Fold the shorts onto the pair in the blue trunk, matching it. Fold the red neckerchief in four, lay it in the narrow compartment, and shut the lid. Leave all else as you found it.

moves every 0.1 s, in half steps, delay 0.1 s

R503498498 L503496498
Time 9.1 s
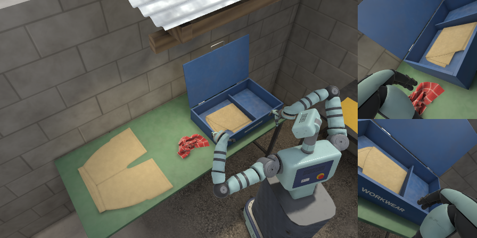C550 R649858543500600500474500597081t513490603i518589604m503590605e724799546 L549860500500600500526500404080t513510603i518411604m503410605e548848411

B500501500
B501505502
B502510503
B503516504
B504521506
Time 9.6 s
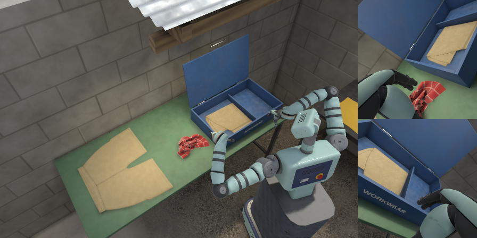C550 R645858542500600500473500596081t513490603i518589604m503590605e719799546 L545860498500600500527500404080t513510603i518411604m503410605e544848410

B505526508
R499496498 B505530509
B506535511
B507539512
B508544513
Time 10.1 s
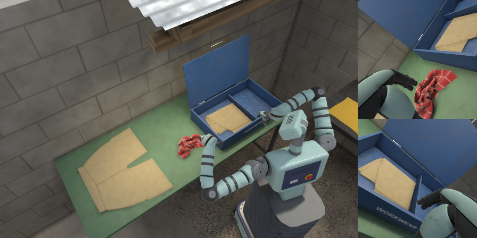C550 R623858539500600500469500595081t513490603i518589604m503590605e697799546 L525860491500600500531500405080t513510603i518411604m503410605e528848403

B508548514
B509551516
B509554517
B510558517
B510561518
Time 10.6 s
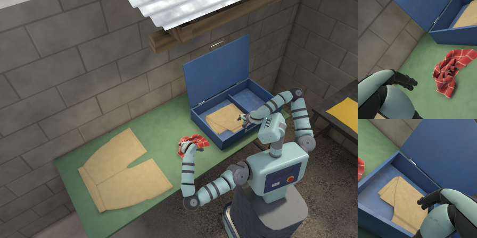C550 R588858532500600500464500593081t513490603i518589604m503590605e662799543 L492860479500600500537500407080t513510603i518411604m503410605e501848390

B511564519
B511566520
B511567520
B512569521
B512570521
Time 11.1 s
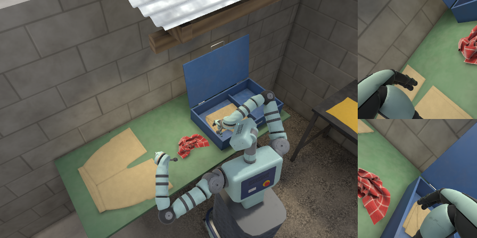C550 R544858520500600500456500590081t513490603i518589604m503590605e617799537 L453860459500600500544500410080t513510603i518411604m503410605e469848372

B512571521
B512572522
B512572522
B512571521
B512571521
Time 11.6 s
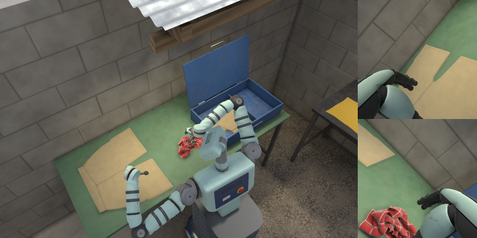C550 R497858504500600500449500586081t513490603i518589604m503590605e569799527 L412860436500600500551500414080t513510603i518411604m503410605e435848350

B511569521
B511568520
B511567520
B511564520
R502498499 B511561519
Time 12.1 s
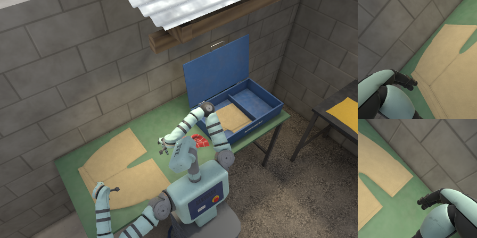C550 R455858484500600500442500582081t513490603i518589604m503590605e525799513 L375860410500600500558500418080t513510603i518411604m503410605e405848326

B510559517
B509556516
B509552516
B509549515
B508545514
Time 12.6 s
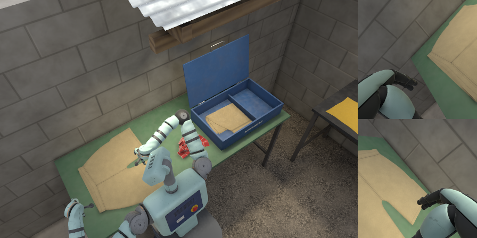C550 R423858466500600500437500578081t513490603i518589604m503590605e490799500 L348860387500600500563500422080t513510603i518411604m503410605e383848306

B507541512
B506536511
B506532509
B505527508
B504522507
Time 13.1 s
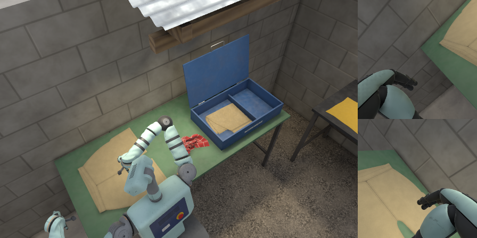C550 R402858454500600500434500575081t513490603i518589604m503590605e469799490 L330860372500600500566500425080t513510603i518411604m503410605e369848292

B503517505
B502512504
B501507502
hold
hold
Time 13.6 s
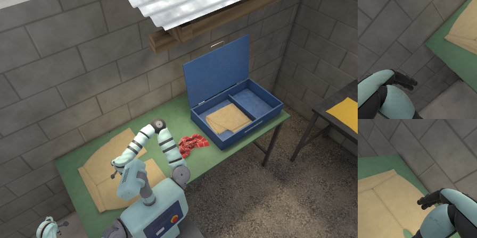C550 R396858450500600500433500574081t513490603i518589604m503590605e462799487 L326860367500600500567500426080t513510603i518411604m503410605e365848288

hold
hold
R501500495495502499500
R502504492486504499500e504506507
R506508490478508499500e508502507
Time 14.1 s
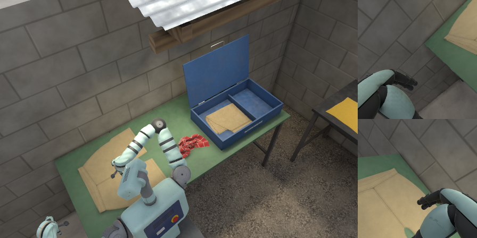C550 R396859449501600495434505575081t513490603i518589604m503590605e462800488 L326860367500600500567500426080t513510603i518411604m503410605e365848288

R508510486469512499500e511506510
R508512479460514498500e514512515
R507510473450520497500e515516517
R502504468441526498500e518518519
R498494464434532499500e520516518
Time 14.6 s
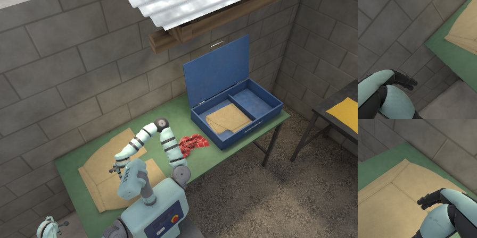C550 R397862441499589454448539576081t513490603i518589604m503590605e467803492 L326860367500600500567500426080t513510603i518411604m503410605e365848288

R493480460425540498500e524518521
R485466462416548498500e530520524
R472448477407558499500e531522521
R459432494400566496500e535524524
R449418520395574494500e536526523
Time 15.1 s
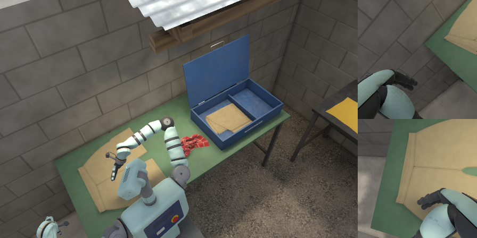C550 R389849432464529411482591537081t513490603i518589604m503590605e475808498 L326860367500600500567500426080t513510603i518411604m503410605e365848288

R441410553389582493500e538528522
R436410593385588493500e541532522
R442418634381594491500e541528518
R454434671378598490500e544526516
R473456696377600491500
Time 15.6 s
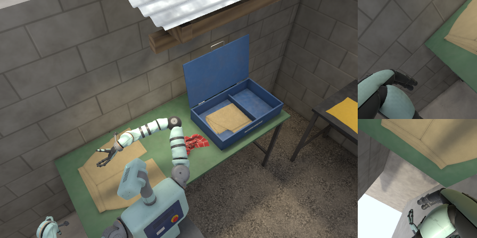C550 R370825464408466481482580443081t513490603i518589604m503590605e486814503 L326860367500600500567500426080t513510603i518411604m503410605e365848288

R496480706374598495500
R519504702370598500500e528530512
R539524686368596503500e522530510
R555540658370592507500e512530509
R562554621373588512500e505528509
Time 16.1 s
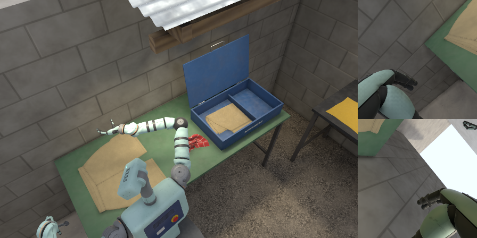C550 R376830520442517579419492442081t513490603i518589604m503590605e494821505 L326860367500600500567500426080t513510603i518411604m503410605e365848288

R565558587379584515500e500526507
R567560558389580516500e500528507
R566558533401574514500e499522505
R562552515414568511500e496520505
R557546502425562507500e496522505
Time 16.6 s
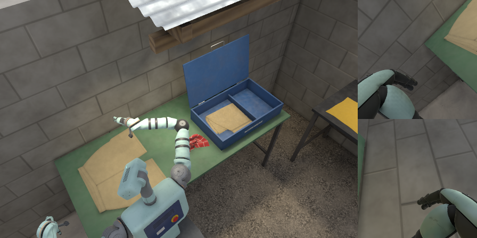C550 R395849534488587548413467537081t513490603i518589604m503590605e495828507 L326860367500600500567500426080t513510603i518411604m503410605e365848288

R550538494438554501500e493520504
R542528489449546500500e497512502
R537520488459538501500e497512502
R531516489468528498500e497512502
R523510491477520497500e498506501
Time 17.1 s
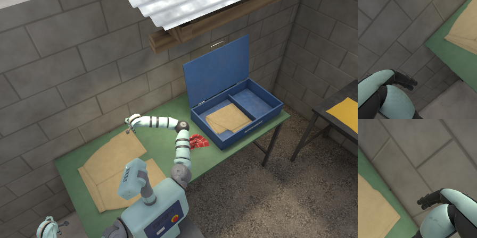C550 R406858531499600506437495578081t513490603i518589604m503590605e495832508 L326860367500600500567500426080t513510603i518411604m503410605e365848287

R515504494487514498500e498506501
R508500498495506499500
R503498498
hold
hold
hold
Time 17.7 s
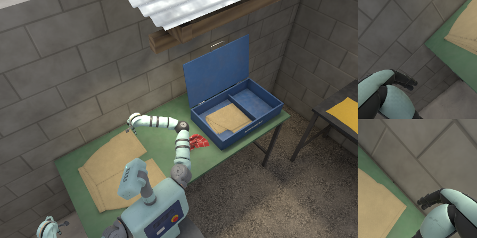C550 R408859530500600500442500582081t513490603i518589604m503590605e495832508 L326860367500600500567500426080t513510603i518411604m503410605e365848288

hold
hold
R503494498
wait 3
R503502501 L503502501
R501518502e496522505 L501514502e499508503
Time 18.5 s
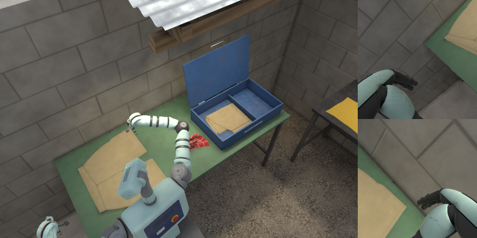C550 R408859530500600500442500582081t513490603i518589604m503590605e495832508 L326860367500600500567500426080t513510603i518411604m503410605e365848288

R501534502e494538510 L501530502499500498500e499520503
R499546503497500499500e495546512 L499542503e500534504
R499544503e495544512 L499542503e502538503
R502536499e498540513 L502536499e502536503
R503532498e496542514 L503532498500500500500e500538504
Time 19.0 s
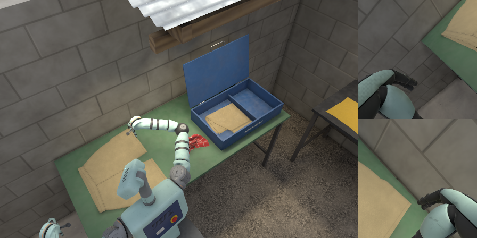C550 R407871530501600499442502582081t513490603i518589604m503590605e494843511 L325871368501600499567499426080t513510603i518411604m503410605e366857288

R503536498e495546515 L503536498e500540507
R503538501e495548515 L502538499e501542506
R503536501e495548515 L502536499e501542506
R503532498e496544514 L503534498e503538505
R505528497e495540512 L505530497e505532504
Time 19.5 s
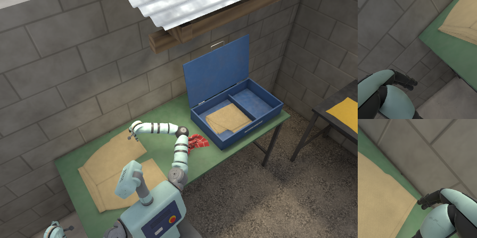C550 R408882530501600499442501582081t513490603i518589604m503590605e494856515 L325882368501600499567499426080t513510603i518411604m503410605e368869289

R504524495e495536512 L505526497e506526503
R505514497503500501500e494532510 L505518497501500502500e509520504
R504502495e495524507 L505504497e509510504
R503492498 Le505498501
hold
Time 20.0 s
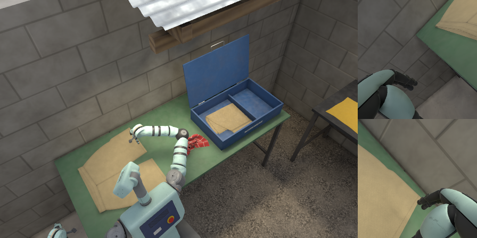C550 R408887530500600500442500582081t513490603i518589604m503590605e494863517 L326888367500600500567500426080t513510603i518411604m503410605e371874289

L502496496
hold
hold
L501500502
L499500503503500501500
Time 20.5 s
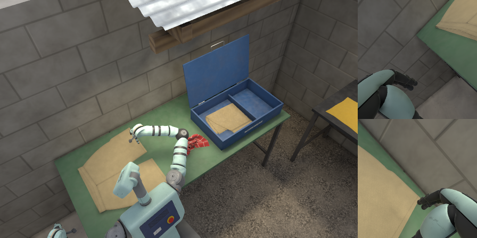C550 R408886530501600500442500582081t513490603i518589604m503590605e494863517 L326887367500600500567500426080t513510603i518411604m503410605e371873289

L497498506507500500500
L493498508509500499500e482520508
L489498513511502498500e476528510
L486500520515502498500e475532512
L484498523518502499500e471538517
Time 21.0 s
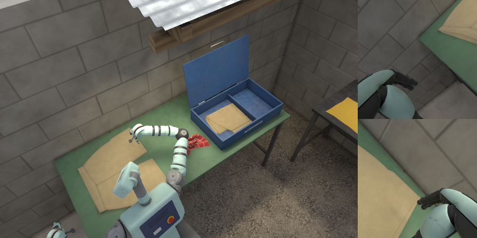C550 R408886530501600500442500582081t513490603i518589604m503590605e494862517 L323887370501600508566505425080t513510603i518411604m503410605e367880291

L482496529520504498500e467544519
L480494537521504497500e460546526
Re496502500 L480492544524506498500e455546533
L477490553524508498500e451542543
L479486559524508498500e448544549
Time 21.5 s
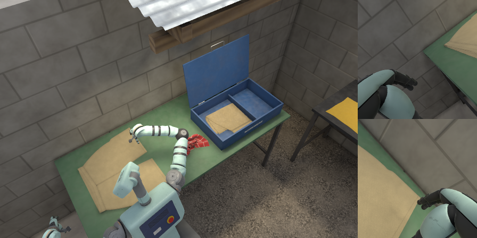C550 R408886530501600500442500582081t513490603i518589604m503590605e494862517 L317887381505596528563519425080t513510603i518411604m503410605e356892299

L480478565525508499500e445540557
L482472573523510500500e442534564
L486464580522512501500e440524572
L491458584523514503500e444516574
L496454588520514502500e445506581
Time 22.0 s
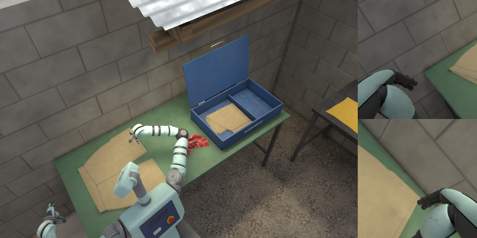C550 R408886530501600500442500582081t513490603i518589604m503590605e494862517 L312880402510588547555534424080t513510603i518411604m503410605e340899316

R503498498 L504466595513512499500e447500587
L514492603502512492500e450494589
L525514606490512487500e456488591
L533524604481512488500e461482592
L538526596479510492500e468474588
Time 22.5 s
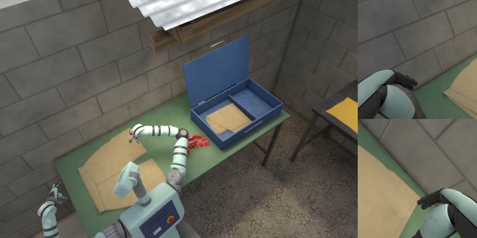C550 R408887530501600500442500582081t513490603i518589604m503590605e494862517 L315877430522586546548532418080t513510603i518411604m503410605e327896340

L538522589476506495500e473466585
L538518580477504500500e479458579
L534514570477500504500e486454571
L527512558477498509500e492452565
L521508548478496510500e496450556
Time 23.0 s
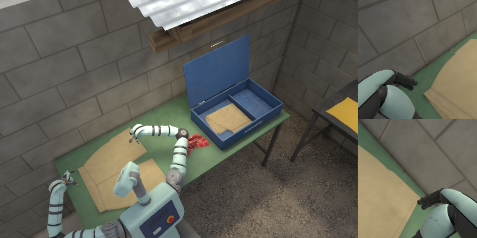C550 R408887530501600500442500582081t513490603i518589604m503590605e494862517 L323883453524594524545511411080t513510603i518411604m503410605e322882360

L515504538480492514500e499448549
L507502528481490516500e502452543
L501498522485490514500e505454536
L497494515487490514500e505458529
L496492509490492515500e507462524
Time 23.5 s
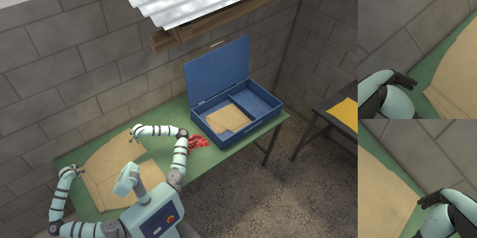C550 R408887530501600500442500582081t513490603i518589604m503590605e494862517 L325885462511599507551501414080t513510603i518411604m503410605e322868370

L492492507491492512500e507468519
L492490502493492508500e507470517
L496492500495494507500e504484511
L497492499497496506500e503490510
L499496498
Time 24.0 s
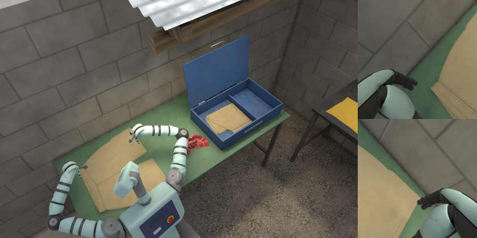C550 R408887530501600500442500582081t513490603i518589604m503590605e494862517 L323883463501600500557500418080t513510603i518411604m503410605e324861373

hold
hold
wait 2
L501494497
hold
L502494496
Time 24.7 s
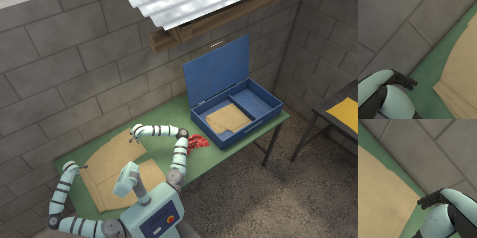C550 R408887530501600500442500582081t513490603i518589604m503590605e494862517 L322883463500600500557500418080t513510603i518411604m503410605e324860373

L502496496
hold
Lt500499500i500501500m500501500
R497498506 L499502503t500496501i500502501
R491500519 L498508508t500501500i500502501
R486504531 L495514512t500499501m500503500
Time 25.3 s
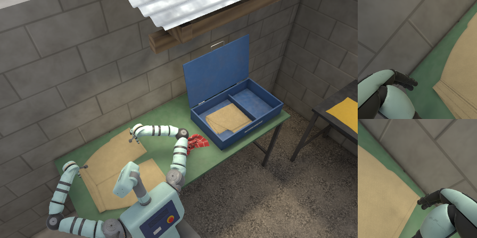C550 R408887531501600500442500582081t513490603i518589604m503590605e493863517 L322883463500600500557500418080t513508604i518412605m503411605e324861373

R484506537501500502500 L495518515t500497501i500502501m500501500
R483508538 L495520515t500495501i500501500
R480510542 L493522516t500487503i500506502m500503501
R478512545 L492524518t500498500i500502500m500504500
R476516546t500501500i500499500m500499500 L492524518501498502500t500499499i500504500m500505500
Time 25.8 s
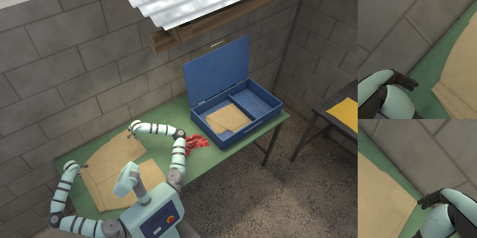C550 R402890542500600500442500582081t513490603i518589604m503590605e487867518 L320890468500600500557500418073t513501606i518417606m503414606e324865377

R476518546t500504501i500498501 L491526519t500501498m500504499
R475518545t501500500 L492526521t500501500i500501500m500501500
R475520545t500504501i500495501m500495500 L493526520t500488501i500507501m500505500
R476522542t500505501i500494501m500494500 L493524520t500496500i500502500m500504500
R479524540t500508501i500495500 L492522518t500499499i500502499m500505500
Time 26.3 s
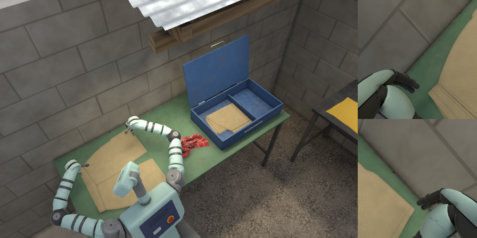C550 R395896556500600499442501582080t513493604i518584606m503586605e477872518 L317898474500600500558500419063t513497606i518423606m504420605e324869382

R480526537i500496500m500494500 L491522517t500501499i500500499m500505500
R480526533t499504500i500496500m500495500 L494522517t500498499i500502499m500505500
R480524530t499504500i500496500m500494500 L493520516t500497500i500502500m500501500
R485522525i500496500m500495500 L495516512t500486499i500510500m500505499
R487518521t500503500i500496500m500495500 L496514509t500498500i500504500m500502500
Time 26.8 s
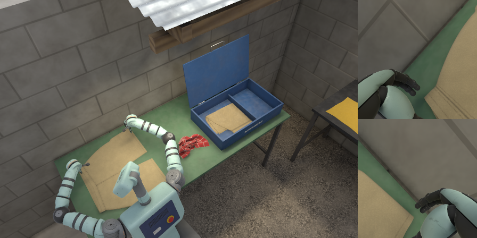C550 R389904566500600500442500582064t512501605i518577606m504578605e469876518 L315905480500600500558500419056t513495604i518425605m504426605e325873386

R494510513t500503500i500496500m500495500 L499508505i500501500
Rt500503500i500496500 Li500498500
Rt500503500
R502496496t501500500i500500499
Rt501510500i500493500m500496500
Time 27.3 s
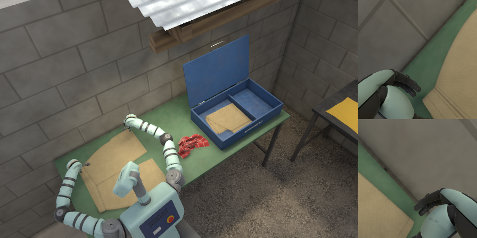C550 R387906569500600500442500582054t512505605i518572606m504572605e467877517 L314907481500600500558500419052t513493604i518428605m504428605e325874387

Rt500501500i500499500m500499500
R501496497i500501500m500501500
R500496496t500497500m500502500
Rm500501500
hold
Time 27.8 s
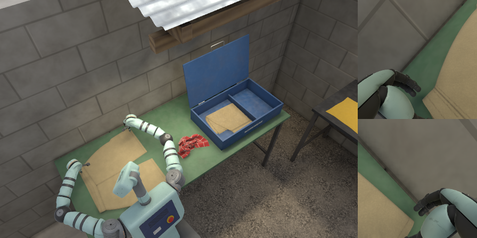C550 R387906568500600500442500582052t513507605i518571605m504572605e467877517 L314907481500600500558500419052t513493604i518428605m504428605e325874387

hold
R502502496 L502502499
R502508496 L503508501
R502514496 L504514500
R501518495 L503518498
R501518495 L503518498
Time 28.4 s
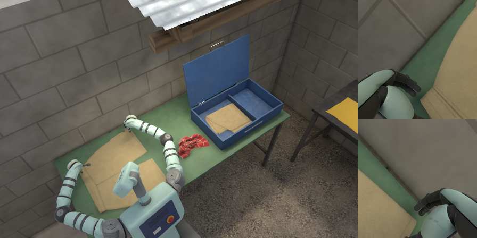C550 R387909568500600500442500582052t513507605i518572605m504572605e468879517 L314910481500600500558500419052t513493604i518428605m504428605e325876387

R502516496 L504516500
R502514496 L504514500
R502512496 L503510498
R501506497 L502504499502500499500
hold
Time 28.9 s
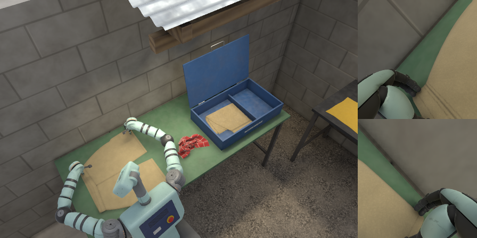C550 R387914568500600500442500582052t513507605i518572605m504572605e468881517 L315914481500600500558500419052t513493604i518428605m504428605e325878387

hold
hold
L501498497
R502498496 L501500497
R502500496
L503498498
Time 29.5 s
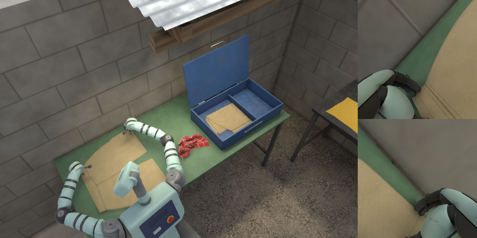C550 R387915567500600500442500582052t513507605i518572605m504572605e468881517 L315915482500600501558500419052t513493604i518428605m504428605e325878387

R502498499 L503498498
L502500499
R501498497
R502500496 L501498497
hold
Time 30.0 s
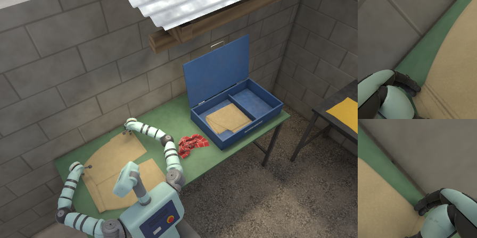C550 R387915568500600500442500582052t513507605i518572605m504572605e468881517 L315915482500600501558500419052t513493604i518428605m504428605e325879387

hold
R501498497 L502498499
R501502497
L501498497
Rt500503500i500496500m500498500
Rt500511499i500492500m500496500
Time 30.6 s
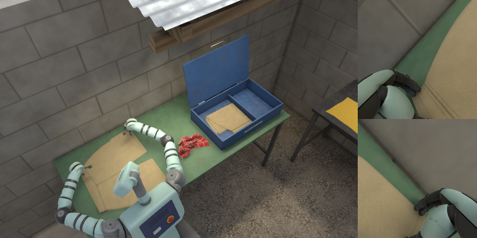C550 R387916568500600500442500582052t513507605i518572605m504572605e468882517 L315916482500600501558500419052t513493604i518428605m504428605e325879387

Rt501518498i500488499m500493499
Rt500513498m500494499
R502498499t500507499i500494500m500493500
Rt500501500i500497500m500495500
Rt500499500m500496500
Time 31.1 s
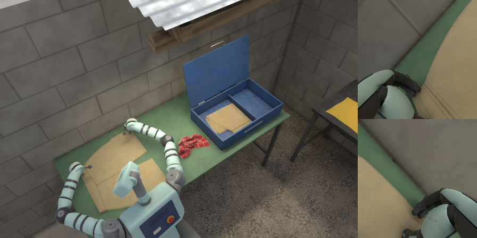C550 R387916568500600500442500582027t513521603i518559605m504563605e468882517 L315916482500600501558500419052t513493604i518428605m504428605e325879387

Rm500497500
Rt500498500
hold
Rt499498501i500500501
R502498496i500501501 L502498499
R502500496
Ri500499500m500499500 L503500498
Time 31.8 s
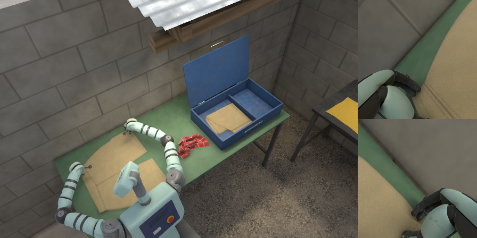C550 R387916568500600500442500582027t513519604i518558605m504560605e468882517 L315916482500600501558500419052t513493604i518428605m504428605e325879387

R501502497i500499500
hold
Rm500499500
R502502499 L499500498t499500500
hold
L502500499
Lm500501500
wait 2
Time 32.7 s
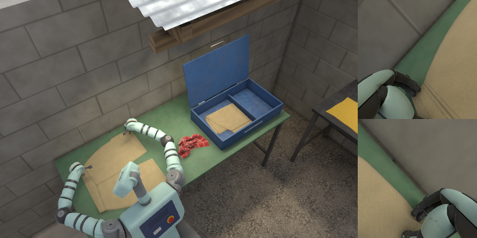C550 R387916568500600500442500582027t513519604i518558605m504559605e468882517 L315916482500600501558500419052t513493605i518428605m504428605e325879387

hold
Lt500501501
hold
Lt500498500i500502500m500503500
Rt500497500i500503500m500502500 Lt500488499i500508500m500504500
Rt500493500i500508500m500507500 Lt502474495i500517498m500508499
Rt500491500i500511500m500510500 Lt503463489i499523495m500512497
Rt500491500i500511500m500509500 Lt502473492m500512498
Rt500491500i500509500m500507500 L499500498t500492498i500508499
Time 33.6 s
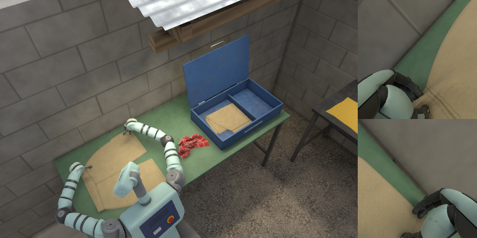C550 R387916568500600500442500582040t513514604i517566605m504567605e468882517 L315916482500600501558500419006t515463599i517448602m504441603e325879387

R502500496t500491501i500506500 Lt499504503i500501501m500504501
Rm500503501 Lt499506503i501500501
Rt500498500i500497500m500499500 L502500499t499505502m500501501
R502502499t501513499i500493500m500497500 L502500499t499508502i500496501m500498501
Rt500502500i500498500m500498500 Lt499514503i500489502m500492502
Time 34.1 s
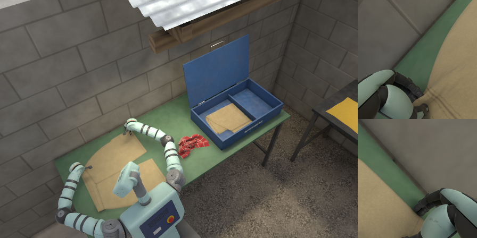C550 R387916568500600500442500582047t513510604i518569605m504570605e468882517 L315916481500600501558501419011t513470602i518448604m504444604e325879387

Rt500507500i500496500m500497500 Lt499518502i500485501m500489501
Rt501518497i500488498m500492499 Lt500517502i500487501m500490501
R501504497t501522495i500485497m500491498 Lt500515500i500490500m500492500
Rt501515497i500490499m500493499 Lt500512500m500494500
Rt500504499m500496500 Lt500511500i500499500
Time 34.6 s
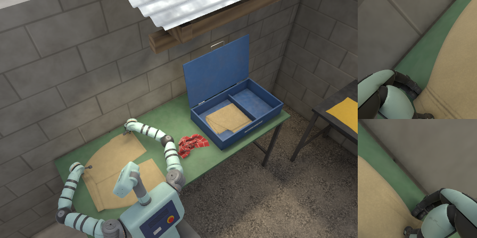C550 R387917567500600500442500582015t514530601i518555603m504561604e468882517 L315916482500600501558500419043t513487604i517431605m504431605e325879387

R502500499t499497502i500500501 Lt500509500i500501500m500501500
R502502499t499496502 Li500502500
Rt499496502i500501501m500499501
R502504499m500499501 Lt499503500
Rt499495502 Lt499499501i500503500m500503500
Rt499493501i500504500m500501500 Lt500495501m500501500
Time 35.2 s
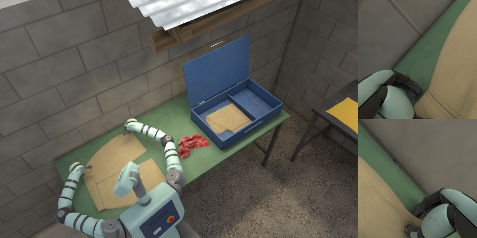C550 R387917568499600500442499582015t514528603i517554604m504558605e468882517 L315916481500600501558500419047t513492604i517433605m504432605e325879387

Rt499489502i500508501m500504501 Lt500483498i500510499m500505499
Rt499486501i500510501m500506500 Lt500495500i500501500m500501500
Rt499486501i500508500m500506500 Lt500487498i500508499m500506499
Rt499486501i500506500 Lt500503501i500496501m500499501
Rt499488501i500505500 Lt500504501
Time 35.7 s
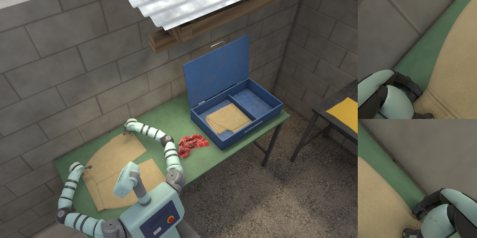C550 R387917568500600500442500582032t513519604i518564605m504564605e468882517 L315916481500600501558500419030t513482604i517440605m504437605e325879387

Rt499489501 Lt500506501
Rt499490500 Lt500507501m500499500
Rt499491500 L502500499
Rt500498500i500498500m500498500 Lt500502501i500501500m500501500
R502504496t501506500i500496500 L502502499t500501500i500502500m500502500
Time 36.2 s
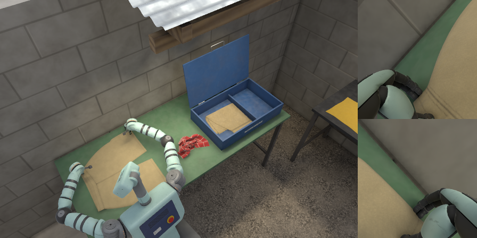C550 R387917568500600500442500582042t512512604i518567605m504565605e468882517 L315916481500600501558500419038t513485605i517435606m504435606e325879387

Rt502522496i500487498m500494498 Lt500494499i500504499m500502499
Rt503534490i500479495m500489497 Lt501487498i500508499m500504499
R500504500t504535487i499478494m500487497 Lt501481496i500511498m500506499
Rt502521491m500490498 Lt502474491i500516495m500510497
R502500499t501508498i500492498m500495500 L501500497500500500500t502482494i500512496m500508498
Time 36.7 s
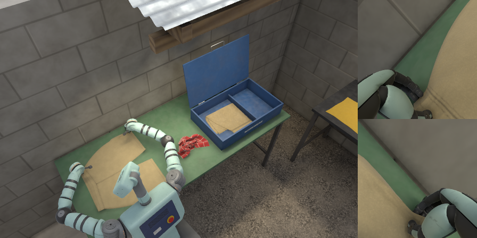C550 R387917567500600500442500582002t514537599i517552603m504553602e468882517 L315916482500600500558500419016t513472602i517445604m504440604e325879387

R502502499t500502500i500495499m500498501 Lt500495499i500505499m500505499
Rt500499502i501497500m500499501 L502500499t499503502i500501501m500501501
Rt499496503i500498501 Lt499505502i500500501
R502504499t499495503i500499501m500500501 Lt499505502m500500501
Rt499495502 L500502500t499504502i500499501
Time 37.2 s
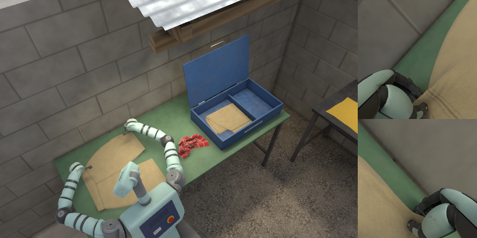C550 R387917568499600500442499582005t514535602i517552605m504552605e468882517 L315916481500600501558500419008t513469602i518449604m504446604e325879387

Lt500504502
Rt499493502i500502500m500501500 Lt500505502i500497501m500498501
Rt499489502i500505500m500504500 Lt500508502i500494501m500496501
Rt499486503i500507501m500506501 L502502499t499510501i500493501m500495501
Rt499486503 Lt499510501i500494501
Rt499486503i500504501 L500502500t499510501i500495501
Rt499486502i501503500m500502500 Lt500508501i500495500m500498500
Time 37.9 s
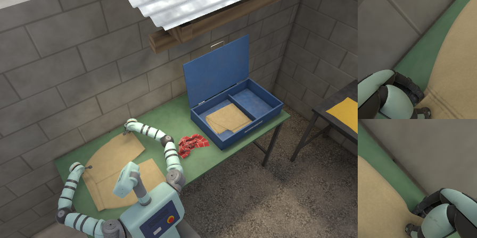C550 R387917568499600500442499582017t513528603i517558605m504557605e468882517 L315916481500600501558500419021t513476604i518444605m504442605e325879387

R502506496t499485502i500501500 L502500499t500507501i500496500
Rt499487502i500497500m500498500 Lt500502501i500500501m500502501
R502504499t499495502i500498500m500499500 L502502499t501490498i500507499m500503499
R502504499t501510498i500493498m500496499 Lt502477493i500516496m500508498
Rt502521493i500487496m500493497 Lt504467486i499522492m500511496
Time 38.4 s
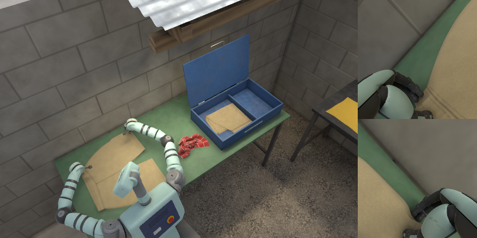C550 R387916568500600500442500582023t513522604i518557605m504557605e468882517 L315916481500600500558500419019t513475604i518445605m504443605e325879387

Rt503527490i499484495m500491497 L500498500m500509497
Rt503526487i499484493m500491496 L500498500t502483492m500506498
Rt502519491i499487495m500493498 Lt502487495i500512496m500504499
Rt501514494i500490496m500496499 L501500497t501492498i500509498m500502500
Rt501508497i500493498m500498500 Lt500496499i500506498m500502500
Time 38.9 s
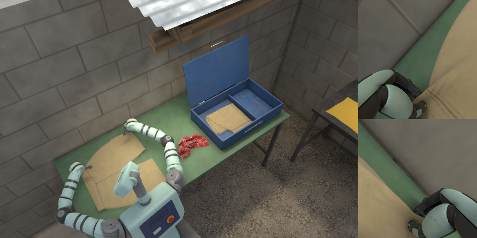C550 R387917568500600500442500582001t514537601i517550603m503550603e468882517 L315916481500600501558500419001t514464601i517450604m503449604e325879387

R502502499t500504499i500495499m500498500 L502502499t500499500i500505499m500502500
R502504499t500501501i500497500m500499501 Lt500501500i501504499m500501500
Rt499498501i500498500 Lt500502501i501502500
Rt499498501i500499500m501499500 L502504499t499502502m500500501
Rt499496501i500499500m501500500 Lt499503501i500501500
Rt499493503i500500501m500499501 Lt499505502i500499501
Rt499498501i500499500m500499500 Lt500497499i500503499m500501499
R501506497t501509497i500492497m500495498 Lt501489496i499508497m500504498
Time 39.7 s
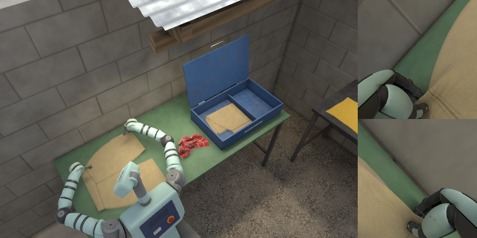C550 R387917568499600500442499582004t513534603i517551605m503551605e468882517 L315916481500600501558501419004t513467603i518451605m503450605e325879387

Rt502519491i499485494m500491496 L502504499t501486494i499510496m500505498
R502504499t503521490i499485493 L500502500t502485494i499511496
Rt504526485i499481491m501490495 Lt503476487i499518492m501508497
Rt504527484i500480490m501490495 Lt504472484i499520490m501509496
Rt504528484 Lt504472483i498521489m500509495
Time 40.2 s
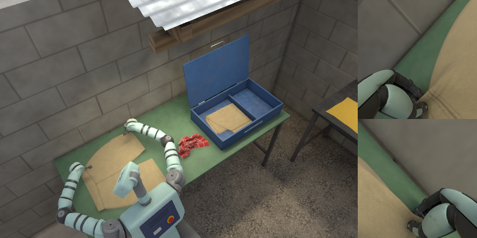C550 R387917567500600500442500582000t514536602i518549604m504548604e468882517 L315916481500600501558500419000t514464602i520453604m504453604e325879387

R502502499m500489495 Lt504472483m500509495
Ri498479490
Rt504528483m501488495 Lt504472483m501509496
L501504497
Li497522489
Rt503529483i497479489m499488494
hold
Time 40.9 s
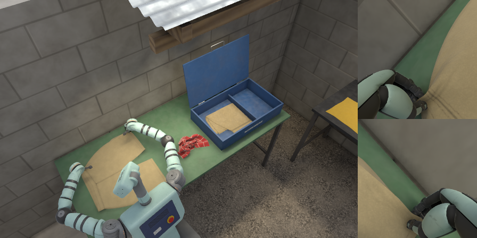C550 R387917568500600500442499582000t515536602i519549605m505548605e468882517 L315916481500600501558501419000t514463602i519452605m504453604e325879387

Lm500510496
Ri497478489
L500504500m500510495
Rm502491495 Lt504471483
Rt503529482
R502500499 L501502497i497522488
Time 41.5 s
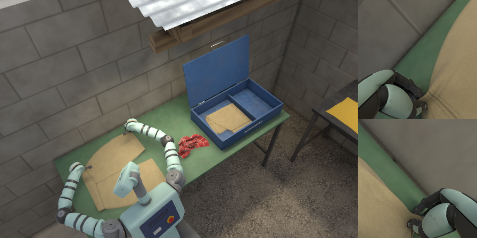C550 R387917567500600500442500582000t515537602i519549605m503545604e468882517 L315916481500600501558501419000t514464602i519452605m505454604e325879387

R504492495m501490495 L502498496t504471482i497523488
R506484490 L504494495
R508474486500502500500i497477488 L507488492
R510468485 L507482489500502500500
R512466481 L509478488m499510495
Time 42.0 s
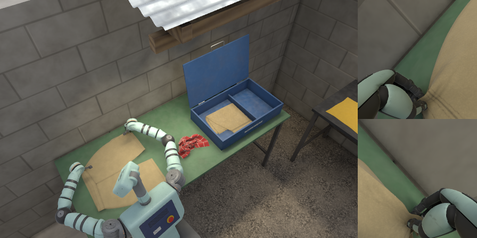C550 R388913566500600500443500582000t515537602i519549605m503545604e471880518 L316915481500600500558500418000t514463603i518452605m505454604e324878386

R514466480 L511478487498500501500
R513464479499500498500 L510478485
R515462478 L510480485t504470482m501510495
R519460473500500500500 L510478485
R520456470501500502500 L512474484503502501500
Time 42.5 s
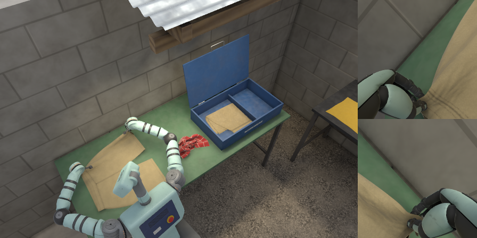C550 R392904560500600500443500582000t515538602i519549605m503545604e476876519 L318910477500600500558500418000t513463603i518452605m502456604e324875383

R520454467504500502500 L514474480504502502500i498525487
R524454465504500502500 L516474479504500502500
R525452464 L514474480
R526450462501500502500 L516474479503500501500
R527450459504500502500 L516474477504500502500t505470481
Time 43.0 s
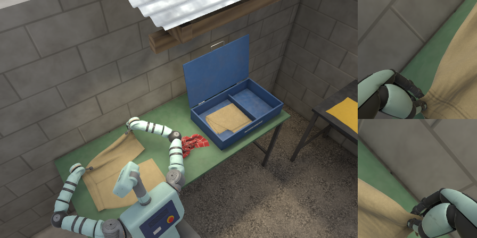C550 R398892551498600503443496582000t515538602i519549605m503545604e484870519 L322903473498600503557503418000t513463603i518452605m502456604e323871378

R528452456504500502500 L516474477504500502500
R529452455504500502500 L515474475504500502500
R530454457 L517474474504500502500
R530456457501500502500 L517476474
R530458457504500502500 L517478474501500502500
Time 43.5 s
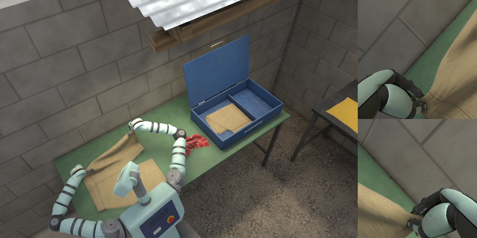C550 R406879540495600507443492582000t515538602i519549605m503545604e493863517 L326896466495600507557508418000t513463603i518452605m502456604e322868372

R529460455 L520478475504500502500
R529462455501500502500 L519478473504500502500
R530462457504500502500 L517480474504500502500
R530464457 L517482474
R529466458501500502500 L517482474503500501500
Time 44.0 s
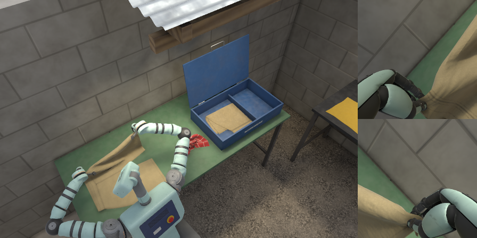C550 R414869528493599511443487581000t515538602i519549605m503545604e500856514 L331891459493599510557512419000t513463603i518452605m502456604e323864366

R527468459501500502500 L517484474503500501500
R527472459503500501500 L517484474501500502500
R526474462503500501500 L516486477501500502500
R525474464 L515486478503500501500
R522476466501500502500 L516488479503500501500
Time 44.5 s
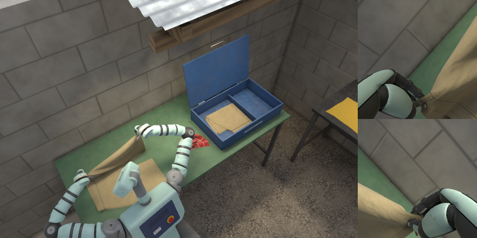C550 R421862518491599513444485581000t515538602i519549605m503545604e505851511 L336888453491599512557515419000t513463603i518452606m502456604e323862360

R521480469 L514490480501500502500
R519484473503500501500 L512490484501500502500
R512490484 L506492490
R504494495
L502498499
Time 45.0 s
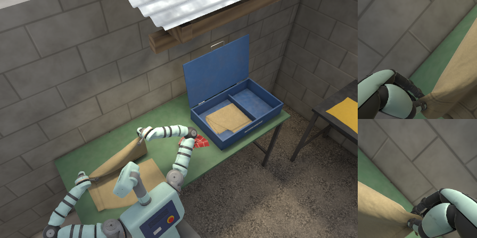C550 R426858511490598514444483581000t515538602i519549605m503545604e508849509 L338886449490599514557517419000t513463603i518452606m502456604e324860357

hold
hold
hold
hold
hold
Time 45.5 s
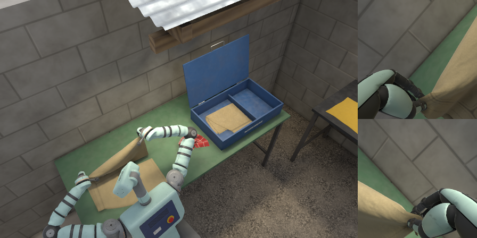C550 R426858512490599514444483581000t515538602i519549605m503545604e508849509 L338886449490599514557517419000t513463603i518452606m502456604e324860357

hold
hold
hold
hold
hold
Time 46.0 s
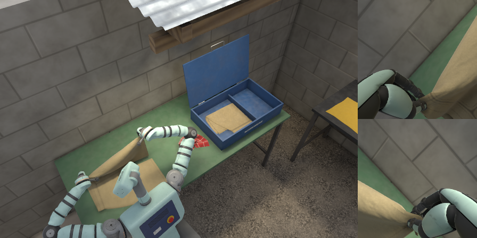C550 R426858512490599514444483581000t515538602i519549605m503545604e508849509 L338886449490599514557517419000t513463603i518452606m502456604e324860357

hold
hold
hold
hold
hold
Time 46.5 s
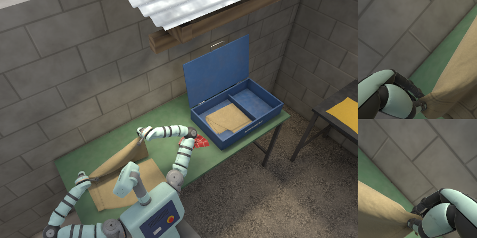C550 R426858512490599514444483581000t515538602i519549605m503545604e508849509 L338886449490599514557517419000t513463603i518452606m502456604e324860357

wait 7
R501496497
R499496498 L500496500 B499501500
R497496502 L497496502 B497501500
R495496503 L494496501 B496500499
R493496504500498500500 L495496503 B495500498
R492496510 L492496507 B493500498
R488496512 L489496509 B492500499
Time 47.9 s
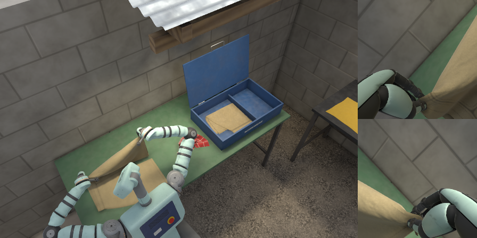C550 R425858512491599514443483581000t515538602i519549605m503545604e508850508 L338886450491599514556516419000t513463603i518452606m502456604e325861357

R487496510 L489496509501498502500 B491501498
R484496512 L487496510 B490501497
R482496513 L484496509 B488501497
R481496516501498502500 L482496513 B487501498
R481496516 L482496513500498500500 B487501497
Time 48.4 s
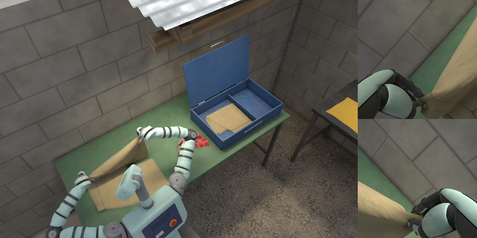C550 R425858512491599514444483581000t515538602i519549605m503545604e508851505 L338886449490599514556517419000t513463603i518452606m502456604e328862356

R480496517500498500500 L480496514 B486500497
R477498520 L480498517 B485501497
R477496520 L481496516501498502500 B485501497
R476494519i497476488 L480496514 B485501496
R475496521501498502500 L478498518 B484501496
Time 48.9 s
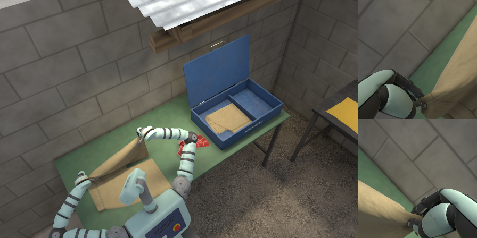C550 R425858512491599513444484581000t515538602i519549605m503545604e508852500 L338886449490599513556517419000t513463603i518452606m502456604e333864355

R475498521 L478498518500498500500 B484501496
R477496520 L480496517 B484501497
R475496521502498499500 L478496518 B484501497
R474496520 L477496516503498501500 B484501496
R474496520 L480496517 B484501496
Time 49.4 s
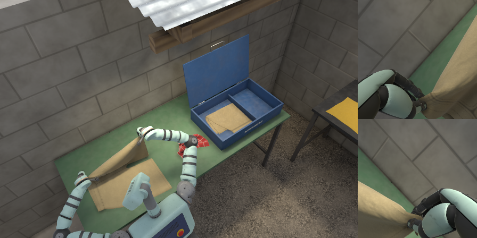C550 R425858512491599514443484581000t515538602i518549605m503544604e508854494 L338886449490599513556517419000t513463603i518452606m502456604e338865354

R477498520501498502500 L480496517500498500500 B484501497
R479498519 L480496514 B485501497
R481496518 L483496515 B486501497
R480496517 L481496516501498502500 B487501497
R481496516 L482496513 B487501497
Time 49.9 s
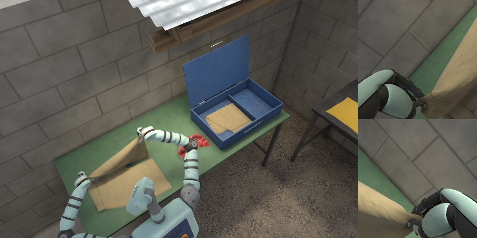C550 R425858512491599514444483581000t515538602i518549605m503544604e508855487 L338886449490599514556517419000t513463603i518452606m502456604e343867353

R483496515500498500500 L485496511 B488500497
R485494511 L487496510 B490500497
R486496513 L489496509 B491501498
R486498513501500502500 L489498509500498500500 B491501498
R490496506 L490496506 B493500499
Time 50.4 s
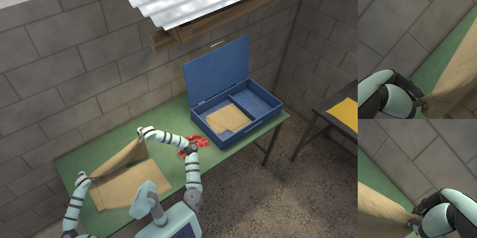C550 R425858512491599513444484581000t515538602i518549605m503544604e507856483 L338886450490599514556517419000t513463603i518452606m502456604e347867353

R496494505 L495494503 B494500499
R496496505 L496496505 B495500499
R497498502
L500496500 B499500500
R500498500
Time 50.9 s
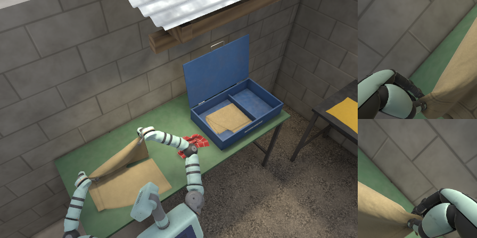C550 R426858511490599514444483581000t515538602i518549605m503544604e507856481 L338886449490599514556517419000t513463603i518452606m502456604e348868353

L501498497
hold
hold
hold
hold
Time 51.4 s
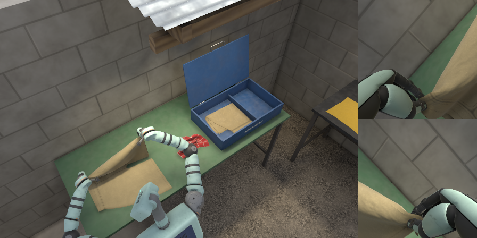C550 R426858511490599514444483581000t515538602i518549605m503544604e507856481 L338886449490599514556517419000t513463603i518452606m502456604e348868352

hold
hold
hold
hold
hold
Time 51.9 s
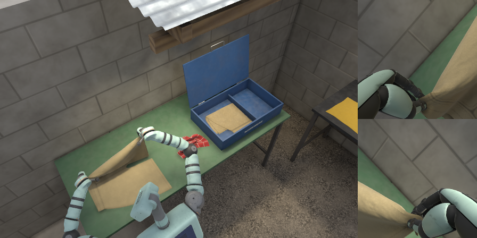C550 R426858512490599514444483581000t515538602i518549605m503544604e507856481 L338886449490599514556517419000t513463603i518452606m502456604e348868352

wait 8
R502498499 L502498499
hold
R501498497e497498499 L501498497e505496504
R501498497e501492495 L501498497e507490500
Re504488495 Le507486500
R503502498e503488494 L502502496e508486502
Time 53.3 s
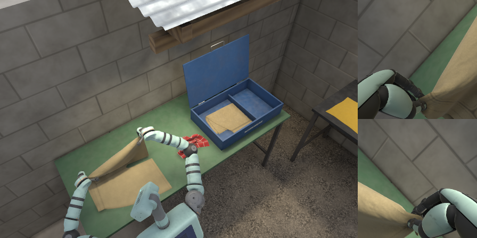C550 R425858511490599514444483581000t515538602i518549605m503544604e509854480 L338886449490599514556517419000t513463603i518452606m502456604e349865352

Re505486493 Le513484502
Re506478490 Le514478501
Re506480490 Le514478501
Re505478488 Le515476503
Re505476488 Le517474502
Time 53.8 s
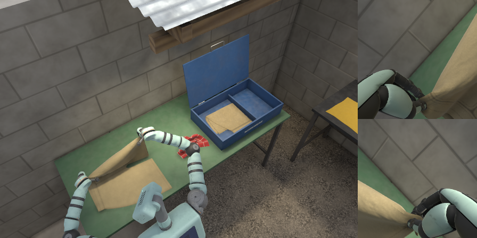C550 R425858512490599514444483581000t515538602i518549605m503544604e512847477 L338886449490599514556517419000t513463603i518452606m502456604e353858350

Re504476486 L502500499e518476503
Re502476487 Le518478503
R502498496e502476487 Le518478503
Re500478488 Le516478504
R502496499e498480489 L501496497e516480504
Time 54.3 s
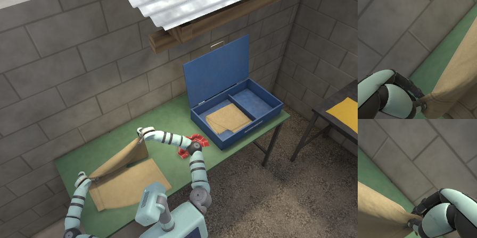C550 R426859511490599514444483581000t515538602i518549605m503544604e514840474 L338886449490599514556517419000t513463603i518452606m502456604e357850349

R502496499e498482489 Le516484507
Re497484490 L501494497e515484505
R502494496e496488493 Le513488506
Re496490493 Le510492506
L502494499
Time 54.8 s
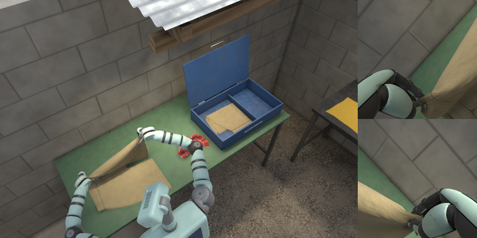C550 R426858511490599514444483581000t515538602i518549605m503544604e515835471 L338886449490599514556517419000t513463603i518452606m502456604e360846349

hold
hold
hold
L502492496
hold
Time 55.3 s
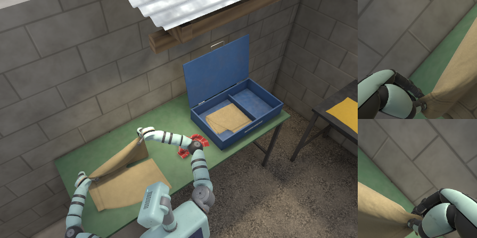C550 R425859512490599514444483581000t515538602i518549605m503544604e515835471 L338887450490599514556517419000t513463603i518452606m502456604e360846349

hold
hold
hold
hold
hold
hold
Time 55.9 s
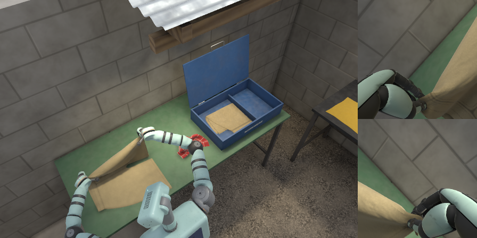C550 R426858511490599514444483581000t515538602i518549605m503544604e515835471 L338886449490599514556517419000t513463603i518452606m502456604e360846349

hold
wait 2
R507496492 L505494493
R512496484503500501500 L507492489503500501500
R516494479504500502500 L509492488
R517496478 L511492487504500502500
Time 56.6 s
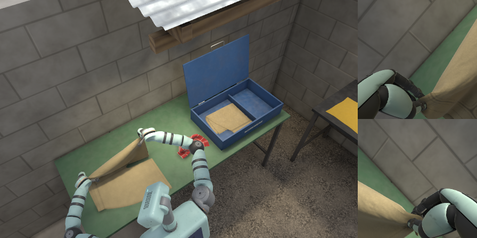C550 R427858509489598515444481581000t515538602i518549605m503544604e518835471 L339886448490598515556518419000t513463603i518452606m502456604e360846347

R519498477503498501500 L510492485
R520496475504498502500 L510494485504500502500
R522496473 L512494484
R522498471504500502500m501490495 L512496481504500502500
R523500468504500502500 L514496480504500502500
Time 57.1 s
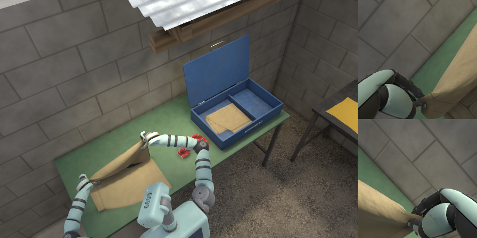C550 R433859503487597519444477580000t515538602i518549605m502544604e525835472 L342885444487597518556522420000t513463603i518452606m502456604e358846342

R524502465504500502500t503529482 L514498480504500502500
R525506464505500504500 L514502480506500503500
R525512464505500504500 L516504479507500505500
R526520462505500504500i498475488 L516506477506500503500
R527524459506500503500 L516510477506500503500
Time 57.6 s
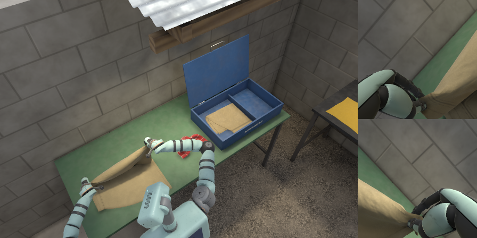C550 R439862493483596523445471578000t514538602i518549605m501542603e534837471 L346887439484596524555529422000t513463603i518452606m502456604e357848335

R530528460506500503500i498475487 L515512478506500506500
R529532458505500504500t503530482 L516512477506500506500
R528534461505500504500i498475487 L516514477506500503500e501508481
R528534461506500503500 L515514478506500503500
R526534462506500503500t503530481m503491495 L515514478505500504500
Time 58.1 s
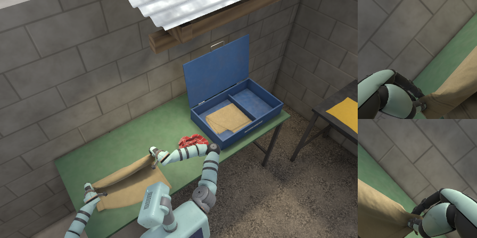C550 R447872482479593529446464576000t514538603i518550606m501542604e542840469 L350891433480593530554536424000t513462603i518452606m502456604e357851329

R525536464506500503500i498474486 L516516479505500504500
R525534467505500504500 L514514480506500503500
R522536466505500504500m501490494 L512514481506500503500
R522538466506500503500 L512516481505500504500
R521538469505500504500e510528494 L512518481505500504500
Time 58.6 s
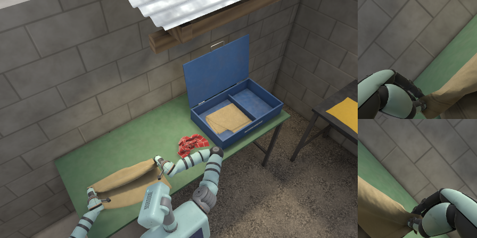C550 R453883473476591535448458574000t515538603i518550606m504543604e546848468 L353896428476591534552542426000t513462603i518452606m502456604e357856324

R521538472505500504500e508526493 L512516481505500504500
R519538473505500501500e506530494 L510516482505500504500
R517536474504500502500e505532493 L510516485505500504500
R516536477504500502500e507534492 L511514487506500503500
R515534478504500502500e506532490 L510514485
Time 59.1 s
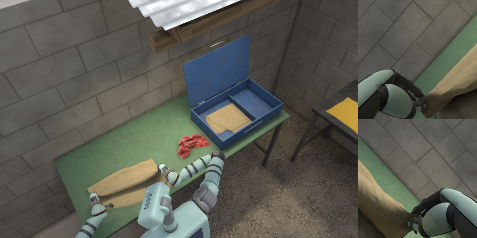C550 R458894467473588538449453572000t515538603i518550606m503543604e549856465 L356901424473588539551547428000t513462603i518452606m502456604e358861319

R514532480504500502500e504530491 L508514486504500502500
R513528483504500502500e504526491 L507512489504500502500
R512526484504500502500e502522492 L506510490
R507512492 L503502494501500502500
hold
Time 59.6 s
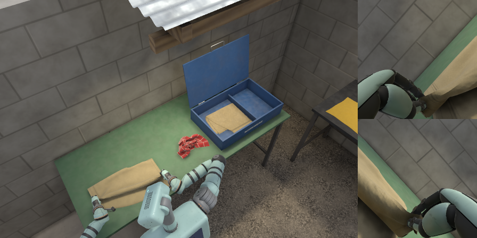C550 R461902463471586541450450570000t515538603i518550606m503543604e550862463 L357905422472587541550550429000t513462603i518452606m502456604e359864317

L502498499
hold
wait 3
R504496500
hold
R502498499
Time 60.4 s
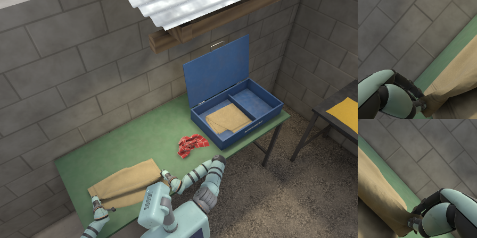C550 R461902463471587541450450571000t515538603i518550606m503543604e551862463 L357905422471587541550550429000t513462603i518452606m502456604e360864317

hold
hold
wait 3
R503502494 L502500496
R507508489 L505506493
R511514487497502499500 L506508490
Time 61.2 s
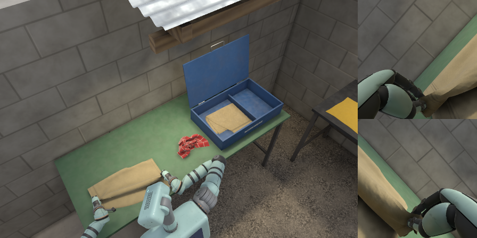C550 R462903462471587541450450570000t515538603i518550606m503543604e551863463 L358906421472587541550550429000t513462603i518452606m502456604e360864317

R512518484 L506508490501498502500
R512518481 L507512489
R513520483499500498500 L509512488
R512518484 L510510489
R512518484499500498500 L508512490
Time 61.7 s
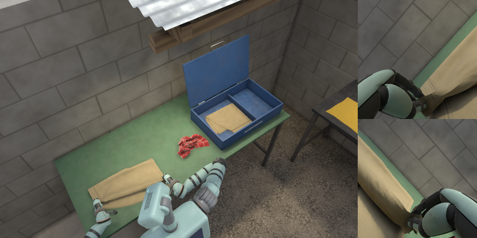C550 R465909458472588540450452572000t515538603i518550606m503543604e552868460 L359910419471586541550550430000t513462603i518452606m502456604e361867315

R511516487497500499500 L507510492
R509512488i497474487 L505506493t505471482
Rt501522487i498479490m501493496 L503502494499500498500t503478489i499520491m502507497
R502498496499500498500t499506497i498490496m500500499 Lt501494498i500509497m502501500
R502496496496500498500t497491501i499500499m500507501 L501496497499500498500t500508502i500499500m501494501
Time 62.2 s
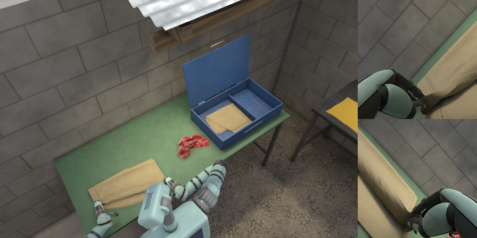C550 R466912455473588538449453572000t516538603i518550606m504543604e553870459 L360912417471587541550550429000t513463603i517451606m502455605e361868314

Ri500498499m499505501 Li500500499m501496501
R502496499499500498500t496487501i500504499m500510501 L503496498497500499500t500513501i500495499m501492500
R502496499499500498500t497492501i500502500m500506501 L503496498t500506501i500498500m501498500
R503496498497500499500t499492500i500506500m500507500 L501496497497500499500t500507500i500494500m500494500
R502496496497500499500t500498500i500503500m500502500e503504498 L501496497t500502500i500497500m500498500
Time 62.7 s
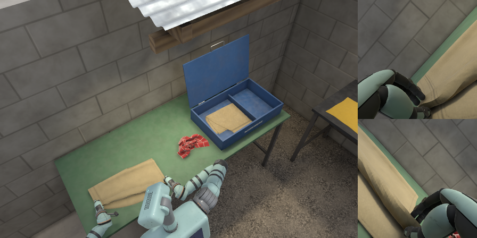C550 R467912455475590536449456574017t512524605i518552605m503554606e554869460 L361912417472588539551548428014t513475605i518448605m504447605e361867314

R500496496t501496500i500506500m500504500e513526483 L503496498499500498500t500505500i500493500m500494500e496492505
R501496497499500498500t501498500i500503500m500502500e523542468 L503494498498500497500t500501500i500498500m500498500
R503496498497500499500t501495500i500506500m500505500e524546463 Lt500506500i500494500m500494500
R503498498497500499500t500498500i500502500m500502500e520546463 L501496497497500499500t500502500i500499500m500498500
R501498497499500498500t500495500i500506500m500506500e516542463 L501496497497500499500t500507500i500494500m500494500
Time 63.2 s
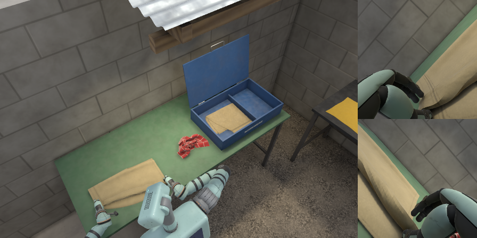C550 R467912455476591534448459575028t513519604i518559605m503559605e559879452 L361912417474589537552545427026t513480605i518441605m504441605e360866314

R502496499t500496500e510536466
R503496498500500500500e507522480
Re501508495
L502496499
hold
hold
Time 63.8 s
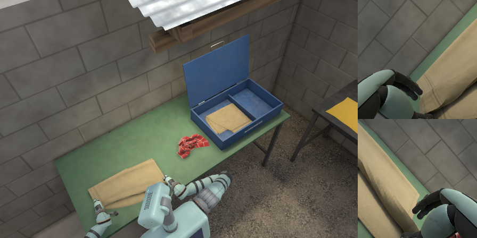C550 R467911455476591533448459575036t513516604i518564605m503564605e561884447 L361912417474589536552545427035t512485605i518437605m504437605e360865314

hold
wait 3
R496490505495500496500e494510494 L501490502496500498500
R492484510492500493500e488520491 L500482504493500495500
R491480512489500493500e482512501 L499478505492500493500
R492480514486500492500e477500516 L500478507492500493500
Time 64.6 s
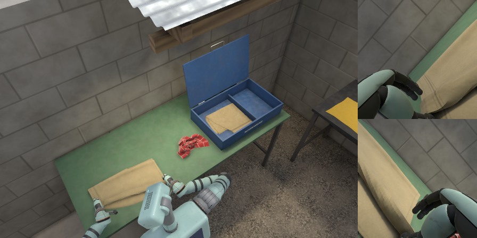C550 R466909456480594528446466577036t513515604i518564605m503564605e558887446 L361909417477592533553540425036t512485605i518437605m504437605e359862316

R489478513485500490500e471494522 L501476509489500493500
R487478514484500488500 L502476508489500493500
R487478514484500488500 L504476507488500491500
R485482511483500487500 L510480508485500490500
R477486509481500488500 L519484512482500490500
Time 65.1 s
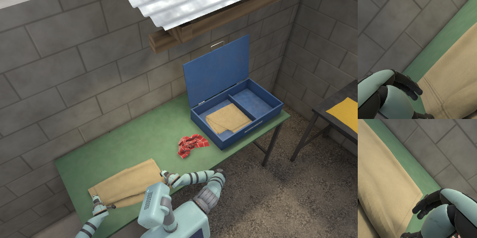C550 R462904460491599513443485581036t513515604i518564605m503564605e549885452 L362904420485597521556526421036t512485605i518437605m504437605e357856322

R470490504481500488500 L531488517480500486500
R458490495481500488500 L545488522477500484500
R446490487481500488500 L557488527477500484500
R443492482481500488500 L564490530477500484500
R444494479481500488500 L563492528477500484500
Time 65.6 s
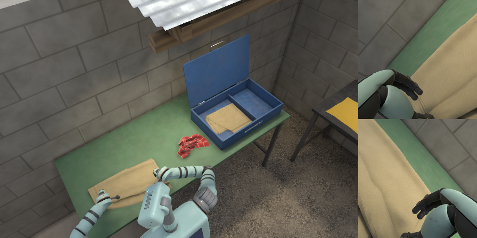C550 R450903458504600495443507582036t513515604i518564605m503564605e530883458 L375902426500600500558500419036t512485605i518437605m504437605e358854338

R453494479481500488500 L554492522477500484500
R463494480482500490500 L542494517479500484500
R474500483489500493500 L529502511485500490500
R483508487495500496500 L519510505492500493500
R487516486496500498500 L514516504495500496500
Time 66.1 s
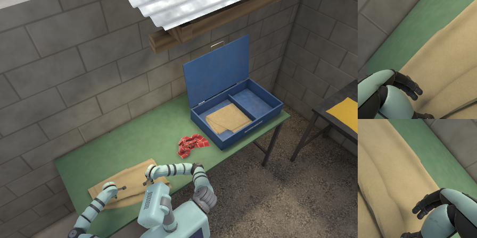C550 R440904453513597482444522580036t513515604i518564605m503564605e516880460 L386903430512598483557480420036t512485605i518437605m504437605e362852350

R493522488497500499500 L513524502495500496500
R496526489497500499500 L510528501495500496500
R498526489 L507528500496500498500
R501524490497500499500 L504526500497500499500
R502518492 L503522498497500499500
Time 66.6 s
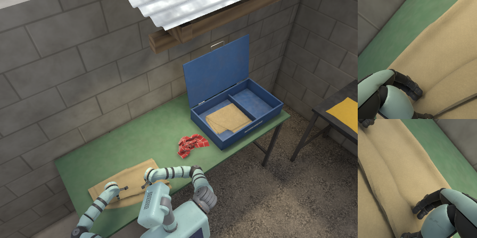C550 R439911450515597479445526579036t513515604i518564605m503564605e515884457 L388911431515597479556475421036t512485605i518437605m504437605e364857353

R501510495 L502510499
L502500499
hold
hold
R504496495 L503496494
R508496490 L506496490
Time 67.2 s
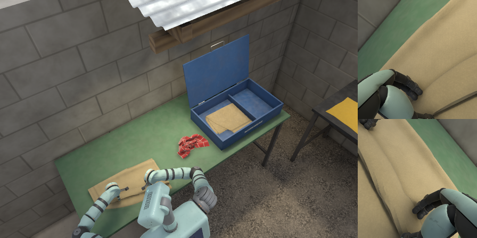C550 R439913450515597479445526579036t513515604i518564605m503564605e516885456 L388913431515597479556474421036t512485605i518437605m504437605e364857353

R511496487 L509498488
R510496485 L511498487
R510498485 L512496484
R510498482e504508495 L510496482
R512496481e504506495 L512496481
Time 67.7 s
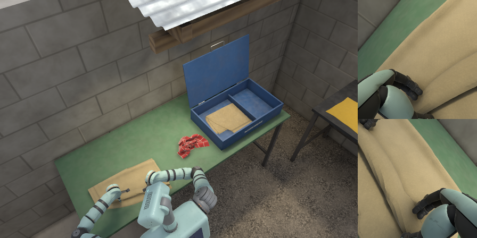C550 R441913446515597479445526579036t513515604i518564605m503564605e517886456 L390912427515597479556474421036t512485605i518437605m504437605e363857351

R514496480e506502499 L512496481
R515496482500498500500e506502499 L514498480
R515498482 L515498482
R514498480 L513496483
R512496481 L512496481499500498500
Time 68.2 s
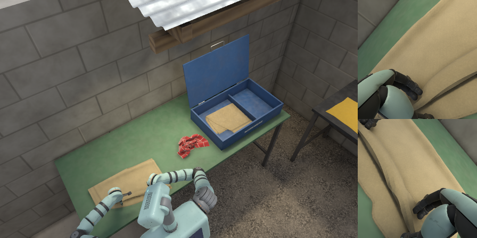C550 R445913441515597479444525579036t513515604i518564605m503564605e519886456 L394912423515597479556474421036t512485605i518437605m504436605e362857348

R513496483 L512498481
R512496481 L512498481
R512498484 L512496484
R511496487 L511496487
R509496488 L509496488
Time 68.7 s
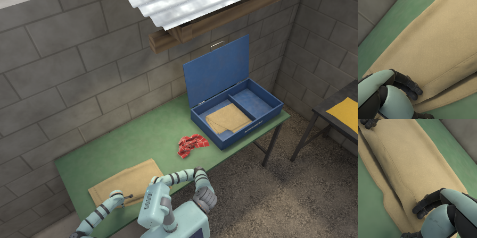C550 R448913437515597479444525579036t513515604i518564605m503564605e521886456 L397912418515596479556474421036t512485605i518437605m504436605e361857346

R507498489 L507498489
R505498493 L505498493
hold
hold
R504496495 L504496495
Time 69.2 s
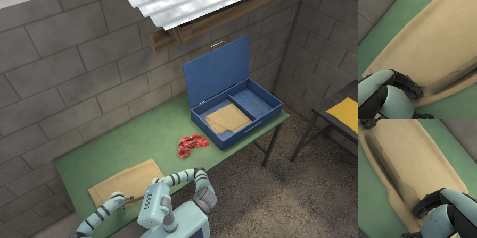C550 R449913435515597479444526579036t513515604i518564605m503564605e521885456 L398912416516596478556473422036t512485605i518437605m504436605e361857346

R507496489 L508496490
R510496485 L511498487
R510496485 L512498484503502501500
R510496485 L510496485
R510498485499500498500e499504498 L510496485500500500500
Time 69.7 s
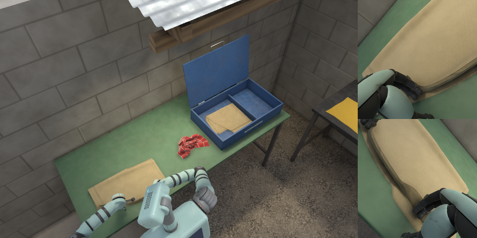C550 R451913432515597479444525579036t513515604i518564605m503564605e521885457 L400912413515597479555475421036t512485605i518437605m504436605e361857344

R510498485e499504498 L510498485
R510496485 L511498487
R508496486 L511496487
R509496488 L509496488
R509496488 L507496489
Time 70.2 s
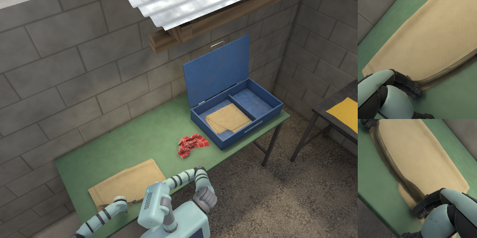C550 R454912429515597479444526579036t513515604i518564605m503564605e521884457 L403912410515597479556474421036t512485605i518437605m504436605e360856343

R508496490 L507496489
R505490493 L507492492
R505484493e494478513 L506486494
R504480495e492468518 L504480495501500502500
R502476499501500502500e492468518 L502476496504500502500
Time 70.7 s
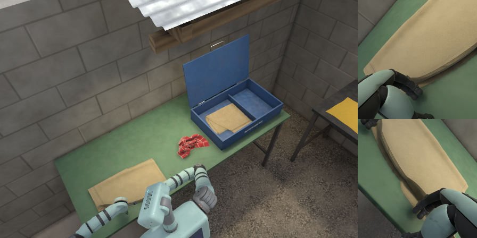C550 R455910427515597479444526579036t513515604i518564605m503564605e520880460 L404910408515597480556475421036t512485605i518437605m504436605e360855343

R503472505504500502500 L499472498505500504500
R503468512504500502500 L494468501505500504500
R504466519504500502500 L492466502505500504500
R505464525504500502500 L488464503505500504500
R503462529504500502500 L484460505506500503500
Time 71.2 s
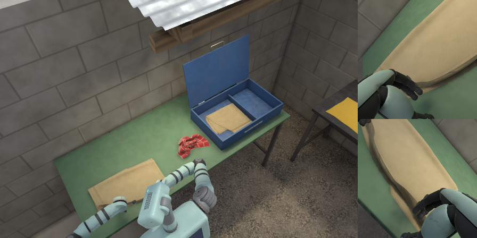C550 R455902432513598482444522580036t513515604i518564605m503564605e521871465 L401902409511598484557481420036t512485605i518437605m504436605e359849342

R502460531504500502500e514480508 L484460505505500501500
R503460533504500502500e516484507 L484462505504500502500
R503464533e516484507 L483462507505500504500
R502466531503500501500e513484506 L485466506
R502470527504500502500 L487470505502500503500
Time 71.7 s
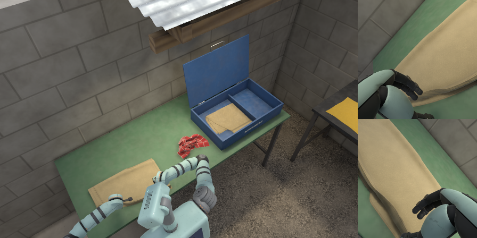C550 R455892441511598485443519580036t513515604i518564605m503564605e525865467 L396892411509599488557485419036t512485605i518437605m504436605e357843339

R502482515 L492480502
R502492503
hold
hold
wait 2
B503499499
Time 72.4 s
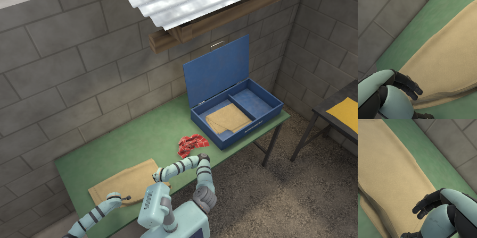C550 R455890443510598486443518580036t513515604i518564605m503564605e526864467 L395890411508599489557487419036t512485605i518437605m504436605e357842339

B513497497
B527494494
B539492491
B547490488
B552488487
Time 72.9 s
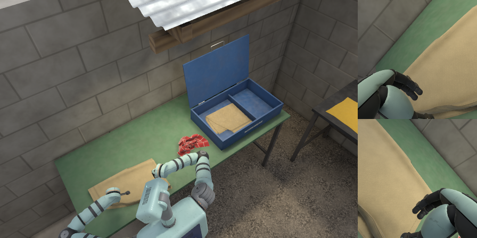C550 R452890456510598486445517581036t513515604i518564605m503564605e522864481 L391890425507599489555487418036t512485605i518437605m504436605e350842358

B552488487
B547489489
B539491491
B528494493
B514497496
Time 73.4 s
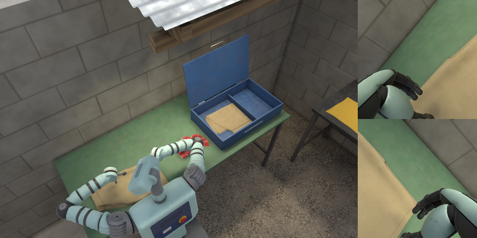C550 R446890482509598485448518584036t513515604i518564605m503564605e518864502 L384890454507599488552486415036t512485605i518437605m504436605e341842385

L502494492
hold
hold
hold
hold
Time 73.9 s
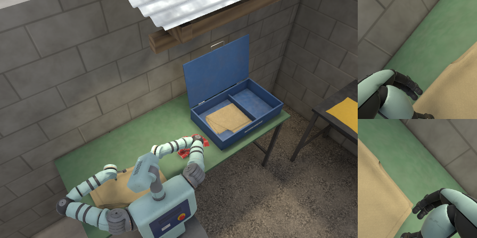C550 R446890483509598485449517584036t513515604i518564605m503564605e517864503 L384889455507599489551487415036t512485605i518437605m504436605e340842386

hold
hold
hold
B500502500
B499511500
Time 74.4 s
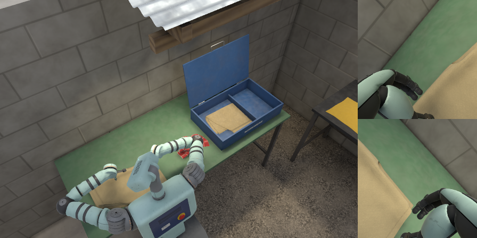C550 R446890483509598485449518584036t513515604i518564605m503564605e517864503 L383890456507599488551487415036t512485605i518437605m504436605e340842386

B498525499
B497536498
B497539499
B497531500
B499516500
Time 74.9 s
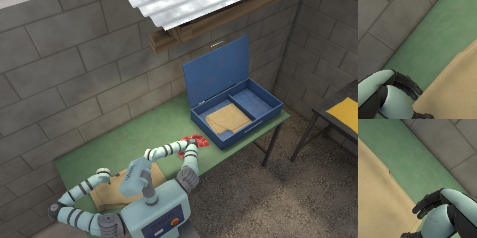C550 R432890473510598485449518584036t513515604i518564605m503564605e504864492 L370890445507599489551487415036t512485605i518437605m504436605e327842376

hold
hold
hold
hold
hold
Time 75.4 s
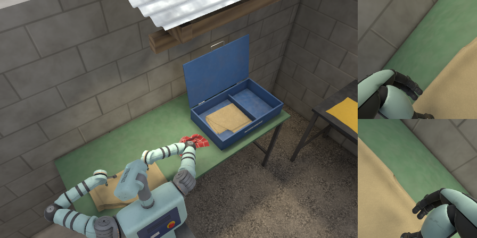C550 R433890473509598485449518584036t513515604i518564605m503564605e504864492 L370890446506599488551486415036t512485605i518437605m504436605e326842376

hold
hold
hold
hold
R491496489500494500500t500499500 L495496499501506502500i500499500
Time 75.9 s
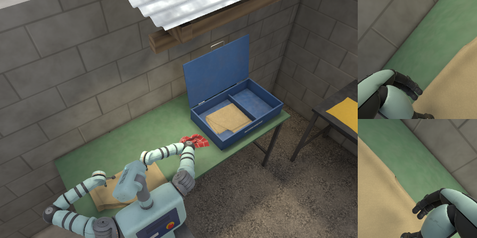C550 R432890472509598485449518584036t513515604i518564605m503564605e504864491 L369890445507599488551487415036t512485605i518437605m504436605e326842376

R479494480501486502500 L487494498503512501500t500501500m500499500
R474492476501482502500 L484494500503516498500
R471492475501480502500t500499500i500501500m500501500 L484494500503518501500i500499500m500499500
R470492473501478502500t500499500e463522492 L484492500503518501500
R468492470501476502500t500498500m500501500e459526489 L483492503504520500500t500501500i500499500m500499500
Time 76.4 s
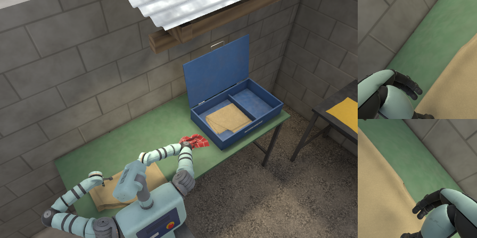C550 R425889467510599487437517576037t513515604i518564605m503564605e495867491 L365889445505599490539489409037t512486605i518436605m504436605e325843370

R466494469501474502500t500499500i500501500m500501500e458526488 L480494502504522500500
R462494467501472502500t500498500i500502500m500501500e457526486 L479494500505522501500t500502500i500499500m500499500
R461494465501470502500t500499500m500501500e455528482 L479494500505524501500i500499500m500499500
R460494463501470502500t500498500m500501500e455530478 L479494500504526500500i500498500m500498500
R459494461501470502500t500499500m500501500e453532474 L479494500504526500500
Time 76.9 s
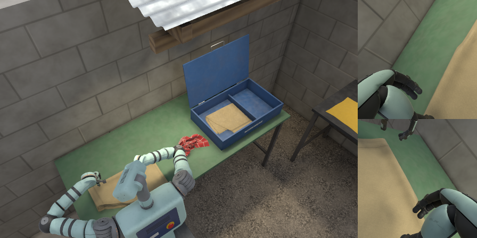C550 R415888458513599491419515556041t512513604i518566605m503566605e483873487 L359888446503600493518493402040t512487605i518434605m504434605e324845362

R457494462499468503500t500499500i500501500m500502500 L481496499505528501500t500501500
R456496461499468503500 L481498499505528501500
R455496459502468503500t500498500i500502500 L483496498505528501500t500502500i500499500m500499500
R455496459502466503500e452530461 L485496497505528501500
R453498460502466503500m500501500e452530458 L484496496504528500500i500498500m500499500
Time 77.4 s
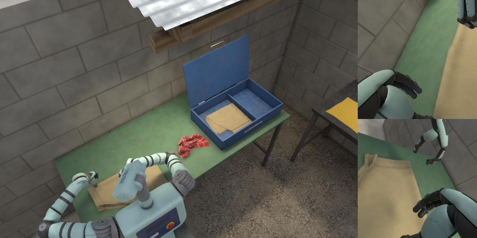C550 R402888448513599496405514528044t512511604i518568605m503568605e469880478 L353888447501600498491498400043t512489605i518433605m504432605e323845355

R453498460499468503500e455524459 L485498495504530500500i500499500
R455498459499468503500e457516462 L487498494504530500500
R455500459501468502500e464498477 L489502493503530501500
R456504461501468502500e467480491 L490504494504530500500
R457508462499470503500e471474498 L490508494503530498500
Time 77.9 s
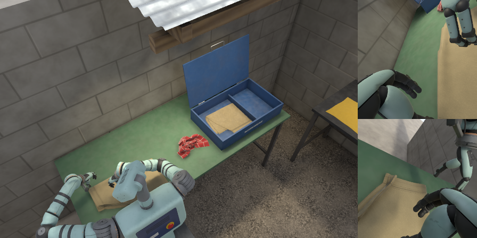C550 R388888437513599501401513497046t512510604i518568605m503569605e457880471 L349888445501600501464502407045t512489605i518432605m504432605e323847352

R455512463499472503500e471472498 L489512493502530499500
R456514465498472501500e470470497 L492514493502530499500
R458516464498472501500e470468497 L492516493503528498500
R462518467501474502500e472474491 L492518493503526498500
R463518468501476502500e471490478 L493518495502526499500
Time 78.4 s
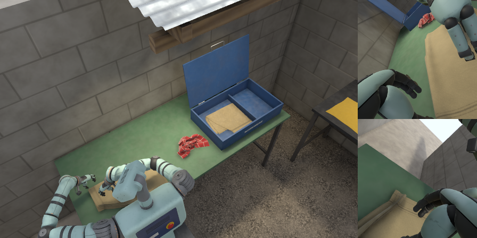C550 R375893426512599504405513470046t512510604i518568605m503569605e449872469 L346893444504600504439505421045t512489605i518432605m504432605e324853352

R464518470498476501500 L494518494502524499500
R467518471498476501500 L495518496502522499500
R470516473499480503500 L495518496502520499500
R473516474499482503500 L497516495502518499500
R477514476500484500500e478492478 L498514497503516501500
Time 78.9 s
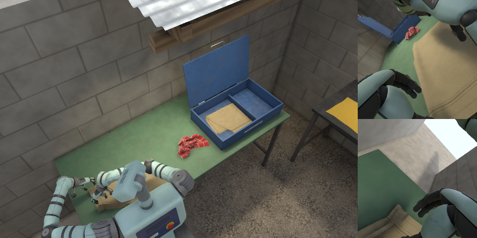C550 R365899418511599506414512450046t512510604i518568605m503569605e442872460 L343899442507600505424508436045t512489605i518432605m504432605e325858355

R480510482500486500500e480482489 L498510497503514501500
R489504490e488486495 L501504497500508500500
R500498496501498502500
R504496500 L504496500500500500500
hold
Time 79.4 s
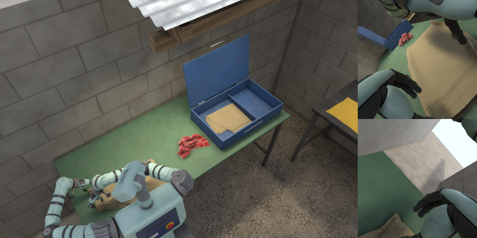C550 R361901415510599507419513443046t512510604i518568605m503569605e439870459 L343902442507600505418509443045t512489605i518432605m504432605e326859356

hold
hold
R500502500498500501500 L500502500t501501500i500499500m500499500
R498506504e499496503 L500508500t501502500m500498500
R497510506e500492504 L500512500
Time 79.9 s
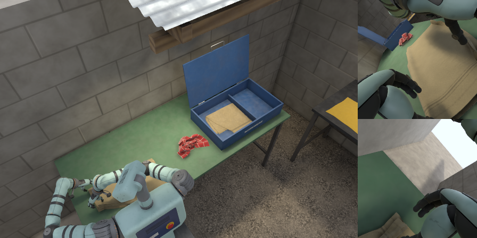C550 R361903416510599507419512443046t512510604i518568605m503569605e439869459 L343903442508600505419509443046t513490605i518431605m504431605e326860356

R498514504499498503500e501496502 L499514503t500502500i500498500m500498500
R498516504e502504499 L499516503
R499518505498500501500t500499500i500501500m500501500 L499518503t500502500i500498500
R498518504497500502500 L500518500499500503500m500499500
R499518503 L502518499
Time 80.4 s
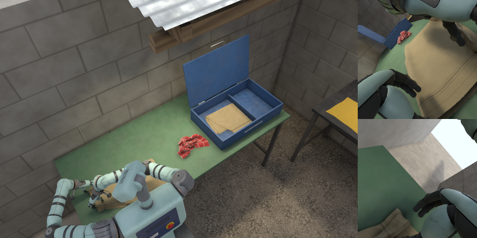C550 R359908417508600505419510442047t512510604i518569605m503569605e440871459 L342908443507600505419508443051t513492605i518429605m504429605e327863357

R503520501499500503500 L503520501
R503518498e503502501 L503518501
R502516499e499494503 L502516499
R503516501e498496501 L502514499
R503514501 L502514499
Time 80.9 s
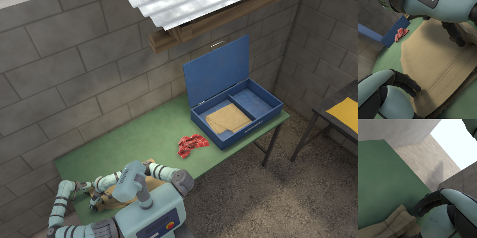C550 R359914417507600505419509442047t512509604i518569605m503569605e440872459 L341914443507600505418508443051t513493605i518429605m503429605e328866358

R502510499 L503510498
L503504498
hold
Rt501500500
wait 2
R503498501t501499500
R504500500
R504500500
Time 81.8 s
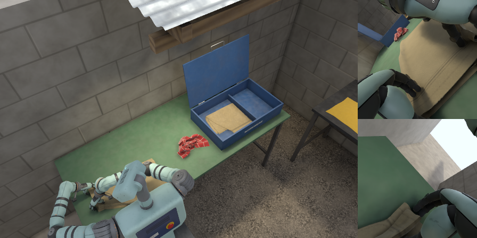C550 R359916417507600505419508442048t513509604i518569605m503569605e441873459 L341916443507600505419508443051t513493605i518429605m503428605e328867358

hold
L503500501i499499501
R503502501
L502498499
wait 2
Rt500500501
R504502500 L502500499i501500499
Rm501501500
R503504501i499501501
hold
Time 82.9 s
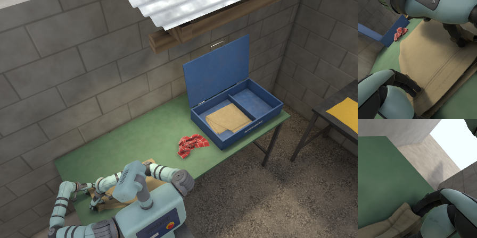C550 R359916417507600504419508442048t513509605i518569605m504570605e441873459 L341916443507600505418508443052t513493605i518428605m503428605e328867358

Rm500501501 L502498499i500501500
R503502501t500500499
Rm499499500
hold
Ri500502500
hold
Rt500503500i500499500m500498500 Lt500498500i500503500m500502500
R504504502t500508500i500496500 L504500500t500496500i500504500
R506504503t501516498i500490498m500495499 L505500501t500486499i500510500m500505500
R506504503500500500500t502527494i500481496m500491498 L506500503498500501500t501474495i499517498m500509498
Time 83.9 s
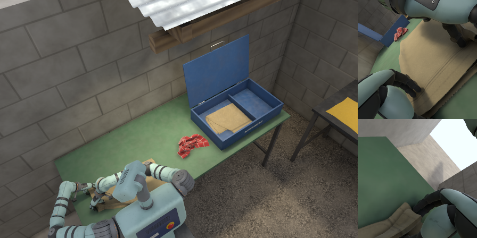C550 R359916417507600504419508442040t513515604i518567605m503567605e441873459 L342916443507600505419508443045t513489605i518432605m503430605e328867358

R506502503t502528492i499479496m500489498 L506500503t502471493i499520497m500512498
R506502503t502523492i499485496m500490498 L505500501t500506501i500498501m500502501
R505502501499500503500t501512496i500492498 L505500501499500503500t499514503i501493501m500500502
R506502499t501502500i500497499m500498500 L505500501t499518503i501490501m500498502
R507500500500500500500t500492503i500502501m500501501 L506500503500500500500t499504501i501495501m500501502
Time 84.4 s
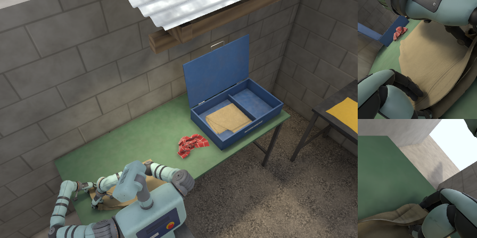C550 R361917418505600504419507442007t513534600i517553603m503556603e443874461 L343916444505600504418507443032t513483604i518439605m503439605e328867359

R506502503501502497500t500485505i500506502m500504502 L508502502
R506502503i501504502m500502502 L508502502499500498500t500491499i500503500m500501500
R506500503502500499500t500487504i501503501 L506500503501500497500t502479495i499513497m500505498
R507502505503500498500t500493502i500499500m500498500 L506502503t503468489i499520494m500509497
R507504505502500496500t501502500i500497499 L506500503502500499500t504468485i499522492m500511496
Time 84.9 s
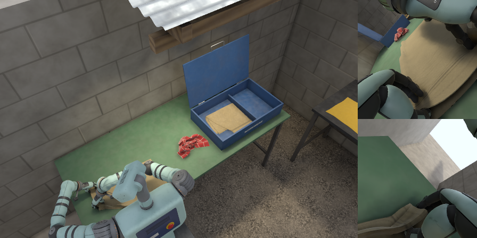C550 R361916419507600505419509443022t512524604i518558605m503558605e443873461 L344916444507600505419509443008t514467601i517448603m503445604e328867359

R506504503t502515496i499490497m500495498 L506500503501500497500t503477488i500516494m500510497
R506502503501500497500t503526490i499483494m501492497 L506502503501500497500i500516494m501508498
R506502503502500496500t504531484i499480492m501490496 L505500501502500496500i499517494m501508498
R505502501502500496500t504525486i500481492m500492497 L505500501502500496500t502480489i498518493m501509497
R505500501502500496500t504523487i500481492m500492497 L505502501502500496500t502479489i498518492m500509497
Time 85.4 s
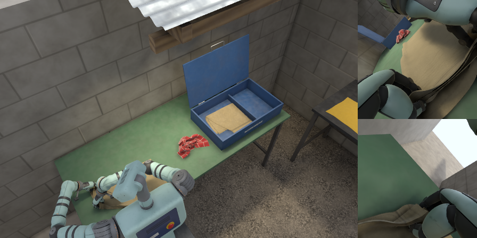C550 R363916419511599507419513443003t513536601i519552604m504553603e442872461 L345916445510599507419512443000t515462600i519450604m504450603e329868360

R505500501504500495500 L508502502504500495500t502478487i497519491m500510496
R505502501504500495500t504524487m500490497 L506500503504500495500t503478487i494517492m500511496
R505502501502500496500i495482493 L505500501502500496500t503477487i493517492
Ri495481492m501489496 Li496518491
Rt505524486i496480491m501489496 Li498520491
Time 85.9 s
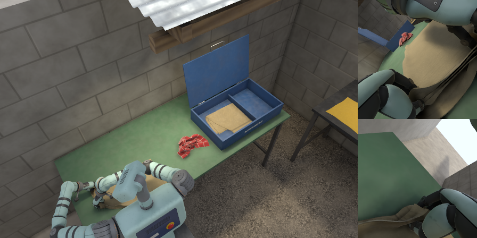C550 R363916420514599510420517443002t512537601i520550604m503553604e441871461 L346916446514599510419517443000t512460600i519451604m503451604e329870359

Rt505525485i497479490m501488495 Lt505477486i497520490m501511495
Li498521490
Lt505476486m500512495
hold
Rt507526485i500479490
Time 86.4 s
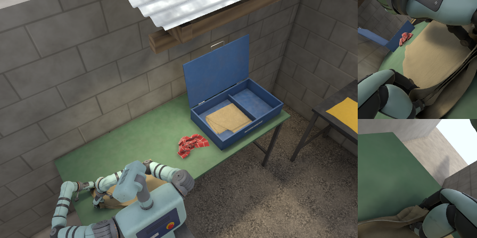C550 R363916420514599510420517443002t510537601i516550604m503553604e441871461 L346916446514599510419517443000t512461601i518451605m502451605e329870359

Li498522489
Lt506475485
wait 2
R506494503 L506494503m502512494
R511486507498500501500 L510486506
R514476508498500504500m500487495 L512478509499500503500
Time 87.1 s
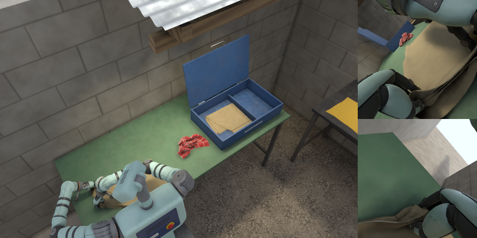C550 R364915421514599509419516443002t511537601i518550605m504553605e442871462 L347915446514599509419517443000t511460601i518451605m501452605e329869359

R516470507498500504500 L514470508498500504500i498523488
R518466508498500504500 L518466508498500504500t506475484
R519464509498500504500t506527484i498478489 L519464509498498504500
R521462513498500504500 L520462511498498504500
R522460515498500504500 L521460513498500504500
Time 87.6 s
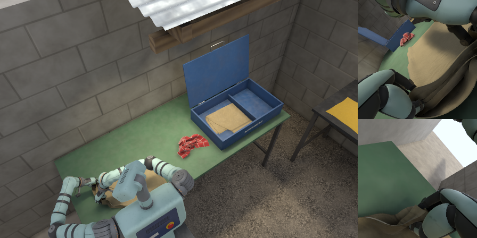C550 R368906423509599507419512443002t511537602i519549605m502552605e446868469 L350906449510599507419512442000t511460601i518452605m501452604e328864362

R525456515496500505500 L525458515496502505500
R528454516496500505500 L529454518497500506500
R532452519496500505500 L533450520497500506500
R533450520494500506500 L533450520494500506500
R533450520494500506500 L535450521494500506500
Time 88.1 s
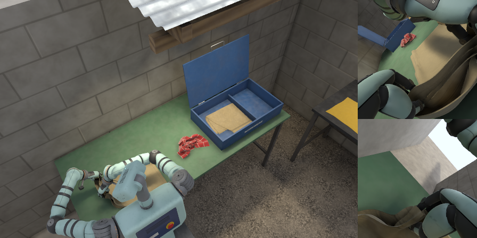C550 R376893429503600502418504442002t511537602i519549605m502552605e454864477 L359893455504600502419504442000t511460601i518452605m501452604e327857370

R535452521497500506500m502487494 L535450521497500506500
R535454521497500506500 L534452522497500506500
R534456519496500505500m501487494 L533456520497500506500
R533460520496500505500 L533460520497500506500
R532462519494500506500 L532462519497500506500
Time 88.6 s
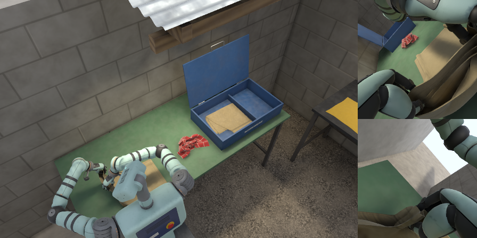C550 R384882435498600499418498443002t512537602i519549605m504552605e463860485 L366882460498600499418498442000t511460601i518452605m501452604e328849380

R532466519496500505500e531502514 L532464519496500505500
R529468518496500505500e529502513 L529466518496500505500
R526472517496500505500 L528472516497500506500
R525476515498500504500 L525474515499500505500
R523478512498500504500 L521476513498500504500
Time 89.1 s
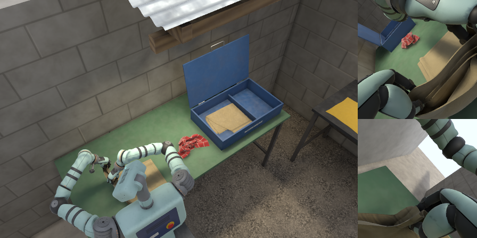C550 R391874440493600495418492443002t511537602i519549605m503552605e471859489 L373874465493600495419492442000t511460601i518452605m501452604e332842389

R518480508 L519480509
R512488505 L512488505
Rt506527484 L503494501501500502500
hold
hold
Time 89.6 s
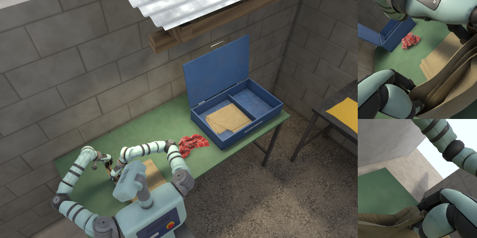C550 R393872441492600494418490443002t511537602i519550605m503553605e474858490 L376872467492600494419490442000t511460601i518452605m501452604e333840392

hold
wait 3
B500496500
B500485500
B501471500
B501458500
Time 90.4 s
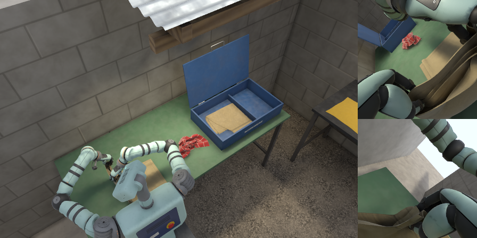C550 R397872444493600495418491443002t511537602i519550605m503553605e480858494 L379872470492600495419491442000t511460601i518452605m501452604e338840396

B501449500
B501444501
B501446501
B501453500
R493496492500500500500 B501463500
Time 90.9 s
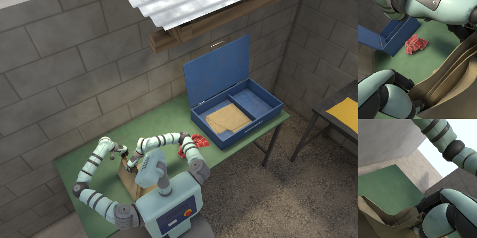C550 R421872461492599494419490443002t511537602i519550605m503553605e502858510 L403872486491599494419490442000t511460601i518452605m501452604e361840412

R493498492 B501477500
hold
hold
hold
hold
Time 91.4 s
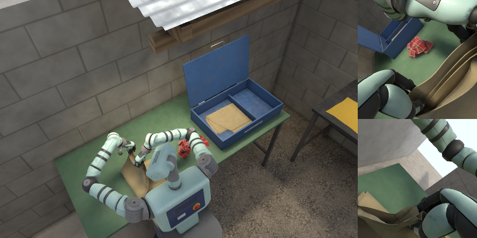C550 R426872465492600494418490443002t511537602i519550605m503553605e507858514 L408872490492600495419490442000t511460601i518452605m501452604e366841415

hold
hold
hold
hold
hold
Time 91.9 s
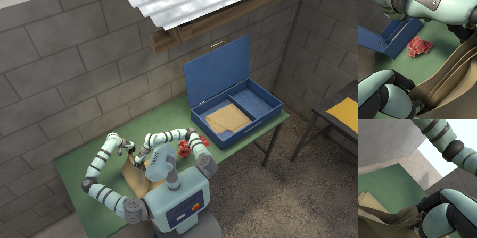C550 R427872465492599494418490443002t511537602i519550605m503553605e507858514 L409872491492599494419490442000t511460601i518452605m501452604e366840415

R501496497
hold
hold
hold
R512506505499500503500 L511506503499500503500
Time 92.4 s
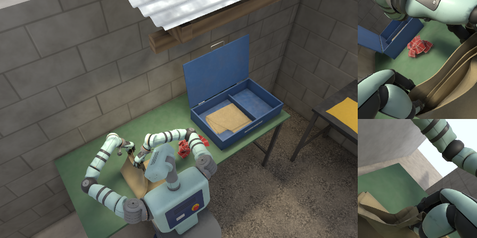C550 R426872465492599494418490443002t511537602i519550605m503553605e507858514 L409872491492600494419490442000t511460601i518452605m501452604e366840415

R519516509496500505500 L519516509496500505500
R525520515495500507500 L528520516495500507500
R529524518495500507500 L531524517495500507500
R532528519495500507500 L533528518495500507500
R531528517493500508500 L532530519494500510500
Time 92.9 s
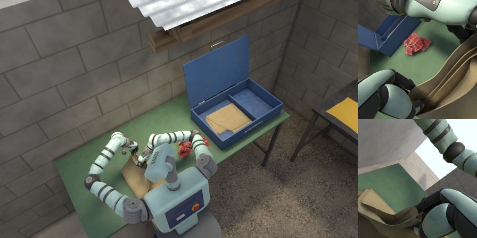C550 R432878469486599490419483444002t512537602i519550605m503553605e519867513 L414878494487599490420483443000t511460601i518452605m501452604e371842423

R532532519493500508500t506527484 L532532519494502510500
R532534519494500510500 L532534519494502510500
R532536519494500510500 L532534519494500510500
R531536517493498508500 L532536519494500510500
R528534516495498507500e546542471 L531536517496500509500
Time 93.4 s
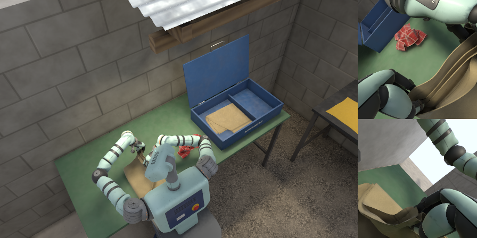C550 R440888474477596484421472445001t512537602i519550605m503553606e535879509 L422888500477596484421472445000t511460601i518452605m501453604e380844433

R526534517495500507500e543538470 L527534514495500507500
R524534514495500507500 L523532512495500507500
R521534513495500507500 L521530513497500506500
R519530512497500506500 L519528512497500506500
R517526509496500505500 L517526509497500506500
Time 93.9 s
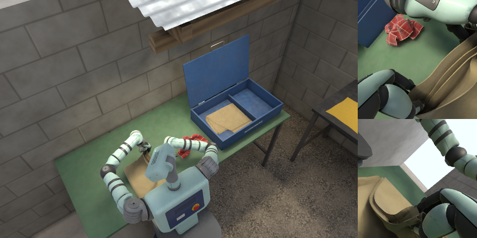C550 R447898479470593479424463446001t511538602i519550605m503553606e546888501 L429898505470593479424464446000t511460601i518452605m501453604e389848440

R515522505496500505500 L516522507497500506500
R512518505 L512518505
R507508500499500503500 L505508501501500502500
R502500499
hold
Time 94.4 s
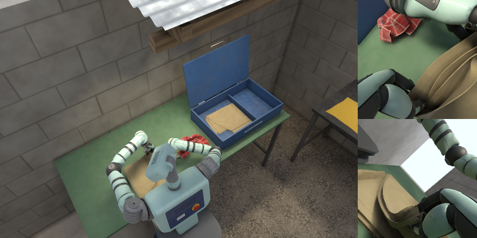C550 R450904481466591476426459447001t511538602i519550605m503553606e550890497 L432904507467591477425459447000t511460601i518452605m501453604e393849442

L501496497500500500500
L501496497
hold
hold
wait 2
Re505470525
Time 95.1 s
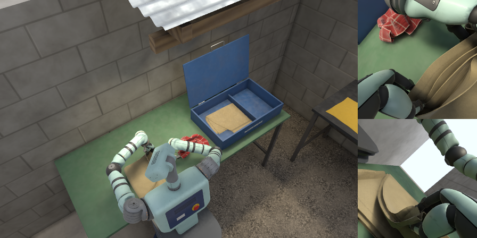C550 R450904481466591477426459447001t511538602i519550605m503553606e550890498 L432904507467591477425459447000t511460601i518452605m501453604e393849442

R498496497e512438544
Re509426548
R501496497e506424543
Re500428539
Re497442530
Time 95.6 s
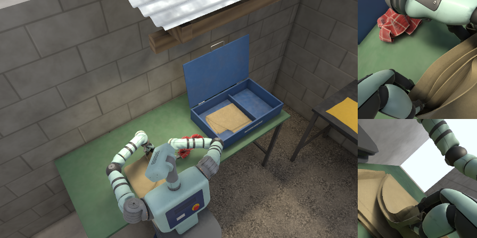C550 R449903481466591477426459447001t511538602i519550605m503553606e552871509 L432904507467591477425459447000t511460601i518452605m501453604e393849442

hold
hold
R501498497
hold
hold
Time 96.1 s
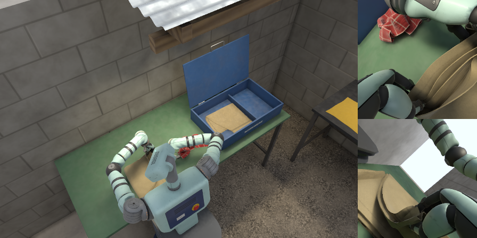C550 R449904481466591477426459447001t511538602i519550605m503553606e552868511 L432904507467591477425459447000t511460601i518452605m501453604e393849442

R503502498 L503502501
R508506502498500501500 L506508503498500501500
R512510505 L512512505
R515514505499500503500 L513512506499500503500
R515514505 L513514506498500504500
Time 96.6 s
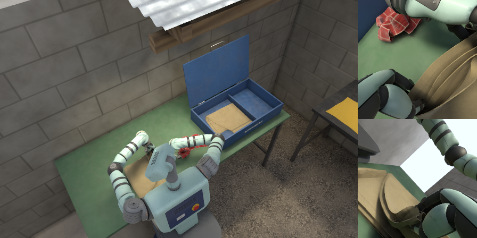C550 R451906482466591476426458448001t511538602i519550605m503553606e555870509 L434906508466591476426458448000t511460601i518452605m501453604e397851444

R515514505498500501500 L513516506
R515516505497500502500 L513514506499500503500
R513514506 L513514506
R511512503499500503500 L510512506499500503500
R508510502t505525486i497478490 L508508502i498522489
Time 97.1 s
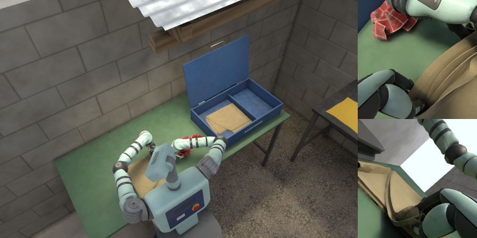C550 R455911484464589474427455449001t511538602i519550605m503553606e559873506 L438911510464589474427455448000t511460601i518452605m501453604e404853447

R505504501t505522488i497481491m501488494 L505502501t505482490i498517492m503509496
R503498498t505520490i497481492m501488495 Lt503498499i499506498m502502499
R502496499502500499500t503514493i497486494m500491496 L501496497502500499500t500510503i498498501m502497501
R502496499t501501499i494495498m499496498 L501496497t499511503
R502496499501500497500t501490502i494505501m499501500 L502496499502502499500t500515503i497494500m500494500
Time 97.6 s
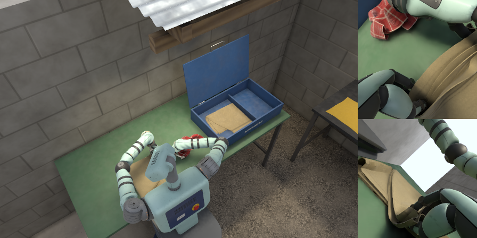C550 R456912485463589474427455449000t511537602i522547605m504552605e560873506 L439912511464589474427455448002t513465603i519451606m503451605e405853447

Rt502490502m500500501 Lt500509502i498497500m500497500
R502496499502500499500t502487502i498508500m500505500 L501496497501500497500t500507500i499495500m500495500
R502496499502500499500t501492501i499504500m500502500 L501496497t500501500i500498500m500499500
Rt500493501i499506500m500505500 L501496497t500503500i501495500m500495500
R501498497502500499500t500499500i500502500m500502500 L501496497502500499500t500501500i500498500m500498500
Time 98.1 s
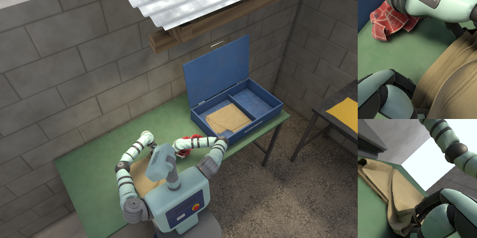C550 R457912486465590475426456448020t513522605i518555605m503555605e560872506 L439912512465590475426456449018t513477605i517446606m504446605e405853447

Rt500497500i500505500m500506500 L502496499t500505500i500494500m500494500
R502496499501500497500m500504500 L502496499502500499500
R508496502502500496500 L508496502502500496500
R513498506504500495500 L513496506504500495500
R516498507505500493500 L517498509504500495500
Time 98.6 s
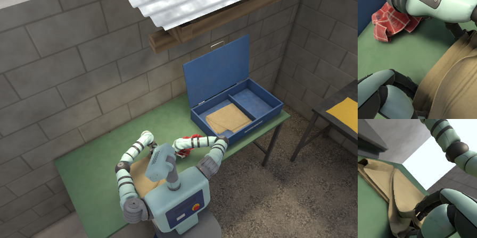C550 R458912486467591476425459448029t513519605i518560605m503560605e561870506 L441912513466591476425459448029t513481605i518439606m503439605e406854448

R517498509505500493500 L518498508503500494500
R518498510505500493500 L519496509505500493500
R519496512507500492500 L520496511506500494500
R520496511507500492500e506474506 L522498510506500494500
R520498511507500492500 L520496511507500492500
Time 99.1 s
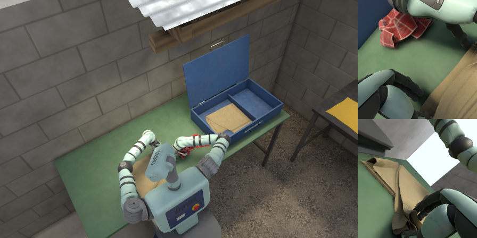C550 R464912490473595481423467446029t513519605i518560605m503560605e563865507 L446912517472594480423465446030t513482605i518439606m503439605e410855449

R519498509507500489500 L520496511507500492500
R518498510507500489500 L519498509507500492500
R517498509507500489500 L516496507507500492500
R514496508507500489500 L513496506507498492500
R511494507507500489500 L510496506507498492500
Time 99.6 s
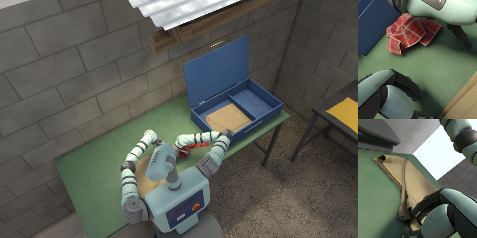C550 R469913494483598488420479444029t513519605i518560605m503560605e565859509 L452912521479597485421475444030t513482605i518439606m503439605e412857449

R510496506507500489500 L509494504505498493500
R509494504507502492500 L507488500503498494500
R508488502504504495500 L506482499504496495500
R507480500504504495500 L508478498502494496500
R505472501503506494500 L506474499502496496500
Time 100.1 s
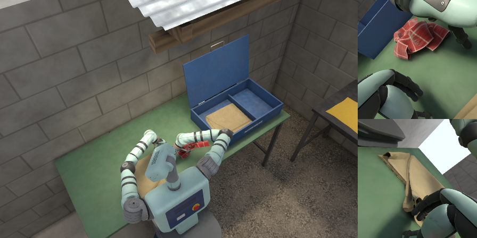C550 R472911496490599493417488445029t513519605i518560605m503560605e565854509 L455910522485598489421482441030t513482605i518439606m503439605e411857449

R505468501501506495500 L503470498503496498500
R504466500502504496500 L505468497503496498500
R502466499502504496500 L504468495502496496500
R500466500502504496500 L502470496501496497500
R501470497502504496500 L500474496502496499500
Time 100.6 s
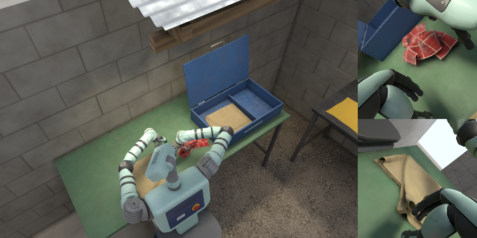C550 R474903497495600496414493449029t513519605i518560605m503560605e566847510 L456902522488599490423485438030t513482605i518439606m503439605e409853449

R501476497 L500478496502498499500
R501484497 L501486495
L501492497
hold
hold
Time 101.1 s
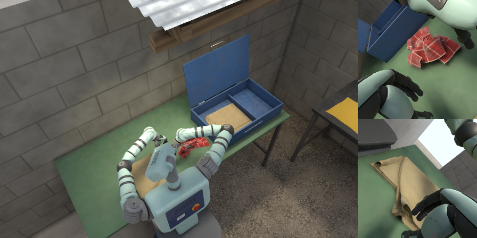C550 R474899497496600497414495450029t513519605i518560605m503560605e566845510 L456899522489599491424486437030t513482605i518439606m503439605e408852449

R498498497 L500498496
hold
B499499502
B498496508
B495492517
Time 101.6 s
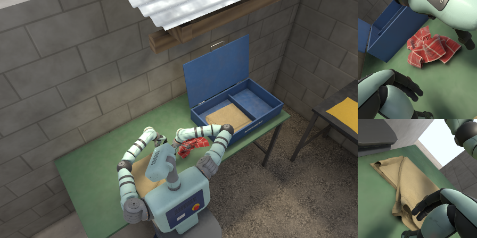C550 R473899497496600497414495449029t513519605i518560605m503560605e566845511 L456899522489599491425486436030t513482605i518439606m503439605e408852448

B492488525
B490483534
B488479542
B486476549
B484473556
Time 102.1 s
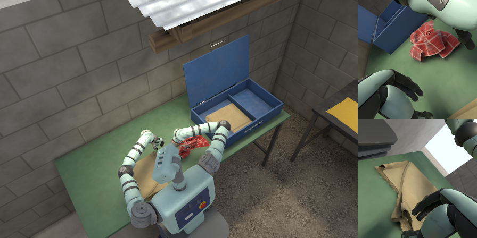C550 R471899494496600496422495437029t513519605i518560605m503560605e560845521 L450899516491599489435486426030t513482605i518439606m503439605e413852436

B482470562
B481467567
B480464572
B480463575
B479462577
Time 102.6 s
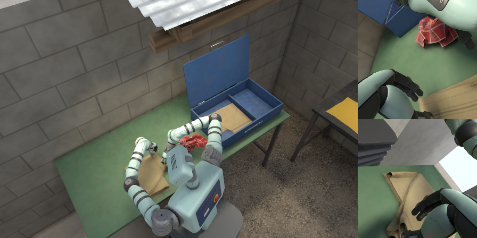C550 R466899487497600495444495417029t513519605i518560605m503560605e545845537 L439899502494599487459486410030t513482605i518439606m503439605e426852417

B478461579
B478460580
B479461579
B479462577
B479463575
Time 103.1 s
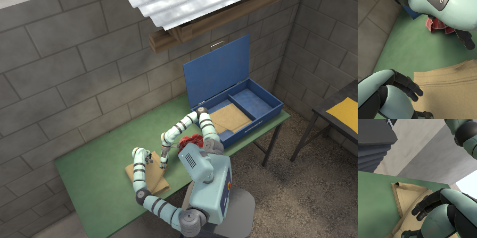C550 R463899480499600495469495405029t513519605i518560605m503560605e523846551 L434899487498599486485486402030t513482605i518439606m503439605e446852400

B480465571
B482467567
B483469562
B484472557
B486476550
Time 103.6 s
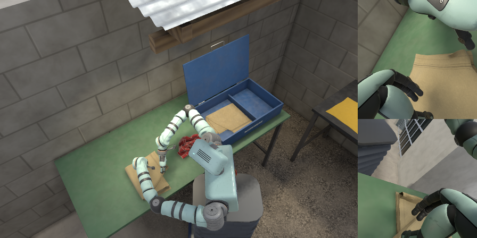C550 R462899473500600495494495400029t513519605i518560605m503560605e503846556 L432899472502599486511486402030t513482605i518439606m503439605e466852391

B488480542
B490484534
B492487526
B495491517
B497496509
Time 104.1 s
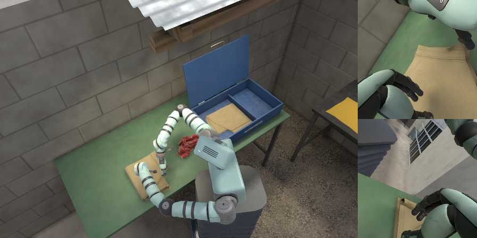C550 R463899469501600495506495400029t513519605i518560605m503560605e493846557 L433899465503599486522486404030t513482605i518439606m503439605e476852388

hold
hold
hold
hold
R501496502 L503496498t500499500i500501500m500501500
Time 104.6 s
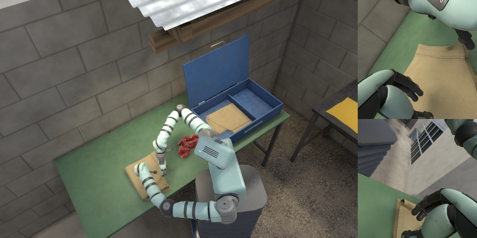C550 R463899469501600495507495400029t513519605i518560605m503560605e493845557 L433899464504599486523486404030t513482605i518439606m503439605e477852388

R497494506500504500500t500498500i500501500m500502500 L501492490501492502500t500502500i500499500m500499500
R492490514503508501500i500502500 L498488480503484501500
R488488519503510501500t500497500i500503500m500503500 L498484473504482502500t500504500i500497500m500497500
R484488521503512501500i500502500m500501500 L496482470504480502500t500501500i500499500m500499500
R484488523504514500500t500496500i500503500m500503500 L496482470504476502500t500504500i500496500m500496500
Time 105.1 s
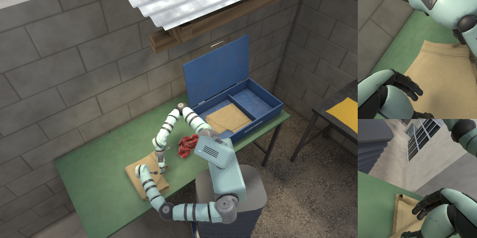C550 R460897473500600496499496400034t513516605i518563605m503563605e495843559 L432897459504599489536488407034t512484605i518437606m503437605e476851380

R483488526503514498500t500498500i500502500m500502500 L496482470504474502500t500501500i500499500m500498500
R481488527502516499500t500496500i500504500m500504500 L495484468504474502500t500505500i500495500m500495500
R480488525503516501500t500498500i500502500m500502500 L494484466504472502500t500501500i500499500m500499500
R480488525504516500500t500495500i500505500m500505500 L496482465505470504500t500506500i500494500m500495500
R478488527504518500500t500498500i500502500m500502500 L497484467505468504500t500502500i500499500m500499500
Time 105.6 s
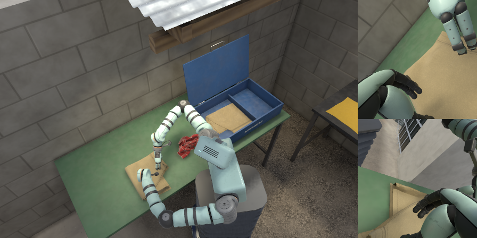C550 R454895481501600499484499401043t512512605i518567605m503567606e499838561 L430893451503600494560493420042t512488605i518433606m503433605e476848369

R478490527504518500500t500494500i500505500m500505500 L496486470505466504500t501507500i500494500m500494500
R478490527504518500500t500498500i500502500m500502500 L497488471505466504500t501502500i500498500m500498500
R479492524505520501500t500494500i500506500m500506500 L498490476504466502500t500507500i500493500m500493500
R478492522505520501500t500497500i500502500m500502500 L500492479504466502500t500503500i500497500m500497500
R479494519504520500500t500494500i500506500m500506500 L502494483504464500500t500506500i500495500m500494500
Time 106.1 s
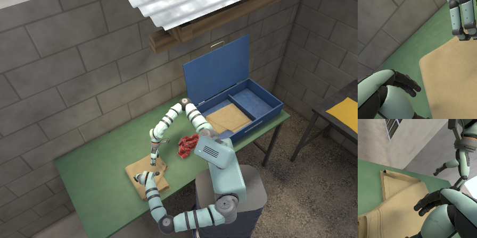C550 R447893488501600503466503406055t512506605i518573605m503573606e501835562 L429890444501600499583499444056t513495605i518426606m503426605e477845363

R480496517504520500500 L501496486503462498500
R476496514504520500500 L500498488500462496500
R473496509505520497500 L502500492499462494500
R467498503505522497500 L502500492500462493500
R460500498505522497500 L501500490500464493500
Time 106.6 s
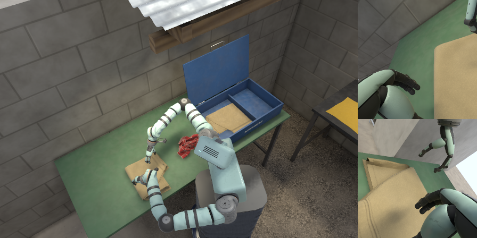C550 R439893492505600507448508415063t512502605i518577605m503577606e498835561 L428891441506600501597495478063t513499605i518423606m503422605e476842365

R453500491505520497500 L502502492500464493500
R450500485503518498500 L502504492499464494500
R446502483503518498500 L500504493499466494500
R445502481505518497500 L501504495500466493500
R443502478503518498500 L503506494500468493500
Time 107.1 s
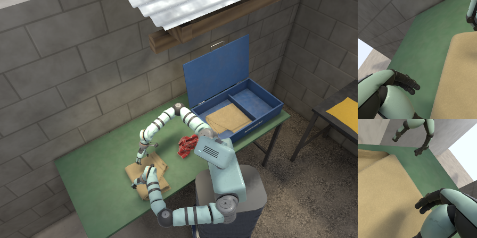C550 R424894489511599509434514426063t512502605i518578605m503578606e487841553 L428893440512599504599488512064t513499605i518423606m503422605e475840371

R444504475504518500500 L504508495500470496500
R445504474504516500500 L501508495500470496500
R447504473504516500500 L502508496500472496500
R453504474504514500500 L502508496500476496500
R457504474502512499500 L501506497500478496500
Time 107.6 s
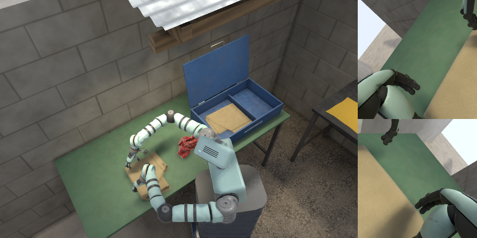C550 R409897482515598511424518438063t512502605i518578605m503578606e475844540 L428896439515599508591483538064t513499605i518423606m503422605e475839376

R461502477503512501500 L502506499500480496500
R467502480503510501500 L503506498501482497500
R483500487 L503502498500490500500
R497498495
L503496498500500500500
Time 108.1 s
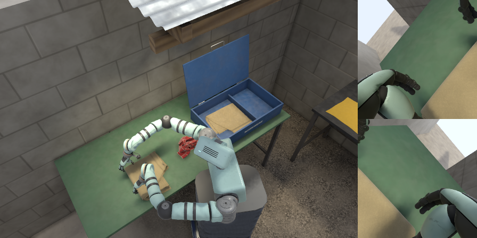C550 R401898478516598511420519444063t512502605i518578605m503578606e470846532 L428898439516598509585481549064t513499605i518423606m503422605e475839379

hold
hold
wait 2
R502496496 L502498496
hold
hold
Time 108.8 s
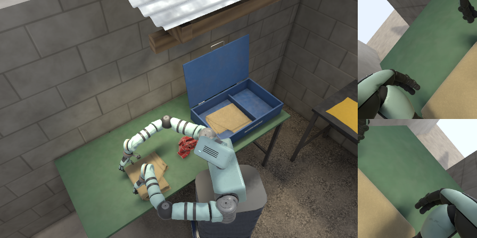C550 R401898477516598511420519443063t512502605i518578605m503578606e470846532 L428898439516598509585481549064t513499605i518423606m503422605e475839379

hold
R502502499t501501500i500499500 L502502499t500501500i500499500
R502508499t501507500i500495500m500497499 L500508500500498500500t500493500i500504500m500503500
R502512499t500501500i500498500m500499500 L498512501t500500499i500500499m500502500
R502514499t500511500i500492500m500495500 L499512503t500497500i500501500m500502500
R503516498498502501500t500498500i500501500m500499500 L499516503501498502500t501485499i500510500m500507499
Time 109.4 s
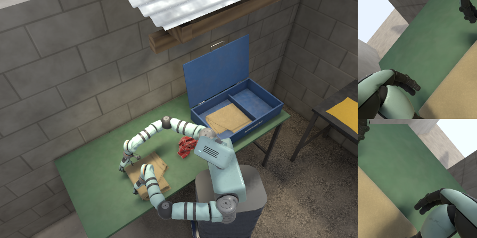C550 R401901478516598511420519444056t513506605i518573605m503575605e470847532 L428901439516598510585481550060t513497605i518424605m503424605e475841381

R503518498t500499500i500501500m500498500 L498518501t500497500i500503500m500501500
R501518497i500502500 L500518500498498501500t500489499i500508499m500504499
R502518496t500497500i500501500m501500500 L500520500498498501500t499506500i500496500m500499500
R503520498t500506500i500496500m500498500e499508494 L502520499500498500500
R502520499t500500499i500499500m500499500 L504520500500498500500t500507500i500496500
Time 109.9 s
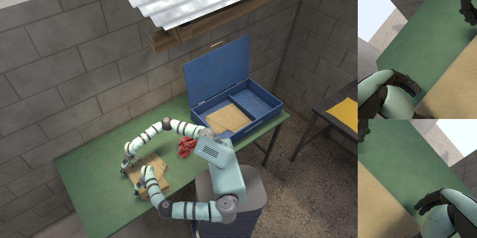C550 R401907477515598510419518444055t513506605i518573606m504573605e470850532 L427907440516598509584481552051t512491605i518428606m503428605e476845383

R502518499t500505500i500496500m500497500 L502520499
R503518498t500498500i500501500m500501500 L501518497
R503516498t500498500m500501500 L503516498
R503514498 L503516498
R502512499 L503514498
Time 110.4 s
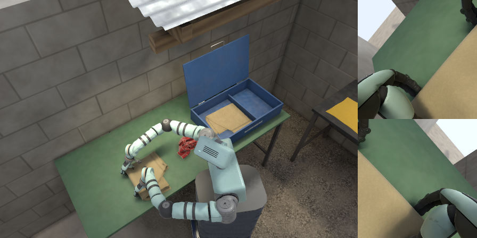C550 R401914477515598510419518444054t513506605i518573606m503573605e470853531 L427914440516598509583482552054t513494605i518427605m503427605e476848384

R502510499 L503510498
hold
L502498499
hold
hold
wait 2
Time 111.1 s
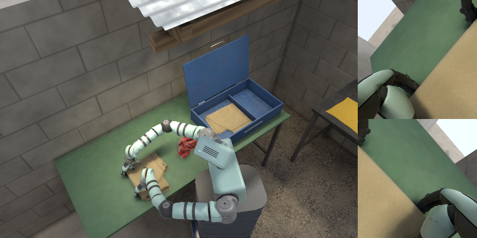C550 R401915477515598510419518444055t513506605i518573606m503573605e470854530 L427915440516598509583482552054t513495605i518427605m503427605e476850384

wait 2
R503498498
L503498498
R504500500
hold
L502500499
R502500499 L502500499
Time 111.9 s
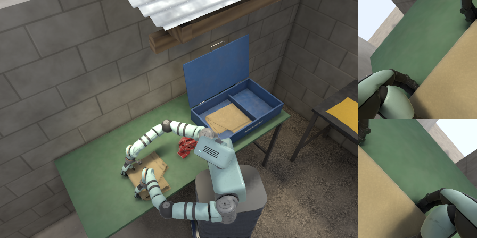C550 R401915477515598510419518444055t513506605i518573605m503573605e470854531 L427915440515598509583482552054t513494605i518428605m503427605e476850384

Li500499500
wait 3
L503500498
hold
Li500499500
hold
Rt500499499
hold
hold
Rt500503500i500499500m500499500 Lt500498500i500501500m500501500
R504502500t500509501i500495500m500497500 L504500500t500490500i500506500m500503500
R505500501t501517499i500490499m500494499 L505500501t501482498i500512499m500506499
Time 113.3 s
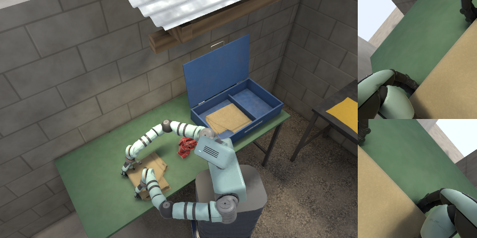C550 R401915477515598510419518444052t513508604i518573605m503572605e470854531 L427915440515598509583482552051t513492605i518428605m503428605e476850384

R506500503t502528495i500481498m500490498 L508500502t502470494i499521497m500511498
R506500503t502527493i499481497m500489498 Lt503467489i499524494m500514497
R507498500t501517496m500491499 L506498499t502479493i500516496m500512498
R507498500t500506499i500495499 L507498500t501491497i500508499m500507500
R505498501502500499500t499495502i500502501m500500501 L507500500502500499500t499503502i500500501m500499502
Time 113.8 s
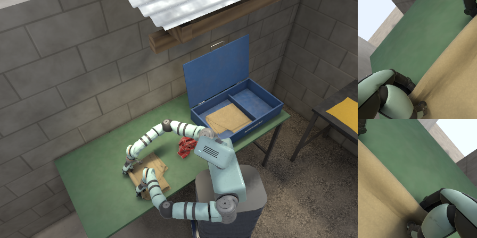C550 R402916478515598510419518444011t514533601i517554603m503559603e471854532 L428915441515598509583482552007t515465600i517447603m503444603e476850384

R505498501t499487503i501506501m500503501 L505500501502500496500t498514504i500493502m500495502
R505498501502500496500t499483503i500508501m500504501 L505500501502500496500t498519505i500490502m500493502
R505498501504500495500t499486503i500505501m500501501 L507498500502500496500i501493501m500497501
R507498500502500496500t499490502i500502501 L507498500502500496500t499512502
R507500500502500496500t500498501i500498501m500497501 L504500500502500496500t500506501i500501501m500503500
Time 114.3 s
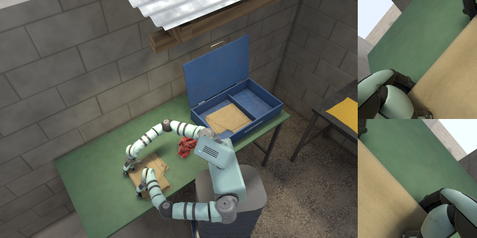C550 R403915479518598512420522445032t513517604i517562605m503562605e471854531 L429915441519598511583478552032t513483605i518438605m503438605e476850384

R507500500504500495500t501511498i500495499m500498499 L505500501504500495500i500502501
R505502501504500495500t502524494i500487497m500495498 L507500500503500494500t500496500i500503500m500504500
R505502501504500495500t503534487i500480494m500490497 L507500500503500494500t500492499i500503499m500501500
R505498501505500493500t504531485i500480493m500489497 L505500501505500493500t502477494i499512497m500506498
R505498501505500493500t503523488i499483493m500490497 L505498501507500492500t503467487i499520494m500510496
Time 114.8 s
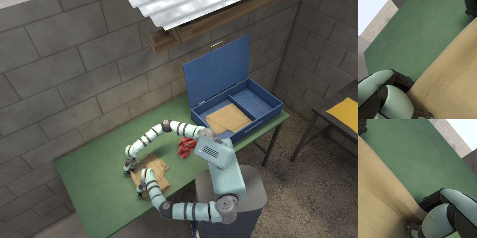C550 R404916480523596516421528446005t514536600i518553604m503555603e470853530 L430916442524596515581472551021t513476604i518443604m503442605e476851384

R505500501505500493500t503522489i499482493 L505498501505500493500t504467484i499521492m500512496
R505498501506500494500t503522488m501491497 L506498499503500494500t503476488i500517493m501509497
R506498499504500495500t503523487i499480492m501491497 L506496499504500495500m501508498
R507498500t502524486i497479491m500490496 L504496500t503477488i499518493
R505498501502500499500t502523487i496480492m500490497 L504498500t502476487m500510497
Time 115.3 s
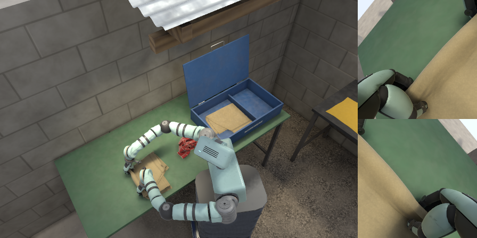C550 R405916480528594519422534447004t516536601i521553604m504553604e469852528 L431915443529594519580466550002t514464601i518450604m504449604e476851383

Rt501522488i496481492m500491497 L504500500t502478488m500509497
R504500500t501520490i498482493 Lt503481491i503516494
Rt501517492i500483494m500493498 Lt503486494i503512496m500506498
R503500501500500500500t501514494i500486495m500494498 Lt502491497i502509498m500504499
Rt500512495i499487496m500495498 Lt500495499i500506499m500503500
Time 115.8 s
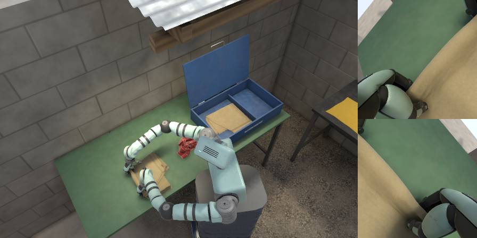C550 R405916480528594519423534447004t514536602i518553605m503553604e468852528 L431916443529594519580466550003t514466602i517450605m504450605e476851383

Rt501518492i499483494m501492497 L504500500t500490497i500509497m500505499
Rt502524487i499480491m501490496 Lt501487495i500510496m500506498
Rt503526485i499478490m501489496 Lt502480491i499515494m500508496
Rt503527484i499477489m500489495 Lt504472484i499521490m500512495
L502500499t504471483i499522489m500512494
hold
Rm501489495
R502500499
Lt503471483i498522489m501512494
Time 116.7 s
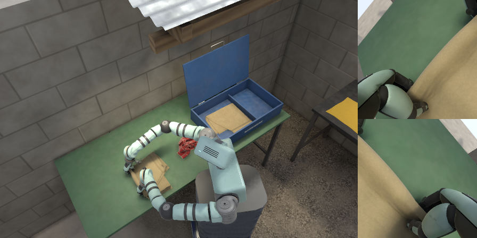C550 R405916480528594519423534447004t515536602i519552605m504552605e468852528 L431916443529594519580466550001t514465603i518451605m503451605e476852383

Rt502528484
hold
hold
Ri497476489m500488495
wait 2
R505494501t502528483 L505492501
R509488504 L509486504
R513480506 L512480505
R516474507 L515474505t503470482
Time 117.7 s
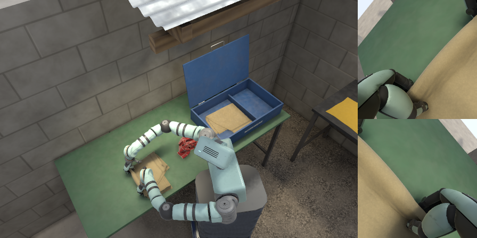C550 R406914481528594519423534447003t515536602i519552605m503551605e469851530 L432914443529594518580466550001t514465603i518451605m502452605e476850383

R517470509500498500500i497476488m501488494 L516470507i498523488
R517468509t502529482 L517468509499500498500
R518464508 L519464509497500499500
R520462511499500503500 L520464511497500502500
R521460513498500504500i498475488m500489495 L521462513498500504500
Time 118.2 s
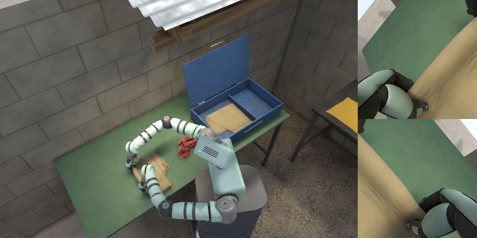C550 R410906484528594520423534446003t515536603i518552605m504550604e472846536 L436906446529594517580466550001t514465603i518451605m502452605e475844384

R523460512496500505500 L524460514498502504500
R524458514496500505500 L526458513498500504500
R524458514498500504500 L526458513499500505500
R524458514498500504500 L524458514499500505500
R526460513498500504500 L524460514498500504500
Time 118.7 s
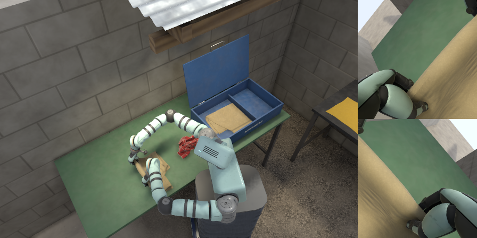C550 R416895488522596516421528445003t515536603i518552605m503550605e478840545 L442895451524596515581472551001t514465603i518451605m502452605e475835385

R524462514498500504500 L523462512497500502500
R521464513 L523464512498500504500
R519468509498500501500 L520468511
R517472506498500501500 L517472509498500501500
R509484504 L511482503498500501500
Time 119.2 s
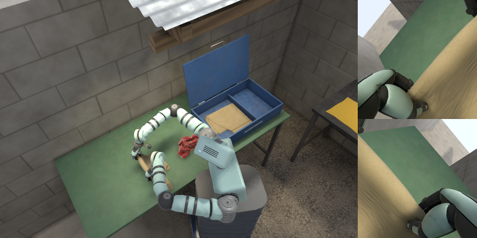C550 R421887492520597514421525444003t515536603i518552605m503550605e484835550 L447887454522597513582475551001t514465603i518451605m502452605e476828389

R504492500
hold
hold
hold
hold
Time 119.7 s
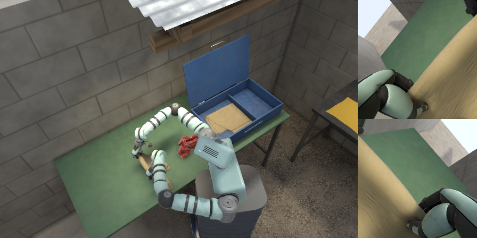C550 R422886492520597514421525444003t515536603i518552605m503550605e484835550 L448886454521597512582476551001t514465603i518451605m502452605e476827389

hold
hold
hold
hold
L502496499501500502500
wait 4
R504496500 L503496498
R509488504499500503500 L510488501
R516476507498502504500 L517478506499502503500
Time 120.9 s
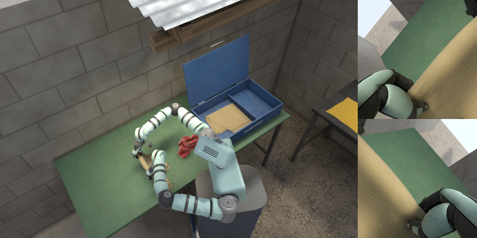C550 R422885493520597514421524444003t515536603i518552605m503550605e485834551 L448885455521597513582476551001t514465603i518451605m502452605e477826389

R519470509498502504500 L521470508498502504500
R522468510498502504500 L521468508498500504500
R522466510498502504500 L519466509499502505500
R522464510498502504500 L518464508499502505500
R521462508499502505500 L517462506498502504500
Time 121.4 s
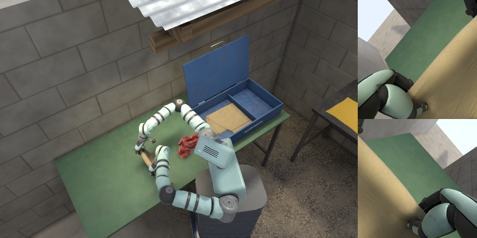C550 R428877496516598511419519445003t515536603i518552605m503550605e492829556 L453877458517598510584481550001t514465603i518451605m502452605e478819392

R520460507497502506500 L516460504498502504500e507480508
R517458506496502505500 L515458503497502506500e507482508
R514456504498502504500 L513458499497502506500e508476502
R511454498498504504500 L509454495499504505500
R509454495498508504500 L504454491498506504500
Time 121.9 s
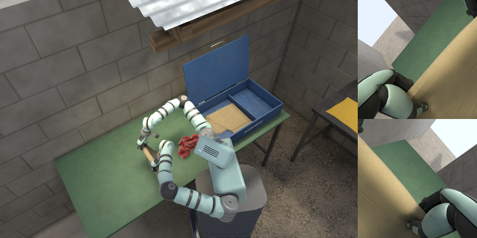C550 R431866497512599507416514447003t515536603i518552605m503550605e497824559 L456866458512599507586486549001t514465603i518451605m502452605e481811392

R507450489498508504500 L503452485498508504500
R510448485498508504500 L501450478498510504500
R513448483499510503500 L498450473499510503500
R514450480499510503500 L499450470499508503500
R515452478498510504500 L498452469498510504500
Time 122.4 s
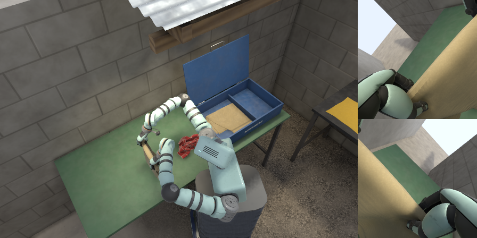C550 R433853493509599505412510454003t515536603i518552605m503550605e497820558 L455853453509599505591490541001t514465603i518451605m502452605e483804386

R516454477498510504500 L497454467498510504500e501492467
R515458475499510503500 L499458466499510503500
R514460473501512502500 L498460464500510500500
R512460470500512500500 L497462463500510500500
R513460467500510500500 L496462461498510501500
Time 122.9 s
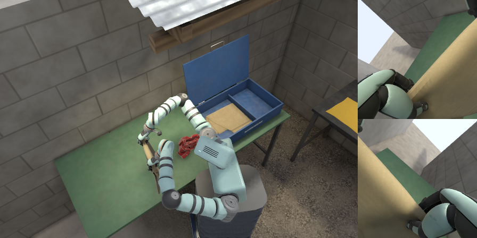C550 R437842487508600503407508464003t514536603i518552605m503550605e494817554 L454842444508600503594491532001t514465603i518451605m502452605e484801375

R512464465500510500500 L496464458498510501500
R512466465500510500500 L496466458500510500500
R513466462500510500500 L498466457500510500500
R511466459500510500500 L497468455500510500500e503508461
R511470459500510500500 L497470455500510500500e502514460
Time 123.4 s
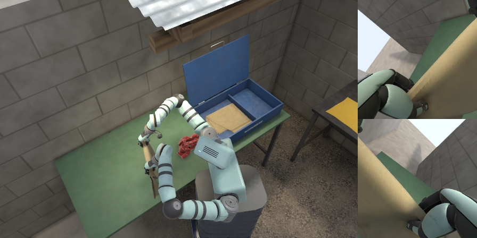C550 R439834477508600502404508473003t514536603i518552605m503550605e488811547 L452834432508600502597492523001t514465603i518451605m502452605e486800363

R511472459500510500500 L497472455500510500500e503514461
R508474458500508500500 L497474455500508500500
R508474458501508502500 L495476456498508501500
R509478460501508502500 L496480458498508501500
R508480463500508500500 L497480460500506500500
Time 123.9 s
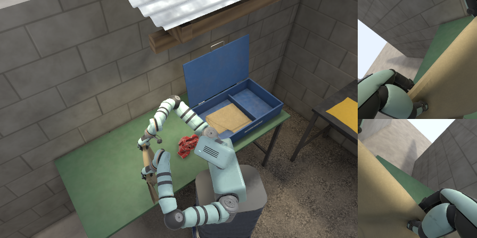C550 R441828466508600502402508481003t514536603i518552605m503550605e482805537 L450828420508600501599492514001t514465603i518451605m502452605e489802353

R509482464500508500500 L498480462500506500500
R509484467500506500500 L498484464500506500500
R507486468500504500500 L499486466500506500500
R507488473500504500500 L500488472500506500500
R505490485 L502492483
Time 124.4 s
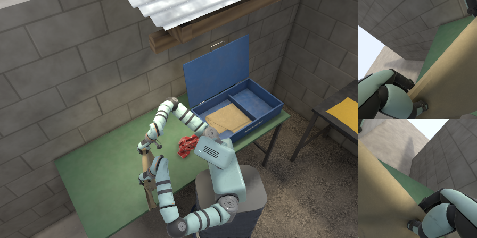C550 R443825456509600501401509486003t514536603i518552605m503550605e479800529 L449825411508600501599492508001t514465603i518451605m502452605e491804345

R504494495
hold
hold
hold
hold
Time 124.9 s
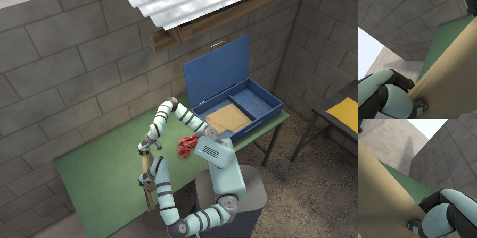C550 R443824456509600501401509487003t514536603i518552605m503550605e479799529 L449824410508600501599492508001t514465603i518451605m502451605e492805345

hold
hold
hold
hold
hold
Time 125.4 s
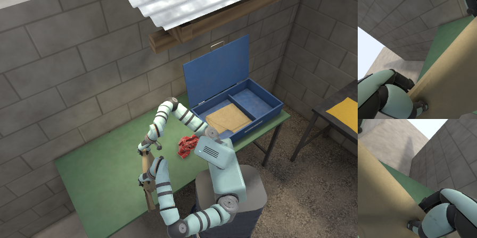C550 R443824456509600501401509487003t514536603i518552605m503550605e479799529 L449824410508600501599492508001t514465603i518451605m502451605e492805345

hold
hold
hold
hold
hold
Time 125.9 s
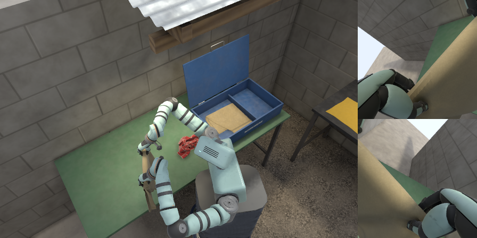C550 R443824456509600501401509487003t514536603i518552605m503550605e479799529 L449824410508600501599492508001t514465603i518451605m502451605e492805345

hold
hold
hold
hold
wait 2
B498498496
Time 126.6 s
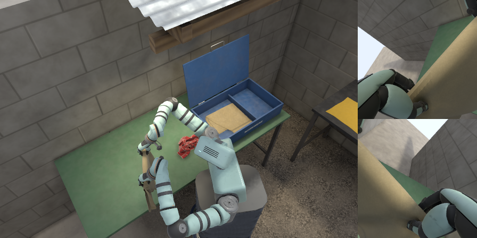C550 R443824456509600501401509487003t514536603i518552605m503550605e479799529 L449824410508600501599492508001t514465603i518451605m502451605e492805345

B495495488
L505494504 B491491479
B487488470
B483485462
Rt504530482 B479482455
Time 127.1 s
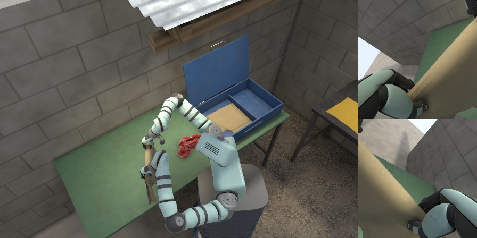C550 R450824473509600501400509496003t514536603i518552605m503550605e493799542 L452824427508600501600492499001t514465603i518451605m502451605e488804358

B476479448
B474477442
B471475436
Rm501488494 B468473431
B466472427
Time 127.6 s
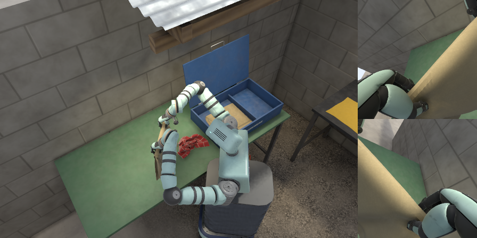C550 R475825513509600498402509519003t514536603i518552605m503551605e533799570 L466825468508600499597491476001t514465603i518451605m502451605e486804392

B465471424
R505494497501502502500 B464470421
L502496496t503470482 B463470421
B463469420
L501496495500500500500 B463469420
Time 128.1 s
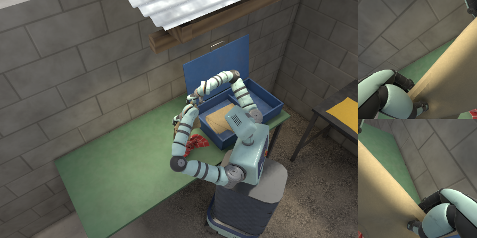C550 R521824554507600496413508548003t513535603i518552605m503551605e593799591 L499824514507600496585492448001t515465603i518451605m502452605e494804436

B464470422
B466472425
B467473428
B469474433
B472476438
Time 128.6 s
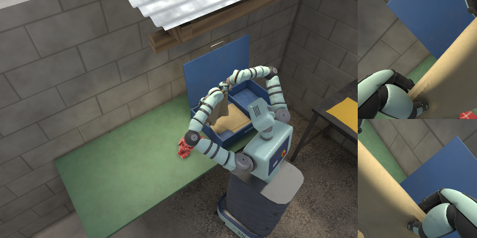C550 R573824579506600494430508571003t512535603i518551605m503551605e653799594 L540824546506600494567491426001t515465603i518451605m502452605e514804473

B475478444
B478480451
B481483458
B484486465
B488490473
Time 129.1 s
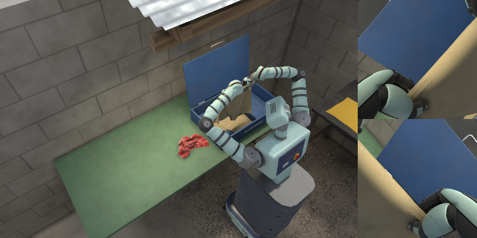C550 R610824586504600493444508582003t512535603i518551605m503551605e690799586 L571824560505600493552492415001t515465603i518451605m502452605e532805493

B492493482
B496496491
hold
hold
hold
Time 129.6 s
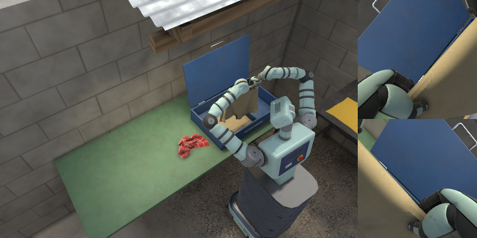C550 R616824587505600493447508584003t512535603i518551605m503551605e697799584 L577824562505600493549491413001t515465603i518451605m502452605e536805496

hold
hold
hold
hold
hold
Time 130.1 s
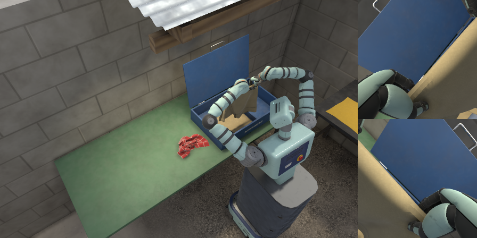C550 R616824587504600493447508584003t512535603i518551605m503551605e697799584 L577824562504600493549492413001t515465603i518451605m502452605e536804496

hold
hold
hold
hold
hold
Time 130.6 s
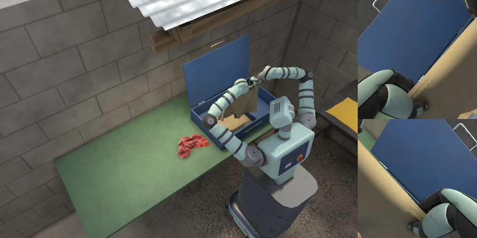C550 R616824587505600493447508584003t512535603i518551605m503551605e697799584 L577824562504600493549492413001t515465603i518451605m502452605e536804496

hold
hold
hold
hold
hold
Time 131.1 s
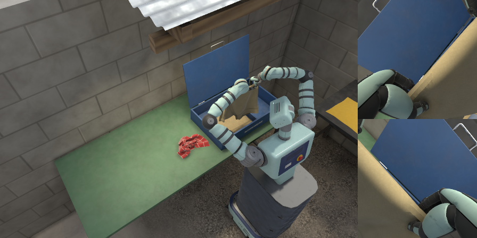C550 R616824587505600493447508584003t512535603i518551605m503551605e697799584 L577824562505600493549491413001t515465603i518451605m502452605e536804496

hold
hold
hold
hold
hold
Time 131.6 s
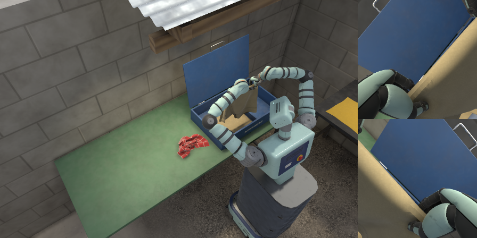C550 R616824587505600493447508584003t512535603i518551605m503551605e697799584 L577824562505600493549492413001t515465603i518451605m502452605e536804496

hold
hold
hold
hold
hold
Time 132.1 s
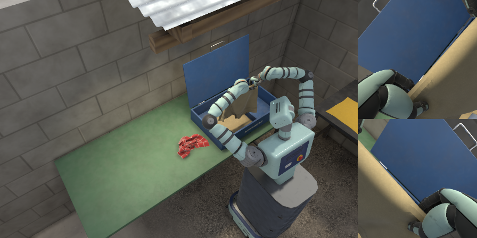C550 R616824587505600493447508584003t512535603i518551605m503551605e697799584 L577824562504600493549492413001t515465603i518451605m502452605e536804496

hold
hold
hold
hold
hold
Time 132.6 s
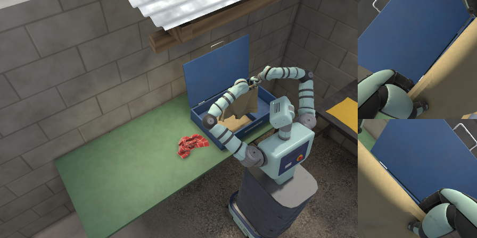C550 R616824587505600493447508584003t512535603i518551605m503551605e697799584 L577824562504600493549492413001t515465603i518451605m502452605e536804496

hold
hold
hold
hold
hold
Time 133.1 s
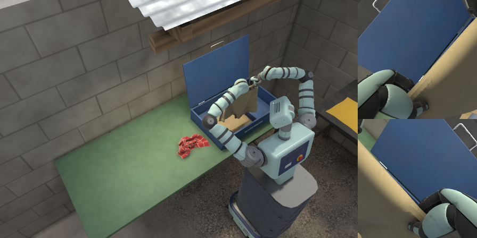C550 R616824587505600493447508584003t512535603i518551605m503551605e697799584 L577824562505600493549492413001t515465603i518451605m502452605e536804496

hold
hold
hold
R500504500 L499504498
R497512502 L497512502
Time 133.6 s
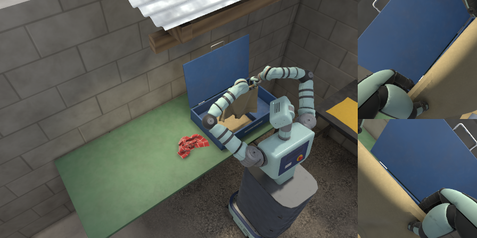C550 R616825587504600493447508584003t512535603i518551605m503551605e697799584 L577825562505600493549492413001t515465603i518451605m502452605e536805496

R495514503 L495514503
R494514506 L495516503
R495518503 L497518502
R495520503500498500500 L497518502
R495520503 L496520500500498500500
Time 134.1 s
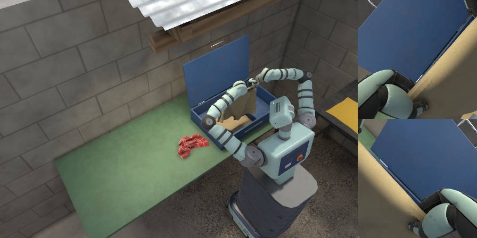C550 R614831589505600493446508584003t512535603i518551605m503551605e696802586 L575831564505600493549491413001t515465603i518451605m502452605e534809497

R497522502 L496522500
R497522502 L498522501
R497524502 L497524499
R497524499 L497524499
R499526498500498500500 L499524498e496528509
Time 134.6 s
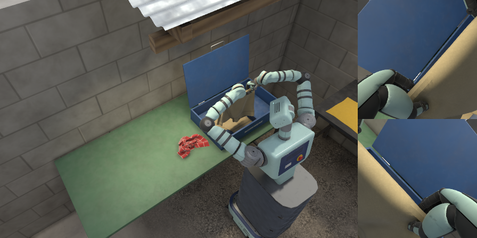C550 R613838590505600493446509584003t512535603i518551605m503551605e696806588 L574838565505600493550491414001t515465603i518451605m502452605e532813497

R501526497 L501526497
R501526497 L500528496
R503526494 L502528492
R505528488 L505528488
R507528484 L509528483498500501500
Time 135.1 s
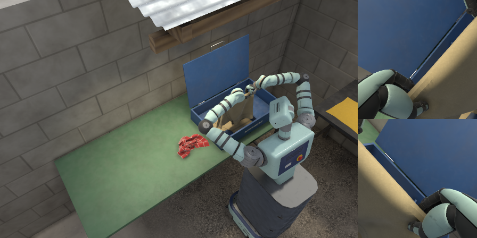C550 R613847589505600493445509583003t512535603i518551605m503551605e696810589 L575847564505600493550492414001t515465603i518451605m502452605e530819497

R510528482 L510528482
R512528481 L510528482
R512530481 L510528482
R509528483 L509528483
R506526487 L508526486
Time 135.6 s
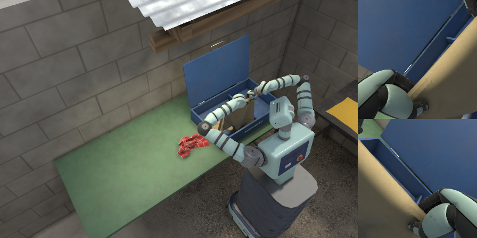C550 R616856585505600493445508583003t512535603i518551605m503551605e698813590 L577856559504600492550491414001t515465603i518451605m502452605e529822496

R504526495 L503526494499500498500e498528504
R500524500497500499500 L498526501e499530505
R495524507496500498500 L495524507497500499500e499528505
R490522515496500498500 L491522512496500498500e500530507
R488520516 L488520516496500498500
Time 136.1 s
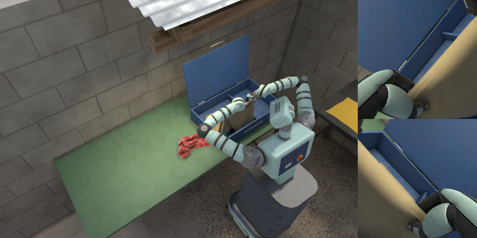C550 R615864586506599491445511583003t512535603i518551605m503551605e697818592 L576864561506599490550488414001t515465603i518451605m502452605e528829497

R487520517497500499500 L488520519
R488520519496500498500 L488520519497500499500
R488520519 L487518517496500498500
R490518518499502498500 L487518517
R488516516496500498500 L488518516499500498500
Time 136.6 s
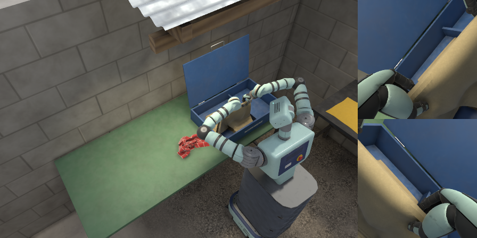C550 R611870592508599488446515583003t512535603i518551605m503551605e694823593 L573870566508599487550485415001t515465603i518451605m502452605e529835499

R488516516 L488516516496500498500
R490516518497500499500 L490514518
R490514518 L490514518497500499500
R490514518499502498500 L488514516497500499500
R490512515498500497500 L490512515499500498500
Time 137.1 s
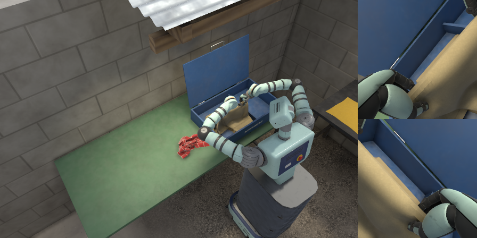C550 R608876597510598485446518582003t512535603i518551605m503551605e690827594 L569876572509598483549481415001t515465603i518451605m502452605e530840501

R489510513497500499500 L489510513499500498500
R491508512497500499500 L489510513497500499500
R493506511 L493508511
R497504506 L496504505
L500498500
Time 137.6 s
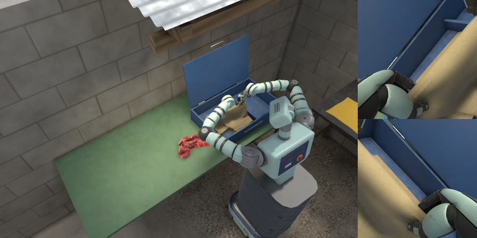C550 R605879601512598482446521582003t512535603i518551605m503551605e688830594 L567879575510598482549479416001t515465603i518451605m502452605e531842502

hold
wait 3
R502496499
L503496498
hold
hold
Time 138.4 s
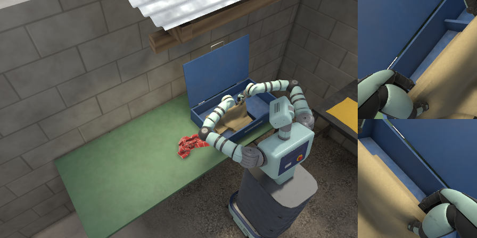C550 R605879601511598483446521582003t512535603i518551605m503551605e688830594 L567879576510598482549479415001t515465603i518451605m502452605e531842503

hold
hold
R498500504 L498500504499500498500
R493504508499500498500 L493506508
R493508511496500498500 L490510511499500498500
R492512514 L489510513499500498500
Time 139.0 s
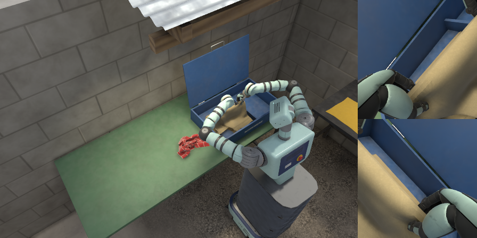C550 R604880603513597481446523581003t512535603i518551605m503551605e686831594 L566880577511598481549478416001t515465603i518451605m502452605e532844503

R490514515497500499500 L490512515496500498500e512524509
R488514516497502499500e481522499 L490514515e513522511
R488516516497502499500 L487516517497500499500
R487518517496500498500 L487518517496500498500
R488518519 L487520517
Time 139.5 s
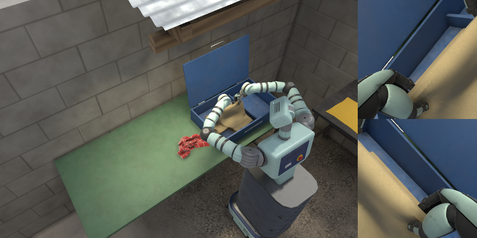C550 R600886608514596478447526581003t512535603i518551605m503551605e682835594 L562885583513596477548474417001t515465603i518451605m502452605e535848506

R488520519499500498500 L485522518499500498500
R488520519496500498500 L486522520496500498500
R488522519 L488522519496500498500
R488524519497500499500 L488522519496500498500
R488524519496500498500 L487522517
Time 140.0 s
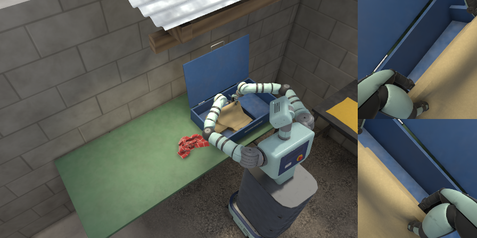C550 R596893613516595475448530580003t512535603i518551605m503551605e676840593 L558893588516595474548469418001t515465603i518451605m502452605e539851509

R490522518 L488524516499500498500
R488524516499500498500 L488524516496500498500
R490524515496500498500 L490524515
R490524515 L492524514497500499500
R492522514499502498500 L492524514496500498500
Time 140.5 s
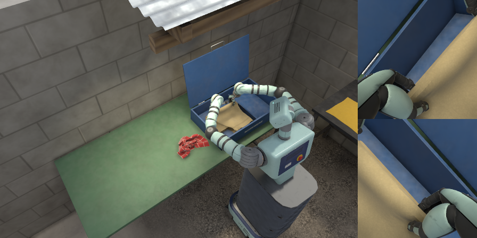C550 R593900619518594471448534579003t512535603i518551605m503551605e669845592 L555900593518594470547466419001t515466603i518451605m502452605e544854513

R493522511496500498500 L491520512
R493520511 L493518511499500498500
R494518510499500498500 L493518508
R495516507 L495516507497500499500
R497512506 L496516505
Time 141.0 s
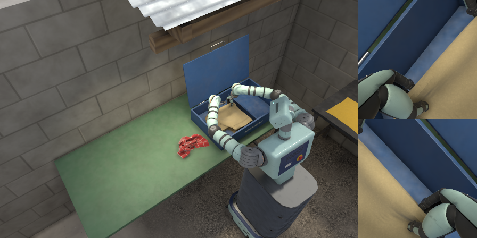C550 R591906622520593469449537578003t512535603i518551605m503551605e663849589 L553906597520593468546462420002t515466603i518451605m502452605e550855517

R499506503500500500500
L501500497
hold
hold
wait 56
R500500500501500502500t505528483i498478489m501488494 L499498498504500502500t502472484i498522490m502511495
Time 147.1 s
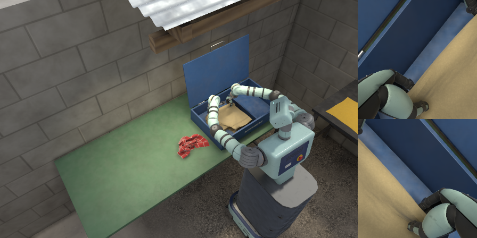C550 R591907623520593469449537578003t512535603i518551605m503551605e662849589 L552908598519593468546462420002t515466603i518451605m502452605e551856518

R498500501504500502500t503516493i499486495m501492497 L498498501505500504500t500483492i499513494m502506497
R498498501506500503500t501498500i499498499m501500499 L498498501505500504500t498501500i499501499m502498500
R501498502506500503500t500492502i499501500m501500500 L500498500506500503500t498507501i500498500m501497500
R501498502505500504500t501487502i499506500m500505500 L500498500506500503500t497512501i499494500m501493500
R498498501505500504500t501491501i500503500m500502500 L498498501506500503500t498508501i500497500m501497500
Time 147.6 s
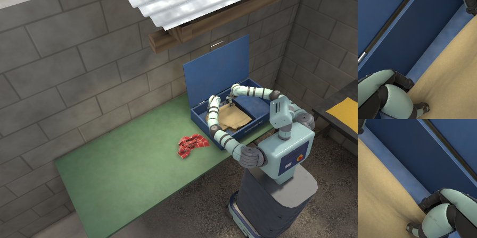C550 R590908624518594472448533579010t512530604i518552605m504552605e663850589 L552908599516595472547468418009t514470604i518448605m503448605e549856517

R498496501506500503500t500488500i500507500m500506500 L498498501506500503500t498511500i499493500m501494500
R500496500506500503500t500493500i500501500m500501500 L500496500506500503500t499508500i500497500m500498500
R500496500506500503500t500490499i500505500m500505500 L500496500506500503500t499510500i500495500m500495500
R500496500506500503500t500494499i500502500m500502500 L500496500505500504500t500503500i500498500
R498496501505500504500t500492499i500505500m500506500 L498496501505500504500t501502500i500495500m500495500
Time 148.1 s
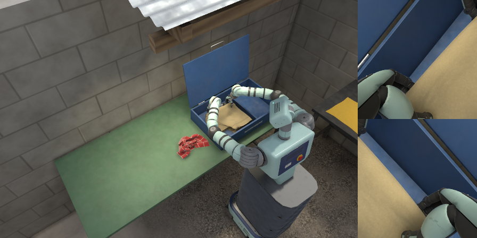C550 R589908625515596478447527581030t513516604i518558605m503558606e665850590 L551908600513596477548474416030t512484604i518441605m504441605e548857515

R498496501505500504500m500504500 L498496501506500503500t501500500
R500496500505500504500t500494500i500505500m500505500 L500496500506500503500t501502500i500495500m500496500
R500496500506500503500t500500501i500504500m500504500 L500496500505500501500i500497500
R498494501506500503500t500501501i500505500m500504500 L498496501505500501500t500504500i500496500m500495500
R498496501505500504500i500504500m500504500 L498494501506500503500t500502500i500498500m500497500
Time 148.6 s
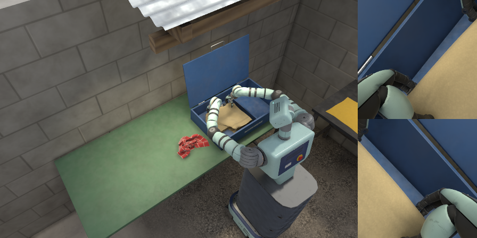C550 R588908626512598483446521582043t513510604i518565605m503565606e667850590 L550908601511598482549479415038t513486604i518435605m504436605e547858514

R498496501505500504500t500499500i500504500m500504500 L498496501506500503500t500504500i500496500m500495500
R500494500506500503500 L500496500505500504500
R500488500 L500488500
R500482500501500502500t500499500 L499480498
R500476500 L499476498
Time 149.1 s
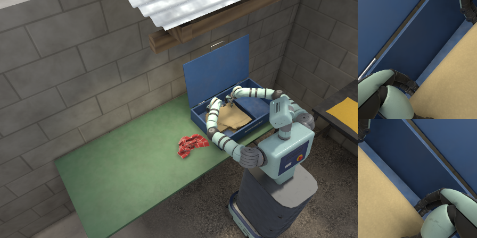C550 R588906627509599487446516583048t513509604i518569605m503569606e668849591 L549906602508599486549484415047t512491604i518431605m504430605e546857514

R502472499t500500501 L501474497
R502470499t500501500 L501470497500498500500
R501468497t500501500 L501466497
R501464497 L501464497
R501460497 L501460497503500501500
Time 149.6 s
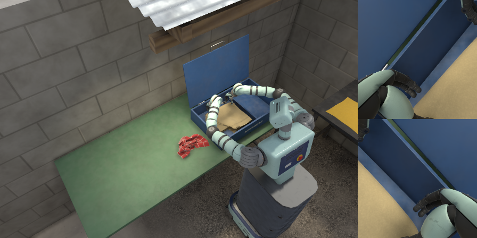C550 R588899627509599487446516582047t513509605i518569605m503569606e668846591 L549899602508599486550484415047t512491604i518431605m504430605e545854514

R505458493503498501500 L499458491503498501500
R509458488 L500458484503496501500
R512458481504498502500 L498458473504494502500
R516456477 L496458465
R520456470501498502500 L496458461501496502500
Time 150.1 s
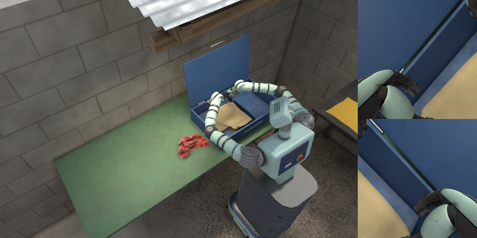C550 R589888625507599489444513582047t513509605i518569605m503569606e673840593 L549888599507599490553488416047t512491604i518431605m504430605e539850510

R520458467501498502500 L495456456501496502500
R524460465503498501500e525472504 L495458452503496501500
R524460465 L494460450503496501500
R524462465501500502500 L494462450
R524466465501498502500 L495466452500498500500
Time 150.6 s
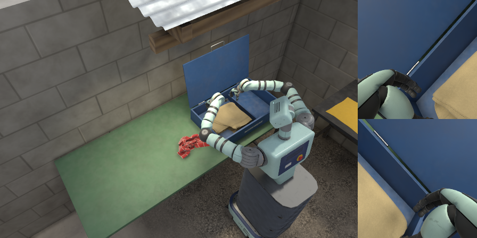C550 R595877616506599492443510582047t513509605i518569605m503569606e682832594 L547877586506600492556491418047t512491604i518431605m504430605e530845500

R521470469 L495470456501496502500
R517474474500500500500 L495474464
R512484484 L497484479
R503494494500500500500 L500492493
hold
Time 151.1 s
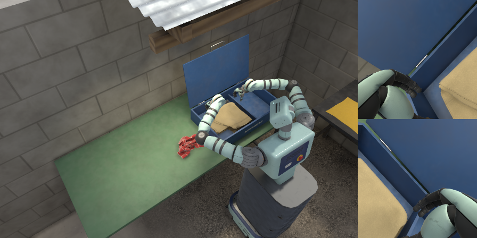C550 R600872610505600493443509581047t513509605i518569605m503569606e686829594 L546872577505600493558492419047t512491604i518431605m504430605e526842495

hold
R502496499
B500505500
B500515501
B501525502
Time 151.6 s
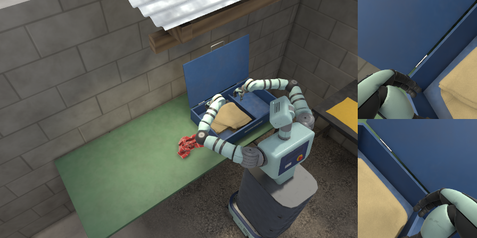C550 R599872610505600492442509581047t513509605i518569605m503569606e684829593 L545871577505600493558491419047t512491604i518431605m504430605e524842493

B501534503
B501543504
B501551504
B501556504
B501561505
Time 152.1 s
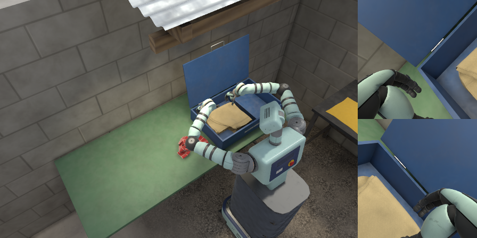C550 R577872597505600493441509580047t513509605i518569605m503569606e660829580 L523872564505600493559491420047t512491604i518431605m504430605e502842478

B501564505
B501566505
B501565505
B501564505
B501561505
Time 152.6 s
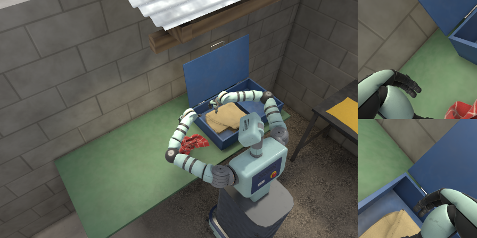C550 R544872576506600493440509579047t513509605i518569605m503569606e628829561 L491872542505600493560491421047t512491604i518431605m504430605e471842456

B501556505
B501549504
B501541503
B501532503
B501523502
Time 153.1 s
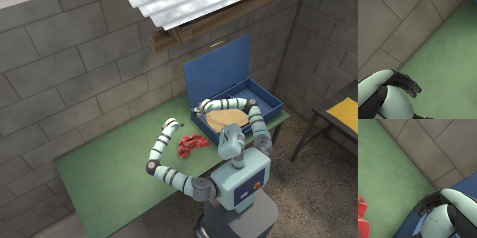C550 R518872559506600493439509578047t513509605i518569605m503569606e605829547 L466872525506600493562491422047t512491604i518431605m504430605e450842441

B500513501
hold
hold
hold
hold
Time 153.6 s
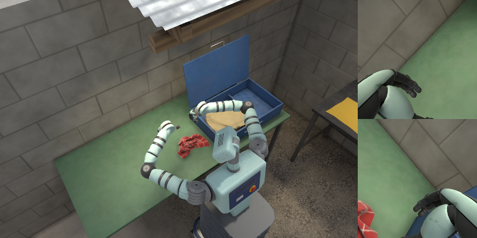C550 R515872557505600493438509578047t513509605i518569605m503569606e602829546 L463872522505600493562491422047t512491604i518431605m504430605e447842438

hold
hold
hold
hold
R510500489500502500500t500501500i500499500m500499500 L508500493500504500500m500501500
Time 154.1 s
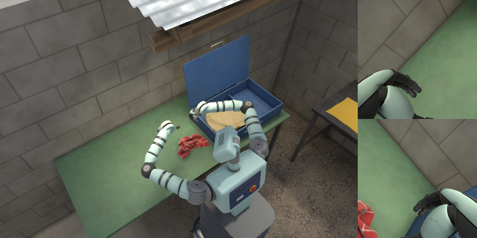C550 R514872557506600493438509578047t513509605i518569605m503569606e602829546 L462872522505600493562491422047t512491604i518431605m504430605e447842438

R516504477501504502500t500502500i500498500m500498500 L514504487501508502500t500498500m499500500
R520506470503504501500t500507499i500495499m500497499 L516506484503508501500t500499500i500501500m500501500
R523508468503504501500t500502500i500498500m500498500 L518508483503510501500t500498500i500502500m500502500
R525512467501506502500t500505500i500496500m500497500 L519510482503512501500t500494500i500504500
R525514467501506502500t501514498i500491499m500494499 L521510481503514501500t500498500i500502500m500502500
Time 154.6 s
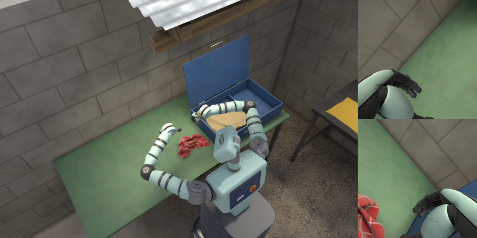C550 R519874551504600494441507580040t513513604i518566605m503567605e606829546 L466874519504600495555493417045t512489604i518432605m504432605e445845435

R525516467503506501500t500502500i500499500m500499500 L520512479501514502500t501494500i500504500m500502500
R525520467503506501500t501510498i500493499m500495499 L522512478500514500500t501488498i500508499m500505499
R526522469501506502500t499496501i500501501m500498501 L524512477502516499500t500498500i500502500m500501500
R524524470503508501500t499498501i500500501 L525514476503516501500t500503500i500499500m500502500
R522526473503508498500t499496501 L524514477503514501500
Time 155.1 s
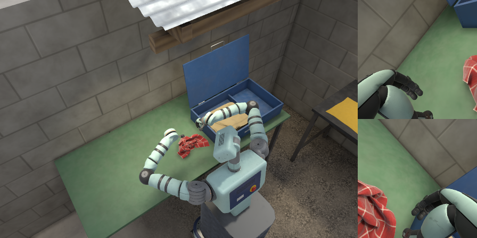C550 R526880542502600496446504584027t513521604i518560605m503561605e609830546 L472878513503600496543495410031t513481604i518438605m504435605e444849430

R521526476503506498500 L524512477503514501500t500502500i500499500m500502500
R520528479504504495500t500499500 L524512477501516502500t500497500i500502500m500501500
R519530482504504495500 L525512479501516502500t500499500i500502500m500502500
R519532484504504495500 L523514480503514501500t500493499i500505499m500502499
R518532487504504495500 L521512481503514501500t500500501i500501500m500502500
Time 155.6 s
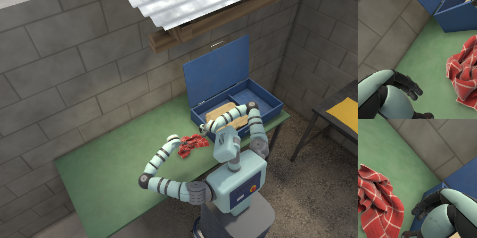C550 R531889537505600500451502587030t513518604i518561606m503561606e608832546 L478883508500600498530498404032t513483604i518438605m504437605e443853425

R515532489504504495500 L518510480500512500500t500496500i500502500
R514530492504504495500 L518508483500510500500t501490498i500506499m500504500
R510526494505504497500 L517508485502510499500t500501500i500500501m500501500
R510520497503502498500 L515504486503508501500i500498501
R507510496 L508502490501504502500
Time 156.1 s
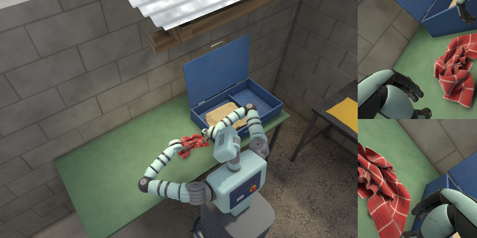C550 R535898535509600504454500589030t513518604i518561606m503561606e607837546 L483886503500600500519500402023t513477604i518442605m504441605e442855422

L502498496500502500500
L502496499
hold
R500498500
R504504502
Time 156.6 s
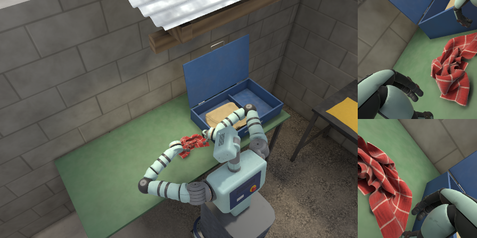C550 R535899535509599505454500589030t513518604i518561606m503561606e607837546 L484886503500600500518500402029t513481604i518440606m504440605e442856422

R505512504
R506518506
R507522508
R507524508499500503500
R507526505
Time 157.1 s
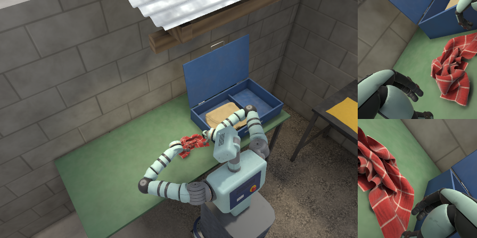C550 R536904537509600504454500589030t513518604i518561606m503561606e609841546 L484886503500600500518500402029t513481604i518440606m504440605e442856422

R505528501
R503528501499500503500
R503526501
R503524501
R502522499
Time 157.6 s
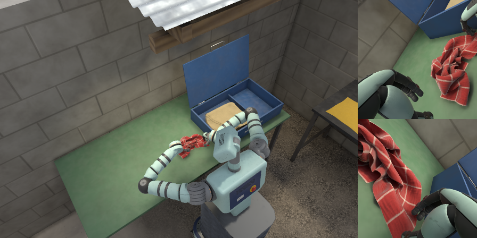C550 R537913538507600504454500589030t513518604i518561606m503561606e610847546 L484886503500600500518500402029t513481604i518440606m504440605e442856422

R501516497
hold
R502500499
hold
hold
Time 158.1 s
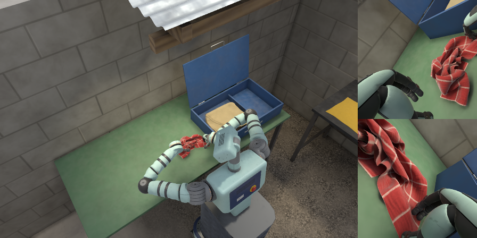C550 R537916538507600504454500589030t513518604i518561606m503561606e610849546 L484886503500600500518500402029t513481604i518440606m504440605e442856422

hold
hold
R502498499
hold
hold
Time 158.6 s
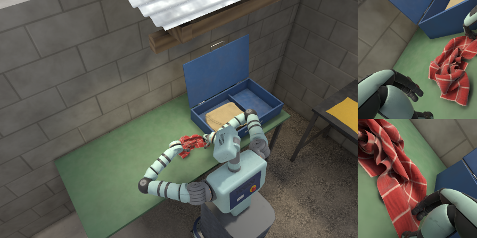C550 R537916538507600504454500589030t513518604i518561606m503561606e610849546 L484886503500600500518500402029t513481604i518440606m504440605e442856422

R501498497
hold
R502498499
R502500499
Ri500500499
hold
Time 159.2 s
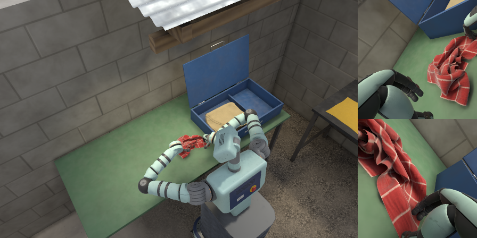C550 R537916538507600504454500589030t513518604i518561605m503561606e610849546 L484886503500600500518500402029t513481604i518440606m504440605e442856422

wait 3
Rt500502500i500499500m500498499
Rt501506499i500498500m500497499
Rt502518495i499490498m500493498
R502500499t503528490i499483495m500490497
Rm500491497
Rt500507498i500494499m500496499
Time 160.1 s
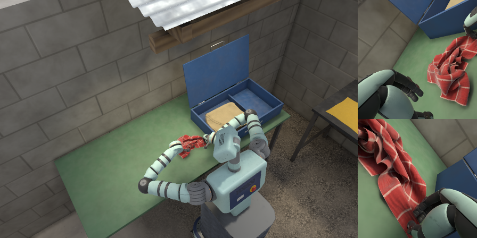C550 R537917538507600504454500589000t514538599i517550602m503551602e610849546 L484886503500600500518500402029t513481604i518440606m504440605e442856422

Rt500499502i500498501m500499501
R501498497t499496503i500500501m500501502
Rt499495503
R502500499i500501501m500500501
Rt500496501
Rt500495501i501503501m500501500
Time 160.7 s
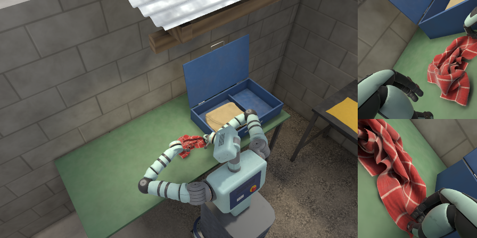C550 R537917538507600504454500589004t513533603i517549604m503551604e610849546 L484886503500600500518500402029t513481604i518440606m504440605e442856422

Rt500492502i501506502m500504501
Rt500491502i501507502m500506501
Rt500491502i500507502
Rt500492501i500507501
R502502499t500493501i500507501
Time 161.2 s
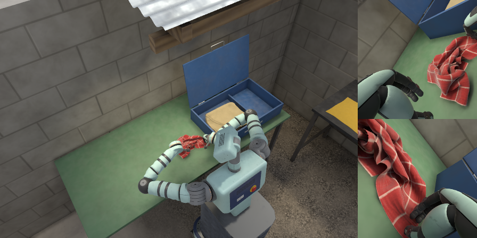C550 R537917538507600504454500589017t513525604i518553605m503556605e610849546 L484886503500600500518500402029t513481604i518440606m504440605e442856422

Rt500493500i500507501
R502500499t500496501i500504501m500498500
Rt500501500i500502500m500499500
Rt501512498i500495499m500497499
Rt502520494i500489497m500495498
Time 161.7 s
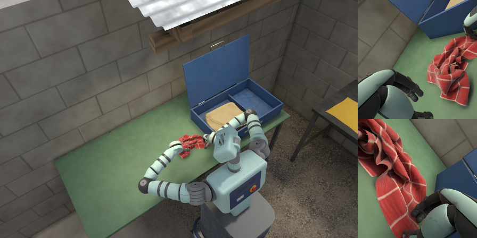C550 R537916538507600504454500589023t512521605i517557605m503556605e610849546 L484886503500600500518500402029t513481604i518440606m504440605e442856422

Rt503526490i500484495m500492497
Rt503526487i499482493m500491496
Rt502517492i499488495
R501500497t502511495i500490496m500498499
Rt502506498i501492498m501499501
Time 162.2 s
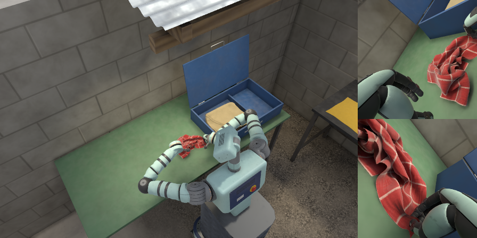C550 R537917538507600504454500589000t512539600i516549603m503547602e610850546 L484886503500600500518500402029t513481604i518440606m504440605e442856422

Rt501502500i500495499m501500501
Rt501500501i500496499m500501501
R502502499t500498501i500497499m500501501
Rt501500501
Rt502507498i500493498m500498500
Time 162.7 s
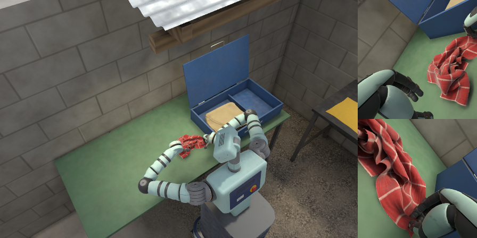C550 R537917538507600504454500589000t513536602i518548604m504548604e610850546 L484886503500600500518500402029t513481604i518440606m504440605e442856422

Rt503516493i499488496m500495498
R502500496t504525485i499482491m500491496
Rt504526484i499480490m500491496
Rt505526484
Rt505526484i500480490
Ri500479490
Rt505527484
Rt505527483m501492496
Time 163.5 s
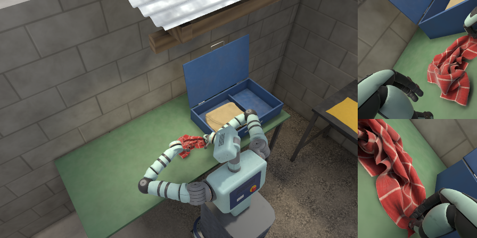C550 R537917538507600504454500589000t513538602i517547604m502544603e610849546 L484886503500600500518500402029t513481604i518440606m504440605e442856422

Ri500479489
Rt505527483i499478489
hold
hold
Rt505528483m502492496
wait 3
Rm499491495
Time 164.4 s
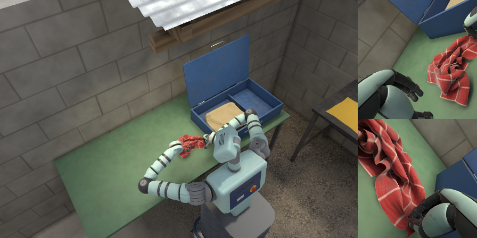C550 R537917538507600504454500589000t514538602i519546605m505544604e610849546 L484886503500600500518500402029t513481604i518440606m504440605e442856422

hold
hold
R499492498t504528482
R498486497
R496478498i497478488
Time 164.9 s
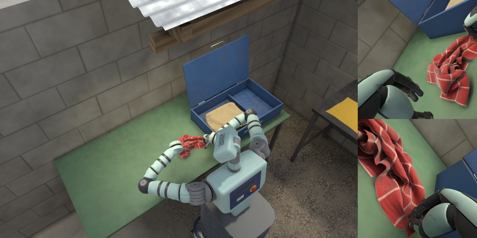C550 R537916538507600504454500589000t513539602i519546605m504544603e610849546 L484886503500600500518500402029t513481604i518440606m504440605e442856422

R496472498
R495470496
R495466499
R497464502500498500500
R497462502498494501500
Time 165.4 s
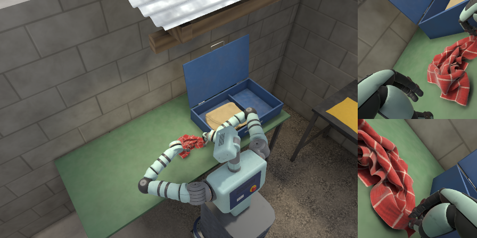C550 R536908538507600504454500589000t513539602i519546605m504544603e609844546 L484886503500600500518500402029t513481604i518440606m504440605e442856422

R494458506497490502500 L502498499
R494454513498488504500
R491452517498488504500
R488450519498488504500
R484450521498488504500
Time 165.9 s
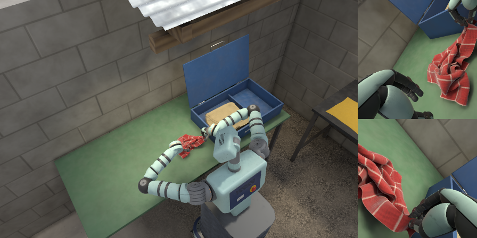C550 R533897541504600502445501583000t513539602i519546605m504544604e614837546 L484886503500600500518500402029t513481604i518440606m504440605e442856422

R485450522498488504500
R485450522498488504500
R484450521499488505500
R486452520499488503500
R488456519500488500500
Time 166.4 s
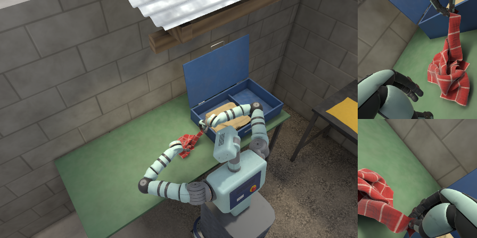C550 R528883547501600500435501576000t513539602i519546605m504544604e617832546 L484886503500600500518500402029t513481604i518440606m504440605e442856422

R490458518501490502500
R490460518501492502500
R490460518500492500500
R491462517500492500500
R493466516500492500500
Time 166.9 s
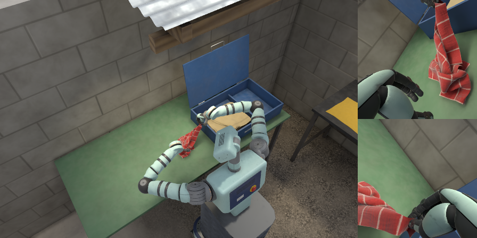C550 R525873553501600500429501570000t513539602i519546605m504544604e616828545 L484886503500600500518500402029t513481604i518440606m504440605e442856422

R492468514501492502500
R492470514501492502500
R494474513500494500500
R494478510500494500500
R496480509
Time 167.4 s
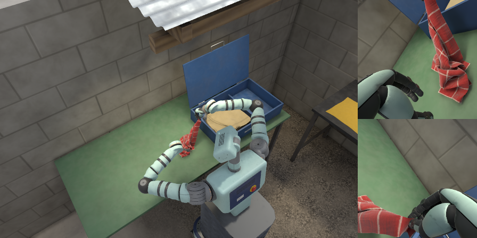C550 R523865557500600499424501565000t513539602i519546605m504544604e615826545 L484886503500600500518500402029t513481604i518440606m504440605e442856422

R500486504
hold
hold
R501498497
R501498497500498500500
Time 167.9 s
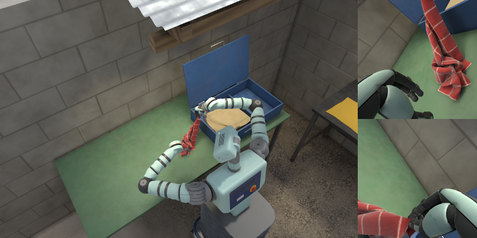C550 R522863559500600500423500564000t513539602i519546605m504544604e615826545 L484886503500600500518500402029t513481604i518440606m504440605e442856422

hold
hold
hold
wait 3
R498496501 L505498501500496500500
R498496504500498500500 L512500505500490500500
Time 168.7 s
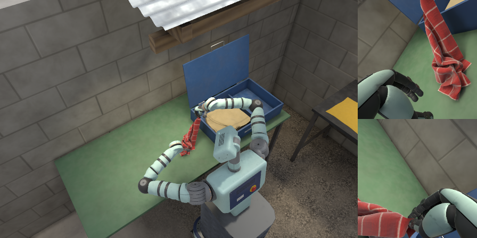C550 R522864559500600499423501563000t513539602i519546605m504544604e615826545 L484886503500600500518500402029t513481604i518440606m504440605e442856422

R497498506 L515504505500488500500
R496498509500498500500 L516504507500486500500
R496498509502496499500 L518504508500484500500
R495498507 L519504509500484500500
R494498510501496502500 L521504508500484500500
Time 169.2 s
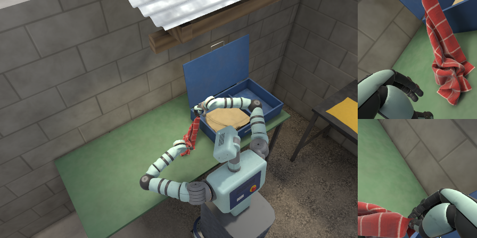C550 R521864561501600500421501561000t513539602i519546605m504544604e613827546 L488888505500600500531500405029t513482604i518440606m504440605e445856430

R494498510501494502500 L522504510501482502500
R494498510500496500500 L522506510500480500500
R493496511500496500500 L523506512500480500500
R493496511500494500500 L525506511500480500500
R493498511 L525506511500478500500
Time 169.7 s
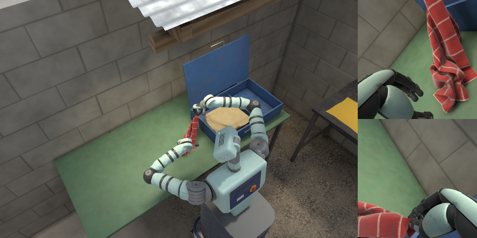C550 R518864565501600500418501558000t513539602i519546605m504544604e611828546 L494891509500600500548500412029t513482604i518440606m504440605e450855440

R494498513501496502500 L523506512500478500500
R494498513501494502500 L522506510500480500500
R493498511 L524504509501480502500
R493498511502496499500 L524504509501480502500
R493496508502494499500 L522506510500480500500
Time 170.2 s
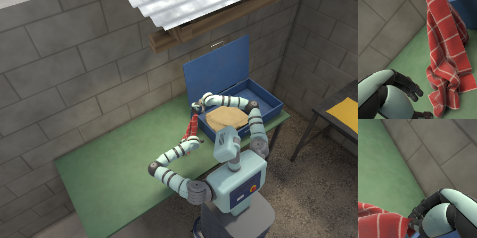C550 R516864569500600500416500554000t513539602i519546605m504544604e608830546 L500893513499600500565500424029t513482604i518440606m504440605e457853450

R493496508 L522506510502482499500
R494498510501496502500 L521504508502482499500
R493498508 L518504508500484500500
R495498507500496500500 L518502508500484500500
R495498507 L516502507500486500500
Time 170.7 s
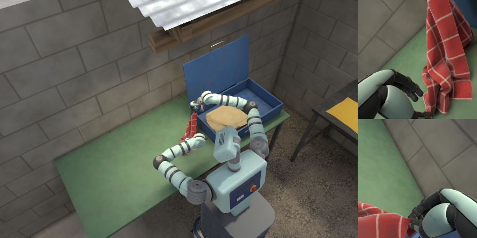C550 R514864572500600500414500551000t513539602i519546605m504544604e606831546 L506896516500600500577500436029t513482604i518440606m504440605e464850458

R495496507500498500500 L515502505500488500500
R495496503500498500500 L511502503500490500500
hold
hold
hold
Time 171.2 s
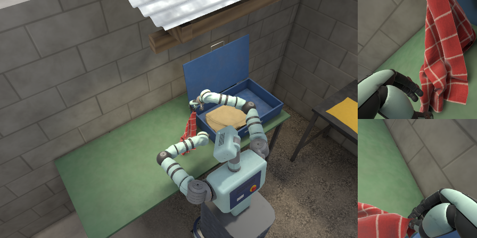C550 R513865574500600500413500549000t513539602i519546605m504544604e605831546 L508896518500600500582500443029t513482604i518440606m504440605e467848461

L501498497
hold
L501496497
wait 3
L503502505500504500500e504522500
L508508514500508500500
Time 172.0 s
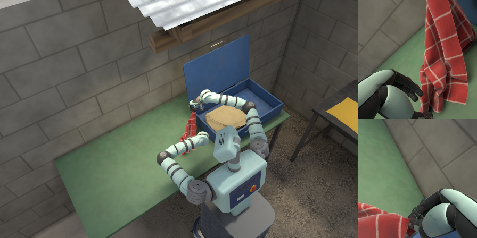C550 R513865574500600500413500549000t513539602i519546605m504544604e605831546 L509897518500600500582500443029t513482604i518440606m504440605e467850461

L511512519502510499500
L510516522502512499500
L510518522500516500500
L512518521502518499500i500501499m500499500
L509520520502516499500t500499500m500501500
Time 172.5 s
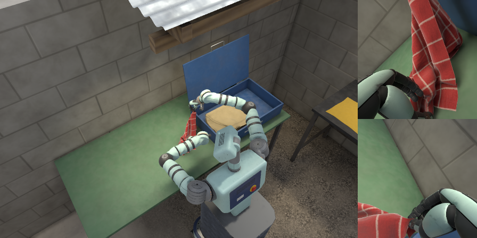C550 R513865574500600500413500549000t513539602i519546605m504544604e605831546 L511902524500600499574499433029t513482604i518440606m504440605e470858462

L507522517503516501500i500501500
L505524513502518499500t500494499i500503500
L503524510502518499500t500499500i500500501
L501524506
L500522504i500499500
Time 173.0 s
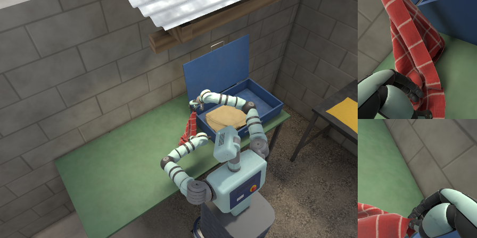C550 R513865574500600500413500549000t513539602i519546605m504544604e605831546 L513909529500600500563500422025t513479604i518442605m504441605e472864461

L501520502500500500500
L500520500
L500518500t500501500
L501514497
hold
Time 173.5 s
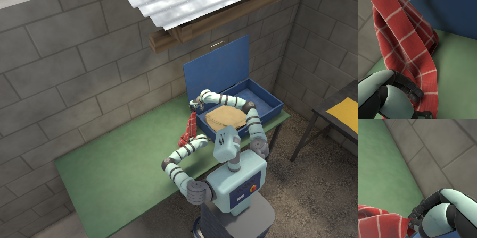C550 R513865574500600500413500549000t513539602i519546605m504544604e605831546 L513915530500600500563500422026t513480604i518441605m504441605e473867460

hold
hold
L499498498
hold
hold
hold
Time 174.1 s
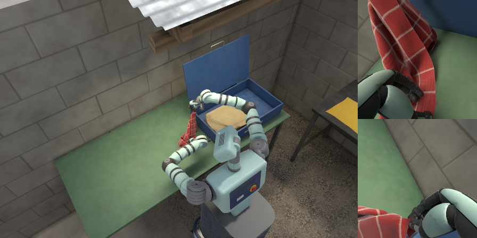C550 R513865574500600500413500549000t513539602i519546605m504544604e605831546 L513916530500600500563500422027t513481604i518441605m504441605e473867460

hold
L501498497
hold
hold
hold
L498498497m500500501
hold
L501498497
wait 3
Lt500498500i500501500m500501500
L501500497t501490498i500506499m500504499
Lt502480494i500513496m500507497
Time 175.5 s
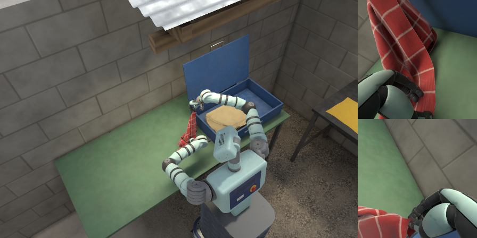C550 R513865574500600500413500549000t513539602i519546605m504544604e605831546 L513916530500600500563500422022t513478604i518443605m504442605e473867460

Lt502475491i499517495m500509497
Lt502483493i499511496m500507498
R500496496 Lt501492497i500506498
Lt500497500i500504500m500502501
L498498497t500501501i500502500m500500501
Lt499502502i500501500
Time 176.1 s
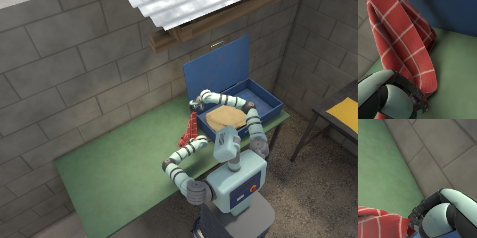C550 R513865574500600500413500549000t513539602i519546605m504544604e605831546 L513917530500600500563500422001t514464601i517452604m504450604e473867460

Lt499503502m500501501
L501500497t500503502i500500501m500500501
Lt500504501i500498501m500499501
Lt500506501i500496501m500497501
L501500497t500508501i500494501m500496501
L499498498t500507501m500495501
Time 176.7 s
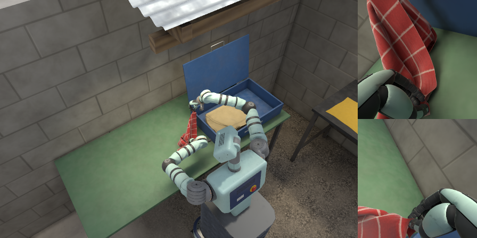C550 R513865574500600500413500549000t513539602i519546605m504544604e605831546 L513917530500600500563500422008t513470603i517450604m504449604e473867460

Lt499507501i501495501
Lt500503501m500498501
Lt500493499i500503500m500502500
Lt502481494i499511497m500506498
Lt503472488i499518493m500510496
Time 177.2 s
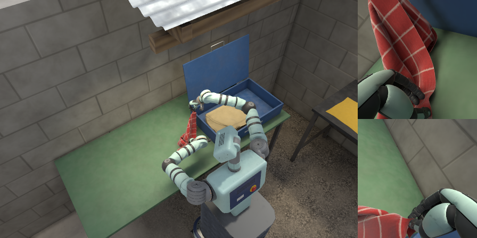C550 R513865574500600500413500549000t513539602i519546605m504544604e605831546 L513917530500600500563500422005t513468603i517451604m504449604e473867460

L501500497t503475487i499517492m500510496
Lt503480489i499514493
Lt503477488i500516493m501508497
Lt505476486i502518491m501508496
Lt505475486i502519491
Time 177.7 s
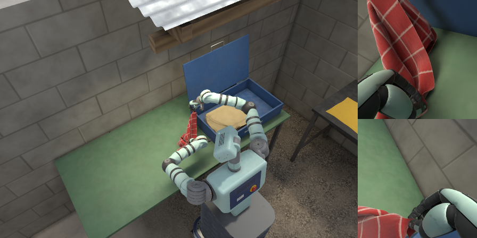C550 R513864574500600500413500549000t513539602i519546605m504544604e605831546 L513917530500600500563500422000t514463601i516452604m504453604e473867460

Lt504474485i500521490m500509496
hold
Lt502473484m500511495
Li498521489
hold
Li498522489
L500498496
hold
Lt503472483m500510495
hold
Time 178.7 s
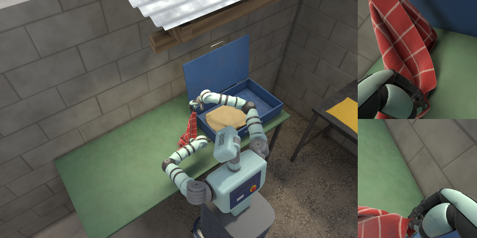C550 R513865574500600500413500549000t513539602i519546605m504544604e605831546 L513917530500600500563500422000t515464602i518452605m505454604e473867460

hold
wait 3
R501492495 L498488497500502500500
R504484491 L496478493500506500500
R505480488500502500500e499482498 L495470491500506500500m499510495
R504478486500504500500e499484498 L497464490500506500500
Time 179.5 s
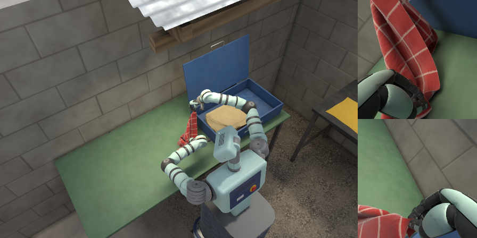C550 R514863573500600500413500550000t513539602i519546605m504544604e606829546 L512913530500600500560500420000t515463602i518452605m505455604e471865459

R505476485500504500500 L494460490500508500500
R506478483500504500500 L490460487500508500500
R506476483 L489458485500508500500i498522488
R508476482500504500500 L491454484500510500500
R508474479 L488448484500510500500
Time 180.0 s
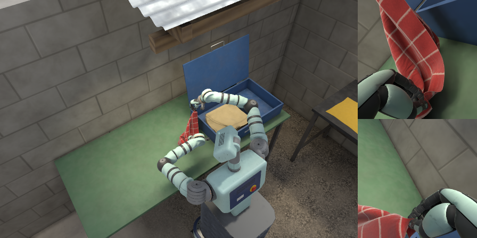C550 R516857569500600500415500553000t513539602i519546605m504544604e608825545 L510902527500600500554500416000t515464602i518452605m505455604e465860457

R509472476500504500500 L486444480498510501500
R513472474500504500500 L483442475498512501500
R513470471500504500500 L479438473500512500500
R514470469500504500500 L476436470500512500500
R516470468500504500500 L475434468500512500500
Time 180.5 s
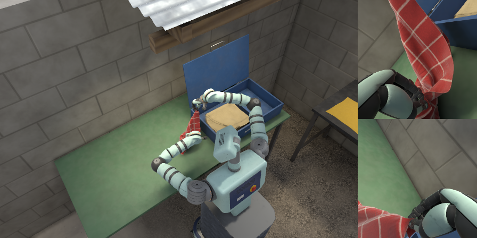C550 R520849561500600500418500557000t513539602i519546605m504544604e611820544 L504884519500600500543500410000t515463602i518452605m505455604e457850452

R518470467500506500500 L474432467500512500500
R517470465 L473430465500512500500
R517470465500504500500 L473430465498512501500
R518470464499506498500 L473430465497514499500
R519470466 L473430465499514498500
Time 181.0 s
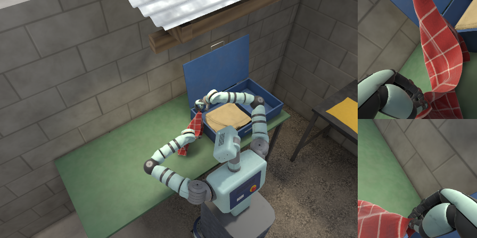C550 R524842553500600500420500560000t513539602i519546605m504544604e616814543 L497867511500600500532500405000t515463602i518452605m505455604e449839441

R518470467500504500500 L475434466500512500500
R518470467500506500500 L476436467498512501500
R519470468 L478438471498512501500
R517472469500504500500 L479440473500512500500t502472483e490480471
R518474471 L482442473500510500500e492482475
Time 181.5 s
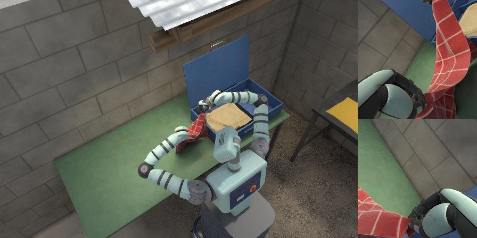C550 R529834544500600501423499564000t513539602i519546605m504544604e619808540 L490849502500600500520500402000t516462602i518453604m505454604e444830431

R516474472500504500500 L482446473500508500500i498521489e493482476
R516474472 L483448475500510500500m499511494
R516474472499504498500 L484450477500510500500
R514476473 L487452478500508500500t502473483
R514478476500504500500 L487454478500508500500
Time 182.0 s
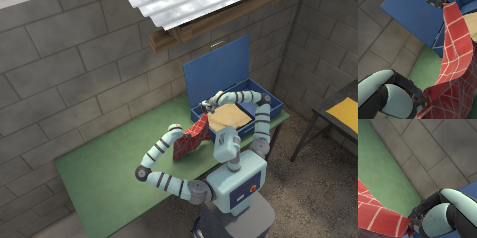C550 R533829538500600500425500566000t513539602i519546605m504544604e621804537 L486836496500600500512500401000t516462602i518453605m504455605e442824424

R514478476 L488456479498508501500
R515480478500502500500 L491460480498508501500i498522488
R513482479500504500500 L492462482500508500500
R512482481 L491466484500506500500
R510482482499502498500 L492468486500506500500
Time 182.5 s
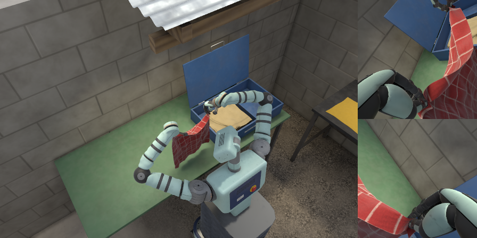C550 R536824532500600501427500568000t513539602i519546605m504544604e623800535 L483826491500600500505500400000t516461602i518453605m504456604e442819419

R509484483 L494472485500506500500
R508488486500502500500 L495476487500504500500
R507490492 L498486492
L501494497500502500500
L502496499
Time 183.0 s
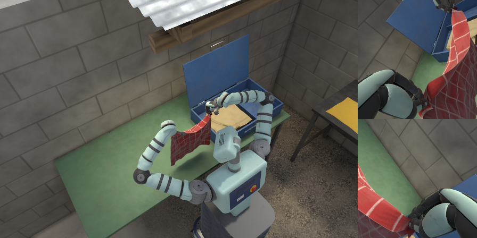C550 R538821529500600500428500569000t513539602i519546605m504544604e624798534 L481822489500600500501500400000t516461602i518453605m504456604e442818417

hold
hold
hold
hold
R503498498
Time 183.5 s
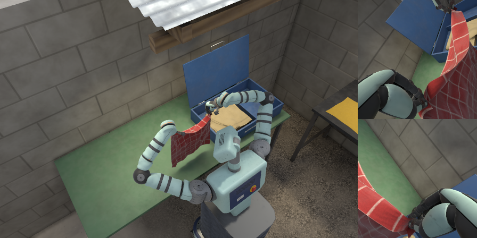C550 R538821530500600500428500569000t513539602i519546605m504544604e624798534 L481822489500600500501500400000t516461602i518453605m504456604e442817417

hold
hold
hold
hold
hold
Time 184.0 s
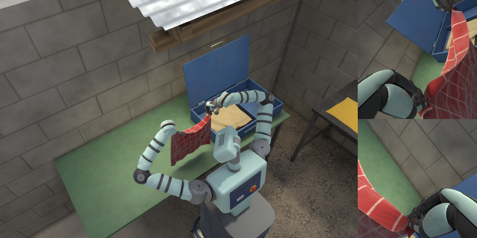C550 R538822530500600500428500569000t513539602i519546605m504544604e624798534 L481822489500600500501500400000t516461602i518453605m504456604e442817417

hold
hold
hold
hold
hold
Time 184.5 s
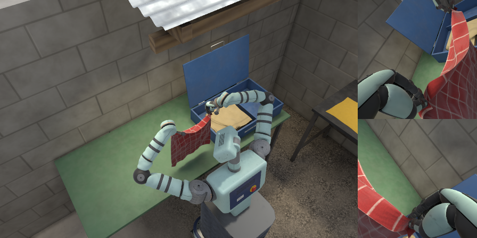C550 R538822530500600500428500569000t513539602i519546605m504544604e624798534 L481822489500600500501500400000t516461602i518453605m504456604e442817417

hold
B500506500
B501518500
B501532500
B501543500
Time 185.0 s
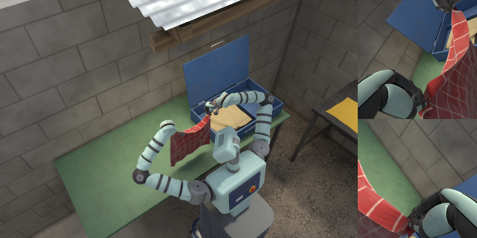C550 R534822527500600500428500569000t513539602i519546605m504544604e617798530 L477821486499600499501499400000t516460601i518453605m504461601e436818413

L486500487t502474484i498523488m500504498 B502552501
B502558501
B502560501
B502558500
Li498525487 B502554500
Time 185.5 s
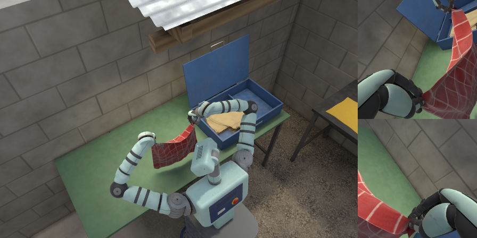C550 R505822508501600500428500569000t513539602i519546605m504544604e591798513 L448822467500600500501500400000t514457601i518452605m504464600e410817396

Lm500502500 B501546501
B501535501
B501523500
B500510500
Lt504476484
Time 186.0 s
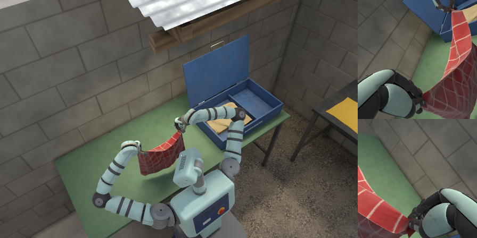C550 R490822498501600501428500569000t513539602i519546605m504544604e578798503 L433822457500600500501500400000t514457601i518452606m504465600e396817386

hold
hold
Li498526486
hold
Lm500501499
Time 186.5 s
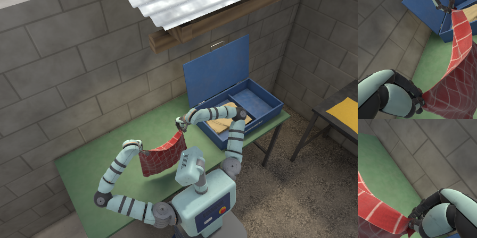C550 R491822499500600500428500569000t513539602i519546605m504544604e577798503 L435822458500600500501500400000t514457601i518452606m504465600e396818386

hold
hold
Lm500501500
hold
hold
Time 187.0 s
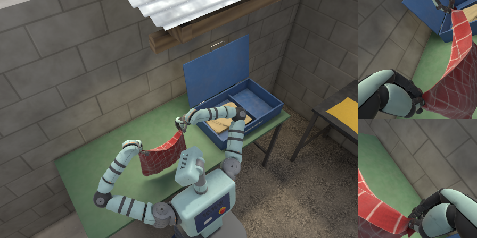C550 R492822499500600500428500569000t513539602i519546605m504544604e577798503 L435822458500600500501500400000t514457601i518452606m505465600e396817386

hold
hold
hold
hold
hold
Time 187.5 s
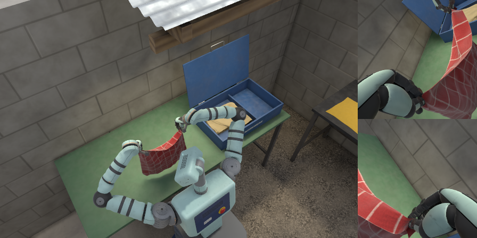C550 R492822499500600500428500569000t513539602i519546605m504544604e577798503 L435822458500600500501500400000t514457601i518452606m505465600e396817386

R507502492 L506502490
R514506485 L510506482
R518508480 L515508478
R522510478 L518510476
R524512474 L519514473
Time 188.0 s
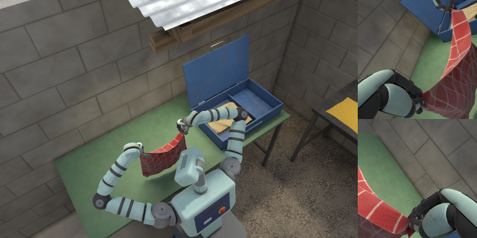C550 R495824495500600500428500569000t513539602i519546605m504544604e581798503 L438824454500600500501500400000t514457601i518452606m505465600e395818383

R524514474 L521514472
R526514473500502500500 L521514469
R528516472 L521516469
R527516470 L521516469
R527514470 L521514469
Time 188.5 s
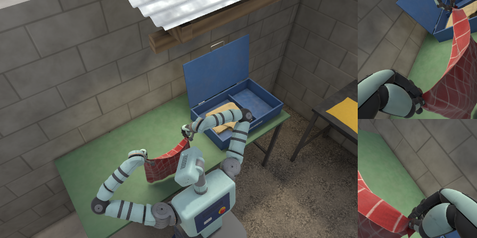C550 R502829488500600501428499570000t513539602i519546605m504544604e587799501 L443829446500600500501500400000t514457601i518452606m505465600e395818376

R525514471 L521514469
R524516474 L521514469e497506488
R523514475 L521514472
R522512478 L515512475
R519508482 L513510479
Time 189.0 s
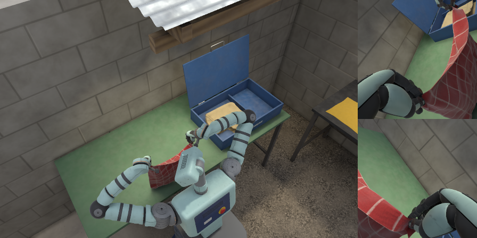C550 R508834481500600501428500570000t513539602i519546605m504544604e591799499 L448834438500600500501500400000t514457601i518452606m505465600e395818372

R516506484 L512508481
R508504490498502501500 L509502488
R502500496 L504498495
hold
hold
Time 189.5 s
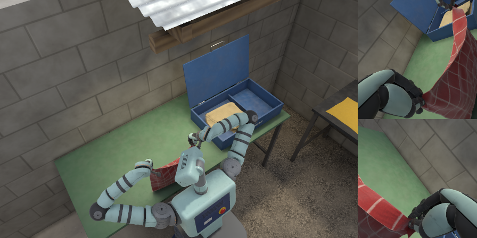C550 R510835479500600500429500570000t513539602i519546605m504544604e593799498 L450835436500600500501500400000t514457601i518452606m505465600e395817370

hold
hold
hold
hold
hold
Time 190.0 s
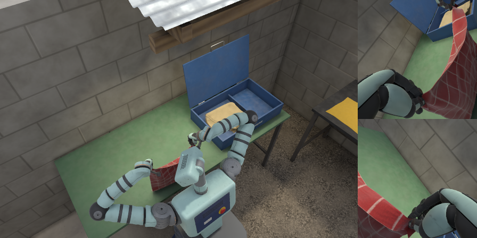C550 R510835479500600500429500570000t513539602i519546605m504544604e593799498 L450835436500600500501500400000t514457601i518452606m505465600e395817370

hold
hold
hold
hold
hold
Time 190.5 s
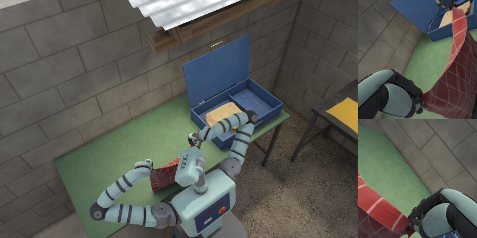C550 R510835479500600500429500570000t513539602i519546605m504544604e593799498 L450835436500600500501500400000t514457601i518452606m505465600e395817370

hold
hold
hold
hold
hold
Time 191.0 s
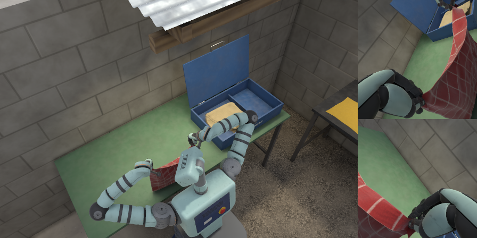C550 R510835479500600500429500570000t513539602i519546605m504544604e593799498 L450835436500600500501500400000t514457601i518452606m505465600e395817370

hold
hold
hold
hold
hold
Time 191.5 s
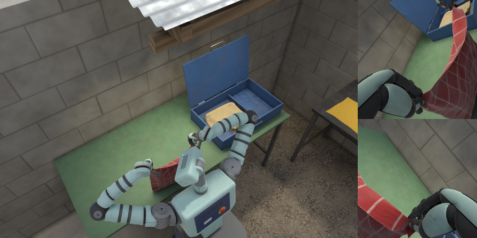C550 R510835479500600500429500570000t513539602i519546605m504544604e593799498 L450835436500600500501500400000t514457601i518452606m505465600e395817370

hold
hold
hold
hold
R498502504 L495502507
R491508512 L488506516
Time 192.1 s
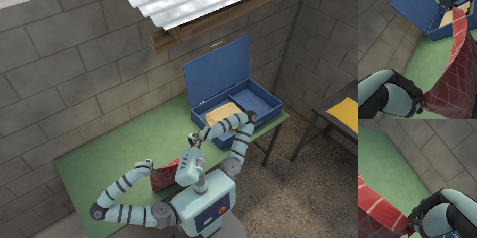C550 R510835479500600500429500570000t513539602i519546605m504544604e593799498 L450835436500600500501500400000t514457601i518452606m505465600e395818370

R487512517 L486506520
R488514519 L485508522
R488514519 L484508523
R486514520502498499500 L484510523
R484516521 L483512526
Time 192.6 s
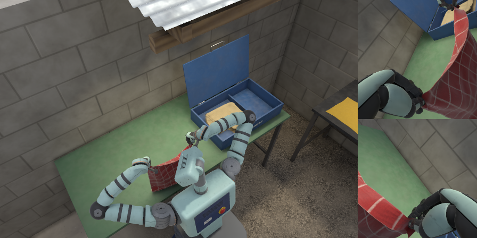C550 R506840485500600500428500570000t513539602i519546605m504544604e590802501 L444839443500600500501500400000t514457601i518452606m505465600e394822374

R484518523 L481514527
R483520526 L479514528
R483522526 L480516530e496532521
R483522526 L480518530
R481522527 L479520531
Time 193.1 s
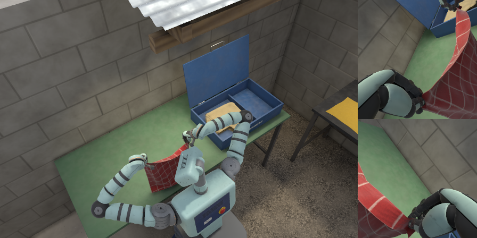C550 R501846492501600500428501570000t513539602i519546605m504544604e587806505 L439843451500600499501499400000t514457601i518452606m505465600e393829378

R479524528 L479522531501502502500
R479526528 L479524531
R479526528 L477526532
R479528528 L477526532
R480528530 L478528534
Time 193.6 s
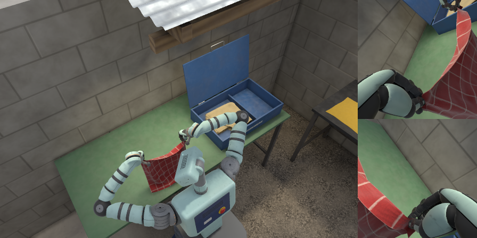C550 R495854501501600500428501570000t513539602i519546605m504544604e582812508 L432851461500600500500500400000t514457601i518452606m505465600e393837383

R480528530 L478530534e503540521
R479530531 L477530532e505540520
R479530531 L477530532e507538519
R479530531 L478530534
R479530531 L478532534
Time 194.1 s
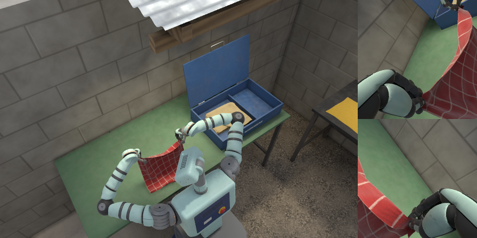C550 R488863510501600500428501570000t513539602i519546605m504544604e577818512 L425860470500600500500500400000t514457601i518452606m504465600e394847388

R479530531 L475532533
R479530531 L476530535
R479530531 L478532534
R479530531 L479532531
R479530531 L479532531
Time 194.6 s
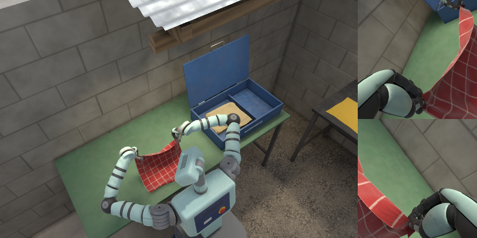C550 R482873519501600500428501570000t513539602i519546605m504544604e572825514 L418870480500600499500499400000t514457601i518452606m504465600e396854393

R479530528 L479532531
R479530528 L479530531
R480528530 L479530531
R480528530 L479530528
R481528527 L479528528
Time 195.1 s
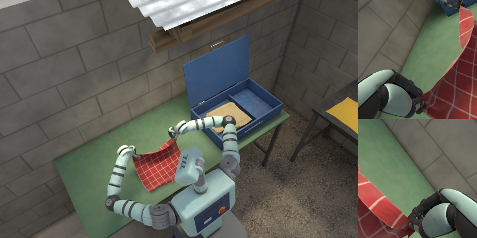C550 R475882528501600500428501570000t513539602i519546605m504544604e566832515 L412880490500600499500499400000t514457601i518452606m504465600e400860398

R481526527 L479526528
R481522527 L482524529
R481520527 L482524529
R482520524 L481522527
R482520524 L482520524
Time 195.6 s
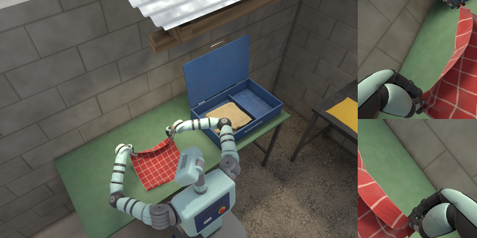C550 R469889536501600500428501570000t513539602i519546605m504544604e560838516 L406888498500600500500500400000t514457601i518452606m504465600e404863405

R482516524 L482520524
R485514522 L484518523
R484514521 L485516522
R486514520 L486514520
R488512519 L488512519
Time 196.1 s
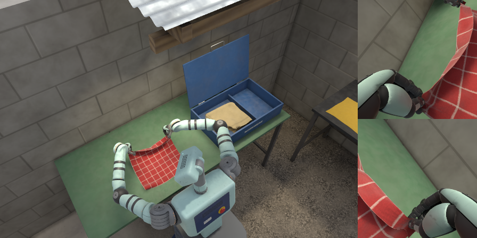C550 R464895543501600500428500570000t513539602i519546605m504544604e554842515 L401894505500600500500500400000t514457601i518452606m504465600e408863411

R488508516 L488510519
R490506515 L490508515
R495504507 L494504506
hold
hold
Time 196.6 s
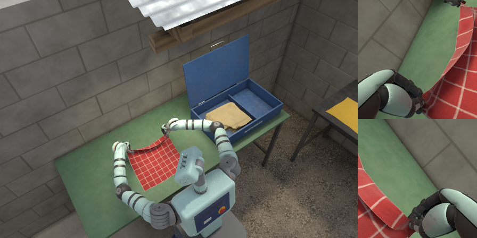C550 R462898547500600500428500570000t513539602i519546605m504544604e551844515 L398897510500600500500500400000t514457601i518452606m504465600e410863415

hold
hold
hold
hold
R503488494 L505488493
R506480490 L510478485
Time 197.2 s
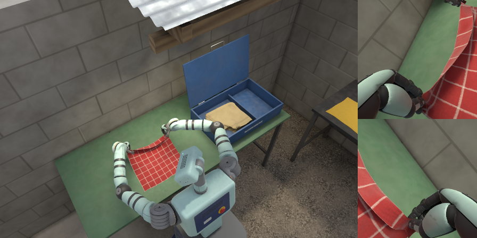C550 R462897547500600500428500570000t513539602i519546605m504544604e551843515 L398896509500600500500500400000t514457601i518452606m504465600e410863414

R508478486 L511474480
R510478482 L513472479
R510478482 L514472476
R511478480e505482501 L515472475499498498500
R512478477 L516472472
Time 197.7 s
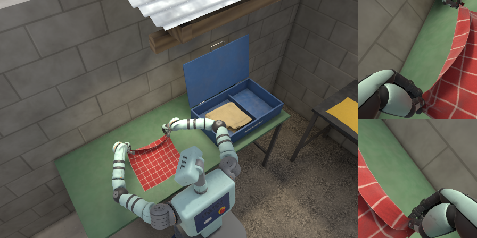C550 R464892543500600500428500570000t513539602i519546605m504544604e555839515 L401890504500600500501500400000t514457601i518452606m504465600e406862409

R515478478500502500500 L517476469
R515482475 L520480467
R516484472 L519480466
R517486469498502501500 L520484463
R519486468 L523488461
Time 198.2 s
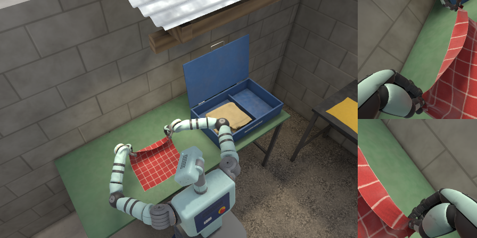C550 R468888536500600500429500571000t513539602i519546605m504544604e560836516 L406885495500600500501500400000t514457601i518452606m504465600e402862401

R519488466500502500500 L524488458
R521490465500504500500 L525488455e490508471
R521492465 L528490456
R522494462499502498500 L528494456
R522500462498504497500 L525500455497500499500
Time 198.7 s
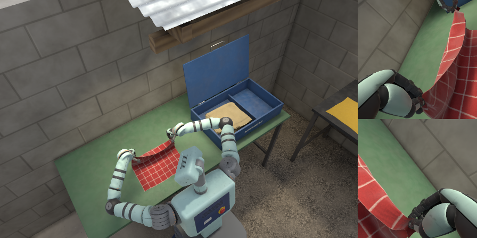C550 R474886526500600500431500572000t513539602i519546605m504544604e565833516 L413883483500600500501500400000t514457601i518452606m504465599e398863391

R523508461496504498500 L527510454496500500500
R523516461495504496500 L528520456495500499500
R523524461495504496500 L526528457495500499500
R522528462495504496500 L524534458493500500500
R522528462495504496500 L524534458493500500500
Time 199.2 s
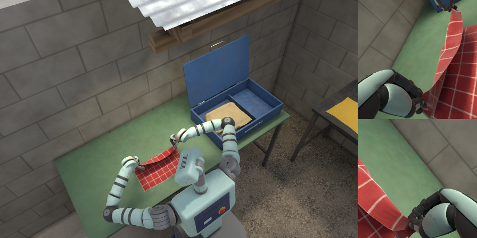C550 R480892516503600496434505575000t513539602i519546605m504544604e567834516 L420890471500600495502495400000t514457601i518452606m504465600e397865382

R523528464495504496500 L523530461
R520524467 L522528462496500500500
R517522469496502498500 L519526466493500500500
R518524471495502496500 L519526468
R516524472495502496500 L516524472496500500500
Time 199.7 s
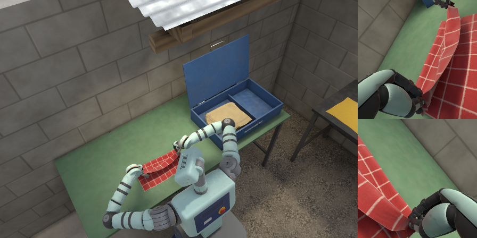C550 R486900507506600493436510577000t513539602i519546605m504544604e568838516 L426898461500600491501491400000t514456601i518452606m504465600e397868375

R515520475496502498500 L514524473494500501500e506516487
R515518478496502498500 L514522476
R513518479496502498500 L515520478496500498500
R510516482 L511518480495500499500
R508514486499502498500 L509514483
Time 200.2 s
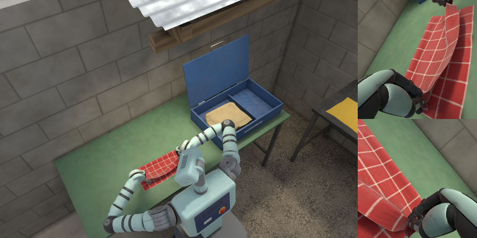C550 R489906501508599489438513577000t513539602i519546605m504544604e568841516 L430905455501599487501487401000t514456601i518452606m504465600e398871371

R507508492 L506506490
L502500496
hold
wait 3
R500496500
hold
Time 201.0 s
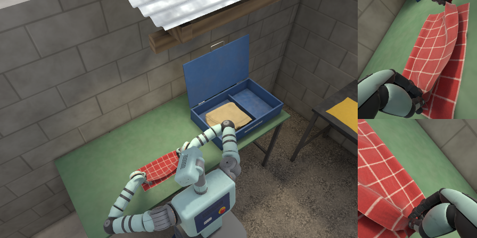C550 R490907500509599489438514578000t513539602i519546605m504544604e567841516 L430906454501599486501486401000t514456601i518452606m504465600e398871370

hold
hold
R497490506 L498490504503500501500
R492480514501500502500 L493482508
R488474519504500502500 L491480512503500501500
R485472525504498502500 L491478517505500501500
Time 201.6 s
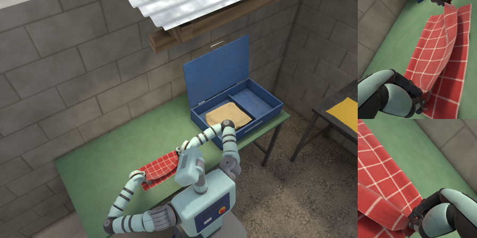C550 R488904502508599490438513578000t513539602i519546605m504544604e567840516 L429904455500599487501487401000t514456601i518452606m504465600e398870371

R482470529505498504500 L491474519507500500500
R480472530505500504500 L487474521507500500500
R480474533505500504500 L486476524505500501500
R479476535505498504500 L485478525505500501500
R477480536505498504500 L486480527505500501500
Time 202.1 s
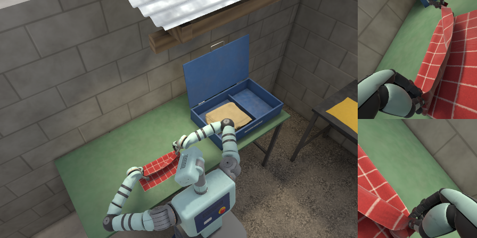C550 R482897511505600494437508577000t513539602i519546605m504544604e566837516 L425898462500600493501493400000t514456601i518452606m504465600e397868375

R476482537505498504500e487494501 L486480527506500499500
R476486537505496504500 L486482527506500499500
R477486536505496504500 L487484529505500501500
R478488534505498504500 L488484528505500501500
R481492532505498504500 L489486525
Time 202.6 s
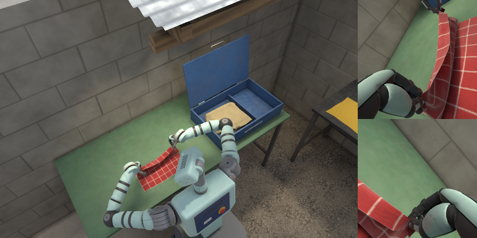C550 R475894522502600497435503576000t513539602i519546605m504544604e563837516 L420894470500600498501498400000t514456601i518452606m504465600e398868380

R484494528 L489490520503500501500
R487496521504500502500 L493494516503500501500
R496498505 L500498504
R507500489500500500500 L505502493
R512502481 L507504484
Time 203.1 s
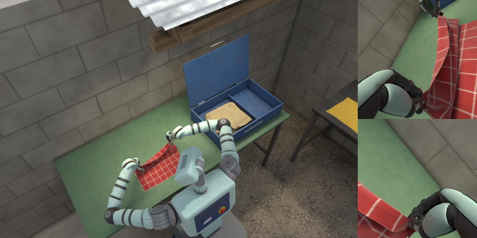C550 R471894527500600500434500575000t513539602i519546605m504544604e561838516 L418893474500600499501499400000t514456601i518452606m504465600e398868382

R516504479499502498500 L510506482498500501500e503510494
R516506477 L510508482497500499500e503510494
R516508477496502498500 L509510481497500499500e502508492
R516510477 L511512480496500500500
R515512475496502498500 L511514480496500500500
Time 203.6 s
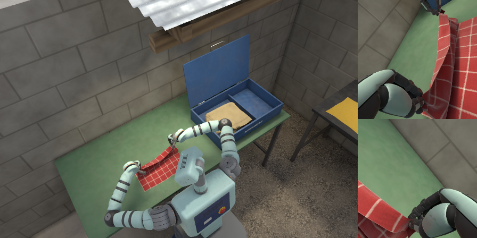C550 R475896522502600498435503576000t513539602i519546605m504544604e564838516 L421897469500600497501497400000t514456601i518452606m504465600e398870379

R515514475496502498500 L513514479496500500500
R515516475496502498500 L512516477496500500500
R516518477496502498500 L510516478496500500500
R516520477496500498500 L511516480496500500500
R515520475497500495500 L511518480495500499500
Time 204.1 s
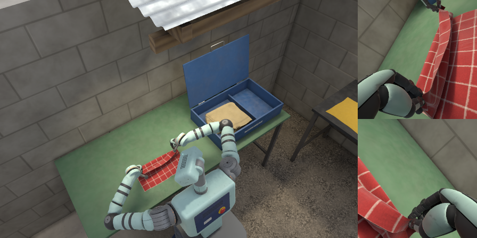C550 R480901515504600495436507577000t513539602i519546605m504544604e565840516 L424902464499600493501493400000t514456601i518452606m504465600e398871375

R515518475497502495500 L511516480
R515516475496502498500 L510514478496500500500
R515516475 L510514478496500500500
R515516478497502499500 L510514482496500500500
R514516480496502498500 L510514482
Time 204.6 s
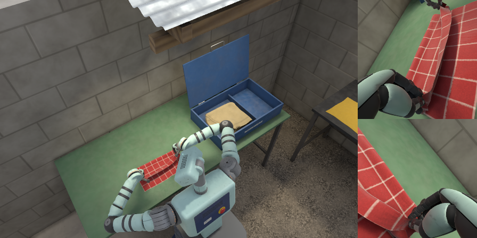C550 R484907508506599492437510577000t513539602i519546605m504544604e566843516 L426907458500599489501489401000t514456601i518452606m504465600e399872372

R512512481 L509512483497500499500
R512510481499500498500 L508510486497500499500
R510510482496500498500 L508508486
R508508486 L506506487498500501500
R507502492 L505502493
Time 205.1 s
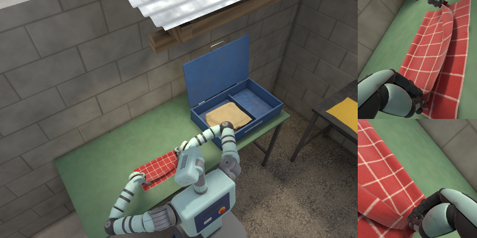C550 R487911503508599489438514577000t513539602i519546605m504544604e566845516 L429911454500599487501487401000t514456601i518452606m504465600e399874369

R503498498500502500500 L503498498498500501500
R502498499 L502498499
hold
hold
hold
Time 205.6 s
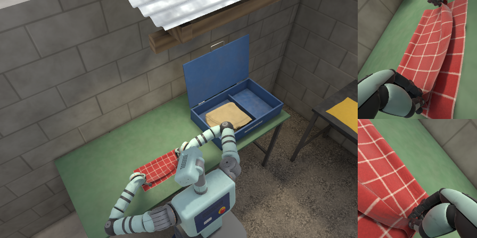C550 R487912503508599489439514578000t513539602i519546605m504544604e566845515 L429911453500599486501486401000t514456601i518452606m504465600e399874369

R502494496499500498500
R504492495495500496500 L502496496497500499500
R505494493494500494500 L501496495496500500500
R507494492493500495500 L501498495496498500500
R508494490492500493500 L501498495496498500500
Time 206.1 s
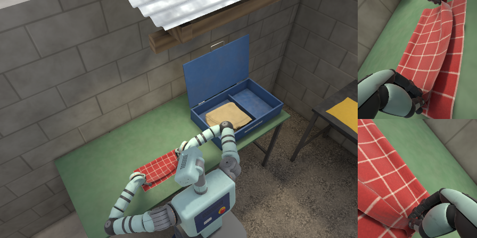C550 R488911501513598484439521577000t513539602i519546605m504544604e566844516 L429911453500599483501483401000t514456601i518452606m504465600e399873370

R508494490490500492500 L503498494496500500500
R507496492490500492500 L503500494496500500500
R507498489492500493500 L502500496496500500500
R507502489494498494500 L502504496
R508506490 L502508496
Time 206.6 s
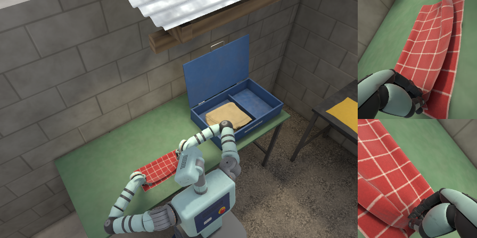C550 R490911499519595477440530574000t513539602i519546605m504544604e565842516 L429912451500598479501479402000t514456601i518452606m504465600e399872370

R508512490497500499500 L502508496
R507514492t505527483 L502506496t503478485i497526486
R505508493503500501500t503520489i498483492m500493497 L502502496502500499500t502485491i498520490m500498501
R503500494505500504500t501504498i499494498m500500499 L501498495t500500499i499509497m499493504
R502498496505500504500t500491502i500503500m500505501 L500498493504500500500t499514504i499499499m499488505
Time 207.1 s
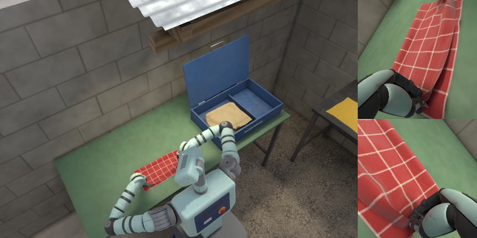C550 R491914497518596478440528575000t512538602i518547605m503545604e565844516 L429914451501598481501481402000t514457601i519452606m504465600e399873369

R502496496505500504500t501490503m501505502 L501496495505500501500t499514504i499500499m499488505
R504496495505500504500t501487503i500506500m501507502 L501496495t499520504i499496499m499488504
R504496495506500503500t500493501i500504501m500504501 L501498495503500501500t499511502i499499499m500492502
R504496495506500503500t500495500i500505500m500505500 L502496496504500500500t500507500i500495500m500491501
R502496496506500506500t500499500i500501500m500501500e500496500 L502496496504500500500t500501500i500498500m500494501
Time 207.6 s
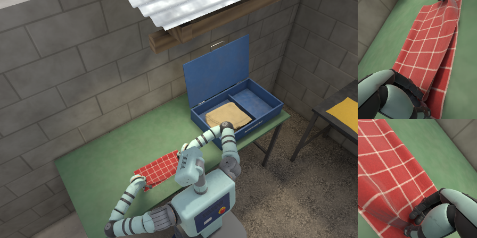C550 R492914497515597483439523576014t513526605i518552605m504553606e566845515 L429914450500599484501484401013t513475605i517448605m504450604e400874366

R502496496506500506500t500496500i500504500m500504500e502498499 L501496495504500500500t500503500i500495501m500494501
R504496495505500504500t500498500i500502500m500502500 L501496495504500500500t500502500i500497500
R504498495505500504500t500495500i500505500m500505500 L501496495504500500500t500504500i500496500m500495500
R504498495505500504500t500499500i500502500m500501500 L501498495504500500500t500502500i500499500m500498500
R504496495505500504500t500495500i500505500m500505500 L501498495503500501500t500505500i500496500m500495500
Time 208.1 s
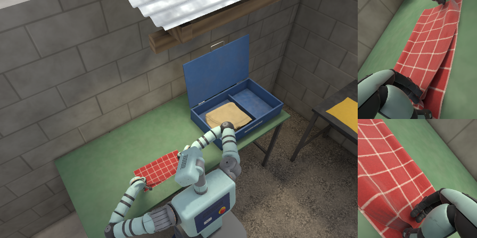C550 R492913496510599487438516577023t513522605i518557605m504557606e567845515 L429914449500599488501488401023t513478605i518443605m503443605e400874363

R502496496505500504500 L500494496503500501500
R503490498504498502500 L501488497503502501500t500503500
R503484498503496501500m500501500 L502484496503504501500e501502497
R502480496501494502500 L502480496504504500500
R501478495501494502500 L501478497504504500500
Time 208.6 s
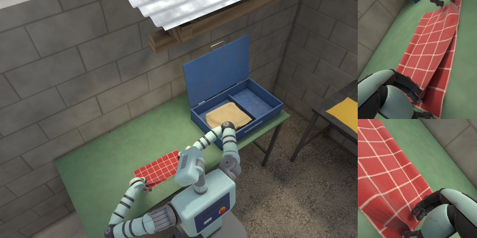C550 R493911495508599490436513575030t512518605i518561605m504561606e569844515 L429911448500600491499491400030t513482604i518439605m503439605e400874361

R504474495504494502500 L501474497503504501500
R504474495504492502500 L502474496502506499500
R502476496501492502500 L502474496502506499500
R502476496501494502500 L501474497503504501500
R503478498503494501500 L501478497503504501500
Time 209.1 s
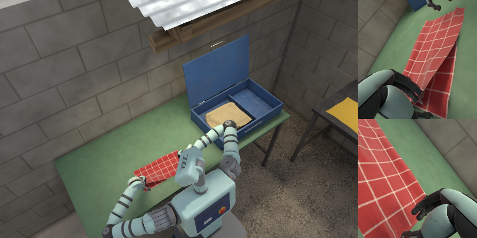C550 R493905495507600493431510571030t512518605i518561605m504561606e571840515 L429905448500600494494494400030t513482604i518439605m503439605e398870360

R503482498503494501500 L502482499503504501500
L502488499
hold
hold
hold
R496498500 L502500496t500502500i500499500m500498500
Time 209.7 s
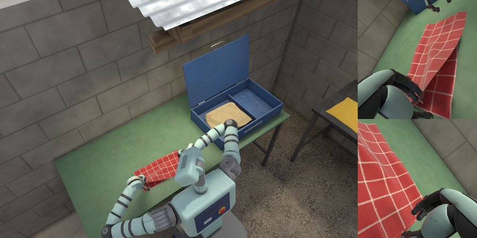C550 R493903495507600494429509570030t512518605i518561605m504561606e572839515 L429903448499600495492495400030t513482604i518439605m503439605e398868360

R489498504497502499500 L501502495i500498500
R485500506496504498500 L500504493t500503500i500497500m500497500
R485502506495502496500 L501504490
R484502509495502496500 L501504490t500504500i500496500m500496500
R483502507496504498500 L501504490t500502500i500498500m500498500
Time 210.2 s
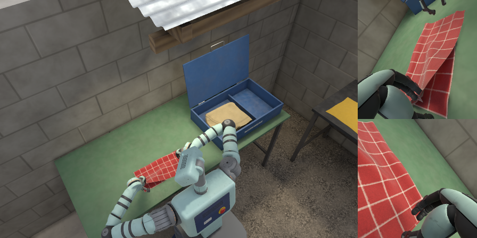C550 R489904497510599491431513571030t512518605i518561605m504561606e568839516 L429904446499600495493495400037t512485604i518435605m503436605e398869358

R482504508496504498500 L503506489t500505500i500495500m500495500
R483506510495504496500 L502506487t500502500i500498500m500498500
R484506509495504496500 L502506487t500506500i500495500m500494500
R486506508495504496500 L502508487t500502500i500499500m500498500
R487506505493504495500 L502508487t501507500i500494500m500493500
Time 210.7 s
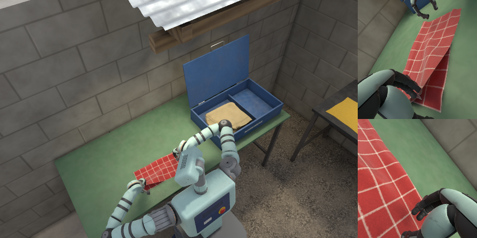C550 R484906499513598485434520573030t512518605i518561605m504561606e562841516 L429907443499600495493495400048t512491605i518430605m503430605e399869354

R488506507493504495500 L502508487t501502500i500498500m500498500
R490508506495504496500 L502508487499500498500t500507500i500494500m500494500
R493508504495504496500 L502508487t500503500i500498500m500498500
R497508502 L503506489t500508500i500493500m500493500
R497510499 L502506487t500503500i500498500m500497500
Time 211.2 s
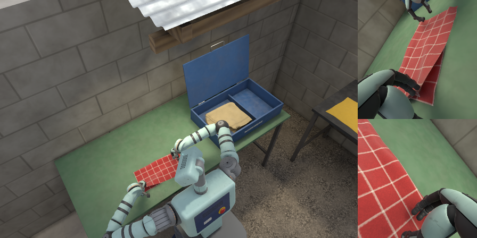C550 R481909501517596480438526574030t512518605i518561605m504561606e558842516 L430910440500600495492495400061t513498605i518423606m503424605e400870350

R497510499 L502506487t500507500i500493500m500493500
R498508501 L503506489t500503500i500497500m500497500
R500510500 L501506490t500507500i500494500m500493500
R500510500 L501506490t500503500i500497500m500496500
R500508500 L502506492t500505499i500496499m500494500
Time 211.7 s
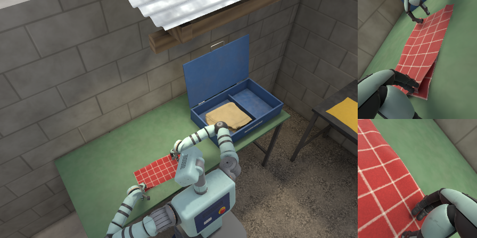C550 R480913501517597480438526574030t512518605i518561605m504561606e557844515 L430913437500600495492495400079t512507604i518414605m503415605e401870347

R500508500 L502504492m500497500
R502506499 L502502492t500504499i500497499m500496500
R502504499 L502502492
R502502499
L502498499
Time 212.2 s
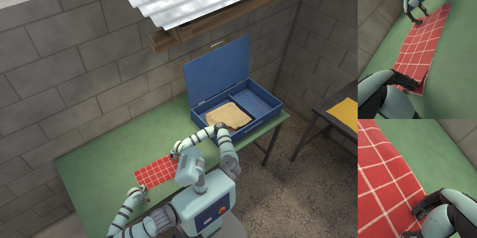C550 R480915501517597480437526574030t512518605i518561605m504561606e557846515 L430914435500600495492495400080t512511603i518412605m503410606e402870345

hold
hold
R501498502
R500498507
R498496508
R498496508
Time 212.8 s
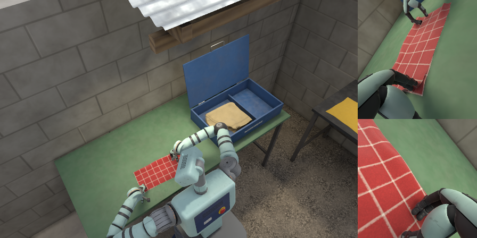C550 R480915502517597480437526574030t512518605i518561605m504561606e557846515 L430914435500600495492495400080t512511603i518411604m503410606e402870345

R498498508
R499498510
R497496511
R497496511
R497498511
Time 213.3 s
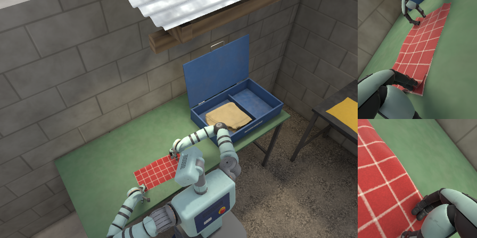C550 R478915505517597480437526574030t512518605i518561605m504561606e556846515 L430914435500600495492495400080t512511603i518411604m503410606e402870345

R498498508
R500496507
R499496505
R499498503
hold
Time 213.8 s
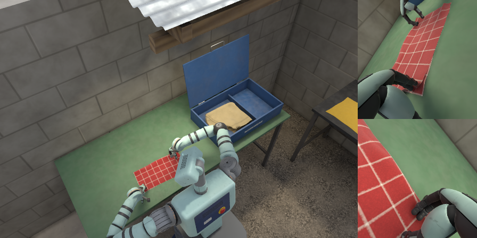C550 R478915507517597480438526574030t512518605i518561605m504561606e556846515 L430914435500600495492495400080t512511603i518411604m503410606e402870345

hold
R502496499
hold
Li499500500m500506500
Li497500500m500526496
Li496500499m501545479
Li496500499m502543465
Lm502525463
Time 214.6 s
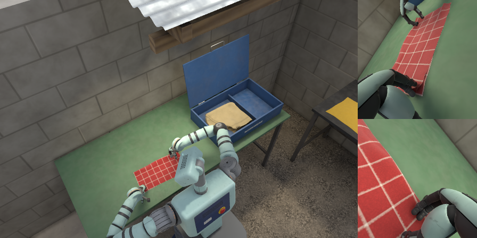C550 R478915507517597480437526574030t512518605i518561605m504561606e556846515 L430914435500600495492495400068t512511603i515413605m503448594e402870345

hold
hold
Lm500501497
L502494499
R502498496 L501482497
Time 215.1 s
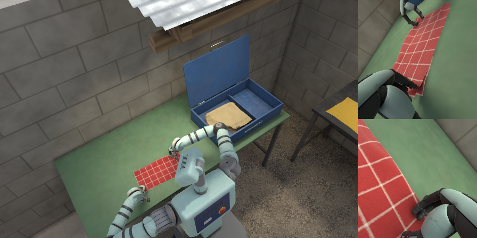C550 R478915507517597480437526574030t512518605i518561605m504561606e556846515 L430914435500600495492495400059t512511603i513415605m505463563e402870345

R505498493 L501470497
R504496491 L499462498500502500500
R504496491 L496460498502504499500
R506498490 L494462501503510501500e493480500
R506498490 L490466506503516501500
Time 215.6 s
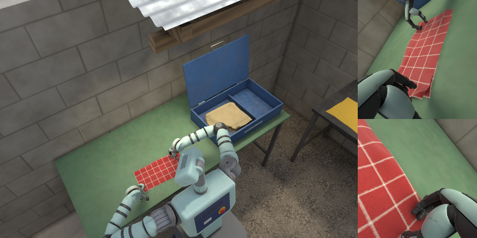C550 R478915506517597480437526574030t512518605i518561605m504561606e556846515 L429906435500600495490495401059t512511603i513415605m505464563e400863345

R507498492 L485468514504518500500
R507496492 L480470521504520500500
R507496492 L476478526503518498500
R506498494 L474482527503516498500
R504500495 L476488526503514501500
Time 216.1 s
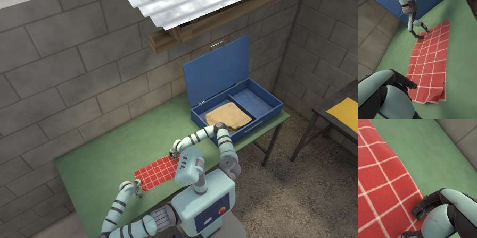C550 R479915503516597480437526574030t512518605i518561605m504561606e557846515 L423899440500600499473499404059t512511603i513415605m505464563e398860349

R504500495 L479492524503512501500
L489494513
hold
hold
Ri499500500
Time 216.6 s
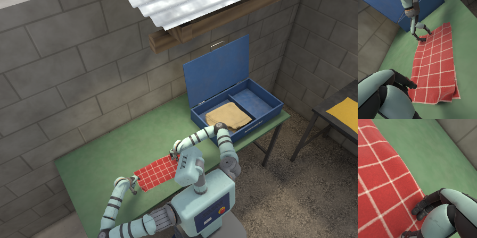C550 R480915503517597480437526574030t512518605i518561605m504561606e557846515 L419898444500600500466500406059t512511603i513415605m505464563e397861351

hold
hold
R502500499
hold
R503498498i501500500
hold
hold
hold
Ri500501501
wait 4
R502500499i500502500
R501500502
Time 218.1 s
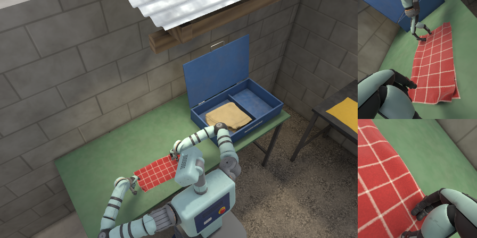C550 R480915503516597480437526574030t512518605i518560606m504561606e557846515 L419898444500600500466500406059t512511603i513415605m505464563e397861351

R500500504
R500500507i500503500
R500500507
R500500507
R498500508i499503500m500501500
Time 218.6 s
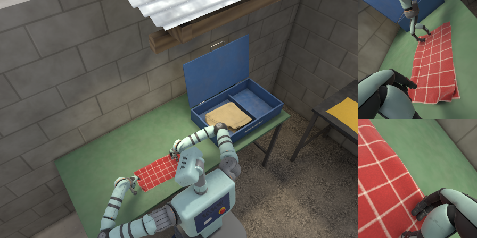C550 R479915504516597480437526574029t512518605i518560605m504560605e557847515 L419898444500600500466500406059t512511603i513415605m505464563e397861351

R499500510
R499500510i500504500
R499498510
R498498508
R498498508
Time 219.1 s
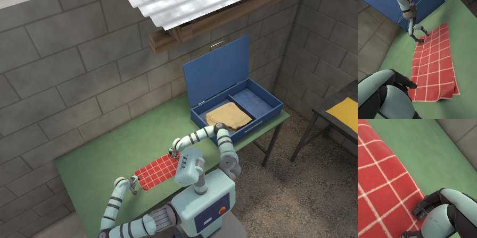C550 R478915507517597480437526574030t512518605i518561605m504560605e556847515 L419898444500600500466500406059t512511603i513415605m505464563e397861351

R498500508i500503501
R500500507
R500498504
Rm500502500
R501500502m500501500
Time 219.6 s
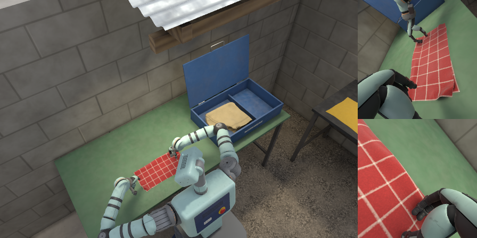C550 R477915509517597480437526574030t512518605i518560605m504561605e556847515 L419898444500600500466500406059t512511603i513415605m505464563e397861351

hold
hold
R502494499i500504501m500499500
R502488499
R502484499
R502482499t500498500i500500499m500502501
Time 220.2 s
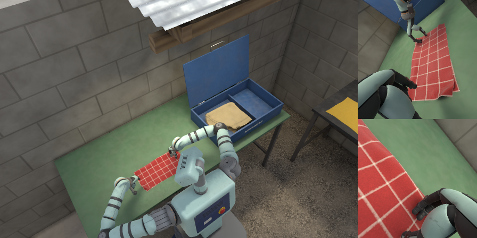C550 R477914509517597480437526574032t512518605i518564606m504560605e556846515 L419898444500600500466500406059t512511603i513415605m505464563e397861351

R503482498504498502500i500499499m500502500
R508482498508494507500t500498500m500503500
R516482495511492510500t500497500i500502500m500503500
R523484491512492512500i500502500
R531484489512494512500t500495500i500504500m500504500
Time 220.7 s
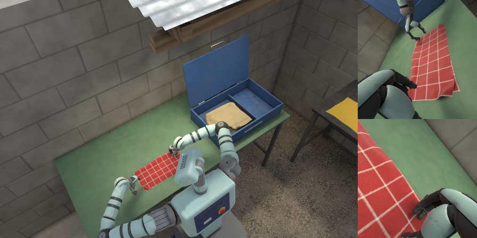C550 R479910509512598487433517572036t512515605i518564605m504564605e562844516 L419898444500600500466500406059t512511603i513415605m505464563e397861351

R538486489511494510500t500498500i500502500m500502500
R540488488511492510500t500495500i500505500m500505500
R540490488511492510500t501498500i500502500m500502500
R538492489508494507500t501495500i500504500m500505500
R532494491507496505500i500503500
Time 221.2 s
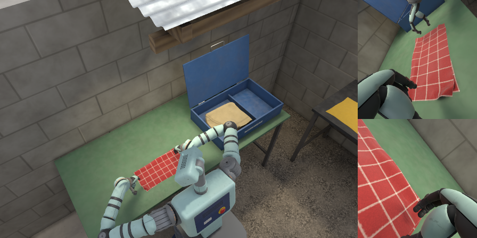C550 R489907506502600498427503568046t513510605i518569605m503569605e575844515 L419898444500600500466500406059t512511603i513415605m505464563e397861351

R519496493
Rm500501500
hold
hold
R499504503500498500500
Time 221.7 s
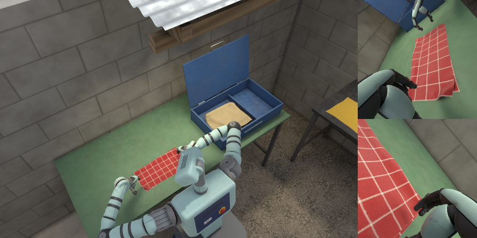C550 R492907505500600500426500568052t513507605i518571605m503572605e578843514 L419898444500600500466500406059t512511603i513415605m505464563e397861351

R499508505501496502500
R498512508501496502500
R498516508501494502500t500499500i500501500m500501500
R497516506501494502500
R499516505501494502500
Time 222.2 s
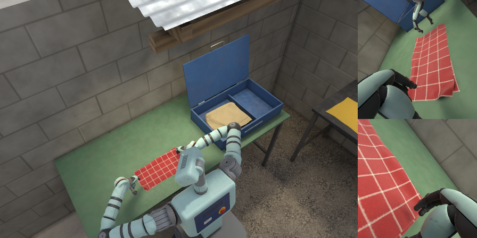C550 R491910507499600501423499564053t513507605i518572605m503572605e578846514 L419898444500600500466500406059t512511603i513415605m505464563e397861351

R501518502
R502518499
R502514499
R500510500
R502506499498498501500
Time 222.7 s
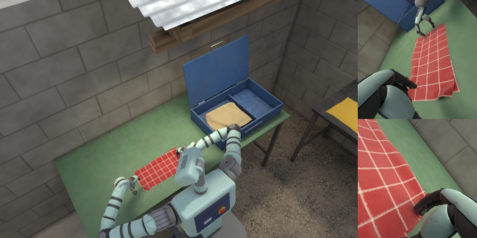C550 R491916508499600501422498563053t513506605i518572605m503573605e578850514 L419898444500600500466500406059t512511603i513415605m505464563e397861351

R502500499
hold
hold
hold
R501498497
R501500497
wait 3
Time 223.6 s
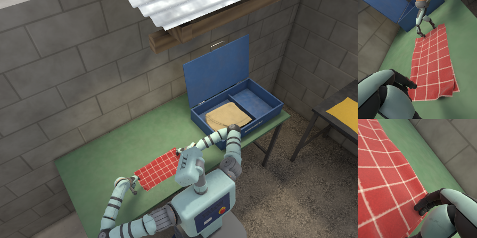C550 R490916508499600501422498562053t513506604i518572605m503572605e578850513 L419898444500600500466500406059t512511603i513415605m505464563e397861351

hold
Rm500499500
hold
Rt500500499
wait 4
R503500501500502500500t500498501i500502500m501502500
R501500502500504500500
R499500503500506500500t500497500i500503500m500504500
R499500503
R500500504500504500500t500496500i500503500m500505500
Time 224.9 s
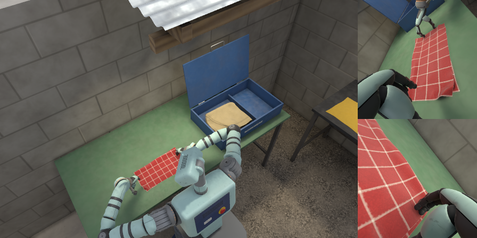C550 R490917508498600501423498564058t512504604i518575605m504574605e577850514 L419898444500600500466500406059t512511603i513415605m505464563e397861351

R500500504500506500500i500502500
Rt500495500i500503500m500506500
R501500502500504500500
R499500503t500494500i500503500m499506501
R499500503501504502500t500494500m499506501
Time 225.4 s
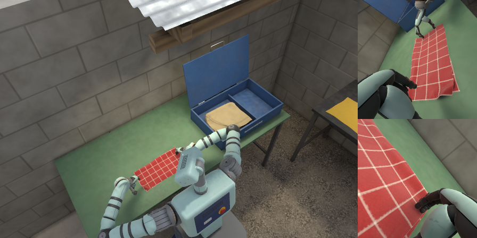C550 R490917509499600500426499567066t512500604i518578605m504580605e577851514 L419898444500600500466500406059t512511603i513415605m505464563e397861351

R501500502t501493499i500503500m499506500
R501500502500504500500t501494499i500504500m499506500
R499500503t501495499
R499500503500504500500t500495499i500503500m500505500
R499500503
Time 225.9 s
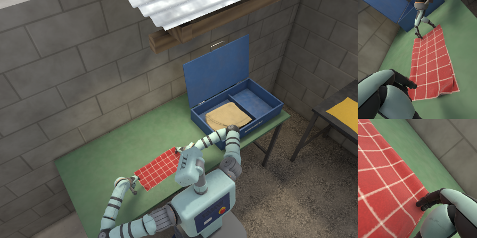C550 R489917510498600501428498569081t513492604i518584605m503586605e576851514 L419898444500600500466500406059t512511603i513415605m505464563e397861351

R500500504500502500500t500498499i500502500m500504499
R500500504499502498500
R501500502499504498500t500499499i500502499m500503499
R501498502m500502500
R499498503500502500500t500501501
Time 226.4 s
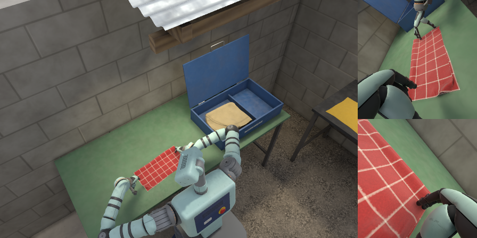C550 R489917511499600501430498571081t513489603i518587605m503591604e575851514 L419898444500600500466500406059t512511603i513415605m505464563e397861351

Rm500500501
Rt500502501
Rm500499501
Rt500502501
Rm500498500
hold
Rm500497500
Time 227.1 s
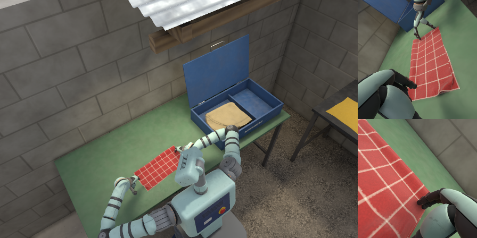C550 R488917512499600501430498572081t513490604i518588604m503589605e575851514 L419898444500600500466500406059t512511603i513415605m505464563e397861351

hold
Rt500502501
Rm501497501 Lm500500503
Li502496499m500498517
Li504496499m499481535
Li504497499m498454537
Lm499455524
Rm500497500 Lm500466507
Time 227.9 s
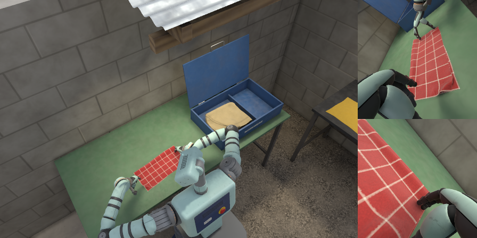C550 R488917512499600501431498572081t513491604i518588604m504588605e575851514 L419898444500600500466500406074t512511603i517413605m503435603e397861351

Lm500484500
hold
Rm499499500 Lm500497500
L500498500t500499500i500498499m501500500
R502494499t501500500 L497498506500504500500t500498501m500501500
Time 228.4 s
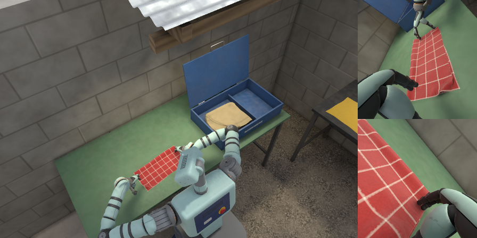C550 R488917512499600501430498572081t513491604i518588604m503587605e575851514 L419898444500600500466500406080t512511603i517415605m503411605e397861351

R502488499 L496496514500506500500t500498501i500499500m500503500
R502484499t500499499i500501500m500501500 L494496517500508500500t500497501
R502482499t500499500i500500501 L492496518501510502500t500495501i501500500m500502500
R502480499t500498499i500501500m500502500 L490498518501510502500t500499500i501500500
R503480498t499500500i500499500m501500500 L489498520500510500500t500491502i500506501m500505500
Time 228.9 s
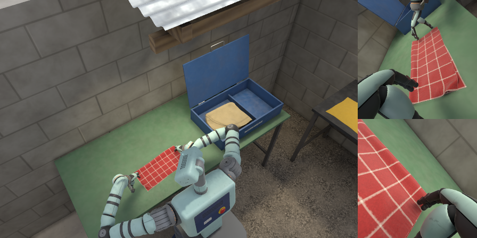C550 R488913512499600501430499572081t513491603i518588604m503588605e575849514 L416898449500600500459500409078t513506604i518415606m503414605e396862357

R501480497500496500500 L490496522500510500500t500498500i500500499m500502500
R498478497500490500500t500504501i500498500m500497500 L490496522500510500500t500496500i500503499m500505500
R494478490500482500500t500507502m500499500 L491498524500512500500i500502499m500505500
R489476481500476500500t500515503i500496501m500497501 L491498524501514502500t500497499i500505500m500505500
R482474469500472500500t500505500i500500499m500495500 L491496524501514502500t500497500i500506500m500505500
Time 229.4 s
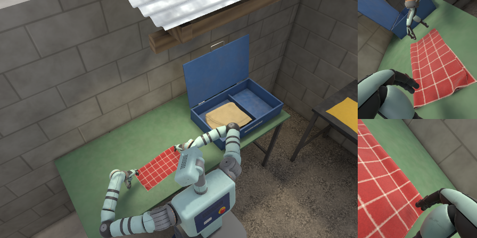C550 R487908510499600501422499562073t513498605i518581607m504586605e576846514 L413898456500600500448500414067t513500605i518421605m504421605e396864365

R474474460500470500500t500502499i500499499m500492500 L493496523500512500500t500496500i500506500m500505500
R466476450500470500500t500499499i500497498m500496500 L492496521500512500500t500495500i500505500m500505500
R461474444499470498500t500502499i500497498m500494500e457488506 L493498520501514502500t500493500i500506500m500505500
R457476439499468498500t500504500m500495500e447488505 L495498519501516502500t500496500i500505500m500505500
R453478435500468500500t500507500i500494499m500493500 L495496519500516500500t500494500i500505500m500505500
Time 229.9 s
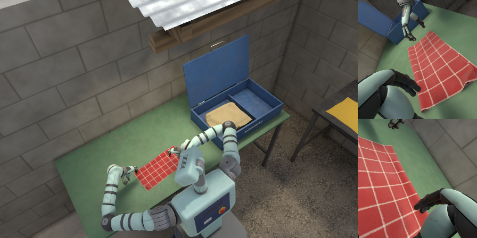C550 R477901496500600501407500537061t513502604i518575606m504577605e566843516 L410898463500600500437500422051t513493605i518430605m504428605e396866374

R451480436500468500500i500496500m500494500 L498496517500516500500t500496500i500505500m500505500
R452482438500468500500t500507500i500494500m500493500 L502496515501514502500t500496500i500505500m500505500
R455488443498468501500t500504500i500495500 L501498513501510502500t500496500m500505500
R456492449498470501500t500504500m500495500 L503498512500508500500t500496500
R458496453500472500500t500504500i500495500m500495500 L503500512500506500500i500502500m500501500
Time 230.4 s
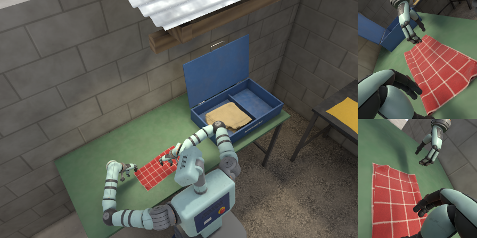C550 R464898479500600500400500507045t513510605i518567605m504568605e551843515 L410898467500600500428500430039t513487605i518436605m504436605e397866381

R459498454500472500500t500504500 L503500512500506500500t501486498i500510499m500505499
R460498456498472501500t500501500i500499500m500499500 L503502510500506500500t500497500i500502500m500501500
R461500458498474501500t501510499i500493499m500496499 L505502509501506502500t500501500i500498500
R462500459500474500500t500501500i500499500m500499500 L506502510501506502500m500498500
R462500459501474502500t500507499i500495499m500497499 L506504510500504500500
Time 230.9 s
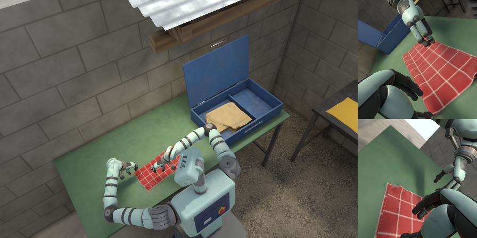C550 R452899467501600500402501481032t513517604i518561605m504563605e537844511 L410899470500600500424500435033t513483604i518438605m504437605e398867386

R463502461499476503500t500498500i500503500m500501500 L505504509500504500500m500499500
R464504463498478501500t500498500 L505504509500506500500t500501500
R465506465500478500500 L507506508500506500500
R467506468501478502500 L507506508501504502500
R468506470501480502500 L506504506501504502500
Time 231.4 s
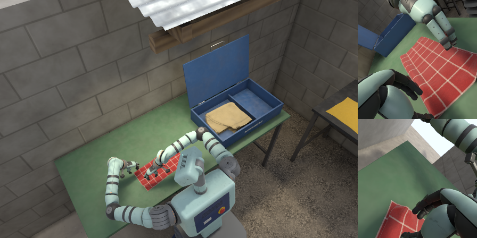C550 R441901457500600500409500459035t513516604i518563605m504563605e524847505 L411902473500600500421500439035t513485604i518437605m504436605e399868389

R469506472500482500500 L507502505500504500500
R473508474500482500500 L507502505500504500500
R474508476499484503500 L506504503500504500500
R478506478499486503500 L508504502
R483506482500488500500 L508502502500502500500
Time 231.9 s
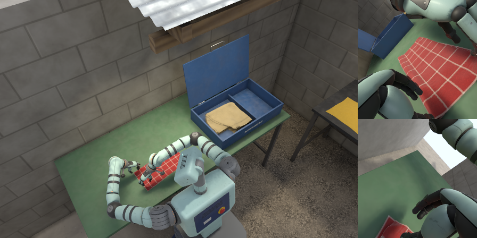C550 R433904450500600500417500445035t513516604i518563605m504563605e516850498 L412904474500600500419500441035t513485604i518437605m504436605e400869391

R491504489500492500500
hold
hold
R503496501
Rt500501500 Lt500499500
R506500503t500500501i500499500 L505502501m500501500
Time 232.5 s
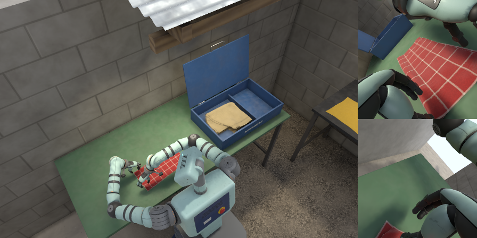C550 R431904449500600500419500442035t513516604i518563605m504563605e514852497 L413904475500600500419500442035t513485604i518437605m504436605e401869392

R511506507t500501500i500498500m500498500 L510508501t500498500i500501500m500502500
R514510513t500506499i500496500 L513510502t500493499i500504500
R514512513t500502500i500499500 L514512504t500498500i500502500
R513512511t500506499i500497500m500499500 L514514504t500494500i500503500m500502500
R512514509t501513497i500492498m500496499 L511516503t501487497i500508498m500505499
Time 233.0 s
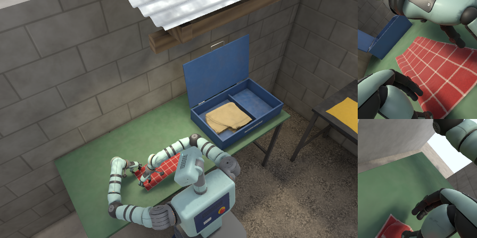C550 R434908452500600500419500442030t513519604i518561605m504562605e517854498 L415908476500600500419500442029t513481604i518439605m504438605e402871392

R507518505t500501500i500499500m499500500 L507518500t500499500i500501500m500501500
R504518502t499496501m500499501 L503518498499500503500t500505501
R503518501t499493502m500500501 L503518498m500499501
R503516498 L504516500
R503514498 L503514501
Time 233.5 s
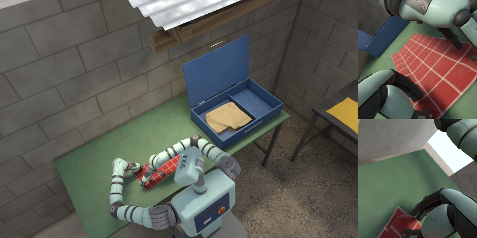C550 R435913453500600500419500442027t512520604i518559605m504560605e518858498 L416913476499600500419499442027t513480605i518441605m504440605e403874392

R503512501 L502510499
R503506501 L502504499
hold
hold
hold
hold
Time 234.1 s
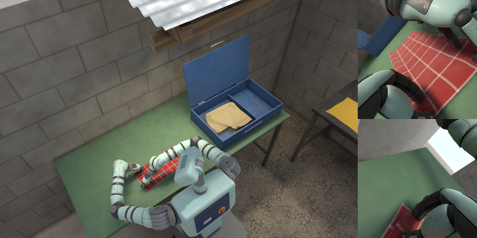C550 R435916453500600500419500442028t512519605i518559605m504560605e518859498 L416916476499600500419499442028t513481605i518441605m504440606e404875393

hold
hold
R504496500
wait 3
R502498499
L503498498
R503500498 L503500498
hold
hold
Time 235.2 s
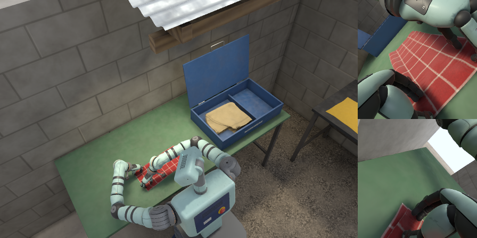C550 R435916453500600500419500442028t512519605i518559605m504560605e518859498 L416916476499600500419499442027t513481605i518441605m504440605e404875392

R503498501
R503500501 L502498499
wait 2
L503500501m499500499
R502502499 Lt499500499
hold
Rt501499499 L502498499
R503500501
Rt500504499m500499500 Lt500499500
Rt501511498i500496499m500497499 Lt501493499i500505499m501502500
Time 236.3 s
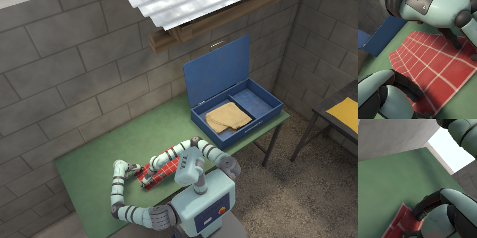C550 R435916453500600500419500442028t513519604i518559605m504559605e518859498 L416916476499600500419499442027t512481604i518441605m503440604e404875392

Rt501516497i500492498m500495499 L502500499t501487497i500509498m501504499
Rt501515496i500491498 Lt502485497i500510498m501504499
Rt501510497m500497499 Lt501489497m500504499
R503500498t500506498i500496499m500497499 L503496501t501493498i500505499m500504500
Rt500501500i500498500m500498500 L503496501t500496499i500504499m500504500
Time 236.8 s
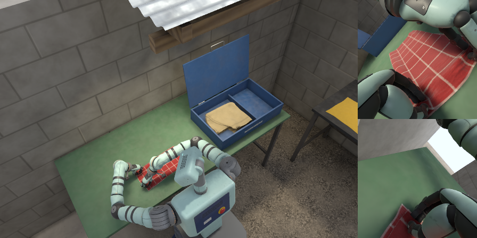C550 R435917453500600500419500442004t514536600i518550603m504554604e518860498 L416917476499600500419499442005t514466601i518451603m504445603e404875393

Rt500498502i500501501 Lt500500501i500501500
Rt499496502i500502501m500500501 L503498498t499503502i500499501
Rt499495502i500503501 Lt499504502m500500501
R503500501t499496502m500500501 L502498499t499504502i500498501
Rt500496501i500503501 L502500499t499504501i500498501
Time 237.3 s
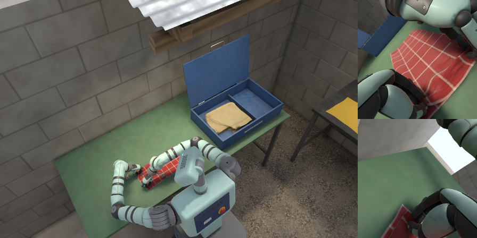C550 R435917453500600500419500442006t513533602i518550603m504553604e518860498 L416917476499600500419499442005t513468602i518452603m504448604e404875392

Rt500497501m500501501 Lt500503501
Rt500497501i500503501 Lt500503501i500498501
Rt500497501
Rt500496501 Lt500503501i500496501m500499501
Rt500497501i500503501m500502501
Rt500503499i500499500m500499500 Lt500503501i500496501
Rt501509497i500496499m500498499 Lt500503501
Rt501512496i500493498m500496499 L502500499t500504501i500496502
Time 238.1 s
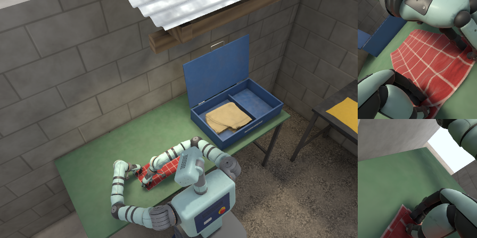C550 R435917453500600500419500442006t513533602i517551604m504552604e518860498 L416917476499600500419499442010t513472604i517450604m504448604e404875393

Lt500499500i500498501
Lt501493498i500503499m500502500
Rt501506498 Lt501486496i500507498m500504499
Rt501507498i500496499m500498500 L503500501500500500500t501485495i500508497m500505498
Ri500495499
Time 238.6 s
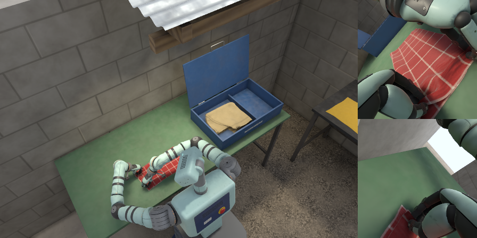C550 R435917453500600500419500442000t514537602i518549604m504551604e518860498 L416917476499600500419499442000t514464602i518453604m504452603e404875393

R502502499m500497499 Li500506498m500503499
Rt501508497i499494498m500496499
R504502500 L502500499
R504500500 Lt501491496i499507498
Lm500501500
Ri500494498
R503502501 L502498499t501490496
hold
Li500507497m500501500
R503500501 L502500499i500508497
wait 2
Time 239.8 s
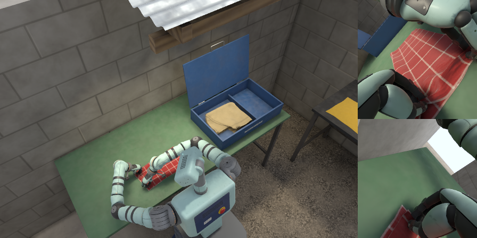C550 R435917453500600500419500442000t513537602i517549604m504550604e518860498 L416917476499600500419499442000t514464602i518453604m504455603e404875392

hold
R506494503 L506494503
R510488506501500502500 L510488506
R514482508 L514480508
R516476507499500503500 L517476509499500503500t500489496
R515474510 L518474510
R515474510498500501500 L518474510498500501500
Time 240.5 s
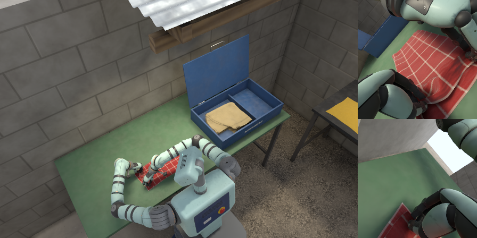C550 R437913455498600500419499442000t513537602i517549604m504550604e522857501 L418913478498600499419498442000t514464603i518453604m504455603e404873395

R515476510 L518476510m500501500
R515478510498500501500 L516478512498500501500
R514480508 L515480510
R513484506498500501500 L513482506i499509497
hold
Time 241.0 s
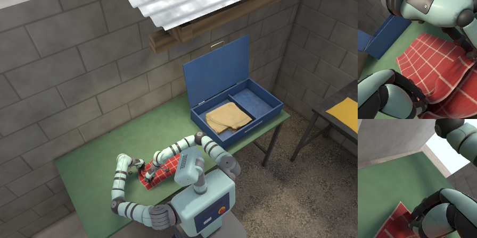C550 R441908458498600499419497442000t513537602i517549604m504550604e526855504 L422907481498600498419497442000t514463603i518453604m504455604e404870398

R504494500
R502496499 L502498499
Lt501489495m500502499
hold
hold
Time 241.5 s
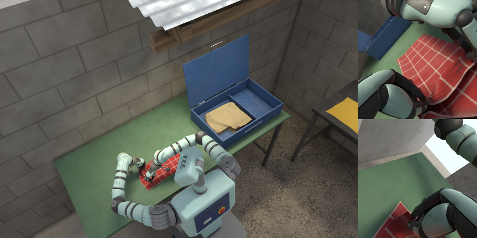C550 R441907458497600498419497442000t513537602i517549604m504550604e526854504 L422907481498600498419497442000t513464603i518453605m504455603e404870399

hold
R500502496 L498500497
R496508493 L493506492
R492512491502500499500 L491512489
R491514489 L491514489
R491514489502502499500 L488514488502500499500
R491516489 L488514488
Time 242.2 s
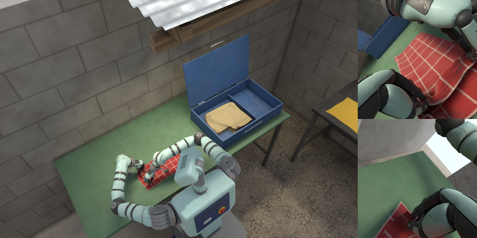C550 R439910456498600499418498442000t513537602i517549604m504550604e523857502 L420910479498600498419497442000t513464603i518453605m504455603e404872396

R489516490502500499500 L488514488
R491514489 L488514488502500499500
R492510491 L491512489
R495508491 L493508492
R500504496502500499500
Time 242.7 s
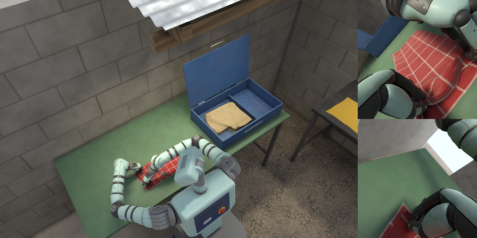C550 R436915454499600500418499442000t514537602i517549604m504550604e519859499 L416915476499600500419499442000t513464603i518453605m504455603e404875393

R502500499 L502498499
Rt500505499i500496499m500498500
Rt500495501i500501500m500501500
Rt499488502i500505501m500504501
Rt499487502i500506501m500505501
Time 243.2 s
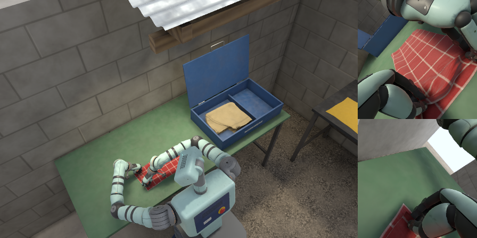C550 R435916453500600500418500442002t513535603i517549604m504550604e519859498 L416915476499600500419499442000t513464603i518453605m504455603e404875393

Rt499491501
hold
Rt500499500
Rt500498500i500502500m500502500
R503494498t500497500m500503500
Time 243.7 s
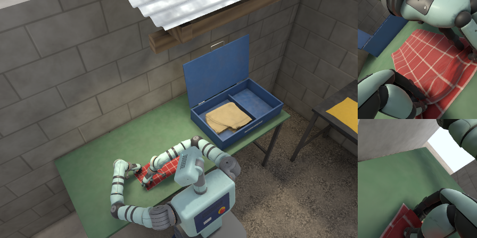C550 R435916453500600500418500442019t512524604i517555605m504555606e519859498 L416915476499600500419499442000t513464603i518453605m504455603e404875393

Rt500498500m500502500
hold
Rt500497500i500503500m500502500
Rm500503500
Ri500503500
hold
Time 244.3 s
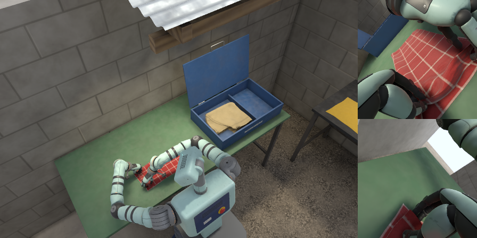C550 R436915453500600500418500442027t512520604i517559605m503560606e519859498 L416915476499600500419499442000t513464603i518453605m504455603e404875393

Rt501497500i500503500m500502500
R503496501t501496500i500503500m500503499
Rt500497500
Rm500502500
Rt500497500i500503500m500503500
Rt500497500m500503500
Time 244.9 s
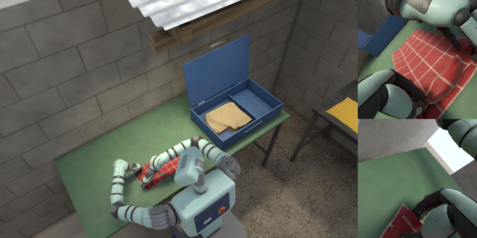C550 R436915454500600500418500442035t513516604i517563605m503563605e519859498 L416915476499600500419499442000t513464603i518453605m504455603e404875393

hold
hold
R503496498
R502490496
R501484495502500499500
R500480493501500497500
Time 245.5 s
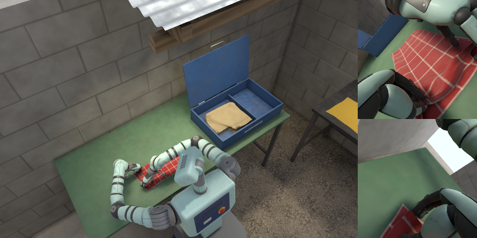C550 R435914453500600501418501442039t513513604i518565605m503565605e518858498 L416915476499600500419499442000t513464603i518453605m504455603e404875393

R499478494501500497500
R500478496503500498500
R501482495
R502488496
R502494499499500498500
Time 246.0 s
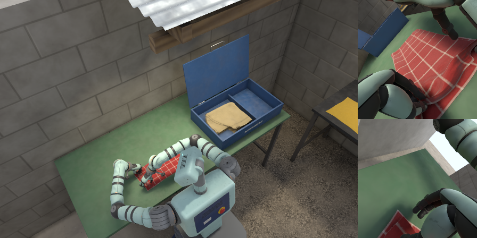C550 R435910452502600502418503442039t513513604i518565605m503565605e517854498 L416915476499600500419499442000t513464603i518453605m504455603e404875393

hold
hold
R506500499
R509504499t500501500
R510506501499500503500i500499500m500499500
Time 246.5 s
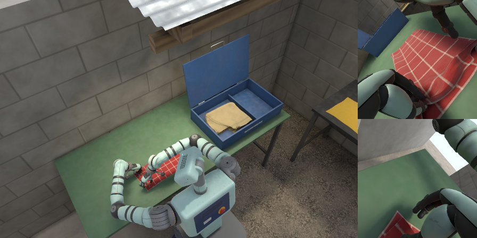C550 R435910452503600502418503442039t513514604i518565605m503565605e517854498 L416915476499600500419499442000t513464603i518453605m504455603e404875393

R510508501i501500500m500501500
R507510500t500505500i500497500m500499500
R505510501t500500501i500499500
R504510500t500499500
R504510500t500498500
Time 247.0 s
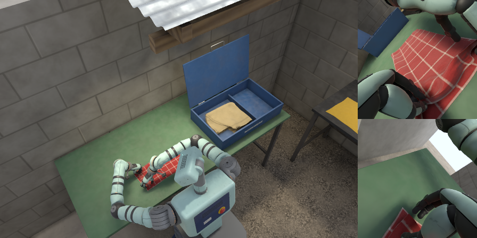C550 R437913452502600502418502442036t513516605i518563605m503565605e518857498 L416915476499600500419499442000t513464603i518453605m504455603e404875393

R504508500
R504506500
R502502499
hold
hold
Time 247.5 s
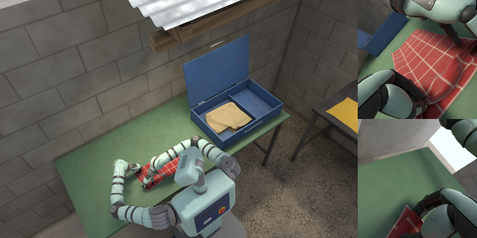C550 R437916452502600502418502442037t512514604i518564605m503564605e518858498 L416915476499600500419499442000t513464603i518453605m504455603e404875393

hold
R504498500
R504500500
hold
R502500499
hold
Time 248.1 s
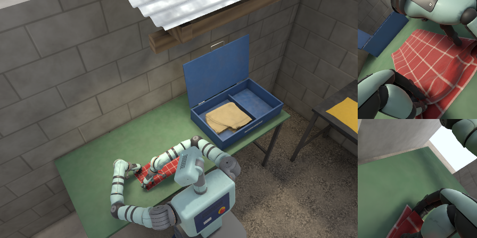C550 R437916452502600502418502442037t512514604i518564605m503564605e518859498 L416915476499600500419499442000t513464603i518453605m504455603e404875393

hold
R504500500
Ri500501500
R503502501
hold
Rm500500501
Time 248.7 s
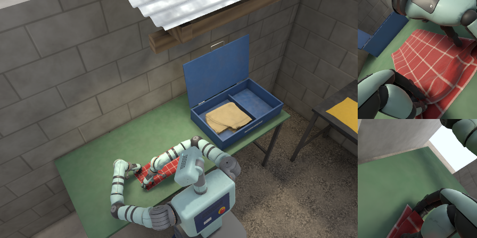C550 R437916452501600501418502442037t513514604i518564605m503564605e519859498 L416915476499600500419499442000t513464603i518453605m504455603e404875393

R502504499
Ri500501501
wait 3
R505504501500500500500t500503500i500498500m500499500
Rt501510499i500494499m500497500
R506504503500500500500t501516497i500489498m500495499
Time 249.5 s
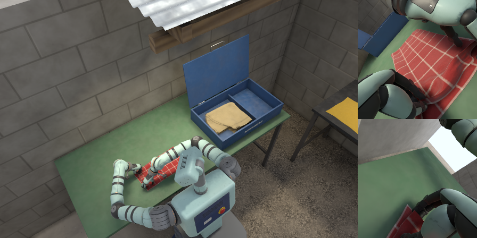C550 R437916452500600501418501442033t513517604i518562605m504563605e519859498 L416915476499600500419499442000t513464603i518453605m504455603e404875393

R508504502499500503500t501516496i500488497m500494498
R508502502t501513497i500491498m500494499
R506500503498500501500i500494499m500495500
R506500503498500501500t501505499i500496500m500496500
R507500500t500504499i500496499m500496500
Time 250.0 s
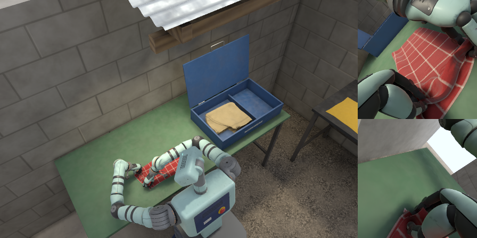C550 R438917453499600499418499442006t514533601i518549603m504554603e521860499 L416915476499600500419499442000t513464603i518453605m504455603e404875393

R507500500t500505499i500496499m500496500
R508500502
R506502503t500505499i499496499m500497500
R506502503i499495499m500497500
R506502503501500502500t500505499i499494499m500497500
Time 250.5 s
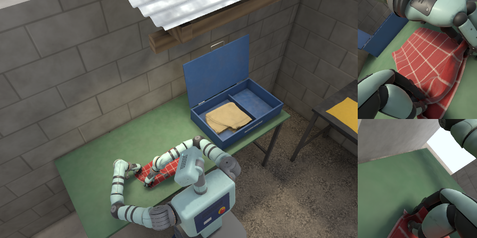C550 R439917454499600499418498442001t513535601i517548603m504551604e522861500 L416915476499600500419499442000t513464603i518453605m504455603e404875393

R506504503t501506498m500496499
R508504502498500501500i500493498m500496499
R509504504t501507498
hold
R506502503500500500500m500496499
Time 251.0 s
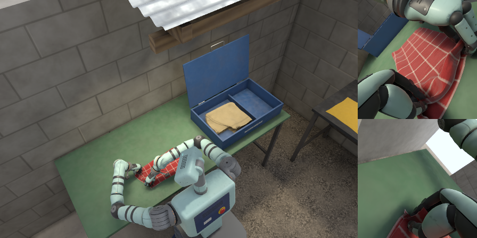C550 R440917454497600499418497442001t513536602i517548604m503550604e524861501 L416915476499600500419499442000t513464603i518453605m504455603e404875393

R506502503i500492497
R505504501t501507497m500495499
R505502501t501508497
R505502501500500500500
hold
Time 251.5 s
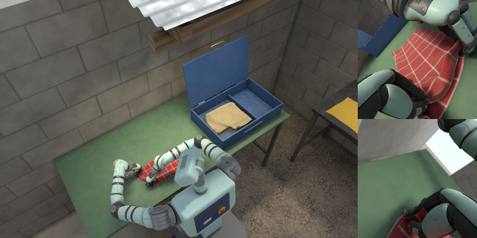C550 R440917455497600498419497442000t514535602i518547604m503550605e524861501 L416915476499600500419499442000t513464603i518453605m504455603e404875393

Ri499491497
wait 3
Rt501509497m501495498
hold
hold
R506498503 L506492503
R508492507 L510486506
R510484508 L514482508
R511476507 L517478509499500503500
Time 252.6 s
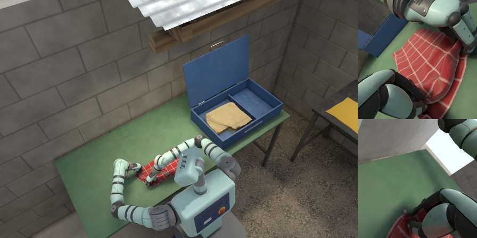C550 R441916456497600498418497442000t514535602i518547605m504549605e526860503 L417914477499600500419499442000t513464603i518453605m504455603e404874394

R512474509 L518476510
R512474509 L518476510
R512476509 L518478510498502501500
R512478509 L518478510
R510480508 L515482510
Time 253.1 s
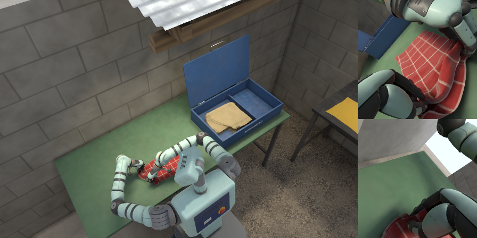C550 R444910459497600498418497442000t514535602i518547605m504549605e529856505 L421908480498600498418497443000t513464603i518453605m504455603e404871398

R508484507 L513484506
R506490503 L508490502
hold
hold
hold
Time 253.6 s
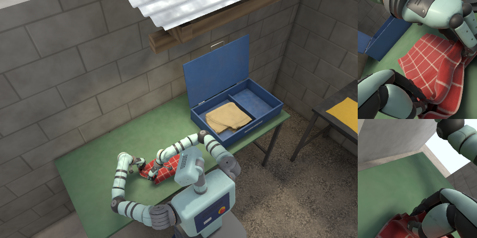C550 R445907460497600498418497442000t514535602i518547605m504549605e530855506 L423906482498600498418497443000t513464603i518453605m504455603e404870399

R502496499
R504494500 L505492501499500503500
R509488504498500501500 L511486507
R515482510498500504500 L518480510499498503500
R520480514 L522476515
R521480516499500503500 L524474518497500502500
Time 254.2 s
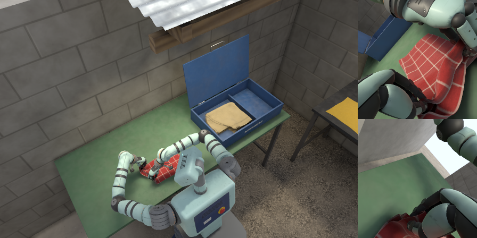C550 R447905462496600497418495442000t514535602i518547605m504549605e533854508 L425903484496600498419495442000t513464603i518453605m504455603e404868402

R521478516497500502500 L527472519498500504500
R522476515497500502500 L527472519498500504500
R522474515498500504500 L527470519498500504500
R522476515 L526470517
R521478516499500503500 L523472516499500503500
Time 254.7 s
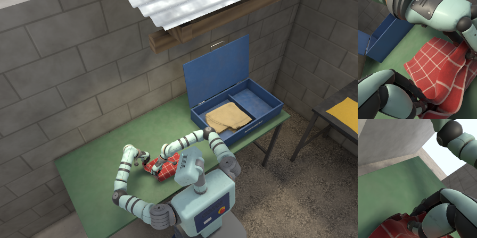C550 R452899466493600495419491442000t514535602i518547605m504549605e541851511 L432896489493600495419491442000t513464603i518453605m504455603e406863410

R517480513 L522476515
R515482510498500501500 L519480512499500503500
R510486506 L514484508
hold
hold
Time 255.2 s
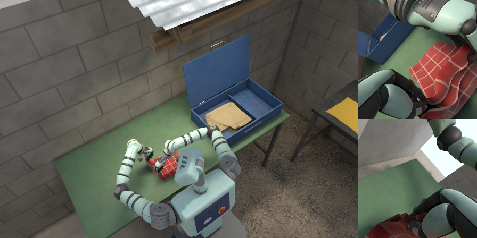C550 R456895470492599494419490443000t514535602i518547605m504549605e545850513 L437892493491599494419489442000t513464603i518453605m504455603e408860414

R501498497
hold
hold
hold
R501498497
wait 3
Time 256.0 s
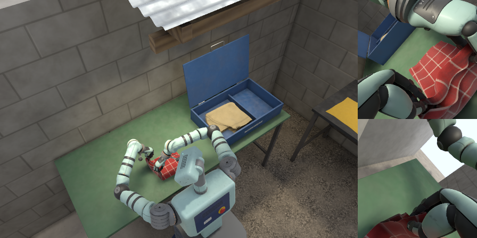C550 R455895469492599494419490443000t514535602i518547605m504549605e545850513 L437892493491599494419489442000t513464603i518453605m504455603e408860414

B501496500
B502483500
B504468500
B505459500
B505460500
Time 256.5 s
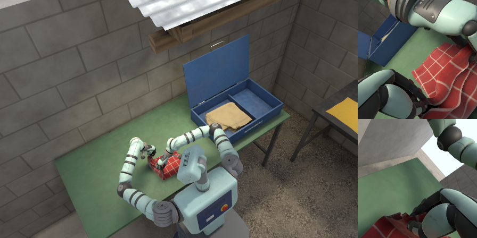C550 R464895477492600494419490442000t514535602i518547605m504549605e554850521 L445892501491599494419490442000t513464603i518453605m504455603e417859422

R504496500498500501500 B504470500
B502486500
hold
hold
hold
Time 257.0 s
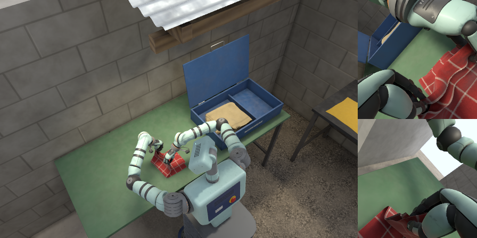C550 R469895482492599494419490442000t514535602i518547605m504549605e559850526 L450892506491599495419490442000t513464603i518453605m504455603e422860427

L510498506498500501500
hold
L505496501
hold
hold
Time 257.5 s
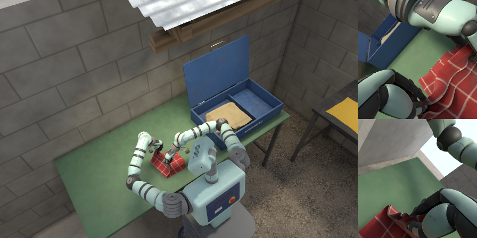C550 R470895483491599493419489443000t514535602i518547605m504549605e560850527 L452892507491599494419489442000t513464603i518453605m504455603e423859428

hold
hold
R505502501498500504500 L506504503498500504500
R509508504497500506500 L510510506497500506500
R510512506495500507500 L514514508495500507500
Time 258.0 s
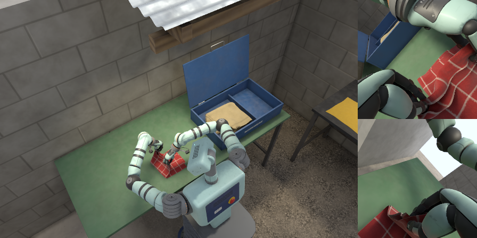C550 R471896483489599492419487443000t514535602i518547605m504549605e561852527 L452893507489599492419486442000t513464603i518453605m504455603e424859429

R512516505493500508500 L514516508493500508500
R513516506493500511500 L515518510493500511500
R513516506494500513500 L518522510493500511500
R513518506493500511500 L518522510493500511500
R514520508493500511500 L518522510493500511500
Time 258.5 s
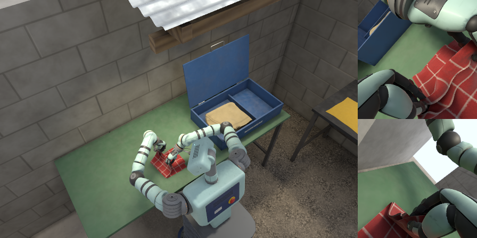C550 R474902485480597485421475444000t514535602i518547605m504549605e569860526 L456899510480597485421475444000t513464603i518453605m504455603e429859435

R514520508493500511500 L516522512493500511500
R513518506493500511500 L516522512493500511500
R511518507494500510500 L515522510494500510500
R511518507495500507500 L515518510496500509500
R511514507495500507500 L514518508495500507500
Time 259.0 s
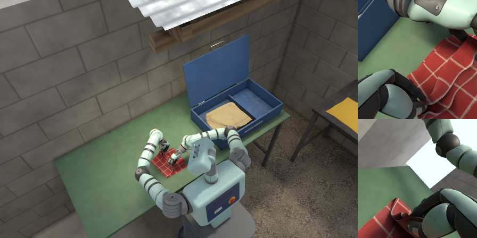C550 R477907488470593479424464446000t514535602i518547605m504549605e577869523 L460906514470593478424463446000t513464603i518453605m504455603e436859442

R510512506495500507500 L513516506495500507500
R508510502497500506500 L509512504497500506500
R505508501498500504500 L508510502499500505500
R503504501
R502500499498500501500 L502498499
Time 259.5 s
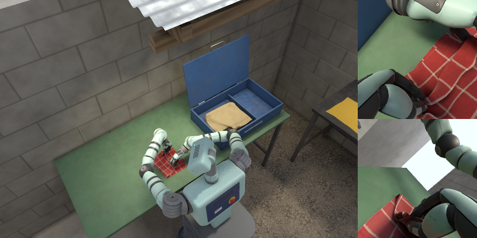C550 R478911490466591476426458447000t514535602i518547605m504549605e581874521 L462910516465590475426457447000t513464603i518453605m504455603e441859445

hold
hold
R501498497503500498500 L504498500
R503498498504500495500 L510500501501500497500
R504500500504500495500 L514500504
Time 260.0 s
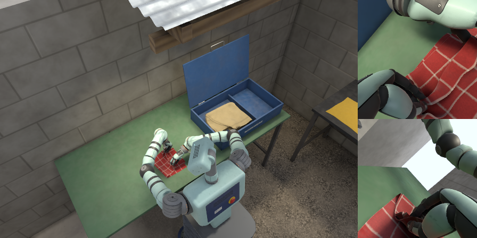C550 R479911490467592477425460447000t514535602i518547605m504549605e581873522 L463910516466591476426458447000t513464603i518453605m504455603e442860446

R506502499506500494500 L515502505
R507500500505500493500 L516502507502500499500
R507500500505500493500 L517502509502500496500
R506502499505500493500 L518502508
R506502499505500493500 L517502506503500498500
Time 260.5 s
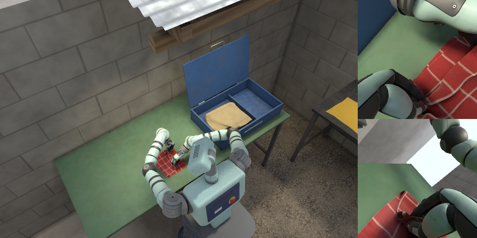C550 R481912491473594481423467445000t514535602i518547605m504549605e580870523 L467912519468592476425460447000t513464603i518453605m504455603e446860448

R507500500508500493500 L517502506
R507500500506500494500 L517502506501500497500
R504500500503500494500 L512500505501500497500
R503500498503500494500 L511500503503500498500
R503498498505500493500 L507500500506500494500t501493497i499506498m500501500
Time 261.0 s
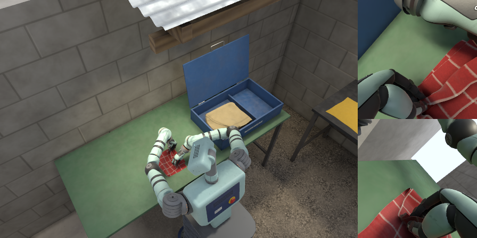C550 R482913491479597485421474444000t514535602i518547605m504549605e580867524 L471913522470593478424463446000t513464603i518453605m504455603e449861450

R502498499507500492500 L501498497506500490500t500501500i499501499m500497501
R502498499507500492500t500506498i500494498m500497499 L500496496507500489500t499506502i500498501m500495502
R501498497507500492500t500498501i500500499m500501500 L501498497509500488500t500509502i500496501m500494502
R502498499508500490500t499493502i500504501m499503501 L501498497509500488500t500509501i500495501m500495501
R502496499508500490500t499491502i500506501m499504501 L501496497509500488500t500504500i500497500m500498500
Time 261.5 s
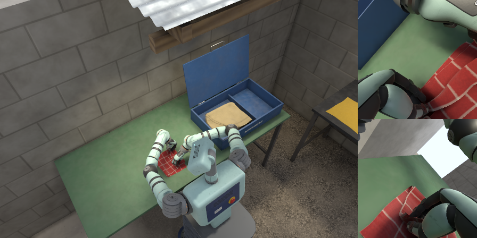C550 R483914492487599492419485443003t513533603i518548604m504550605e577863526 L472914522480597485421475444009t513472605i518450605m504449605e445864446

R503498498506500490500t499491501i500506501m500504500 L501498497509500488500t500504500i500497500m500497500
R502498499506500490500t500496500i500503500m500502500 L499498498507500489500t500502500
R502498499508500490500t500496500i500503500m500503500 L498498497507500489500t500504500i500496500m500496500
R502498499508500490500t500498500 L501496497509500488500t500502500i500498500
R502498499506500490500t500496500i500504500m500504500 L502498496509500488500t500504500i500496500m500496500
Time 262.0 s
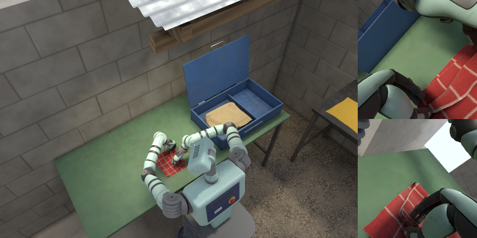C550 R484914493496600498419496442018t512524604i518555605m503554605e573859527 L473914522491599493419488442018t513476604i518445605m503445605e442868443

R502498499506500490500t500498500i500502500m500502500 L501498497507500489500i500498500m500498500
R503498498508500490500t500496500i500504500m500504500 L501498497507500489500t500504500i500496500m500496500
R504498500507500492500 L502498499508500490500t500503500
R511498503504500495500 L508498502506500494500
R519496509 L516498507502500496500
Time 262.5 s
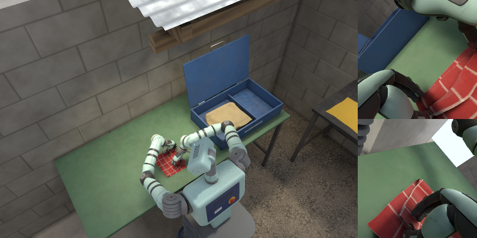C550 R486914494504600504419505442027t512520604i518559605m503559605e570856527 L474914523500600500418500442027t512480604i518441605m503441605e441872440

R525498515 L519498509501500497500
R526498517501500497500 L520498511502500499500
R528498516 L523498512503500498500
R531498517 L521496513502500496500
R529498518 L521496513502500496500
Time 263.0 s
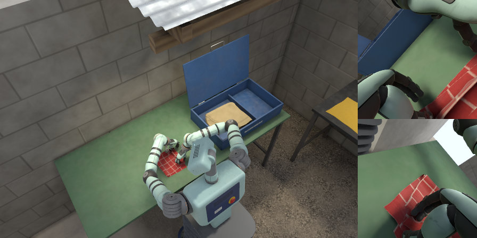C550 R493914499505600504419507442027t512520604i518559605m503559605e578855528 L479915527503600501418503442027t512481604i518441605m503440605e446872443

R529498518502500499500 L522496510
R528496516 L519496509503500498500
R524496514501500497500 L516496507502500496500
R519498512 L512496505
R515498510e510490501 L508496502502498499500
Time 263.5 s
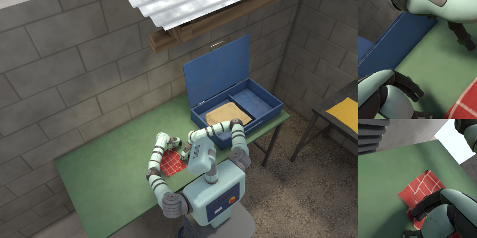C550 R501915504506600505419508442027t512520604i518559605m503559605e585853528 L485914531505600503419506442027t512481604i518441605m503440605e450871446

R513496506502502499500 L505490501501498502500
R509492504 L504484500499498503500
R505484501500502500500 L505478497499498503500
R504476500498502501500 L505472497498498504500
R504470500 L503468498
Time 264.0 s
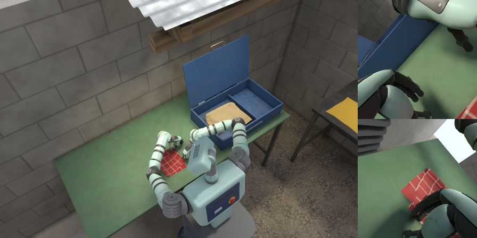C550 R503912506506600505418508444027t512520604i518559605m503559605e588850528 L486910531503600502420503441027t512481604i518441605m503440605e450869447

R504466500499502503500 L502468496498498501500
R502464499 L502470496499498503500
R501464497 L502470496498498504500
R501468497498502501500 L502472496
R499474498 L502476496
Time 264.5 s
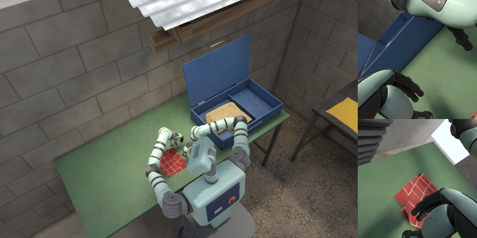C550 R503903506505600504417506445027t512520604i518559605m503559605e590845528 L486903531501600500421500439027t512481604i518441605m503440605e449865448

R501484497 L500486496
hold
hold
hold
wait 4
R492496493t501499500m500501500 L487490486t500501500
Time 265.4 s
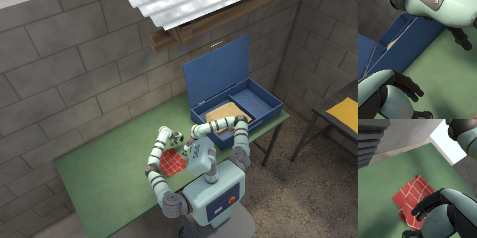C550 R503901506504600503417506445027t512520604i518559605m503559605e591844528 L486902531501600500421501439027t512481604i518441605m503440605e449864448

R487494489i500501500 L473484478i500499500m500499500
R483492487502500499500 L468482473500500500500
R480492486t500498500i500502500m500501500 L465480472t500502500i500498500m500499500
R478492485i500501500 L461478469i500499500m500499500
R478492485502498499500i500501500m500501500 L459478469i500499500m500499500
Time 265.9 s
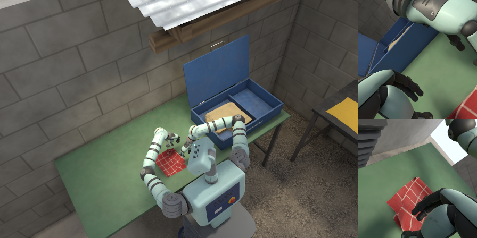C550 R499900503505600504417506445030t513518604i518561605m503561605e585844529 L478897524501600500421500439030t512482604i518439605m503439605e439864442

R477492484m500501500 L456478465m500499500
R474492483t500498500i500501500m500502500 L455478463498500501500t500501500i500499500m500499500
R474494483501500497500i500501500 L452478461m500499500
R472494484i500502500 L449478460t500502500i500498500m500498500
R469494483 L448478459500500500500
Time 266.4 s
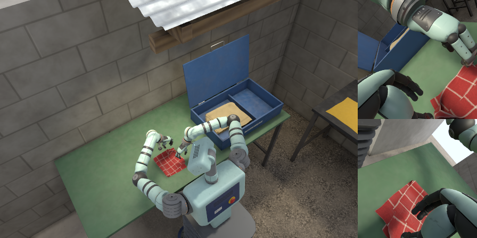C550 R490899499507600505417508444034t513516604i518563605m503563605e576844529 L463891514500600500421500439034t512484604i518437606m503437605e429863433

R469496483502498499500t500499500m500501500 L447478457t501503500i500498500m500498500
R469496483 L447478452500498500500
R469498483502498499500t500498500i500501500m500502500 L447480450t500502500i500498500m500498500
R468498484 L448480447498498501500t500502500i500498500m500498500
R466498485502500499500t500498500i500502500m500502500 L450480446498496501500t500502500i500498500m500498500
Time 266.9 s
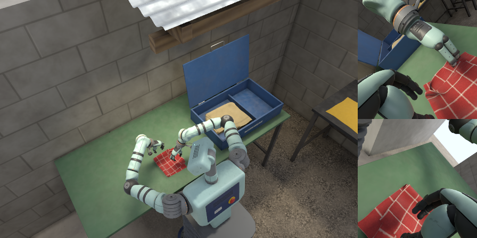C550 R482899495508599506418510443037t512515604i518564605m503565605e566844528 L450887501499600500422500438039t513486604i518435606m503435605e418861420

R464500486502500496500 L451480443t500502500i500498500m500498500
R462500487t500498500i500502500 L451480440500498500500t500502500i500498500m500498500
R463500489502500499500m500501500 L453484439499498498500t500502500i500498500m500498500
R465500488502500499500t500498500i500502500m500501500 L455484438497498499500t500502500i500498500m500498500
R466500490502500499500 L457484439498496501500t500502500i500498500m500498500
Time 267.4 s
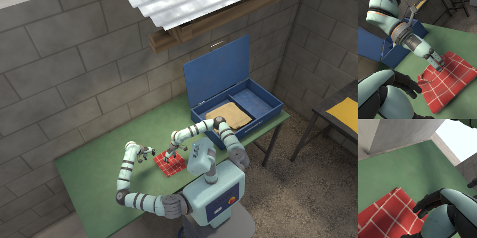C550 R472900492511599507419513443041t512512604i518566605m503566606e554845525 L436882485500600500423500436044t513489604i518432606m503432605e411858402

R466502490502500499500t500498500m500502500 L459486438t500502500i500498500m500498500
R469502490503498498500 L460486440500498500500t500503500i500498500m500498500
R472502491i500501500 L462486443i500498500m500498500
R473502490502500499500 L467488443497496499500t500502500i500498500m500498500
R474504492 L469490444497494499500t500502500i500498500m500498500
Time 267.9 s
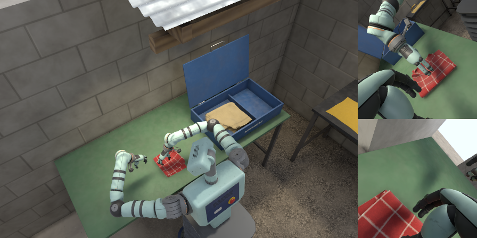C550 R462901489513599509420516443045t512511604i518568605m503568606e544846521 L425880468500600500426500433050t512492604i518429606m503429605e408854385

R477504493 L472490444500496500500t500502500i500498500m500498500
R480506493 L475492445500496500500t500502500i500498500m500498500
R483510494 L479492448t500502500i500498500m500498500
R484514493 L482492450498498501500t500502500i499498500m500498500
R487516494 L484494454498496501500t500502500
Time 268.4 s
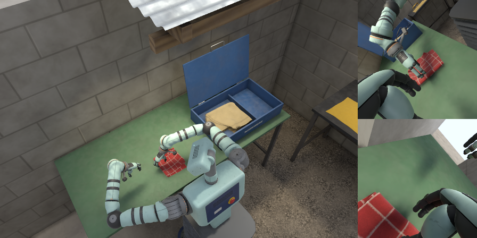C550 R456905487513599509420516443045t512511604i518568605m503568605e538848518 L417878453500600500428500431056t512495604i518426606m503426605e409849369

R490516494 L484494456t500502500i500498500m500498500
R491514496 L486494460500498500500
R491512496 L491494466500498500500
L497496479
hold
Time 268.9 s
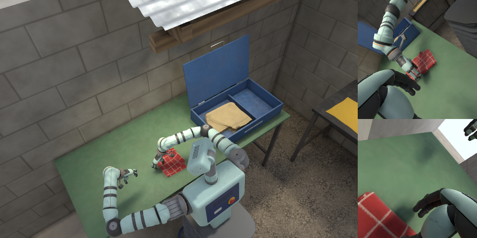C550 R453909486513599509419516443045t512511604i518568605m503568605e535851515 L414877444500600500430500429059t512496604i518425606m503424605e411844359

L503496501
hold
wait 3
R504496500 L504496500
hold
L504498500
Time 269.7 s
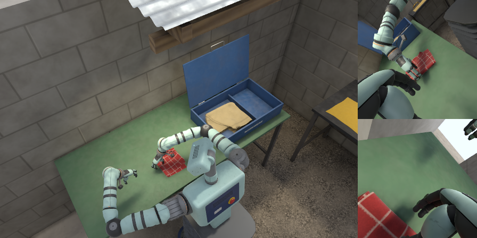C550 R453909486513599510419516443045t512511604i518568605m503568606e535851515 L414877444500600500430500429059t512496604i518425606m503424605e411844359

hold
hold
R503500501
R503504501
R504506500
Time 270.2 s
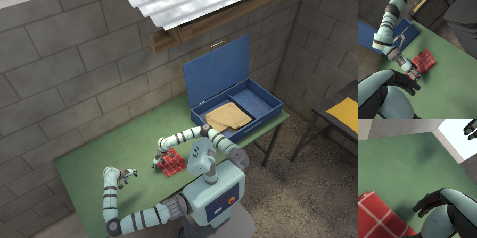C550 R453909487513599509419516443045t512511604i518568605m503568606e535851515 L414877444500600500430500429059t512496604i518425606m503424605e411844359

R505508501
R505510501
R505510501
R505510501501500497500
R505508501
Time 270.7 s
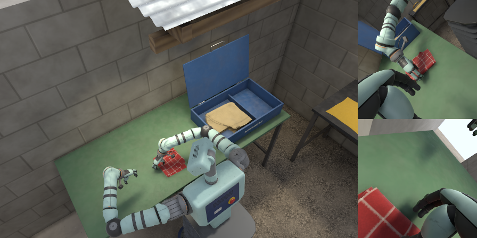C550 R454913487513599510419516443045t512511604i518568605m503568605e535853515 L414877444500600500430500429059t512496604i518425606m503424605e411844359

R503506501
R503504501
R504502500
hold
hold
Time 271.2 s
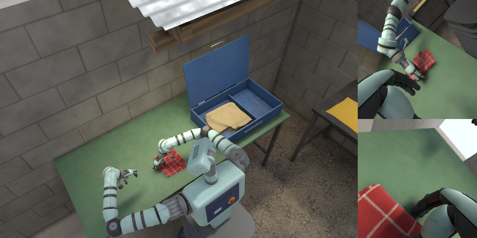C550 R454915488514598510420517443045t512511604i518568605m503568605e535854515 L414877444500600500430500429059t512496604i518425606m503424605e411844359

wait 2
R502498499
R503500501
hold
R504498500
R503500498
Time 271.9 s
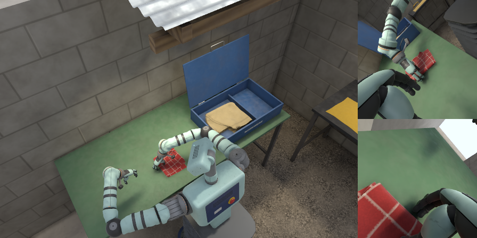C550 R454915488514598510420517443045t512511604i518568605m503568605e535855515 L414877444500600500430500429059t512496604i518425606m503424605e411844359

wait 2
R503500501i500501500
Rm501501500
Ri499502500
hold
R504500500m500501500
hold
Ri500502500m500501500
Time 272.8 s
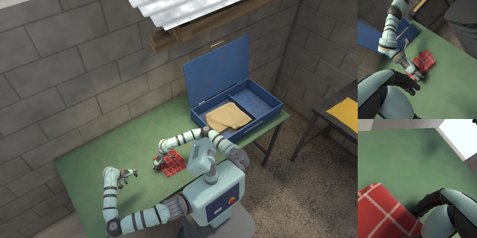C550 R454915488514599509420517443045t512511604i517568605m504569605e536855515 L414877444500600500430500429059t512496604i518425606m503424605e411844359

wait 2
R503502501499498503500
R503502501499498505500
R504502500499500505500m499501500
R504502500496500505500
R503502501496500505500
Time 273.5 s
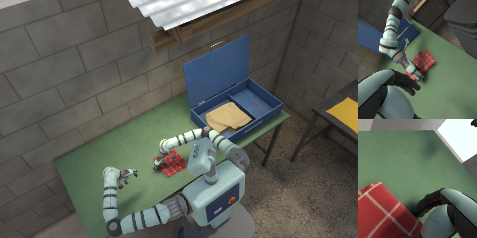C550 R454916488510599508419513442045t512511604i517568605m503569605e538857516 L414877444500600500430500429059t512496604i518425606m503424605e411844359

R503502501496500505500i500503500
R504502500498500504500
R504502500499500503500
hold
hold
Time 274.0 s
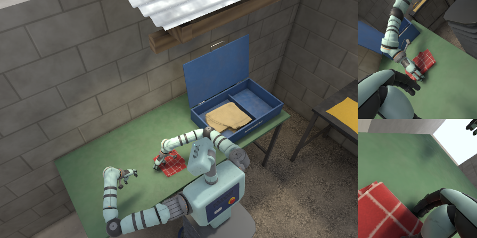C550 R455916488506600505419508442046t512511604i517568605m503569605e540858516 L414877444500600500430500429059t512496604i518425606m503424605e411844359

Ri501503501m501501501
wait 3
R504502500500500500500t501502500i500499500m500499500
Rt501508499i500496499m500497499
R505502501500500500500t501512499i500492499m500495499
R508502502t501516498i500489499m500494499
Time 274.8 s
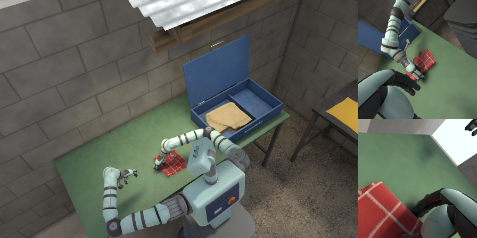C550 R455916488506600504419507442037t513517604i518566605m504566605e540859517 L414878444500600500430500429059t512496604i518425606m503424605e411844359

R509500504499500503500t500511498m500495499
R507500505t501511498i500490499m500494500
R506500503t500505499i500494499m500495500
R506500503t499490502i500504501m500500501
Rt499492503i500503501
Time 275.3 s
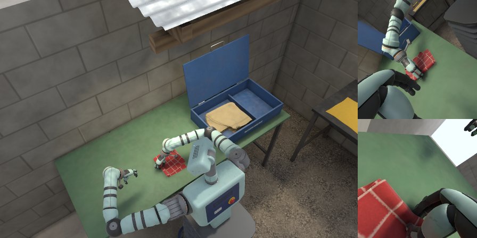C550 R456917489504600503419506442016t513528602i518555604m504559604e542859517 L414877444500600500430500429059t512496604i518425606m503424605e411844359

R505500501502500499500t500498501i500499500m500500501
R506500503t501509498i500495499m500497499
R508502502501500497500t501515496i500491498m500495499
R508502502501500497500i500492498m500495499
Rt501508498
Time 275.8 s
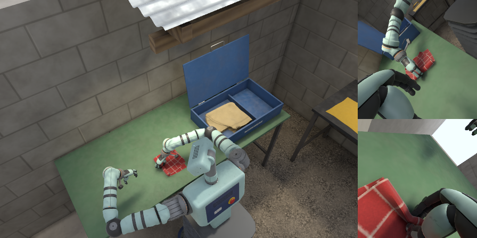C550 R457917489506600504419507442006t514534601i518550603m504556604e542859518 L414877444500600500430500429059t512496604i518425606m503424605e411844359

R506500503502500499500t501505498i499495499m500497500
R506500503502500496500t501505499i499494499m500497500
R506500503502500496500
R506502503502500496500t501505498i500493498m500498500
R506502503502500496500t501507498i500492498m500498500
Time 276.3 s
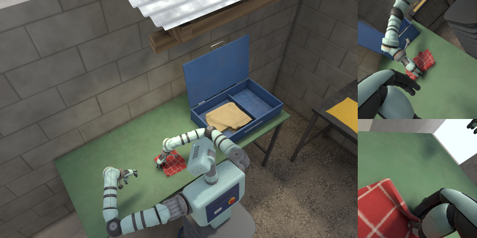C550 R458917490508600506419510442003t513536601i517550604m504553604e542858518 L414877444500600500430500429059t512496604i518425606m503424605e411844359

R506502503504500495500m500498500
R506500503
Rt501507497i499492497m500497499
R505502501
hold
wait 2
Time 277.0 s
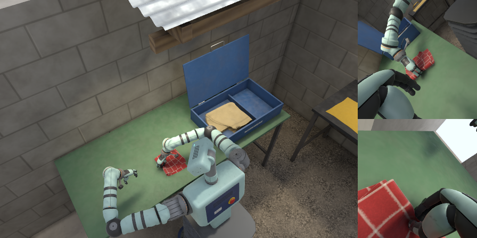C550 R458917490510599507419512442000t513537601i517548604m504551604e542857518 L414877444500600500430500429059t512496604i518425606m503424605e411844359

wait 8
R503492501
R505486501501500502500
R505480501499500503500
R505476501499500503500
R507472500498500504500
R507470500
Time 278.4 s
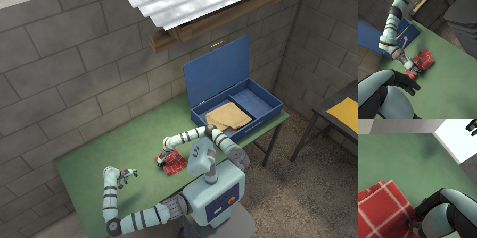C550 R459913491508599507419511442000t513537601i517548604m504551604e544855520 L414877444500600500430500429059t512496604i518425606m503424605e411844359

R508470502498500504500
R508468502
R508468502497500502500
R509466504497500502500
R512464505498500504500
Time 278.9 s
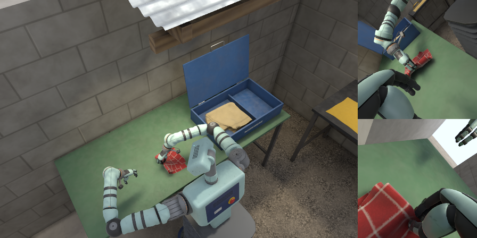C550 R460905492506600504419507442000t513537601i517548604m504551604e547851522 L414877444500600500430500429059t512496604i518425606m503424605e411844359

R513464506498500504500
R515464505498500504500
R515464505498500504500
R515464505498500504500
R516464507498500504500
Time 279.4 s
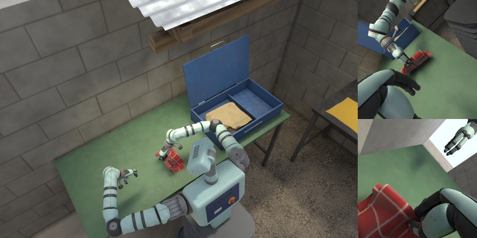C550 R463895493502600502419503442000t513537601i517548604m504551604e552847525 L414877444500600500430500429059t512496604i518425606m503424605e411844359

R515462505
R513462506498502501500
R513462506498504501500
R515464505500504500500
R515466505500504500500
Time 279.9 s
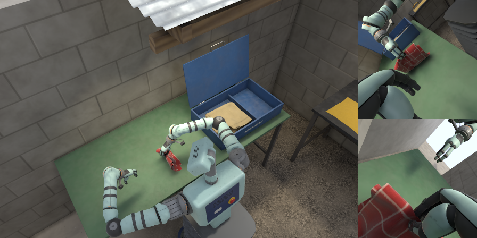C550 R466885495500600500417500444000t513537601i517548604m504551604e556842526 L414877444500600500430500429059t512496604i518425606m503424605e411844359

R515464505
R515464505500502500500
R515468505500504500500
R514470504
R512470505500502500500
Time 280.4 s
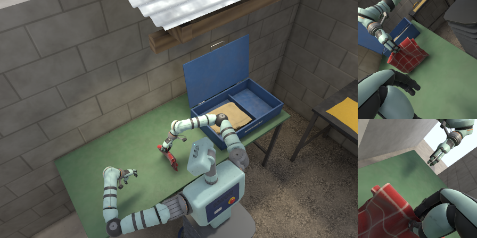C550 R470877497500600500416500446000t513537601i517548604m504551604e559837527 L414877444500600500430500429059t512496604i518425606m503424605e411844359

R512470505500504500500
R514472504
R514474504500502500500
R511476503500502500500
R509478504
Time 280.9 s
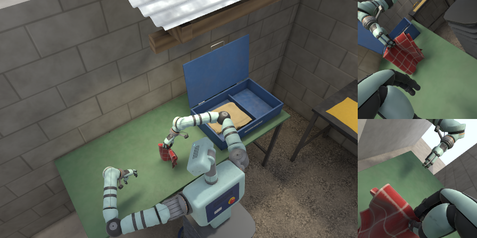C550 R472870498500600501414500448000t513537601i517548604m504551604e562832528 L414877444500600500430500429059t512496604i518425606m503424605e411844359

R509482504500502500500
hold
R504494500
hold
hold
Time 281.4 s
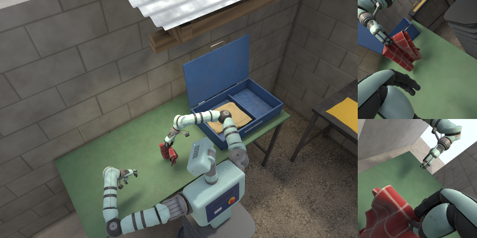C550 R474867499500600501414501449000t513537601i517548604m504551604e563831528 L414877444500600500430500429059t512496604i518425606m503424605e411844359

R503498498
hold
hold
hold
hold
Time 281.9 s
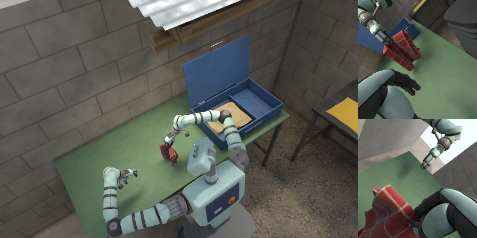C550 R474867499500600500414501449000t513537601i517548604m504551604e563831528 L414877444500600500430500429059t512496604i518425606m503424605e411844359

hold
hold
hold
hold
hold
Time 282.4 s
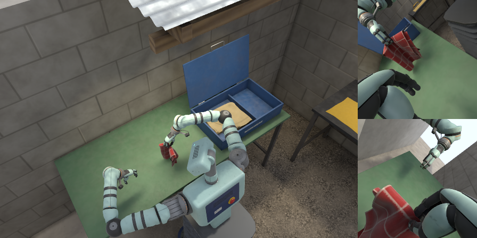C550 R474867499500600500414501449000t513537601i517548604m504551604e563831528 L414877444500600500430500429059t512496604i518425606m503424605e411844359

hold
hold
hold
hold
hold
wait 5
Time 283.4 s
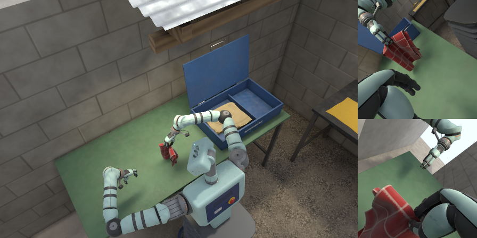C550 R474867499500600500414501449000t513537601i517548604m504551604e563831528 L414877444500600500430500429059t512496604i518425606m503424605e411844359

hold
hold
R510486506500502500500
R520476511500506500500
R526470513500508500500
R528468512500508500500
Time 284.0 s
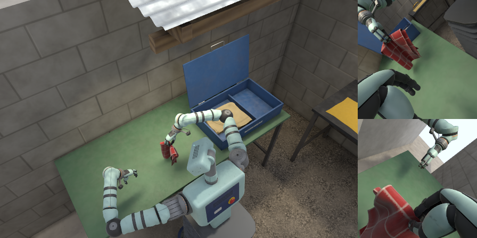C550 R477862501501600501412501453000t513537601i517548604m504551604e567829528 L414877444500600500430500429059t512496604i518425606m503424605e411844359

R530466515500508500500
R531466517500508500500
R533466518500510500500
R536464518500510500500e537476497
R539464519500510500500e539478496
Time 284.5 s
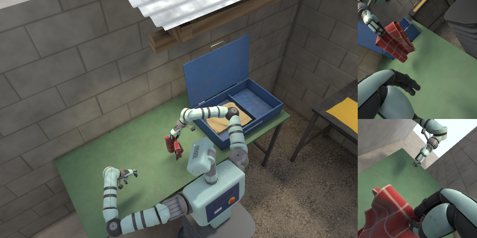C550 R485854506500600501408500461000t513537601i517548604m504551604e576823528 L414878444500600500430500429059t512496604i518425606m503424605e411844359

R539466519498510501500e541482495
R542468520498512501500e538486494
R545470522500512500500e540488493
R546474524500512500500e542490492
R547476526500514500500e544488488
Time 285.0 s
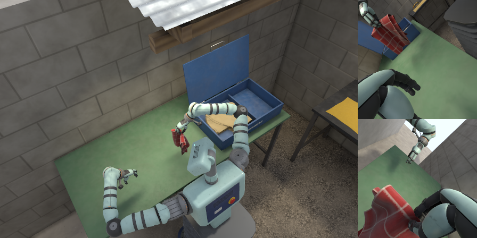C550 R496846512499600500404499471000t513537601i517548604m504551604e589818526 L414877444500600500430500429059t512496604i518425606m503424605e411844359

R552480525499516498500
R554482524500518500500
R556482525500520500500
R561484525499520498500
R563484524502520499500
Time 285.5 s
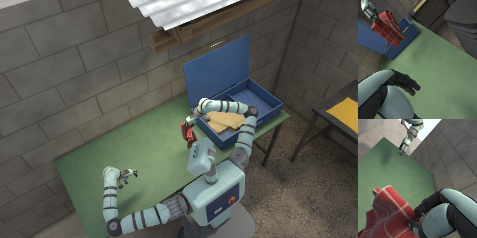C550 R511842520500600499401500489000t513537601i517548604m504551604e605816521 L414877444500600500430500429059t512496604i518425606m503424605e411844359

R564484525502522499500
R564486525499522498500
R565486524500520500500
R566486526500522500500
R568488525499522498500
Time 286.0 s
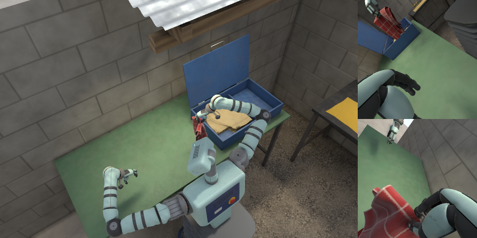C550 R529839527499600500400499510000t513537601i517548604m504551604e621814511 L414877444500600500430500429059t512496604i518425606m503424605e411844359

R568490525499522498500
R568492525502522499500
R566494526502520499500
R566494526500520500500
R565496524500522500500
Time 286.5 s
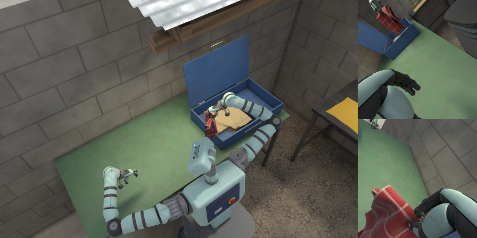C550 R547837535499600500405499530000t513537601i517548604m504551604e633813498 L414877444500600500430500429059t512496604i518425606m503424605e411844359

R564496523500522500500
R563496524499520498500
R561498525501520497500
R561498525502520499500
R560498523500520500500e517504474
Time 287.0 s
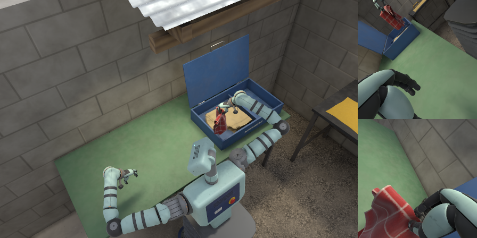C550 R564837543500600500413500548000t513537601i517548604m504551604e640812487 L414877444500600500430500429059t512496604i518425606m503424605e411844359

R559498521500518500500
R557498522502518499500
R556498521502518499500
R553498520500518500500
R552498518499518498500
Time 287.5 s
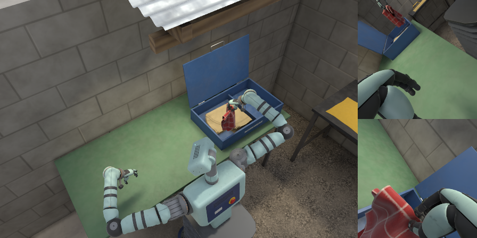C550 R580838549499600500422499563000t513537601i517548604m504551604e643812481 L414877444500600500430500429059t512496604i518425606m503424605e411844359

R551498519499516498500
R550498517500516500500
R547500517502516499500
R543500514502514499500
R540498513500514500500
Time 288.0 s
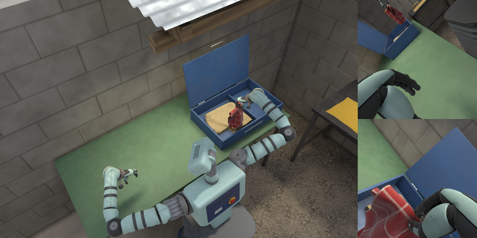C550 R593838555500600500433500574000t513537601i517548604m504551604e644811477 L414877444500600500430500429059t512496604i518425606m503424605e411844359

R539500515500512500500
R538500513502512499500
R534500510502512499500
R528498509500508500500e501506502
R516498504500504500500
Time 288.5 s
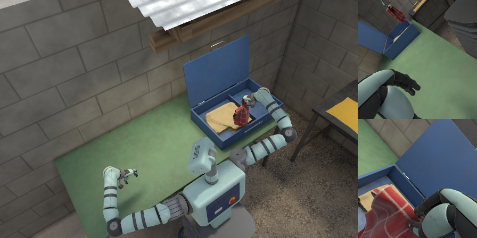C550 R602839559500600500441500581000t513537601i517548604m504551604e645811475 L414877444500600500430500429059t512496604i518425606m503424605e411844359

hold
R501496497
hold
hold
hold
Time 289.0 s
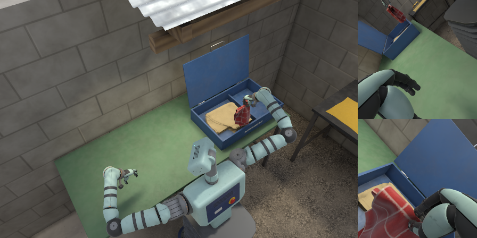C550 R603839559500600500442500581000t513537601i517548604m504551604e645812475 L414877444500600500430500429059t512496604i518425606m503424605e411844359

R499498498
R498498497
hold
hold
hold
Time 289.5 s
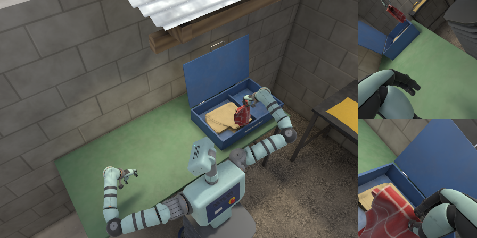C550 R603839559500600500442500581000t513537601i517548604m504551604e645812475 L414877444500600500430500429059t512496604i518425606m503424605e411844359

hold
hold
hold
hold
hold
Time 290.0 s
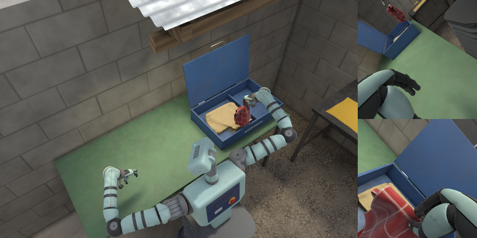C550 R603839559500600500442500581000t513537601i517548604m504551604e645812475 L414877444500600500430500429059t512496604i518425606m503424605e411844359

hold
hold
hold
hold
hold
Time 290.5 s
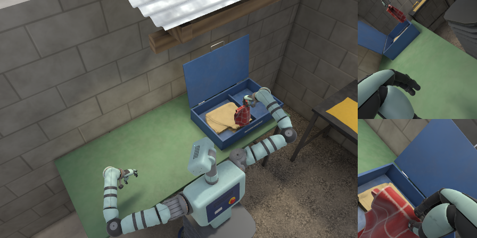C550 R603839559500600500442500581000t513537601i517548604m504551604e645812475 L414877444500600500430500429059t512496604i518425606m503424605e411844359

hold
hold
hold
hold
hold
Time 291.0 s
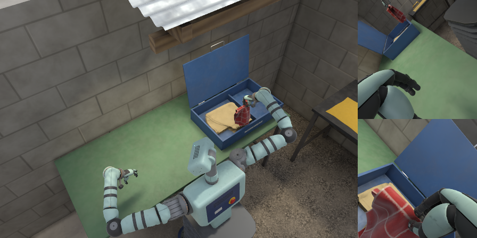C550 R603839559500600500442500581000t513537601i517548604m504551604e645812475 L414877444500600500430500429059t512496604i518425606m503424605e411844359

hold
hold
hold
B501497500
B502488500
B504477500
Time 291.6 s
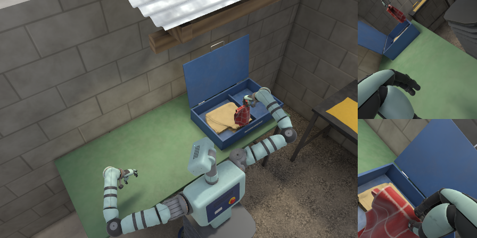C550 R603838559500600500442500581000t513537601i517548604m504551604e646812477 L414878444500600500430500429059t512496604i518425606m503424605e412844361

B506466500
B508457499
B510449499
B511443499
B512439500
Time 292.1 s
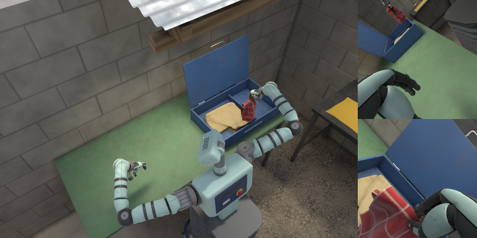C550 R620839576500600500442500581000t513537601i517548604m504551604e664812495 L431877462500600500429500429059t512496604i518425606m503424605e430845380

B512437500
B512438499
B511441499
B510445499
B509452499
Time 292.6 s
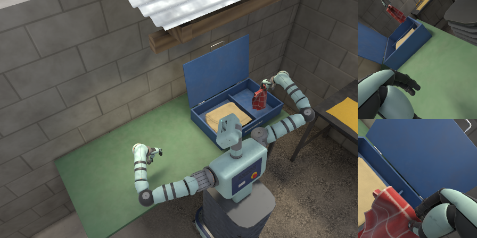C550 R644839602500600500442500581000t513537601i517548604m504551604e688812519 L455877488500600500429499429059t512496604i518425606m503424605e453844405

B508461500
B506471500
B503482500
hold
hold
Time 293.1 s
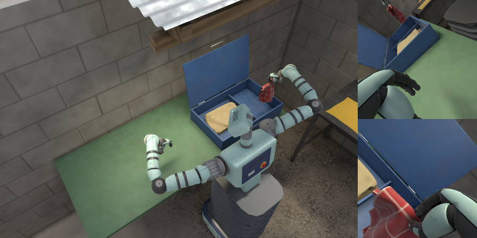C550 R656839614500600500442500581000t513537601i517548604m504551604e698812529 L467877500500600500429499429059t512496604i518425606m503424605e463844415

hold
hold
hold
hold
hold
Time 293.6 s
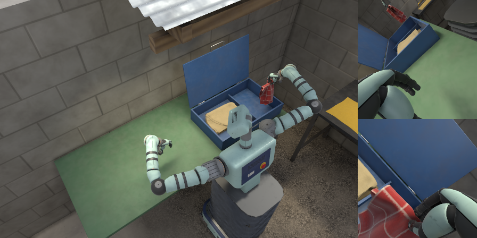C550 R656839613500600500442500581000t513537601i517548604m504551604e697812529 L467877499500600500429500429059t512496604i518425606m503424605e463844415

hold
hold
hold
hold
hold
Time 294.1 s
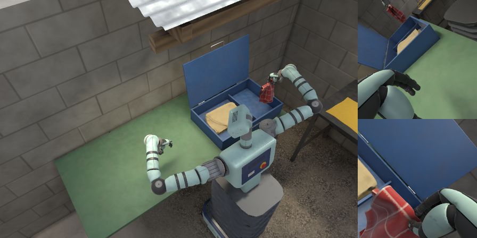C550 R656839613500600500442500581000t513537601i517548604m504551604e697812529 L467877499500600500429500429059t512496604i518425606m503424605e463844415

hold
hold
hold
hold
hold
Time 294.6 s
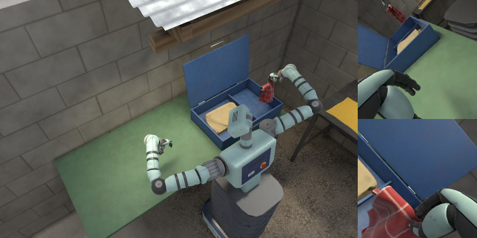C550 R656839613500600500442500581000t513537601i517548604m504551604e697812529 L467877499500600500429500429059t512496604i518425606m503424605e463844415

hold
hold
hold
hold
hold
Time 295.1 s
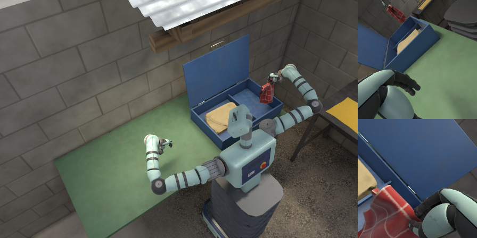C550 R656839613500600500442500581000t513537601i517548604m504551604e697812529 L467877499500600500429500429059t512496604i518425606m503424605e463844415

hold
hold
hold
hold
hold
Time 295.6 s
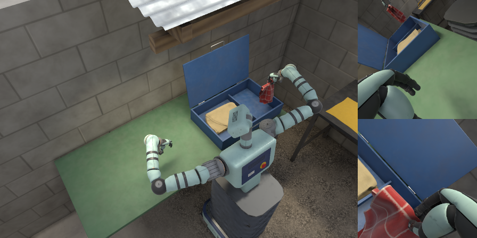C550 R656839613500600500442500581000t513537601i517548604m504551604e697812529 L467877499500600500429500429059t512496604i518425606m503424605e463844415

hold
hold
hold
hold
hold
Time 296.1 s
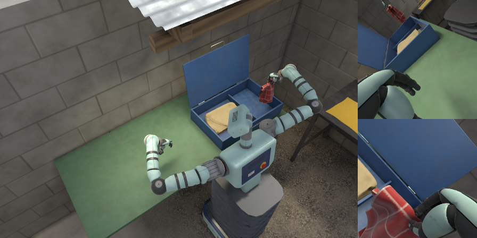C550 R656839613500600500442500581000t513537601i517548604m504551604e697812529 L467877499500600500429500429059t512496604i518425606m503424605e463844415

hold
hold
hold
hold
hold
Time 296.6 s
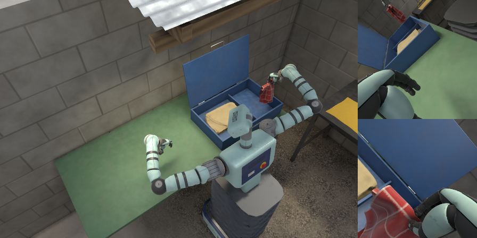C550 R656839613500600500442500581000t513537601i517548604m504551604e697812529 L467877499500600500429500429059t512496604i518425606m503424605e463844415

hold
R501504497
R498510497
R498512497
R500514496
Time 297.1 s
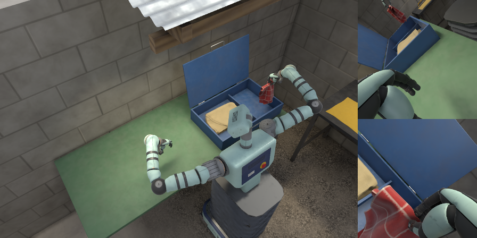C550 R655841613500600500442500581000t513537601i517548604m504551604e698812529 L467877499500600500429500429059t512496604i518425606m503424605e463844415

R497516495
R497516495
R498516497
R498518497
R498520497
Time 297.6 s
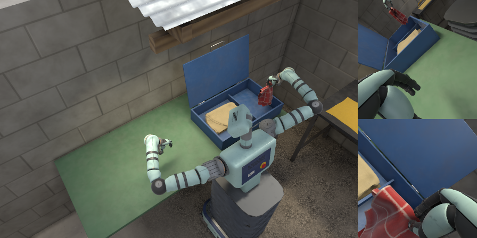C550 R654846612500600500442500581000t513537601i517548604m504551604e698812528 L467877499500600500429500429059t512496604i518425606m503424605e463844415

R498520497
R498520497
R500522496
R500524496
R498524497
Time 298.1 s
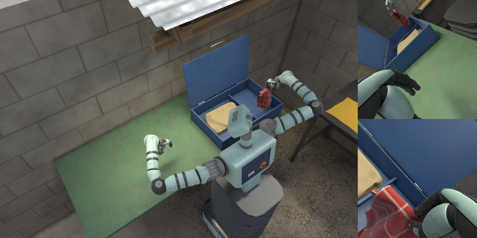C550 R654853612500600500442500581000t513537601i517548604m504551604e698812527 L467877499500600500429500429059t512496604i518425606m503424605e463844415

R499524498
R499526498
R499526498
R499526498
R500528500
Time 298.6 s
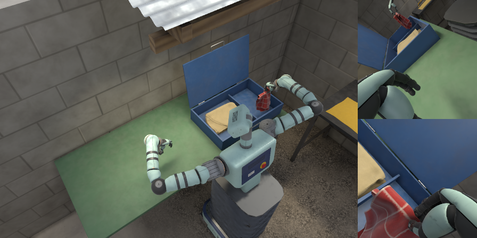C550 R653861612500600500442500581000t513537601i517548604m504551604e698812528 L467877499500600500429500429059t512496604i518425606m503424605e463844415

R500530500
R499528498
R499528498
R498526501
R498524504e499510514
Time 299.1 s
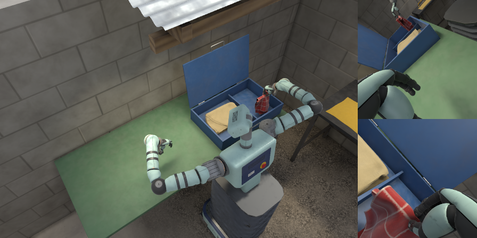C550 R653870612500600500442500581000t513537601i517548604m504551604e698813529 L467877499500600500429500429059t512496604i518425606m503424605e463844415

R493524508
R490524515
R488524519
R486520520
R484516521499500498500
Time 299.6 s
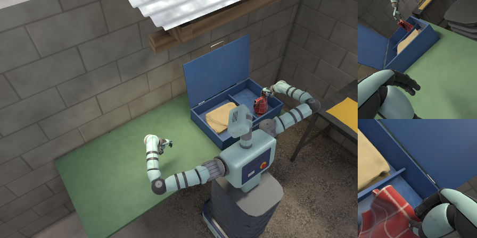C550 R650878616500600500442500581000t513537601i517548604m504551604e696814536 L467877499500600500429500429059t512496604i518425606m503424605e463844415

R484516521
R485514522499500498500
R484512523
R482512524499500498500
R481512523
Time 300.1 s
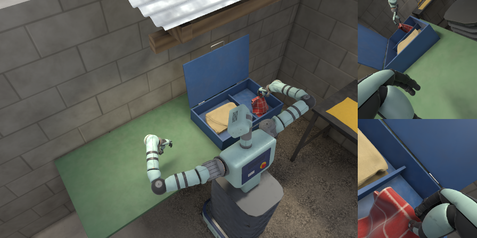C550 R645883623501600498442502581000t513537601i517548604m504551604e692816545 L467877499500600500429500429059t512496604i518425606m503424605e463844415

R483514522499500498500
R485514522497500499500
R484516521497500499500
R484518521498500497500
R486518520
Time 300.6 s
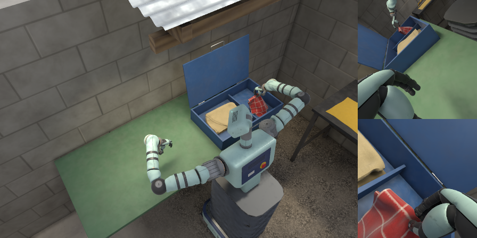C550 R640888630503600495442505581000t513537601i517548604m504551604e686818554 L467877499500600500429500429059t512496604i518425606m503424605e463844415

R486516520499500498500
R486516520497500499500
R486518520496500498500
R485518518
R485518518499500498500
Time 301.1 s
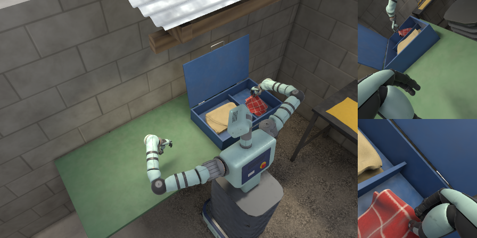C550 R636894636505600492442509581000t513537601i517548604m504551604e681821562 L467877499500600500429500429059t512496604i518425606m503424605e463844415

R488518519499500498500
R488516519498500497500
R487516517
R488516516499500498500
R488516516496500498500
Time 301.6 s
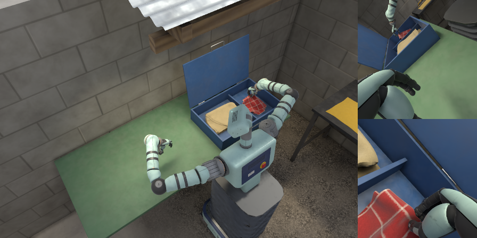C550 R632899641507599490442512581000t513537601i517548604m504551604e675825568 L467877499500600500429500429059t512496604i518425606m503424605e463844415

R487516514
R487516514499500498500
R488514516499500498500
R488514516497500499500
R489514513496500498500e468512521
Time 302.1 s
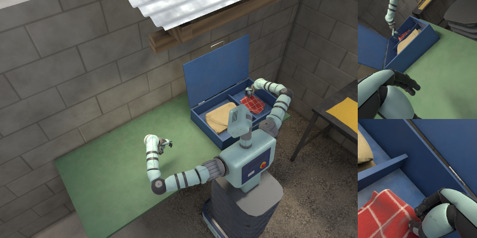C550 R629905646509599487442515580000t513537601i517548604m504551604e668830573 L467877499500600500429500429059t512496604i518425606m503424605e463844414

R489512513
R489510513499500498500
R491510512
R490512511499500498500
R491510512
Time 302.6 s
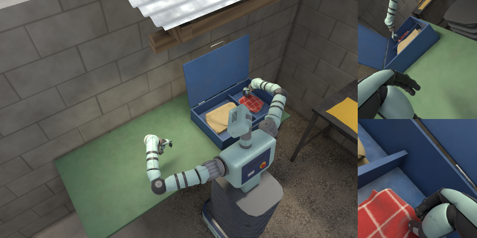C550 R626909650510598485443518580000t513537601i517548604m504551604e661833577 L467877499500600500429500429059t512496604i518425606m503424605e463844414

R491508512499500498500
R492508510
R492506510499500498500
R493506508
R495506507
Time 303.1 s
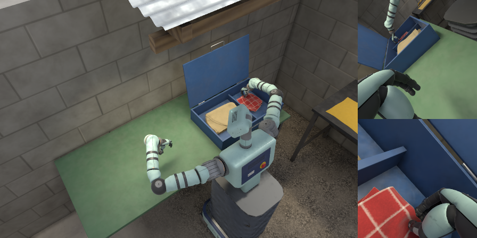C550 R623912654512598483443520579000t513537601i517548604m504551604e656838580 L467877499500600500429500429059t512496604i518425606m503424605e463844414

R498502504
hold
hold
hold
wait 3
Re503520501
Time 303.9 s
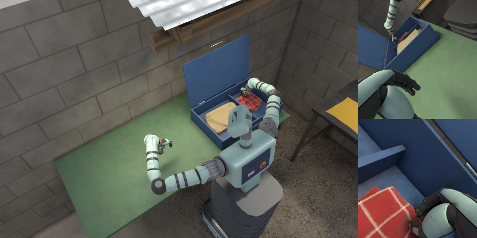C550 R623913655512598484443520580000t513537601i517548604m504551604e655838580 L467877499500600500429500429059t512496604i518425606m503424605e463844414

Re510534497
Re508534498
Re505536497
Re503538498
R499496498e501538497
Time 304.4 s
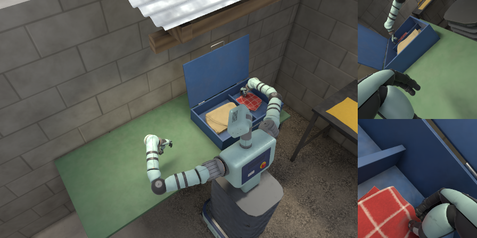C550 R623913655512598483443520579000t513537601i517548604m504551604e658847578 L467877499500600500429500429059t512496604i518425606m503424605e463844414

R499496498500500500500e496540498
Re495540496
Re493540495
Re488542495
R501496497e488540495
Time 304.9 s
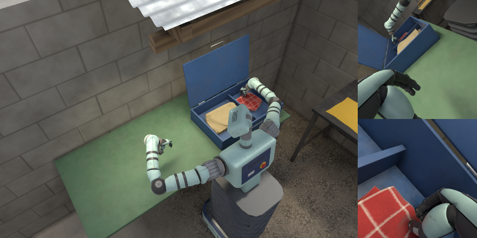C550 R623913655512598483443521579000t513537601i517548604m504551604e658858577 L467877499500600500429500429059t512496604i518425606m503424605e463844414

R505488493e501522495
R507480489501500502500
R510474485504500502500
R510472482
R510470482501500502500
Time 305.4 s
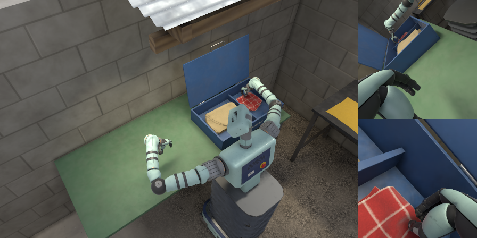C550 R624909653511598485443519580000t513537601i517548604m504551604e663859574 L467877499500600500429500429059t512496604i518425606m503424605e463844414

R510470482502500503500
R512470481504500502500
R513468479
R515466478502500503500
R515464478502500503500
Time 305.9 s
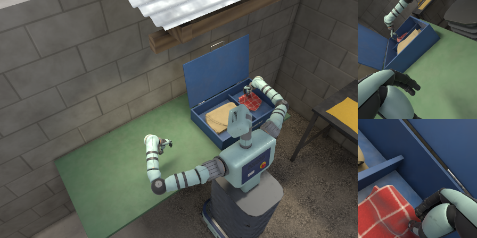C550 R627901648509599487443516580000t513537601i517548604m504551604e673854570 L467877499500600500429500429059t512496604i518425606m503424605e463844414

R515464478504500502500
R516462477
R516460477501500502500
R515460475501500502500
R517460474501500502500
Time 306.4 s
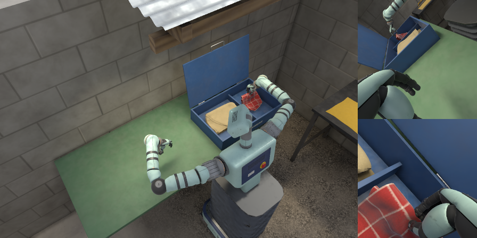C550 R632892642508599490442513581000t513537601i517548604m504551604e681845565 L467877499500600500429500429059t512496604i518425606m503424605e463844415

R520458475502500503500
R519458473
R519456473501500502500
R521456472503502501500
R521456469503500501500e517450469
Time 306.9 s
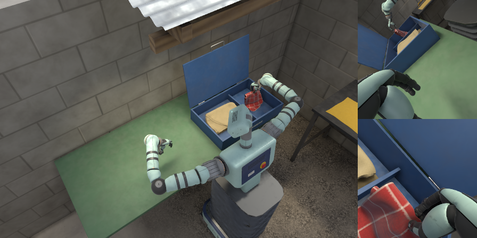C550 R637881636506600492442510581000t513537601i517548604m504551604e687830557 L467877499500600500429500429059t512496604i518425606m503424605e463844415

R519456468502498503500e519480473
R520458467
R520456467501500502500
R523456468503500501500
R525456467503500501500
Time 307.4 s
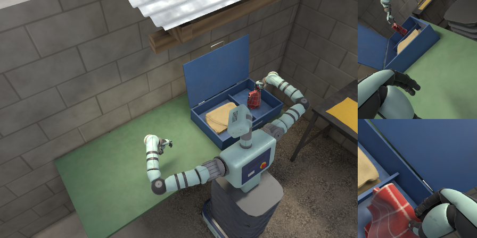C550 R642869628504600494442507581000t513537601i517548604m504551604e694834550 L467877499500600500429500429059t512496604i518425606m503424605e463844415

R524456465501502502500
R521454465501500502500
R521450465503500501500
R524450465503500501500
R525452464501500502500
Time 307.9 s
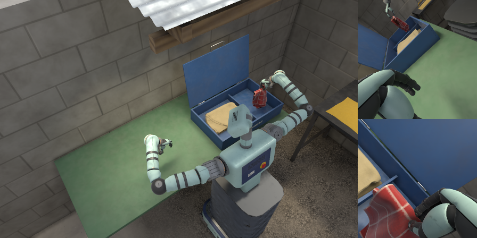C550 R648857619502600497442503582000t513537601i517548604m504551604e699840544 L467877499500600500429500429059t512496604i518425606m503424605e463844415

R524456463501500502500
R524460463
R524466463501500502500
R525472460
R527482459
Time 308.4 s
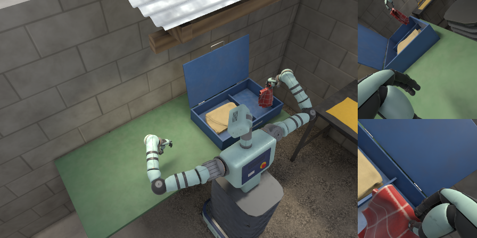C550 R655847609501600499442501582000t513537601i517548604m504551604e702843538 L467877499500600500429500429059t512496604i518425606m503424605e463844415

R527490459500500500500
R529496455
R533500453
R533500453
R531502454
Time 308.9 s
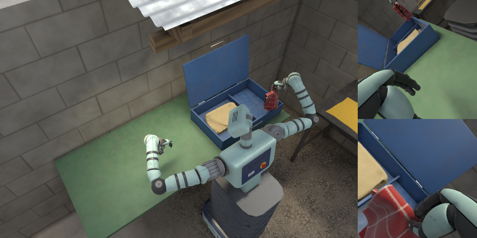C550 R664846597500600500442500582000t513537601i517548604m504551604e706848529 L467877499500600500429500429059t512496604i518425606m503424605e463844415

R527504459
R522506466
R517514474
R515524478
R514532480
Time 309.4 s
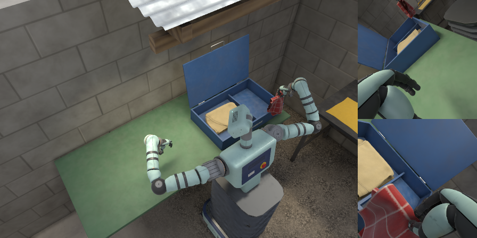C550 R670849588501600500442501582000t513537601i517548604m504551604e708854520 L467877499500600500429500429059t512496604i518425606m503424605e463844415

R512540484
R508544486e493546483
R506542490
R503538494
R502534496
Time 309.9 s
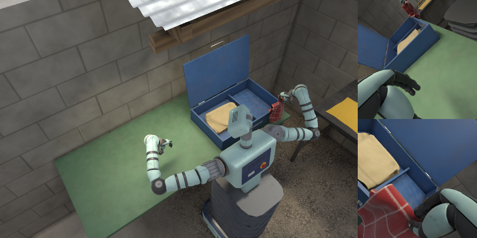C550 R673861584501600499442501582000t513537601i517548604m504551604e707865515 L467877499500600500429500429059t512496604i518425606m503424605e463845415

R501532497
R502530499
R500526500
R499526498
R500524500e487530498
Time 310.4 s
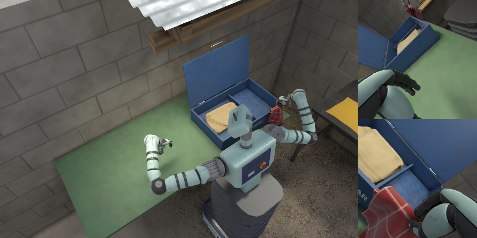C550 R673870584501600499442501582000t513537601i517548604m504551604e704872512 L467877499500600500429500429059t512496604i518425606m503424605e463845415

R500520500
R500510500
R499502498
hold
hold
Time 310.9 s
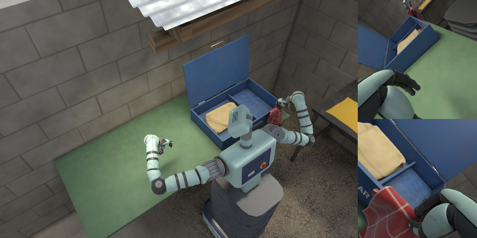C550 R672875585501600499442501582000t513537601i517548604m504551604e703875512 L467877499500600500429500429059t512496604i518425606m503424605e463844415

hold
hold
hold
hold
hold
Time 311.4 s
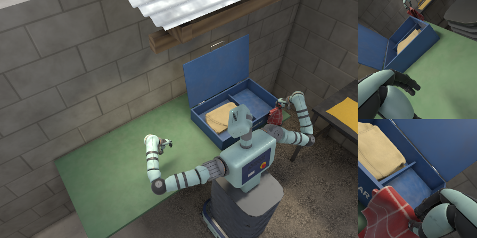C550 R672875585501600499442501582000t513537601i517548604m504551604e703875512 L467877499500600500429500429059t512496604i518425606m503424605e463844415

hold
hold
hold
hold
hold
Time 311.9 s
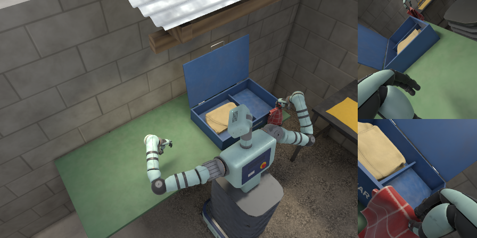C550 R672875585501600499442501582000t513537601i517548604m504551604e703875512 L467877499500600500429500429059t512496604i518425606m503424605e463844415

Re504494495
Re517468478
R503498498e528442465
Re531424461
R501496497e527418463
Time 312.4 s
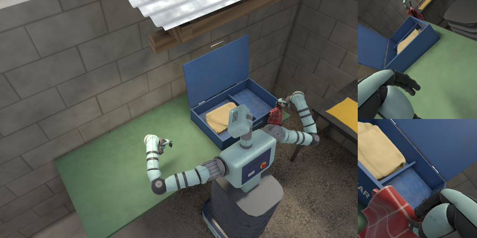C550 R673875585501600499442501582000t513537601i517548604m504551604e708863506 L467877499500600500429500429059t512496604i518425606m503424605e463845415

Re520416470
Re514416473
Re509412476
Re504426484
hold
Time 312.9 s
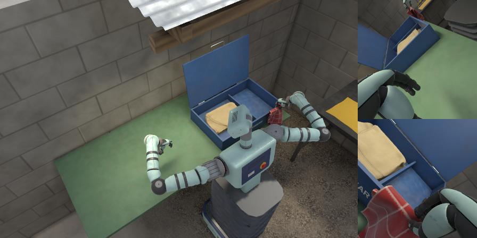C550 R672875585501600499442501582000t513537601i517548604m504551604e712840499 L467877499500600500429500429059t512496604i518425606m503424605e463845415

hold
hold
hold
hold
hold
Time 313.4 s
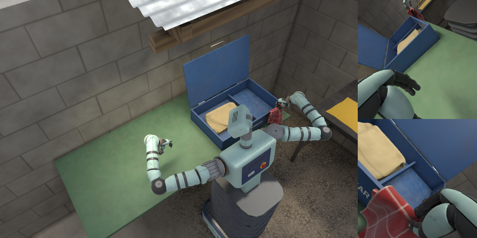C550 R672875585501600499442501582000t513537601i517548604m504551604e712840499 L467877499500600500429500429059t512496604i518425606m503424605e463845415

hold
hold
hold
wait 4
R498504504
R494510510501498502500e501516513
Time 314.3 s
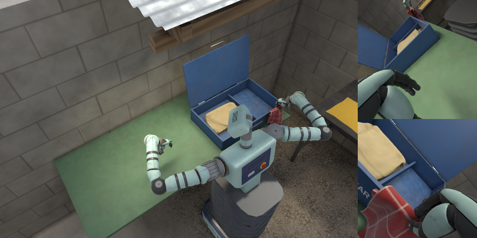C550 R672875585501600499442501582000t513537601i517548604m504551604e712840500 L467877499500600500429500429059t512496604i518425606m503424605e463845415

R494514513e500526516
R492514514e499526519
R490514515e499528522
R488514516e496536525
R488514519e495542526
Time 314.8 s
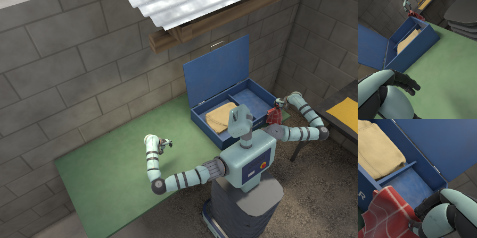C550 R669880590500600500442500581000t513537601i517548604m504551604e711848505 L467877499500600500429500429059t512496604i518425606m503424605e463844415

R486514520e495536526
R483510522502500499500e496524528
R484510523e497508530
R482510524
R481508527
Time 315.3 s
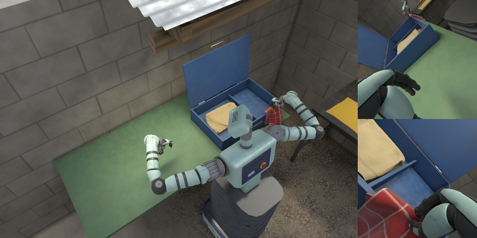C550 R664884596500600500442500581000t513537601i517548604m504551604e710853514 L467877499500600500429500429059t512496604i518425606m503424605e463845415

R481512527
R480514525
R480516525
R482520524
R482524524
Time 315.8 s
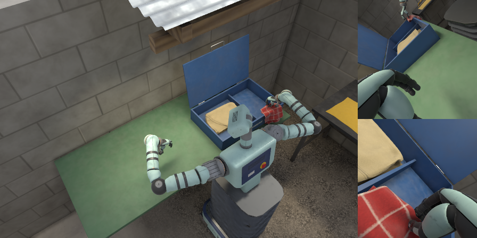C550 R659889604500600500442500581000t513537601i517548604m504551604e708853522 L467877499500600500429500429059t512496604i518425606m503424605e463845415

R482526524
R482524524
R482526524
R482526524500498500500
R484524523497500499500
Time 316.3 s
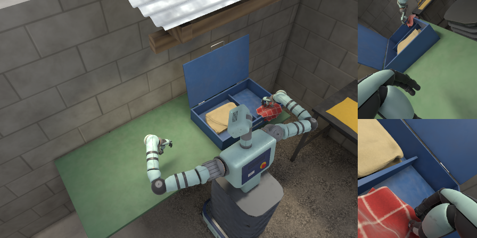C550 R653897612500600500441501581000t513537601i517548604m504551604e705855531 L467877499500600500429500429059t512496604i518425606m503424605e463844415

R489514513
hold
hold
hold
hold
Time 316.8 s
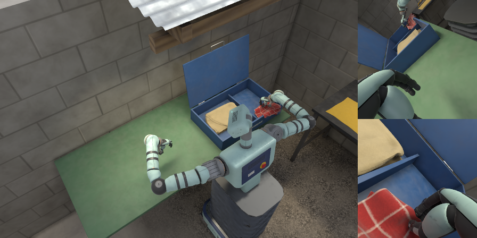C550 R652899614501600499442502581000t513537601i517548604m504551604e704855533 L467877499500600500429500429059t512496604i518425606m503424605e463844415

hold
hold
hold
hold
hold
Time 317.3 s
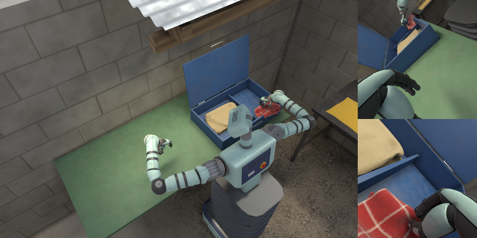C550 R652899614501600499442502581000t513537601i517548604m504551604e704855533 L467877499500600500429500429059t512496604i518425606m503424605e463844415

hold
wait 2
R496504505
R491510512
R488512516499500498500
R488512519
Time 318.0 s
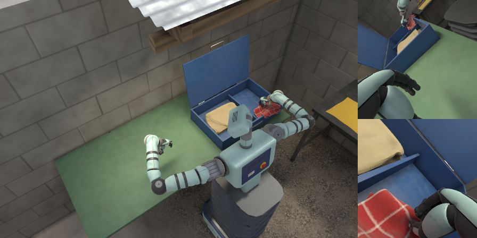C550 R651901616501600498442502581000t513537601i517549604m504551604e702855536 L467877499500600500429500429059t512496604i518425606m503424605e463844415

R486514520
R483514522499500498500
R482514524
R481514527498500497500
R479514528495500496500
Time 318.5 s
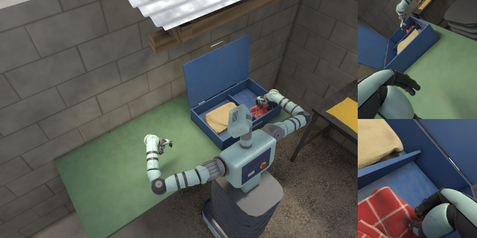C550 R645907623503600496442505581000t513537601i517548604m504551604e697855545 L467877499500600500429500429059t512496604i518425606m503424605e463844415

R477512532496500498500
R475510533496500498500
R475508533496500498500
R475506533496500498500
R476504535496500498500
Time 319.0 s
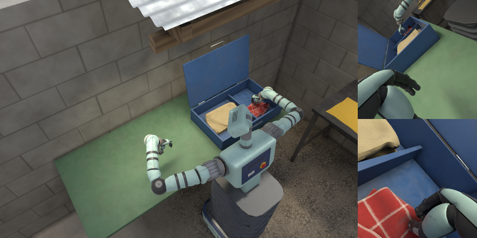C550 R639910632506599492442510581000t513537601i517548604m504551604e688858556 L467877499500600500429500429059t512496604i518425606m503424605e463844415

R475502536495500496500
R474502534497500495500
R474502534498500497500
R475500533497500499500
R477500532499500498500
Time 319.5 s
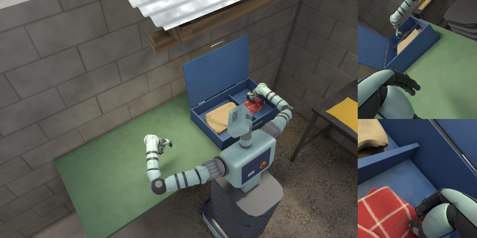C550 R632912642509599487442516580000t513537601i517548604m504551604e675863566 L467877499500600500429500429059t512496604i518425606m503424605e463844415

R479500531498500497500
R478500529
R478500527499500498500
R481500523499500498500
R483498522499500498500
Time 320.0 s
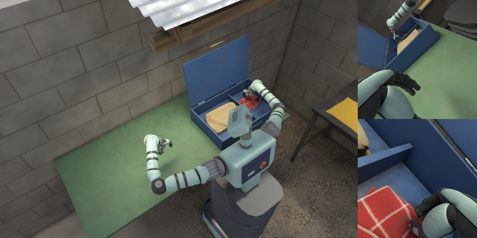C550 R626913650511598485442519580000t513537601i517548604m504551604e663864573 L467877499500600500429500429059t512496604i518425606m503424605e463844414

R486498520499500498500
R488498516
R495498507
hold
R501496497500500500500
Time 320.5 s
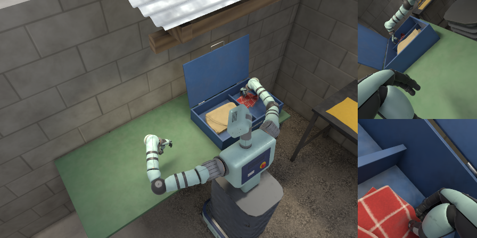C550 R623913655512598484443520579000t513537601i517548604m504551604e656864575 L467877499500600500429500429059t512496604i518425606m503424605e463844414

hold
hold
R501488497
R502480496503500501500
R502474496504500502500
R504472495504500502500
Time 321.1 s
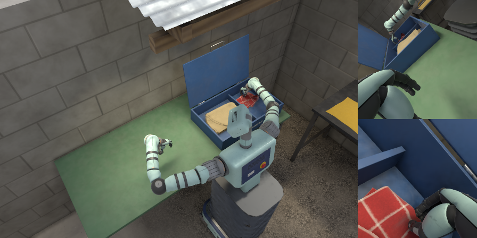C550 R623911655512598485442519579000t513537601i517548604m504551604e658863575 L467877499500600500429500429059t512496604i518425606m503424605e463844414

R503470494504500502500
R501468495505502504500
R502466496505502504500
R502464496502500503500
R502462496504500502500
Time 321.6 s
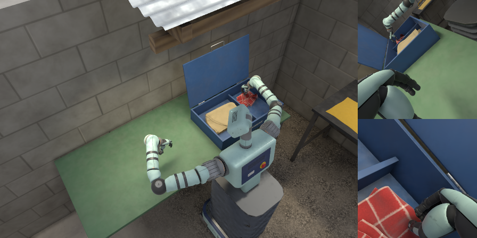C550 R623903654509599488443514581000t513537601i517548604m504551604e662860574 L467877499500600500429500429059t512496604i518425606m503424605e463844414

R502462496505500504500
R501460497505500504500
R500458500505500504500
R500458500505500504500
R500458500505500504500
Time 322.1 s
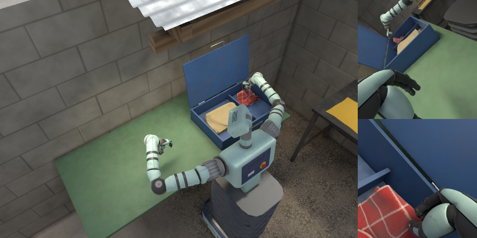C550 R623893654505600493442509581000t513537601i517548604m504551604e666857573 L467877499500600500429500429059t512496604i518425606m503424605e463844414

R497458499505500504500
R498458501505500504500
R501460502506500503500
R498460501
R497460502504500502500
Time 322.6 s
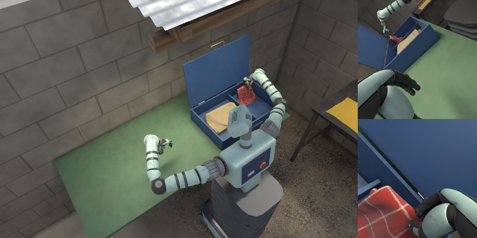C550 R622882655502600498442503581000t513537601i517548604m504551604e667853574 L467877499500600500429500429059t512496604i518425606m503424605e463844414

R497462502505500504500
R498464501
R498464504
R496466505
R496468505
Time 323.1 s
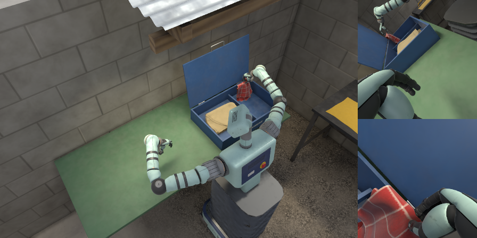C550 R621873657500600500442500581000t513537601i517548604m504551604e665849575 L467877499500600500429500429059t512496604i518425606m503424605e463844414

R496470505
R498474504
R497476502
R497478502
hold
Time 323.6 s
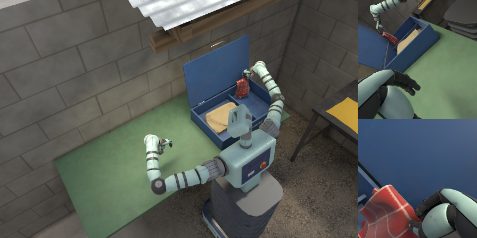C550 R620866658500600500442501581000t513537601i517548604m504551604e661846577 L467877499500600500429500429059t512496604i518425606m503424605e463844414

hold
hold
hold
R501496497
hold
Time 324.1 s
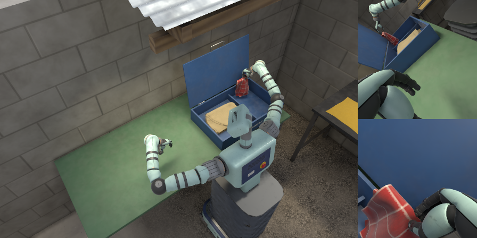C550 R620865659500600500442500581000t513537601i517548604m504551604e661846577 L467877499500600500429500429059t512496604i518425606m503424605e463844414

hold
hold
hold
hold
hold
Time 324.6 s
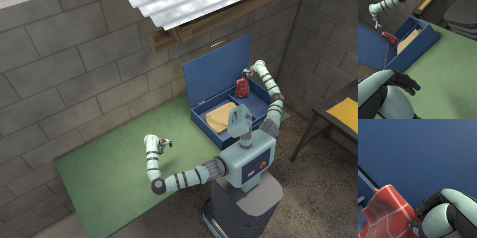C550 R620865659500600500442500581000t513537601i517548604m504551604e661846577 L467877499500600500429500429059t512496604i518425606m503424605e463844414

hold
hold
hold
hold
hold
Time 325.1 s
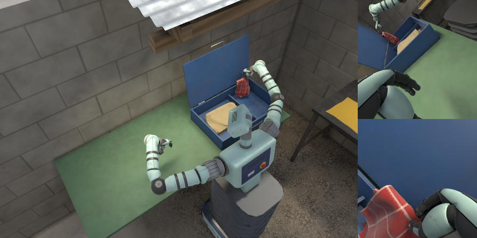C550 R620865659500600500442500581000t513537601i517548604m504551604e661846577 L467877499500600500429500429059t512496604i518425606m503424605e463844414

hold
hold
hold
hold
hold
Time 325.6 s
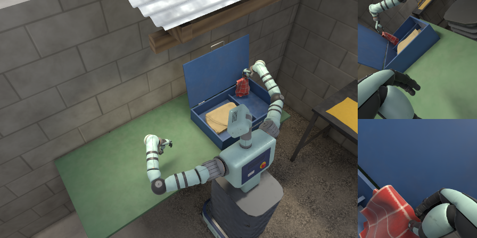C550 R620865659500600500442500581000t513537601i517548604m504551604e661846577 L467877499500600500429500429059t512496604i518425606m503424605e463844414

hold
hold
hold
hold
hold
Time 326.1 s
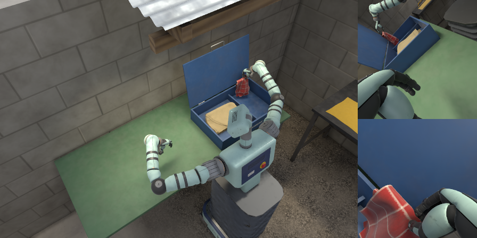C550 R620865659500600500442500581000t513537601i517548604m504551604e661846577 L467877499500600500429500429059t512496604i518425606m503424605e463844414

hold
hold
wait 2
R501498497
R502504499
R502512499
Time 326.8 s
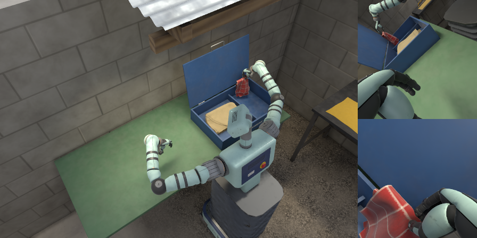C550 R620866659500600500442500581000t513537601i517548604m504551604e661846577 L467877499500600500429500429059t512496604i518425606m503424605e463844414

R502516496
R502518496
R502518496
R501518495
R503518494
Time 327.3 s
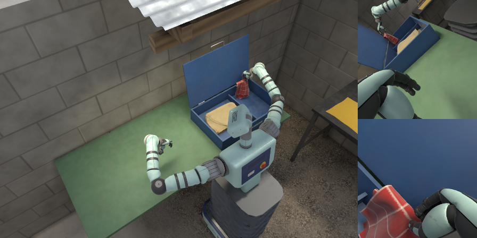C550 R620872658500600500442500581000t513537601i517548604m504551604e663849576 L467877499500600500429500429059t512496604i518425606m503424605e463844414

R505520493
R507518489
R510518485
R513516479
R517516474
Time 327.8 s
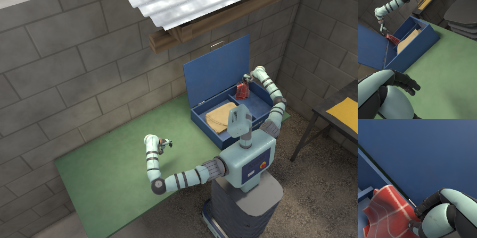C550 R622878655500600500442500581000t513537601i517548604m504551604e668851573 L467877499500600500429500429059t512496604i518425606m503424605e463844414

R518516476
R516516477
R516516477
R517516474
R519514473
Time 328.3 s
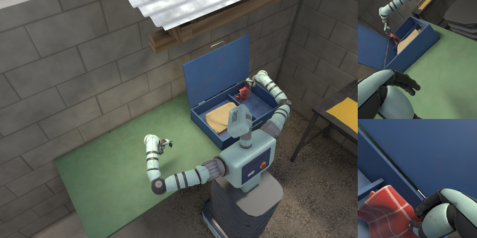C550 R627883649500600500442500581000t513537601i517548604m504551604e676852568 L467877499500600500429500429059t512496604i518425606m503424605e463844414

R519516473497500499500
R517516474
R517516474
R517518474497500499500
R517520474496500498500
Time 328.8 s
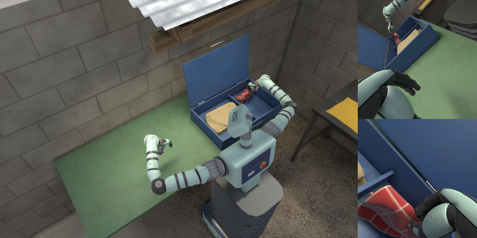C550 R632889642501600498442502581000t513537601i517548604m504551604e683852562 L467877499500600500429500429059t512496604i518425606m503424605e463844415

R518520476496500498500
R518520476496500498500e513508486
R517518474
R517520474498500497500
R517520474496498498500
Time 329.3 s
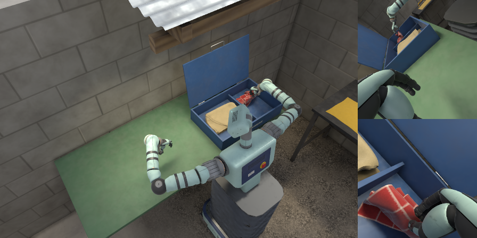C550 R637895636503600496442505581000t513537601i517548604m504551604e688852557 L467877499500600500429500429059t512496604i518425606m503424605e463844415

R516518477
R515520478496500498500
R515520478
R515518478496500498500
R516518477
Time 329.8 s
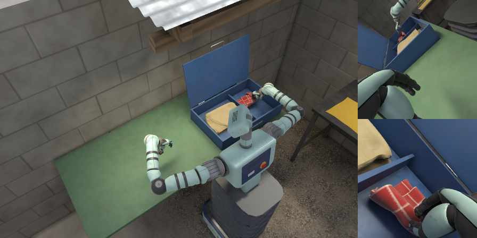C550 R641902630505600493442509581000t513537601i517548604m504551604e692853553 L467877499500600500429500429059t512496604i518425606m503424605e463844415

R515518478499500498500
R513516479496500498500
R513514479
R516514479497500499500
R514512480496500498500
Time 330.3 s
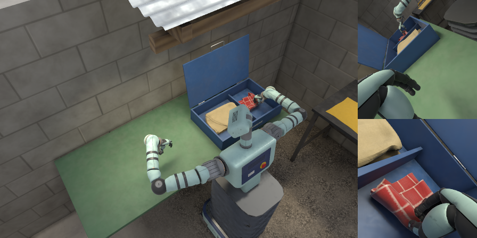C550 R645907624507599490442512581000t513537601i517548604m504551604e695854548 L467877499500600500429500429059t512496604i518425606m503424605e463844415

R514512480
R512510481498500497500
R510508482
R510508482497500499500
R512508484496500498500
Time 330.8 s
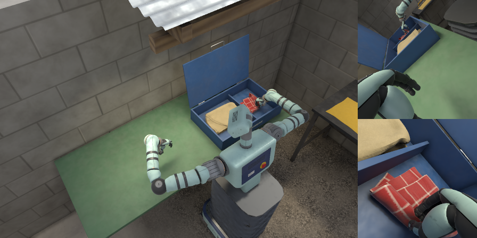C550 R648911619509599488442515580000t513537601i517548604m504551604e697854545 L467877499500600500429500429059t512496604i518425606m503424605e463844415

R510504485
R508504486497500499500
R506502490
hold
hold
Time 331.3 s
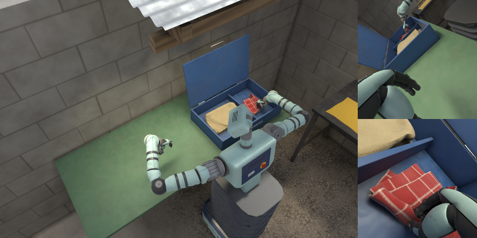C550 R650912617510599486442517580000t513537601i517548604m504551604e698854543 L467877499500600500429500429059t512496604i518425606m503424605e463844415

hold
R496486505503500501500 L502496499499496498500
R491476512 L502494503498494497500
R490472515503500501500 L502494503499492494500
R488472516504500502500 L502494503499490494500
R487470514504500502500 L503492505499490494500
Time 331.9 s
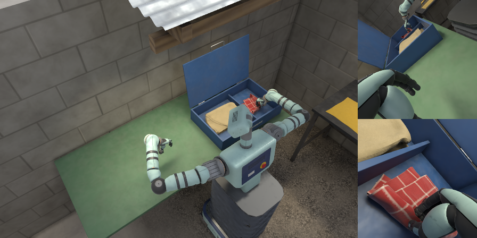C550 R648908620509599488442515580000t513537601i517548604m504551604e697852546 L467877500503600499433501426059t512496604i518425606m503424605e463844415

R487468514504500502500 L505492504497490495500t500499500i500501500m500501500
R487464517504500502500 L505492504496490493500
R488462519504500502500 L504492507498490492500
R485460518505500504500e490494515 L503492510498488492500
R485460518505500504500e490492515 L505492509498488492500i500499500
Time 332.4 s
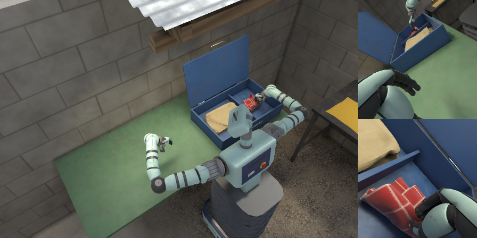C550 R644899625507599491442511581000t513537601i517548604m504551604e695849550 L468875503510599496441503419058t512496604i518425606m503425605e462844417

R488458519504500502500e488490516 L505492509498488492500i500501500m500501500
R488454519504500502500e488486516 L505492509498486492500
R487452517504500502500 L508492509498486492500
R487450517504500502500 L508492509497486490500t500499500i500501500m500501500
R485446518 L506490510497486490500
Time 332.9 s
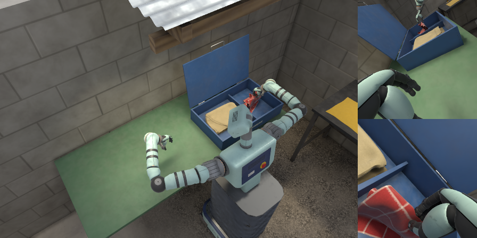C550 R640887631504600494442507581000t513537601i517548604m504551604e692844554 L470874506518598495452505412057t512496604i518426606m503426605e462844418

R485446518504500502500 L505490513497486490500i500499500
R486442520 L507490512497484490500t500499500i500501500
R486442520504500502500 L509490511497484490500i500499500
R487442517 L508490514497484490500t500494500i500503500m500502500
R487442517504500502500 L509490516497484490500t500499500i500501500
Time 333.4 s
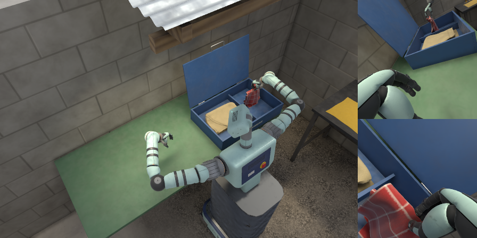C550 R635873637502600497442504581000t513537601i517548604m504551604e687837559 L472871510528596495466505406055t512495604i518426606m503427605e461843420

R487442517505500501500 L509490516497484490500t500495500i500503500
R486446515504500502500 L509490516496484489500t500501500i500501500
R486446513504500502500 L511490515496484489500
R483448510503498501500 L511490515497484490500
R475448505 L510490517497482490500
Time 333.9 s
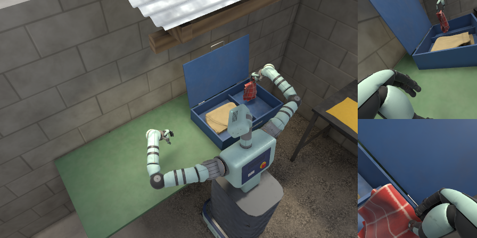C550 R631858642501600500441500581000t513537601i517548604m504551604e681835564 L475869515539592496481504402051t512492604i518429606m503428605e461843423

R467446499501496502500 L510490517496482489500t500499500
R456446491501494502500 L510488517496484489500t500499500m500501500
R449446484 L513488518496484489500
R444450479500496500500 L513490518498482489500i500501500
R442456476500494500500 L513490518502482487500
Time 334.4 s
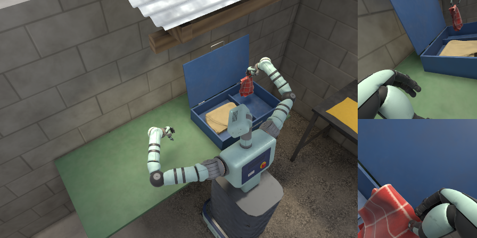C550 R619844641500600500438500579000t513537601i517548604m504551604e672832571 L478867521549587499498500400050t512492604i518429606m503429605e460843426

R441462474 L513488518504484486500
R441470474500496500500 L513488518506484487500t500499500
R445480474500496500500 L514490520506484487500m500501500
R447488473501496502500 L515490521506486487500
R450494474501496502500 L517490520506486487500
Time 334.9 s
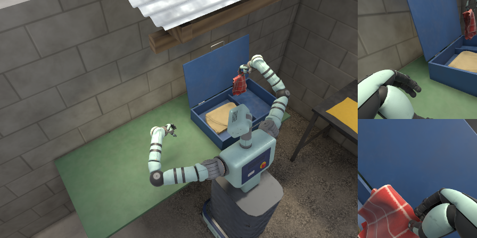C550 R603836634501600500435500576000t513537601i517548604m504551604e665831575 L482865527558580511514503401049t513491604i518430606m503429605e460844427

R451494475 L517490520506484487500i500501500
R450494474500498500500 L517490520506484487500
R450496474500498500500 L518488522508486486500
R450496474 L516488523506486487500
R449494472499498503500 L519490524506484487500m500501500
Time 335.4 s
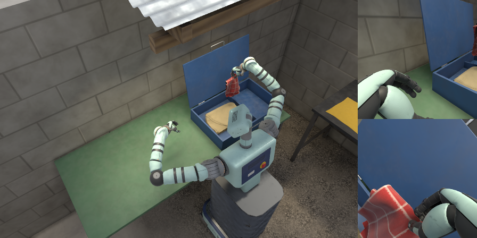C550 R589836627501600501434500575000t513537601i517548604m504551604e658831578 L486862535566571525529507404048t513491604i518430606m503430605e460846429

R451496471498496501500 L519490524506484487500
R452496473 L519490524506486487500
R451496471501498502500 L520490523505486488500
R451496471501498502500e459506513 L519490524505486488500t500499500
R453496472500498500500 L519492524505486488500
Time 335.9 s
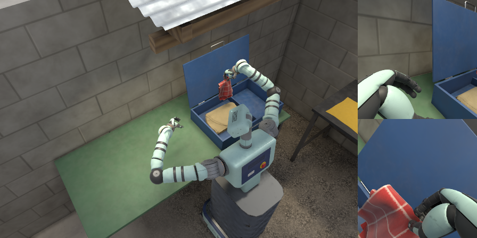C550 R575836620500600501432500573000t513537601i517548604m504551604e649831581 L491860542569562537543507410048t513491604i518430606m503431605e459847433

R453496472 L520490523506486490500
R453496472500498500500 L519490521506488490500
R453496472 L518490522506488490500
R455496471501498502500 L519492524506488490500i500501500
R458496471 L519492524505488488500
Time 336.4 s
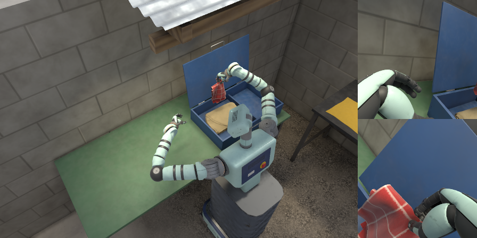C550 R561835612501600500431500572000t513537601i517548604m504551604e639829583 L496857550570552549554506416047t513490604i518430606m503431605e459850439

R458498471498498501500 L519490521505488488500
R458496471 L518490519504488491500t500499500
R461496472500498500500 L517492520505488493500m500501500
R463496473 L517492520505490493500
R464496475501498502500 L518492519504490491500
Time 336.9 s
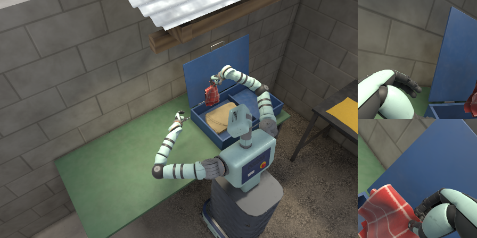C550 R549836605501600500430500571000t513537601i517548604m504551604e629827583 L501856557569543558563504423046t513490604i518431606m503431606e461857446

R467496475 L517492518502490492500
R469498474 L516494516503492494500
R470498476500498500500 L516492516503492494500i500501500
R473496478 L514492515503492494500
R476496479 L512494512503494494500
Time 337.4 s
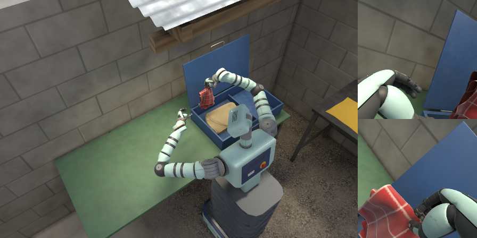C550 R540836598500600500429500570000t513537601i517548604m504551604e622826582 L505854562567536565570501428045t513490604i518432606m503431606e464864453

R487496486 L508496507502496496500
R497496495
hold
hold
L501496497
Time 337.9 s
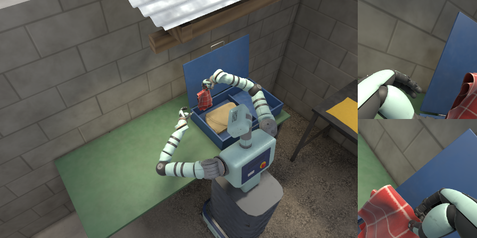C550 R537835596500600500429500570000t513537601i517548604m504551604e620826582 L506854564566534567571500430045t513490604i518432606m503431606e465865455

hold
Re494510501
R504496500
hold
hold
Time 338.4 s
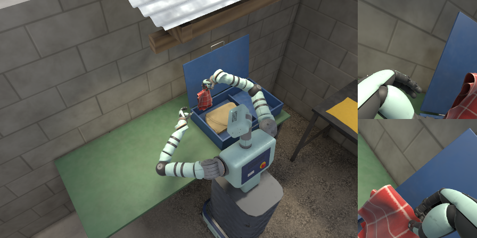C550 R537835597500600500429500570000t513537601i517548604m504551604e620826582 L505854564566534567571500430045t513490604i518432606m503431606e464865455

R502498496
hold
hold
hold
hold
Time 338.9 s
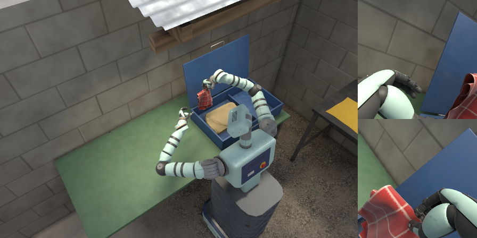C550 R537836597500600500429500570000t513537601i517548604m504551604e620827582 L506854564566534567571500430045t513490604i518432606m503431606e465865455

hold
B500503500
B498511500
B497522500
B496534501
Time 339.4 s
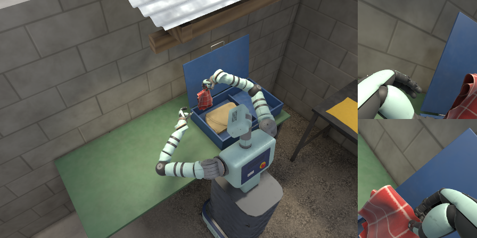C550 R536836596500600500429500570000t513537601i517548604m504551604e616827579 L504854563566535567571500430045t513490604i518432606m503431606e461865451

B494543501
B493551501
B492557501
B491561501
B491563501
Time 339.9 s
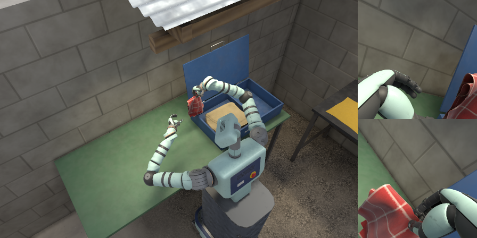C550 R514836575500600500428500570000t513537601i517548604m504551604e594827559 L483854543566534567572500430045t513490604i518432606m503431606e440865431

B492564501
B492562501
B492558501
B492552501
B494545501
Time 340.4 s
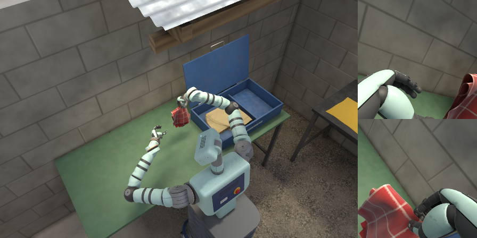C550 R488836551500600501428500570000t513537601i517548604m504551604e570827536 L457854518565534568572500430045t513490604i518432606m503431606e415865407

B495536500
B496526500
B498514500
hold
hold
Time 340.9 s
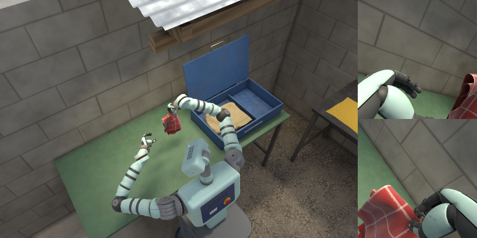C550 R477835540500600501428500569000t513537601i517548604m504551604e561827528 L446854508565534568572500431045t513490604i518432606m503431606e407865399

hold
hold
hold
hold
hold
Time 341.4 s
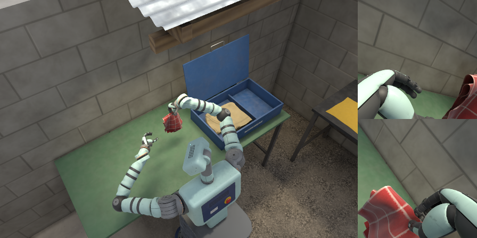C550 R478836541500600501428500569000t513537601i517548604m504551604e561827528 L447854508565534568572500431045t513490604i518432606m503431606e407865399

hold
hold
hold
hold
hold
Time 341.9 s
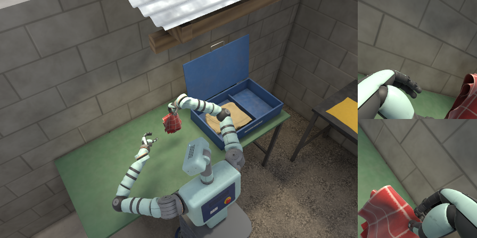C550 R478836541500600500428500569000t513537601i517548604m504551604e561827528 L447854508565534568572500431045t513490604i518432606m503431606e407865399

hold
hold
hold
hold
hold
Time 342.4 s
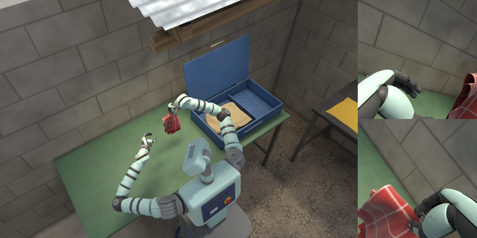C550 R478836541500600500428500569000t513537601i517548604m504551604e561827528 L447854508565534568572500431045t513490604i518432606m503431606e407865399

hold
hold
hold
hold
hold
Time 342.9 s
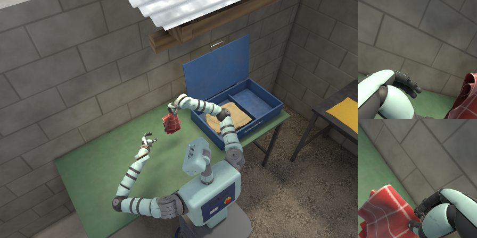C550 R478836541500600500428500569000t513537601i517548604m504551604e561827528 L447854508565534568572500431045t513490604i518432606m503431606e407865399

hold
hold
hold
hold
hold
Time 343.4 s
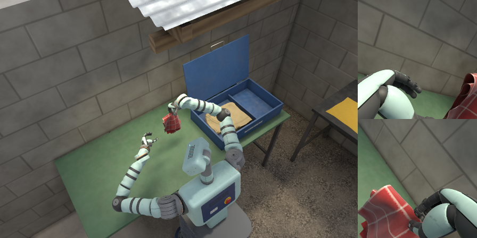C550 R478836541500600500428500569000t513537601i517548604m504551604e561827528 L447854508565534568572500431045t513490604i518432606m503431606e407865399

hold
hold
hold
hold
hold
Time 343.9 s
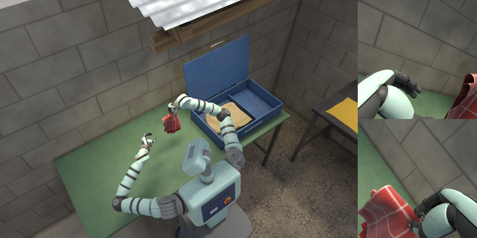C550 R478836541500600500428500569000t513537601i517548604m504551604e561827528 L447854508565534568572500431045t513490604i518432606m503431606e407865399

hold
hold
hold
hold
hold
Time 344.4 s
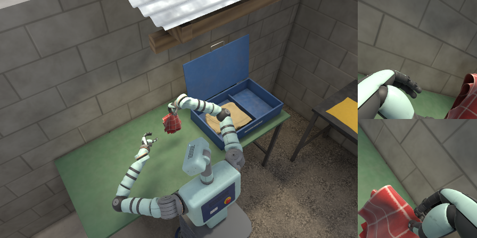C550 R478836541500600500428500569000t513537601i517548604m504551604e561827528 L447854508565534568572500431045t513490604i518432606m503431606e407865399

hold
hold
hold
hold
hold
hold
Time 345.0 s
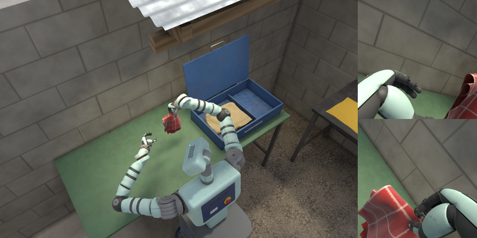C550 R478836541500600500428500569000t513537601i517548604m504551604e561827528 L447854508565534568572500431045t513490604i518432606m503431606e407865399

hold
hold
hold
L504502502502502499500t500499500i500501500m500501500
L504508507503504498500t500494500i500503500m500502500
L505512509502504496500t500498500i500502500m500503500
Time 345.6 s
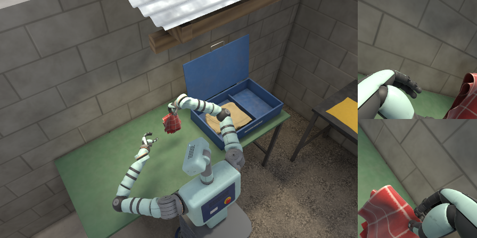C550 R478836541500600500428500569000t513537601i517548604m504551604e561827528 L447855509567533567571500429043t513488604i518433606m503432606e407867399

L507514512504506495500t500496500i500503500
L510516513506506494500t501492499i500506499m500504499
L511516515504506495500t500496500i500505500m500505500
L514514515504508495500t500498500i500503500m500502500
L515512514506508494500m500501500
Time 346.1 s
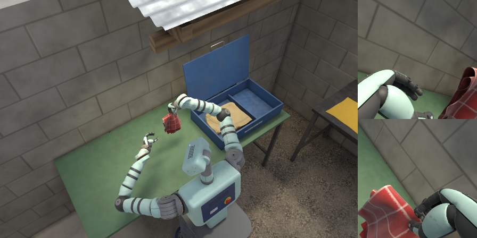C550 R478836541500600500428500569000t513537601i517548604m504551604e561827528 L450859514572527564566500425031t513482604i518439605m503438605e409871402

L515512514506506494500i500501500m500501500
L518512515506506494500t500494499i500505499m500503499
L520508514506506494500t500497500i500503500m500504500
L521506513504506495500t500496500i500503500m500501500
L523506512504506495500t500501500m500501500
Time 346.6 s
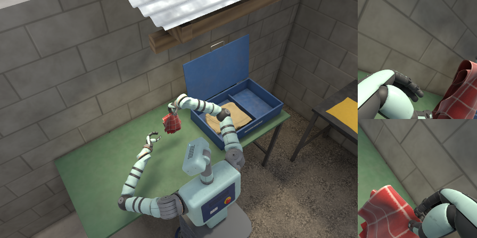C550 R478836541500600500428500569000t513537601i517548604m504551604e561827528 L454863518577519560561500421024t513479604i518443605m503441605e413875406

L523504512504504495500t499500500
L521502513502502496500t500495499i500504499m500503499
L520502511502504496500t500498500i500501500m500504500
L518500510t500498500i500502500m500501500
L514498508501502497500t500501501i500499501m500500501
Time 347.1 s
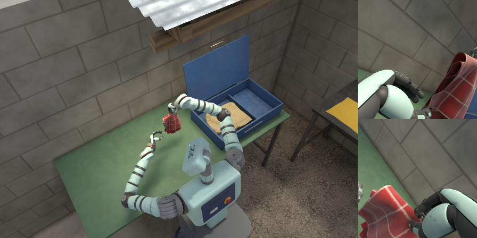C550 R478836541500600500428500569000t513537601i517548604m504551604e561827528 L460864522580515558558500419019t513476604i518445605m503444605e416878410

L509498504t500498500i500501500m500501500
Lt501492498i500506498m500503499
Lt500501500i500499500m500501500
hold
Li500496501
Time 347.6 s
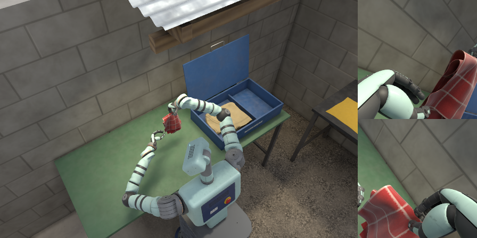C550 R478836541500600500428500569000t513537601i517548604m504551604e561827528 L461864523581514557558500419017t513475604i518446605m503444605e416878411

hold
L501496497
hold
L501496497
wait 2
L507498500
L512500505
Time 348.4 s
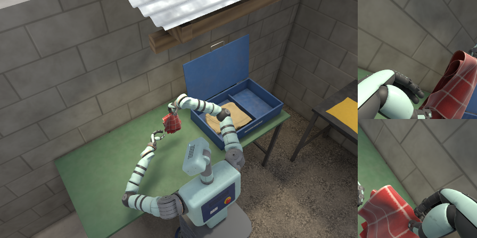C550 R478836541500600500428500569000t513537601i517548604m504551604e561827528 L461864523581514557558500419020t513477604i518444605m503444605e417878411

L514500508
L517498509
L519498509
L519500509503500501500
L516500507
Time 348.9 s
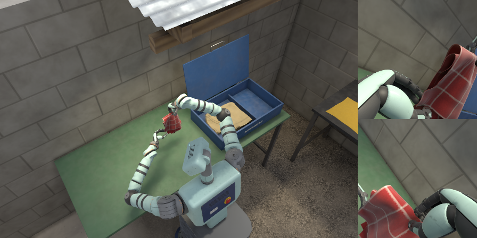C550 R478836541500600500428500569000t513537601i517548604m504551604e561827528 L465865526581514557558500418020t513477604i518444605m503444605e420881415

L512498505
L508498502
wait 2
L501496497t500499500i500502500m500502500
Lt500496499i500503499m500501499
Lt500498500i500502500m500502500
Lm500501500
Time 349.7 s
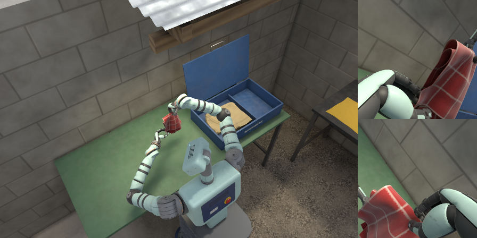C550 R478836541500600500428500569000t513537601i517548604m504551604e561827528 L467865527581514558558501419016t513475604i518447605m503446605e422882416

Lt500495499i500504499m500502500
Lt500500501i500501500m500501500
Lt500499500i500501500
Lt501493498i500504499m500502499
Lt500497500i500503500m500504500
Lt500498500i500501500m500501500
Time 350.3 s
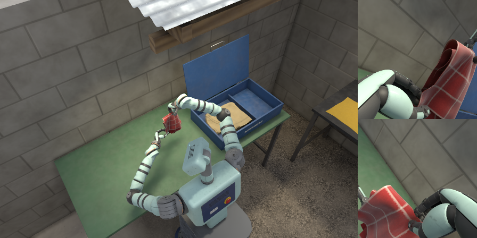C550 R478836541500600500428500569000t513537601i517548604m504551604e561827528 L467865527581514558558501419007t513469603i518451604m503449604e422882416

Lt499503501i500499501m500500501
Lt500499500i500501500
Lt500493498i500505499m500502499
Lt500499500i500501500m500501500
Lt500495498i500503499m500503499
Lt501491497i500506498m500504499
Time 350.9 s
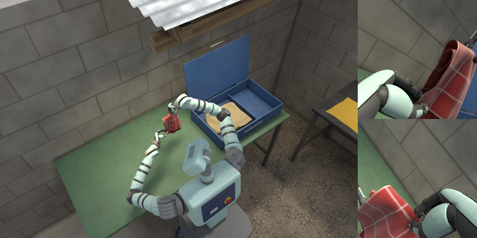C550 R478836541500600500428500569000t513537601i517548604m504551604e561827528 L467865527581514558558501419001t513466603i518454604m503451604e422882416

L500496500t501488496i499508497m500505499
Lm500503499
Lt501489496i499508497m500503499
Li500509497
Lt502489496
hold
Lt501488495i499510496m500503499
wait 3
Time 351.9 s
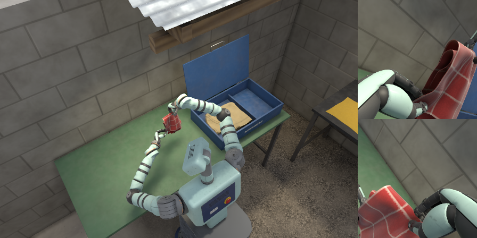C550 R478836541500600500428500569000t513537601i517548604m504551604e561827528 L467865527581514558558501419000t513465603i517453605m503455604e421881416

hold
Rt501506498i500493498m500499500
Rt500499501i501498500m500501501
Rt500490503i501504501m500503502
Rt500488503i501506501m500503501
Rt500489502i500506501
Rt500494501
Rt500498500
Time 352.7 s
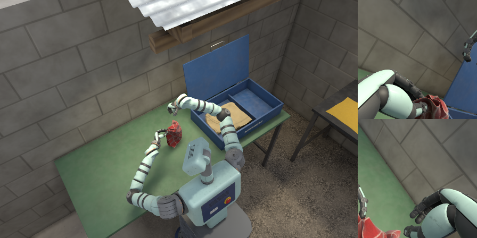C550 R478836541500600500428500569017t513524605i518554606m504554605e561827528 L467865527581514558558501419000t513465603i517453605m503455604e421881416

hold
Rt500496500i500504500m500505500
Rt500495500i500505500m500506500
hold
hold
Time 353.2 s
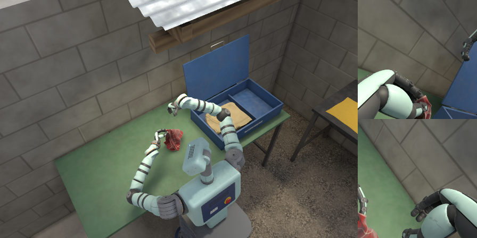C550 R478836541500600500428500569026t513520605i518559606m504559605e561827528 L467865527581514558558501419000t513465603i517453605m503455604e421881416

hold
hold
Rt500496500i500504500m500503500
hold
hold
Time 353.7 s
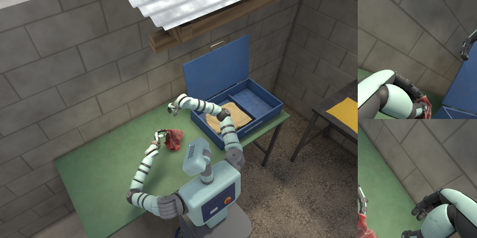C550 R478836541500600500428500569032t513517605i518562606m504562605e561827528 L467865527581514558558501419000t513465603i517453605m503455604e421881416

hold
R503494498498500501500t500498500i500501500m500501500 L500494496498500501500
R509492499498502504500m500501500 L496486493
R513490502496502505500t500498500i500502500m500502500 L493480492499500503500
R514488501494502506500 L493478492498500504500
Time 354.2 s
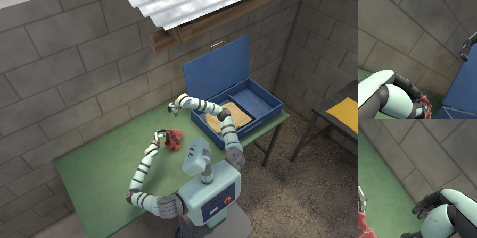C550 R480835542498600498429500570037t512515605i518564606m504564605e562826528 L466863526580515557558501419000t513465603i517453605m503455604e420879416

R514488501492502507500t500498500i500502500m500502500 L492476491498500504500
R517488502492502507500 L489474490498500504500
R517488502493502508500t500497500i500502500m500502500 L489472490498500504500
R517490502493502508500m500502500 L489472490498500504500
R517492502492504510500i500502500m500502500 L489470490496500505500e480462498
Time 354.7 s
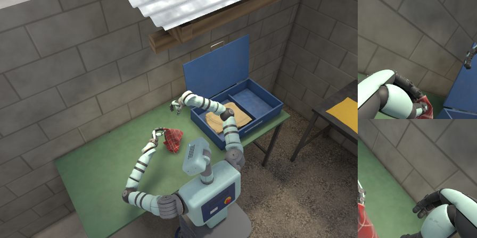C550 R484832543491599492430499572042t512512605i518567606m504567605e568827529 L463857524580520557558500419000t513465603i517453605m503455604e416873415

R514494501492504510500 L489468490496500505500e480460498
R516496500492502510500 L488466488496500505500e482464497
R515502498490502511500 L488466488496500505500e482464497
R515502498490504511500 L488466488497500506500
R517506497492504510500 L488464488497500506500
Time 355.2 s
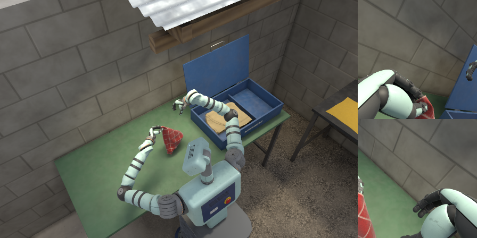C550 R487833543481597483433500574044t512511605i518568606m504568605e574830529 L459849522579526556558500419000t513465603i517453605m503455604e410863414

R517508497491504512500 L487462486496500505500
R518510499491504512500 L486462485496500505500
R517512497491504512500 L485462486497500506500
R516514495488504512500 L485460486495500507500
R516516495488504512500 L485460483495500507500
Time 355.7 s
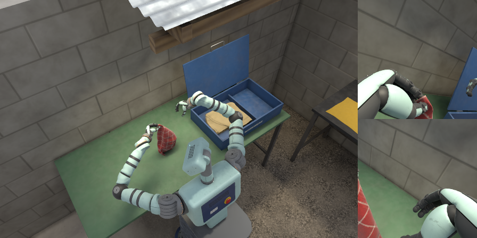C550 R491836543469592475436499577044t512511605i518568606m504568605e583836529 L455839518577533555558500419000t513465603i517453605m503455604e407852412

R517516497491504512500 L485460483497500506500
R516518495491504512500 L485460483497500506500
R515518494489504513500 L487460482495502507500
R513520495489504513500 L487460482495500507500
R513520495489504513500 L488458484494500506500
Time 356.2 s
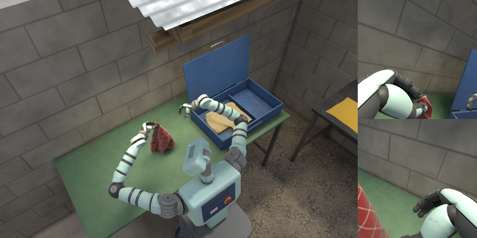C550 R495842542457584468439499579044t512511605i518568606m504568605e592843527 L451829514574540553558500419000t513465603i517453605m503455604e405841408

R510520494489504513500 L489458485494500506500
R509520492491504512500 L489458485495500507500
R507518492491504512500 L492460486497500506500
R507516492491504512500e511536491 L493460488497500506500
R505518493491502512500e510538489 L493460488495500507500
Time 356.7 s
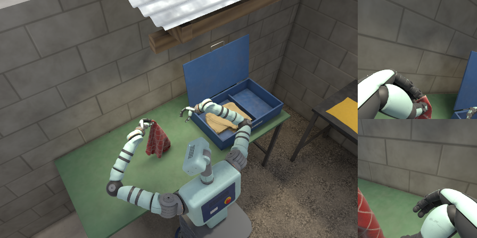C550 R497848540445575462443499582044t512511605i518568606m504568605e598851524 L448819511572547551558500419000t513465603i517453605m503455604e404832407

R504518491491502512500 L496460489495500507500
R503518489492504514500 L499458491497500506500
R501520490492504514500 L499460491497500506500
R500520488491502512500 L499462491497500506500
R498518489491502512500 L498462492496500505500
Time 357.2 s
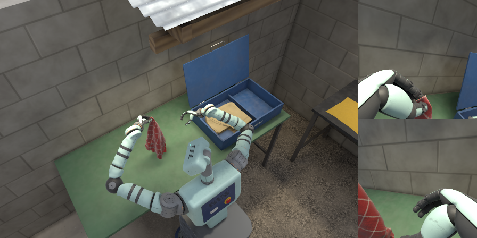C550 R497853538436564458445500583044t512511605i518568606m504568605e602860520 L447809509569554549558500419000t513465603i517453605m503455604e406823408

R497518488493502511500 L499462494496500505500
R497518488493502511500 L500464493497500506500
R497516490493504511500 L500464493497500506500
R496516489494502510500 L500466493497500506500
R497516488494502510500 L500468493496500505500
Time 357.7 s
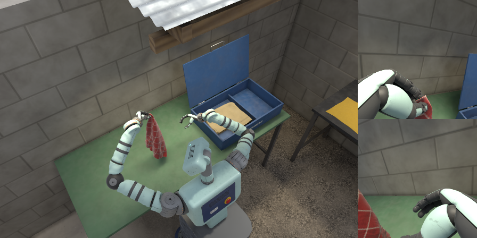C550 R496859535428554455447500585044t512511605i518568606m504568605e604869517 L446799508565559547558500418000t513465603i517453605m503455604e409816410

R496514489494502510500 L500468493496500505500
R496514489496502509500 L501470495
R496514489495502507500 L501472495498498504500
R494512490495502507500 L501474495498500504500
R495510491495502507500 L501476495498500504500
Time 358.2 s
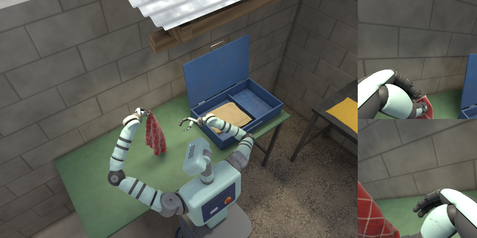C550 R494863533423545454449500586044t512511605i518568606m504568605e604876513 L446792507563563545558500419000t513465603i517453605m503455604e411810412

R498506492 L502482496499500503500
R500502496
hold
hold
hold
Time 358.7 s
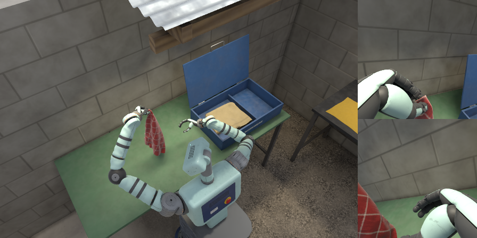C550 R494864532422543454449500586044t512511605i518568606m504568605e604878512 L447790507562564544558500419000t513465603i517453605m503455604e412809413

hold
R498496497
hold
hold
hold
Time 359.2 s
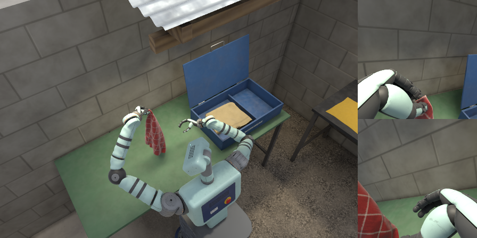C550 R493864532422543454449500586044t512511605i518568606m504568605e604878512 L446790507562564544558500419000t513465603i517453605m503455604e412809413

hold
hold
hold
L500496496502504503500
L500498496507508508500
L501498497508512509500
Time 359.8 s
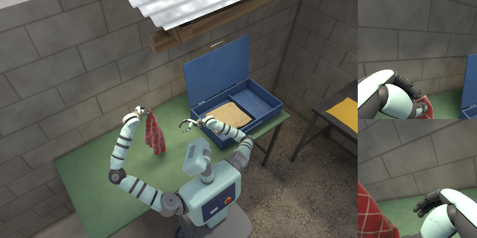C550 R493864532422543454449500586044t512511605i518568606m504568605e604878512 L446790506562565544556502417000t513465603i517453605m503455604e412810412

L501496495509514511500
L501496495511514510500
L501498495511516510500
L501498495510518513500
L500498496511518515500
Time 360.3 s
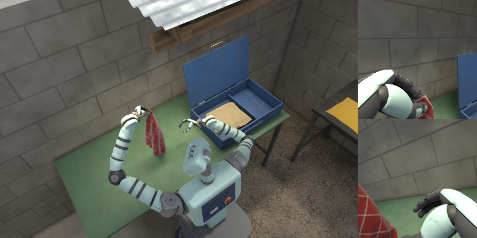C550 R493864532422543454449500586044t512511605i518568606m504568605e604878512 L447791506561568541543515411000t513465603i517453605m503455604e411814413

L501496497513518514500
L502496496514520515500
L501498495514520515500
L500498493514520515500
L501498495514522515500
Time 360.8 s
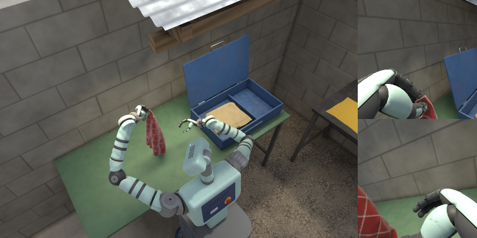C550 R493864532422543454449500586044t512511605i518568606m504568605e604878512 L446791505558572538523531408000t513465603i517453605m503455604e410818415

L501498495515524517500
L501498495515522517500
L501496495515522517500
L501498495515524517500
L501498495515524517500
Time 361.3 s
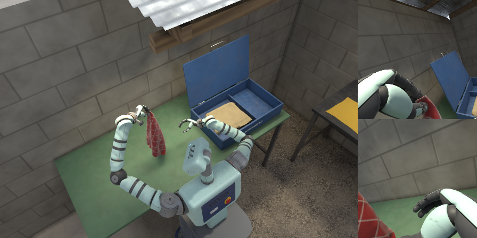C550 R493864532422543454449500586044t512511605i518568606m504568605e604878512 L446791504554576536496545411000t513465603i517453605m503455604e411822419

L501496495515522517500
L501496495515522517500
L503498494515524517500
L503498494515524517500
L501498495515522517500
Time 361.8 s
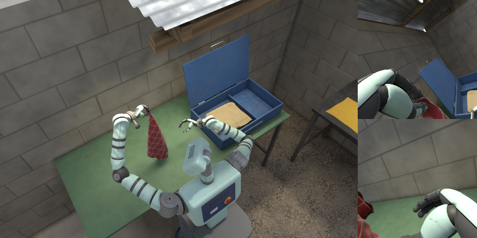C550 R493864532422543454449500586044t512511605i518568606m504568605e604878512 L447791504549580535469554422000t513465603i517453605m503455604e413824424

L501496495515522517500
L501498495515522517500
L501498495515520517500
L501498495514520515500
L500496493513520514500
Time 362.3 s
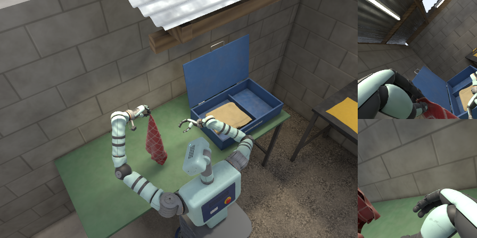C550 R493864532422543454449500586044t512511605i518568606m504568605e604878512 L447791503543582537445557439000t513465603i517453605m503455604e416824428

L500496493513518514500
L501498495511518515500
L501498495511518515500
L503498494510516513500
L501498495509514511500
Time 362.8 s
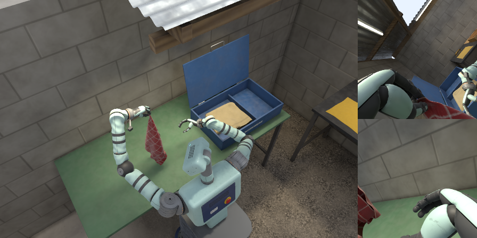C550 R493864532422543454449500586044t512511605i518568606m504568605e604878512 L447792502539584539428554456000t513465603i517453605m503455604e418822431

L501496495511514510500
L501496495508512509500
L501498495507510508500
L500498496505506504500
hold
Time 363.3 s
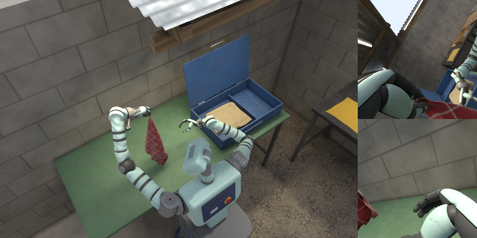C550 R493864532422543454449500586044t512511605i518568606m504568605e604878512 L447792502536584541419550469000t513465603i517453605m503455604e420820433

hold
hold
hold
hold
L501498495
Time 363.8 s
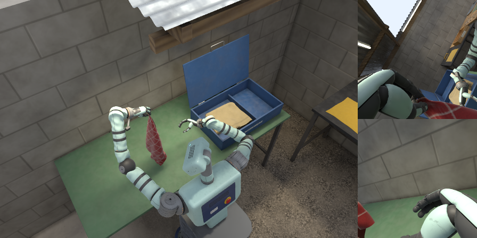C550 R493864532422543454449500586044t512511605i518568606m504568605e604878512 L447792502536584541419550469000t513465603i517453605m503455604e420820433

hold
L500498496
hold
hold
hold
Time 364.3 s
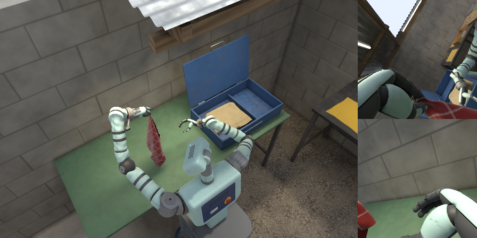C550 R493864532422543454449500586044t512511605i518568606m504568605e604878512 L447792502536584541419550469000t513465603i517453605m503455604e420821432

hold
hold
hold
hold
hold
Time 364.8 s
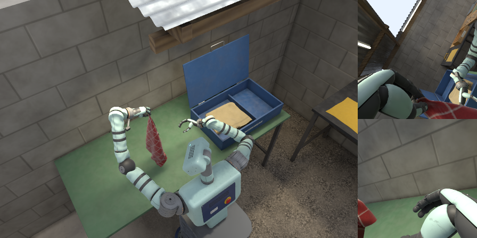C550 R493864532422543454449500586044t512511605i518568606m504568605e604878512 L447792502536584541419550469000t513465603i517453605m503455604e420821432

hold
hold
hold
hold
hold
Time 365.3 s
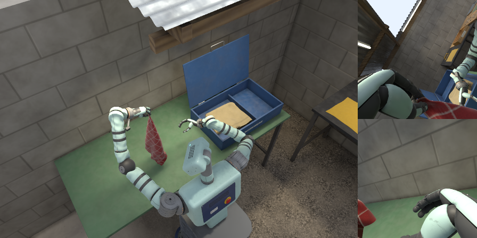C550 R493864532422543454449500586044t512511605i518568606m504568605e604878512 L447792502536584541419550469000t513465603i517453605m503455604e420821432

hold
hold
hold
hold
hold
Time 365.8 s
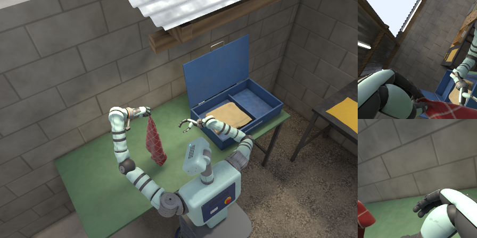C550 R493864532422543454449500586044t512511605i518568606m504568605e604878512 L447792502536584541419550469000t513465603i517453605m503455604e420821432

hold
hold
hold
hold
R502496496502498499500 L509498492
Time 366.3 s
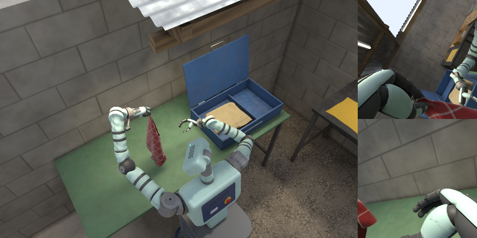C550 R493864532422543454449500586044t512511605i518568606m504568605e604878512 L447792502536584541419550469000t513465603i517453605m503455604e420821432

R505494497502496496500 L515498486
R506494499504494495500 L520498483498502501500
R506494499506494494500 L524496481497502499500
R509494499507492492500 L527498482
R509492499507492492500 L528500481499502498500
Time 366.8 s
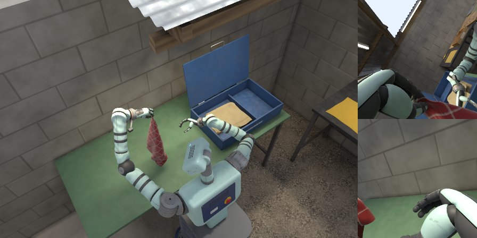C550 R495864532427549452444499583044t512511605i518568606m504568605e605874514 L452792498536584540419550469000t513465603i517453605m503455604e419823431

R509492499507492492500 L531498477497504499500
R509492499508490490500 L533498476497502499500
R509492499508490490500 L533498476497502499500
R509492499507492489500 L531498477497502499500
R509492499507492489500 L531498477498502497500
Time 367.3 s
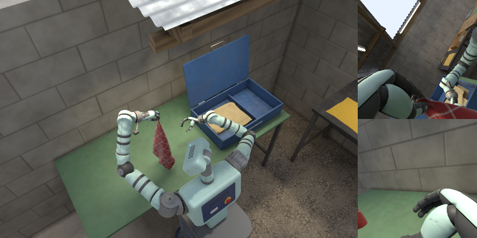C550 R498863533436559450437499578044t512511605i518568606m504568605e606868516 L461792493538585537419549469000t513465603i517453605m503455604e417825430

R509492499508490490500 L531500477498502497500
R508494498507492492500 L531498477497502499500
R508494498507492492500 L530498480
R508492498507492492500 L528498481499502498500
R506494499505494493500 L524498481499502498500
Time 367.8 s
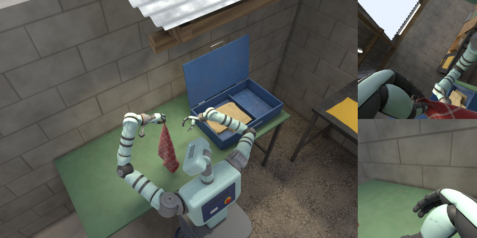C550 R501862533446567449431499573044t512511605i518568606m504568605e605863518 L470793488539585535419550470000t513465603i517453605m503455604e417826430

R504494500504494495500 L520498483497502499500
R503494498504494495500 L515500486
R502496496504496495500 L500502488
R500496496505496497500 L485506490
R497496495505496497500 L477508493500498500500
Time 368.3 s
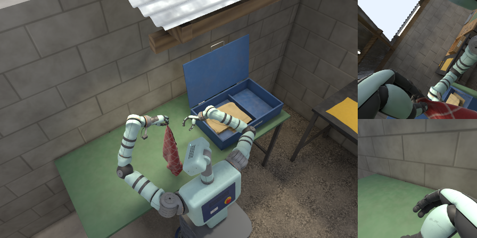C550 R502862533451571450428499569044t512511605i518568606m504568605e605861519 L472794485540585534419550470000t513465603i517453605m503455604e416827429

R494496494505496497500 L473510493498498501500
R494496494505496497500 L472512491499498503500
R497496495505494497500 L472514491499498503500
R497496495507494496500 L470514492499498503500
R494498494507494496500e483504507 L470516492499496503500
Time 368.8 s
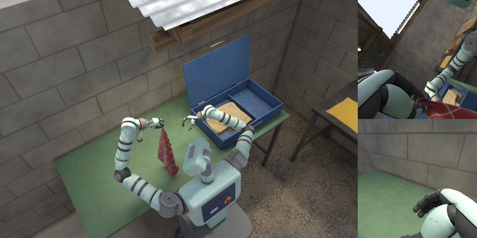C550 R500862533456575451424498565044t512511605i518568606m504568605e603860520 L463798484537586534419548467000t513465603i517453605m503455604e412830424

R494498494507494496500e483506507 L469518490
R494496494507494496500 L467520491499498503500
R493498492507494496500 L467522491499496503500
R493498492507494496500 L469522490499496503500
R495498491507494496500 L469524490499496503500
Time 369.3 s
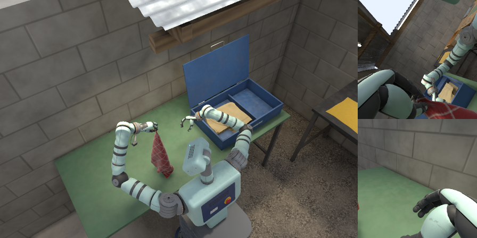C550 R499862531462580454421497561044t512511605i518568606m504568605e599860522 L454805482535587535419546464000t513465603i517453605m503455604e409835419

R493498492507492496500 L467528491499494503500
R493498492509492495500 L467530491500494504500
R493500492508492493500 L469532490500494504500
R492498491509492495500 L469532490498494504500
R490500492509492495500 L467534491498494504500
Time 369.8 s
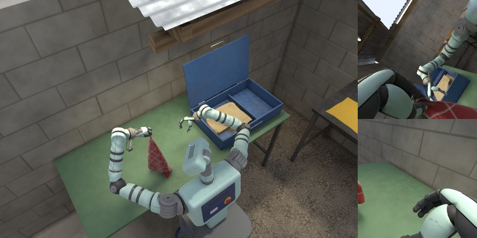C550 R497863530469585458416497554044t512511605i518568606m504568605e596858523 L445814480530588536420544459000t513465603i517453605m503455604e406841412

R490500492509492495500 L468536493500494504500
R492500491509492495500 L468538493500494504500
R492500491509492495500 L470540492498492504500
R490500492509492495500 L470540492498492504500
R490500492509492495500 L467538491500494504500
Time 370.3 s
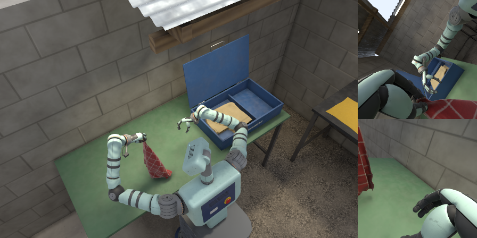C550 R494864528477590463412497547044t512511605i518568606m504568605e591857525 L436826479524590537421540454000t513465603i517453605m503455604e404848405

R492500491509492495500 L467540491500494504500e500532484
R491500489510492494500 L470540492499494505500
R489500490510492494500 L471540494499494505500
R490502492509492495500 L469538495499492505500
R489502490509492495500 L468538493498492504500
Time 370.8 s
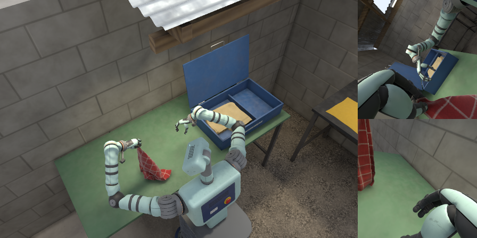C550 R491865526485594469408498540044t512511605i518568606m504568605e587856526 L426838477518591538423537448000t513465603i517453605m503455604e404856399

R491502489509492495500 L470538492499494503500
R491502489509492495500 L469538495499492503500
R490502492509492495500 L469538495499492503500
R490500492509492495500 L471538494500494504500
R489502490508490498500 L474538495499494505500
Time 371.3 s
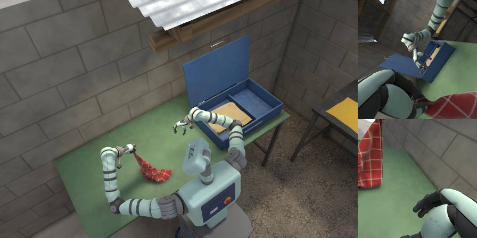C550 R489867524492597476405500532044t512511605i518568606m504568605e582855527 L417849476513591538425535443000t513465603i517453605m503455604e405863393

R491502489509490499500 L474538495498492504500
R492504491509492499500 L474536495499494503500e509524495
R491504489508492498500 L474536495499494505500e511524498
R489504490508492498500 L475536496499494505500e507520496
R489504490509492499500 L475534496499494503500e506518494
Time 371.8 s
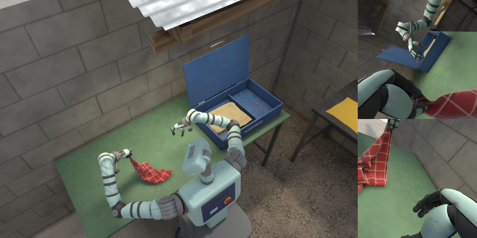C550 R485869522495599484403499524044t512511605i518568606m504568605e578855528 L409861475508592538428531438000t513465603i517453605m503455604e407869390

R491506489508492498500 L475532496499494503500e507518496
R492504491508492498500 L477532497499494503500
R492504491509492499500 L479532496499494503500
R492504491507492500500 L479530496498494504500
R492506491506494499500 L480528498498494504500
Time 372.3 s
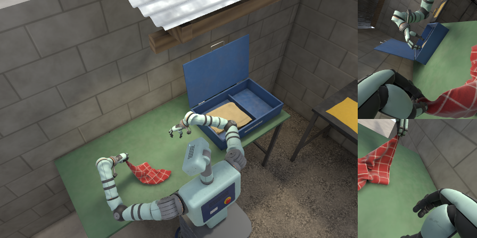C550 R483871520497600491401499516044t512511605i518568606m504568605e574856528 L401871474504593537431529434000t513465603i517453605m503455604e408874388

R492506491506494499500 L482526497499494503500
R492504491506494499500 L482526497499494503500
R493504492506494499500 L485524497500496504500
R493504492504494500500 L485522497499496503500
R494502494504496500500 L486520496499496503500
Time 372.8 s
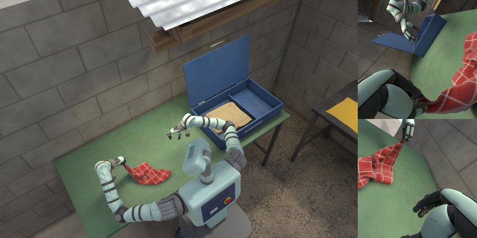C550 R480873518499600497401499510044t512511605i518568606m504568605e571857527 L396879473500593536433527431000t513465603i517453605m503455604e410877387

R494502494504496500500 L487518498499496503500
R496502493504496500500 L490516499
L495508499
hold
L503496498
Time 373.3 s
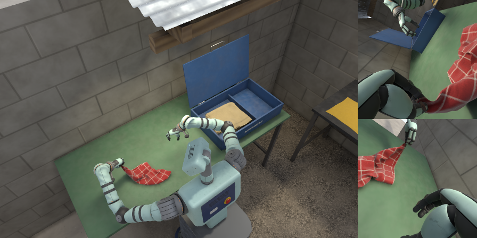C550 R479874517499600500400499508044t512511605i518568606m504568605e569858527 L393883473498593536434526429000t513465603i517453605m503455604e411878387

hold
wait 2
L503496501
R504498500 L504496502
hold
hold
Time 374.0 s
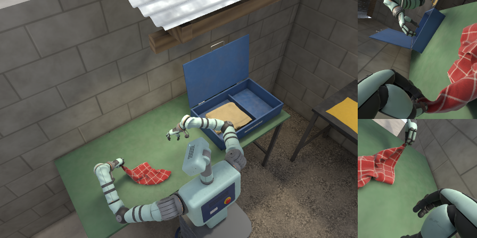C550 R479874517499600499400499508044t512511605i518568606m504568605e570858527 L393883473498593536434526429000t513465603i517453605m503455604e411878387

hold
R497496495501494502500e489512497
R491496489500488504500i500499500m500499500
R487496486501486506500
R487494486501486506500t500502500
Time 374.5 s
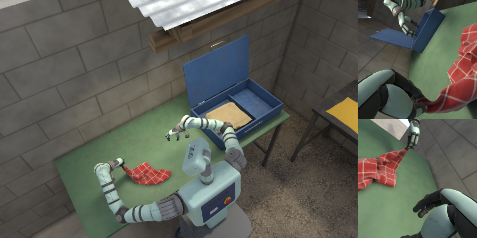C550 R477874515497600500400497501044t512511605i518567606m504567605e568860527 L393883474498593536434526429000t513465603i517453605m503455604e411878387

R486494485500484507500t500501500
R485496483501480509500
R483496482502480511500t500501500i500499500m500499500
R483496482501480509500
R482496481499478510500t501505500i500496500m500498500
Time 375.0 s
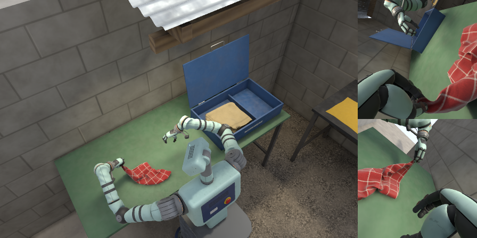C550 R472873511489599499402489483042t512512605i518566606m504566605e564864525 L393883474498593536434526429000t513465603i517453605m503455604e411878387

R481496479500478512500t500502500i500498500
R481496479502476511500t500505499i500497499m500498499
R481496479502476511500t500499500i500499500m500499500
R481496479500476512500t500499500m500499500
R481498479500476512500t500499500m500499500
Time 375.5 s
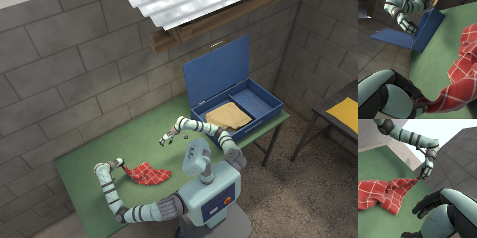C550 R465873505479598495410479461036t513515604i518563605m504564605e558869522 L393883473498593536434526429000t513465603i517453605m503455604e411878387

R482498478498476513500t500504500i500497500
R483500480496478514500t500501500i500499500m500498500
R483504480495480515500t500504500i500497499
R482508481493480516500t500499500i500500499e478536474
R483512482491480517500t500499500i500501500
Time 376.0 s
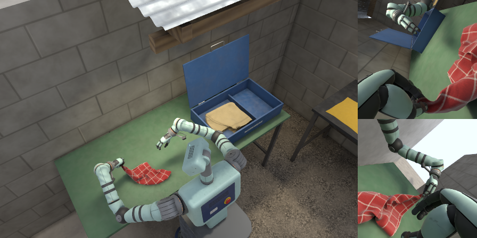C550 R459874499468594486424466444031t513518604i518561605m504562605e553875518 L393883473498593536434526429000t513465603i517453605m503455604e411878387

R484518481490482515500t500499500i500501500
R486522480492482514500
R487522482494482513500i500501500
R488522484494484513500t500505500i500498500m500499500
R489524485494486513500t500501500i500499500
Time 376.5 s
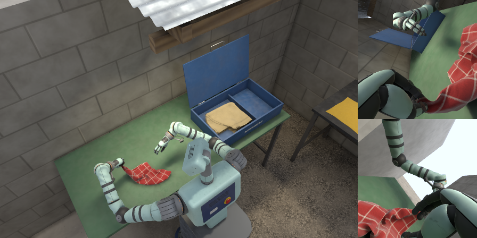C550 R454880494460587472440452436032t513518604i518562605m504562605e548884511 L393883473498593536434526429000t513465603i517453605m503455604e411878387

R490522487493486511500t500504500i500498500m500499500
R490520487494488510500t500499500i500500501
R493518488494490510500
R495514491495490507500t500498500
R499506494
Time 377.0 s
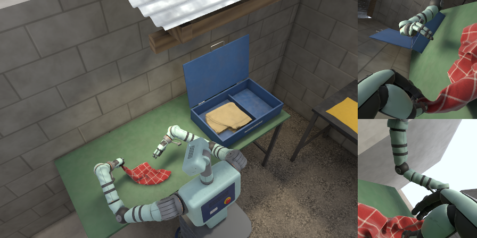C550 R451887490456581462453443432030t513519604i518561606m504561605e545888505 L393883473498593536434526429000t513465603i517453605m503455604e411878387

Ri500500499
R502496499501500502500
hold
hold
R502496499499502498500 L497498495500496500500
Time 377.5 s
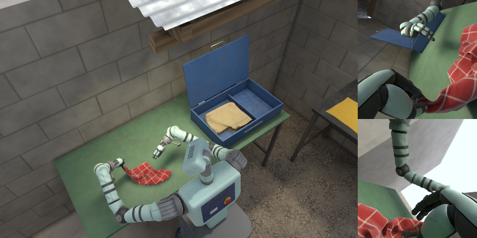C550 R450887490455581462454443432030t513518604i518561605m504561605e544888505 L393883473498593536434526429000t513465603i517453605m503455604e411878387

R502494499501504497500 L491498489498494501500
R502494499502506496500 L487500486498494501500
R502494499501508495500 L486502487498494501500
R499492498501508495500 L483502487497494502500
R499492498502508496500 L482500485497492502500
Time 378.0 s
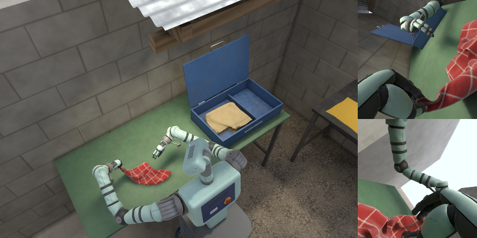C550 R450886490457583466447446435030t513518604i518561605m504561605e545887506 L389884470496594534438524425000t513465603i517453605m503455604e411878385

R499492498501508495500 L481500483497490499500e501502497
R499492498501508495500 L478502483497492499500
R499492498501508495500 L477504481497492502500
R499492498501510495500t500499500i500501500m500501500 L477502481497490502500
R499492498501510495500 L476502479496490500500
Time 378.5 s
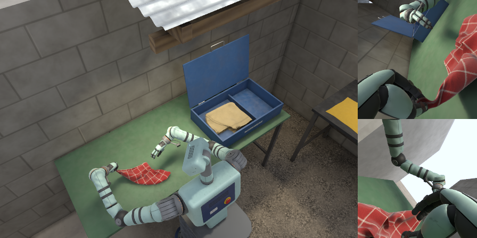C550 R449885490459586471439450439031t513518604i518561605m504561605e545886507 L382886465493595531445522419000t513465603i517453605m503455604e410878382

R499492498501510495500 L476502479496490500500
R499492498503510494500 L476502479497490502500
R498490497503510494500 L475502477497488502500
R498490497500510493500 L473500478496488500500
R499490498500512493500 L473500478496490500500
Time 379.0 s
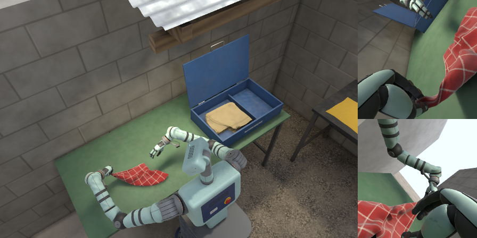C550 R448883490462589476430455444032t513517604i518562605m504562605e545884509 L374887459490596526454519413000t513465603i517453605m503455604e410876378

R497492499503512494500 L473500478497490502500
R497492499503510494500t500499500 L473500478497488502500
R499490498502510492500 L474500476496488500500
R498490497500510493500 L474500476496488500500
R498492497501510495500 L475500477496488500500
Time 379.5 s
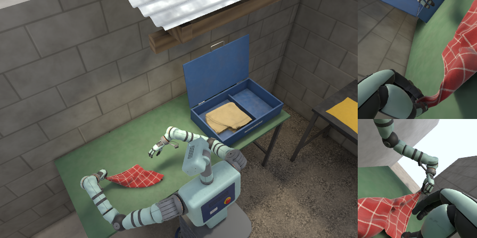C550 R446882489466592481422462451033t512517604i518562605m504562605e544881511 L366888453487597521463515408000t513465603i517453605m503455604e409874375

R497492499503510494500i500501500m500501500 L478500478496488500500
R497492499503510494500 L478500478496488500500e500500500
R499492498501510495500 L478498478497490502500
R499490498501510495500 L479498480498490501500
R499490498501510495500t500499500 L481498479497490499500
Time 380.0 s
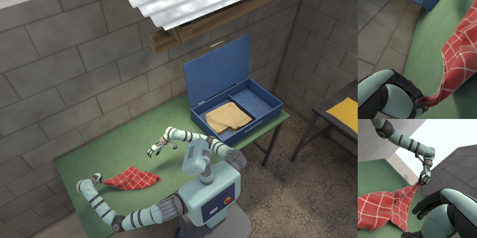C550 R445880489471595487415468458034t512517604i518563605m504563605e542878512 L359889446485597517473512404000t513465603i517453605m503455604e409873373

R499492498501508495500 L482498481496490500500
R499494498501508495500 L483498482497490502500
R499494498501508495500 L485498483498492501500
R501494497502506496500 L487498482497494499500
R501494497501504497500 L489496485497494499500
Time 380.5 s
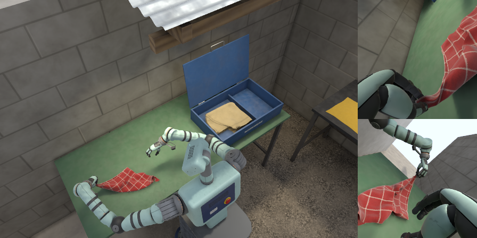C550 R444879489475596490411473464034t512516604i518563605m504563605e540875513 L353890441484598513481510402000t513465603i517453605m503455604e408871372

R500494500501504497500 L491496489498494501500
L496496493
L501496497
R503496498 L502496499
hold
hold
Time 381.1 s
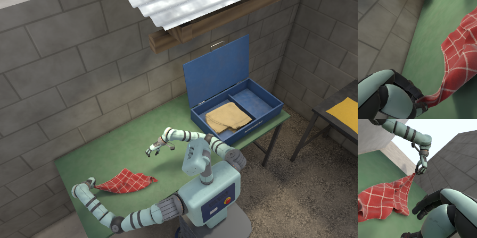C550 R444879489476597491410474466034t512516604i518563605m504563605e540874513 L351890440484598511484509402000t513465603i517453605m503455604e408871371

L499498494500498500500
L496498489499496498500
L493500483499494498500
L490502483502492499500
L489502481502492499500
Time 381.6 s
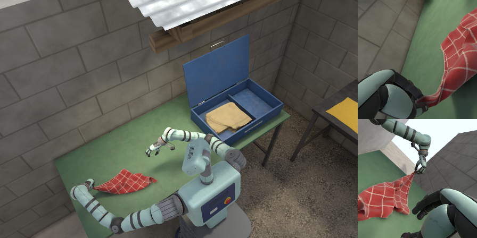C550 R444879489476597491410474466034t512516604i518563605m504563605e540874513 L349891437485598511488509401000t513465603i517453605m503455604e408871370

L488502479499492498500
L487502478499492498500
L486502476499490498500
L485502474499490498500
L483502475501490497500
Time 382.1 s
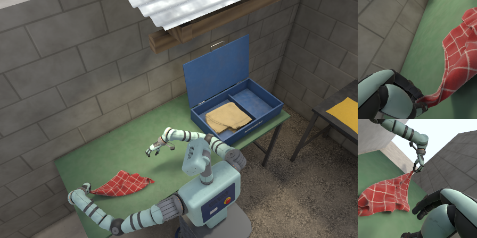C550 R444879489476597491410474466034t512516604i518563605m504563605e540874513 L345893430486599509497509400000t513465603i517453605m503455604e408870368

L483504475501490497500
L485504474499490498500
L485502474499490498500
L485502474499490498500
L484504477499492498500
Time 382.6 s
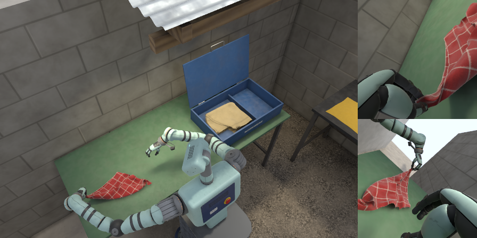C550 R444879489476597491410474466034t512516604i518563605m504563605e540874513 L339895423488599508507509401000t513465603i517453605m503455604e408869367

L484504477500492500500
L487502478500490500500
L490500478501490497500
L490500478501492497500
L490500483499494498500
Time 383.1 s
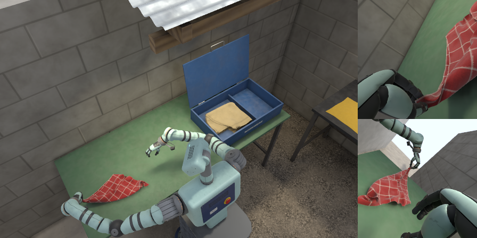C550 R444879489476597491410474466034t512516604i518563605m504563605e540874513 L335897417489599508515509402000t513465603i517453605m503455604e408868366

L491500484499494498500
L493500488
L498498492498498501500
hold
L504496500
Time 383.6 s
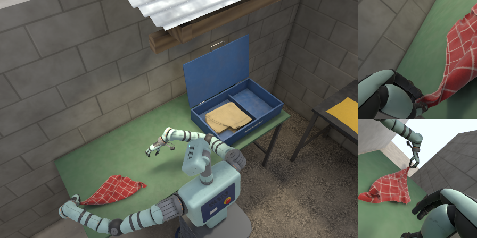C550 R444879489476597491410474466034t512516604i518563605m504563605e540874513 L333898414490599506518508402000t513465603i517453605m503455604e407866367

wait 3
L504496500
hold
hold
L504496500
hold
L507496500 B500501500
L510494501 B500503500
L508494502 B501504500
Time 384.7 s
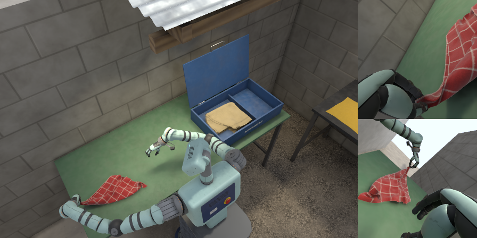C550 R444879489476597491410474466034t512516604i518563605m504563605e539874513 L333898414490599506518508402000t513465603i517453605m503455604e407867365

L508496502502500499500 B501504500
L512498505 B501504500
L515496505 B501505500
L516494504 B501507500
L516494504 B501508500
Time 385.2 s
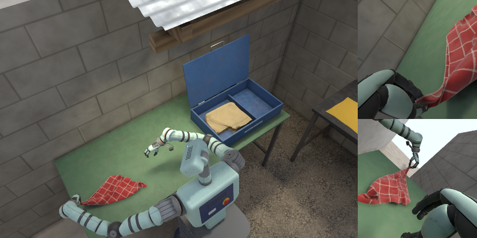C550 R441879488476597491410474466034t512516604i518563605m504563605e537874511 L333898415490599507518508402000t513465603i517453605m503455604e406869362

L516498504 B501508500
L518498508 B501509500
L521496508 B502510500
L523494507 B502510500
L524496509 B502511500
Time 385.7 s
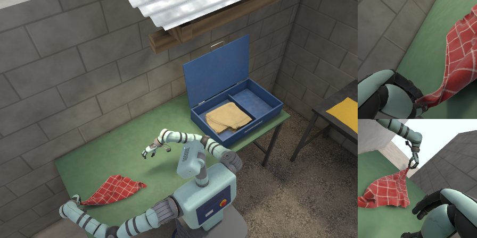C550 R437879485476597491410474466034t512516604i518563605m504563605e532874509 L333898414490599507518508402000t513465603i517453605m503455604e403871357

L525496511 B502512500
L524496509 B502512500
L525496511e508514498 B502513500
L528496512 B502514500
L528496512 B502514500
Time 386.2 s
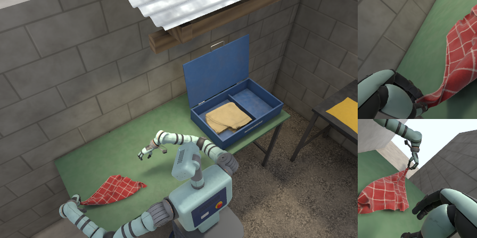C550 R431879482476597491410474466034t512516604i518563605m504563605e526874506 L333898415490599507518508402000t513465603i517453605m503455604e399874351

L529496511 B502514500
L530496512 B502515500
L530496512 B503515500
L530496512 B503515500
L531496514 B502516500
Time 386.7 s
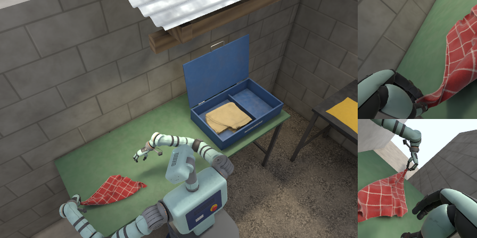C550 R423879479476597491410474466034t512516604i518563605m504563605e518874502 L333898414490599507518508402000t513465603i517453605m503455604e393876344

L533496513 B502517500
L532496511 B503516500
L530498512 B503516500
L532496516 B503517500
L534496515 B503517500
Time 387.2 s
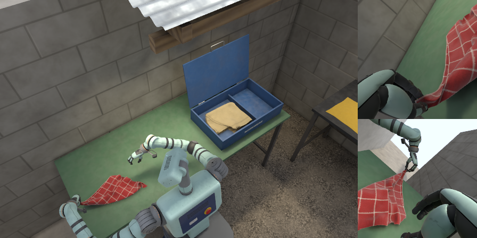C550 R415879474476597491410474466034t512516604i518563605m504563605e510874498 L333898414490599507518508402000t513465603i517453605m503455604e387877337

L533498513 B502517500
L533496513e506510503 B502516500
L533494513 B503516500
L531494514 B503517500
L531498514 B503517500
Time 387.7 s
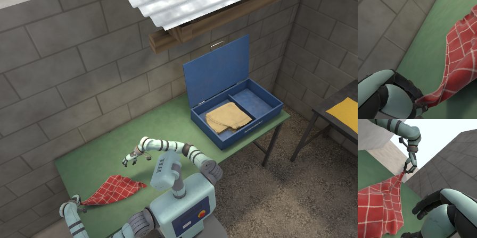C550 R407879470476597491410474466034t512516604i518563605m504563605e501874493 L333897414490599507518508402000t513465603i517453605m503455604e380878332

L530498512 B503516500
L530496512 B502515500
L530496512 B502515500
L532496511 B502515500
L530496512 B502515500
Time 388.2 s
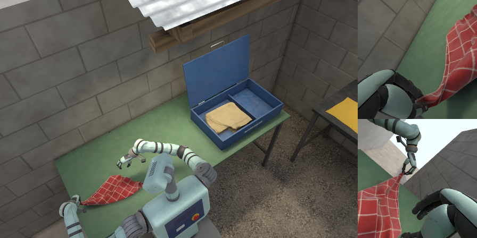C550 R398879466476597491410474466034t512516604i518563605m504563605e494874489 L333898414490599507518508402000t513465603i517453605m503455604e373879327

L526496513 B503514500
L526496513 B503514500
L526496513e501510506 B502513500
L526496508 B502512500
L526494508 B502512500
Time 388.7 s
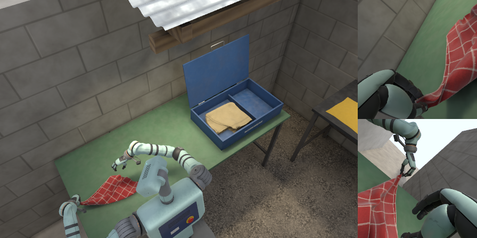C550 R391879463476597491410474466034t512516604i518563605m504563605e487874486 L333898414490599507518508402000t513465603i517453605m503455604e366880325

L524496509 B502512500
L521498508 B501511500
L518498508 B501510500
L520496507 B502509500
L518494508 B502508500
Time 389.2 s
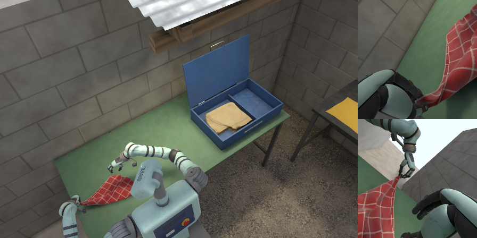C550 R386879460476597491410474466034t512516604i518563605m504563605e481874484 L333898414490599507518508402000t513465603i517453605m503455604e361880322

L516496507 B501507500
L515496505 B501507500
L514496504 B501506500
L511496503 B501505500
L511496503 B500504500
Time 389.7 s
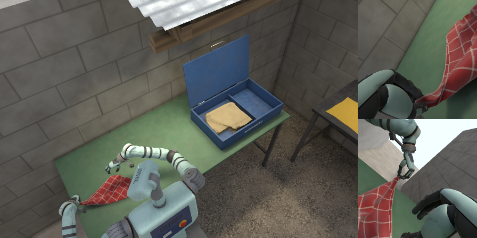C550 R382879458476597491410474466034t512516604i518563605m504563605e478874482 L333898414490599507518508402000t513465603i517453605m503455604e357880321

L509496504 B500503500
R504496500 L508496502 B501502500
B501502500
hold
hold
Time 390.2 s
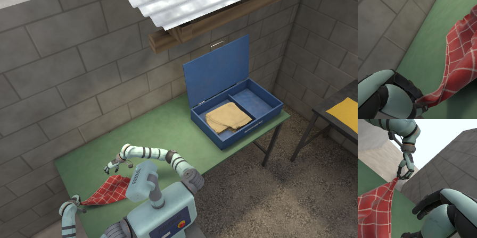C550 R381879458476597491410474466034t512516604i518563605m504563605e477874481 L333898414490599507518508402000t513465603i517453605m503455604e356881321

hold
hold
hold
hold
R502498503502496499500
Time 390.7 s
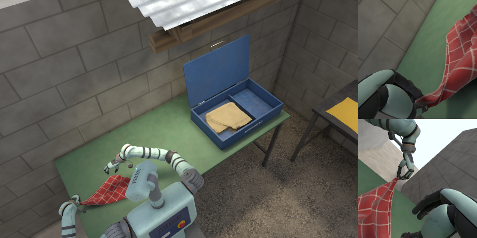C550 R381879458476597491410474466034t512516604i518563605m504563605e477874481 L333898414490599507518508402000t513465603i517453605m503455604e356881321

R502500508504490500500
R502502511504488500500
R500504512504488500500
R500506512504486500500
R499508514506484499500t500501500
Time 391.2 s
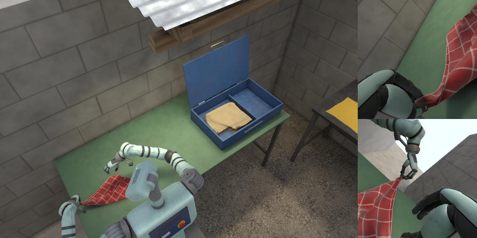C550 R381881460477597492413476456034t512516604i518563605m504563605e476873482 L333898414490599507518508402000t513465603i517453605m503455604e356881321

R499510514508482498500
R499514514508482498500
R500516516507482500500
R500518516507480500500i500501500
R499520514508480498500i500499500m500499500
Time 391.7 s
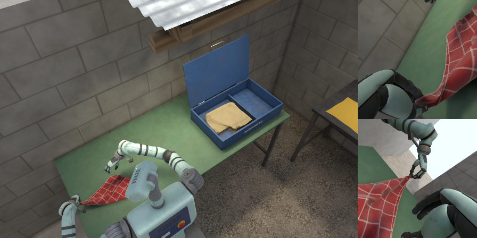C550 R380885465479598495422480440034t512517604i518563605m504563605e473872481 L333898414490599507518508402000t513465603i517453605m503455604e356881321

R496522514508480498500
R495522512508480498500
R497524511509480499500
R497524511509480499500
R497524511508482498500
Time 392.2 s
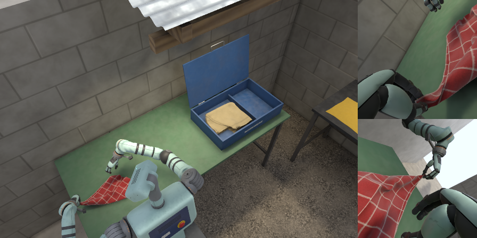C550 R378893469482598498436487425033t512517604i518562605m504562605e468870478 L333898414490599507518508402000t513465603i517453605m503455604e356881321

R496524509506482499500
R496526509504480500500
R497528506503482498500
R499528505503484498500
R499528505502484499500
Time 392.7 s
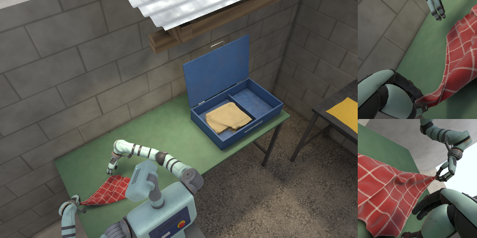C550 R376901471484599499450491414033t512517604i518562605m504562605e461868474 L333898414490599507518508402000t513465603i517453605m503455604e356881321

R499526505502486499500
R499522505503488501500
R500518504503490501500
R503508501502494499500
R503500498
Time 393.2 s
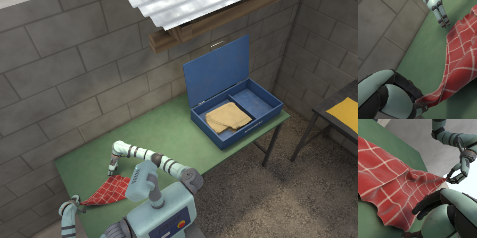C550 R375908473484599499461493408033t512517604i518562605m504562605e456865470 L333898414490599507518508402000t513465603i517453605m503455604e356881321

hold
hold
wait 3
R506496499
hold
hold
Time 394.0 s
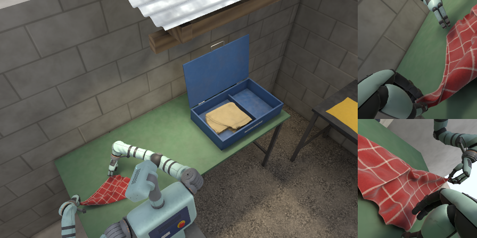C550 R375908473485599499461493408033t512517604i518562605m504562605e456865470 L333898414490599507518508402000t513465603i517453605m503455604e356881321

hold
R504500500
R504504500
R503506498
R503506498
R504508500
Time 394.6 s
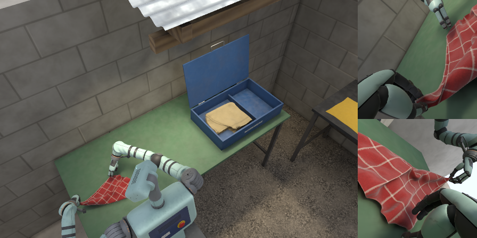C550 R375910473485599499461493408033t512517604i518562605m504562605e456865469 L333898414490599507518508402000t513465603i517453605m503455604e356881321

R504510500
R503510498
R503510498
R504508500
R504506500
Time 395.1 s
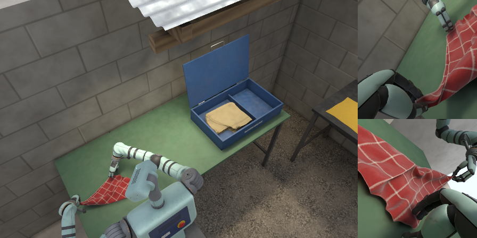C550 R375914473485599499461493408033t512517604i518562605m504562605e455866468 L333898414490599507518508402000t513465603i517453605m503455604e356881321

R503506498
R503504498
R504500500
hold
hold
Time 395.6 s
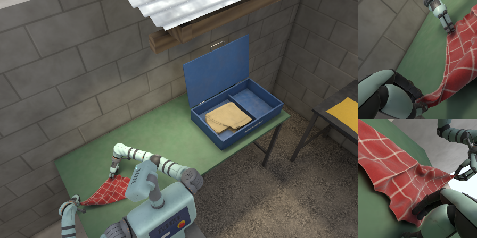C550 R375916474485599499461493408033t512517604i518562605m504562605e454866467 L333898414490599507518508402000t513465603i517453605m503455604e356881321

hold
hold
R505498497
hold
R503498498
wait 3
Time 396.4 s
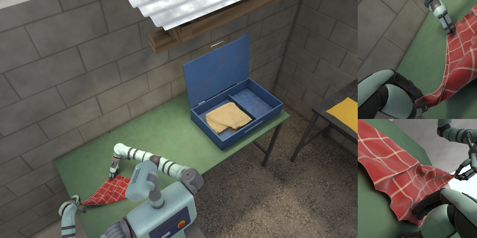C550 R375916474485599499461493408033t512517604i518562605m504562605e454866467 L333898414490599507518508402000t513465603i517453605m503455604e356881321

R503498498
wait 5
Rt500501500
hold
hold
hold
R504498495t500506499i500497500m500498500
Rt501510498i500494499m500497499
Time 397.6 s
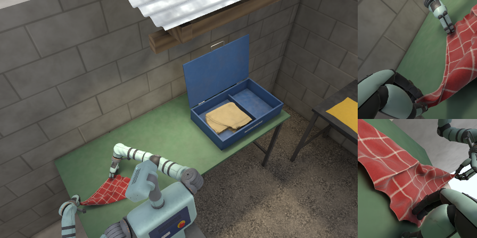C550 R375916473485599499461493408031t512517604i518561605m504561605e454866467 L333898414490599507518508402000t513465603i517453605m503455604e356881321

R503496494t501515497i500491499m500495499
R503496494499498503500t501511498m500496499
R504496495t501509498i500494499m500495499
R504496495498500501500t499493502i500502501m500500501
R503496494t499493502i500503501m500502501
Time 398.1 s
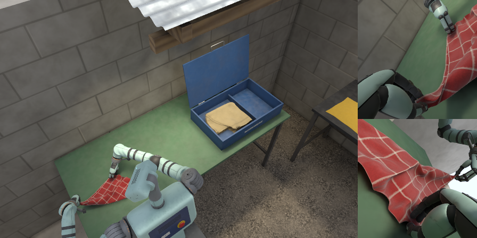C550 R375916472484599498462492408010t514531602i518552604m504555604e454866467 L333898414490599507518508402000t513465603i517453605m503455604e356881321

R501498495498500501500t500500501i500498500m500500501
R502498496498500501500t501510497i500492498m500496499
R504498495497500502500t501509498i500494499m500496499
R504498495497500502500t501510497i499493498m500495499
R504496495497500502500t500507498
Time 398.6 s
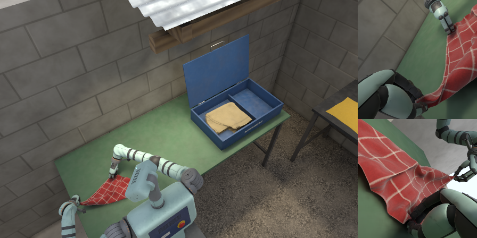C550 R374917471483598496462490408003t514535601i518548603m504553604e453866466 L333898414490599507518508402000t513465603i517453605m503455604e356881321

R503496494495500503500m500497499
R504498495t500506498i500495499
R502498496498500501500t501506498m500498500
R503498498498500501500t501507498i500494498
R505498497i500493498m500498500
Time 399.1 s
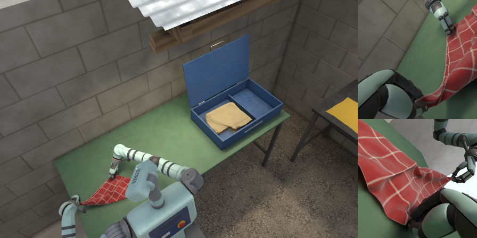C550 R374917471481598493462486408000t514536602i517547604m504550604e452865465 L333898414490599507518508402000t513465603i517453605m503455604e356881321

Rt500508497m500498499
R503500498m500497499
hold
R505500497t500509497i500492497m500498500
hold
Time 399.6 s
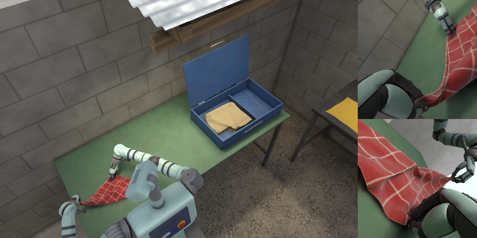C550 R373917471481598493462486408000t514536602i518547604m504548603e452865465 L333898414490599507518508402000t513465603i517453605m503455604e356881321

Rm500498500
R506500499
R506498499
Rt500510496
R505500497i499491497m500498499
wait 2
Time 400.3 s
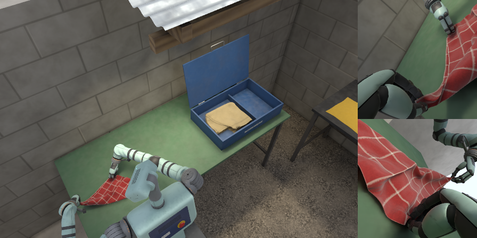C550 R374917471481598493462486409000t514536603i518547605m504547603e452866465 L333898414490599507518508402000t513465603i517453605m503455604e356881321

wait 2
R509486499502502499500m500498500
R512472500502504496500 L502498499499502503500
R514462501504504495500 L502498499498502504500
R515458498505504497500t501510496i499491497
R517458497505504497500 L503496501498502501500
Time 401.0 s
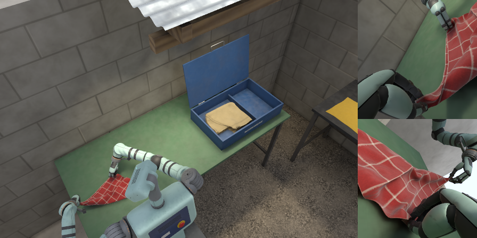C550 R375911471484599496459490409000t513536602i518547605m504545603e458868470 L332898414489599506517508402000t513465603i517453605m503455604e356880321

R517458497504504495500i499490496 L504496502498502504500
R517458497504506495500t501511496m500499500 L503494505
R517458497504506495500 L503490505499502503500
R518458499504506495500 L505486504498502504500
R518460499506504494500 L507482505497502502500
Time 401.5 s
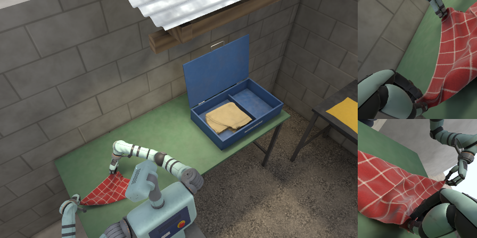C550 R379900471488599502454496411000t513536603i517547605m504545603e463867475 L332897415487599504515507401000t513465603i517453605m503455604e354879323

R520462498504504495500i500489496 L507476508497502502500
R520464495502506496500 L506470510498504504500
R523464496501508497500m500499500 L509464511500506504500
R527462496499508498500t501511496 L510462513500506504500
R531460493497508499500 L509460516498508504500
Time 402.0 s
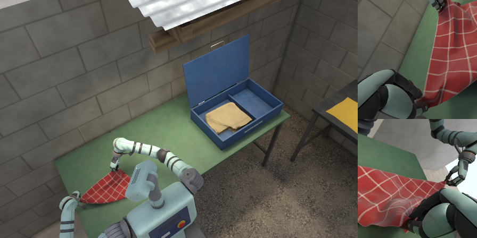C550 R385890470492600506449501414000t513537603i518547605m504544603e468865480 L334890418484599503512505401000t513465603i517453605m503455604e350873326

R531458493497508499500 L507456519498508504500e480478530
R533456492499506498500t502512495m500499499 L508454521499506503500e481478532
R534458491499506498500i499488495 L508456521499506503500e481476532
R525472495 L507472512499504503500
hold
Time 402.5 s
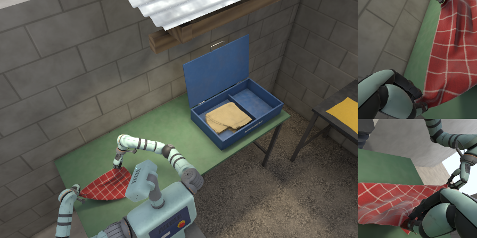C550 R393880468493600505443500418000t513537603i519547605m504543603e474862486 L335879423481598502505503400000t513465603i517453605m503455604e345866333

L502496499
Ri498489496
R502498499
hold
hold
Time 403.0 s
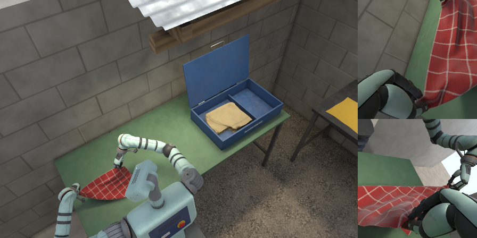C550 R393879468493600505443500418000t512537603i519546606m503544603e474862486 L335879423481598502505503400000t513465603i517453605m503455604e345866333

R502498499i498489495
hold
hold
R503498501500502500500
hold
hold
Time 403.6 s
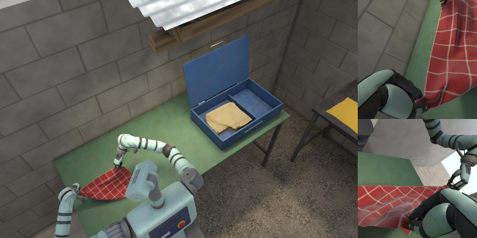C550 R393880468494600505443500418000t512537603i517547605m503544603e474862486 L335879423481598502505503400000t513465603i517453605m503455604e345866333

hold
R520474495500504500500 L507476512499504503500
R537452492500508500500 L512456525498508504500
R543448491497508499500 L515450530496510505500
R544452488497508499500 L516450532499508505500
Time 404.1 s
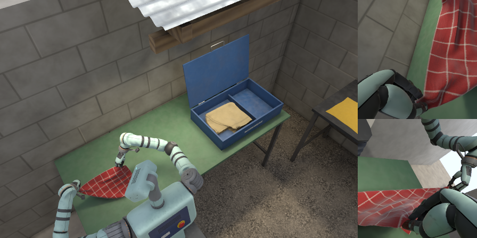C550 R399872467494600505439500421000t512537603i517547605m503544603e479859489 L337872428478598502500502400000t513465603i517453605m503455604e342861339

R541452487499508498500 L515452533499508505500
R539452487498508497500 L516452532499508505500
R539454487498510497500 L518454531499508503500e494482552
R539456487497510499500 L521456532499508503500
R538458489497508499500 L521458532501510506500
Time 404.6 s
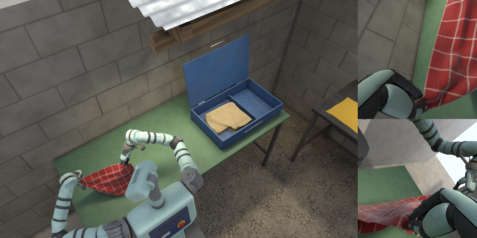C550 R409860464496600504432500427000t512537603i517547605m503544603e487851494 L340860437475597502492500400000t513465603i517453605m503455604e339853351

R536460490499508498500 L524458533502512508500
R535460489499508498500 L525458534502514508500
R537458488497508499500 L525460534503514505500
R538458485497508499500 L527460535503512505500
R538458485499510498500 L529458538502514508500
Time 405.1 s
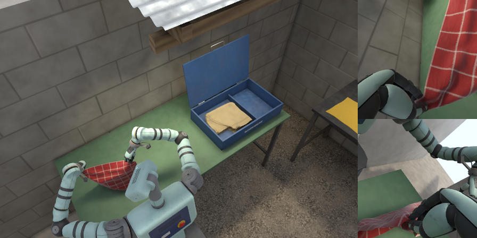C550 R419849461497600503426500432000t512537603i517547605m503544603e495842497 L346849447469595507480500402000t513465603i517453605m503455604e339848364

R535460484499510498500 L530458540504514507500
R535460484497508499500 L532460539504512507500e513488557
R535462484497508499500 L533462541502512508500
R532464484497508499500 L533464541502514508500
R532464484499508498500 L536464542504514507500
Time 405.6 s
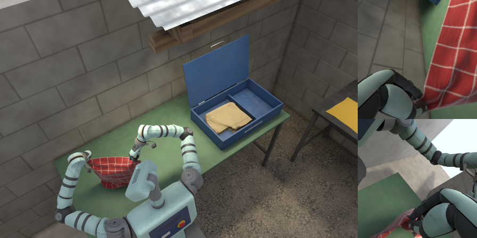C550 R428839457498600502421499439000t512537603i517547605m503544603e502833498 L354839460464592513467500405000t513465603i517453605m503455604e342842379

R530466485499508498500e518476499 L536466542503512505500
R528470484497510499500e515482498 L537470539503512505500
R526472485497510499500 L538474538504514507500
R525474488499508498500 L538476538504514507500
R524478490499508498500 L537478536504512507500
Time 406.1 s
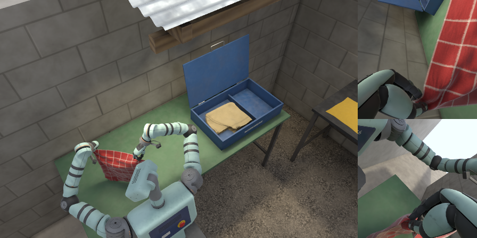C550 R436831453499600501416500446000t512537603i517547605m503544603e507826497 L364832472461590520456500410000t513465603i517453605m503455604e348837391

R523482491499508498500 L537482536503512505500
R522484494499508498500 L536484534503512505500e530498543
R520486495497506499500 L537486532503512505500
R519486493500506500500 L537486532505512504500
R518488492500506500500 L537488532505510504500
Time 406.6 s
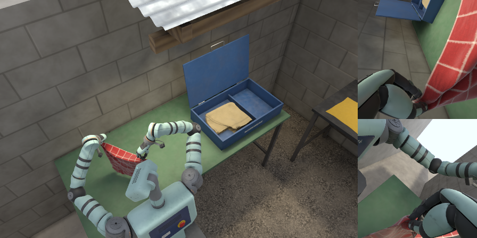C550 R441828452500600500412500453000t512537603i517547605m503544603e513822496 L374828482459587526446500416000t513465603i517453605m503455604e355835402

R517488493500506500500 L536488530505510504500
R516488495500508500500 L536488530505510504500
R516488495500508500500 L536490530505510504500
R515490494500506500500 L536490530505510504500
R512490493500506500500 L536490530505510504500
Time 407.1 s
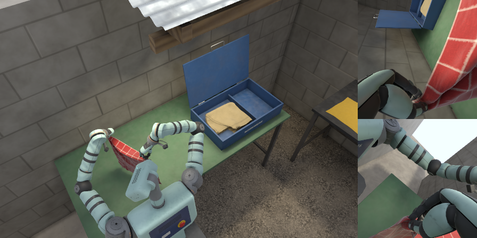C550 R446825451500600500409500459000t512537603i517547605m503544603e518819495 L384826492458585533438500422000t513465603i517453605m503455604e363833410

R510490494500506500500 L537490527504510502500
R510492494500506500500 L536492525504508502500
R509492495500504500500 L536492525505508504500
R509492495500504500500 L535492524505508504500
R507494496500506500500 L535494524502510503500
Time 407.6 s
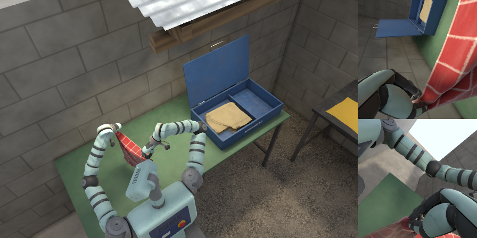C550 R449824450500600500407500463000t512537603i517547605m503544603e522817494 L394824501459582539432500427000t513465603i517453605m503455604e371831416

R507494496500506500500 L534494522502510503500
R507494496500506500500 L533494520504508502500
R505494497 L531494521504506502500
R505496497502504499500 L530496520504506502500
R503496498502506499500 L529496518504508502500
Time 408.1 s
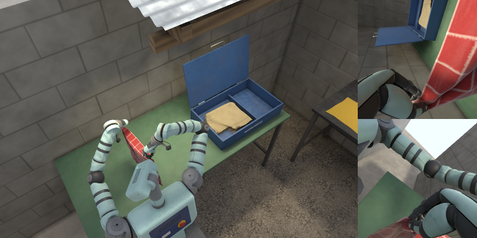C550 R450823450500600500405500468000t512537603i517547605m503544603e524816493 L403824508459580544426500432000t513465603i517453605m503455604e379829420

R502496496500504500500 L528496516504508502500
R502496496500502500500 L526496513504506502500
R501496497500502500500 L515496505
hold
hold
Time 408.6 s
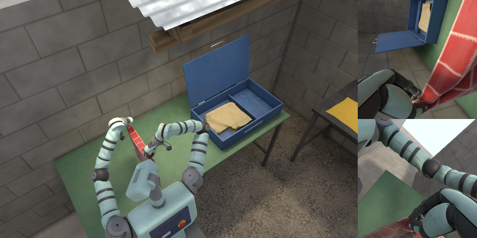C550 R451823451500600500404500471000t512537603i517547605m503544603e525815492 L408823512460579547423500436000t513465603i517453605m503455604e383828422

hold
R501498497
hold
L499498494
L496498493
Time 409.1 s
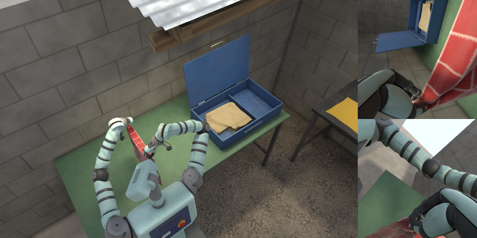C550 R451823451500600500404500471000t512537603i517547605m503544603e525815492 L408823512460579547424500436000t513465603i517453605m503455604e383828422

hold
hold
hold
hold
hold
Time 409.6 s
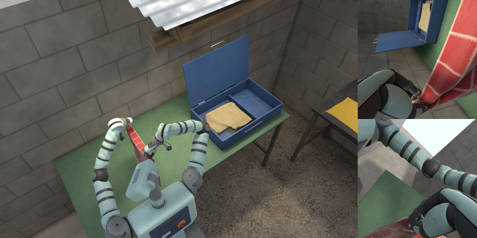C550 R451823451500600500404500471000t512537603i517547605m503544603e525815492 L408823512460579547424500436000t513465603i517453605m503455604e382828422

hold
hold
hold
hold
hold
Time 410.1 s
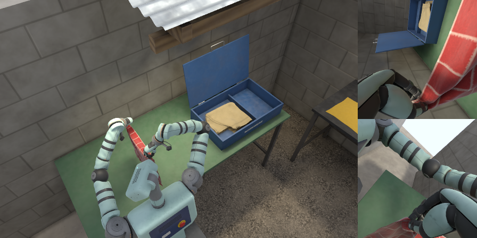C550 R451823451500600500404500471000t512537603i517547605m503544603e525815492 L408823512460579547424500436000t513465603i517453605m503455604e382828422

hold
hold
hold
hold
hold
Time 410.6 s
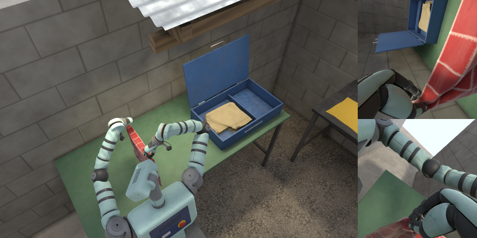C550 R451823451500600500404500471000t512537603i517547605m503544603e525815492 L408823512460579547424500436000t513465603i517453605m503455604e382828422

hold
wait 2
R499508494 L498508497
R498520492 L496518498
R497524490500498500500 L494522497
R496524489 L491522496499500498500
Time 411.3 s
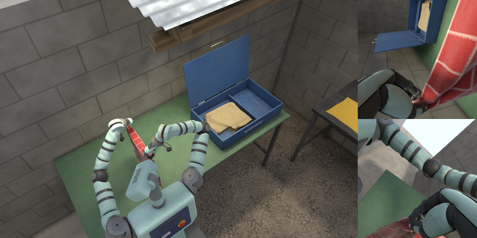C550 R451826450500600500404500470000t512537603i517547605m503544603e526817493 L407826512460579547424500436000t513465603i517453605m503455604e381831422

R493522488500498500500 L489520493
R490520487500496500500 L488518491
R486516485 L484516488
R484514484500496500500e471518510 L482514485
R479512480500494500500 L478512483
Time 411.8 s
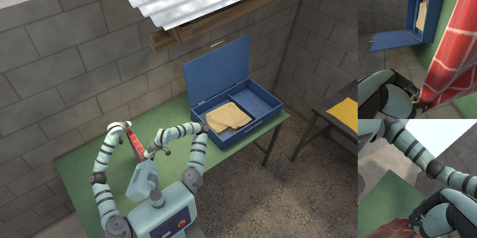C550 R448832447500600500405500468000t512538603i517547605m503544603e521821495 L404833510461579547424500436000t513465603i517453605m503455604e377836420

R473512478501494502500 L472510479497500499500
R470510476500494500500 L468510477
R468510473500496500500 L467510475e478526485
R468510473501496502500t503511495 L466512474
R466512474500494500500 L466512474499500498500
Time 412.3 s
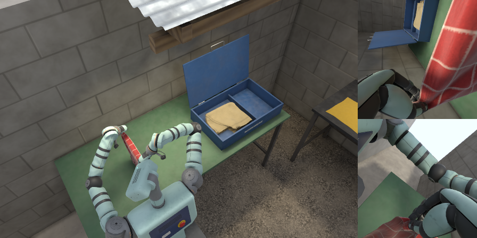C550 R440836441500600500407500463000t512538603i517547605m503544603e509822496 L396837505461580546423500436000t513465603i517453605m503455604e370842416

R467512475500494500500 L467512475
R470514476501494502500 L467512475497500499500
R470514473501494502500 L470512476
R469514474500494500500 L468512477499500498500
R469514474500494500500 L467514475498500497500
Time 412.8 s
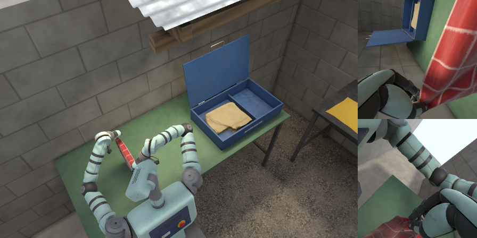C550 R430841434500600500410500457000t511538603i517547605m503543603e496824496 L386841498462581545423500436000t513465603i517453605m503455604e363847410

R469514474500496500500 L467516475
R470516476500496500500 L469516474497500499500
R470518476501494502500 L470516476
R471518478498494501500e457528490 L471518478
R472520477498496501500 L473520478497500499500
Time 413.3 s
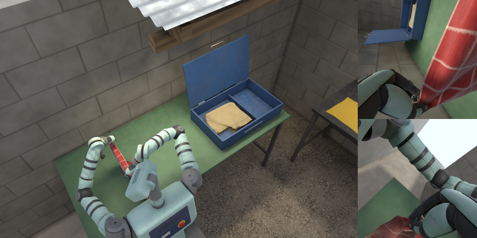C550 R422846428500600500412500453000t511538603i517547605m503543603e484827493 L377846492463582544423500436000t513465603i517453605m503455604e357852403

R473524478498496501500 L472522479
R473524478498496501500 L473524478499498498500
R475526480499496498500 L473526478
R476526479499496498500 L475526480497500499500
R476528479498496501500 L476526482
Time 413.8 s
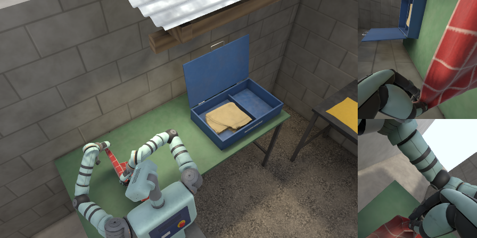C550 R414854423502600499414501449000t511538603i517547605m503543603e475833490 L369854486464583543424500435000t513465603i517453605m503455604e353857396

R477528481498496501500 L477528481
R478528483498496501500 L477528481499500498500
R478528483498496501500 L477526481
R478528483499496498500e478536485 L478526483e500526484
R478526483 L479526484497500499500
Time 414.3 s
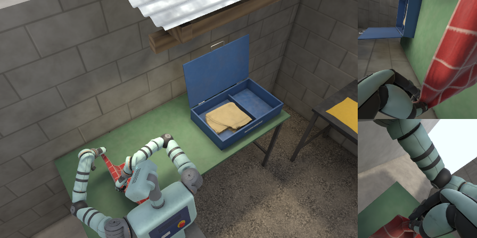C550 R407862418502600497416500446000t511538603i517547605m504543603e468841486 L362862481465584542424500435000t513465603i517453605m503455604e351864389

R479526484498498501500 L481526483
R482526485498498501500 L481526483
R484526484 L481526483499500498500
R482526485497500499500 L482524485
R482526485497498499500 L483524487497500499500
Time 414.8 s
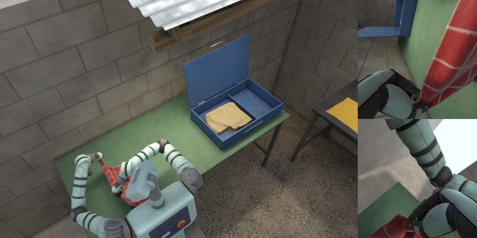C550 R401871414503600496417500444000t511538603i517547605m504543603e463848482 L356871477466585541424500436000t513465603i517453605m503455604e350869383

R483524487 L483524487
R486522487 L484522488
R486522487499498498500 L486522487497500499500
R487522489 L487522486
R488522488498500501500 L488522488
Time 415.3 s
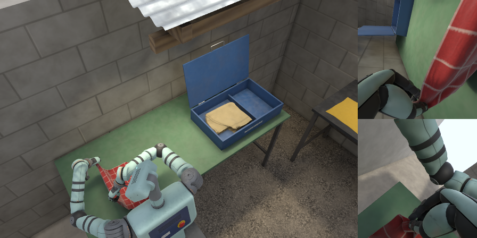C550 R396878410505600495418501443000t511538603i517547605m504543603e460853478 L351878473467586539423500436000t513465603i517453605m503455604e350872379

R489520490498500501500 L488518491499500498500
R489518490 L489518490
R490518492 L490518492
R492516491497498499500 L492516491
R497508495 L497508495
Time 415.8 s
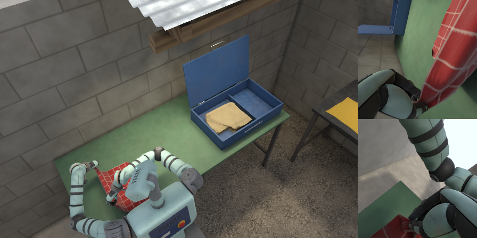C550 R392884407505600494418500443000t511538603i517547605m504543603e458858475 L347884471468587538423500436000t513465603i517453605m503455604e350875375

hold
hold
hold
hold
hold
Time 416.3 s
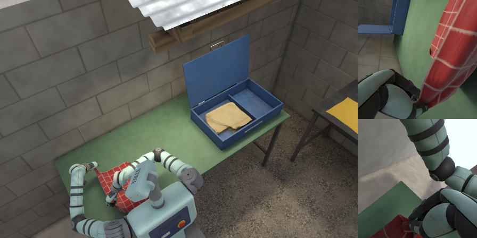C550 R392885407505600493418500442000t511538603i517547605m504543603e458858475 L347885471468587538423500436000t513465603i517453605m503455604e350875375

L504496500
L505496501
hold
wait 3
R511496503 L509492504498500501500
R517494506501500502500e512510509 L518488510
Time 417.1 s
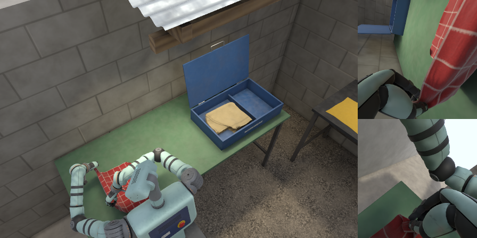C550 R392885407505600493418500442000t511538603i517547605m504543603e459858475 L347885471468587538424500436000t513465603i517453605m503455604e351875376

R520494511499498503500 L523486512498500504500
R523494512 L523486512496500505500
R523494512 L523486512498500504500
R523496512498498501500 L526488513498500504500
R525496511 L527488514498500504500
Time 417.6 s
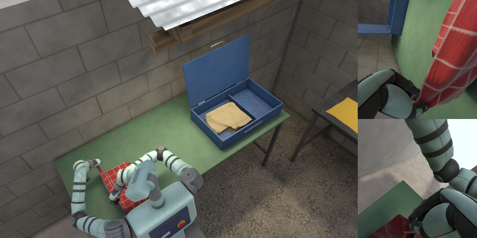C550 R397885410504600492419499441000t511538603i517547605m504543603e464860479 L353882474465587536424496436000t513465603i517453605m503455604e351872381

R526496513499498503500 L527490514496500505500e512496528
R527498514 L528492516496500505500
R529498513498498501500 L531494517496500505500
R530500515498496501500 L532496516494498506500
R528502516498496501500 L532498516492498507500
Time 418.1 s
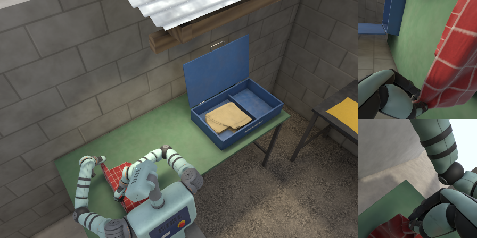C550 R404885414502600491420496440000t511538603i517547605m504543603e471862484 L360881479461587532424490436000t513465603i517453605m503455604e353870388

R530504515497496502500 L533502518492500507500
R530506515497496502500 L534504519492500507500
R530508515 L534504519492500507500
R530508515498496501500 L533506518492500507500
R530508515497496502500e541526506 L535508517491500508500
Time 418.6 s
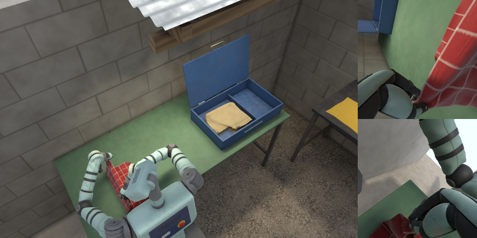C550 R411887419501599489422493437000t511538603i517547605m504543603e481866487 L369883484456586525426480436000t513465603i517453605m503455604e358867396

R530510515497496502500 L533508518491500508500
R529510513497496502500 L533510518491500508500
R527512514 L532512516491500508500
R527514514498496501500 L531514514491498505500
R528516512497496502500 L531516514491498505500
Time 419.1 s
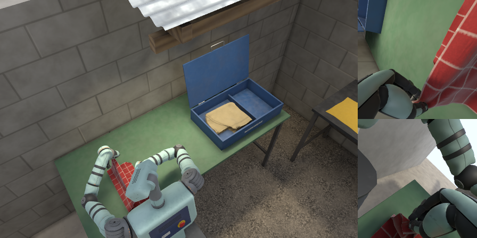C550 R419891424499599486425490435000t511538603i517546605m504543603e492871489 L377887489449585516428469439000t513465603i517453605m503455604e364865405

R528516512496496500500 L529516513491500508500
R525516511497496499500 L527518514491500508500
R522518510498496501500 L526520513491498505500
R522518510 L525518511491498505500
R519516509498498501500 L522518510494500506500
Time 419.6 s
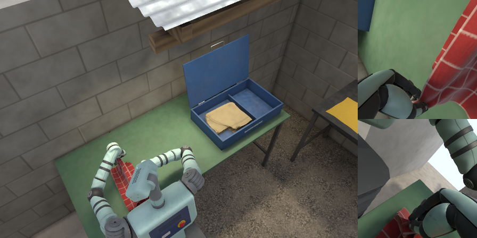C550 R426896428498598483427487433000t511538603i517546605m504543603e502875489 L384893494444583508431459441000t513465603i517453605m503455604e372863412

R518516508497498502500 L519518509494500506500
R517518506498498501500 L518520508493498504500
R516518507498498501500 L518522508495498503500
R515516505497498499500 L517520506495498503500
R512516505497498499500 L515518505495498503500
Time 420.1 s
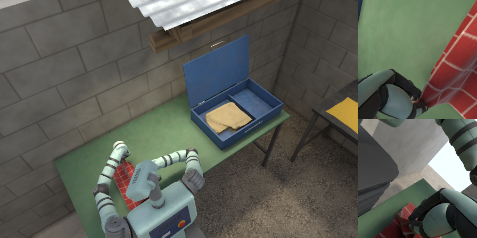C550 R431901430497598480429484432000t511538603i517546605m504543603e510879487 L390899497441581502433452443000t513465603i517453605m503455604e379863416

R512516505500498500500 L514518504495500503500
R511514503500498500500 L511518503497500502500
R508514502498498501500 L511518503497500502500
R508512502 L508516502497500502500
R504506500 L506508499
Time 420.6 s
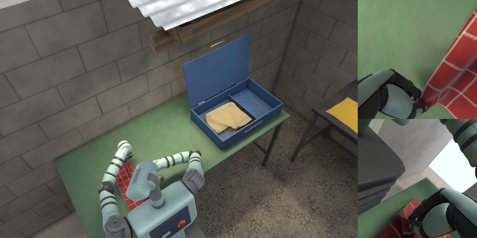C550 R433906432497598479430483431000t511538603i517546605m504543603e515881486 L393905498439579497435448445000t513465603i517453605m503455604e385863419

hold
hold
hold
hold
hold
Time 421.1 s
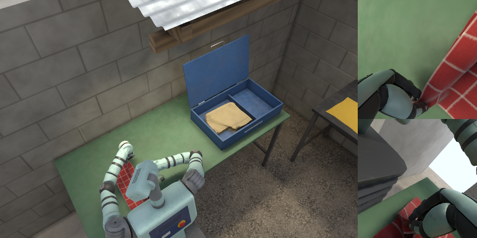C550 R434907432497598479430483431000t511538603i517546605m504543603e515881486 L393906498439579497435447445000t513465603i517453605m503455604e385863419

R498498497 L498496497
Re495508496
hold
hold
R501496497 L500496496
R500494496 L499496494
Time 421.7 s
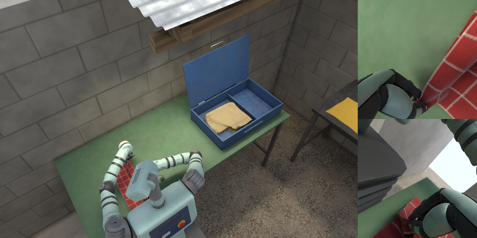C550 R434907432497598479430483431000t511538603i517546605m504543603e515882485 L393906498439579497435447445000t513465603i517453605m503455604e384864419

R494488494 L493486492502500499500
R488482491502500499500 L487476489505500497500
R484478488502502499500 L482472485507500496500
R483476487502502499500 L479470484507500496500
R482474485503502498500 L478468485509500495500
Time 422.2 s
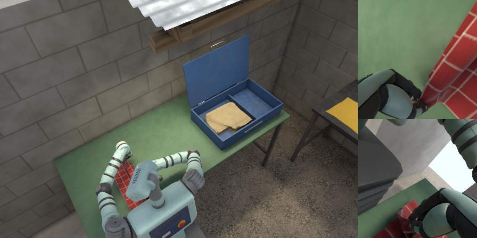C550 R430903430498598480429484431000t511538603i517546605m503543603e510880487 L390901496441581501433452443000t513465603i517453605m503455604e378864416

R480474486503504498500 L477468484508502493500
R478474485 L475470480508502493500
R476472482502502499500 L472470479510502494500
R473474481503504498500 L469470479510500494500
R472474479503504498500 L466472478509500492500
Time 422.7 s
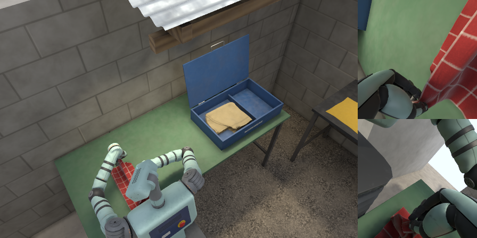C550 R424896426499598483427487433000t511538603i517546605m503543603e498875489 L382893492446584509430461440000t513465603i517453605m503455604e368865409

R470472480503504498500 L465474476511502491500
R469472479504504500500 L464474475511502491500
R467474475506506499500 L462474474509500492500
R465474476505506497500e446482490 L460476475512500493500
R464476477504504500500 L459480473512500493500
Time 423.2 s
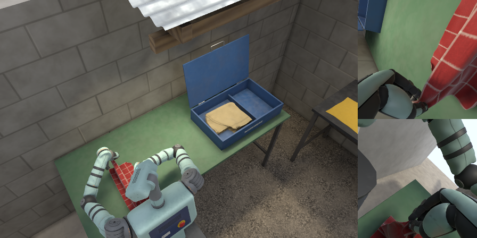C550 R415889421501599487424492436000t511538603i517546605m503544603e484869488 L372887485453586519427474437000t513465603i517453605m503455604e359867398

R464482475504504500500 L459484473509500492500
R467488475503504498500 L462490474509500492500e484518465
R468492477503504498500 L464496475509502492500
R469496479503504498500 L465498476509502492500
R469496479502504499500 L465500476509500492500
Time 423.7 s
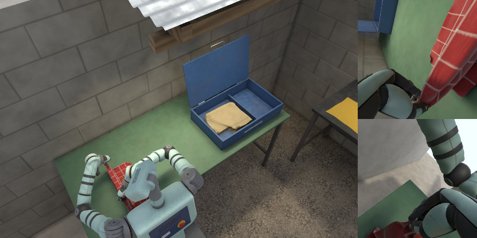C550 R405887414503600491421496438000t511538603i517546605m503544603e471864483 L361885479460587528424486436000t513465603i517453605m503455604e354871387

R471498478502504499500 L467502475510500494500
R472500479502504499500 L468502477509500495500
R475502480502504499500 L472504479508500493500
R477502484502504499500 L473506481508500493500
R479504484502502499500 L476506482507500496500
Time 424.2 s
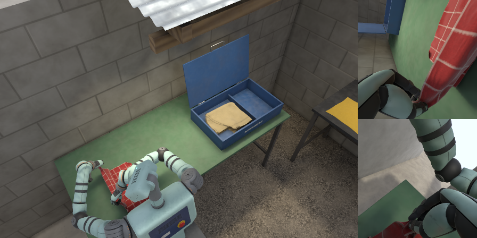C550 R396888409504600492419499441000t511538603i517546605m503544603e462862478 L352887473466587536424496435000t513465603i517453605m503455604e351876378

R482504485502502499500 L481506483505500497500
R490502492 L489502490
hold
hold
R504496500
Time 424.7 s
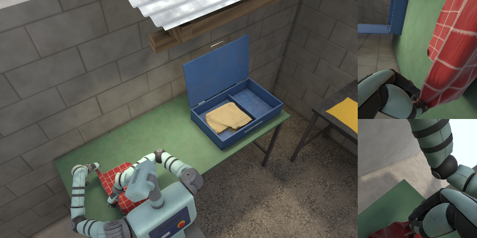C550 R393889407505600493419500442000t511538603i517546605m503544603e460861475 L349888471467587538424499435000t513465603i517453605m503455604e351877375

hold
hold
L504496500
R505496501 L505496501
R505496501
hold
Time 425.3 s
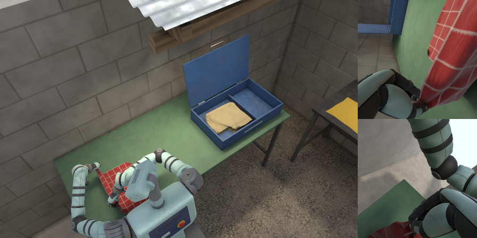C550 R394889407505600493419500442000t511538603i517547605m503543603e460861476 L349888471467587537424499435000t513465603i517453605m503455604e351877375

hold
hold
R509494504 L510492506
R517490509498498501500 L519488509498500501500
R521488513 L523488512498500504500
R524488514499498503500 L524488514498500504500
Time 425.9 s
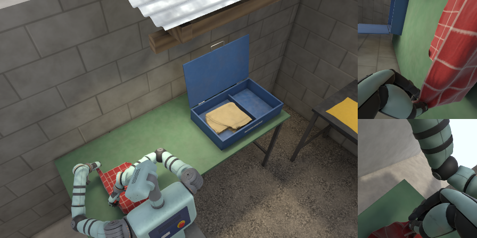C550 R396888409505600492419499441000t511538603i517546605m503543603e462861478 L352887472466587537424498435000t513465603i517453605m503455604e351876377

R524490514e521508513 L525488515498500504500
R524492514500498500500 L528488516498500504500
R526492513498498501500 L528490516498500504500
R527494514498498501500 L529492518496500505500
R530496515498496501500 L532494519494500506500e515496533
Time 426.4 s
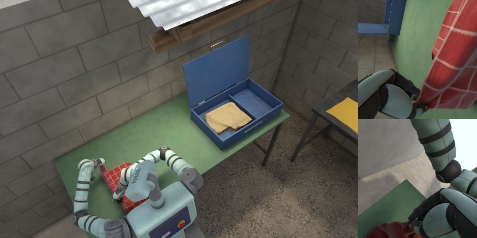C550 R402886413503600491420497440000t511538603i517546605m503543603e468862482 L358885477463586534424493435000t513465603i517453605m503455604e353873384

R531498517497496502500 L533498518494500506500
R532502519497496502500 L533500518492500507500
R532504519497496502500 L534502519491500508500
R532508516497496502500 L534506519491500508500
R532510516498496501500 L537506520491500508500
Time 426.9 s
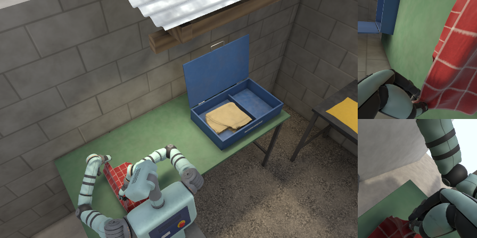C550 R410887418501599488422494437000t511538603i517546605m503543603e479866486 L367886483458586527425484436000t513465603i517453605m503455604e357871392

R532510516498496501500 L536508518491500508500
R532510516497496502500 L533510518491500508500
R530512515497496502500 L533510518491498508500
R530514515497496502500e542526501 L533512518491498505500
R530514515497496502500 L531516517493500504500
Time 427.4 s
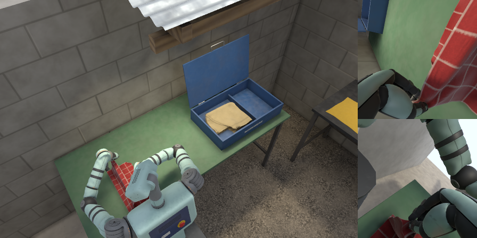C550 R418891423500599486425490435000t511538603i517546605m503543603e490871489 L376890488451585519427472438000t513465603i517453605m503455604e363868402

R527516514497496502500 L531516517493500504500
R526518513498496501500 L530518515491498505500
R525518511498496501500 L527520514491498505500
R523518512496496500500 L526518513493500504500
R522520510 L525518511493500504500
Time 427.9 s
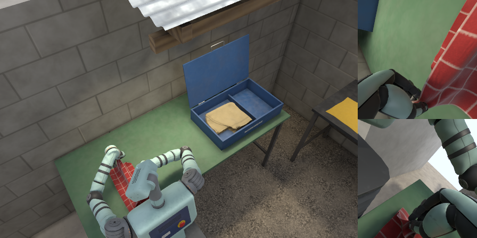C550 R425896427499598482428487432000t511538603i517546605m503543603e502876488 L383896493448584511429464440000t513465603i517453605m503455604e370867409

R521520508498498501500 L522518510495498503500
R519520509498496501500 L519520509495498503500
R517520509 L519520509493498504500
R516520507498498501500 L518520508495498503500
R515520505498498501500 L517518506495500503500
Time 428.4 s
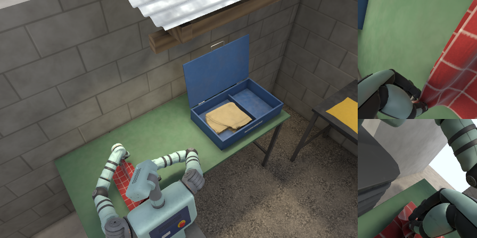C550 R431903430498598480429485431000t511538603i517546605m503543603e511880487 L389902496445583505431458441000t513465603i517453605m503455604e377867414

R515520505498498501500 L515518505495500503500
R512518505 L512516505497500502500
R509514504500498500500 L511514503497500502500
R505508501 L507508500
hold
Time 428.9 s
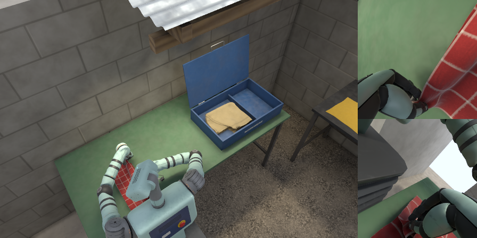C550 R434908432498598479431483430000t511538603i517546605m503543603e516882485 L392908498443582501432453443000t513465603i517453605m503455604e382867417

hold
hold
hold
hold
R500496496 L498496497
R497498495
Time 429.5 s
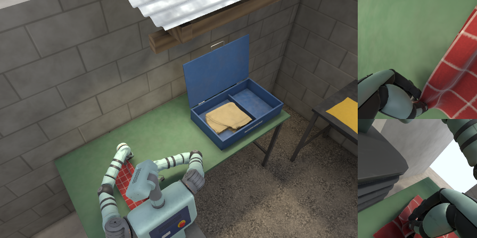C550 R434908432498598479431483430000t511538603i517546605m503543603e515882485 L392908498443582501432453443000t513465603i517453605m503455604e382867417

R498498497
R501496497498500501500
R501496497
hold
hold
hold
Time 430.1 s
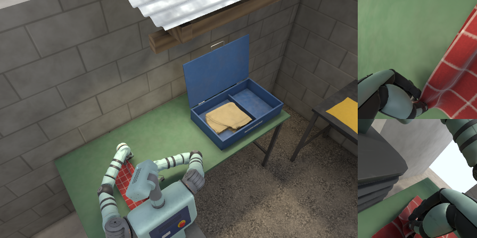C550 R434908432498597478431482430000t511538603i517546605m503543603e515882485 L392908498443582501432454443000t513465603i517453605m503455604e382867416

R503502498502500499500
R507506500503500498500
R507508500506500499500e506506494 L501498497501498497500
R507510500507502500500e506508494 L501500497
R508510502508502498500e506504499 L501500495502500499500
R508510502508500498500e504500500 L502500496502500499500
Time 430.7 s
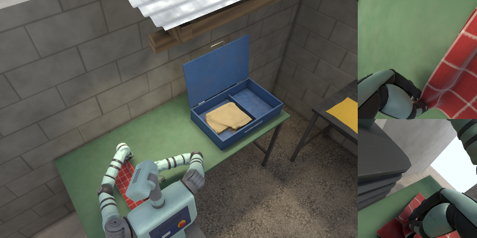C550 R435911433498598482430486430000t511538603i517546605m503543603e517883484 L392908498444583501432455442000t513465603i517453605m503455604e381867416

R507510500509500499500 L501498497501500497500
R506510499508500498500 L501498497501500497500
R505508497508500498500 L501500497503500498500
R503508498506500499500
R502506499506500499500 L500498496502500499500
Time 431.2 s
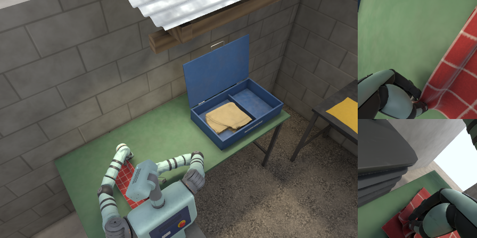C550 R437914434500599490430492429000t511538603i517546605m503543603e518883484 L393909498445584502431457441000t513465603i517453605m503455604e381868415

R501504497
hold
R501498497
hold
hold
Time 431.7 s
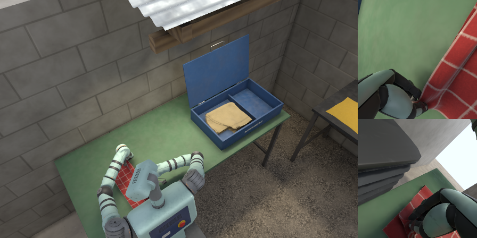C550 R437916434500600492430494429000t511538603i517546605m503544603e518884484 L393909498446584503431457441000t513465603i517453605m503455604e381868415

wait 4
R503498501t503511496i500489496m500499500
R504496502t503506498i500493497m500501501
R505496501t502495501i500501499m500506502
R505498501t501492502i500502500m500505502
R504498502t501485502i500508500m500511502
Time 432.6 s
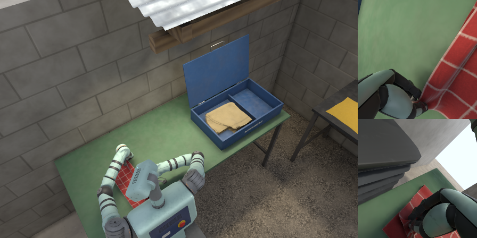C550 R438915435500600492430494429000t512536603i518548605m503546604e519883484 L393909498446584503431457441000t513465603i517453605m503455604e381868415

R504498502t501492501i500504500m500506501
R505498501t500492500i500507500m500510500
R505498501t500498500i500501500m500505500
R504498502t500494500i500506500m500510500
R504498502t500497500i500502500m500506500
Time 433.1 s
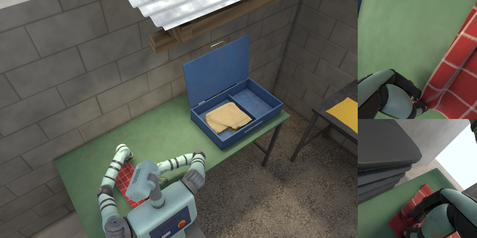C550 R440916436500600492430494429019t513524604i518555605m503557605e521882484 L393909498446584503431457441000t513465603i517453605m503455604e381868415

R503498501t500493500i500507500m501511500
R502496499t500494500
R502492499m501507500
R503486498
R503482498m500501500
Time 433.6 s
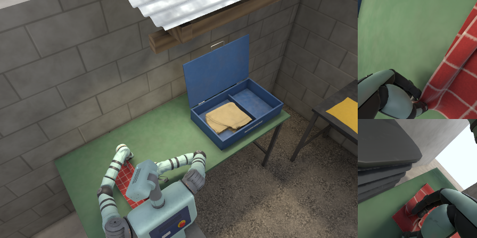C550 R440915437500600492430494429037t513516604i518563605m504568605e522881485 L393909498446584503431457441000t513465603i517453605m503455604e381868415

R502480499m499496501
R503480501m499494501
R503478501
R502476499m500497500
R502478499
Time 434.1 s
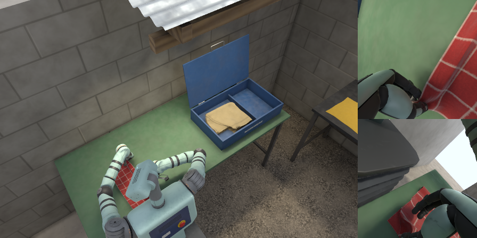C550 R441910437500600492430494429035t513516604i518563605m503564606e521877487 L393909498446584503431457441000t513465603i517453605m503455604e381868415

R503480498
R502480499
R502482499
R502484499
hold
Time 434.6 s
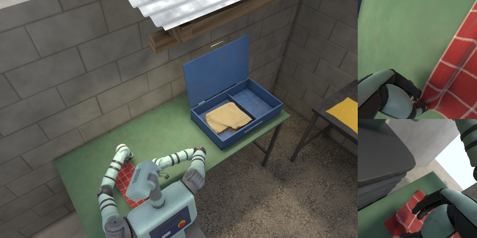C550 R442905438500600492430494429035t513516604i518563605m503563606e521874489 L393909498446584503431457441000t513465603i517453605m503455604e381868415

hold
hold
R495494507501502502500t500501500i500499500m500499500 L500496496502500496500
R491490519502502503500t500502500m500498500 L497494495503500494500
R489488525502502503500t500504499i500497499m500498499 L493494492505500493500
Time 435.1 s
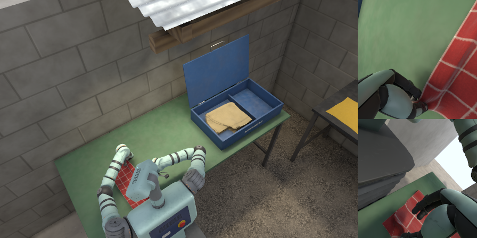C550 R441904439499600492429494430034t513516604i518562605m503562606e522873489 L393909498447585504430459441000t513465603i517453605m503455604e380869414

R487488529500504504500t500502500i500498500m500498500e504500500 L492494491507500492500
R484486532501504506500t500503500i500498500m500498500 L495492491507500492500
R483486535501504506500t501507499i500496499m500497499 L495492491508500490500
R483488538501504506500t500501500i499500500m500499500 L492492491508500490500
R481490539501504506500t500504500i500497500m500498500 L492492491507500489500
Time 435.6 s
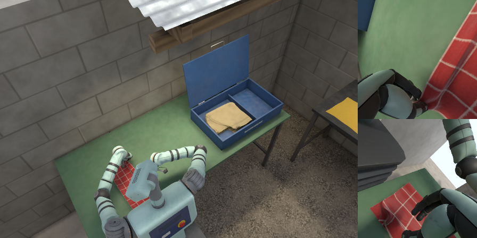C550 R437901449494600492427490432024t513522604i518558604m504559605e523872490 L391908497454588509428469438000t513465603i517453605m503455604e375872410

R480490542500504507500t499498501i500500501 L492492491509500488500
R479490543500504507500t500502500i500499500m500499500 L490492492509500488500
R477492544501506506500t500508498i500496499m500497499 L491492489509500488500
R474494543502506508500t500502500i500499500m500499500 L491490489509500488500
R471494542501506509500t500505499i500497500m500498500 L491492489509500488500
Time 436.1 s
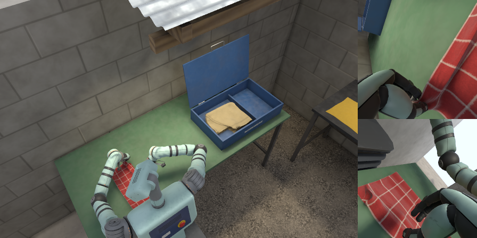C550 R430899461487599493425486435018t513526604i518556605m504557605e522871490 L389906495465592517425483436000t513465603i517453605m503455604e371876404

R471496542501506509500t500498501m500498501 L489492490511500487500
R471498542502506508500t500502500m500499500 L491492489511500487500
R471500542501508506500t500499501m500499500 L492492491509500488500
R471502542500510507500t500501500m500499500 L490492492509500488500
R471504542501510509500t500505498i500496499m500497499 L492492491509500488500
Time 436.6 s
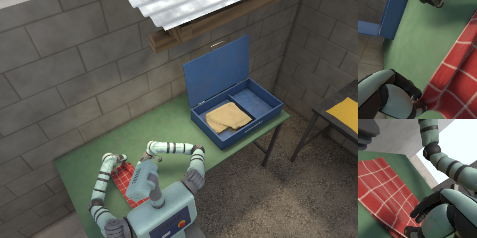C550 R422899474480598493423480440015t513526604i518554605m504555605e518873490 L387905493476594526424498435000t513465603i517453605m503455604e368880398

R472506539501508506500t500501500i500497500m500497500e477518493 L492492491509500488500
R472506539501508506500t500503500i500499500m500499500 L491492489509500488500
R474506538501508506500t500498501i500501501m500499500 L491492489509500488500
R475508536501508506500m499500500 L493492492510500489500
R476508535501508506500t500503499i500498499m500498499 L493492492508500490500
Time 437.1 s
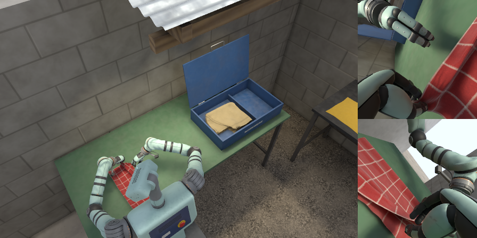C550 R414902486473596495420475446011t513529604i518552605m504552605e512877488 L385903491487593534424513436000t513465603i517453605m503455604e366884393

R479508531501506506500t500501500i500498500m500499500 L493494492507500492500
R479510528501506506500i500499500m501500500 L493494492507500492500
R480510525501506506500t500504499i500497500m500499500 L496494493507500492500
R484508523500506504500t500501500i500497500m500496500 L496494493507500492500
R488504519500504504500t500502499m500499500 L496494493505500493500
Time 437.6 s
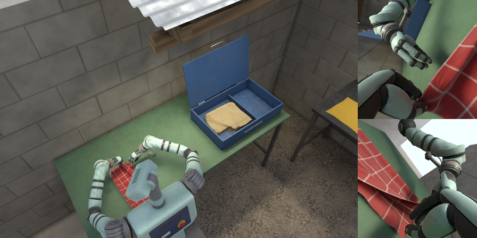C550 R407905495468595497418470451006t513531604i518549605m504551605e507879487 L384903490495591540426523437000t513465603i517453605m503455604e366886389

R494502510t500498501
R498498501500502500500t500501500i500499500m499500500
Rt501506498i500495498m500497499
Rt500499500i500501500m500501500
R501498497t500504499i500497499m500499500
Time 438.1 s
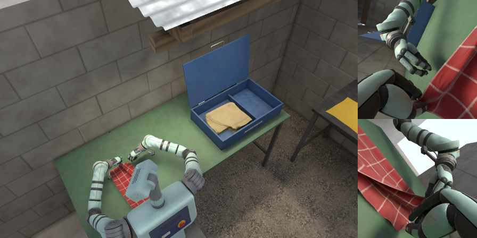C550 R406906497467594497418469452000t513534603i518545604m503548604e506880487 L383902490497591542426526438000t513465603i517453605m503455604e366887388

R497498495499500503500t499497501i500502501m500501501 L499496498502500499500
R490498492498498504500t500504499i500497499m500498500 L498496497503500498500
R487498489496496505500t501509497i499494498m500496499 L496496493502500496500
R484496488496496505500t501512495i499492497m500495498 L496494493502500496500
R483496487494496506500t500497501i500502501m500501500 L496494493504500495500
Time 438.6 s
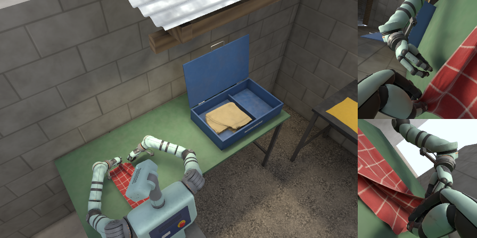C550 R403906495464593494419466452000t513536602i517544604m503546604e503881486 L383902489499590543427529438000t513465603i517453605m503455604e365888387

R481498488494498506500t500494502i501503501m500502501 L496494493504500495500
R481500488494496506500 L496496493504500495500
R482500490492496507500m500501501 L495496491504500495500
R483498491492496507500 L496494493504500495500t501488495
R484500493492496507500i500501500 L497494495505500497500
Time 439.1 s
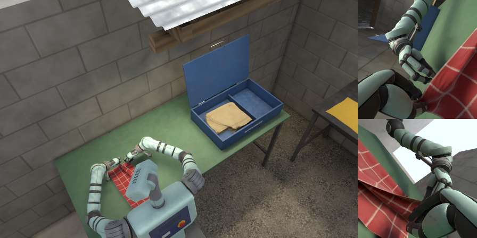C550 R398907492459590486423458451003t513532604i518547605m503548605e498883483 L381901488503588547429534439000t513465603i517453605m503455604e365889385

R486502492494496506500 L497496495503500498500
R487506494498498504500 L497496495502500496500
R485512495499500503500
R488520495
R492520498
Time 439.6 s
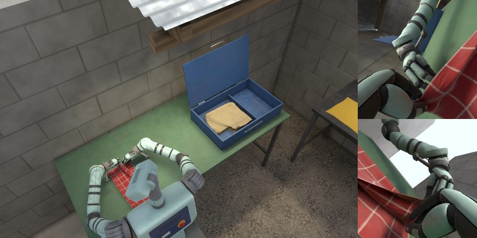C550 R393910491456588482426453451004t513531604i518548605m503548605e493885481 L380901487505587549429538440000t513465603i517453605m503455604e365890383

R497518502
R500514504
R502510503
R503504505
R503500510
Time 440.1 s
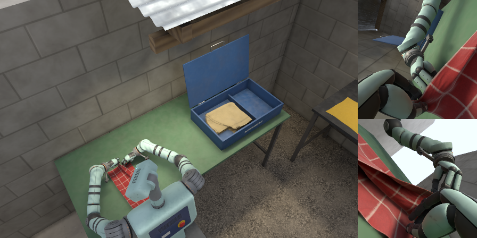C550 R392915492456588482426453451004t513531604i518548605m503548605e491886480 L380901487505587549429538440000t513465603i517453605m503455604e365890383

R504498511
R504496511
R504496511
R505498509
R505498509
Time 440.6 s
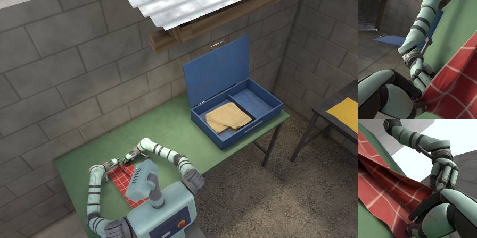C550 R393915496456588482426453451004t513531604i518548605m503548605e490885480 L380901487505587549429538440000t513465603i517453605m503455604e365890383

R504496511
R504496511
R503498510
R503498510
R506496510
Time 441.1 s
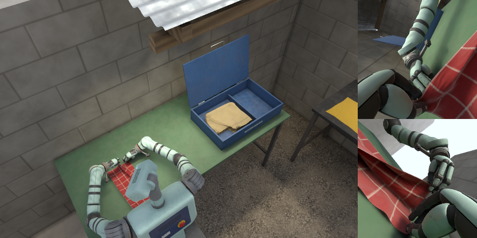C550 R394915499456588482426453451004t513531604i518548605m503548605e489884481 L380901487505587549429538440000t513465603i517453605m503455604e365890383

R509490511
R514482513
R520472514
R521464513t500499500i500501500m500501500
R520462511501504497500
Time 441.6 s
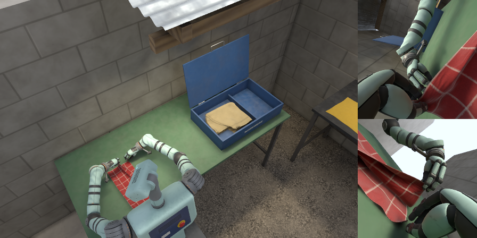C550 R397911503456588482426453451004t513531604i518548605m503548605e492881483 L380901487505587549429538440000t513465603i517453605m503455604e365890383

R522466510501508495500t500497500i500502500m500502500
R524472509502512492500
R523476507503514489500t500497500i500503500m500503500
R524478505503516489500
R525478504503516489500t500497500i500503500m500503500
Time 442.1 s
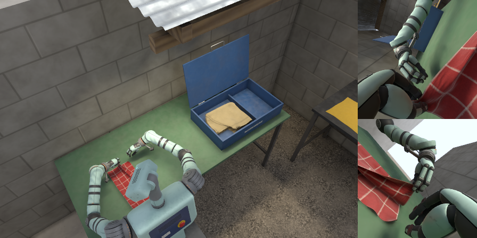C550 R403904506461592488418460458010t512528604i518551605m503551605e501878487 L380901487505587549429538440000t513465603i517453605m503455604e365890383

R524482502503514489500
R522486499503514489500t500497500i500503500m500503500
R521488497503514489500
R520490498503512489500t500498500i500502500m500502500
R517492497502510492500
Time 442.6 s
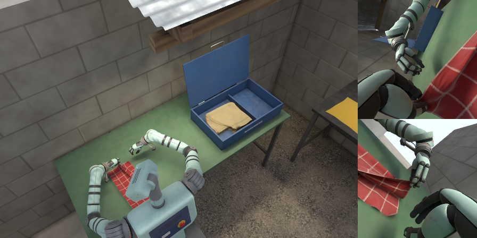C550 R410900507470595496409471470018t512525604i518555605m503555605e509875490 L380901487505587549429538440000t513465603i517453605m503455604e365890383

R513494495501508495500
R509496495501506497500
hold
hold
hold
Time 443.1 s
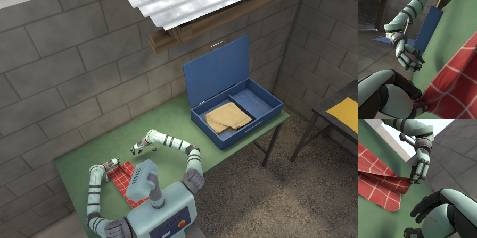C550 R412900507473596499407474475019t512524604i518555605m503555605e512874490 L380901487505587549429538440000t513465603i517453605m503455604e365890383

R503496498499502498500t501499500i500501500m500501500e500492504 L503496501498500504500
R506494499499506498500 L506496503495500507500
R508492498499510498500 L509498504493500508500
R508492498500512496500t500499500m500501500 L512498505493500508500
R509492499500514496500 L513498506492500510500
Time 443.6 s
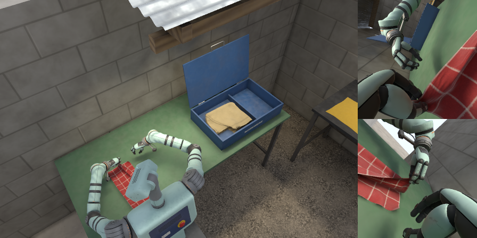C550 R413899507476597500405476482021t513523604i518556605m503556605e514871491 L382901488500589545427530438000t513465603i517453605m503455604e365888386

R511492498498514497500t500498500i500501500m500501500 L513500506490500511500
R513492499498514497500 L514500508491500512500
R511492498498516497500i500501500m500501500 L515502510491500512500
R511490498497516495500 L515500510489500513500
R512490500499516494500i500501500m500501500 L515502510489500513500
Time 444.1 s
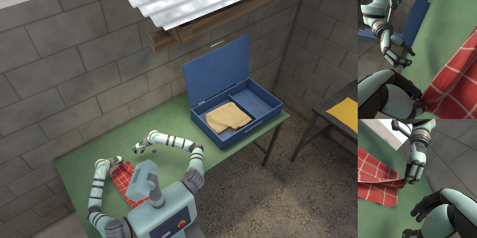C550 R417898508480598501402480496024t513521604i518557605m503558605e518869492 L385903491489593536425516436000t513465603i517453605m503455604e366884392

R513490499499518494500 L517504509489500513500
R513490499499518494500t500499500i500501500m500501500 L517504509489500513500
R512490497500516496500 L515506510486500513500
R511490498498516497500t500498500i500501500m500501500 L515510510485500511500
R512492500497516495500t500499501 L515510510488500512500
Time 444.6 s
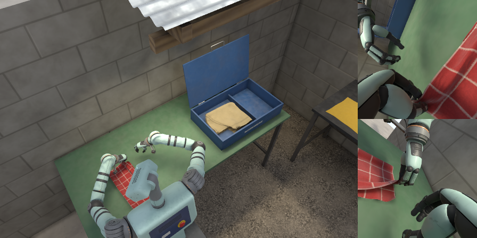C550 R420896508485599503402485513026t513520604i518558605m503559605e521866492 L389905494478595524424499435000t513465603i517453605m503455604e369878400

R512492500499516494500t500498501i499501501m500501500 L515512510490500511500
R511490498500516496500i499501500 L514514508490500511500
R510490497498514497500t500499500i500501500 L514516508490500511500
R508492498498512497500 L514518508491500508500
R508492498500512496500i500501500m500501500 L513518506493500508500
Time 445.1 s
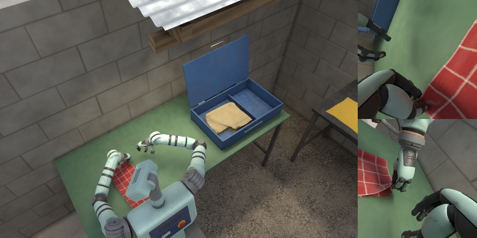C550 R423895509489599503404489527029t512518605i518560605m503560605e522863493 L393911497469594514424485436000t513465603i517453605m503455604e374875407

R509494499500510496500 L510520506495500507500
R506494499499508498500 L509518504494500506500
R502494496499506498500 L507508500498500504500
L502500499
hold
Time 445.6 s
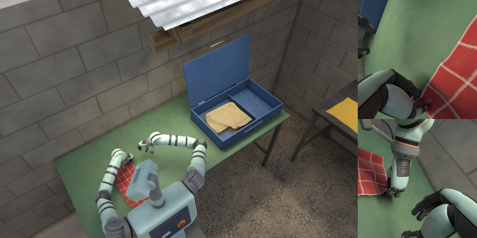C550 R425894509492600503406492534030t512518605i518560605m503561605e523862493 L395915499465593511425479437000t513465603i517453605m503455604e378875410

hold
L502496499
L504498500t501492497i500507497m501500500
L505498501t500502500i501499499m500495501
L506498503t500506501i501497500m500495501
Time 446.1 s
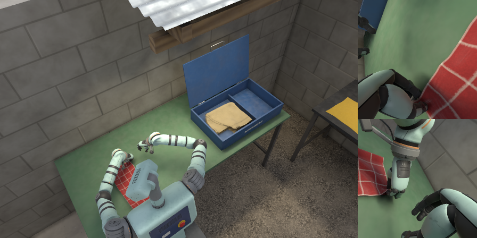C550 R425894509492600503406492534030t512518605i518560605m503561605e523862493 L395915499465593511425479437000t513465603i517453605m503454604e378874411

L506498503t499513502i500491501m500490501
L507498505t500508501i500495501m500496501
L508498507t500509500i500493500m500493500
L510498508t500502500i500497500m500499500
L507498508t500506500i500491500m500494500
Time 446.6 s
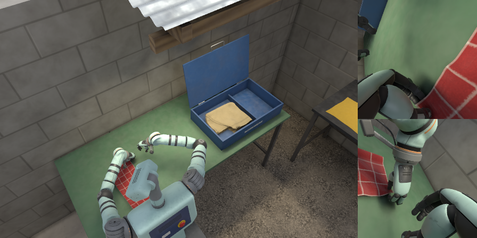C550 R425894509492600503406492534030t512518605i518560605m503561605e523862493 L398915502465593511425479437019t513477604i518446605m503444605e381873413

L506496506t500505500i500490501m500495500
L504492502i500490501
L500488500i501492501
L499482498
L499476498i500501500
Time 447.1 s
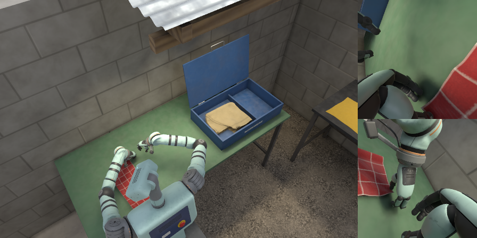C550 R424894509492600503406492534030t512518605i518560605m503561605e523862493 L398914504465593511425479437032t513482604i518435606m503439605e382872414

R501496497 L499476498i500504500
L498476497
L499478498
L499482498
hold
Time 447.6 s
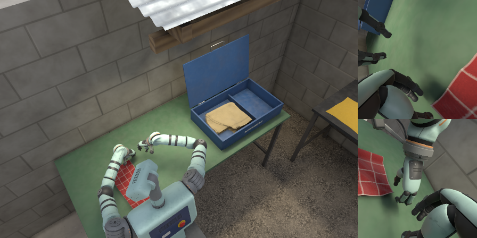C550 R425894509492600503406492534030t512518605i518560605m503561605e523862493 L398908504465593511425479437030t513482604i518439605m503439605e381869415

hold
L500496496
hold
L500496496500498500500
R498498497500502500500 L492492491499494498500
R496498498500506500500 L484488484500490496500
R495496499501508497500 L480486482499488494500
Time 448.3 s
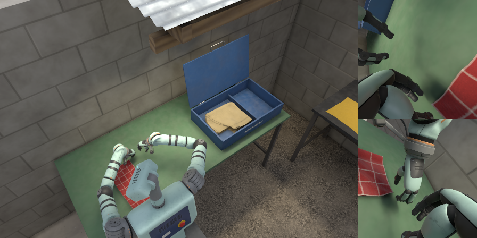C550 R424894509492600502407492535030t512518605i518560605m503561605e522862493 L397907503465593509427479435030t513482604i518439605m503439605e379870414

R494496497501508497500 L477486481499486494500
R492496498499510498500 L476486479499484494500
R492498498499510498500 L475486477499482494500
R488498495499510498500 L472484477498480492500
R488498495499512498500 L470484476498480492500
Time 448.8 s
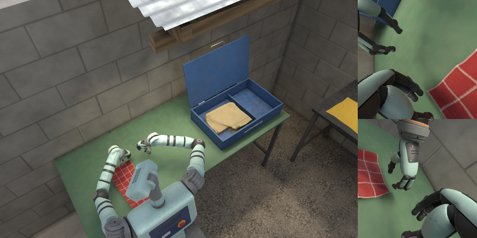C550 R422894509494600502410494543030t512518605i518560605m503561605e519862494 L391904498470595503437483424030t513482604i518439605m503439605e373871409

R485500495499512498500 L471486475498478492500
R485500495498512497500t500499500i500501500m500501500 L472488477497478490500t500501500m500499500
R484500493498514497500 L471488478497478490500
R483500494499514498500 L472488477498476492500
R481500495501514497500 L473492478498476492500e489508485
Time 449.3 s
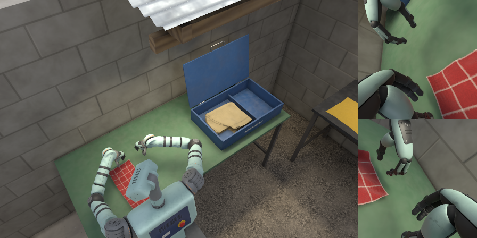C550 R418895508497600501416497554031t512518605i518561605m503561605e512862494 L383902491479598495453486413031t513483604i518439605m503439605e367872403

R482502492500514496500 L475494480497476490500i500499500
R481502491498514497500 L475494480498474492500
R479502492499512498500 L476496482499474494500
R477504493499512498500 L477498484500474493500
R476506491496512498500 L479500484500476493500
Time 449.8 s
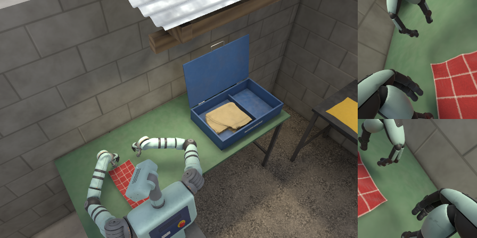C550 R413897507500600500424500564031t512517605i518561605m503562605e504863494 L376901486488599490475487404032t512483604i518438606m503439605e363874398

R475506489496512498500 L482500485500476493500
R473508490498512497500 L482500485501474495500
R472510488498510497500 L482502485501476495500
R471510487496510498500 L483504487501478495500
R471512487496510498500 L484504488501478495500
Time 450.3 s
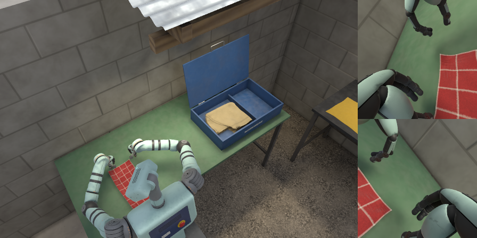C550 R405900504503600496431505572031t512517605i518561605m503562605e493864492 L371902483497599489497489401032t512483604i518438606m503439605e361876394

R471512487499510498500 L487506489501478495500
R473510486499510498500 L489506490501480495500
R474510487499508498500 L490504492501480495500
R477510488497508499500 L493506492500482496500
R478508490497508499500 L493506492501484497500
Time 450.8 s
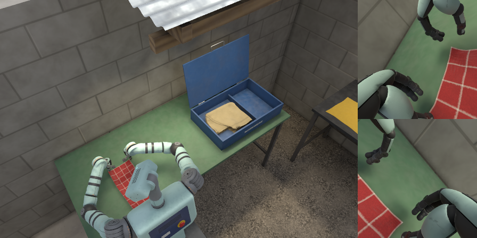C550 R397904501505600494438508578032t512517605i518561605m503562605e483865489 L367905480505599490517490402032t512483604i518438606m503439605e360878391

R481508491499506498500 L494504494501486497500
R483506491499504498500 L495504496501488497500
R492502493 L498502497
R500498496500502500500 L501498497500498500500
hold
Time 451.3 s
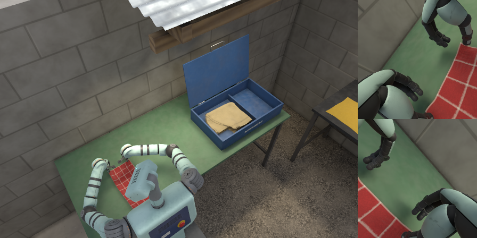C550 R392907499506599492442510581032t512517605i518561605m503562605e479865487 L366907480508599491526490404032t512483604i518438606m503439605e360879389

hold
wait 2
L503498498
R503496501 L504498500
hold
hold
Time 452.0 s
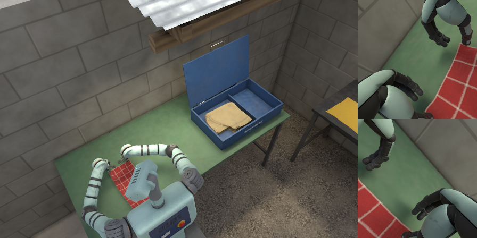C550 R393906499506599492442510581032t512517605i518561605m503562605e479865487 L366907480508599491527489404032t512483604i518438606m503439605e360879390

hold
R502500499 L502500499
R502504499 L502502499
R502508499 L502506499
R503508498 L503508501
R503510498 L503508501
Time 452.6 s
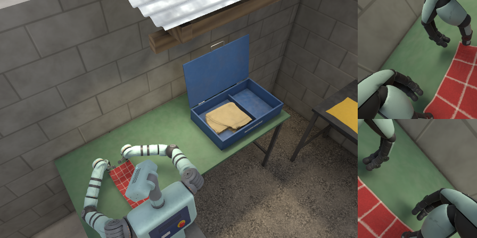C550 R393908499506599492442510581032t512517605i518561605m503562605e479866486 L366909480508599491526489404032t512483604i518438606m503439605e361880390

R502510499 L504508500
R502510499 L504510500
R502510499 L503510501
R502510499 L503510501
R502510499 L503510501
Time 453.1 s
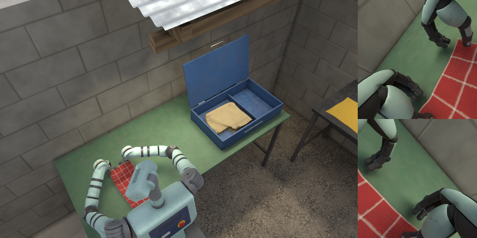C550 R393912499506599492442510581032t512517605i518561605m503562605e479868486 L367912481508599491527489404032t512483604i518438606m503439605e362882390

R502510499 L503508501
R503508498 L502506499
R503506498 L502506499
R502504499 L502506499
R502502499
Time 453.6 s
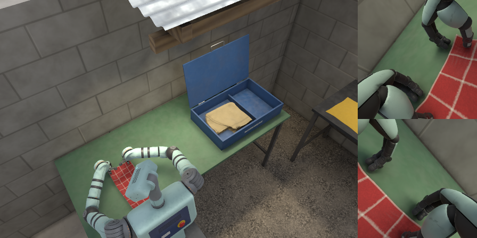C550 R393915499506599492442510581032t512517605i518561605m503562605e479870485 L367915481508599491527489404032t512483604i518438606m503439605e363883390

hold
hold
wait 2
R501500497 L502498499
L502500499
hold
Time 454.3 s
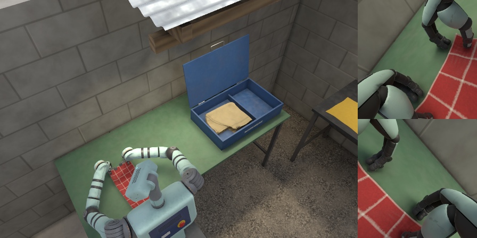C550 R393916499506599492442510581031t512517605i518561605m503562605e479870485 L367916481508599491527489404032t512483604i518438606m503439605e363883390

R503500498
L503498498
hold
R502502499m501500500
L501498497
L501500497
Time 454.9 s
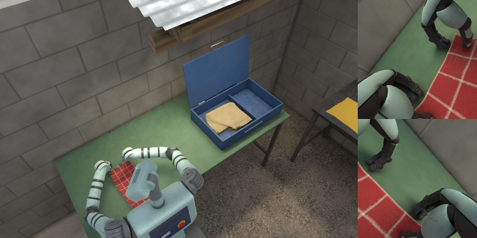C550 R393916499506600492442510581031t512517605i518561605m504561605e479870485 L367916481508599492527490404032t512483604i518438606m503439605e363883389

hold
hold
Rm500501500 L502500499
R503502498
Li499500500m500499501
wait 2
R503502498500500500500t501503500m500499500 Lt500498500i500502500m501500500
R502504496t501508499i500496500m500498500 L502502496501502502500t501493499i500505499m500502500
R504504495500500500500t501512498i500493499m500496499 L501500495503502501500t501489498i500508498m500503499
R506502494501500502500t501514496i500490498m500495498 L503500494t501487497i500509498m500505499
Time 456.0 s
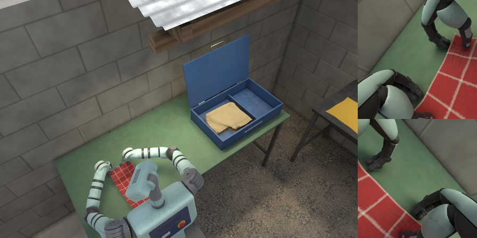C550 R393916499505600493442509581026t513522604i518561605m504561605e480870485 L367916481507599493526491404026t513479604i517442605m504440605e363884388

R506502494503500501500t500509498m500496499 L501500495502498499500t500492498i500505499
R504500495t500507498i500494499m500496500 L501498495503500501500t500492498i500505499m500504500
R504500495t500505499i500496499m500497500 L503498494i500504499m500504500
R504500495t500505499i500496500m500497500 L503498494500500500500t500495499i500504499
R504500495i500496500m500497500 L501500495i500504500m500503500
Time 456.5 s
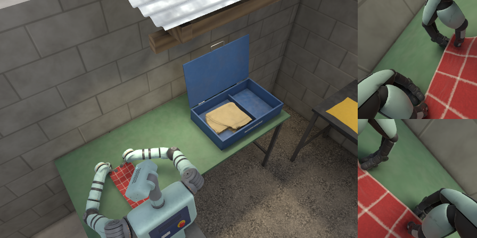C550 R394917498504600494442507581005t514535601i518551603m504554604e481871485 L367917480507600494526493404005t514466601i517451603m504446604e362885387

R504500495497500499500t500504499i500496499m500497500 L502500496497500499500t500497500m500503500
R504502495i500496499m500497500 L502500496t500497500i500503500
R504502495498500497500t501504499i500496499m500497500 L504500495497500499500t500497499i500503499m500502500
R504502495498500497500 L503500494497500499500t500496499i500504499m500503500
R504502495496500498500t501504499i499495499m500498500 L501500495495500499500
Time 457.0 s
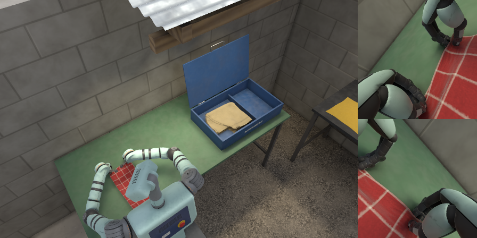C550 R394917497506600492443509581000t514537601i518549604m504550604e481871485 L368917479508599492526491404000t513463601i517454603m504450603e362884387

R504502495496500498500t500505499 L502500496
R504502495496500498500t500505498i499494498m500498499 L502500496497500499500t501496499i500504499m500502500
R504502495496500498500t501506498m500497499 L502502496497500499500t501495499
Ri500493498 L501502497
Li500504499m500501500
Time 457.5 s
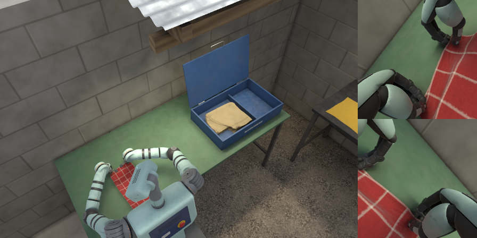C550 R395917497507599490443512581000t513537602i517549604m504549604e480871485 L368917478508599490526488404000t513463602i518455603m504454603e362884388

Lt501494498i499505499m500501500
Lm500502500
hold
Lt502493497i500505498
Li500506498
Lm500501500
hold
hold
L501502497m500501500
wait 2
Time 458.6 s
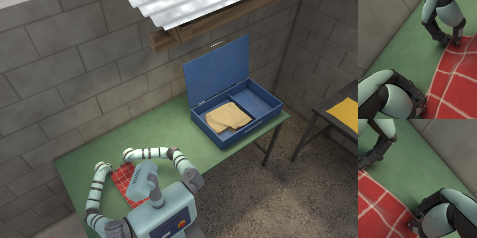C550 R395917497507599490443513581000t514537602i517549604m504549604e480871485 L368917478508599490526488404000t513462602i517456604m504456603e362884388

hold
Lm500501499
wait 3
R502498496 L501498497
R502494496 L502492496
R502488496 L502486496
R502480496 L502480496
R503478498 L502478496
R503480498 L503480498m500501500
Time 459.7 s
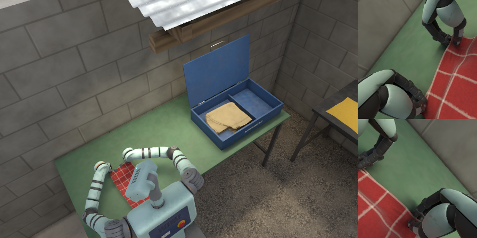C550 R395914496507599489443513581000t514537602i517548604m504548604e481870486 L368914477508599489526487404000t513462602i518456604m504456603e361883388

R503482498 L503484498
R503488498 L503488498t500503503i500502501m500501502
R501494497 L502492499m500502502
R501496497 Lt500501502i500504500m500503501
Lt500496501i500506499m500505500
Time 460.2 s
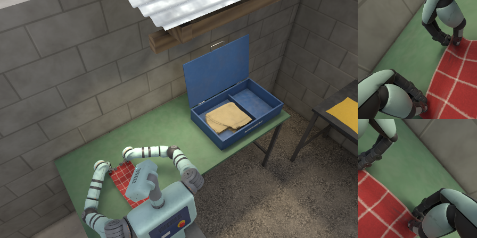C550 R395912496507599489443513581000t514537602i517548604m504548604e481869486 L368911477508599489526487404000t512466605i518456606m503457605e361882388

Lt500495500m500505500
Lt501493499i500503499m500502500
Lt501488496i499507497m500505498
L502496499t502484495i499509496m501506497
R502496499 Lt502487496i499507497m501504498
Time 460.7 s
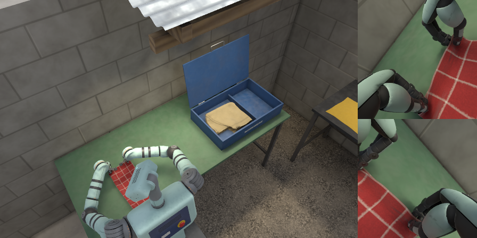C550 R395912496507599489443513581000t514537602i517548604m504548604e481869486 L368911477509599489526487404000t511464606i518460605m503461606e361882388

L500494500498500501500t502492498i499503499m501502499
R502494496 L501492502496500500500t501500499i499497501m500495500
R502494496 L501490502494500501500t500506500i500495501m500495500
R502494499 L499488503494500501500t501502499i500497500m500496499
R502492499 L499488503494500501500t501503499i500496500m500497500
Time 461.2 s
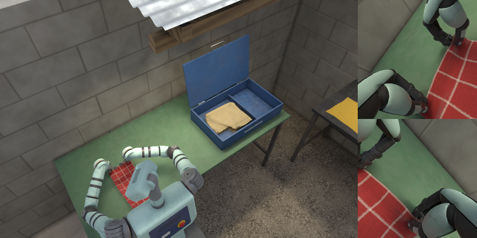C550 R395911496507599489443513581000t514537602i517548604m504548604e481868486 L368910478508599485526484405000t512467605i518457606m504456606e361880391

L499490503494500501500t501502499i500494500m500496499
R503494498499500498500 L499490503494500501500t500503500i500495500m500497500
R503494498 L499490503494500501500t500503500i500495499m500496500
R502494496 L499488503494502501500t500503500i500495500
R501494497 L499490503494502501500t500505500i500494500m500495500
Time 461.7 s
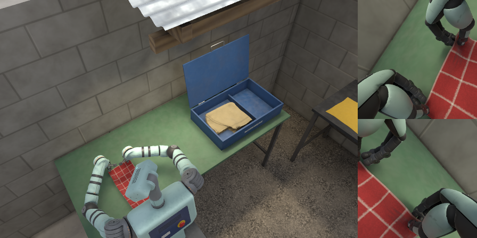C550 R395910496508599489443514581000t514537602i517548604m504548604e480868486 L367908479507597479525478406007t512470605i518451605m504451605e362876395

R502494499 L499492503t500510500i500490500m500490500
L500494500498500501500t500512500i500488500m500488500
hold
R501496497 Lm500495500
hold
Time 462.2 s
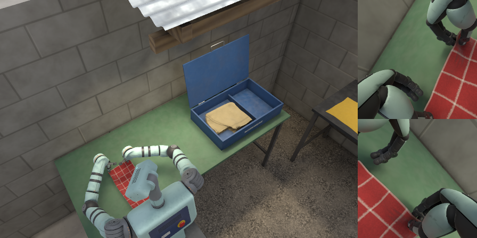C550 R395910496508599489443514581000t514537602i517548604m504548604e480868486 L367907480506597477525476406032t512483605i518438606m504438605e362875396

hold
R502494499 L502498499497498499500
R502492499497500499500 L502502499
R502490499 L502504499496500500500
R502488499 L500506500495500499500i500501500m500501500
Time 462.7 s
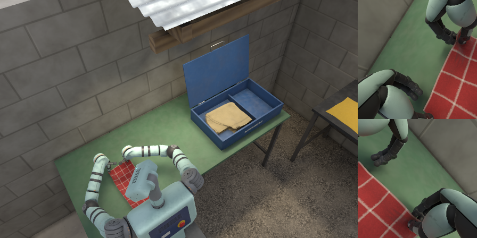C550 R395909496509599488443515581000t514537602i517548604m504548604e480867486 L367908480507596474526473407033t512484604i518437606m504437605e362875397

R502488499499500498500 L501506502494498497500
R502488499496500498500 L501506502492498498500t500499500
R502488499 L500506500493498500500
R502488499497500499500 L502508499493498500500i500501500
R502486499 L502508499492498498500
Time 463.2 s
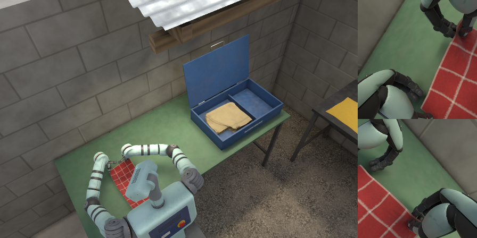C550 R395906496510598485443518580000t514537602i517548604m504548604e479866487 L366911480509594468527466410032t512483604i518439606m504438605e365873400

R502486499498500497500 L501506502494498497500t500499500i500501500
R502488499498500497500 L501506502495498499500m500501500
R502490499497500499500 L502506499495500499500
R502490499 L501504497495500499500
R502492499499500498500 L500502500
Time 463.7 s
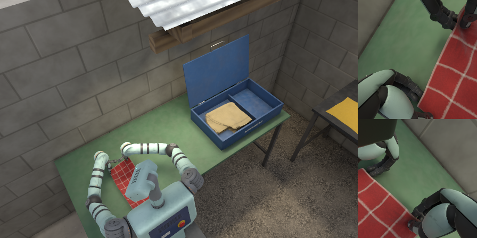C550 R395904496511598483443520580000t514537602i517548604m504548604e479864487 L366914481512592462527460412030t512482605i518439605m504439605e367872403

R501494497 L500500500498498501500
hold
L502496496500500500500
hold
hold
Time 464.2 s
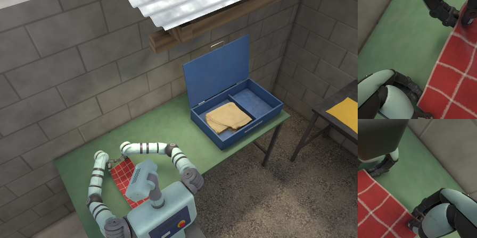C550 R395903496512598483444521580000t514537602i517548604m504548604e478864487 L366914481512591461528459413030t512482605i518439605m504439605e367872403

L506498499
L512498497500502500500t500499500i500501500
L513498495m500501500
L512498493t500497500i500503500m500503500
L511498491t500497500m500501500
L511498491t501492499i500505499m500502500
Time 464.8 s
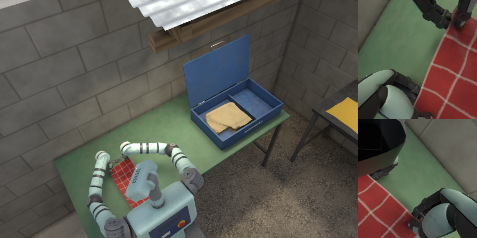C550 R395903496512598483444521580000t514537602i517548604m504548604e478864487 L369914480512591461527459413026t513480605i518441605m504441605e367873403

L508498490t500497500i500503500m500504500
L505498493t500497499i500503499m500502499
L503498494t499500500i500501500m500502500
L503498494t500497500i500504500m500505500
L503498494m500504501
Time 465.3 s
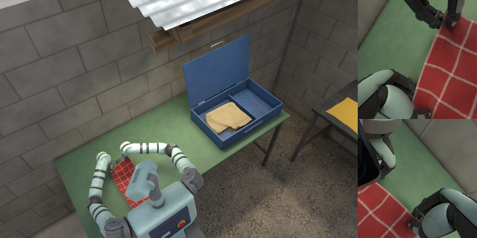C550 R395903496512598483444521580000t514537602i517548604m504548604e478864487 L370915478512591461527459413018t513476604i518446605m504444605e367874401

Lt500497500i500504500m500505500
L501498497i500501500m500501500
Lt500493498i500505499m500503499
L503498498t501488496i500508497m500504498
Lt501487496i499508497m500505498
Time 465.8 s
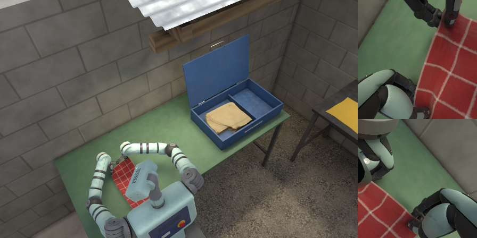C550 R395903496512598483444521580000t514537602i517548604m504548604e478864487 L370915478512591461527459413006t513470603i518452605m504450605e367875401

hold
Li500504499
Li500505499
Lt501493497i500506498m500502499
Lm500502500
Li500506498
hold
Lt501492497m500502499
Li499506498m500503499
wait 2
R504496500 L500484496506504499500i499507497
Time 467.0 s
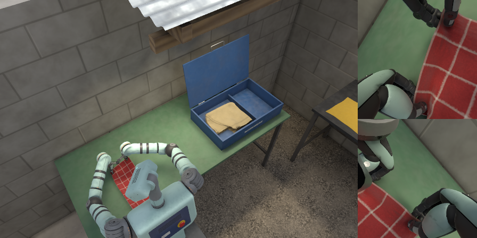C550 R395903496512598483444521580000t514537602i517548604m504548604e478864487 L371915478512591461527459413000t513465602i518455604m504454604e367875401

R504494500 L498472492510508497500
R503492498 L498466492510510497500
R503490498502498499500 L496464493511510496500
R506490499 L499462494512510497500
R505488497502500499500 L499460494512512497500
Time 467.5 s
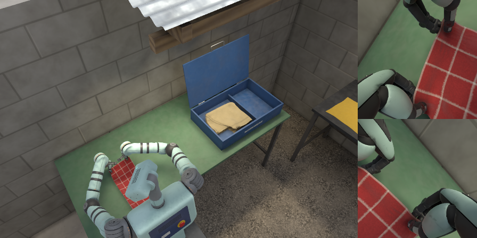C550 R396902496513598484443521580000t514537602i517548604m504548604e479863488 L370908477512594469519467407000t512465602i517455604m504454604e362875397

R503484498 L499460494511512496500
R503482498501500497500 L500460493513512495500
R502476496 L501462495514510496500
R504470495503500501500 L501464495512508497500
R506464494 L503462494508506498500
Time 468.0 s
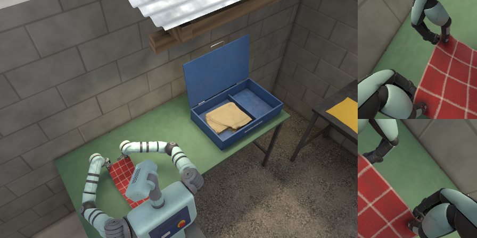C550 R396898496514598485443521580000t514537602i518548604m504548604e478860488 L369898476512597480508479403000t512465602i517455604m504454604e359874393

R508460493504500502500 L505460493504502500500
R508458493505500501500 L506458490504500500500
R508456490505500501500 L507456489504500500500
R509452488505500504500 L509452488505500501500
R511452487505500504500 L508450486505500501500
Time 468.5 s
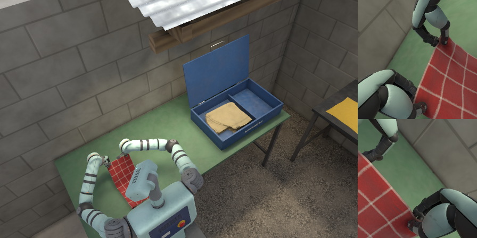C550 R398887494512599489443516581000t514537602i518548604m504548604e479854490 L371887474512598485506484401000t513464602i517455604m504454604e355870391

R513450486504500502500 L510450485506500499500
R513448486504500502500 L510448485506500499500e493486500
R512448484504500502500 L509448483504500500500
R513448486504500502500 L512448484504500500500
R513448486505500504500 L512448484505500501500
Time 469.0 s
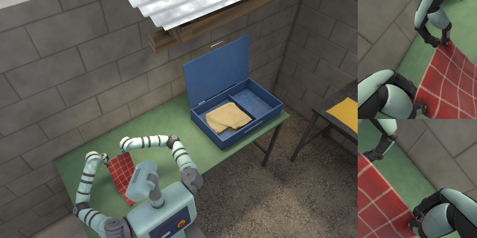C550 R400874490508599493442511581000t514537602i518548604m504548604e481846492 L373874471511599491506490401000t513464602i517455604m504455604e352864390

R513450486506500503500 L512448484507500500500
R513450483505500501500 L510448482506500499500
R513450483504500502500 L510450482504500500500
R514450485505500504500 L512450484505500501500e494480501
R516450484505500504500 L513450483507500500500
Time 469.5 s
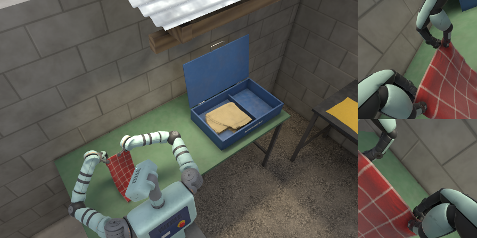C550 R403860487505600498442504581000t514537602i518548604m504548604e483836493 L376860467511599496506496400000t513464602i517454604m504455604e349857389

R516450484505500504500 L515450482506500499500
R516448484506500503500e503470498 L515450482506500499500
R516450484e502468496 L515448482507500500500
R516450484504500502500e505468497 L515450482505500501500
R517450485505500504500e508470498 L514450485504500500500
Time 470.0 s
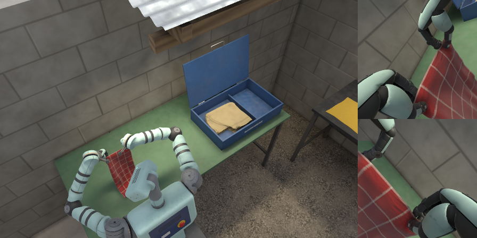C550 R407847482502600503442499581000t514537602i518548604m504548604e484825493 L380847463510599503506502400000t513464602i517454604m504455604e347848388

R517450485505500504500e507468496 L513450486506500499500
R515452486505500504500 L514452487507500500500
R515452489506500503500 L514450487507502500500
R513450490505500501500 L512450488506500499500
R513452490504500502500 L508452490504500500500e504476507
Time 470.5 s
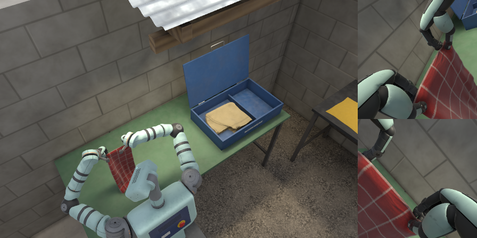C550 R411834480498600508442492581000t514537602i518548604m504548604e487815491 L383834460510599509506508401000t513464602i517454604m504455604e346839387

R512454493505500504500 L509452492505500501500
R513454495505500504500 L510452494507500500500
R514454496505500504500e503482494 L510454494507500500500
R511454496506500503500e501486495 L510454494507500500500
R512454497506502503500 L511454496506500499500
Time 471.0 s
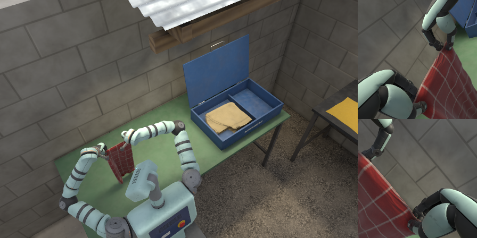C550 R413822478494599513442486581000t514537602i518548604m504548604e489807489 L386822458510598515506514401000t513464602i517454604m504455604e347832389

R512456497505502504500 L511454496506500499500
R514458496505500504500 L511456496505500501500
R514460496504500502500 L510458497505500501500
R513460499504500502500 L510458497507500500500
R512460500506500503500 L509460499507500500500e510488513
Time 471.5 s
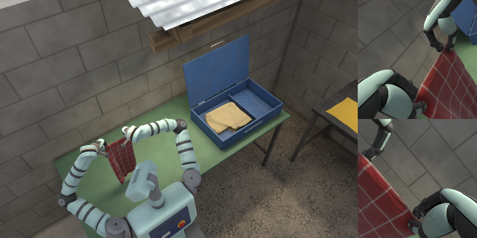C550 R416810478491598517443481580000t514537602i518548604m504548604e492801487 L388810458509598520506519402000t513464602i517454604m504455604e349824390

R510462501 L509462499504500500500i500508497
R510464501504500502500 L509462499504500500500
R512466500504500502500e499496498 L509464499504500500500
R512468500504500502500 L509466499504500500500
R508470502504500502500 L507468500505500501500
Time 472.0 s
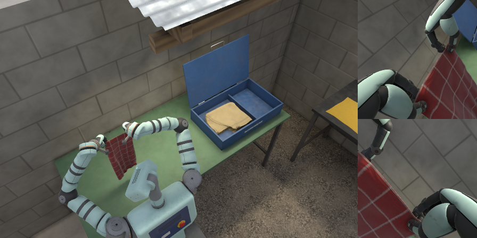C550 R419801478489597521444476579000t514537602i518548604m504548604e494797485 L390801458509597524506524403000t513463602i517453605m504455604e351818391

R508472502504500502500 L507472500504500500500
R504482500 L504482500
hold
hold
hold
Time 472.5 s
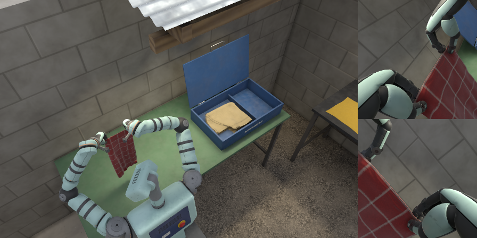C550 R419796478487597523444474579000t514537602i518548604m504548604e494795484 L391796458509596526506526404000t513463602i517454605m504455604e352816392

hold
hold
hold
hold
hold
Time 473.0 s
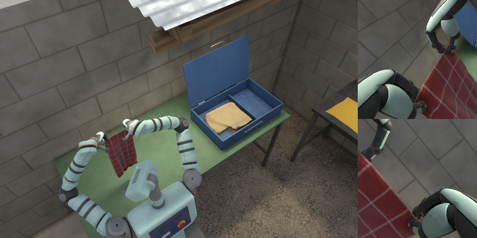C550 R419796478487597523444474579000t514537602i518548604m504548604e494795484 L391796458509596526506526404000t513463602i517454605m504455604e352816392

hold
hold
hold
B500498500
B500495500
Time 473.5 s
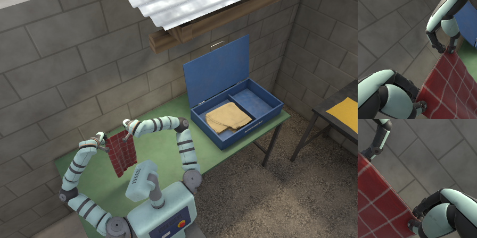C550 R419796478487597523444474579000t514537602i518548604m504548604e494795484 L391796458509596526506526404000t513463602i517454605m504455604e352816392

B499491500
B499486500
B499482500
B499478500
B499474500
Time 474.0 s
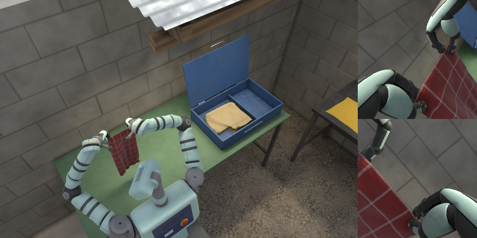C550 R425796482487597523444474579000t514537602i518548604m504548604e502795489 L397796462509596527506526404000t513463602i517454605m504455604e360816397

B499470500
B499466500
B498462500
B498458499
B498455499
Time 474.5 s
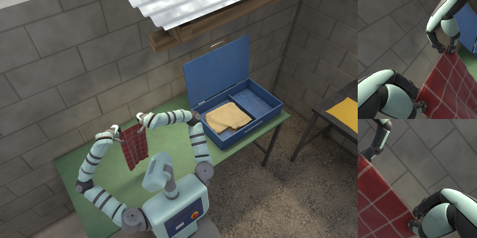C550 R441796492488597523444474579000t514537602i518548604m504548604e518795500 L413797472510596526506526404000t513463602i517454605m504455604e376816408

B498452500
B498449500
B497446500
B497443500
B497440500
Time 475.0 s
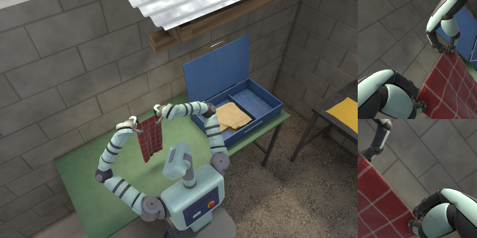C550 R465796508488597523444474579000t514537602i518548604m504548604e543795515 L437797488510596526506526404000t513463602i517454605m504455604e401816424

B497438499
B497436499
B497434500
R503500501 B497432500
B497431500
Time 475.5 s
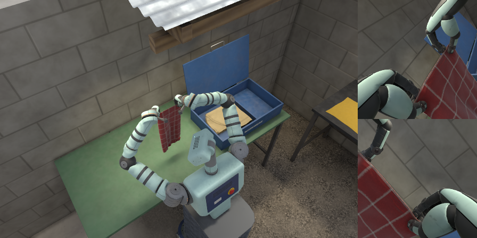C550 R495796528487597523444474579000t514537602i518548604m504548604e573795535 L467796508510596526506526404000t513463602i517454605m504455604e431816444

B497429499
B497428499
B497428500
B497427500
B496426500
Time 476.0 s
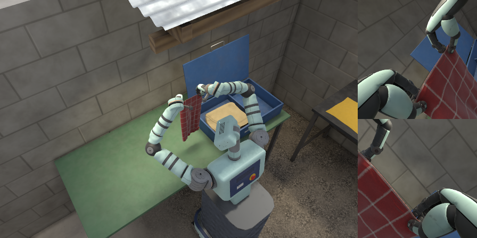C550 R529796550487597523444474579000t514537602i518548604m504548604e607795557 L501796530509596526505526404000t513463602i517454605m504455604e465816466

B496426500
B497427499
B497427499
B497427500
B497429500
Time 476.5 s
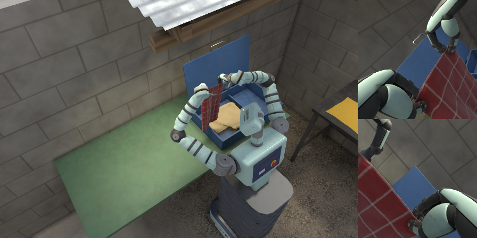C550 R564796572487597523445474579000t514537602i518548604m504548604e642795580 L536796553510596526505526404000t513463602i517454605m504455604e500816489

B497430499
B497431499
B497433500
B497435500
B497437500
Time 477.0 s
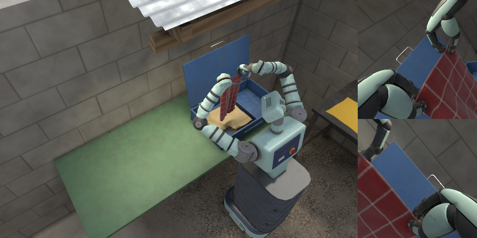C550 R597796594487597523445474579000t514537602i518548604m504548604e674795600 L569796574509596526505526404000t513463602i517454605m504455604e532816510

B497439500
B497442500
B497445500
B498447499
B498450499
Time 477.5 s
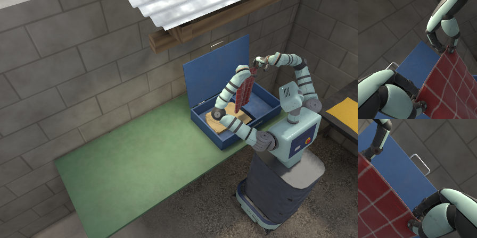C550 R625796611487597523445474579000t514537602i518548604m504548604e702795618 L596796592509596526505526404000t513463602i517454605m504455604e559816527

B498454500
B498457500
B498460500
R498498497 B498464500
B499468500
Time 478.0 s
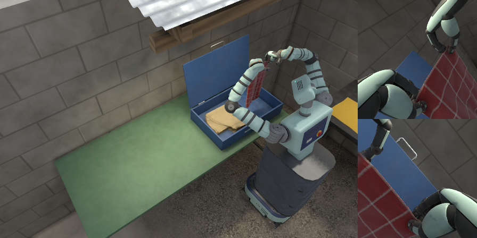C550 R645796625487597523445474579000t514537602i518548604m504548604e721795631 L617796605509596526505526404000t513463602i517454605m504455604e579816540

B499472500
B499476500
B499480500
B499484500
B499488500
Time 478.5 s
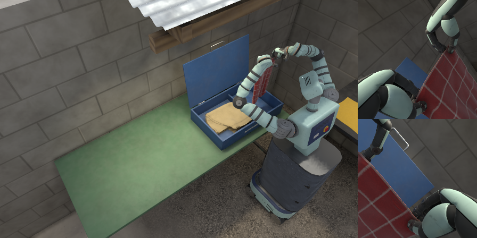C550 R657796633487597523445474579000t514537602i518548604m504548604e732795637 L629796613509596526505526404000t513463602i517454605m504455604e589816547

B500492500
hold
hold
hold
hold
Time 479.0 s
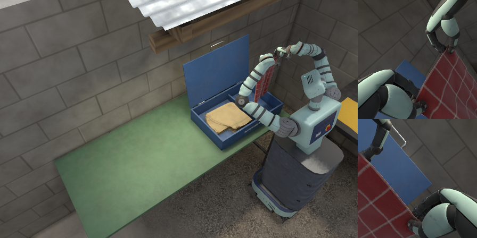C550 R659796634488597523445474579000t514537602i518548604m504548604e734795639 L631797614510596526505526404000t513463602i517454605m504455604e591816548

hold
hold
hold
hold
hold
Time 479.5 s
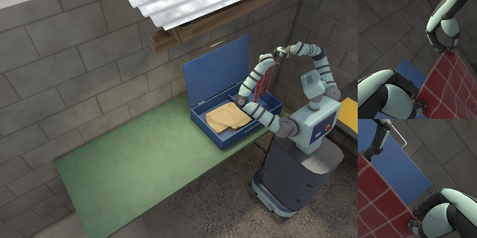C550 R659796634487597523445474579000t514537602i518548604m504548604e734795639 L631796614510596526505526404000t513463602i517454605m504455604e591816548

R501498497 L501498497
hold
hold
hold
R502498499
hold
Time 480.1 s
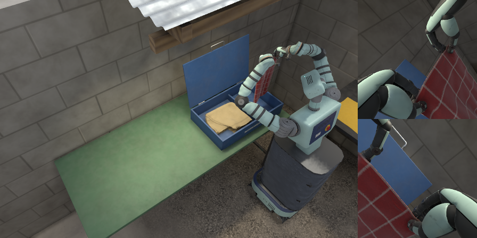C550 R659796633488597523445474579000t514537602i518548604m504548604e734795638 L631796614510596526505526404000t513463602i517454605m504455604e591816548

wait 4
R495500507 L495498507
R490500518 L488498516
R485500522 L484498521
R484500521 L485498522
R486500520 L487500521
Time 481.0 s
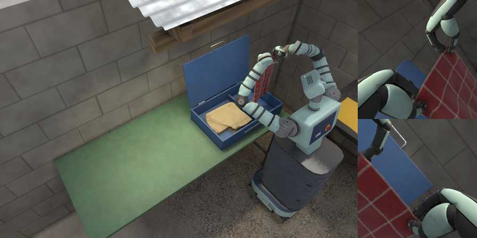C550 R656796637488597523445474579000t514537602i518548604m504548604e731798639 L628796618510596526505526403000t513463602i517454605m504455604e592817550

R486500520 L486500520
R484500521500500500500 L484500521
R485502522e472528507 L485500522
R485502522e471526505 L485502522498500501500
R484504523 L484502523
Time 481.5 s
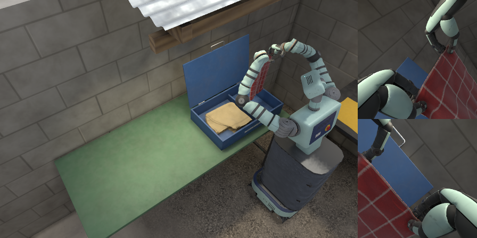C550 R651797644488597522445475579000t514537602i518548604m504548604e725803640 L624797624510596526505525403000t513463602i517454605m504455604e594818553

R485504522 L485502522
R484504521500500500500 L485502522e511514519
R484504521 L485504522
R484504521 L485504522
R484504521 L486504520
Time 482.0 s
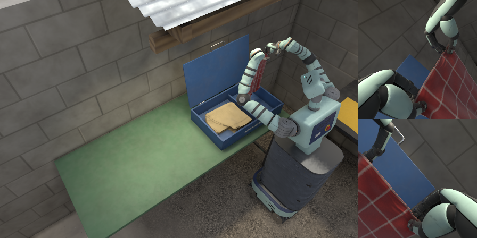C550 R646799650488597522445475580000t514537602i518548604m504548604e720807641 L619799631510596525505525403000t513463602i517454605m504455604e596820557

R486506520 L486506520
R488508519502500499500 L486506520
R488508519 L489508520
R488508519500500500500 L488508519498500501500
R488510519 L488508519
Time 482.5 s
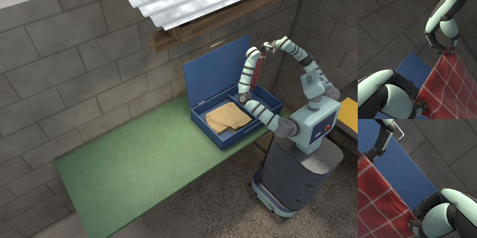C550 R642802657489597522444476579000t514537602i518548604m504548604e717811641 L614802638510596525505524403000t513463602i517454605m504455604e598822560

R490512518499500498500 L488512519
R488514516496500498500 L490516518498500501500
R488520519 L487520517496500500500
R488526519497502499500 L488524519
R490528518496500498500 L490528518497500499500
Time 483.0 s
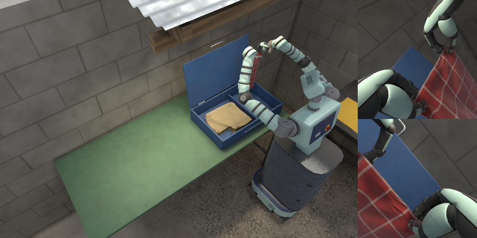C550 R637807663491598520444478580000t514537602i518548604m504548604e714814640 L610807643510597522504521402000t513463602i517454605m504455604e600824562

R490532518 L490530518496500500500
R490534518499500498500 L488534516
R490534515497500499500 L490536515497498502500
R491536512496500498500 L492536514496498500500
R494536510496500498500 L493534511497500499500
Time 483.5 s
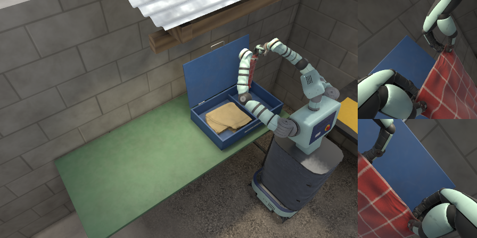C550 R634817668493598517444482581000t514537602i518548604m504548604e712820641 L606817649509598518505518402000t513463602i517454605m504455604e601828564

R495534507 L495534507497500499500
R497530506497500499500 L498532504496500500500
R501526502496500498500 L500526500496500500500
R504524495 L502522496
R507520489499500498500 L508520490498500501500
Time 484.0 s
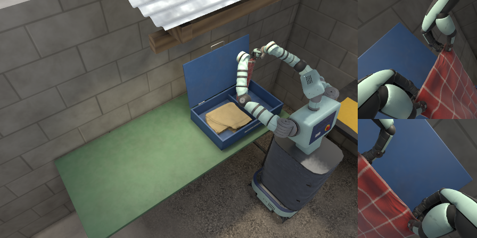C550 R632827670495599513443486581000t514537602i518548604m504548604e713825643 L605827651510598514505514401000t513463602i517454605m504455604e600833564

R512518484497500499500 L512520484497500499500
R516518477497500499500 L515516478497500499500
R519518473498500497500 L519516473e492524493
R522516471 L523516468497500499500e492528491
R523514468497500499500 L522516466497500499500
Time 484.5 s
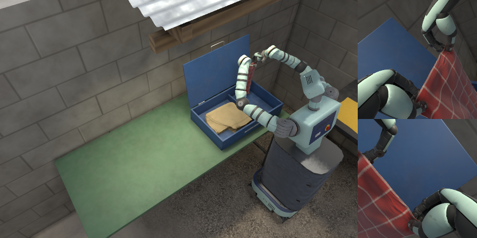C550 R636833665496599512443488581000t514537602i518548604m504548604e717828645 L609833646510599513505512401000t513463602i517454605m504455604e597840561

R525514467 L522516466496500500500
R524514465496500498500 L522514466
R523514468e510512506 L523514468497502499500
R521514469 L521514469
R519516473497500499500 L521514472497500499500
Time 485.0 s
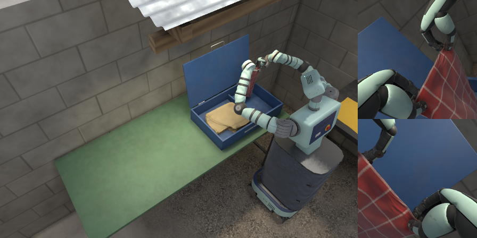C550 R642838656497599510443490582000t514537602i518548604m504548604e722831648 L615838637510599510505510401000t513463602i517454605m504455604e593845556

R518514476496500498500 L517514474
R518514476 L516514477497500499500
R515514475 L516514477
R516514477497500499500 L516516477497500499500
R515514478496500498500 L515514478497500499500
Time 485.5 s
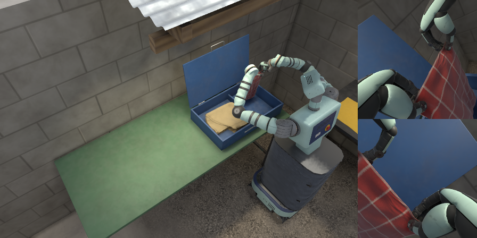C550 R647843649498600509443492582000t514537602i518548604m504548604e726831649 L619843630510599509505508400000t513463602i517454605m504455604e590848551

R516514479 L516512479497500499500
R516512479 L516512479497500499500
R514512480497500499500 L514512480497500499500
R514512480 L514512480497502499500e500514496
R514512480499500498500 L514512480
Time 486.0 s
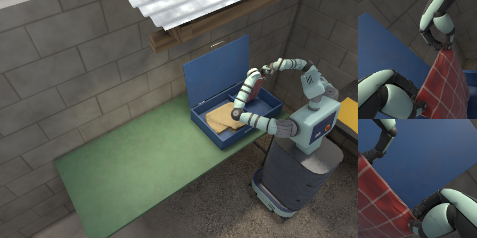C550 R650848644499600507443494582000t514537602i518548604m504548604e729831650 L623847625510599507505506400000t513463602i517454605m504455604e589850549

R512510481499500498500 L512512481498500501500
R512510481 L513510483
R513510483497500499500e500510500 L512510484497500499500
R512508484 L512510484
R510508485499500498500 L510508485497500499500
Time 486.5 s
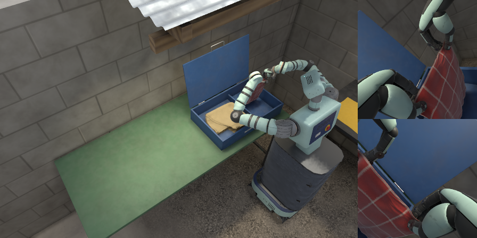C550 R654851639500600505443496582000t514537602i518548604m504548604e731831650 L626851621510599505505504400000t513463602i517454605m504455604e588852546

L507502492
hold
hold
hold
hold
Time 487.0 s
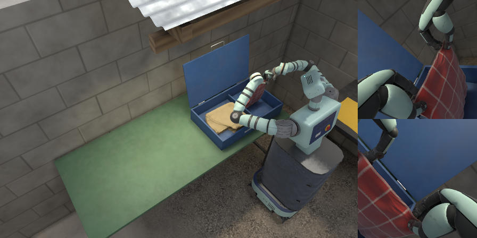C550 R655853638501600505443497582000t514537602i518548604m504548604e731831650 L627852619511599504505503400000t513463602i517454605m504455604e587852546

hold
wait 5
R508500493 L507500492
R512502488 L511502487
R514500485 L514502487
R514500485 L515502486498502501500
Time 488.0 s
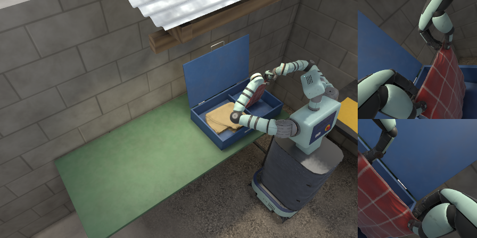C550 R656853637501600505443497582000t514537602i518548604m504548604e732830650 L629853618511599504505503400000t513463602i517454605m504455604e587852545

R514504485497502499500 L514502485
R516504484 L513504483
R517504481 L515504482e502510499
R517506481 L517504481
R517506481499500498500 L517506481498500501500
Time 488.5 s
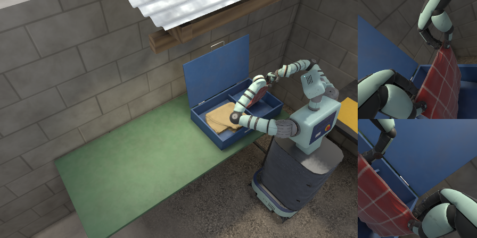C550 R660855633501600504444497583000t514537602i518548604m504548604e735828651 L632855614510599503504503400000t513463602i517454605m504455604e586853544

R517506478 L517506481
R517506478e503504501 L518506480
R517506478497500499500 L519508477497500499500
R517508478 L517508478
R517508478 L517508478
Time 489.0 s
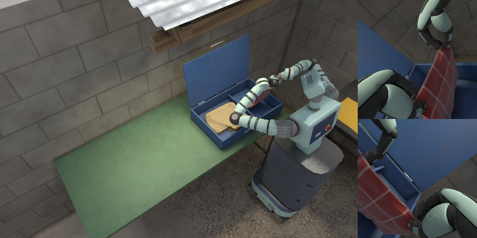C550 R665858627502600503444499583000t514537602i518548604m504548604e736827651 L637858608510600502504501400000t513463602i517454605m504455604e585852542

R516508477 L516508477
R515510478499500498500 L515510478
R514512480 L514512480497502499500
R513512483 L513512483e502514499
R512512484 L512514484
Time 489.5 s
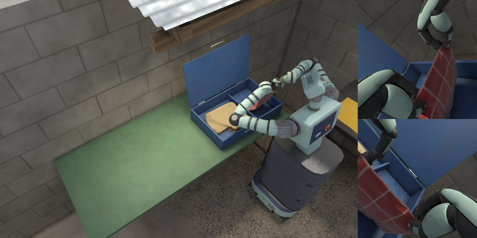C550 R669861622503600502444500583000t514537602i518548604m504548604e736825650 L641861603510600501503500400000t513463602i517454605m504455604e585853540

R510514485 L511514487
R508516486 L511514487
R508516486 L508516486
R507516489e498520504 L506518487
R507518489 L506518490
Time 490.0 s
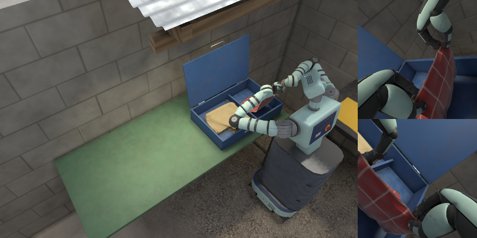C550 R671866618503600502444500583000t514537602i518548604m504548604e736827651 L643867599510599500503500400000t513463602i517454605m504455604e585857538

R506518490 L507518492
R504516491 L507516492
R504516491 L505516493
R503514494 L503514494
R502506496 L501506495
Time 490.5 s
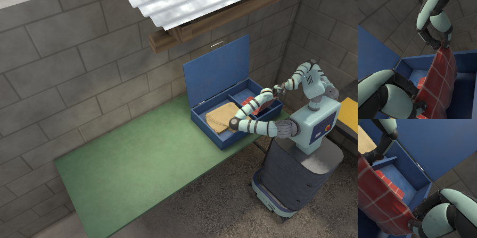C550 R672872616503600502444500583000t514537602i518548604m504548604e734830651 L644872598510599500503500400000t513463602i517454605m504455604e585861536

hold
hold
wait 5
R498490504 L497490506e505506504
R493484511 L492482514
R491480517500502500500 L490480518
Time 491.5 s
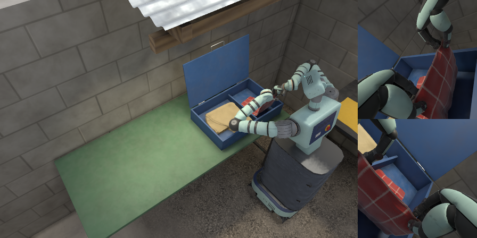C550 R671871617503600502444500583000t514537602i518548604m504548604e735830651 L643872598510599500503500400000t513463602i517454605m504455604e586861537

R490478518 L488478519503500501500
R488476519501502502500 L488474519
R488476519e501508502 L487474521
R486474520 L485474522502502499500
R485474522501502502500 L485472525
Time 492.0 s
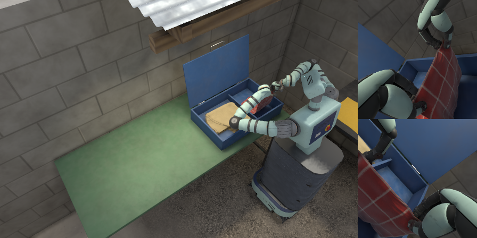C550 R667866623503600502445500583000t514537602i518548604m504548604e735830651 L639866605510599501503501400000t513463602i517454605m504455604e585858539

R486472524 L485472525
R486472524 L485472525e507494517
R485472525503502501500 L483470526503502501500
R485472525 L484470528
R483470526503502501500 L482470529
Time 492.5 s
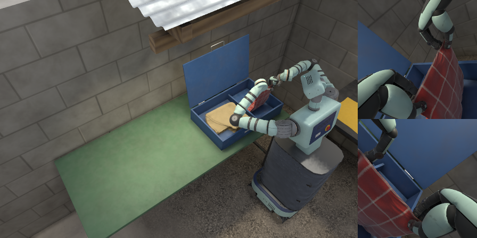C550 R663859630502600503446499584000t514537602i518548604m504548604e735828651 L634859612511599502501502400000t513463602i517454605m504455604e587855544

R484470528e490508499 L480472530503502501500
R484470528502502503500 L482470529505502501500
R485472530504502502500 L483470531
R486472527504502502500 L483470531503502501500
R486472527504502502500 L485472530504502500500e515498521
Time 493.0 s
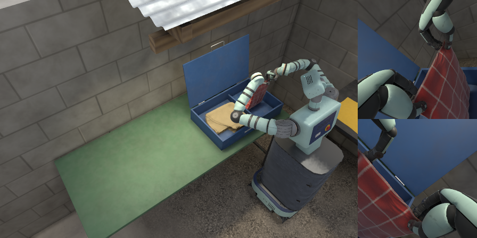C550 R658852639501600505448496585000t514537602i518548604m504548604e733828650 L629851621510599504500504400000t513463602i517454605m504455604e589851548

R485472530 L485472530e516500523
R485472530504502502500 L483472531504502500500
R484474528 L483476531
R486476527504502502500 L482476529503500501500
R487478526 L484476528504500502500
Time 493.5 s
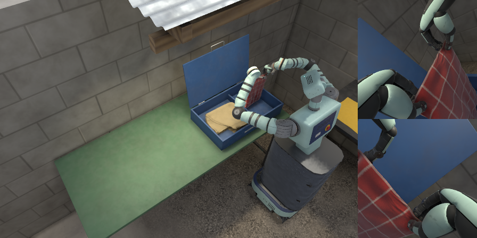C550 R652845647500600507449494586000t514537602i518548604m504548604e730827650 L624845631511599506498506400000t513463602i517454605m504455604e592848554

R486478527e482512497 L486476527505502501500
R487480526504502502500e482512497 L487478526
R487482526e482510497 L485480525
R488482523e482510497 L486482524503500501500
R489482520503500501500 L488484523504502500500
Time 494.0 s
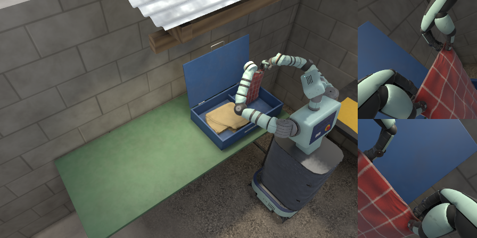C550 R648840655499600509451492587000t514537602i518548604m504548604e726829649 L619839639511599508497509400000t513463602i517454605m504455604e596845559

R491484519 L489484520
R493488516504502502500 L490486515503500501500
R498492508 L495490507
R500494500
hold
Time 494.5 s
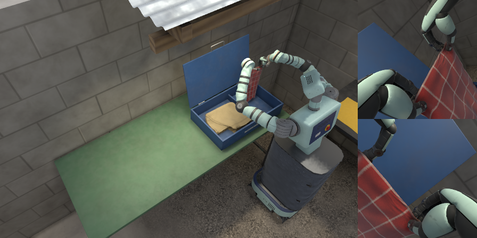C550 R646837660498599511452490587000t514537602i518548604m504548604e724829648 L616837644511599510496511401000t513463602i517454605m504455604e598843561

hold
hold
hold
hold
hold
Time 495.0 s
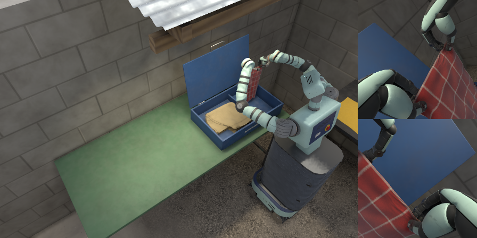C550 R646837660498599511452489587000t514537602i518548604m504548604e724829648 L616837644511599510496511401000t513463602i517454605m504455604e597843561

hold
hold
hold
hold
hold
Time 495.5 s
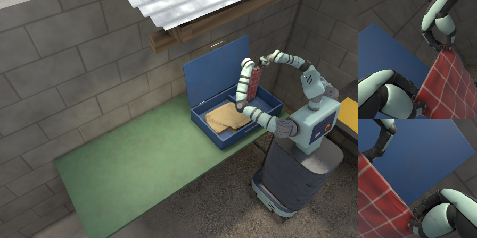C550 R646837660498599511452489587000t514537602i518548604m504548604e724829648 L616837644511599510496511401000t513463602i517454605m504455604e597843561

R500496488499498498500 L500500488
R497494479 L500504477497500499500
R496492473499498498500 L499506470497498499500
R499492470 L499506470
R504498472497498499500 L504506472
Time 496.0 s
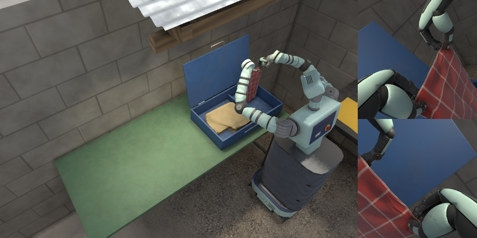C550 R645837656499599510450491586000t514537602i518548604m504548604e723826647 L616839639511599509497510401000t513463602i517454605m504455604e594845557

R510500473 L512504472497500499500
R514502473497498499500 L516504472
R516504472 L518504471497498499500
R518504471 L520504470e495510491
R521504469497498499500 L520506467497500499500
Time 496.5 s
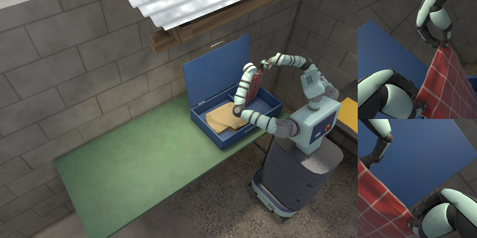C550 R648838649499600508449492586000t514537602i518548604m504548604e726824648 L619841632511599508498508400000t513463602i517454605m504455604e591847553

R522508466 L520508467497500499500
R522510466e508500502 L522508466
R522508466496500498500e505500501 L524510465496498500500
R522510466 L521510465
R522510466499498498500 L522510466
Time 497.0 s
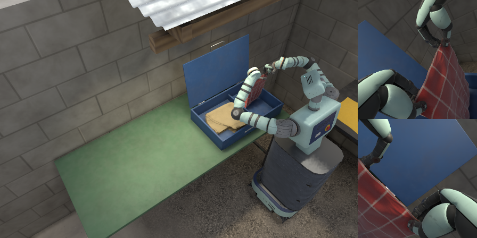C550 R653841640500600506448495585000t514537602i518548604m504548604e730822649 L625844623510599506499506400000t513463602i517454605m504455604e588848548

R521510465499498498500 L524512465497500499500
R521512465 L524512465
R522516466497500499500 L521514465497500499500e495510487
R522516466496498498500 L521516465e496512489
R523516468 L522516466497498499500e495508487
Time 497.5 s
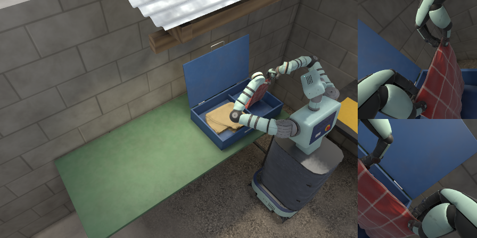C550 R659846631501600505447496585000t514537602i518548604m504548604e733819648 L631848613511599504499504400000t513463602i517454605m504455604e585850543

R521518469497500499500 L523518468
R521518469497500499500 L523518468498500501500
R520520470 L520522470496500500500
R516522472499498498500 L518522471
R515524475e494512501 L517524474
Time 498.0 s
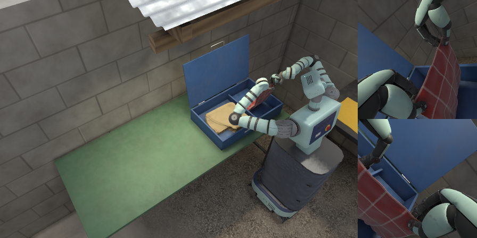C550 R665852623502600504446498584000t514537602i518548604m504548604e734817648 L636855605511599502501502400000t513463602i517454605m504455604e584851539

R515526475497498499500e495518503 L516526477498498501500
R515528478e497514502 L515528478
R516528479e494516501 L515528478
R514528480499500498500 L515528478499500498500
R510530482 L512528481497498499500
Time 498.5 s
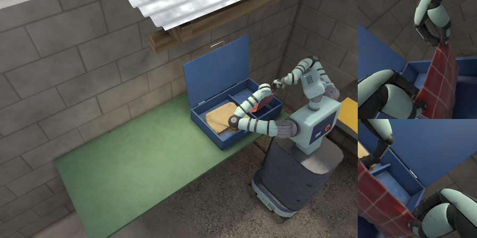C550 R669860616502600503445499584000t514537602i518548604m504548604e732821649 L641863598510599501502501400000t513463602i517454605m504455604e583856535

R508530486499498498500 L510530485e506528494
R507528489497498499500 L508528490
R508528490 L508526490
R507526492500498500500 L508526490500498500500
R505524493 L507526492
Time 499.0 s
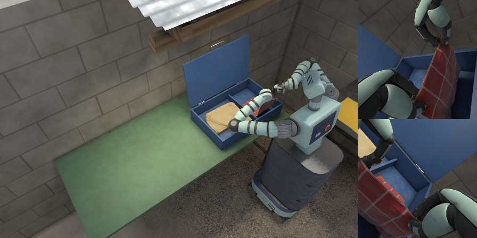C550 R671869613503600501444501583000t514537602i518548604m504548604e731826649 L643872595511599500503500400000t513463602i517454605m504455604e584862533

R504524495 L505526493
R504522495e498534504 L504522495
R502520496500498500500e497534502 L502520496500498500500
R502512499 L502510496
L503500498
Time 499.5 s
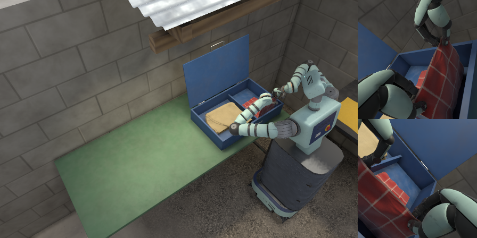C550 R671876613503600502443501582000t514537602i518548604m504548604e730832650 L643879594511599501504500400000t513463602i517454605m504455604e585868531

hold
hold
hold
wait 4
R496498505 L496500505
R491500512 L491502512498500501500
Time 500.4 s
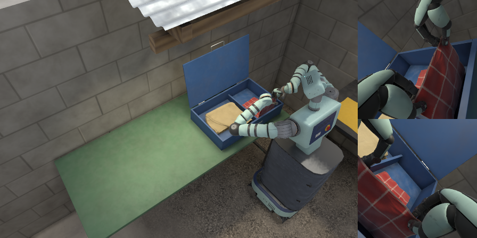C550 R671876613503600502443501582000t514537602i518548604m504548604e730832650 L643879594511599501504500400000t513463602i517454605m504455604e585868531

R488502519 L488502516e507512505
R487502521497500499500 L490502518497500499500
R485504522 L490504518497500499500
R484506521 L488506519498500501500
R484508521500500500500 L486508520498500501500
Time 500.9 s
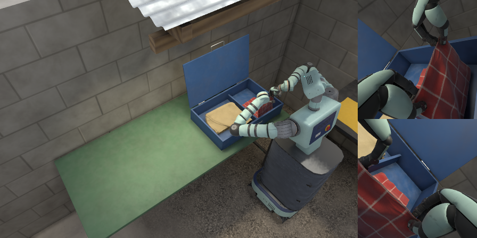C550 R666878619504600500443502582000t514537602i518548604m504548604e732838651 L639881600511599498504497400000t513463602i517454605m504455604e587870532

R484508523499502498500 L486508520498500501500
R484510523497500499500e503536498 L487510521498500501500
R484512523497500499500e503542498 L485512522496500500500
R485514525496500498500 L485514522496500500500
R483516526496500498500 L487516521496500500500
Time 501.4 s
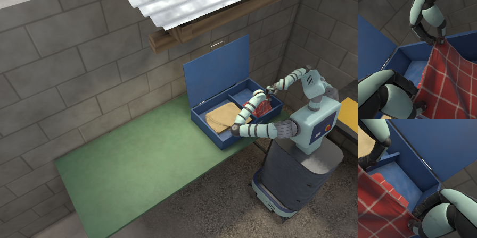C550 R661882626507600497444506582000t514537602i518548604m504548604e733846650 L635885606511599494504494400000t513463602i517454605m504455604e589872533

R482518524497500499500 L487518521
R484518523497500499500 L486518520498500501500e514518508
R485520522496500498500 L488518519496500500500e512518509
R484522521496500498500 L488520519496500500500
R502496496500500500500 L500498500500500500500
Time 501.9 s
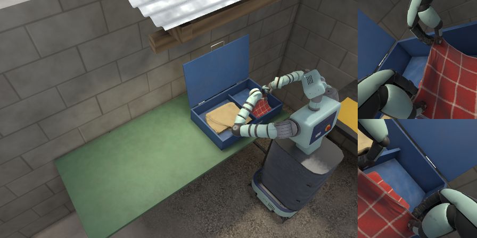C550 R656888633509599493444511582000t514537602i518548604m504548604e732854649 L631889611510599492504491400000t513463602i517454605m504455604e591875535

Lt501493498
hold
hold
Lt501492497m500503499
L500498500
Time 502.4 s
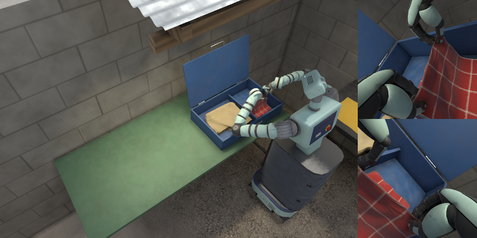C550 R657887632508599494444510582000t514537602i518548604m504548604e732852650 L631889611510599491504491400000t513463602i517454605m504454604e591875535

Le495492499
Li500509497e490484499
Le489482497
hold
hold
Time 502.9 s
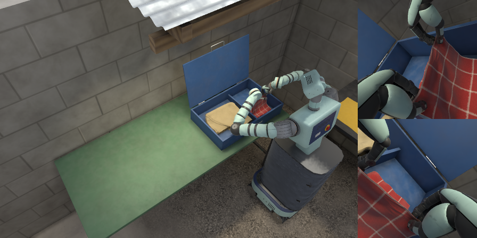C550 R657887632509599494444510582000t514537602i518548604m504548604e732852650 L631889611510599491504491400000t514463602i518455605m503455604e589872535

Lm500503499
hold
hold
Lt500491497e485468497
L503496498e468428493
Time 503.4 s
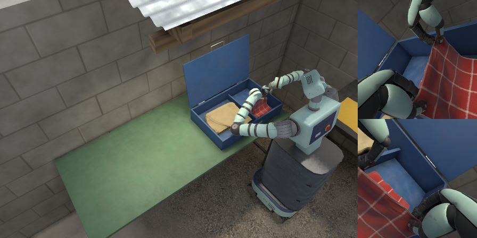C550 R657887632509599494444510582000t514537602i518548604m504548604e732852650 L631889611510599491504491401000t514463602i518455605m503456604e587869534

R502496499 Le466410494
Li499509496e472408496
Li499510496e481408499
Le489410502
Le498414504
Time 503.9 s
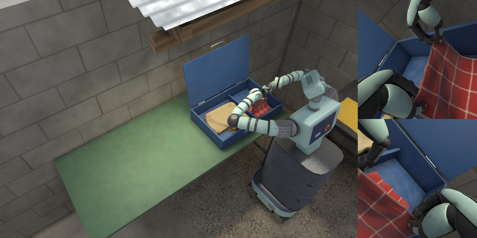C550 R657887632509599494444510582000t514537602i518548604m504548604e732852650 L631889611510599491504491400000t514463603i519455605m503456604e580843533

Le504416507
L501496497t500491496m501503499e506440506
Le504476502
hold
hold
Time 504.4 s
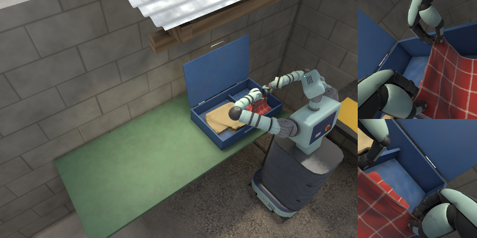C550 R657886632509599494444510582000t514537602i518548604m504548604e732852650 L631889611510599492504491400000t514463603i519455605m504456605e581830534

hold
R499496503 L499496503
R497492506 L497492506
R493490508 L495490507497500499500
R492490510497500499500 L495492507
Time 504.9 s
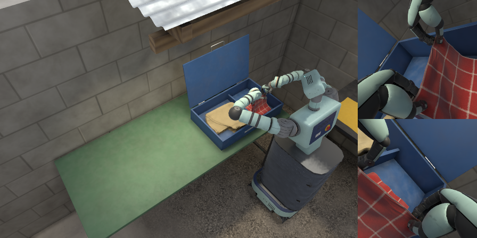C550 R656886633509599494444510582000t514537602i518548604m504548604e732851650 L630888612511599490504490401000t514463603i519455605m504456605e581830535

R492490510 L494492510
R493490511 L494490510497500499500
R493490508500500500500 L495490507
R495492507 L497492506
R498494504 L499494503
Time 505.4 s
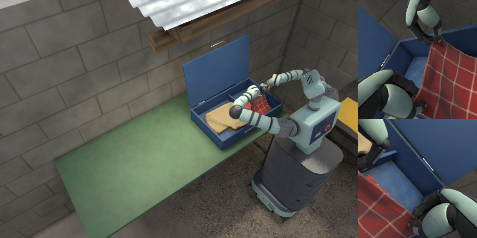C550 R654884636509599492444512582000t514537602i518548604m504548604e731851649 L628887615511599489504488401000t514463603i519455605m504456605e582829536

R500496500500500500500
hold
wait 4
R500498500 L500500500498500501500
R499502503 L499502503
R499506505499500498500 L498504504
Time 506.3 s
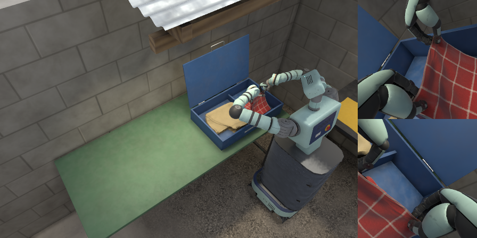C550 R653884637509599492444512582000t514537602i518548604m504548604e730851649 L628887615511599488504487401000t514463603i519455605m504456605e582829537

R498506504 L498506504498500501500
R498504504497500499500 L498506504
R498504504 L498504504
R498506504 L498504504499500498500
R498506504 L498504504497500499500
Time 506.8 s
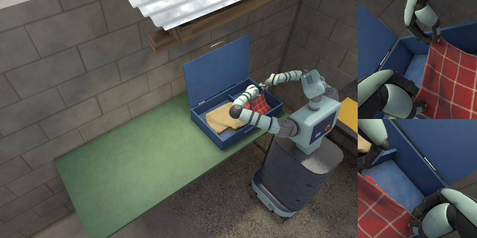C550 R652887639511599490444514582000t514537602i518548604m504548604e730853649 L627889617511598487504486401000t514463603i519455605m504456605e583830538

R499506505499500498500 L498504504
R499506505 L499504505
R498506504 L500506504
R498504504498500501500 L499506503498500501500
R498504504 L497504502
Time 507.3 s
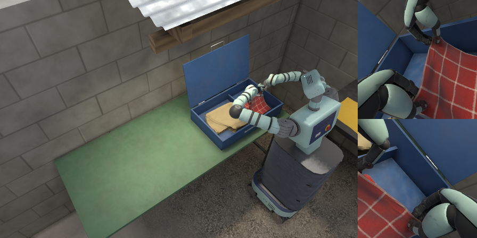C550 R651889640511599489444515582000t514537602i518548604m504548604e729855648 L626892618511598485504485401000t514463603i519455605m504456605e583832539

R498506504499500498500 L498504504
R498506504 L498506504497500499500
R498506504 L498506504
R498506504 L499506503
R499506503497500499500 L499504503
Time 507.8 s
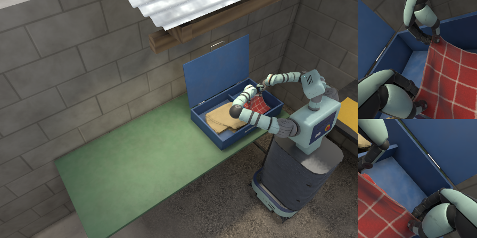C550 R650892642512599489444516581000t514537602i518548604m504548604e729856648 L624894620511598483504483402000t514463603i519455605m504456605e583833540

R499506503 L498504504498500501500
R499506505 L498506504
R499506505500500500500 L499506503
R499506503499500498500e495514496 L499504503
R499506503 L499504503497500499500
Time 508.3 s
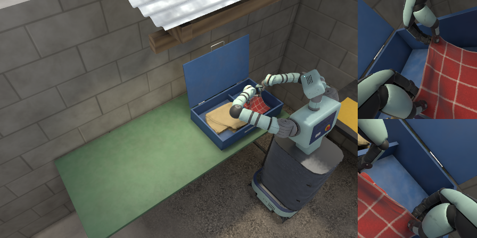C550 R649894643513598487445518581000t514537602i518548604m504548604e728859647 L624896621511598483504482402000t514463603i519455605m504456605e584835542

R498506504 L499506503
R498506504500500500500 L498506504
R499506503497500499500 L498506504
R499506503 L499506503498500501500
R499506503 L499506503
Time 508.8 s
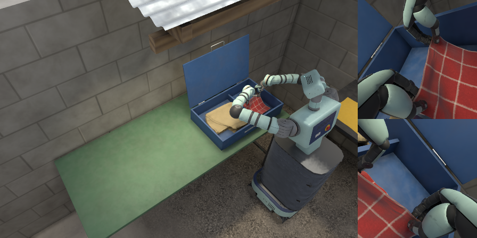C550 R648897645514598485445520581000t514537602i518548604m504548604e728860646 L623899622511597481504480402000t514463603i519455605m504456605e585836543

R499506503 L499506503
R498506504499500498500 L499506503498500501500
R498506504 L498504504
R499506503 L497504502
R499506503 L498506501499500498500
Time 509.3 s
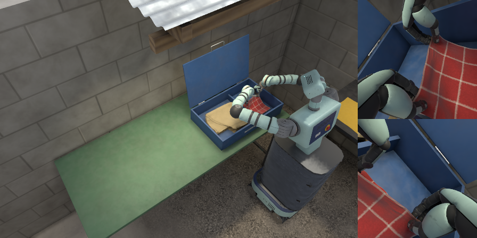C550 R647900646515598485445521581000t514537602i518548604m504548604e727862646 L622901624511597479504479402000t514463603i519455605m504456605e585837545

R498506501498500501500 L499506503
R498508501497500499500 L499506503498500501500
R499508503 L501506502
R499506503 L501506502
R499506503500500500500 L498506501
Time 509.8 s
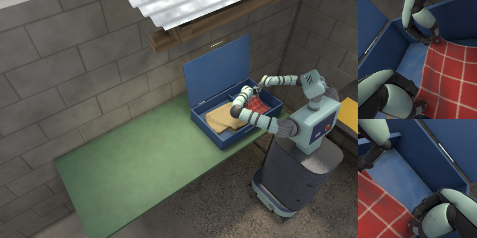C550 R646903647516597484445522580000t514537602i518548604m504548604e726863645 L621904625511597478504478403000t514463603i519455605m504456605e586839546

R501506502 L498506501497498499500
R501506502499500498500 L498506501
R499508503 L499506503
R498508501 L499506503
R498506501498500501500 L500506500
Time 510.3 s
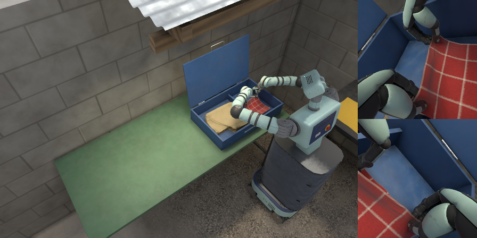C550 R646906648517597483445524580000t514537602i518548604m504548604e726865644 L620906626512597477504476403000t514463603i519455605m504456605e587841547

R499506503 L500506500498502501500
R501508502 L501506502
R501508502499500498500 L501506502
R499506503 L498506501
R498506501 L498508501
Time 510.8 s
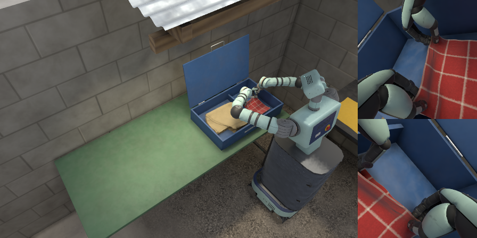C550 R645908649517597481445525580000t514537602i518548604m504548604e725866644 L620909626511596476504476403000t514463603i519455605m504456605e587842548

R500508500 L500508500497498499500
R501508502 L500506500
R501508502 L501506502
R500506500497500499500 L501506502
R500502500 L500502500
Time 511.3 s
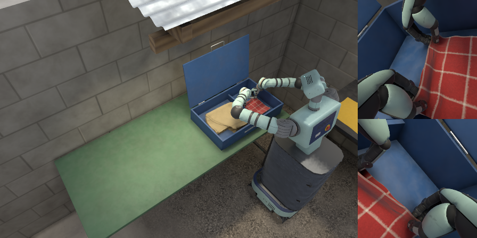C550 R644911649518597481446526580000t514537602i518548604m504548604e725867643 L620912627512596475504474404000t514463603i519455605m504456605e588844549

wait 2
Rt501507498
Rt500504499i500495499m500499500 Lt500494498i498507497m500502499
R502498499t500497501i500499500m500501501 Lt499501500i499501499m499498500
Rt499491502i500503501m499504501 Lt499507502i499497500m499495501
Rt499490502i500505501 Lt499509502i500497500m500495501
Lt499508501i500497500
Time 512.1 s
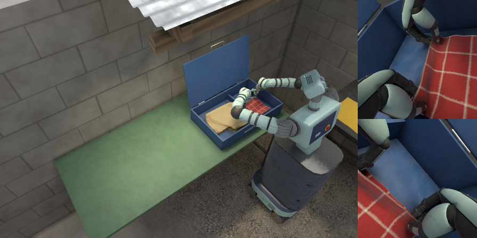C550 R644912650518596480446526580006t513532604i518549605m503551605e725868643 L620912627512596475504474403001t513466604i518453605m503453605e588844549

Ri500502500 Lt500504501
Rt500496500i500503500m500503500 Lt500504500i500496500m500496500
R500496500t500498500i500501500m500501500 L501496502t500501500i500498500m500498500
R498496501t500495500i500504500m500504500 L502496503t500505500i500495500m500495500
R499496503t500498500i500501500m500501500 L502496503t500501500i500499500m500499500
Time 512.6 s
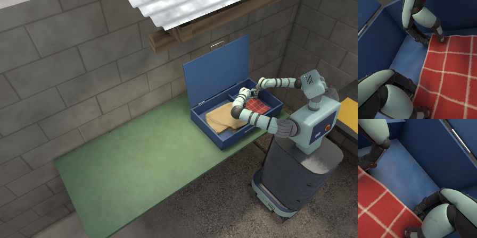C550 R644912650518596480445526580016t513525604i518554605m503554605e724867643 L619912628512596475505474403012t513473604i518448605m504448606e588844549

R499494503t500495500i500505500m500505500 L501496506t500506500i500494500m500494500
R499494503t500499500i500501500m500502500 L501496506t500501500i500499500m500499500
R498496504t500495500i500506500m500506500 L501496506t500506500i500494500m500494500
R498496504i500504500 L501496506t500506500i500494500m500494500
R499496503 L501496506
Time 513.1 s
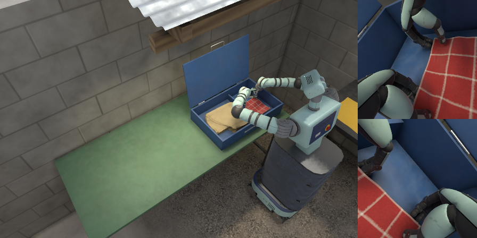C550 R643911651518596480446526580027t512520604i518559605m503560605e723867643 L619912630512596475504474403023t512479605i518442605m504442606e589845551

R499496503 L501496506
R497496506 L500496507
R496496509 L497496506
R493494508 L493496508
R492492510 L493494511
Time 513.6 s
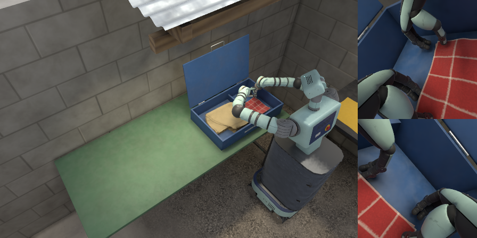C550 R642911653518596480446526580031t512518604i518561605m503562605e722866642 L619911632512596475504474403032t512483604i518438605m504438606e591845553

R493490511 L493490511
R494488510 L493486511
R494480510 L494480510
R494470510 L494472510
R497460506 L497460506
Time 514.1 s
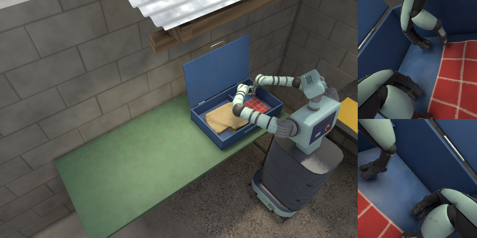C550 R639908657518596480446526580031t512518604i518561605m503562605e719864642 L616908636512596475504474404032t512483604i518438605m504438606e592844554

R499452503 L499452503
R503444498 L501444497
R505436493 L503436494
R508434486 L507434489e498460497
R510436485 L513436486
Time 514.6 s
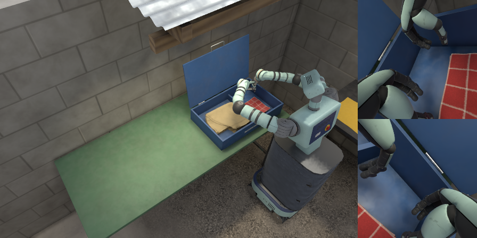C550 R640892656517597480445526580032t512518604i518561605m503562605e719856645 L616892636511596475504474403032t512483604i518438605m504438606e591835553

R510440485 L512440484
R510448485 L510448485
R508462490 L506462490
R505474493 L506474494
R502484496 L502484496
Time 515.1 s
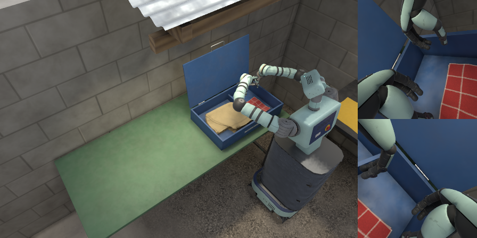C550 R641881654517597480445526580032t512518604i518561605m503562605e720849646 L618881633512596475504474403032t512483604i518438605m504438606e590827551

hold
hold
hold
R503490498 L503492498
R503480498e500478496 L503480498e506494503
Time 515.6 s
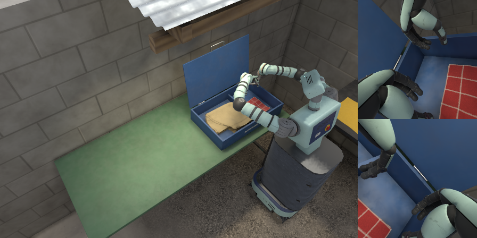C550 R642879653518596480446526580032t512518604i518561605m503562605e720848646 L618879633512596475504474403032t512483604i518438605m504438606e590827551

R502468496503500501500e502458492 L501468497e510484501
R504458495e502448487 L502458496e513476499
R504452495e501446486 L504452495501502502500e516472500
R502446496e498440485 L502446496e516466500
R502452499e498448485 L502454499e516470500
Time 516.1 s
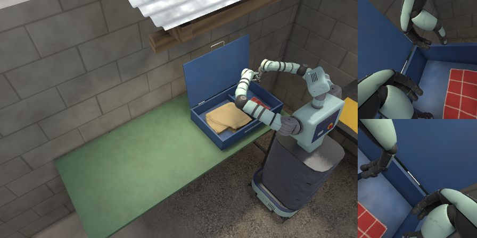C550 R642867653517597481445525580032t512518604i518561605m503562605e721832644 L619867632511596475504475403032t512483604i518438605m504438606e593818549

R500460500e498456485 L500460500e515472503
R500460500e498458485 L500462500e514470501
R502462499e498460485 L502462499e514470501
R502460496e498460485 L503460498e514470501
R502458496e496458486 L502458496e514468501
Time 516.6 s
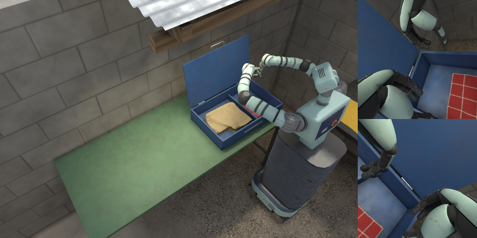C550 R642856653517597481445525580032t512518604i518561605m503562605e721820640 L618857633511596475504475403032t512483604i518438605m504438606e596809549

R502456499e496458486 L501456497e514468501
R502456499e496458486 L502458499e514468501
R502458499e496456486 L502458499e514468504
R502460499e496458486 L502458499e513468502
R501458497e495458487 L501458497e513466502
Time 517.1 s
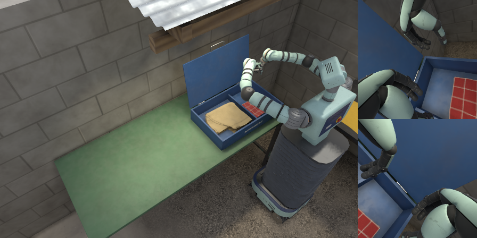C550 R642845653517597481445525580032t512518604i518561605m503562605e721807636 L618845633511596475504475403032t512483604i518438605m504438606e599799548

R502456499e496456489 L501456497e513466502
R503456498e496458489 L502456499e514468504
R503456498e494458490 L502456499e512468505
R502456499e494458490 L502458499500500500500e512468505
R502464499500500500500e494462490 L501464497e512472505
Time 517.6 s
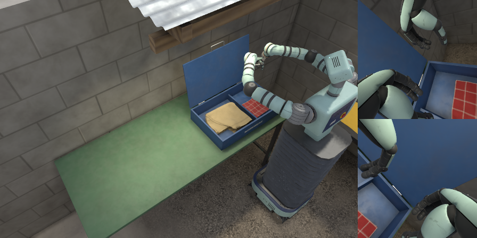C550 R642833653517597481445525580032t512518604i518561605m503562605e721795634 L618833633511596475504474403032t512483604i518438605m504438606e602789548

R501474497e495468491 L501472497e509478504
R501482497 L502482499
hold
R502498499
R502494499 L502494499500500500500
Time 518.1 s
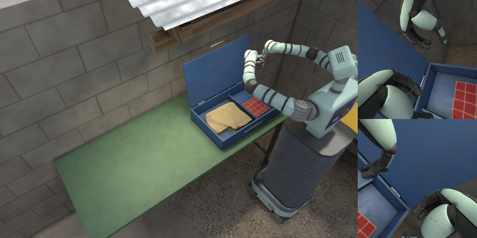C550 R641830654518597481445526580032t512518604i518561605m503562605e720790633 L618830633511596475504474403032t512483604i518438605m504438606e603786548

hold
hold
L501494495500498500500
L494494490 B500498497
L484496484500498500500 B500496494
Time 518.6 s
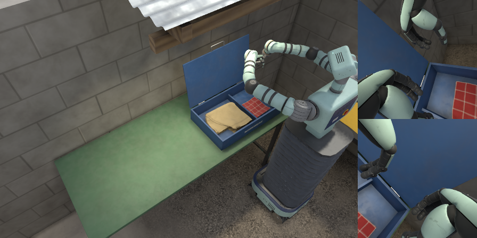C550 R642830654518597481446525580032t512518604i518561605m503562605e721790633 L618830632511596475504474403032t512483604i518438605m504438606e603786548

L478496478500496500500 B500494490
R504496500498500501500 L472496472500494500500 B500492486
L464496466500494500500 B500490483
R506496499500500500500 L459496461498492501500 B500488482
L455494459498492501500 B500488480
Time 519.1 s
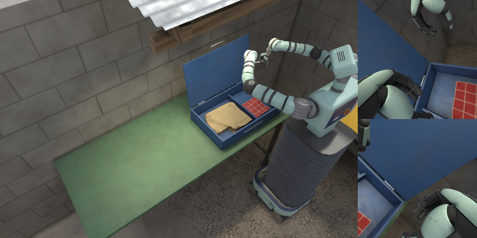C550 R653830660516597480450526583032t512518604i518561605m503562605e731790635 L618830632512596475504474404032t512483604i518438605m504438606e601786548

L454496457500492500500 B500488479
L454496457500492500500 B500488480
L455496459500492500500 B500488482
L461496465500494500500 B500490484
L468496470500496500500 B500492486
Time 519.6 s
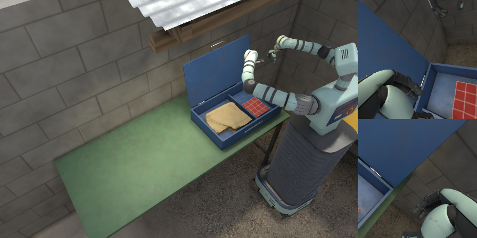C550 R669830668515597478456526586032t512518604i518561605m503562605e744790637 L618830633511596475504475403032t512483604i518438605m504438606e600786548

L475496477498496501500 B500494489
L484496484 B500496493
hold
L496496493 B500499499
L493496492500498500500 B500499498
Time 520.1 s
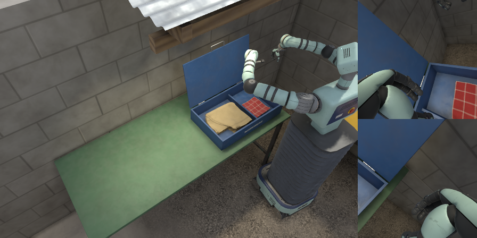C550 R674830670514597478458526587032t512518604i518561605m503562605e749790638 L618830633511596474504474404032t512483604i518438605m504438606e600785549

L492496491 B500498497
L491496489500498500500 B500497495
L489496485500498500500 B500496493
L485496483500496500500 B500495492
L480496482500496500500 B500494491
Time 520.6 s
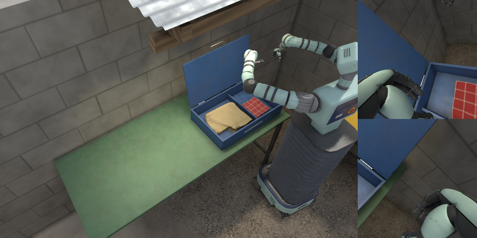C550 R678830672514597478460526588032t512518604i518561605m503562605e753790638 L618830632511596474504474404032t512483604i518438605m504438606e600785548

L477496476500496500500 B500493490
L473496474500496500500 B500493488
L472496472500496500500 B500493487
L469496472500494500500 B500492486
L466496469500494500500 B500491486
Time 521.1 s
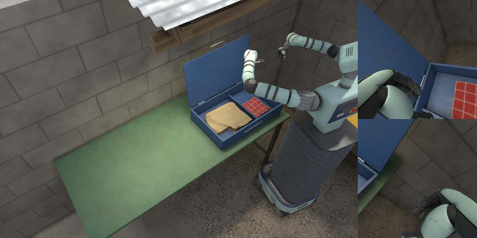C550 R688830675513597477465526590032t512518604i518561605m503562605e761790638 L618830633512596475504474403032t512483604i518438605m504438606e601785548

L466496466500494500500 B500490485
L466496466500494500500 B500490484
L464496466498494501500 B500490483
L461496465498492501500 B500490483
L460496463500492500500 B500490483
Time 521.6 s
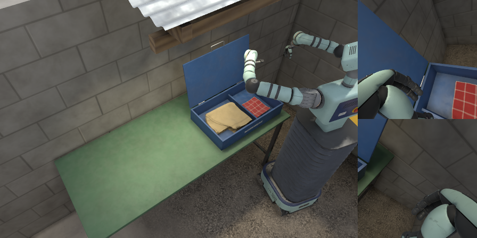C550 R703830680511597476470526592032t512518604i518561605m503562605e773790638 L618830633512596474504474404032t512483604i518438605m504438606e604783548

L460498463500494500500 B500490483
L460496463500494500500 B500490483
L462496462500494500500 B500489483
L463496464499494503500 B500489483
L465496467499492503500 B500490484
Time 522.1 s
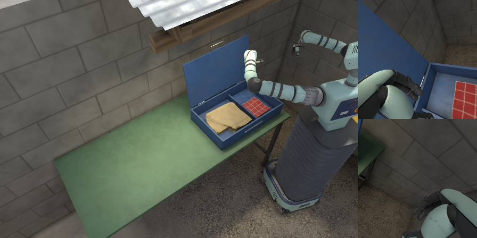C550 R718830683510597476476526594032t512518604i518561605m503562605e785790637 L618830633511596475504474404032t512483604i518438605m504438606e607781548

L465496467500492500500 B500491484
L465498467500494500500 B500491485
L466496469500496500500 B500491486
L468496470500496500500 B500492487
L472496472500494500500 B500493487
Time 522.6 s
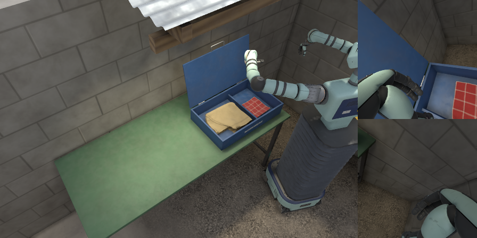C550 R731830686509597475482526595032t512518604i518561605m503562605e795790635 L618830633511596475504474403032t512483604i518438605m504438606e611779547

L476496475 B500493488
L478496478500496500500 B500494490
L480496482 B500495492
L484496484498498501500 B500495493
L486496485498496501500 B500496494
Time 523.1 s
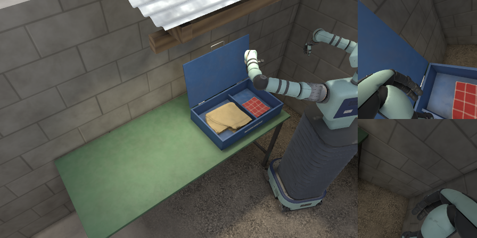C550 R739830687508597475485526595032t512518604i518561605m503562605e802790634 L618830633511596474504474404032t512483604i518438605m504438606e614777548

L493498488 B500497495
L496498493 B500498496
L497496495
hold
hold
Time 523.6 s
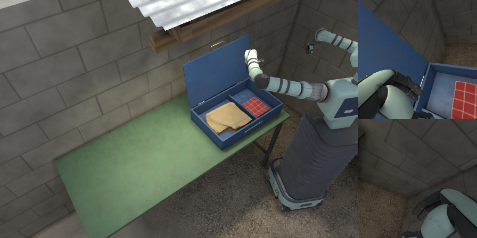C550 R742830687507597475487526596032t512518604i518561605m503562605e804790634 L618830633511596474504473404032t512483604i518438605m504438606e615776548

hold
hold
hold
hold
hold
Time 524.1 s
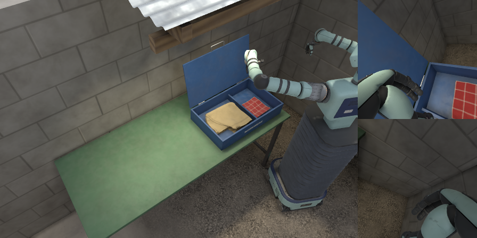C550 R742830687507597475487526596032t512518604i518561605m503562605e804790634 L618830633511596474504473404032t512483604i518438605m504438606e615776548

hold
hold
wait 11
L496482498505496501500
L489468497513494502500
L485462497517492502500
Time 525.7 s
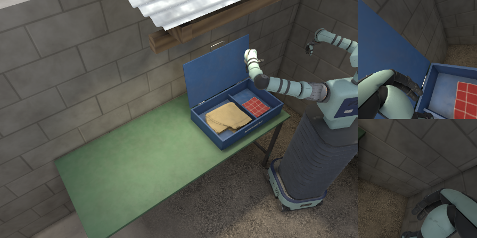C550 R742830687507596475486526596032t512518604i518561605m503562605e804790634 L616827633511597479506478403032t512483604i518438605m504438606e615774546

L480458498517490502500
L478456499520490502500
L475454501523490503500
L471450503523488503500
L469450502524486505500i500501500m500501500
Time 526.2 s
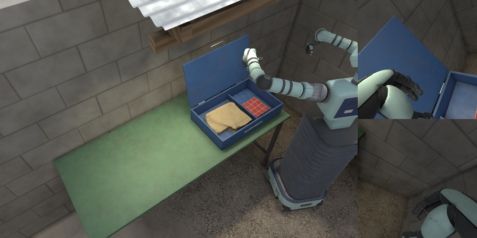C550 R742830687507597475487526596032t512518604i518561605m503562605e804790634 L609815634510599499517497401032t512483604i518438605m504438606e616769538

L465450504525486504500
L464448505527488503500
L460448507528486504500t500499500
L457450506528484504500
L456454507528486504500
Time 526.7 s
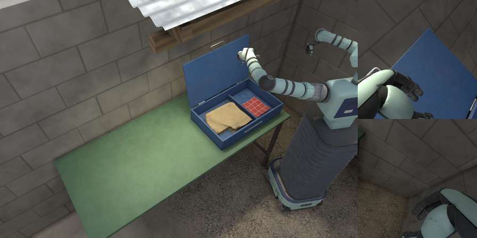C550 R742830687507597475487526596032t512518604i518561605m503562605e804790634 L597802637505597525530523407030t512482604i518439605m504439606e618764532

L457456509528486504500
L456456512529486506500
L453458511528488509500
L453462514528490512500
L451464515528490512500
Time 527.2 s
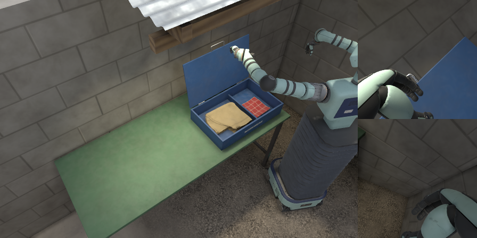C550 R742830687507597475487526596032t512518604i518561605m503562605e804790634 L583791642494586550537548421030t512482604i518439605m504439606e618764531

L451466515525490511500
L452468517525490511500
L453470518525492511500
L453474518523492512500
L456476516522492510500
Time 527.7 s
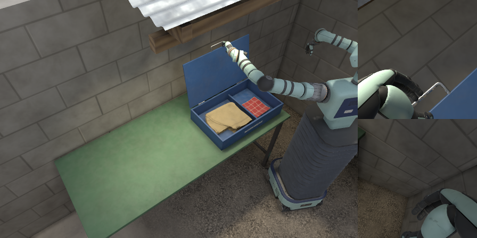C550 R742830687507597475487526596032t512518604i518561605m503562605e804790634 L569783648481572567537569437030t512482604i518439605m504439606e616769537

L460478514518492508500
L464480514516494507500
L469484511514496508500
L481490504509498504500
hold
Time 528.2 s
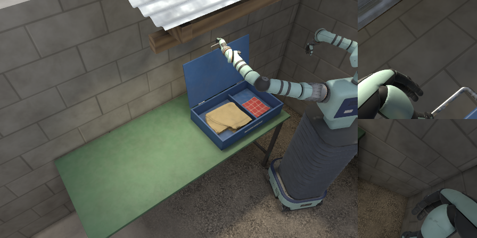C550 R742830687507597475487526596032t512518604i518561605m503562605e804790634 L559779652473561575535578449030t512482604i518439605m504439606e614777543

hold
L505494497501500502500
hold
hold
hold
hold
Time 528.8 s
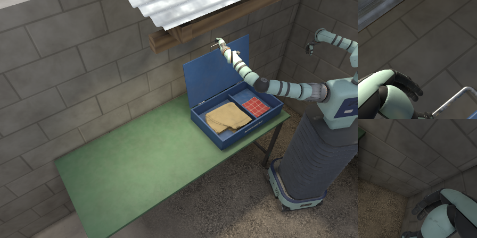C550 R742830687507597475487526596032t512518604i518561605m503562605e804790634 L559779651473560575535579449030t512482604i518439605m504439606e614778543

L504498500
L504500502
L503502505
L501502506
L501502506
L501502506
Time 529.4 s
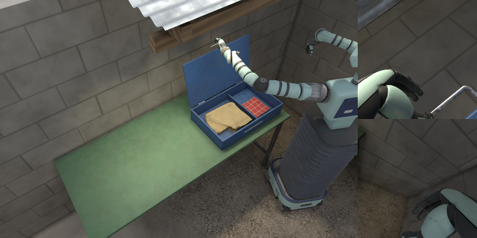C550 R742830687507597475487526596032t512518604i518561605m503562605e804790634 L558780653473560575535579449030t512482604i518439605m504439606e614780545

L501502506
L503502505
L503502505
L501502506
L501504506
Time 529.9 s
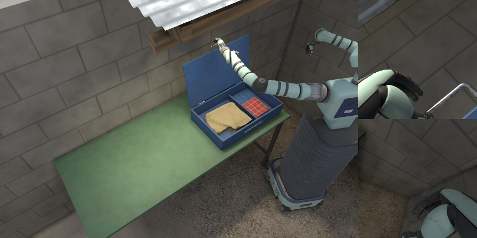C550 R742830687507597475487526596032t512518604i518561605m503562605e804790634 L557782656473560575535579449030t512482604i518439605m504439606e614783549

L503504505
L503502505500498500500
L501502506
L501500506
L503502505
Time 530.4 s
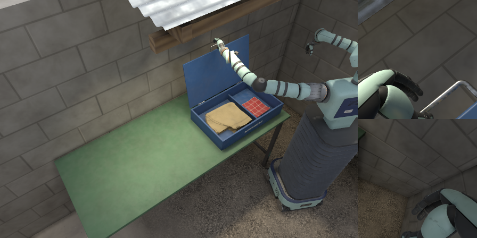C550 R742830687507597475487526596032t512518604i518561605m503562605e804790634 L557784658473560575536579449030t512482604i518439605m504439606e615785552

L503502505
L501504506
L501502506
L501500506
L503500505
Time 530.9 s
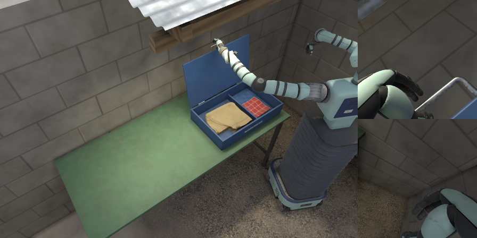C550 R742830687507597475487526596032t512518604i518561605m503562605e804790634 L556786661473560575535579449030t512482604i518439605m504439606e615788555

L503502505
L503502505
L500502504
L500502504
L503502505
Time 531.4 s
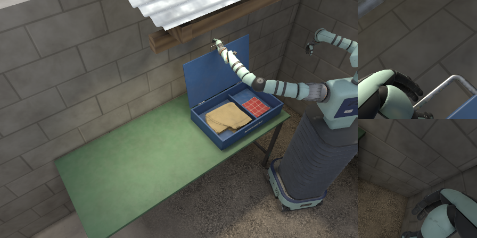C550 R742830687507597475487526596032t512518604i518561605m503562605e804790634 L555788663473560575535579450030t512482604i518439605m504439606e616791559

L504500502
hold
hold
hold
hold
L507494496
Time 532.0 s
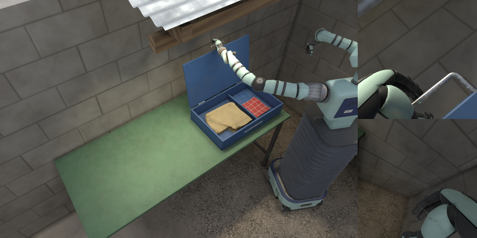C550 R742830687507597475487526596032t512518604i518561605m503562605e804790634 L555788664473560575535579450030t512482604i518439605m504439606e616792560

L510494497
hold
hold
L502496496t500499500m500502500
L501496497500502500500t500495500i500504500m500506500
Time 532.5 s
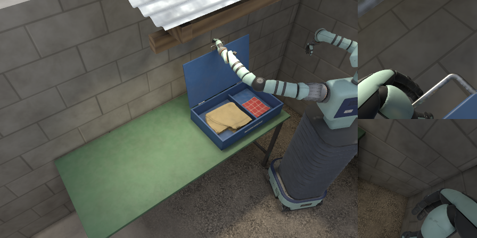C550 R742830687507597475487526596032t512518604i518561605m503562605e804790634 L555788664473560575535579450030t512482604i518439605m504440606e616791559

hold
Lt500495500i500505500m500506500
Lt500496500i500505500m500506500
Lt500496500i500505500m500506500
Lt500496500i500505500m500506500
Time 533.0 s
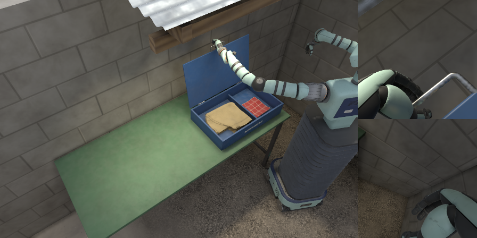C550 R742830687507597475487526596032t512518604i518561605m503562605e804790634 L555788664474560575535579449015t513475605i518446605m504449606e617792560

Lt500496500i500505500m500506500
L505496497t500495500i500505500m500506499
Lt500495500i500505500m500506499
Lt500495500i500505500
Lt500495500i500505500m500502500
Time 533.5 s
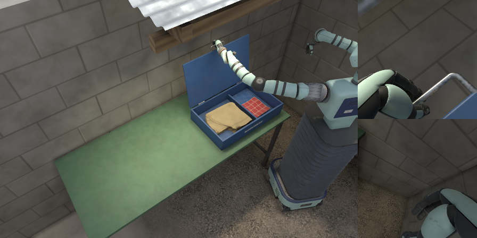C550 R742830687507597475487526596032t512518604i518561605m503562605e804790634 L555788664474560575535579449000t513468605i518454606m504458605e617792560

Lt500495500i500505500
Lt500498499i499503499
Lt501490496i499508496m500503498
Lt502483492i498513494m500505497
Lt502481491i499514493m500506497
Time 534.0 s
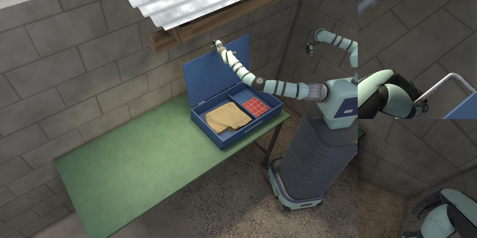C550 R742830687507597475487526596032t512518604i518561605m503562605e804790634 L555788664474560575535579449000t513464604i517456605m503460604e617792560

L506492494t502482491
L509490488498498501500
L514488480497498499500m501504498
L519486473496500498500t503482492e490464467
L522486471496500498500e493456465
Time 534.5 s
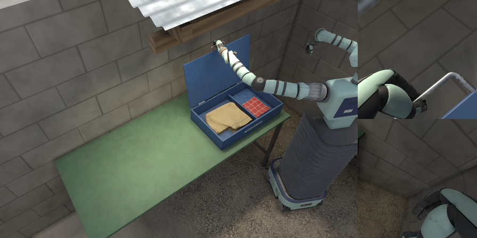C550 R742830687507596475487526596032t512518604i518561605m503562605e804790634 L557788661473562574536577448000t512464603i514457604m504461604e615787555

Re494500501 L524486470496500498500e496450465
L525486467495500496500e501446462
L527488463494500494500e500454461
L528488461494500494500e501470458
L530490460494500494500e501482458
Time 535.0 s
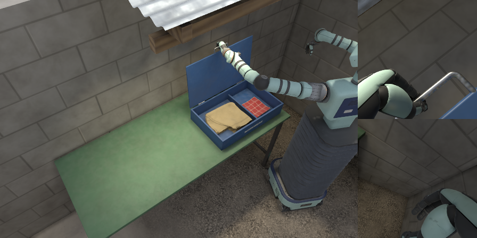C550 R742830687507596475487526596032t512518604i518561605m503562605e804790634 L562787654476567571539573444000t513464604i514457604m504462603e615775544

L531490459493500495500
L533490458494500497500
L531492459495500496500
L531492459494500497500
L531494459493500495500
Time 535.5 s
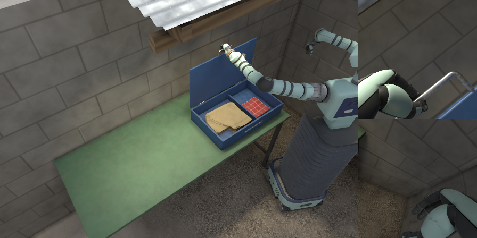C550 R742830687507596475487526596032t512518604i518561605m503562605e804790634 L569786644478572566542568440000t513464604i514457604m504462603e617767533

L531496459494502494500
L531492459495502496500
L530494460494500497500
L529496462494500497500
L527496463495500496500
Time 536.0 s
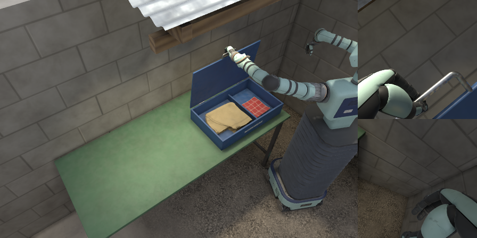C550 R742830687507596475487526596032t512518604i518561605m503562605e804790634 L575787635482576562544563436000t513465604i514458604m504462603e621757525

L525496467496500498500
L522496471496500498500
L520496475496500498500
L515494482
hold
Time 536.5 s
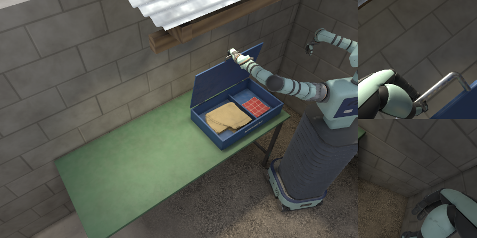C550 R742830687507596475487526596032t512518604i518561605m503562605e804790634 L579788630483579560546560434000t513465604i514458604m504462603e624754521

hold
hold
L510492485496500498500t503475487i502515493m500505497
L515494478494500494500t504474486i502516492
L518494476492500493500t504473485i501517491m501505497
L521496472490502494500
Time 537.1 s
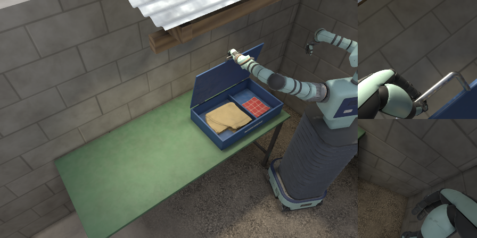C550 R742830687507596475487526596032t512518604i518561605m503562605e804790634 L580788628486581557548556432000t513465604i516458604m503464602e628748521

L524496470489502493500
L526494469488500491500t503474486
L526494469488500491500e543450526
L526496466488500491500e541456527
L527496463485500490500t504474486e546454536
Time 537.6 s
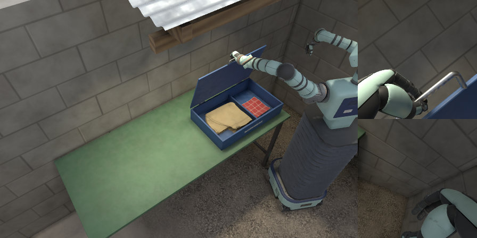C550 R742830687508596475487526596032t512518604i518561605m503562605e804790634 L584790621493587548551545427000t513464604i517458604m503465602e639734526

L528498465485500490500i498517491e538464529
L527498463485502490500i498518491e524482509
L527498463483502491500t505474486e509494492
L527500463482500490500i498518490e504500486
L527502463484500488500e503500485
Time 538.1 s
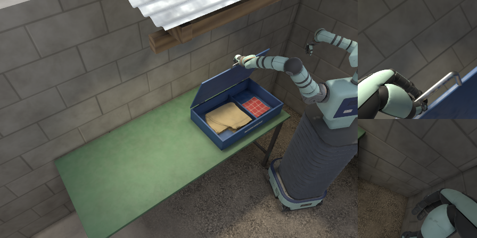C550 R742830687507596475487526596032t512518604i518561605m503562605e804790634 L590794613502594535554528421000t513464604i518458605m503465602e644730524

L527502463484500488500i498519490e501502486
L527504463482500490500e499504487
L527506463480500489500e498504489
L525506464480500489500e499502494
L525508464479500487500i498520489e497502499
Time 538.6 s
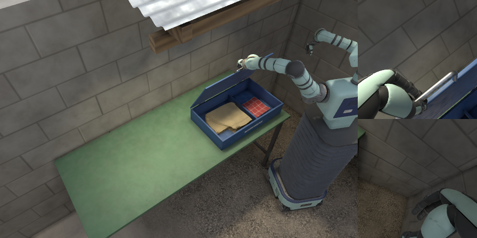C550 R742830687507596475487526596032t512518604i518561605m503562605e804790634 L597799604513597519557508418000t513463603i517457605m503464602e645731520

L525508464480500486500e497502502
L524510465480500486500t505475487e498502504
L523510468481500488500e497502506
L523510468482500490500e495502507
L523510468485502490500t506475486i498521488m501505497
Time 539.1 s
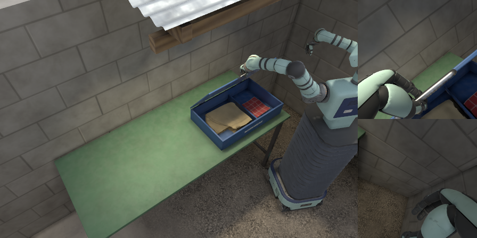C550 R742830687507596475487526596032t512518604i518561605m503562605e804790634 L603804595525597501557486419000t513463603i518457605m503464602e645731520

L521512469488502491500
L521512472489500493500i498522488
L521512472490500494500e495506499
L520512475494500497500e492510491
L518510476496500498500t505476487e495506491
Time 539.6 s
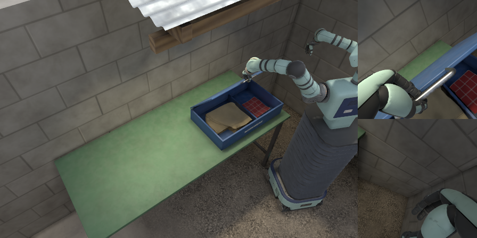C550 R742830687507596475487526596032t512518604i518561605m503562605e804790634 L608810588532594490555472421000t514462603i517457605m504464602e645731518

L516510477e496506493
L516510479499502498500e494506494
L516508479499502498500e494506494
L515506482499500498500e495504496
L512504484497500499500e496504498
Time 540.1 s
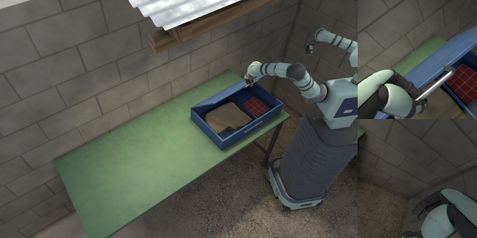C550 R742830687507596475487526596032t512518604i518561605m503562605e804790634 L611816583534593487554469422000t514462603i517456605m504464602e645732516

L509498488t506476487
hold
hold
hold
L508498493
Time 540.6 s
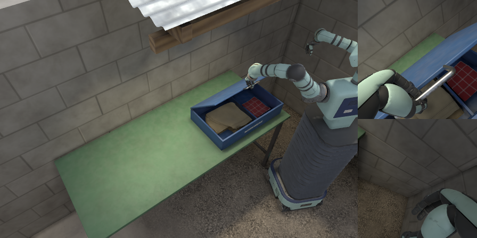C550 R742830687507596475487526596032t512518604i518561605m503562605e804790634 L612817582535593486554468422000t514462603i517456605m504464602e645732515

L510506489500500500500
L511508487499500498500
L511510487i498523487
L511514487499500498500
L513516486t503475486m500504498
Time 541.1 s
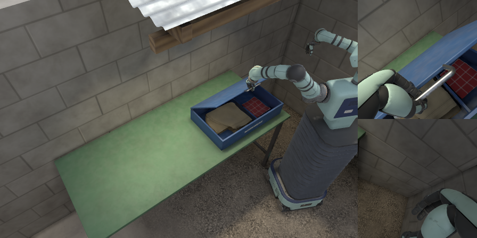C550 R742830687507597475487526596032t512518604i518561605m503562605e804790634 L614821579536592485554467423000t514462603i518457605m504465602e644732516

L513518486497500499500i498522488m500503499
L513518486
L511518487m500503498
L512520484
L512524484t505475486
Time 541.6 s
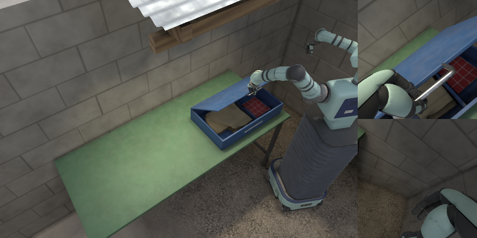C550 R742829687507597475487526596032t512518604i518561605m503562605e804790634 L618829574536592484554466423000t513462603i518457605m505465602e644733516

L512524484
L512524484t505475486m500504497e495502512
L513526486m499503498e495498519
L513528486500502504500t506475486m500504498e495498519
L513528486501502506500e496500516
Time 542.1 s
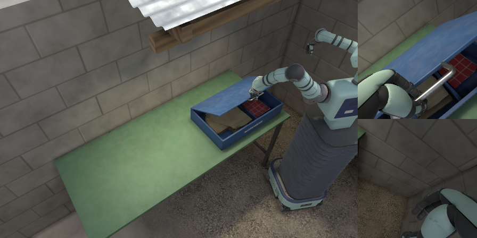C550 R742829687507597475487526596032t512518604i518561605m503562605e804790634 L621836570535592484554466423000t513463604i518458605m505465602e643732518

L513528486501502506500m500503498e494504517
L511530487502502508500t506474486e490506518
L511530487503502510500e487508517
L511530487503502510500e486510513
L509532488503502510500i498522488
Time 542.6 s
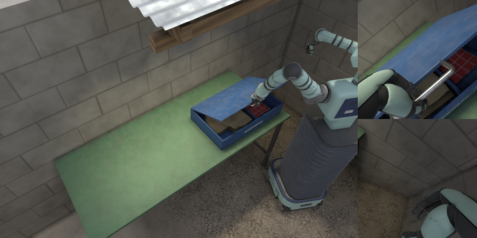C550 R742829687507597475486526596032t512518604i518561605m503562605e804790634 L624846565528595486555473421000t513463603i517458605m504466602e640734522

L509532488503502510500
L508530490502502511500e477522509
L508532490502502511500i498522487
L508532490503502512500t507473485
L507532492503502512500
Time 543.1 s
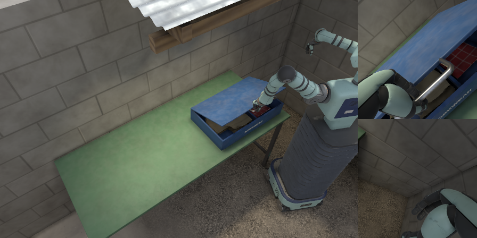C550 R742829687507597475487526596032t512518604i518561605m503562605e804790634 L626856562518598489556480420000t513463604i518459605m504466601e633740523

L508530493503502512500
L506530494504502514500
L506530494505502513500
L506528494504502511500
L505528497503502510500
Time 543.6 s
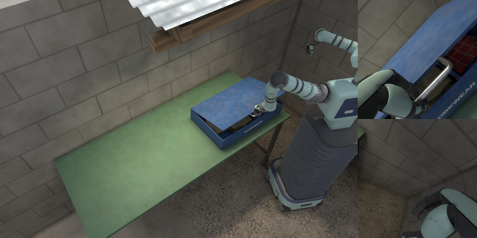C550 R742829687507597475486526596032t512518604i518561605m503562605e804790634 L627866560507599493557490418000t513463604i518459605m504466602e626751523

L505528497504502511500
L503526498504500511500
L503524498503500510500t508473485
L502522499503500510500
L503522501502500508500
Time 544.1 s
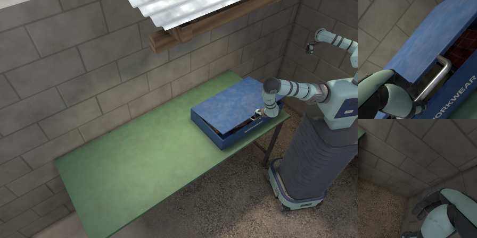C550 R742829687507597475487526596032t512518604i518561605m503562605e804790634 L628874558498600497557498418000t513463604i518459605m504466602e619762524

L503520501502502508500i498521488
L501518502504502507500
L501514502504500507500
L501510502501500506500
L502504503500500504500
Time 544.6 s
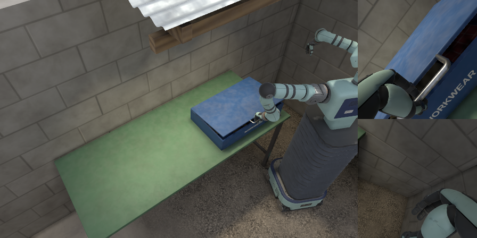C550 R742829687507597475486526596032t512518604i518561605m503562605e804790634 L628880558492600499557504418000t513463604i518459605m504466602e616771525

L500498504
hold
hold
L500496504
L499498505
L497502506501500502500
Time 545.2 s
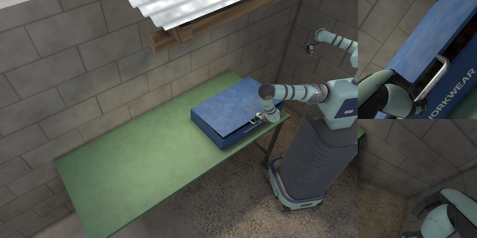C550 R742829687507597475487526596032t512518604i518561605m503562605e804790634 L629881558492600500557504418000t513463604i518459605m504466602e616773525

L497504506502500503500
L498504504500500504500t509472484
L498504504500500504500
L499504505
L499504505502502503500
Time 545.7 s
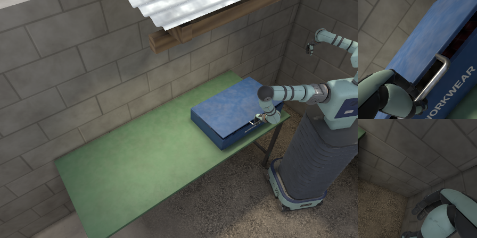C550 R742829687507597475486526596032t512518604i518561605m503562605e804790634 L629884557489599501557507418000t513464604i518459605m504466602e615777525

L498502504
L498502504502500503500
L500504504
L499504505502500503500
L499504505502500503500
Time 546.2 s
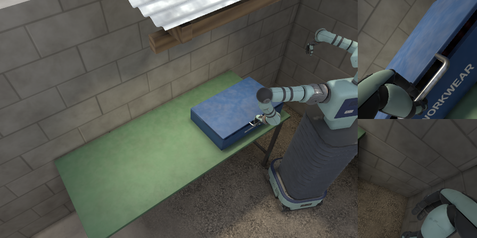C550 R742829687507597475486526596032t512518604i518561605m503562605e804790634 L629887557487599503557510418000t514464604i518459605m504466602e615781525

L499504505502500503500
L499502505500500504500
L499502505500500504500
L499502505502500503500t509472484
L499502505
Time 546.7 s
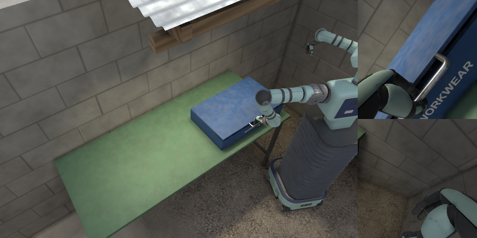C550 R742829687507597475487526596032t512518604i518561605m503562605e804790634 L629889557484599504557513419000t514464604i518459605m504466602e614785525

L499502505502500503500
L499502505
L499502505
L499500505502500503500
L499500505
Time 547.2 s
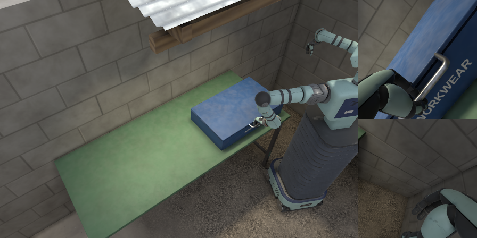C550 R742829687507597475487526596032t512518604i518561605m503562605e804790634 L628892557482598506556515419000t514464604i518459605m504466602e614788525

L499500505
L499500505
L499502505m501503499
L499502505
L499502505t510473484
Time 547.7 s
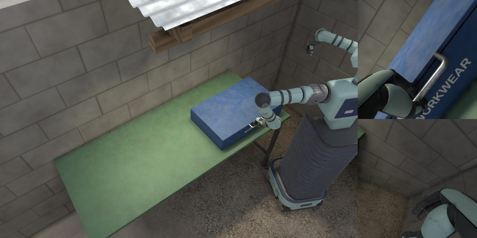C550 R742829686507597475486526596032t512518604i518561605m503562605e804790634 L629892557481598506556516419000t513463603i518459605m504467602e614790525

L498502504
hold
Lt503474486i498519490
L500500504m500502498
hold
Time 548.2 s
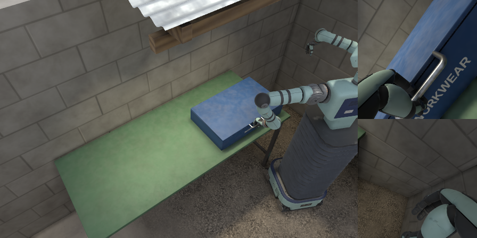C550 R742829687507597475487526596032t512518604i518561605m503562605e804790634 L628894557481598506556516419000t513462603i518458605m504467602e614791525

hold
Ri500499500m501499500 L500494500
L502492499t502480490i498516492m500502499
Rm500499500 L503490501t500496497i500502498m499494501
Rt500501500 L503488498t498505500i500498499m499490502
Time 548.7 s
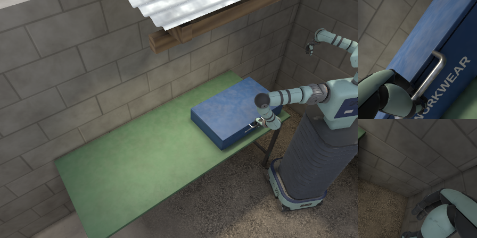C550 R742830687507597475487526596031t512517604i518561605m504561605e804790634 L628893557481598506556516419000t515461603i519456606m505465602e614791525

L503486498t497513501i501491500m499484503
L505488497t498510502i500496501m499489504
L505492497t499512501i500492501m499489502
L502492496t500510500i499492500m499490500
L501492497t500507500
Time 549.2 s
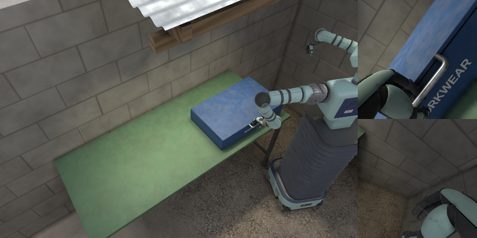C550 R742830687507597475487526596030t512518604i518560605m503561605e804790634 L629891557481598506556516419016t512476604i518447606m503447605e614789525

L502492499t500503500m500495500
L502490499
L502488499m501496501
L503484501
L503476501m500497500
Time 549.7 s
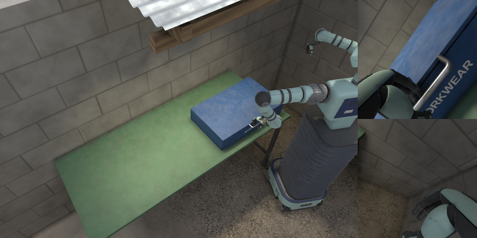C550 R742830687507597475487526596030t512518604i518560605m503561605e804790634 L629889557481598506556516419024t512479604i518442606m504443605e614786524

L502468499m500498500
Rt500497500i500503500m500503500 L502464496t500502501i500498500m500498500
Rt500491500i500509500m500508500 L501468495499500498500t500502500m500499500
Rt500486500i500514500m500513500 L501474495t500503500i500497499m500498500
Rt500483500i500516500m500516500 L499472494498500497500t501503500i500497500m500497500
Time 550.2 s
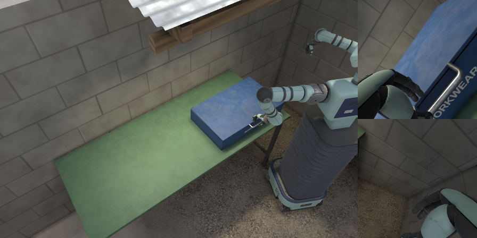C550 R742830687507597475487526596045t512511605i518569606m503568605e804790634 L629881556482598505556515419028t512481604i518440606m504440605e615777524

Rt500482500i500517500m500518500 L496470493497500495500i500498500m500498500
Rt501484498i500513499m500516500 L493468492497502495500t500505500i500495500m500495500
Ri500509498 L492464491497502495500t500502500i500498500m500498500
Rt500496499 L491464489497500495500t500507500i500493500m500494500
L489464490496500493500t500502500i500498500m500499500
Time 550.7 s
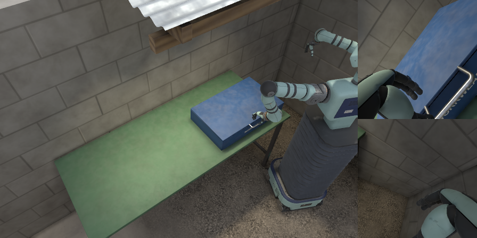C550 R742830687507597475487526596081t513490603i518586605m503589605e804790634 L626873554487599502557509418039t513486605i518435606m504435605e619763524

Rt500499500 L487464489493500492500t500507500i500493500m500494500
L484464488493500492500t500502500i500499500m500498500
L481466488494500490500t500507500i500494500m500493500
L479466487494500490500t500502500i500498500m500498500
L478468485495500491500t500507500i500493500m500494500e532456488
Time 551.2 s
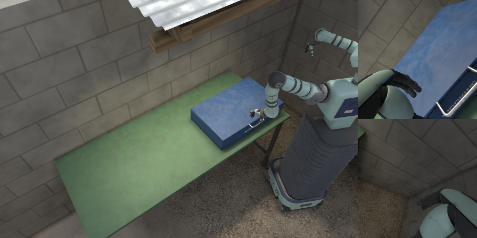C550 R742830687507597475487526596081t513489603i518586605m503589605e804790634 L621864551496600496557499418052t512493605i518428606m504428605e627748525

L476470486495500491500t500503500i500497500m500498500e532464479
L476472486493500492500t500507500i500493500m500493500e529470478
L476472486493500492500t500503500i500497500m500497500e527476470
L478476485496500493500t500508500i500493500m500492500e523486461
L479478487496498493500t500504500i500497500m500496500e520494456
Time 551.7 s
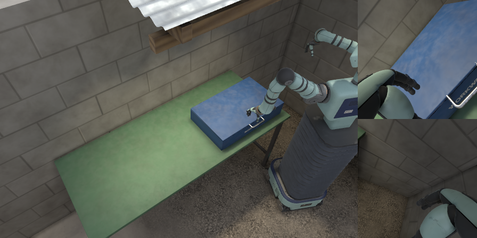C550 R742829687507597475487526596081t513489603i518586605m503589605e804790634 L615857548504600491556490418067t512500605i518421606m504421606e635740517

L480482489496500493500t500508499i500493499m500492499e517500458
L483484491497500495500t500508498i500492498m500492499e512504465
L492490493m500493500e508502482
Le501502495
hold
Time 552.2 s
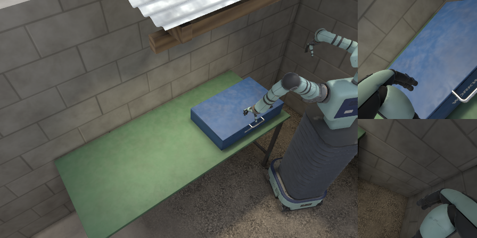C550 R742830687507597475487526596081t513489603i518586605m503589605e804790634 L611854546508599489556486419080t512510603i518411604m503411605e638740509

hold
hold
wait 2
L501498497
R505496497
L502498499
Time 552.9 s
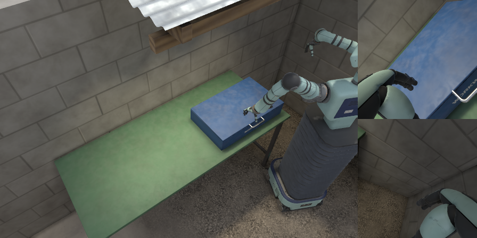C550 R742829687507597475486526596081t513489603i518586605m503589605e804790634 L611854546508599489556486419080t512511603i518411604m503410605e638741509

hold
L502496499
hold
hold
hold
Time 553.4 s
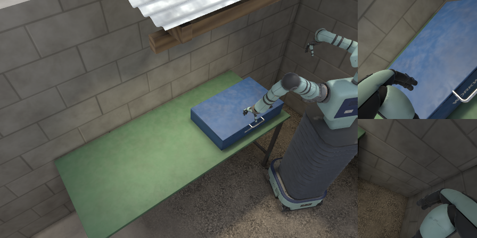C550 R742829687507597475487526596081t513489603i518586605m503589605e804790634 L610854546508599489556486419080t512511603i518411604m503410605e638741509

hold
hold
hold
hold
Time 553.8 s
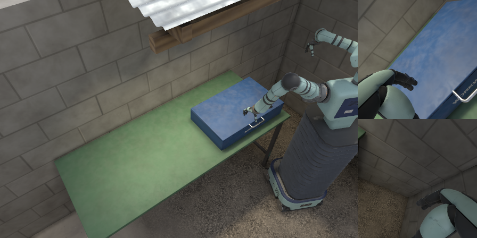C550 R742829687507597475487526596081t513489603i518586605m503589605e804790634 L610854546508599489556486419080t512511603i518411604m503410605e638741509

hold
hold
hold
hold
hold
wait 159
done
